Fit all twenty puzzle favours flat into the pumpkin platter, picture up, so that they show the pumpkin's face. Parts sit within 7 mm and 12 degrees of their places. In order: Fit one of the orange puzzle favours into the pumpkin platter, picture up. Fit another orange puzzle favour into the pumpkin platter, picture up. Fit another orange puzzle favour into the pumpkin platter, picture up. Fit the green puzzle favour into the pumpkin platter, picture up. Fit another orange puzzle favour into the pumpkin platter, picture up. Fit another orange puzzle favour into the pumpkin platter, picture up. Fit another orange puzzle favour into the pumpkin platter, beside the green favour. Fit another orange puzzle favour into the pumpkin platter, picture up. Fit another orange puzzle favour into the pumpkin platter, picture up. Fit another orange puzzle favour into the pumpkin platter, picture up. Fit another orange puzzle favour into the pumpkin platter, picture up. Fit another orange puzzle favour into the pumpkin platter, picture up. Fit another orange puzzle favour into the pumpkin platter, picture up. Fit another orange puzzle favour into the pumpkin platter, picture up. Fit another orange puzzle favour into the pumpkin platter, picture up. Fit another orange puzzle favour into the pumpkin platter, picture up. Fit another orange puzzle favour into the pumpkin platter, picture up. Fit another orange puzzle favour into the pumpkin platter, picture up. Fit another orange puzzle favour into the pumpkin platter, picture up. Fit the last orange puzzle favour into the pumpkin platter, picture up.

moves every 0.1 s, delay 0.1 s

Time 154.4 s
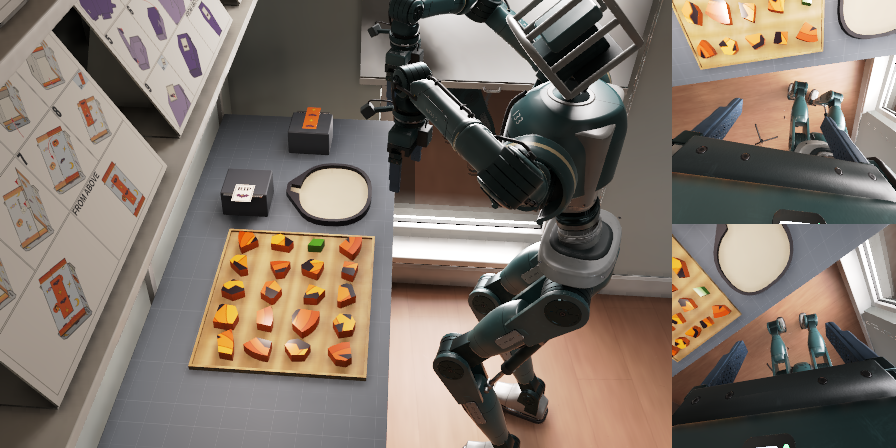C541 R540722628501600500543500590110e591683679 L537721548499600500543500590110e572674482

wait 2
B501503502
B501507505
B502511508
B503513510
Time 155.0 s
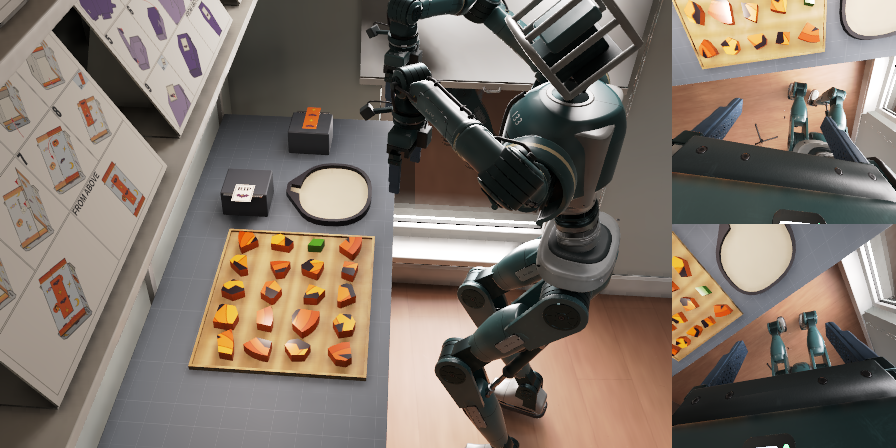C541 R538722626501600500542500591110e590683678 L536721546499600500542500591110e571674481

B504516512
B504519514
B504523516
B505525518
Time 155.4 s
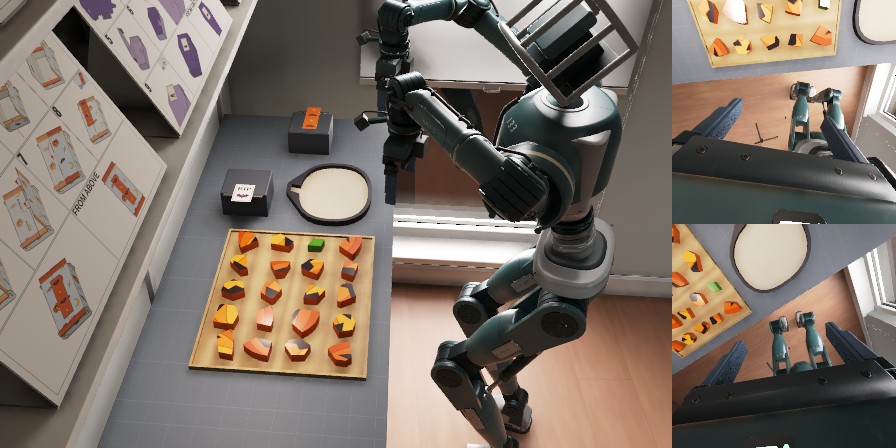C541 R532722616501600500539500592110e583683671 L533721536499600500538500592110e571674473

B506528520
B506530522
B506532524
B507534525
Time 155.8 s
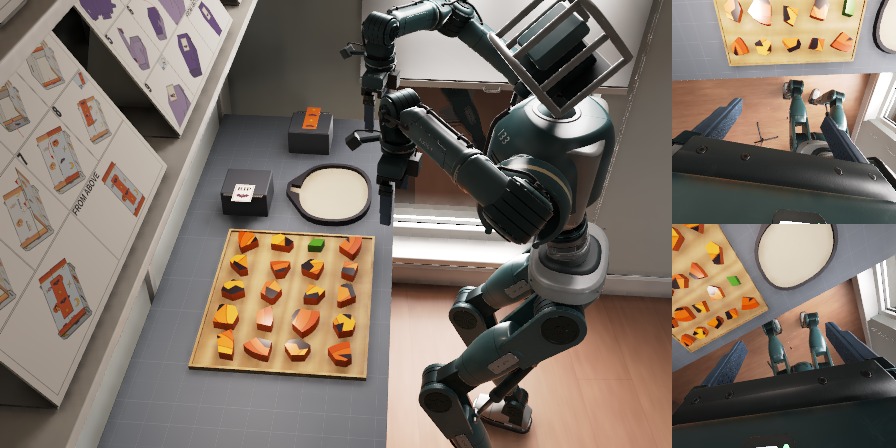C541 R523722600501600500533500594110e571683659 L529721520499600500533500595110e570674460

B507536526
B507538527
B507539529
B508539529
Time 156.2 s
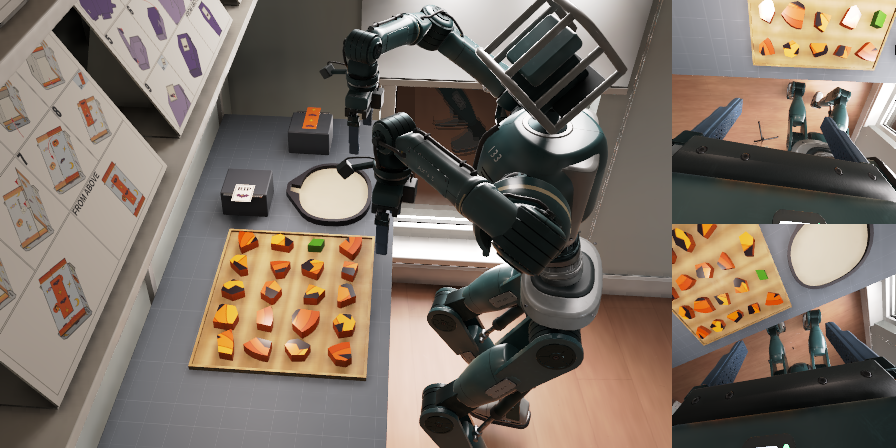C541 R513722579501600500526500597110e556683641 L525721499499600500525500597110e571674443

B508540530
B508541530
B508541530
B508540529
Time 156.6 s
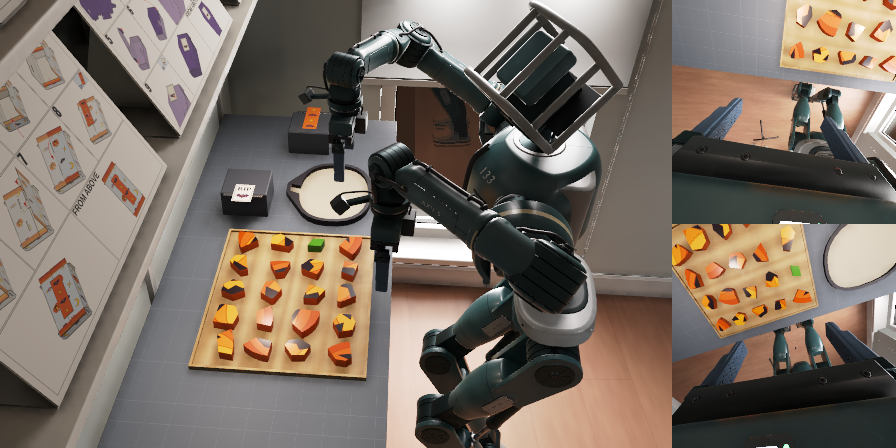C541 R504722554501600500517500599110e542683620 L523721476499600500517500599110e574675424

B508540529
B508540529
B507539529
B507537528
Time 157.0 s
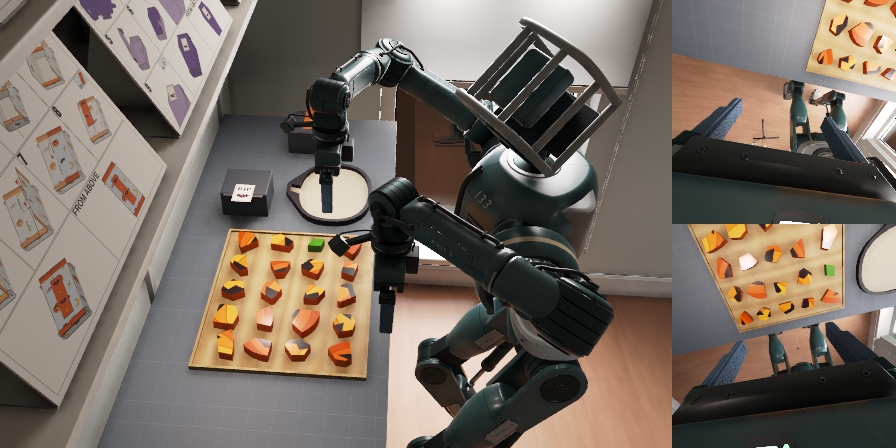C541 R497722529501600500508500600110e529683598 L522721453500600500508500600110e578675405

B507536526
B507534525
B507532523
B506530522
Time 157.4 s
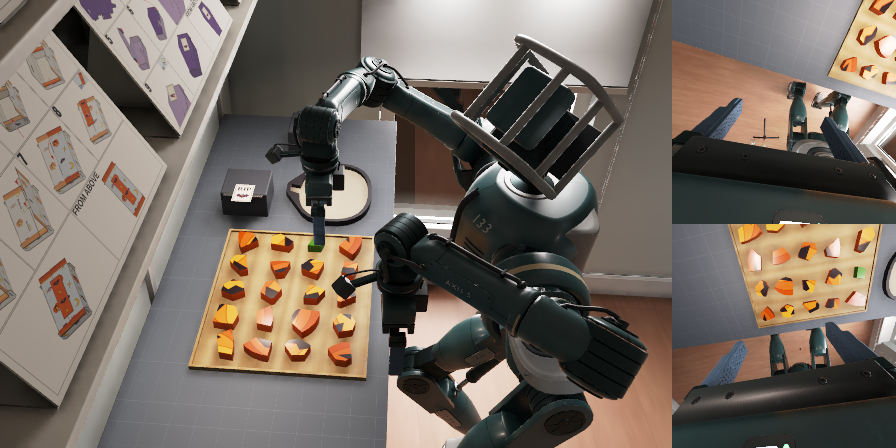C541 R493722506501600501501499600110e519683577 L524721432500600500500500600110e583675389

B505528520
B505525518
B505522516
B504519514
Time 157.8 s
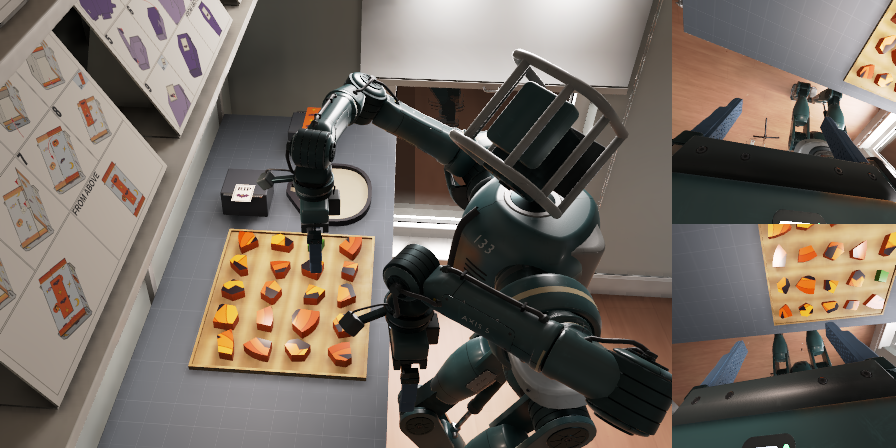C541 R491722489501600501495499600110e512683560 L526721417499600500495500600110e588675376

B503516512
B503513510
B502510508
B501506505
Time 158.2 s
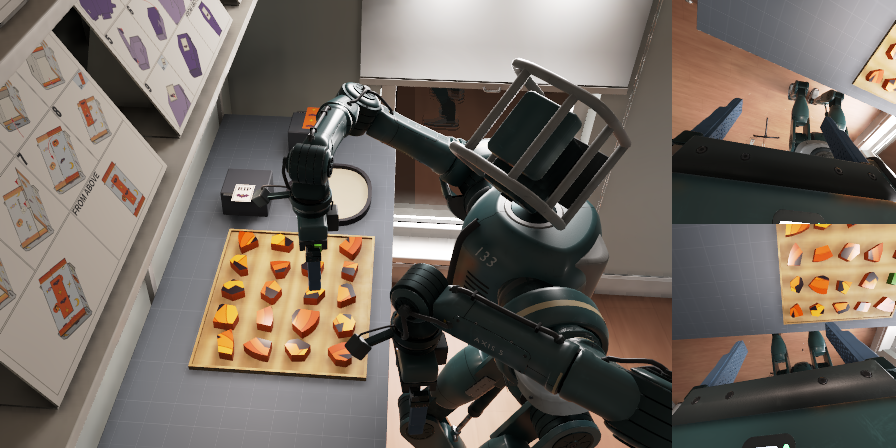C541 R490722479501600501492499600110e509683550 L528721408500600500491500600110e591675369

B501503502
hold
hold
hold
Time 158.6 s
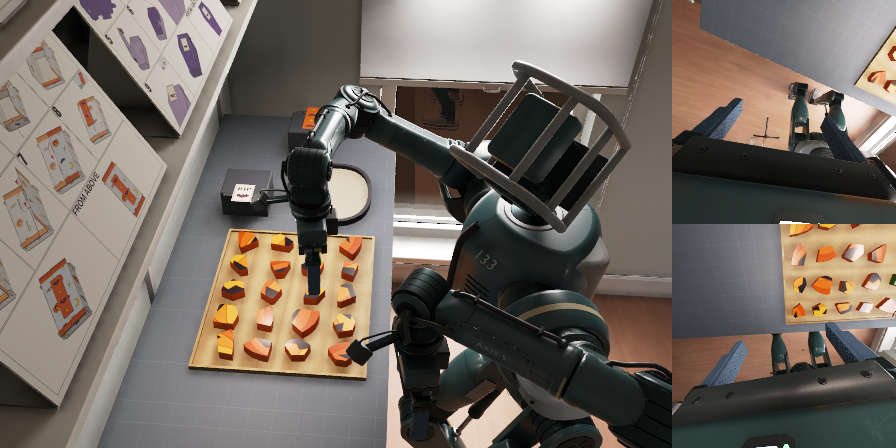C541 R490722477501600501491500600110e508683547 L528721406500600500491500600110e592674367

hold
R501503505500500500466
R502508512
R504514522500501500500
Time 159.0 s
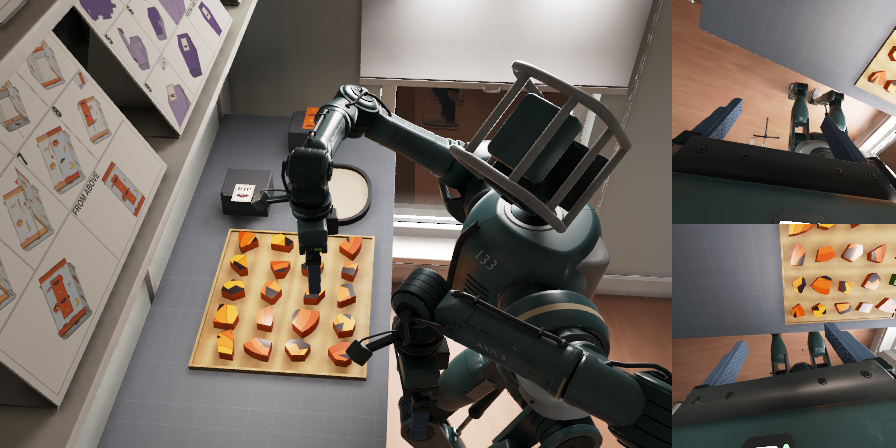C541 R490722478501600501491499600103e508684548 L528721406500600500491500600110e592674367

R506519530
R508523537500501500500
R509527541
R509528543500501500500e509515545
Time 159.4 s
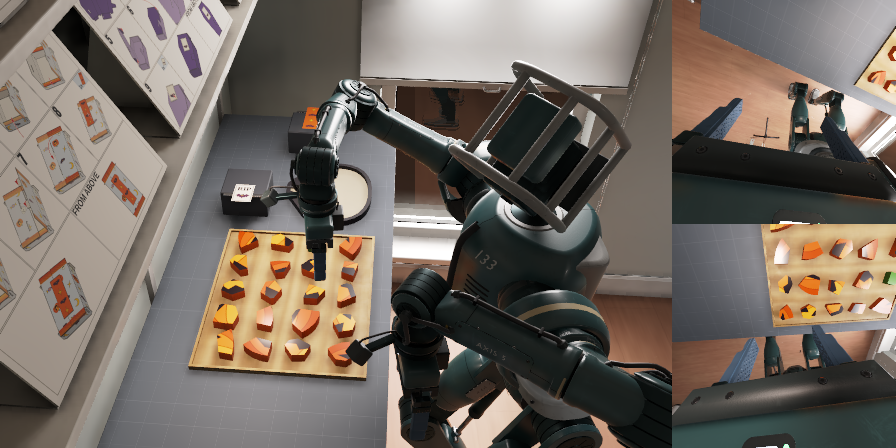C541 R493731491500600500492500600076e508688561 L528721406500600500491500600110e592675367

R509528544e513514545
R509527544500501500500
R510528544
R509528544501501499500
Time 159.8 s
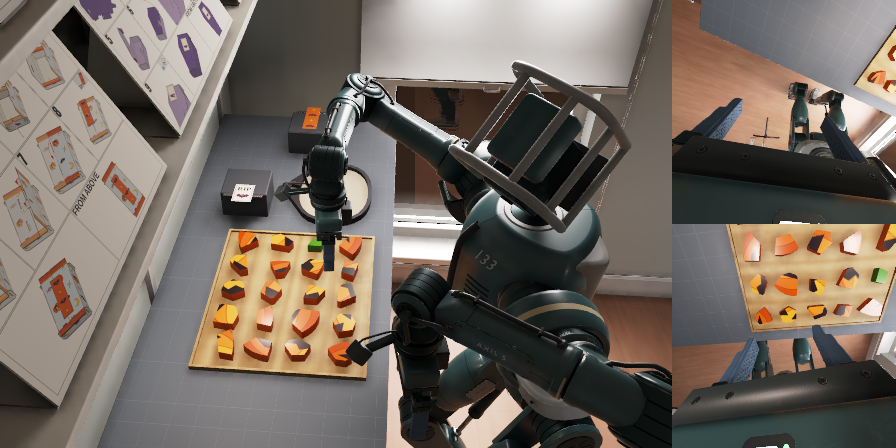C541 R497743510500600500493500600076e513695580 L528721406500600500491500600110e592675367

R509528544501502499500
R509528543
R509528543500501500500
R509528544
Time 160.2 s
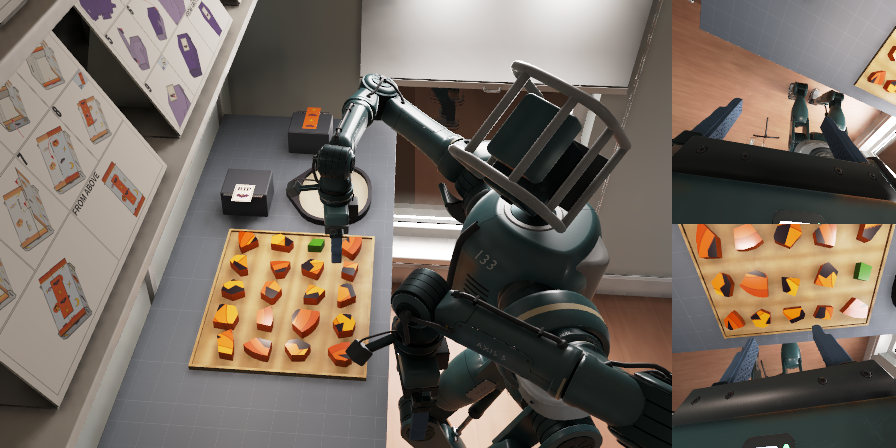C541 R501755528501600500495500600076e523704597 L528721406500600500491500600110e592675367

R509528544501501500500
R509528544
R509528543500501500500
R510528544500501500500
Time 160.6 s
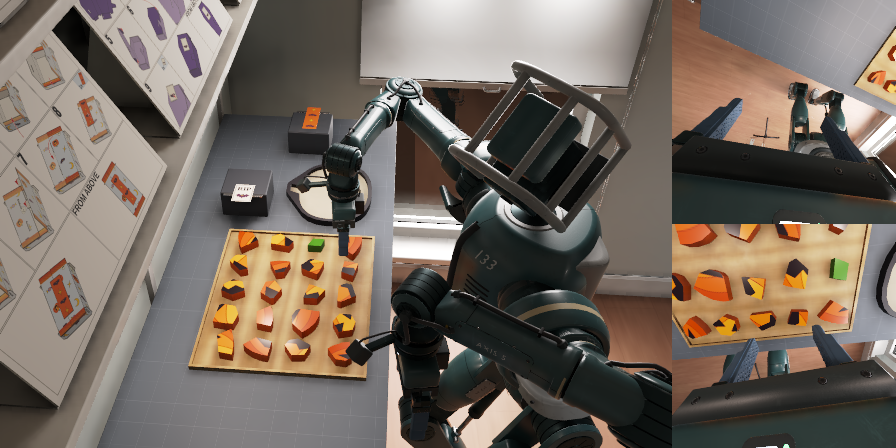C541 R505767547501600500496500600076e538713611 L528721406500600500491500600110e592675367

R510527543
R508525539501501500500
R507521534
R505516527501501500500
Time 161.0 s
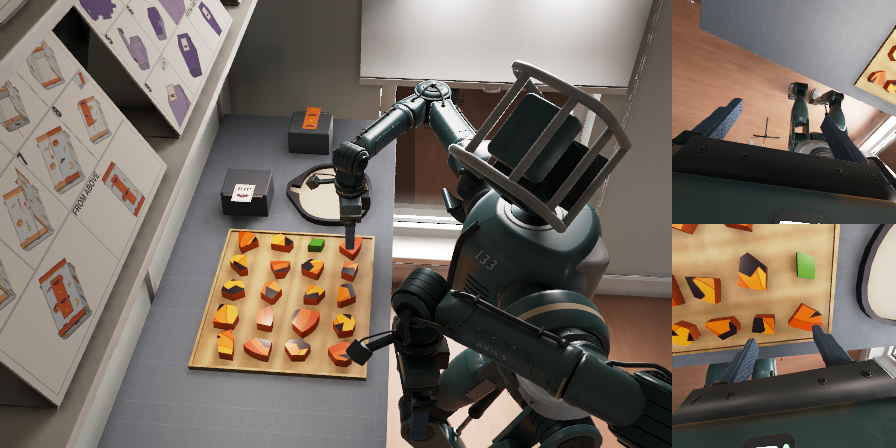C541 R509778564501600500498500600076e557720619 L528721406500600500491500600110e592675367

R504512520500501500500
R502508512
R501505507
hold
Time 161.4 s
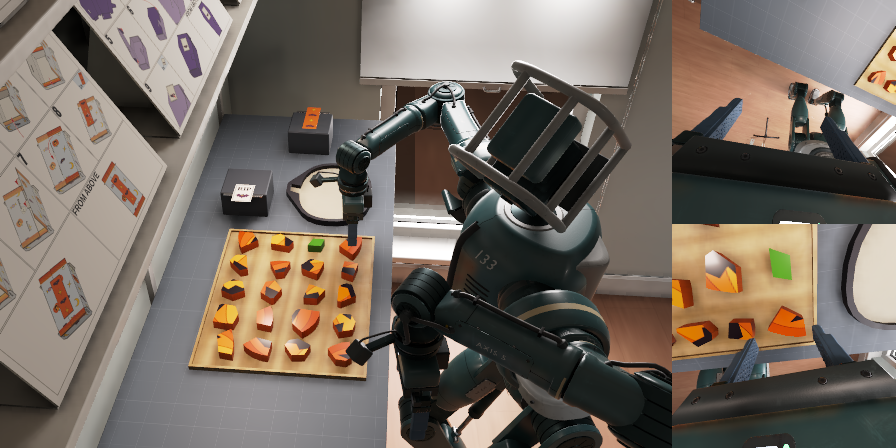C541 R510782571501600500498500600076e566722620 L528721406500600500491500600110e592675367

hold
hold
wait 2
R501512500
R501523500
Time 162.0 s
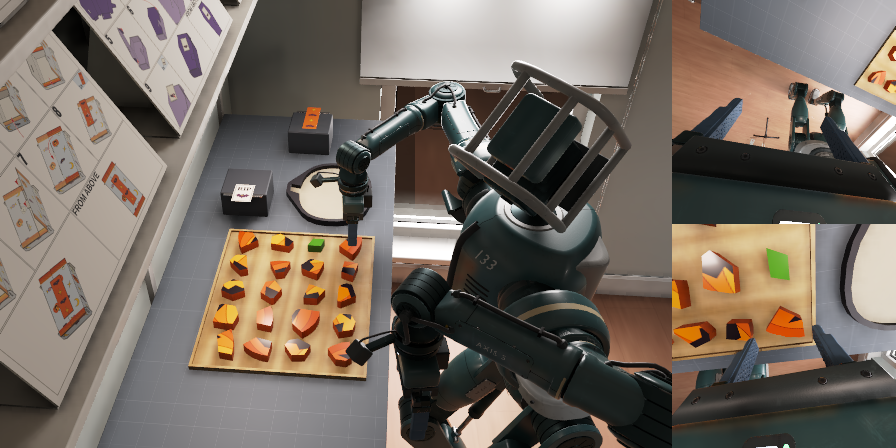C541 R510783572501600500498500600076e567722621 L528721406500600500491500600110e592674367

R501528500
R500524500500500501500
R501516500
R500508500
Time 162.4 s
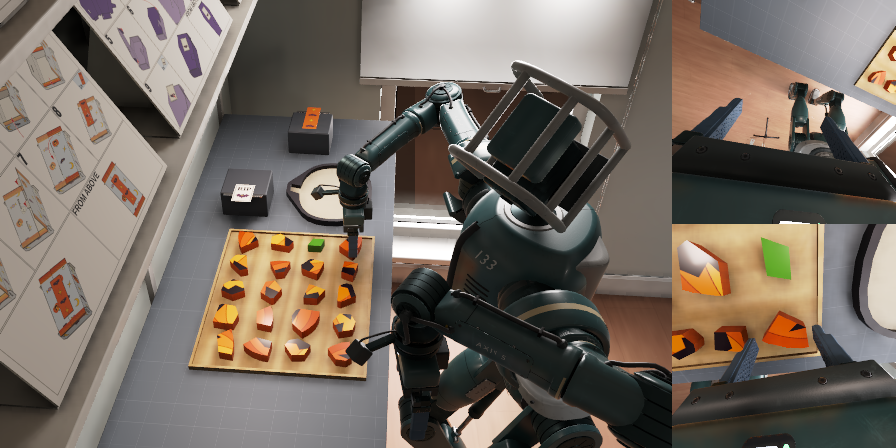C541 R511793572501600500498500600076e566722620 L528721406500600500491500600110e592674367

R500503500
hold
hold
R500500500500500500484
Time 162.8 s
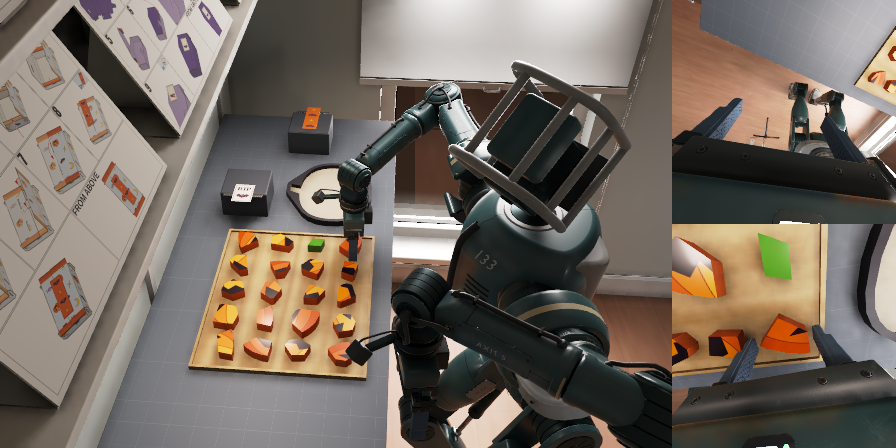C541 R511795572500600500498500600076e565722620 L528721406500600500491500600110e592674367

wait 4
R500500500500500500496
hold
hold
R500486500
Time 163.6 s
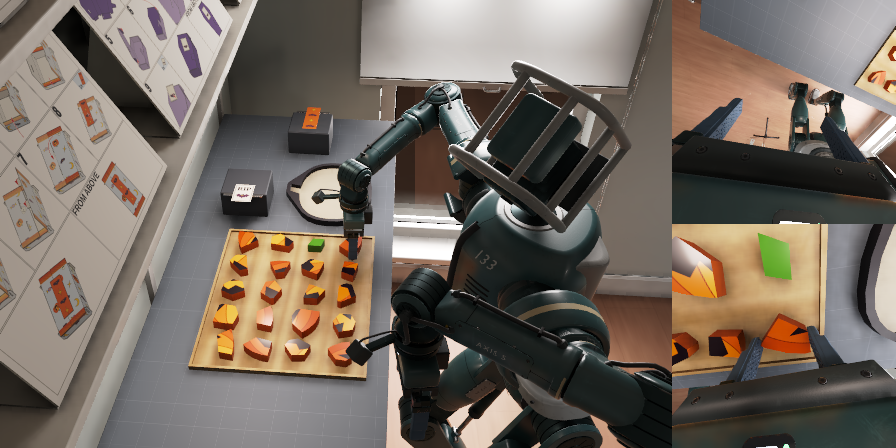C541 R511795572500600500498500600063e565722620 L528721406500600500491500600110e592674367

R500474500500501500500
R499473503500504500500
R498480508500509500500
R495486514500515500500
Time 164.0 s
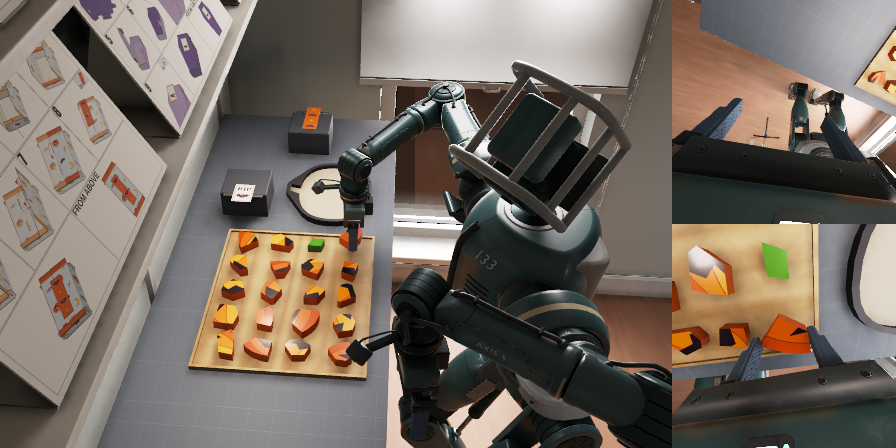C541 R511787572500600500501500600063e567722621 L528721406500600500491500600110e592674367

R493491520500521500500
R491496525500525500500
R490499528500528500500e507503499
R490500529500529500500e506503499
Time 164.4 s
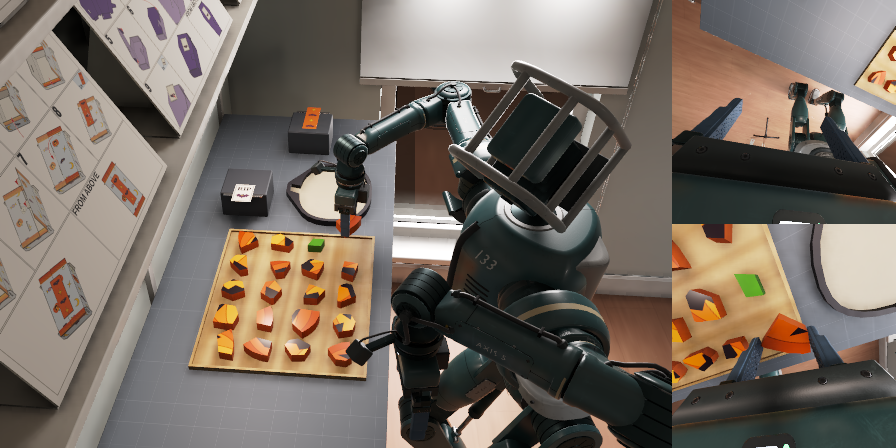C541 R508783580500600500528500596063e571722621 L528721406500600500491500600110e592674367

R489499529500529500500e504502499
R489500530500529500500e503500499
R490501529500529500500e502500499
R491501527500527500500e501500500
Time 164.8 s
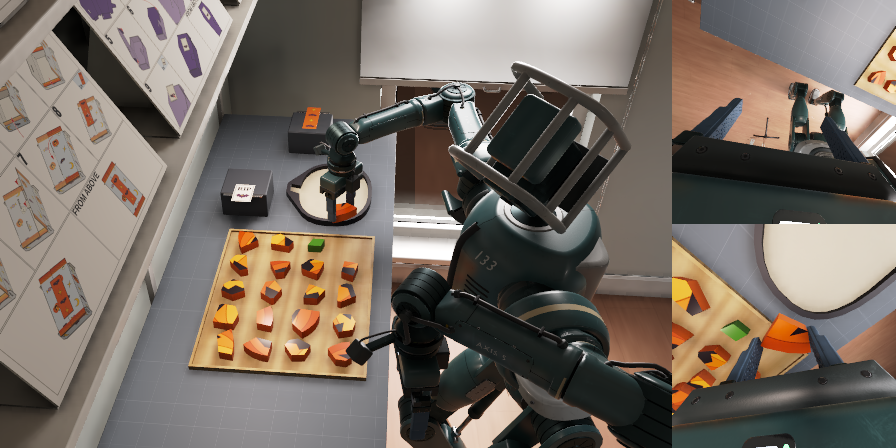C541 R504783592501600500566500575063e573722621 L528721406500600500491500600110e592675367

R492501523500524500500e500501500
R493502518501518501500
R495502513501513501500
R497502508500508500500
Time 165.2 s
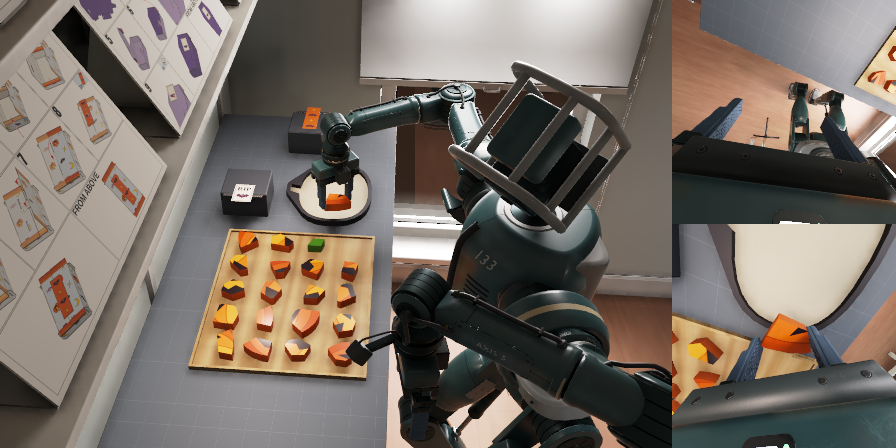C541 R500783602500600500588500548063e573723621 L528721406500600500491500600110e592675367

R498502504500504500500
hold
R500500501
hold
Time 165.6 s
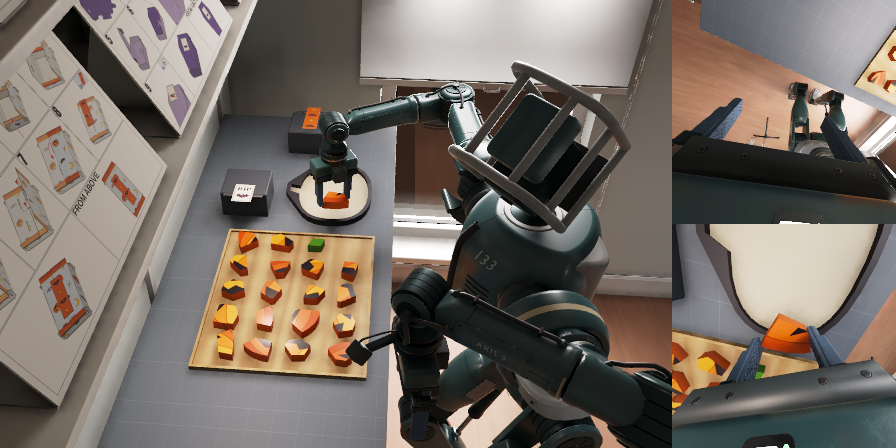C541 R499784604500600501591500541063e572723621 L528721406500600500491500600110e592675367

hold
hold
R501507500
R501513500499499500500
R501513500
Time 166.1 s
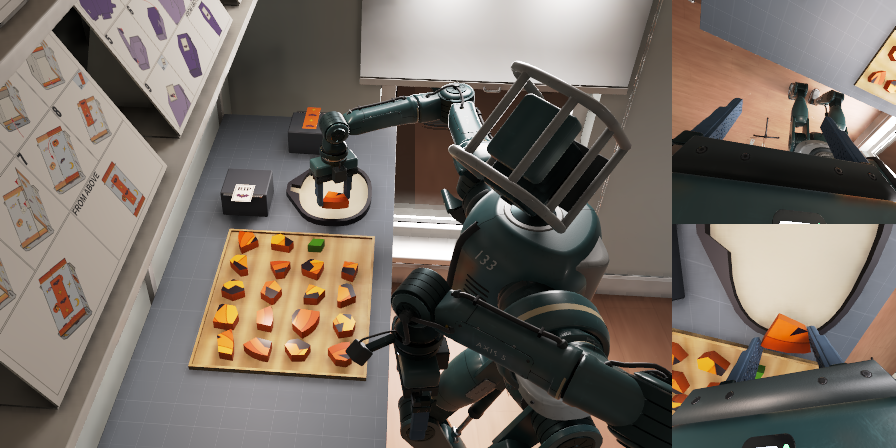C541 R499785605500600501591500541063e572723621 L528721406500600500491500600110e592675367

R500509500
R500508500
R500510500
R500510499
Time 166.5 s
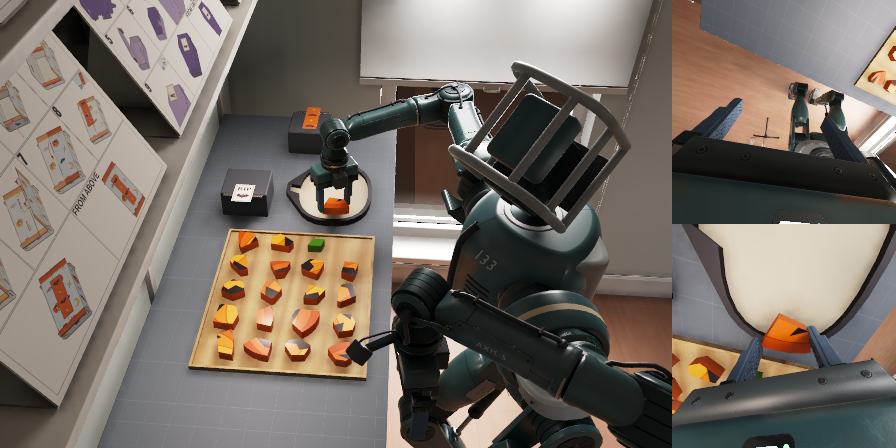C541 R500790605500600500591500542063e572723621 L528721406500600500491500600110e592675367

R500508499
R499506498
R500506498
hold
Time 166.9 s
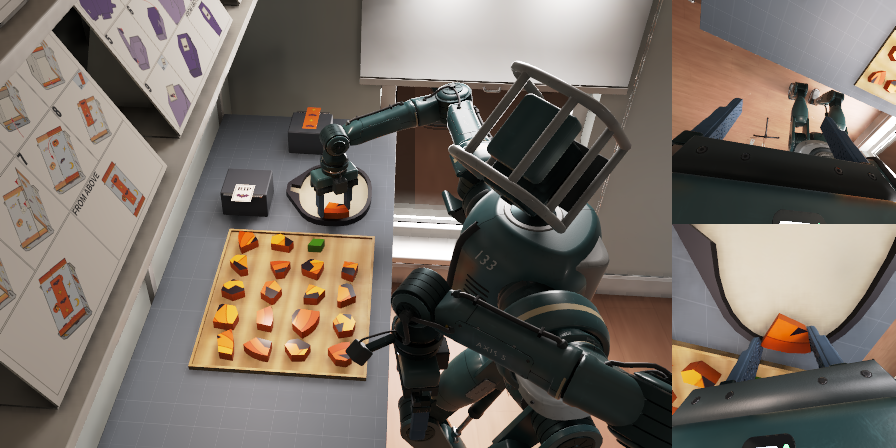C541 R500793604500600500591500542063e571723621 L528721406500600500491500600110e592675367

hold
hold
R500500500500500500510
R500500500500500500505
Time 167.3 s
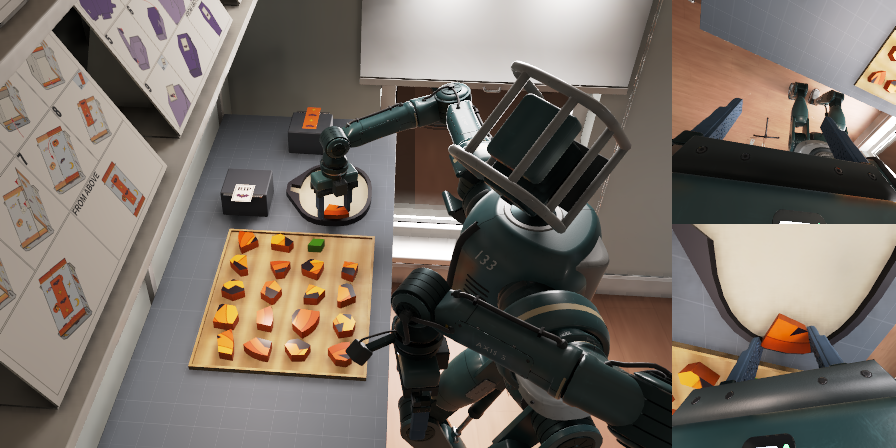C541 R500794604500600500591500542063e571723621 L528721406500600500491500600110e592675367

hold
hold
R500496500
R500488500
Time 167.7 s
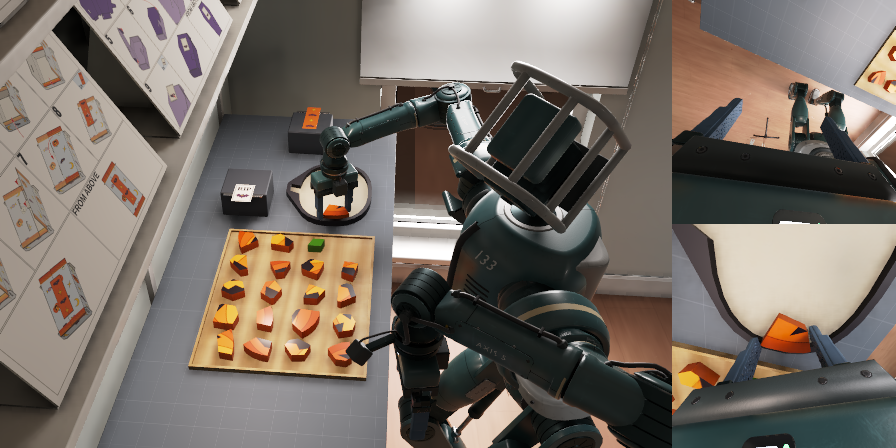C541 R500794604500600500591500542068e571723621 L528721406500600500491500600110e592675367

R499482496500499500484
R497481490500498500500
R493484481500496500500
R490488470500493500500
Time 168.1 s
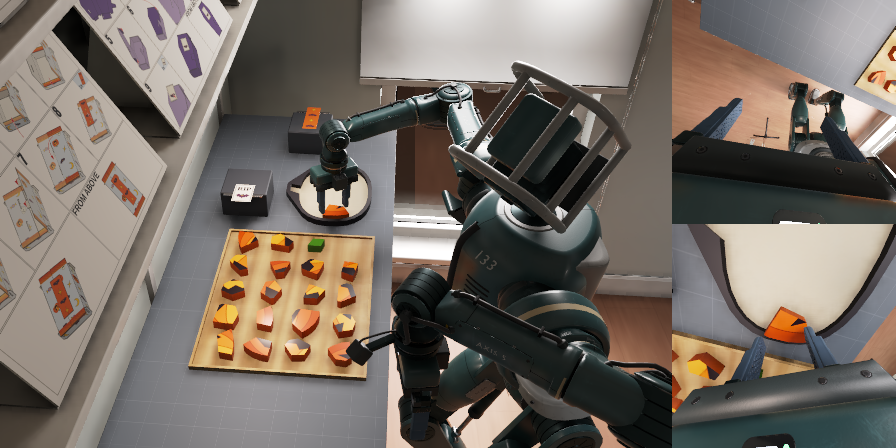C541 R499788602500600500590500543052e571722621 L528721406500600500491500600110e592675367

R487493461500492500500
R484497453500490500500
R483500450500490500500e460494491
R483500448500489500500e457491488 Le500499499
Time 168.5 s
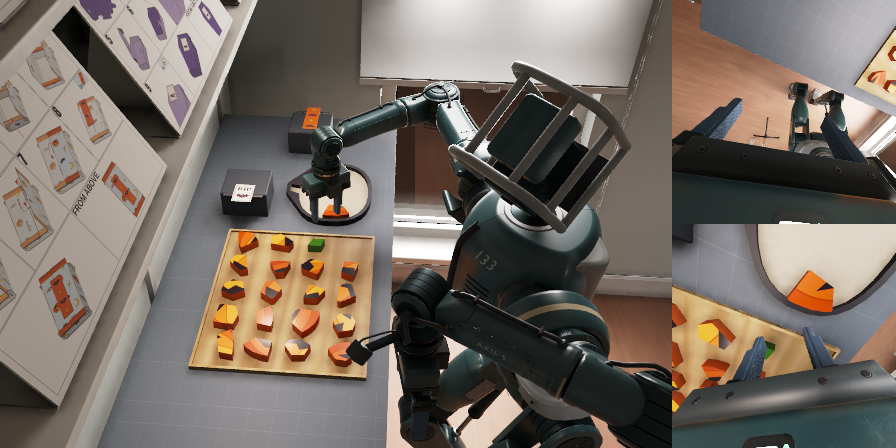C541 R494785587500600500585500553052e561721620 L528721406500600500491500600110e592675367

R483500448500489500500
R483500449500489500500
R483500449500490500500
R483500449499490500500
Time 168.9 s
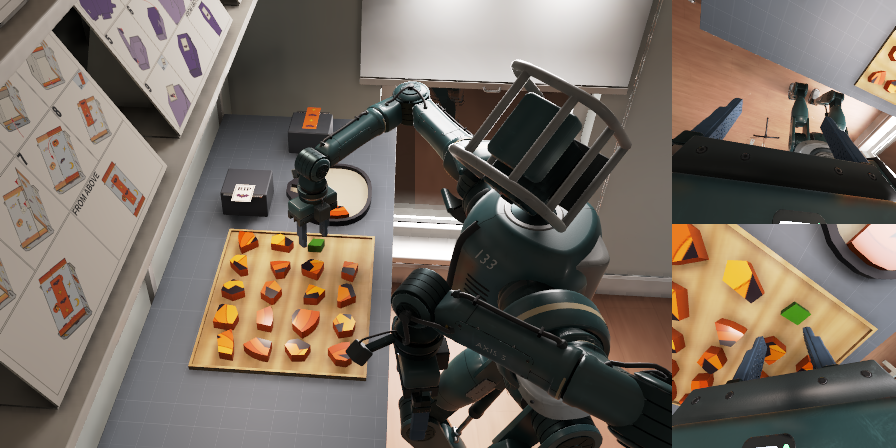C541 R487785565500600501575500566052e543718614 L528721406500600500491500600110e591674367

R483500448499489500500e457495470
R483500448500489500500e460494469
R483499449500490500500e461496464
R483500449500490500500e464498462
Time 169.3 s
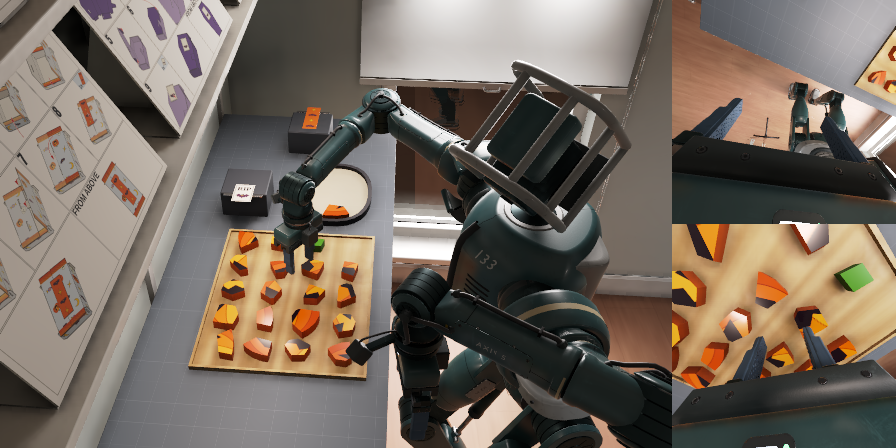C541 R479785543500600501564499577052e525716601 L528721406500600500491500600110e591674367

R483500449499489501500e468499461
R483499448499489501500
R483500449500489500500
R483501449500489500500
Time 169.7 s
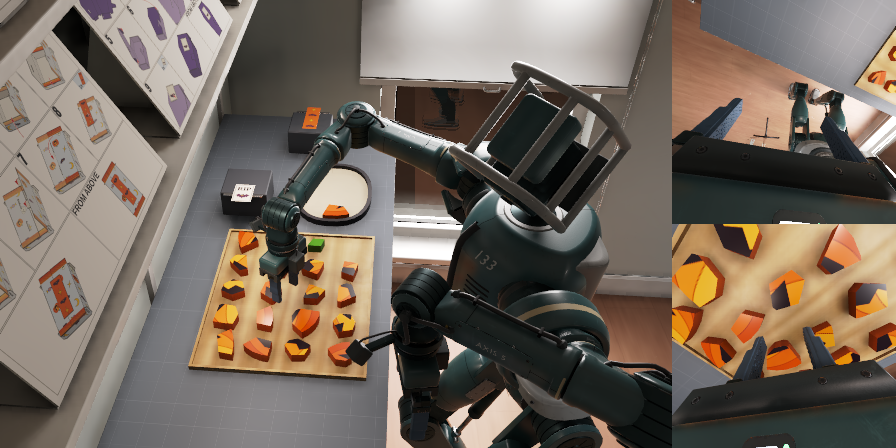C541 R472785522500600500551500586052e510716585 L528721406500600500491500600110e592675367

R484503452500490500500
R486504456499491501500
R489506464499492501500
R491507473500494501500e493503472
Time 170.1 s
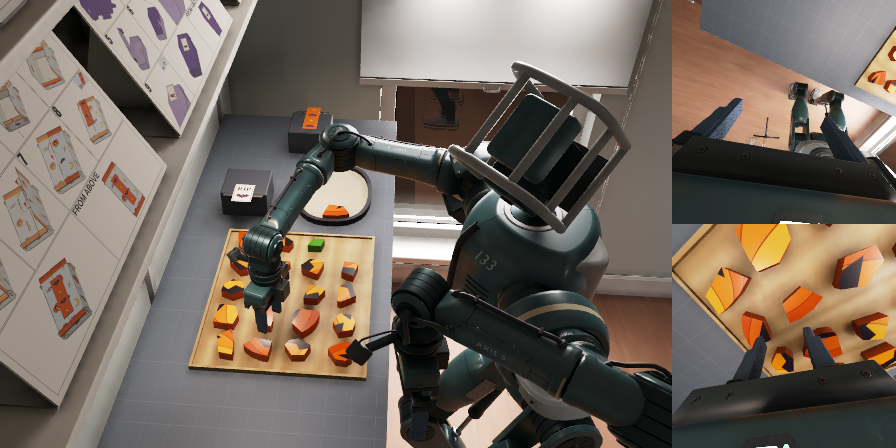C541 R465786501501600500538499592052e502718566 L528721406500600500491500600110e592675367

R493507482500497500500e496500480
R496506489500498500500e498503489
R498504495e499502494
Re500500499
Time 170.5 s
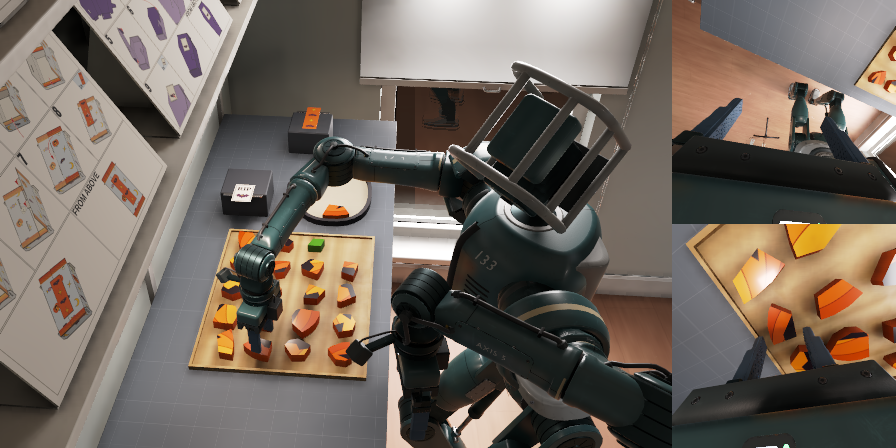C541 R462789493501600500532499595052e499720556 L528721406500600500491500600110e592675367

hold
hold
hold
hold
R500506500
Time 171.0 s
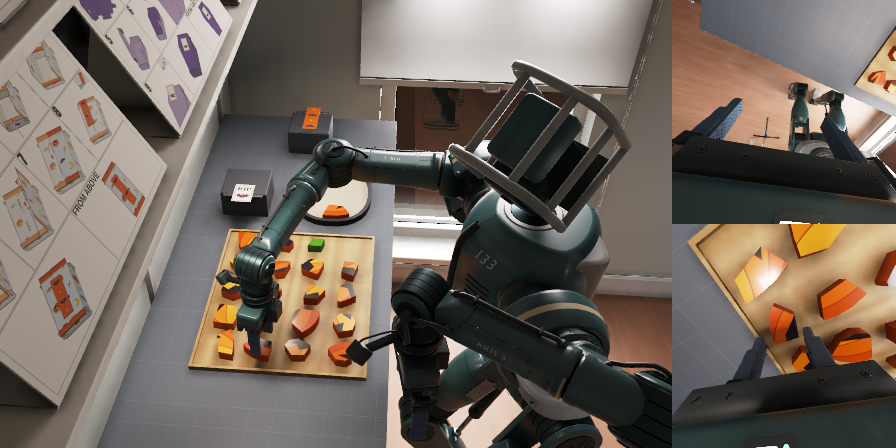C541 R462789492500600500532500595052e499720556 L528721406500600500491500600110e591674367

R500512500
R501514500
R500512500
R500509500
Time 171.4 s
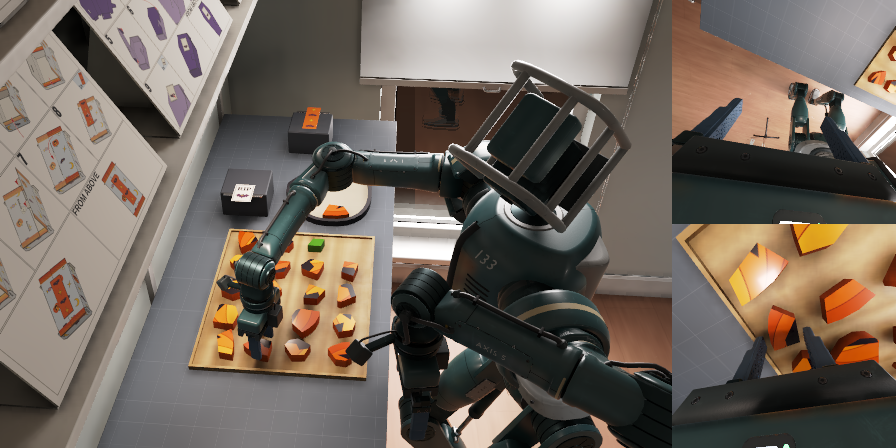C541 R463794492500600500532500595052e499722556 L528721406500600500491500600110e591674367

hold
R500501500
R500500500500500500485
hold
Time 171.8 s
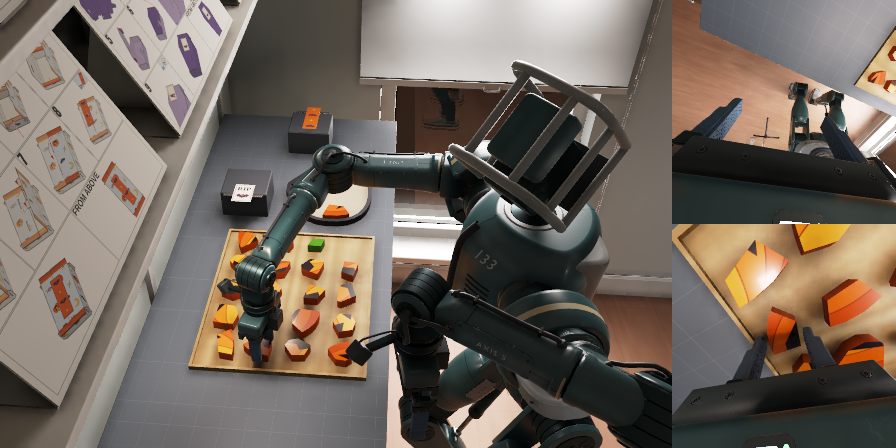C541 R462795492500600500532500595052e499723555 L528721406500600500491500600110e591674367

hold
hold
R500500500500500500496
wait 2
R500487500
R501475501500499500500
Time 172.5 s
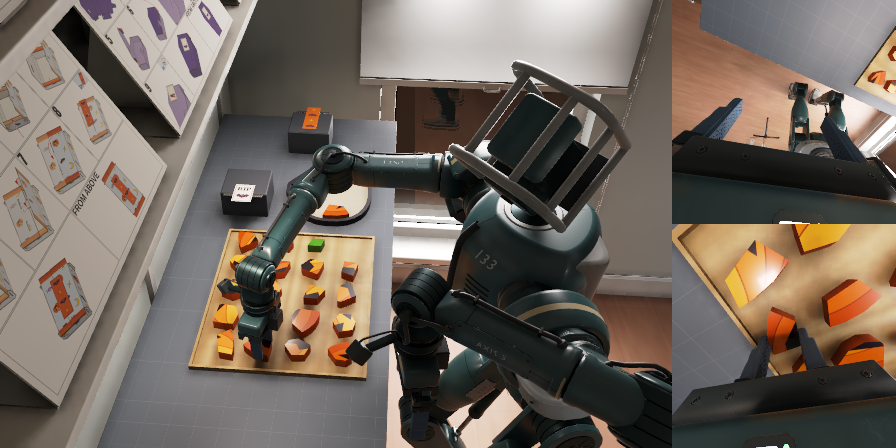C541 R462795492500600500532500595039e499723555 L528721406500600500491500600110e591674367

R503474506500497500500
R506484514500495500500
R510491525500492500500
R514495534500488500500e510494536
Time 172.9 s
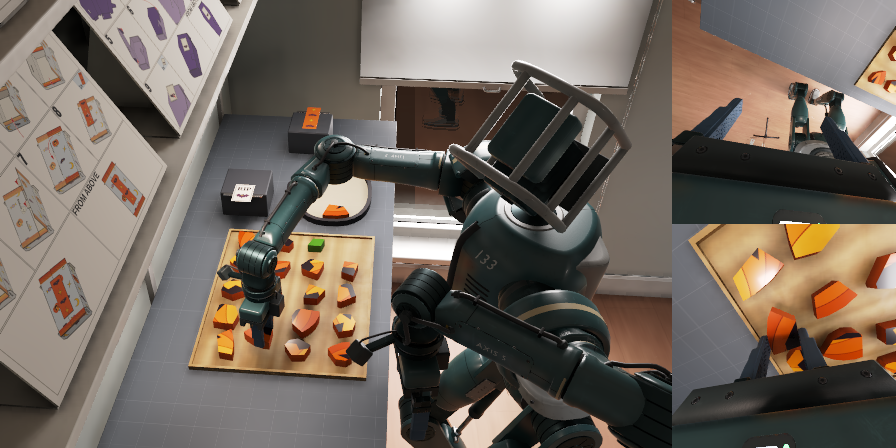C541 R464786495500600500528500596039e500719560 L528721406500600500491500600110e591674367

R518497543500485500500e515492543
R520499548500484500500
R521501551500484499500
R521500551501484499500
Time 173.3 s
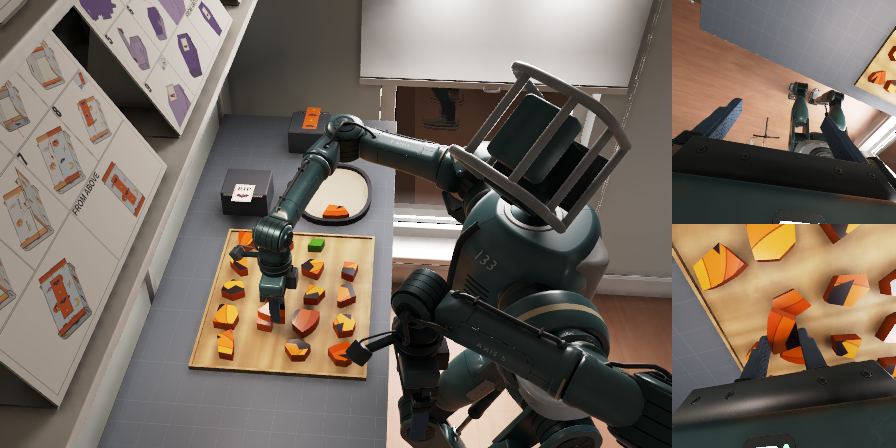C541 R471785512499600500508500600039e506717577 L528721406500600500491500600110e592675367

R521500551501483500500
R521500550501483500500
R521500551501484500500e537499539
R521501551500484499500e540498536
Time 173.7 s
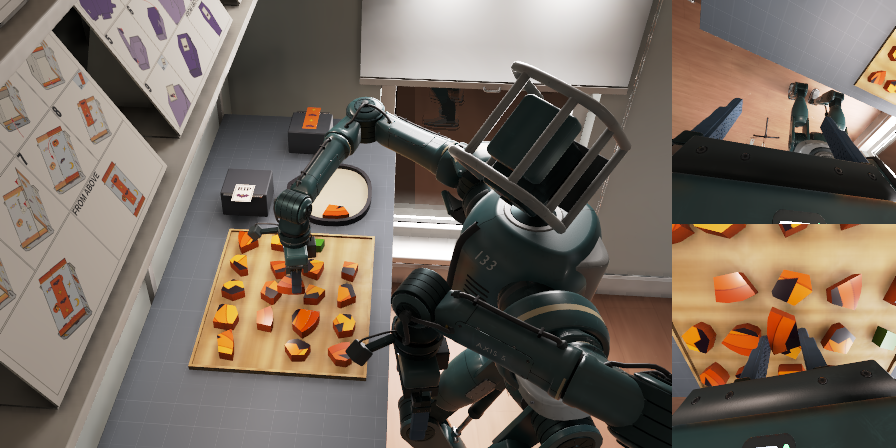C541 R480785533499600500484500599039e519717596 L528721406500600500491500600110e592675367

R521500551500484499500
R521500551501484500500
R521500551501483500500
R521500551501483500500
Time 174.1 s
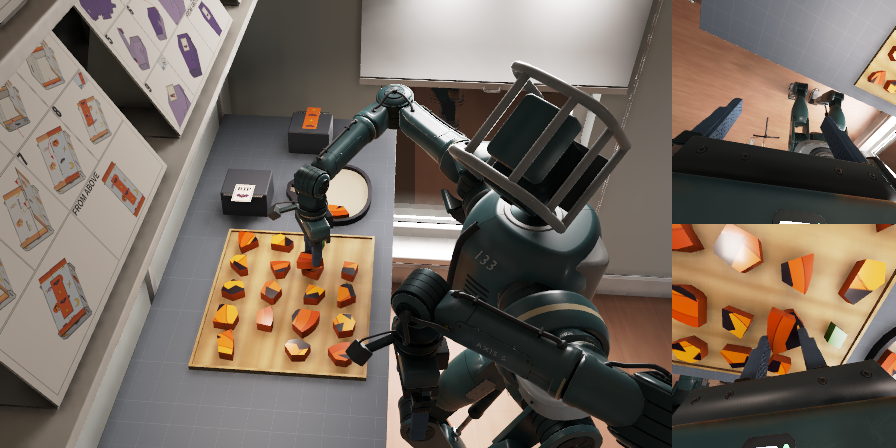C541 R489785555500600500461500592039e538718611 L528721406500600500491500600110e592675367

R521500550501483500500
R521500551501483500500
R521501551501484500500
R521501551500484500500
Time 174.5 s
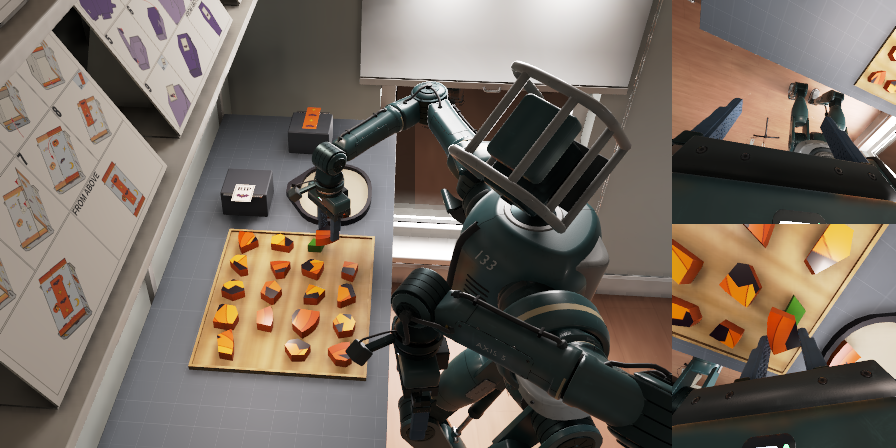C541 R498785576500600500440500580039e559721619 L528721406500600500491500600110e592675367

R521501550500483500500
R521500549501483499500
R519501545501485499500
R516502540501487500500e528505498
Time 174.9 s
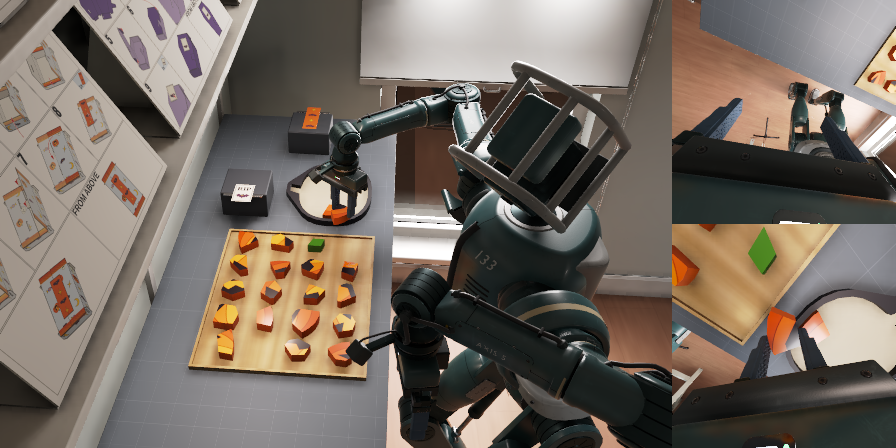C541 R507785597500600499423500563039e578723621 L528721406500600500491500600110e592675367

R513502531501489500500e521505498
R509502523501492500500e514506498
R506503514500495500500e509501499
R503502508e503501499
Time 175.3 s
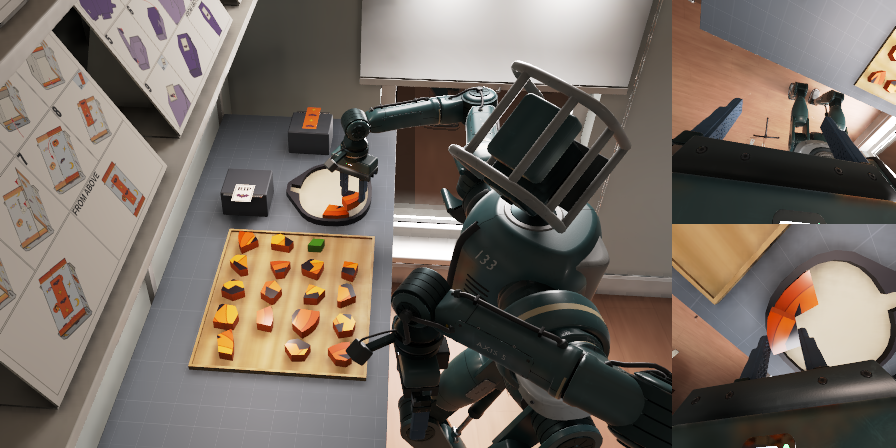C541 R512786611500600500413500550039e587725620 L528721406500600500491500600110e592675367

R501501504e501500500
R500500501
hold
hold
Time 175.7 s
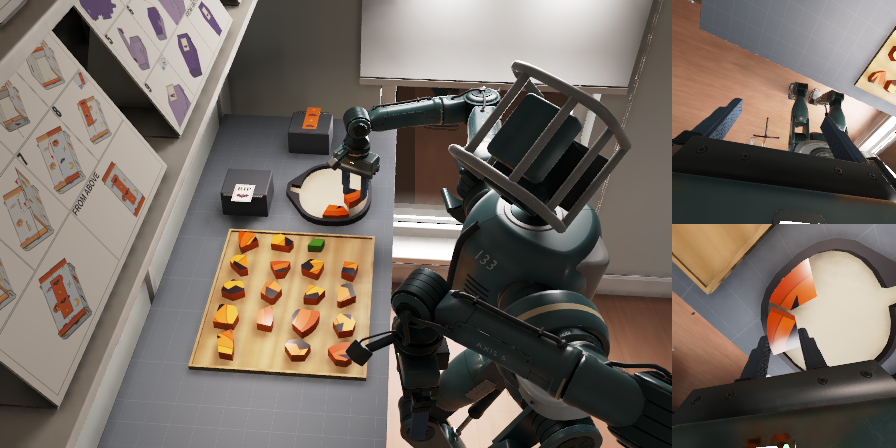C541 R513787613500600500413500548039e588725620 L528721406500600500491500600110e592675367

hold
R500502499
R500505499
R500507499
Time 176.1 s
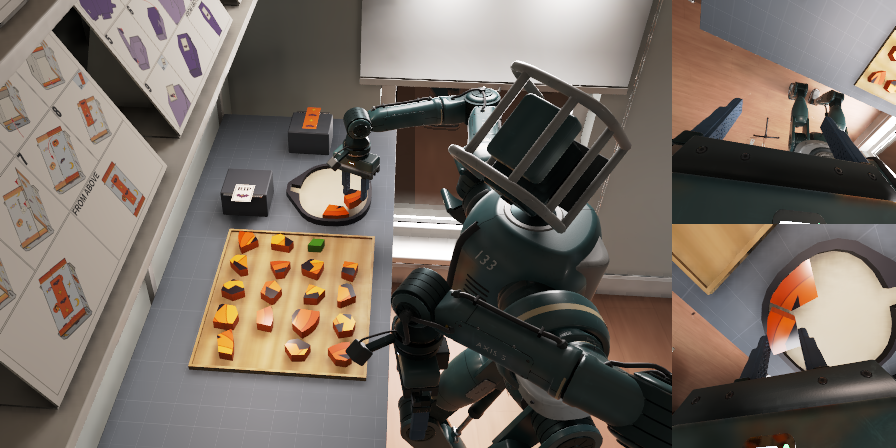C541 R513787613500600500413500549039e588725620 L528721406500600500491500600110e592675367

R500507500
R500508500
R500510500
R500510500
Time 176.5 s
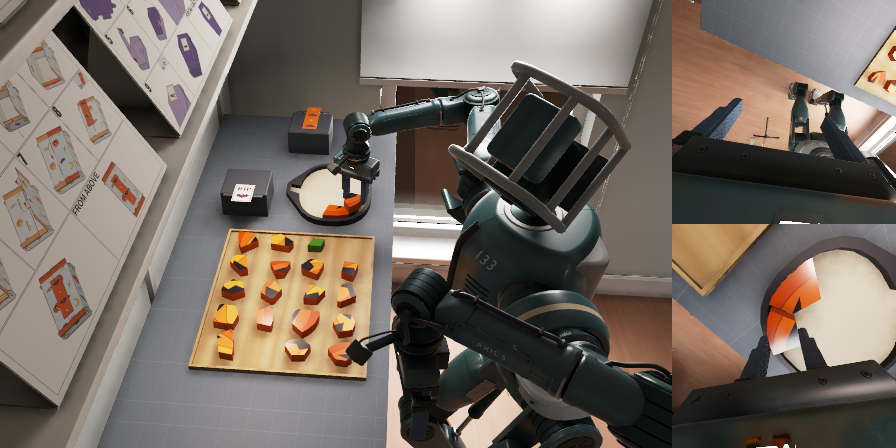C541 R513790613500600500413500548039e587725620 L528721406500600500491500600110e592675367

R500508499
R500507498
R500506497
R500503497
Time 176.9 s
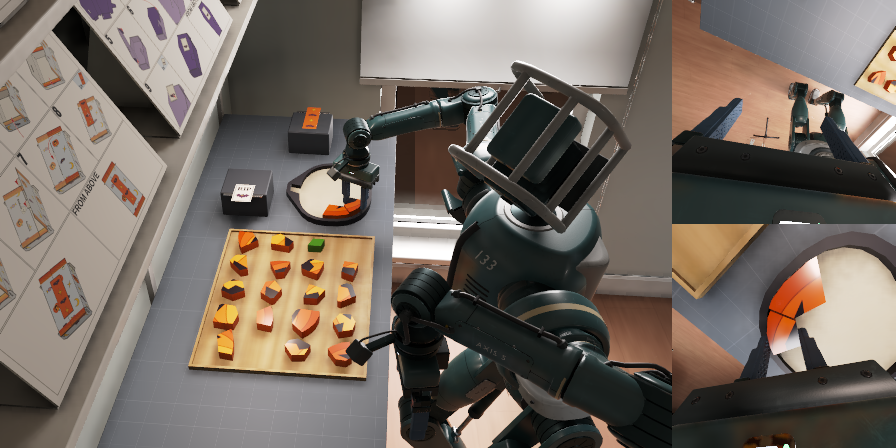C541 R513794612500600500413500549039e587725620 L528721406500600500491500600110e592675367

hold
hold
hold
R500500500500499500510
R500500500500499500505
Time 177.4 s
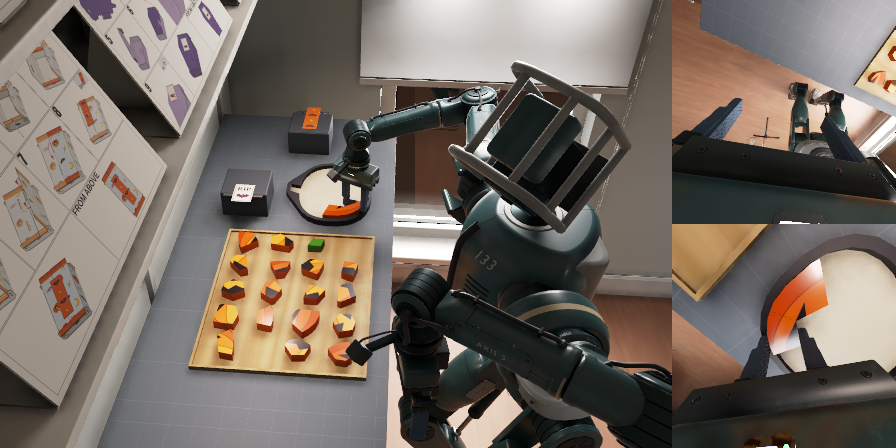C541 R513794612500600500413500548039e587724620 L528721406500600500491500600110e592675367

hold
hold
R500496500
R500489500
R499483497500500500523
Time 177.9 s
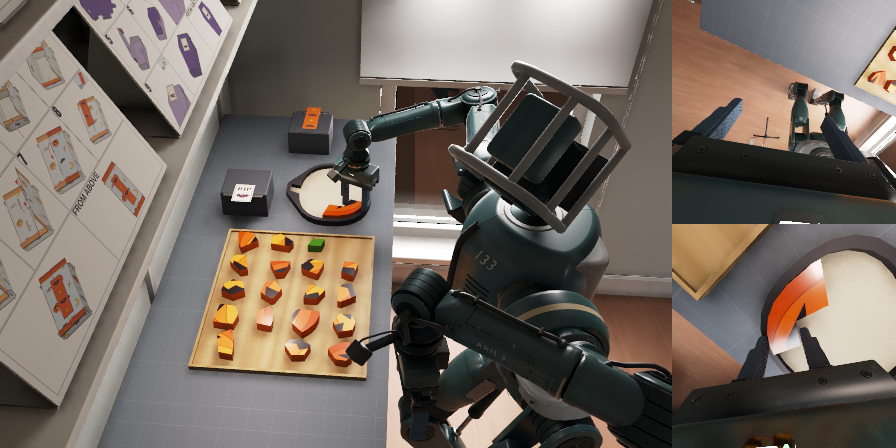C541 R513794612500600500412500548044e587724620 L528721406500600500491500600110e592675367

R498482491
R495484481
R491489471
R488493461
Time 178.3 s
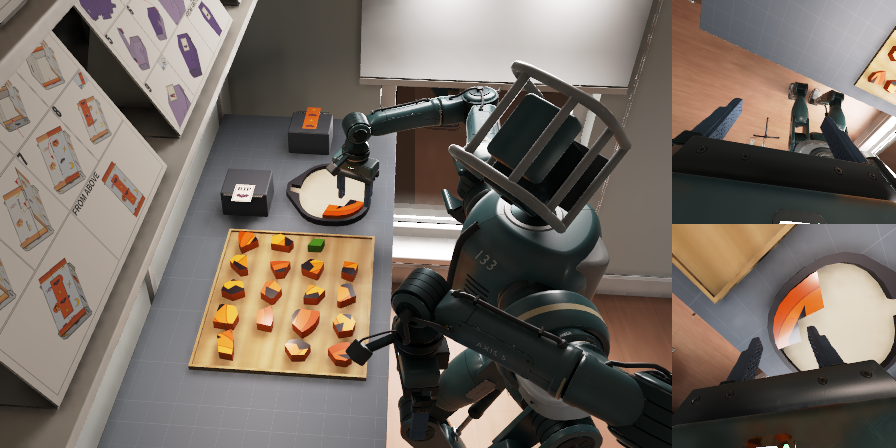C541 R512787608500600500412500548067e586724620 L528721406500600500491500600110e592675367

R486497454
R485499450
R484500449
R485500449
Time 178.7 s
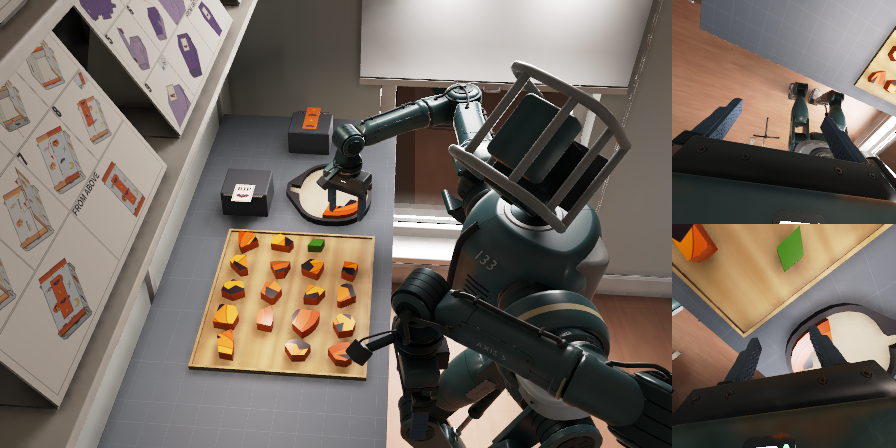C541 R507785589500600500412500548067e574723621 L528721406500600500491500600110e592675367

R485500449
R485500449e452492489 Le500499500
R485500449
R484499450
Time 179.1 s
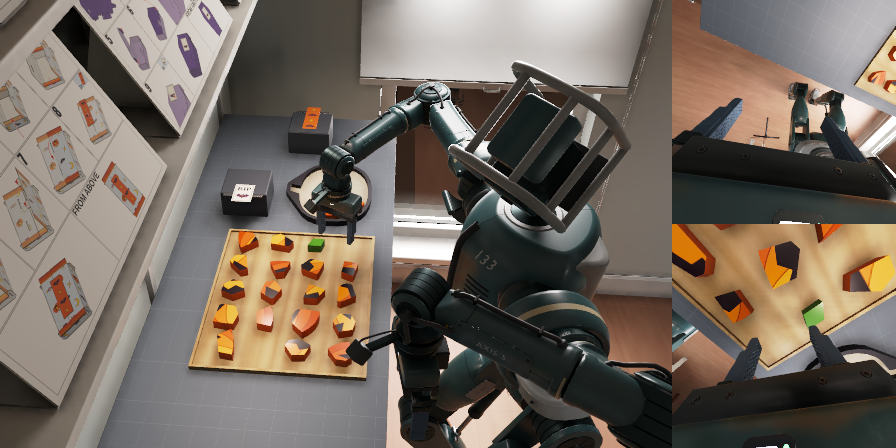C541 R500785568500600500412500548067e555721618 L528721406500600500491500600110e592674367

R485501449
R485500449
R485500449e454493469
R485500450
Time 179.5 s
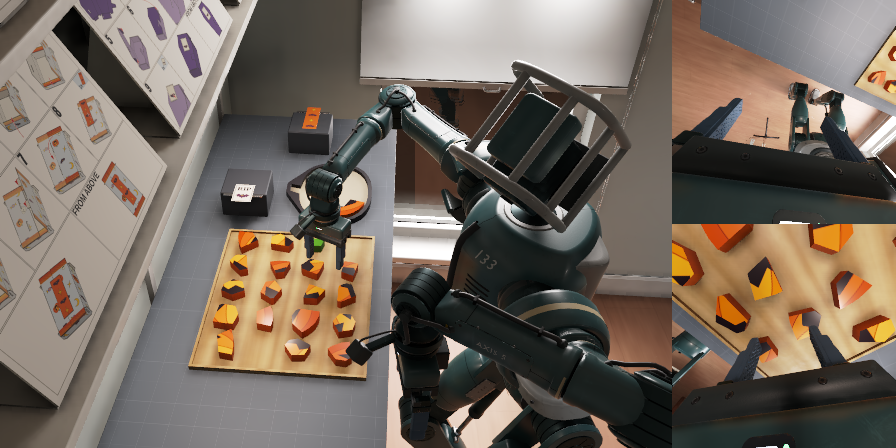C541 R494785547500600500412500548067e534718609 L528721406500600500491500600110e592674367

R485501450
R486502452
R487503457
R489505465
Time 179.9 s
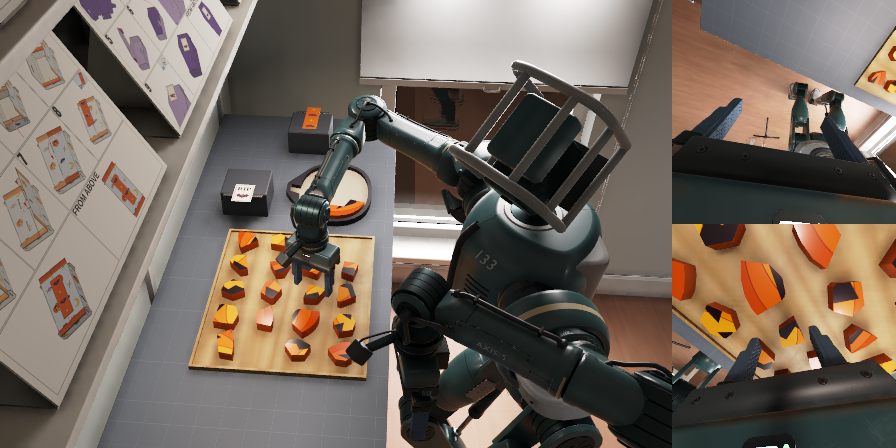C541 R487786526500600501412500548067e517717593 L528721406500600500491500600110e592674367

R492507473
R494507482
R497506489
R498504495
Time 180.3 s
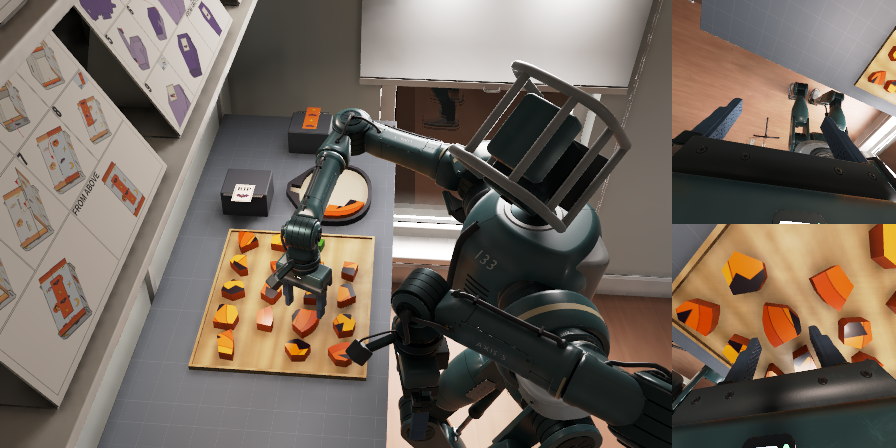C541 R484788514500600500412500548067e509718583 L528721406500600500491500600110e592674367

hold
hold
hold
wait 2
R501506500500499500500
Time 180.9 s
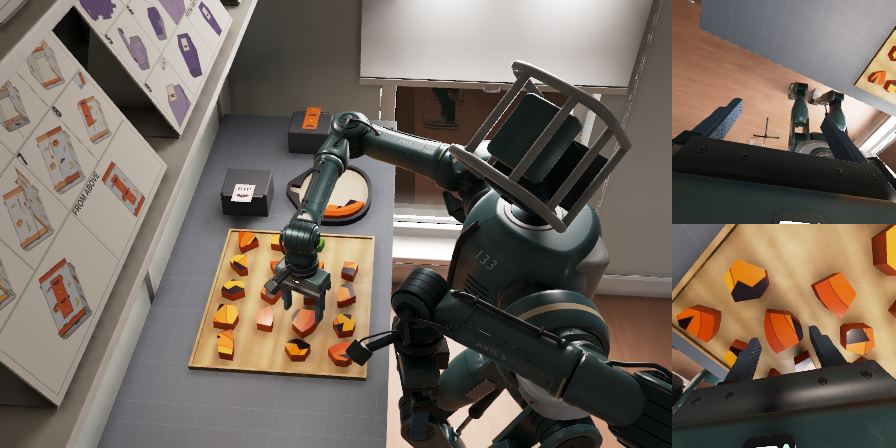C541 R483789512500600500412500548067e508719582 L528721406500600500491500600110e592674367

R501512500e499502498
R501514500
R499511500
R500508500
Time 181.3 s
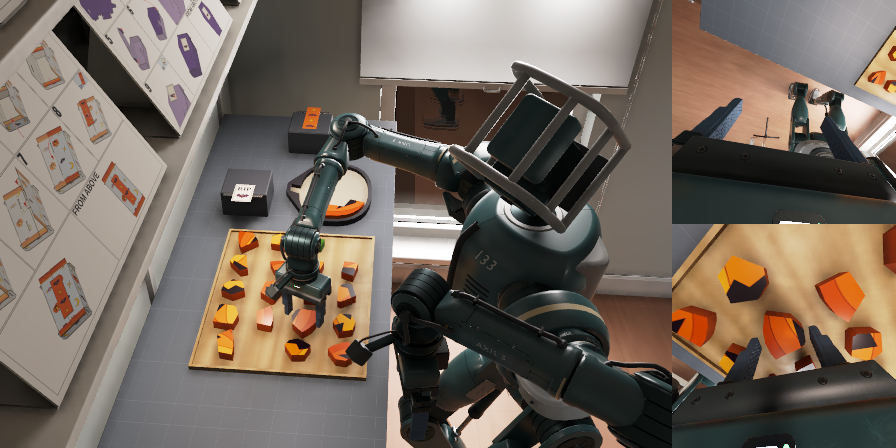C541 R484794513500600500412500547067e508720581 L528721406500600500491500600110e592675367

R500505500
hold
hold
R500500500500500500484
hold
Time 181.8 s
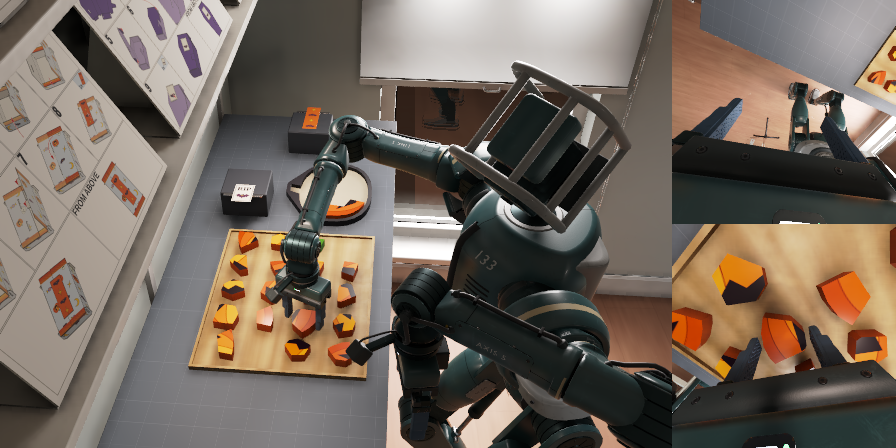C541 R483796513500600500412500547067e508721581 L528721406500600500491500600110e592675367

hold
hold
hold
hold
R500486500
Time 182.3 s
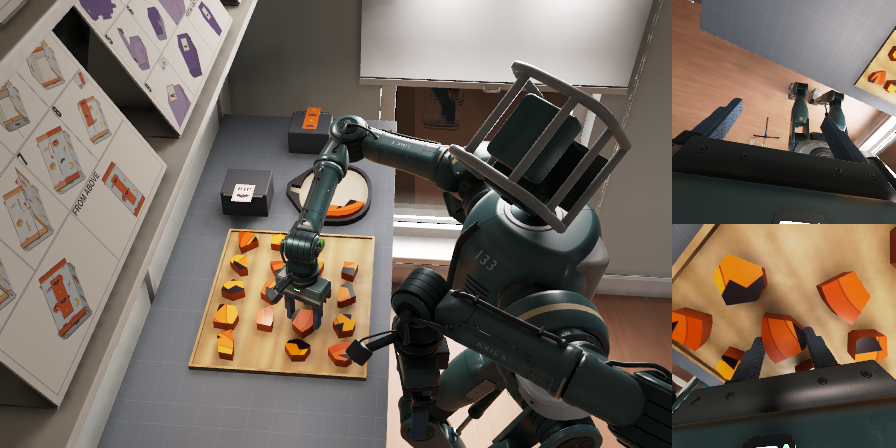C541 R483796513500600500412500547055e508721581 L528721406500600500491500600110e592675367

R500474501
R501475506500504500500
R501485515500509500500
R501493528500515499500
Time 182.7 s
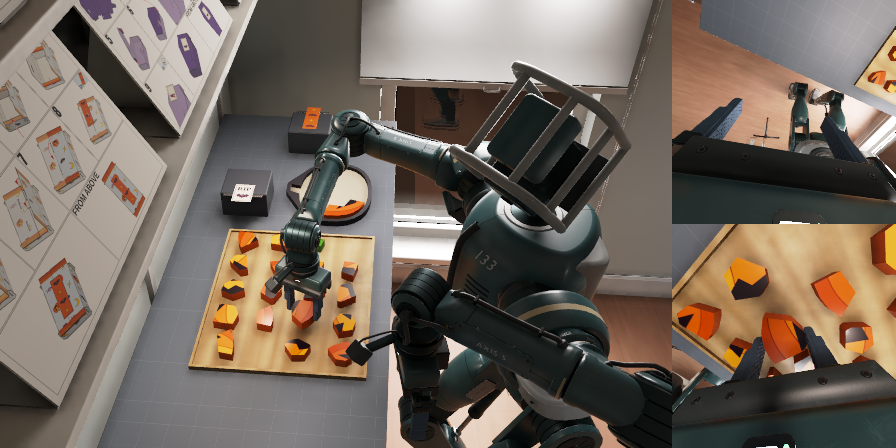C541 R484788513500600500413500549055e509718583 L528721406500600500491500600110e592675367

R502495538500520499500
R502497547500525500500e527497534
R502499553500527500500e534497538
R503501556500528500500e537500536
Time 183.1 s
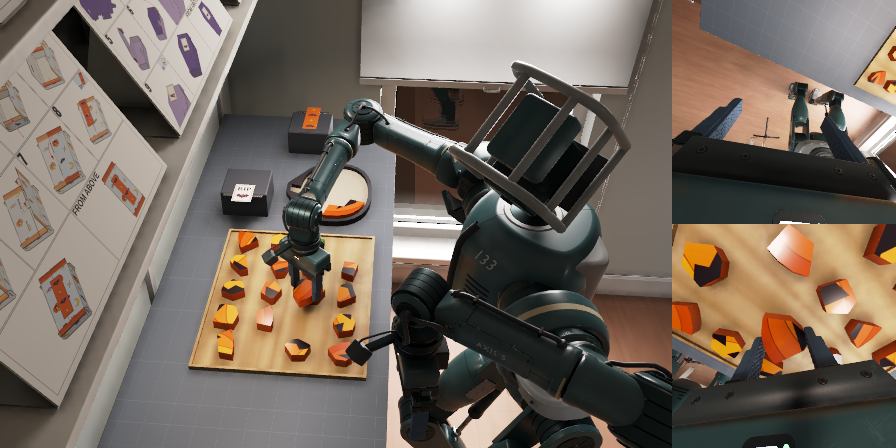C541 R484785528500600500430500571055e518717594 L528721406500600500491500600110e592674367

R503501557500529500500
R503499556500528500500
R503500556500528500500
R503500557500528500500
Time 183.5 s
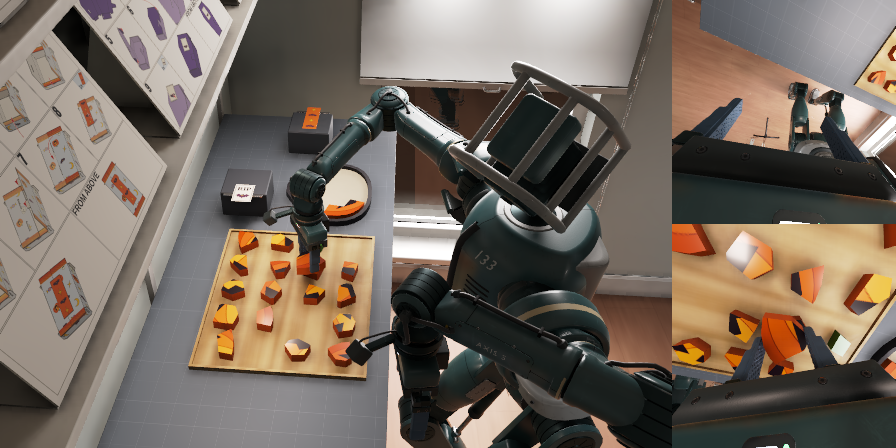C541 R485785552500600499464500593055e534718609 L528721406500600500491500600110e592675367

R503500557500529499500
R502500556500529499500
R502500556501528500500
R503500557501528500500
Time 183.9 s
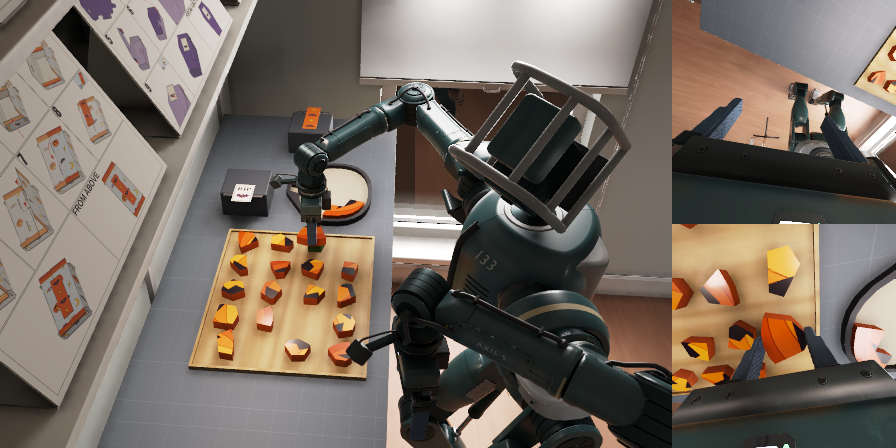C541 R487785576500600499506501600055e549720616 L528721406500600500491500600110e592675367

R503501556500528500500
R502502550500526500500
R502502543500523500500
R502502534500518500500
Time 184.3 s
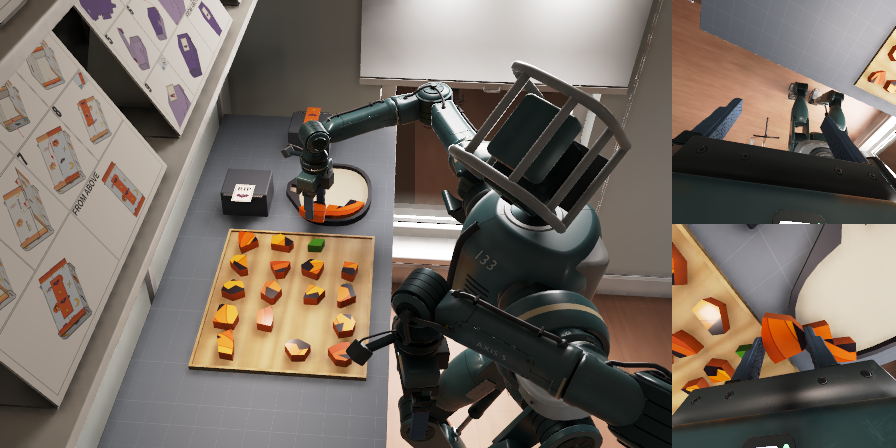C541 R488786599500600499544500590055e560721619 L528721406500600500491500600110e592675367

R501502526500513500500
R500502516501508500500
R500502508501504500500
R500501503
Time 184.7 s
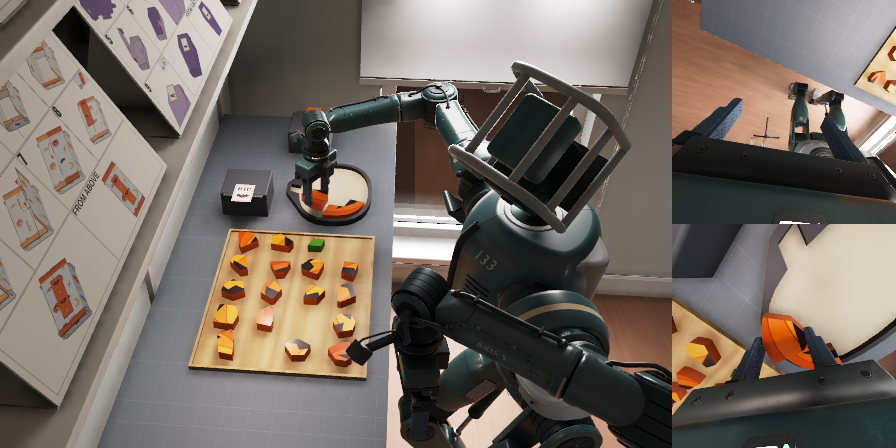C541 R488787610500600500562500578055e562722620 L528721406500600500491500600110e592675367

hold
hold
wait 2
R501502500
R501504500
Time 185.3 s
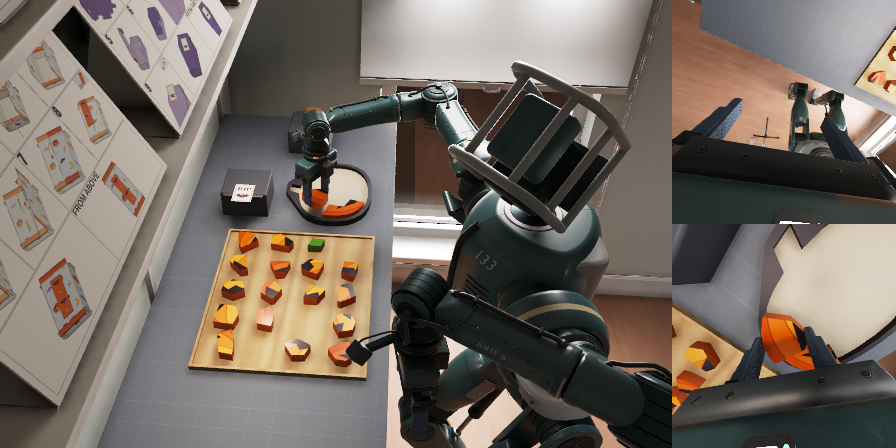C541 R489787611500600500563500578055e562722620 L528721406500600500491500600110e592675367

R501506501
R500507500
R500509500
R500510500
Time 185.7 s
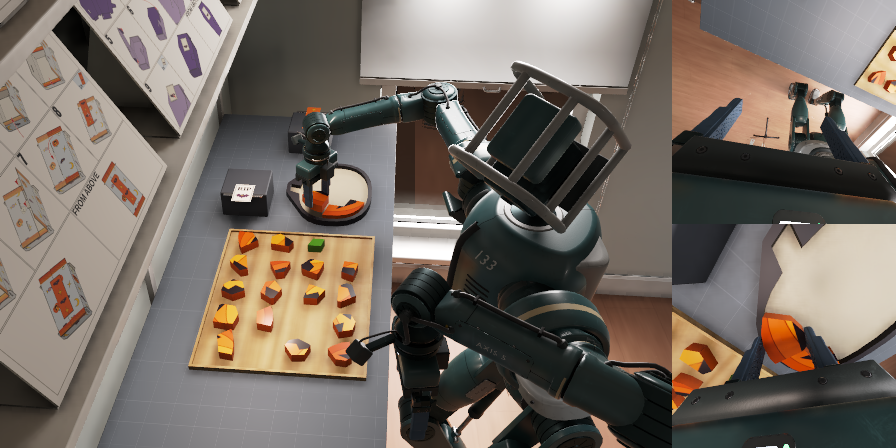C541 R489789611500600500563500578055e562722620 L528721406500600500491500600110e592675367

R500509500
R500508499
R500507498
R499506497
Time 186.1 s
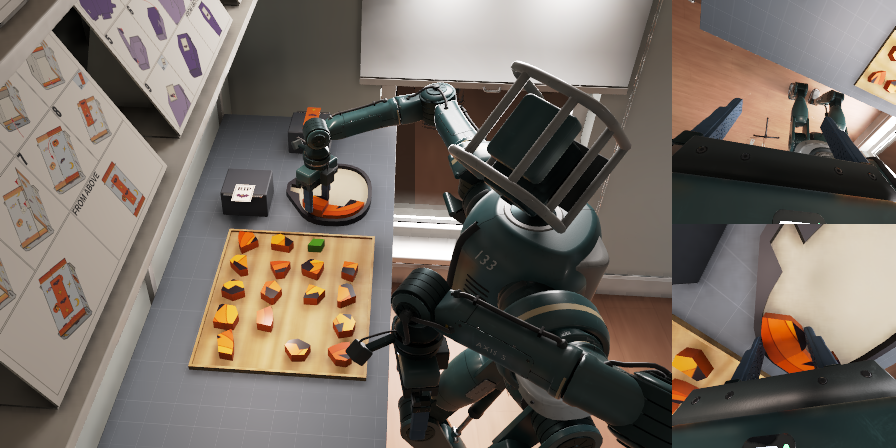C541 R489793611500600500563500578055e562722620 L528721406500600500491500600110e592675367

hold
R500501499
hold
hold
R500500500500500500510
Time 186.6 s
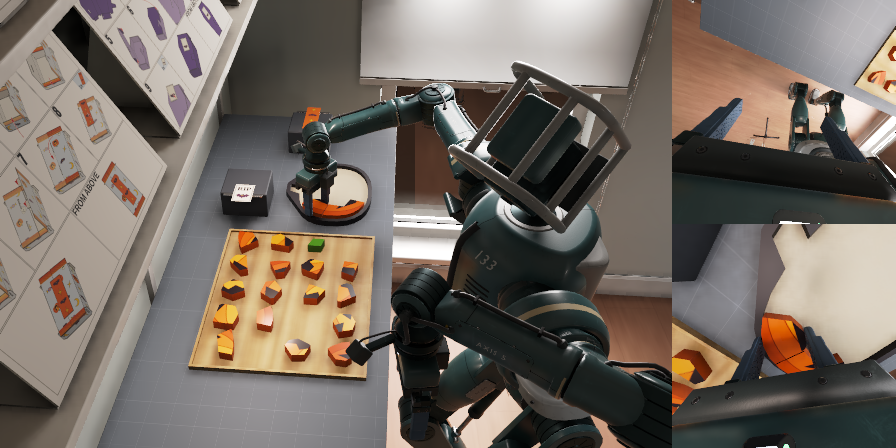C541 R489795610500600500563500578055e561722620 L528721406500600500491500600110e592675367

R500500500500500500505
hold
hold
R500499500
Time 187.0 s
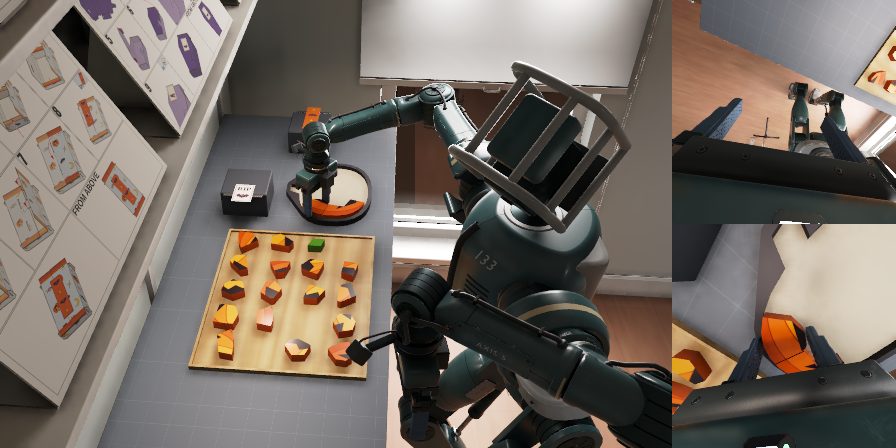C541 R489795610500600500563500578060e561722620 L528721406500600500491500600110e592675367

R500492500
R500485499500499500478
R500481494500496500500
R500481487500493500500
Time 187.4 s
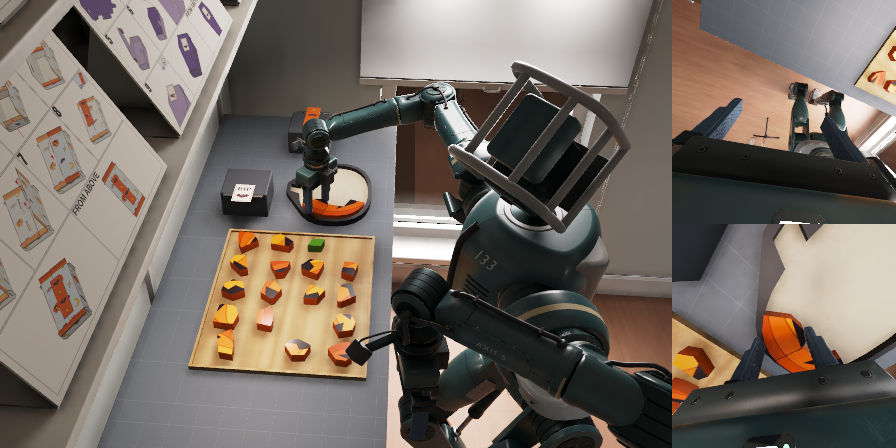C541 R489792610500600500562500578055e562722620 L528721406500600500491500600110e592675367

R500485475500488500500
R501490465500484500500
R501496457500480500500
R500500453500478500500e485495497 Le500500499
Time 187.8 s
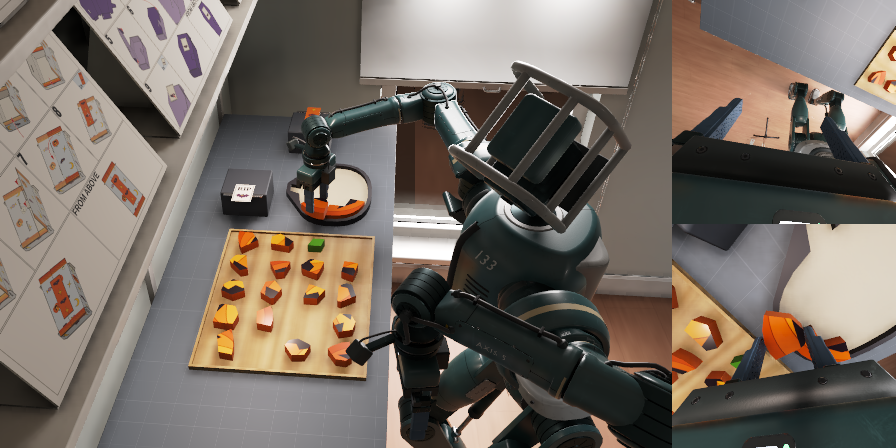C541 R489785601500600500549500587054e561722620 L528721406500600500491500600110e592675367

R500503455500479500500
R500504460500482500500
R502507469499486499500
R500507477499489500500
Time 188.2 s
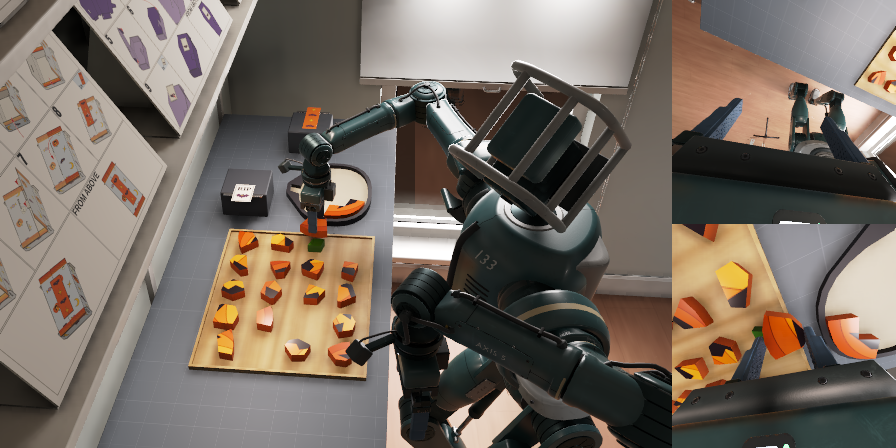C541 R489786582500600501521499598054e554720618 L528721406500600500491500600110e591675367

R500507486500493500500
R500506492500497500500
R501506496
hold
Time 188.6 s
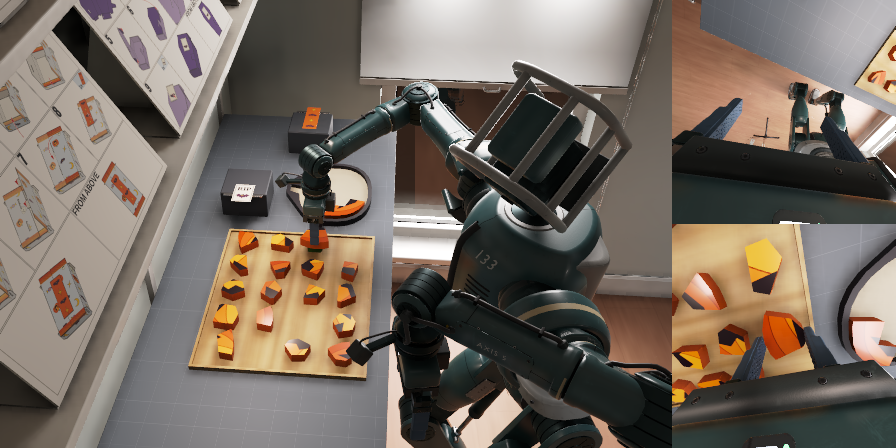C541 R489788575500600501510499599054e550720617 L528721406499600500491500600110e591674367

hold
hold
hold
R501493499
R500482500499500499540
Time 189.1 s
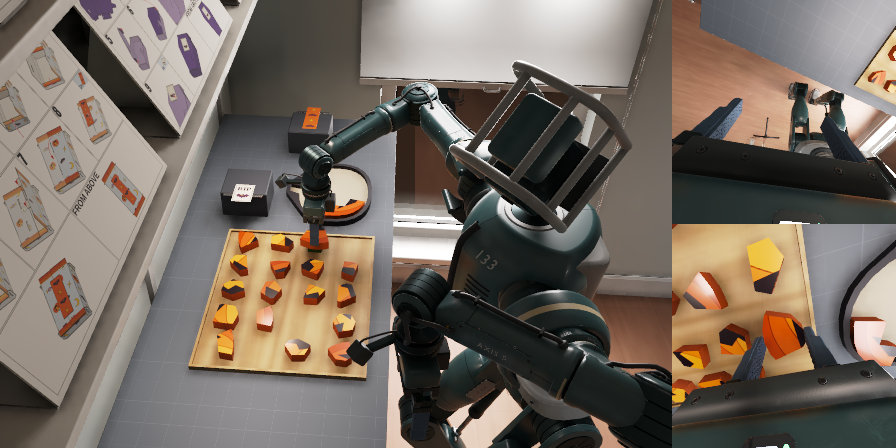C541 R489788575500600501510499600054e550720617 L528721406500600500491500600110e591675367

R495477501500500500540
R492481501500500500540
R487487501
R486492502
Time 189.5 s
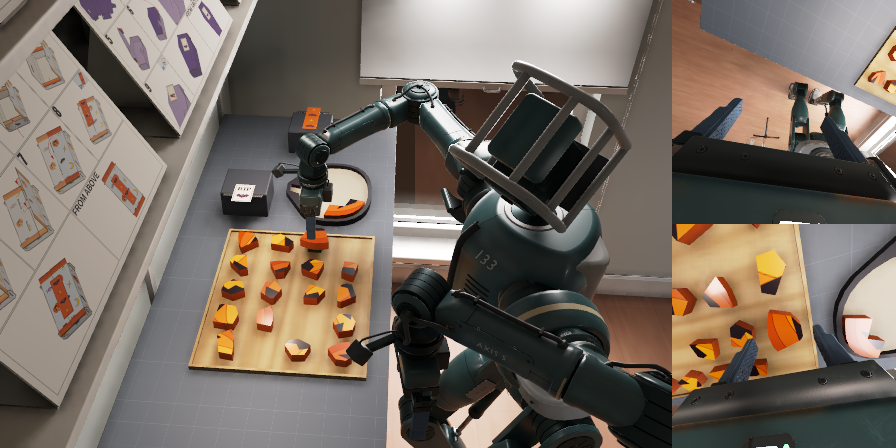C541 R487780575500600500510500600082e550719616 L528721406500600500491500600110e591675367

R490496502
R495498501
R498500500
R499500500
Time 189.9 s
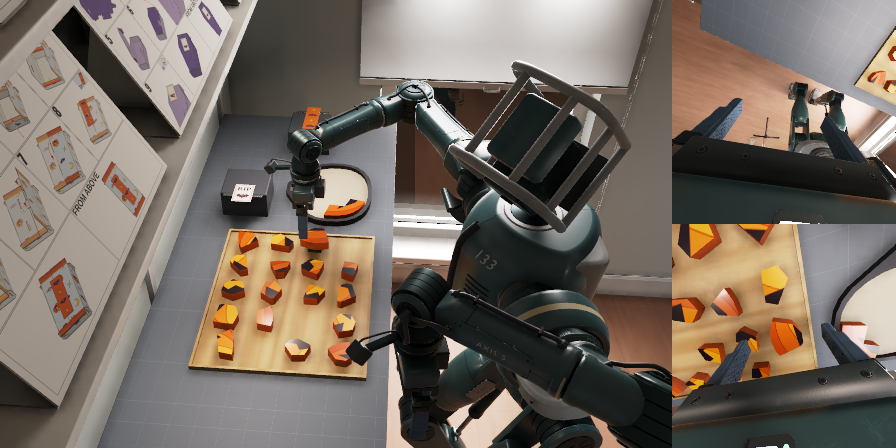C541 R483778576500600500510500600099e547718615 L528721406500600500491500600110e591675367

hold
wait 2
R511508499500500499466
R520516498
R517520498
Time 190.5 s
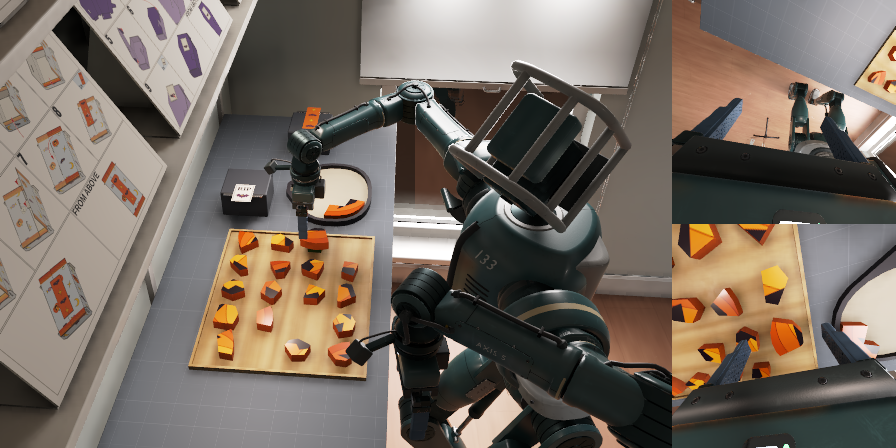C541 R484779575500600500510500600098e547718616 L528721406500600500491500600110e591675367

R506519499
R501517500
R500513500
R500508500
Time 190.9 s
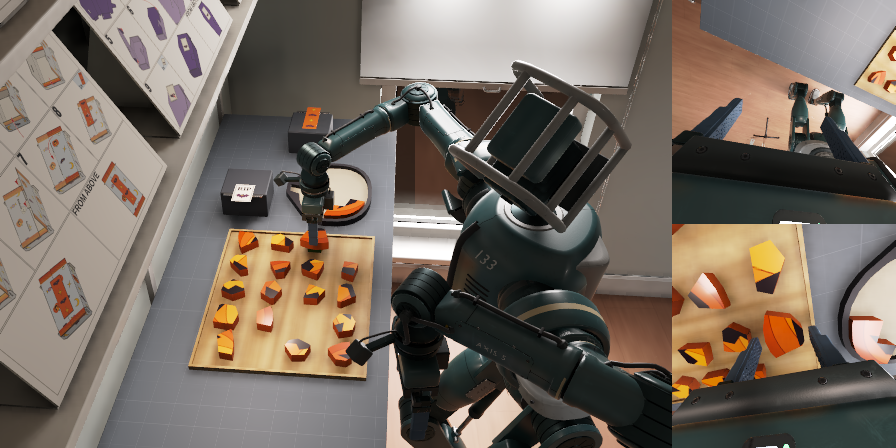C541 R489787575501600500510500600065e550720616 L528721406500600500491500600110e591675367

R499505500
R500503500
hold
hold
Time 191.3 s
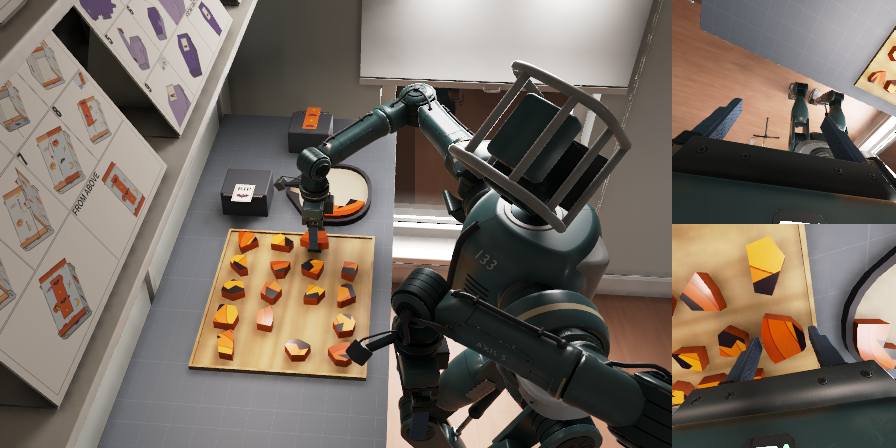C541 R489790575501600500510500600065e549721616 L528721406500600500491500600110e591675367

R500500500501501500486
hold
R500500499500500500500
R500500500
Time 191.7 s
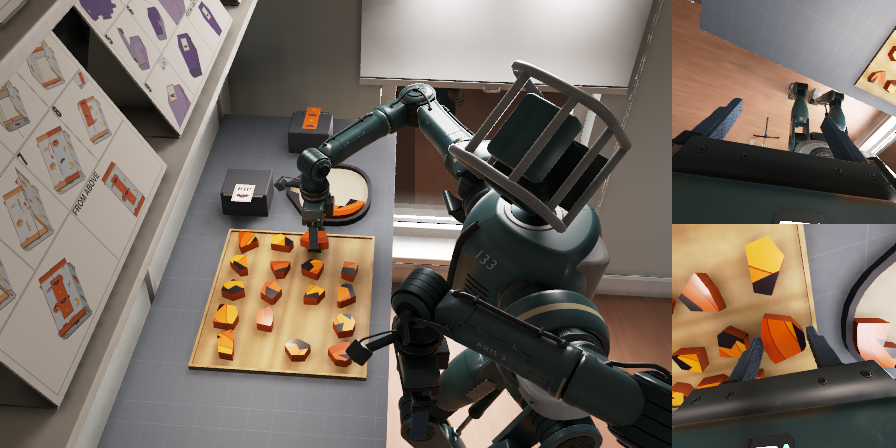C541 R489790575501600501510499599056e549721616 L528721406500600500491500600110e591675367

hold
R500500500500500500496
hold
hold
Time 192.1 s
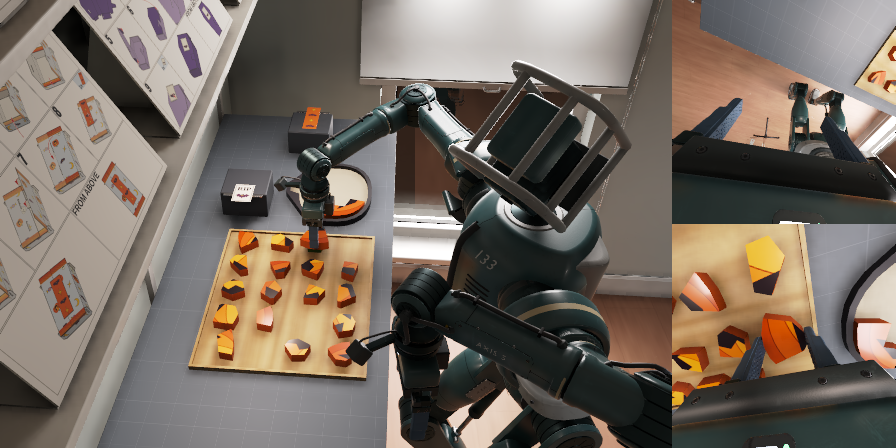C541 R489790575501600501510499599055e549721616 L528721406500600500491500600110e591675367

hold
R500494506500503500500
R500489514499507501500
R499489526499513501500
R499493536500517500500
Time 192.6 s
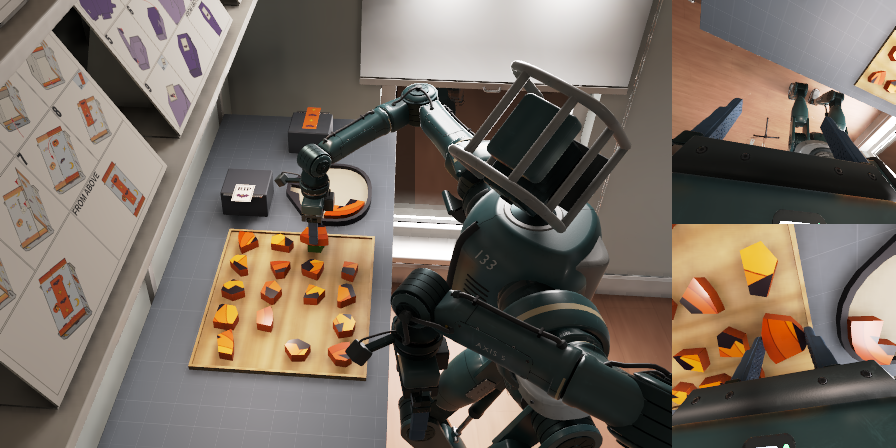C541 R489787577500600500515500599055e551721617 L528721406500600500491500600110e591675367

R499496545500520500500
R500499549500521500500
R501501547500521500500
R500502541500519500500
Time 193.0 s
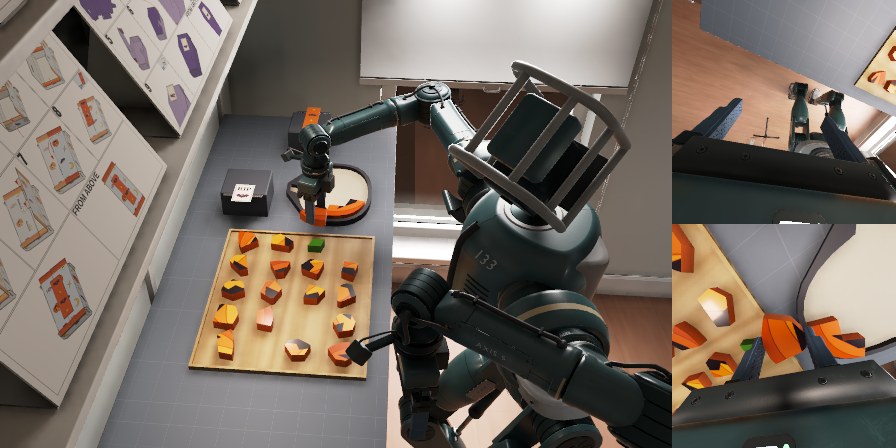C541 R488786595500600500541500591055e559721619 L528721406500600500491500600110e591675367

R499502532501514500500
R499502524501510500500
R500502515500506500500
R500502508500503500500
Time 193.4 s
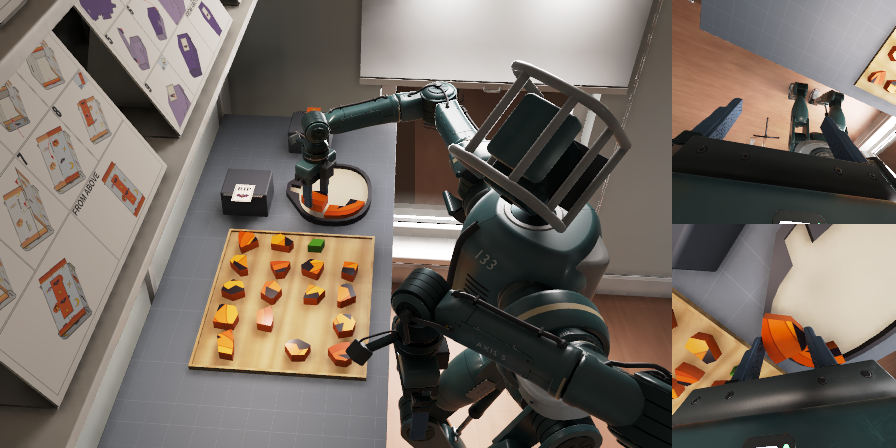C541 R488786609500600500560500580055e562721620 L528721406500600500491500600110e591675367

hold
R500501500
hold
hold
hold
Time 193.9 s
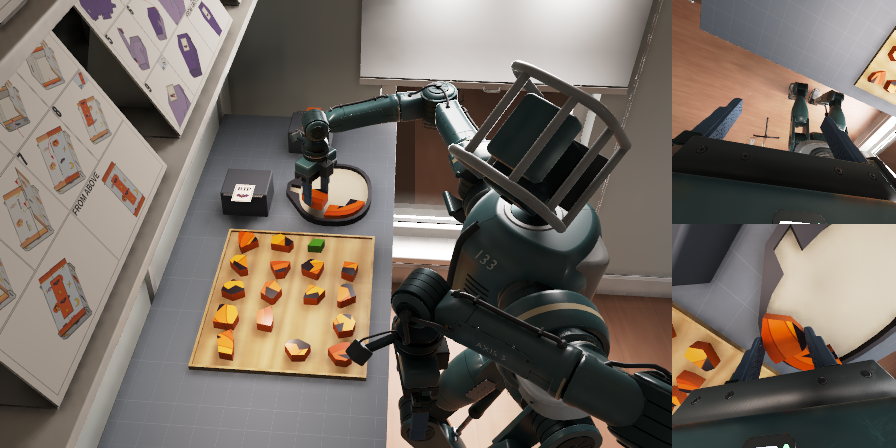C541 R488787611500600500562500578055e562721620 L528721406500600500491500600110e591675367

R501502498
R502504497
R502505498
R500506500
R500509500
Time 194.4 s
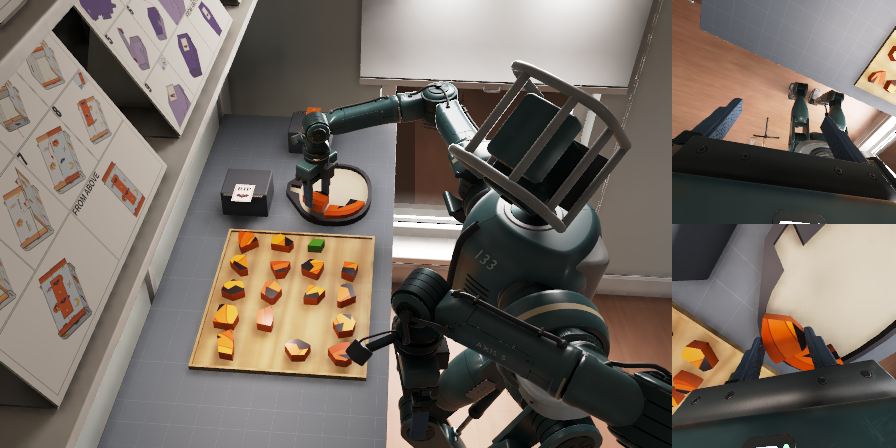C541 R489788610500600500562500578055e562722620 L528721406500600500491500600110e591675367

R500510500
R500509500
R499508500
R499507499
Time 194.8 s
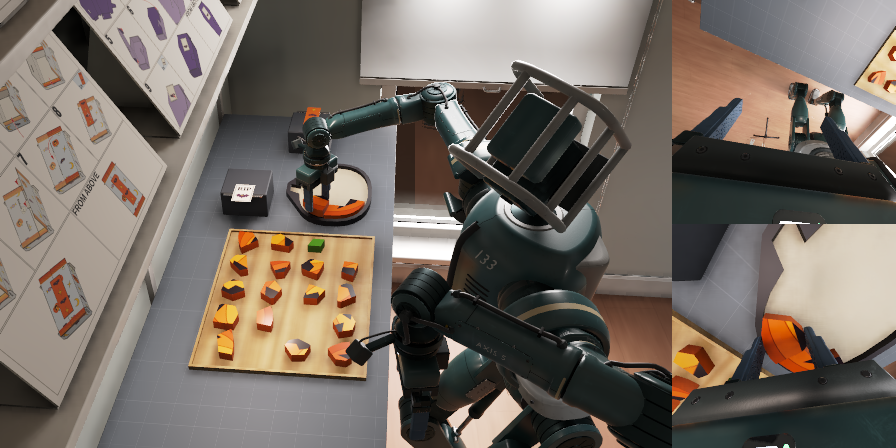C541 R489792611500600500562500578055e562722620 L528721406500600500491500600110e591675367

R499506498
R499504499
hold
R500501500
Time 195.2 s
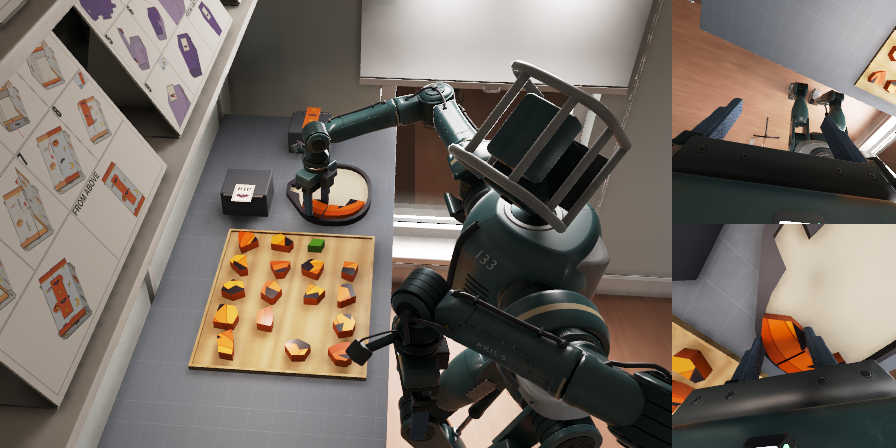C541 R489795610500600500562500578055e561722620 L528721406500600500491500600110e591675367

hold
R500501500500500501510
R500501500500500500505
R500499500
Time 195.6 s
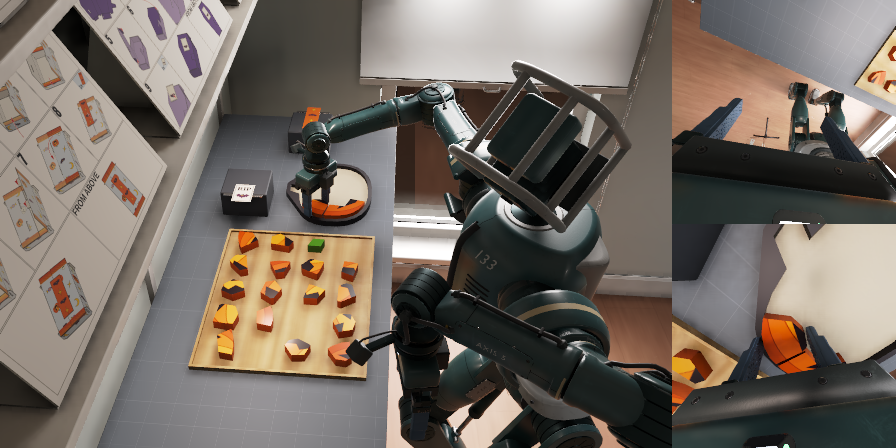C541 R488795610500600500562500578064e561722620 L528721406500600500491500600110e591675367

R500492500
R500485499
R501481494500497501500
R500481486500493501500
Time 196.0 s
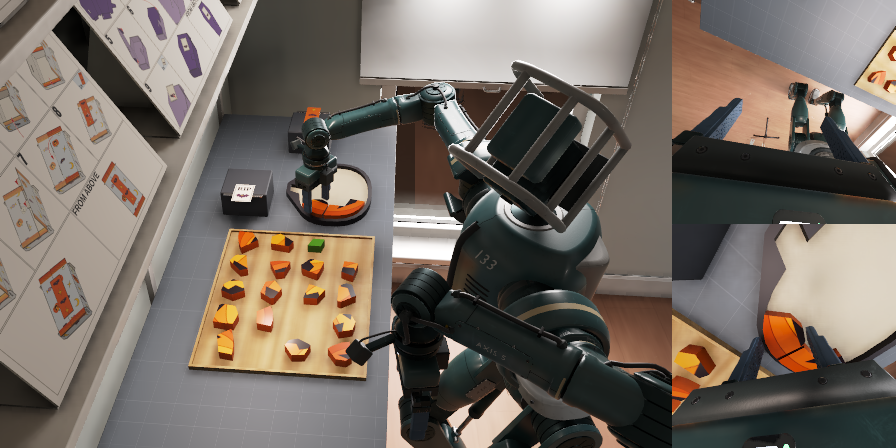C541 R489791610500600500562500578060e561722620 L528721406500600500491500600110e591675367

R500485476500488500500
R500490466500484499500
R501496457500480499500
R501501453500478500478
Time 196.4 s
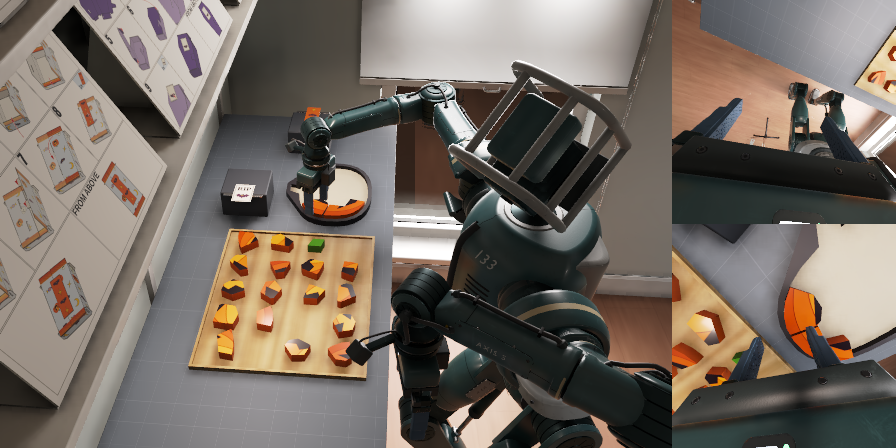C541 R489785598500600500546500589060e561721620 L528721406500600500491500600110e591675367

R501504455500479500500
R500505460500481500500
R500506468500485500500
R501507477499489500500
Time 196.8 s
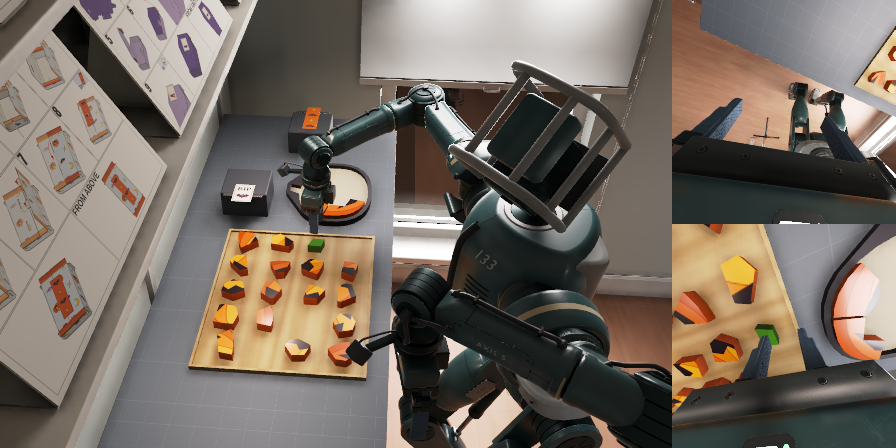C541 R489787580500600501518499598038e554722618 L528721406500600500491500600110e591675367

R501506486499494500500
R500505492500497500500
hold
hold
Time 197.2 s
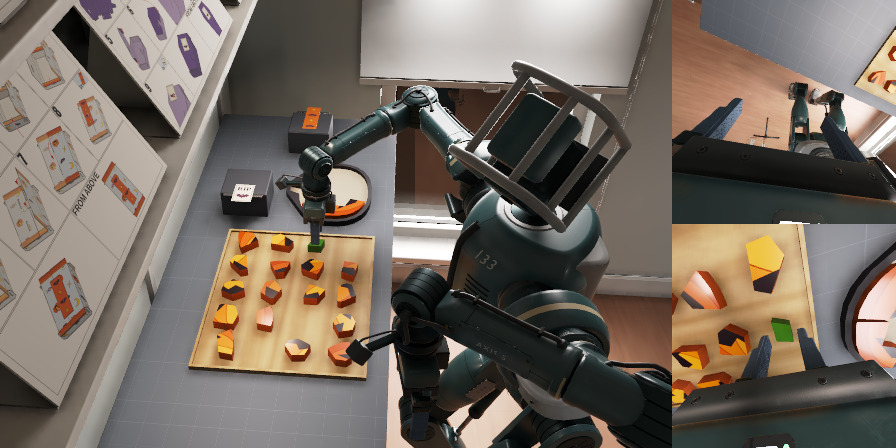C541 R489789575500600500510500600038e551722617 L528721406500600500491500600110e591675367

R500501500
hold
R500500500
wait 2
R500506500
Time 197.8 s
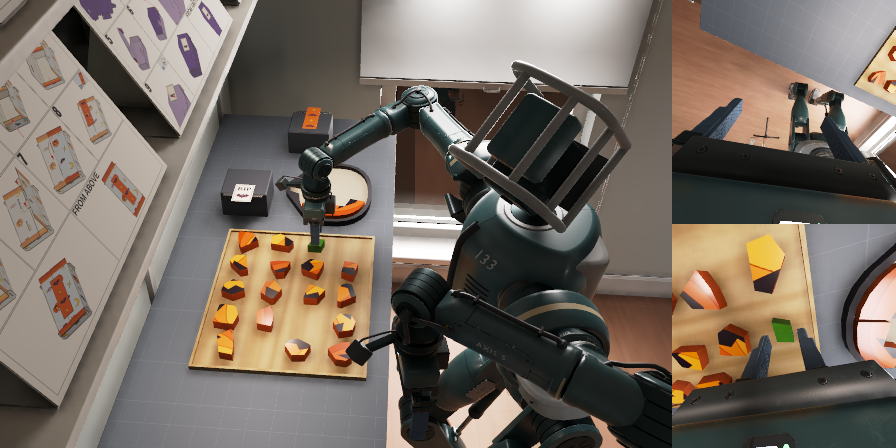C541 R489789575500600500510500600038e550722617 L528721406500600500491500600110e591675367

R500512500
R501514500
R500511499
R500508499
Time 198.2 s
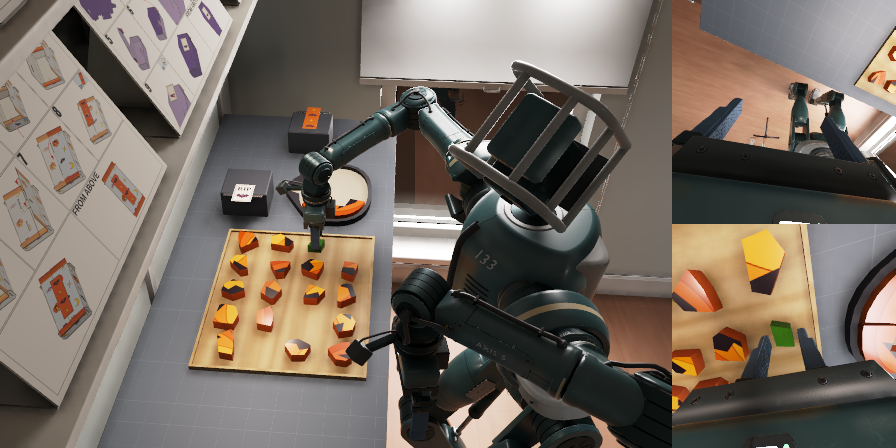C541 R489793575500600500510500600038e550723617 L528721406500600500491500600110e591675367

R500504500
hold
hold
R500500500500500500484
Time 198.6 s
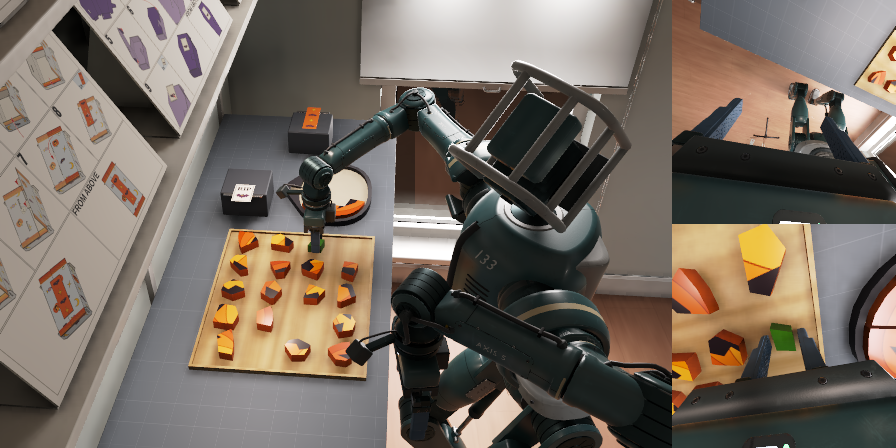C541 R489795575500600500510500600038e549724616 L528721406500600500491500600110e591675367

hold
hold
hold
hold
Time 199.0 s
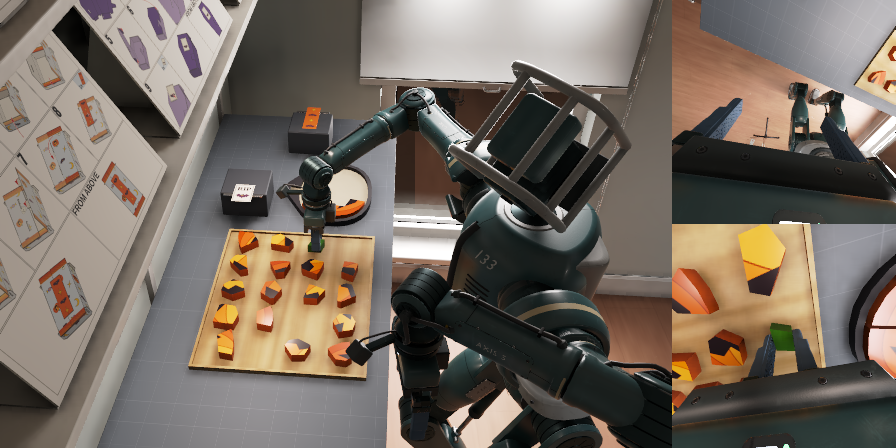C541 R489795575500600500510500600025e549724616 L528721406500600500491500600110e591675367

hold
R500500500500500500495
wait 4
R500487500500500500506
R500475501500499500500
R499476505500495500500
R498486511500489500500
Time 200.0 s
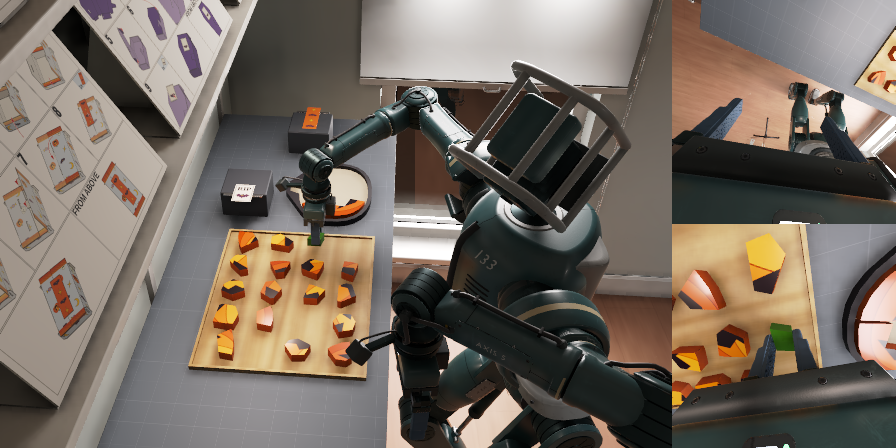C541 R489789575500600500508500600025e550723617 L528721406500600500491500600110e591675367

R496493521500482500500
R495496528500476500500
R493498535501471500500
R491499540501467500500
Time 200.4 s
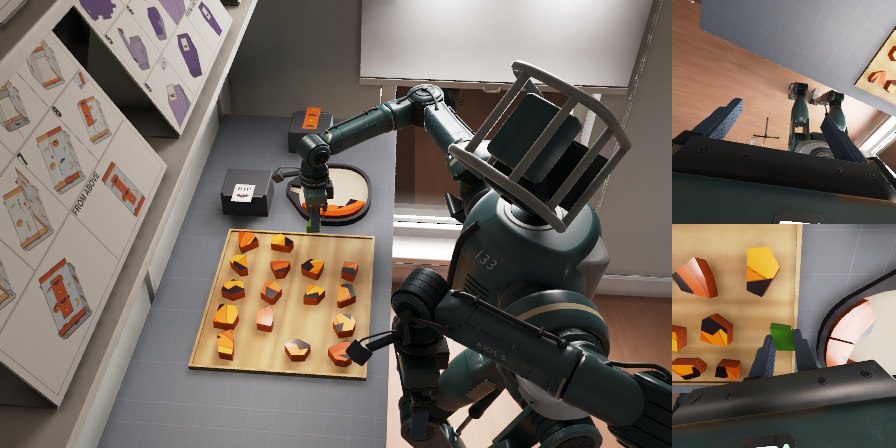C541 R487786584500600500480500598025e554722618 L528721406500600500491500600110e591675367

R491500542501466500500
R491500542501466500500
R491500542501465500500
R491500542501465500500
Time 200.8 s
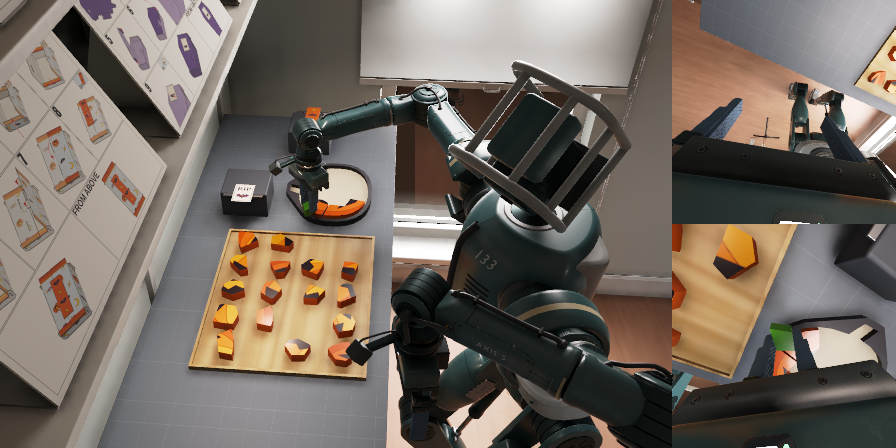C541 R484786602500600500436500577025e556722619 L528721406500600500491500600110e591675367

R492500542501465501500e497497499 Le500500500
R492501541501466501500
R492500537501468501500
R493502532501472500500
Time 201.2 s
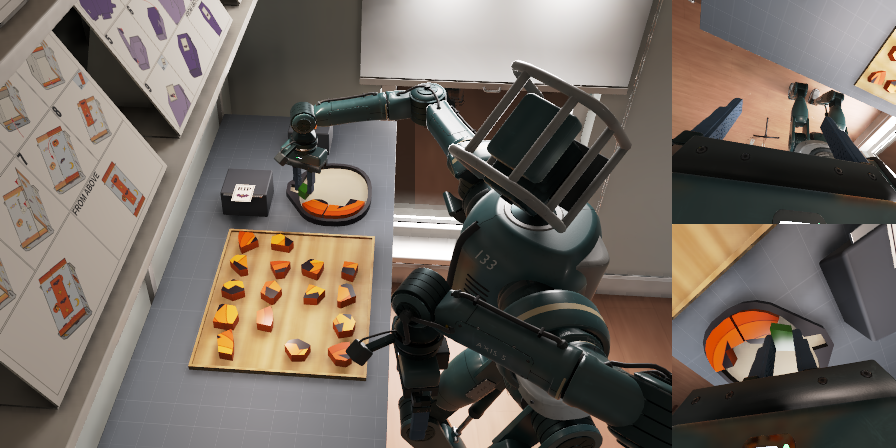C541 R480786619500600500407500537025e555721618 L528721406500600500491500600110e591675367

R494502525501478500500
R496503519501483500500
R497502512501490500500
R498502506500495500500
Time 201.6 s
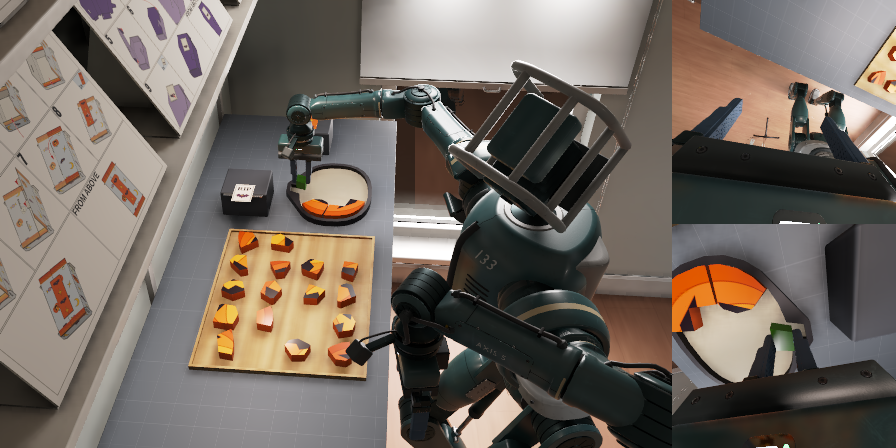C541 R478787629500600500400500508025e552722617 L528721406500600500491500600110e591675367

R500501502500498500500
hold
hold
hold
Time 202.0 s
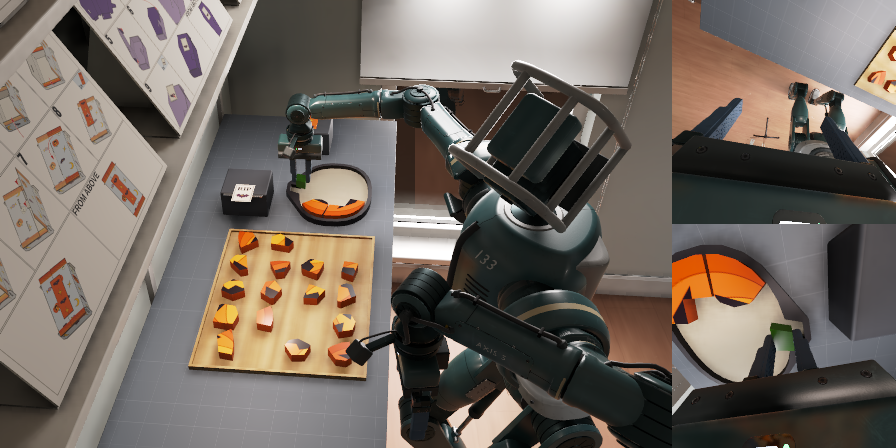C541 R478787630500600500400500505025e551722617 L528721406500600500491500600110e591675367

hold
R500502501
R501504502
R501506501
R501506500
R500508500
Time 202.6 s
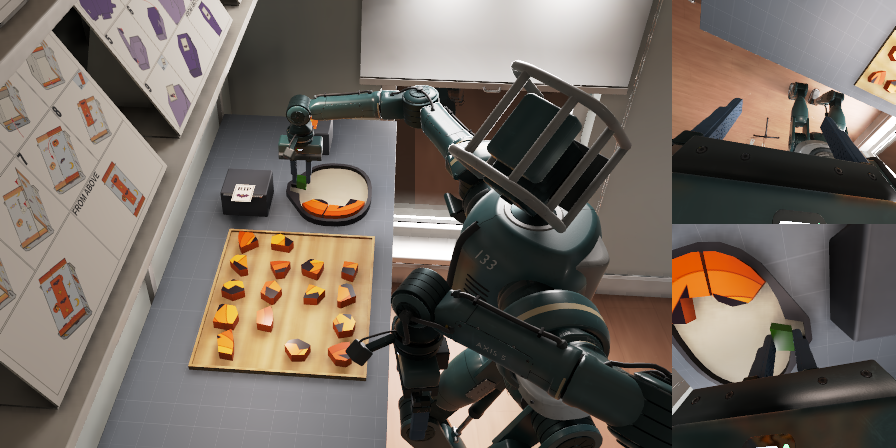C541 R478789630500600500400500506025e551722617 L528721406500600500491500600110e591675367

R500510500
R500510500
R499508500
R495506502
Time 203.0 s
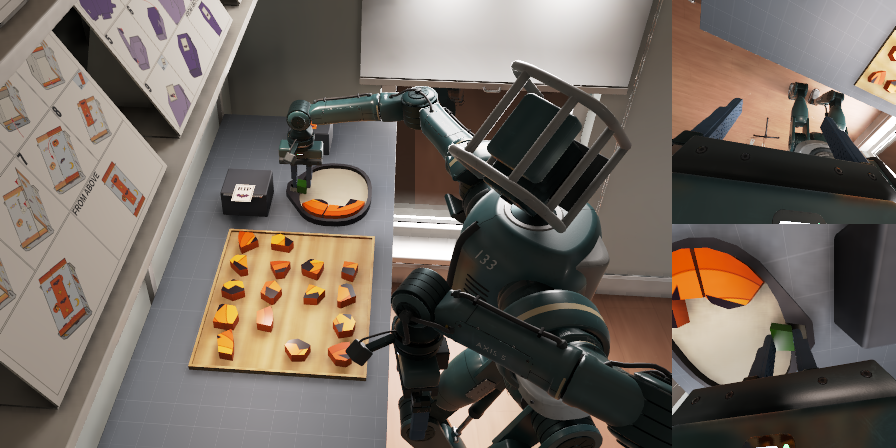C541 R478792631500600500400500506025e551723617 L528721406500600500491500600110e591675367

R491505503
R490503503
R492501503
R495501503
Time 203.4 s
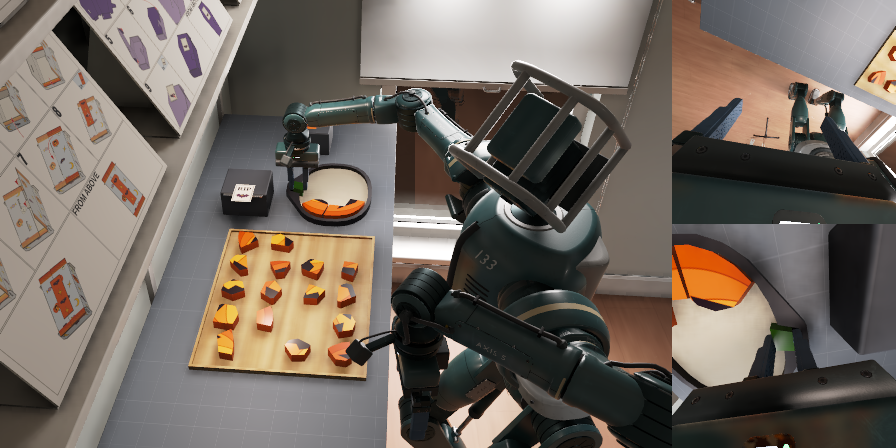C541 R475795631500600500400500506025e547724615 L528721406500600500491500600110e591675367

R497501502
hold
hold
hold
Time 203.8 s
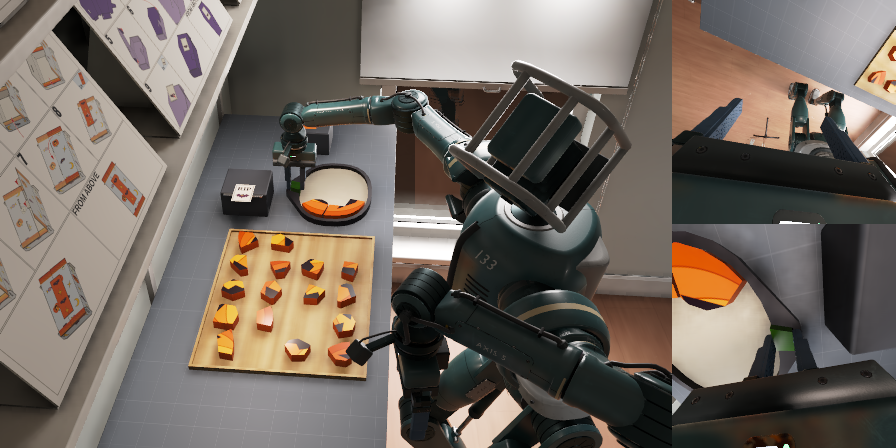C541 R474795632500600500400500506025e545724615 L528721406500600500491500600110e591675367

R500500500500500500510
R500500500500500500505
hold
hold
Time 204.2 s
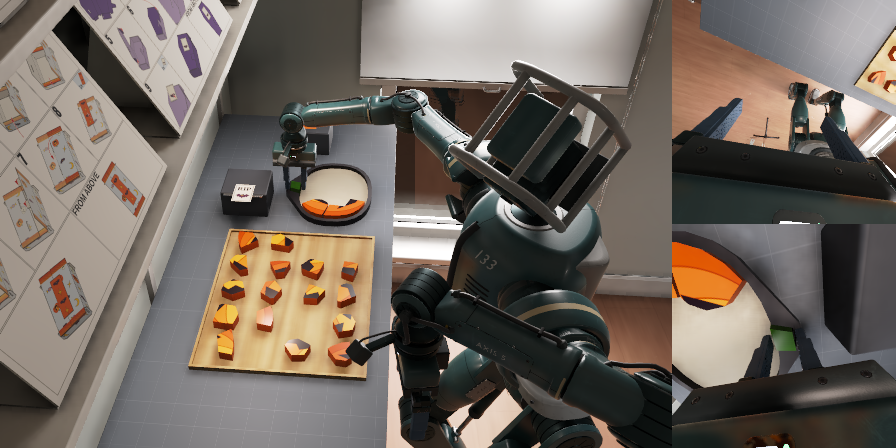C541 R474795632500600500400500505030e545724615 L528721406500600500491500600110e591675367

R500496500
R500489500
R500483497500502500500
R499481490500505500500
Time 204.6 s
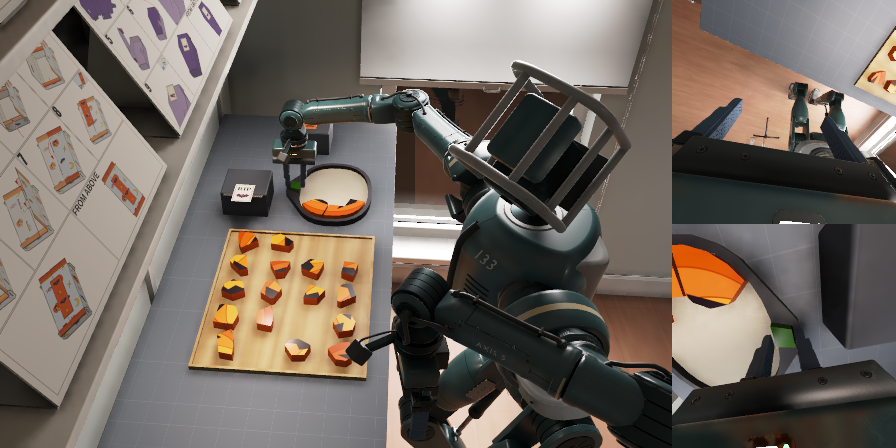C541 R474792632500600500400500506030e546724615 L528721406500600500491500600110e591675367

R498483480500510500538
R497487469500515500500e503494502
R496492459500519500500e500495501
R495497451499521500500e497498500
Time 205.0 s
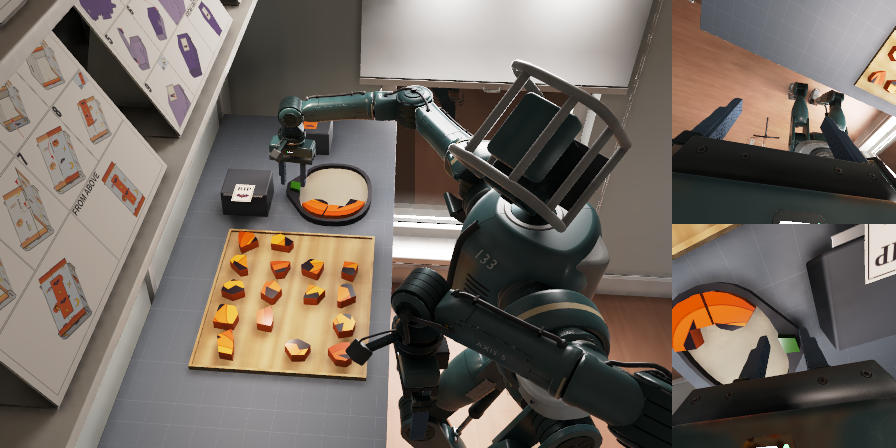C541 R473785622500600501403500523046e547722616 L528721406500600500491500600110e591674367

R495500447499522500500e493500498
R495500446499523499500e489499496
R495500446499524499500e486499494
R495500445499524500500e483499492
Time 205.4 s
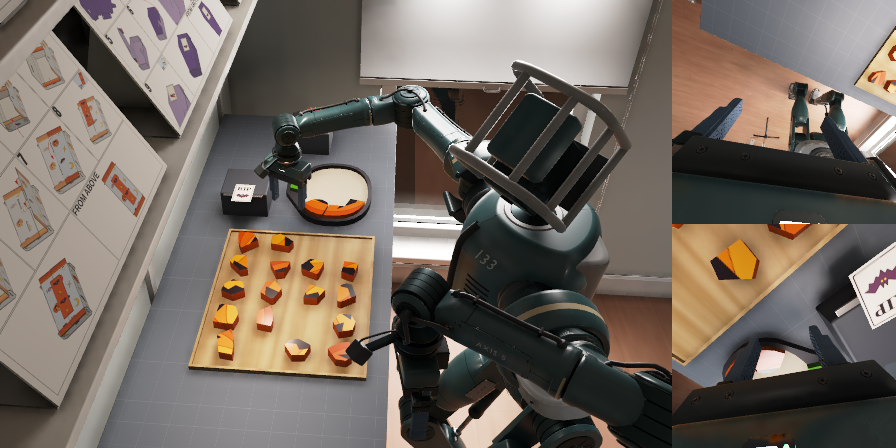C541 R471785600500600500415500552068e545721614 L528721406500600500491500600110e591675367

R495500446499524500500e481499489
R495500446499524500500e478498487
R495500446499524500500
R495500446499523500500
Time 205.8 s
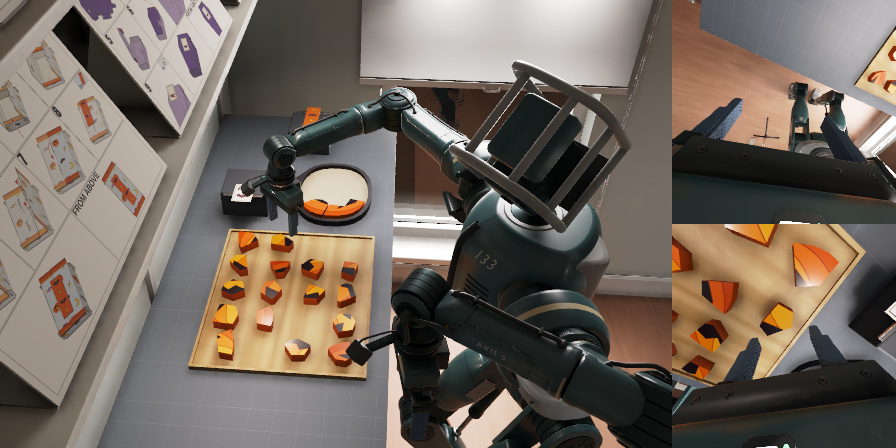C541 R468785577500600500438500578068e537720610 L528721406500600500491500600110e591675367

R495500446499523500500
R495500446499524500500
R495500446500524500500e471498474
R494500446500524499500e471497472
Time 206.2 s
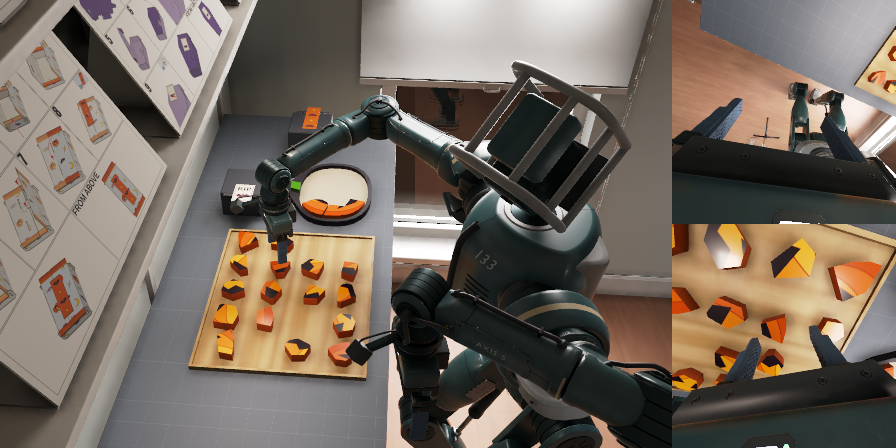C541 R466785555500600500468500595068e526721603 L528721406500600500491500600110e591675367

R494500446499524500500e472499470
R495501446499524500500e474502469
R495503449499522500500e477501468
R495504454499520500500
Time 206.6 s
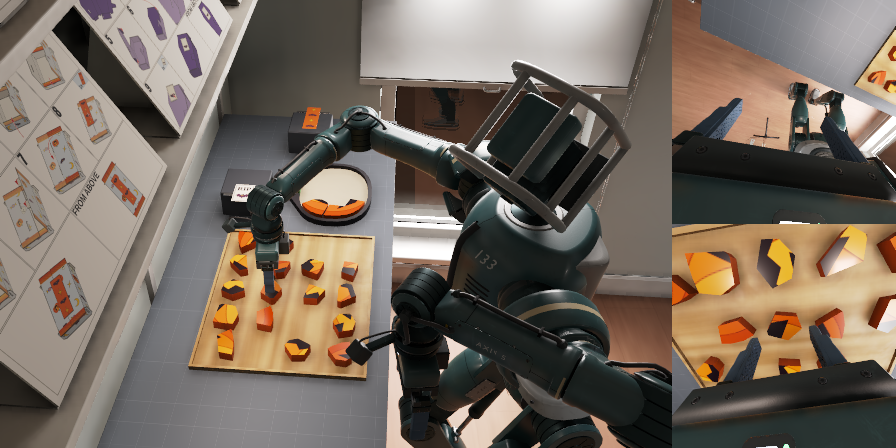C541 R464785532500600500502500600068e514720590 L528721406500600500491500600110e591674367

R497505463500517500500
R498506471500513500500
R498507481499509500500
R499507489499505500500
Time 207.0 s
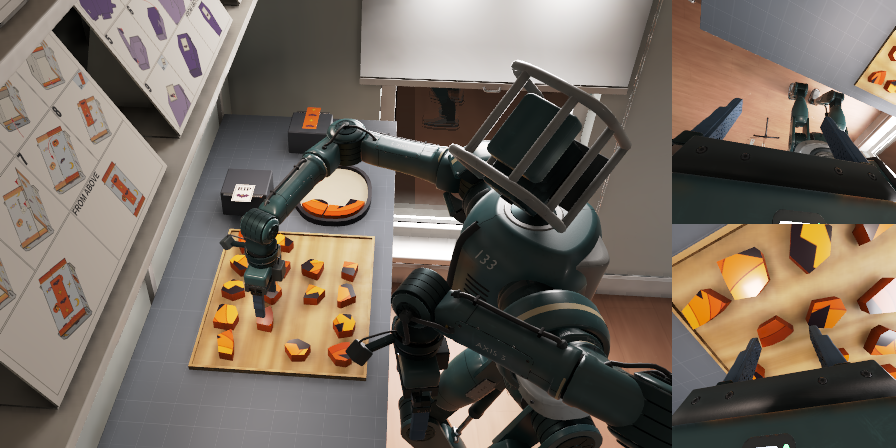C541 R463788517500600500524500597068e506721578 L528721406500600500491500600110e591674367

R499505495
hold
hold
R500500500
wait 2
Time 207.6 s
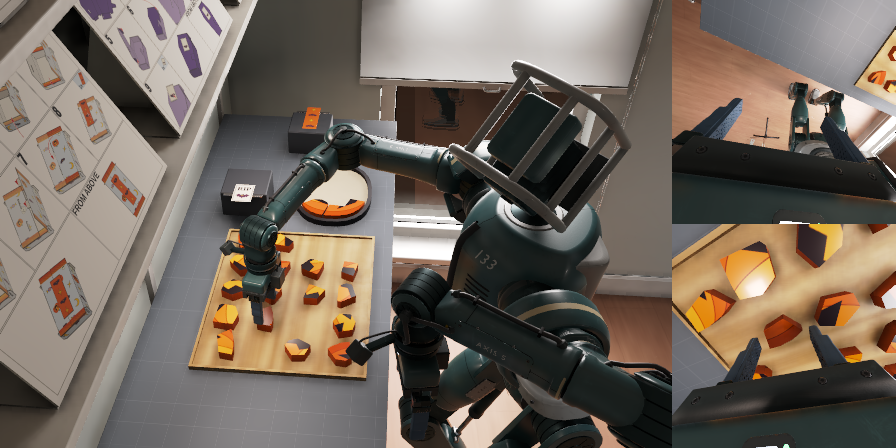C541 R462789515500600500527500596068e505723576 L528721406500600500491500600110e591674367

R500506500
R501511500
R501514500500501500500
R500512500
R500508500
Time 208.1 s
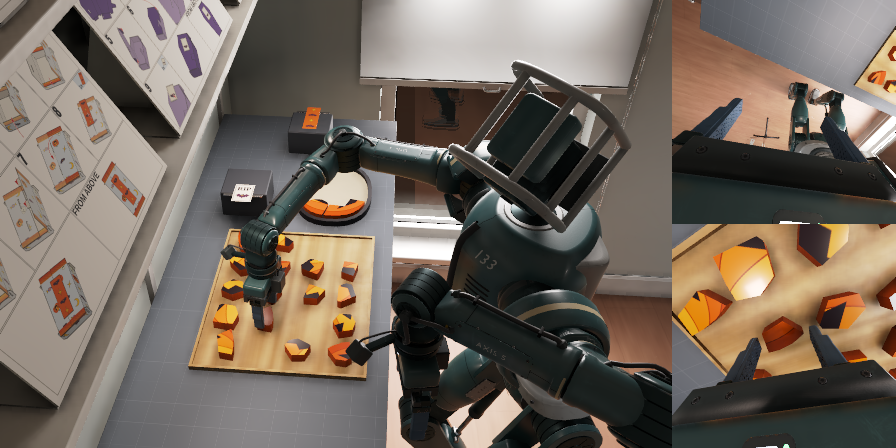C541 R463793515500600500527500596068e505725575 L528721406500600500491500600110e591675367

R500504500
R500502500
hold
hold
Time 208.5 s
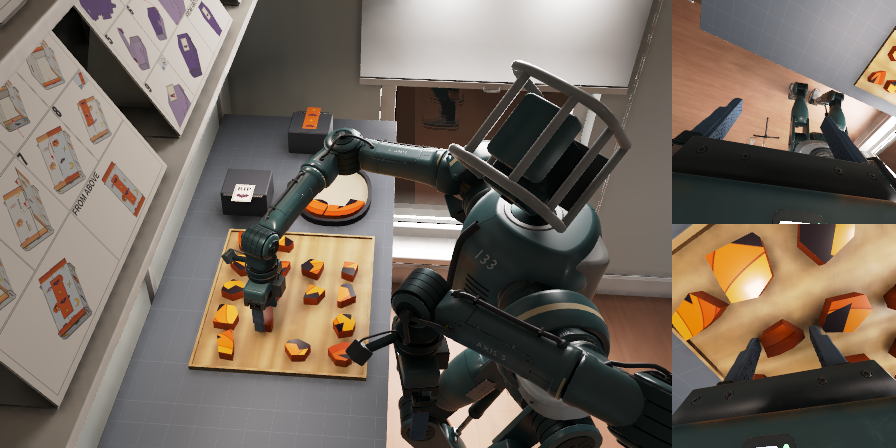C541 R462796515500600500528500596068e505726575 L528721406500600500491500600110e591675367

R500500500500500500484
hold
hold
hold
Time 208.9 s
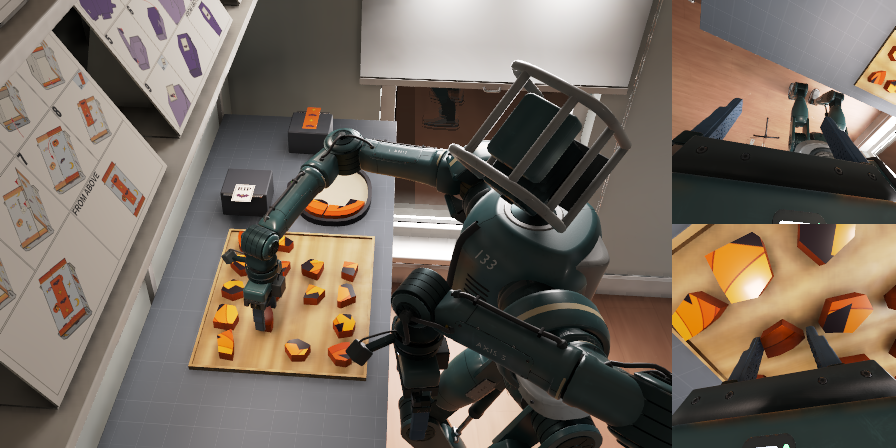C541 R462796515500600500528500596056e505726575 L528721406500600500491500600110e591675367

hold
R500500500500500500496
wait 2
R500486500
R500474501500499500500e500486502
R502475506500497500500e503484508
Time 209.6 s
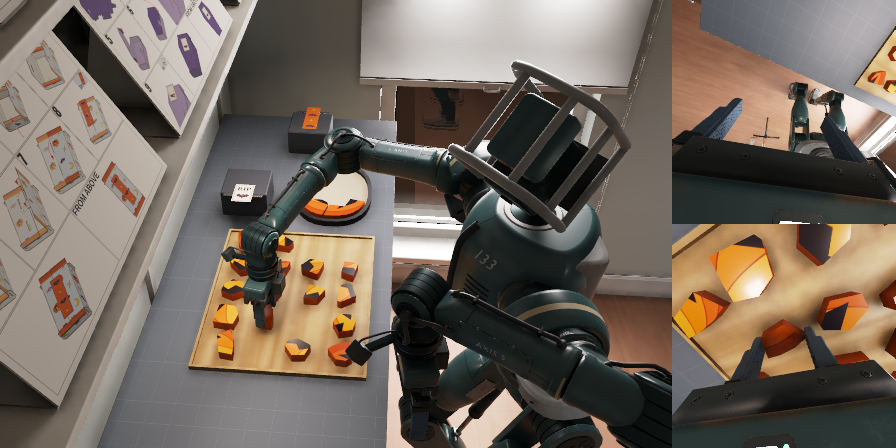C541 R462792515500600500527500596055e505725575 L528721406500600500491500600110e591675367

R504485514501494500500e506490513
R506491526500491500500
R507494536500487500500
R510497546500484500500
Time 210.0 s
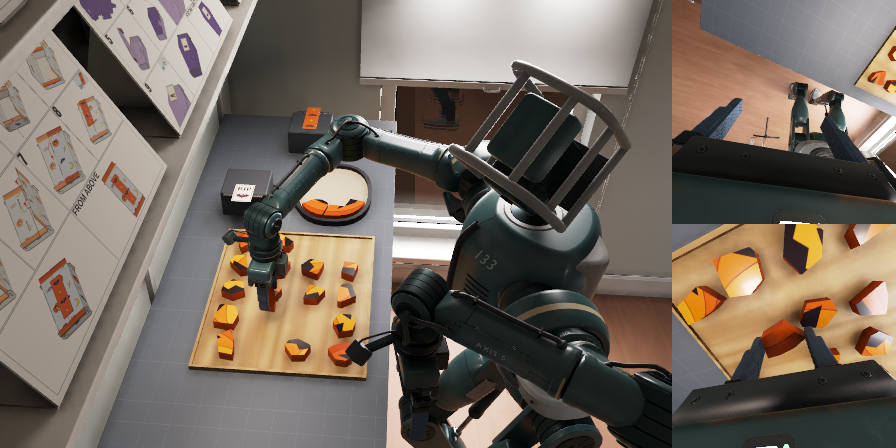C541 R464786523500600500517500598055e508720581 L528721406500600500491500600110e591674367

R512499551501482500500
R512500553501481500500
R512501553501481500500e532499534
R512501554500482500500e533497531 Le500499501
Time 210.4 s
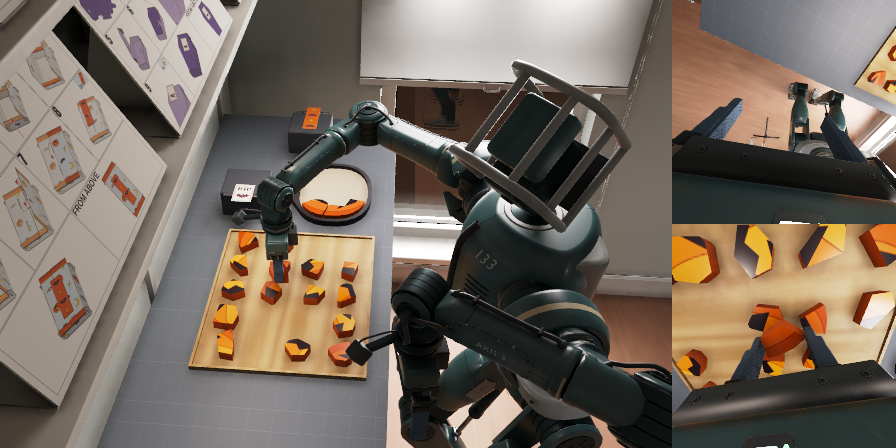C541 R469785544500600500491500600055e519721596 L528721406500600500491500600110e591674367

R512500554500482500500
R512500554501481500500
R512500553501481500500
R512500553501481499500
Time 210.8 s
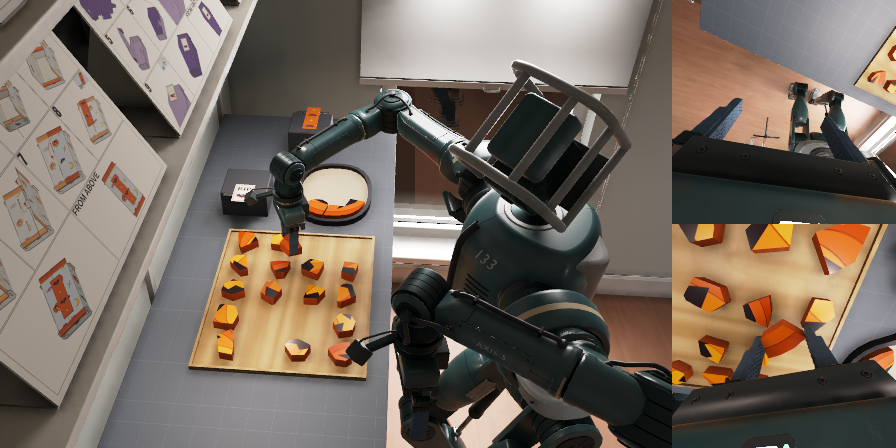C541 R474785567499600500464500593055e534720609 L528721406500600500491500600110e592674367

R512500554501481500500
R512500554501482500500
R512500554500482500500
R512500553500481500500
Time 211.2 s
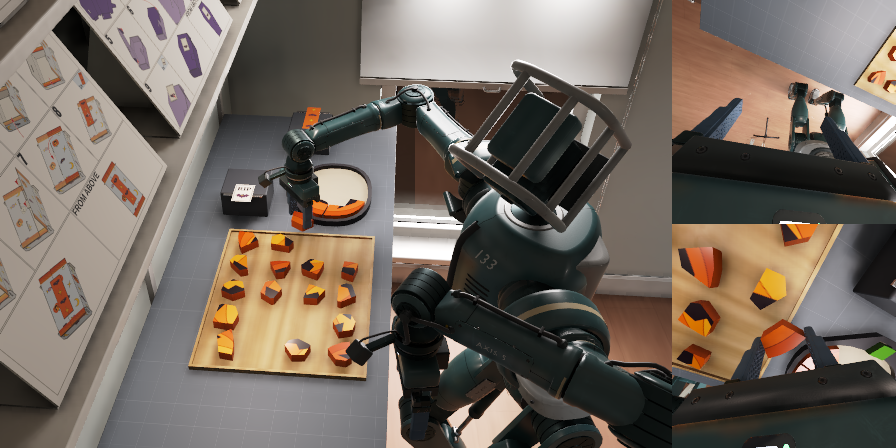C541 R479785589500600500441500581055e548721616 L528721406500600500491500600110e592674367

R511500553501481500500
R511500553501481500500
R512500553501481500500
R512500553501481500500
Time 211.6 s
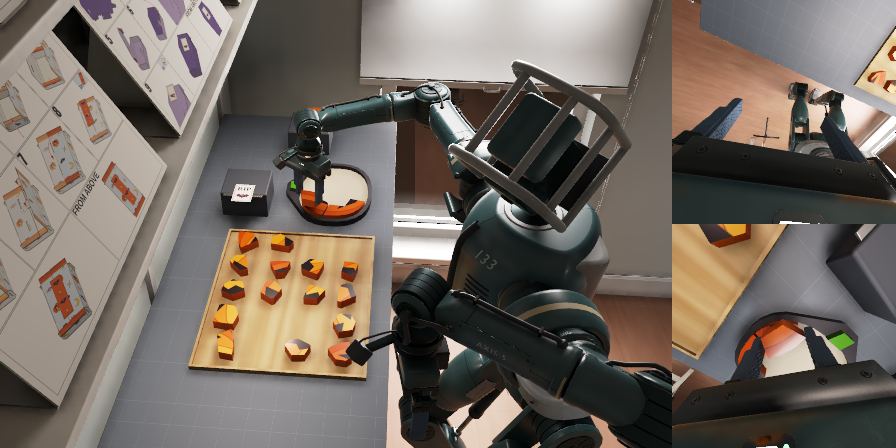C541 R484785612500600499421500562055e558721619 L528721406500600500491500600110e592674367

R512500554501481500500
R512501554501481500500
R512501553501481500500
R511501548501483500500
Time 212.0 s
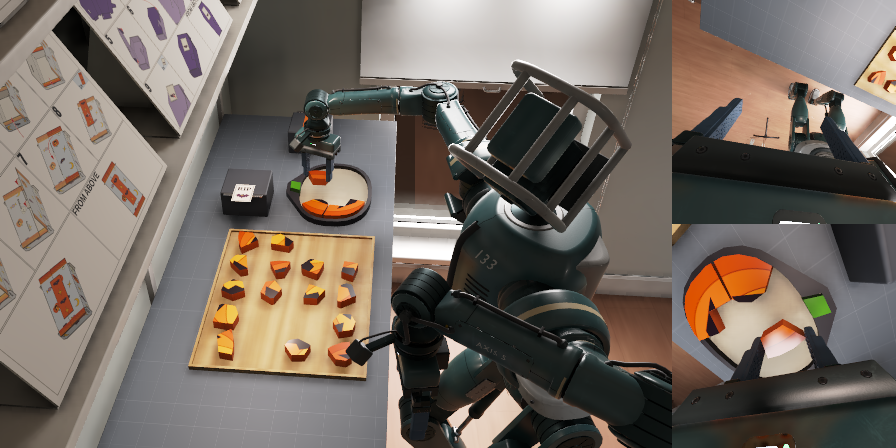C541 R490785634500600500407500538055e562721620 L528721406500600500491500600110e592674367

R509502541501485500500
R507502533501488501500
R505503524500491500500
R503502515500494500500
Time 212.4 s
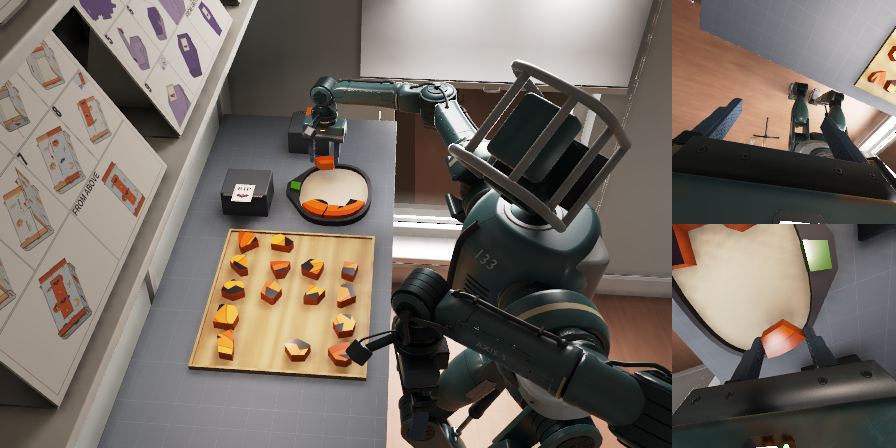C541 R493786651500600500402500519055e562722620 L528721406500600500491500600110e592674367

R501502508
hold
hold
hold
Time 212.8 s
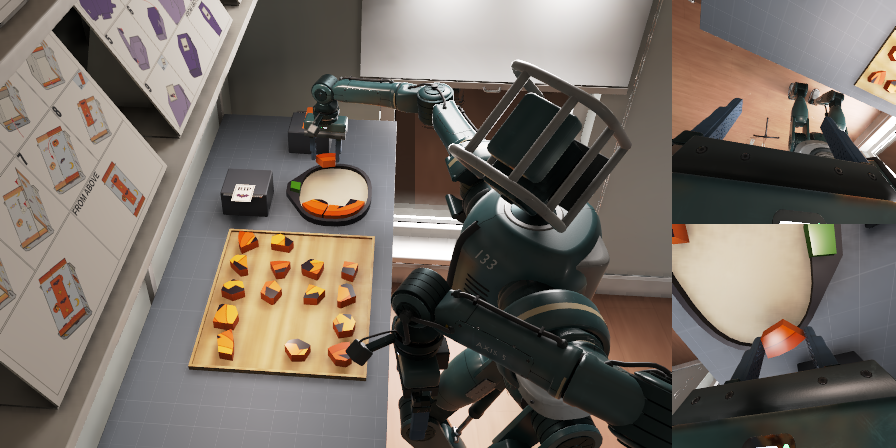C541 R494787654500600500401500515055e560722619 L528721406500600500491500600110e592674367

R500500500
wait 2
R501502500
R501504499500499500500
R501506499
R500507500
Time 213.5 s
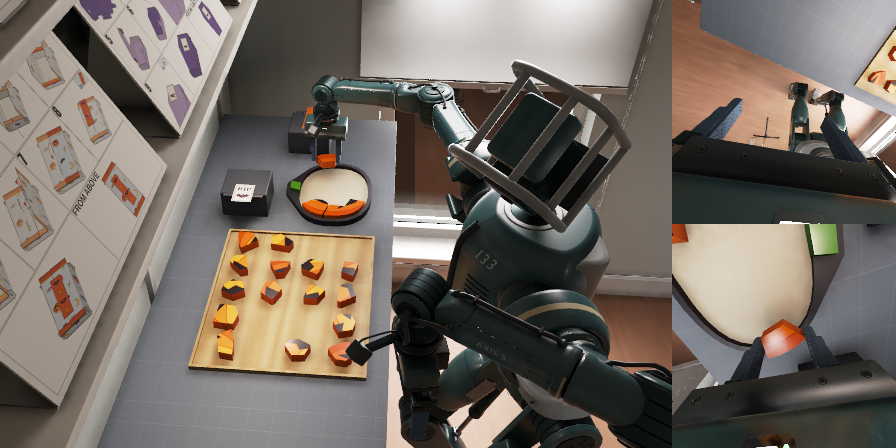C541 R494788654500600500401500515055e560722619 L528721406500600500491500600110e592674367

R500509500
R500510500
R500509500
R500508501
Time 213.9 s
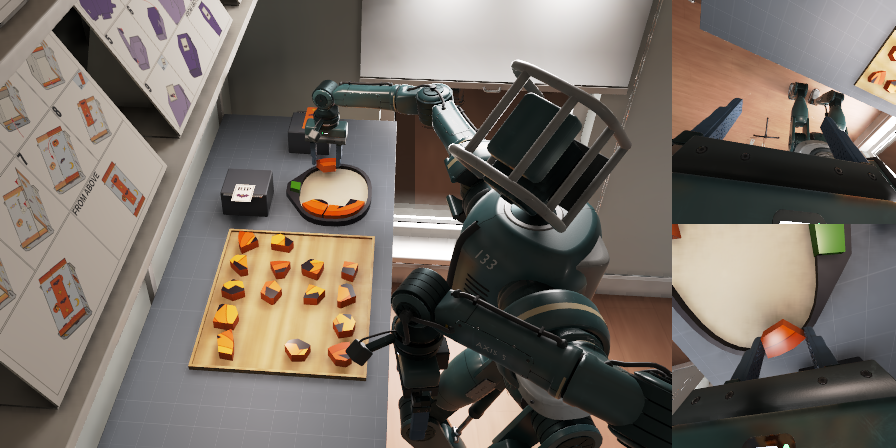C541 R494791654500600500401500514055e560722619 L528721406500600500491500600110e592674367

R500507501
R500507501
R500504501
R500501501
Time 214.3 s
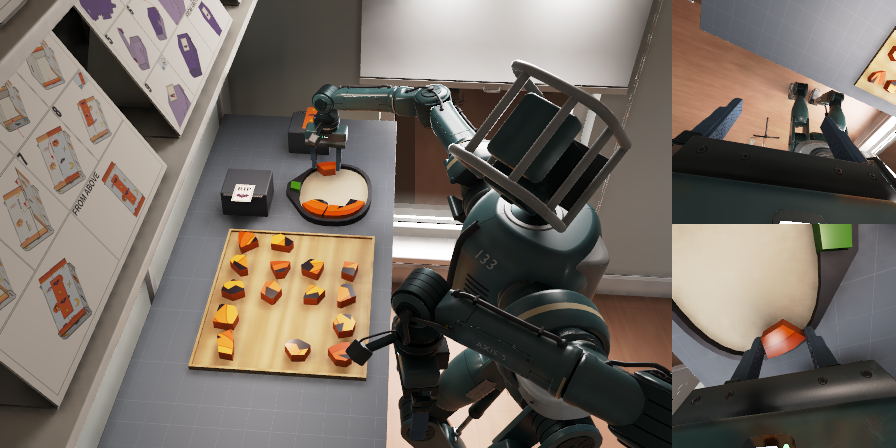C541 R494794654500600500401500514055e559723619 L528721406500600500491500600110e592674367

hold
hold
R500500500500500500510
R500500500500500500505
hold
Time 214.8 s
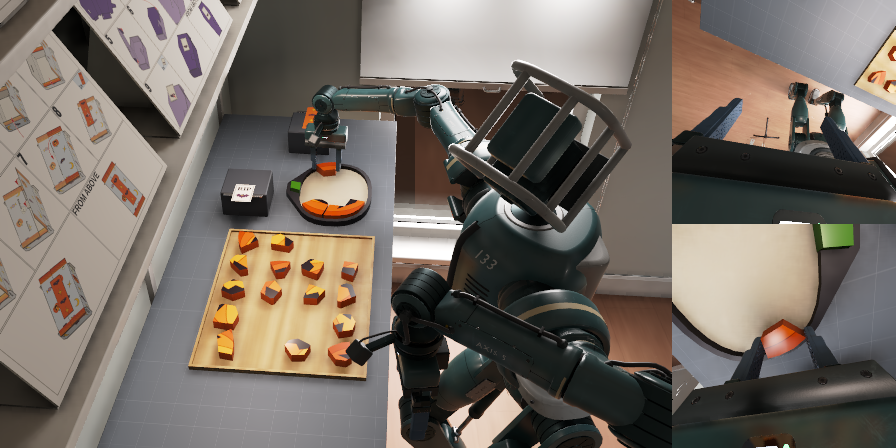C541 R494795654500600500401500514059e559723619 L528721406500600500491500600110e592674367

hold
hold
hold
R500496500
R500488500
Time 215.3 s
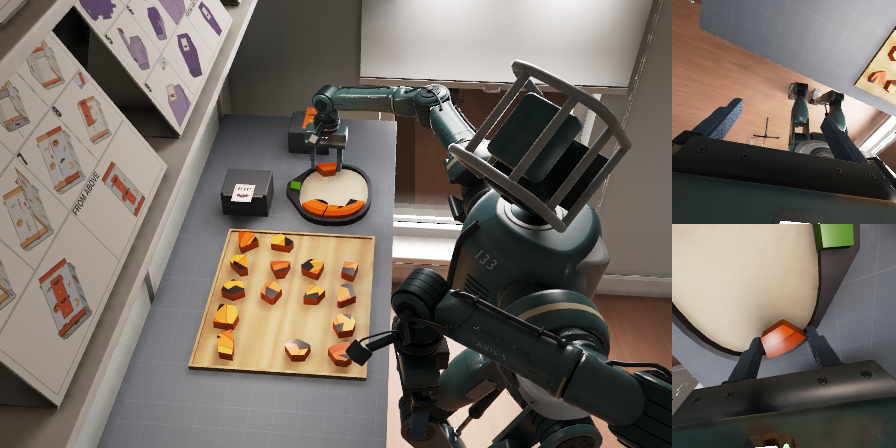C541 R494795654500600500401500514060e559723619 L528721406500600500491500600110e592674367

R501483497500501500500
R501481490500503500500
R502484479500505500500
R503488468500507500500
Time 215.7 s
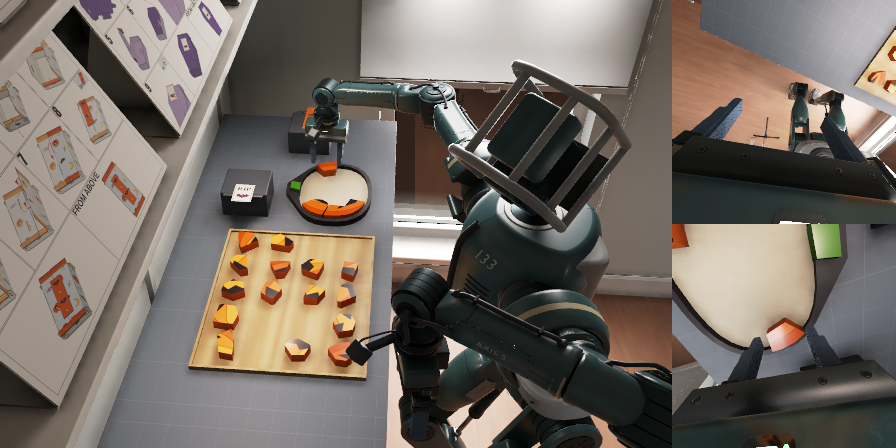C541 R495788651500600500401500517060e561722620 L528721406500600500491500600110e592674367

R504493457500509500500
R505497449500511500500
R506500445499512500500
R506501444499512500500
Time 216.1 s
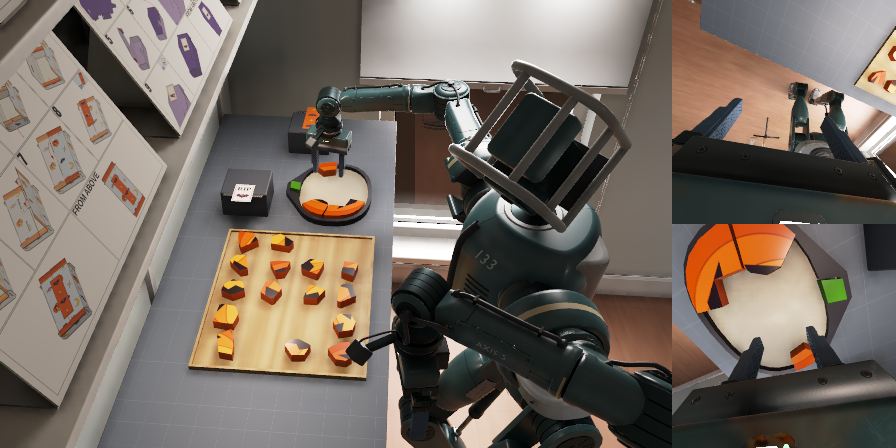C541 R496785633499600501405499531060e569721621 L528721406500600500491500600110e592674367

R506501444499512499500
R505501443499512499500
R505500443499513500500
R505500444499512500500
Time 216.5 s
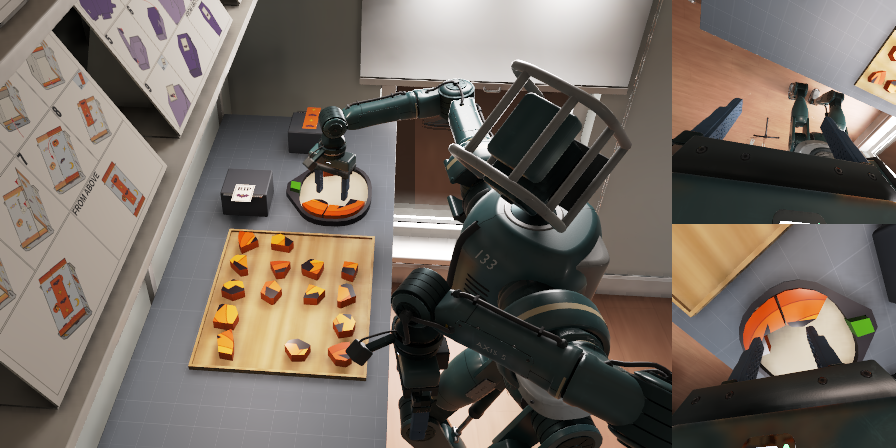C541 R499785609500600501412499547060e572720621 L528721406500600500491500600110e592674367

R506501443499512500500
R506501443499512499500
R505500444499512499500
R505500444499512500500
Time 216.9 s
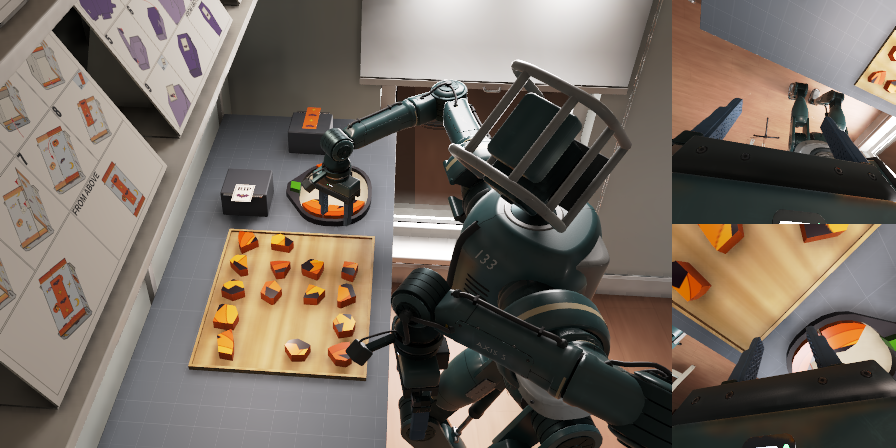C541 R501785586500600501421499562060e568721621 L528721406500600500491500600110e592674367

R506501444499512500500
R506500444499512500500e465503492 Le500500500
R505500444499513500500e459501488
R505501444499513500500
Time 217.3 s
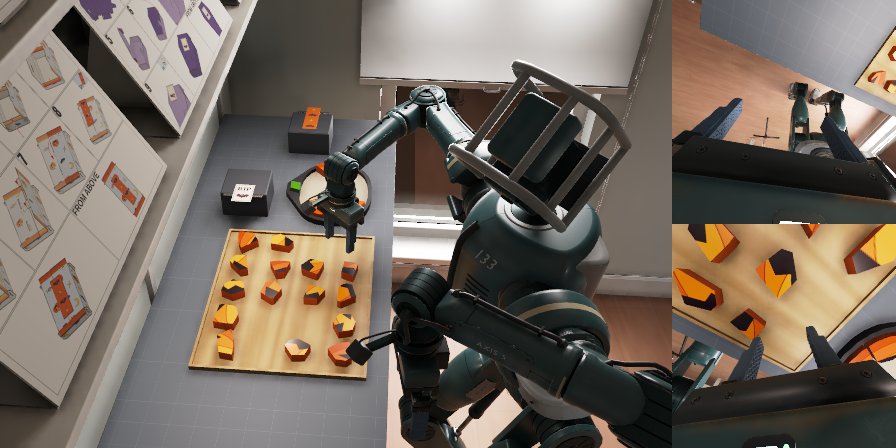C541 R503785562500600501433499574060e555723618 L528721406500600500491500600110e592674367

R506503447499512499500
R505504452499510500500
R504506461499509500500
R503507470499507500500
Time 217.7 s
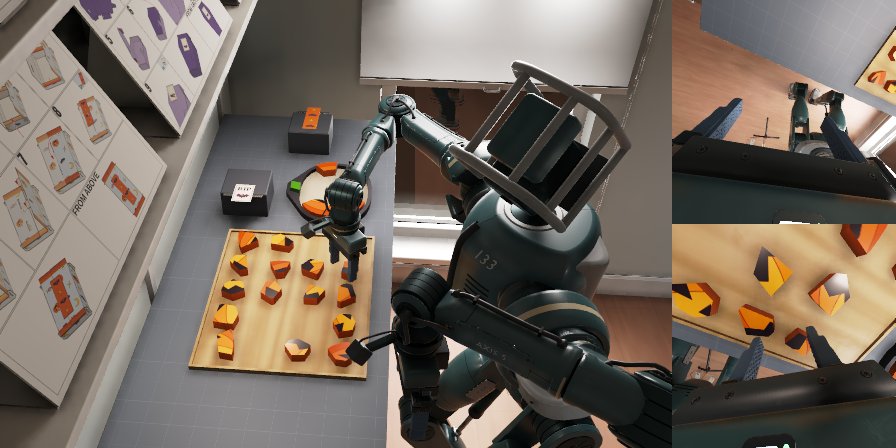C541 R505787541500600500446499584060e537724610 L528721406500600500491500600110e592674367

R502507480499505500500
R501506488
R500504495
R500502498500500500500
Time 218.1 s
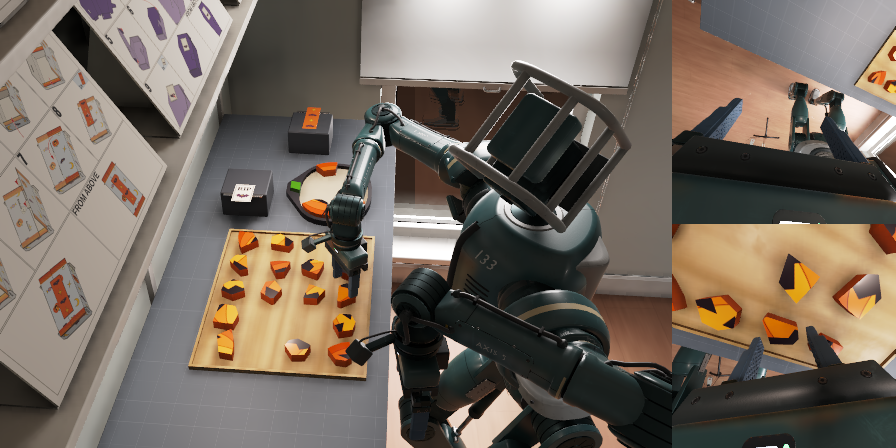C541 R506789533500600500451500587060e529727605 L528721406500600500491500600110e592674367

R500501500
hold
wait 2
R500504500
R500508500
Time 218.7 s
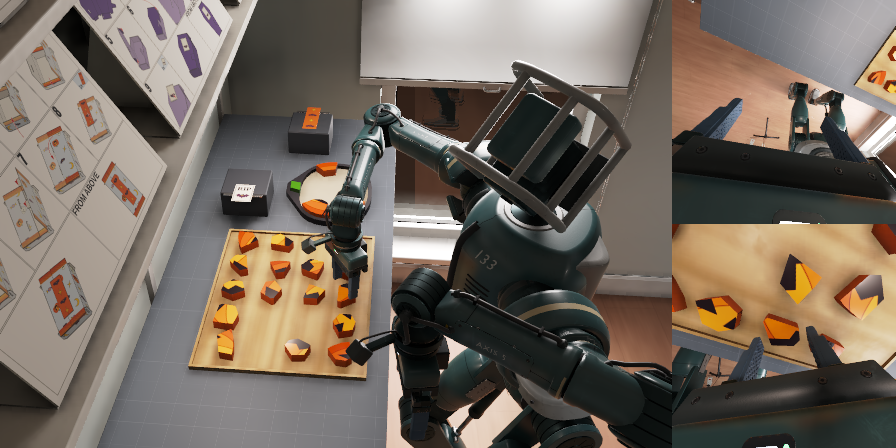C541 R506790533500600500452500587060e528727604 L528721406500600500491500600110e592674367

R501510500
R500509500
R500506500
R500503500
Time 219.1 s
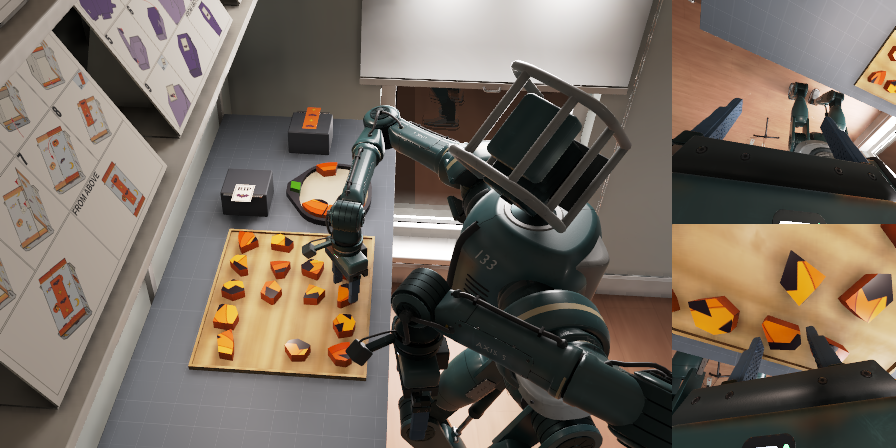C541 R506793533500600500451500587060e528729604 L528721406500600500491500600110e592674367

hold
hold
R500500500500500500482
hold
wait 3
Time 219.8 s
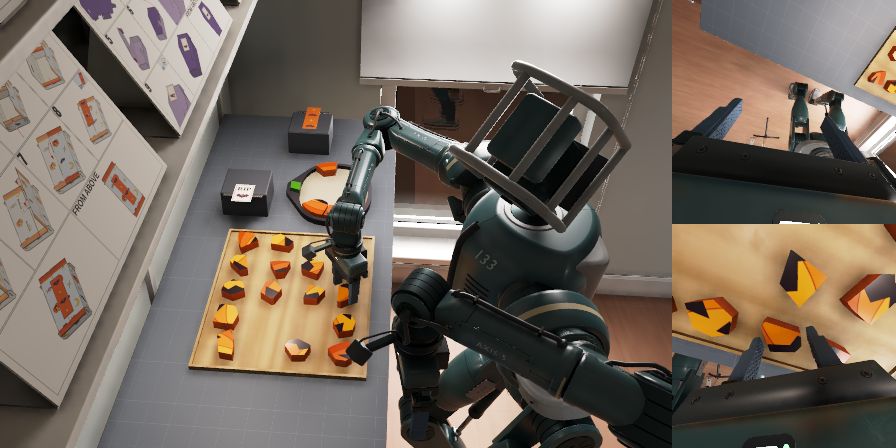C541 R506794533500600500451500587060e528729604 L528721406500600500491500600110e592674367

hold
hold
hold
hold
R500500500500500500496
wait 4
R500487500
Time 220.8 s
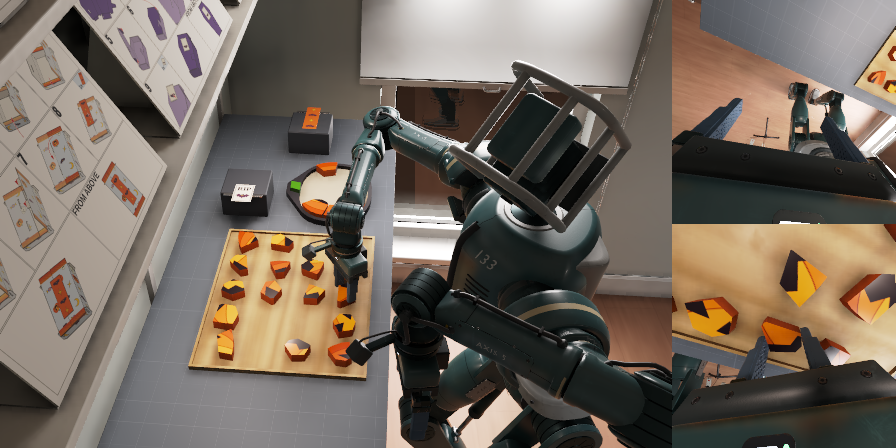C541 R506794533500600500451500587046e528729604 L528721406500600500491500600110e592674367

R500476501
R500477506500502500500
R500487514500504499500
R499493526500507500500
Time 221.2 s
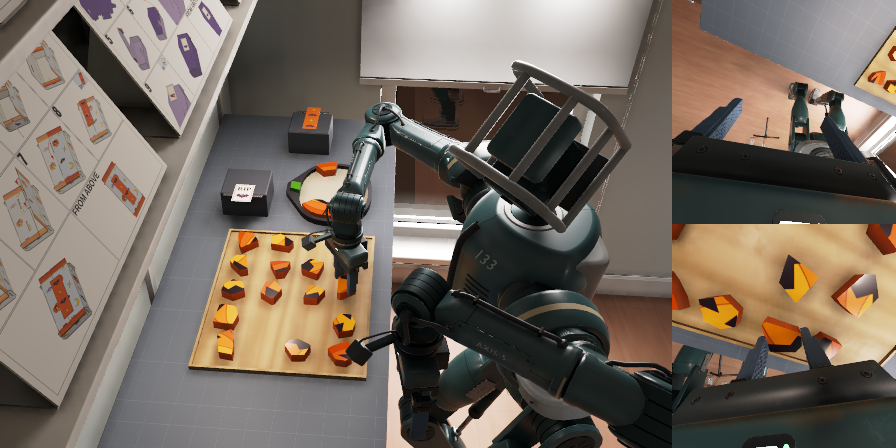C541 R506787534500600500452500588046e529726605 L528721406500600500491500600110e592674367

R499496537500509500500
R499498546500512500500
R498499552500513500500
R498500554501513500500
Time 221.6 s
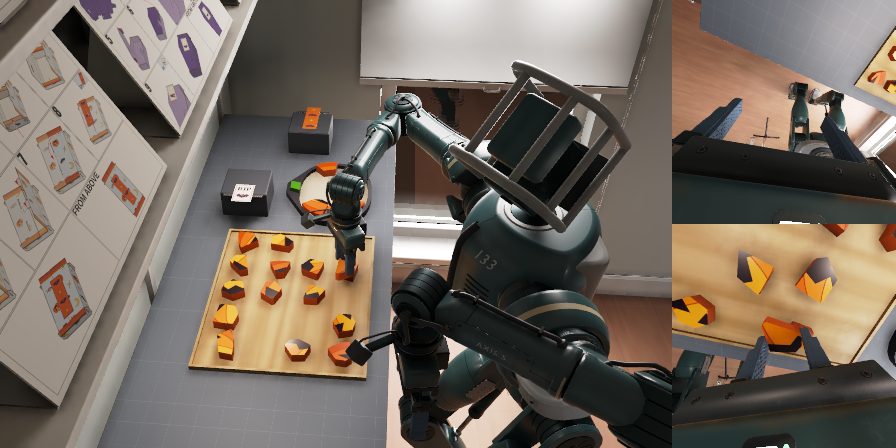C541 R506785548500600500464500593046e543724614 L528721406500600500491500600110e592674367

R498500555501513500500
R498500555500513500500
R498500555500513500500
R498500555500514500500
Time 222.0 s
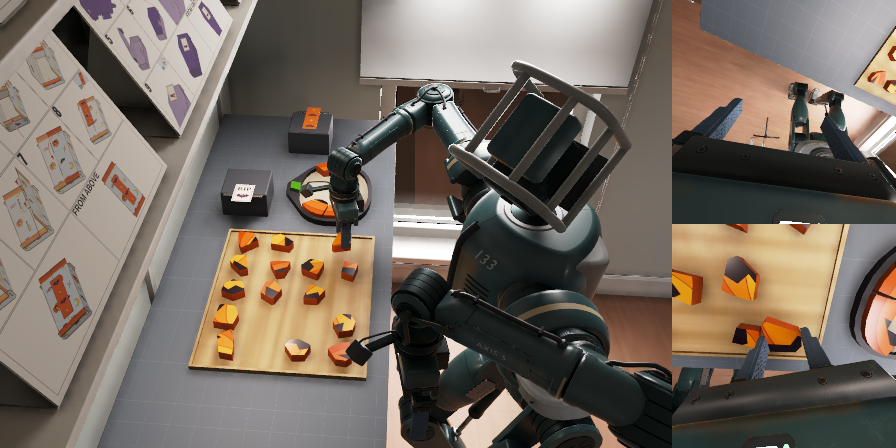C541 R505785571500600500483500598046e562722620 L528721406500600500491500600110e592674367

R498500554501514500500
R498500554501513500500
R498501553500513500500e517500501
R498501549500512500500e513501501
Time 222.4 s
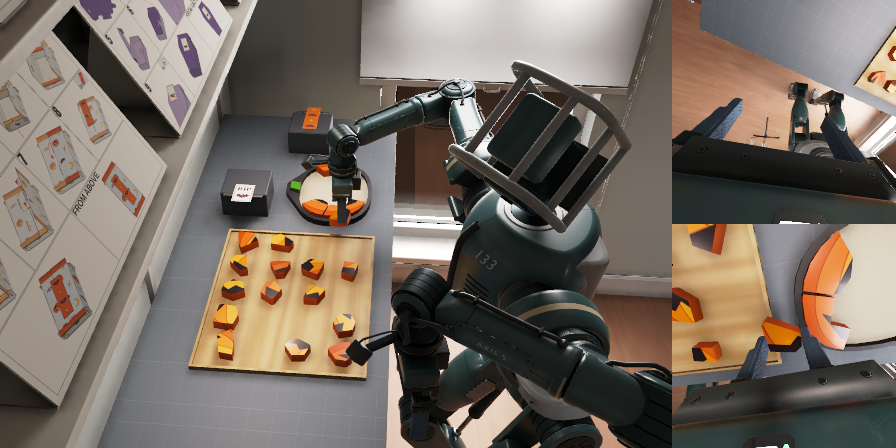C541 R504785594500600500502500600046e574720621 L528721406500600500491500600110e592674367

R499501543501511500500e508500501
R499502533501509500500e504500501
R499503524500506500500
R499502516500503500500
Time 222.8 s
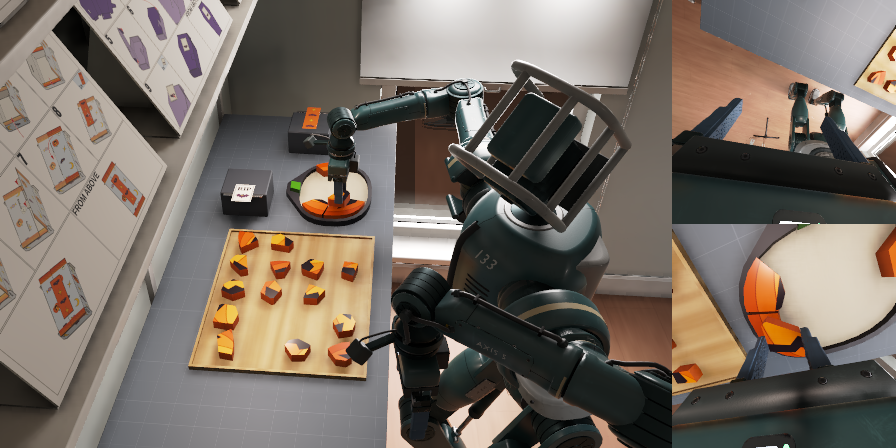C541 R504785612500600500518500598046e578720621 L528721406499600500491500600110e592674367

R500501509501502500500
R500501503
hold
hold
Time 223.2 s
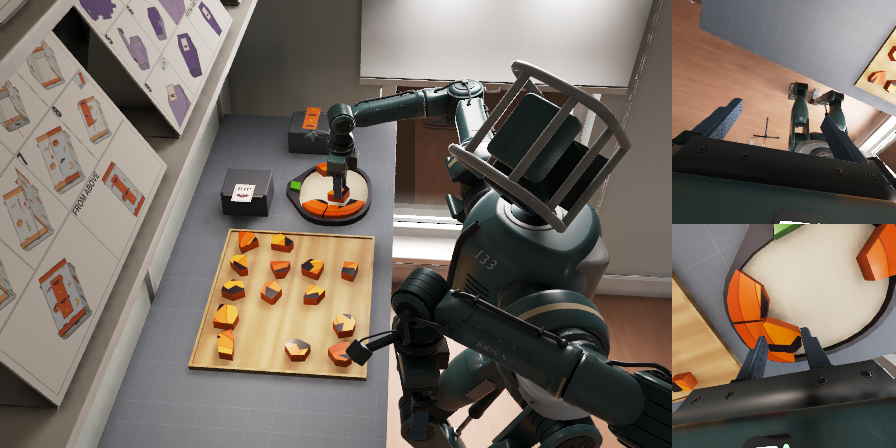C541 R504786617500600500522500598046e578720621 L528721406500600500491500600110e592674367

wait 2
R500501500
R501503500
R501505500
R501506500
R500509500
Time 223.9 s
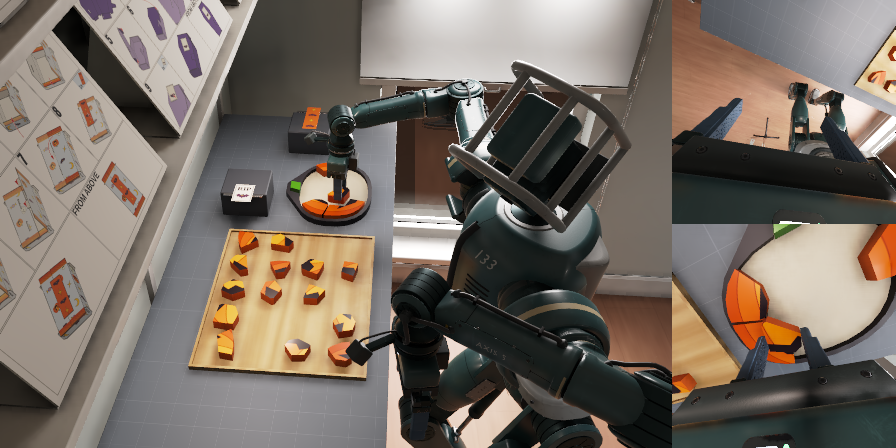C541 R504787617500600500522500598046e578720621 L528721406500600500491500600110e592674367

R500510500
R500509500
R500507499
R500504498
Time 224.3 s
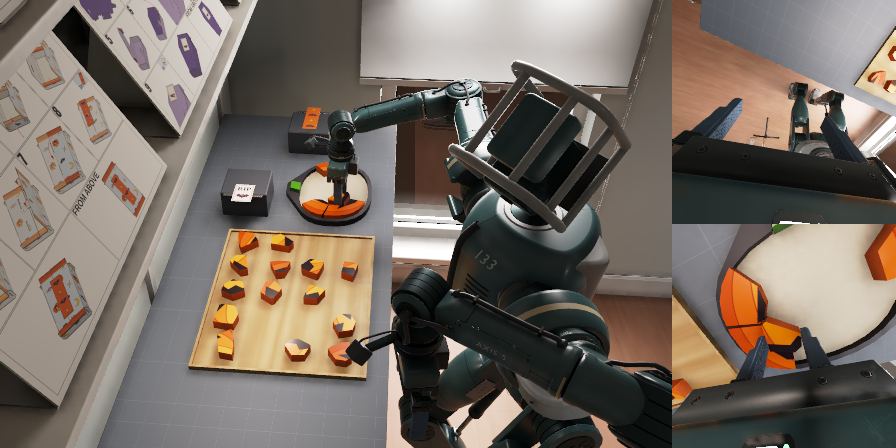C541 R504791617500600500522499598046e577720621 L528721406500600500491500600110e592674367

R500502498
hold
R500500499
hold
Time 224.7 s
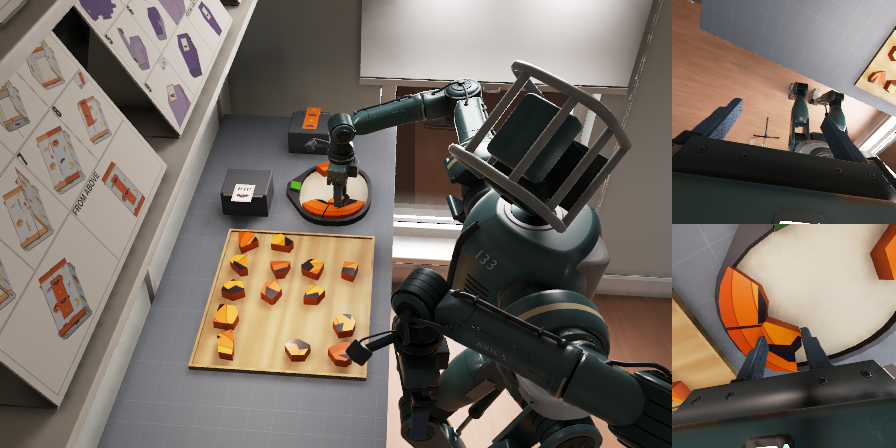C541 R504792616500600500522499598046e577720621 L528721406500600500491500600110e592674367

hold
R500500500499500500510
R500500500499500500505
hold
hold
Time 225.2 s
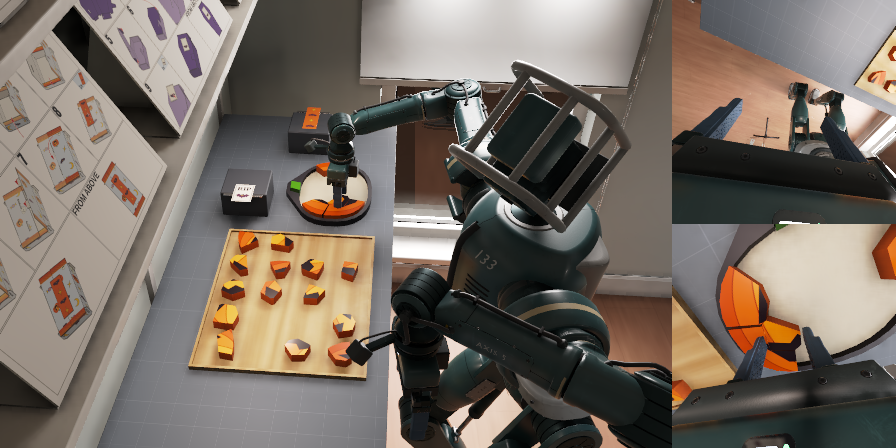C541 R504792616500600500522500598051e577720621 L528721406500600500491500600110e592674367

R500499500
R500492500
R499486499500501500500
R497485494500502500500
R494488487500504500500
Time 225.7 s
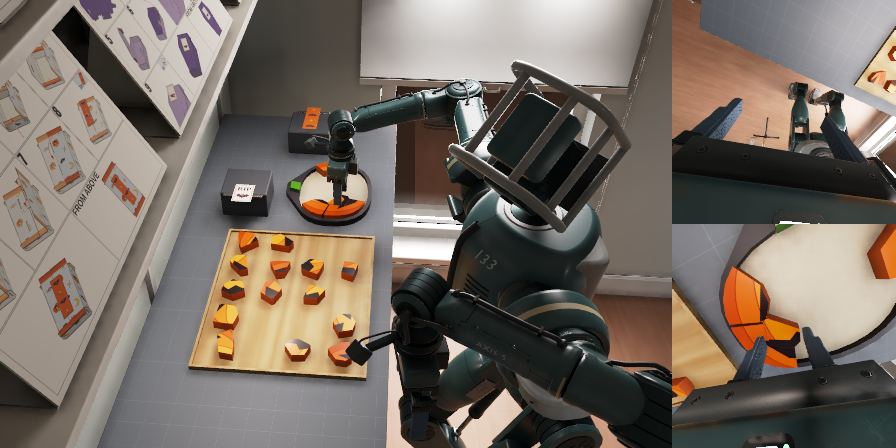C541 R504789616500600500522500598051e577720621 L528721406500600500491500600110e592674367

R487492476500507500500
R482495467500510500500
R478497458500512500500
R476499453500513500495
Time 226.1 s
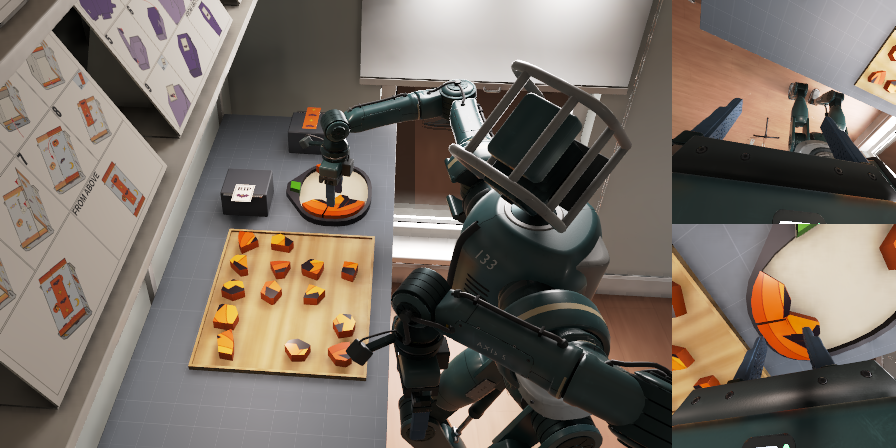C541 R499786607500600500532500595051e572720621 L528721406500600500491500600110e592674367

R474500450500514500500
R474500449500514500500
R474500450499514500500e457502489
R475500450499514500500
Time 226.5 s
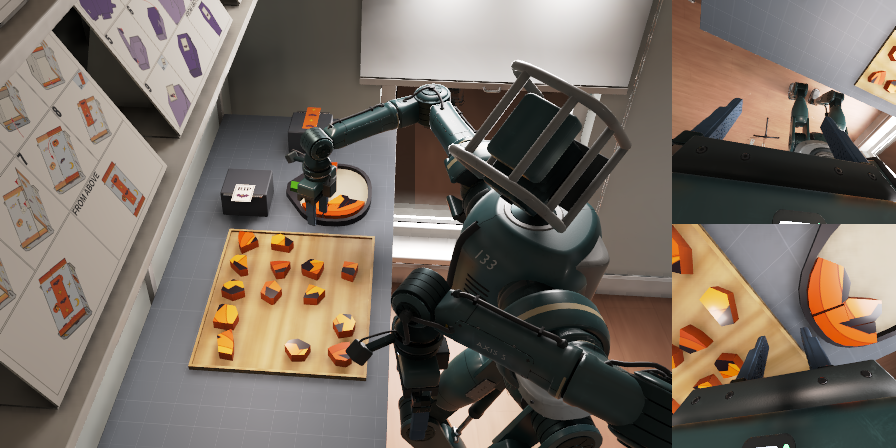C541 R488785586500600501550499587046e556723618 L528721406500600500491500600110e592674367

R474499451500514500500
R475500450500513500500
R474500450499514501500
R475500450499514501500
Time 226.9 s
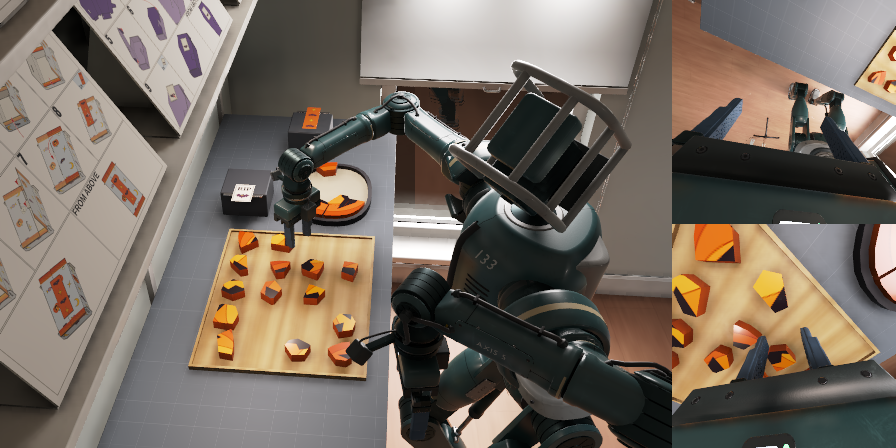C541 R477785565501600501566499575046e537724610 L528721406500600500491500600110e592674367

R475500450500514500500
R474499450500513500500e461499464
R474499450499513500500
R474499451499514501500
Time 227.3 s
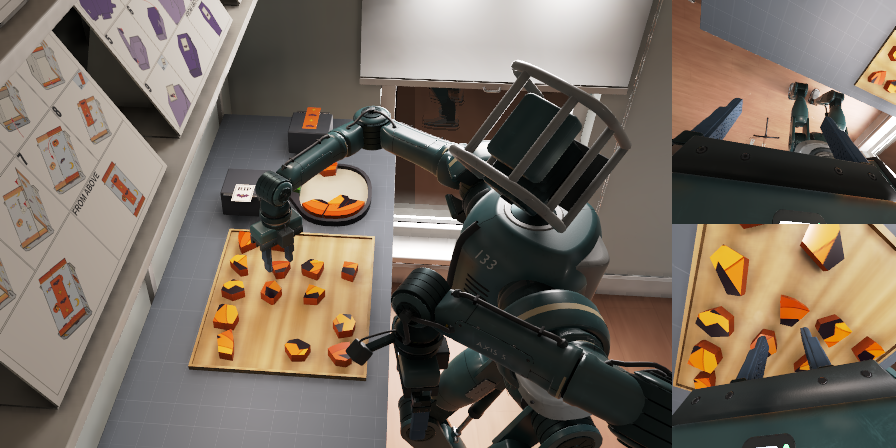C541 R467785544501600501580499560046e520725597 L528721406500600500491500600110e592675367

R474500451500514501500
R474500450500514500500
R474501450500513500500
R475502451499513501500
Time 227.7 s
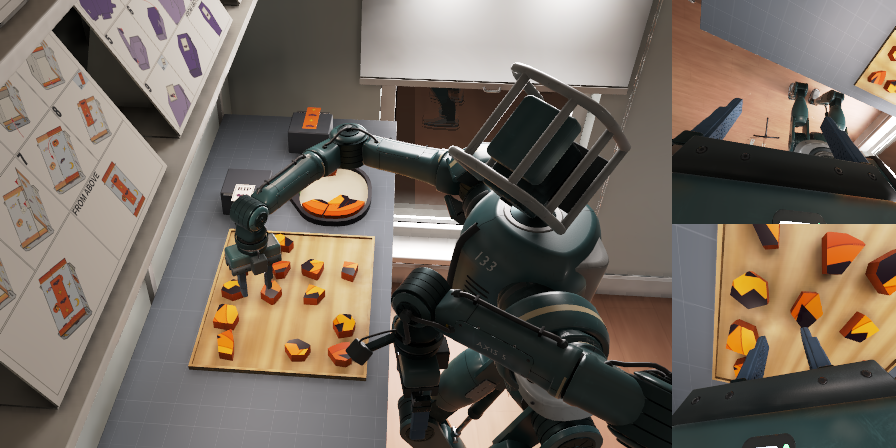C541 R455785523501600500590499543046e506726578 L528721406500600500491500600110e592675368

R477503456499512501500e485499451
R480504462500511501500
R484506470500509501500
R488508478500506500500
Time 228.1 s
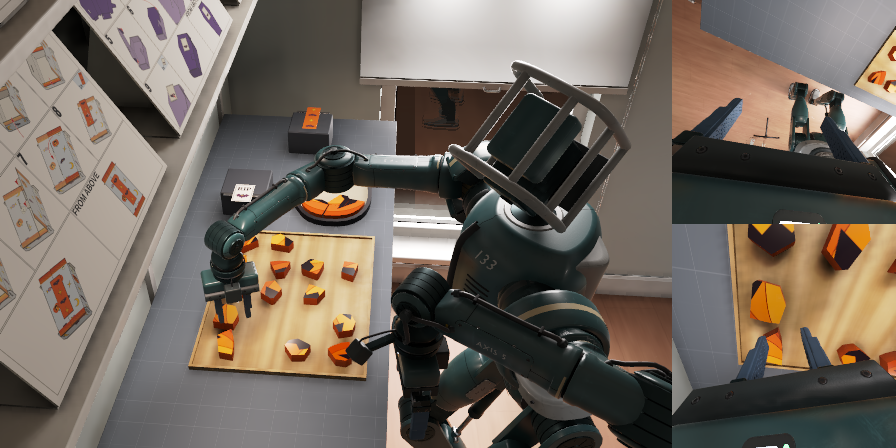C541 R446786504500600500597500526046e500726557 L528721406499600499491500600110e592674367

R491506487500504501500
R495505493
hold
R500501500500500500500
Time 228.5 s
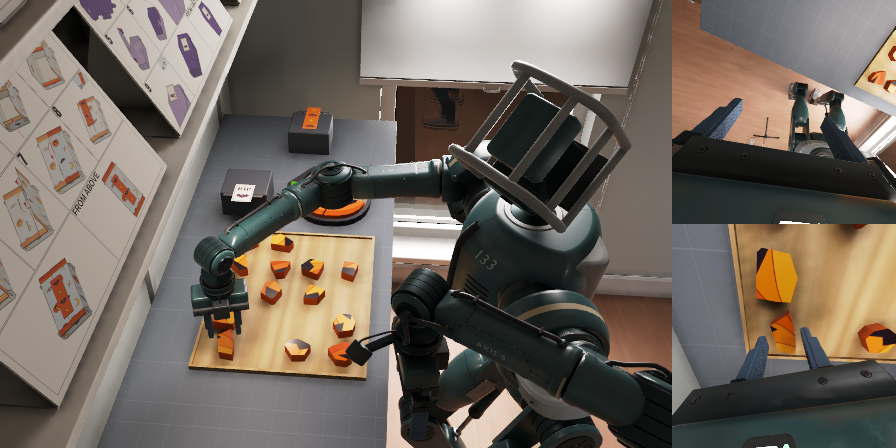C541 R442789498500600500598500519046e499728547 L528721406500600500491500600110e592674367

hold
R500500499
hold
hold
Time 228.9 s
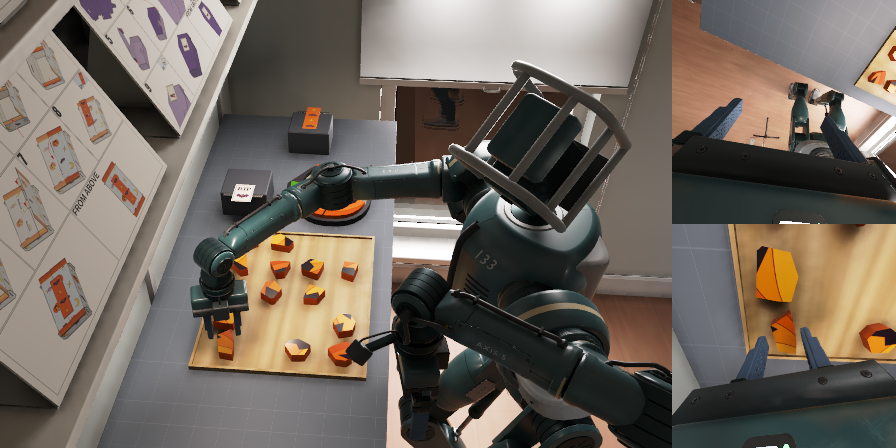C541 R442789497500600500598500519046e499728547 L528721406500600500491500600110e592674367

hold
R500507500
R500513499
R500515499
R500512499500499500500
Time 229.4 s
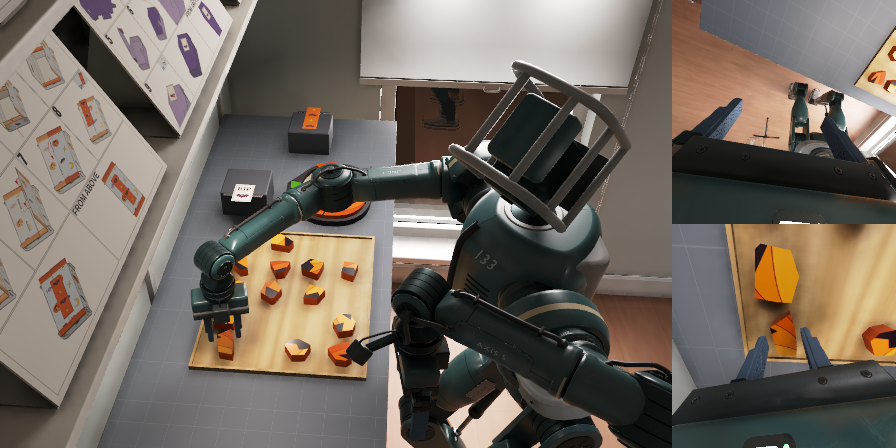C541 R442792497500600500598500519046e499729546 L528721406500600500491500600110e592674367

R500508500
R500505500
hold
hold
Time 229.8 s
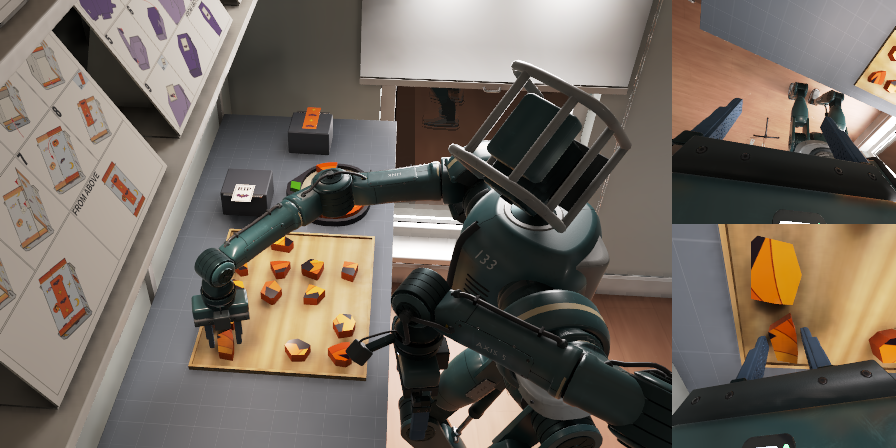C541 R442796497500600500598500520046e499731545 L528721406500600500491500600110e592674367

R500499500500500500484
hold
hold
hold
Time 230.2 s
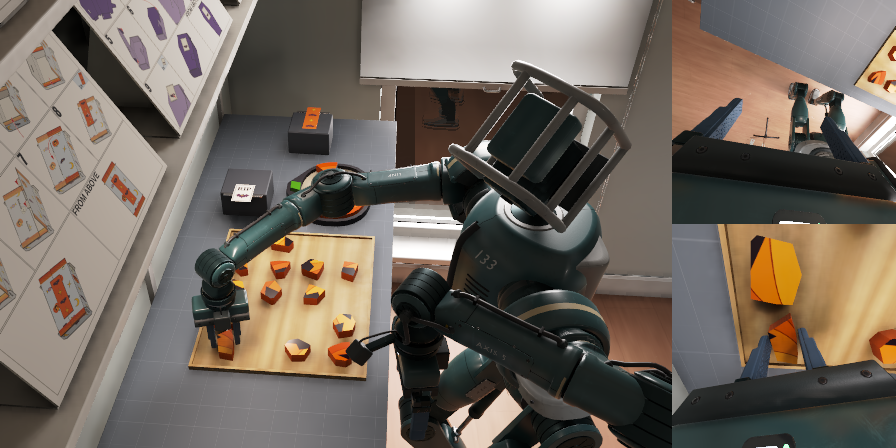C541 R442796497500600500598500520034e499731545 L528721406500600500491500600110e592674367

hold
hold
R500487500
R500475501
R502475506500495500500
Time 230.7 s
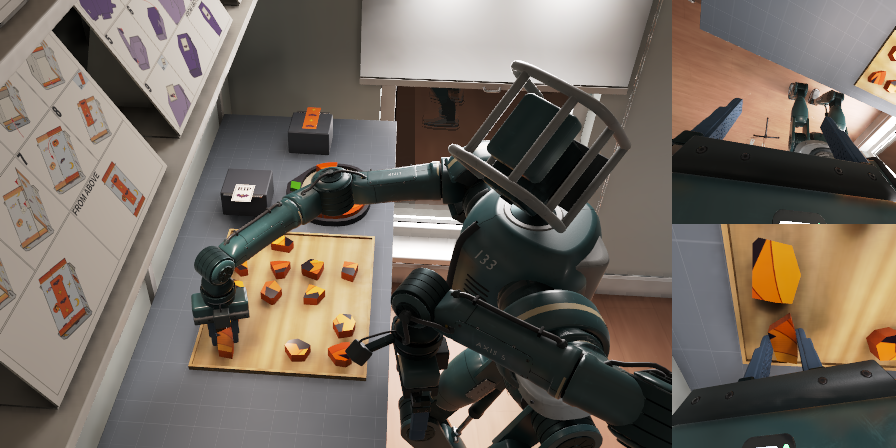C541 R442792497500600500598500520033e499730545 L528721406500600500491500600110e592674367

R505485513500490500500
R507492523500482500500
R510495532500476500500e504495536
R513498541500470500500e507495543
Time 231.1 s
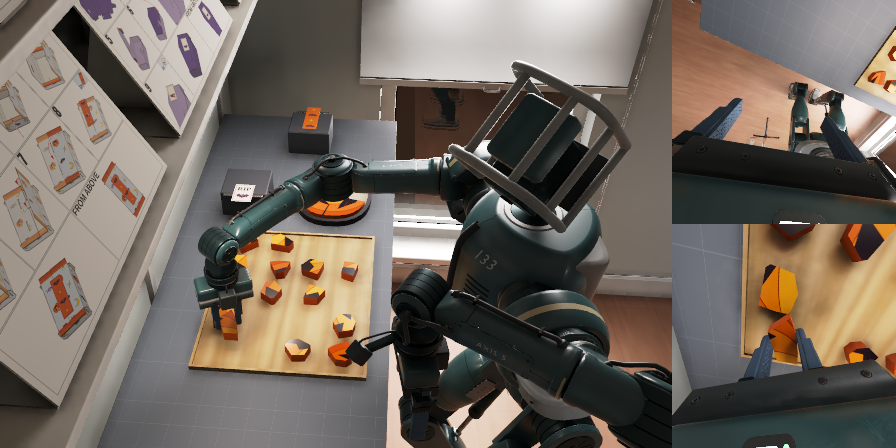C541 R444786504500600500592500539033e499727553 L528721406500600500491500600110e592674367

R514500546500467500500e512497547
R515500547500466499500e515500545
R515500548501466499500e518498543
R515500548501466500500
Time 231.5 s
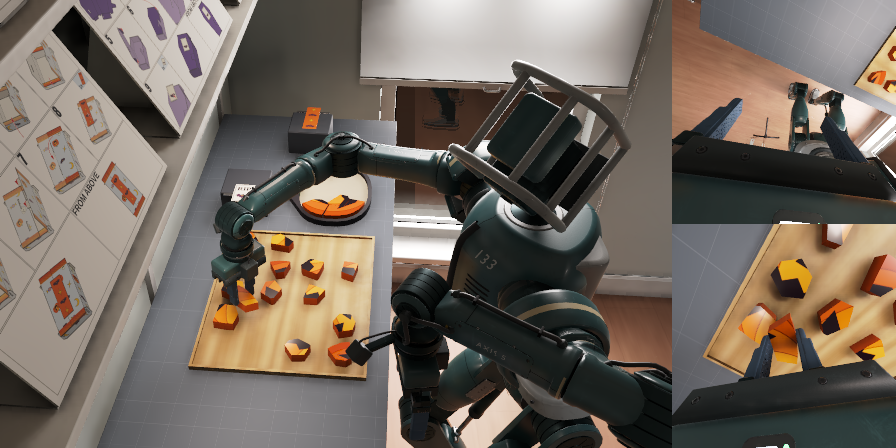C541 R450786523500600500564500577033e504726572 L528721406500600500491500600110e592674367

R515500548501466500500
R515500548501466500500
R515500548501465499500
R515500548500465499500
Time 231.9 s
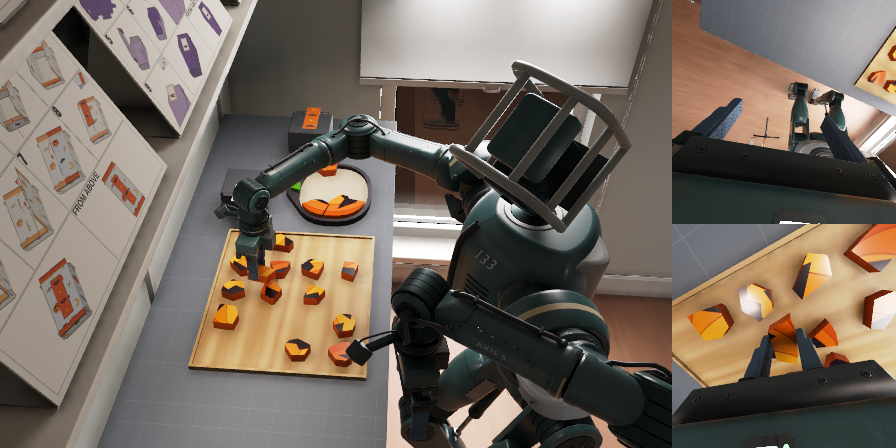C541 R457786543499600500520500598033e513725589 L528721406500600500491500600110e592674367

R515500548500466500500
R515500547501466500500e528495527
R515501548501465500500e529495525
R514500548501465500500e530496523
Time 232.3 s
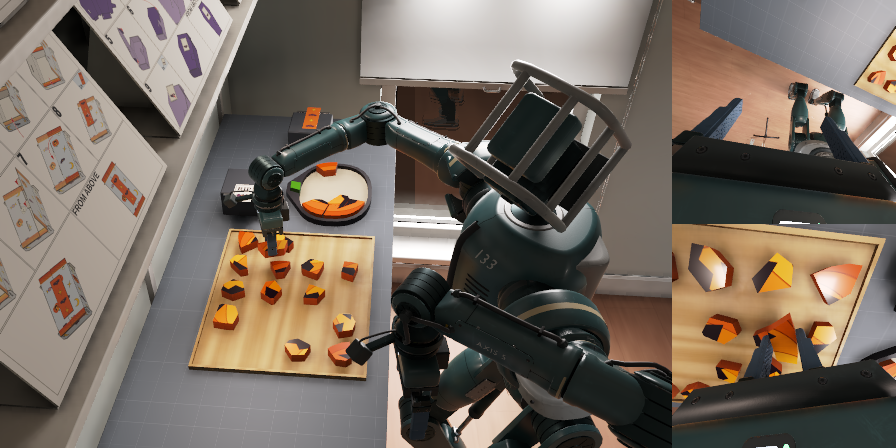C541 R463786563500600500470500595033e525724602 L528721406500600500491500600110e592674367

R515500548501466500500
R515500547501466500500
R515501548500465500500
R514500548500465500500
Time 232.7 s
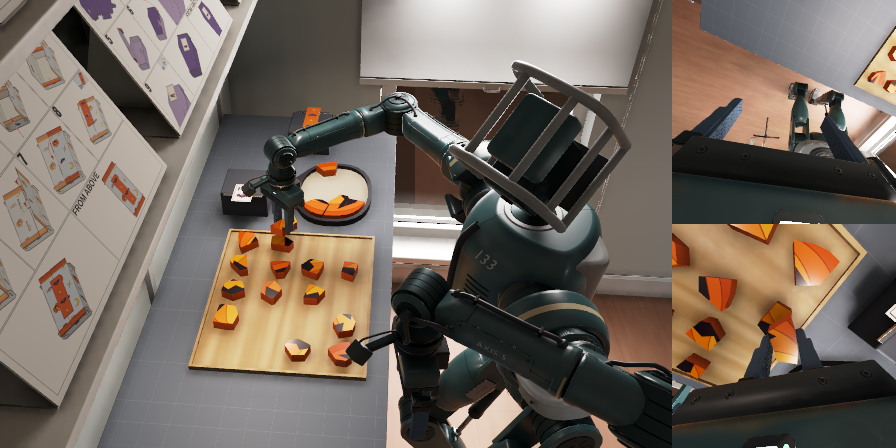C541 R470786583500600500428500569033e538723611 L528721406500600500491500600110e592674367

R515500548501466500500
R515500548502466500500
R515501547501466500500
R513501543501468500500
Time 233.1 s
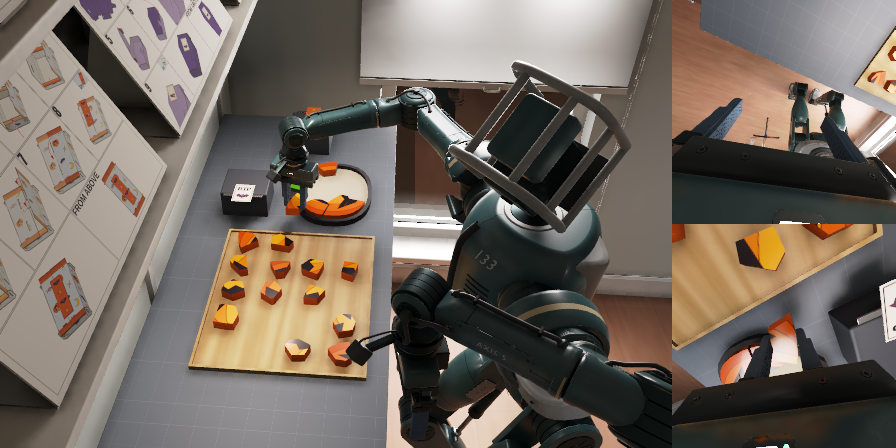C541 R476786604500600500404500526033e549723616 L528721406500600500491500600110e592674367

R511502537501471500500
R509502529501477500500
R507503522500484500500
R504502514500490500500
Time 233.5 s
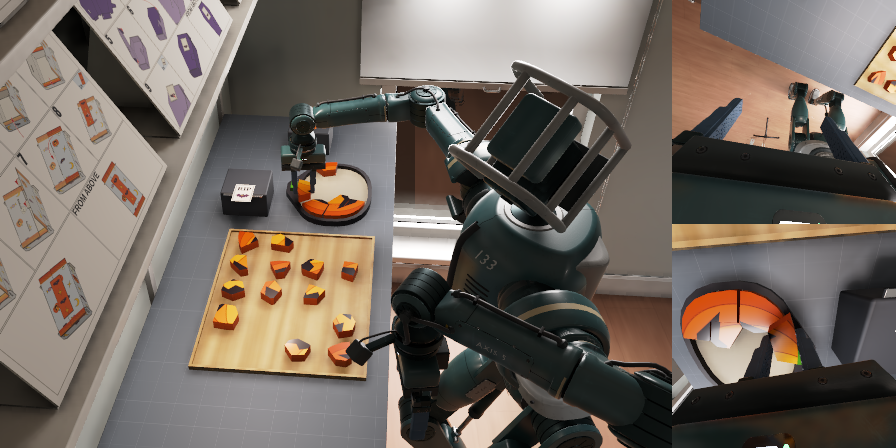C541 R480787618500600500401500489033e555723618 L528721406500600500491500600110e592674367

R502502507500495500500
R501501503
hold
hold
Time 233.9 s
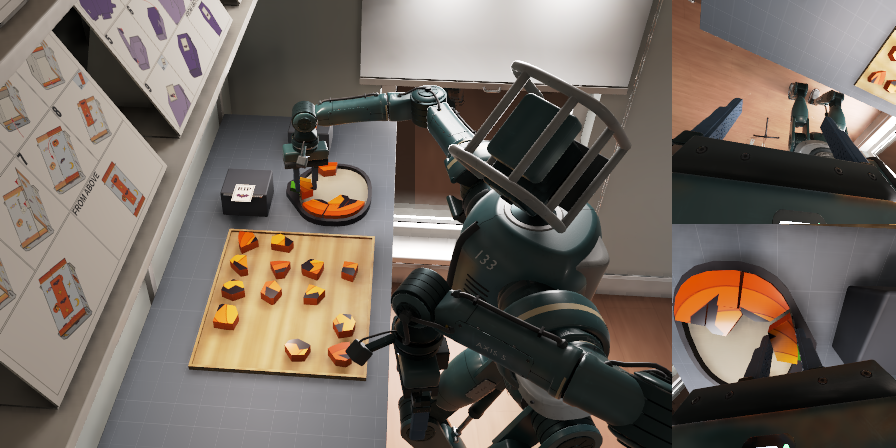C541 R481787621500600500402500482033e556723618 L528721406500600500491500600110e592674367

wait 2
R501501501
R501503502
R501505502
R501506500
R500509500
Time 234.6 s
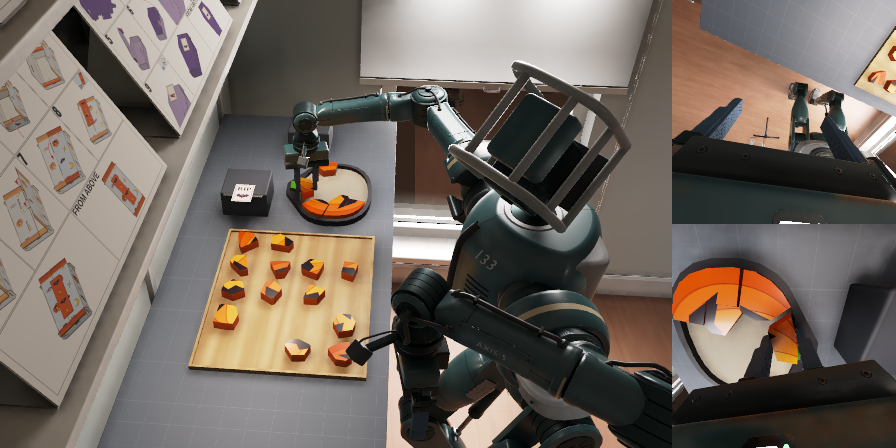C541 R482788622500600500402500483033e556723618 L528721406500600500491500600110e592674367

R500511500
R500510500
R499507499
R498506497
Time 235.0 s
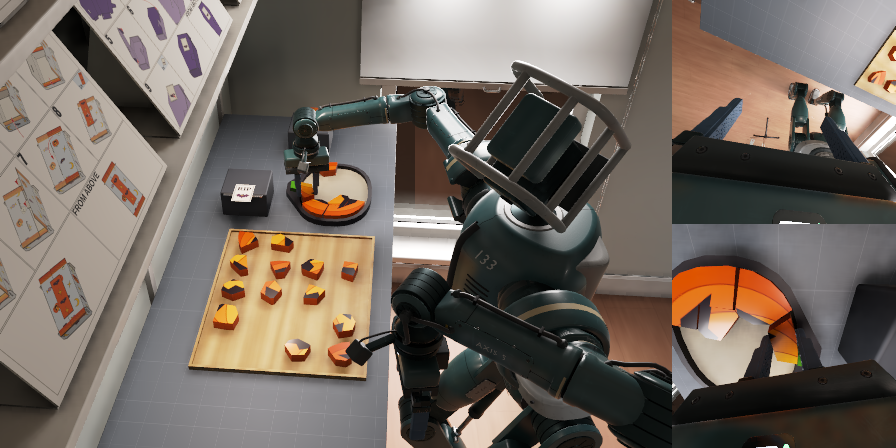C541 R482792622500600500402500482033e556723618 L528721406500600500491500600110e592674367

R498506496
hold
R499501499
hold
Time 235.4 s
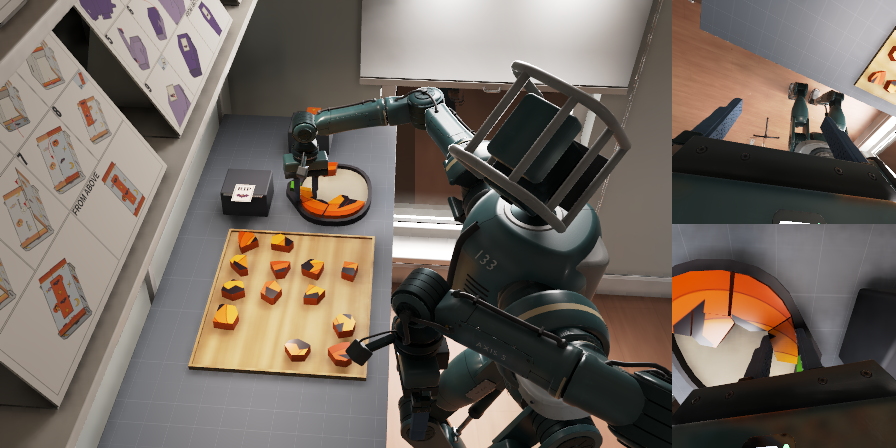C541 R481795621500600500402500482033e555724618 L528721406500600500491500600110e592674367

R500500500
hold
R500500500500500500510
R500500500500500500506
hold
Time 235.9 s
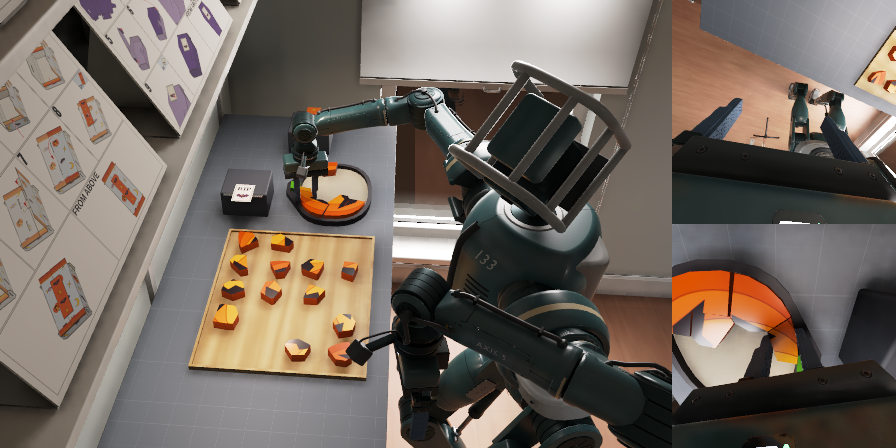C541 R481795621500600500402500482034e555724618 L528721406500600500491500600110e592674367

hold
R500499500
R500492500
R500485499
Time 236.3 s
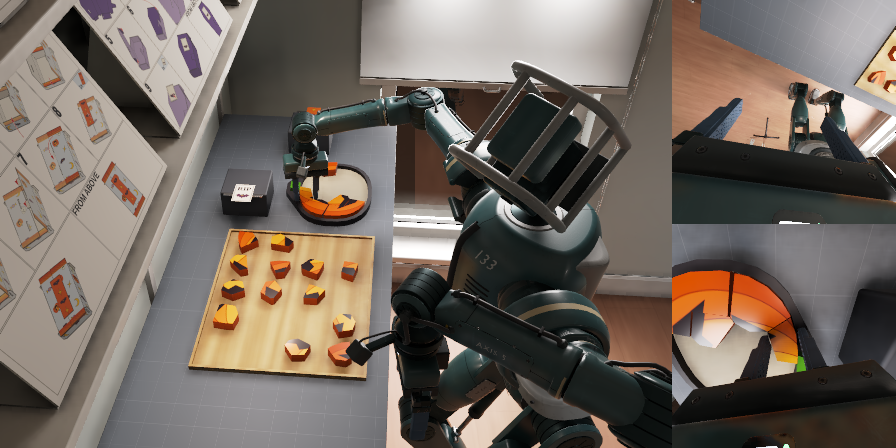C541 R481795621500600500402500482039e555724618 L528721406500600500491500600110e592674367

R501481494500502500500
R501482487500504500521
R502486476500506500500
R503490466500508500500
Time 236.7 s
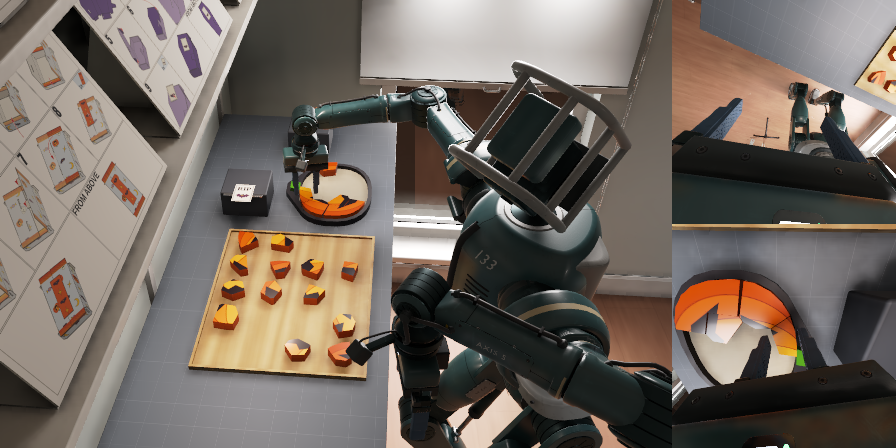C541 R481788618500600500401500485043e556723618 L528721406500600500491500600110e592674367

R504495458500509500500
R504499453500510500500e495498500
R504500450499511499500e491498498
R504500449499512499500e487499497
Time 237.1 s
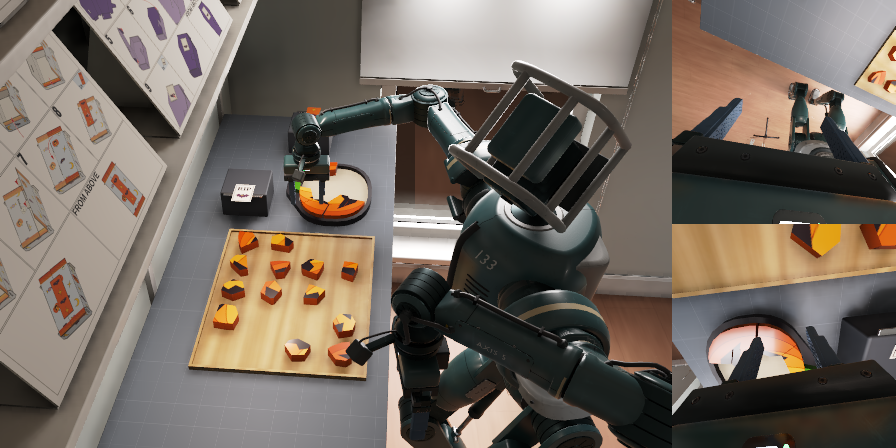C541 R483785601499600501400499498060e556722618 L528721406500600500491500600110e592674367

R504501449499511500500e485501495
R504500450500511500500e482501494
R504501450499511500500
R504502451499511500500
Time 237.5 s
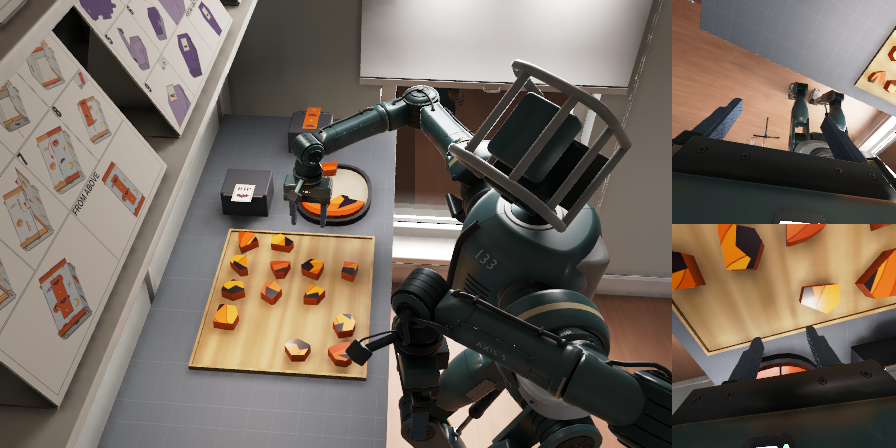C541 R484785580500600501401500514060e550722616 L528721406500600500491500600110e592674367

R504504455499510500500
R503505461500509499500
R502506469500508499500
R501507477499506500500
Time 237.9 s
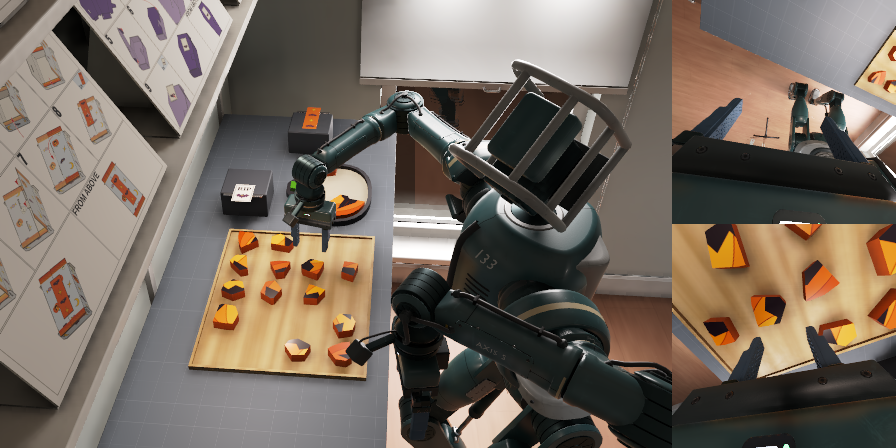C541 R486787561500600500404500529060e540724612 L528721406500600500491500600110e592674367

R501507486
R501506492500501500500
hold
hold
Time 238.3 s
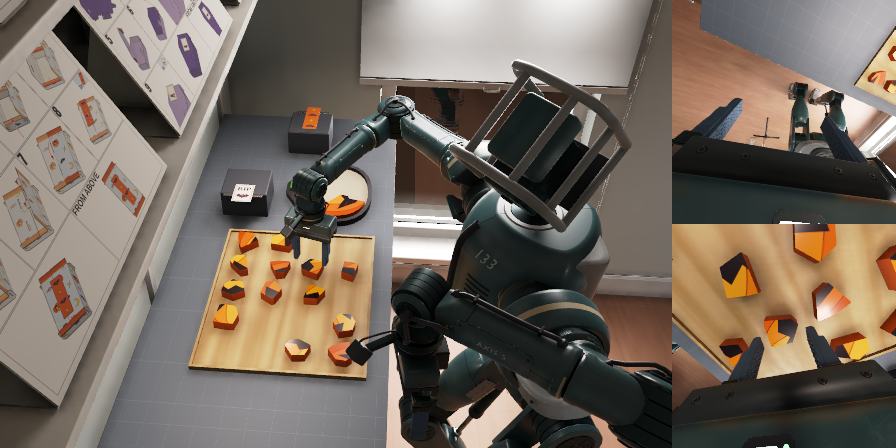C541 R486789554500600500406500534060e536725610 L528721406500600500491500600110e592674367

hold
hold
R500500500
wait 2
R500505500
R500509500
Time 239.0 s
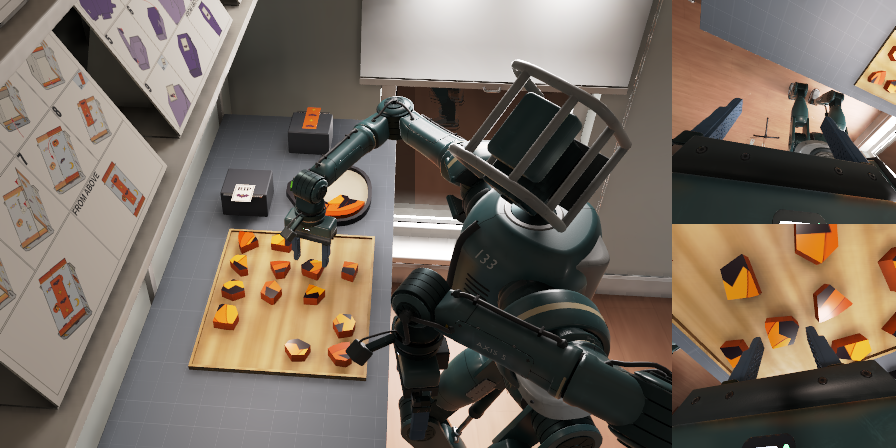C541 R486790554500600500406500534060e536725610 L528721406500600500491500600110e592674367

R500510500
R500509499
R500506499
R500503500
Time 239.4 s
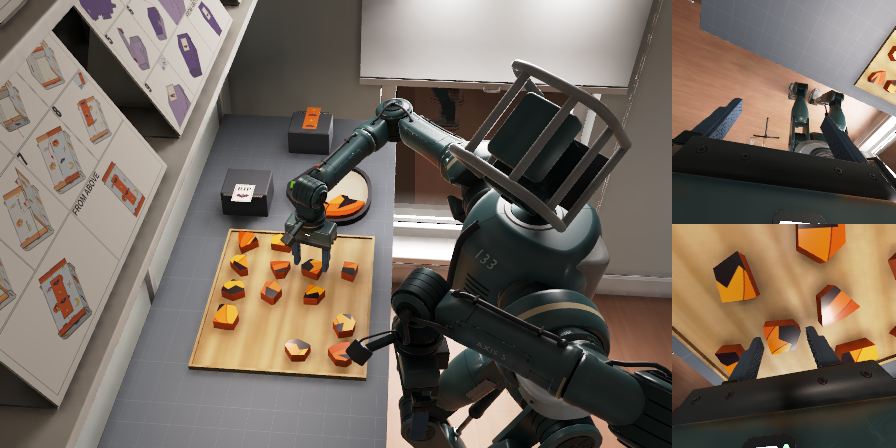C541 R487794554500600500406500534060e536727609 L528721406500600500491500600110e592674367

hold
hold
R500500500500501500485
hold
hold
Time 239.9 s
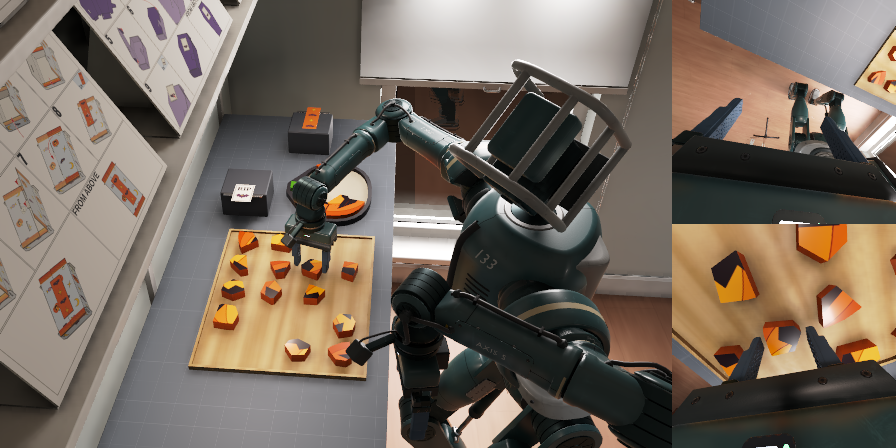C541 R486794554500600500406500535059e536727609 L528721406500600500491500600110e592674367

hold
R500500500500500500495
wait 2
R500486500500500500506e500491501
R501475501e503488503
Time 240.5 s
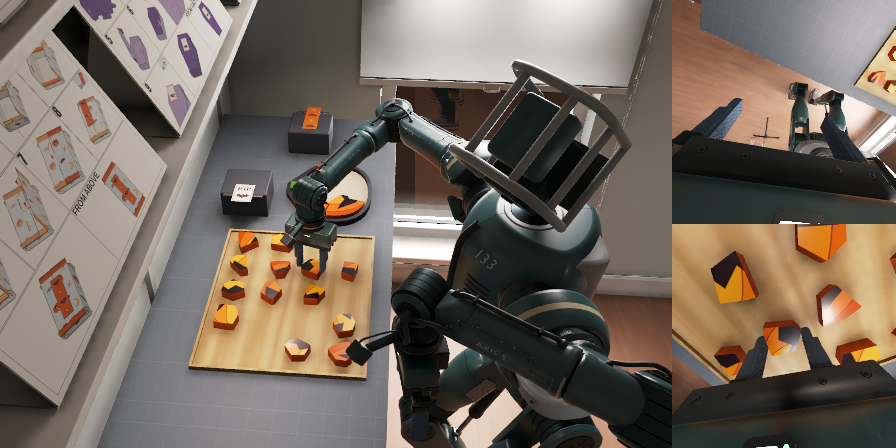C541 R486794554500600500406500535047e536727609 L528721406500600500491500600110e592674367

R503476506500499500500
R506487514
R510494525500498500500
R514496534500497500500
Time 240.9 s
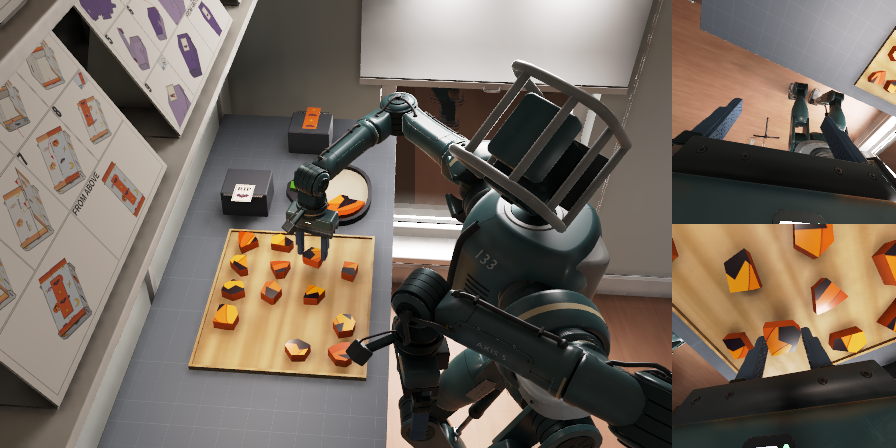C541 R488786557500600500406500534047e539723611 L528721406500600500491500600110e592674367

R518497543500497500500
R520499549500497500500
R521500551500496500500
R521501552500496500500
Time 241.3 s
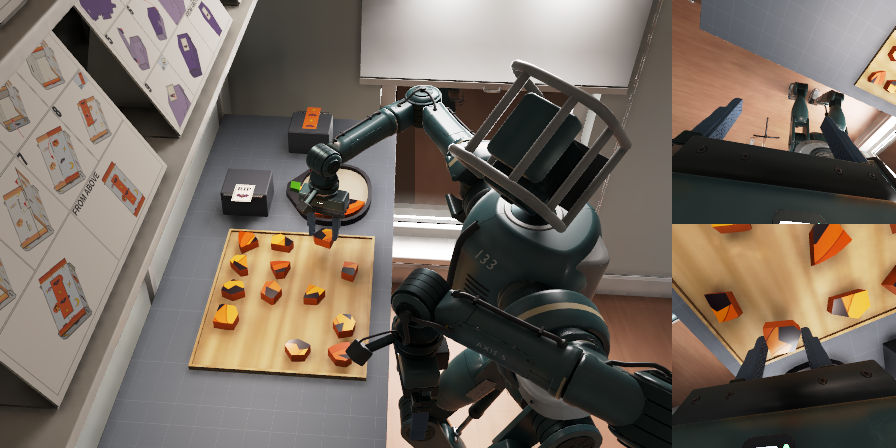C541 R495784574500600500405500530047e555722618 L528721406500600500491500600110e592674367

R521500552501497500500
R521500551501497500500
R521501551501496499500
R521501551500496499500e533498500
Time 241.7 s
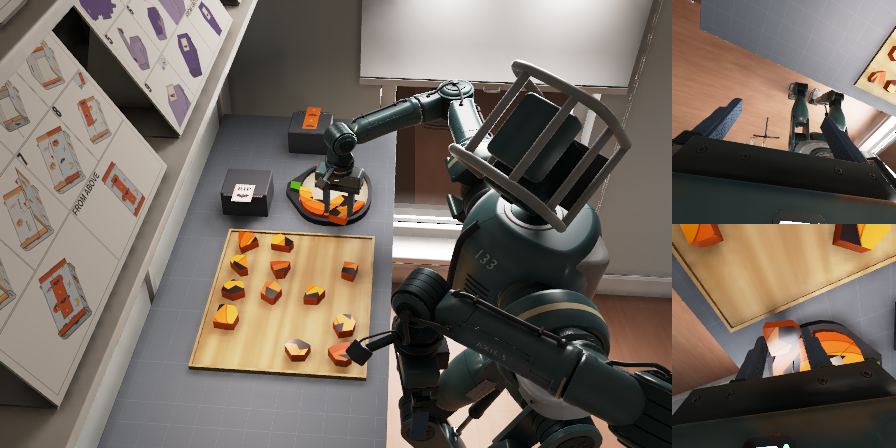C541 R504785595500600500403500525047e574720621 L528721406500600500491500600110e592674367

R519501546500497500500e528499498
R517501540500497500500e523500498
R513502531501498500500
R509503523501498500500
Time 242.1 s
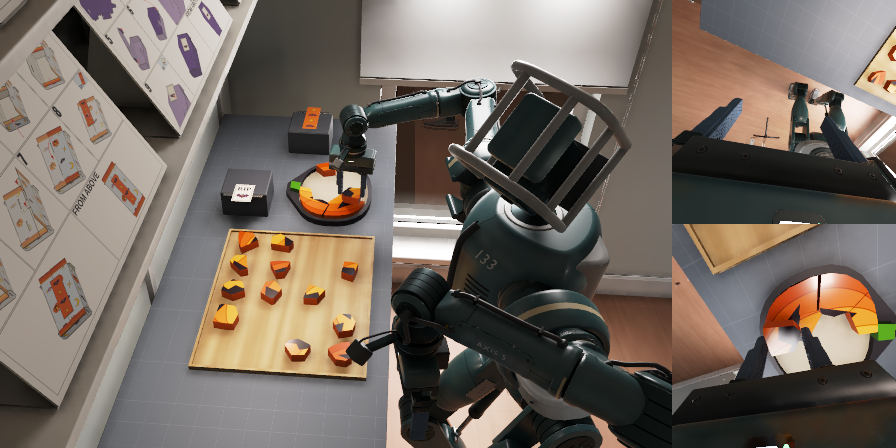C541 R512785615500600499402500520047e586719620 L528721406500600500491500600110e592674367

R506503514
R503502508
R501501503
hold
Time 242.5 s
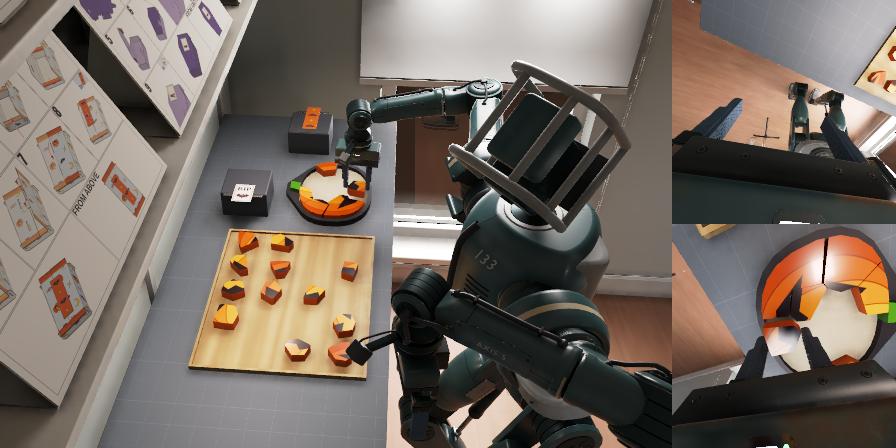C541 R515786622500600500402500518047e589719620 L528721406500600500491500600110e592674367

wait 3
R500501500
R501502500
R501504500
R501506500
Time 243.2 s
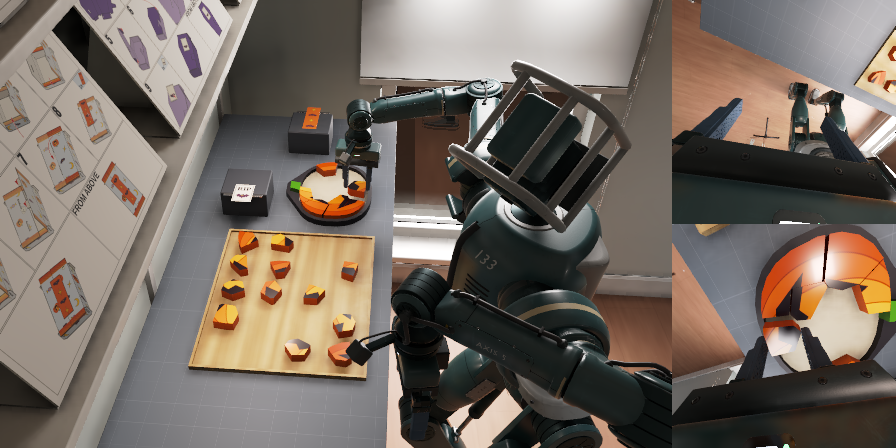C541 R515787622500600500402500518047e589719620 L528721406500600500491500600110e592674367

R500509500
R500510500
R500509500
R500507500
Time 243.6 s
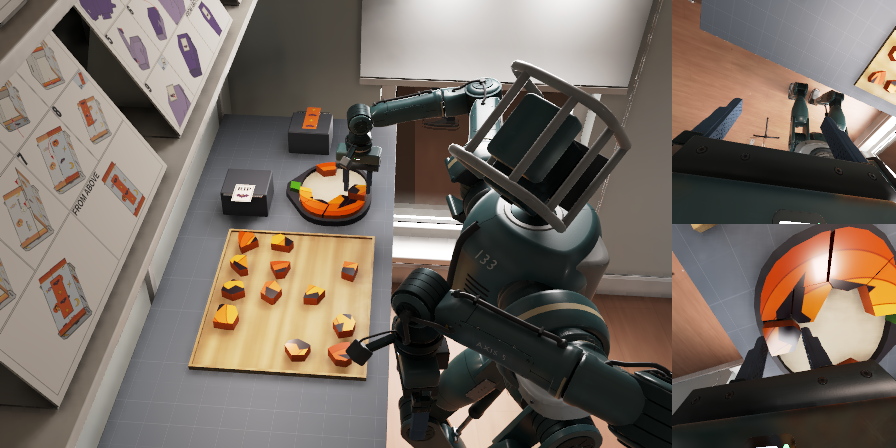C541 R515790622500600500402500518047e588719620 L528721406500600500491500600110e592674367

R501504498
R501502496
hold
hold
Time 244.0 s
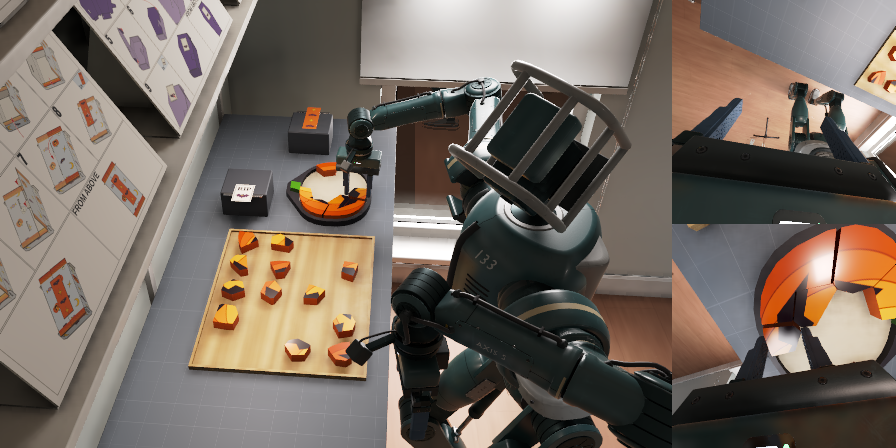C541 R515792621500600500402500518047e588719620 L528721406500600500491500600110e592674367

hold
R500500499500501500510
R500500499500501500505
R500500500
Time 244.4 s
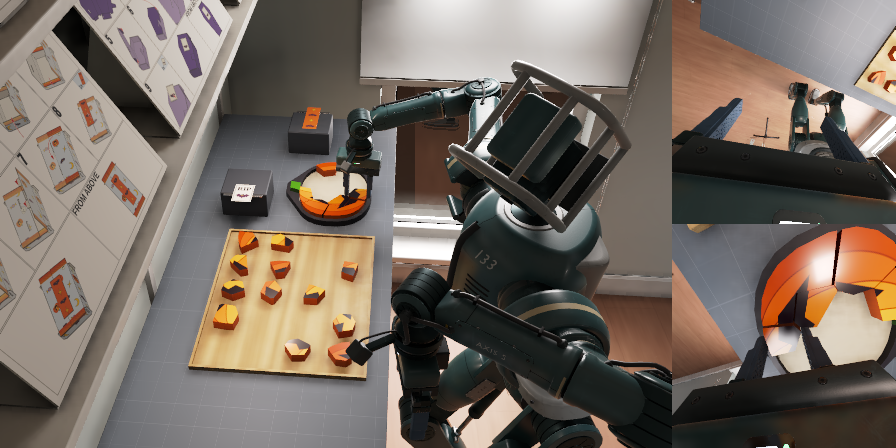C541 R515792621500600500402500519052e588719620 L528721406500600500491500600110e592674367

hold
R500496500
R501488500
R499484497500501500500
R497486491500505500500
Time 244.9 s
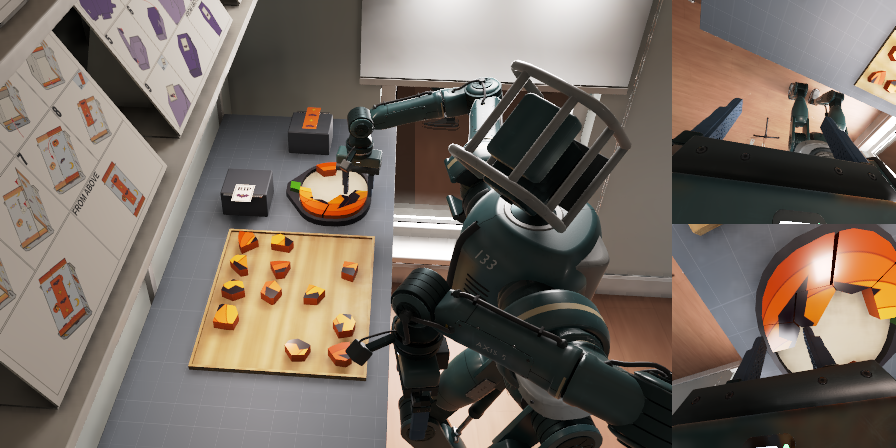C541 R516790621500600500402500519052e589718620 L528721406500600500491500600110e592674367

R494491481500510500503
R490494471500515500500
R487497462499519500500
R485499455499522500500
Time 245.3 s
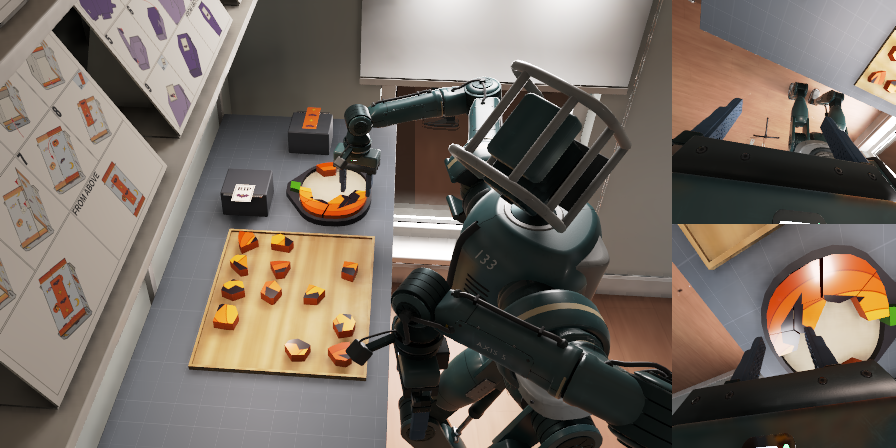C541 R513785613500600500405500532055e587718620 L528721406500600500491500600110e592674367

R484500451499523500500
R483500449500524500500
R483500450500524500500
R483500450499524500500
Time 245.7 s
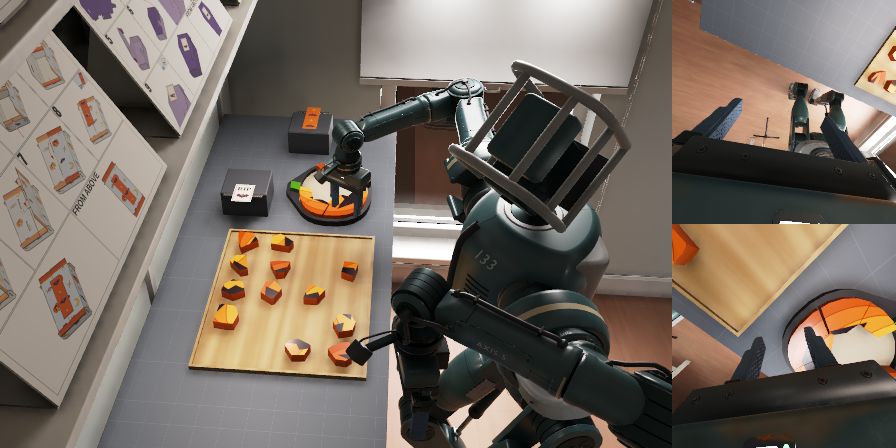C541 R506785594500600500421500561055e576720621 L528721406500600500491500600110e592674367

R483500450499524500500
R483500450499524500500
R483500450499525500500e453503488
R483499450499525500500e452502484
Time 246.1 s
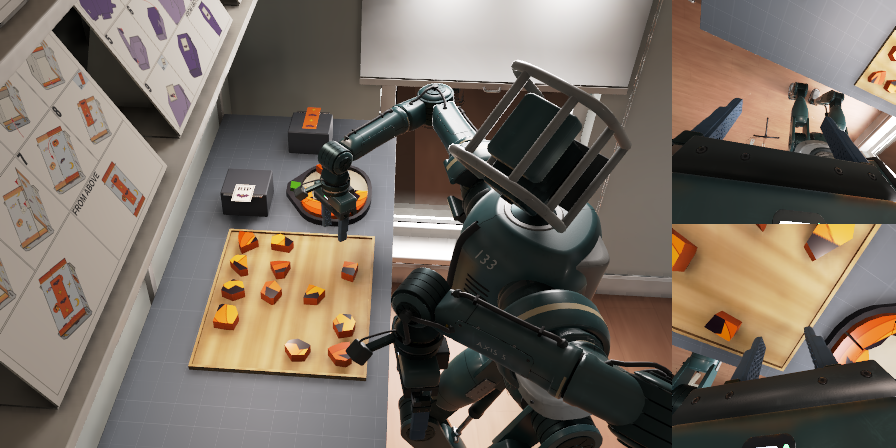C541 R499785572500600500446500584055e558723619 L528721406500600500491500600110e592674367

R483500450499524500500e452502480
R484501450499524500500e453504476
R484502453499523500500e458503476
R486504458499521500500
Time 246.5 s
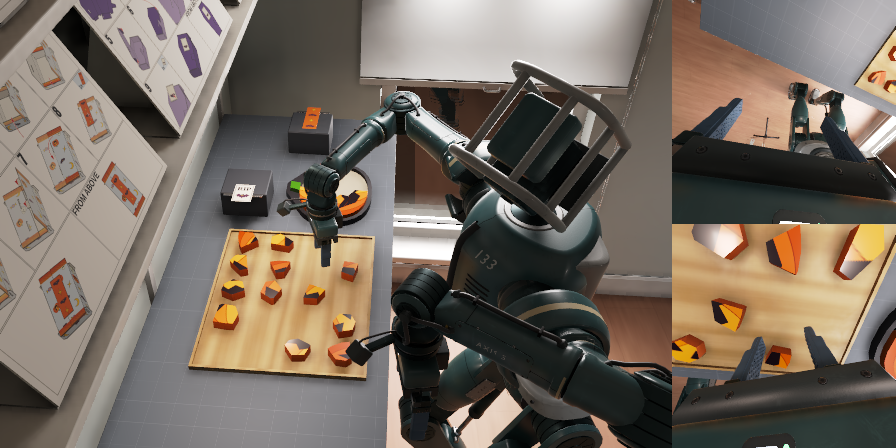C541 R492785551500600500478500598055e537724611 L528721406500600500491500600110e592674367

R489505465500518500500
R491506473500514500500
R494507482500509500500
R496506489499505500500
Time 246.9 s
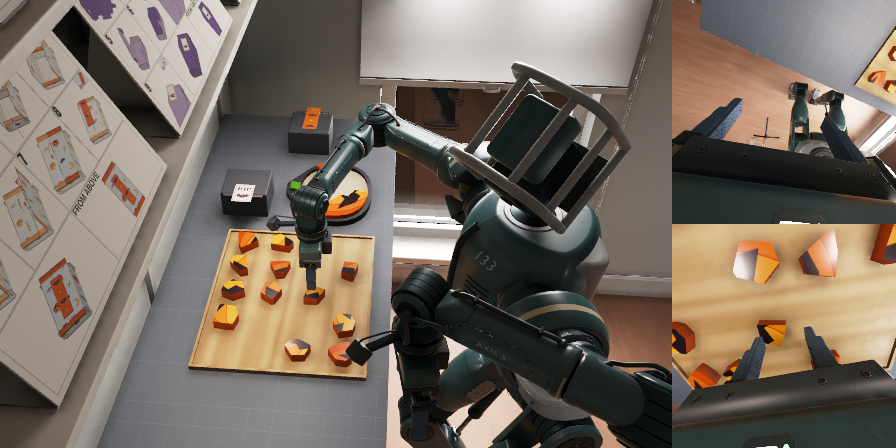C541 R487787536500600501505499600055e524725601 L528721406500600500491500600110e592675368

R498504495
hold
hold
hold
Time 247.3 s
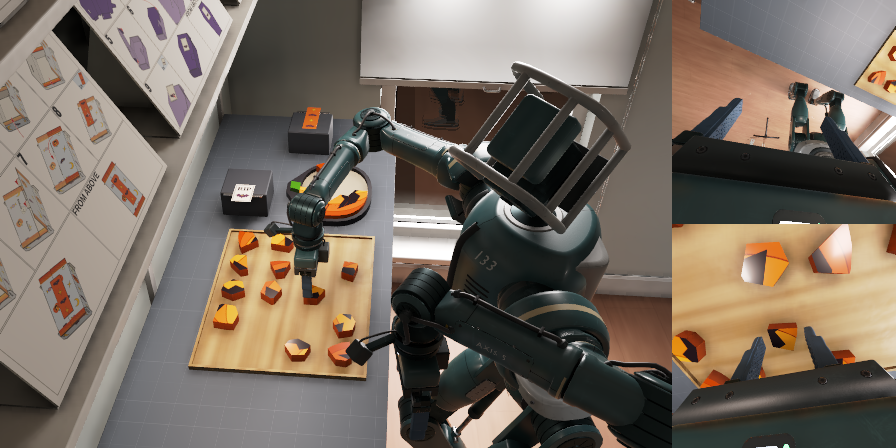C541 R486789533500600500509500600055e522726599 L528721406500600500491500600110e592675368

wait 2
R500506500
R501512499
R501514499
R500512500
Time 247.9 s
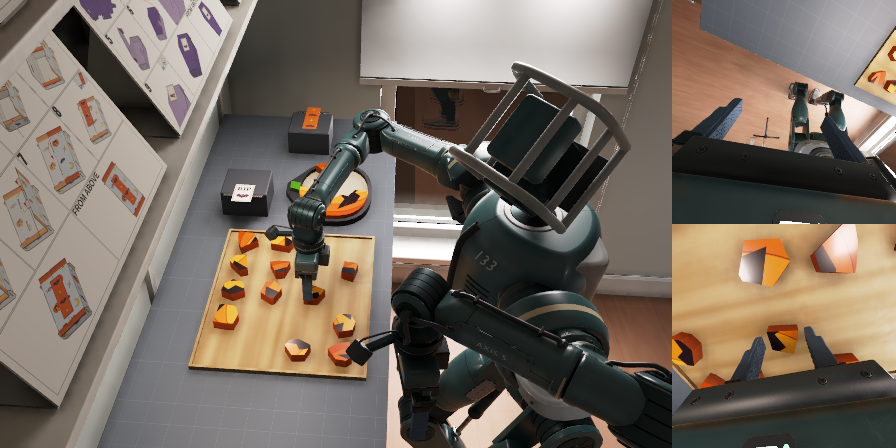C541 R486792533500600500509500600055e522727599 L528721406500600500491500600110e592675367

R500508500
R500504500
R500502500
hold
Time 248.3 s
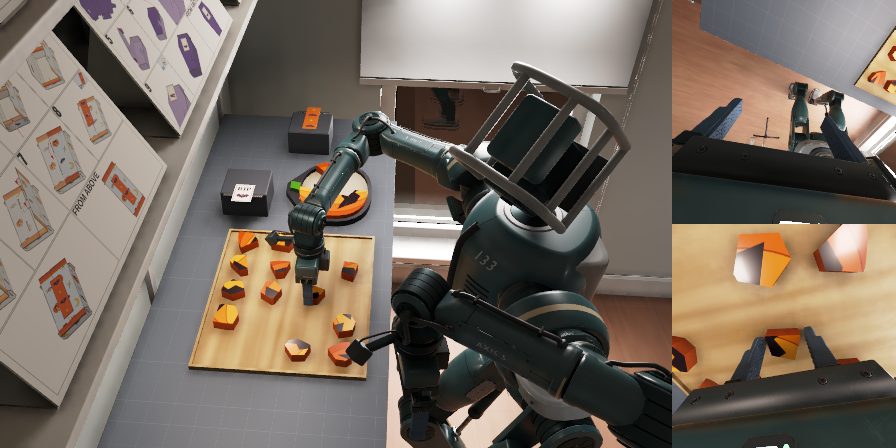C541 R486795533500600500509500600055e522729598 L528721406500600500491500600110e592675367

hold
R500500500500500500484
hold
hold
hold
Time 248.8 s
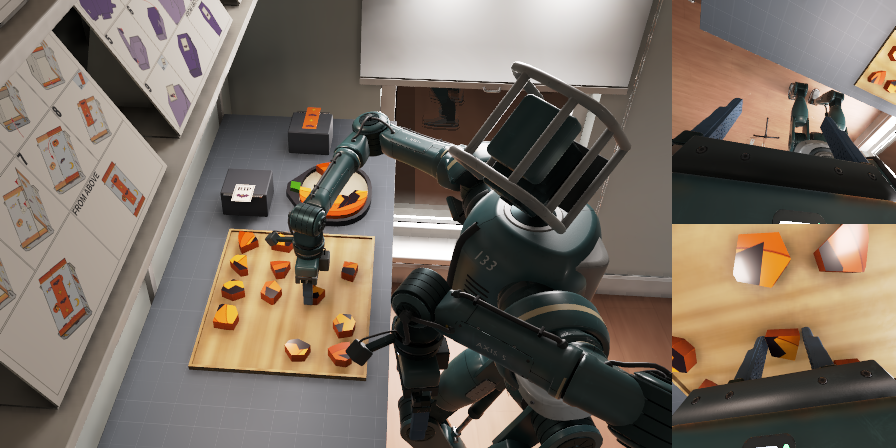C541 R486795533500600500509500600045e522729598 L528721406500600500491500600110e592675367

hold
hold
R500486500
R500474501
R502475506500502501500
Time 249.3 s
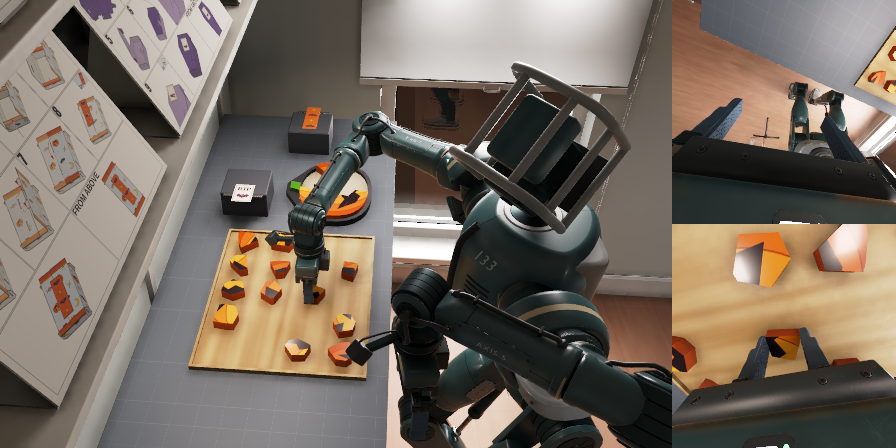C541 R486794533501600500509500600043e522729599 L528721406500600500491500600110e592675367

R505485513500505500500
R507491525500509500500
R510495535500512500500
R513498544500514500500e537492527
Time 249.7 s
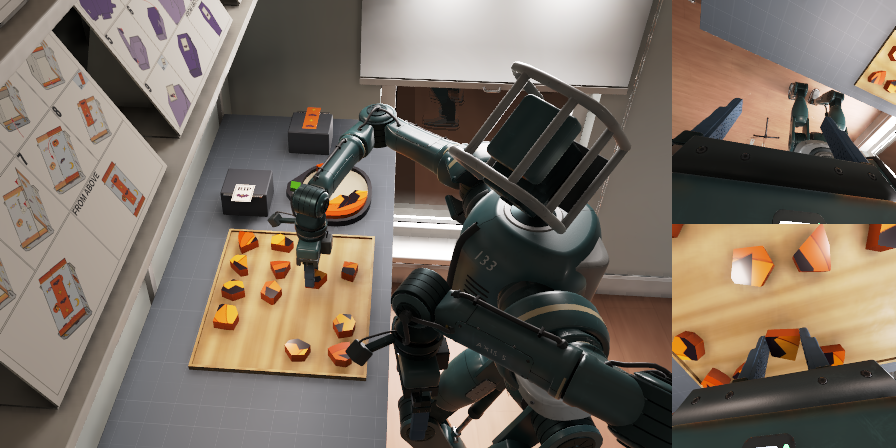C541 R488786539500600500516500599043e527726603 L528721406500600500491500600110e592675367

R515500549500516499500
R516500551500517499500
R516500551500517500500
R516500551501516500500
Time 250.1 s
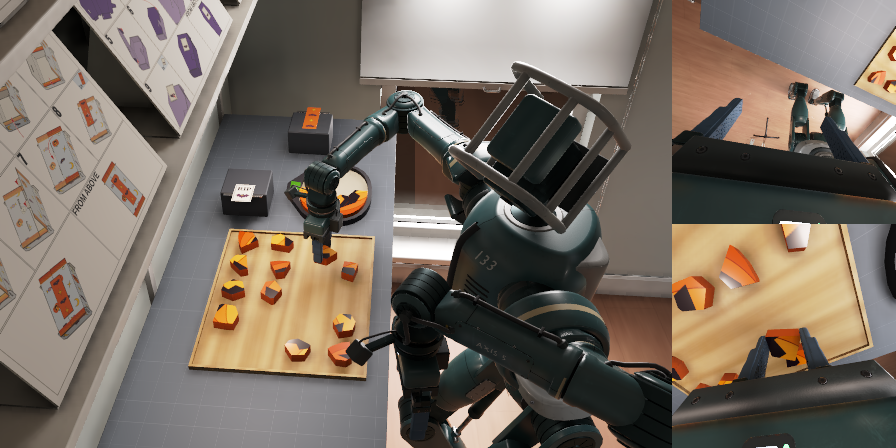C541 R494785558500600499538500593043e544723614 L528721406500600500491500600110e592675367

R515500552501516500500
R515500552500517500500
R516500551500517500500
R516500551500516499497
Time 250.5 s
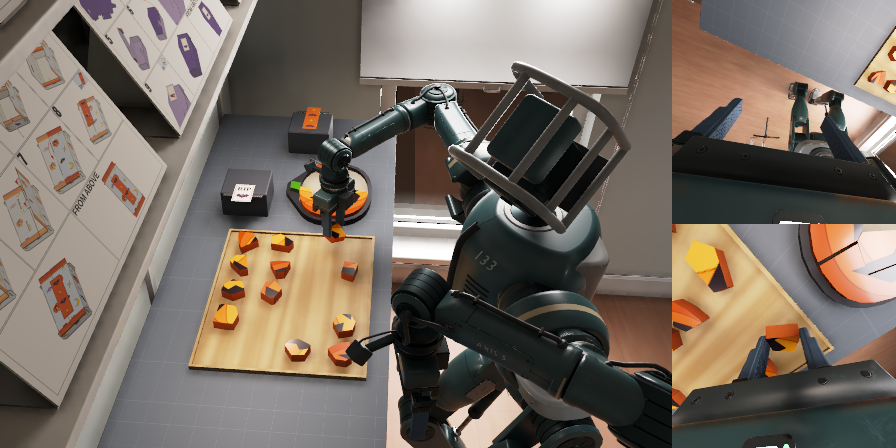C541 R500785580500600500559501581041e564722620 L528721406500600500491500600110e592675367

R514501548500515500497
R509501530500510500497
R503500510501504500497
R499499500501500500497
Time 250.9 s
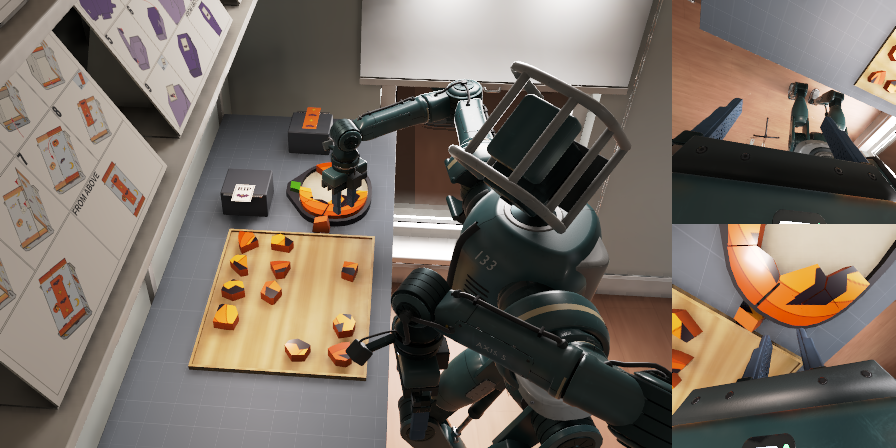C541 R506785598500600499574501567035e577720621 L528721407500600500491500600110e592675367

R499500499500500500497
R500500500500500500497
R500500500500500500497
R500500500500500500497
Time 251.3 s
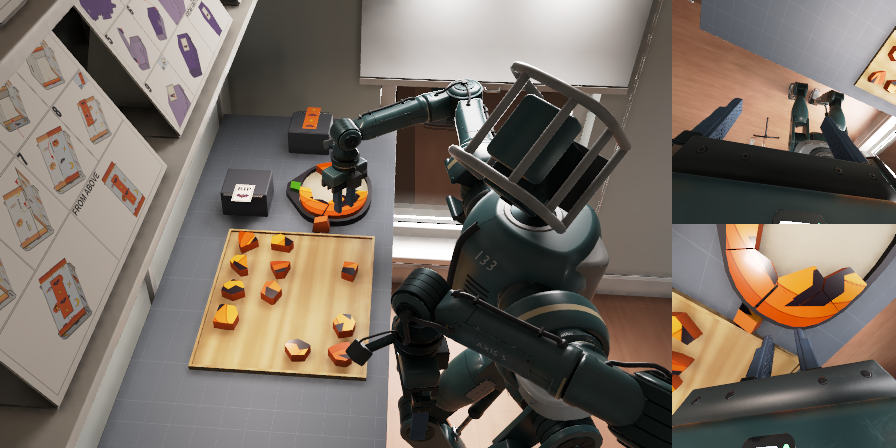C541 R506785598500600500575500567029e577720621 L528721406500600500491500600110e592675367

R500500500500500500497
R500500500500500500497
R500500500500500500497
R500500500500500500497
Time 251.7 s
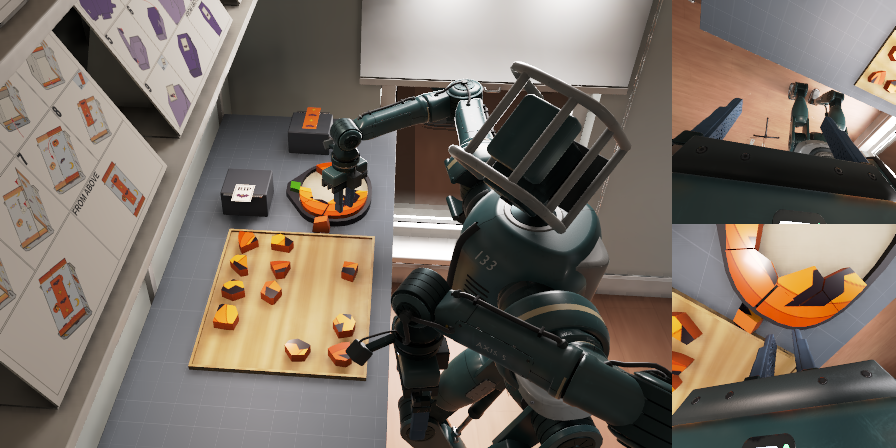C541 R506785598500600500574500567023e577720621 L528721406500600500491500600110e592675367

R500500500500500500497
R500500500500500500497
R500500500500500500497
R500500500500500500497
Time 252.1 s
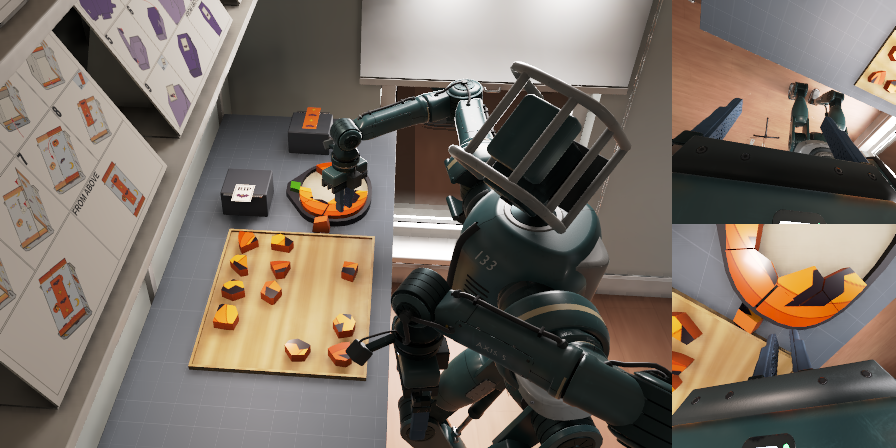C541 R506785598500600500574500567017e577720621 L528721406500600500491500600110e592675367

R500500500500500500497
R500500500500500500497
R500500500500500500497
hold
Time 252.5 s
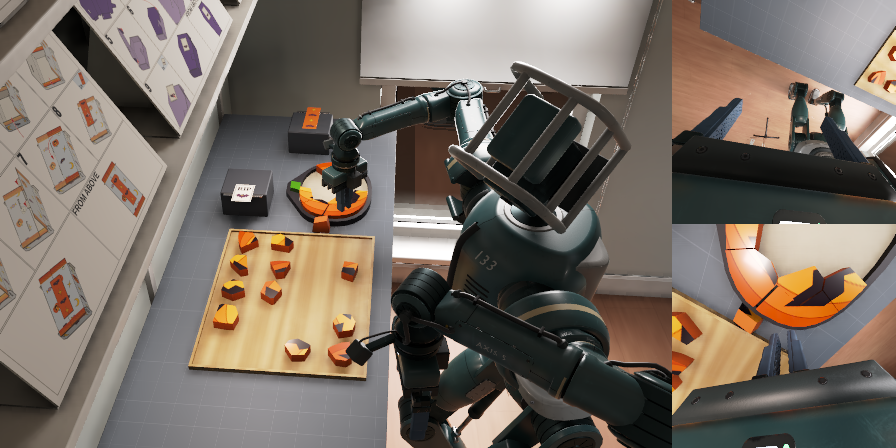C541 R506785598500600500574500567011e577720621 L528721406500600500491500600110e592675367

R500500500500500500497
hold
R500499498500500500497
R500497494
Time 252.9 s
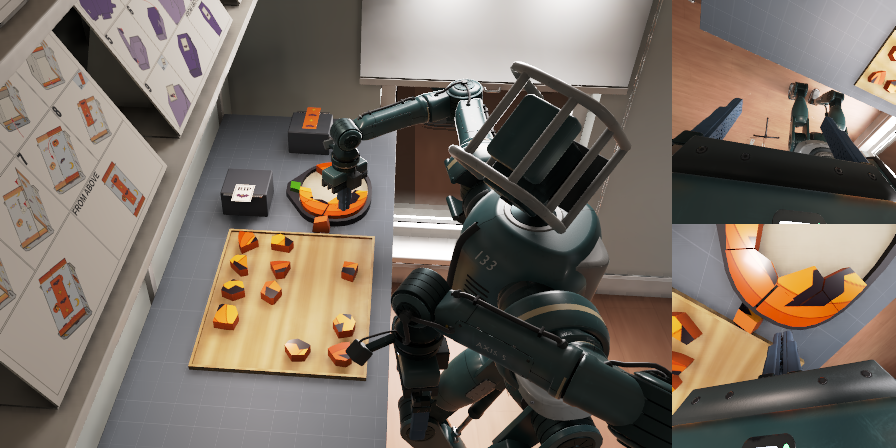C541 R506785598500600500574500567001e577720621 L528721406500600500491500600110e592675367

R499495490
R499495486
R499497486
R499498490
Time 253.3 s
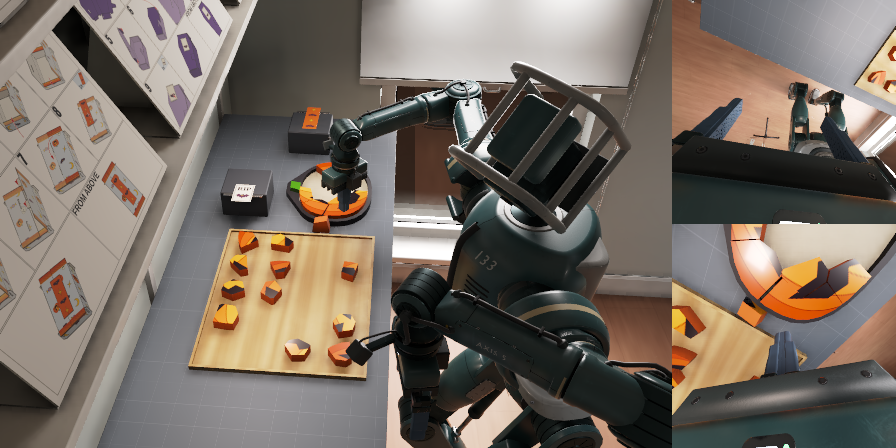C541 R506784595500600500575500567000e576720621 L528721406500600500491500600110e592675367

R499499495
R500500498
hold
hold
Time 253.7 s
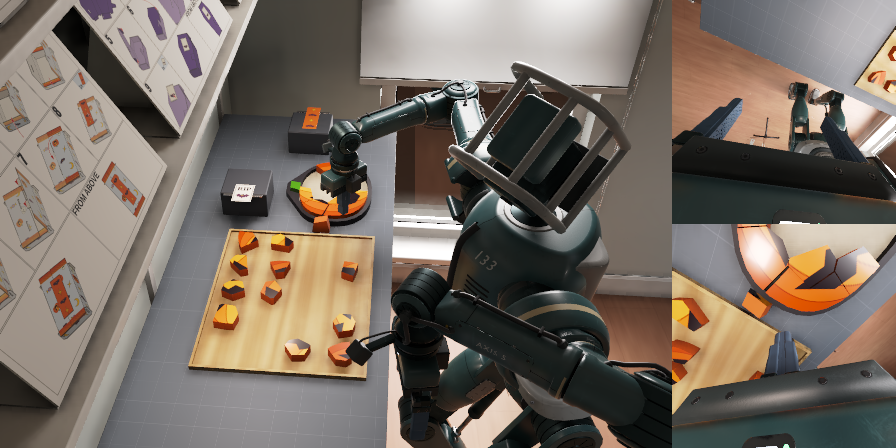C541 R505783592500600500574500567000e575720621 L528721406500600500491500600110e592675368

R500500500
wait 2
R498500500500495500536
R495500501500490500500
R491500502500484500500
R488500503501479500500
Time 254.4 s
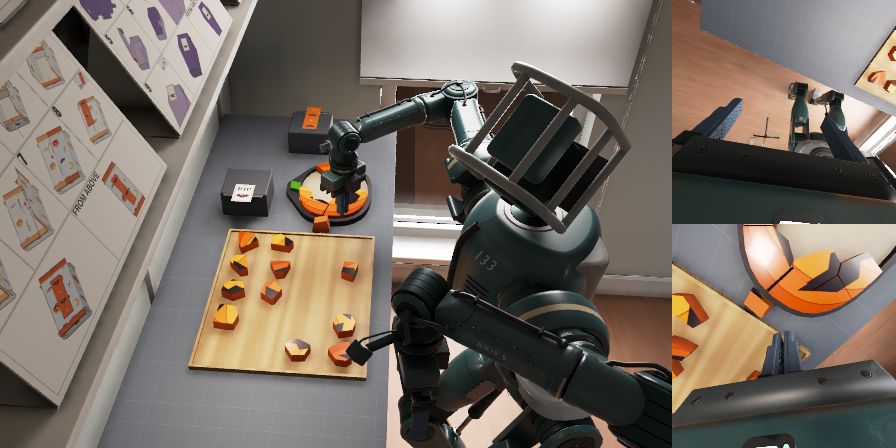C541 R505783592500600500570500572008e574720621 L528721406500600500491500600110e592675367

R486501503501475500500
R484502503500472500500
R485503503500473500500
R486504503501476500500
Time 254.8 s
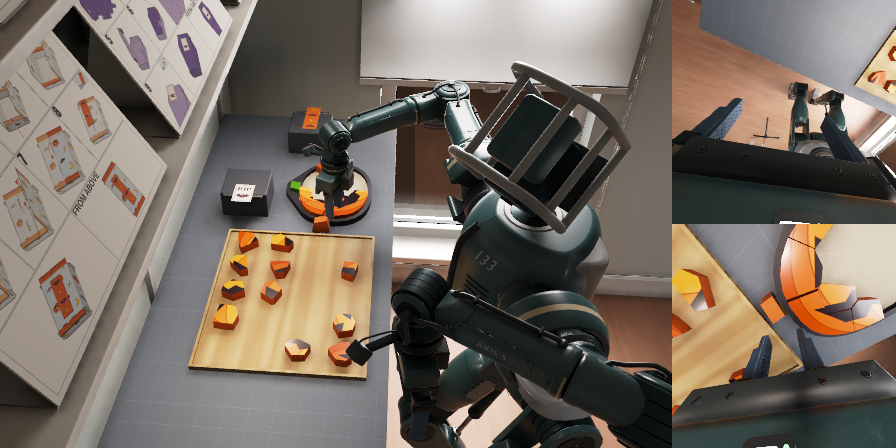C541 R499784593500600500541500591036e569721621 L528721406500600500491500600110e592675367

R489505503501481500500
R492505502500486500500
R495505501500492500500
R497504500500496500500
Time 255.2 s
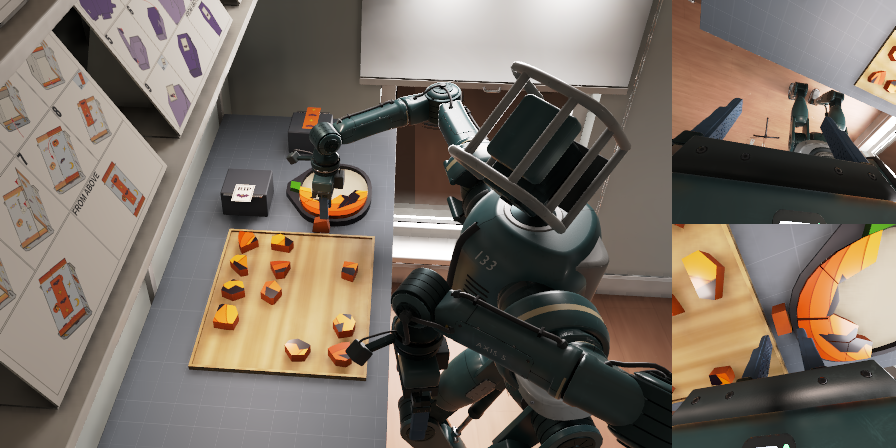C541 R494785594500600500513500599036e564722620 L528721406500600500491500600110e592675367

R499503500
hold
hold
hold
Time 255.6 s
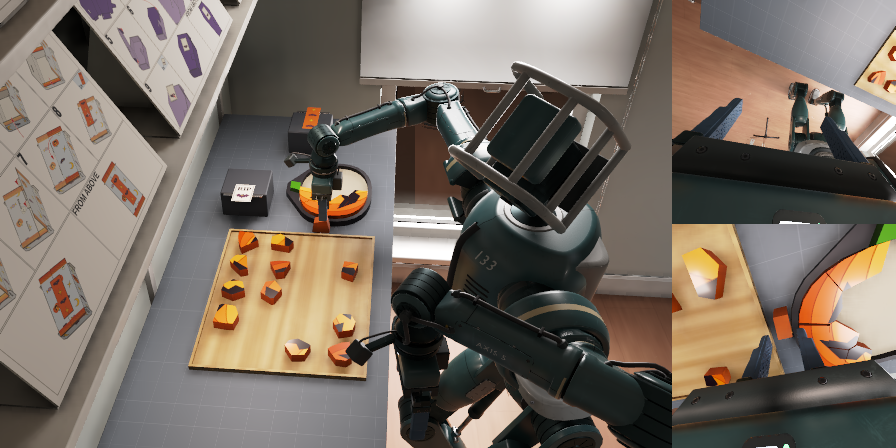C541 R493787594500600500510500600036e563722620 L528721406500600500491500600110e592675367

hold
R500505500
R500510500
R500512500
R500510500
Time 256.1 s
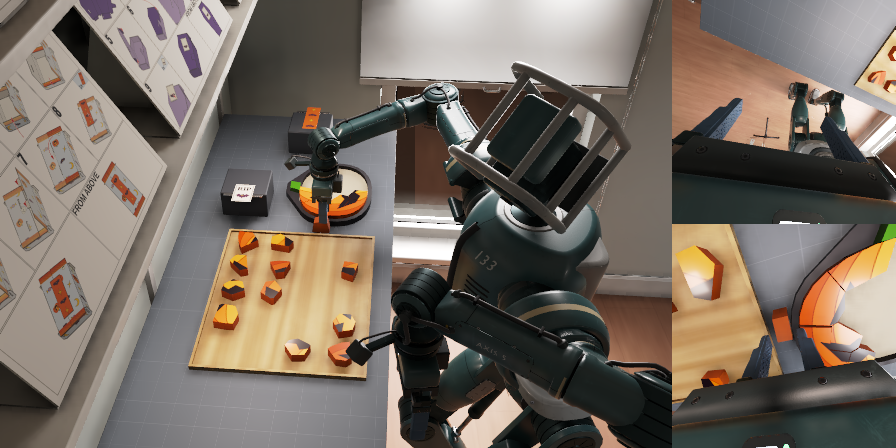C541 R493789594500600500510500600036e563722620 L528721406500600500491500600110e592675367

R500506500
R500503500
R500501500500500501500
hold
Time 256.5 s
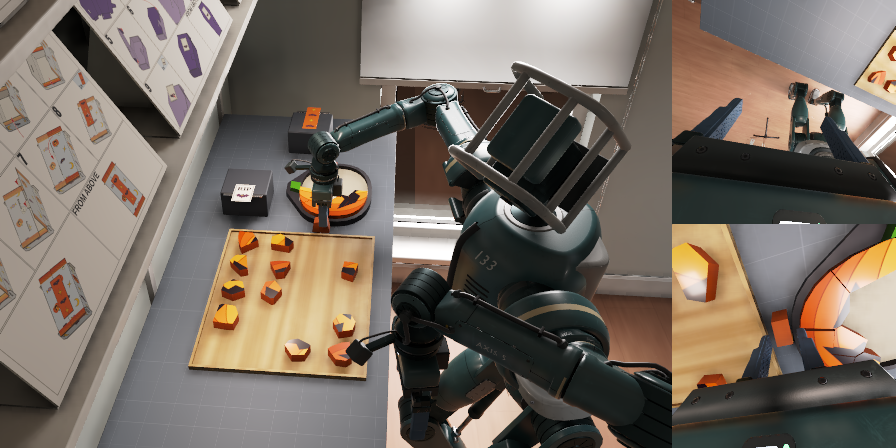C541 R493792594500600500510500600036e563723620 L528721406500600500491500600110e592675367

hold
R500500500500500500482
hold
hold
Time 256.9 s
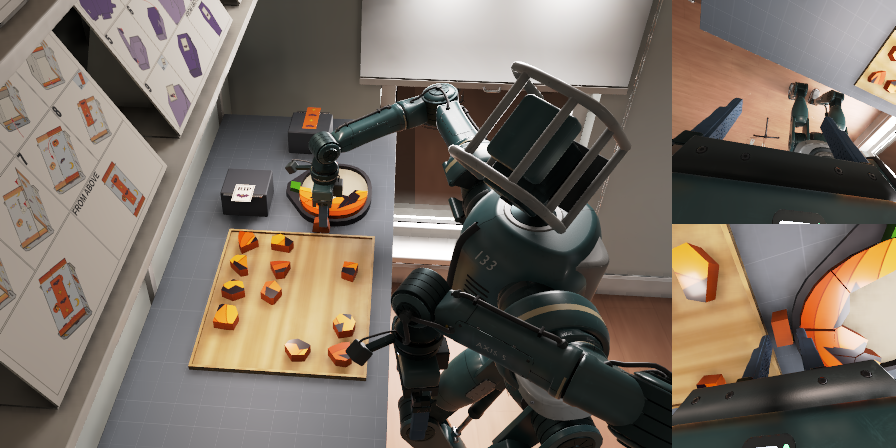C541 R494792594500600500510500600031e563723620 L528721406500600500491500600110e592675367

hold
hold
hold
R500493500
R500487500
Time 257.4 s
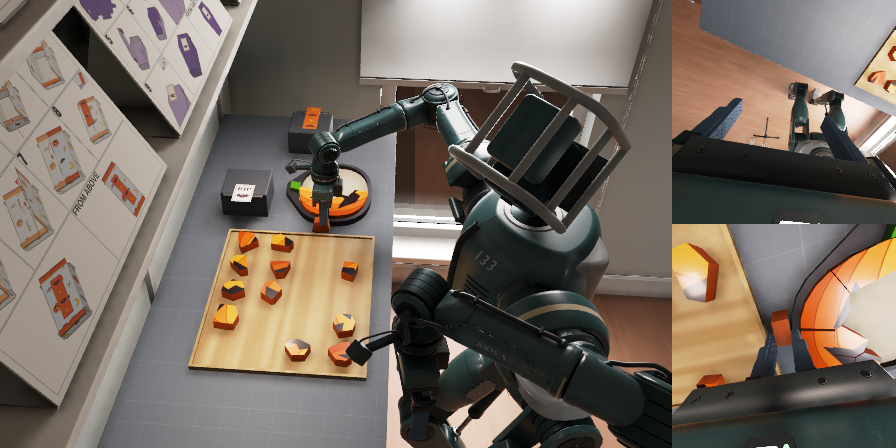C541 R494792594500600500510500600021e563723620 L528721406500600500491500600110e592675367

R500483500501499500500
R500484500502498501500
R499488497504495503500
R498492493507491505500
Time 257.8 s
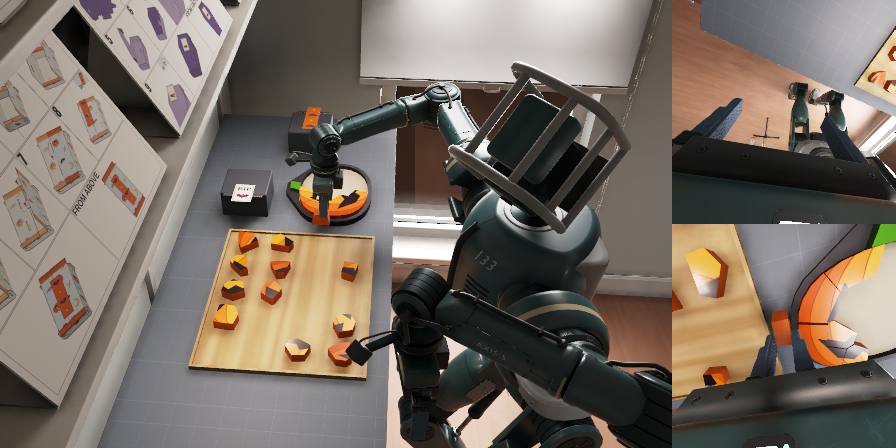C541 R493785594498600502508498600021e564722620 L528721406500600500491500600110e592675367

R496495487510488507500
R495497484511487507500
R495499481512487507500
R496500481512487506500
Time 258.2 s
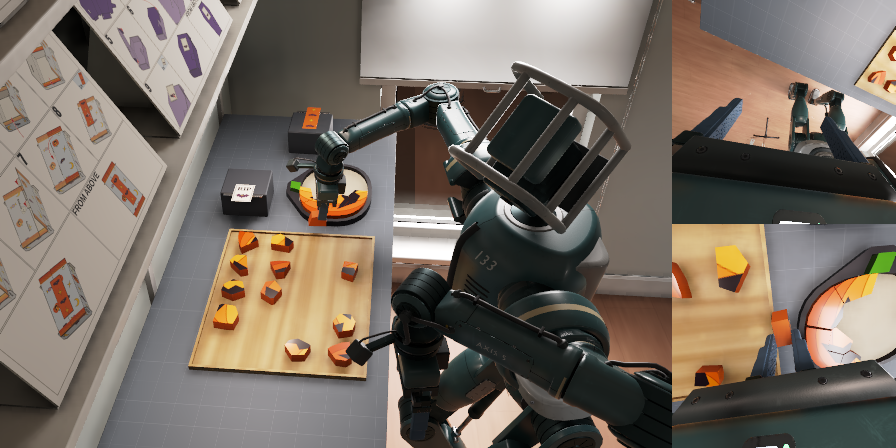C541 R492783589488598515491484598021e563722620 L528721406500600500491500600110e592675368

R496501480513488506500
R496502480513488505500
R496503480513488504500
R495503481514488504500e475504493
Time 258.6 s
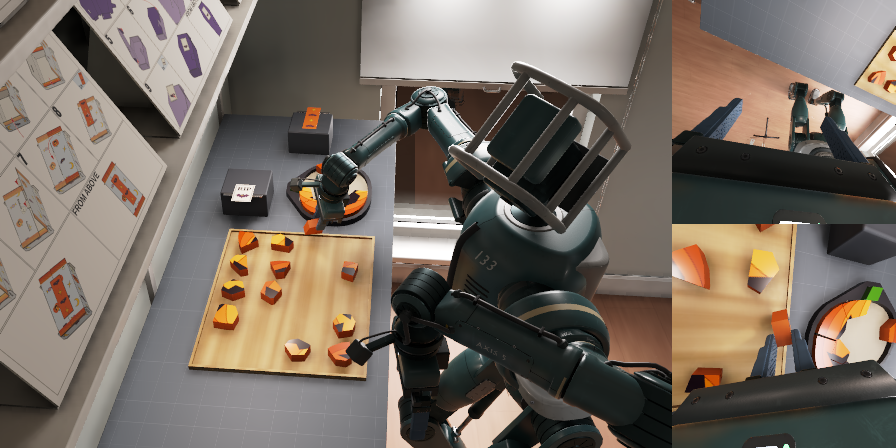C541 R490784580476592530476465590021e556724618 L528721406500600500491500600110e592675368

R495503483514488504500e474504490
R496503484515488503500e473504489
R497505485515489502500e473509487
R496504486515489503500e475510487
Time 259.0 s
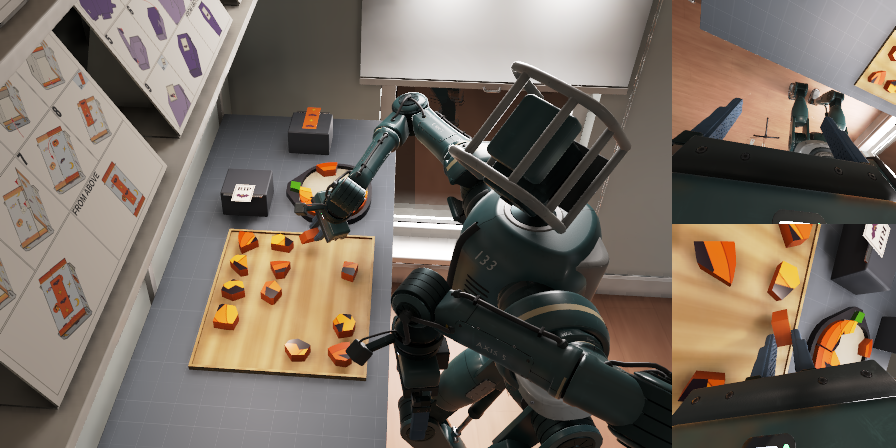C541 R488785573465583543463445575021e546726615 L528721406500600500491500600110e592675368

R497505489516490502500e476510487
R498505492515491502500e478509485
R498508495510494501500
R499511498
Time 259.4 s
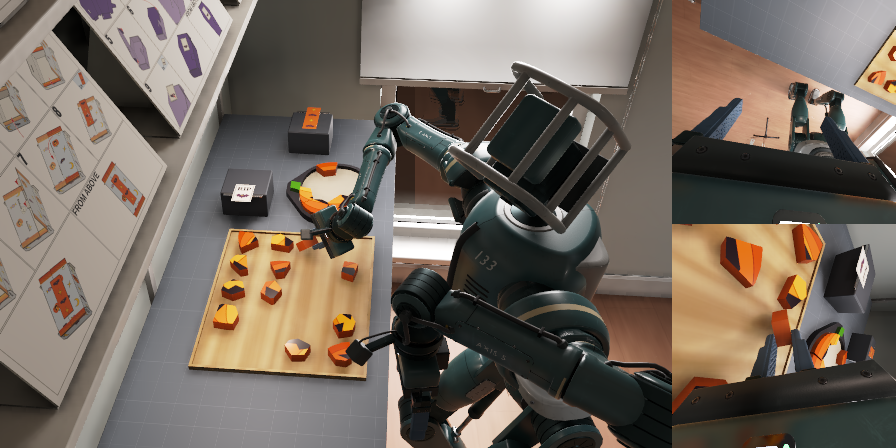C541 R487787569456571554456430556021e536730609 L528721406500600500491500600110e592675367

R500510500
R500507500
hold
hold
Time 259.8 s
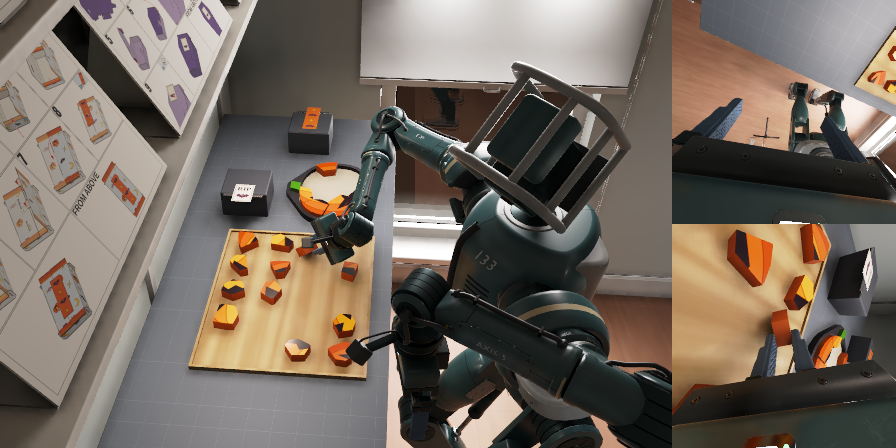C541 R487791569455571555455429555021e534732608 L528721406500600500491500600110e592675367

hold
R500500500500500500529
hold
hold
hold
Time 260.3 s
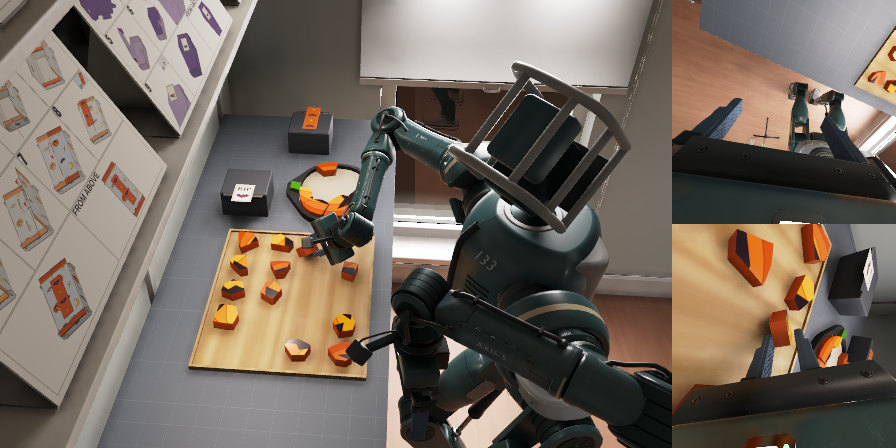C541 R487791569455571555455429555034e534732608 L528721406500600500491500600110e592675367

hold
hold
R502500498
R504500496
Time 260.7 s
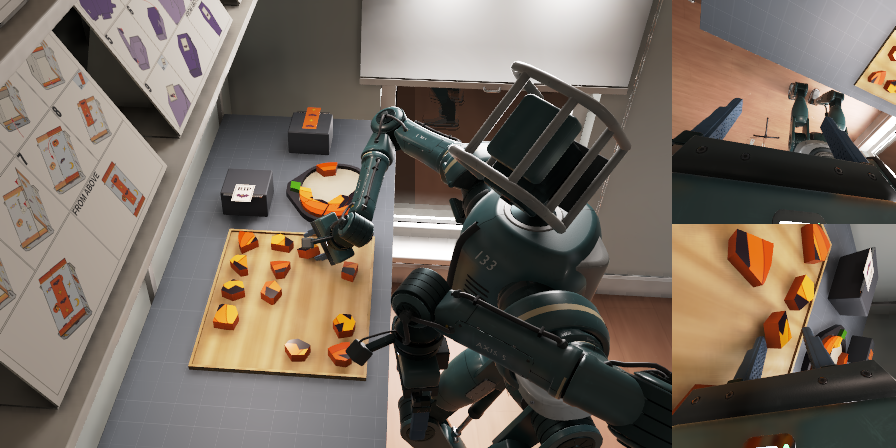C541 R487791569455571555455429555050e534732608 L528721406500600500491500600110e592675367

R506499493
R507499492
R506496492
R505491494
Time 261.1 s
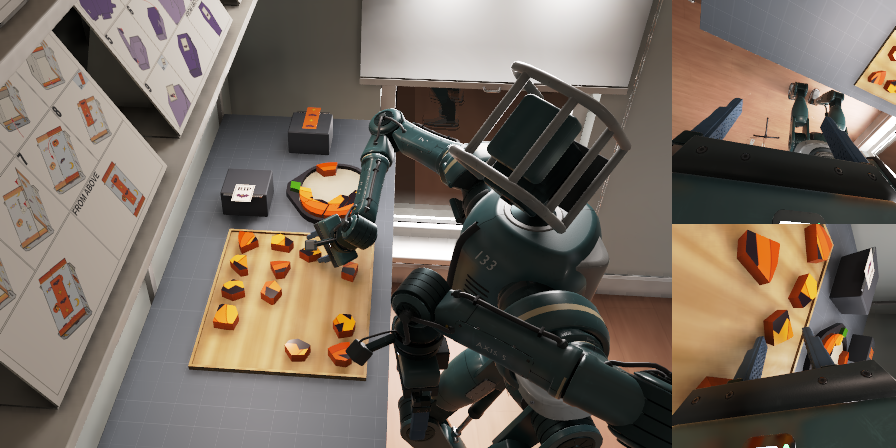C541 R489791566455571555455429555050e532733607 L528721406500600500491500600110e592675367

R502488497498502501505
R500487500494505501500
R499489501490508502500
R498492502487511502500
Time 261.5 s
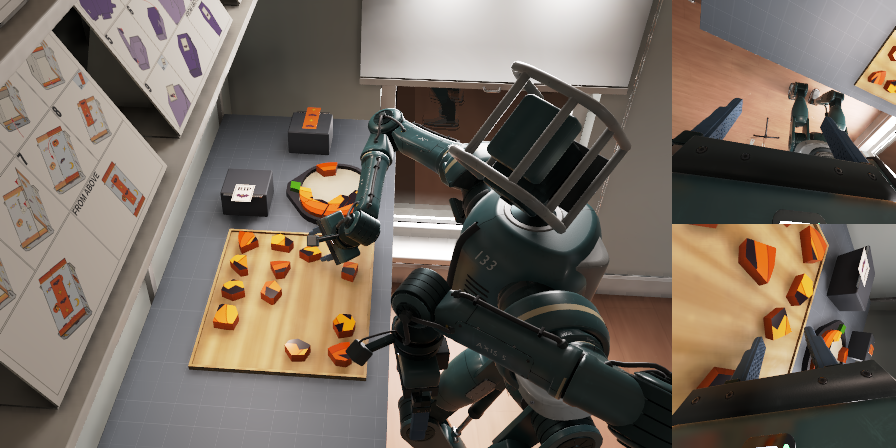C541 R490786565456572554458431559055e532732607 L528721406500600500491500600110e592675367

R497496503486513502500
R496499503486514502500
R497502502486514502500
R498502502486514501500
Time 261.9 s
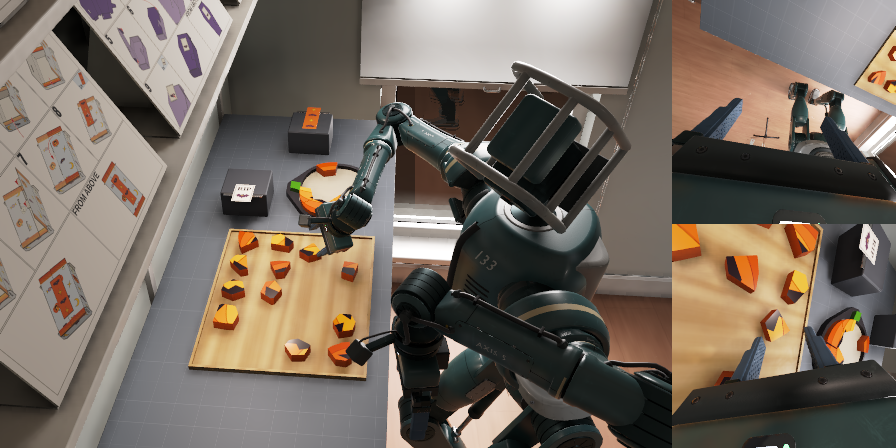C541 R489784566463581546472443577055e537730610 L528721406500600500491500600110e592675367

R498502502487514501500
R497502503487515501500
R497502502487515500500
R497501502487515500500
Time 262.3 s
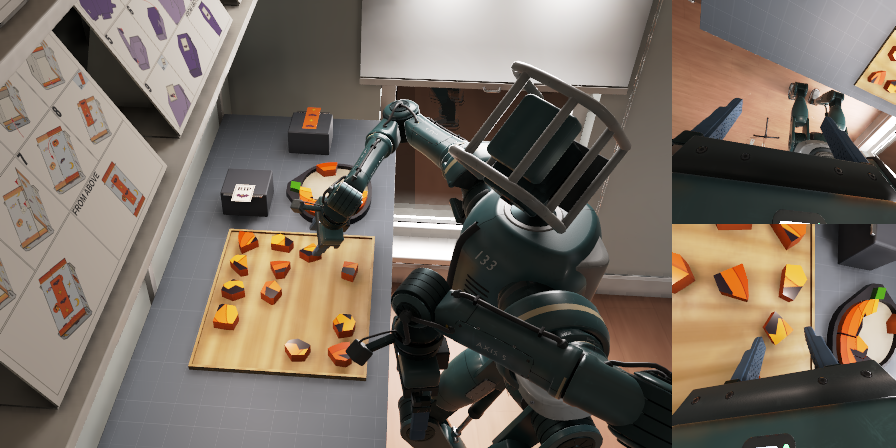C541 R488785567470588537491459591055e540729612 L528721406500600500491500600110e592675367

R497501502488515499500
R498501503489516499500
R498502503489516498500
R497503502489516498500
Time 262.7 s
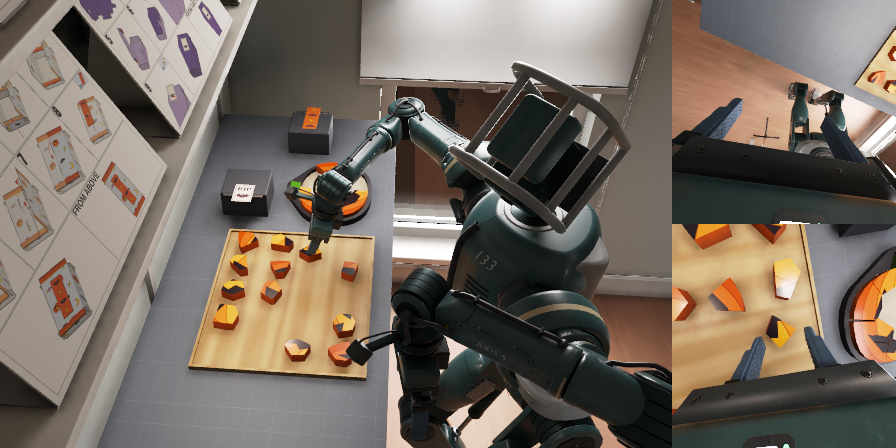C541 R487786568478594527512476596055e543728613 L528721406500600500491500600110e592675367

R497503502489516497500
R498503502490516497500
R498503502491517497500e501496501
R497503502491517496500
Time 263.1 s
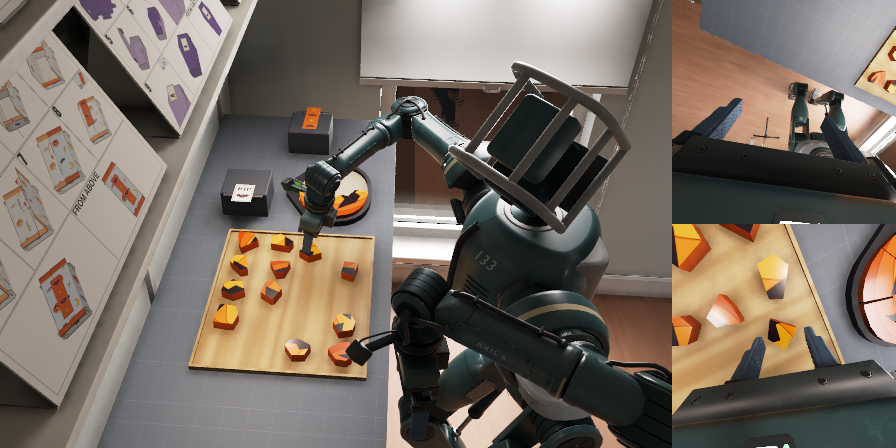C541 R486787569487598516535490593055e545728614 L528721406500600500491500600110e592675367

R497502502491516496500
R498503502492515496500
R498503502493514496500
R498502501494511496500
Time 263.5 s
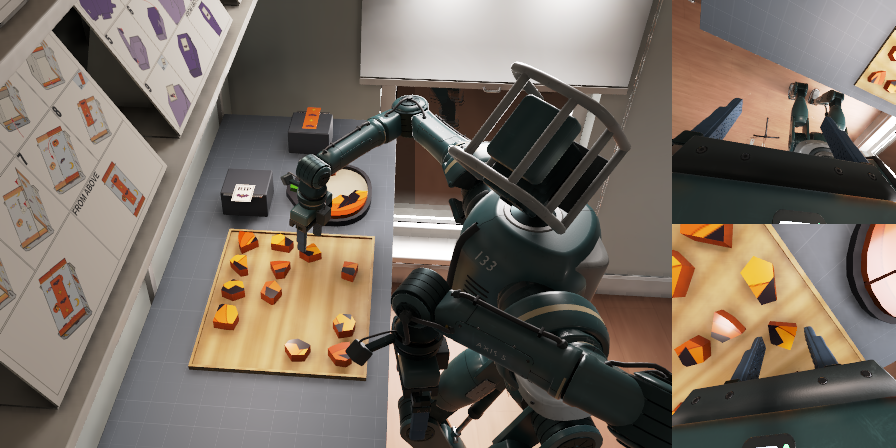C541 R485788569495600506556498583055e545727614 L528721406500600500491500600110e592675368

R499501500496507497500
R500500500498504499500
hold
hold
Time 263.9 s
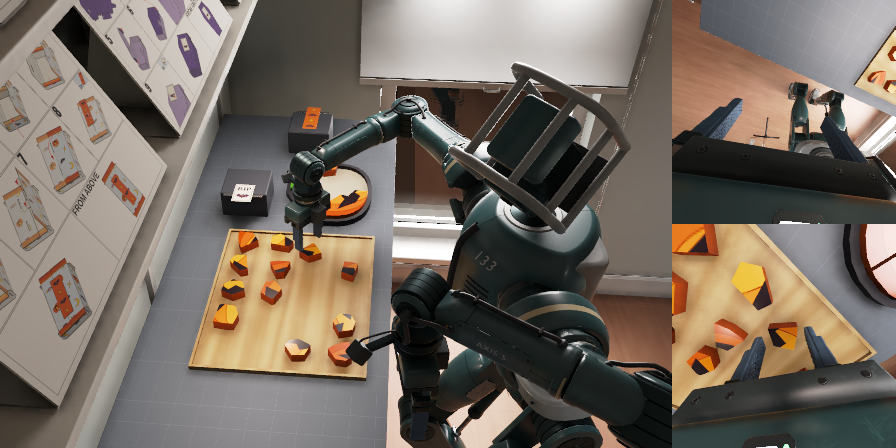C541 R484789570500600500565500576055e545727614 L528721406500600500491500600110e592675368

hold
hold
R500507500501499499500
R500513500
R500516499500499500500
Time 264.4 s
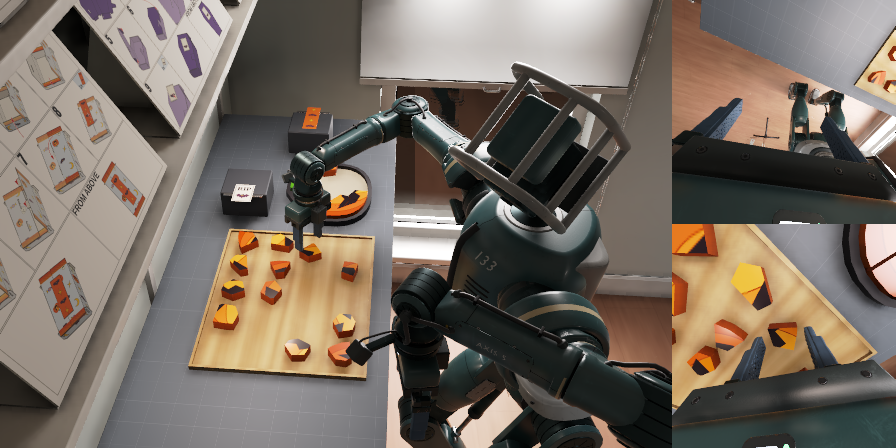C541 R484789570500600500565500576055e545728614 L528721406500600500491500600110e592675368

R500514499
R500509500500499500500
R500504500
hold
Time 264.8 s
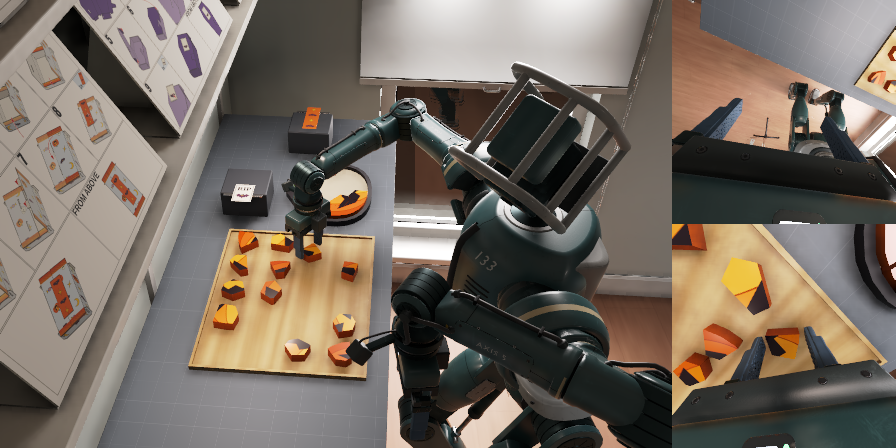C541 R484795569500600500564500577055e544729614 L528721406500600500491500600110e592675368

R500501500
R500500500500500500485
hold
hold
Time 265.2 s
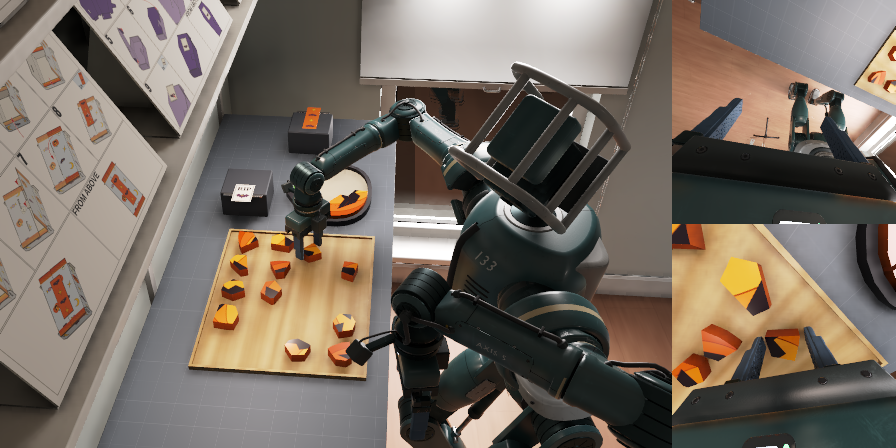C541 R485795569500600500564500577050e544729614 L528721406500600500491500600110e592675368

hold
R500500500500500500495
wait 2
R500487500500500500506
R500474501
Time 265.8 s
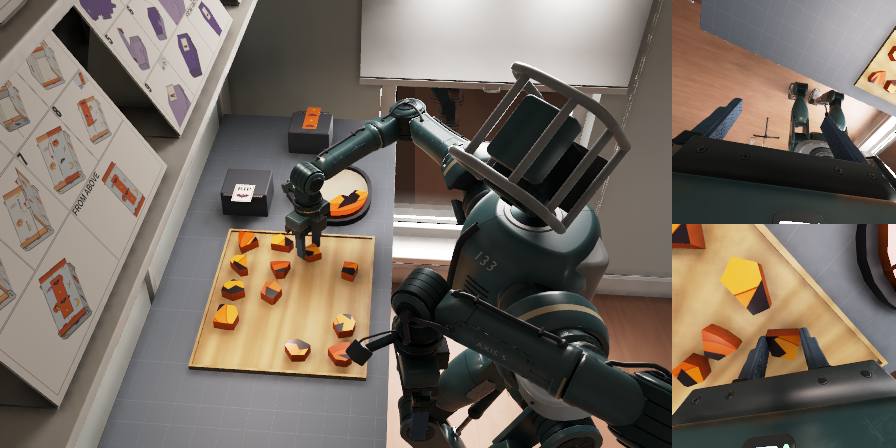C541 R485795569500600500564499577043e544729614 L528721406500600500491500600110e592675368

R503475506500502500500
R507485513500504500500
R512492524500506500500
R516495532500508500500
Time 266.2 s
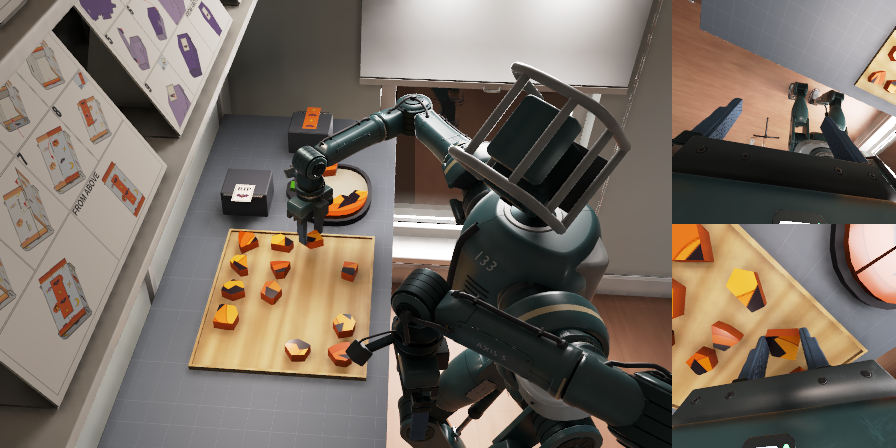C541 R486786573500600500567500574043e547727615 L528721406500600500491500600110e592675368

R520497540500510500500
R523499546500511500500
R524500549500511500500
R524500549500512500500
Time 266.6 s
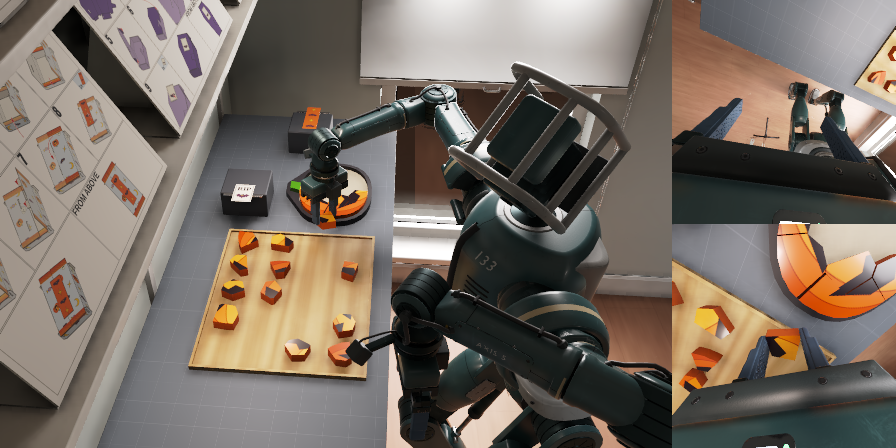C541 R495785591500600500577500564043e562723620 L528721406500600500491500600110e592675368

R524500548500512499500
R524500548500512499500
R524500549500511500500
R524501548500511500500e528493498
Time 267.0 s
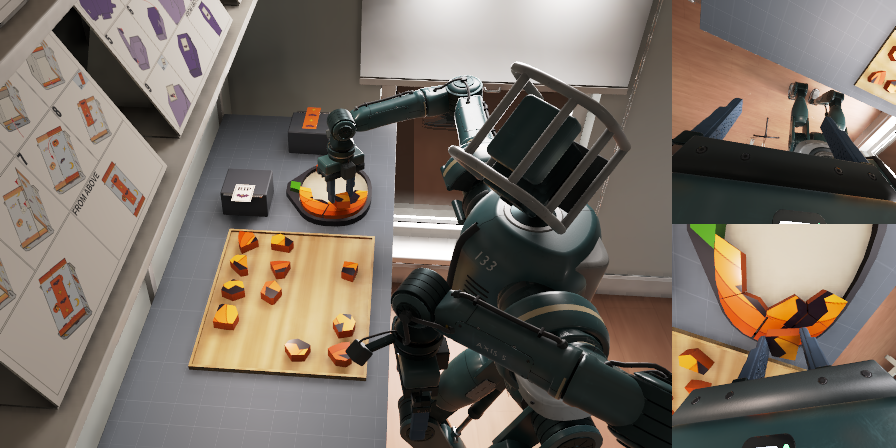C541 R505785611500600500587500550043e577718621 L528721406500600500491500600110e592675368

R522501544501511500500e523497498
R519502537501510500500
R515502529501507500500
R511503522500505500500
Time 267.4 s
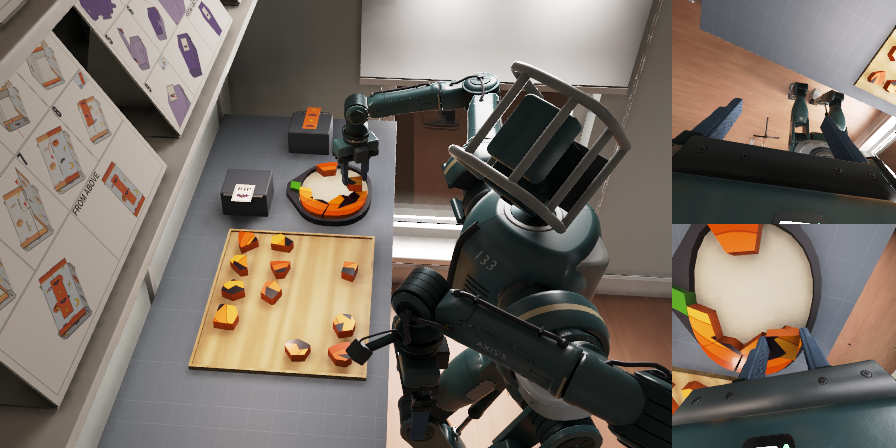C541 R514786628500600500593500536043e587715620 L528721406500600500491500600110e592675368

R506502514500503500500
R504502508
R502501503
hold
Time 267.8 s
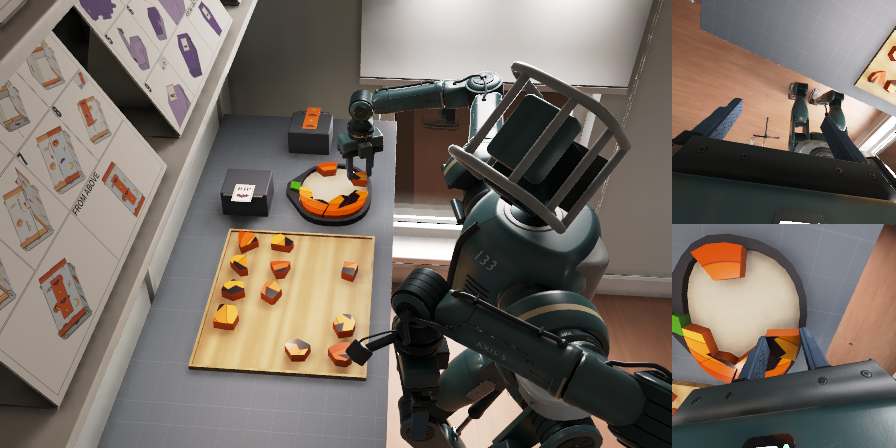C541 R517786634500600500594500533043e589715620 L528721406500600500491500600110e592675367

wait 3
R501503499500501500500
R501505499
R501506500
R500507500
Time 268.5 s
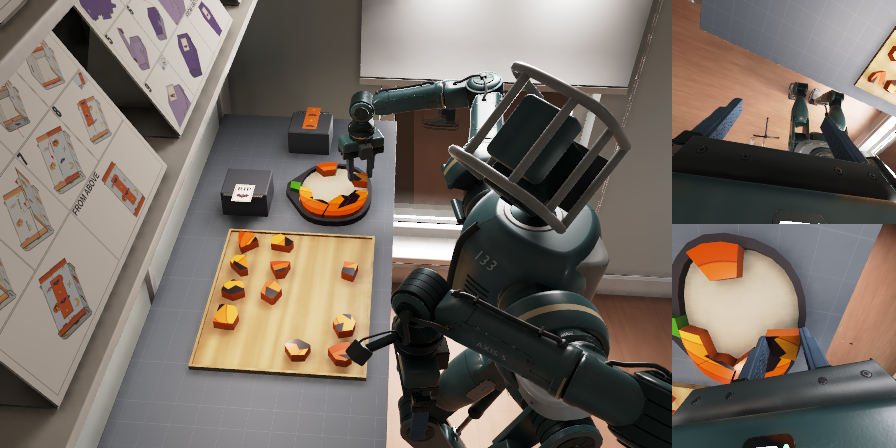C541 R517788633500600501595500532043e589715620 L528721406500600500491500600110e592675367

R500509500
R500510500
R500509500
R501508499
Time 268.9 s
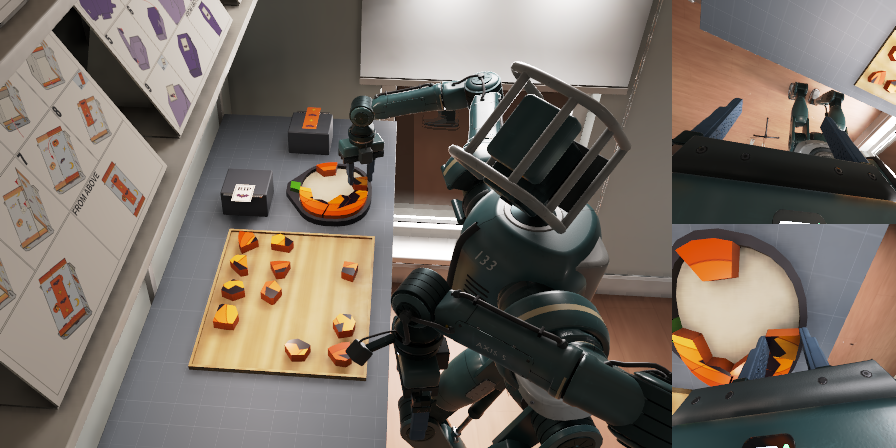C541 R517791634500600501595500532043e588715620 L528721406500600500491500600110e592675367

R501507498
R501506498
R501504498
hold
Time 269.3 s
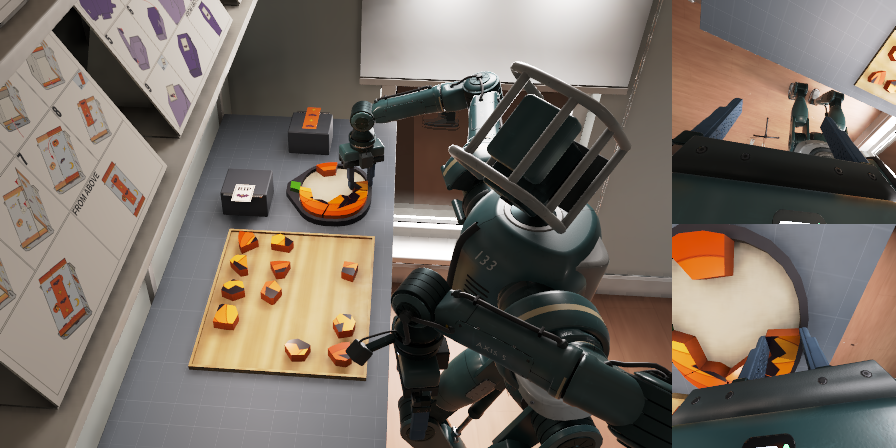C541 R518794633500600501595500532043e588715620 L528721406500600500491500600110e592675367

hold
hold
R500500500499500500510
R500500500499500500505
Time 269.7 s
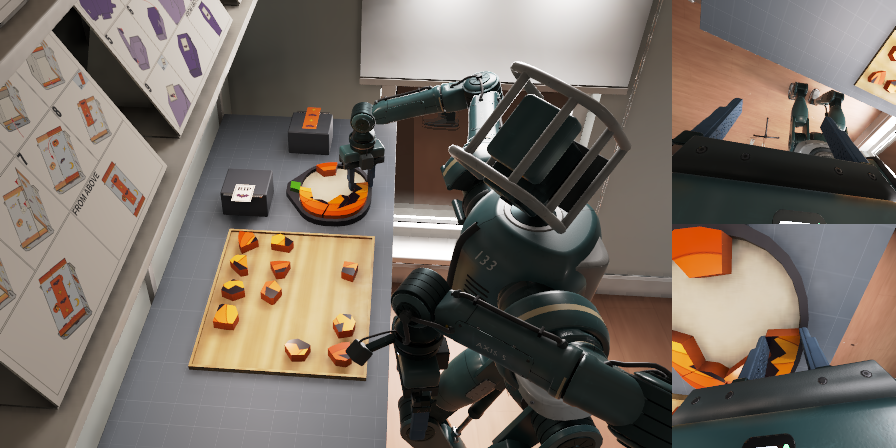C541 R518795633500600500595500532043e588715620 L528721406500600500491500600110e592675367

R500500500500500500500
hold
R500496500
R500488500
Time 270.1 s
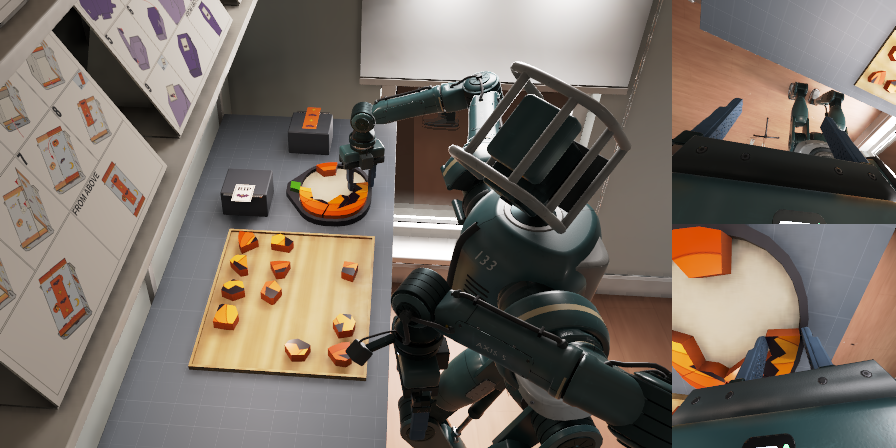C541 R518794633500600500595500532048e588715620 L528721406500600500491500600110e592675367

R500483497500499500500
R499482490500496500500
R497485480500492500512
R495489468500489500500
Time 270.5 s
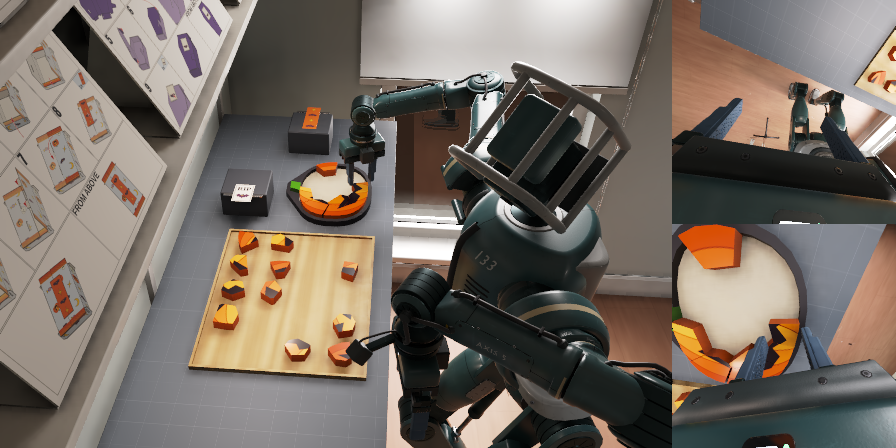C541 R517788630500600500593500536048e589714620 L528721406500600500491500600110e592675367

R493493458500486500500e497505501
R492497450500483500500
R492500446500482500500
R493501445500482499500
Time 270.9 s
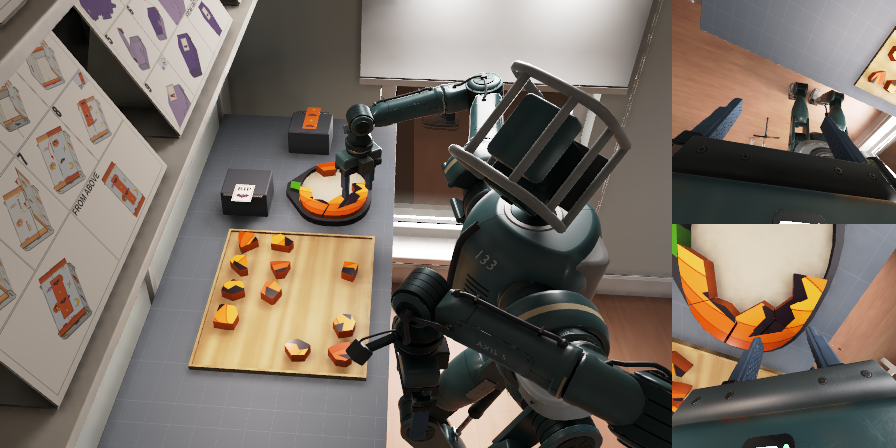C541 R514785612500600500583500555060e588715620 L528721406500600500491500600110e592674367

R492500444500482500500
R492500444500482500500
R493500445499482500500
R494500445499482500500
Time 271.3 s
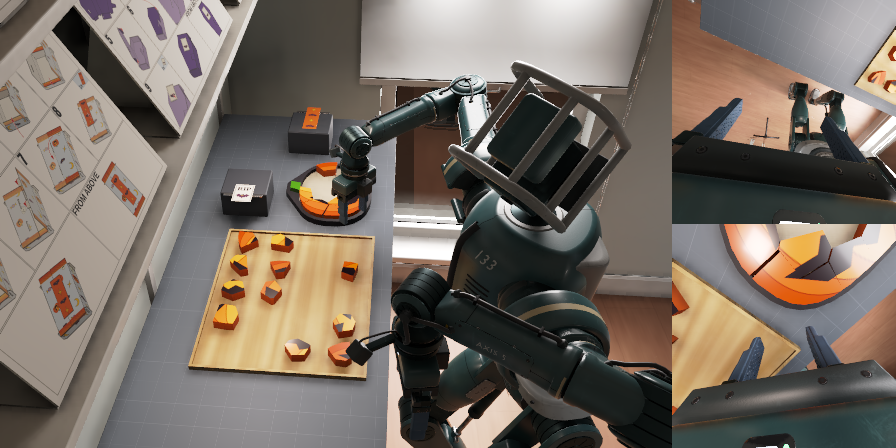C541 R511785588500600501566499575060e579717621 L528721406500600500491500600110e592674367

R494500445500482500500
R494500444500482500500
R494501444500482499500
R495500444500482500500
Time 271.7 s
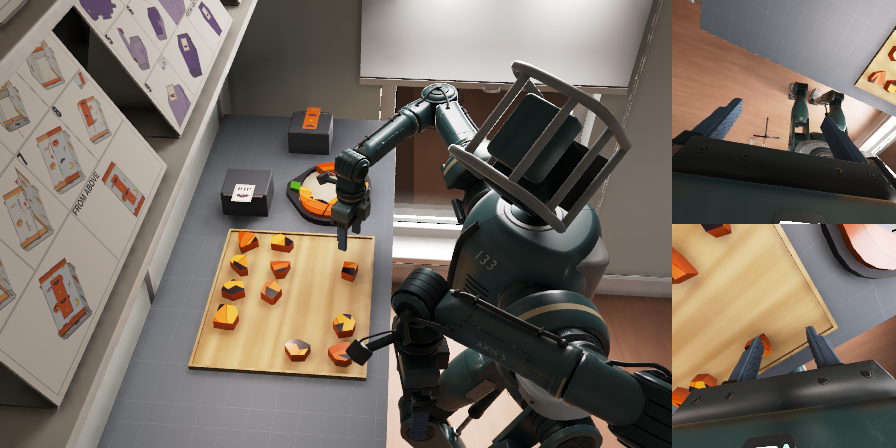C541 R509785565500600501544499590060e562722620 L528721406500600500491500600110e592674367

R495500444499482500500e447514480
R495500445499482500500e447512475
R495500445500482500500e446511469
R496500444500482500500
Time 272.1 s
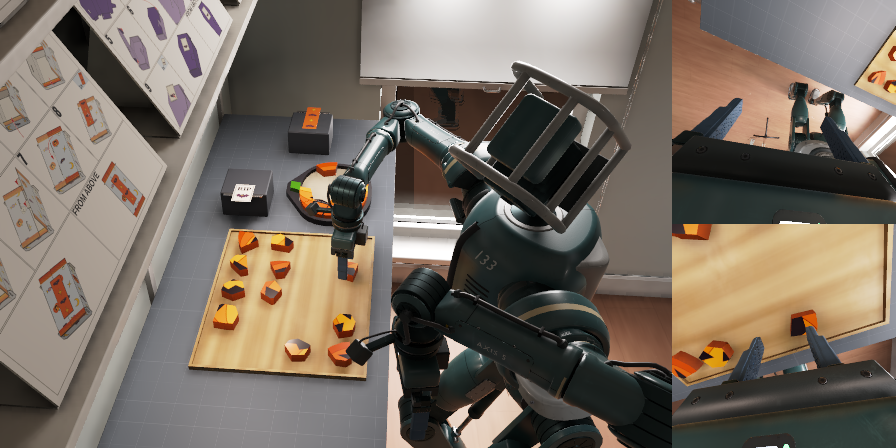C541 R506786541500600500519500598060e540729612 L528721406500600500491500600110e592675367

R496500444500483500500
R497500444500482500500
R497500444499482500500
R497501445499482500500
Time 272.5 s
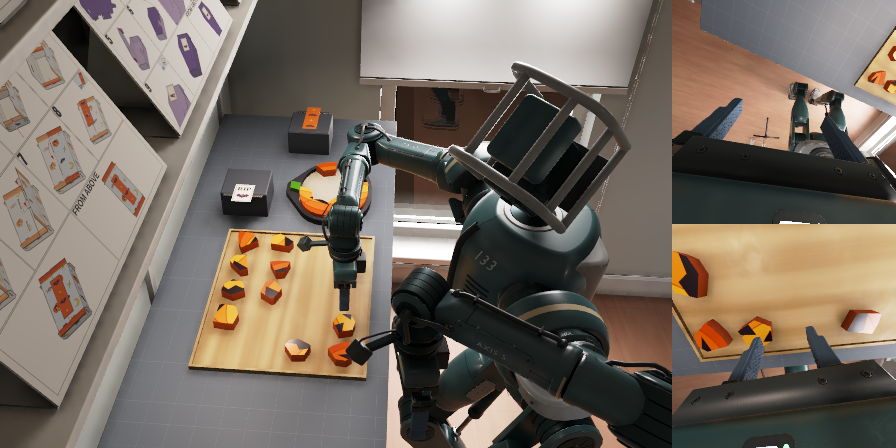C541 R505786518500600501493499600060e518734594 L528721406500600500491500600110e592675368

R498502448500483500500
R498504453500484500500
R499505461499487500500e485502463
R499506470499490500500e490501472
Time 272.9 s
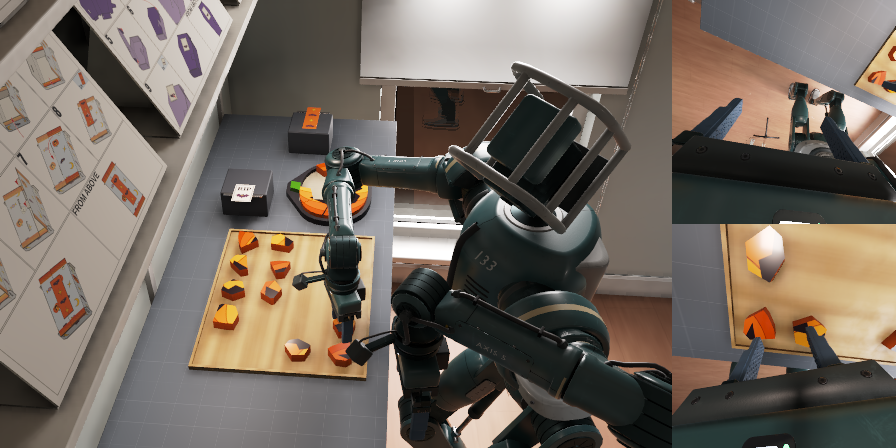C541 R504787497500600501469499595060e506736573 L528721406500600500491500600110e592675368

R499506480499493501500
R500506488
R500504494500499500500
hold
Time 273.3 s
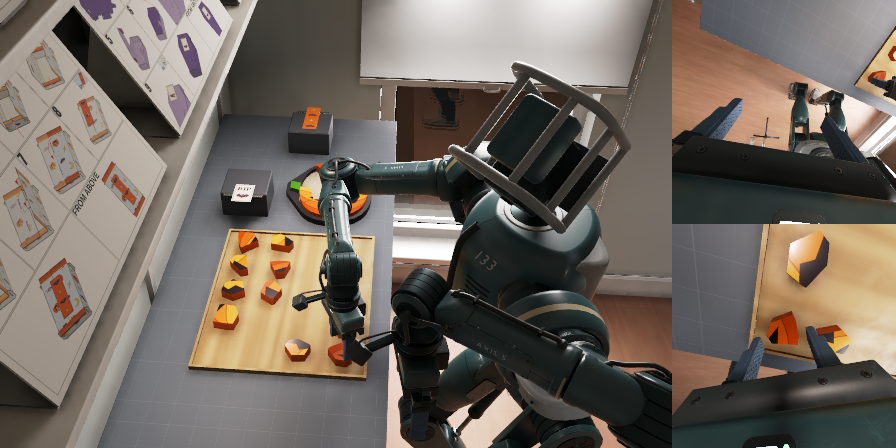C541 R504789489500600500461500592060e503737565 L528721406500600500491500600110e592675367

hold
hold
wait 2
R500506500
R501511500500499500500
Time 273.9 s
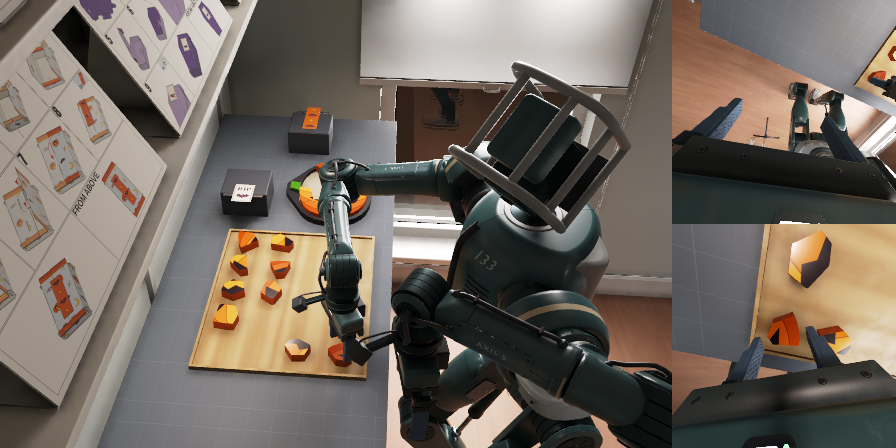C541 R504790489500600500461500592060e503737564 L528721406500600500491500600110e592675367

R501513500
R501511500
R500508500
R500504500
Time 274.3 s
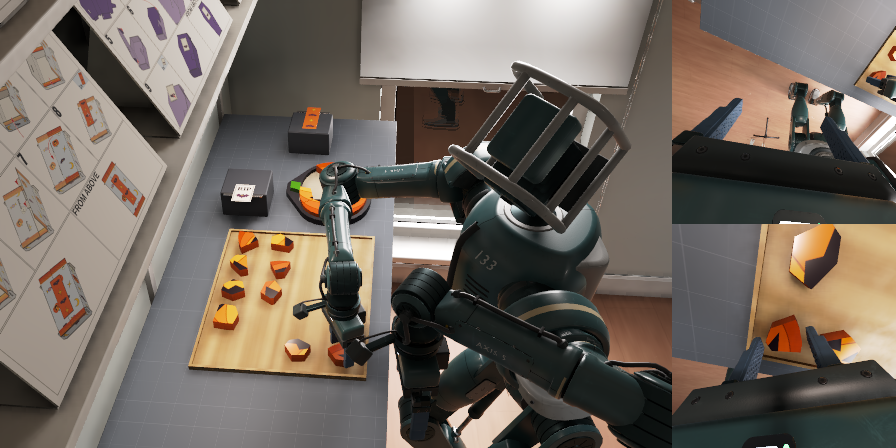C541 R504795489500600501460500592060e503740564 L528721406500600500491500600110e592675367

hold
hold
R500500500500500500484
hold
hold
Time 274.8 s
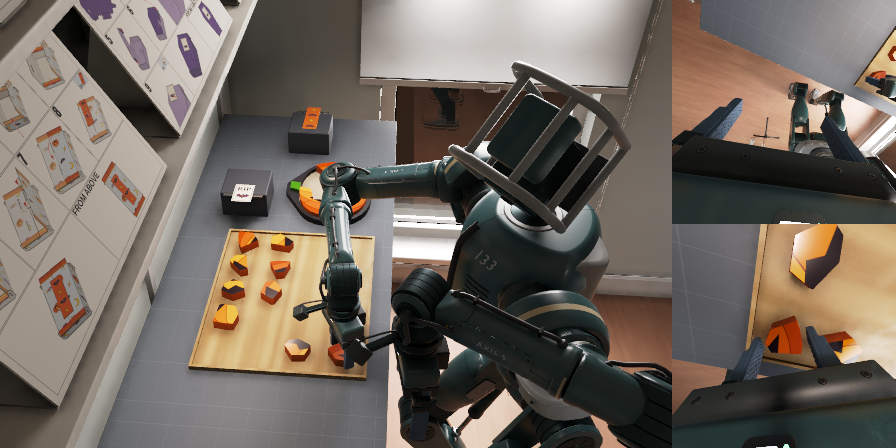C541 R504795489500600500460500592057e504740564 L528721406500600500491500600110e592675367

hold
hold
hold
R500487500
R500475501
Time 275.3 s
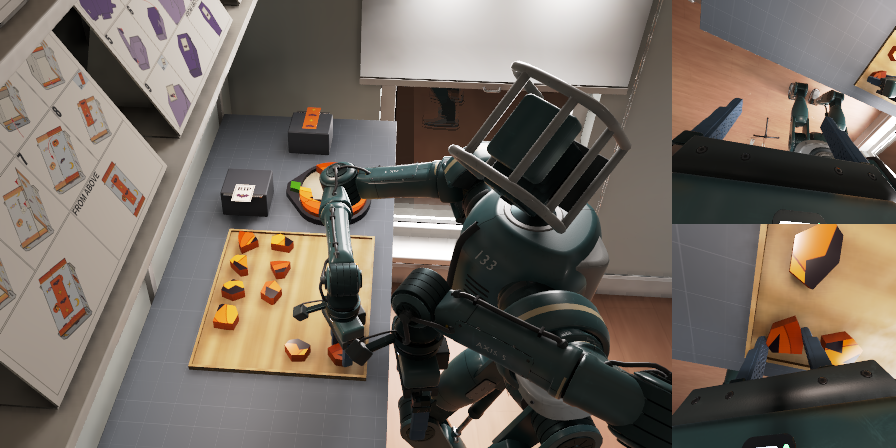C541 R504795489500600501460500592047e504740564 L528721406500600500491500600110e592675367

R500476506499501500500
R501486514500502500500
R500492526500503500500
R501495536500504500500
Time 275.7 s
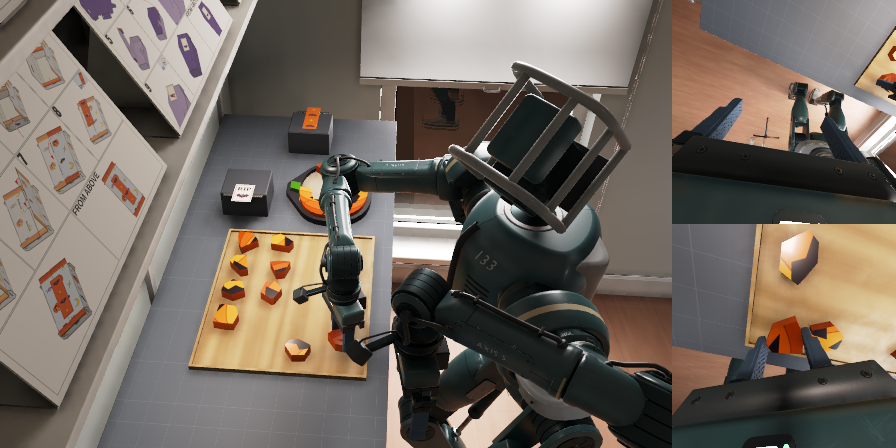C541 R504786493500600500462500593047e504737567 L528721406500600500491500600110e592675367

R501498546500506500500e520495545
R501500551501507500500e525493549
R500500554501506499500e530492548
R501500554500506499500e536492548
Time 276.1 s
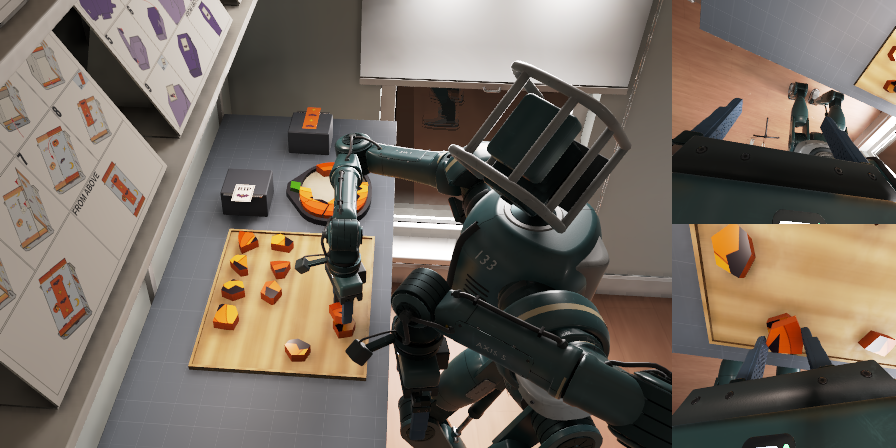C541 R504786512500600500470500595047e511734585 L528721406500600500491500600110e592675367

R501500554500507500500
R501500553500507500500
R500500553501506500500
R500500554501506500500
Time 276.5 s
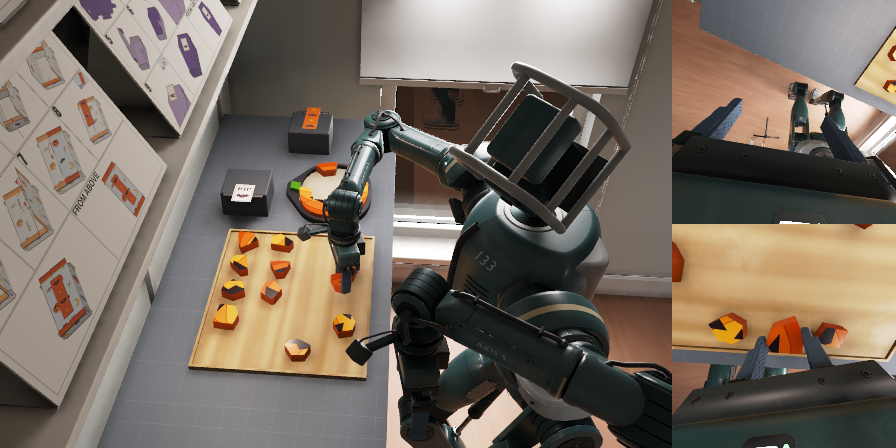C541 R505785535500600499479501598047e528731604 L528721406500600500491500600110e592675368

R501500554500506500500
R501500554500506500500
R501500553501507500500
R500500554501507500500
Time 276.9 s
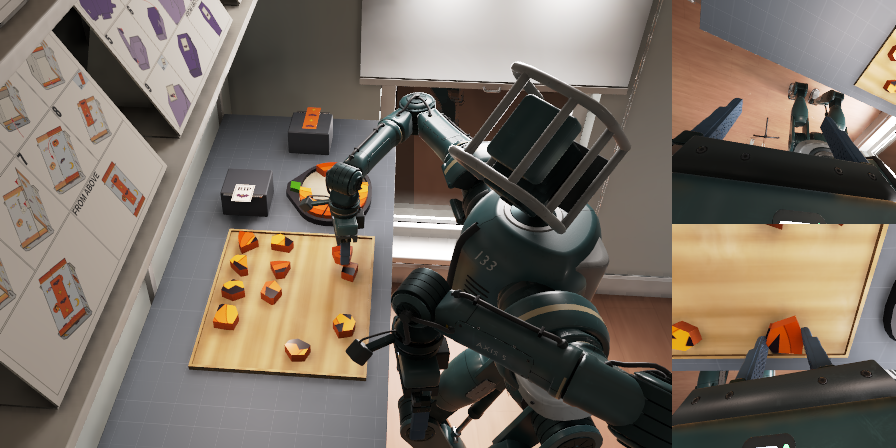C541 R505785558500600499488501599047e549726616 L528721406500600500491500600110e592675368

R500500554500507500500
R501500554500506500500
R501500554501506500500
R500500553501506500500
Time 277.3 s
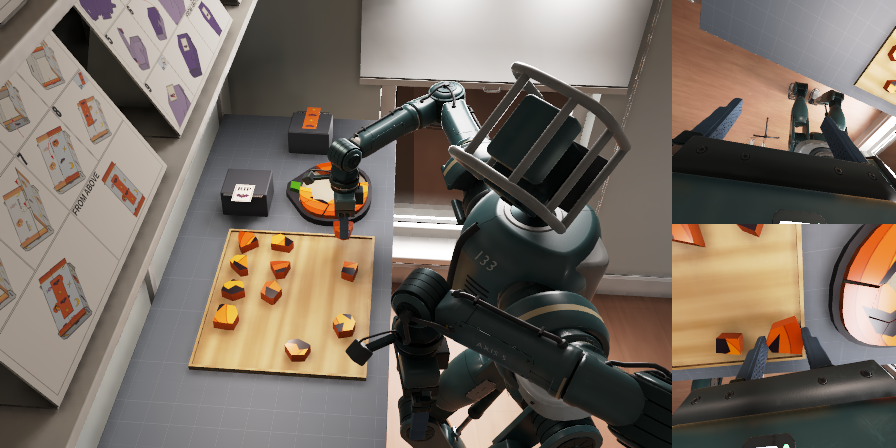C541 R506786581500600500497500600047e567721620 L528721406500600500491500600110e592675368

R500500553500507500500
R501500554500507500500
R501500554501507500500e516499501
R501500554501506500500
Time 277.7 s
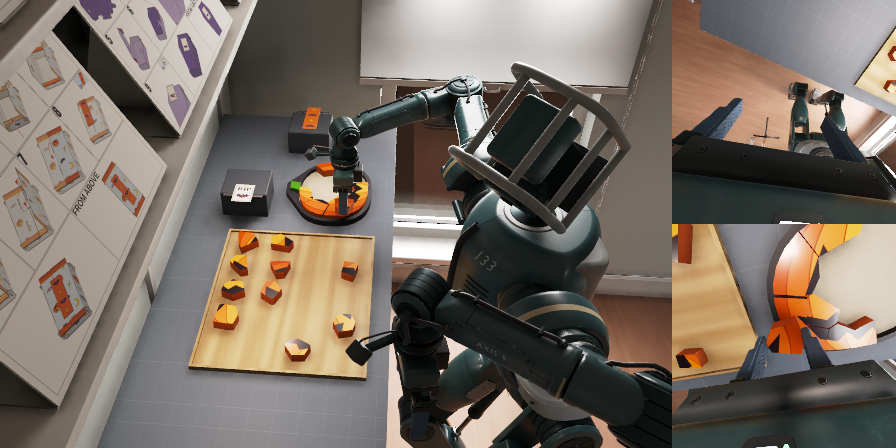C541 R506786603500600499507500600047e577718621 L528721406500600500491500600110e592675368

R500500554500506500500
R501500554500506500500
R501500553501507500500
R501500552501507500500
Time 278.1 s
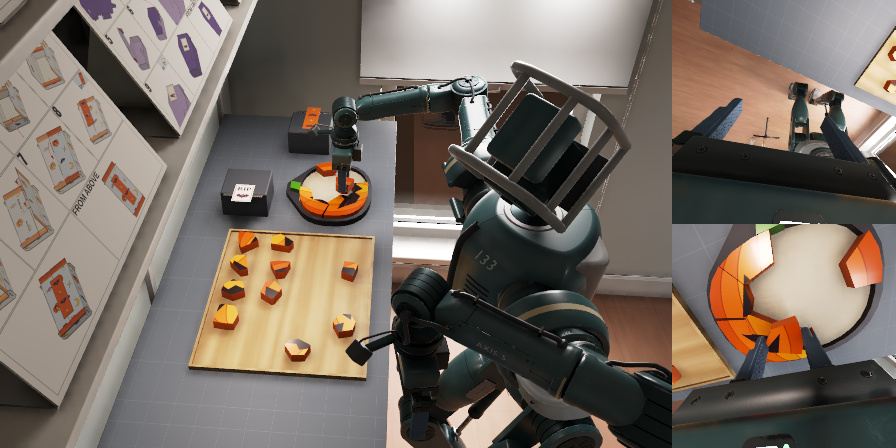C541 R506785626500600499516501599047e580718621 L528721406500600500491500600110e592675367

R501501548501506500500
R500502542501505500500
R500502532501504500500
R500502524501503500500
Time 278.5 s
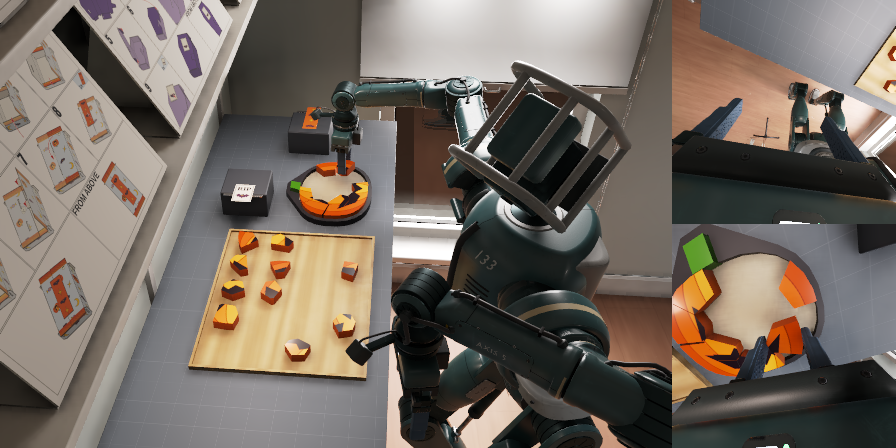C541 R507786645501600500525500597047e577718621 L528721406500600500491500600110e592675367

R500502515
R499502508
hold
R500501501
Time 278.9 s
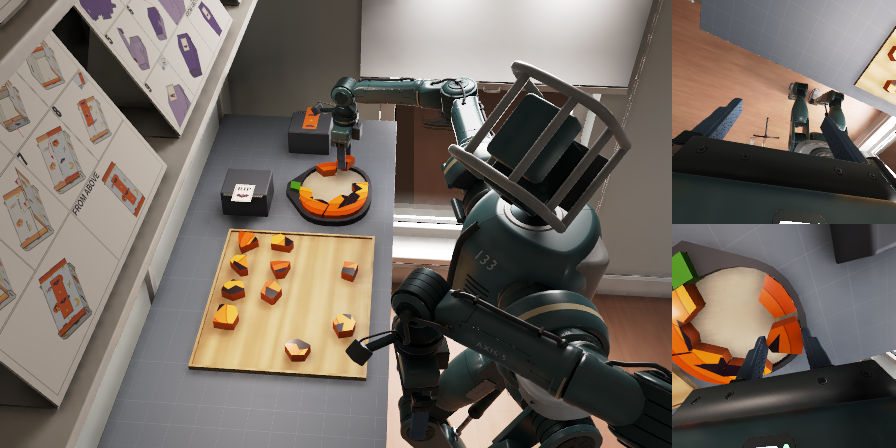C541 R507787651500600500526500596047e574719621 L528721406500600500491500600110e592675367

hold
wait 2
R501502499500501501500
R501504499
R501505500
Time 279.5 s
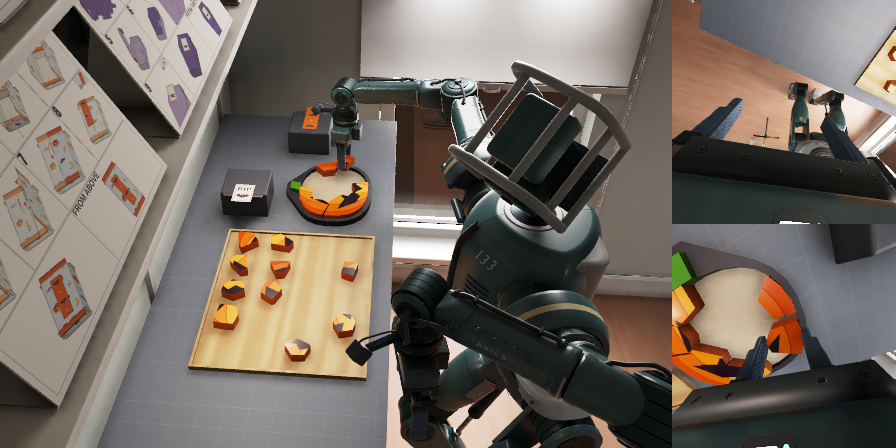C541 R507787651500600500527500596047e574719621 L528721406500600500491500600110e592674367

R500506500
R500509500
R500510500
R500509501
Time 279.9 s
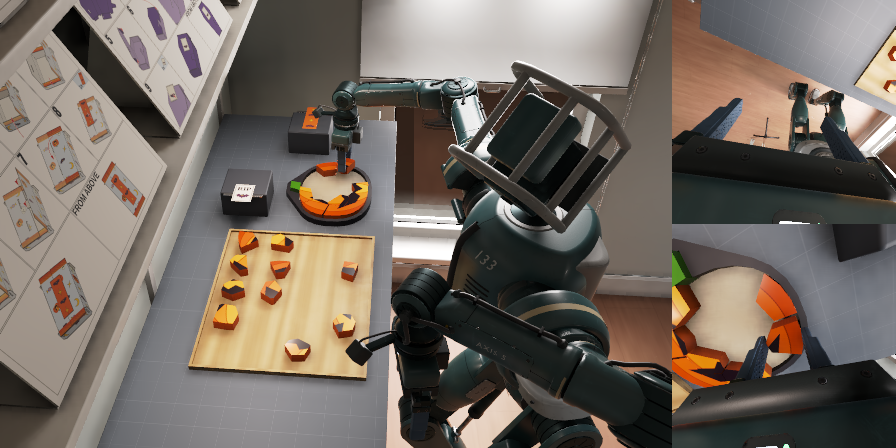C541 R507790651500600500527500596047e574719621 L528721406500600500491500600110e592674367

R500508501
R500507501
R499506502
R499504502
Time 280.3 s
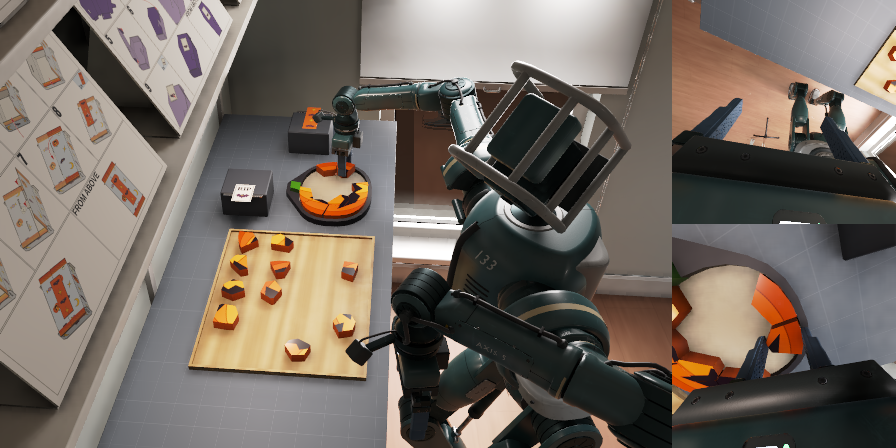C541 R507794651500600500527500596047e573719621 L528721406500600500491500600110e592674367

hold
hold
R500500500500500500510
R500500500500500500505
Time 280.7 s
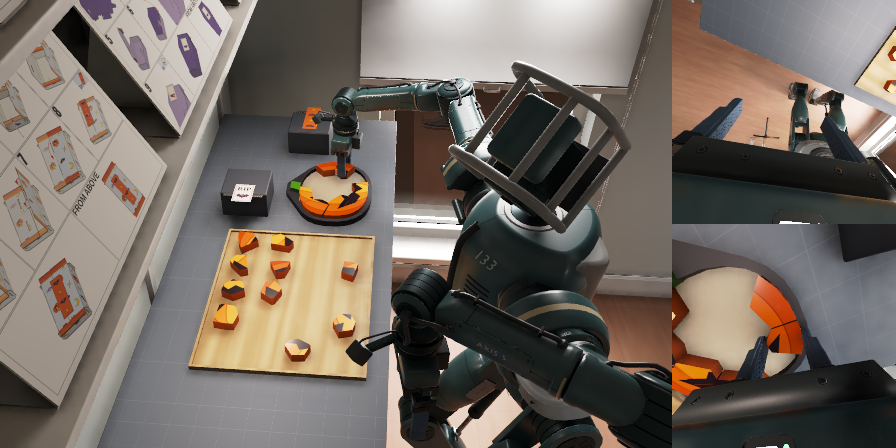C541 R507795652500600500527500596047e573720621 L528721406500600500491500600110e592674367

hold
hold
R500496500
R500489500
R498483497500498500500
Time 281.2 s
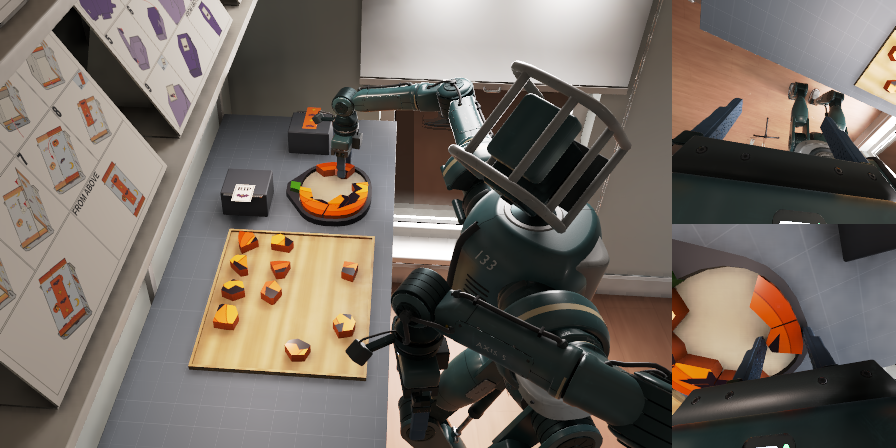C541 R507794652500600500527500596052e573719621 L528721406500600500491500600110e592674367

R496482491500495500500
R491485482500490500517
R485489472500485500500
R480493462500480499500
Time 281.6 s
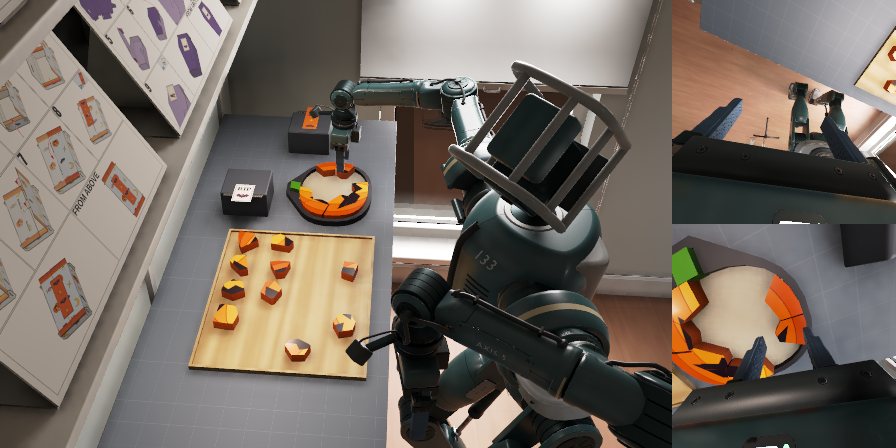C541 R505787648500600500520500598056e574719621 L528721406500600500491500600110e592674367

R476497456500477500500
R475500452500476500500
R474500451500475500500
R474500451500475500500
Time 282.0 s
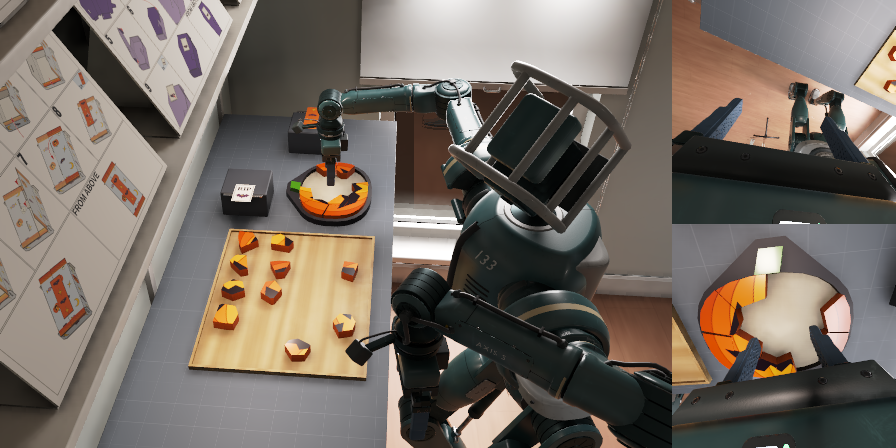C541 R496786630500600501488499599069e570720621 L528721406500600500491500600110e592674367

R474500451500475500500
R475500451500476500500
R475500451500476500500
R474500451500476500500
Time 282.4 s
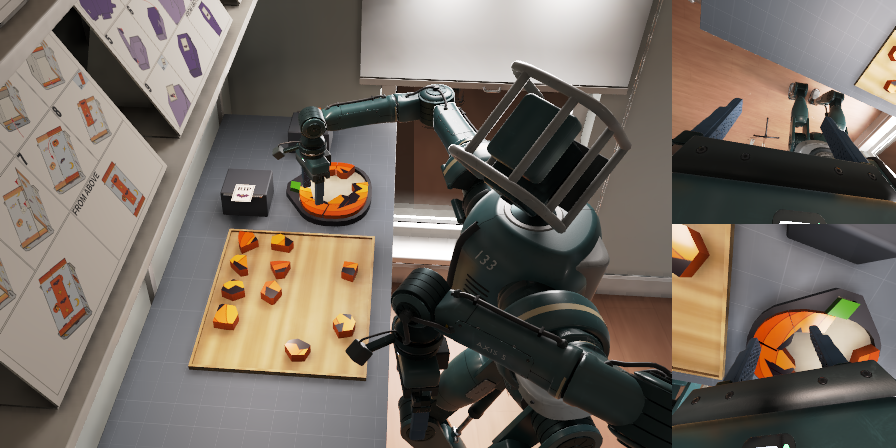C541 R485786610500600501454499589069e559723619 L528721406500600500491500600110e592674367

R474501451500475500500e464506488
R476502454500476500500e467504487
R478503459500479500500e469503486
R482505466500483500500e475506487
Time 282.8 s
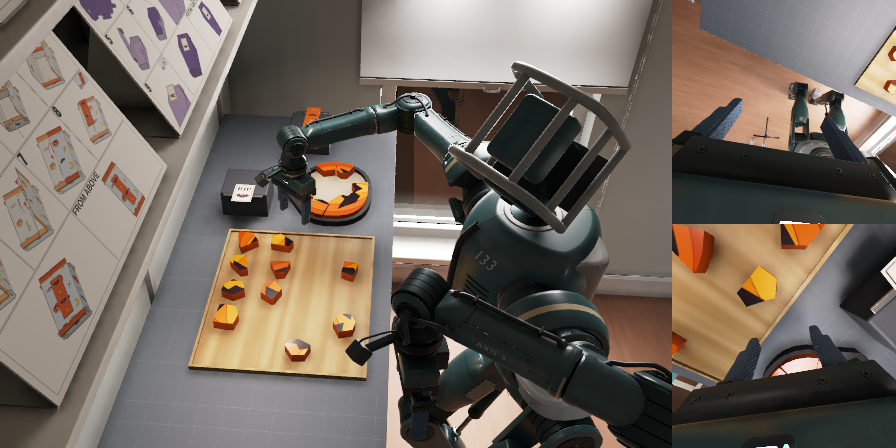C541 R474786589500600500426500567069e545726614 L528721406500600500491500600110e592675368

R486506474500486500500e481506489
R491506482500491500500e487504492
R495505490499495500500
R497503495
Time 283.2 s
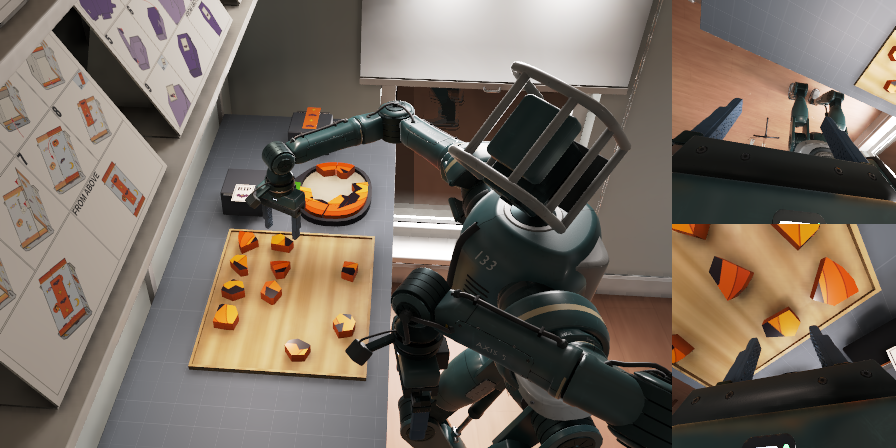C541 R468788578500600501413500550069e536728609 L528721406500600500491500600110e592675368

R499502498
hold
hold
hold
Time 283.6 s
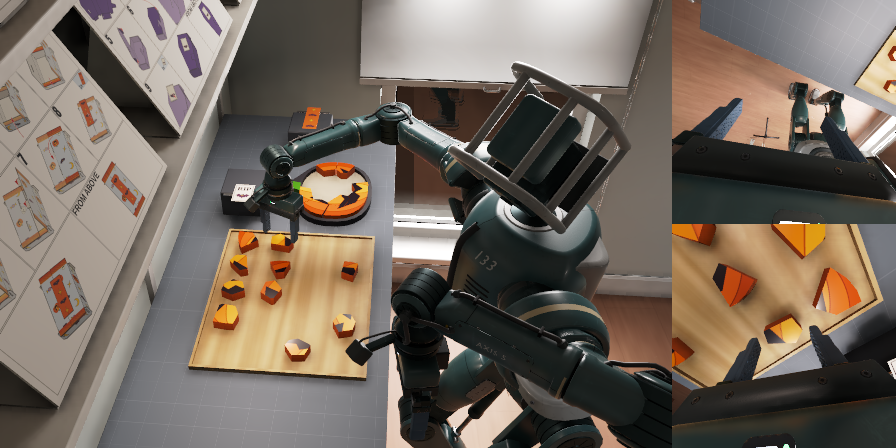C541 R467789577500600500413500549069e535729609 L528721406500600500491500600110e592675367

hold
R501505500
R501510500
R501512501
R500510500
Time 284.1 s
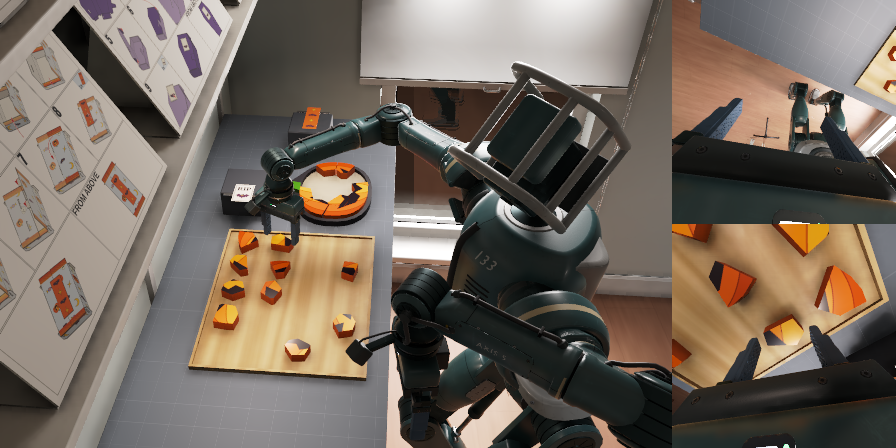C541 R467792577500600500413500549069e535729609 L528721406500600500491500600110e592675367

R500507500
hold
R500501500
R500500500501500500484
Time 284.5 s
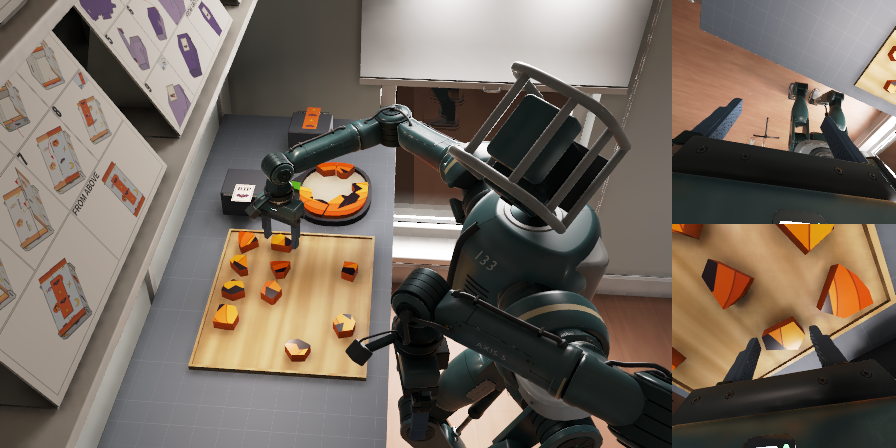C541 R468794577500600500413500549069e535730609 L528721406500600500491500600110e592675367

hold
R499500500
hold
hold
R500500500499500500496
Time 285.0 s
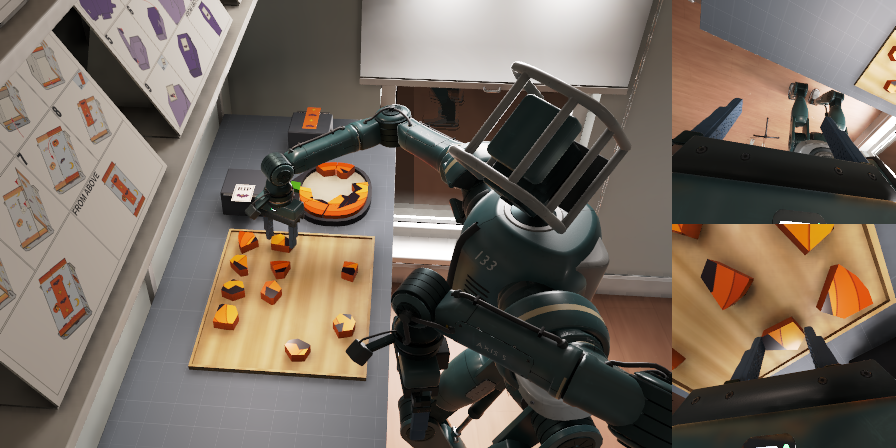C541 R467794577500600501413500549056e535730609 L528721406500600500491500600110e592675367

hold
R500500500500500500500
hold
R500498500
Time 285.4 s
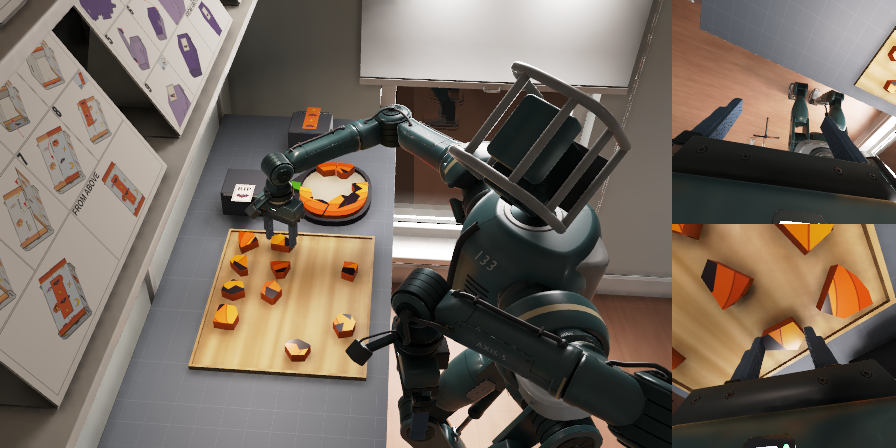C541 R467794577500600500413500549056e535730609 L528721406500600500491500600110e592675367

R500488500
R501477501
R503478505500504500500
R506487511500509500500
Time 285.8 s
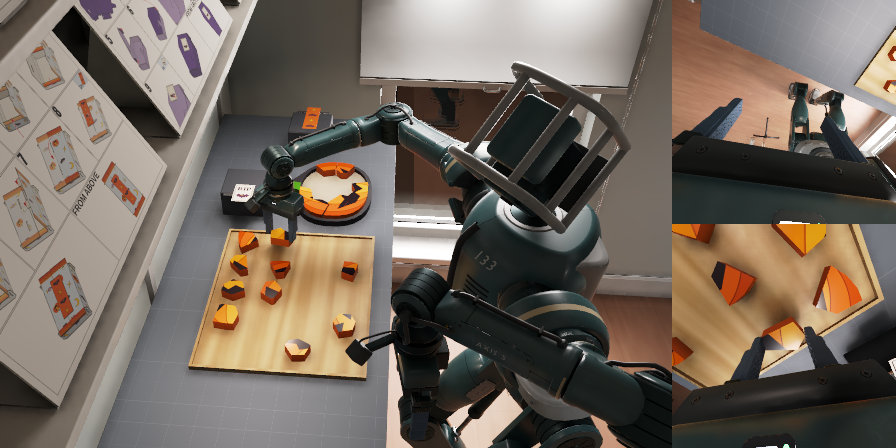C541 R468788577500600500413500549056e535729609 L528721406500600500491500600110e592675367

R509493521500515500500
R513496529500520500500
R517498536499525500500
R519500540499527500500
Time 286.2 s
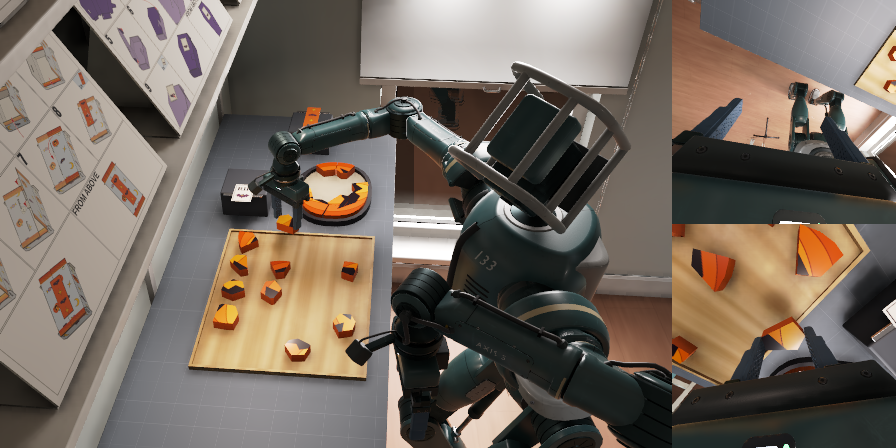C541 R472785586500600500427500568056e541727612 L528721406500600500491500600110e592675368

R520500543500528500500
R520500543500529499500
R520500543500529499500
R520501542500528500500
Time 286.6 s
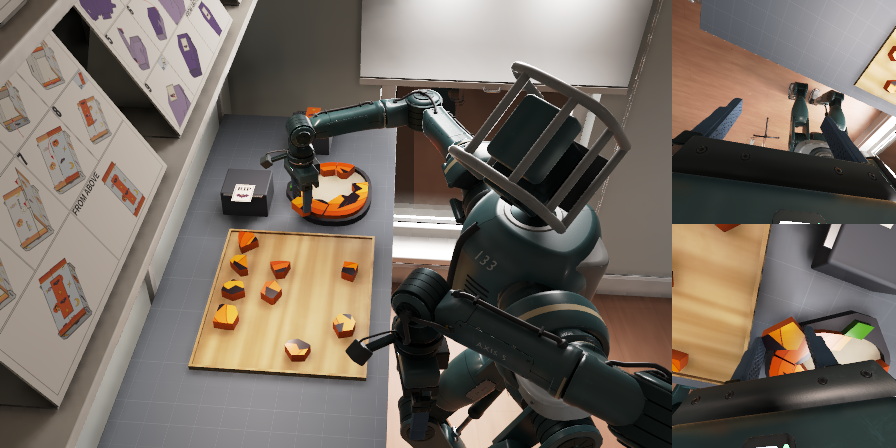C541 R480785604500600500461500592056e553725617 L528721406500600500491500600110e592675367

R518502538500526500500
R515502533500523500500
R512502526500518500500
R509502520500513500500
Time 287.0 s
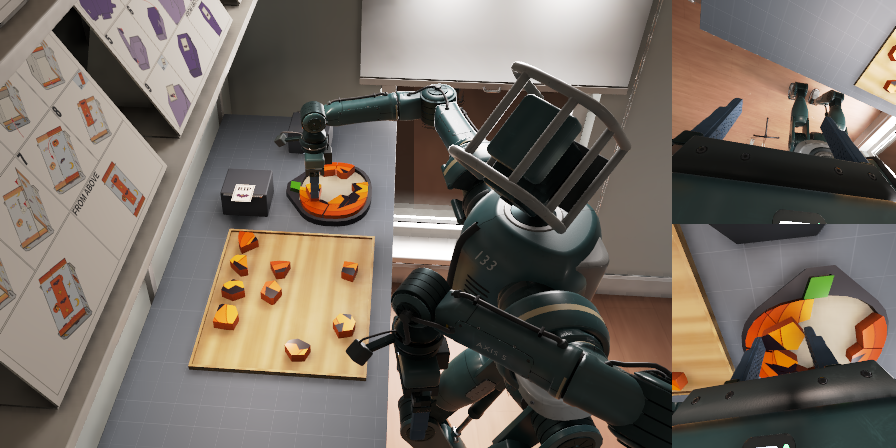C541 R488786620500600500497500600056e562723620 L528721406500600500491500600110e592675367

R505502512500508500500
R503502506500504500500
R501501503
hold
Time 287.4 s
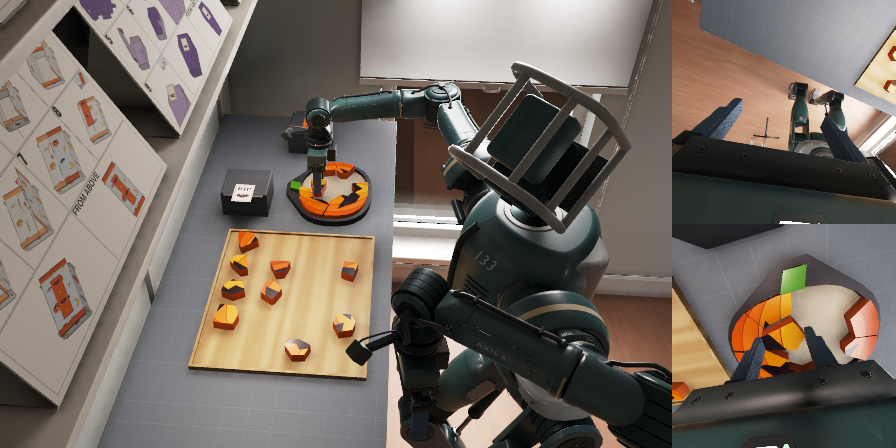C541 R490787624500600500507500600056e564722620 L528721406500600500491500600110e592675367

R500500500
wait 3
R500500499
R501501499
R501503499
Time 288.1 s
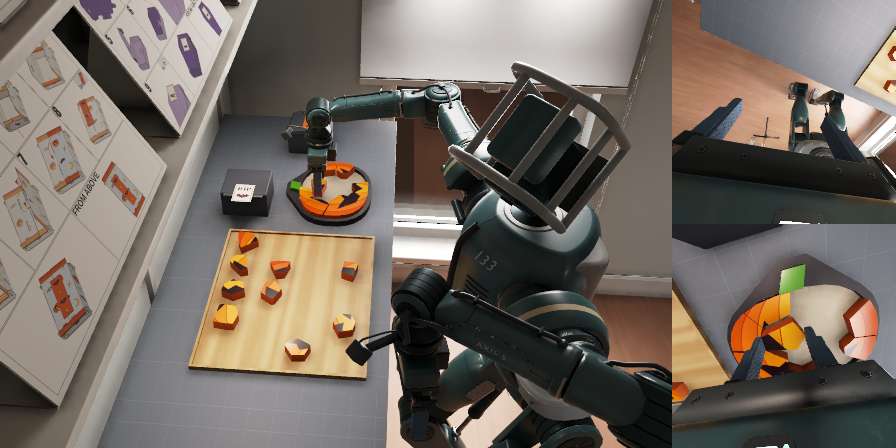C541 R490787624500600500507500600056e564722620 L528721406500600500491500600110e592675367

R501506500
R500509500
R500510500
R499509500
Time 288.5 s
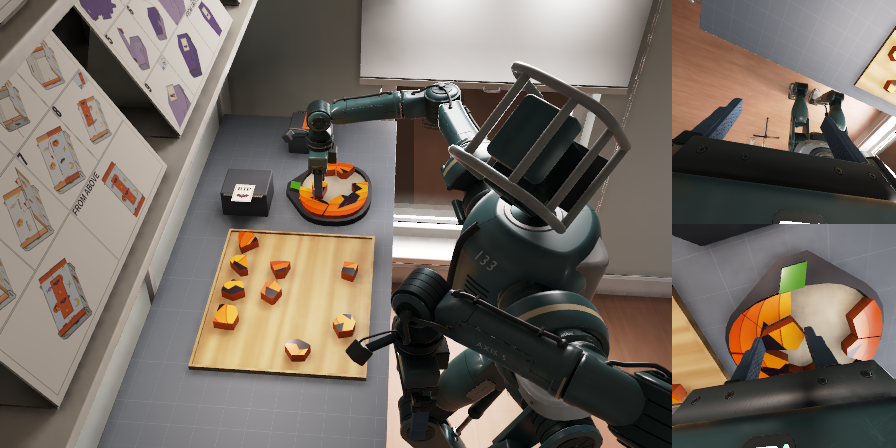C541 R490789624500600500507500600056e564722620 L528721406500600500491500600110e592675367

R499507500
R499504499
R499502499
hold
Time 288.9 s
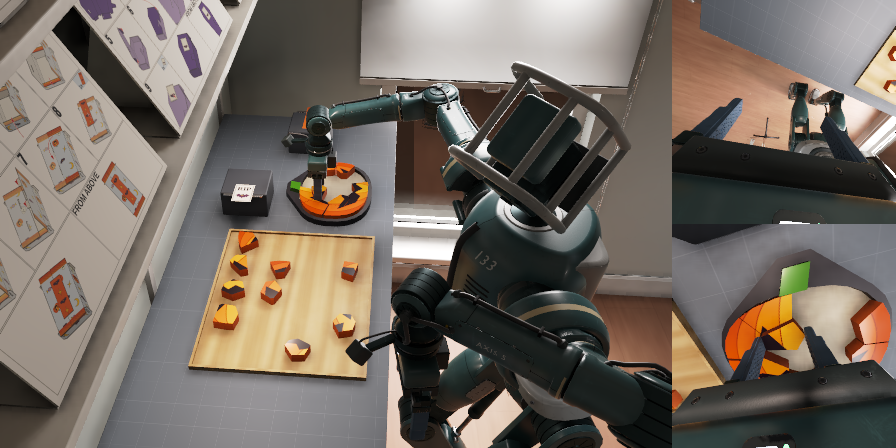C541 R490792624500600500507500600056e563723620 L528721406500600500491500600110e592675367

hold
hold
R500500500500500500510
R500500500500500500506
hold
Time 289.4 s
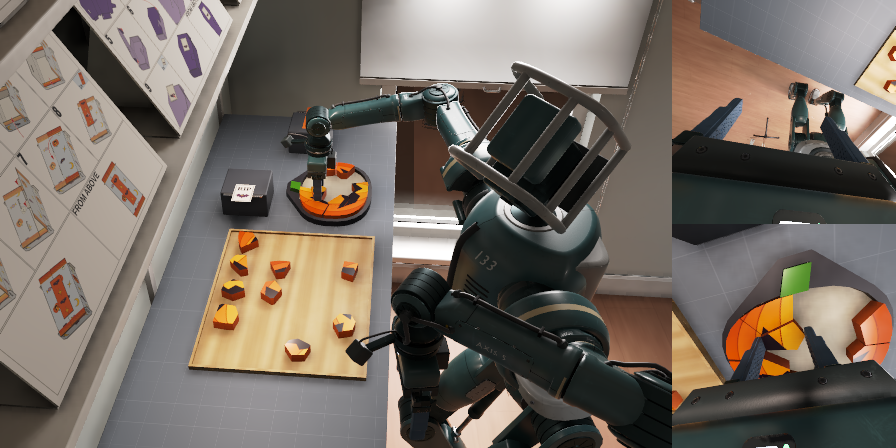C541 R490792624500600500507500600057e563723620 L528721406500600500491500600110e592675367

hold
R500496500
R500488500
R499484497500499500500
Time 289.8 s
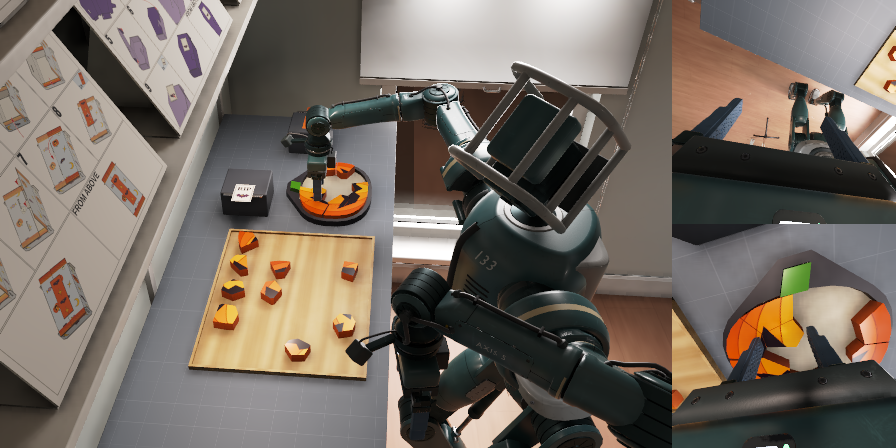C541 R490791624500600500507500600062e563723620 L528721406500600500491500600110e592675367

R497486490
R494490480500498500500
R490493469500497500500
R487496460500496500500
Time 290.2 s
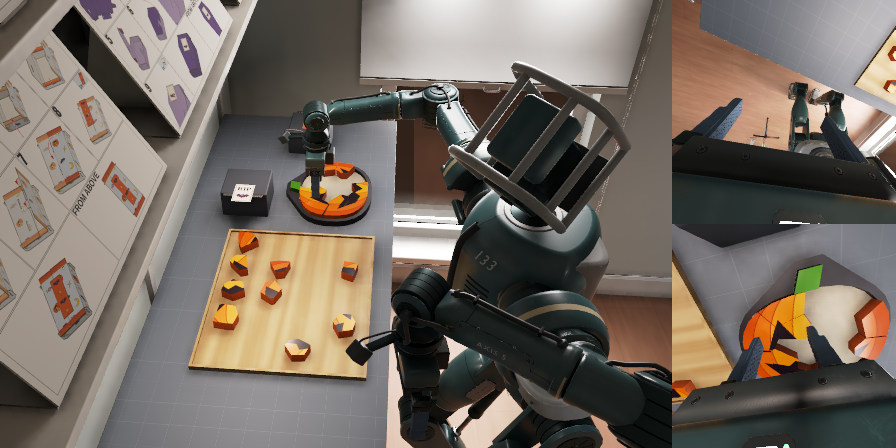C541 R488786618500600500505500600062e563722620 L528721406500600500491500600110e592675367

R485499452500495500500
R484500448500495500491e475504495
R484500446500495500500
R484499447500495500500
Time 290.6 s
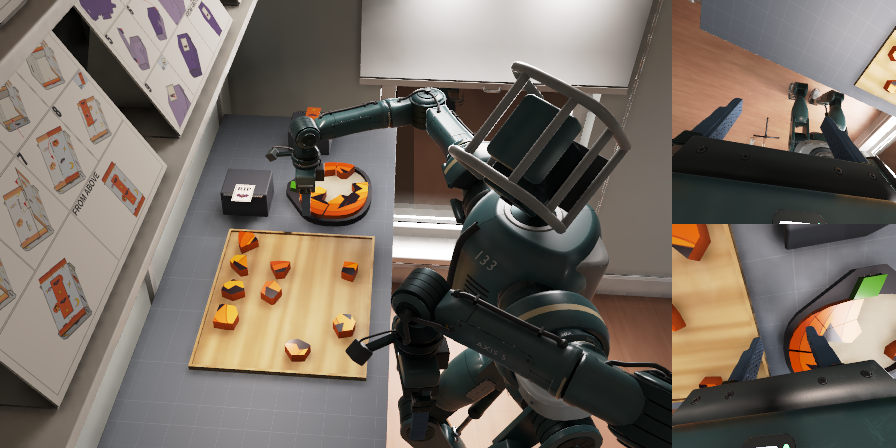C541 R481785598500600500498500600055e555724618 L528721406500600500491500600110e592675368

R484500447500495500500
R484501447499495500500
R484502448499495500500
R485503450500495500500e467504481
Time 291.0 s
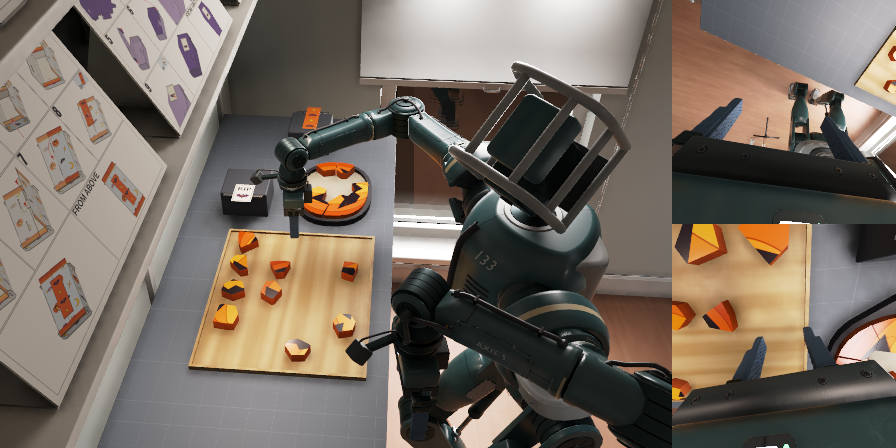C541 R475785576500600500491500600053e542727613 L528721406500600500491500600110e592675368

R486504455500495500500
R488505463500496500500
R492507472
R494507481500498500500
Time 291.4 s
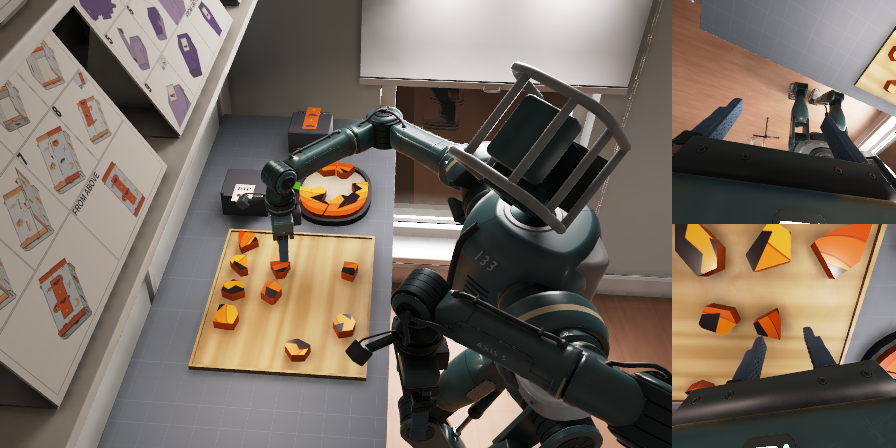C541 R469787558500600501484500599053e529729605 L528721406500600500491500600110e592675368

R497506489
R498505495
hold
hold
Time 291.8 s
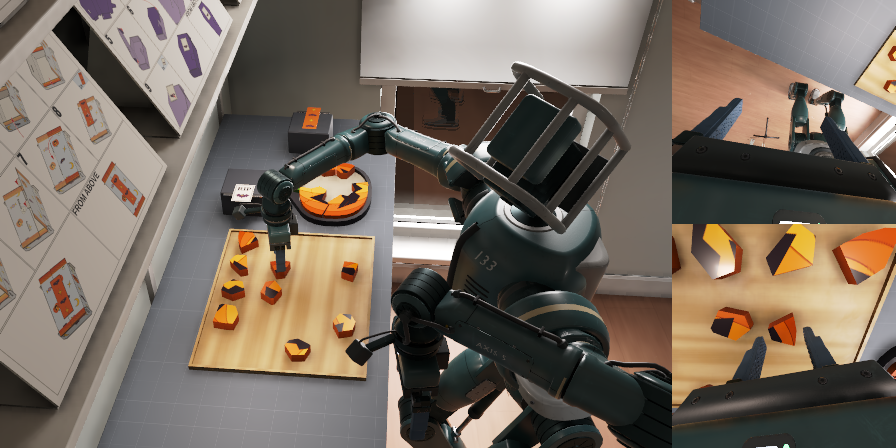C541 R468790554500600501483499599053e525731602 L528721406500600500491500600110e592675368

hold
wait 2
R501506500
R501511500
R501513500
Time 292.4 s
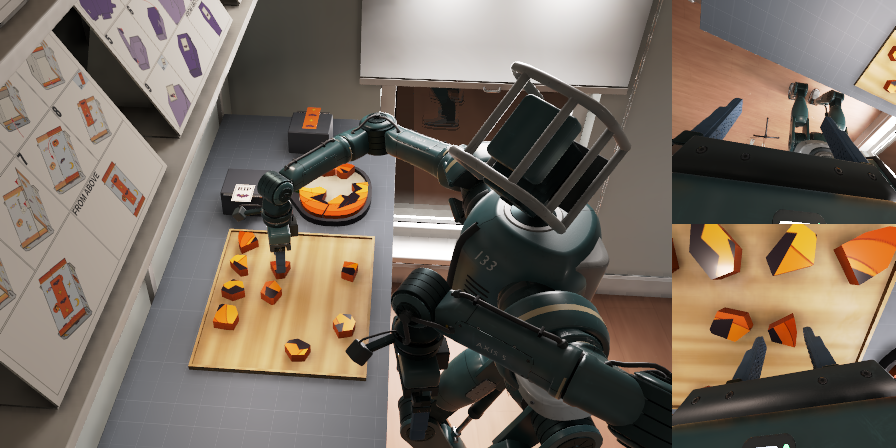C541 R468791554500600500483500599053e525731602 L528721406500600500491500600110e592675368

R499511499
R500508499
R500505500
hold
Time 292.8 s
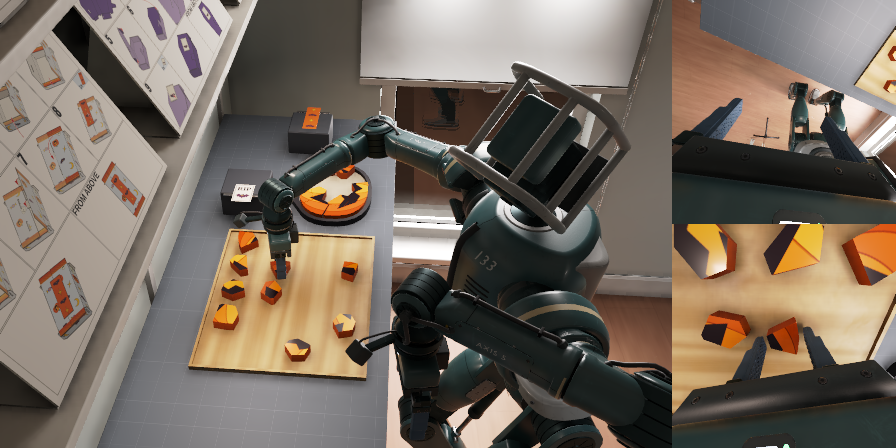C541 R468795553500600500483500599053e525733601 L528721406500600500491500600110e592675368

hold
R500499500499499500484
hold
R500500500500500500500
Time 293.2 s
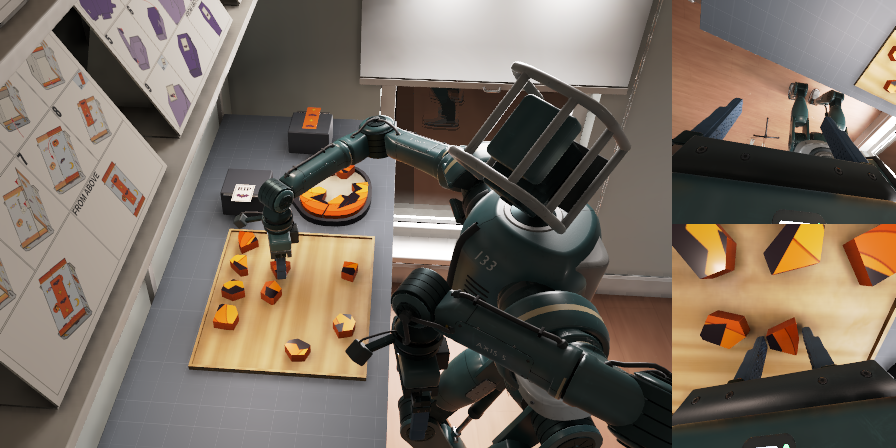C541 R468795554500600500482500598045e526733601 L528721406500600500491500600110e592675368

hold
hold
hold
R500487500
R501475501
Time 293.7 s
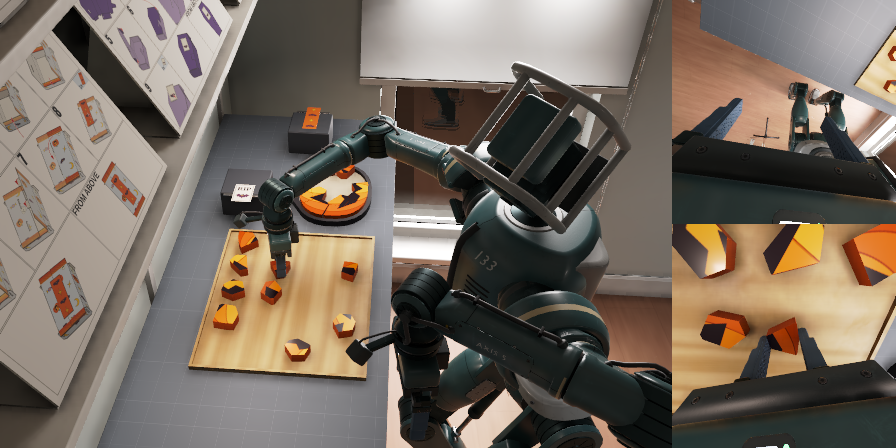C541 R468795554500600500482500598039e526733601 L528721406500600500491500600110e592675368

R503474506500502500500
R506484513500505500500
R511491522500508500500
R516495532500510500500
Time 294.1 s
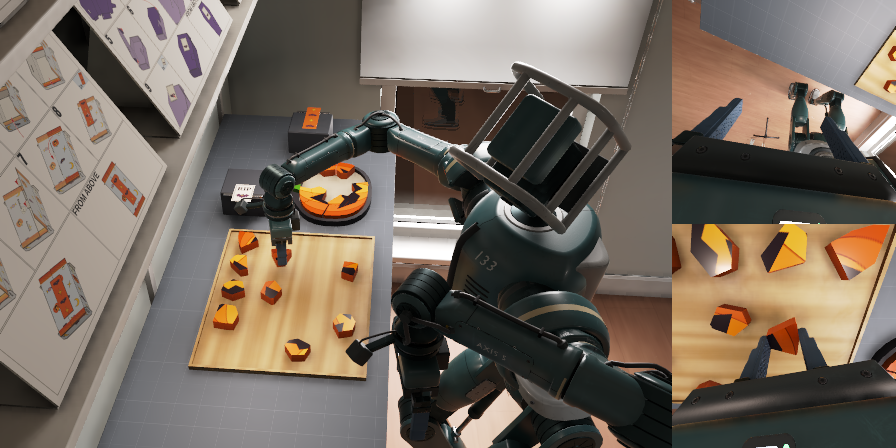C541 R469787556500600500486500599039e528730604 L528721406500600500491500600110e592675368

R520497540500512500500
R522499545500513500500
R523500547500514500500
R523501547500514499500
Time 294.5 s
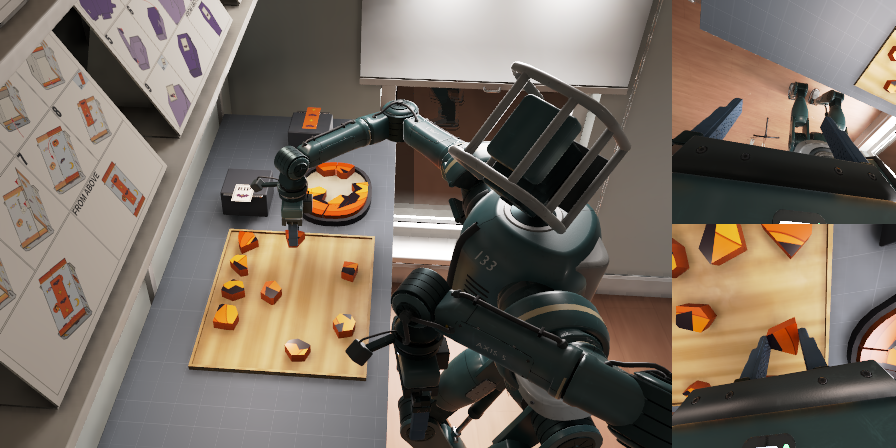C541 R477785572500600500502500600039e541728612 L528721406500600500491500600110e592675368

R523500547500514499500
R523500547500515500500
R524500547500515500500
R524500547500514500500
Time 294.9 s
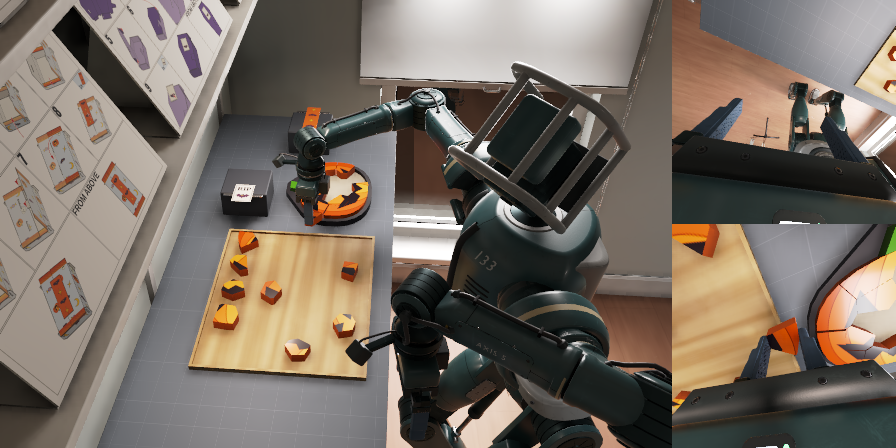C541 R487785592500600500523500597039e557724619 L528721406500600500491500600110e592675367

R523500548500514500500
R523500548500514500500
R523500547500514500500
R523500547501514500500e524495501
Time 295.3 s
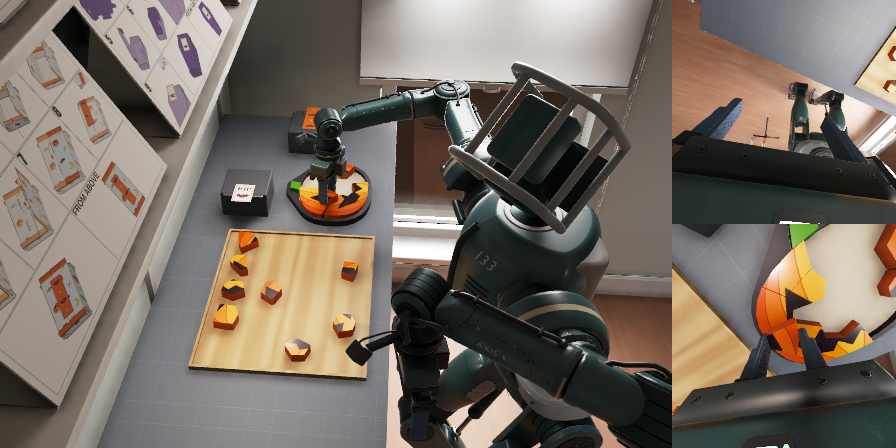C541 R497785612500600500543500590039e571720621 L528721406500600500491500600110e592675367

R523501547501514499500e522497500
R523501546500514500500e519496499
R521501542500513500500e515495499
R519502537500512500500e511497499
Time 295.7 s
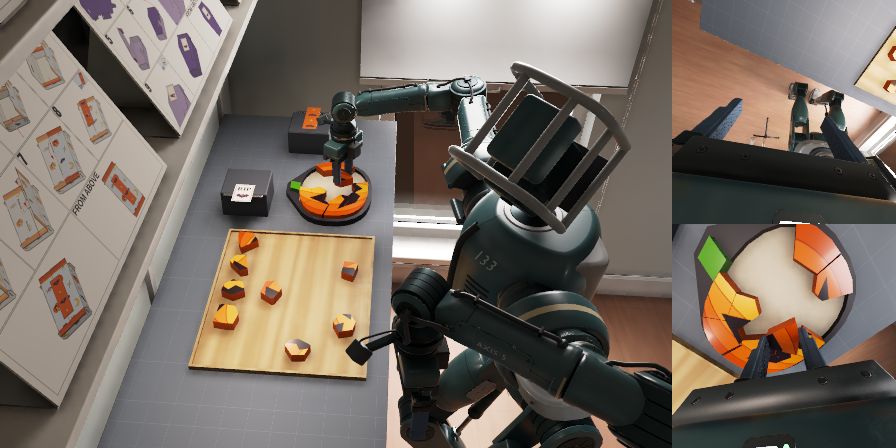C541 R507785631500600500561500580039e580717621 L528721406500600500491500600110e592675368

R514502529500509500500e505500500
R510503522500506500500
R506502513501504500500
R504502507
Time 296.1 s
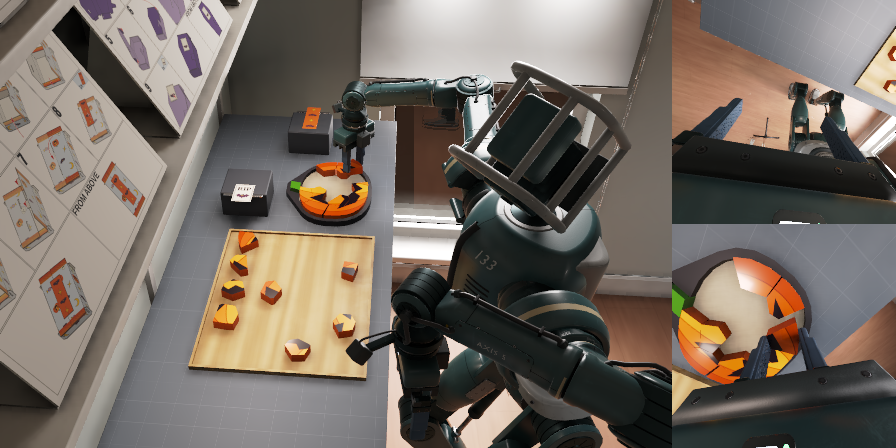C541 R513786644500600500571501570039e583717621 L528721406500600500491500600110e592675367

hold
hold
hold
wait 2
R500502500
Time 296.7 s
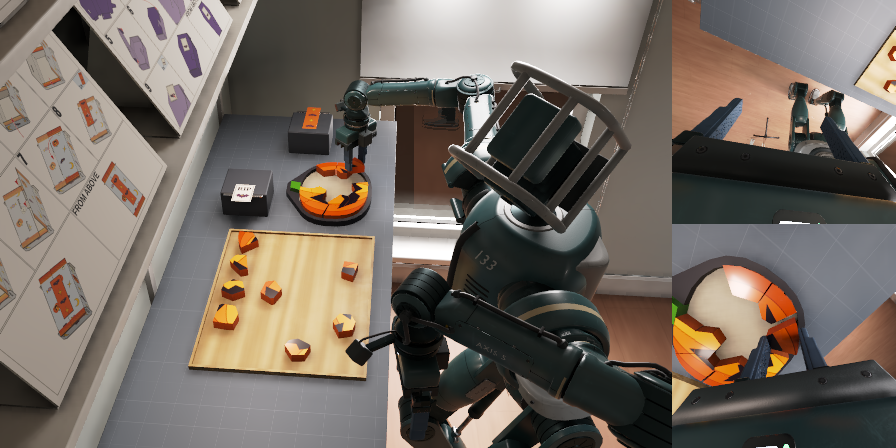C541 R514787646500600501572500569039e584717621 L528721406500600500491500600110e592675367

R501505500
R501507500499500500500
R501507499
R500508499
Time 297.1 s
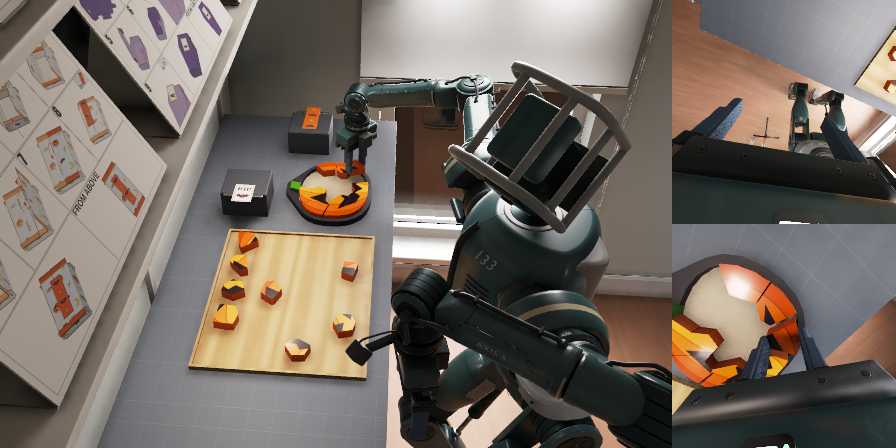C541 R514789646500600500572500569039e583717621 L528721406500600500491500600110e592675367

R500510500
R500510501
R500508501
R500506502
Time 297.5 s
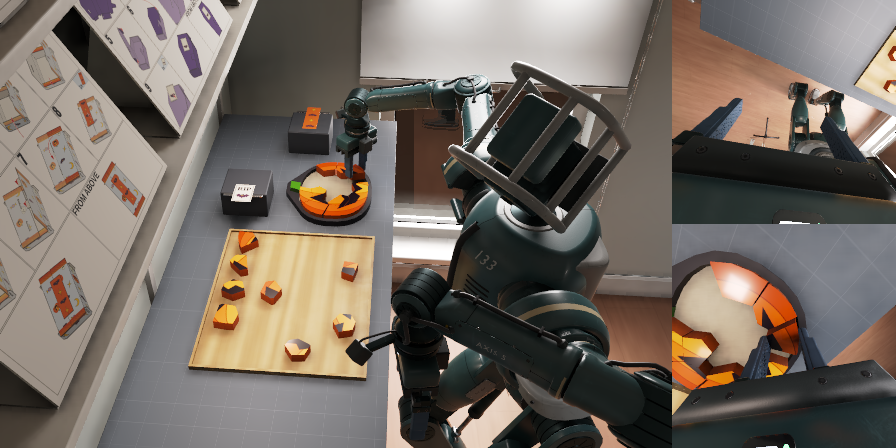C541 R514793646500600500572500569039e582717621 L528721406500600500491500600110e592675367

R500506503
R500504503
hold
hold
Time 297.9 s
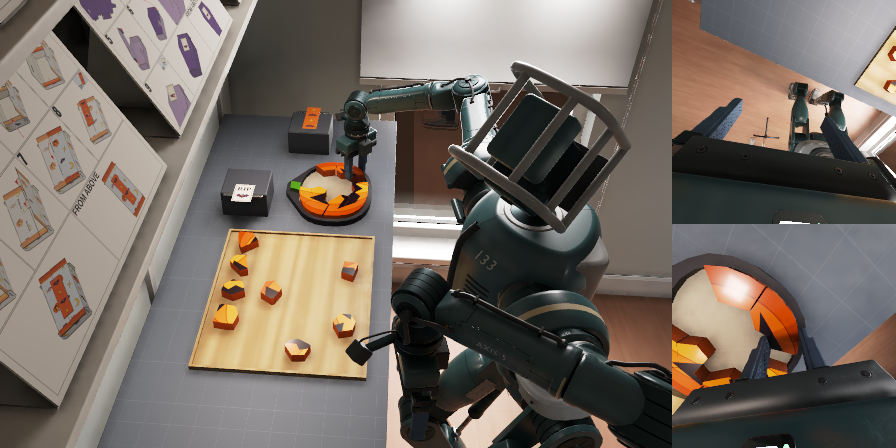C541 R514795647500600500572500569039e581717621 L528721406500600500491500600110e592675367

hold
R500500500500500500505
hold
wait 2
R500496500
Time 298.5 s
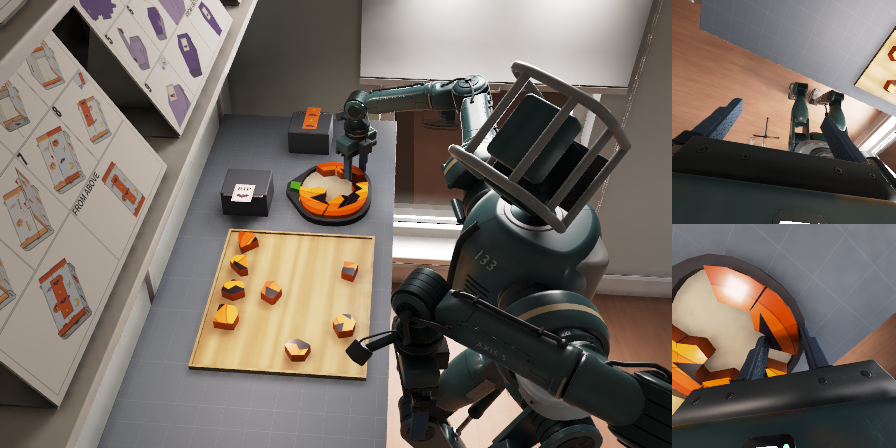C541 R514794647500600500572500569044e581717621 L528721406500600500491500600110e592675367

R500488500
R498483497
R495482492500498500500
R488485485500496500520
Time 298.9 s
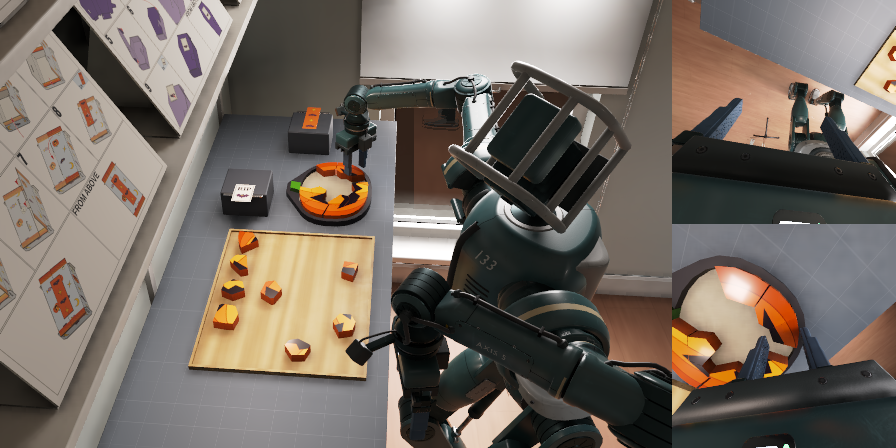C541 R514789646500600500572500569044e582717621 L528721406500600500491500600110e592675367

R481489476500494500500
R475494468500492500500
R471497462500491499500
R468499459500490500500
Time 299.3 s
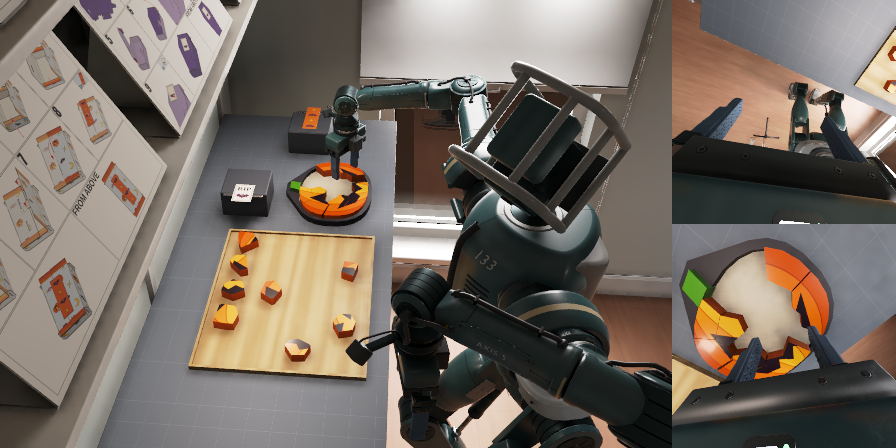C541 R505785635500600500565500576064e579717621 L528721406500600500491500600110e592675367

R467500458500490500500
R467500458500490500500
R467500458500491500500
R467500458500491500500
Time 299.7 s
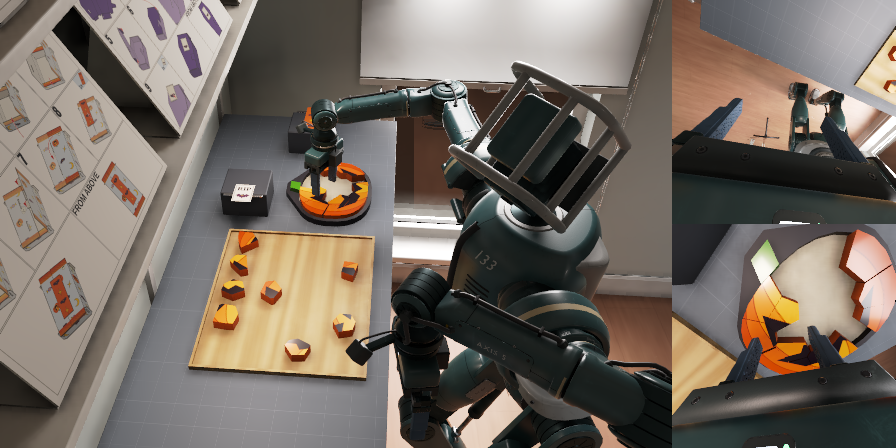C541 R492785618500600500553500585064e568721621 L528721406500600500491500600110e592675367

R467500458500490500500
R468500459500490500500
R468500459500490500500
R468499459500490501500e464505486
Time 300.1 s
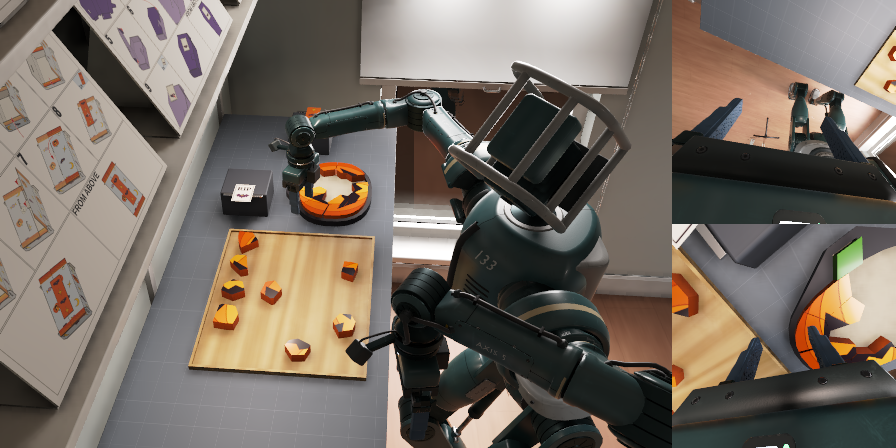C541 R478785600501600500541500591064e553725617 L528721406500600500491500600110e592675367

R467499458500490501500
R468500458500491500500
R468501459500490500500
R467500459500490500500
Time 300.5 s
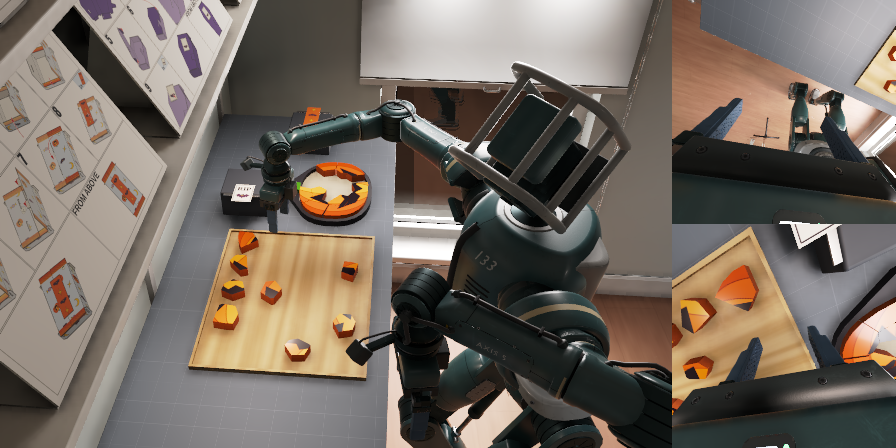C541 R464786583500600500528500596064e536727610 L528721406500600500491500600110e592675368

R467500458500490500500
R470502460500491500500
R473504465500491501500
R478506472500493501500
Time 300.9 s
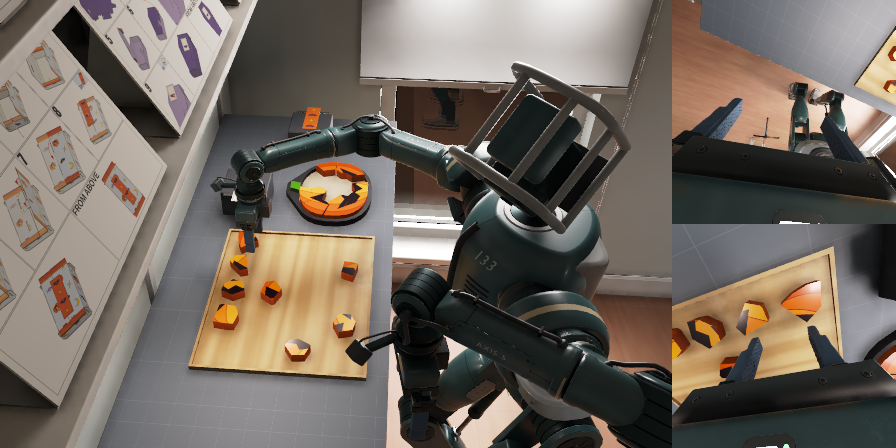C541 R451786566501600500514500599064e521730597 L528721406500600500491500600110e592675368

R483507478500495501500
R488507485500497500500e489499485
R493506492500498500500
R496503496
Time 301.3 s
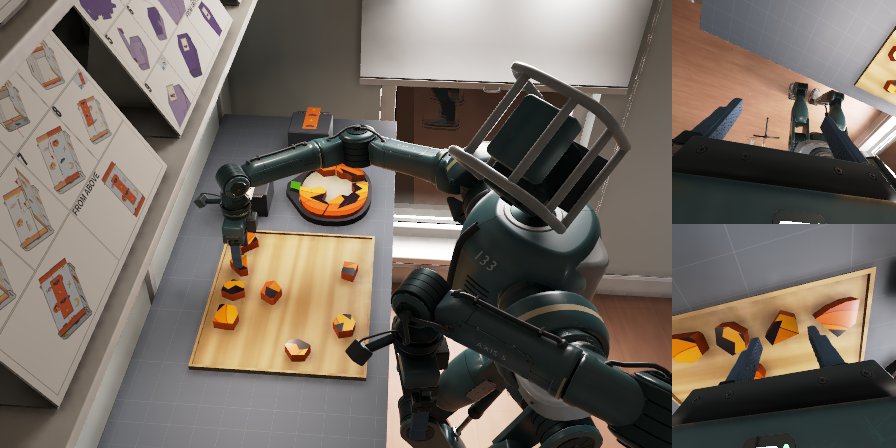C541 R444789558501600500507500600064e513731588 L528721406500600500491500600110e592675368

hold
hold
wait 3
R500505500
R501510500500499500500
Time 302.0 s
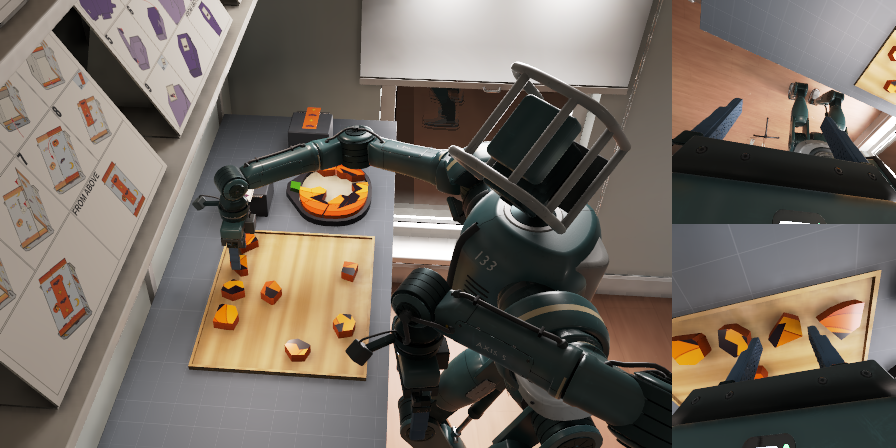C541 R444789557500600500506500600064e512731587 L528721406500600500491500600110e592675368

R501512500
R500510500
R500507500
R500503500
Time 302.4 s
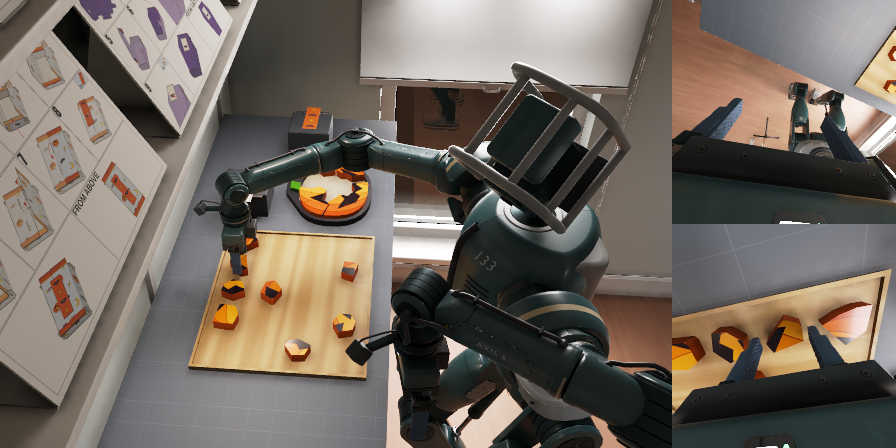C541 R444794557500600500506500600064e513733587 L528721406500600500491500600110e592675368

hold
R500500500500500500484
hold
hold
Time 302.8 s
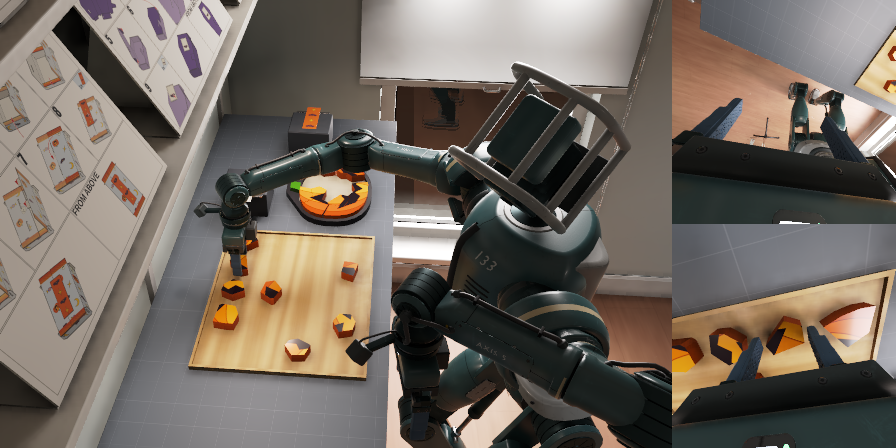C541 R444794557500600500506500600058e513733587 L528721406500600500491500600110e592675368

hold
hold
R500500500500500500496
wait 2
R500487500
R501474501
R504472505500503500500
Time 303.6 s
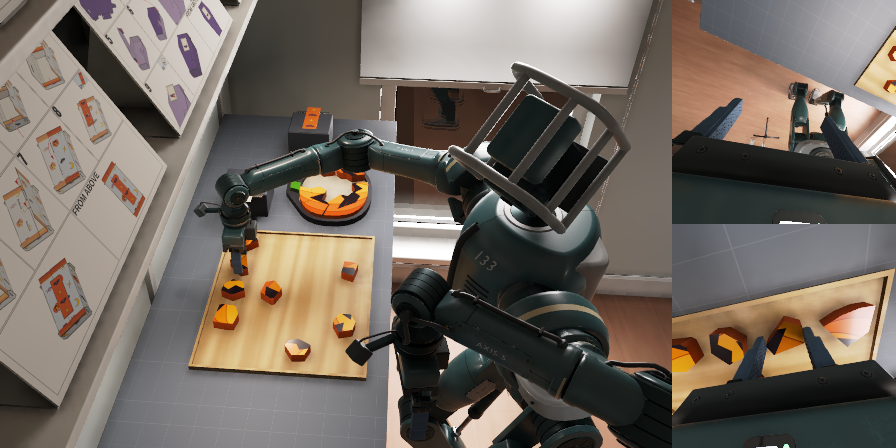C541 R444793557500600500506500600052e513732587 L528721406500600500491500600110e592675368

R509481511500506500500
R517489521500509500500
R524493529499512500500
R530496536499516500500
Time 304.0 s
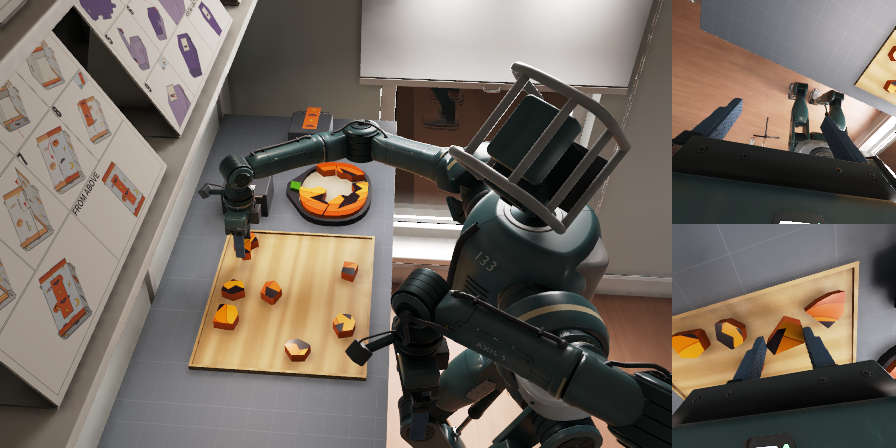C541 R448784561500600501513500599052e516729593 L528721406500600500491500600110e592675368

R533499540500517499500
R534500543500518499500
R534500543500518499500e539493528
R535500543500518500500e542492526
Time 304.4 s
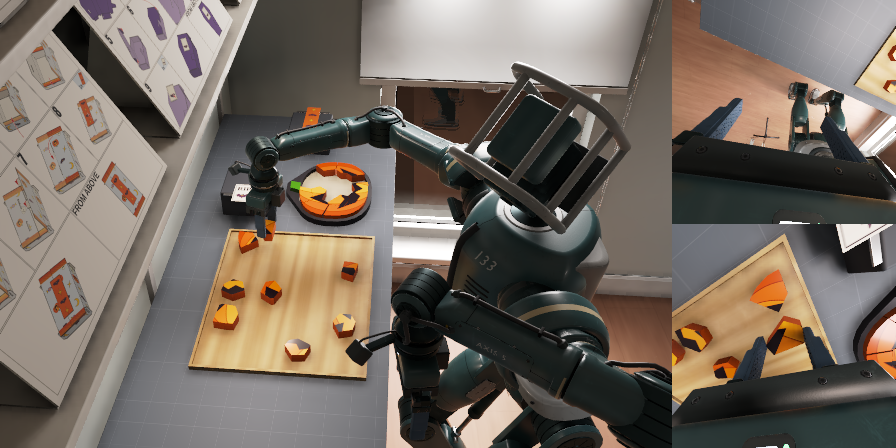C541 R461783578500600500537500593052e531728606 L528721406500600500491500600110e592675368

R535500542500518500500e540491522
R535501542500518499500
R534501542499517500500
R535501543500517500500
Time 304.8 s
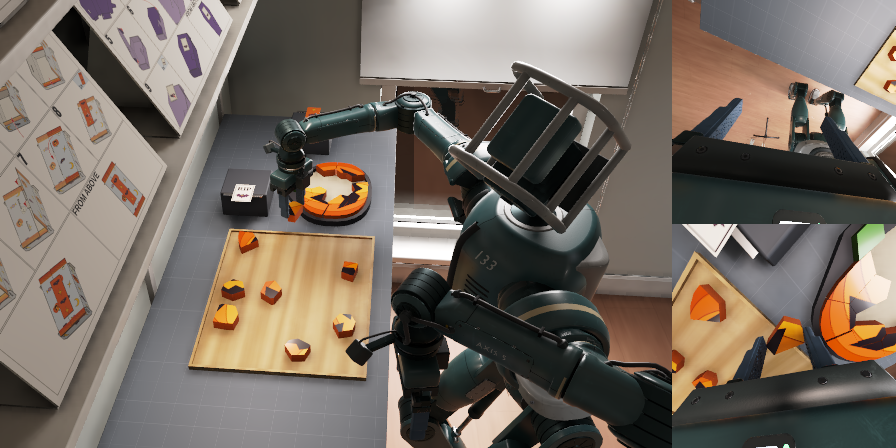C541 R476783596500600500560500580052e548725616 L528721406500600500491500600110e592675367

R535501542500517500500
R531503538500516499500
R527504533500515499500
R521506526500512500500
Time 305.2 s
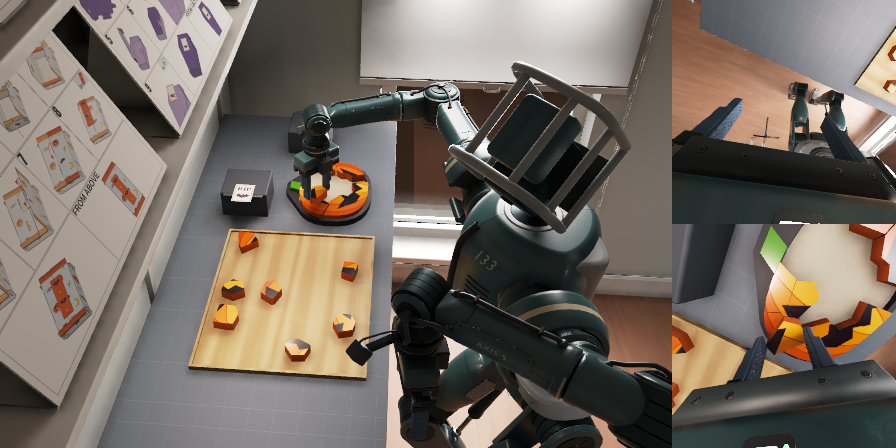C541 R490783613500600500577500563052e565722620 L528721406500600500491500600110e592675367

R516506519500508500500
R509505512500505500500
R505504507
R502503503
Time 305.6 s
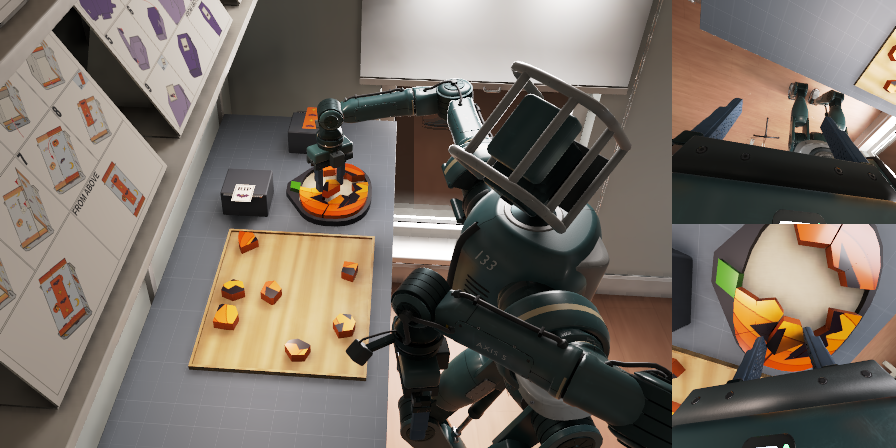C541 R497786621500600500585500552052e572720621 L528721406500600500491500600110e592675367

hold
hold
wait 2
R500501500
R501502500
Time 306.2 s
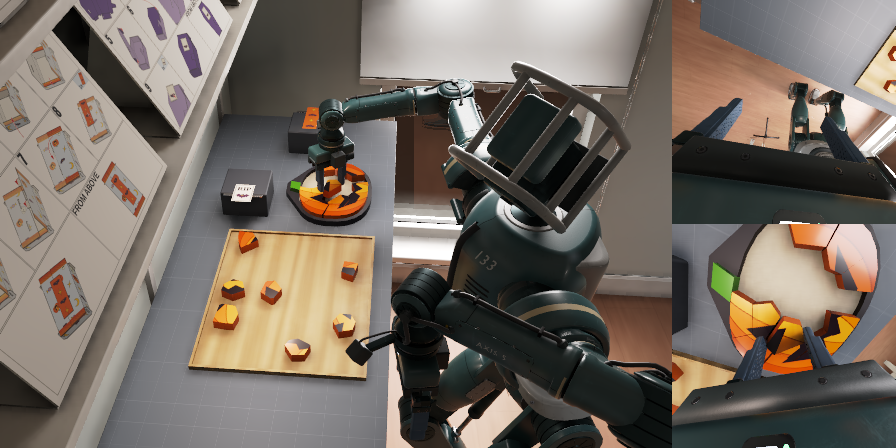C541 R498786622500600500585500552052e572720621 L528721406500600500491500600110e592675367

R501504500500501500500
R500506500
R500508500
R500510500
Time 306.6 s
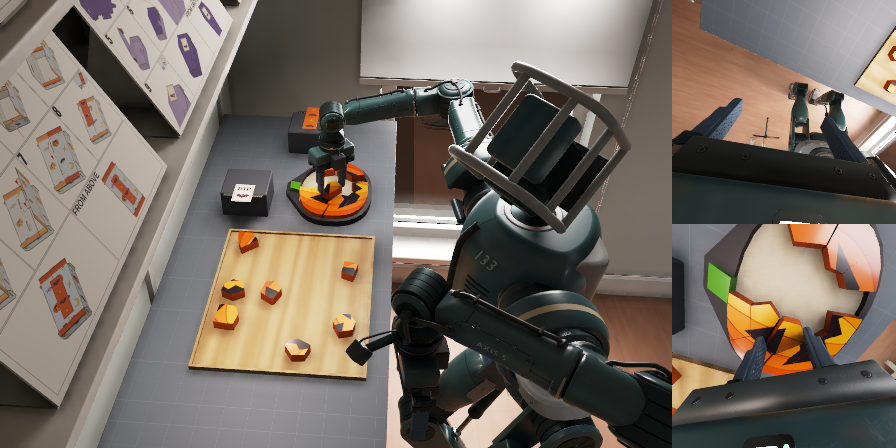C541 R498788622500600500586500551052e572720621 L528721406500600500491500600110e592675367

R500509499
R499507499
R498504497
R497502496
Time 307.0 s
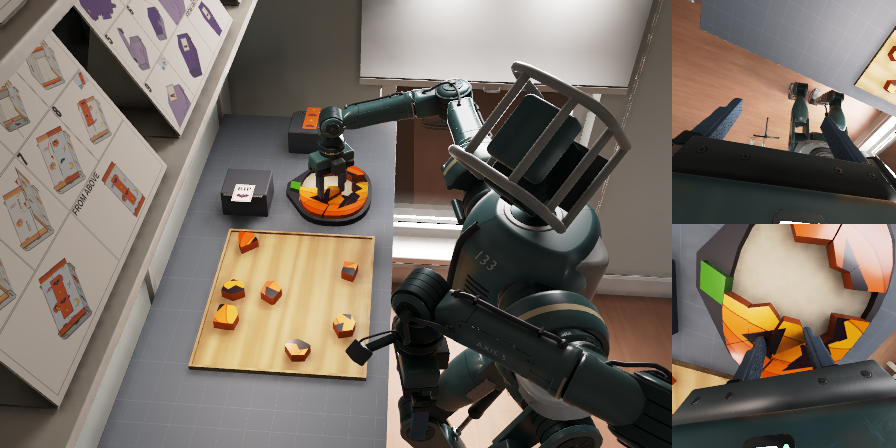C541 R498792622500600500586500551052e571720621 L528721406500600500491500600110e592675367

hold
R499500498
hold
R500500500
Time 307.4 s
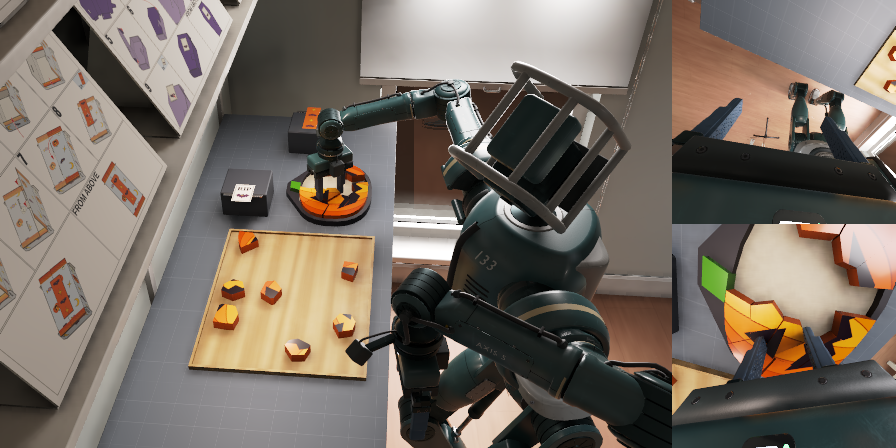C541 R497792621500600500586500551052e570720621 L528721406500600500491500600110e592675367

R500500500500500500510
R500500500500500500506
R500499500
R500492500
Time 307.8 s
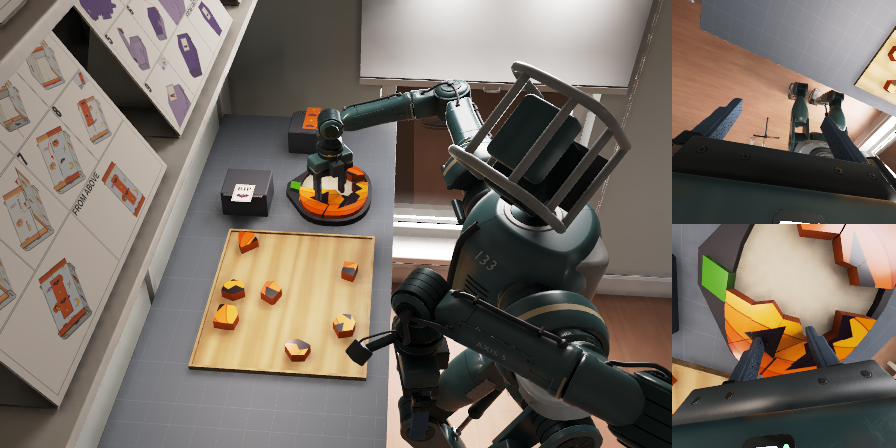C541 R497792621500600500586500551058e570720621 L528721406500600500491500600110e592675367

R501485499
R502485494500498500500
R502489487500496500500
R504493476500494500500
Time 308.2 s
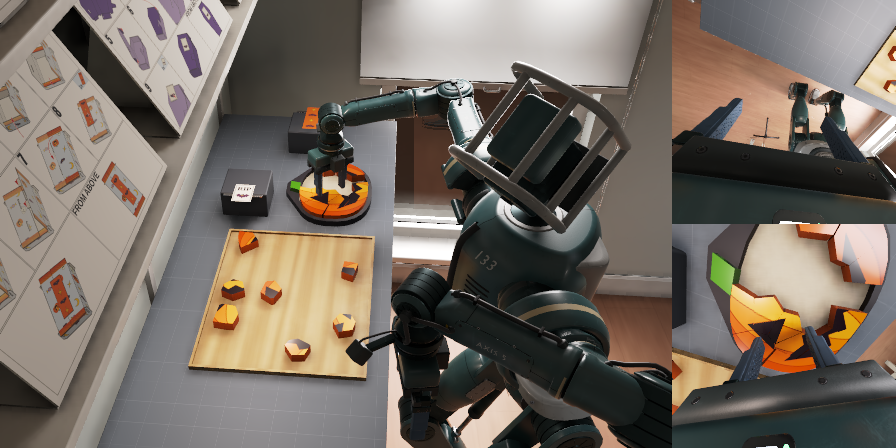C541 R497787619500600500585500553058e572720621 L528721406500600500491500600110e592675367

R506495466500492500500
R508497457500490500500
R509499451500488499497
R509500448500488499500
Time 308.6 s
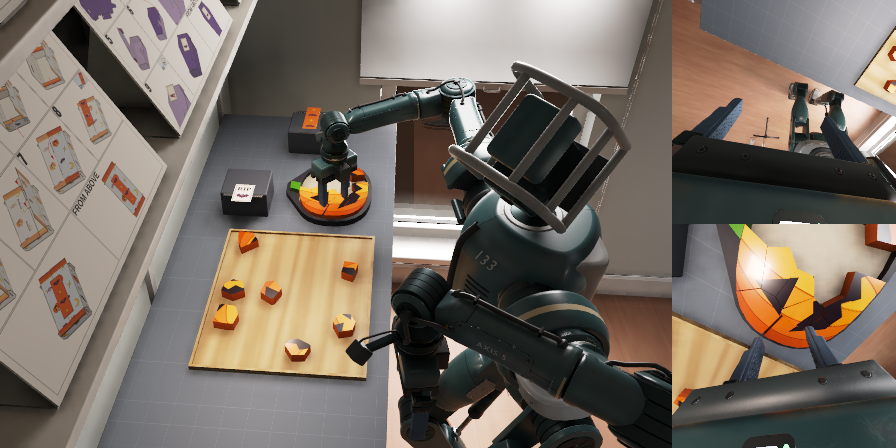C541 R500785604500600500578500563058e573719621 L528721406500600500491500600110e592675368

R509500448499488500500
R509500449499488500500
R509501449500488500500
R509502448500488500500
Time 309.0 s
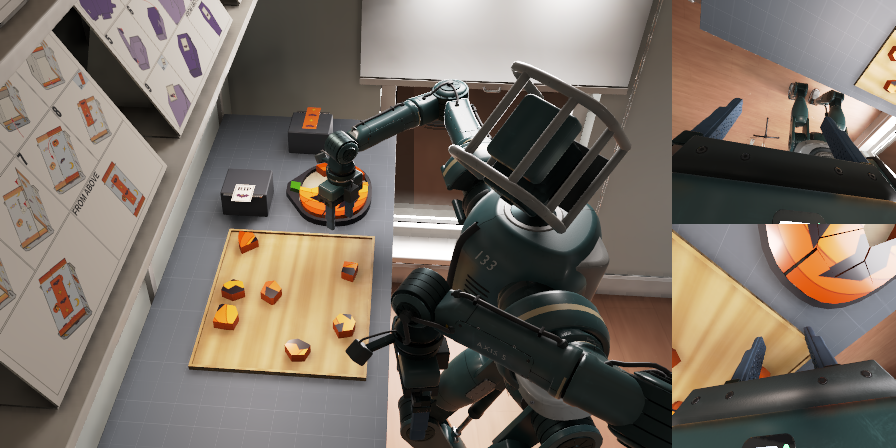C541 R504785582500600500565500576055e569720621 L528721406500600500491500600110e592675368

R509502449499489500500
R508503454499490499500
R507505460500490499500e471508494
R506507469500492500500
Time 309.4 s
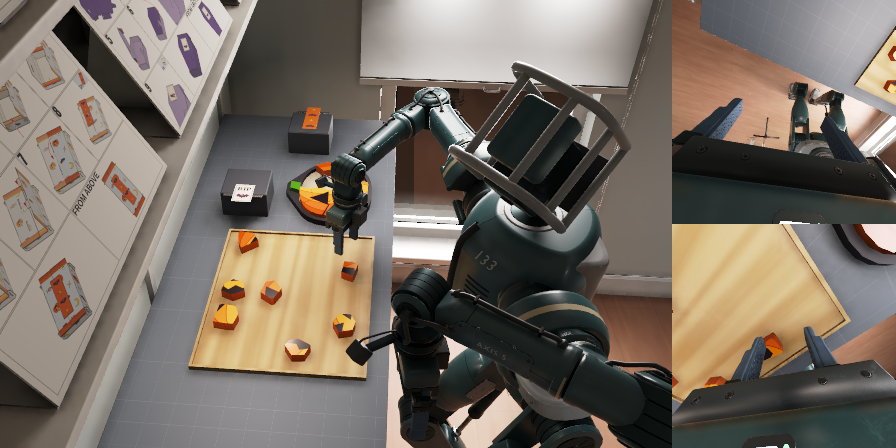C541 R507786562500600500552500585055e558724619 L528721406500600500491500600110e592675368

R504507477500494500500
R503507485
R501505492499499500500
R501503497
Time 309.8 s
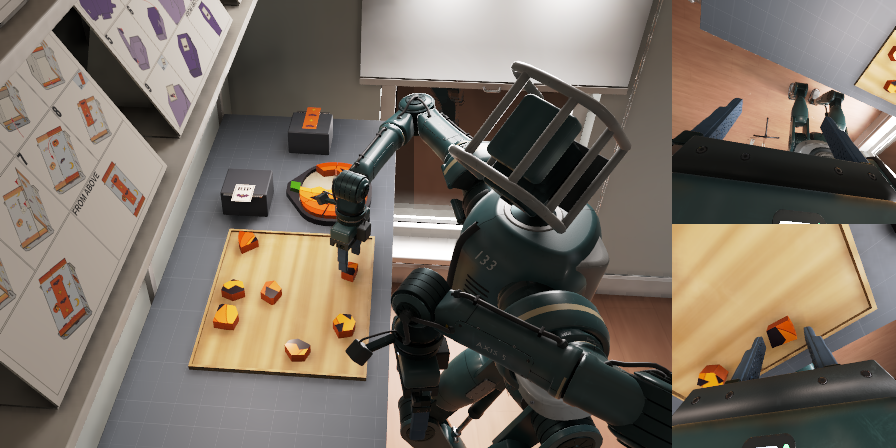C541 R509789553500600500546500589055e549727616 L528721406500600500491500600110e592675367

hold
hold
R499500500
hold
hold
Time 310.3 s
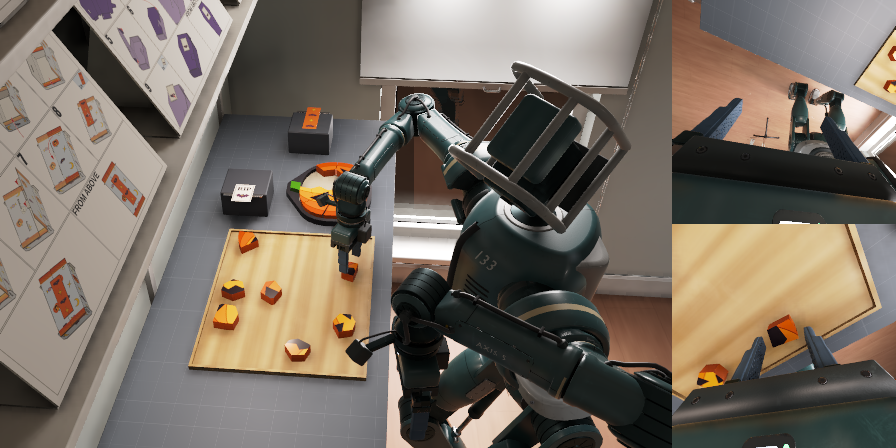C541 R509790553500600500546500589055e549727616 L528721406500600500491500600110e592675367

hold
R500505499500499500500
R500510499
R500513499
R500511499
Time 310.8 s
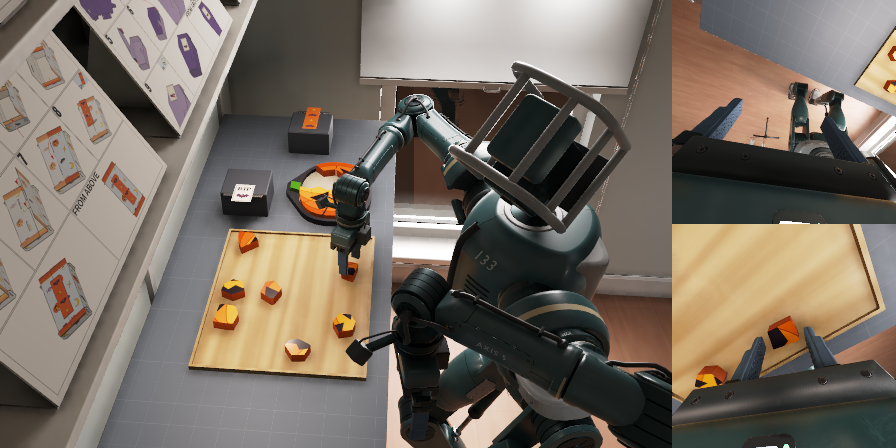C541 R509792552500600500545500589055e549728616 L528721406500600500491500600110e592675367

R500507499
R500504500
hold
hold
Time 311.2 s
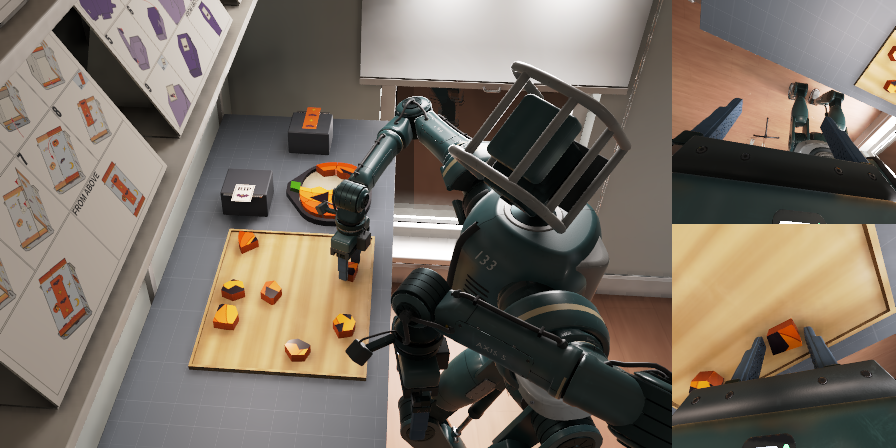C541 R509795552500600500545500589055e548729615 L528721406500600500491500600110e592675367

hold
R500499500500500500484
hold
R500500500
hold
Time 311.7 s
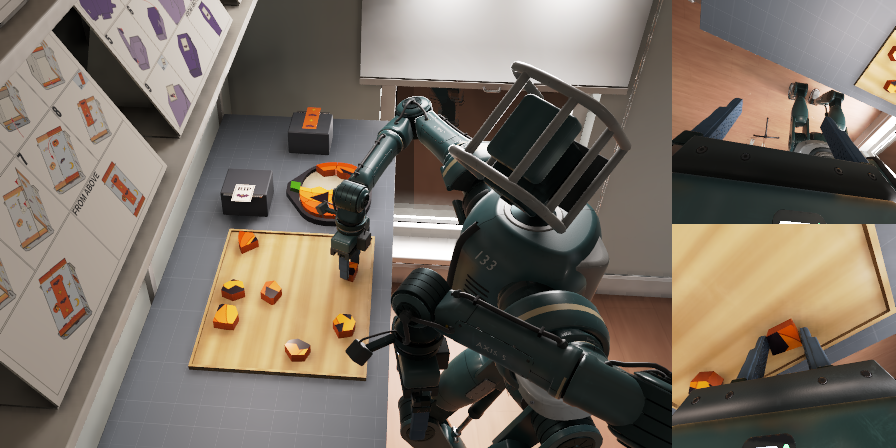C541 R509795552500600500545500589042e548729616 L528721406500600500491500600110e592675367

hold
hold
R500500500500500500496
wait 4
R500487500
R500475501
R501476507500503500500
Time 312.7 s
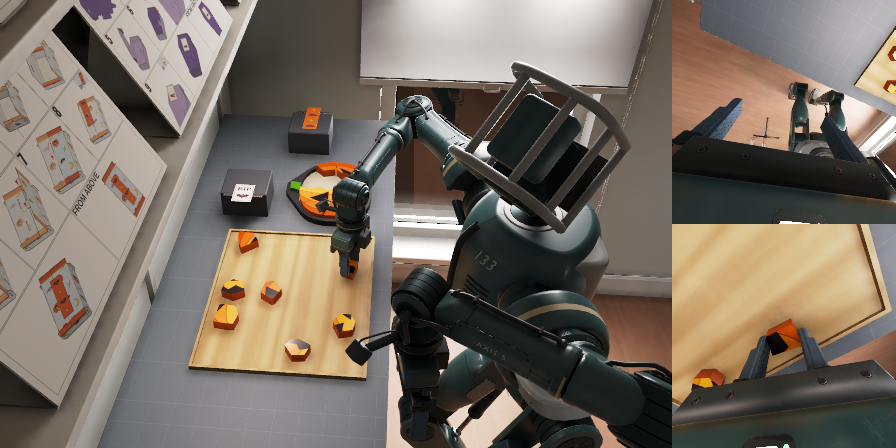C541 R509791552500600500545500589041e548728616 L528721406500600500491500600110e592675367

R502485515500506500500
R502492527500511500500
R503495538500515500500
R505498548500518499500
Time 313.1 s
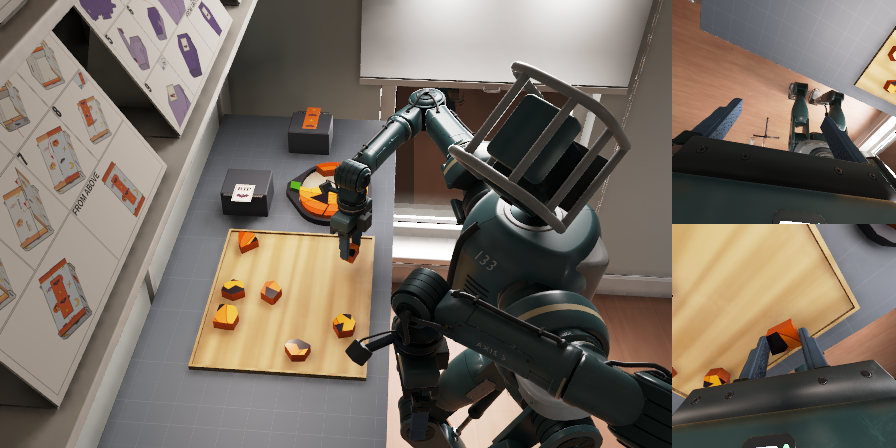C541 R510785560500600500555501583041e555725618 L528721406500600500491500600110e592675367

R505500554500520500500
R505500556501521500500
R505500557501521500500e537491501
R505500557500520500500
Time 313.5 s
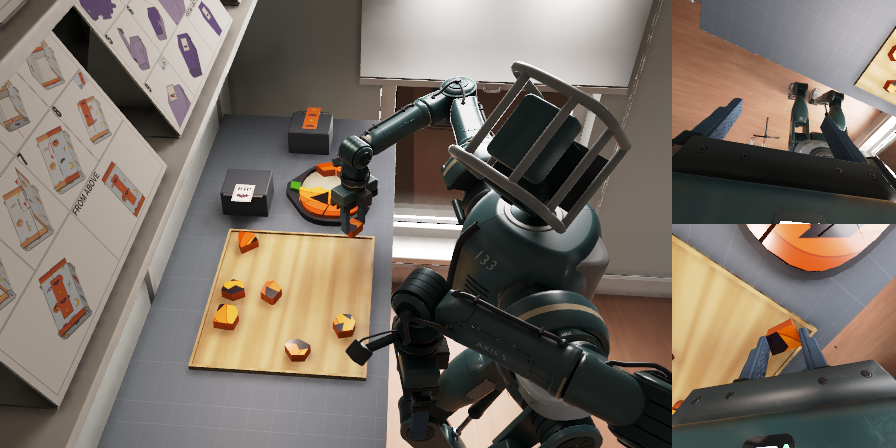C541 R512785583500600500577500564041e573719621 L528721406500600500491500600110e592675367

R504500556500520500500
R505500556500521500500
R505500556500521500500
R505500557500521500500
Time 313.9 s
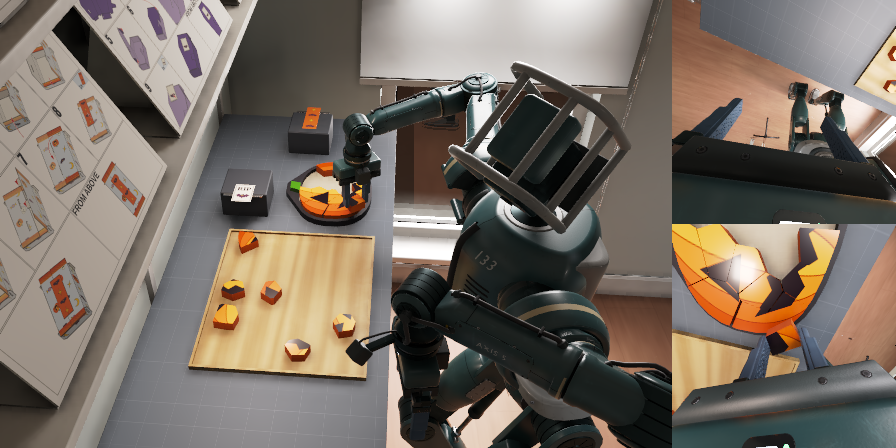C541 R514785607500600499593500538041e585716620 L528721406500600500491500600110e592675367

R505501556501520500500e507501499
R504501551501519500500
R504501544501517500500
R503502534500513500500
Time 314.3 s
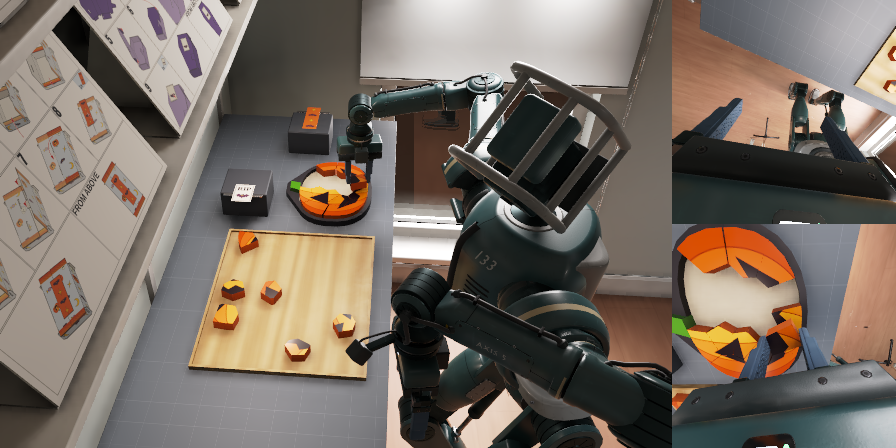C541 R516785629500600500600500510041e589715620 L528721406500600500491500600110e592675367

R502503525500510500500
R501503516501506500500
R500502509501503500500
hold
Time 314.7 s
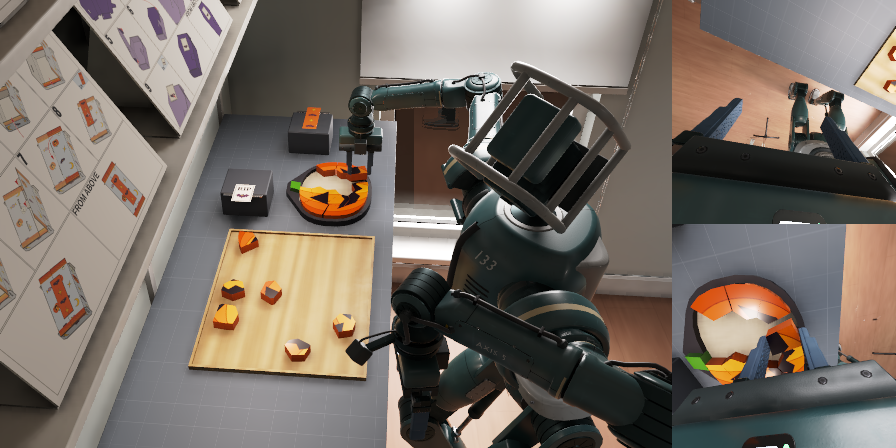C541 R517787639500600500600500497041e588715620 L528721406500600500491500600110e592675367

hold
hold
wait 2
R501502500
R501504499
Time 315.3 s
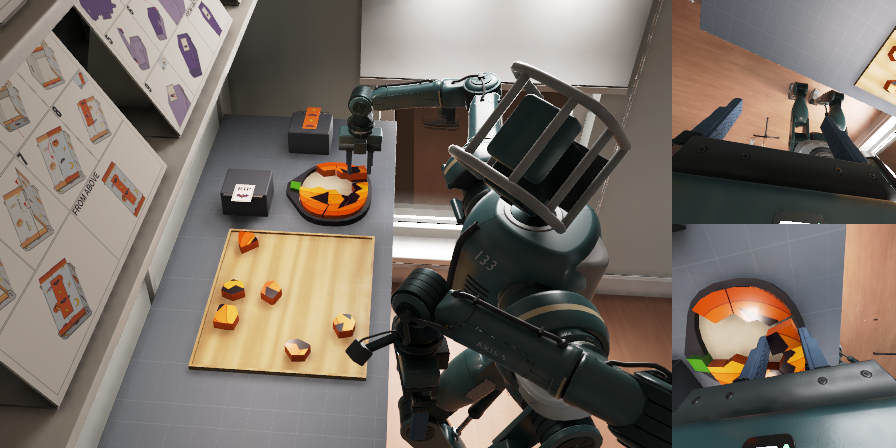C541 R517787639500600500600500497041e588715620 L528721406500600500491500600110e592675367

R501506499
R500507500
R500509500
R500510500
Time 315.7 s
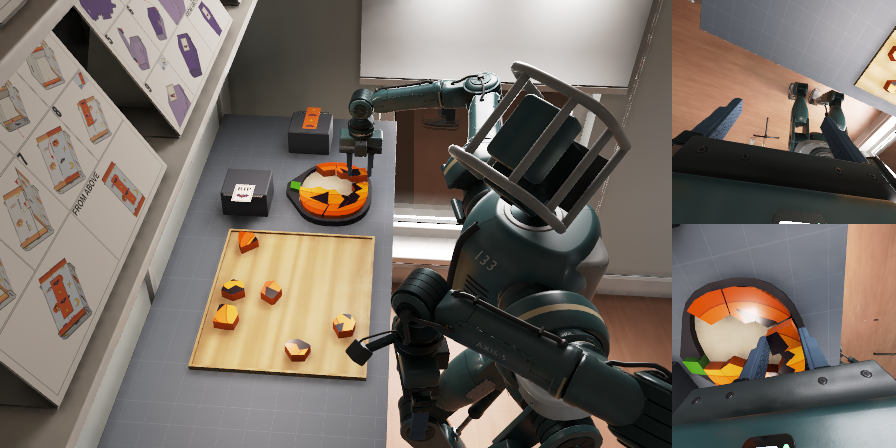C541 R517789639500600500600500497041e587715620 L528721406500600500491500600110e592675367

R500510500
R501508500
R501507500
R500505500
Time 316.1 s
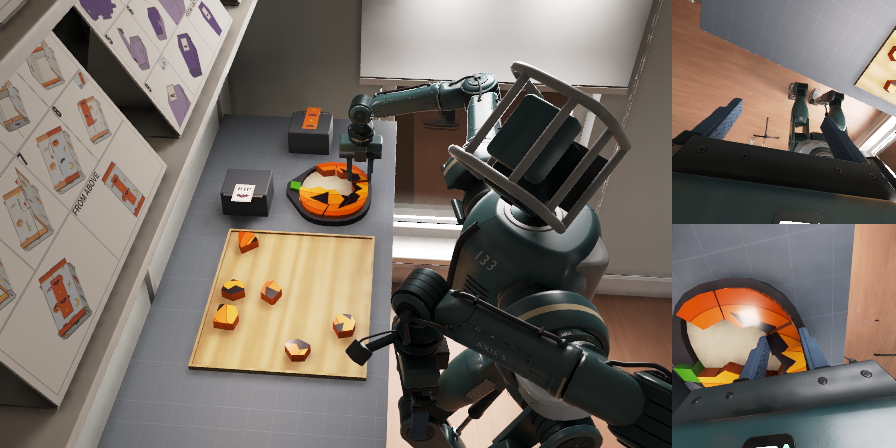C541 R517793639500600500600500497041e586715620 L528721406500600500491500600110e592675367

R500503500
hold
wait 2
R500500500500499500510
R500500500500499500505
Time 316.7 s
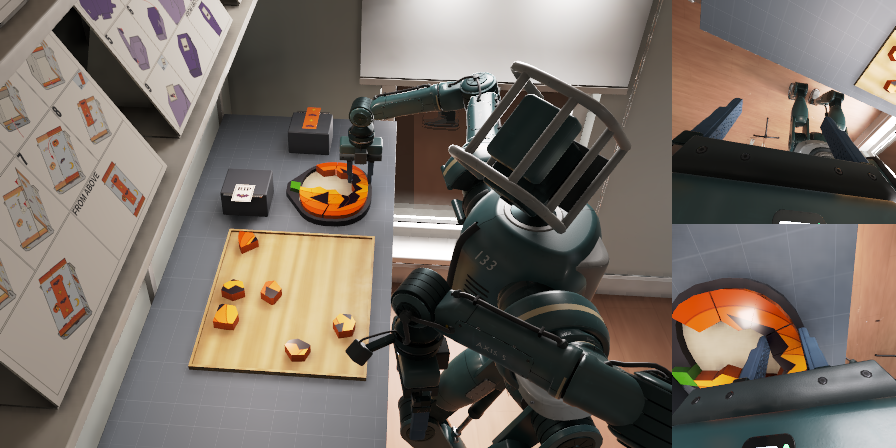C541 R517794639500600500600500497041e586715620 L528721406500600500491500600110e592675367

hold
hold
R500496500
R500489500
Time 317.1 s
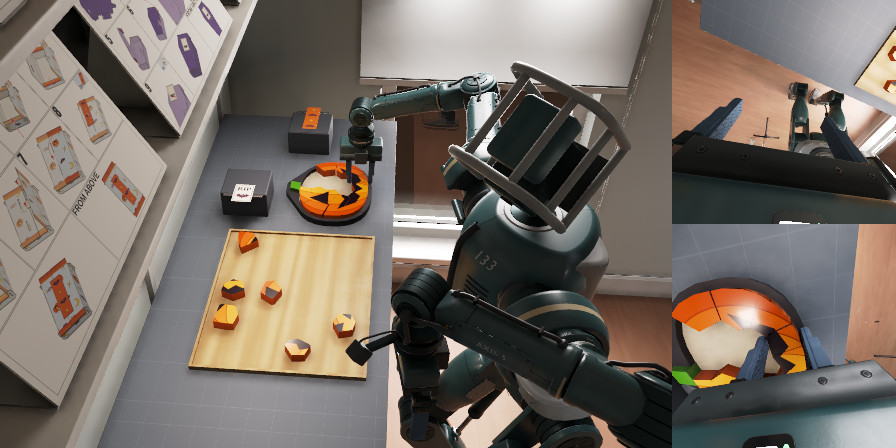C541 R517794639500600500600500498046e586715620 L528721406500600500491500600110e592675367

R498483497
R494481492
R488484484500499500518
R482489475500498500500
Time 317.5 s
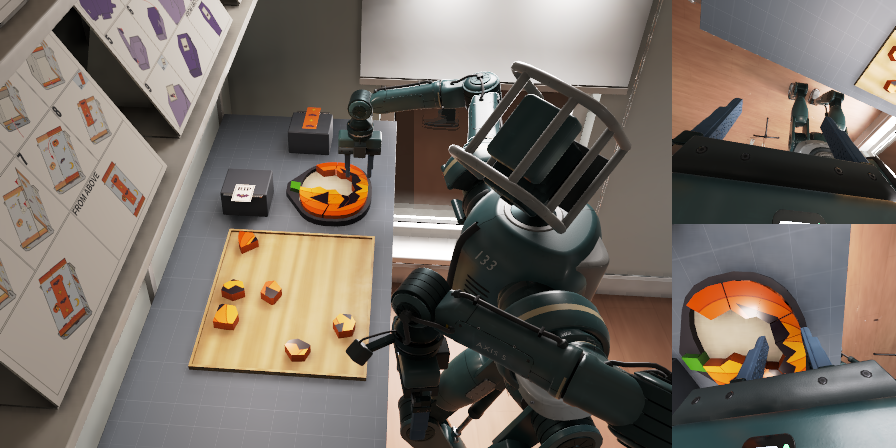C541 R516788637500600500600500498046e587715620 L528721406500600500491500600110e592675367

R476494467500497500500
R471498461499497500500
R469500458499497500500
R468500457500497500500
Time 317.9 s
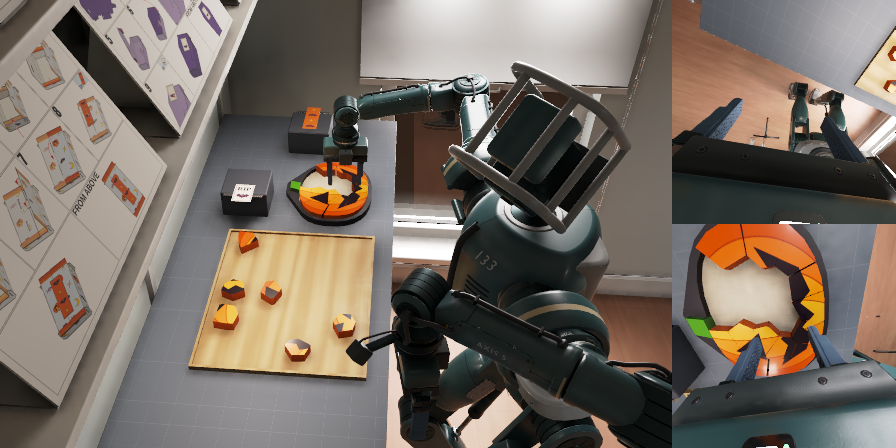C541 R505785622500600500600500502064e581717621 L528721406500600500491500600110e592675367

R468499456500496500500
R469500457500496500500
R468500457500497500500
R468500457500497500500
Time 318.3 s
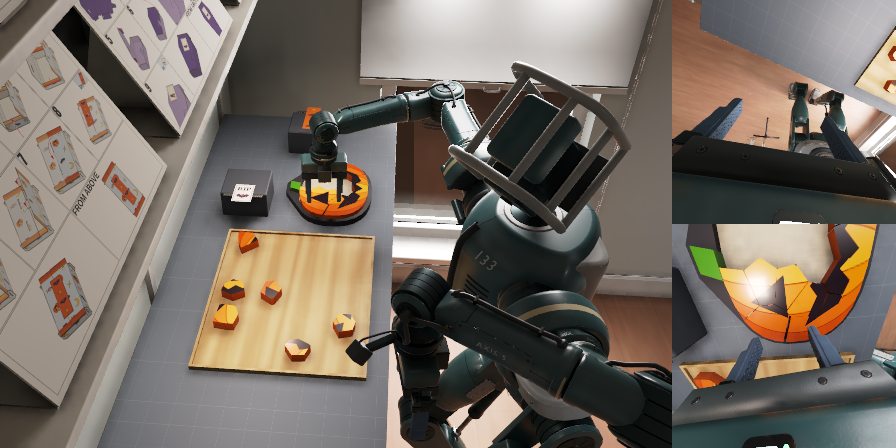C541 R492785604500600500600500507064e567721620 L528721406500600500491500600110e592675367

R468499457500497500500
R469500457500497500500e458506487
R468500457499497500500e459505484
R468499457499496501500
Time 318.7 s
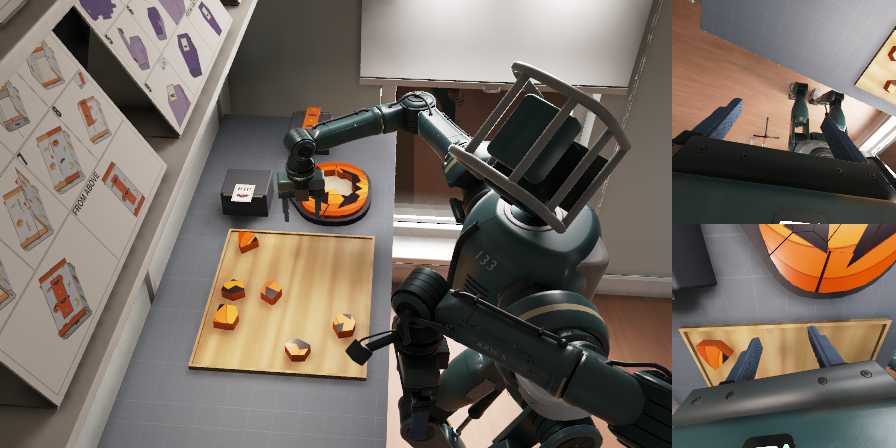C541 R478785586501600500599499511064e549726616 L528721406500600500491500600110e592675367

R469501457500496500500
R469500457500497500500
R468500457500497501500
R468500457500497501500
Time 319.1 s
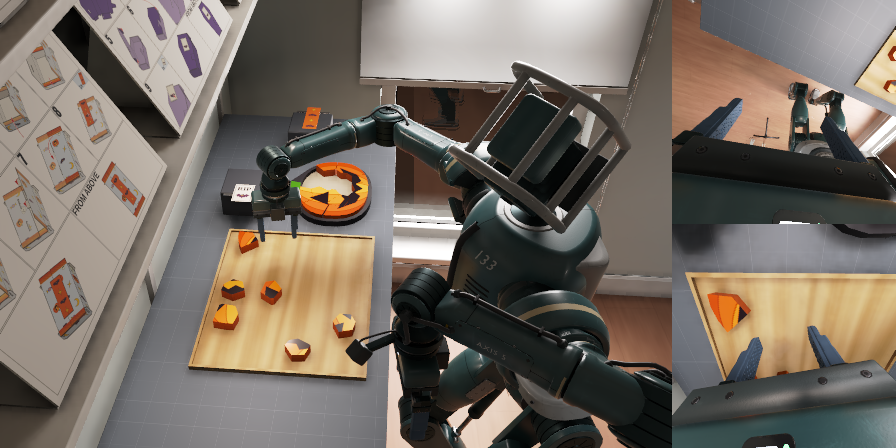C541 R465785568501600500599499516064e532729607 L528721406500600500491500600110e592675367

R468500457500497500500
R468500457500496500500e465500462
R471502460500496501500e471499464
R474503464500497501500
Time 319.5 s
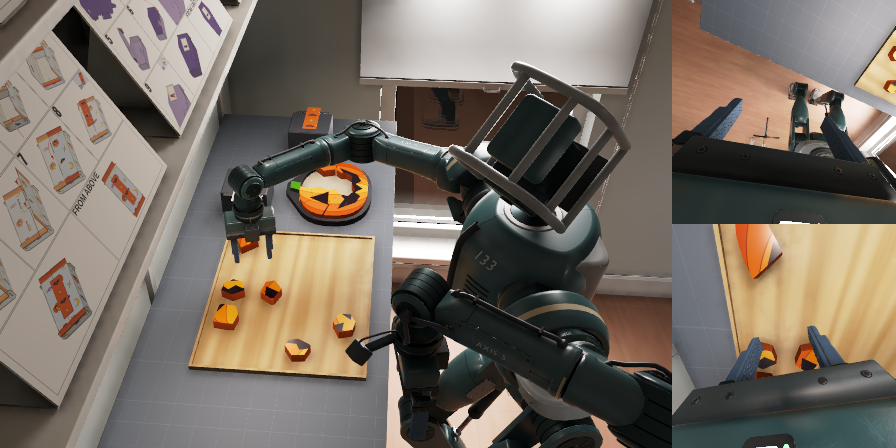C541 R451786550501600500598499521064e516730592 L528721406500600500491500600110e592675367

R478505470500498501500
R483506477
R489507485500499500500
R493506491
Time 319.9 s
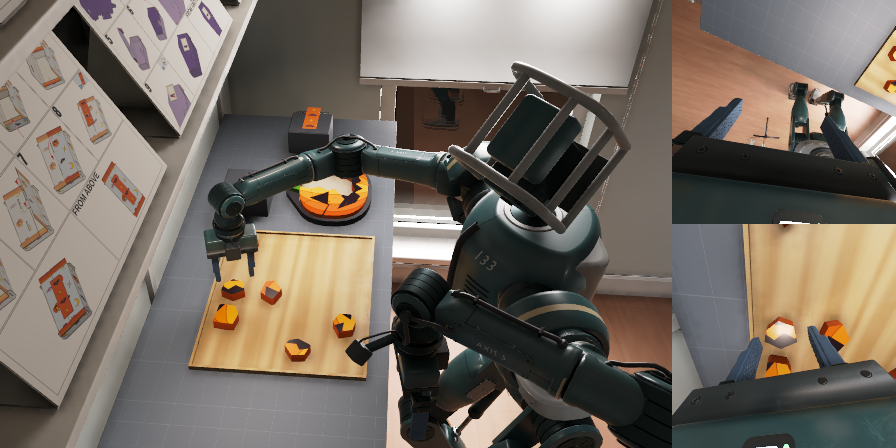C541 R443788538500600500597500524064e507731578 L528721406500600500491500600110e592675368

R496504496
hold
R500500500
hold
hold
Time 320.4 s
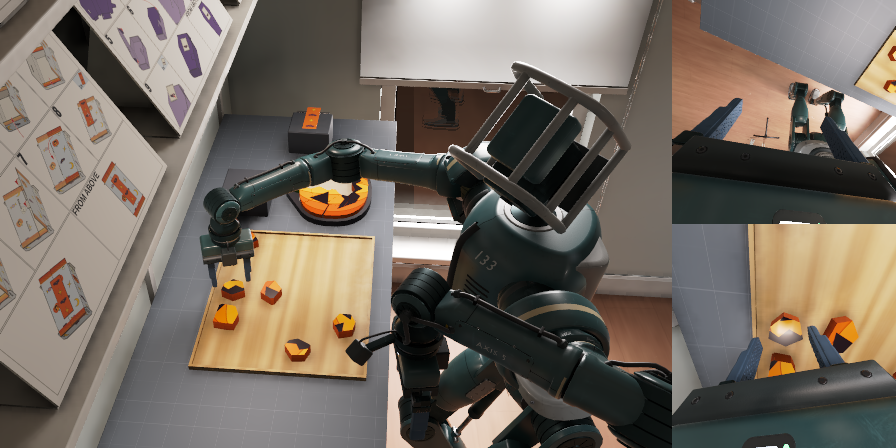C541 R442789537500600500597500524064e506732575 L528721406500600500491500600110e592675367

hold
R500505499
R501510499
R501512499
R500510500
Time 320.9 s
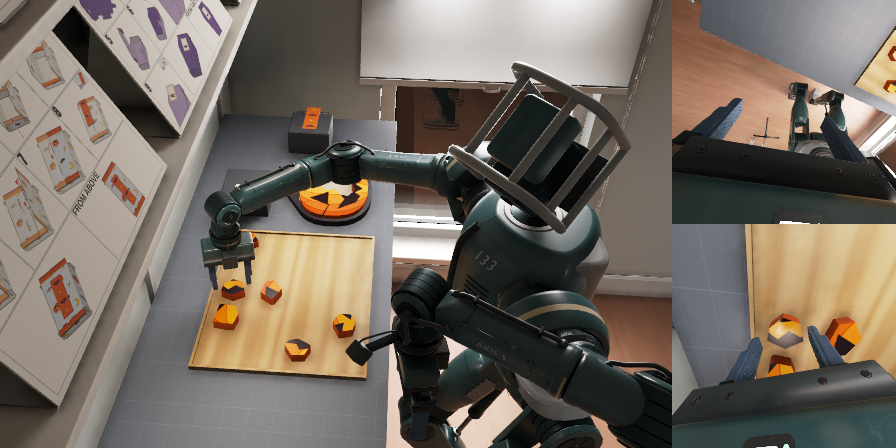C541 R442792536500600500597500524064e506733575 L528721406500600500491500600110e592675367

R500507500
R500504500
hold
hold
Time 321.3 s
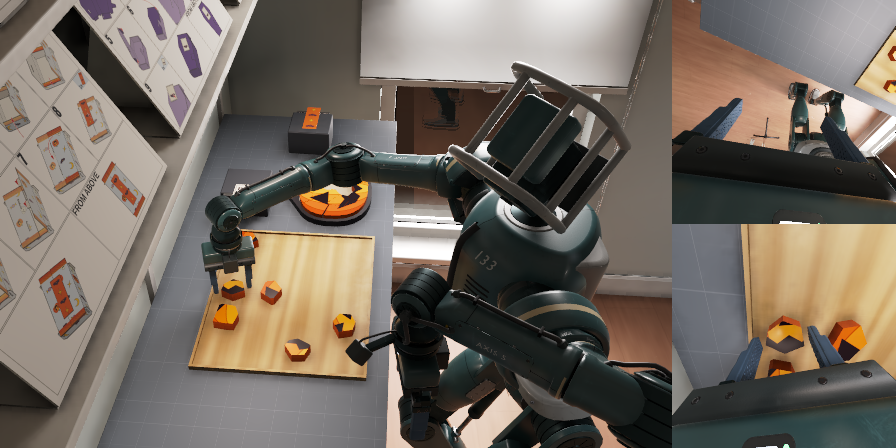C541 R442794536500600500597500524064e506734575 L528721406500600500491500600110e592675367

R500500500500499500484
hold
hold
hold
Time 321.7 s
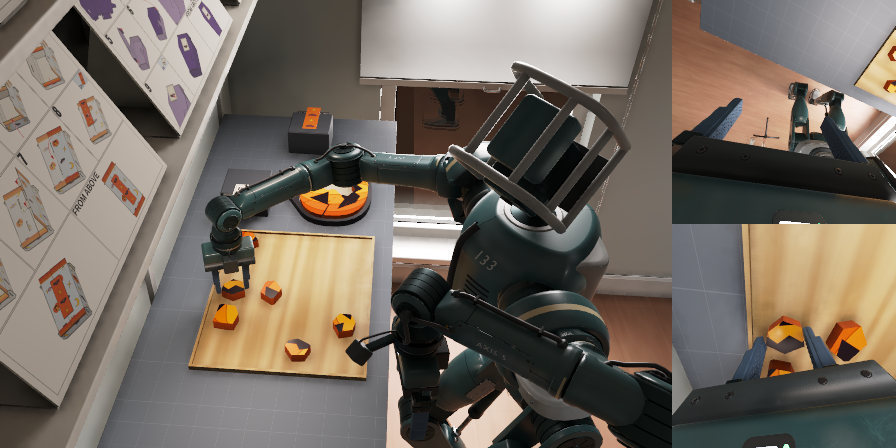C541 R442794536500600500597500525051e506734575 L528721406500600500491500600110e592675367

hold
hold
R500486500500500501497
R501474501
R504475506500497500500
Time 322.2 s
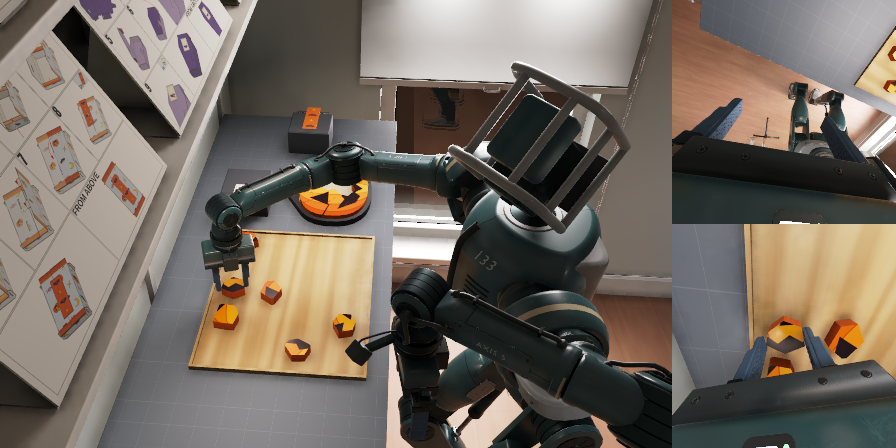C541 R442791536499600500597501525051e506733575 L528721406500600500491500600110e592675367

R509487512500494499500
R516493522500490500500e513494526
R522496531500486500500e520493535
R528498540500482500500e526495540
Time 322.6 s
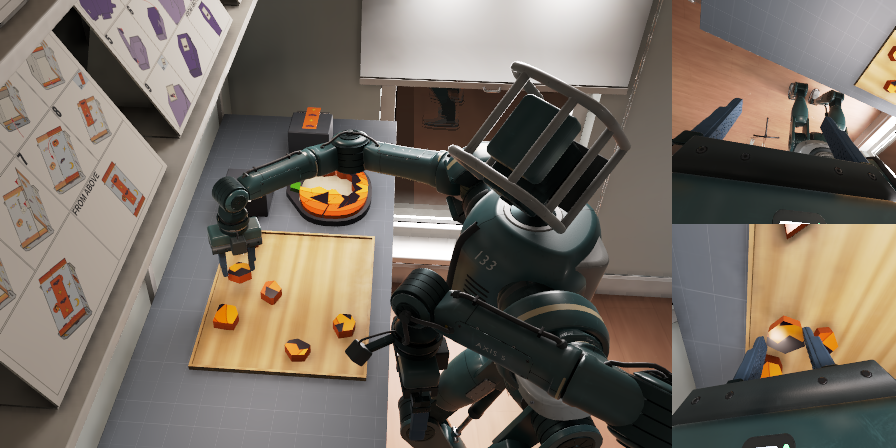C541 R447785543499600500593500536051e509730582 L528721406500600500491500600110e592675367

R532500544500480499500e532500541
R533500547500479500500e537499541
R533500547500480500500e538496537
R533500546501480499500
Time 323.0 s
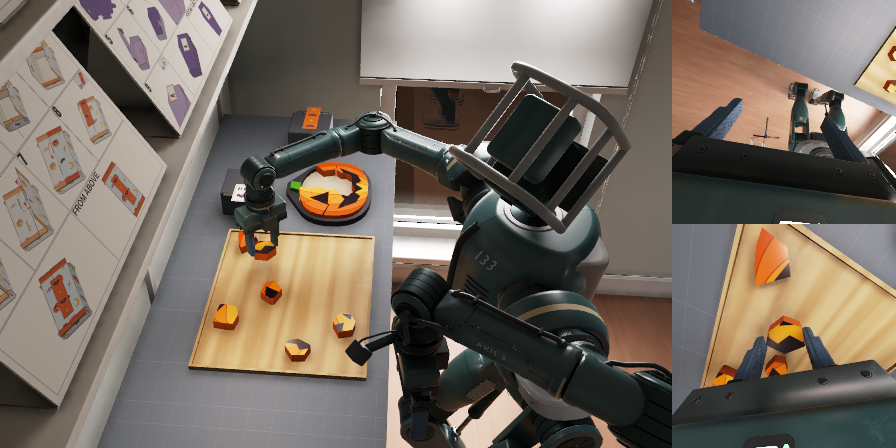C541 R460785562499600500579501561051e522729599 L528721406500600500491500600110e592675367

R533500546501480499500
R533500546500479500500
R533501546500479500500
R534501546501480499500
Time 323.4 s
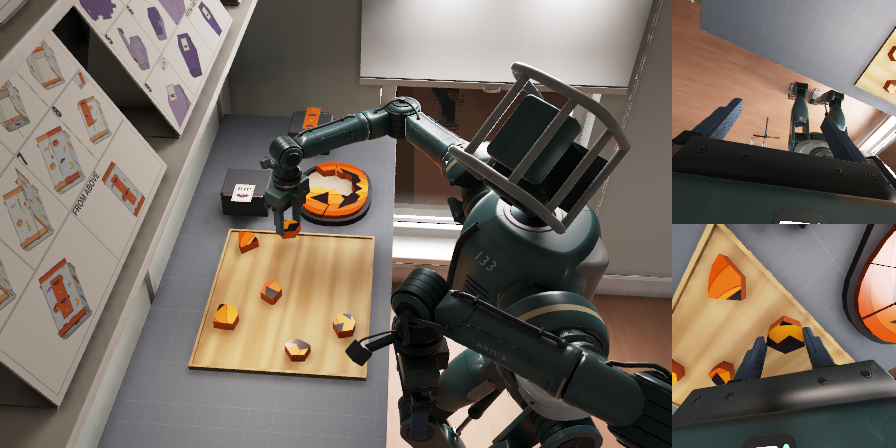C541 R474785581499600500557501582051e540727612 L528721406500600500491500600110e592675368

R533500546501480499500
R533500547500479500500
R533500547500479500500
R533501546501480499500
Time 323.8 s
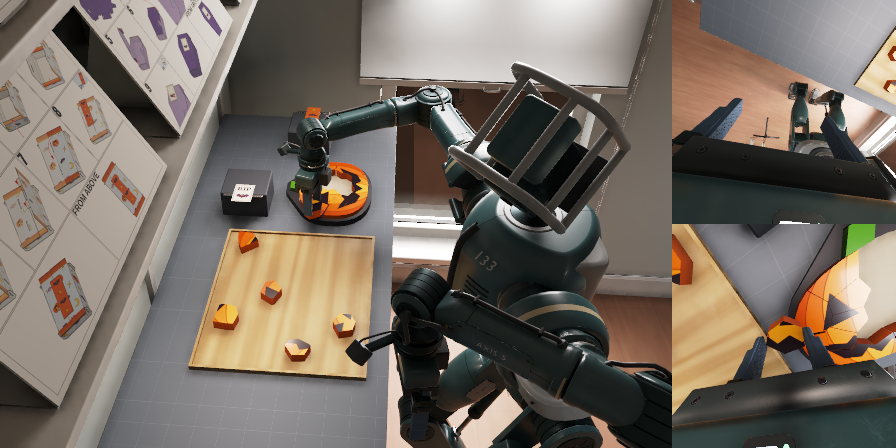C541 R488785601499600500531500595051e558723619 L528721406500600500491500600110e592675368

R532501545501480499500
R530501542500481500500
R526502537500483500500
R520502528501487500500
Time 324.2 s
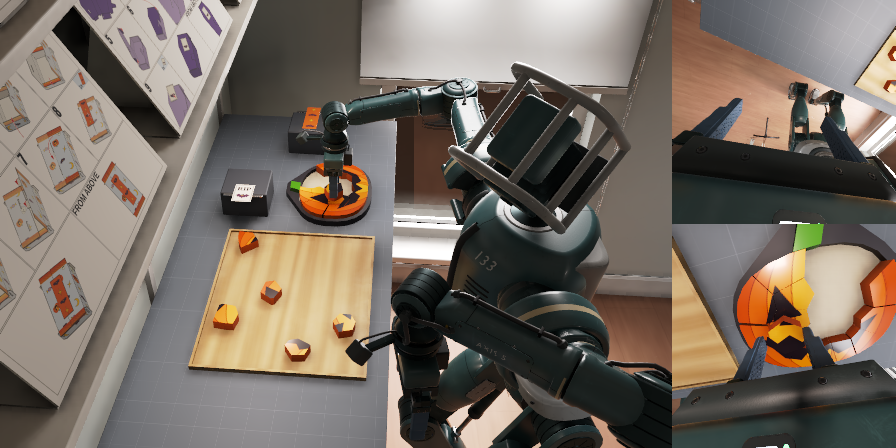C541 R501785619500600500503500600051e574719621 L528721406500600500491500600110e592675368

R515503520501490500500
R510502513500494500500
R505502508
R502501503500499499500
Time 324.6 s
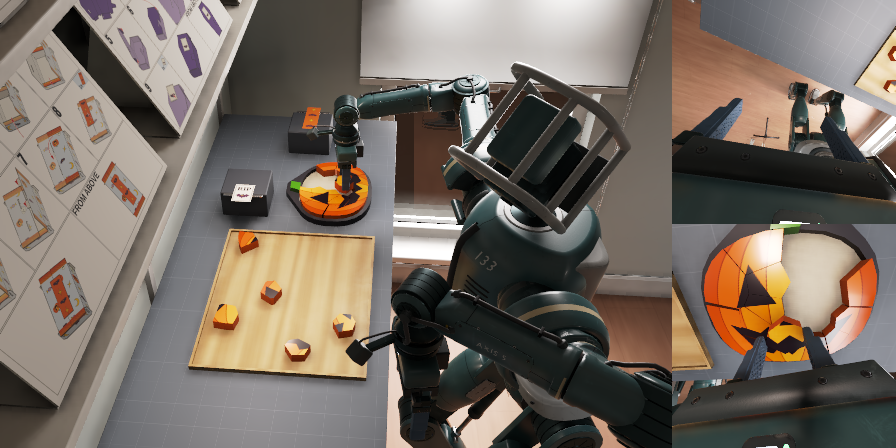C541 R507786627500600500491500600051e581717621 L528721406500600500491500600110e592675368

hold
hold
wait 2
R499501502
R499502504500499501500
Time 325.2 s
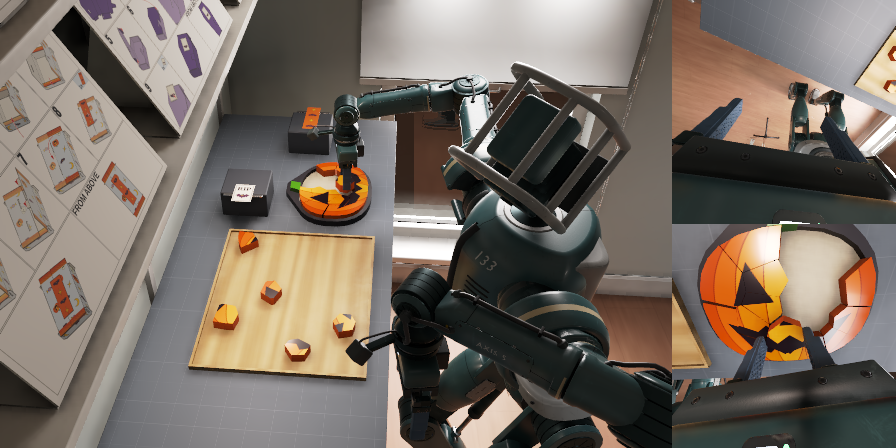C541 R507786627501600500490500600051e581717621 L528721406500600500491500600110e592675368

R500504503
R501506501
R500508500
R500510500
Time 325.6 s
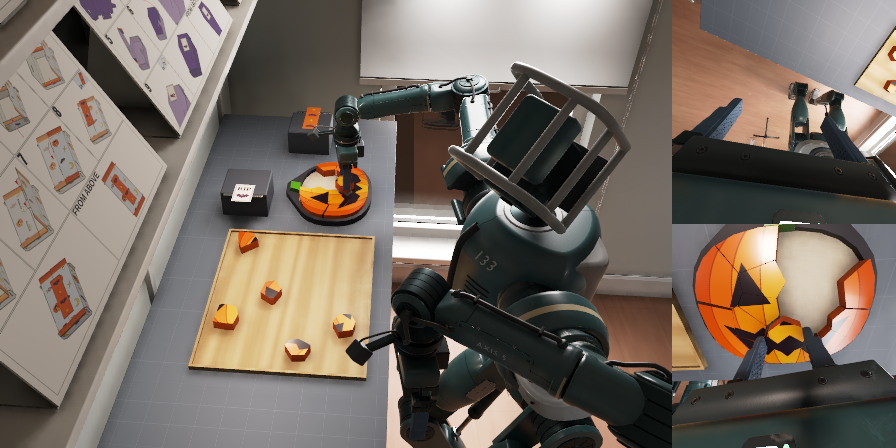C541 R507788628500600500489500599051e581717621 L528721406500600500491500600110e592675368

R500510500
R500508499
R501504497
R502502495
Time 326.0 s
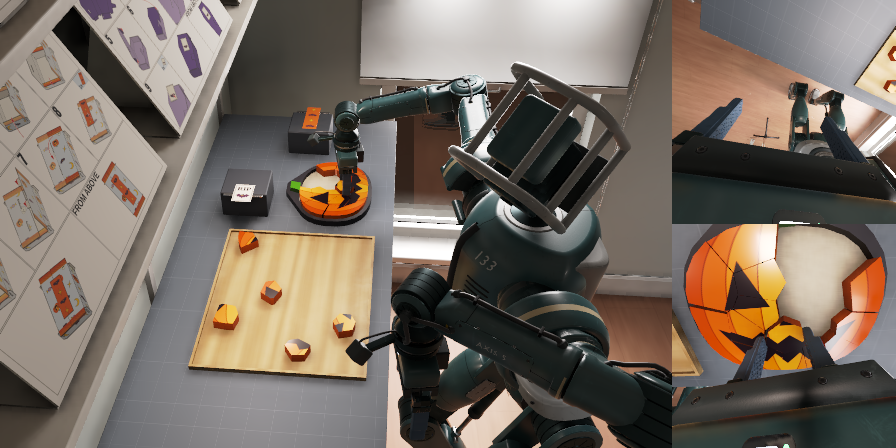C541 R507792628500600500489500599051e580717621 L528721406500600500491500600110e592675368

R502500496
hold
hold
hold
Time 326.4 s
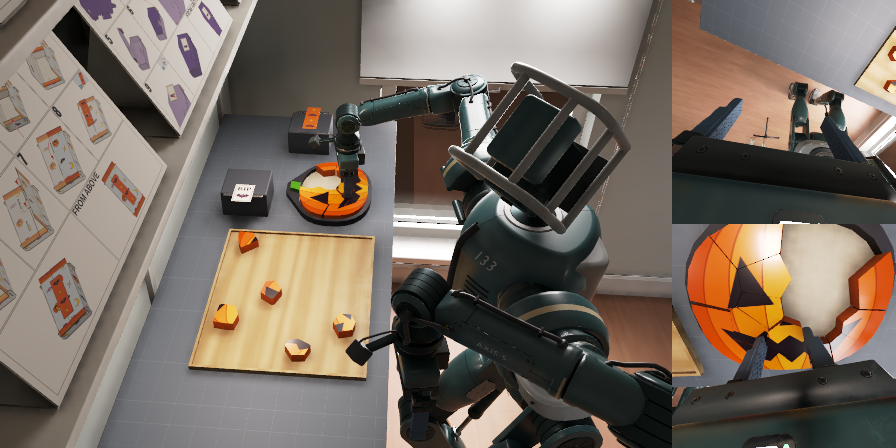C541 R508792626500600500489500599051e580717621 L528721406500600500491500600110e592675368

R500500500500500500505
hold
hold
hold
R500496500
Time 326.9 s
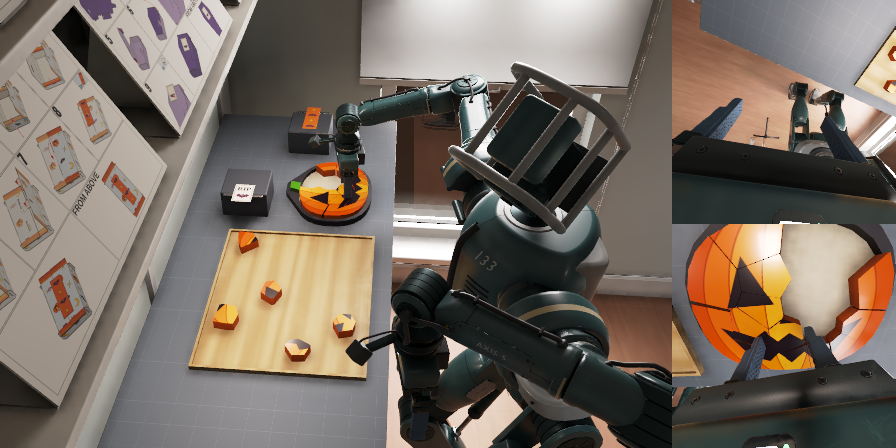C541 R508792627500600500489500599056e580717621 L528721406500600500491500600110e592675368

R500489500
R498485497
R495486492500501500500
R489490483500502500510
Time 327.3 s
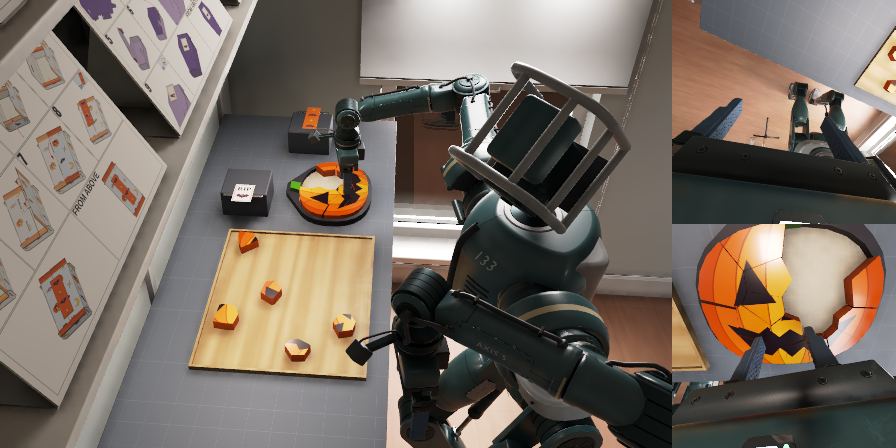C541 R507788626500600500489500599056e581717621 L528721406500600500491500600110e592675368

R483494473500502500500
R478497464500503499500
R474499458500504500500
R471500454500504500500
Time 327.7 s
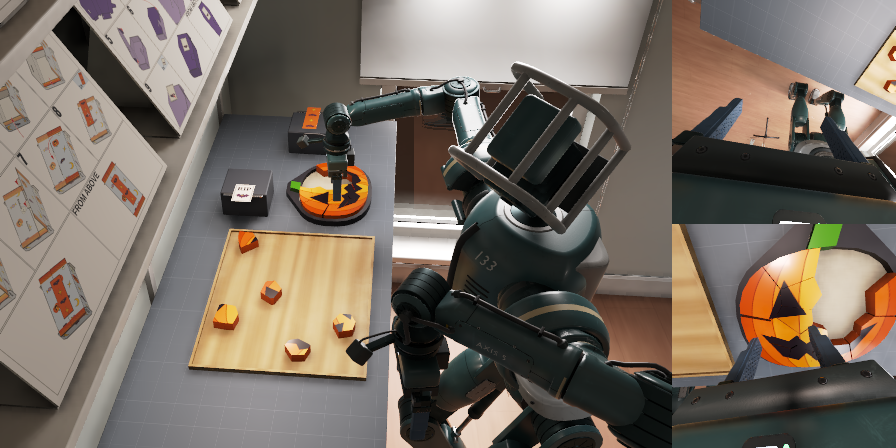C541 R499785613500600500494500600066e575718621 L528721406500600500491500600110e592675368

R471500454500504500500
R471500453500504500500
R471499453499504500500e459508491
R471500454499504500500e458506488
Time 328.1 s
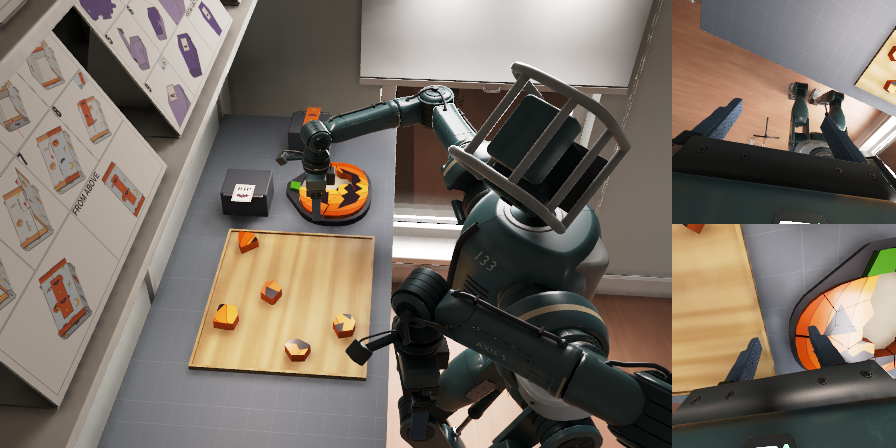C541 R487785594500600500499500600066e560723619 L528721406500600500491500600110e592675368

R471500454500504500500
R471500454500504500500
R471499453499504501500
R471499454500503501500
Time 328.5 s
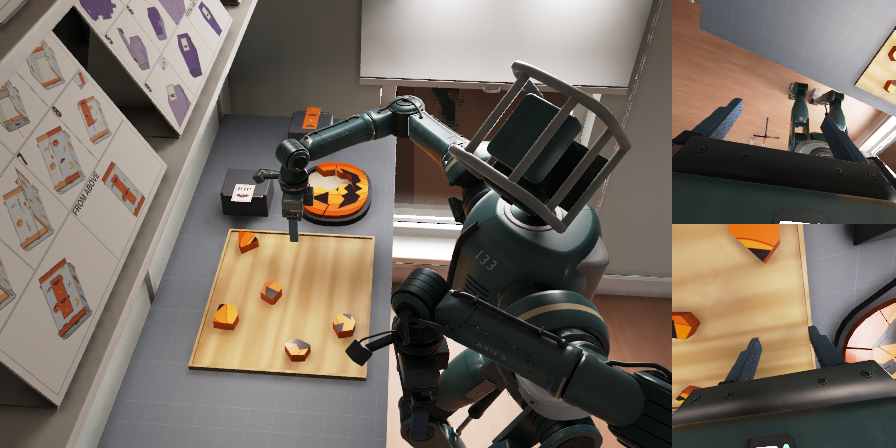C541 R475785575500600500506500600066e542727613 L528721406500600500491500600110e592674367

R471500454500503500500
R471500454500504500500e462502470
R471500454500504500500
R471499453500504500500
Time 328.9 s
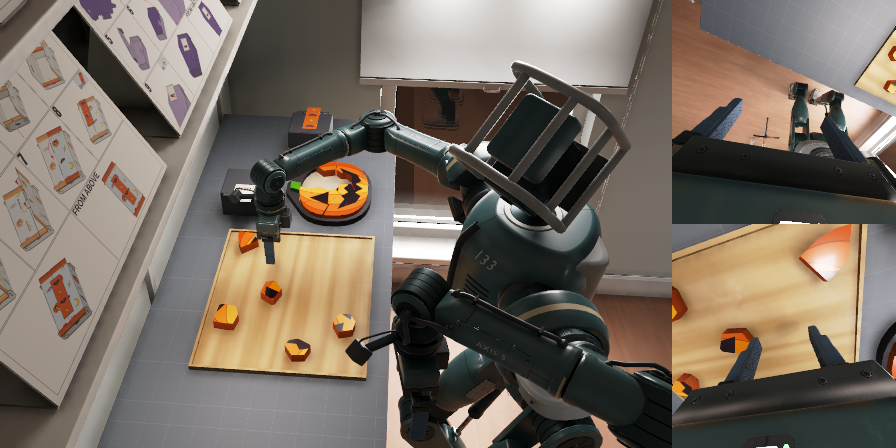C541 R463785555500600500511500599066e525729601 L528721406500600500491500600110e592674367

R471500453499504500500
R471500454499504501500
R471501454500504501500
R473502456500503501500
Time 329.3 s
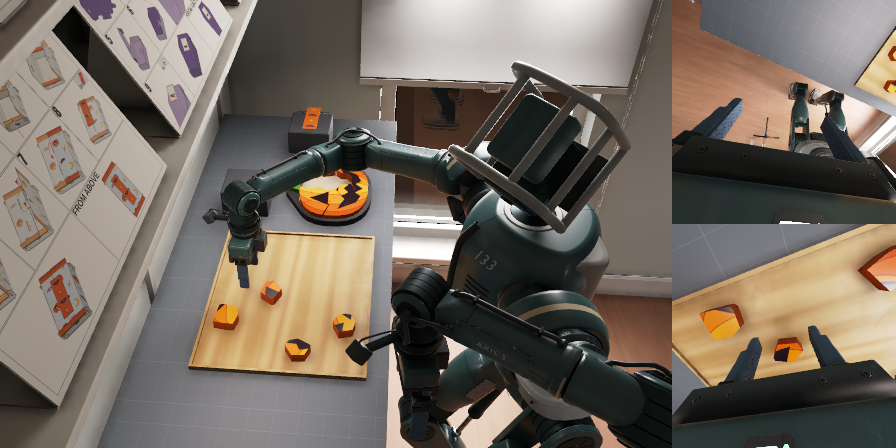C541 R450785535500600500517500599066e511730584 L528721406500600500491500600110e592674367

R476504461500503501500
R480506469500503501500
R484507476500502500500
R489507483500501500500
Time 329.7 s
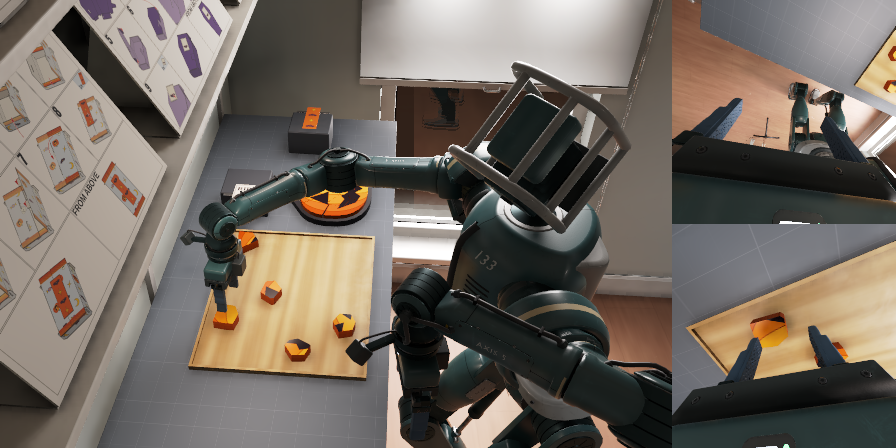C541 R441787520500600500521500598066e502731566 L528721406500600500491500600110e592674367

R494506490
R497505496
hold
hold
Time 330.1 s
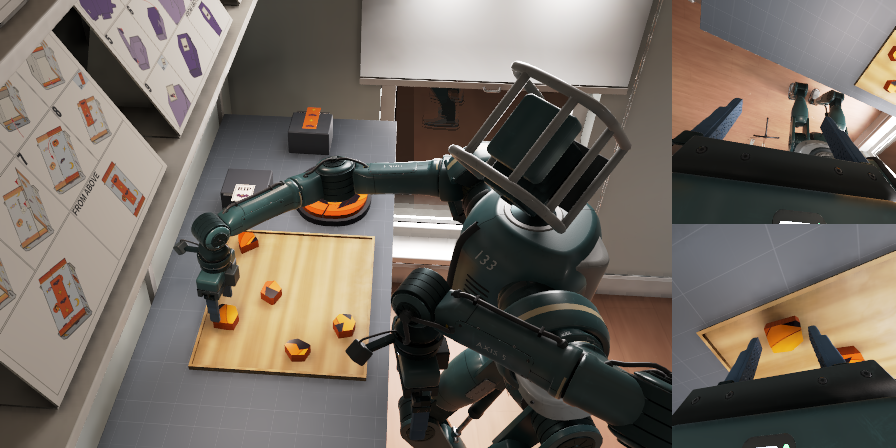C541 R438789516500600500522500598066e500732558 L528721406500600500491500600110e592675367

hold
R500500500
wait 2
R500506500e501500501
R501512500500501500500e500502500
R500513500
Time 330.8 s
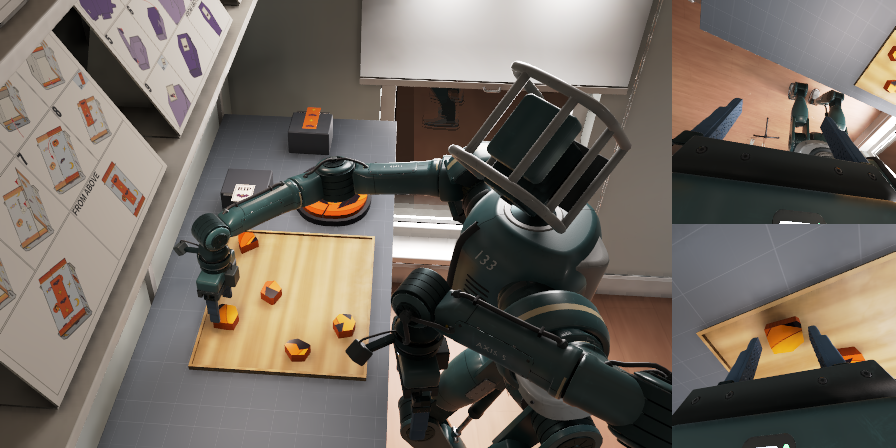C541 R438790516500600500522500598066e500732558 L528721406500600500491500600110e592675367

R500512500
R500508500
R500504500
hold
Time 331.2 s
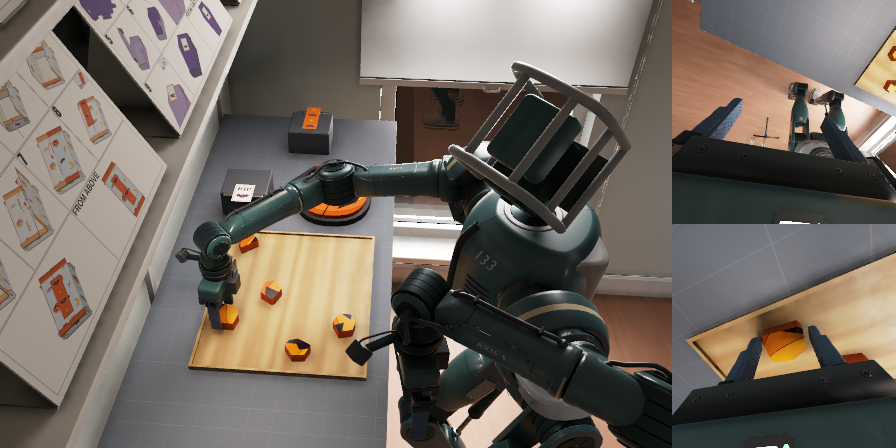C541 R438795516500600500523500597066e501734558 L528721406500600500491500600110e592675367

hold
R500500500500500500484
hold
hold
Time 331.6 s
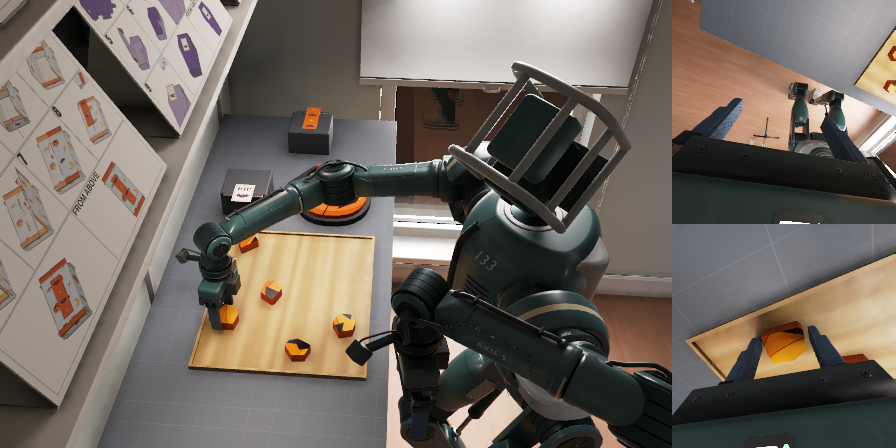C541 R438795516500600500523500597061e501734558 L528721406500600500491500600110e592675367

hold
hold
R500500500500500500496
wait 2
R500487500
R501472501
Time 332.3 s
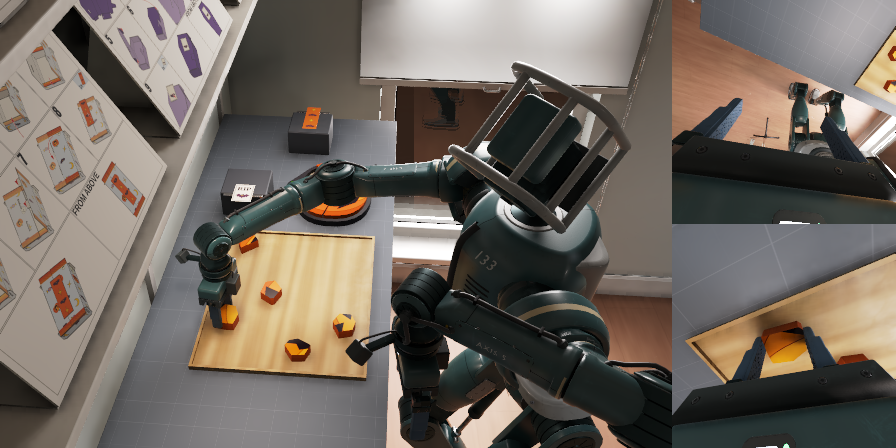C541 R439795516500600500523500597053e501734558 L528721406500600500491500600110e592675367

R502459506500502500500
R506456514500506500500
R509462525500510500500
R513474534500513500500e511489536
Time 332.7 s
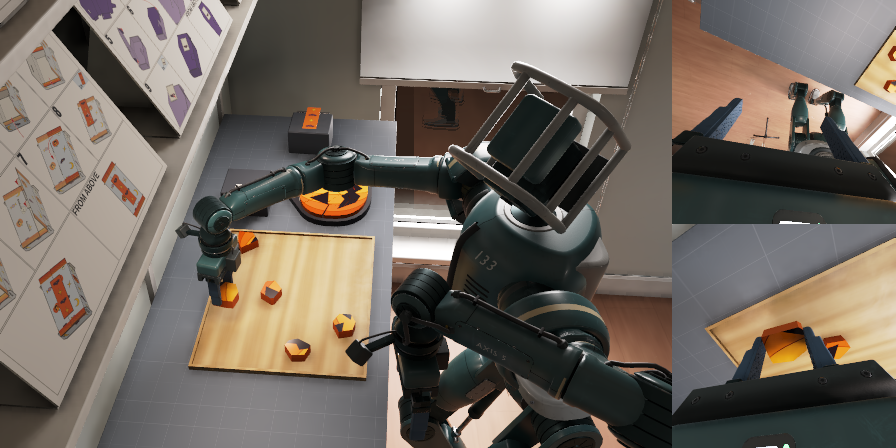C541 R440779520499600500528500596053e501728562 L528721406500600500491500600110e592675367

R517488543499516499500e516493543
R519496549499517499500
R519500552500518499500
R519501551500518499500
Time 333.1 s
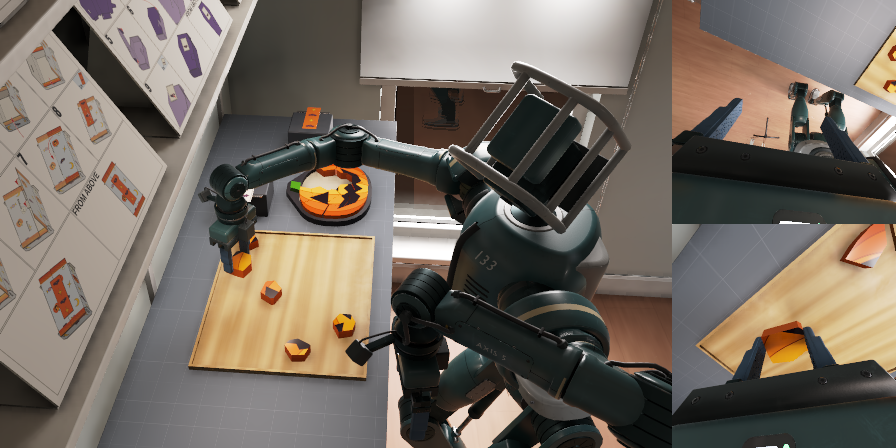C541 R447774539500600500549500587053e507725580 L528721406500600500491500600110e592675367

R520500551500518500500
R520500551500518500500
R519500551500518500500
R519501551500518499500
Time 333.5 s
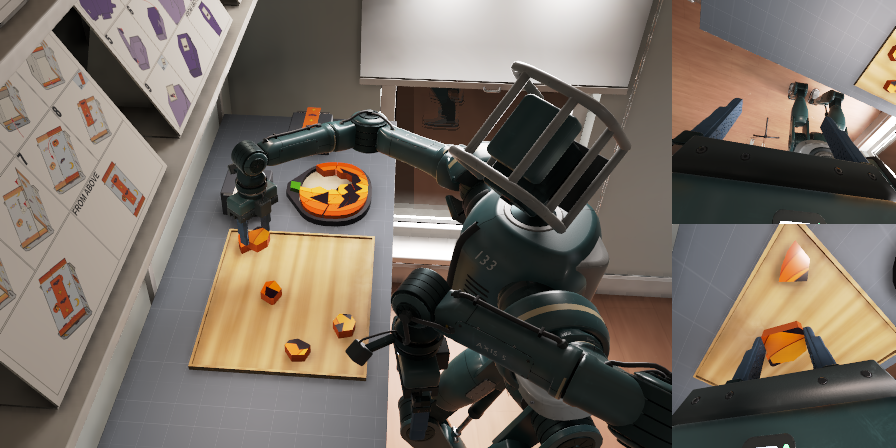C541 R455774560499600500571500571053e519726596 L528721406500600500491500600110e592675367

R519501551500518499500e532496527
R519500551500518500500
R519499551500518500500
R520500551500518499500
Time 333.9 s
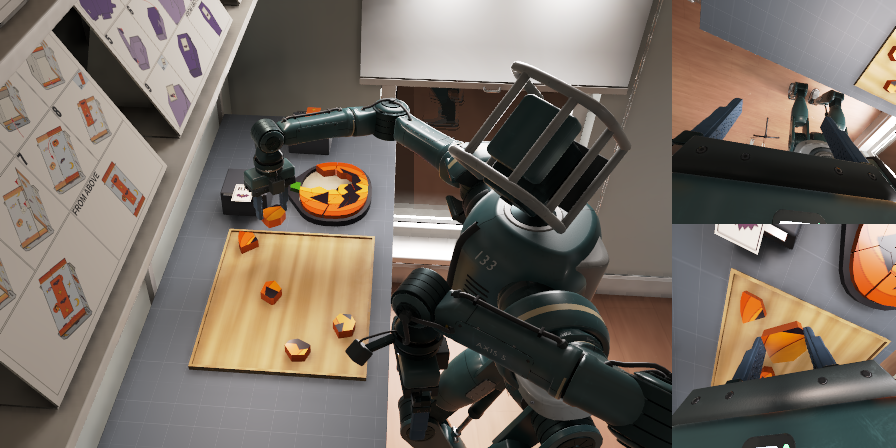C541 R463774582499600500587501550053e532725607 L528721406500600500491500600110e592675367

R520500551500518499500
R520500551500518500500
R519500551500518500500
R519501551500518500500
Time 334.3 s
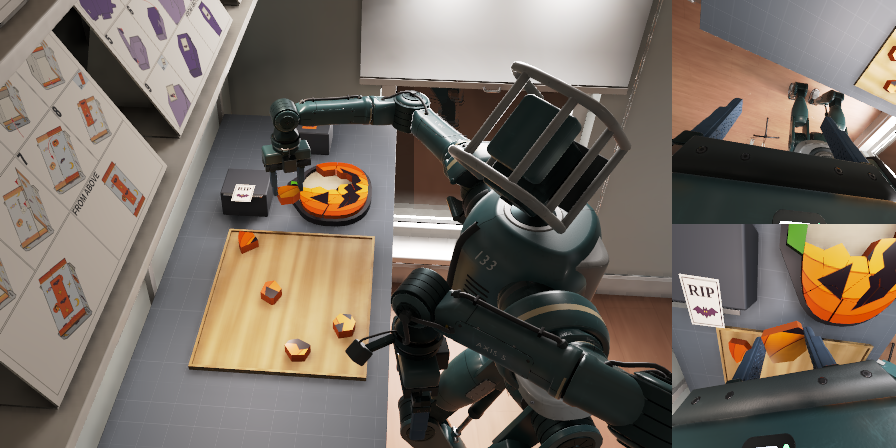C541 R472774603500600500597500525053e545724614 L528721406500600500491500600110e592675367

R519503552500518500500
R519506551501518500500
R518510546501516500500
R515514539500514500500
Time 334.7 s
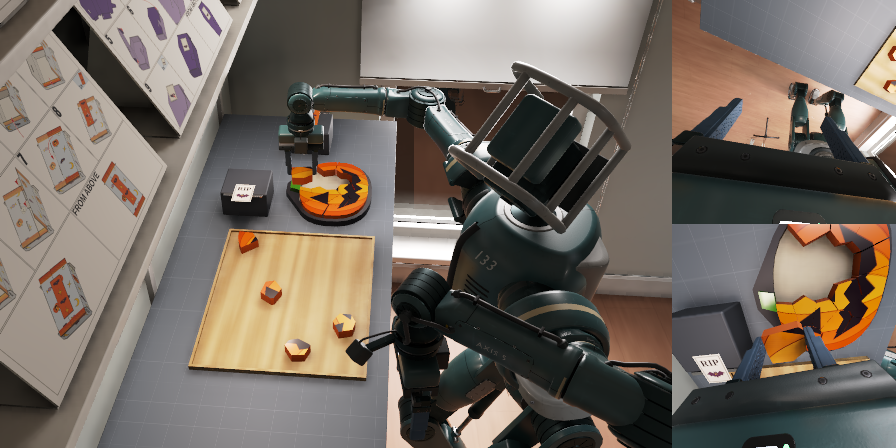C541 R480776625500600500600500499053e554723618 L528721406500600500491500600110e592675367

R511519531500512500500
R508522523500509500500
R505521514501505500500
R503516508
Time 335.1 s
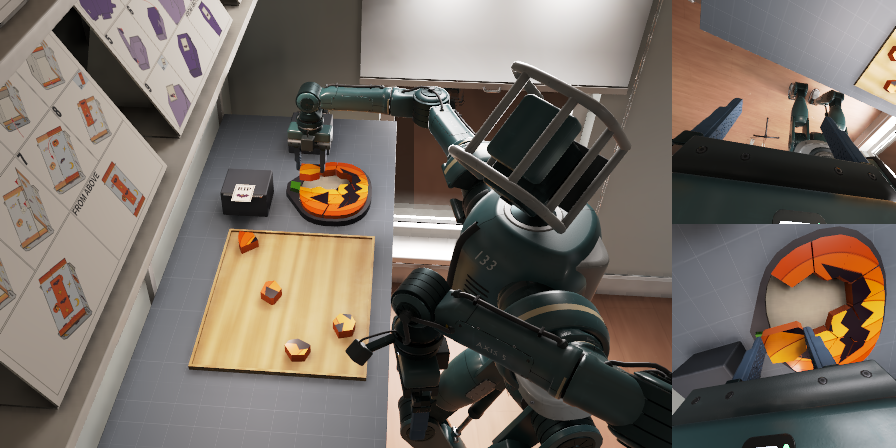C541 R485784637500600500599500484053e557724619 L528721406500600500491500600110e592675367

R501509503500501500500
hold
hold
hold
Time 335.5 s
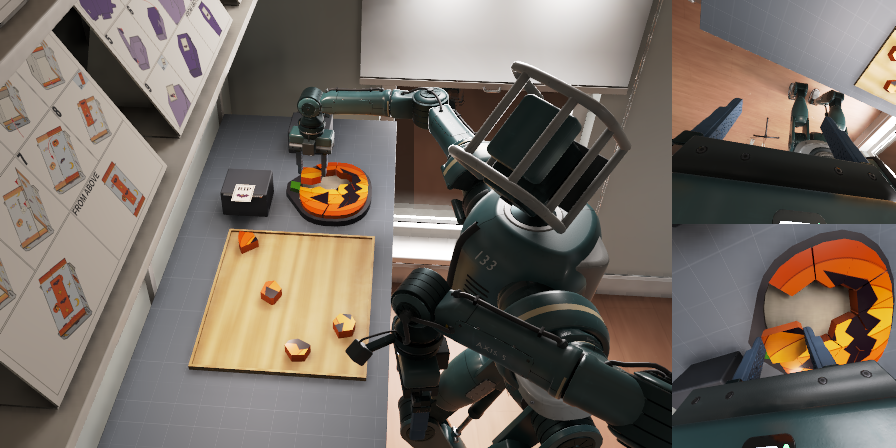C541 R485787638500600500598500482053e557724619 L528721406500600500491500600110e592675367

hold
R500502500
R501505500
R501506500
R500506500
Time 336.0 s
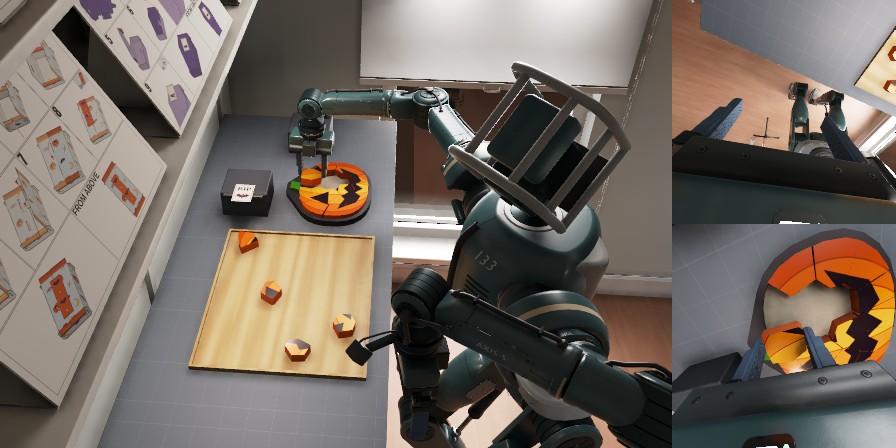C541 R485788638500600500598500482053e557724619 L528721406500600500491500600110e592675367

R500509500
R500511500
R500510500
R499508499
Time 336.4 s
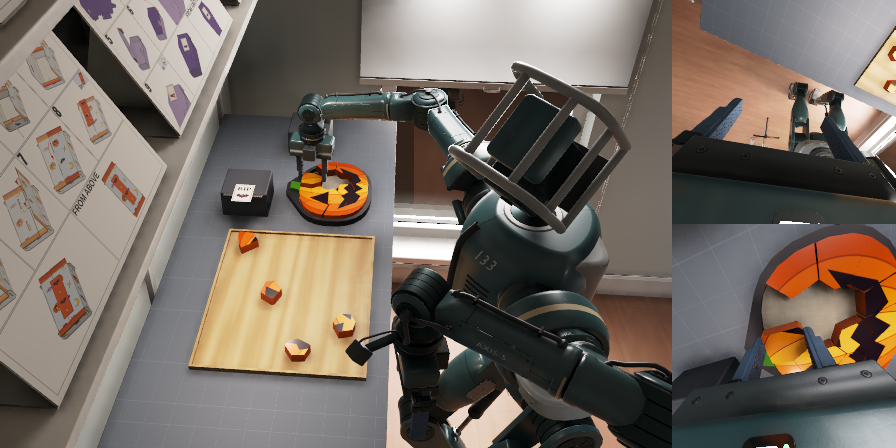C541 R485792638500600500598500482053e557725619 L528721406500600500491500600110e592675367

R499507498
R498506497
hold
R499501499
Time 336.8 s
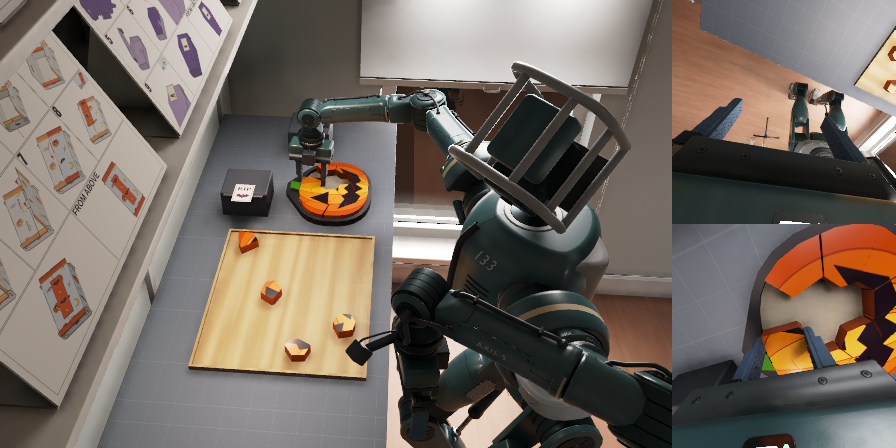C541 R485795637500600500598500482053e556726618 L528721406500600500491500600110e592675367

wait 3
R499502499500500501510
R499502499500500501505
hold
hold
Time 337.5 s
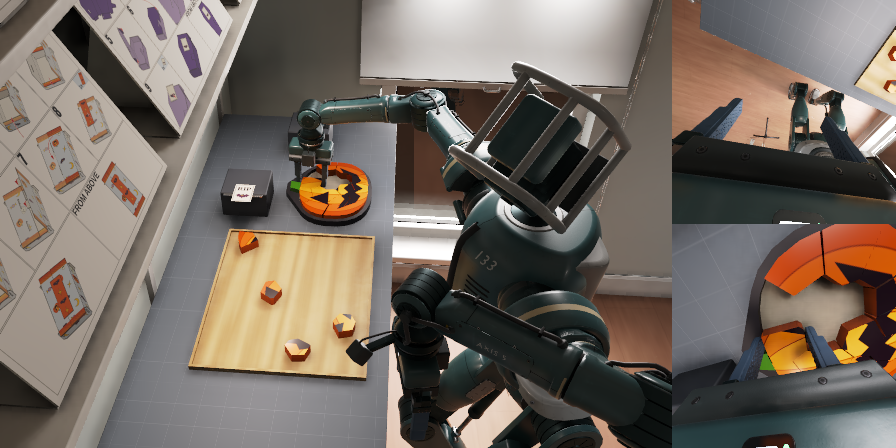C541 R484795637500600500598500482058e556726618 L528721406500600500491500600110e592675367

R500498500
R500492501
R500485499
R502481494500497500500
R503481486500493499506
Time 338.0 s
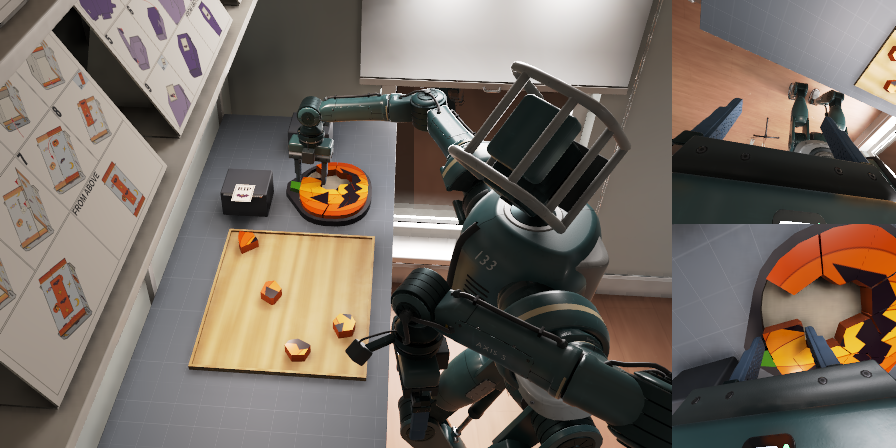C541 R484792637499600500598501482058e557725619 L528721406500600500491500600110e592675367

R504484475500488500500
R506490464500483500500
R508495455500479500500
R508499449500478500500
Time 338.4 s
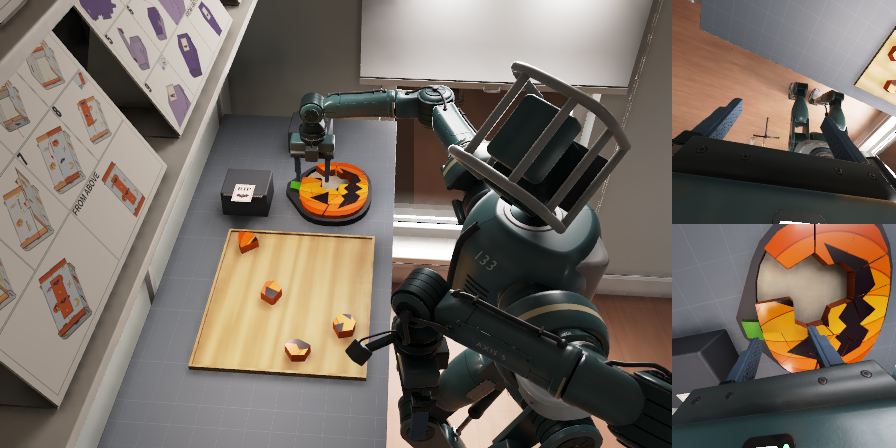C541 R486786627500600500600500499064e561723620 L528721406500600500491500600110e592675368

R508500447500477499500
R509500447500477499500
R509500446499476500500
R509501446499476500500
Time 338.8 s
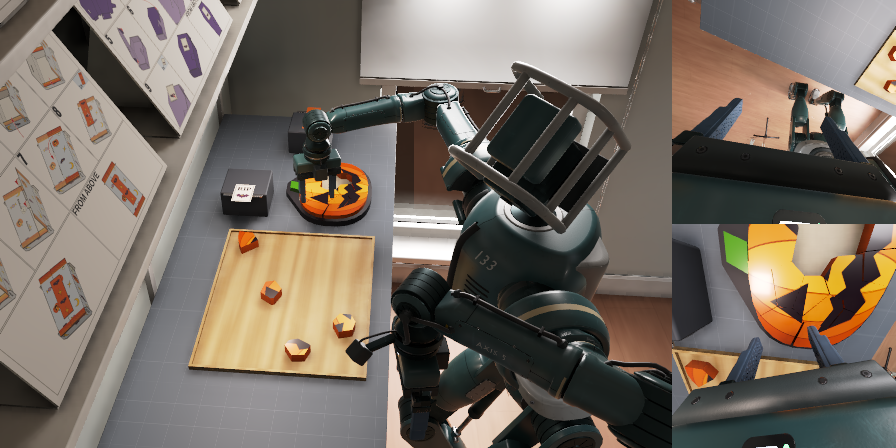C541 R489785605500600501595500532064e563722620 L528721406500600500491500600110e592675368

R509501446500476500500
R509500447500477499500
R509500447500477499500e480503495 Le500500500
R508500447500477500500
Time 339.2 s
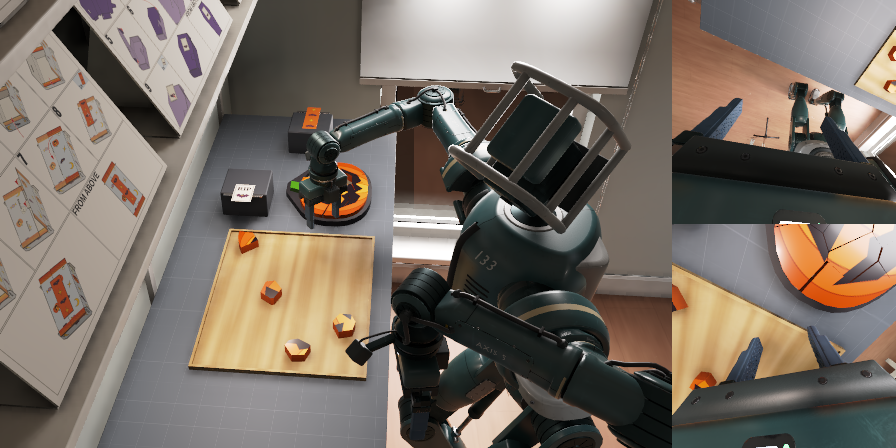C541 R493785583500600501579500562064e559724619 L528721406500600500491500600110e592675368

R508499446499477500500
R509501446499477499500
R509501447500477500500
R509500447500476500500
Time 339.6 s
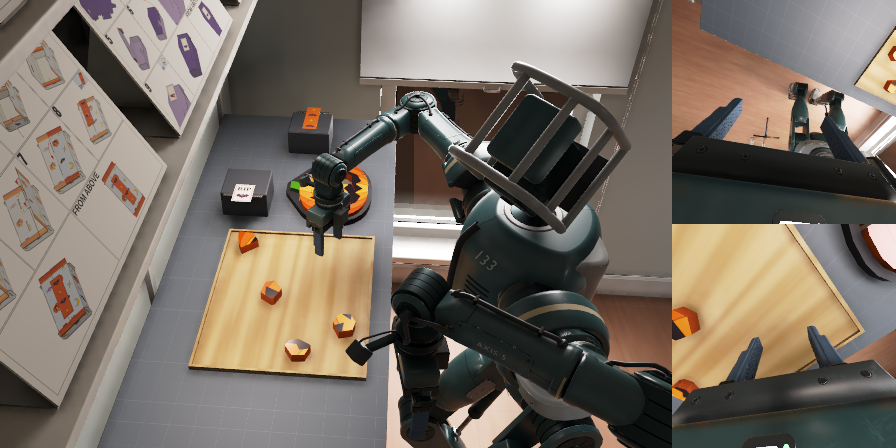C541 R497785560500600500553500585064e548726615 L528721406500600500491500600110e592675368

R509500447500476500500e461506478
R509500447500477500500e459505473
R509501447500477500500e459507469
R509502447499477500500e461509465
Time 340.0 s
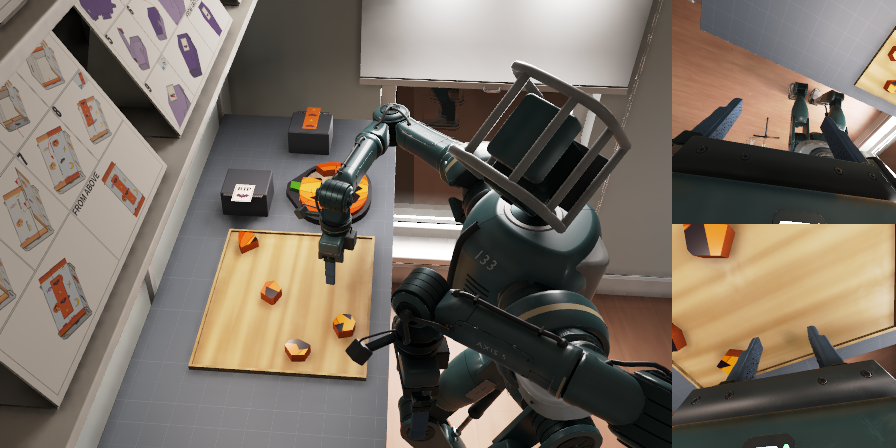C541 R501785538500600501522499598064e531729606 L528721406500600500491500600110e592674367

R508503452499479500500e466508465
R507505458500481500500e471507467
R505506468500485500500
R503507476500489500500
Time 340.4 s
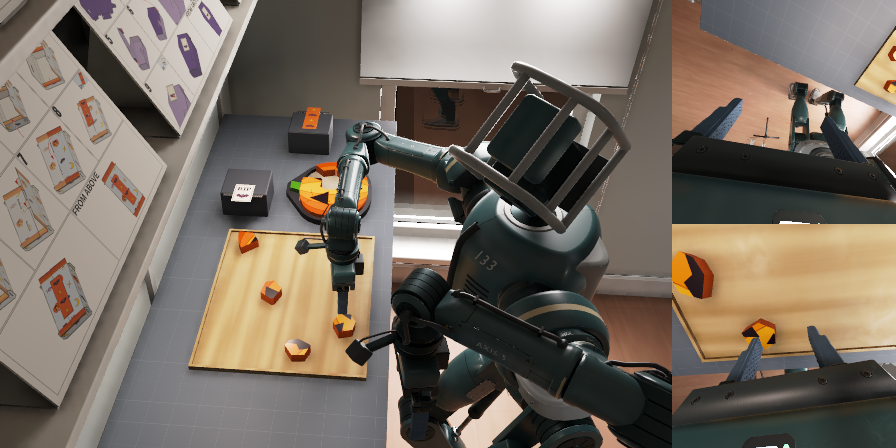C541 R504787518500600500490500600064e516733592 L528721406500600500491500600110e592675368

R502507485499494500500
R502506492499497500500
R501503497
hold
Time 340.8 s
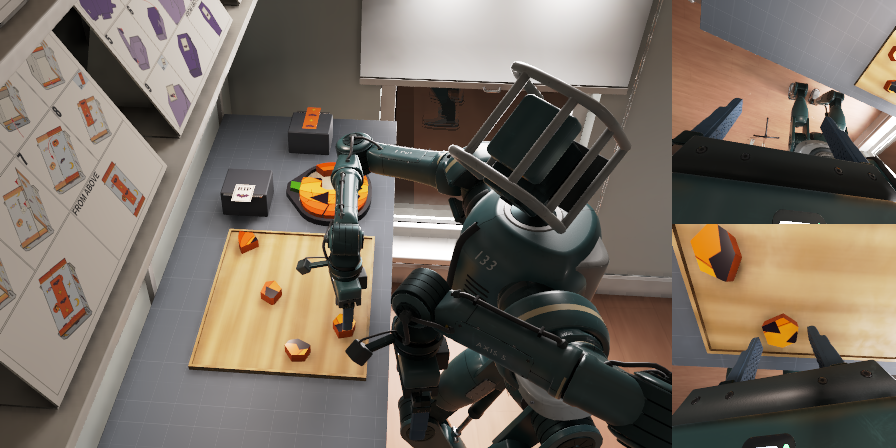C541 R505789510500600500479500598064e512735585 L528721406500600500491500600110e592675368

R499500500500500500500
hold
R500500500
hold
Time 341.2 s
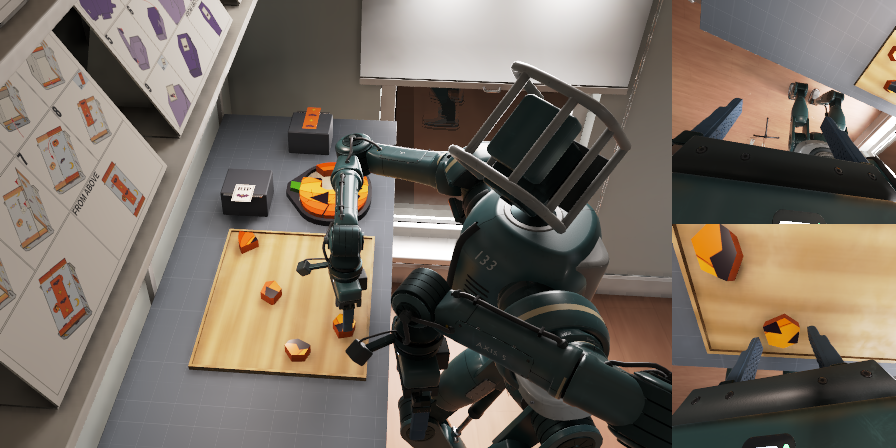C541 R505790510500600500479500598064e512735585 L528721406500600500491500600110e592675367

hold
R500504500
R500508500
R501510499
R501509499
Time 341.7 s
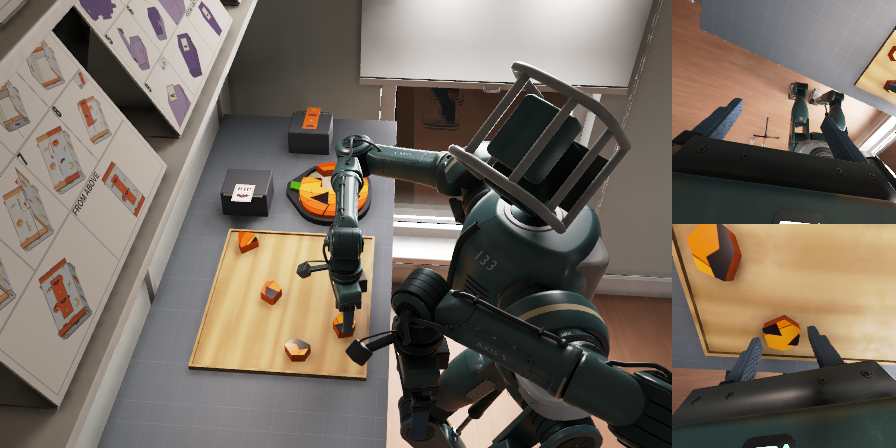C541 R505792510500600500479500598064e512736585 L528721406500600500491500600110e592675367

R500506500
R500503500
R500501500
hold
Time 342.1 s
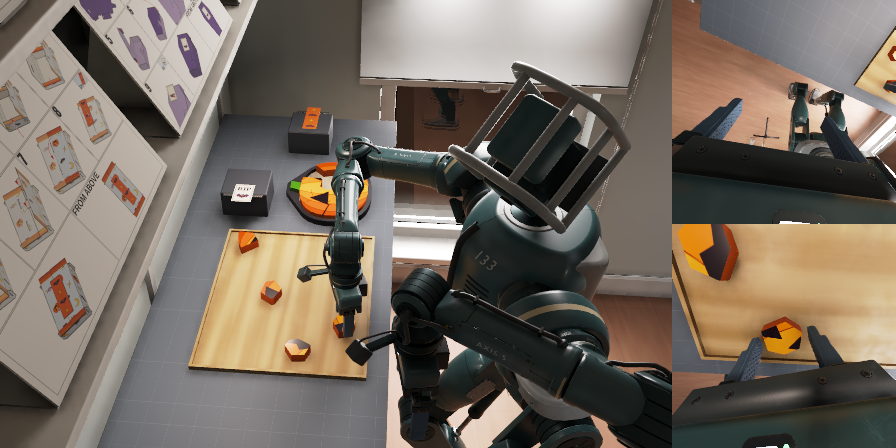C541 R505794510500600500479500598064e512737585 L528721406500600500491500600110e592675367

R500500500500500500484
hold
hold
hold
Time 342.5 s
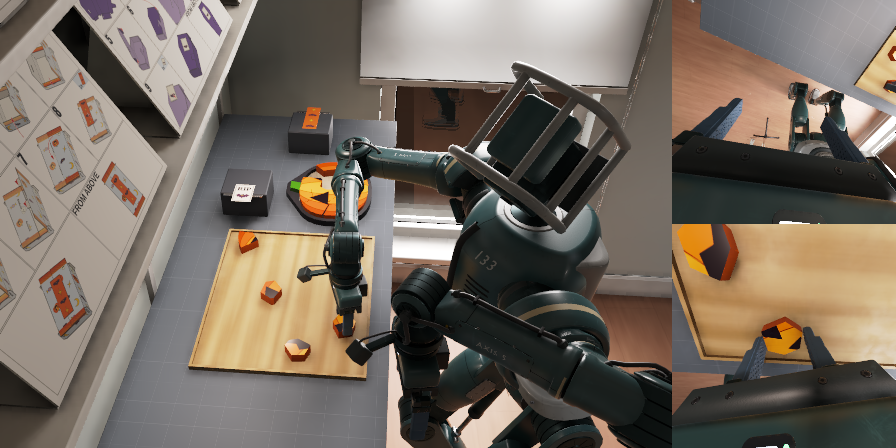C541 R505794510500600500479500598051e512737585 L528721406500600500491500600110e592675367

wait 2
R500487500500500500497
R500476501
R499477507500503500500
R499487515500508500500
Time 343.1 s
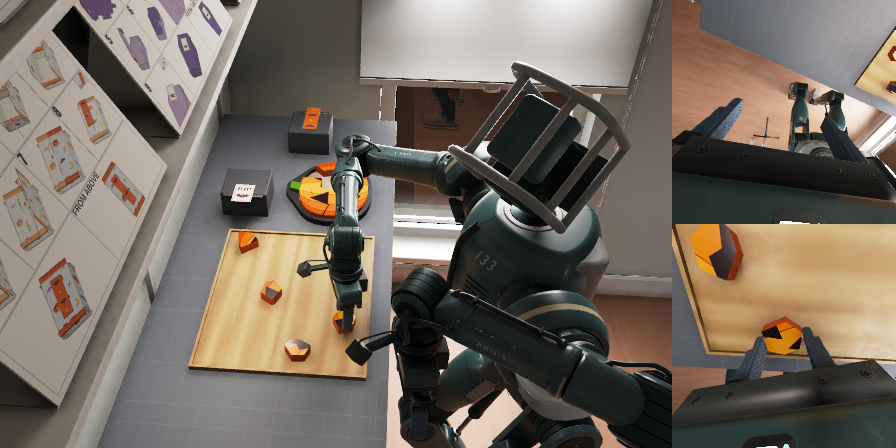C541 R505789510500600500479500598051e512735585 L528721406500600500491500600110e592675367

R498493528500513500500
R498496539500518500500
R497498549500522499500
R497500554500525499500
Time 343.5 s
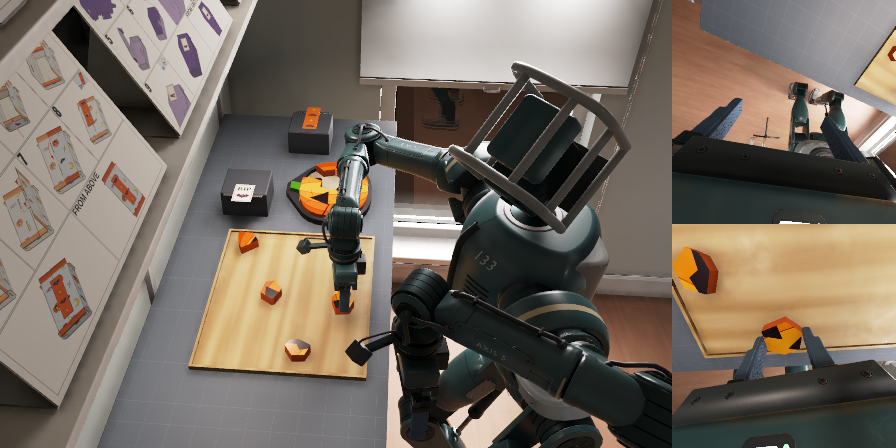C541 R505785521499600500497500600051e519733595 L528721406500600500491500600110e592675367

R496500556500526500500
R497500557500526500500
R496500557500525500500
R496500557500525500500
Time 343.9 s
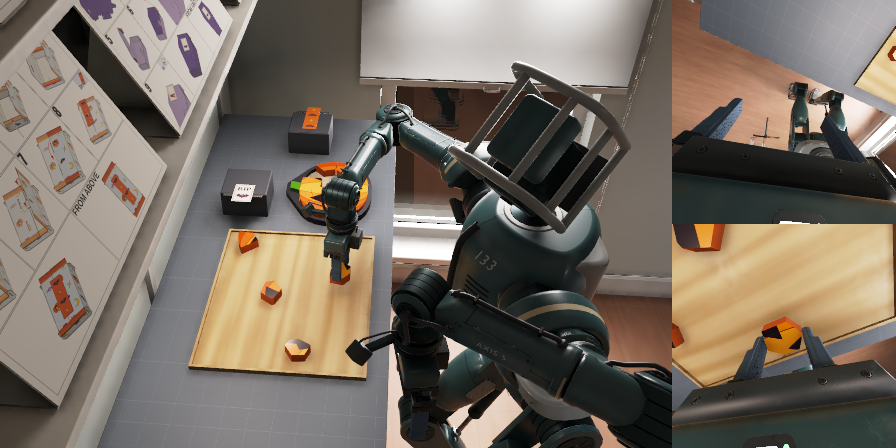C541 R503785544500600499533501594051e538729611 L528721406500600500491500600110e592675367

R496500557501525500500
R496499558501526500500
R496500557500526500500
R496500557500526500500
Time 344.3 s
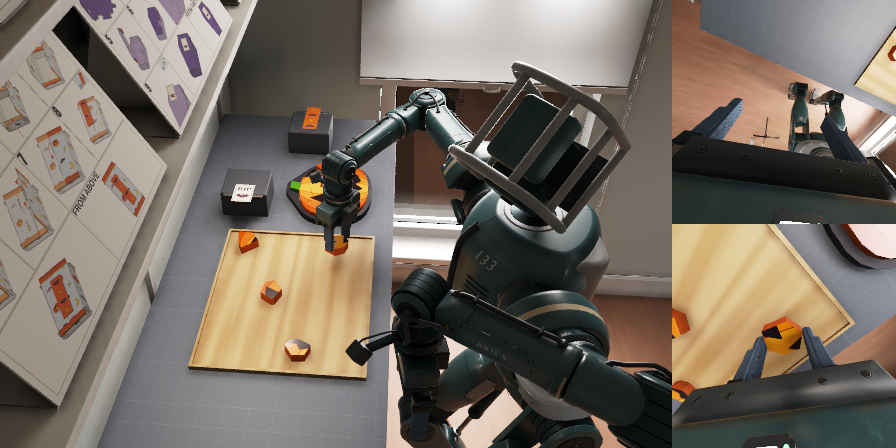C541 R502785568500600500565500576051e557724619 L528721406500600500491500600110e592675367

R496500557500525500500
R497500558500525500500
R496500557500525500500
R496500557500526500500e513498502
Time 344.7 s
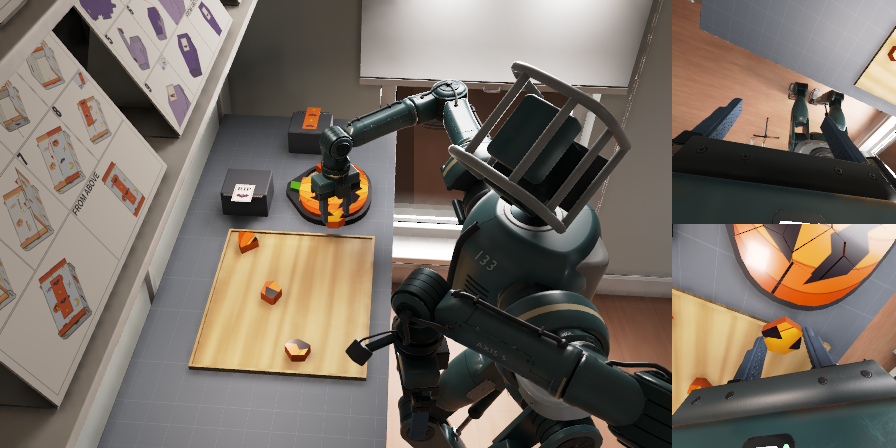C541 R500785592500600500589500546051e569720621 L528721406500600500491500600110e592675367

R496500557500526500500e508500501
R496500556500525500500e504501501
R497501551501523500500
R497502544501521500500
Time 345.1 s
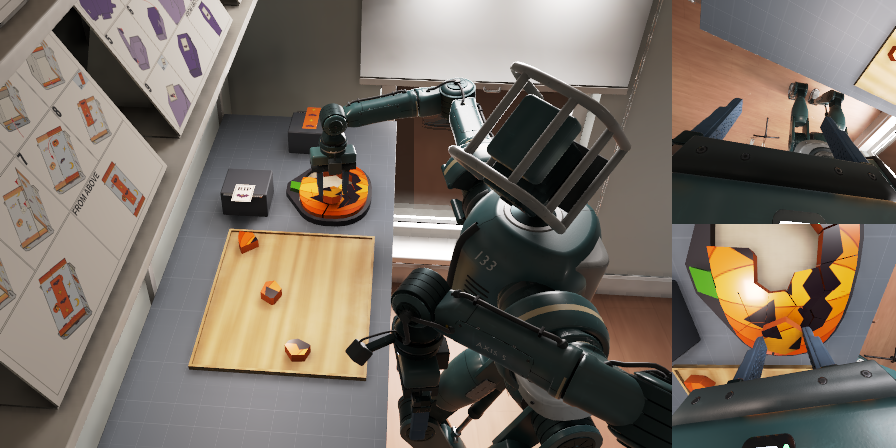C541 R499785616500600499599500510051e573719621 L528721406500600500491500600110e592675368

R498503535501516500500
R498503526500512500500
R499502516500507500500
R499501508501503500500
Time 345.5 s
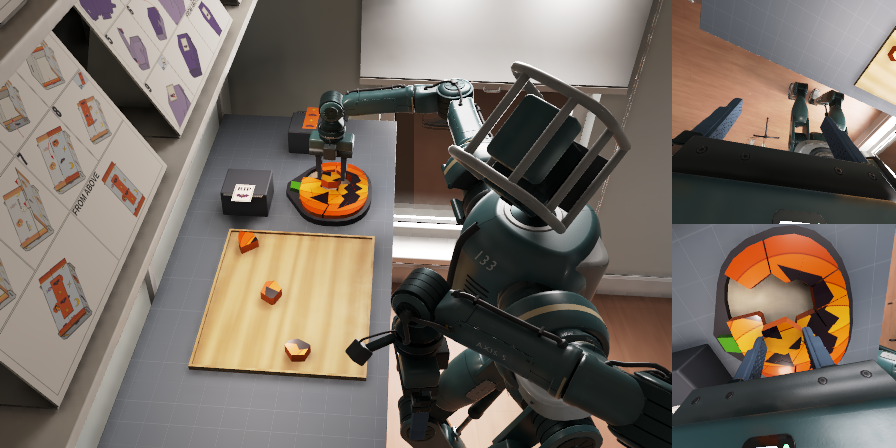C541 R498786632500600499599500485051e571720621 L528721406500600500491500600110e592675368

R499501503
hold
hold
hold
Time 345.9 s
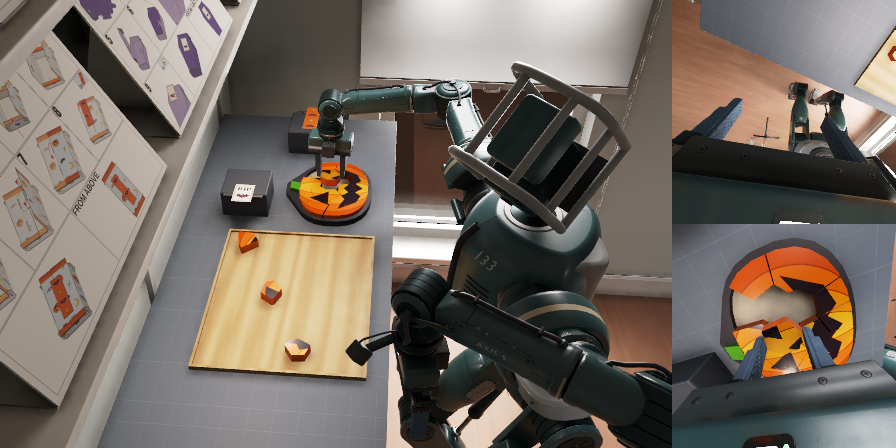C541 R498786634500600500598500483051e571720621 L528721406500600500491500600110e592675368

hold
R501501500
R501502501
R501504501
R500506500
R500509500
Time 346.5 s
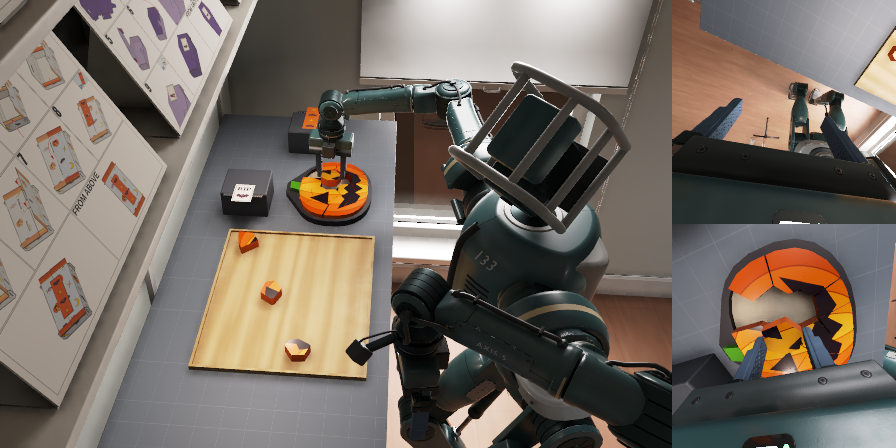C541 R498787634500600500598500483051e571720621 L528721406500600500491500600110e592675368

R500510500
R500509500
R499507499
R498504497
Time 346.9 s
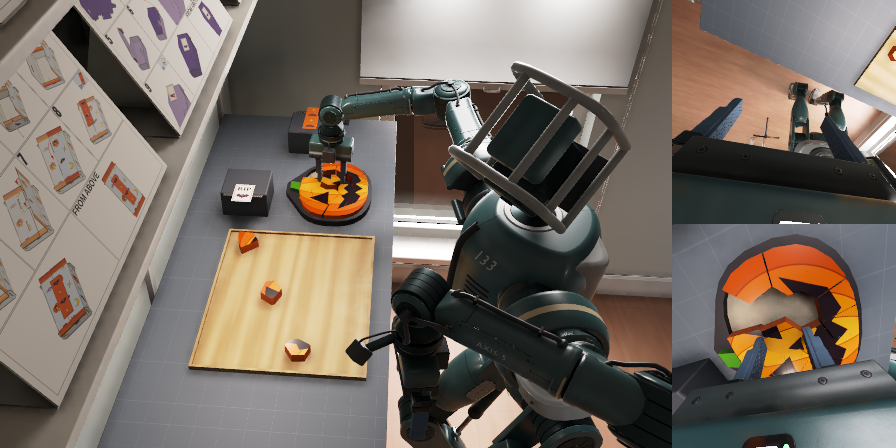C541 R498791634500600500598500483051e570720621 L528721406500600500491500600110e592675368

R498502495
R498500496
hold
R500500500
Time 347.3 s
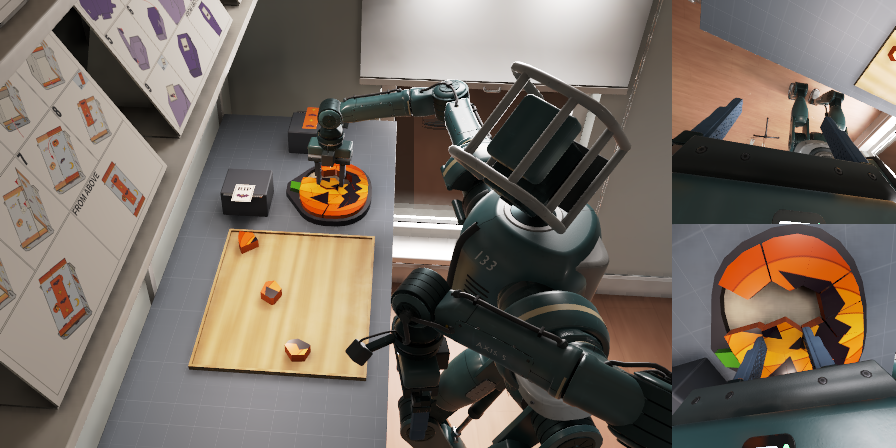C541 R497792633500600500599500483051e569721621 L528721406500600500491500600110e592675368

hold
R500500500500500500505
hold
hold
hold
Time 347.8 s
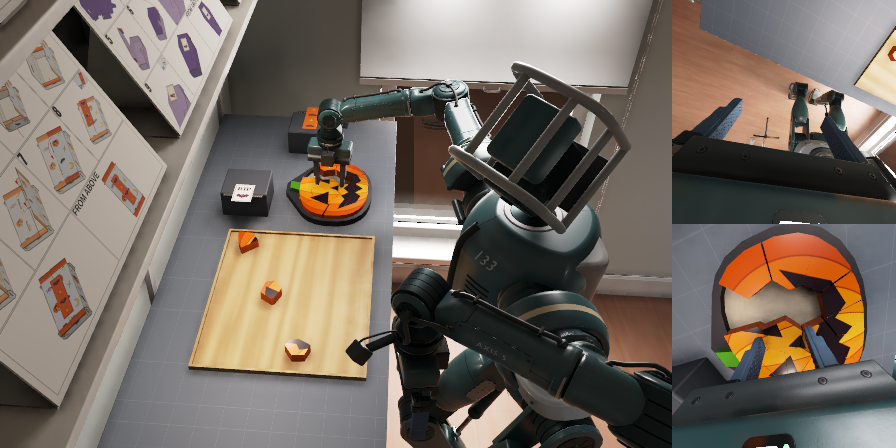C541 R497792633500600500599500483056e569721621 L528721406500600500491500600110e592675368

R500499500
R500492500
R500484499
R496474495500498500500
R490468490500496500503
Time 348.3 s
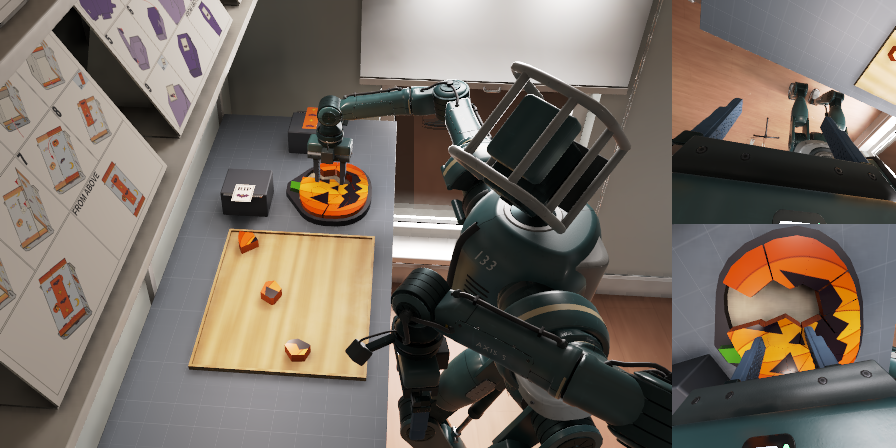C541 R497789633500600500599500483056e570720621 L528721406500600500491500600110e592675368

R481472480500492500500
R474481472500489500500
R467491465500487500500
R463497461500485500500
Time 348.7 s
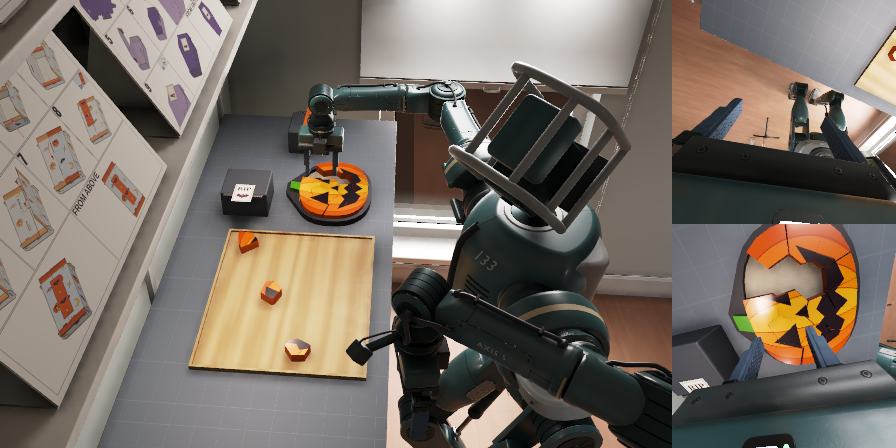C541 R490778625500600500600500493059e565721620 L528721406500600500491500600110e592675368

R461500459500484500500
R461500459500485500500e459505487
R461499459500485500500e460502484
R461499459500485500500
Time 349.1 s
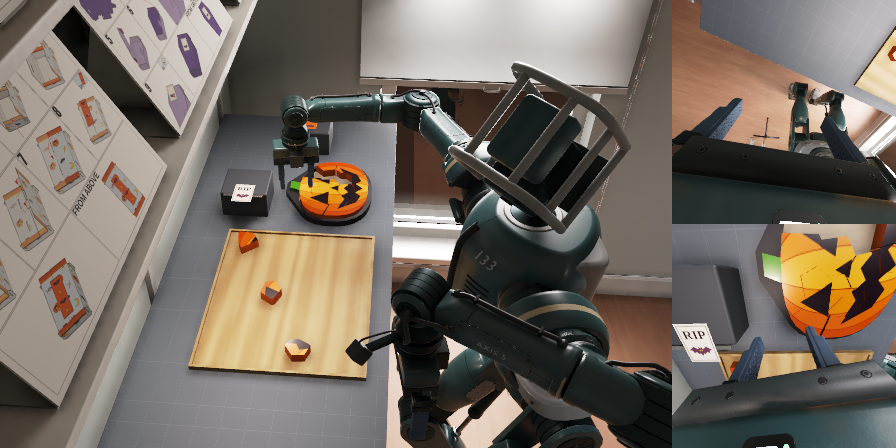C541 R474777608500600500599500515059e548725616 L528721406500600500491500600110e592675368

R462500459500485500500
R463502459500485501500
R466508463500486501500
R469515468500487500500
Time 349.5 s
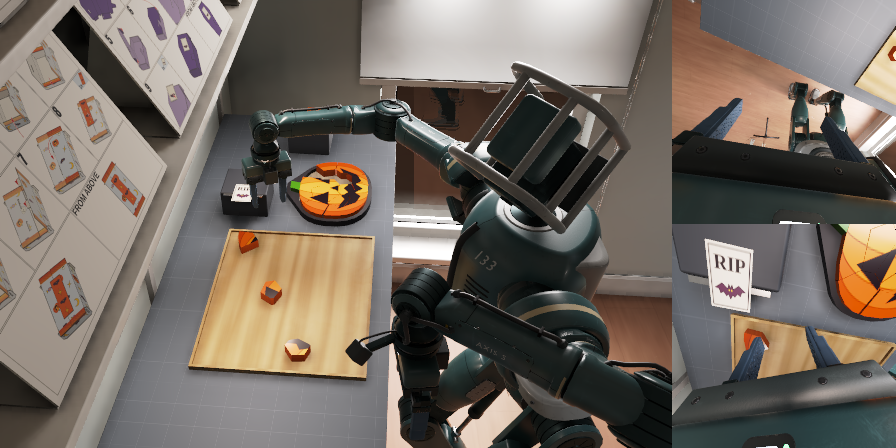C541 R458777591500600500593500537059e531726607 L528721406500600500491500600110e592675368

R476521475500490500500
R482522481500493501500
R489519489500496501500
R494515494
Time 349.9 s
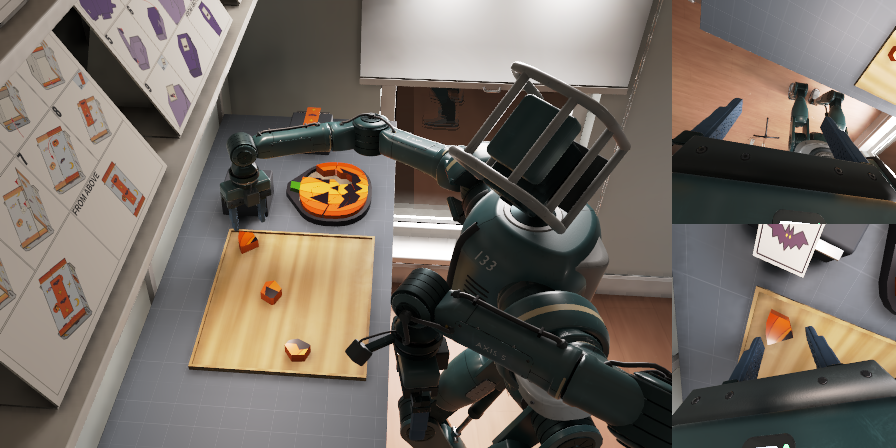C541 R447785580500600500586500550059e520729597 L528721406500600500491500600110e592675368

R498509498500499500500
hold
hold
hold
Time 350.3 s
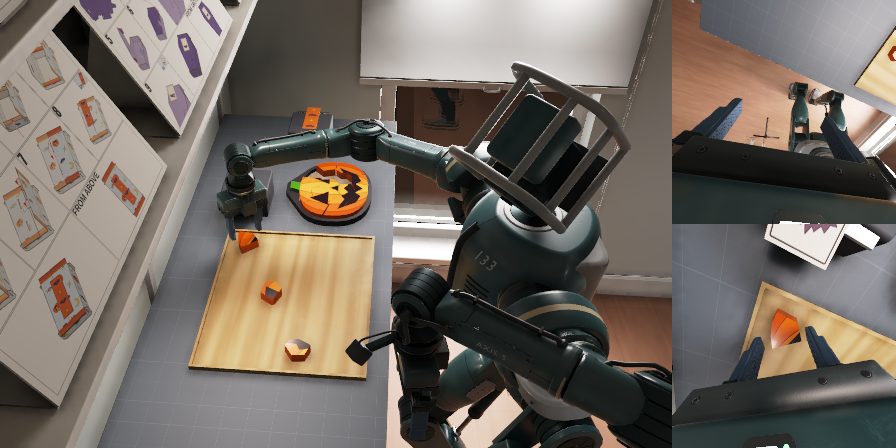C541 R446789578500600500585500552059e519731595 L528721406500600500491500600110e592675368

hold
R500506500
R500513500
R500515499
R501513499
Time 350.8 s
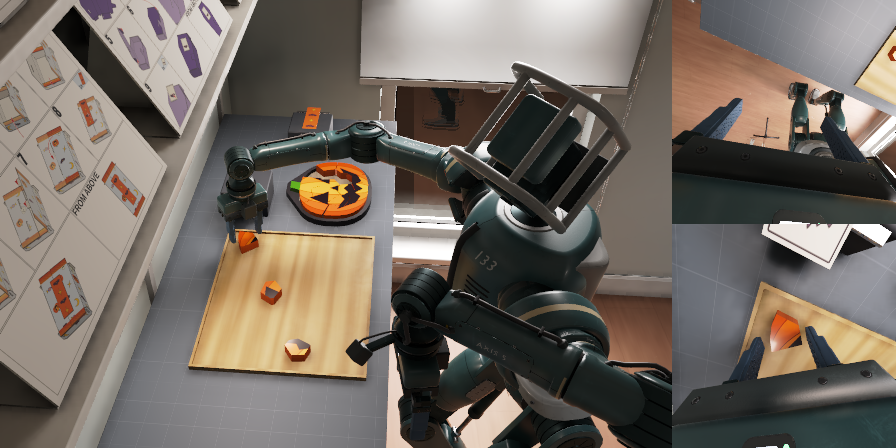C541 R446792578500600500585500552059e519732595 L528721406500600500491500600110e592675368

R500508500
R500505500
R500502500
hold
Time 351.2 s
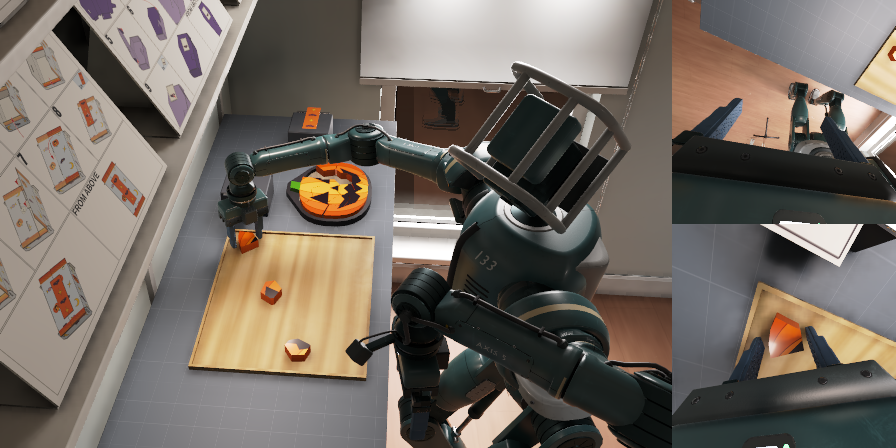C541 R446796578500600500585500552059e519734594 L528721406500600500491500600110e592675368

R500499500500500500483
hold
R500500500
hold
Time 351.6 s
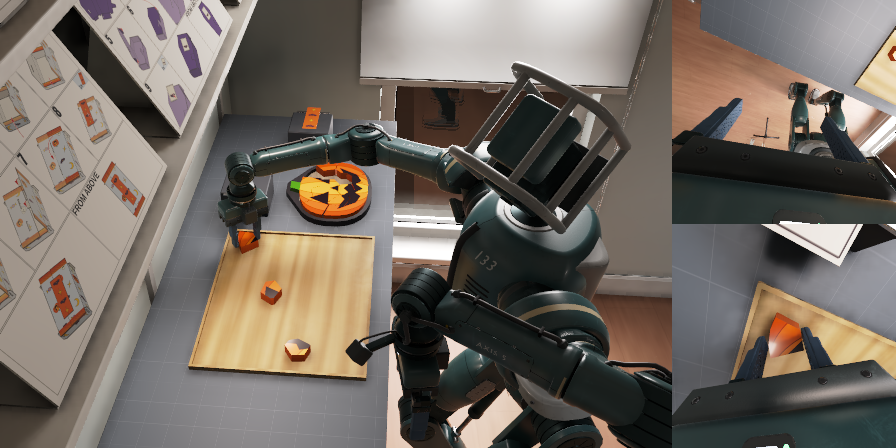C541 R446795578500600500585500552045e519734594 L528721406500600500491500600110e592675368

hold
hold
R500487500e500490502
R501472501e501485504
R503457506500502500500
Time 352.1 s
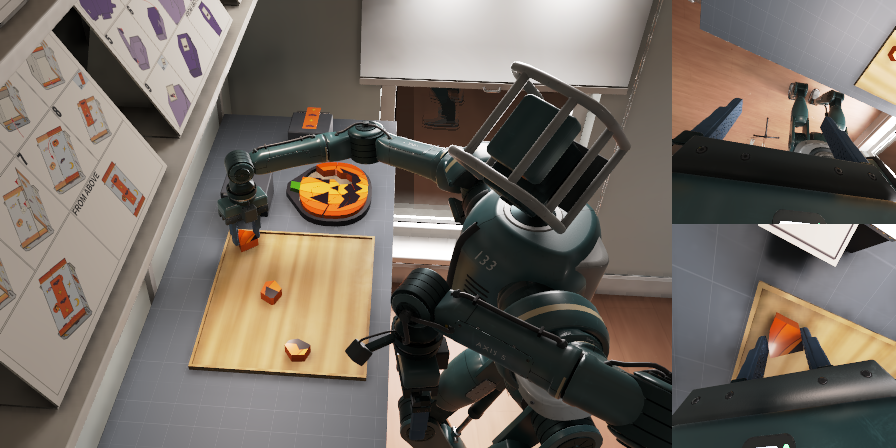C541 R446792578500600500585500552045e519733595 L528721406500600500491500600110e592675368

R507454512500504500500
R513461521500507500500
R518473530500509500500
R522486538500511500500
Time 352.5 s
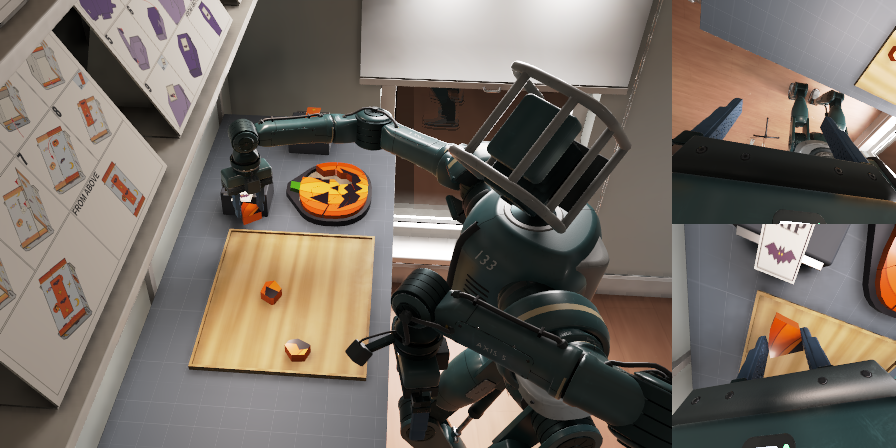C541 R449775585500600500589500546045e522726599 L528721406500600500491500600110e592674367

R525495542500513499500
R526500544500514499500
R526501545500513500500
R526501545500513500500
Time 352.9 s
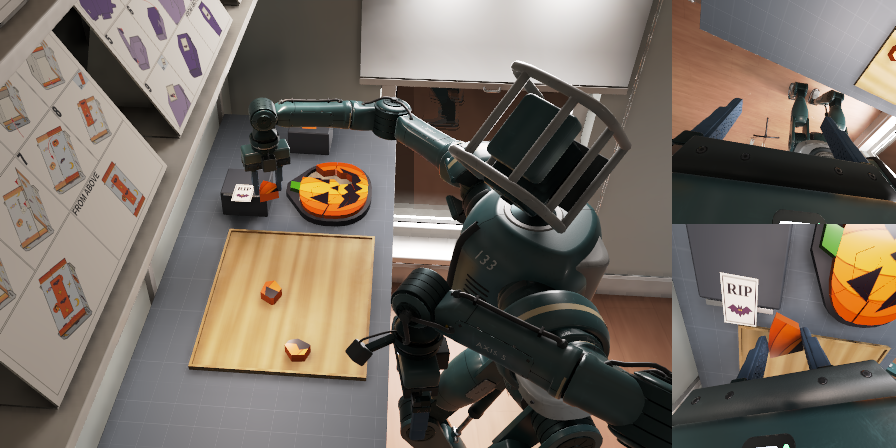C541 R460773602500600500596500528045e533725608 L528721406500600500491500600110e592674367

R526500544500513500500
R526501544500514500500
R526501544500514500500
R526503545500513500500
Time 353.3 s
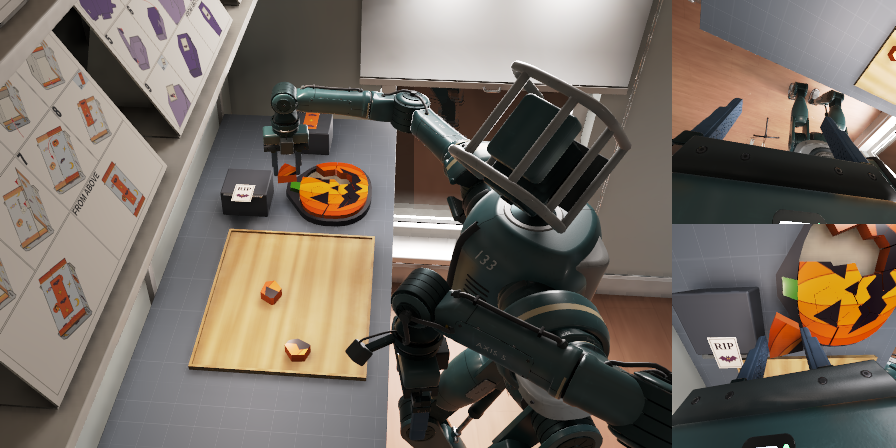C541 R471773621500600500600500509045e544724614 L528721406500600500491500600110e592674367

R525506544500513500500
R523510540500512500500
R520515534500511499500
R516521527500508500500
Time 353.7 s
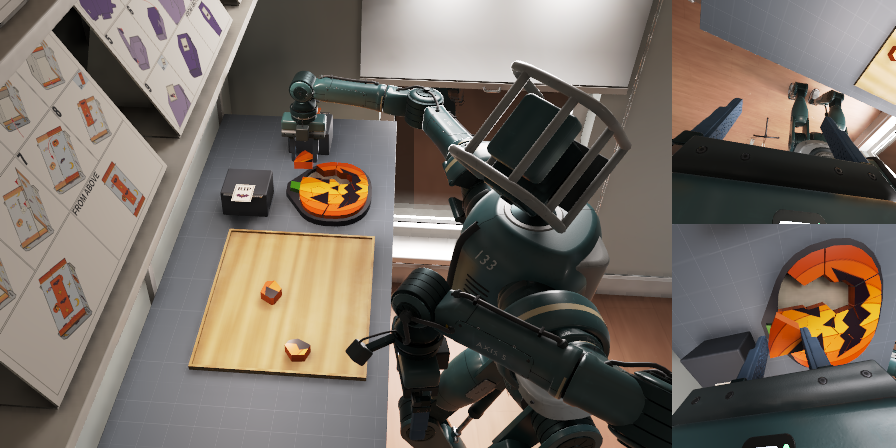C541 R481776639500600500600500491045e553723617 L528721406500600500491500600110e592674367

R512524520501506500500
R507522513501504500500
R503517507500502500500
R501510503
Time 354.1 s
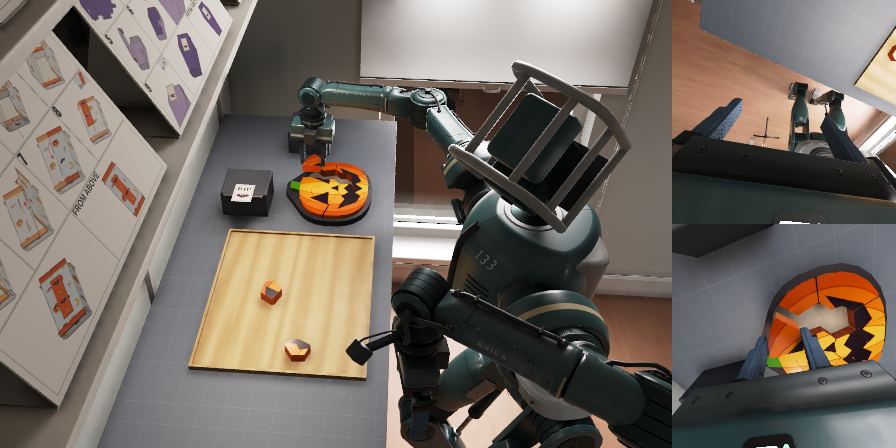C541 R486785646500600500598500483045e555724618 L528721406500600500491500600110e592674367

R500504500
hold
hold
hold
R501502499
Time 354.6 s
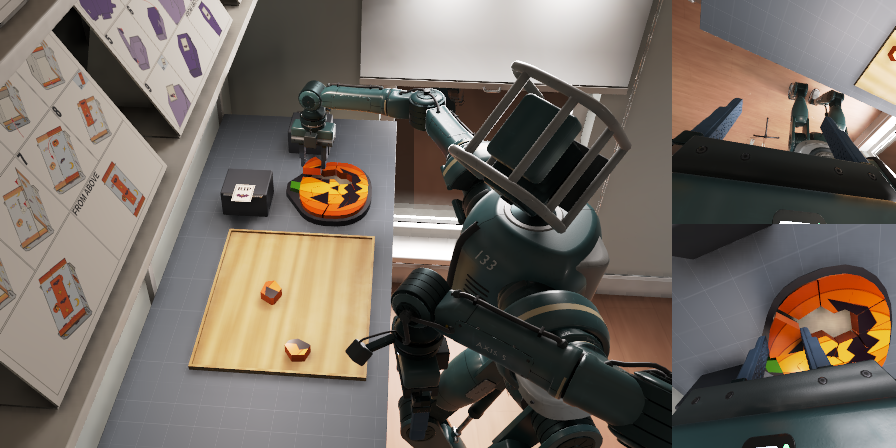C541 R486787646500600500598500482045e555725618 L528721406500600500491500600110e592674367

R501504498
R501505499500501500500
R500506500
R500509500
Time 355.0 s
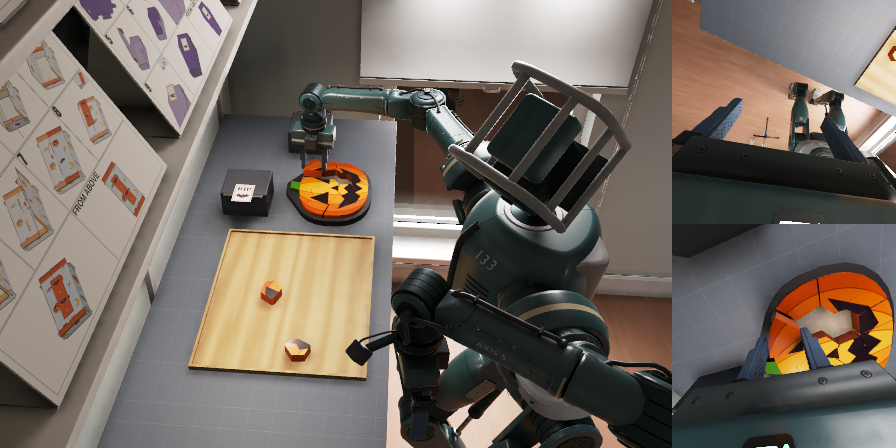C541 R486789646500600500598500482045e555725618 L528721406500600500491500600110e592674367

R500511500
R500510500
R499507500
R499506500
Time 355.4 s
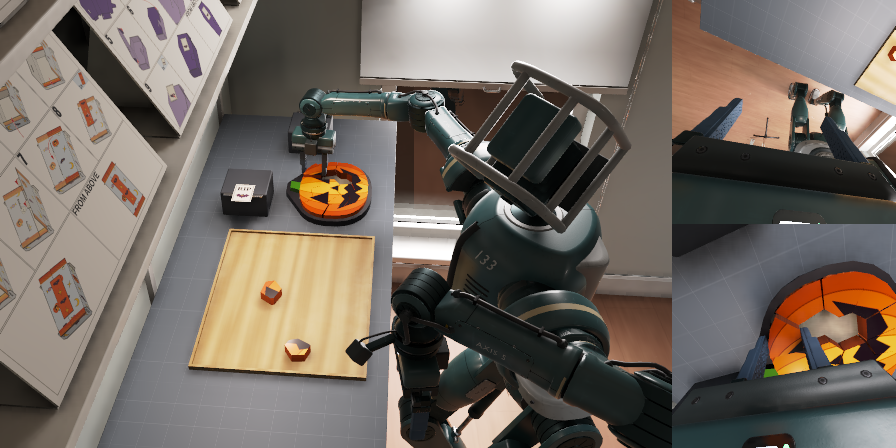C541 R486793646500600500598500482045e555726618 L528721406500600500491500600110e592674367

R500506500
R500504500
hold
hold
R500501500500500500510
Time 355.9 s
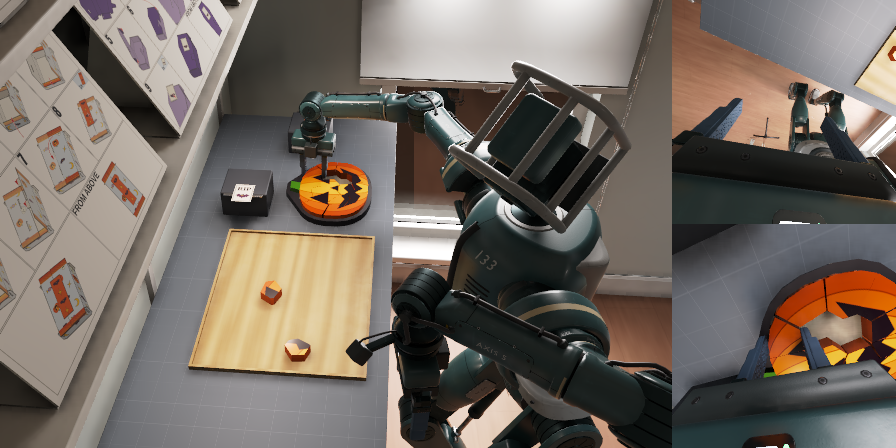C541 R486795646500600500598500482045e554726618 L528721406500600500491500600110e592674367

R500501500500500500505
hold
hold
R500495500
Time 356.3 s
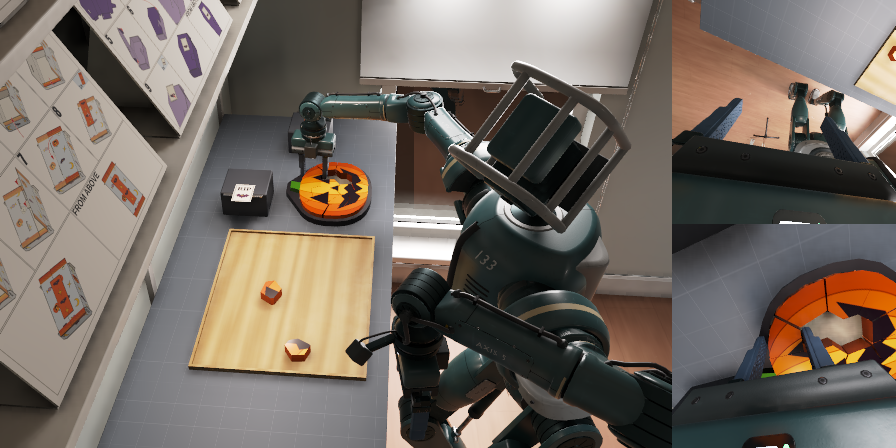C541 R486795646500600500598500482050e554726618 L528721406500600500491500600110e592674367

R500488500
R499482497500499500500
R498481491500498500500
R496484481500496500508
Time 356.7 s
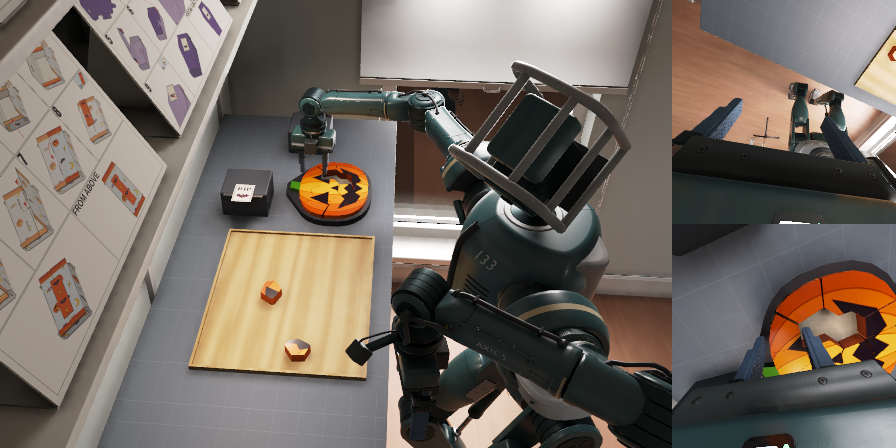C541 R486791646500600500598500482050e555726618 L528721406500600500491500600110e592674367

R494488471500493500500
R492493461500492500500
R491497453500491500500
R491499449500490500500
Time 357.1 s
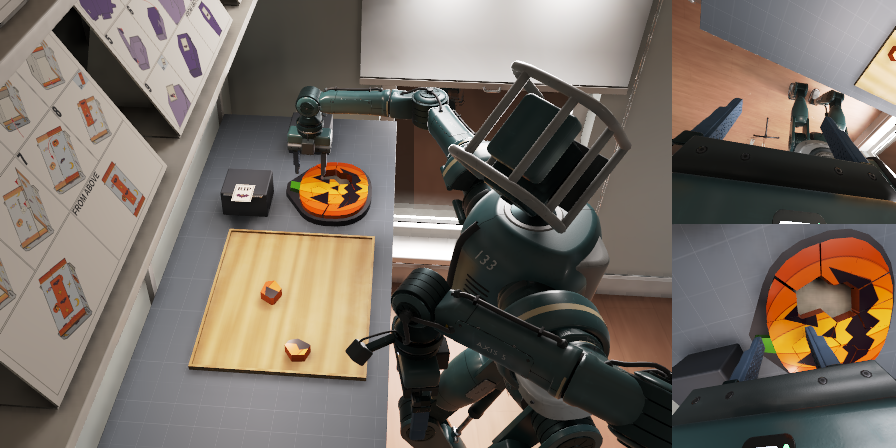C541 R483785634500600500600500491058e557724619 L528721406500600500491500600110e592674367

R490500448499490500500e492499498 Le500500501
R490500449499490499500
R489499449500490500500
R490501448500490500500
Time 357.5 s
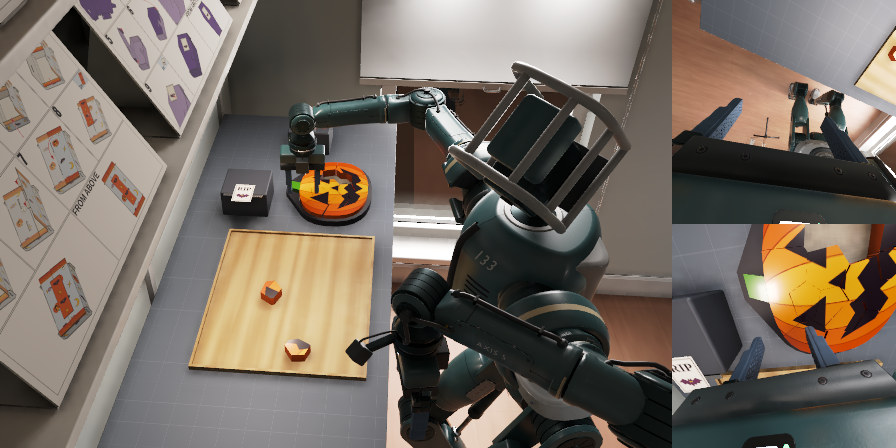C541 R479785613500600500600500505058e554724618 L528721406500600500491500600110e592674368

R490501448500490500500
R490500449499490500500
R490499449499490500500
R490500449500490500500e473503487
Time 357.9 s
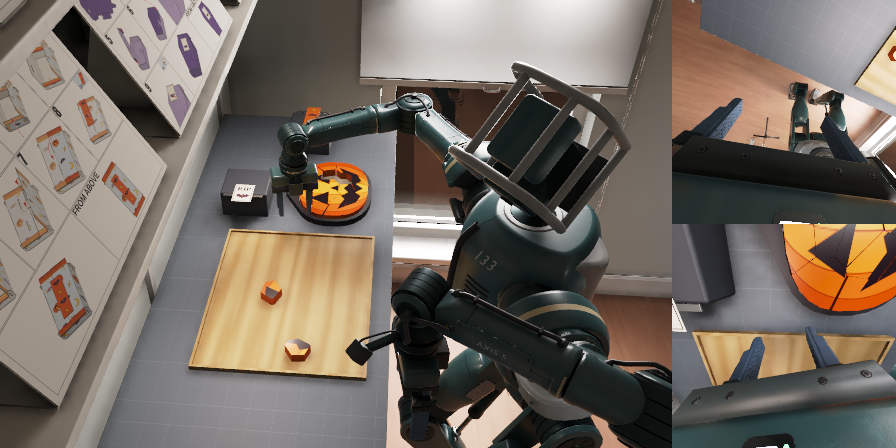C541 R475785591500600500598500520058e546726615 L528721406500600500491500600110e592674368

R490500448500490500500e470502484
R489500448500490500500
R490500449500490500500
R490500449500490500500
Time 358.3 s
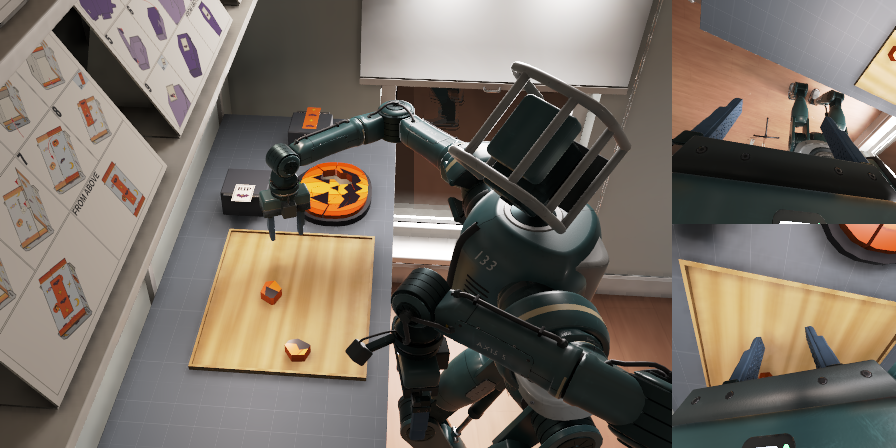C541 R470785569500600500594500534058e534728609 L528721406500600500491500600110e592674368

R490501449499490500500
R490502452499490500500
R491504457500491500500e475502475
R493505464500493500500
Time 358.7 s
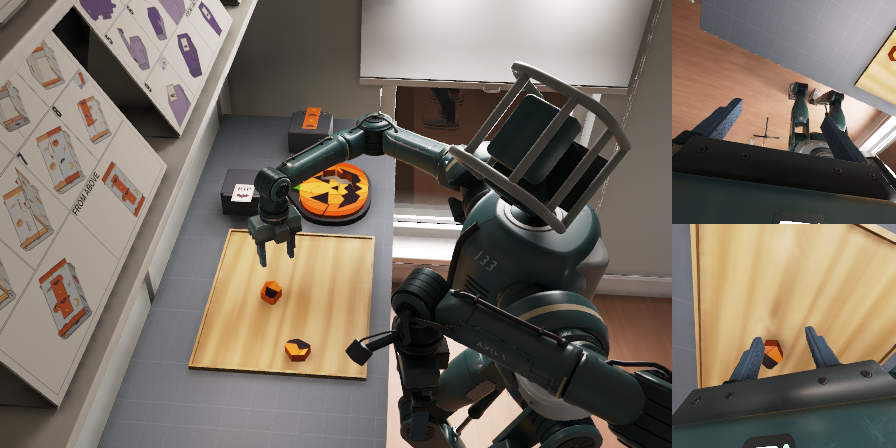C541 R466786548500600500588500547058e522731598 L528721406500600500491500600110e592674368

R495506472500495500500
R497507482500496500500
R498507490
R499505495
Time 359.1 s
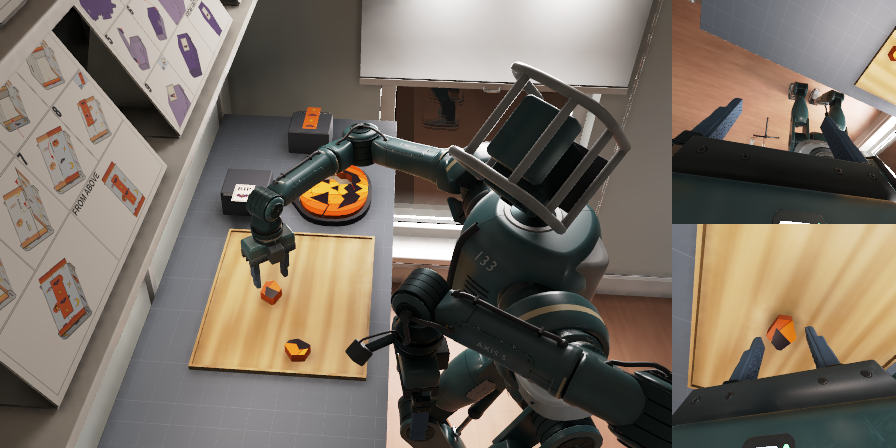C541 R464788536500600500584499555058e515732591 L528721406500600500491500600110e592675368

R499502498
hold
hold
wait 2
R500505500
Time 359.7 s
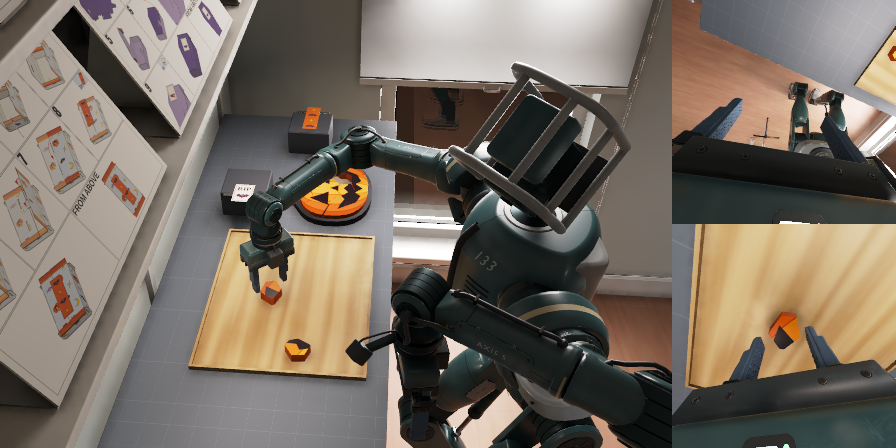C541 R463789535500600500583500555058e514732590 L528721406500600500491500600110e592675368

R500509500
R500511499
R500509499
R500507500
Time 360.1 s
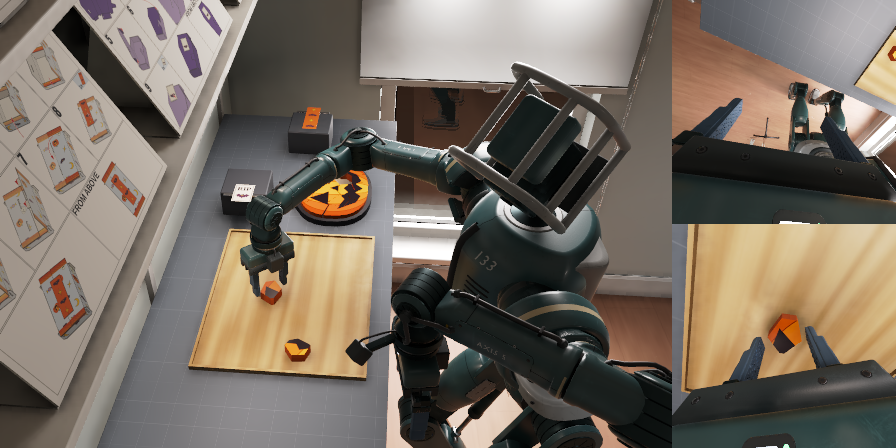C541 R463793534500600500583500555058e514734589 L528721406500600500491500600110e592675368

hold
R500501500
R500500500500500500484
hold
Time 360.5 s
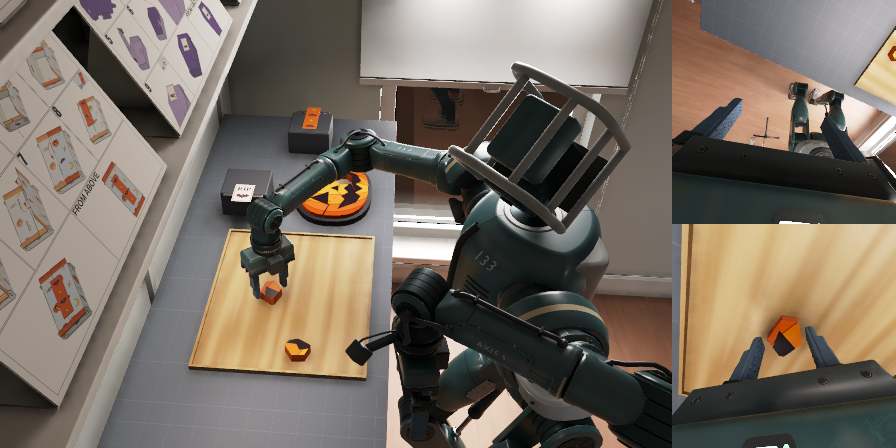C541 R463794534500600500583500555058e515734589 L528721406500600500491500600110e592675368

R500500500
hold
hold
R500500500500500500496
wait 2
R500487500
R501475501
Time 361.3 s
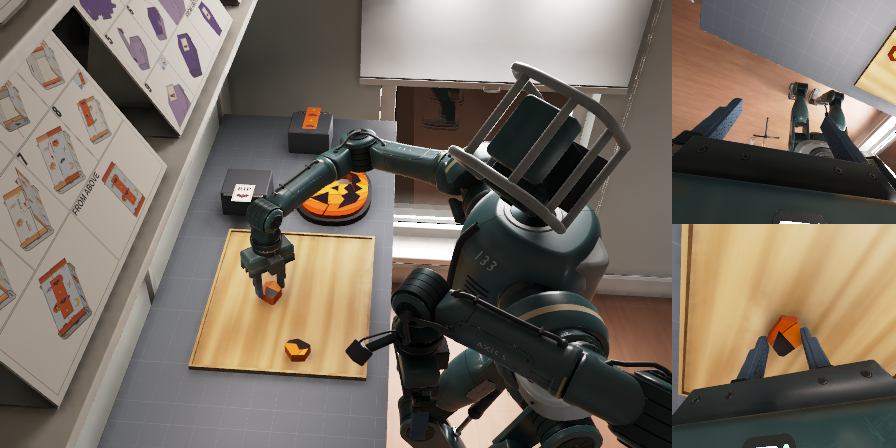C541 R463794534500600500583500555045e515734589 L528721406500600500491500600110e592675368

R502476506500502501500
R504487513500505500500
R507494524500508500500
R510496534500510500500e521495524
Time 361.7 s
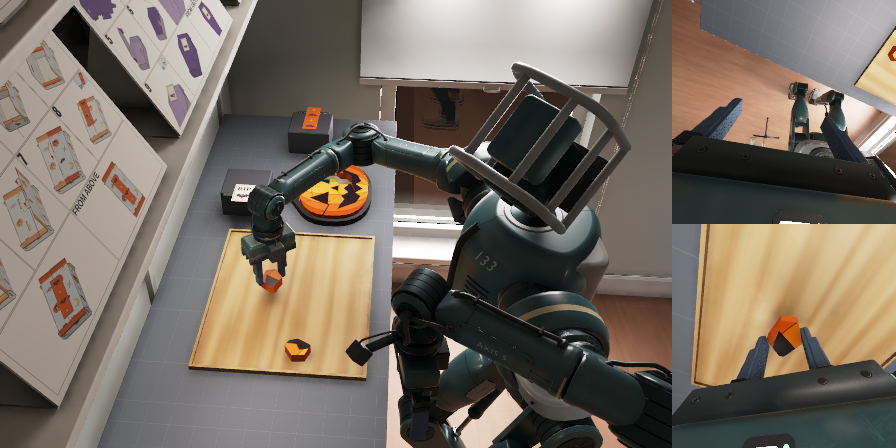C541 R464786537500600500585500552045e516731592 L528721406500600500491500600110e592675368

R513498543499512500500e527492529
R515499548499513499500
R515500550500514499500
R515500551500514500500
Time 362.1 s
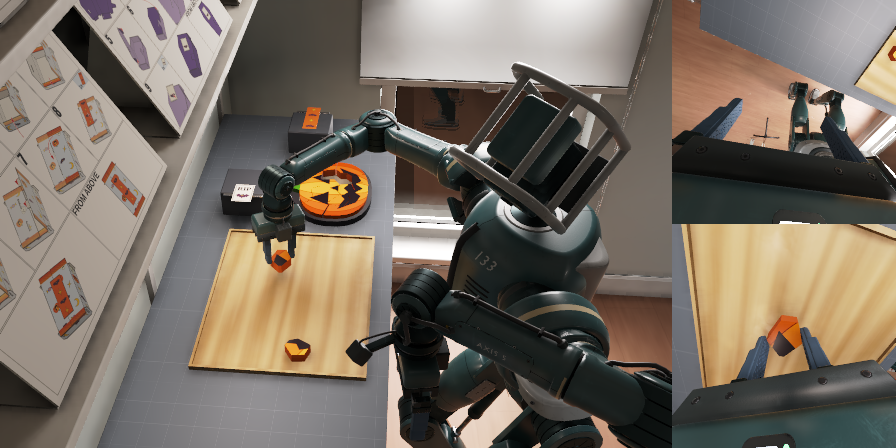C541 R469785554500600500593500537045e527729603 L528721406500600500491500600110e592675368

R516501551500514500500
R515500550500514500500
R515500550501514500500
R515500550501514499500
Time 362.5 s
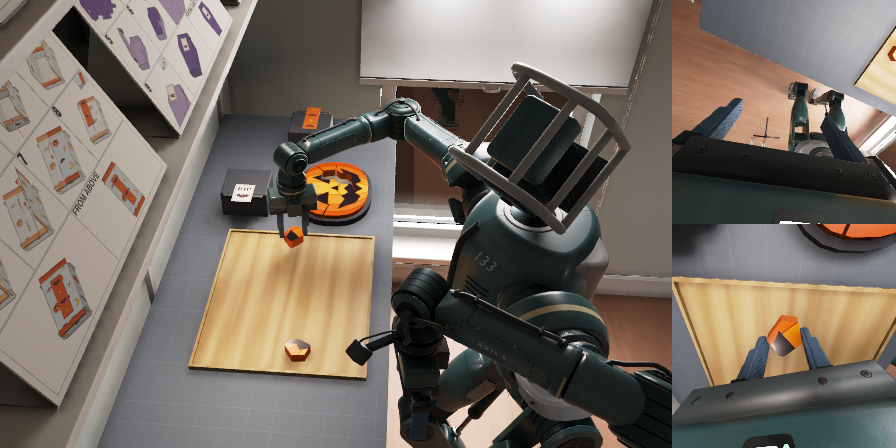C541 R476785575500600499598501517045e541727613 L528721406500600500491500600110e592675368

R515500551500514499500
R515500551500514500500
R515500551500514500500
R515500550500514500500
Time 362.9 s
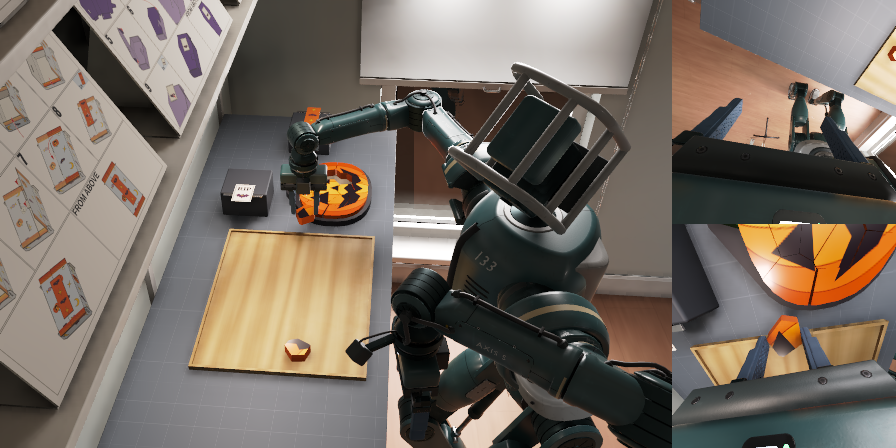C541 R482785596500600500600500497045e554725618 L528721406500600500491500600110e592675368

R515500550500514500500
R515500551501514500500
R515500551501514500500
R515501549500514500500
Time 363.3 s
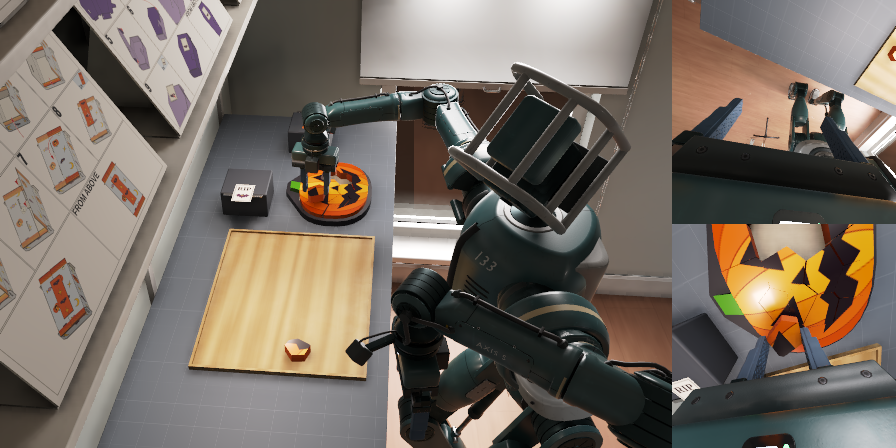C541 R489785618500600500597500477045e563722620 L528721406500600500491500600110e592675368

R514502545500513500500
R512502540500511500500
R509502531500509500500
R507502523501507500500
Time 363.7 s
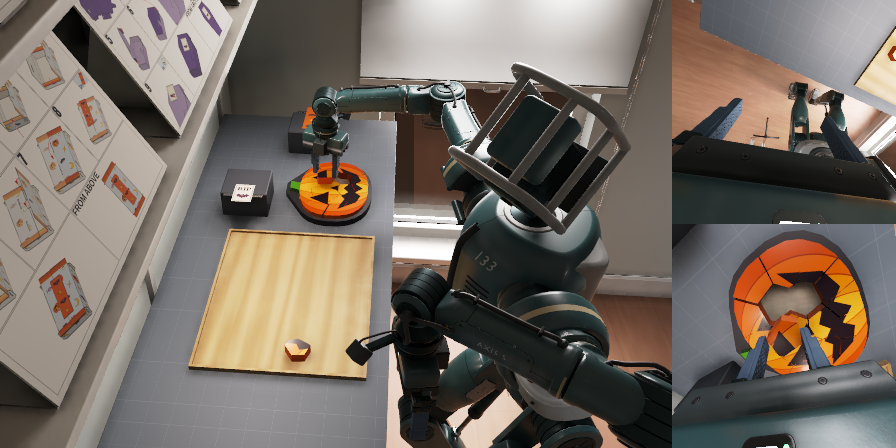C541 R495785637500600500591500459045e567721621 L528721406500600500491500600110e592675368

R504502514501504500500
R502502508
hold
hold
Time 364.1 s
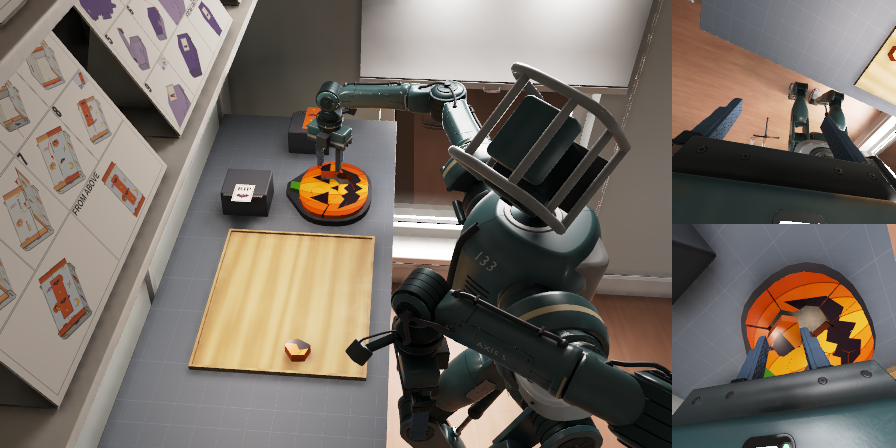C541 R497786644500600500588500453045e567721621 L528721406500600500491500600110e592675368

hold
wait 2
R501500500500501500500
R501501500
R501504501
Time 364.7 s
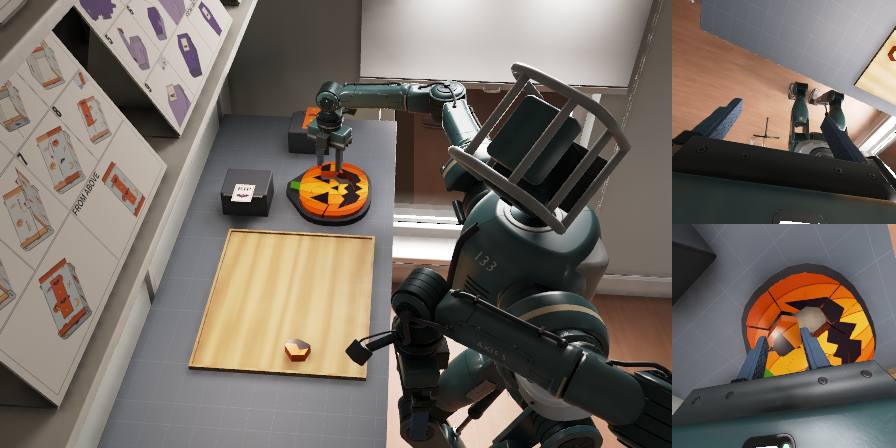C541 R497786644500600500588500452045e567721621 L528721406500600500491500600110e592675368

R501506500
R500509500
R500510500
R500510500
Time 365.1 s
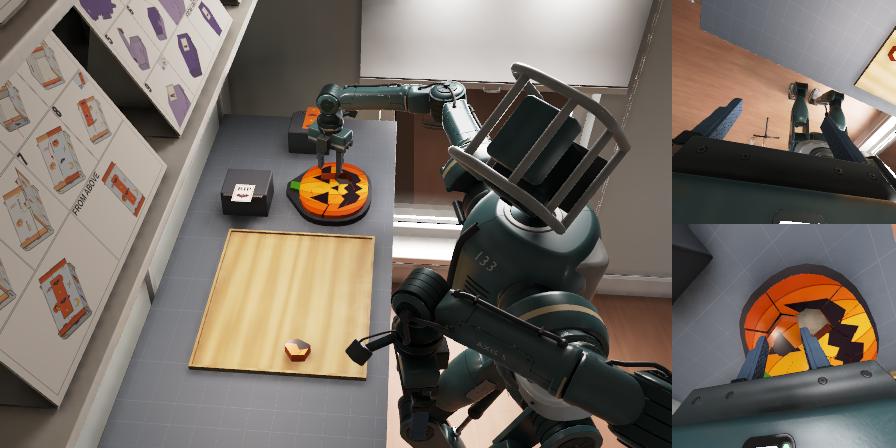C541 R497789644500600500588500452045e567721621 L528721406500600500491500600110e592675368

R500507500
R499504501
R499502502
R499501501
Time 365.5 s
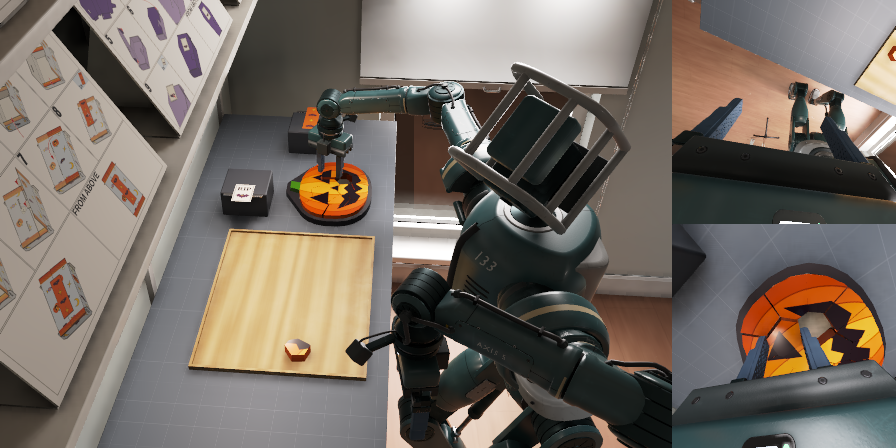C541 R497792644500600500588500452045e567722620 L528721406500600500491500600110e592675368

hold
hold
R500500500500500500510
R500500500500500500506
hold
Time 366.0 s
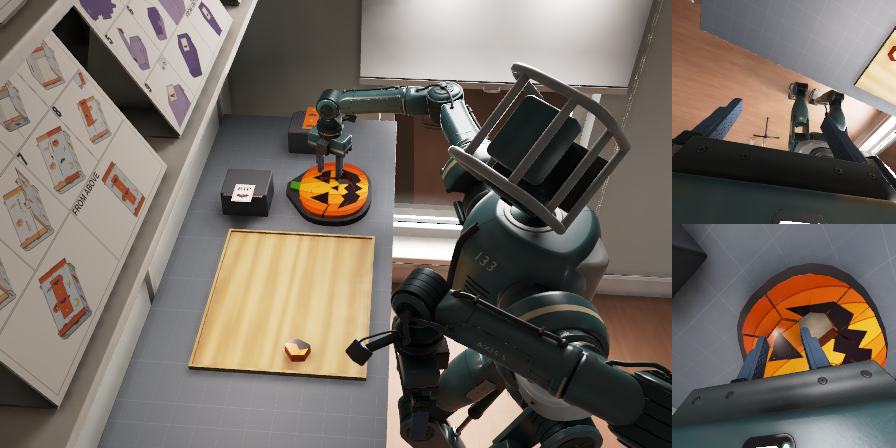C541 R497792645500600500588500452048e566722620 L528721406500600500491500600110e592675368

hold
R500499500
R500492500
R500485499
R500485493500497500500
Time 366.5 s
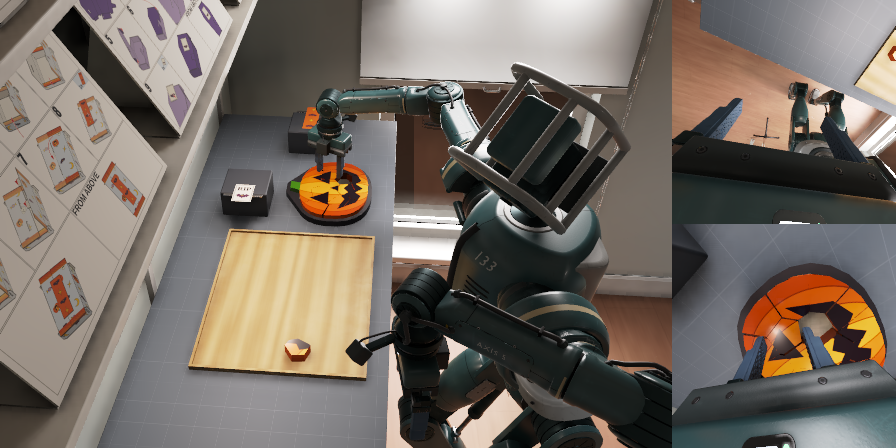C541 R497791645500600500588500452051e566722620 L528721406500600500491500600110e592675368

R499489485500493500506
R497492475500489500500
R496494464500485500500
R495497454500481500500
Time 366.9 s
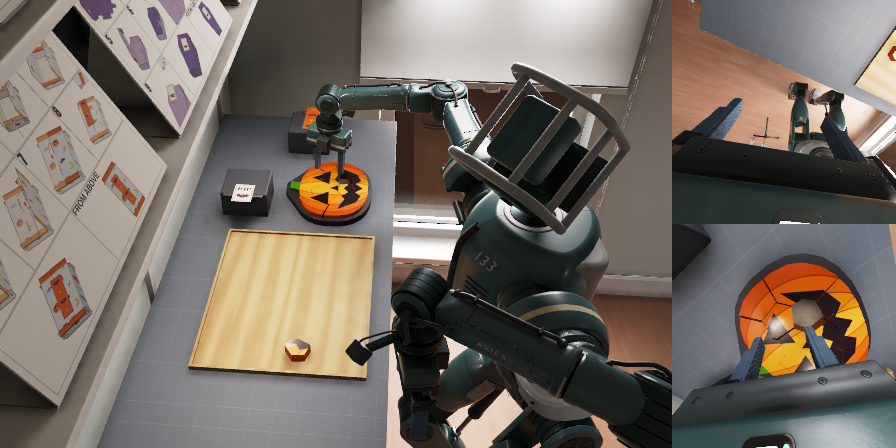C541 R496786639500600500592500460057e569721621 L528721406500600500491500600110e592675368

R495500448500479500500
R494500446499479500500
R494500446499479500500
R494500446500479500500
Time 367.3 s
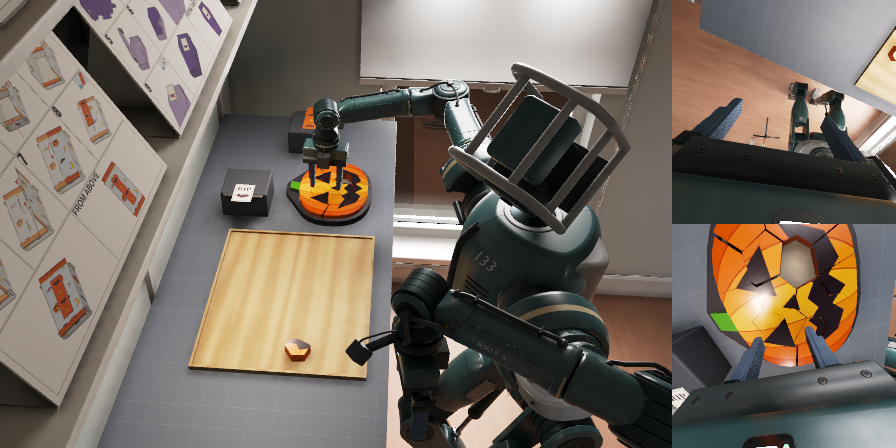C541 R494785618500600500599500488057e569720621 L528721406500600500491500600110e592675368

R495500445500479500500
R494500445500479500500
R494500446500478499500e476506496
R494500446500478499500e472505494
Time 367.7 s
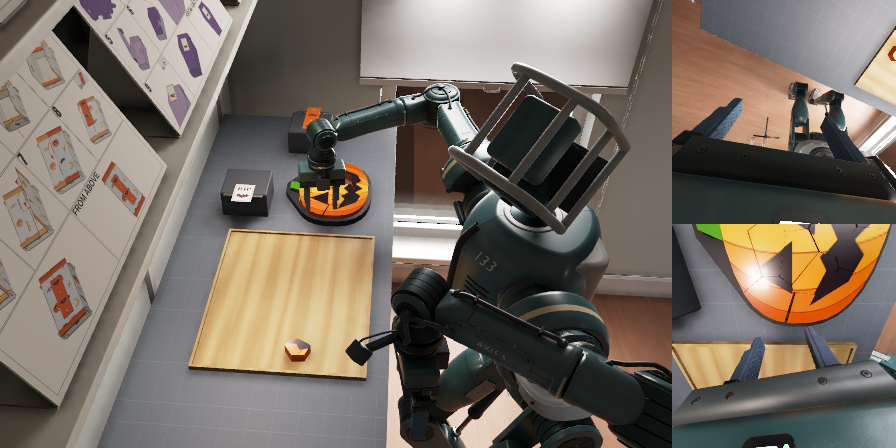C541 R491785595499600500598501519057e562723620 L528721406500600500491500600110e592675368

R494500446500479500500e469505492
R495501446500479500500e467507489
R495500446500479500500
R494500445499479500500
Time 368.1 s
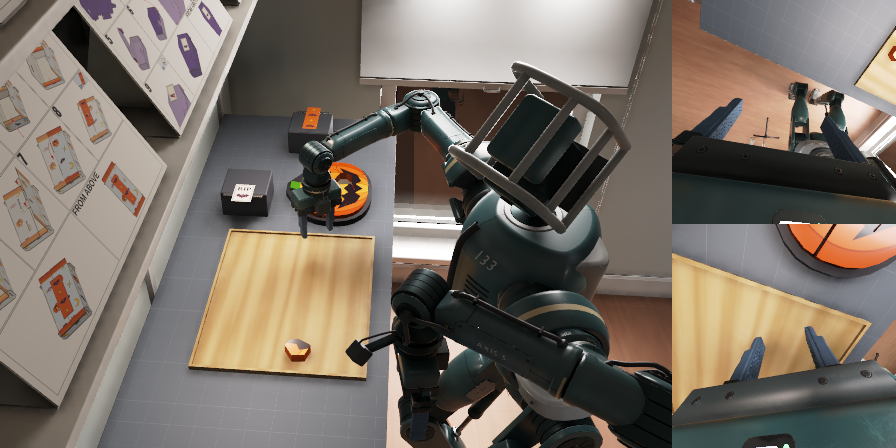C541 R489785572500600501587500549057e550725616 L528721406500600500491500600110e592675368

R494500446499479500500
R494500446500479500500
R494499446500478500500
R494499446500479500500e462504470
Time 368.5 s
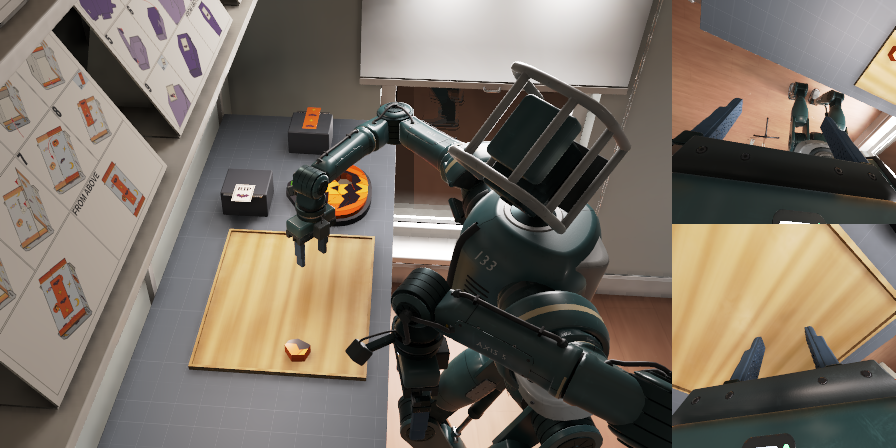C541 R487785549500600500568500573057e533729608 L528721406500600500491500600110e592675368

R495500446500479500500
R495500446500479500500
R494500445500479500500
R494501445499479500500
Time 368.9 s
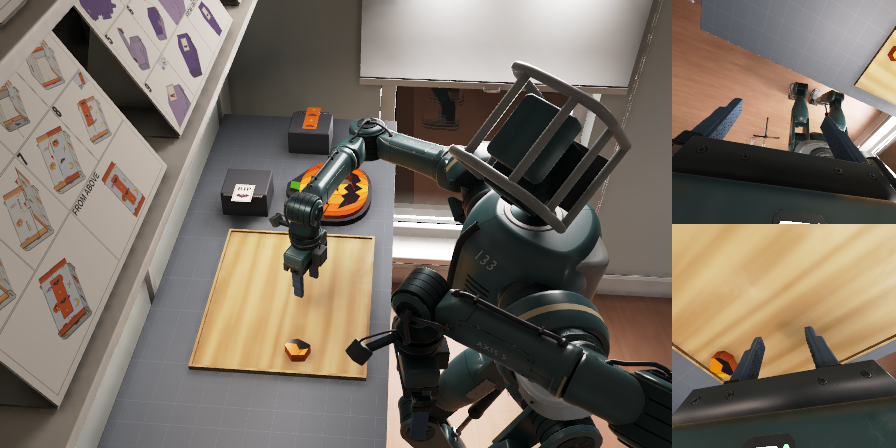C541 R484785527500600501542499591057e518731594 L528721406500600500491500600110e592674368

R495502447499479500500
R495503452500480501500e479500461
R495504458500483501500e483499463
R496506467500487500500
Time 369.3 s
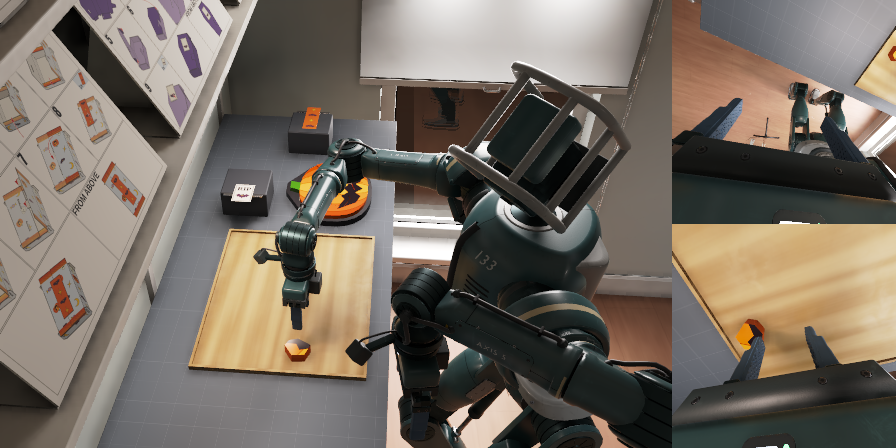C541 R482786505500600500513500599057e506733575 L528721406500600500491500600110e592674368

R498507475499490500500
R499507485499494500500
R499505492500497500500
R499503497
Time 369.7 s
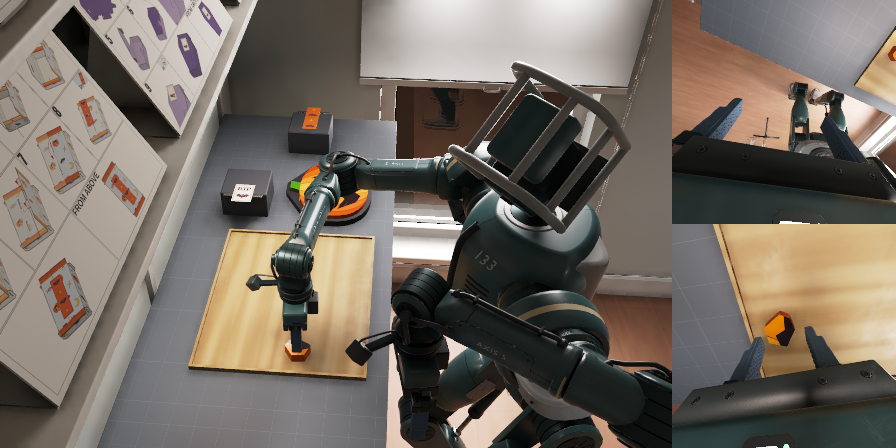C541 R481788493500600500498500600057e503734565 L528721406500600500491500600110e592674368

hold
hold
hold
hold
R500505500
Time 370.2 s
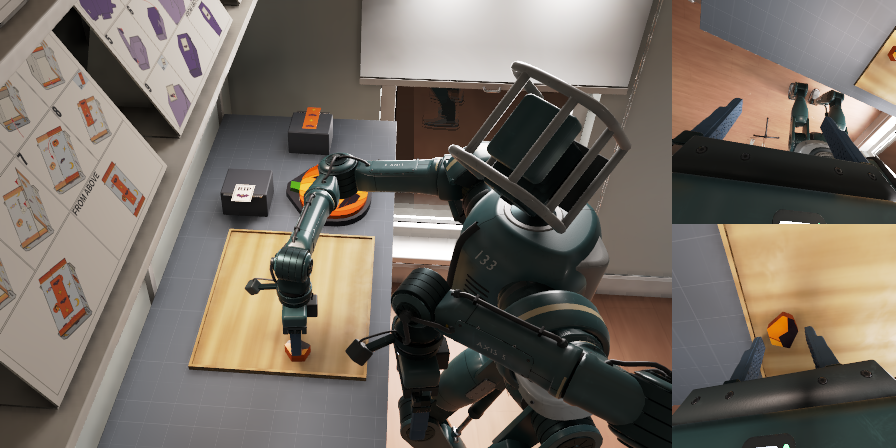C541 R480789493500600500497500600057e502734564 L528721406500600500491500600110e592674368

R501510500500501500500
R501512500
R500510500
R500506500
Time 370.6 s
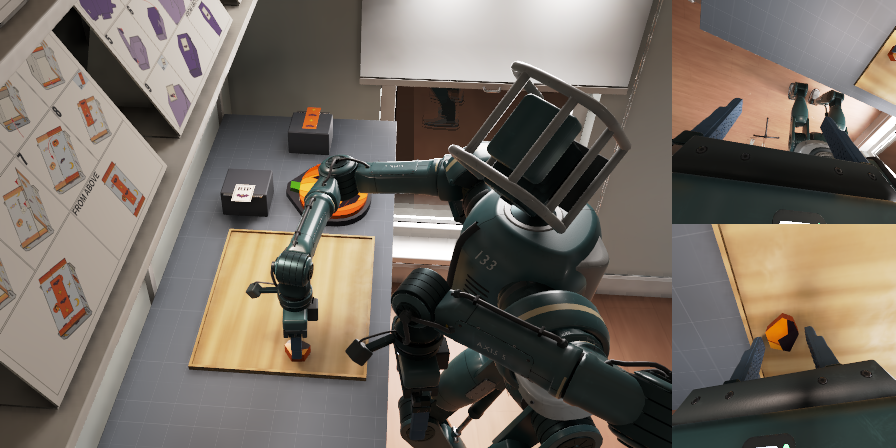C541 R481792493500600500498500600057e503736564 L528721406500600500491500600110e592674368

R500503500
hold
R500501500
R500500500500500500484
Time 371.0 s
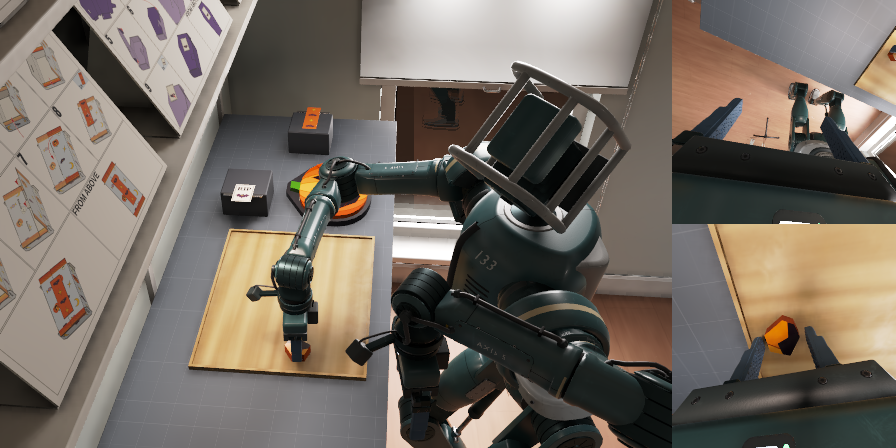C541 R481794493500600500498500600057e503737564 L528721406500600500491500600110e592674368

hold
hold
hold
hold
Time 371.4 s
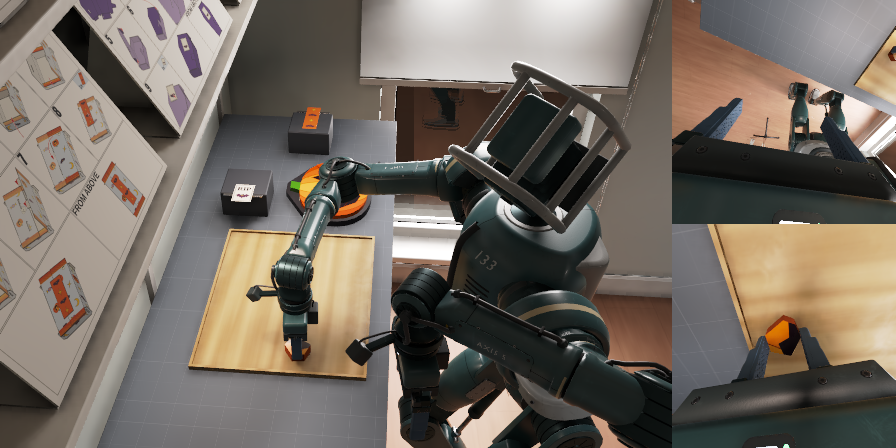C541 R481794493500600500498500600044e503737564 L528721406500600500491500600110e592674368

R500500500500500500496
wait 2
R500487500
R500475501
R501475507500502500500
R503485515500504500500
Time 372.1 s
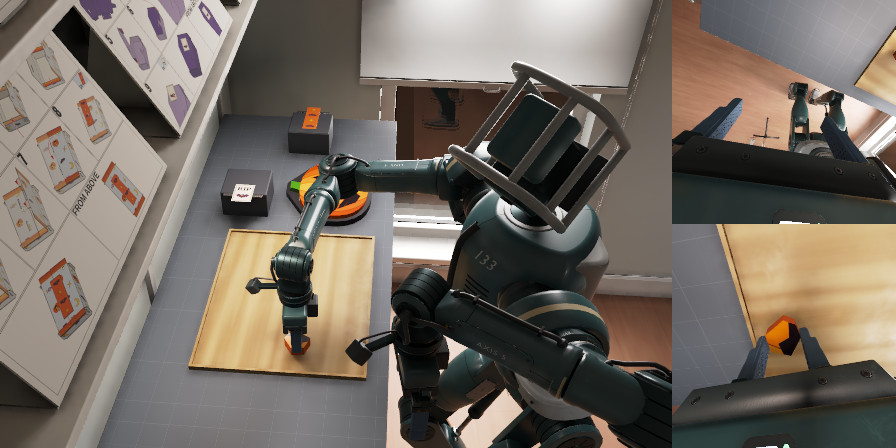C541 R481788493500600500498500600044e502735565 L528721406500600500491500600110e592674368

R505493527500506500500e508494526
R507496538500508500500e513494535
R508498548500509500500
R509499554500510500500
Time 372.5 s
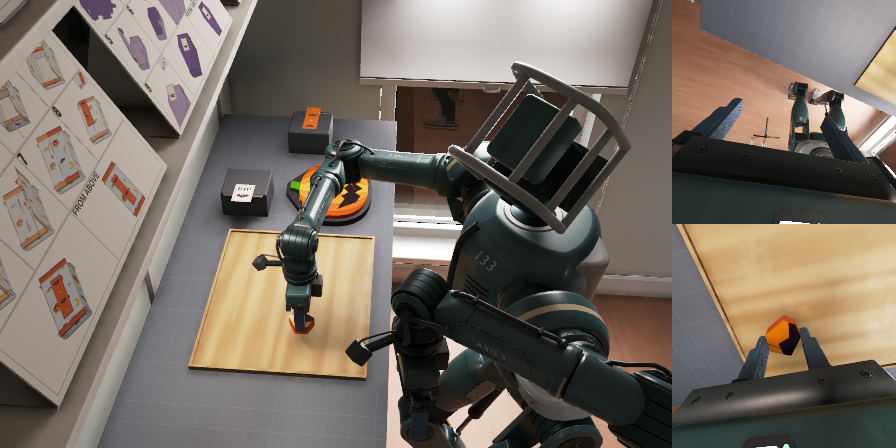C541 R483785506500600500508500600044e506732575 L528721406500600500491500600110e592675368

R510500556500511499500
R510500556500512499500
R510500557500511500500
R510500557501511500500
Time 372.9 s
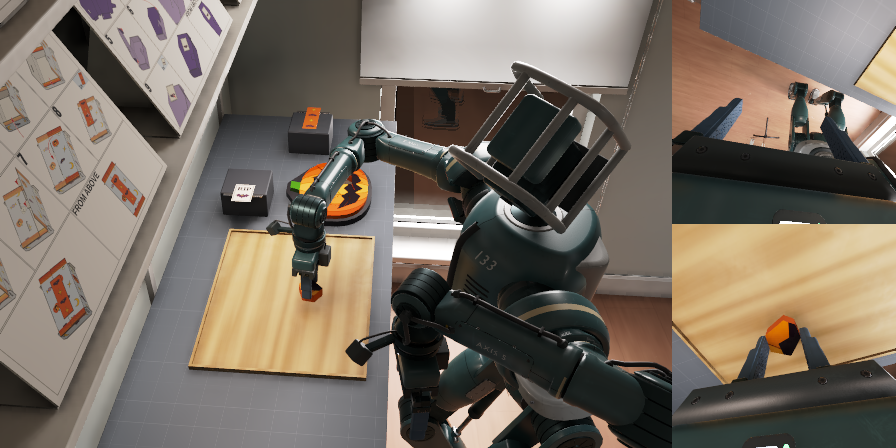C541 R487784529500600499524501597044e519731595 L528721406500600500491500600110e592675368

R510501556501511499500
R510500556500511499500
R509500556500511500500
R510500557500511500500
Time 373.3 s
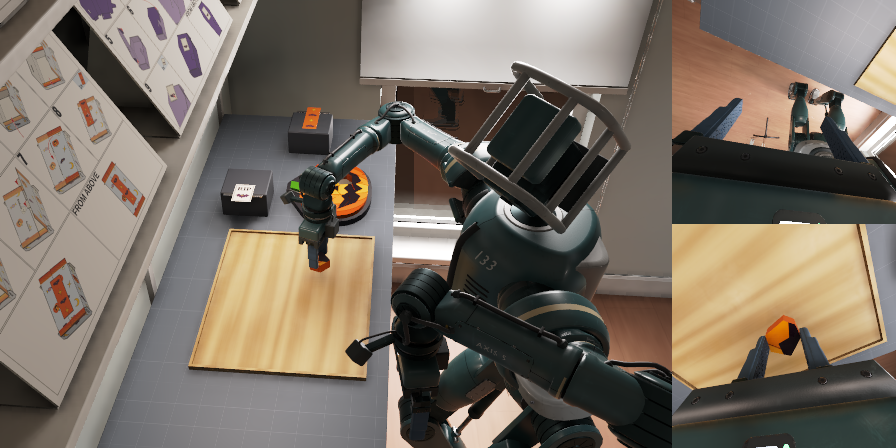C541 R491784553500600499539500592044e537729610 L528721406500600500491500600110e592675368

R510500557501511500500
R510500557501511500500
R510500556500511500500
R509500556500512500500
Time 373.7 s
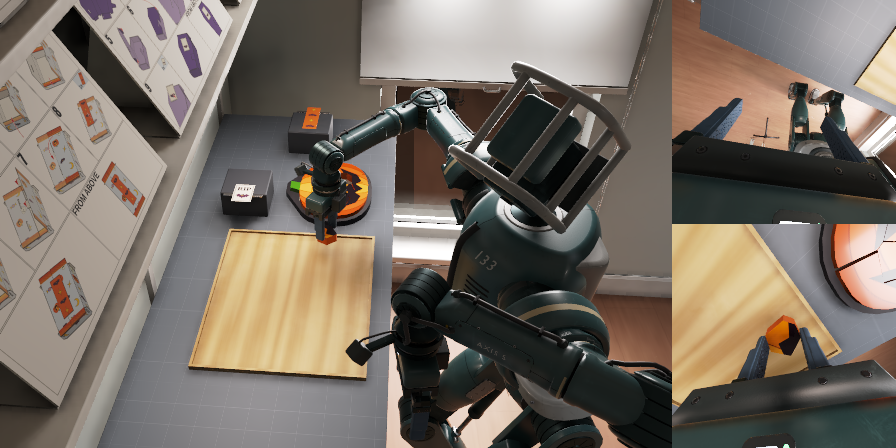C541 R496785577500600500553500585044e556724618 L528721406500600500491500600110e592674368

R510500557500512500500
R510500557500511500500
R510500556500511500500e525494503
R509500556501511500500e521497501
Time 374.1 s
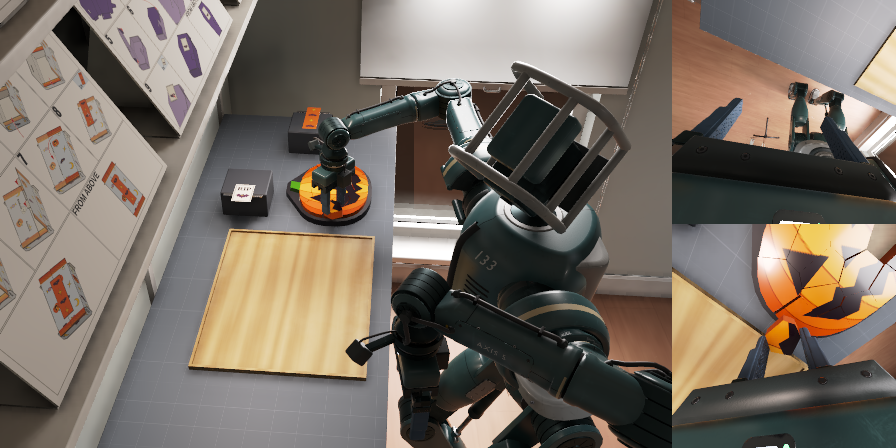C541 R500785601500600499567501574044e570720621 L528721406500600500491500600110e592674368

R509500557501511500500e515497500
R510501556501511500500e512497500
R509502551500510500500e508499500
R508502544500509500500
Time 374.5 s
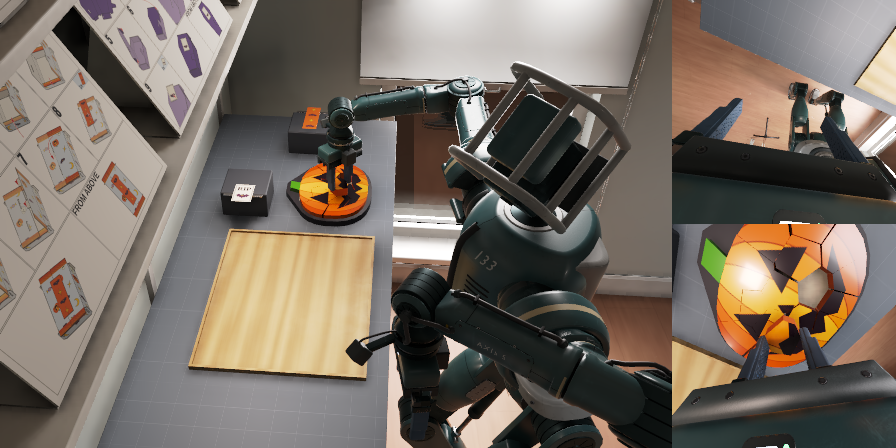C541 R504785624500600500578500563044e578718621 L528721406500600500491500600110e592675368

R506502534501507500500
R504502526501505500500
R502502516500503500500
R501502508500502500500
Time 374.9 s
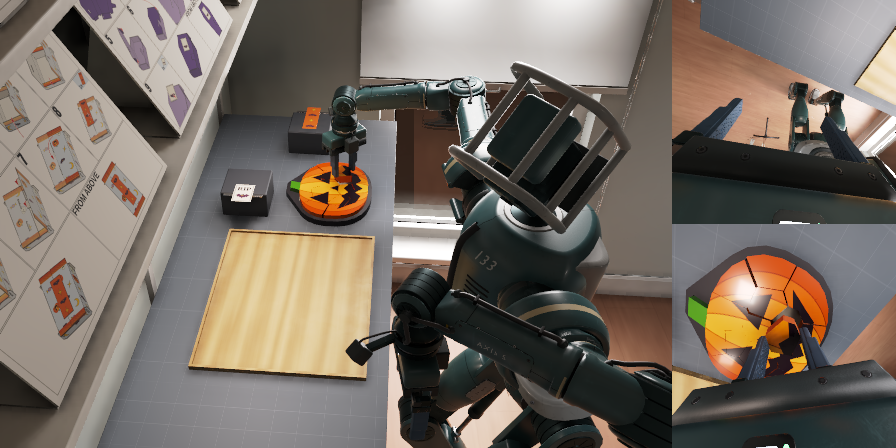C541 R506786638500600500583500555044e579718621 L528721406500600500491500600110e592675368

R501501503
hold
R500500500
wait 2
R501501500
R502503500
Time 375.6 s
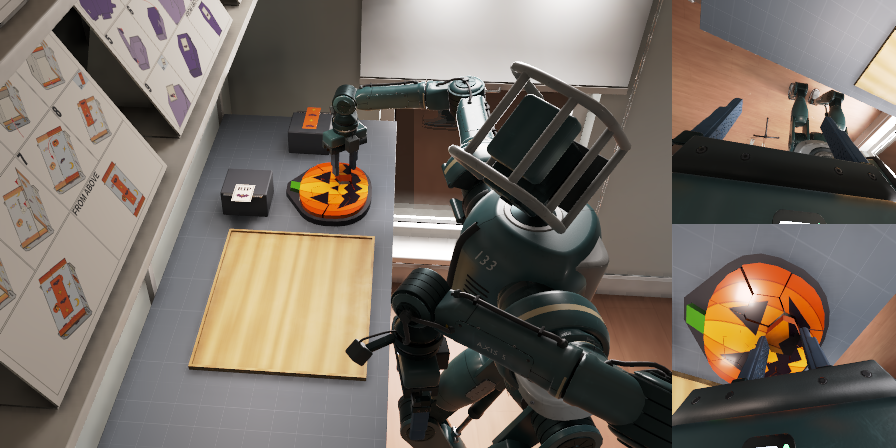C541 R506786639500600500584500554044e578718621 L528721406500600500491500600110e592675368

R501505500
R500506500
R500508500
R501510500
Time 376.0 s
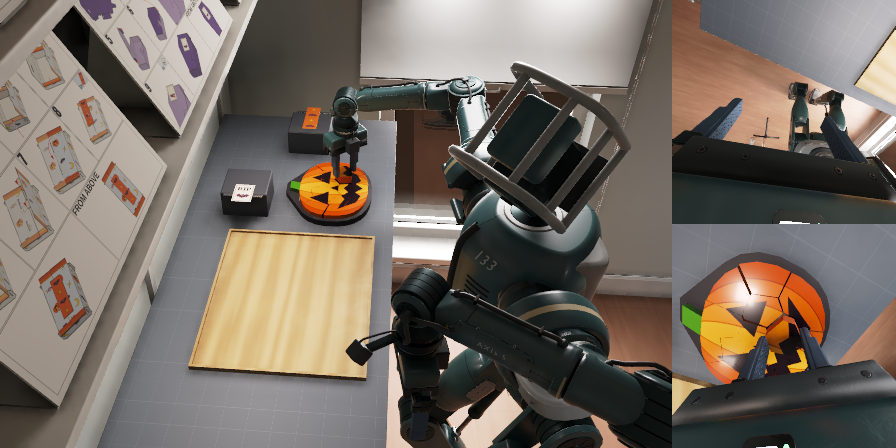C541 R507788639500600500584500554044e578718621 L528721406500600500491500600110e592674368

R500509500
R500507500
R500504500
hold
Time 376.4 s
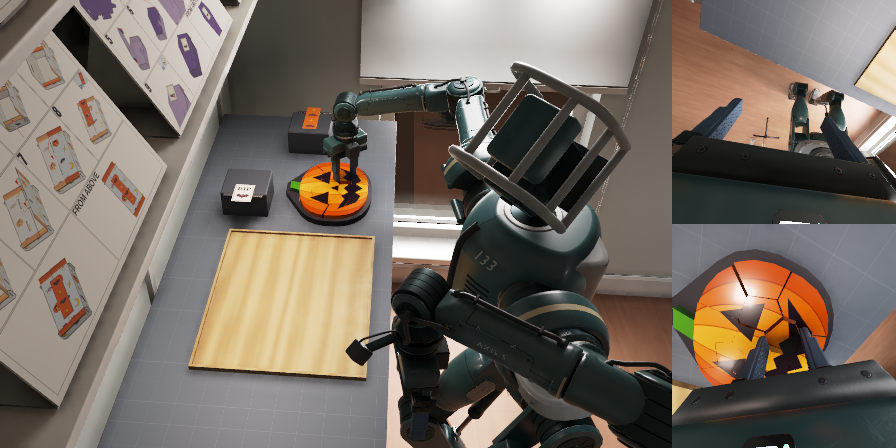C541 R507791639500600500584500554044e578718621 L528721406500600500491500600110e592674368

hold
R500500500500501500510
R500500500500501500505
R500499500500500500500
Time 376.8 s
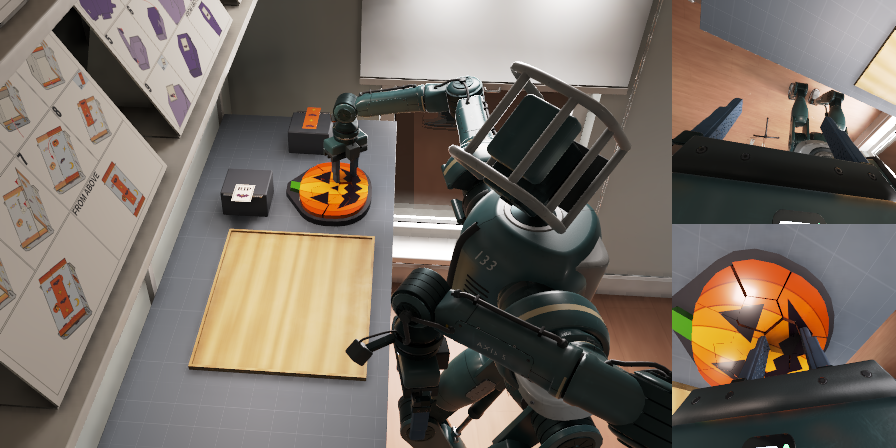C541 R507792639500600500584500554049e578718621 L528721406500600500491500600110e592674368

R500493500
R501485500500500500531
R503473497
R506463492
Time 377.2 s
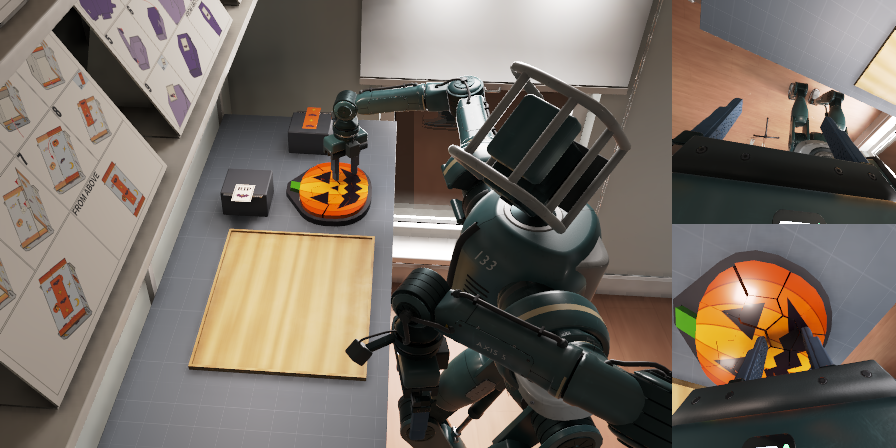C541 R507789639500600500584500554050e578718621 L528721406500600500491500600110e592674368

R512457484
R518456475
R523459468e528497496
R525464465e527499495
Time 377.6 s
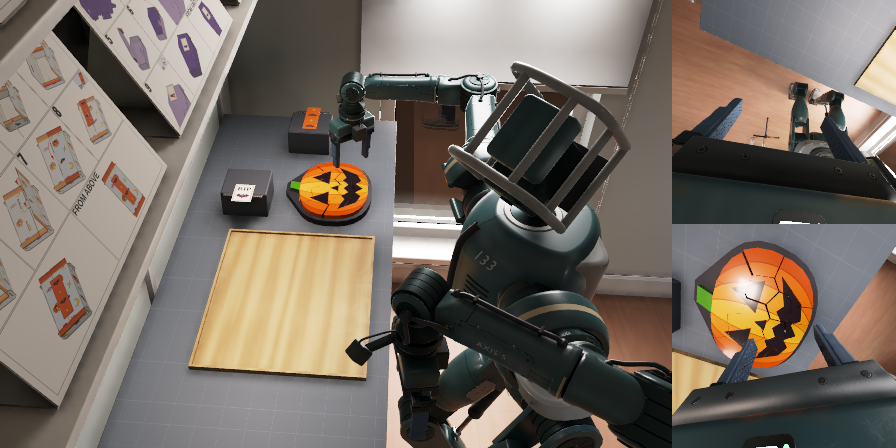C541 R512772633499600500584500554080e586716620 L528721406500600500491500600110e592674368

R523471468e523499495
R520479474e517499496
R513486482e509501498
R508492489e504501499
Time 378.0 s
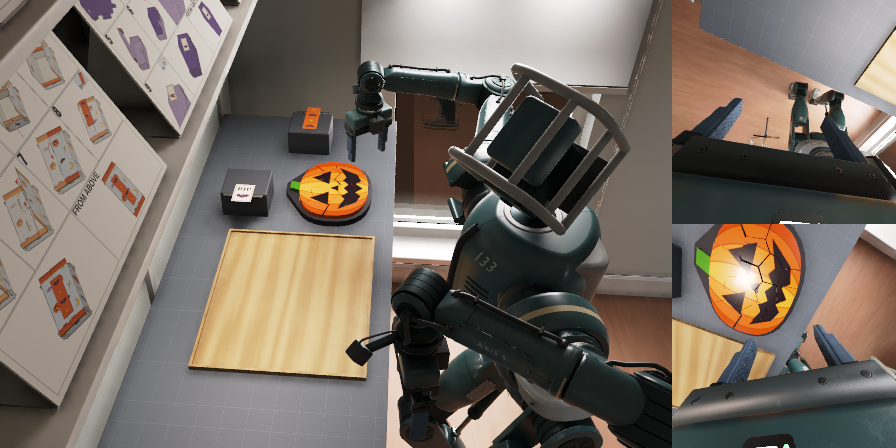C541 R521759620499600501584500554080e596715618 L528721406500600500491500600110e592675368

R504497495e502499499
hold
hold
R499500500
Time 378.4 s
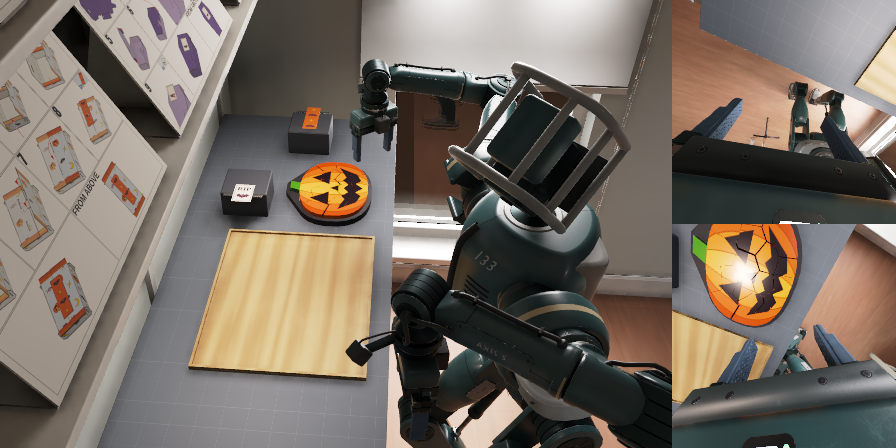C541 R523757617500600500584500554080e598715618 L528721406500600500491500600110e592675368

hold
hold
hold
hold
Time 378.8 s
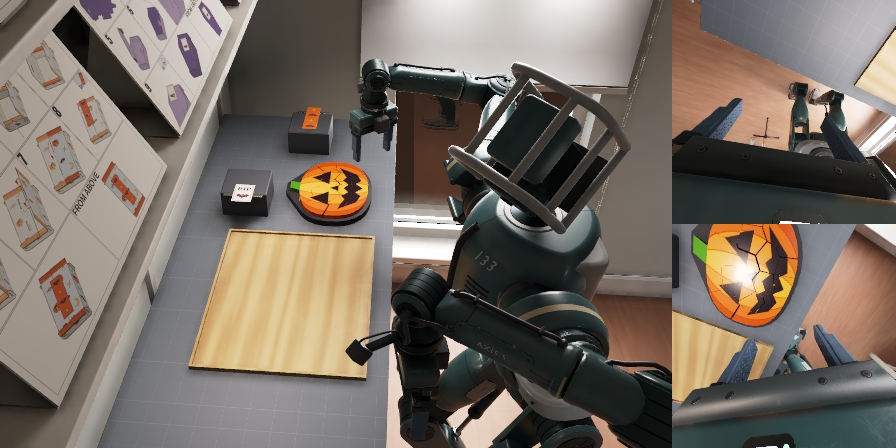C541 R523757617500600500584500554080e597715618 L528721406500600500491500600110e592675368

hold
hold
hold
hold
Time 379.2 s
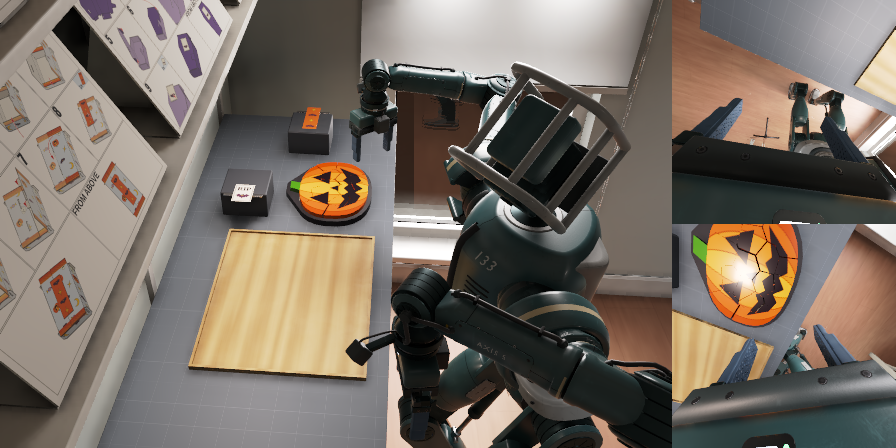C541 R523757617500600500584500554080e597715618 L528721406500600500491500600110e592675368

done
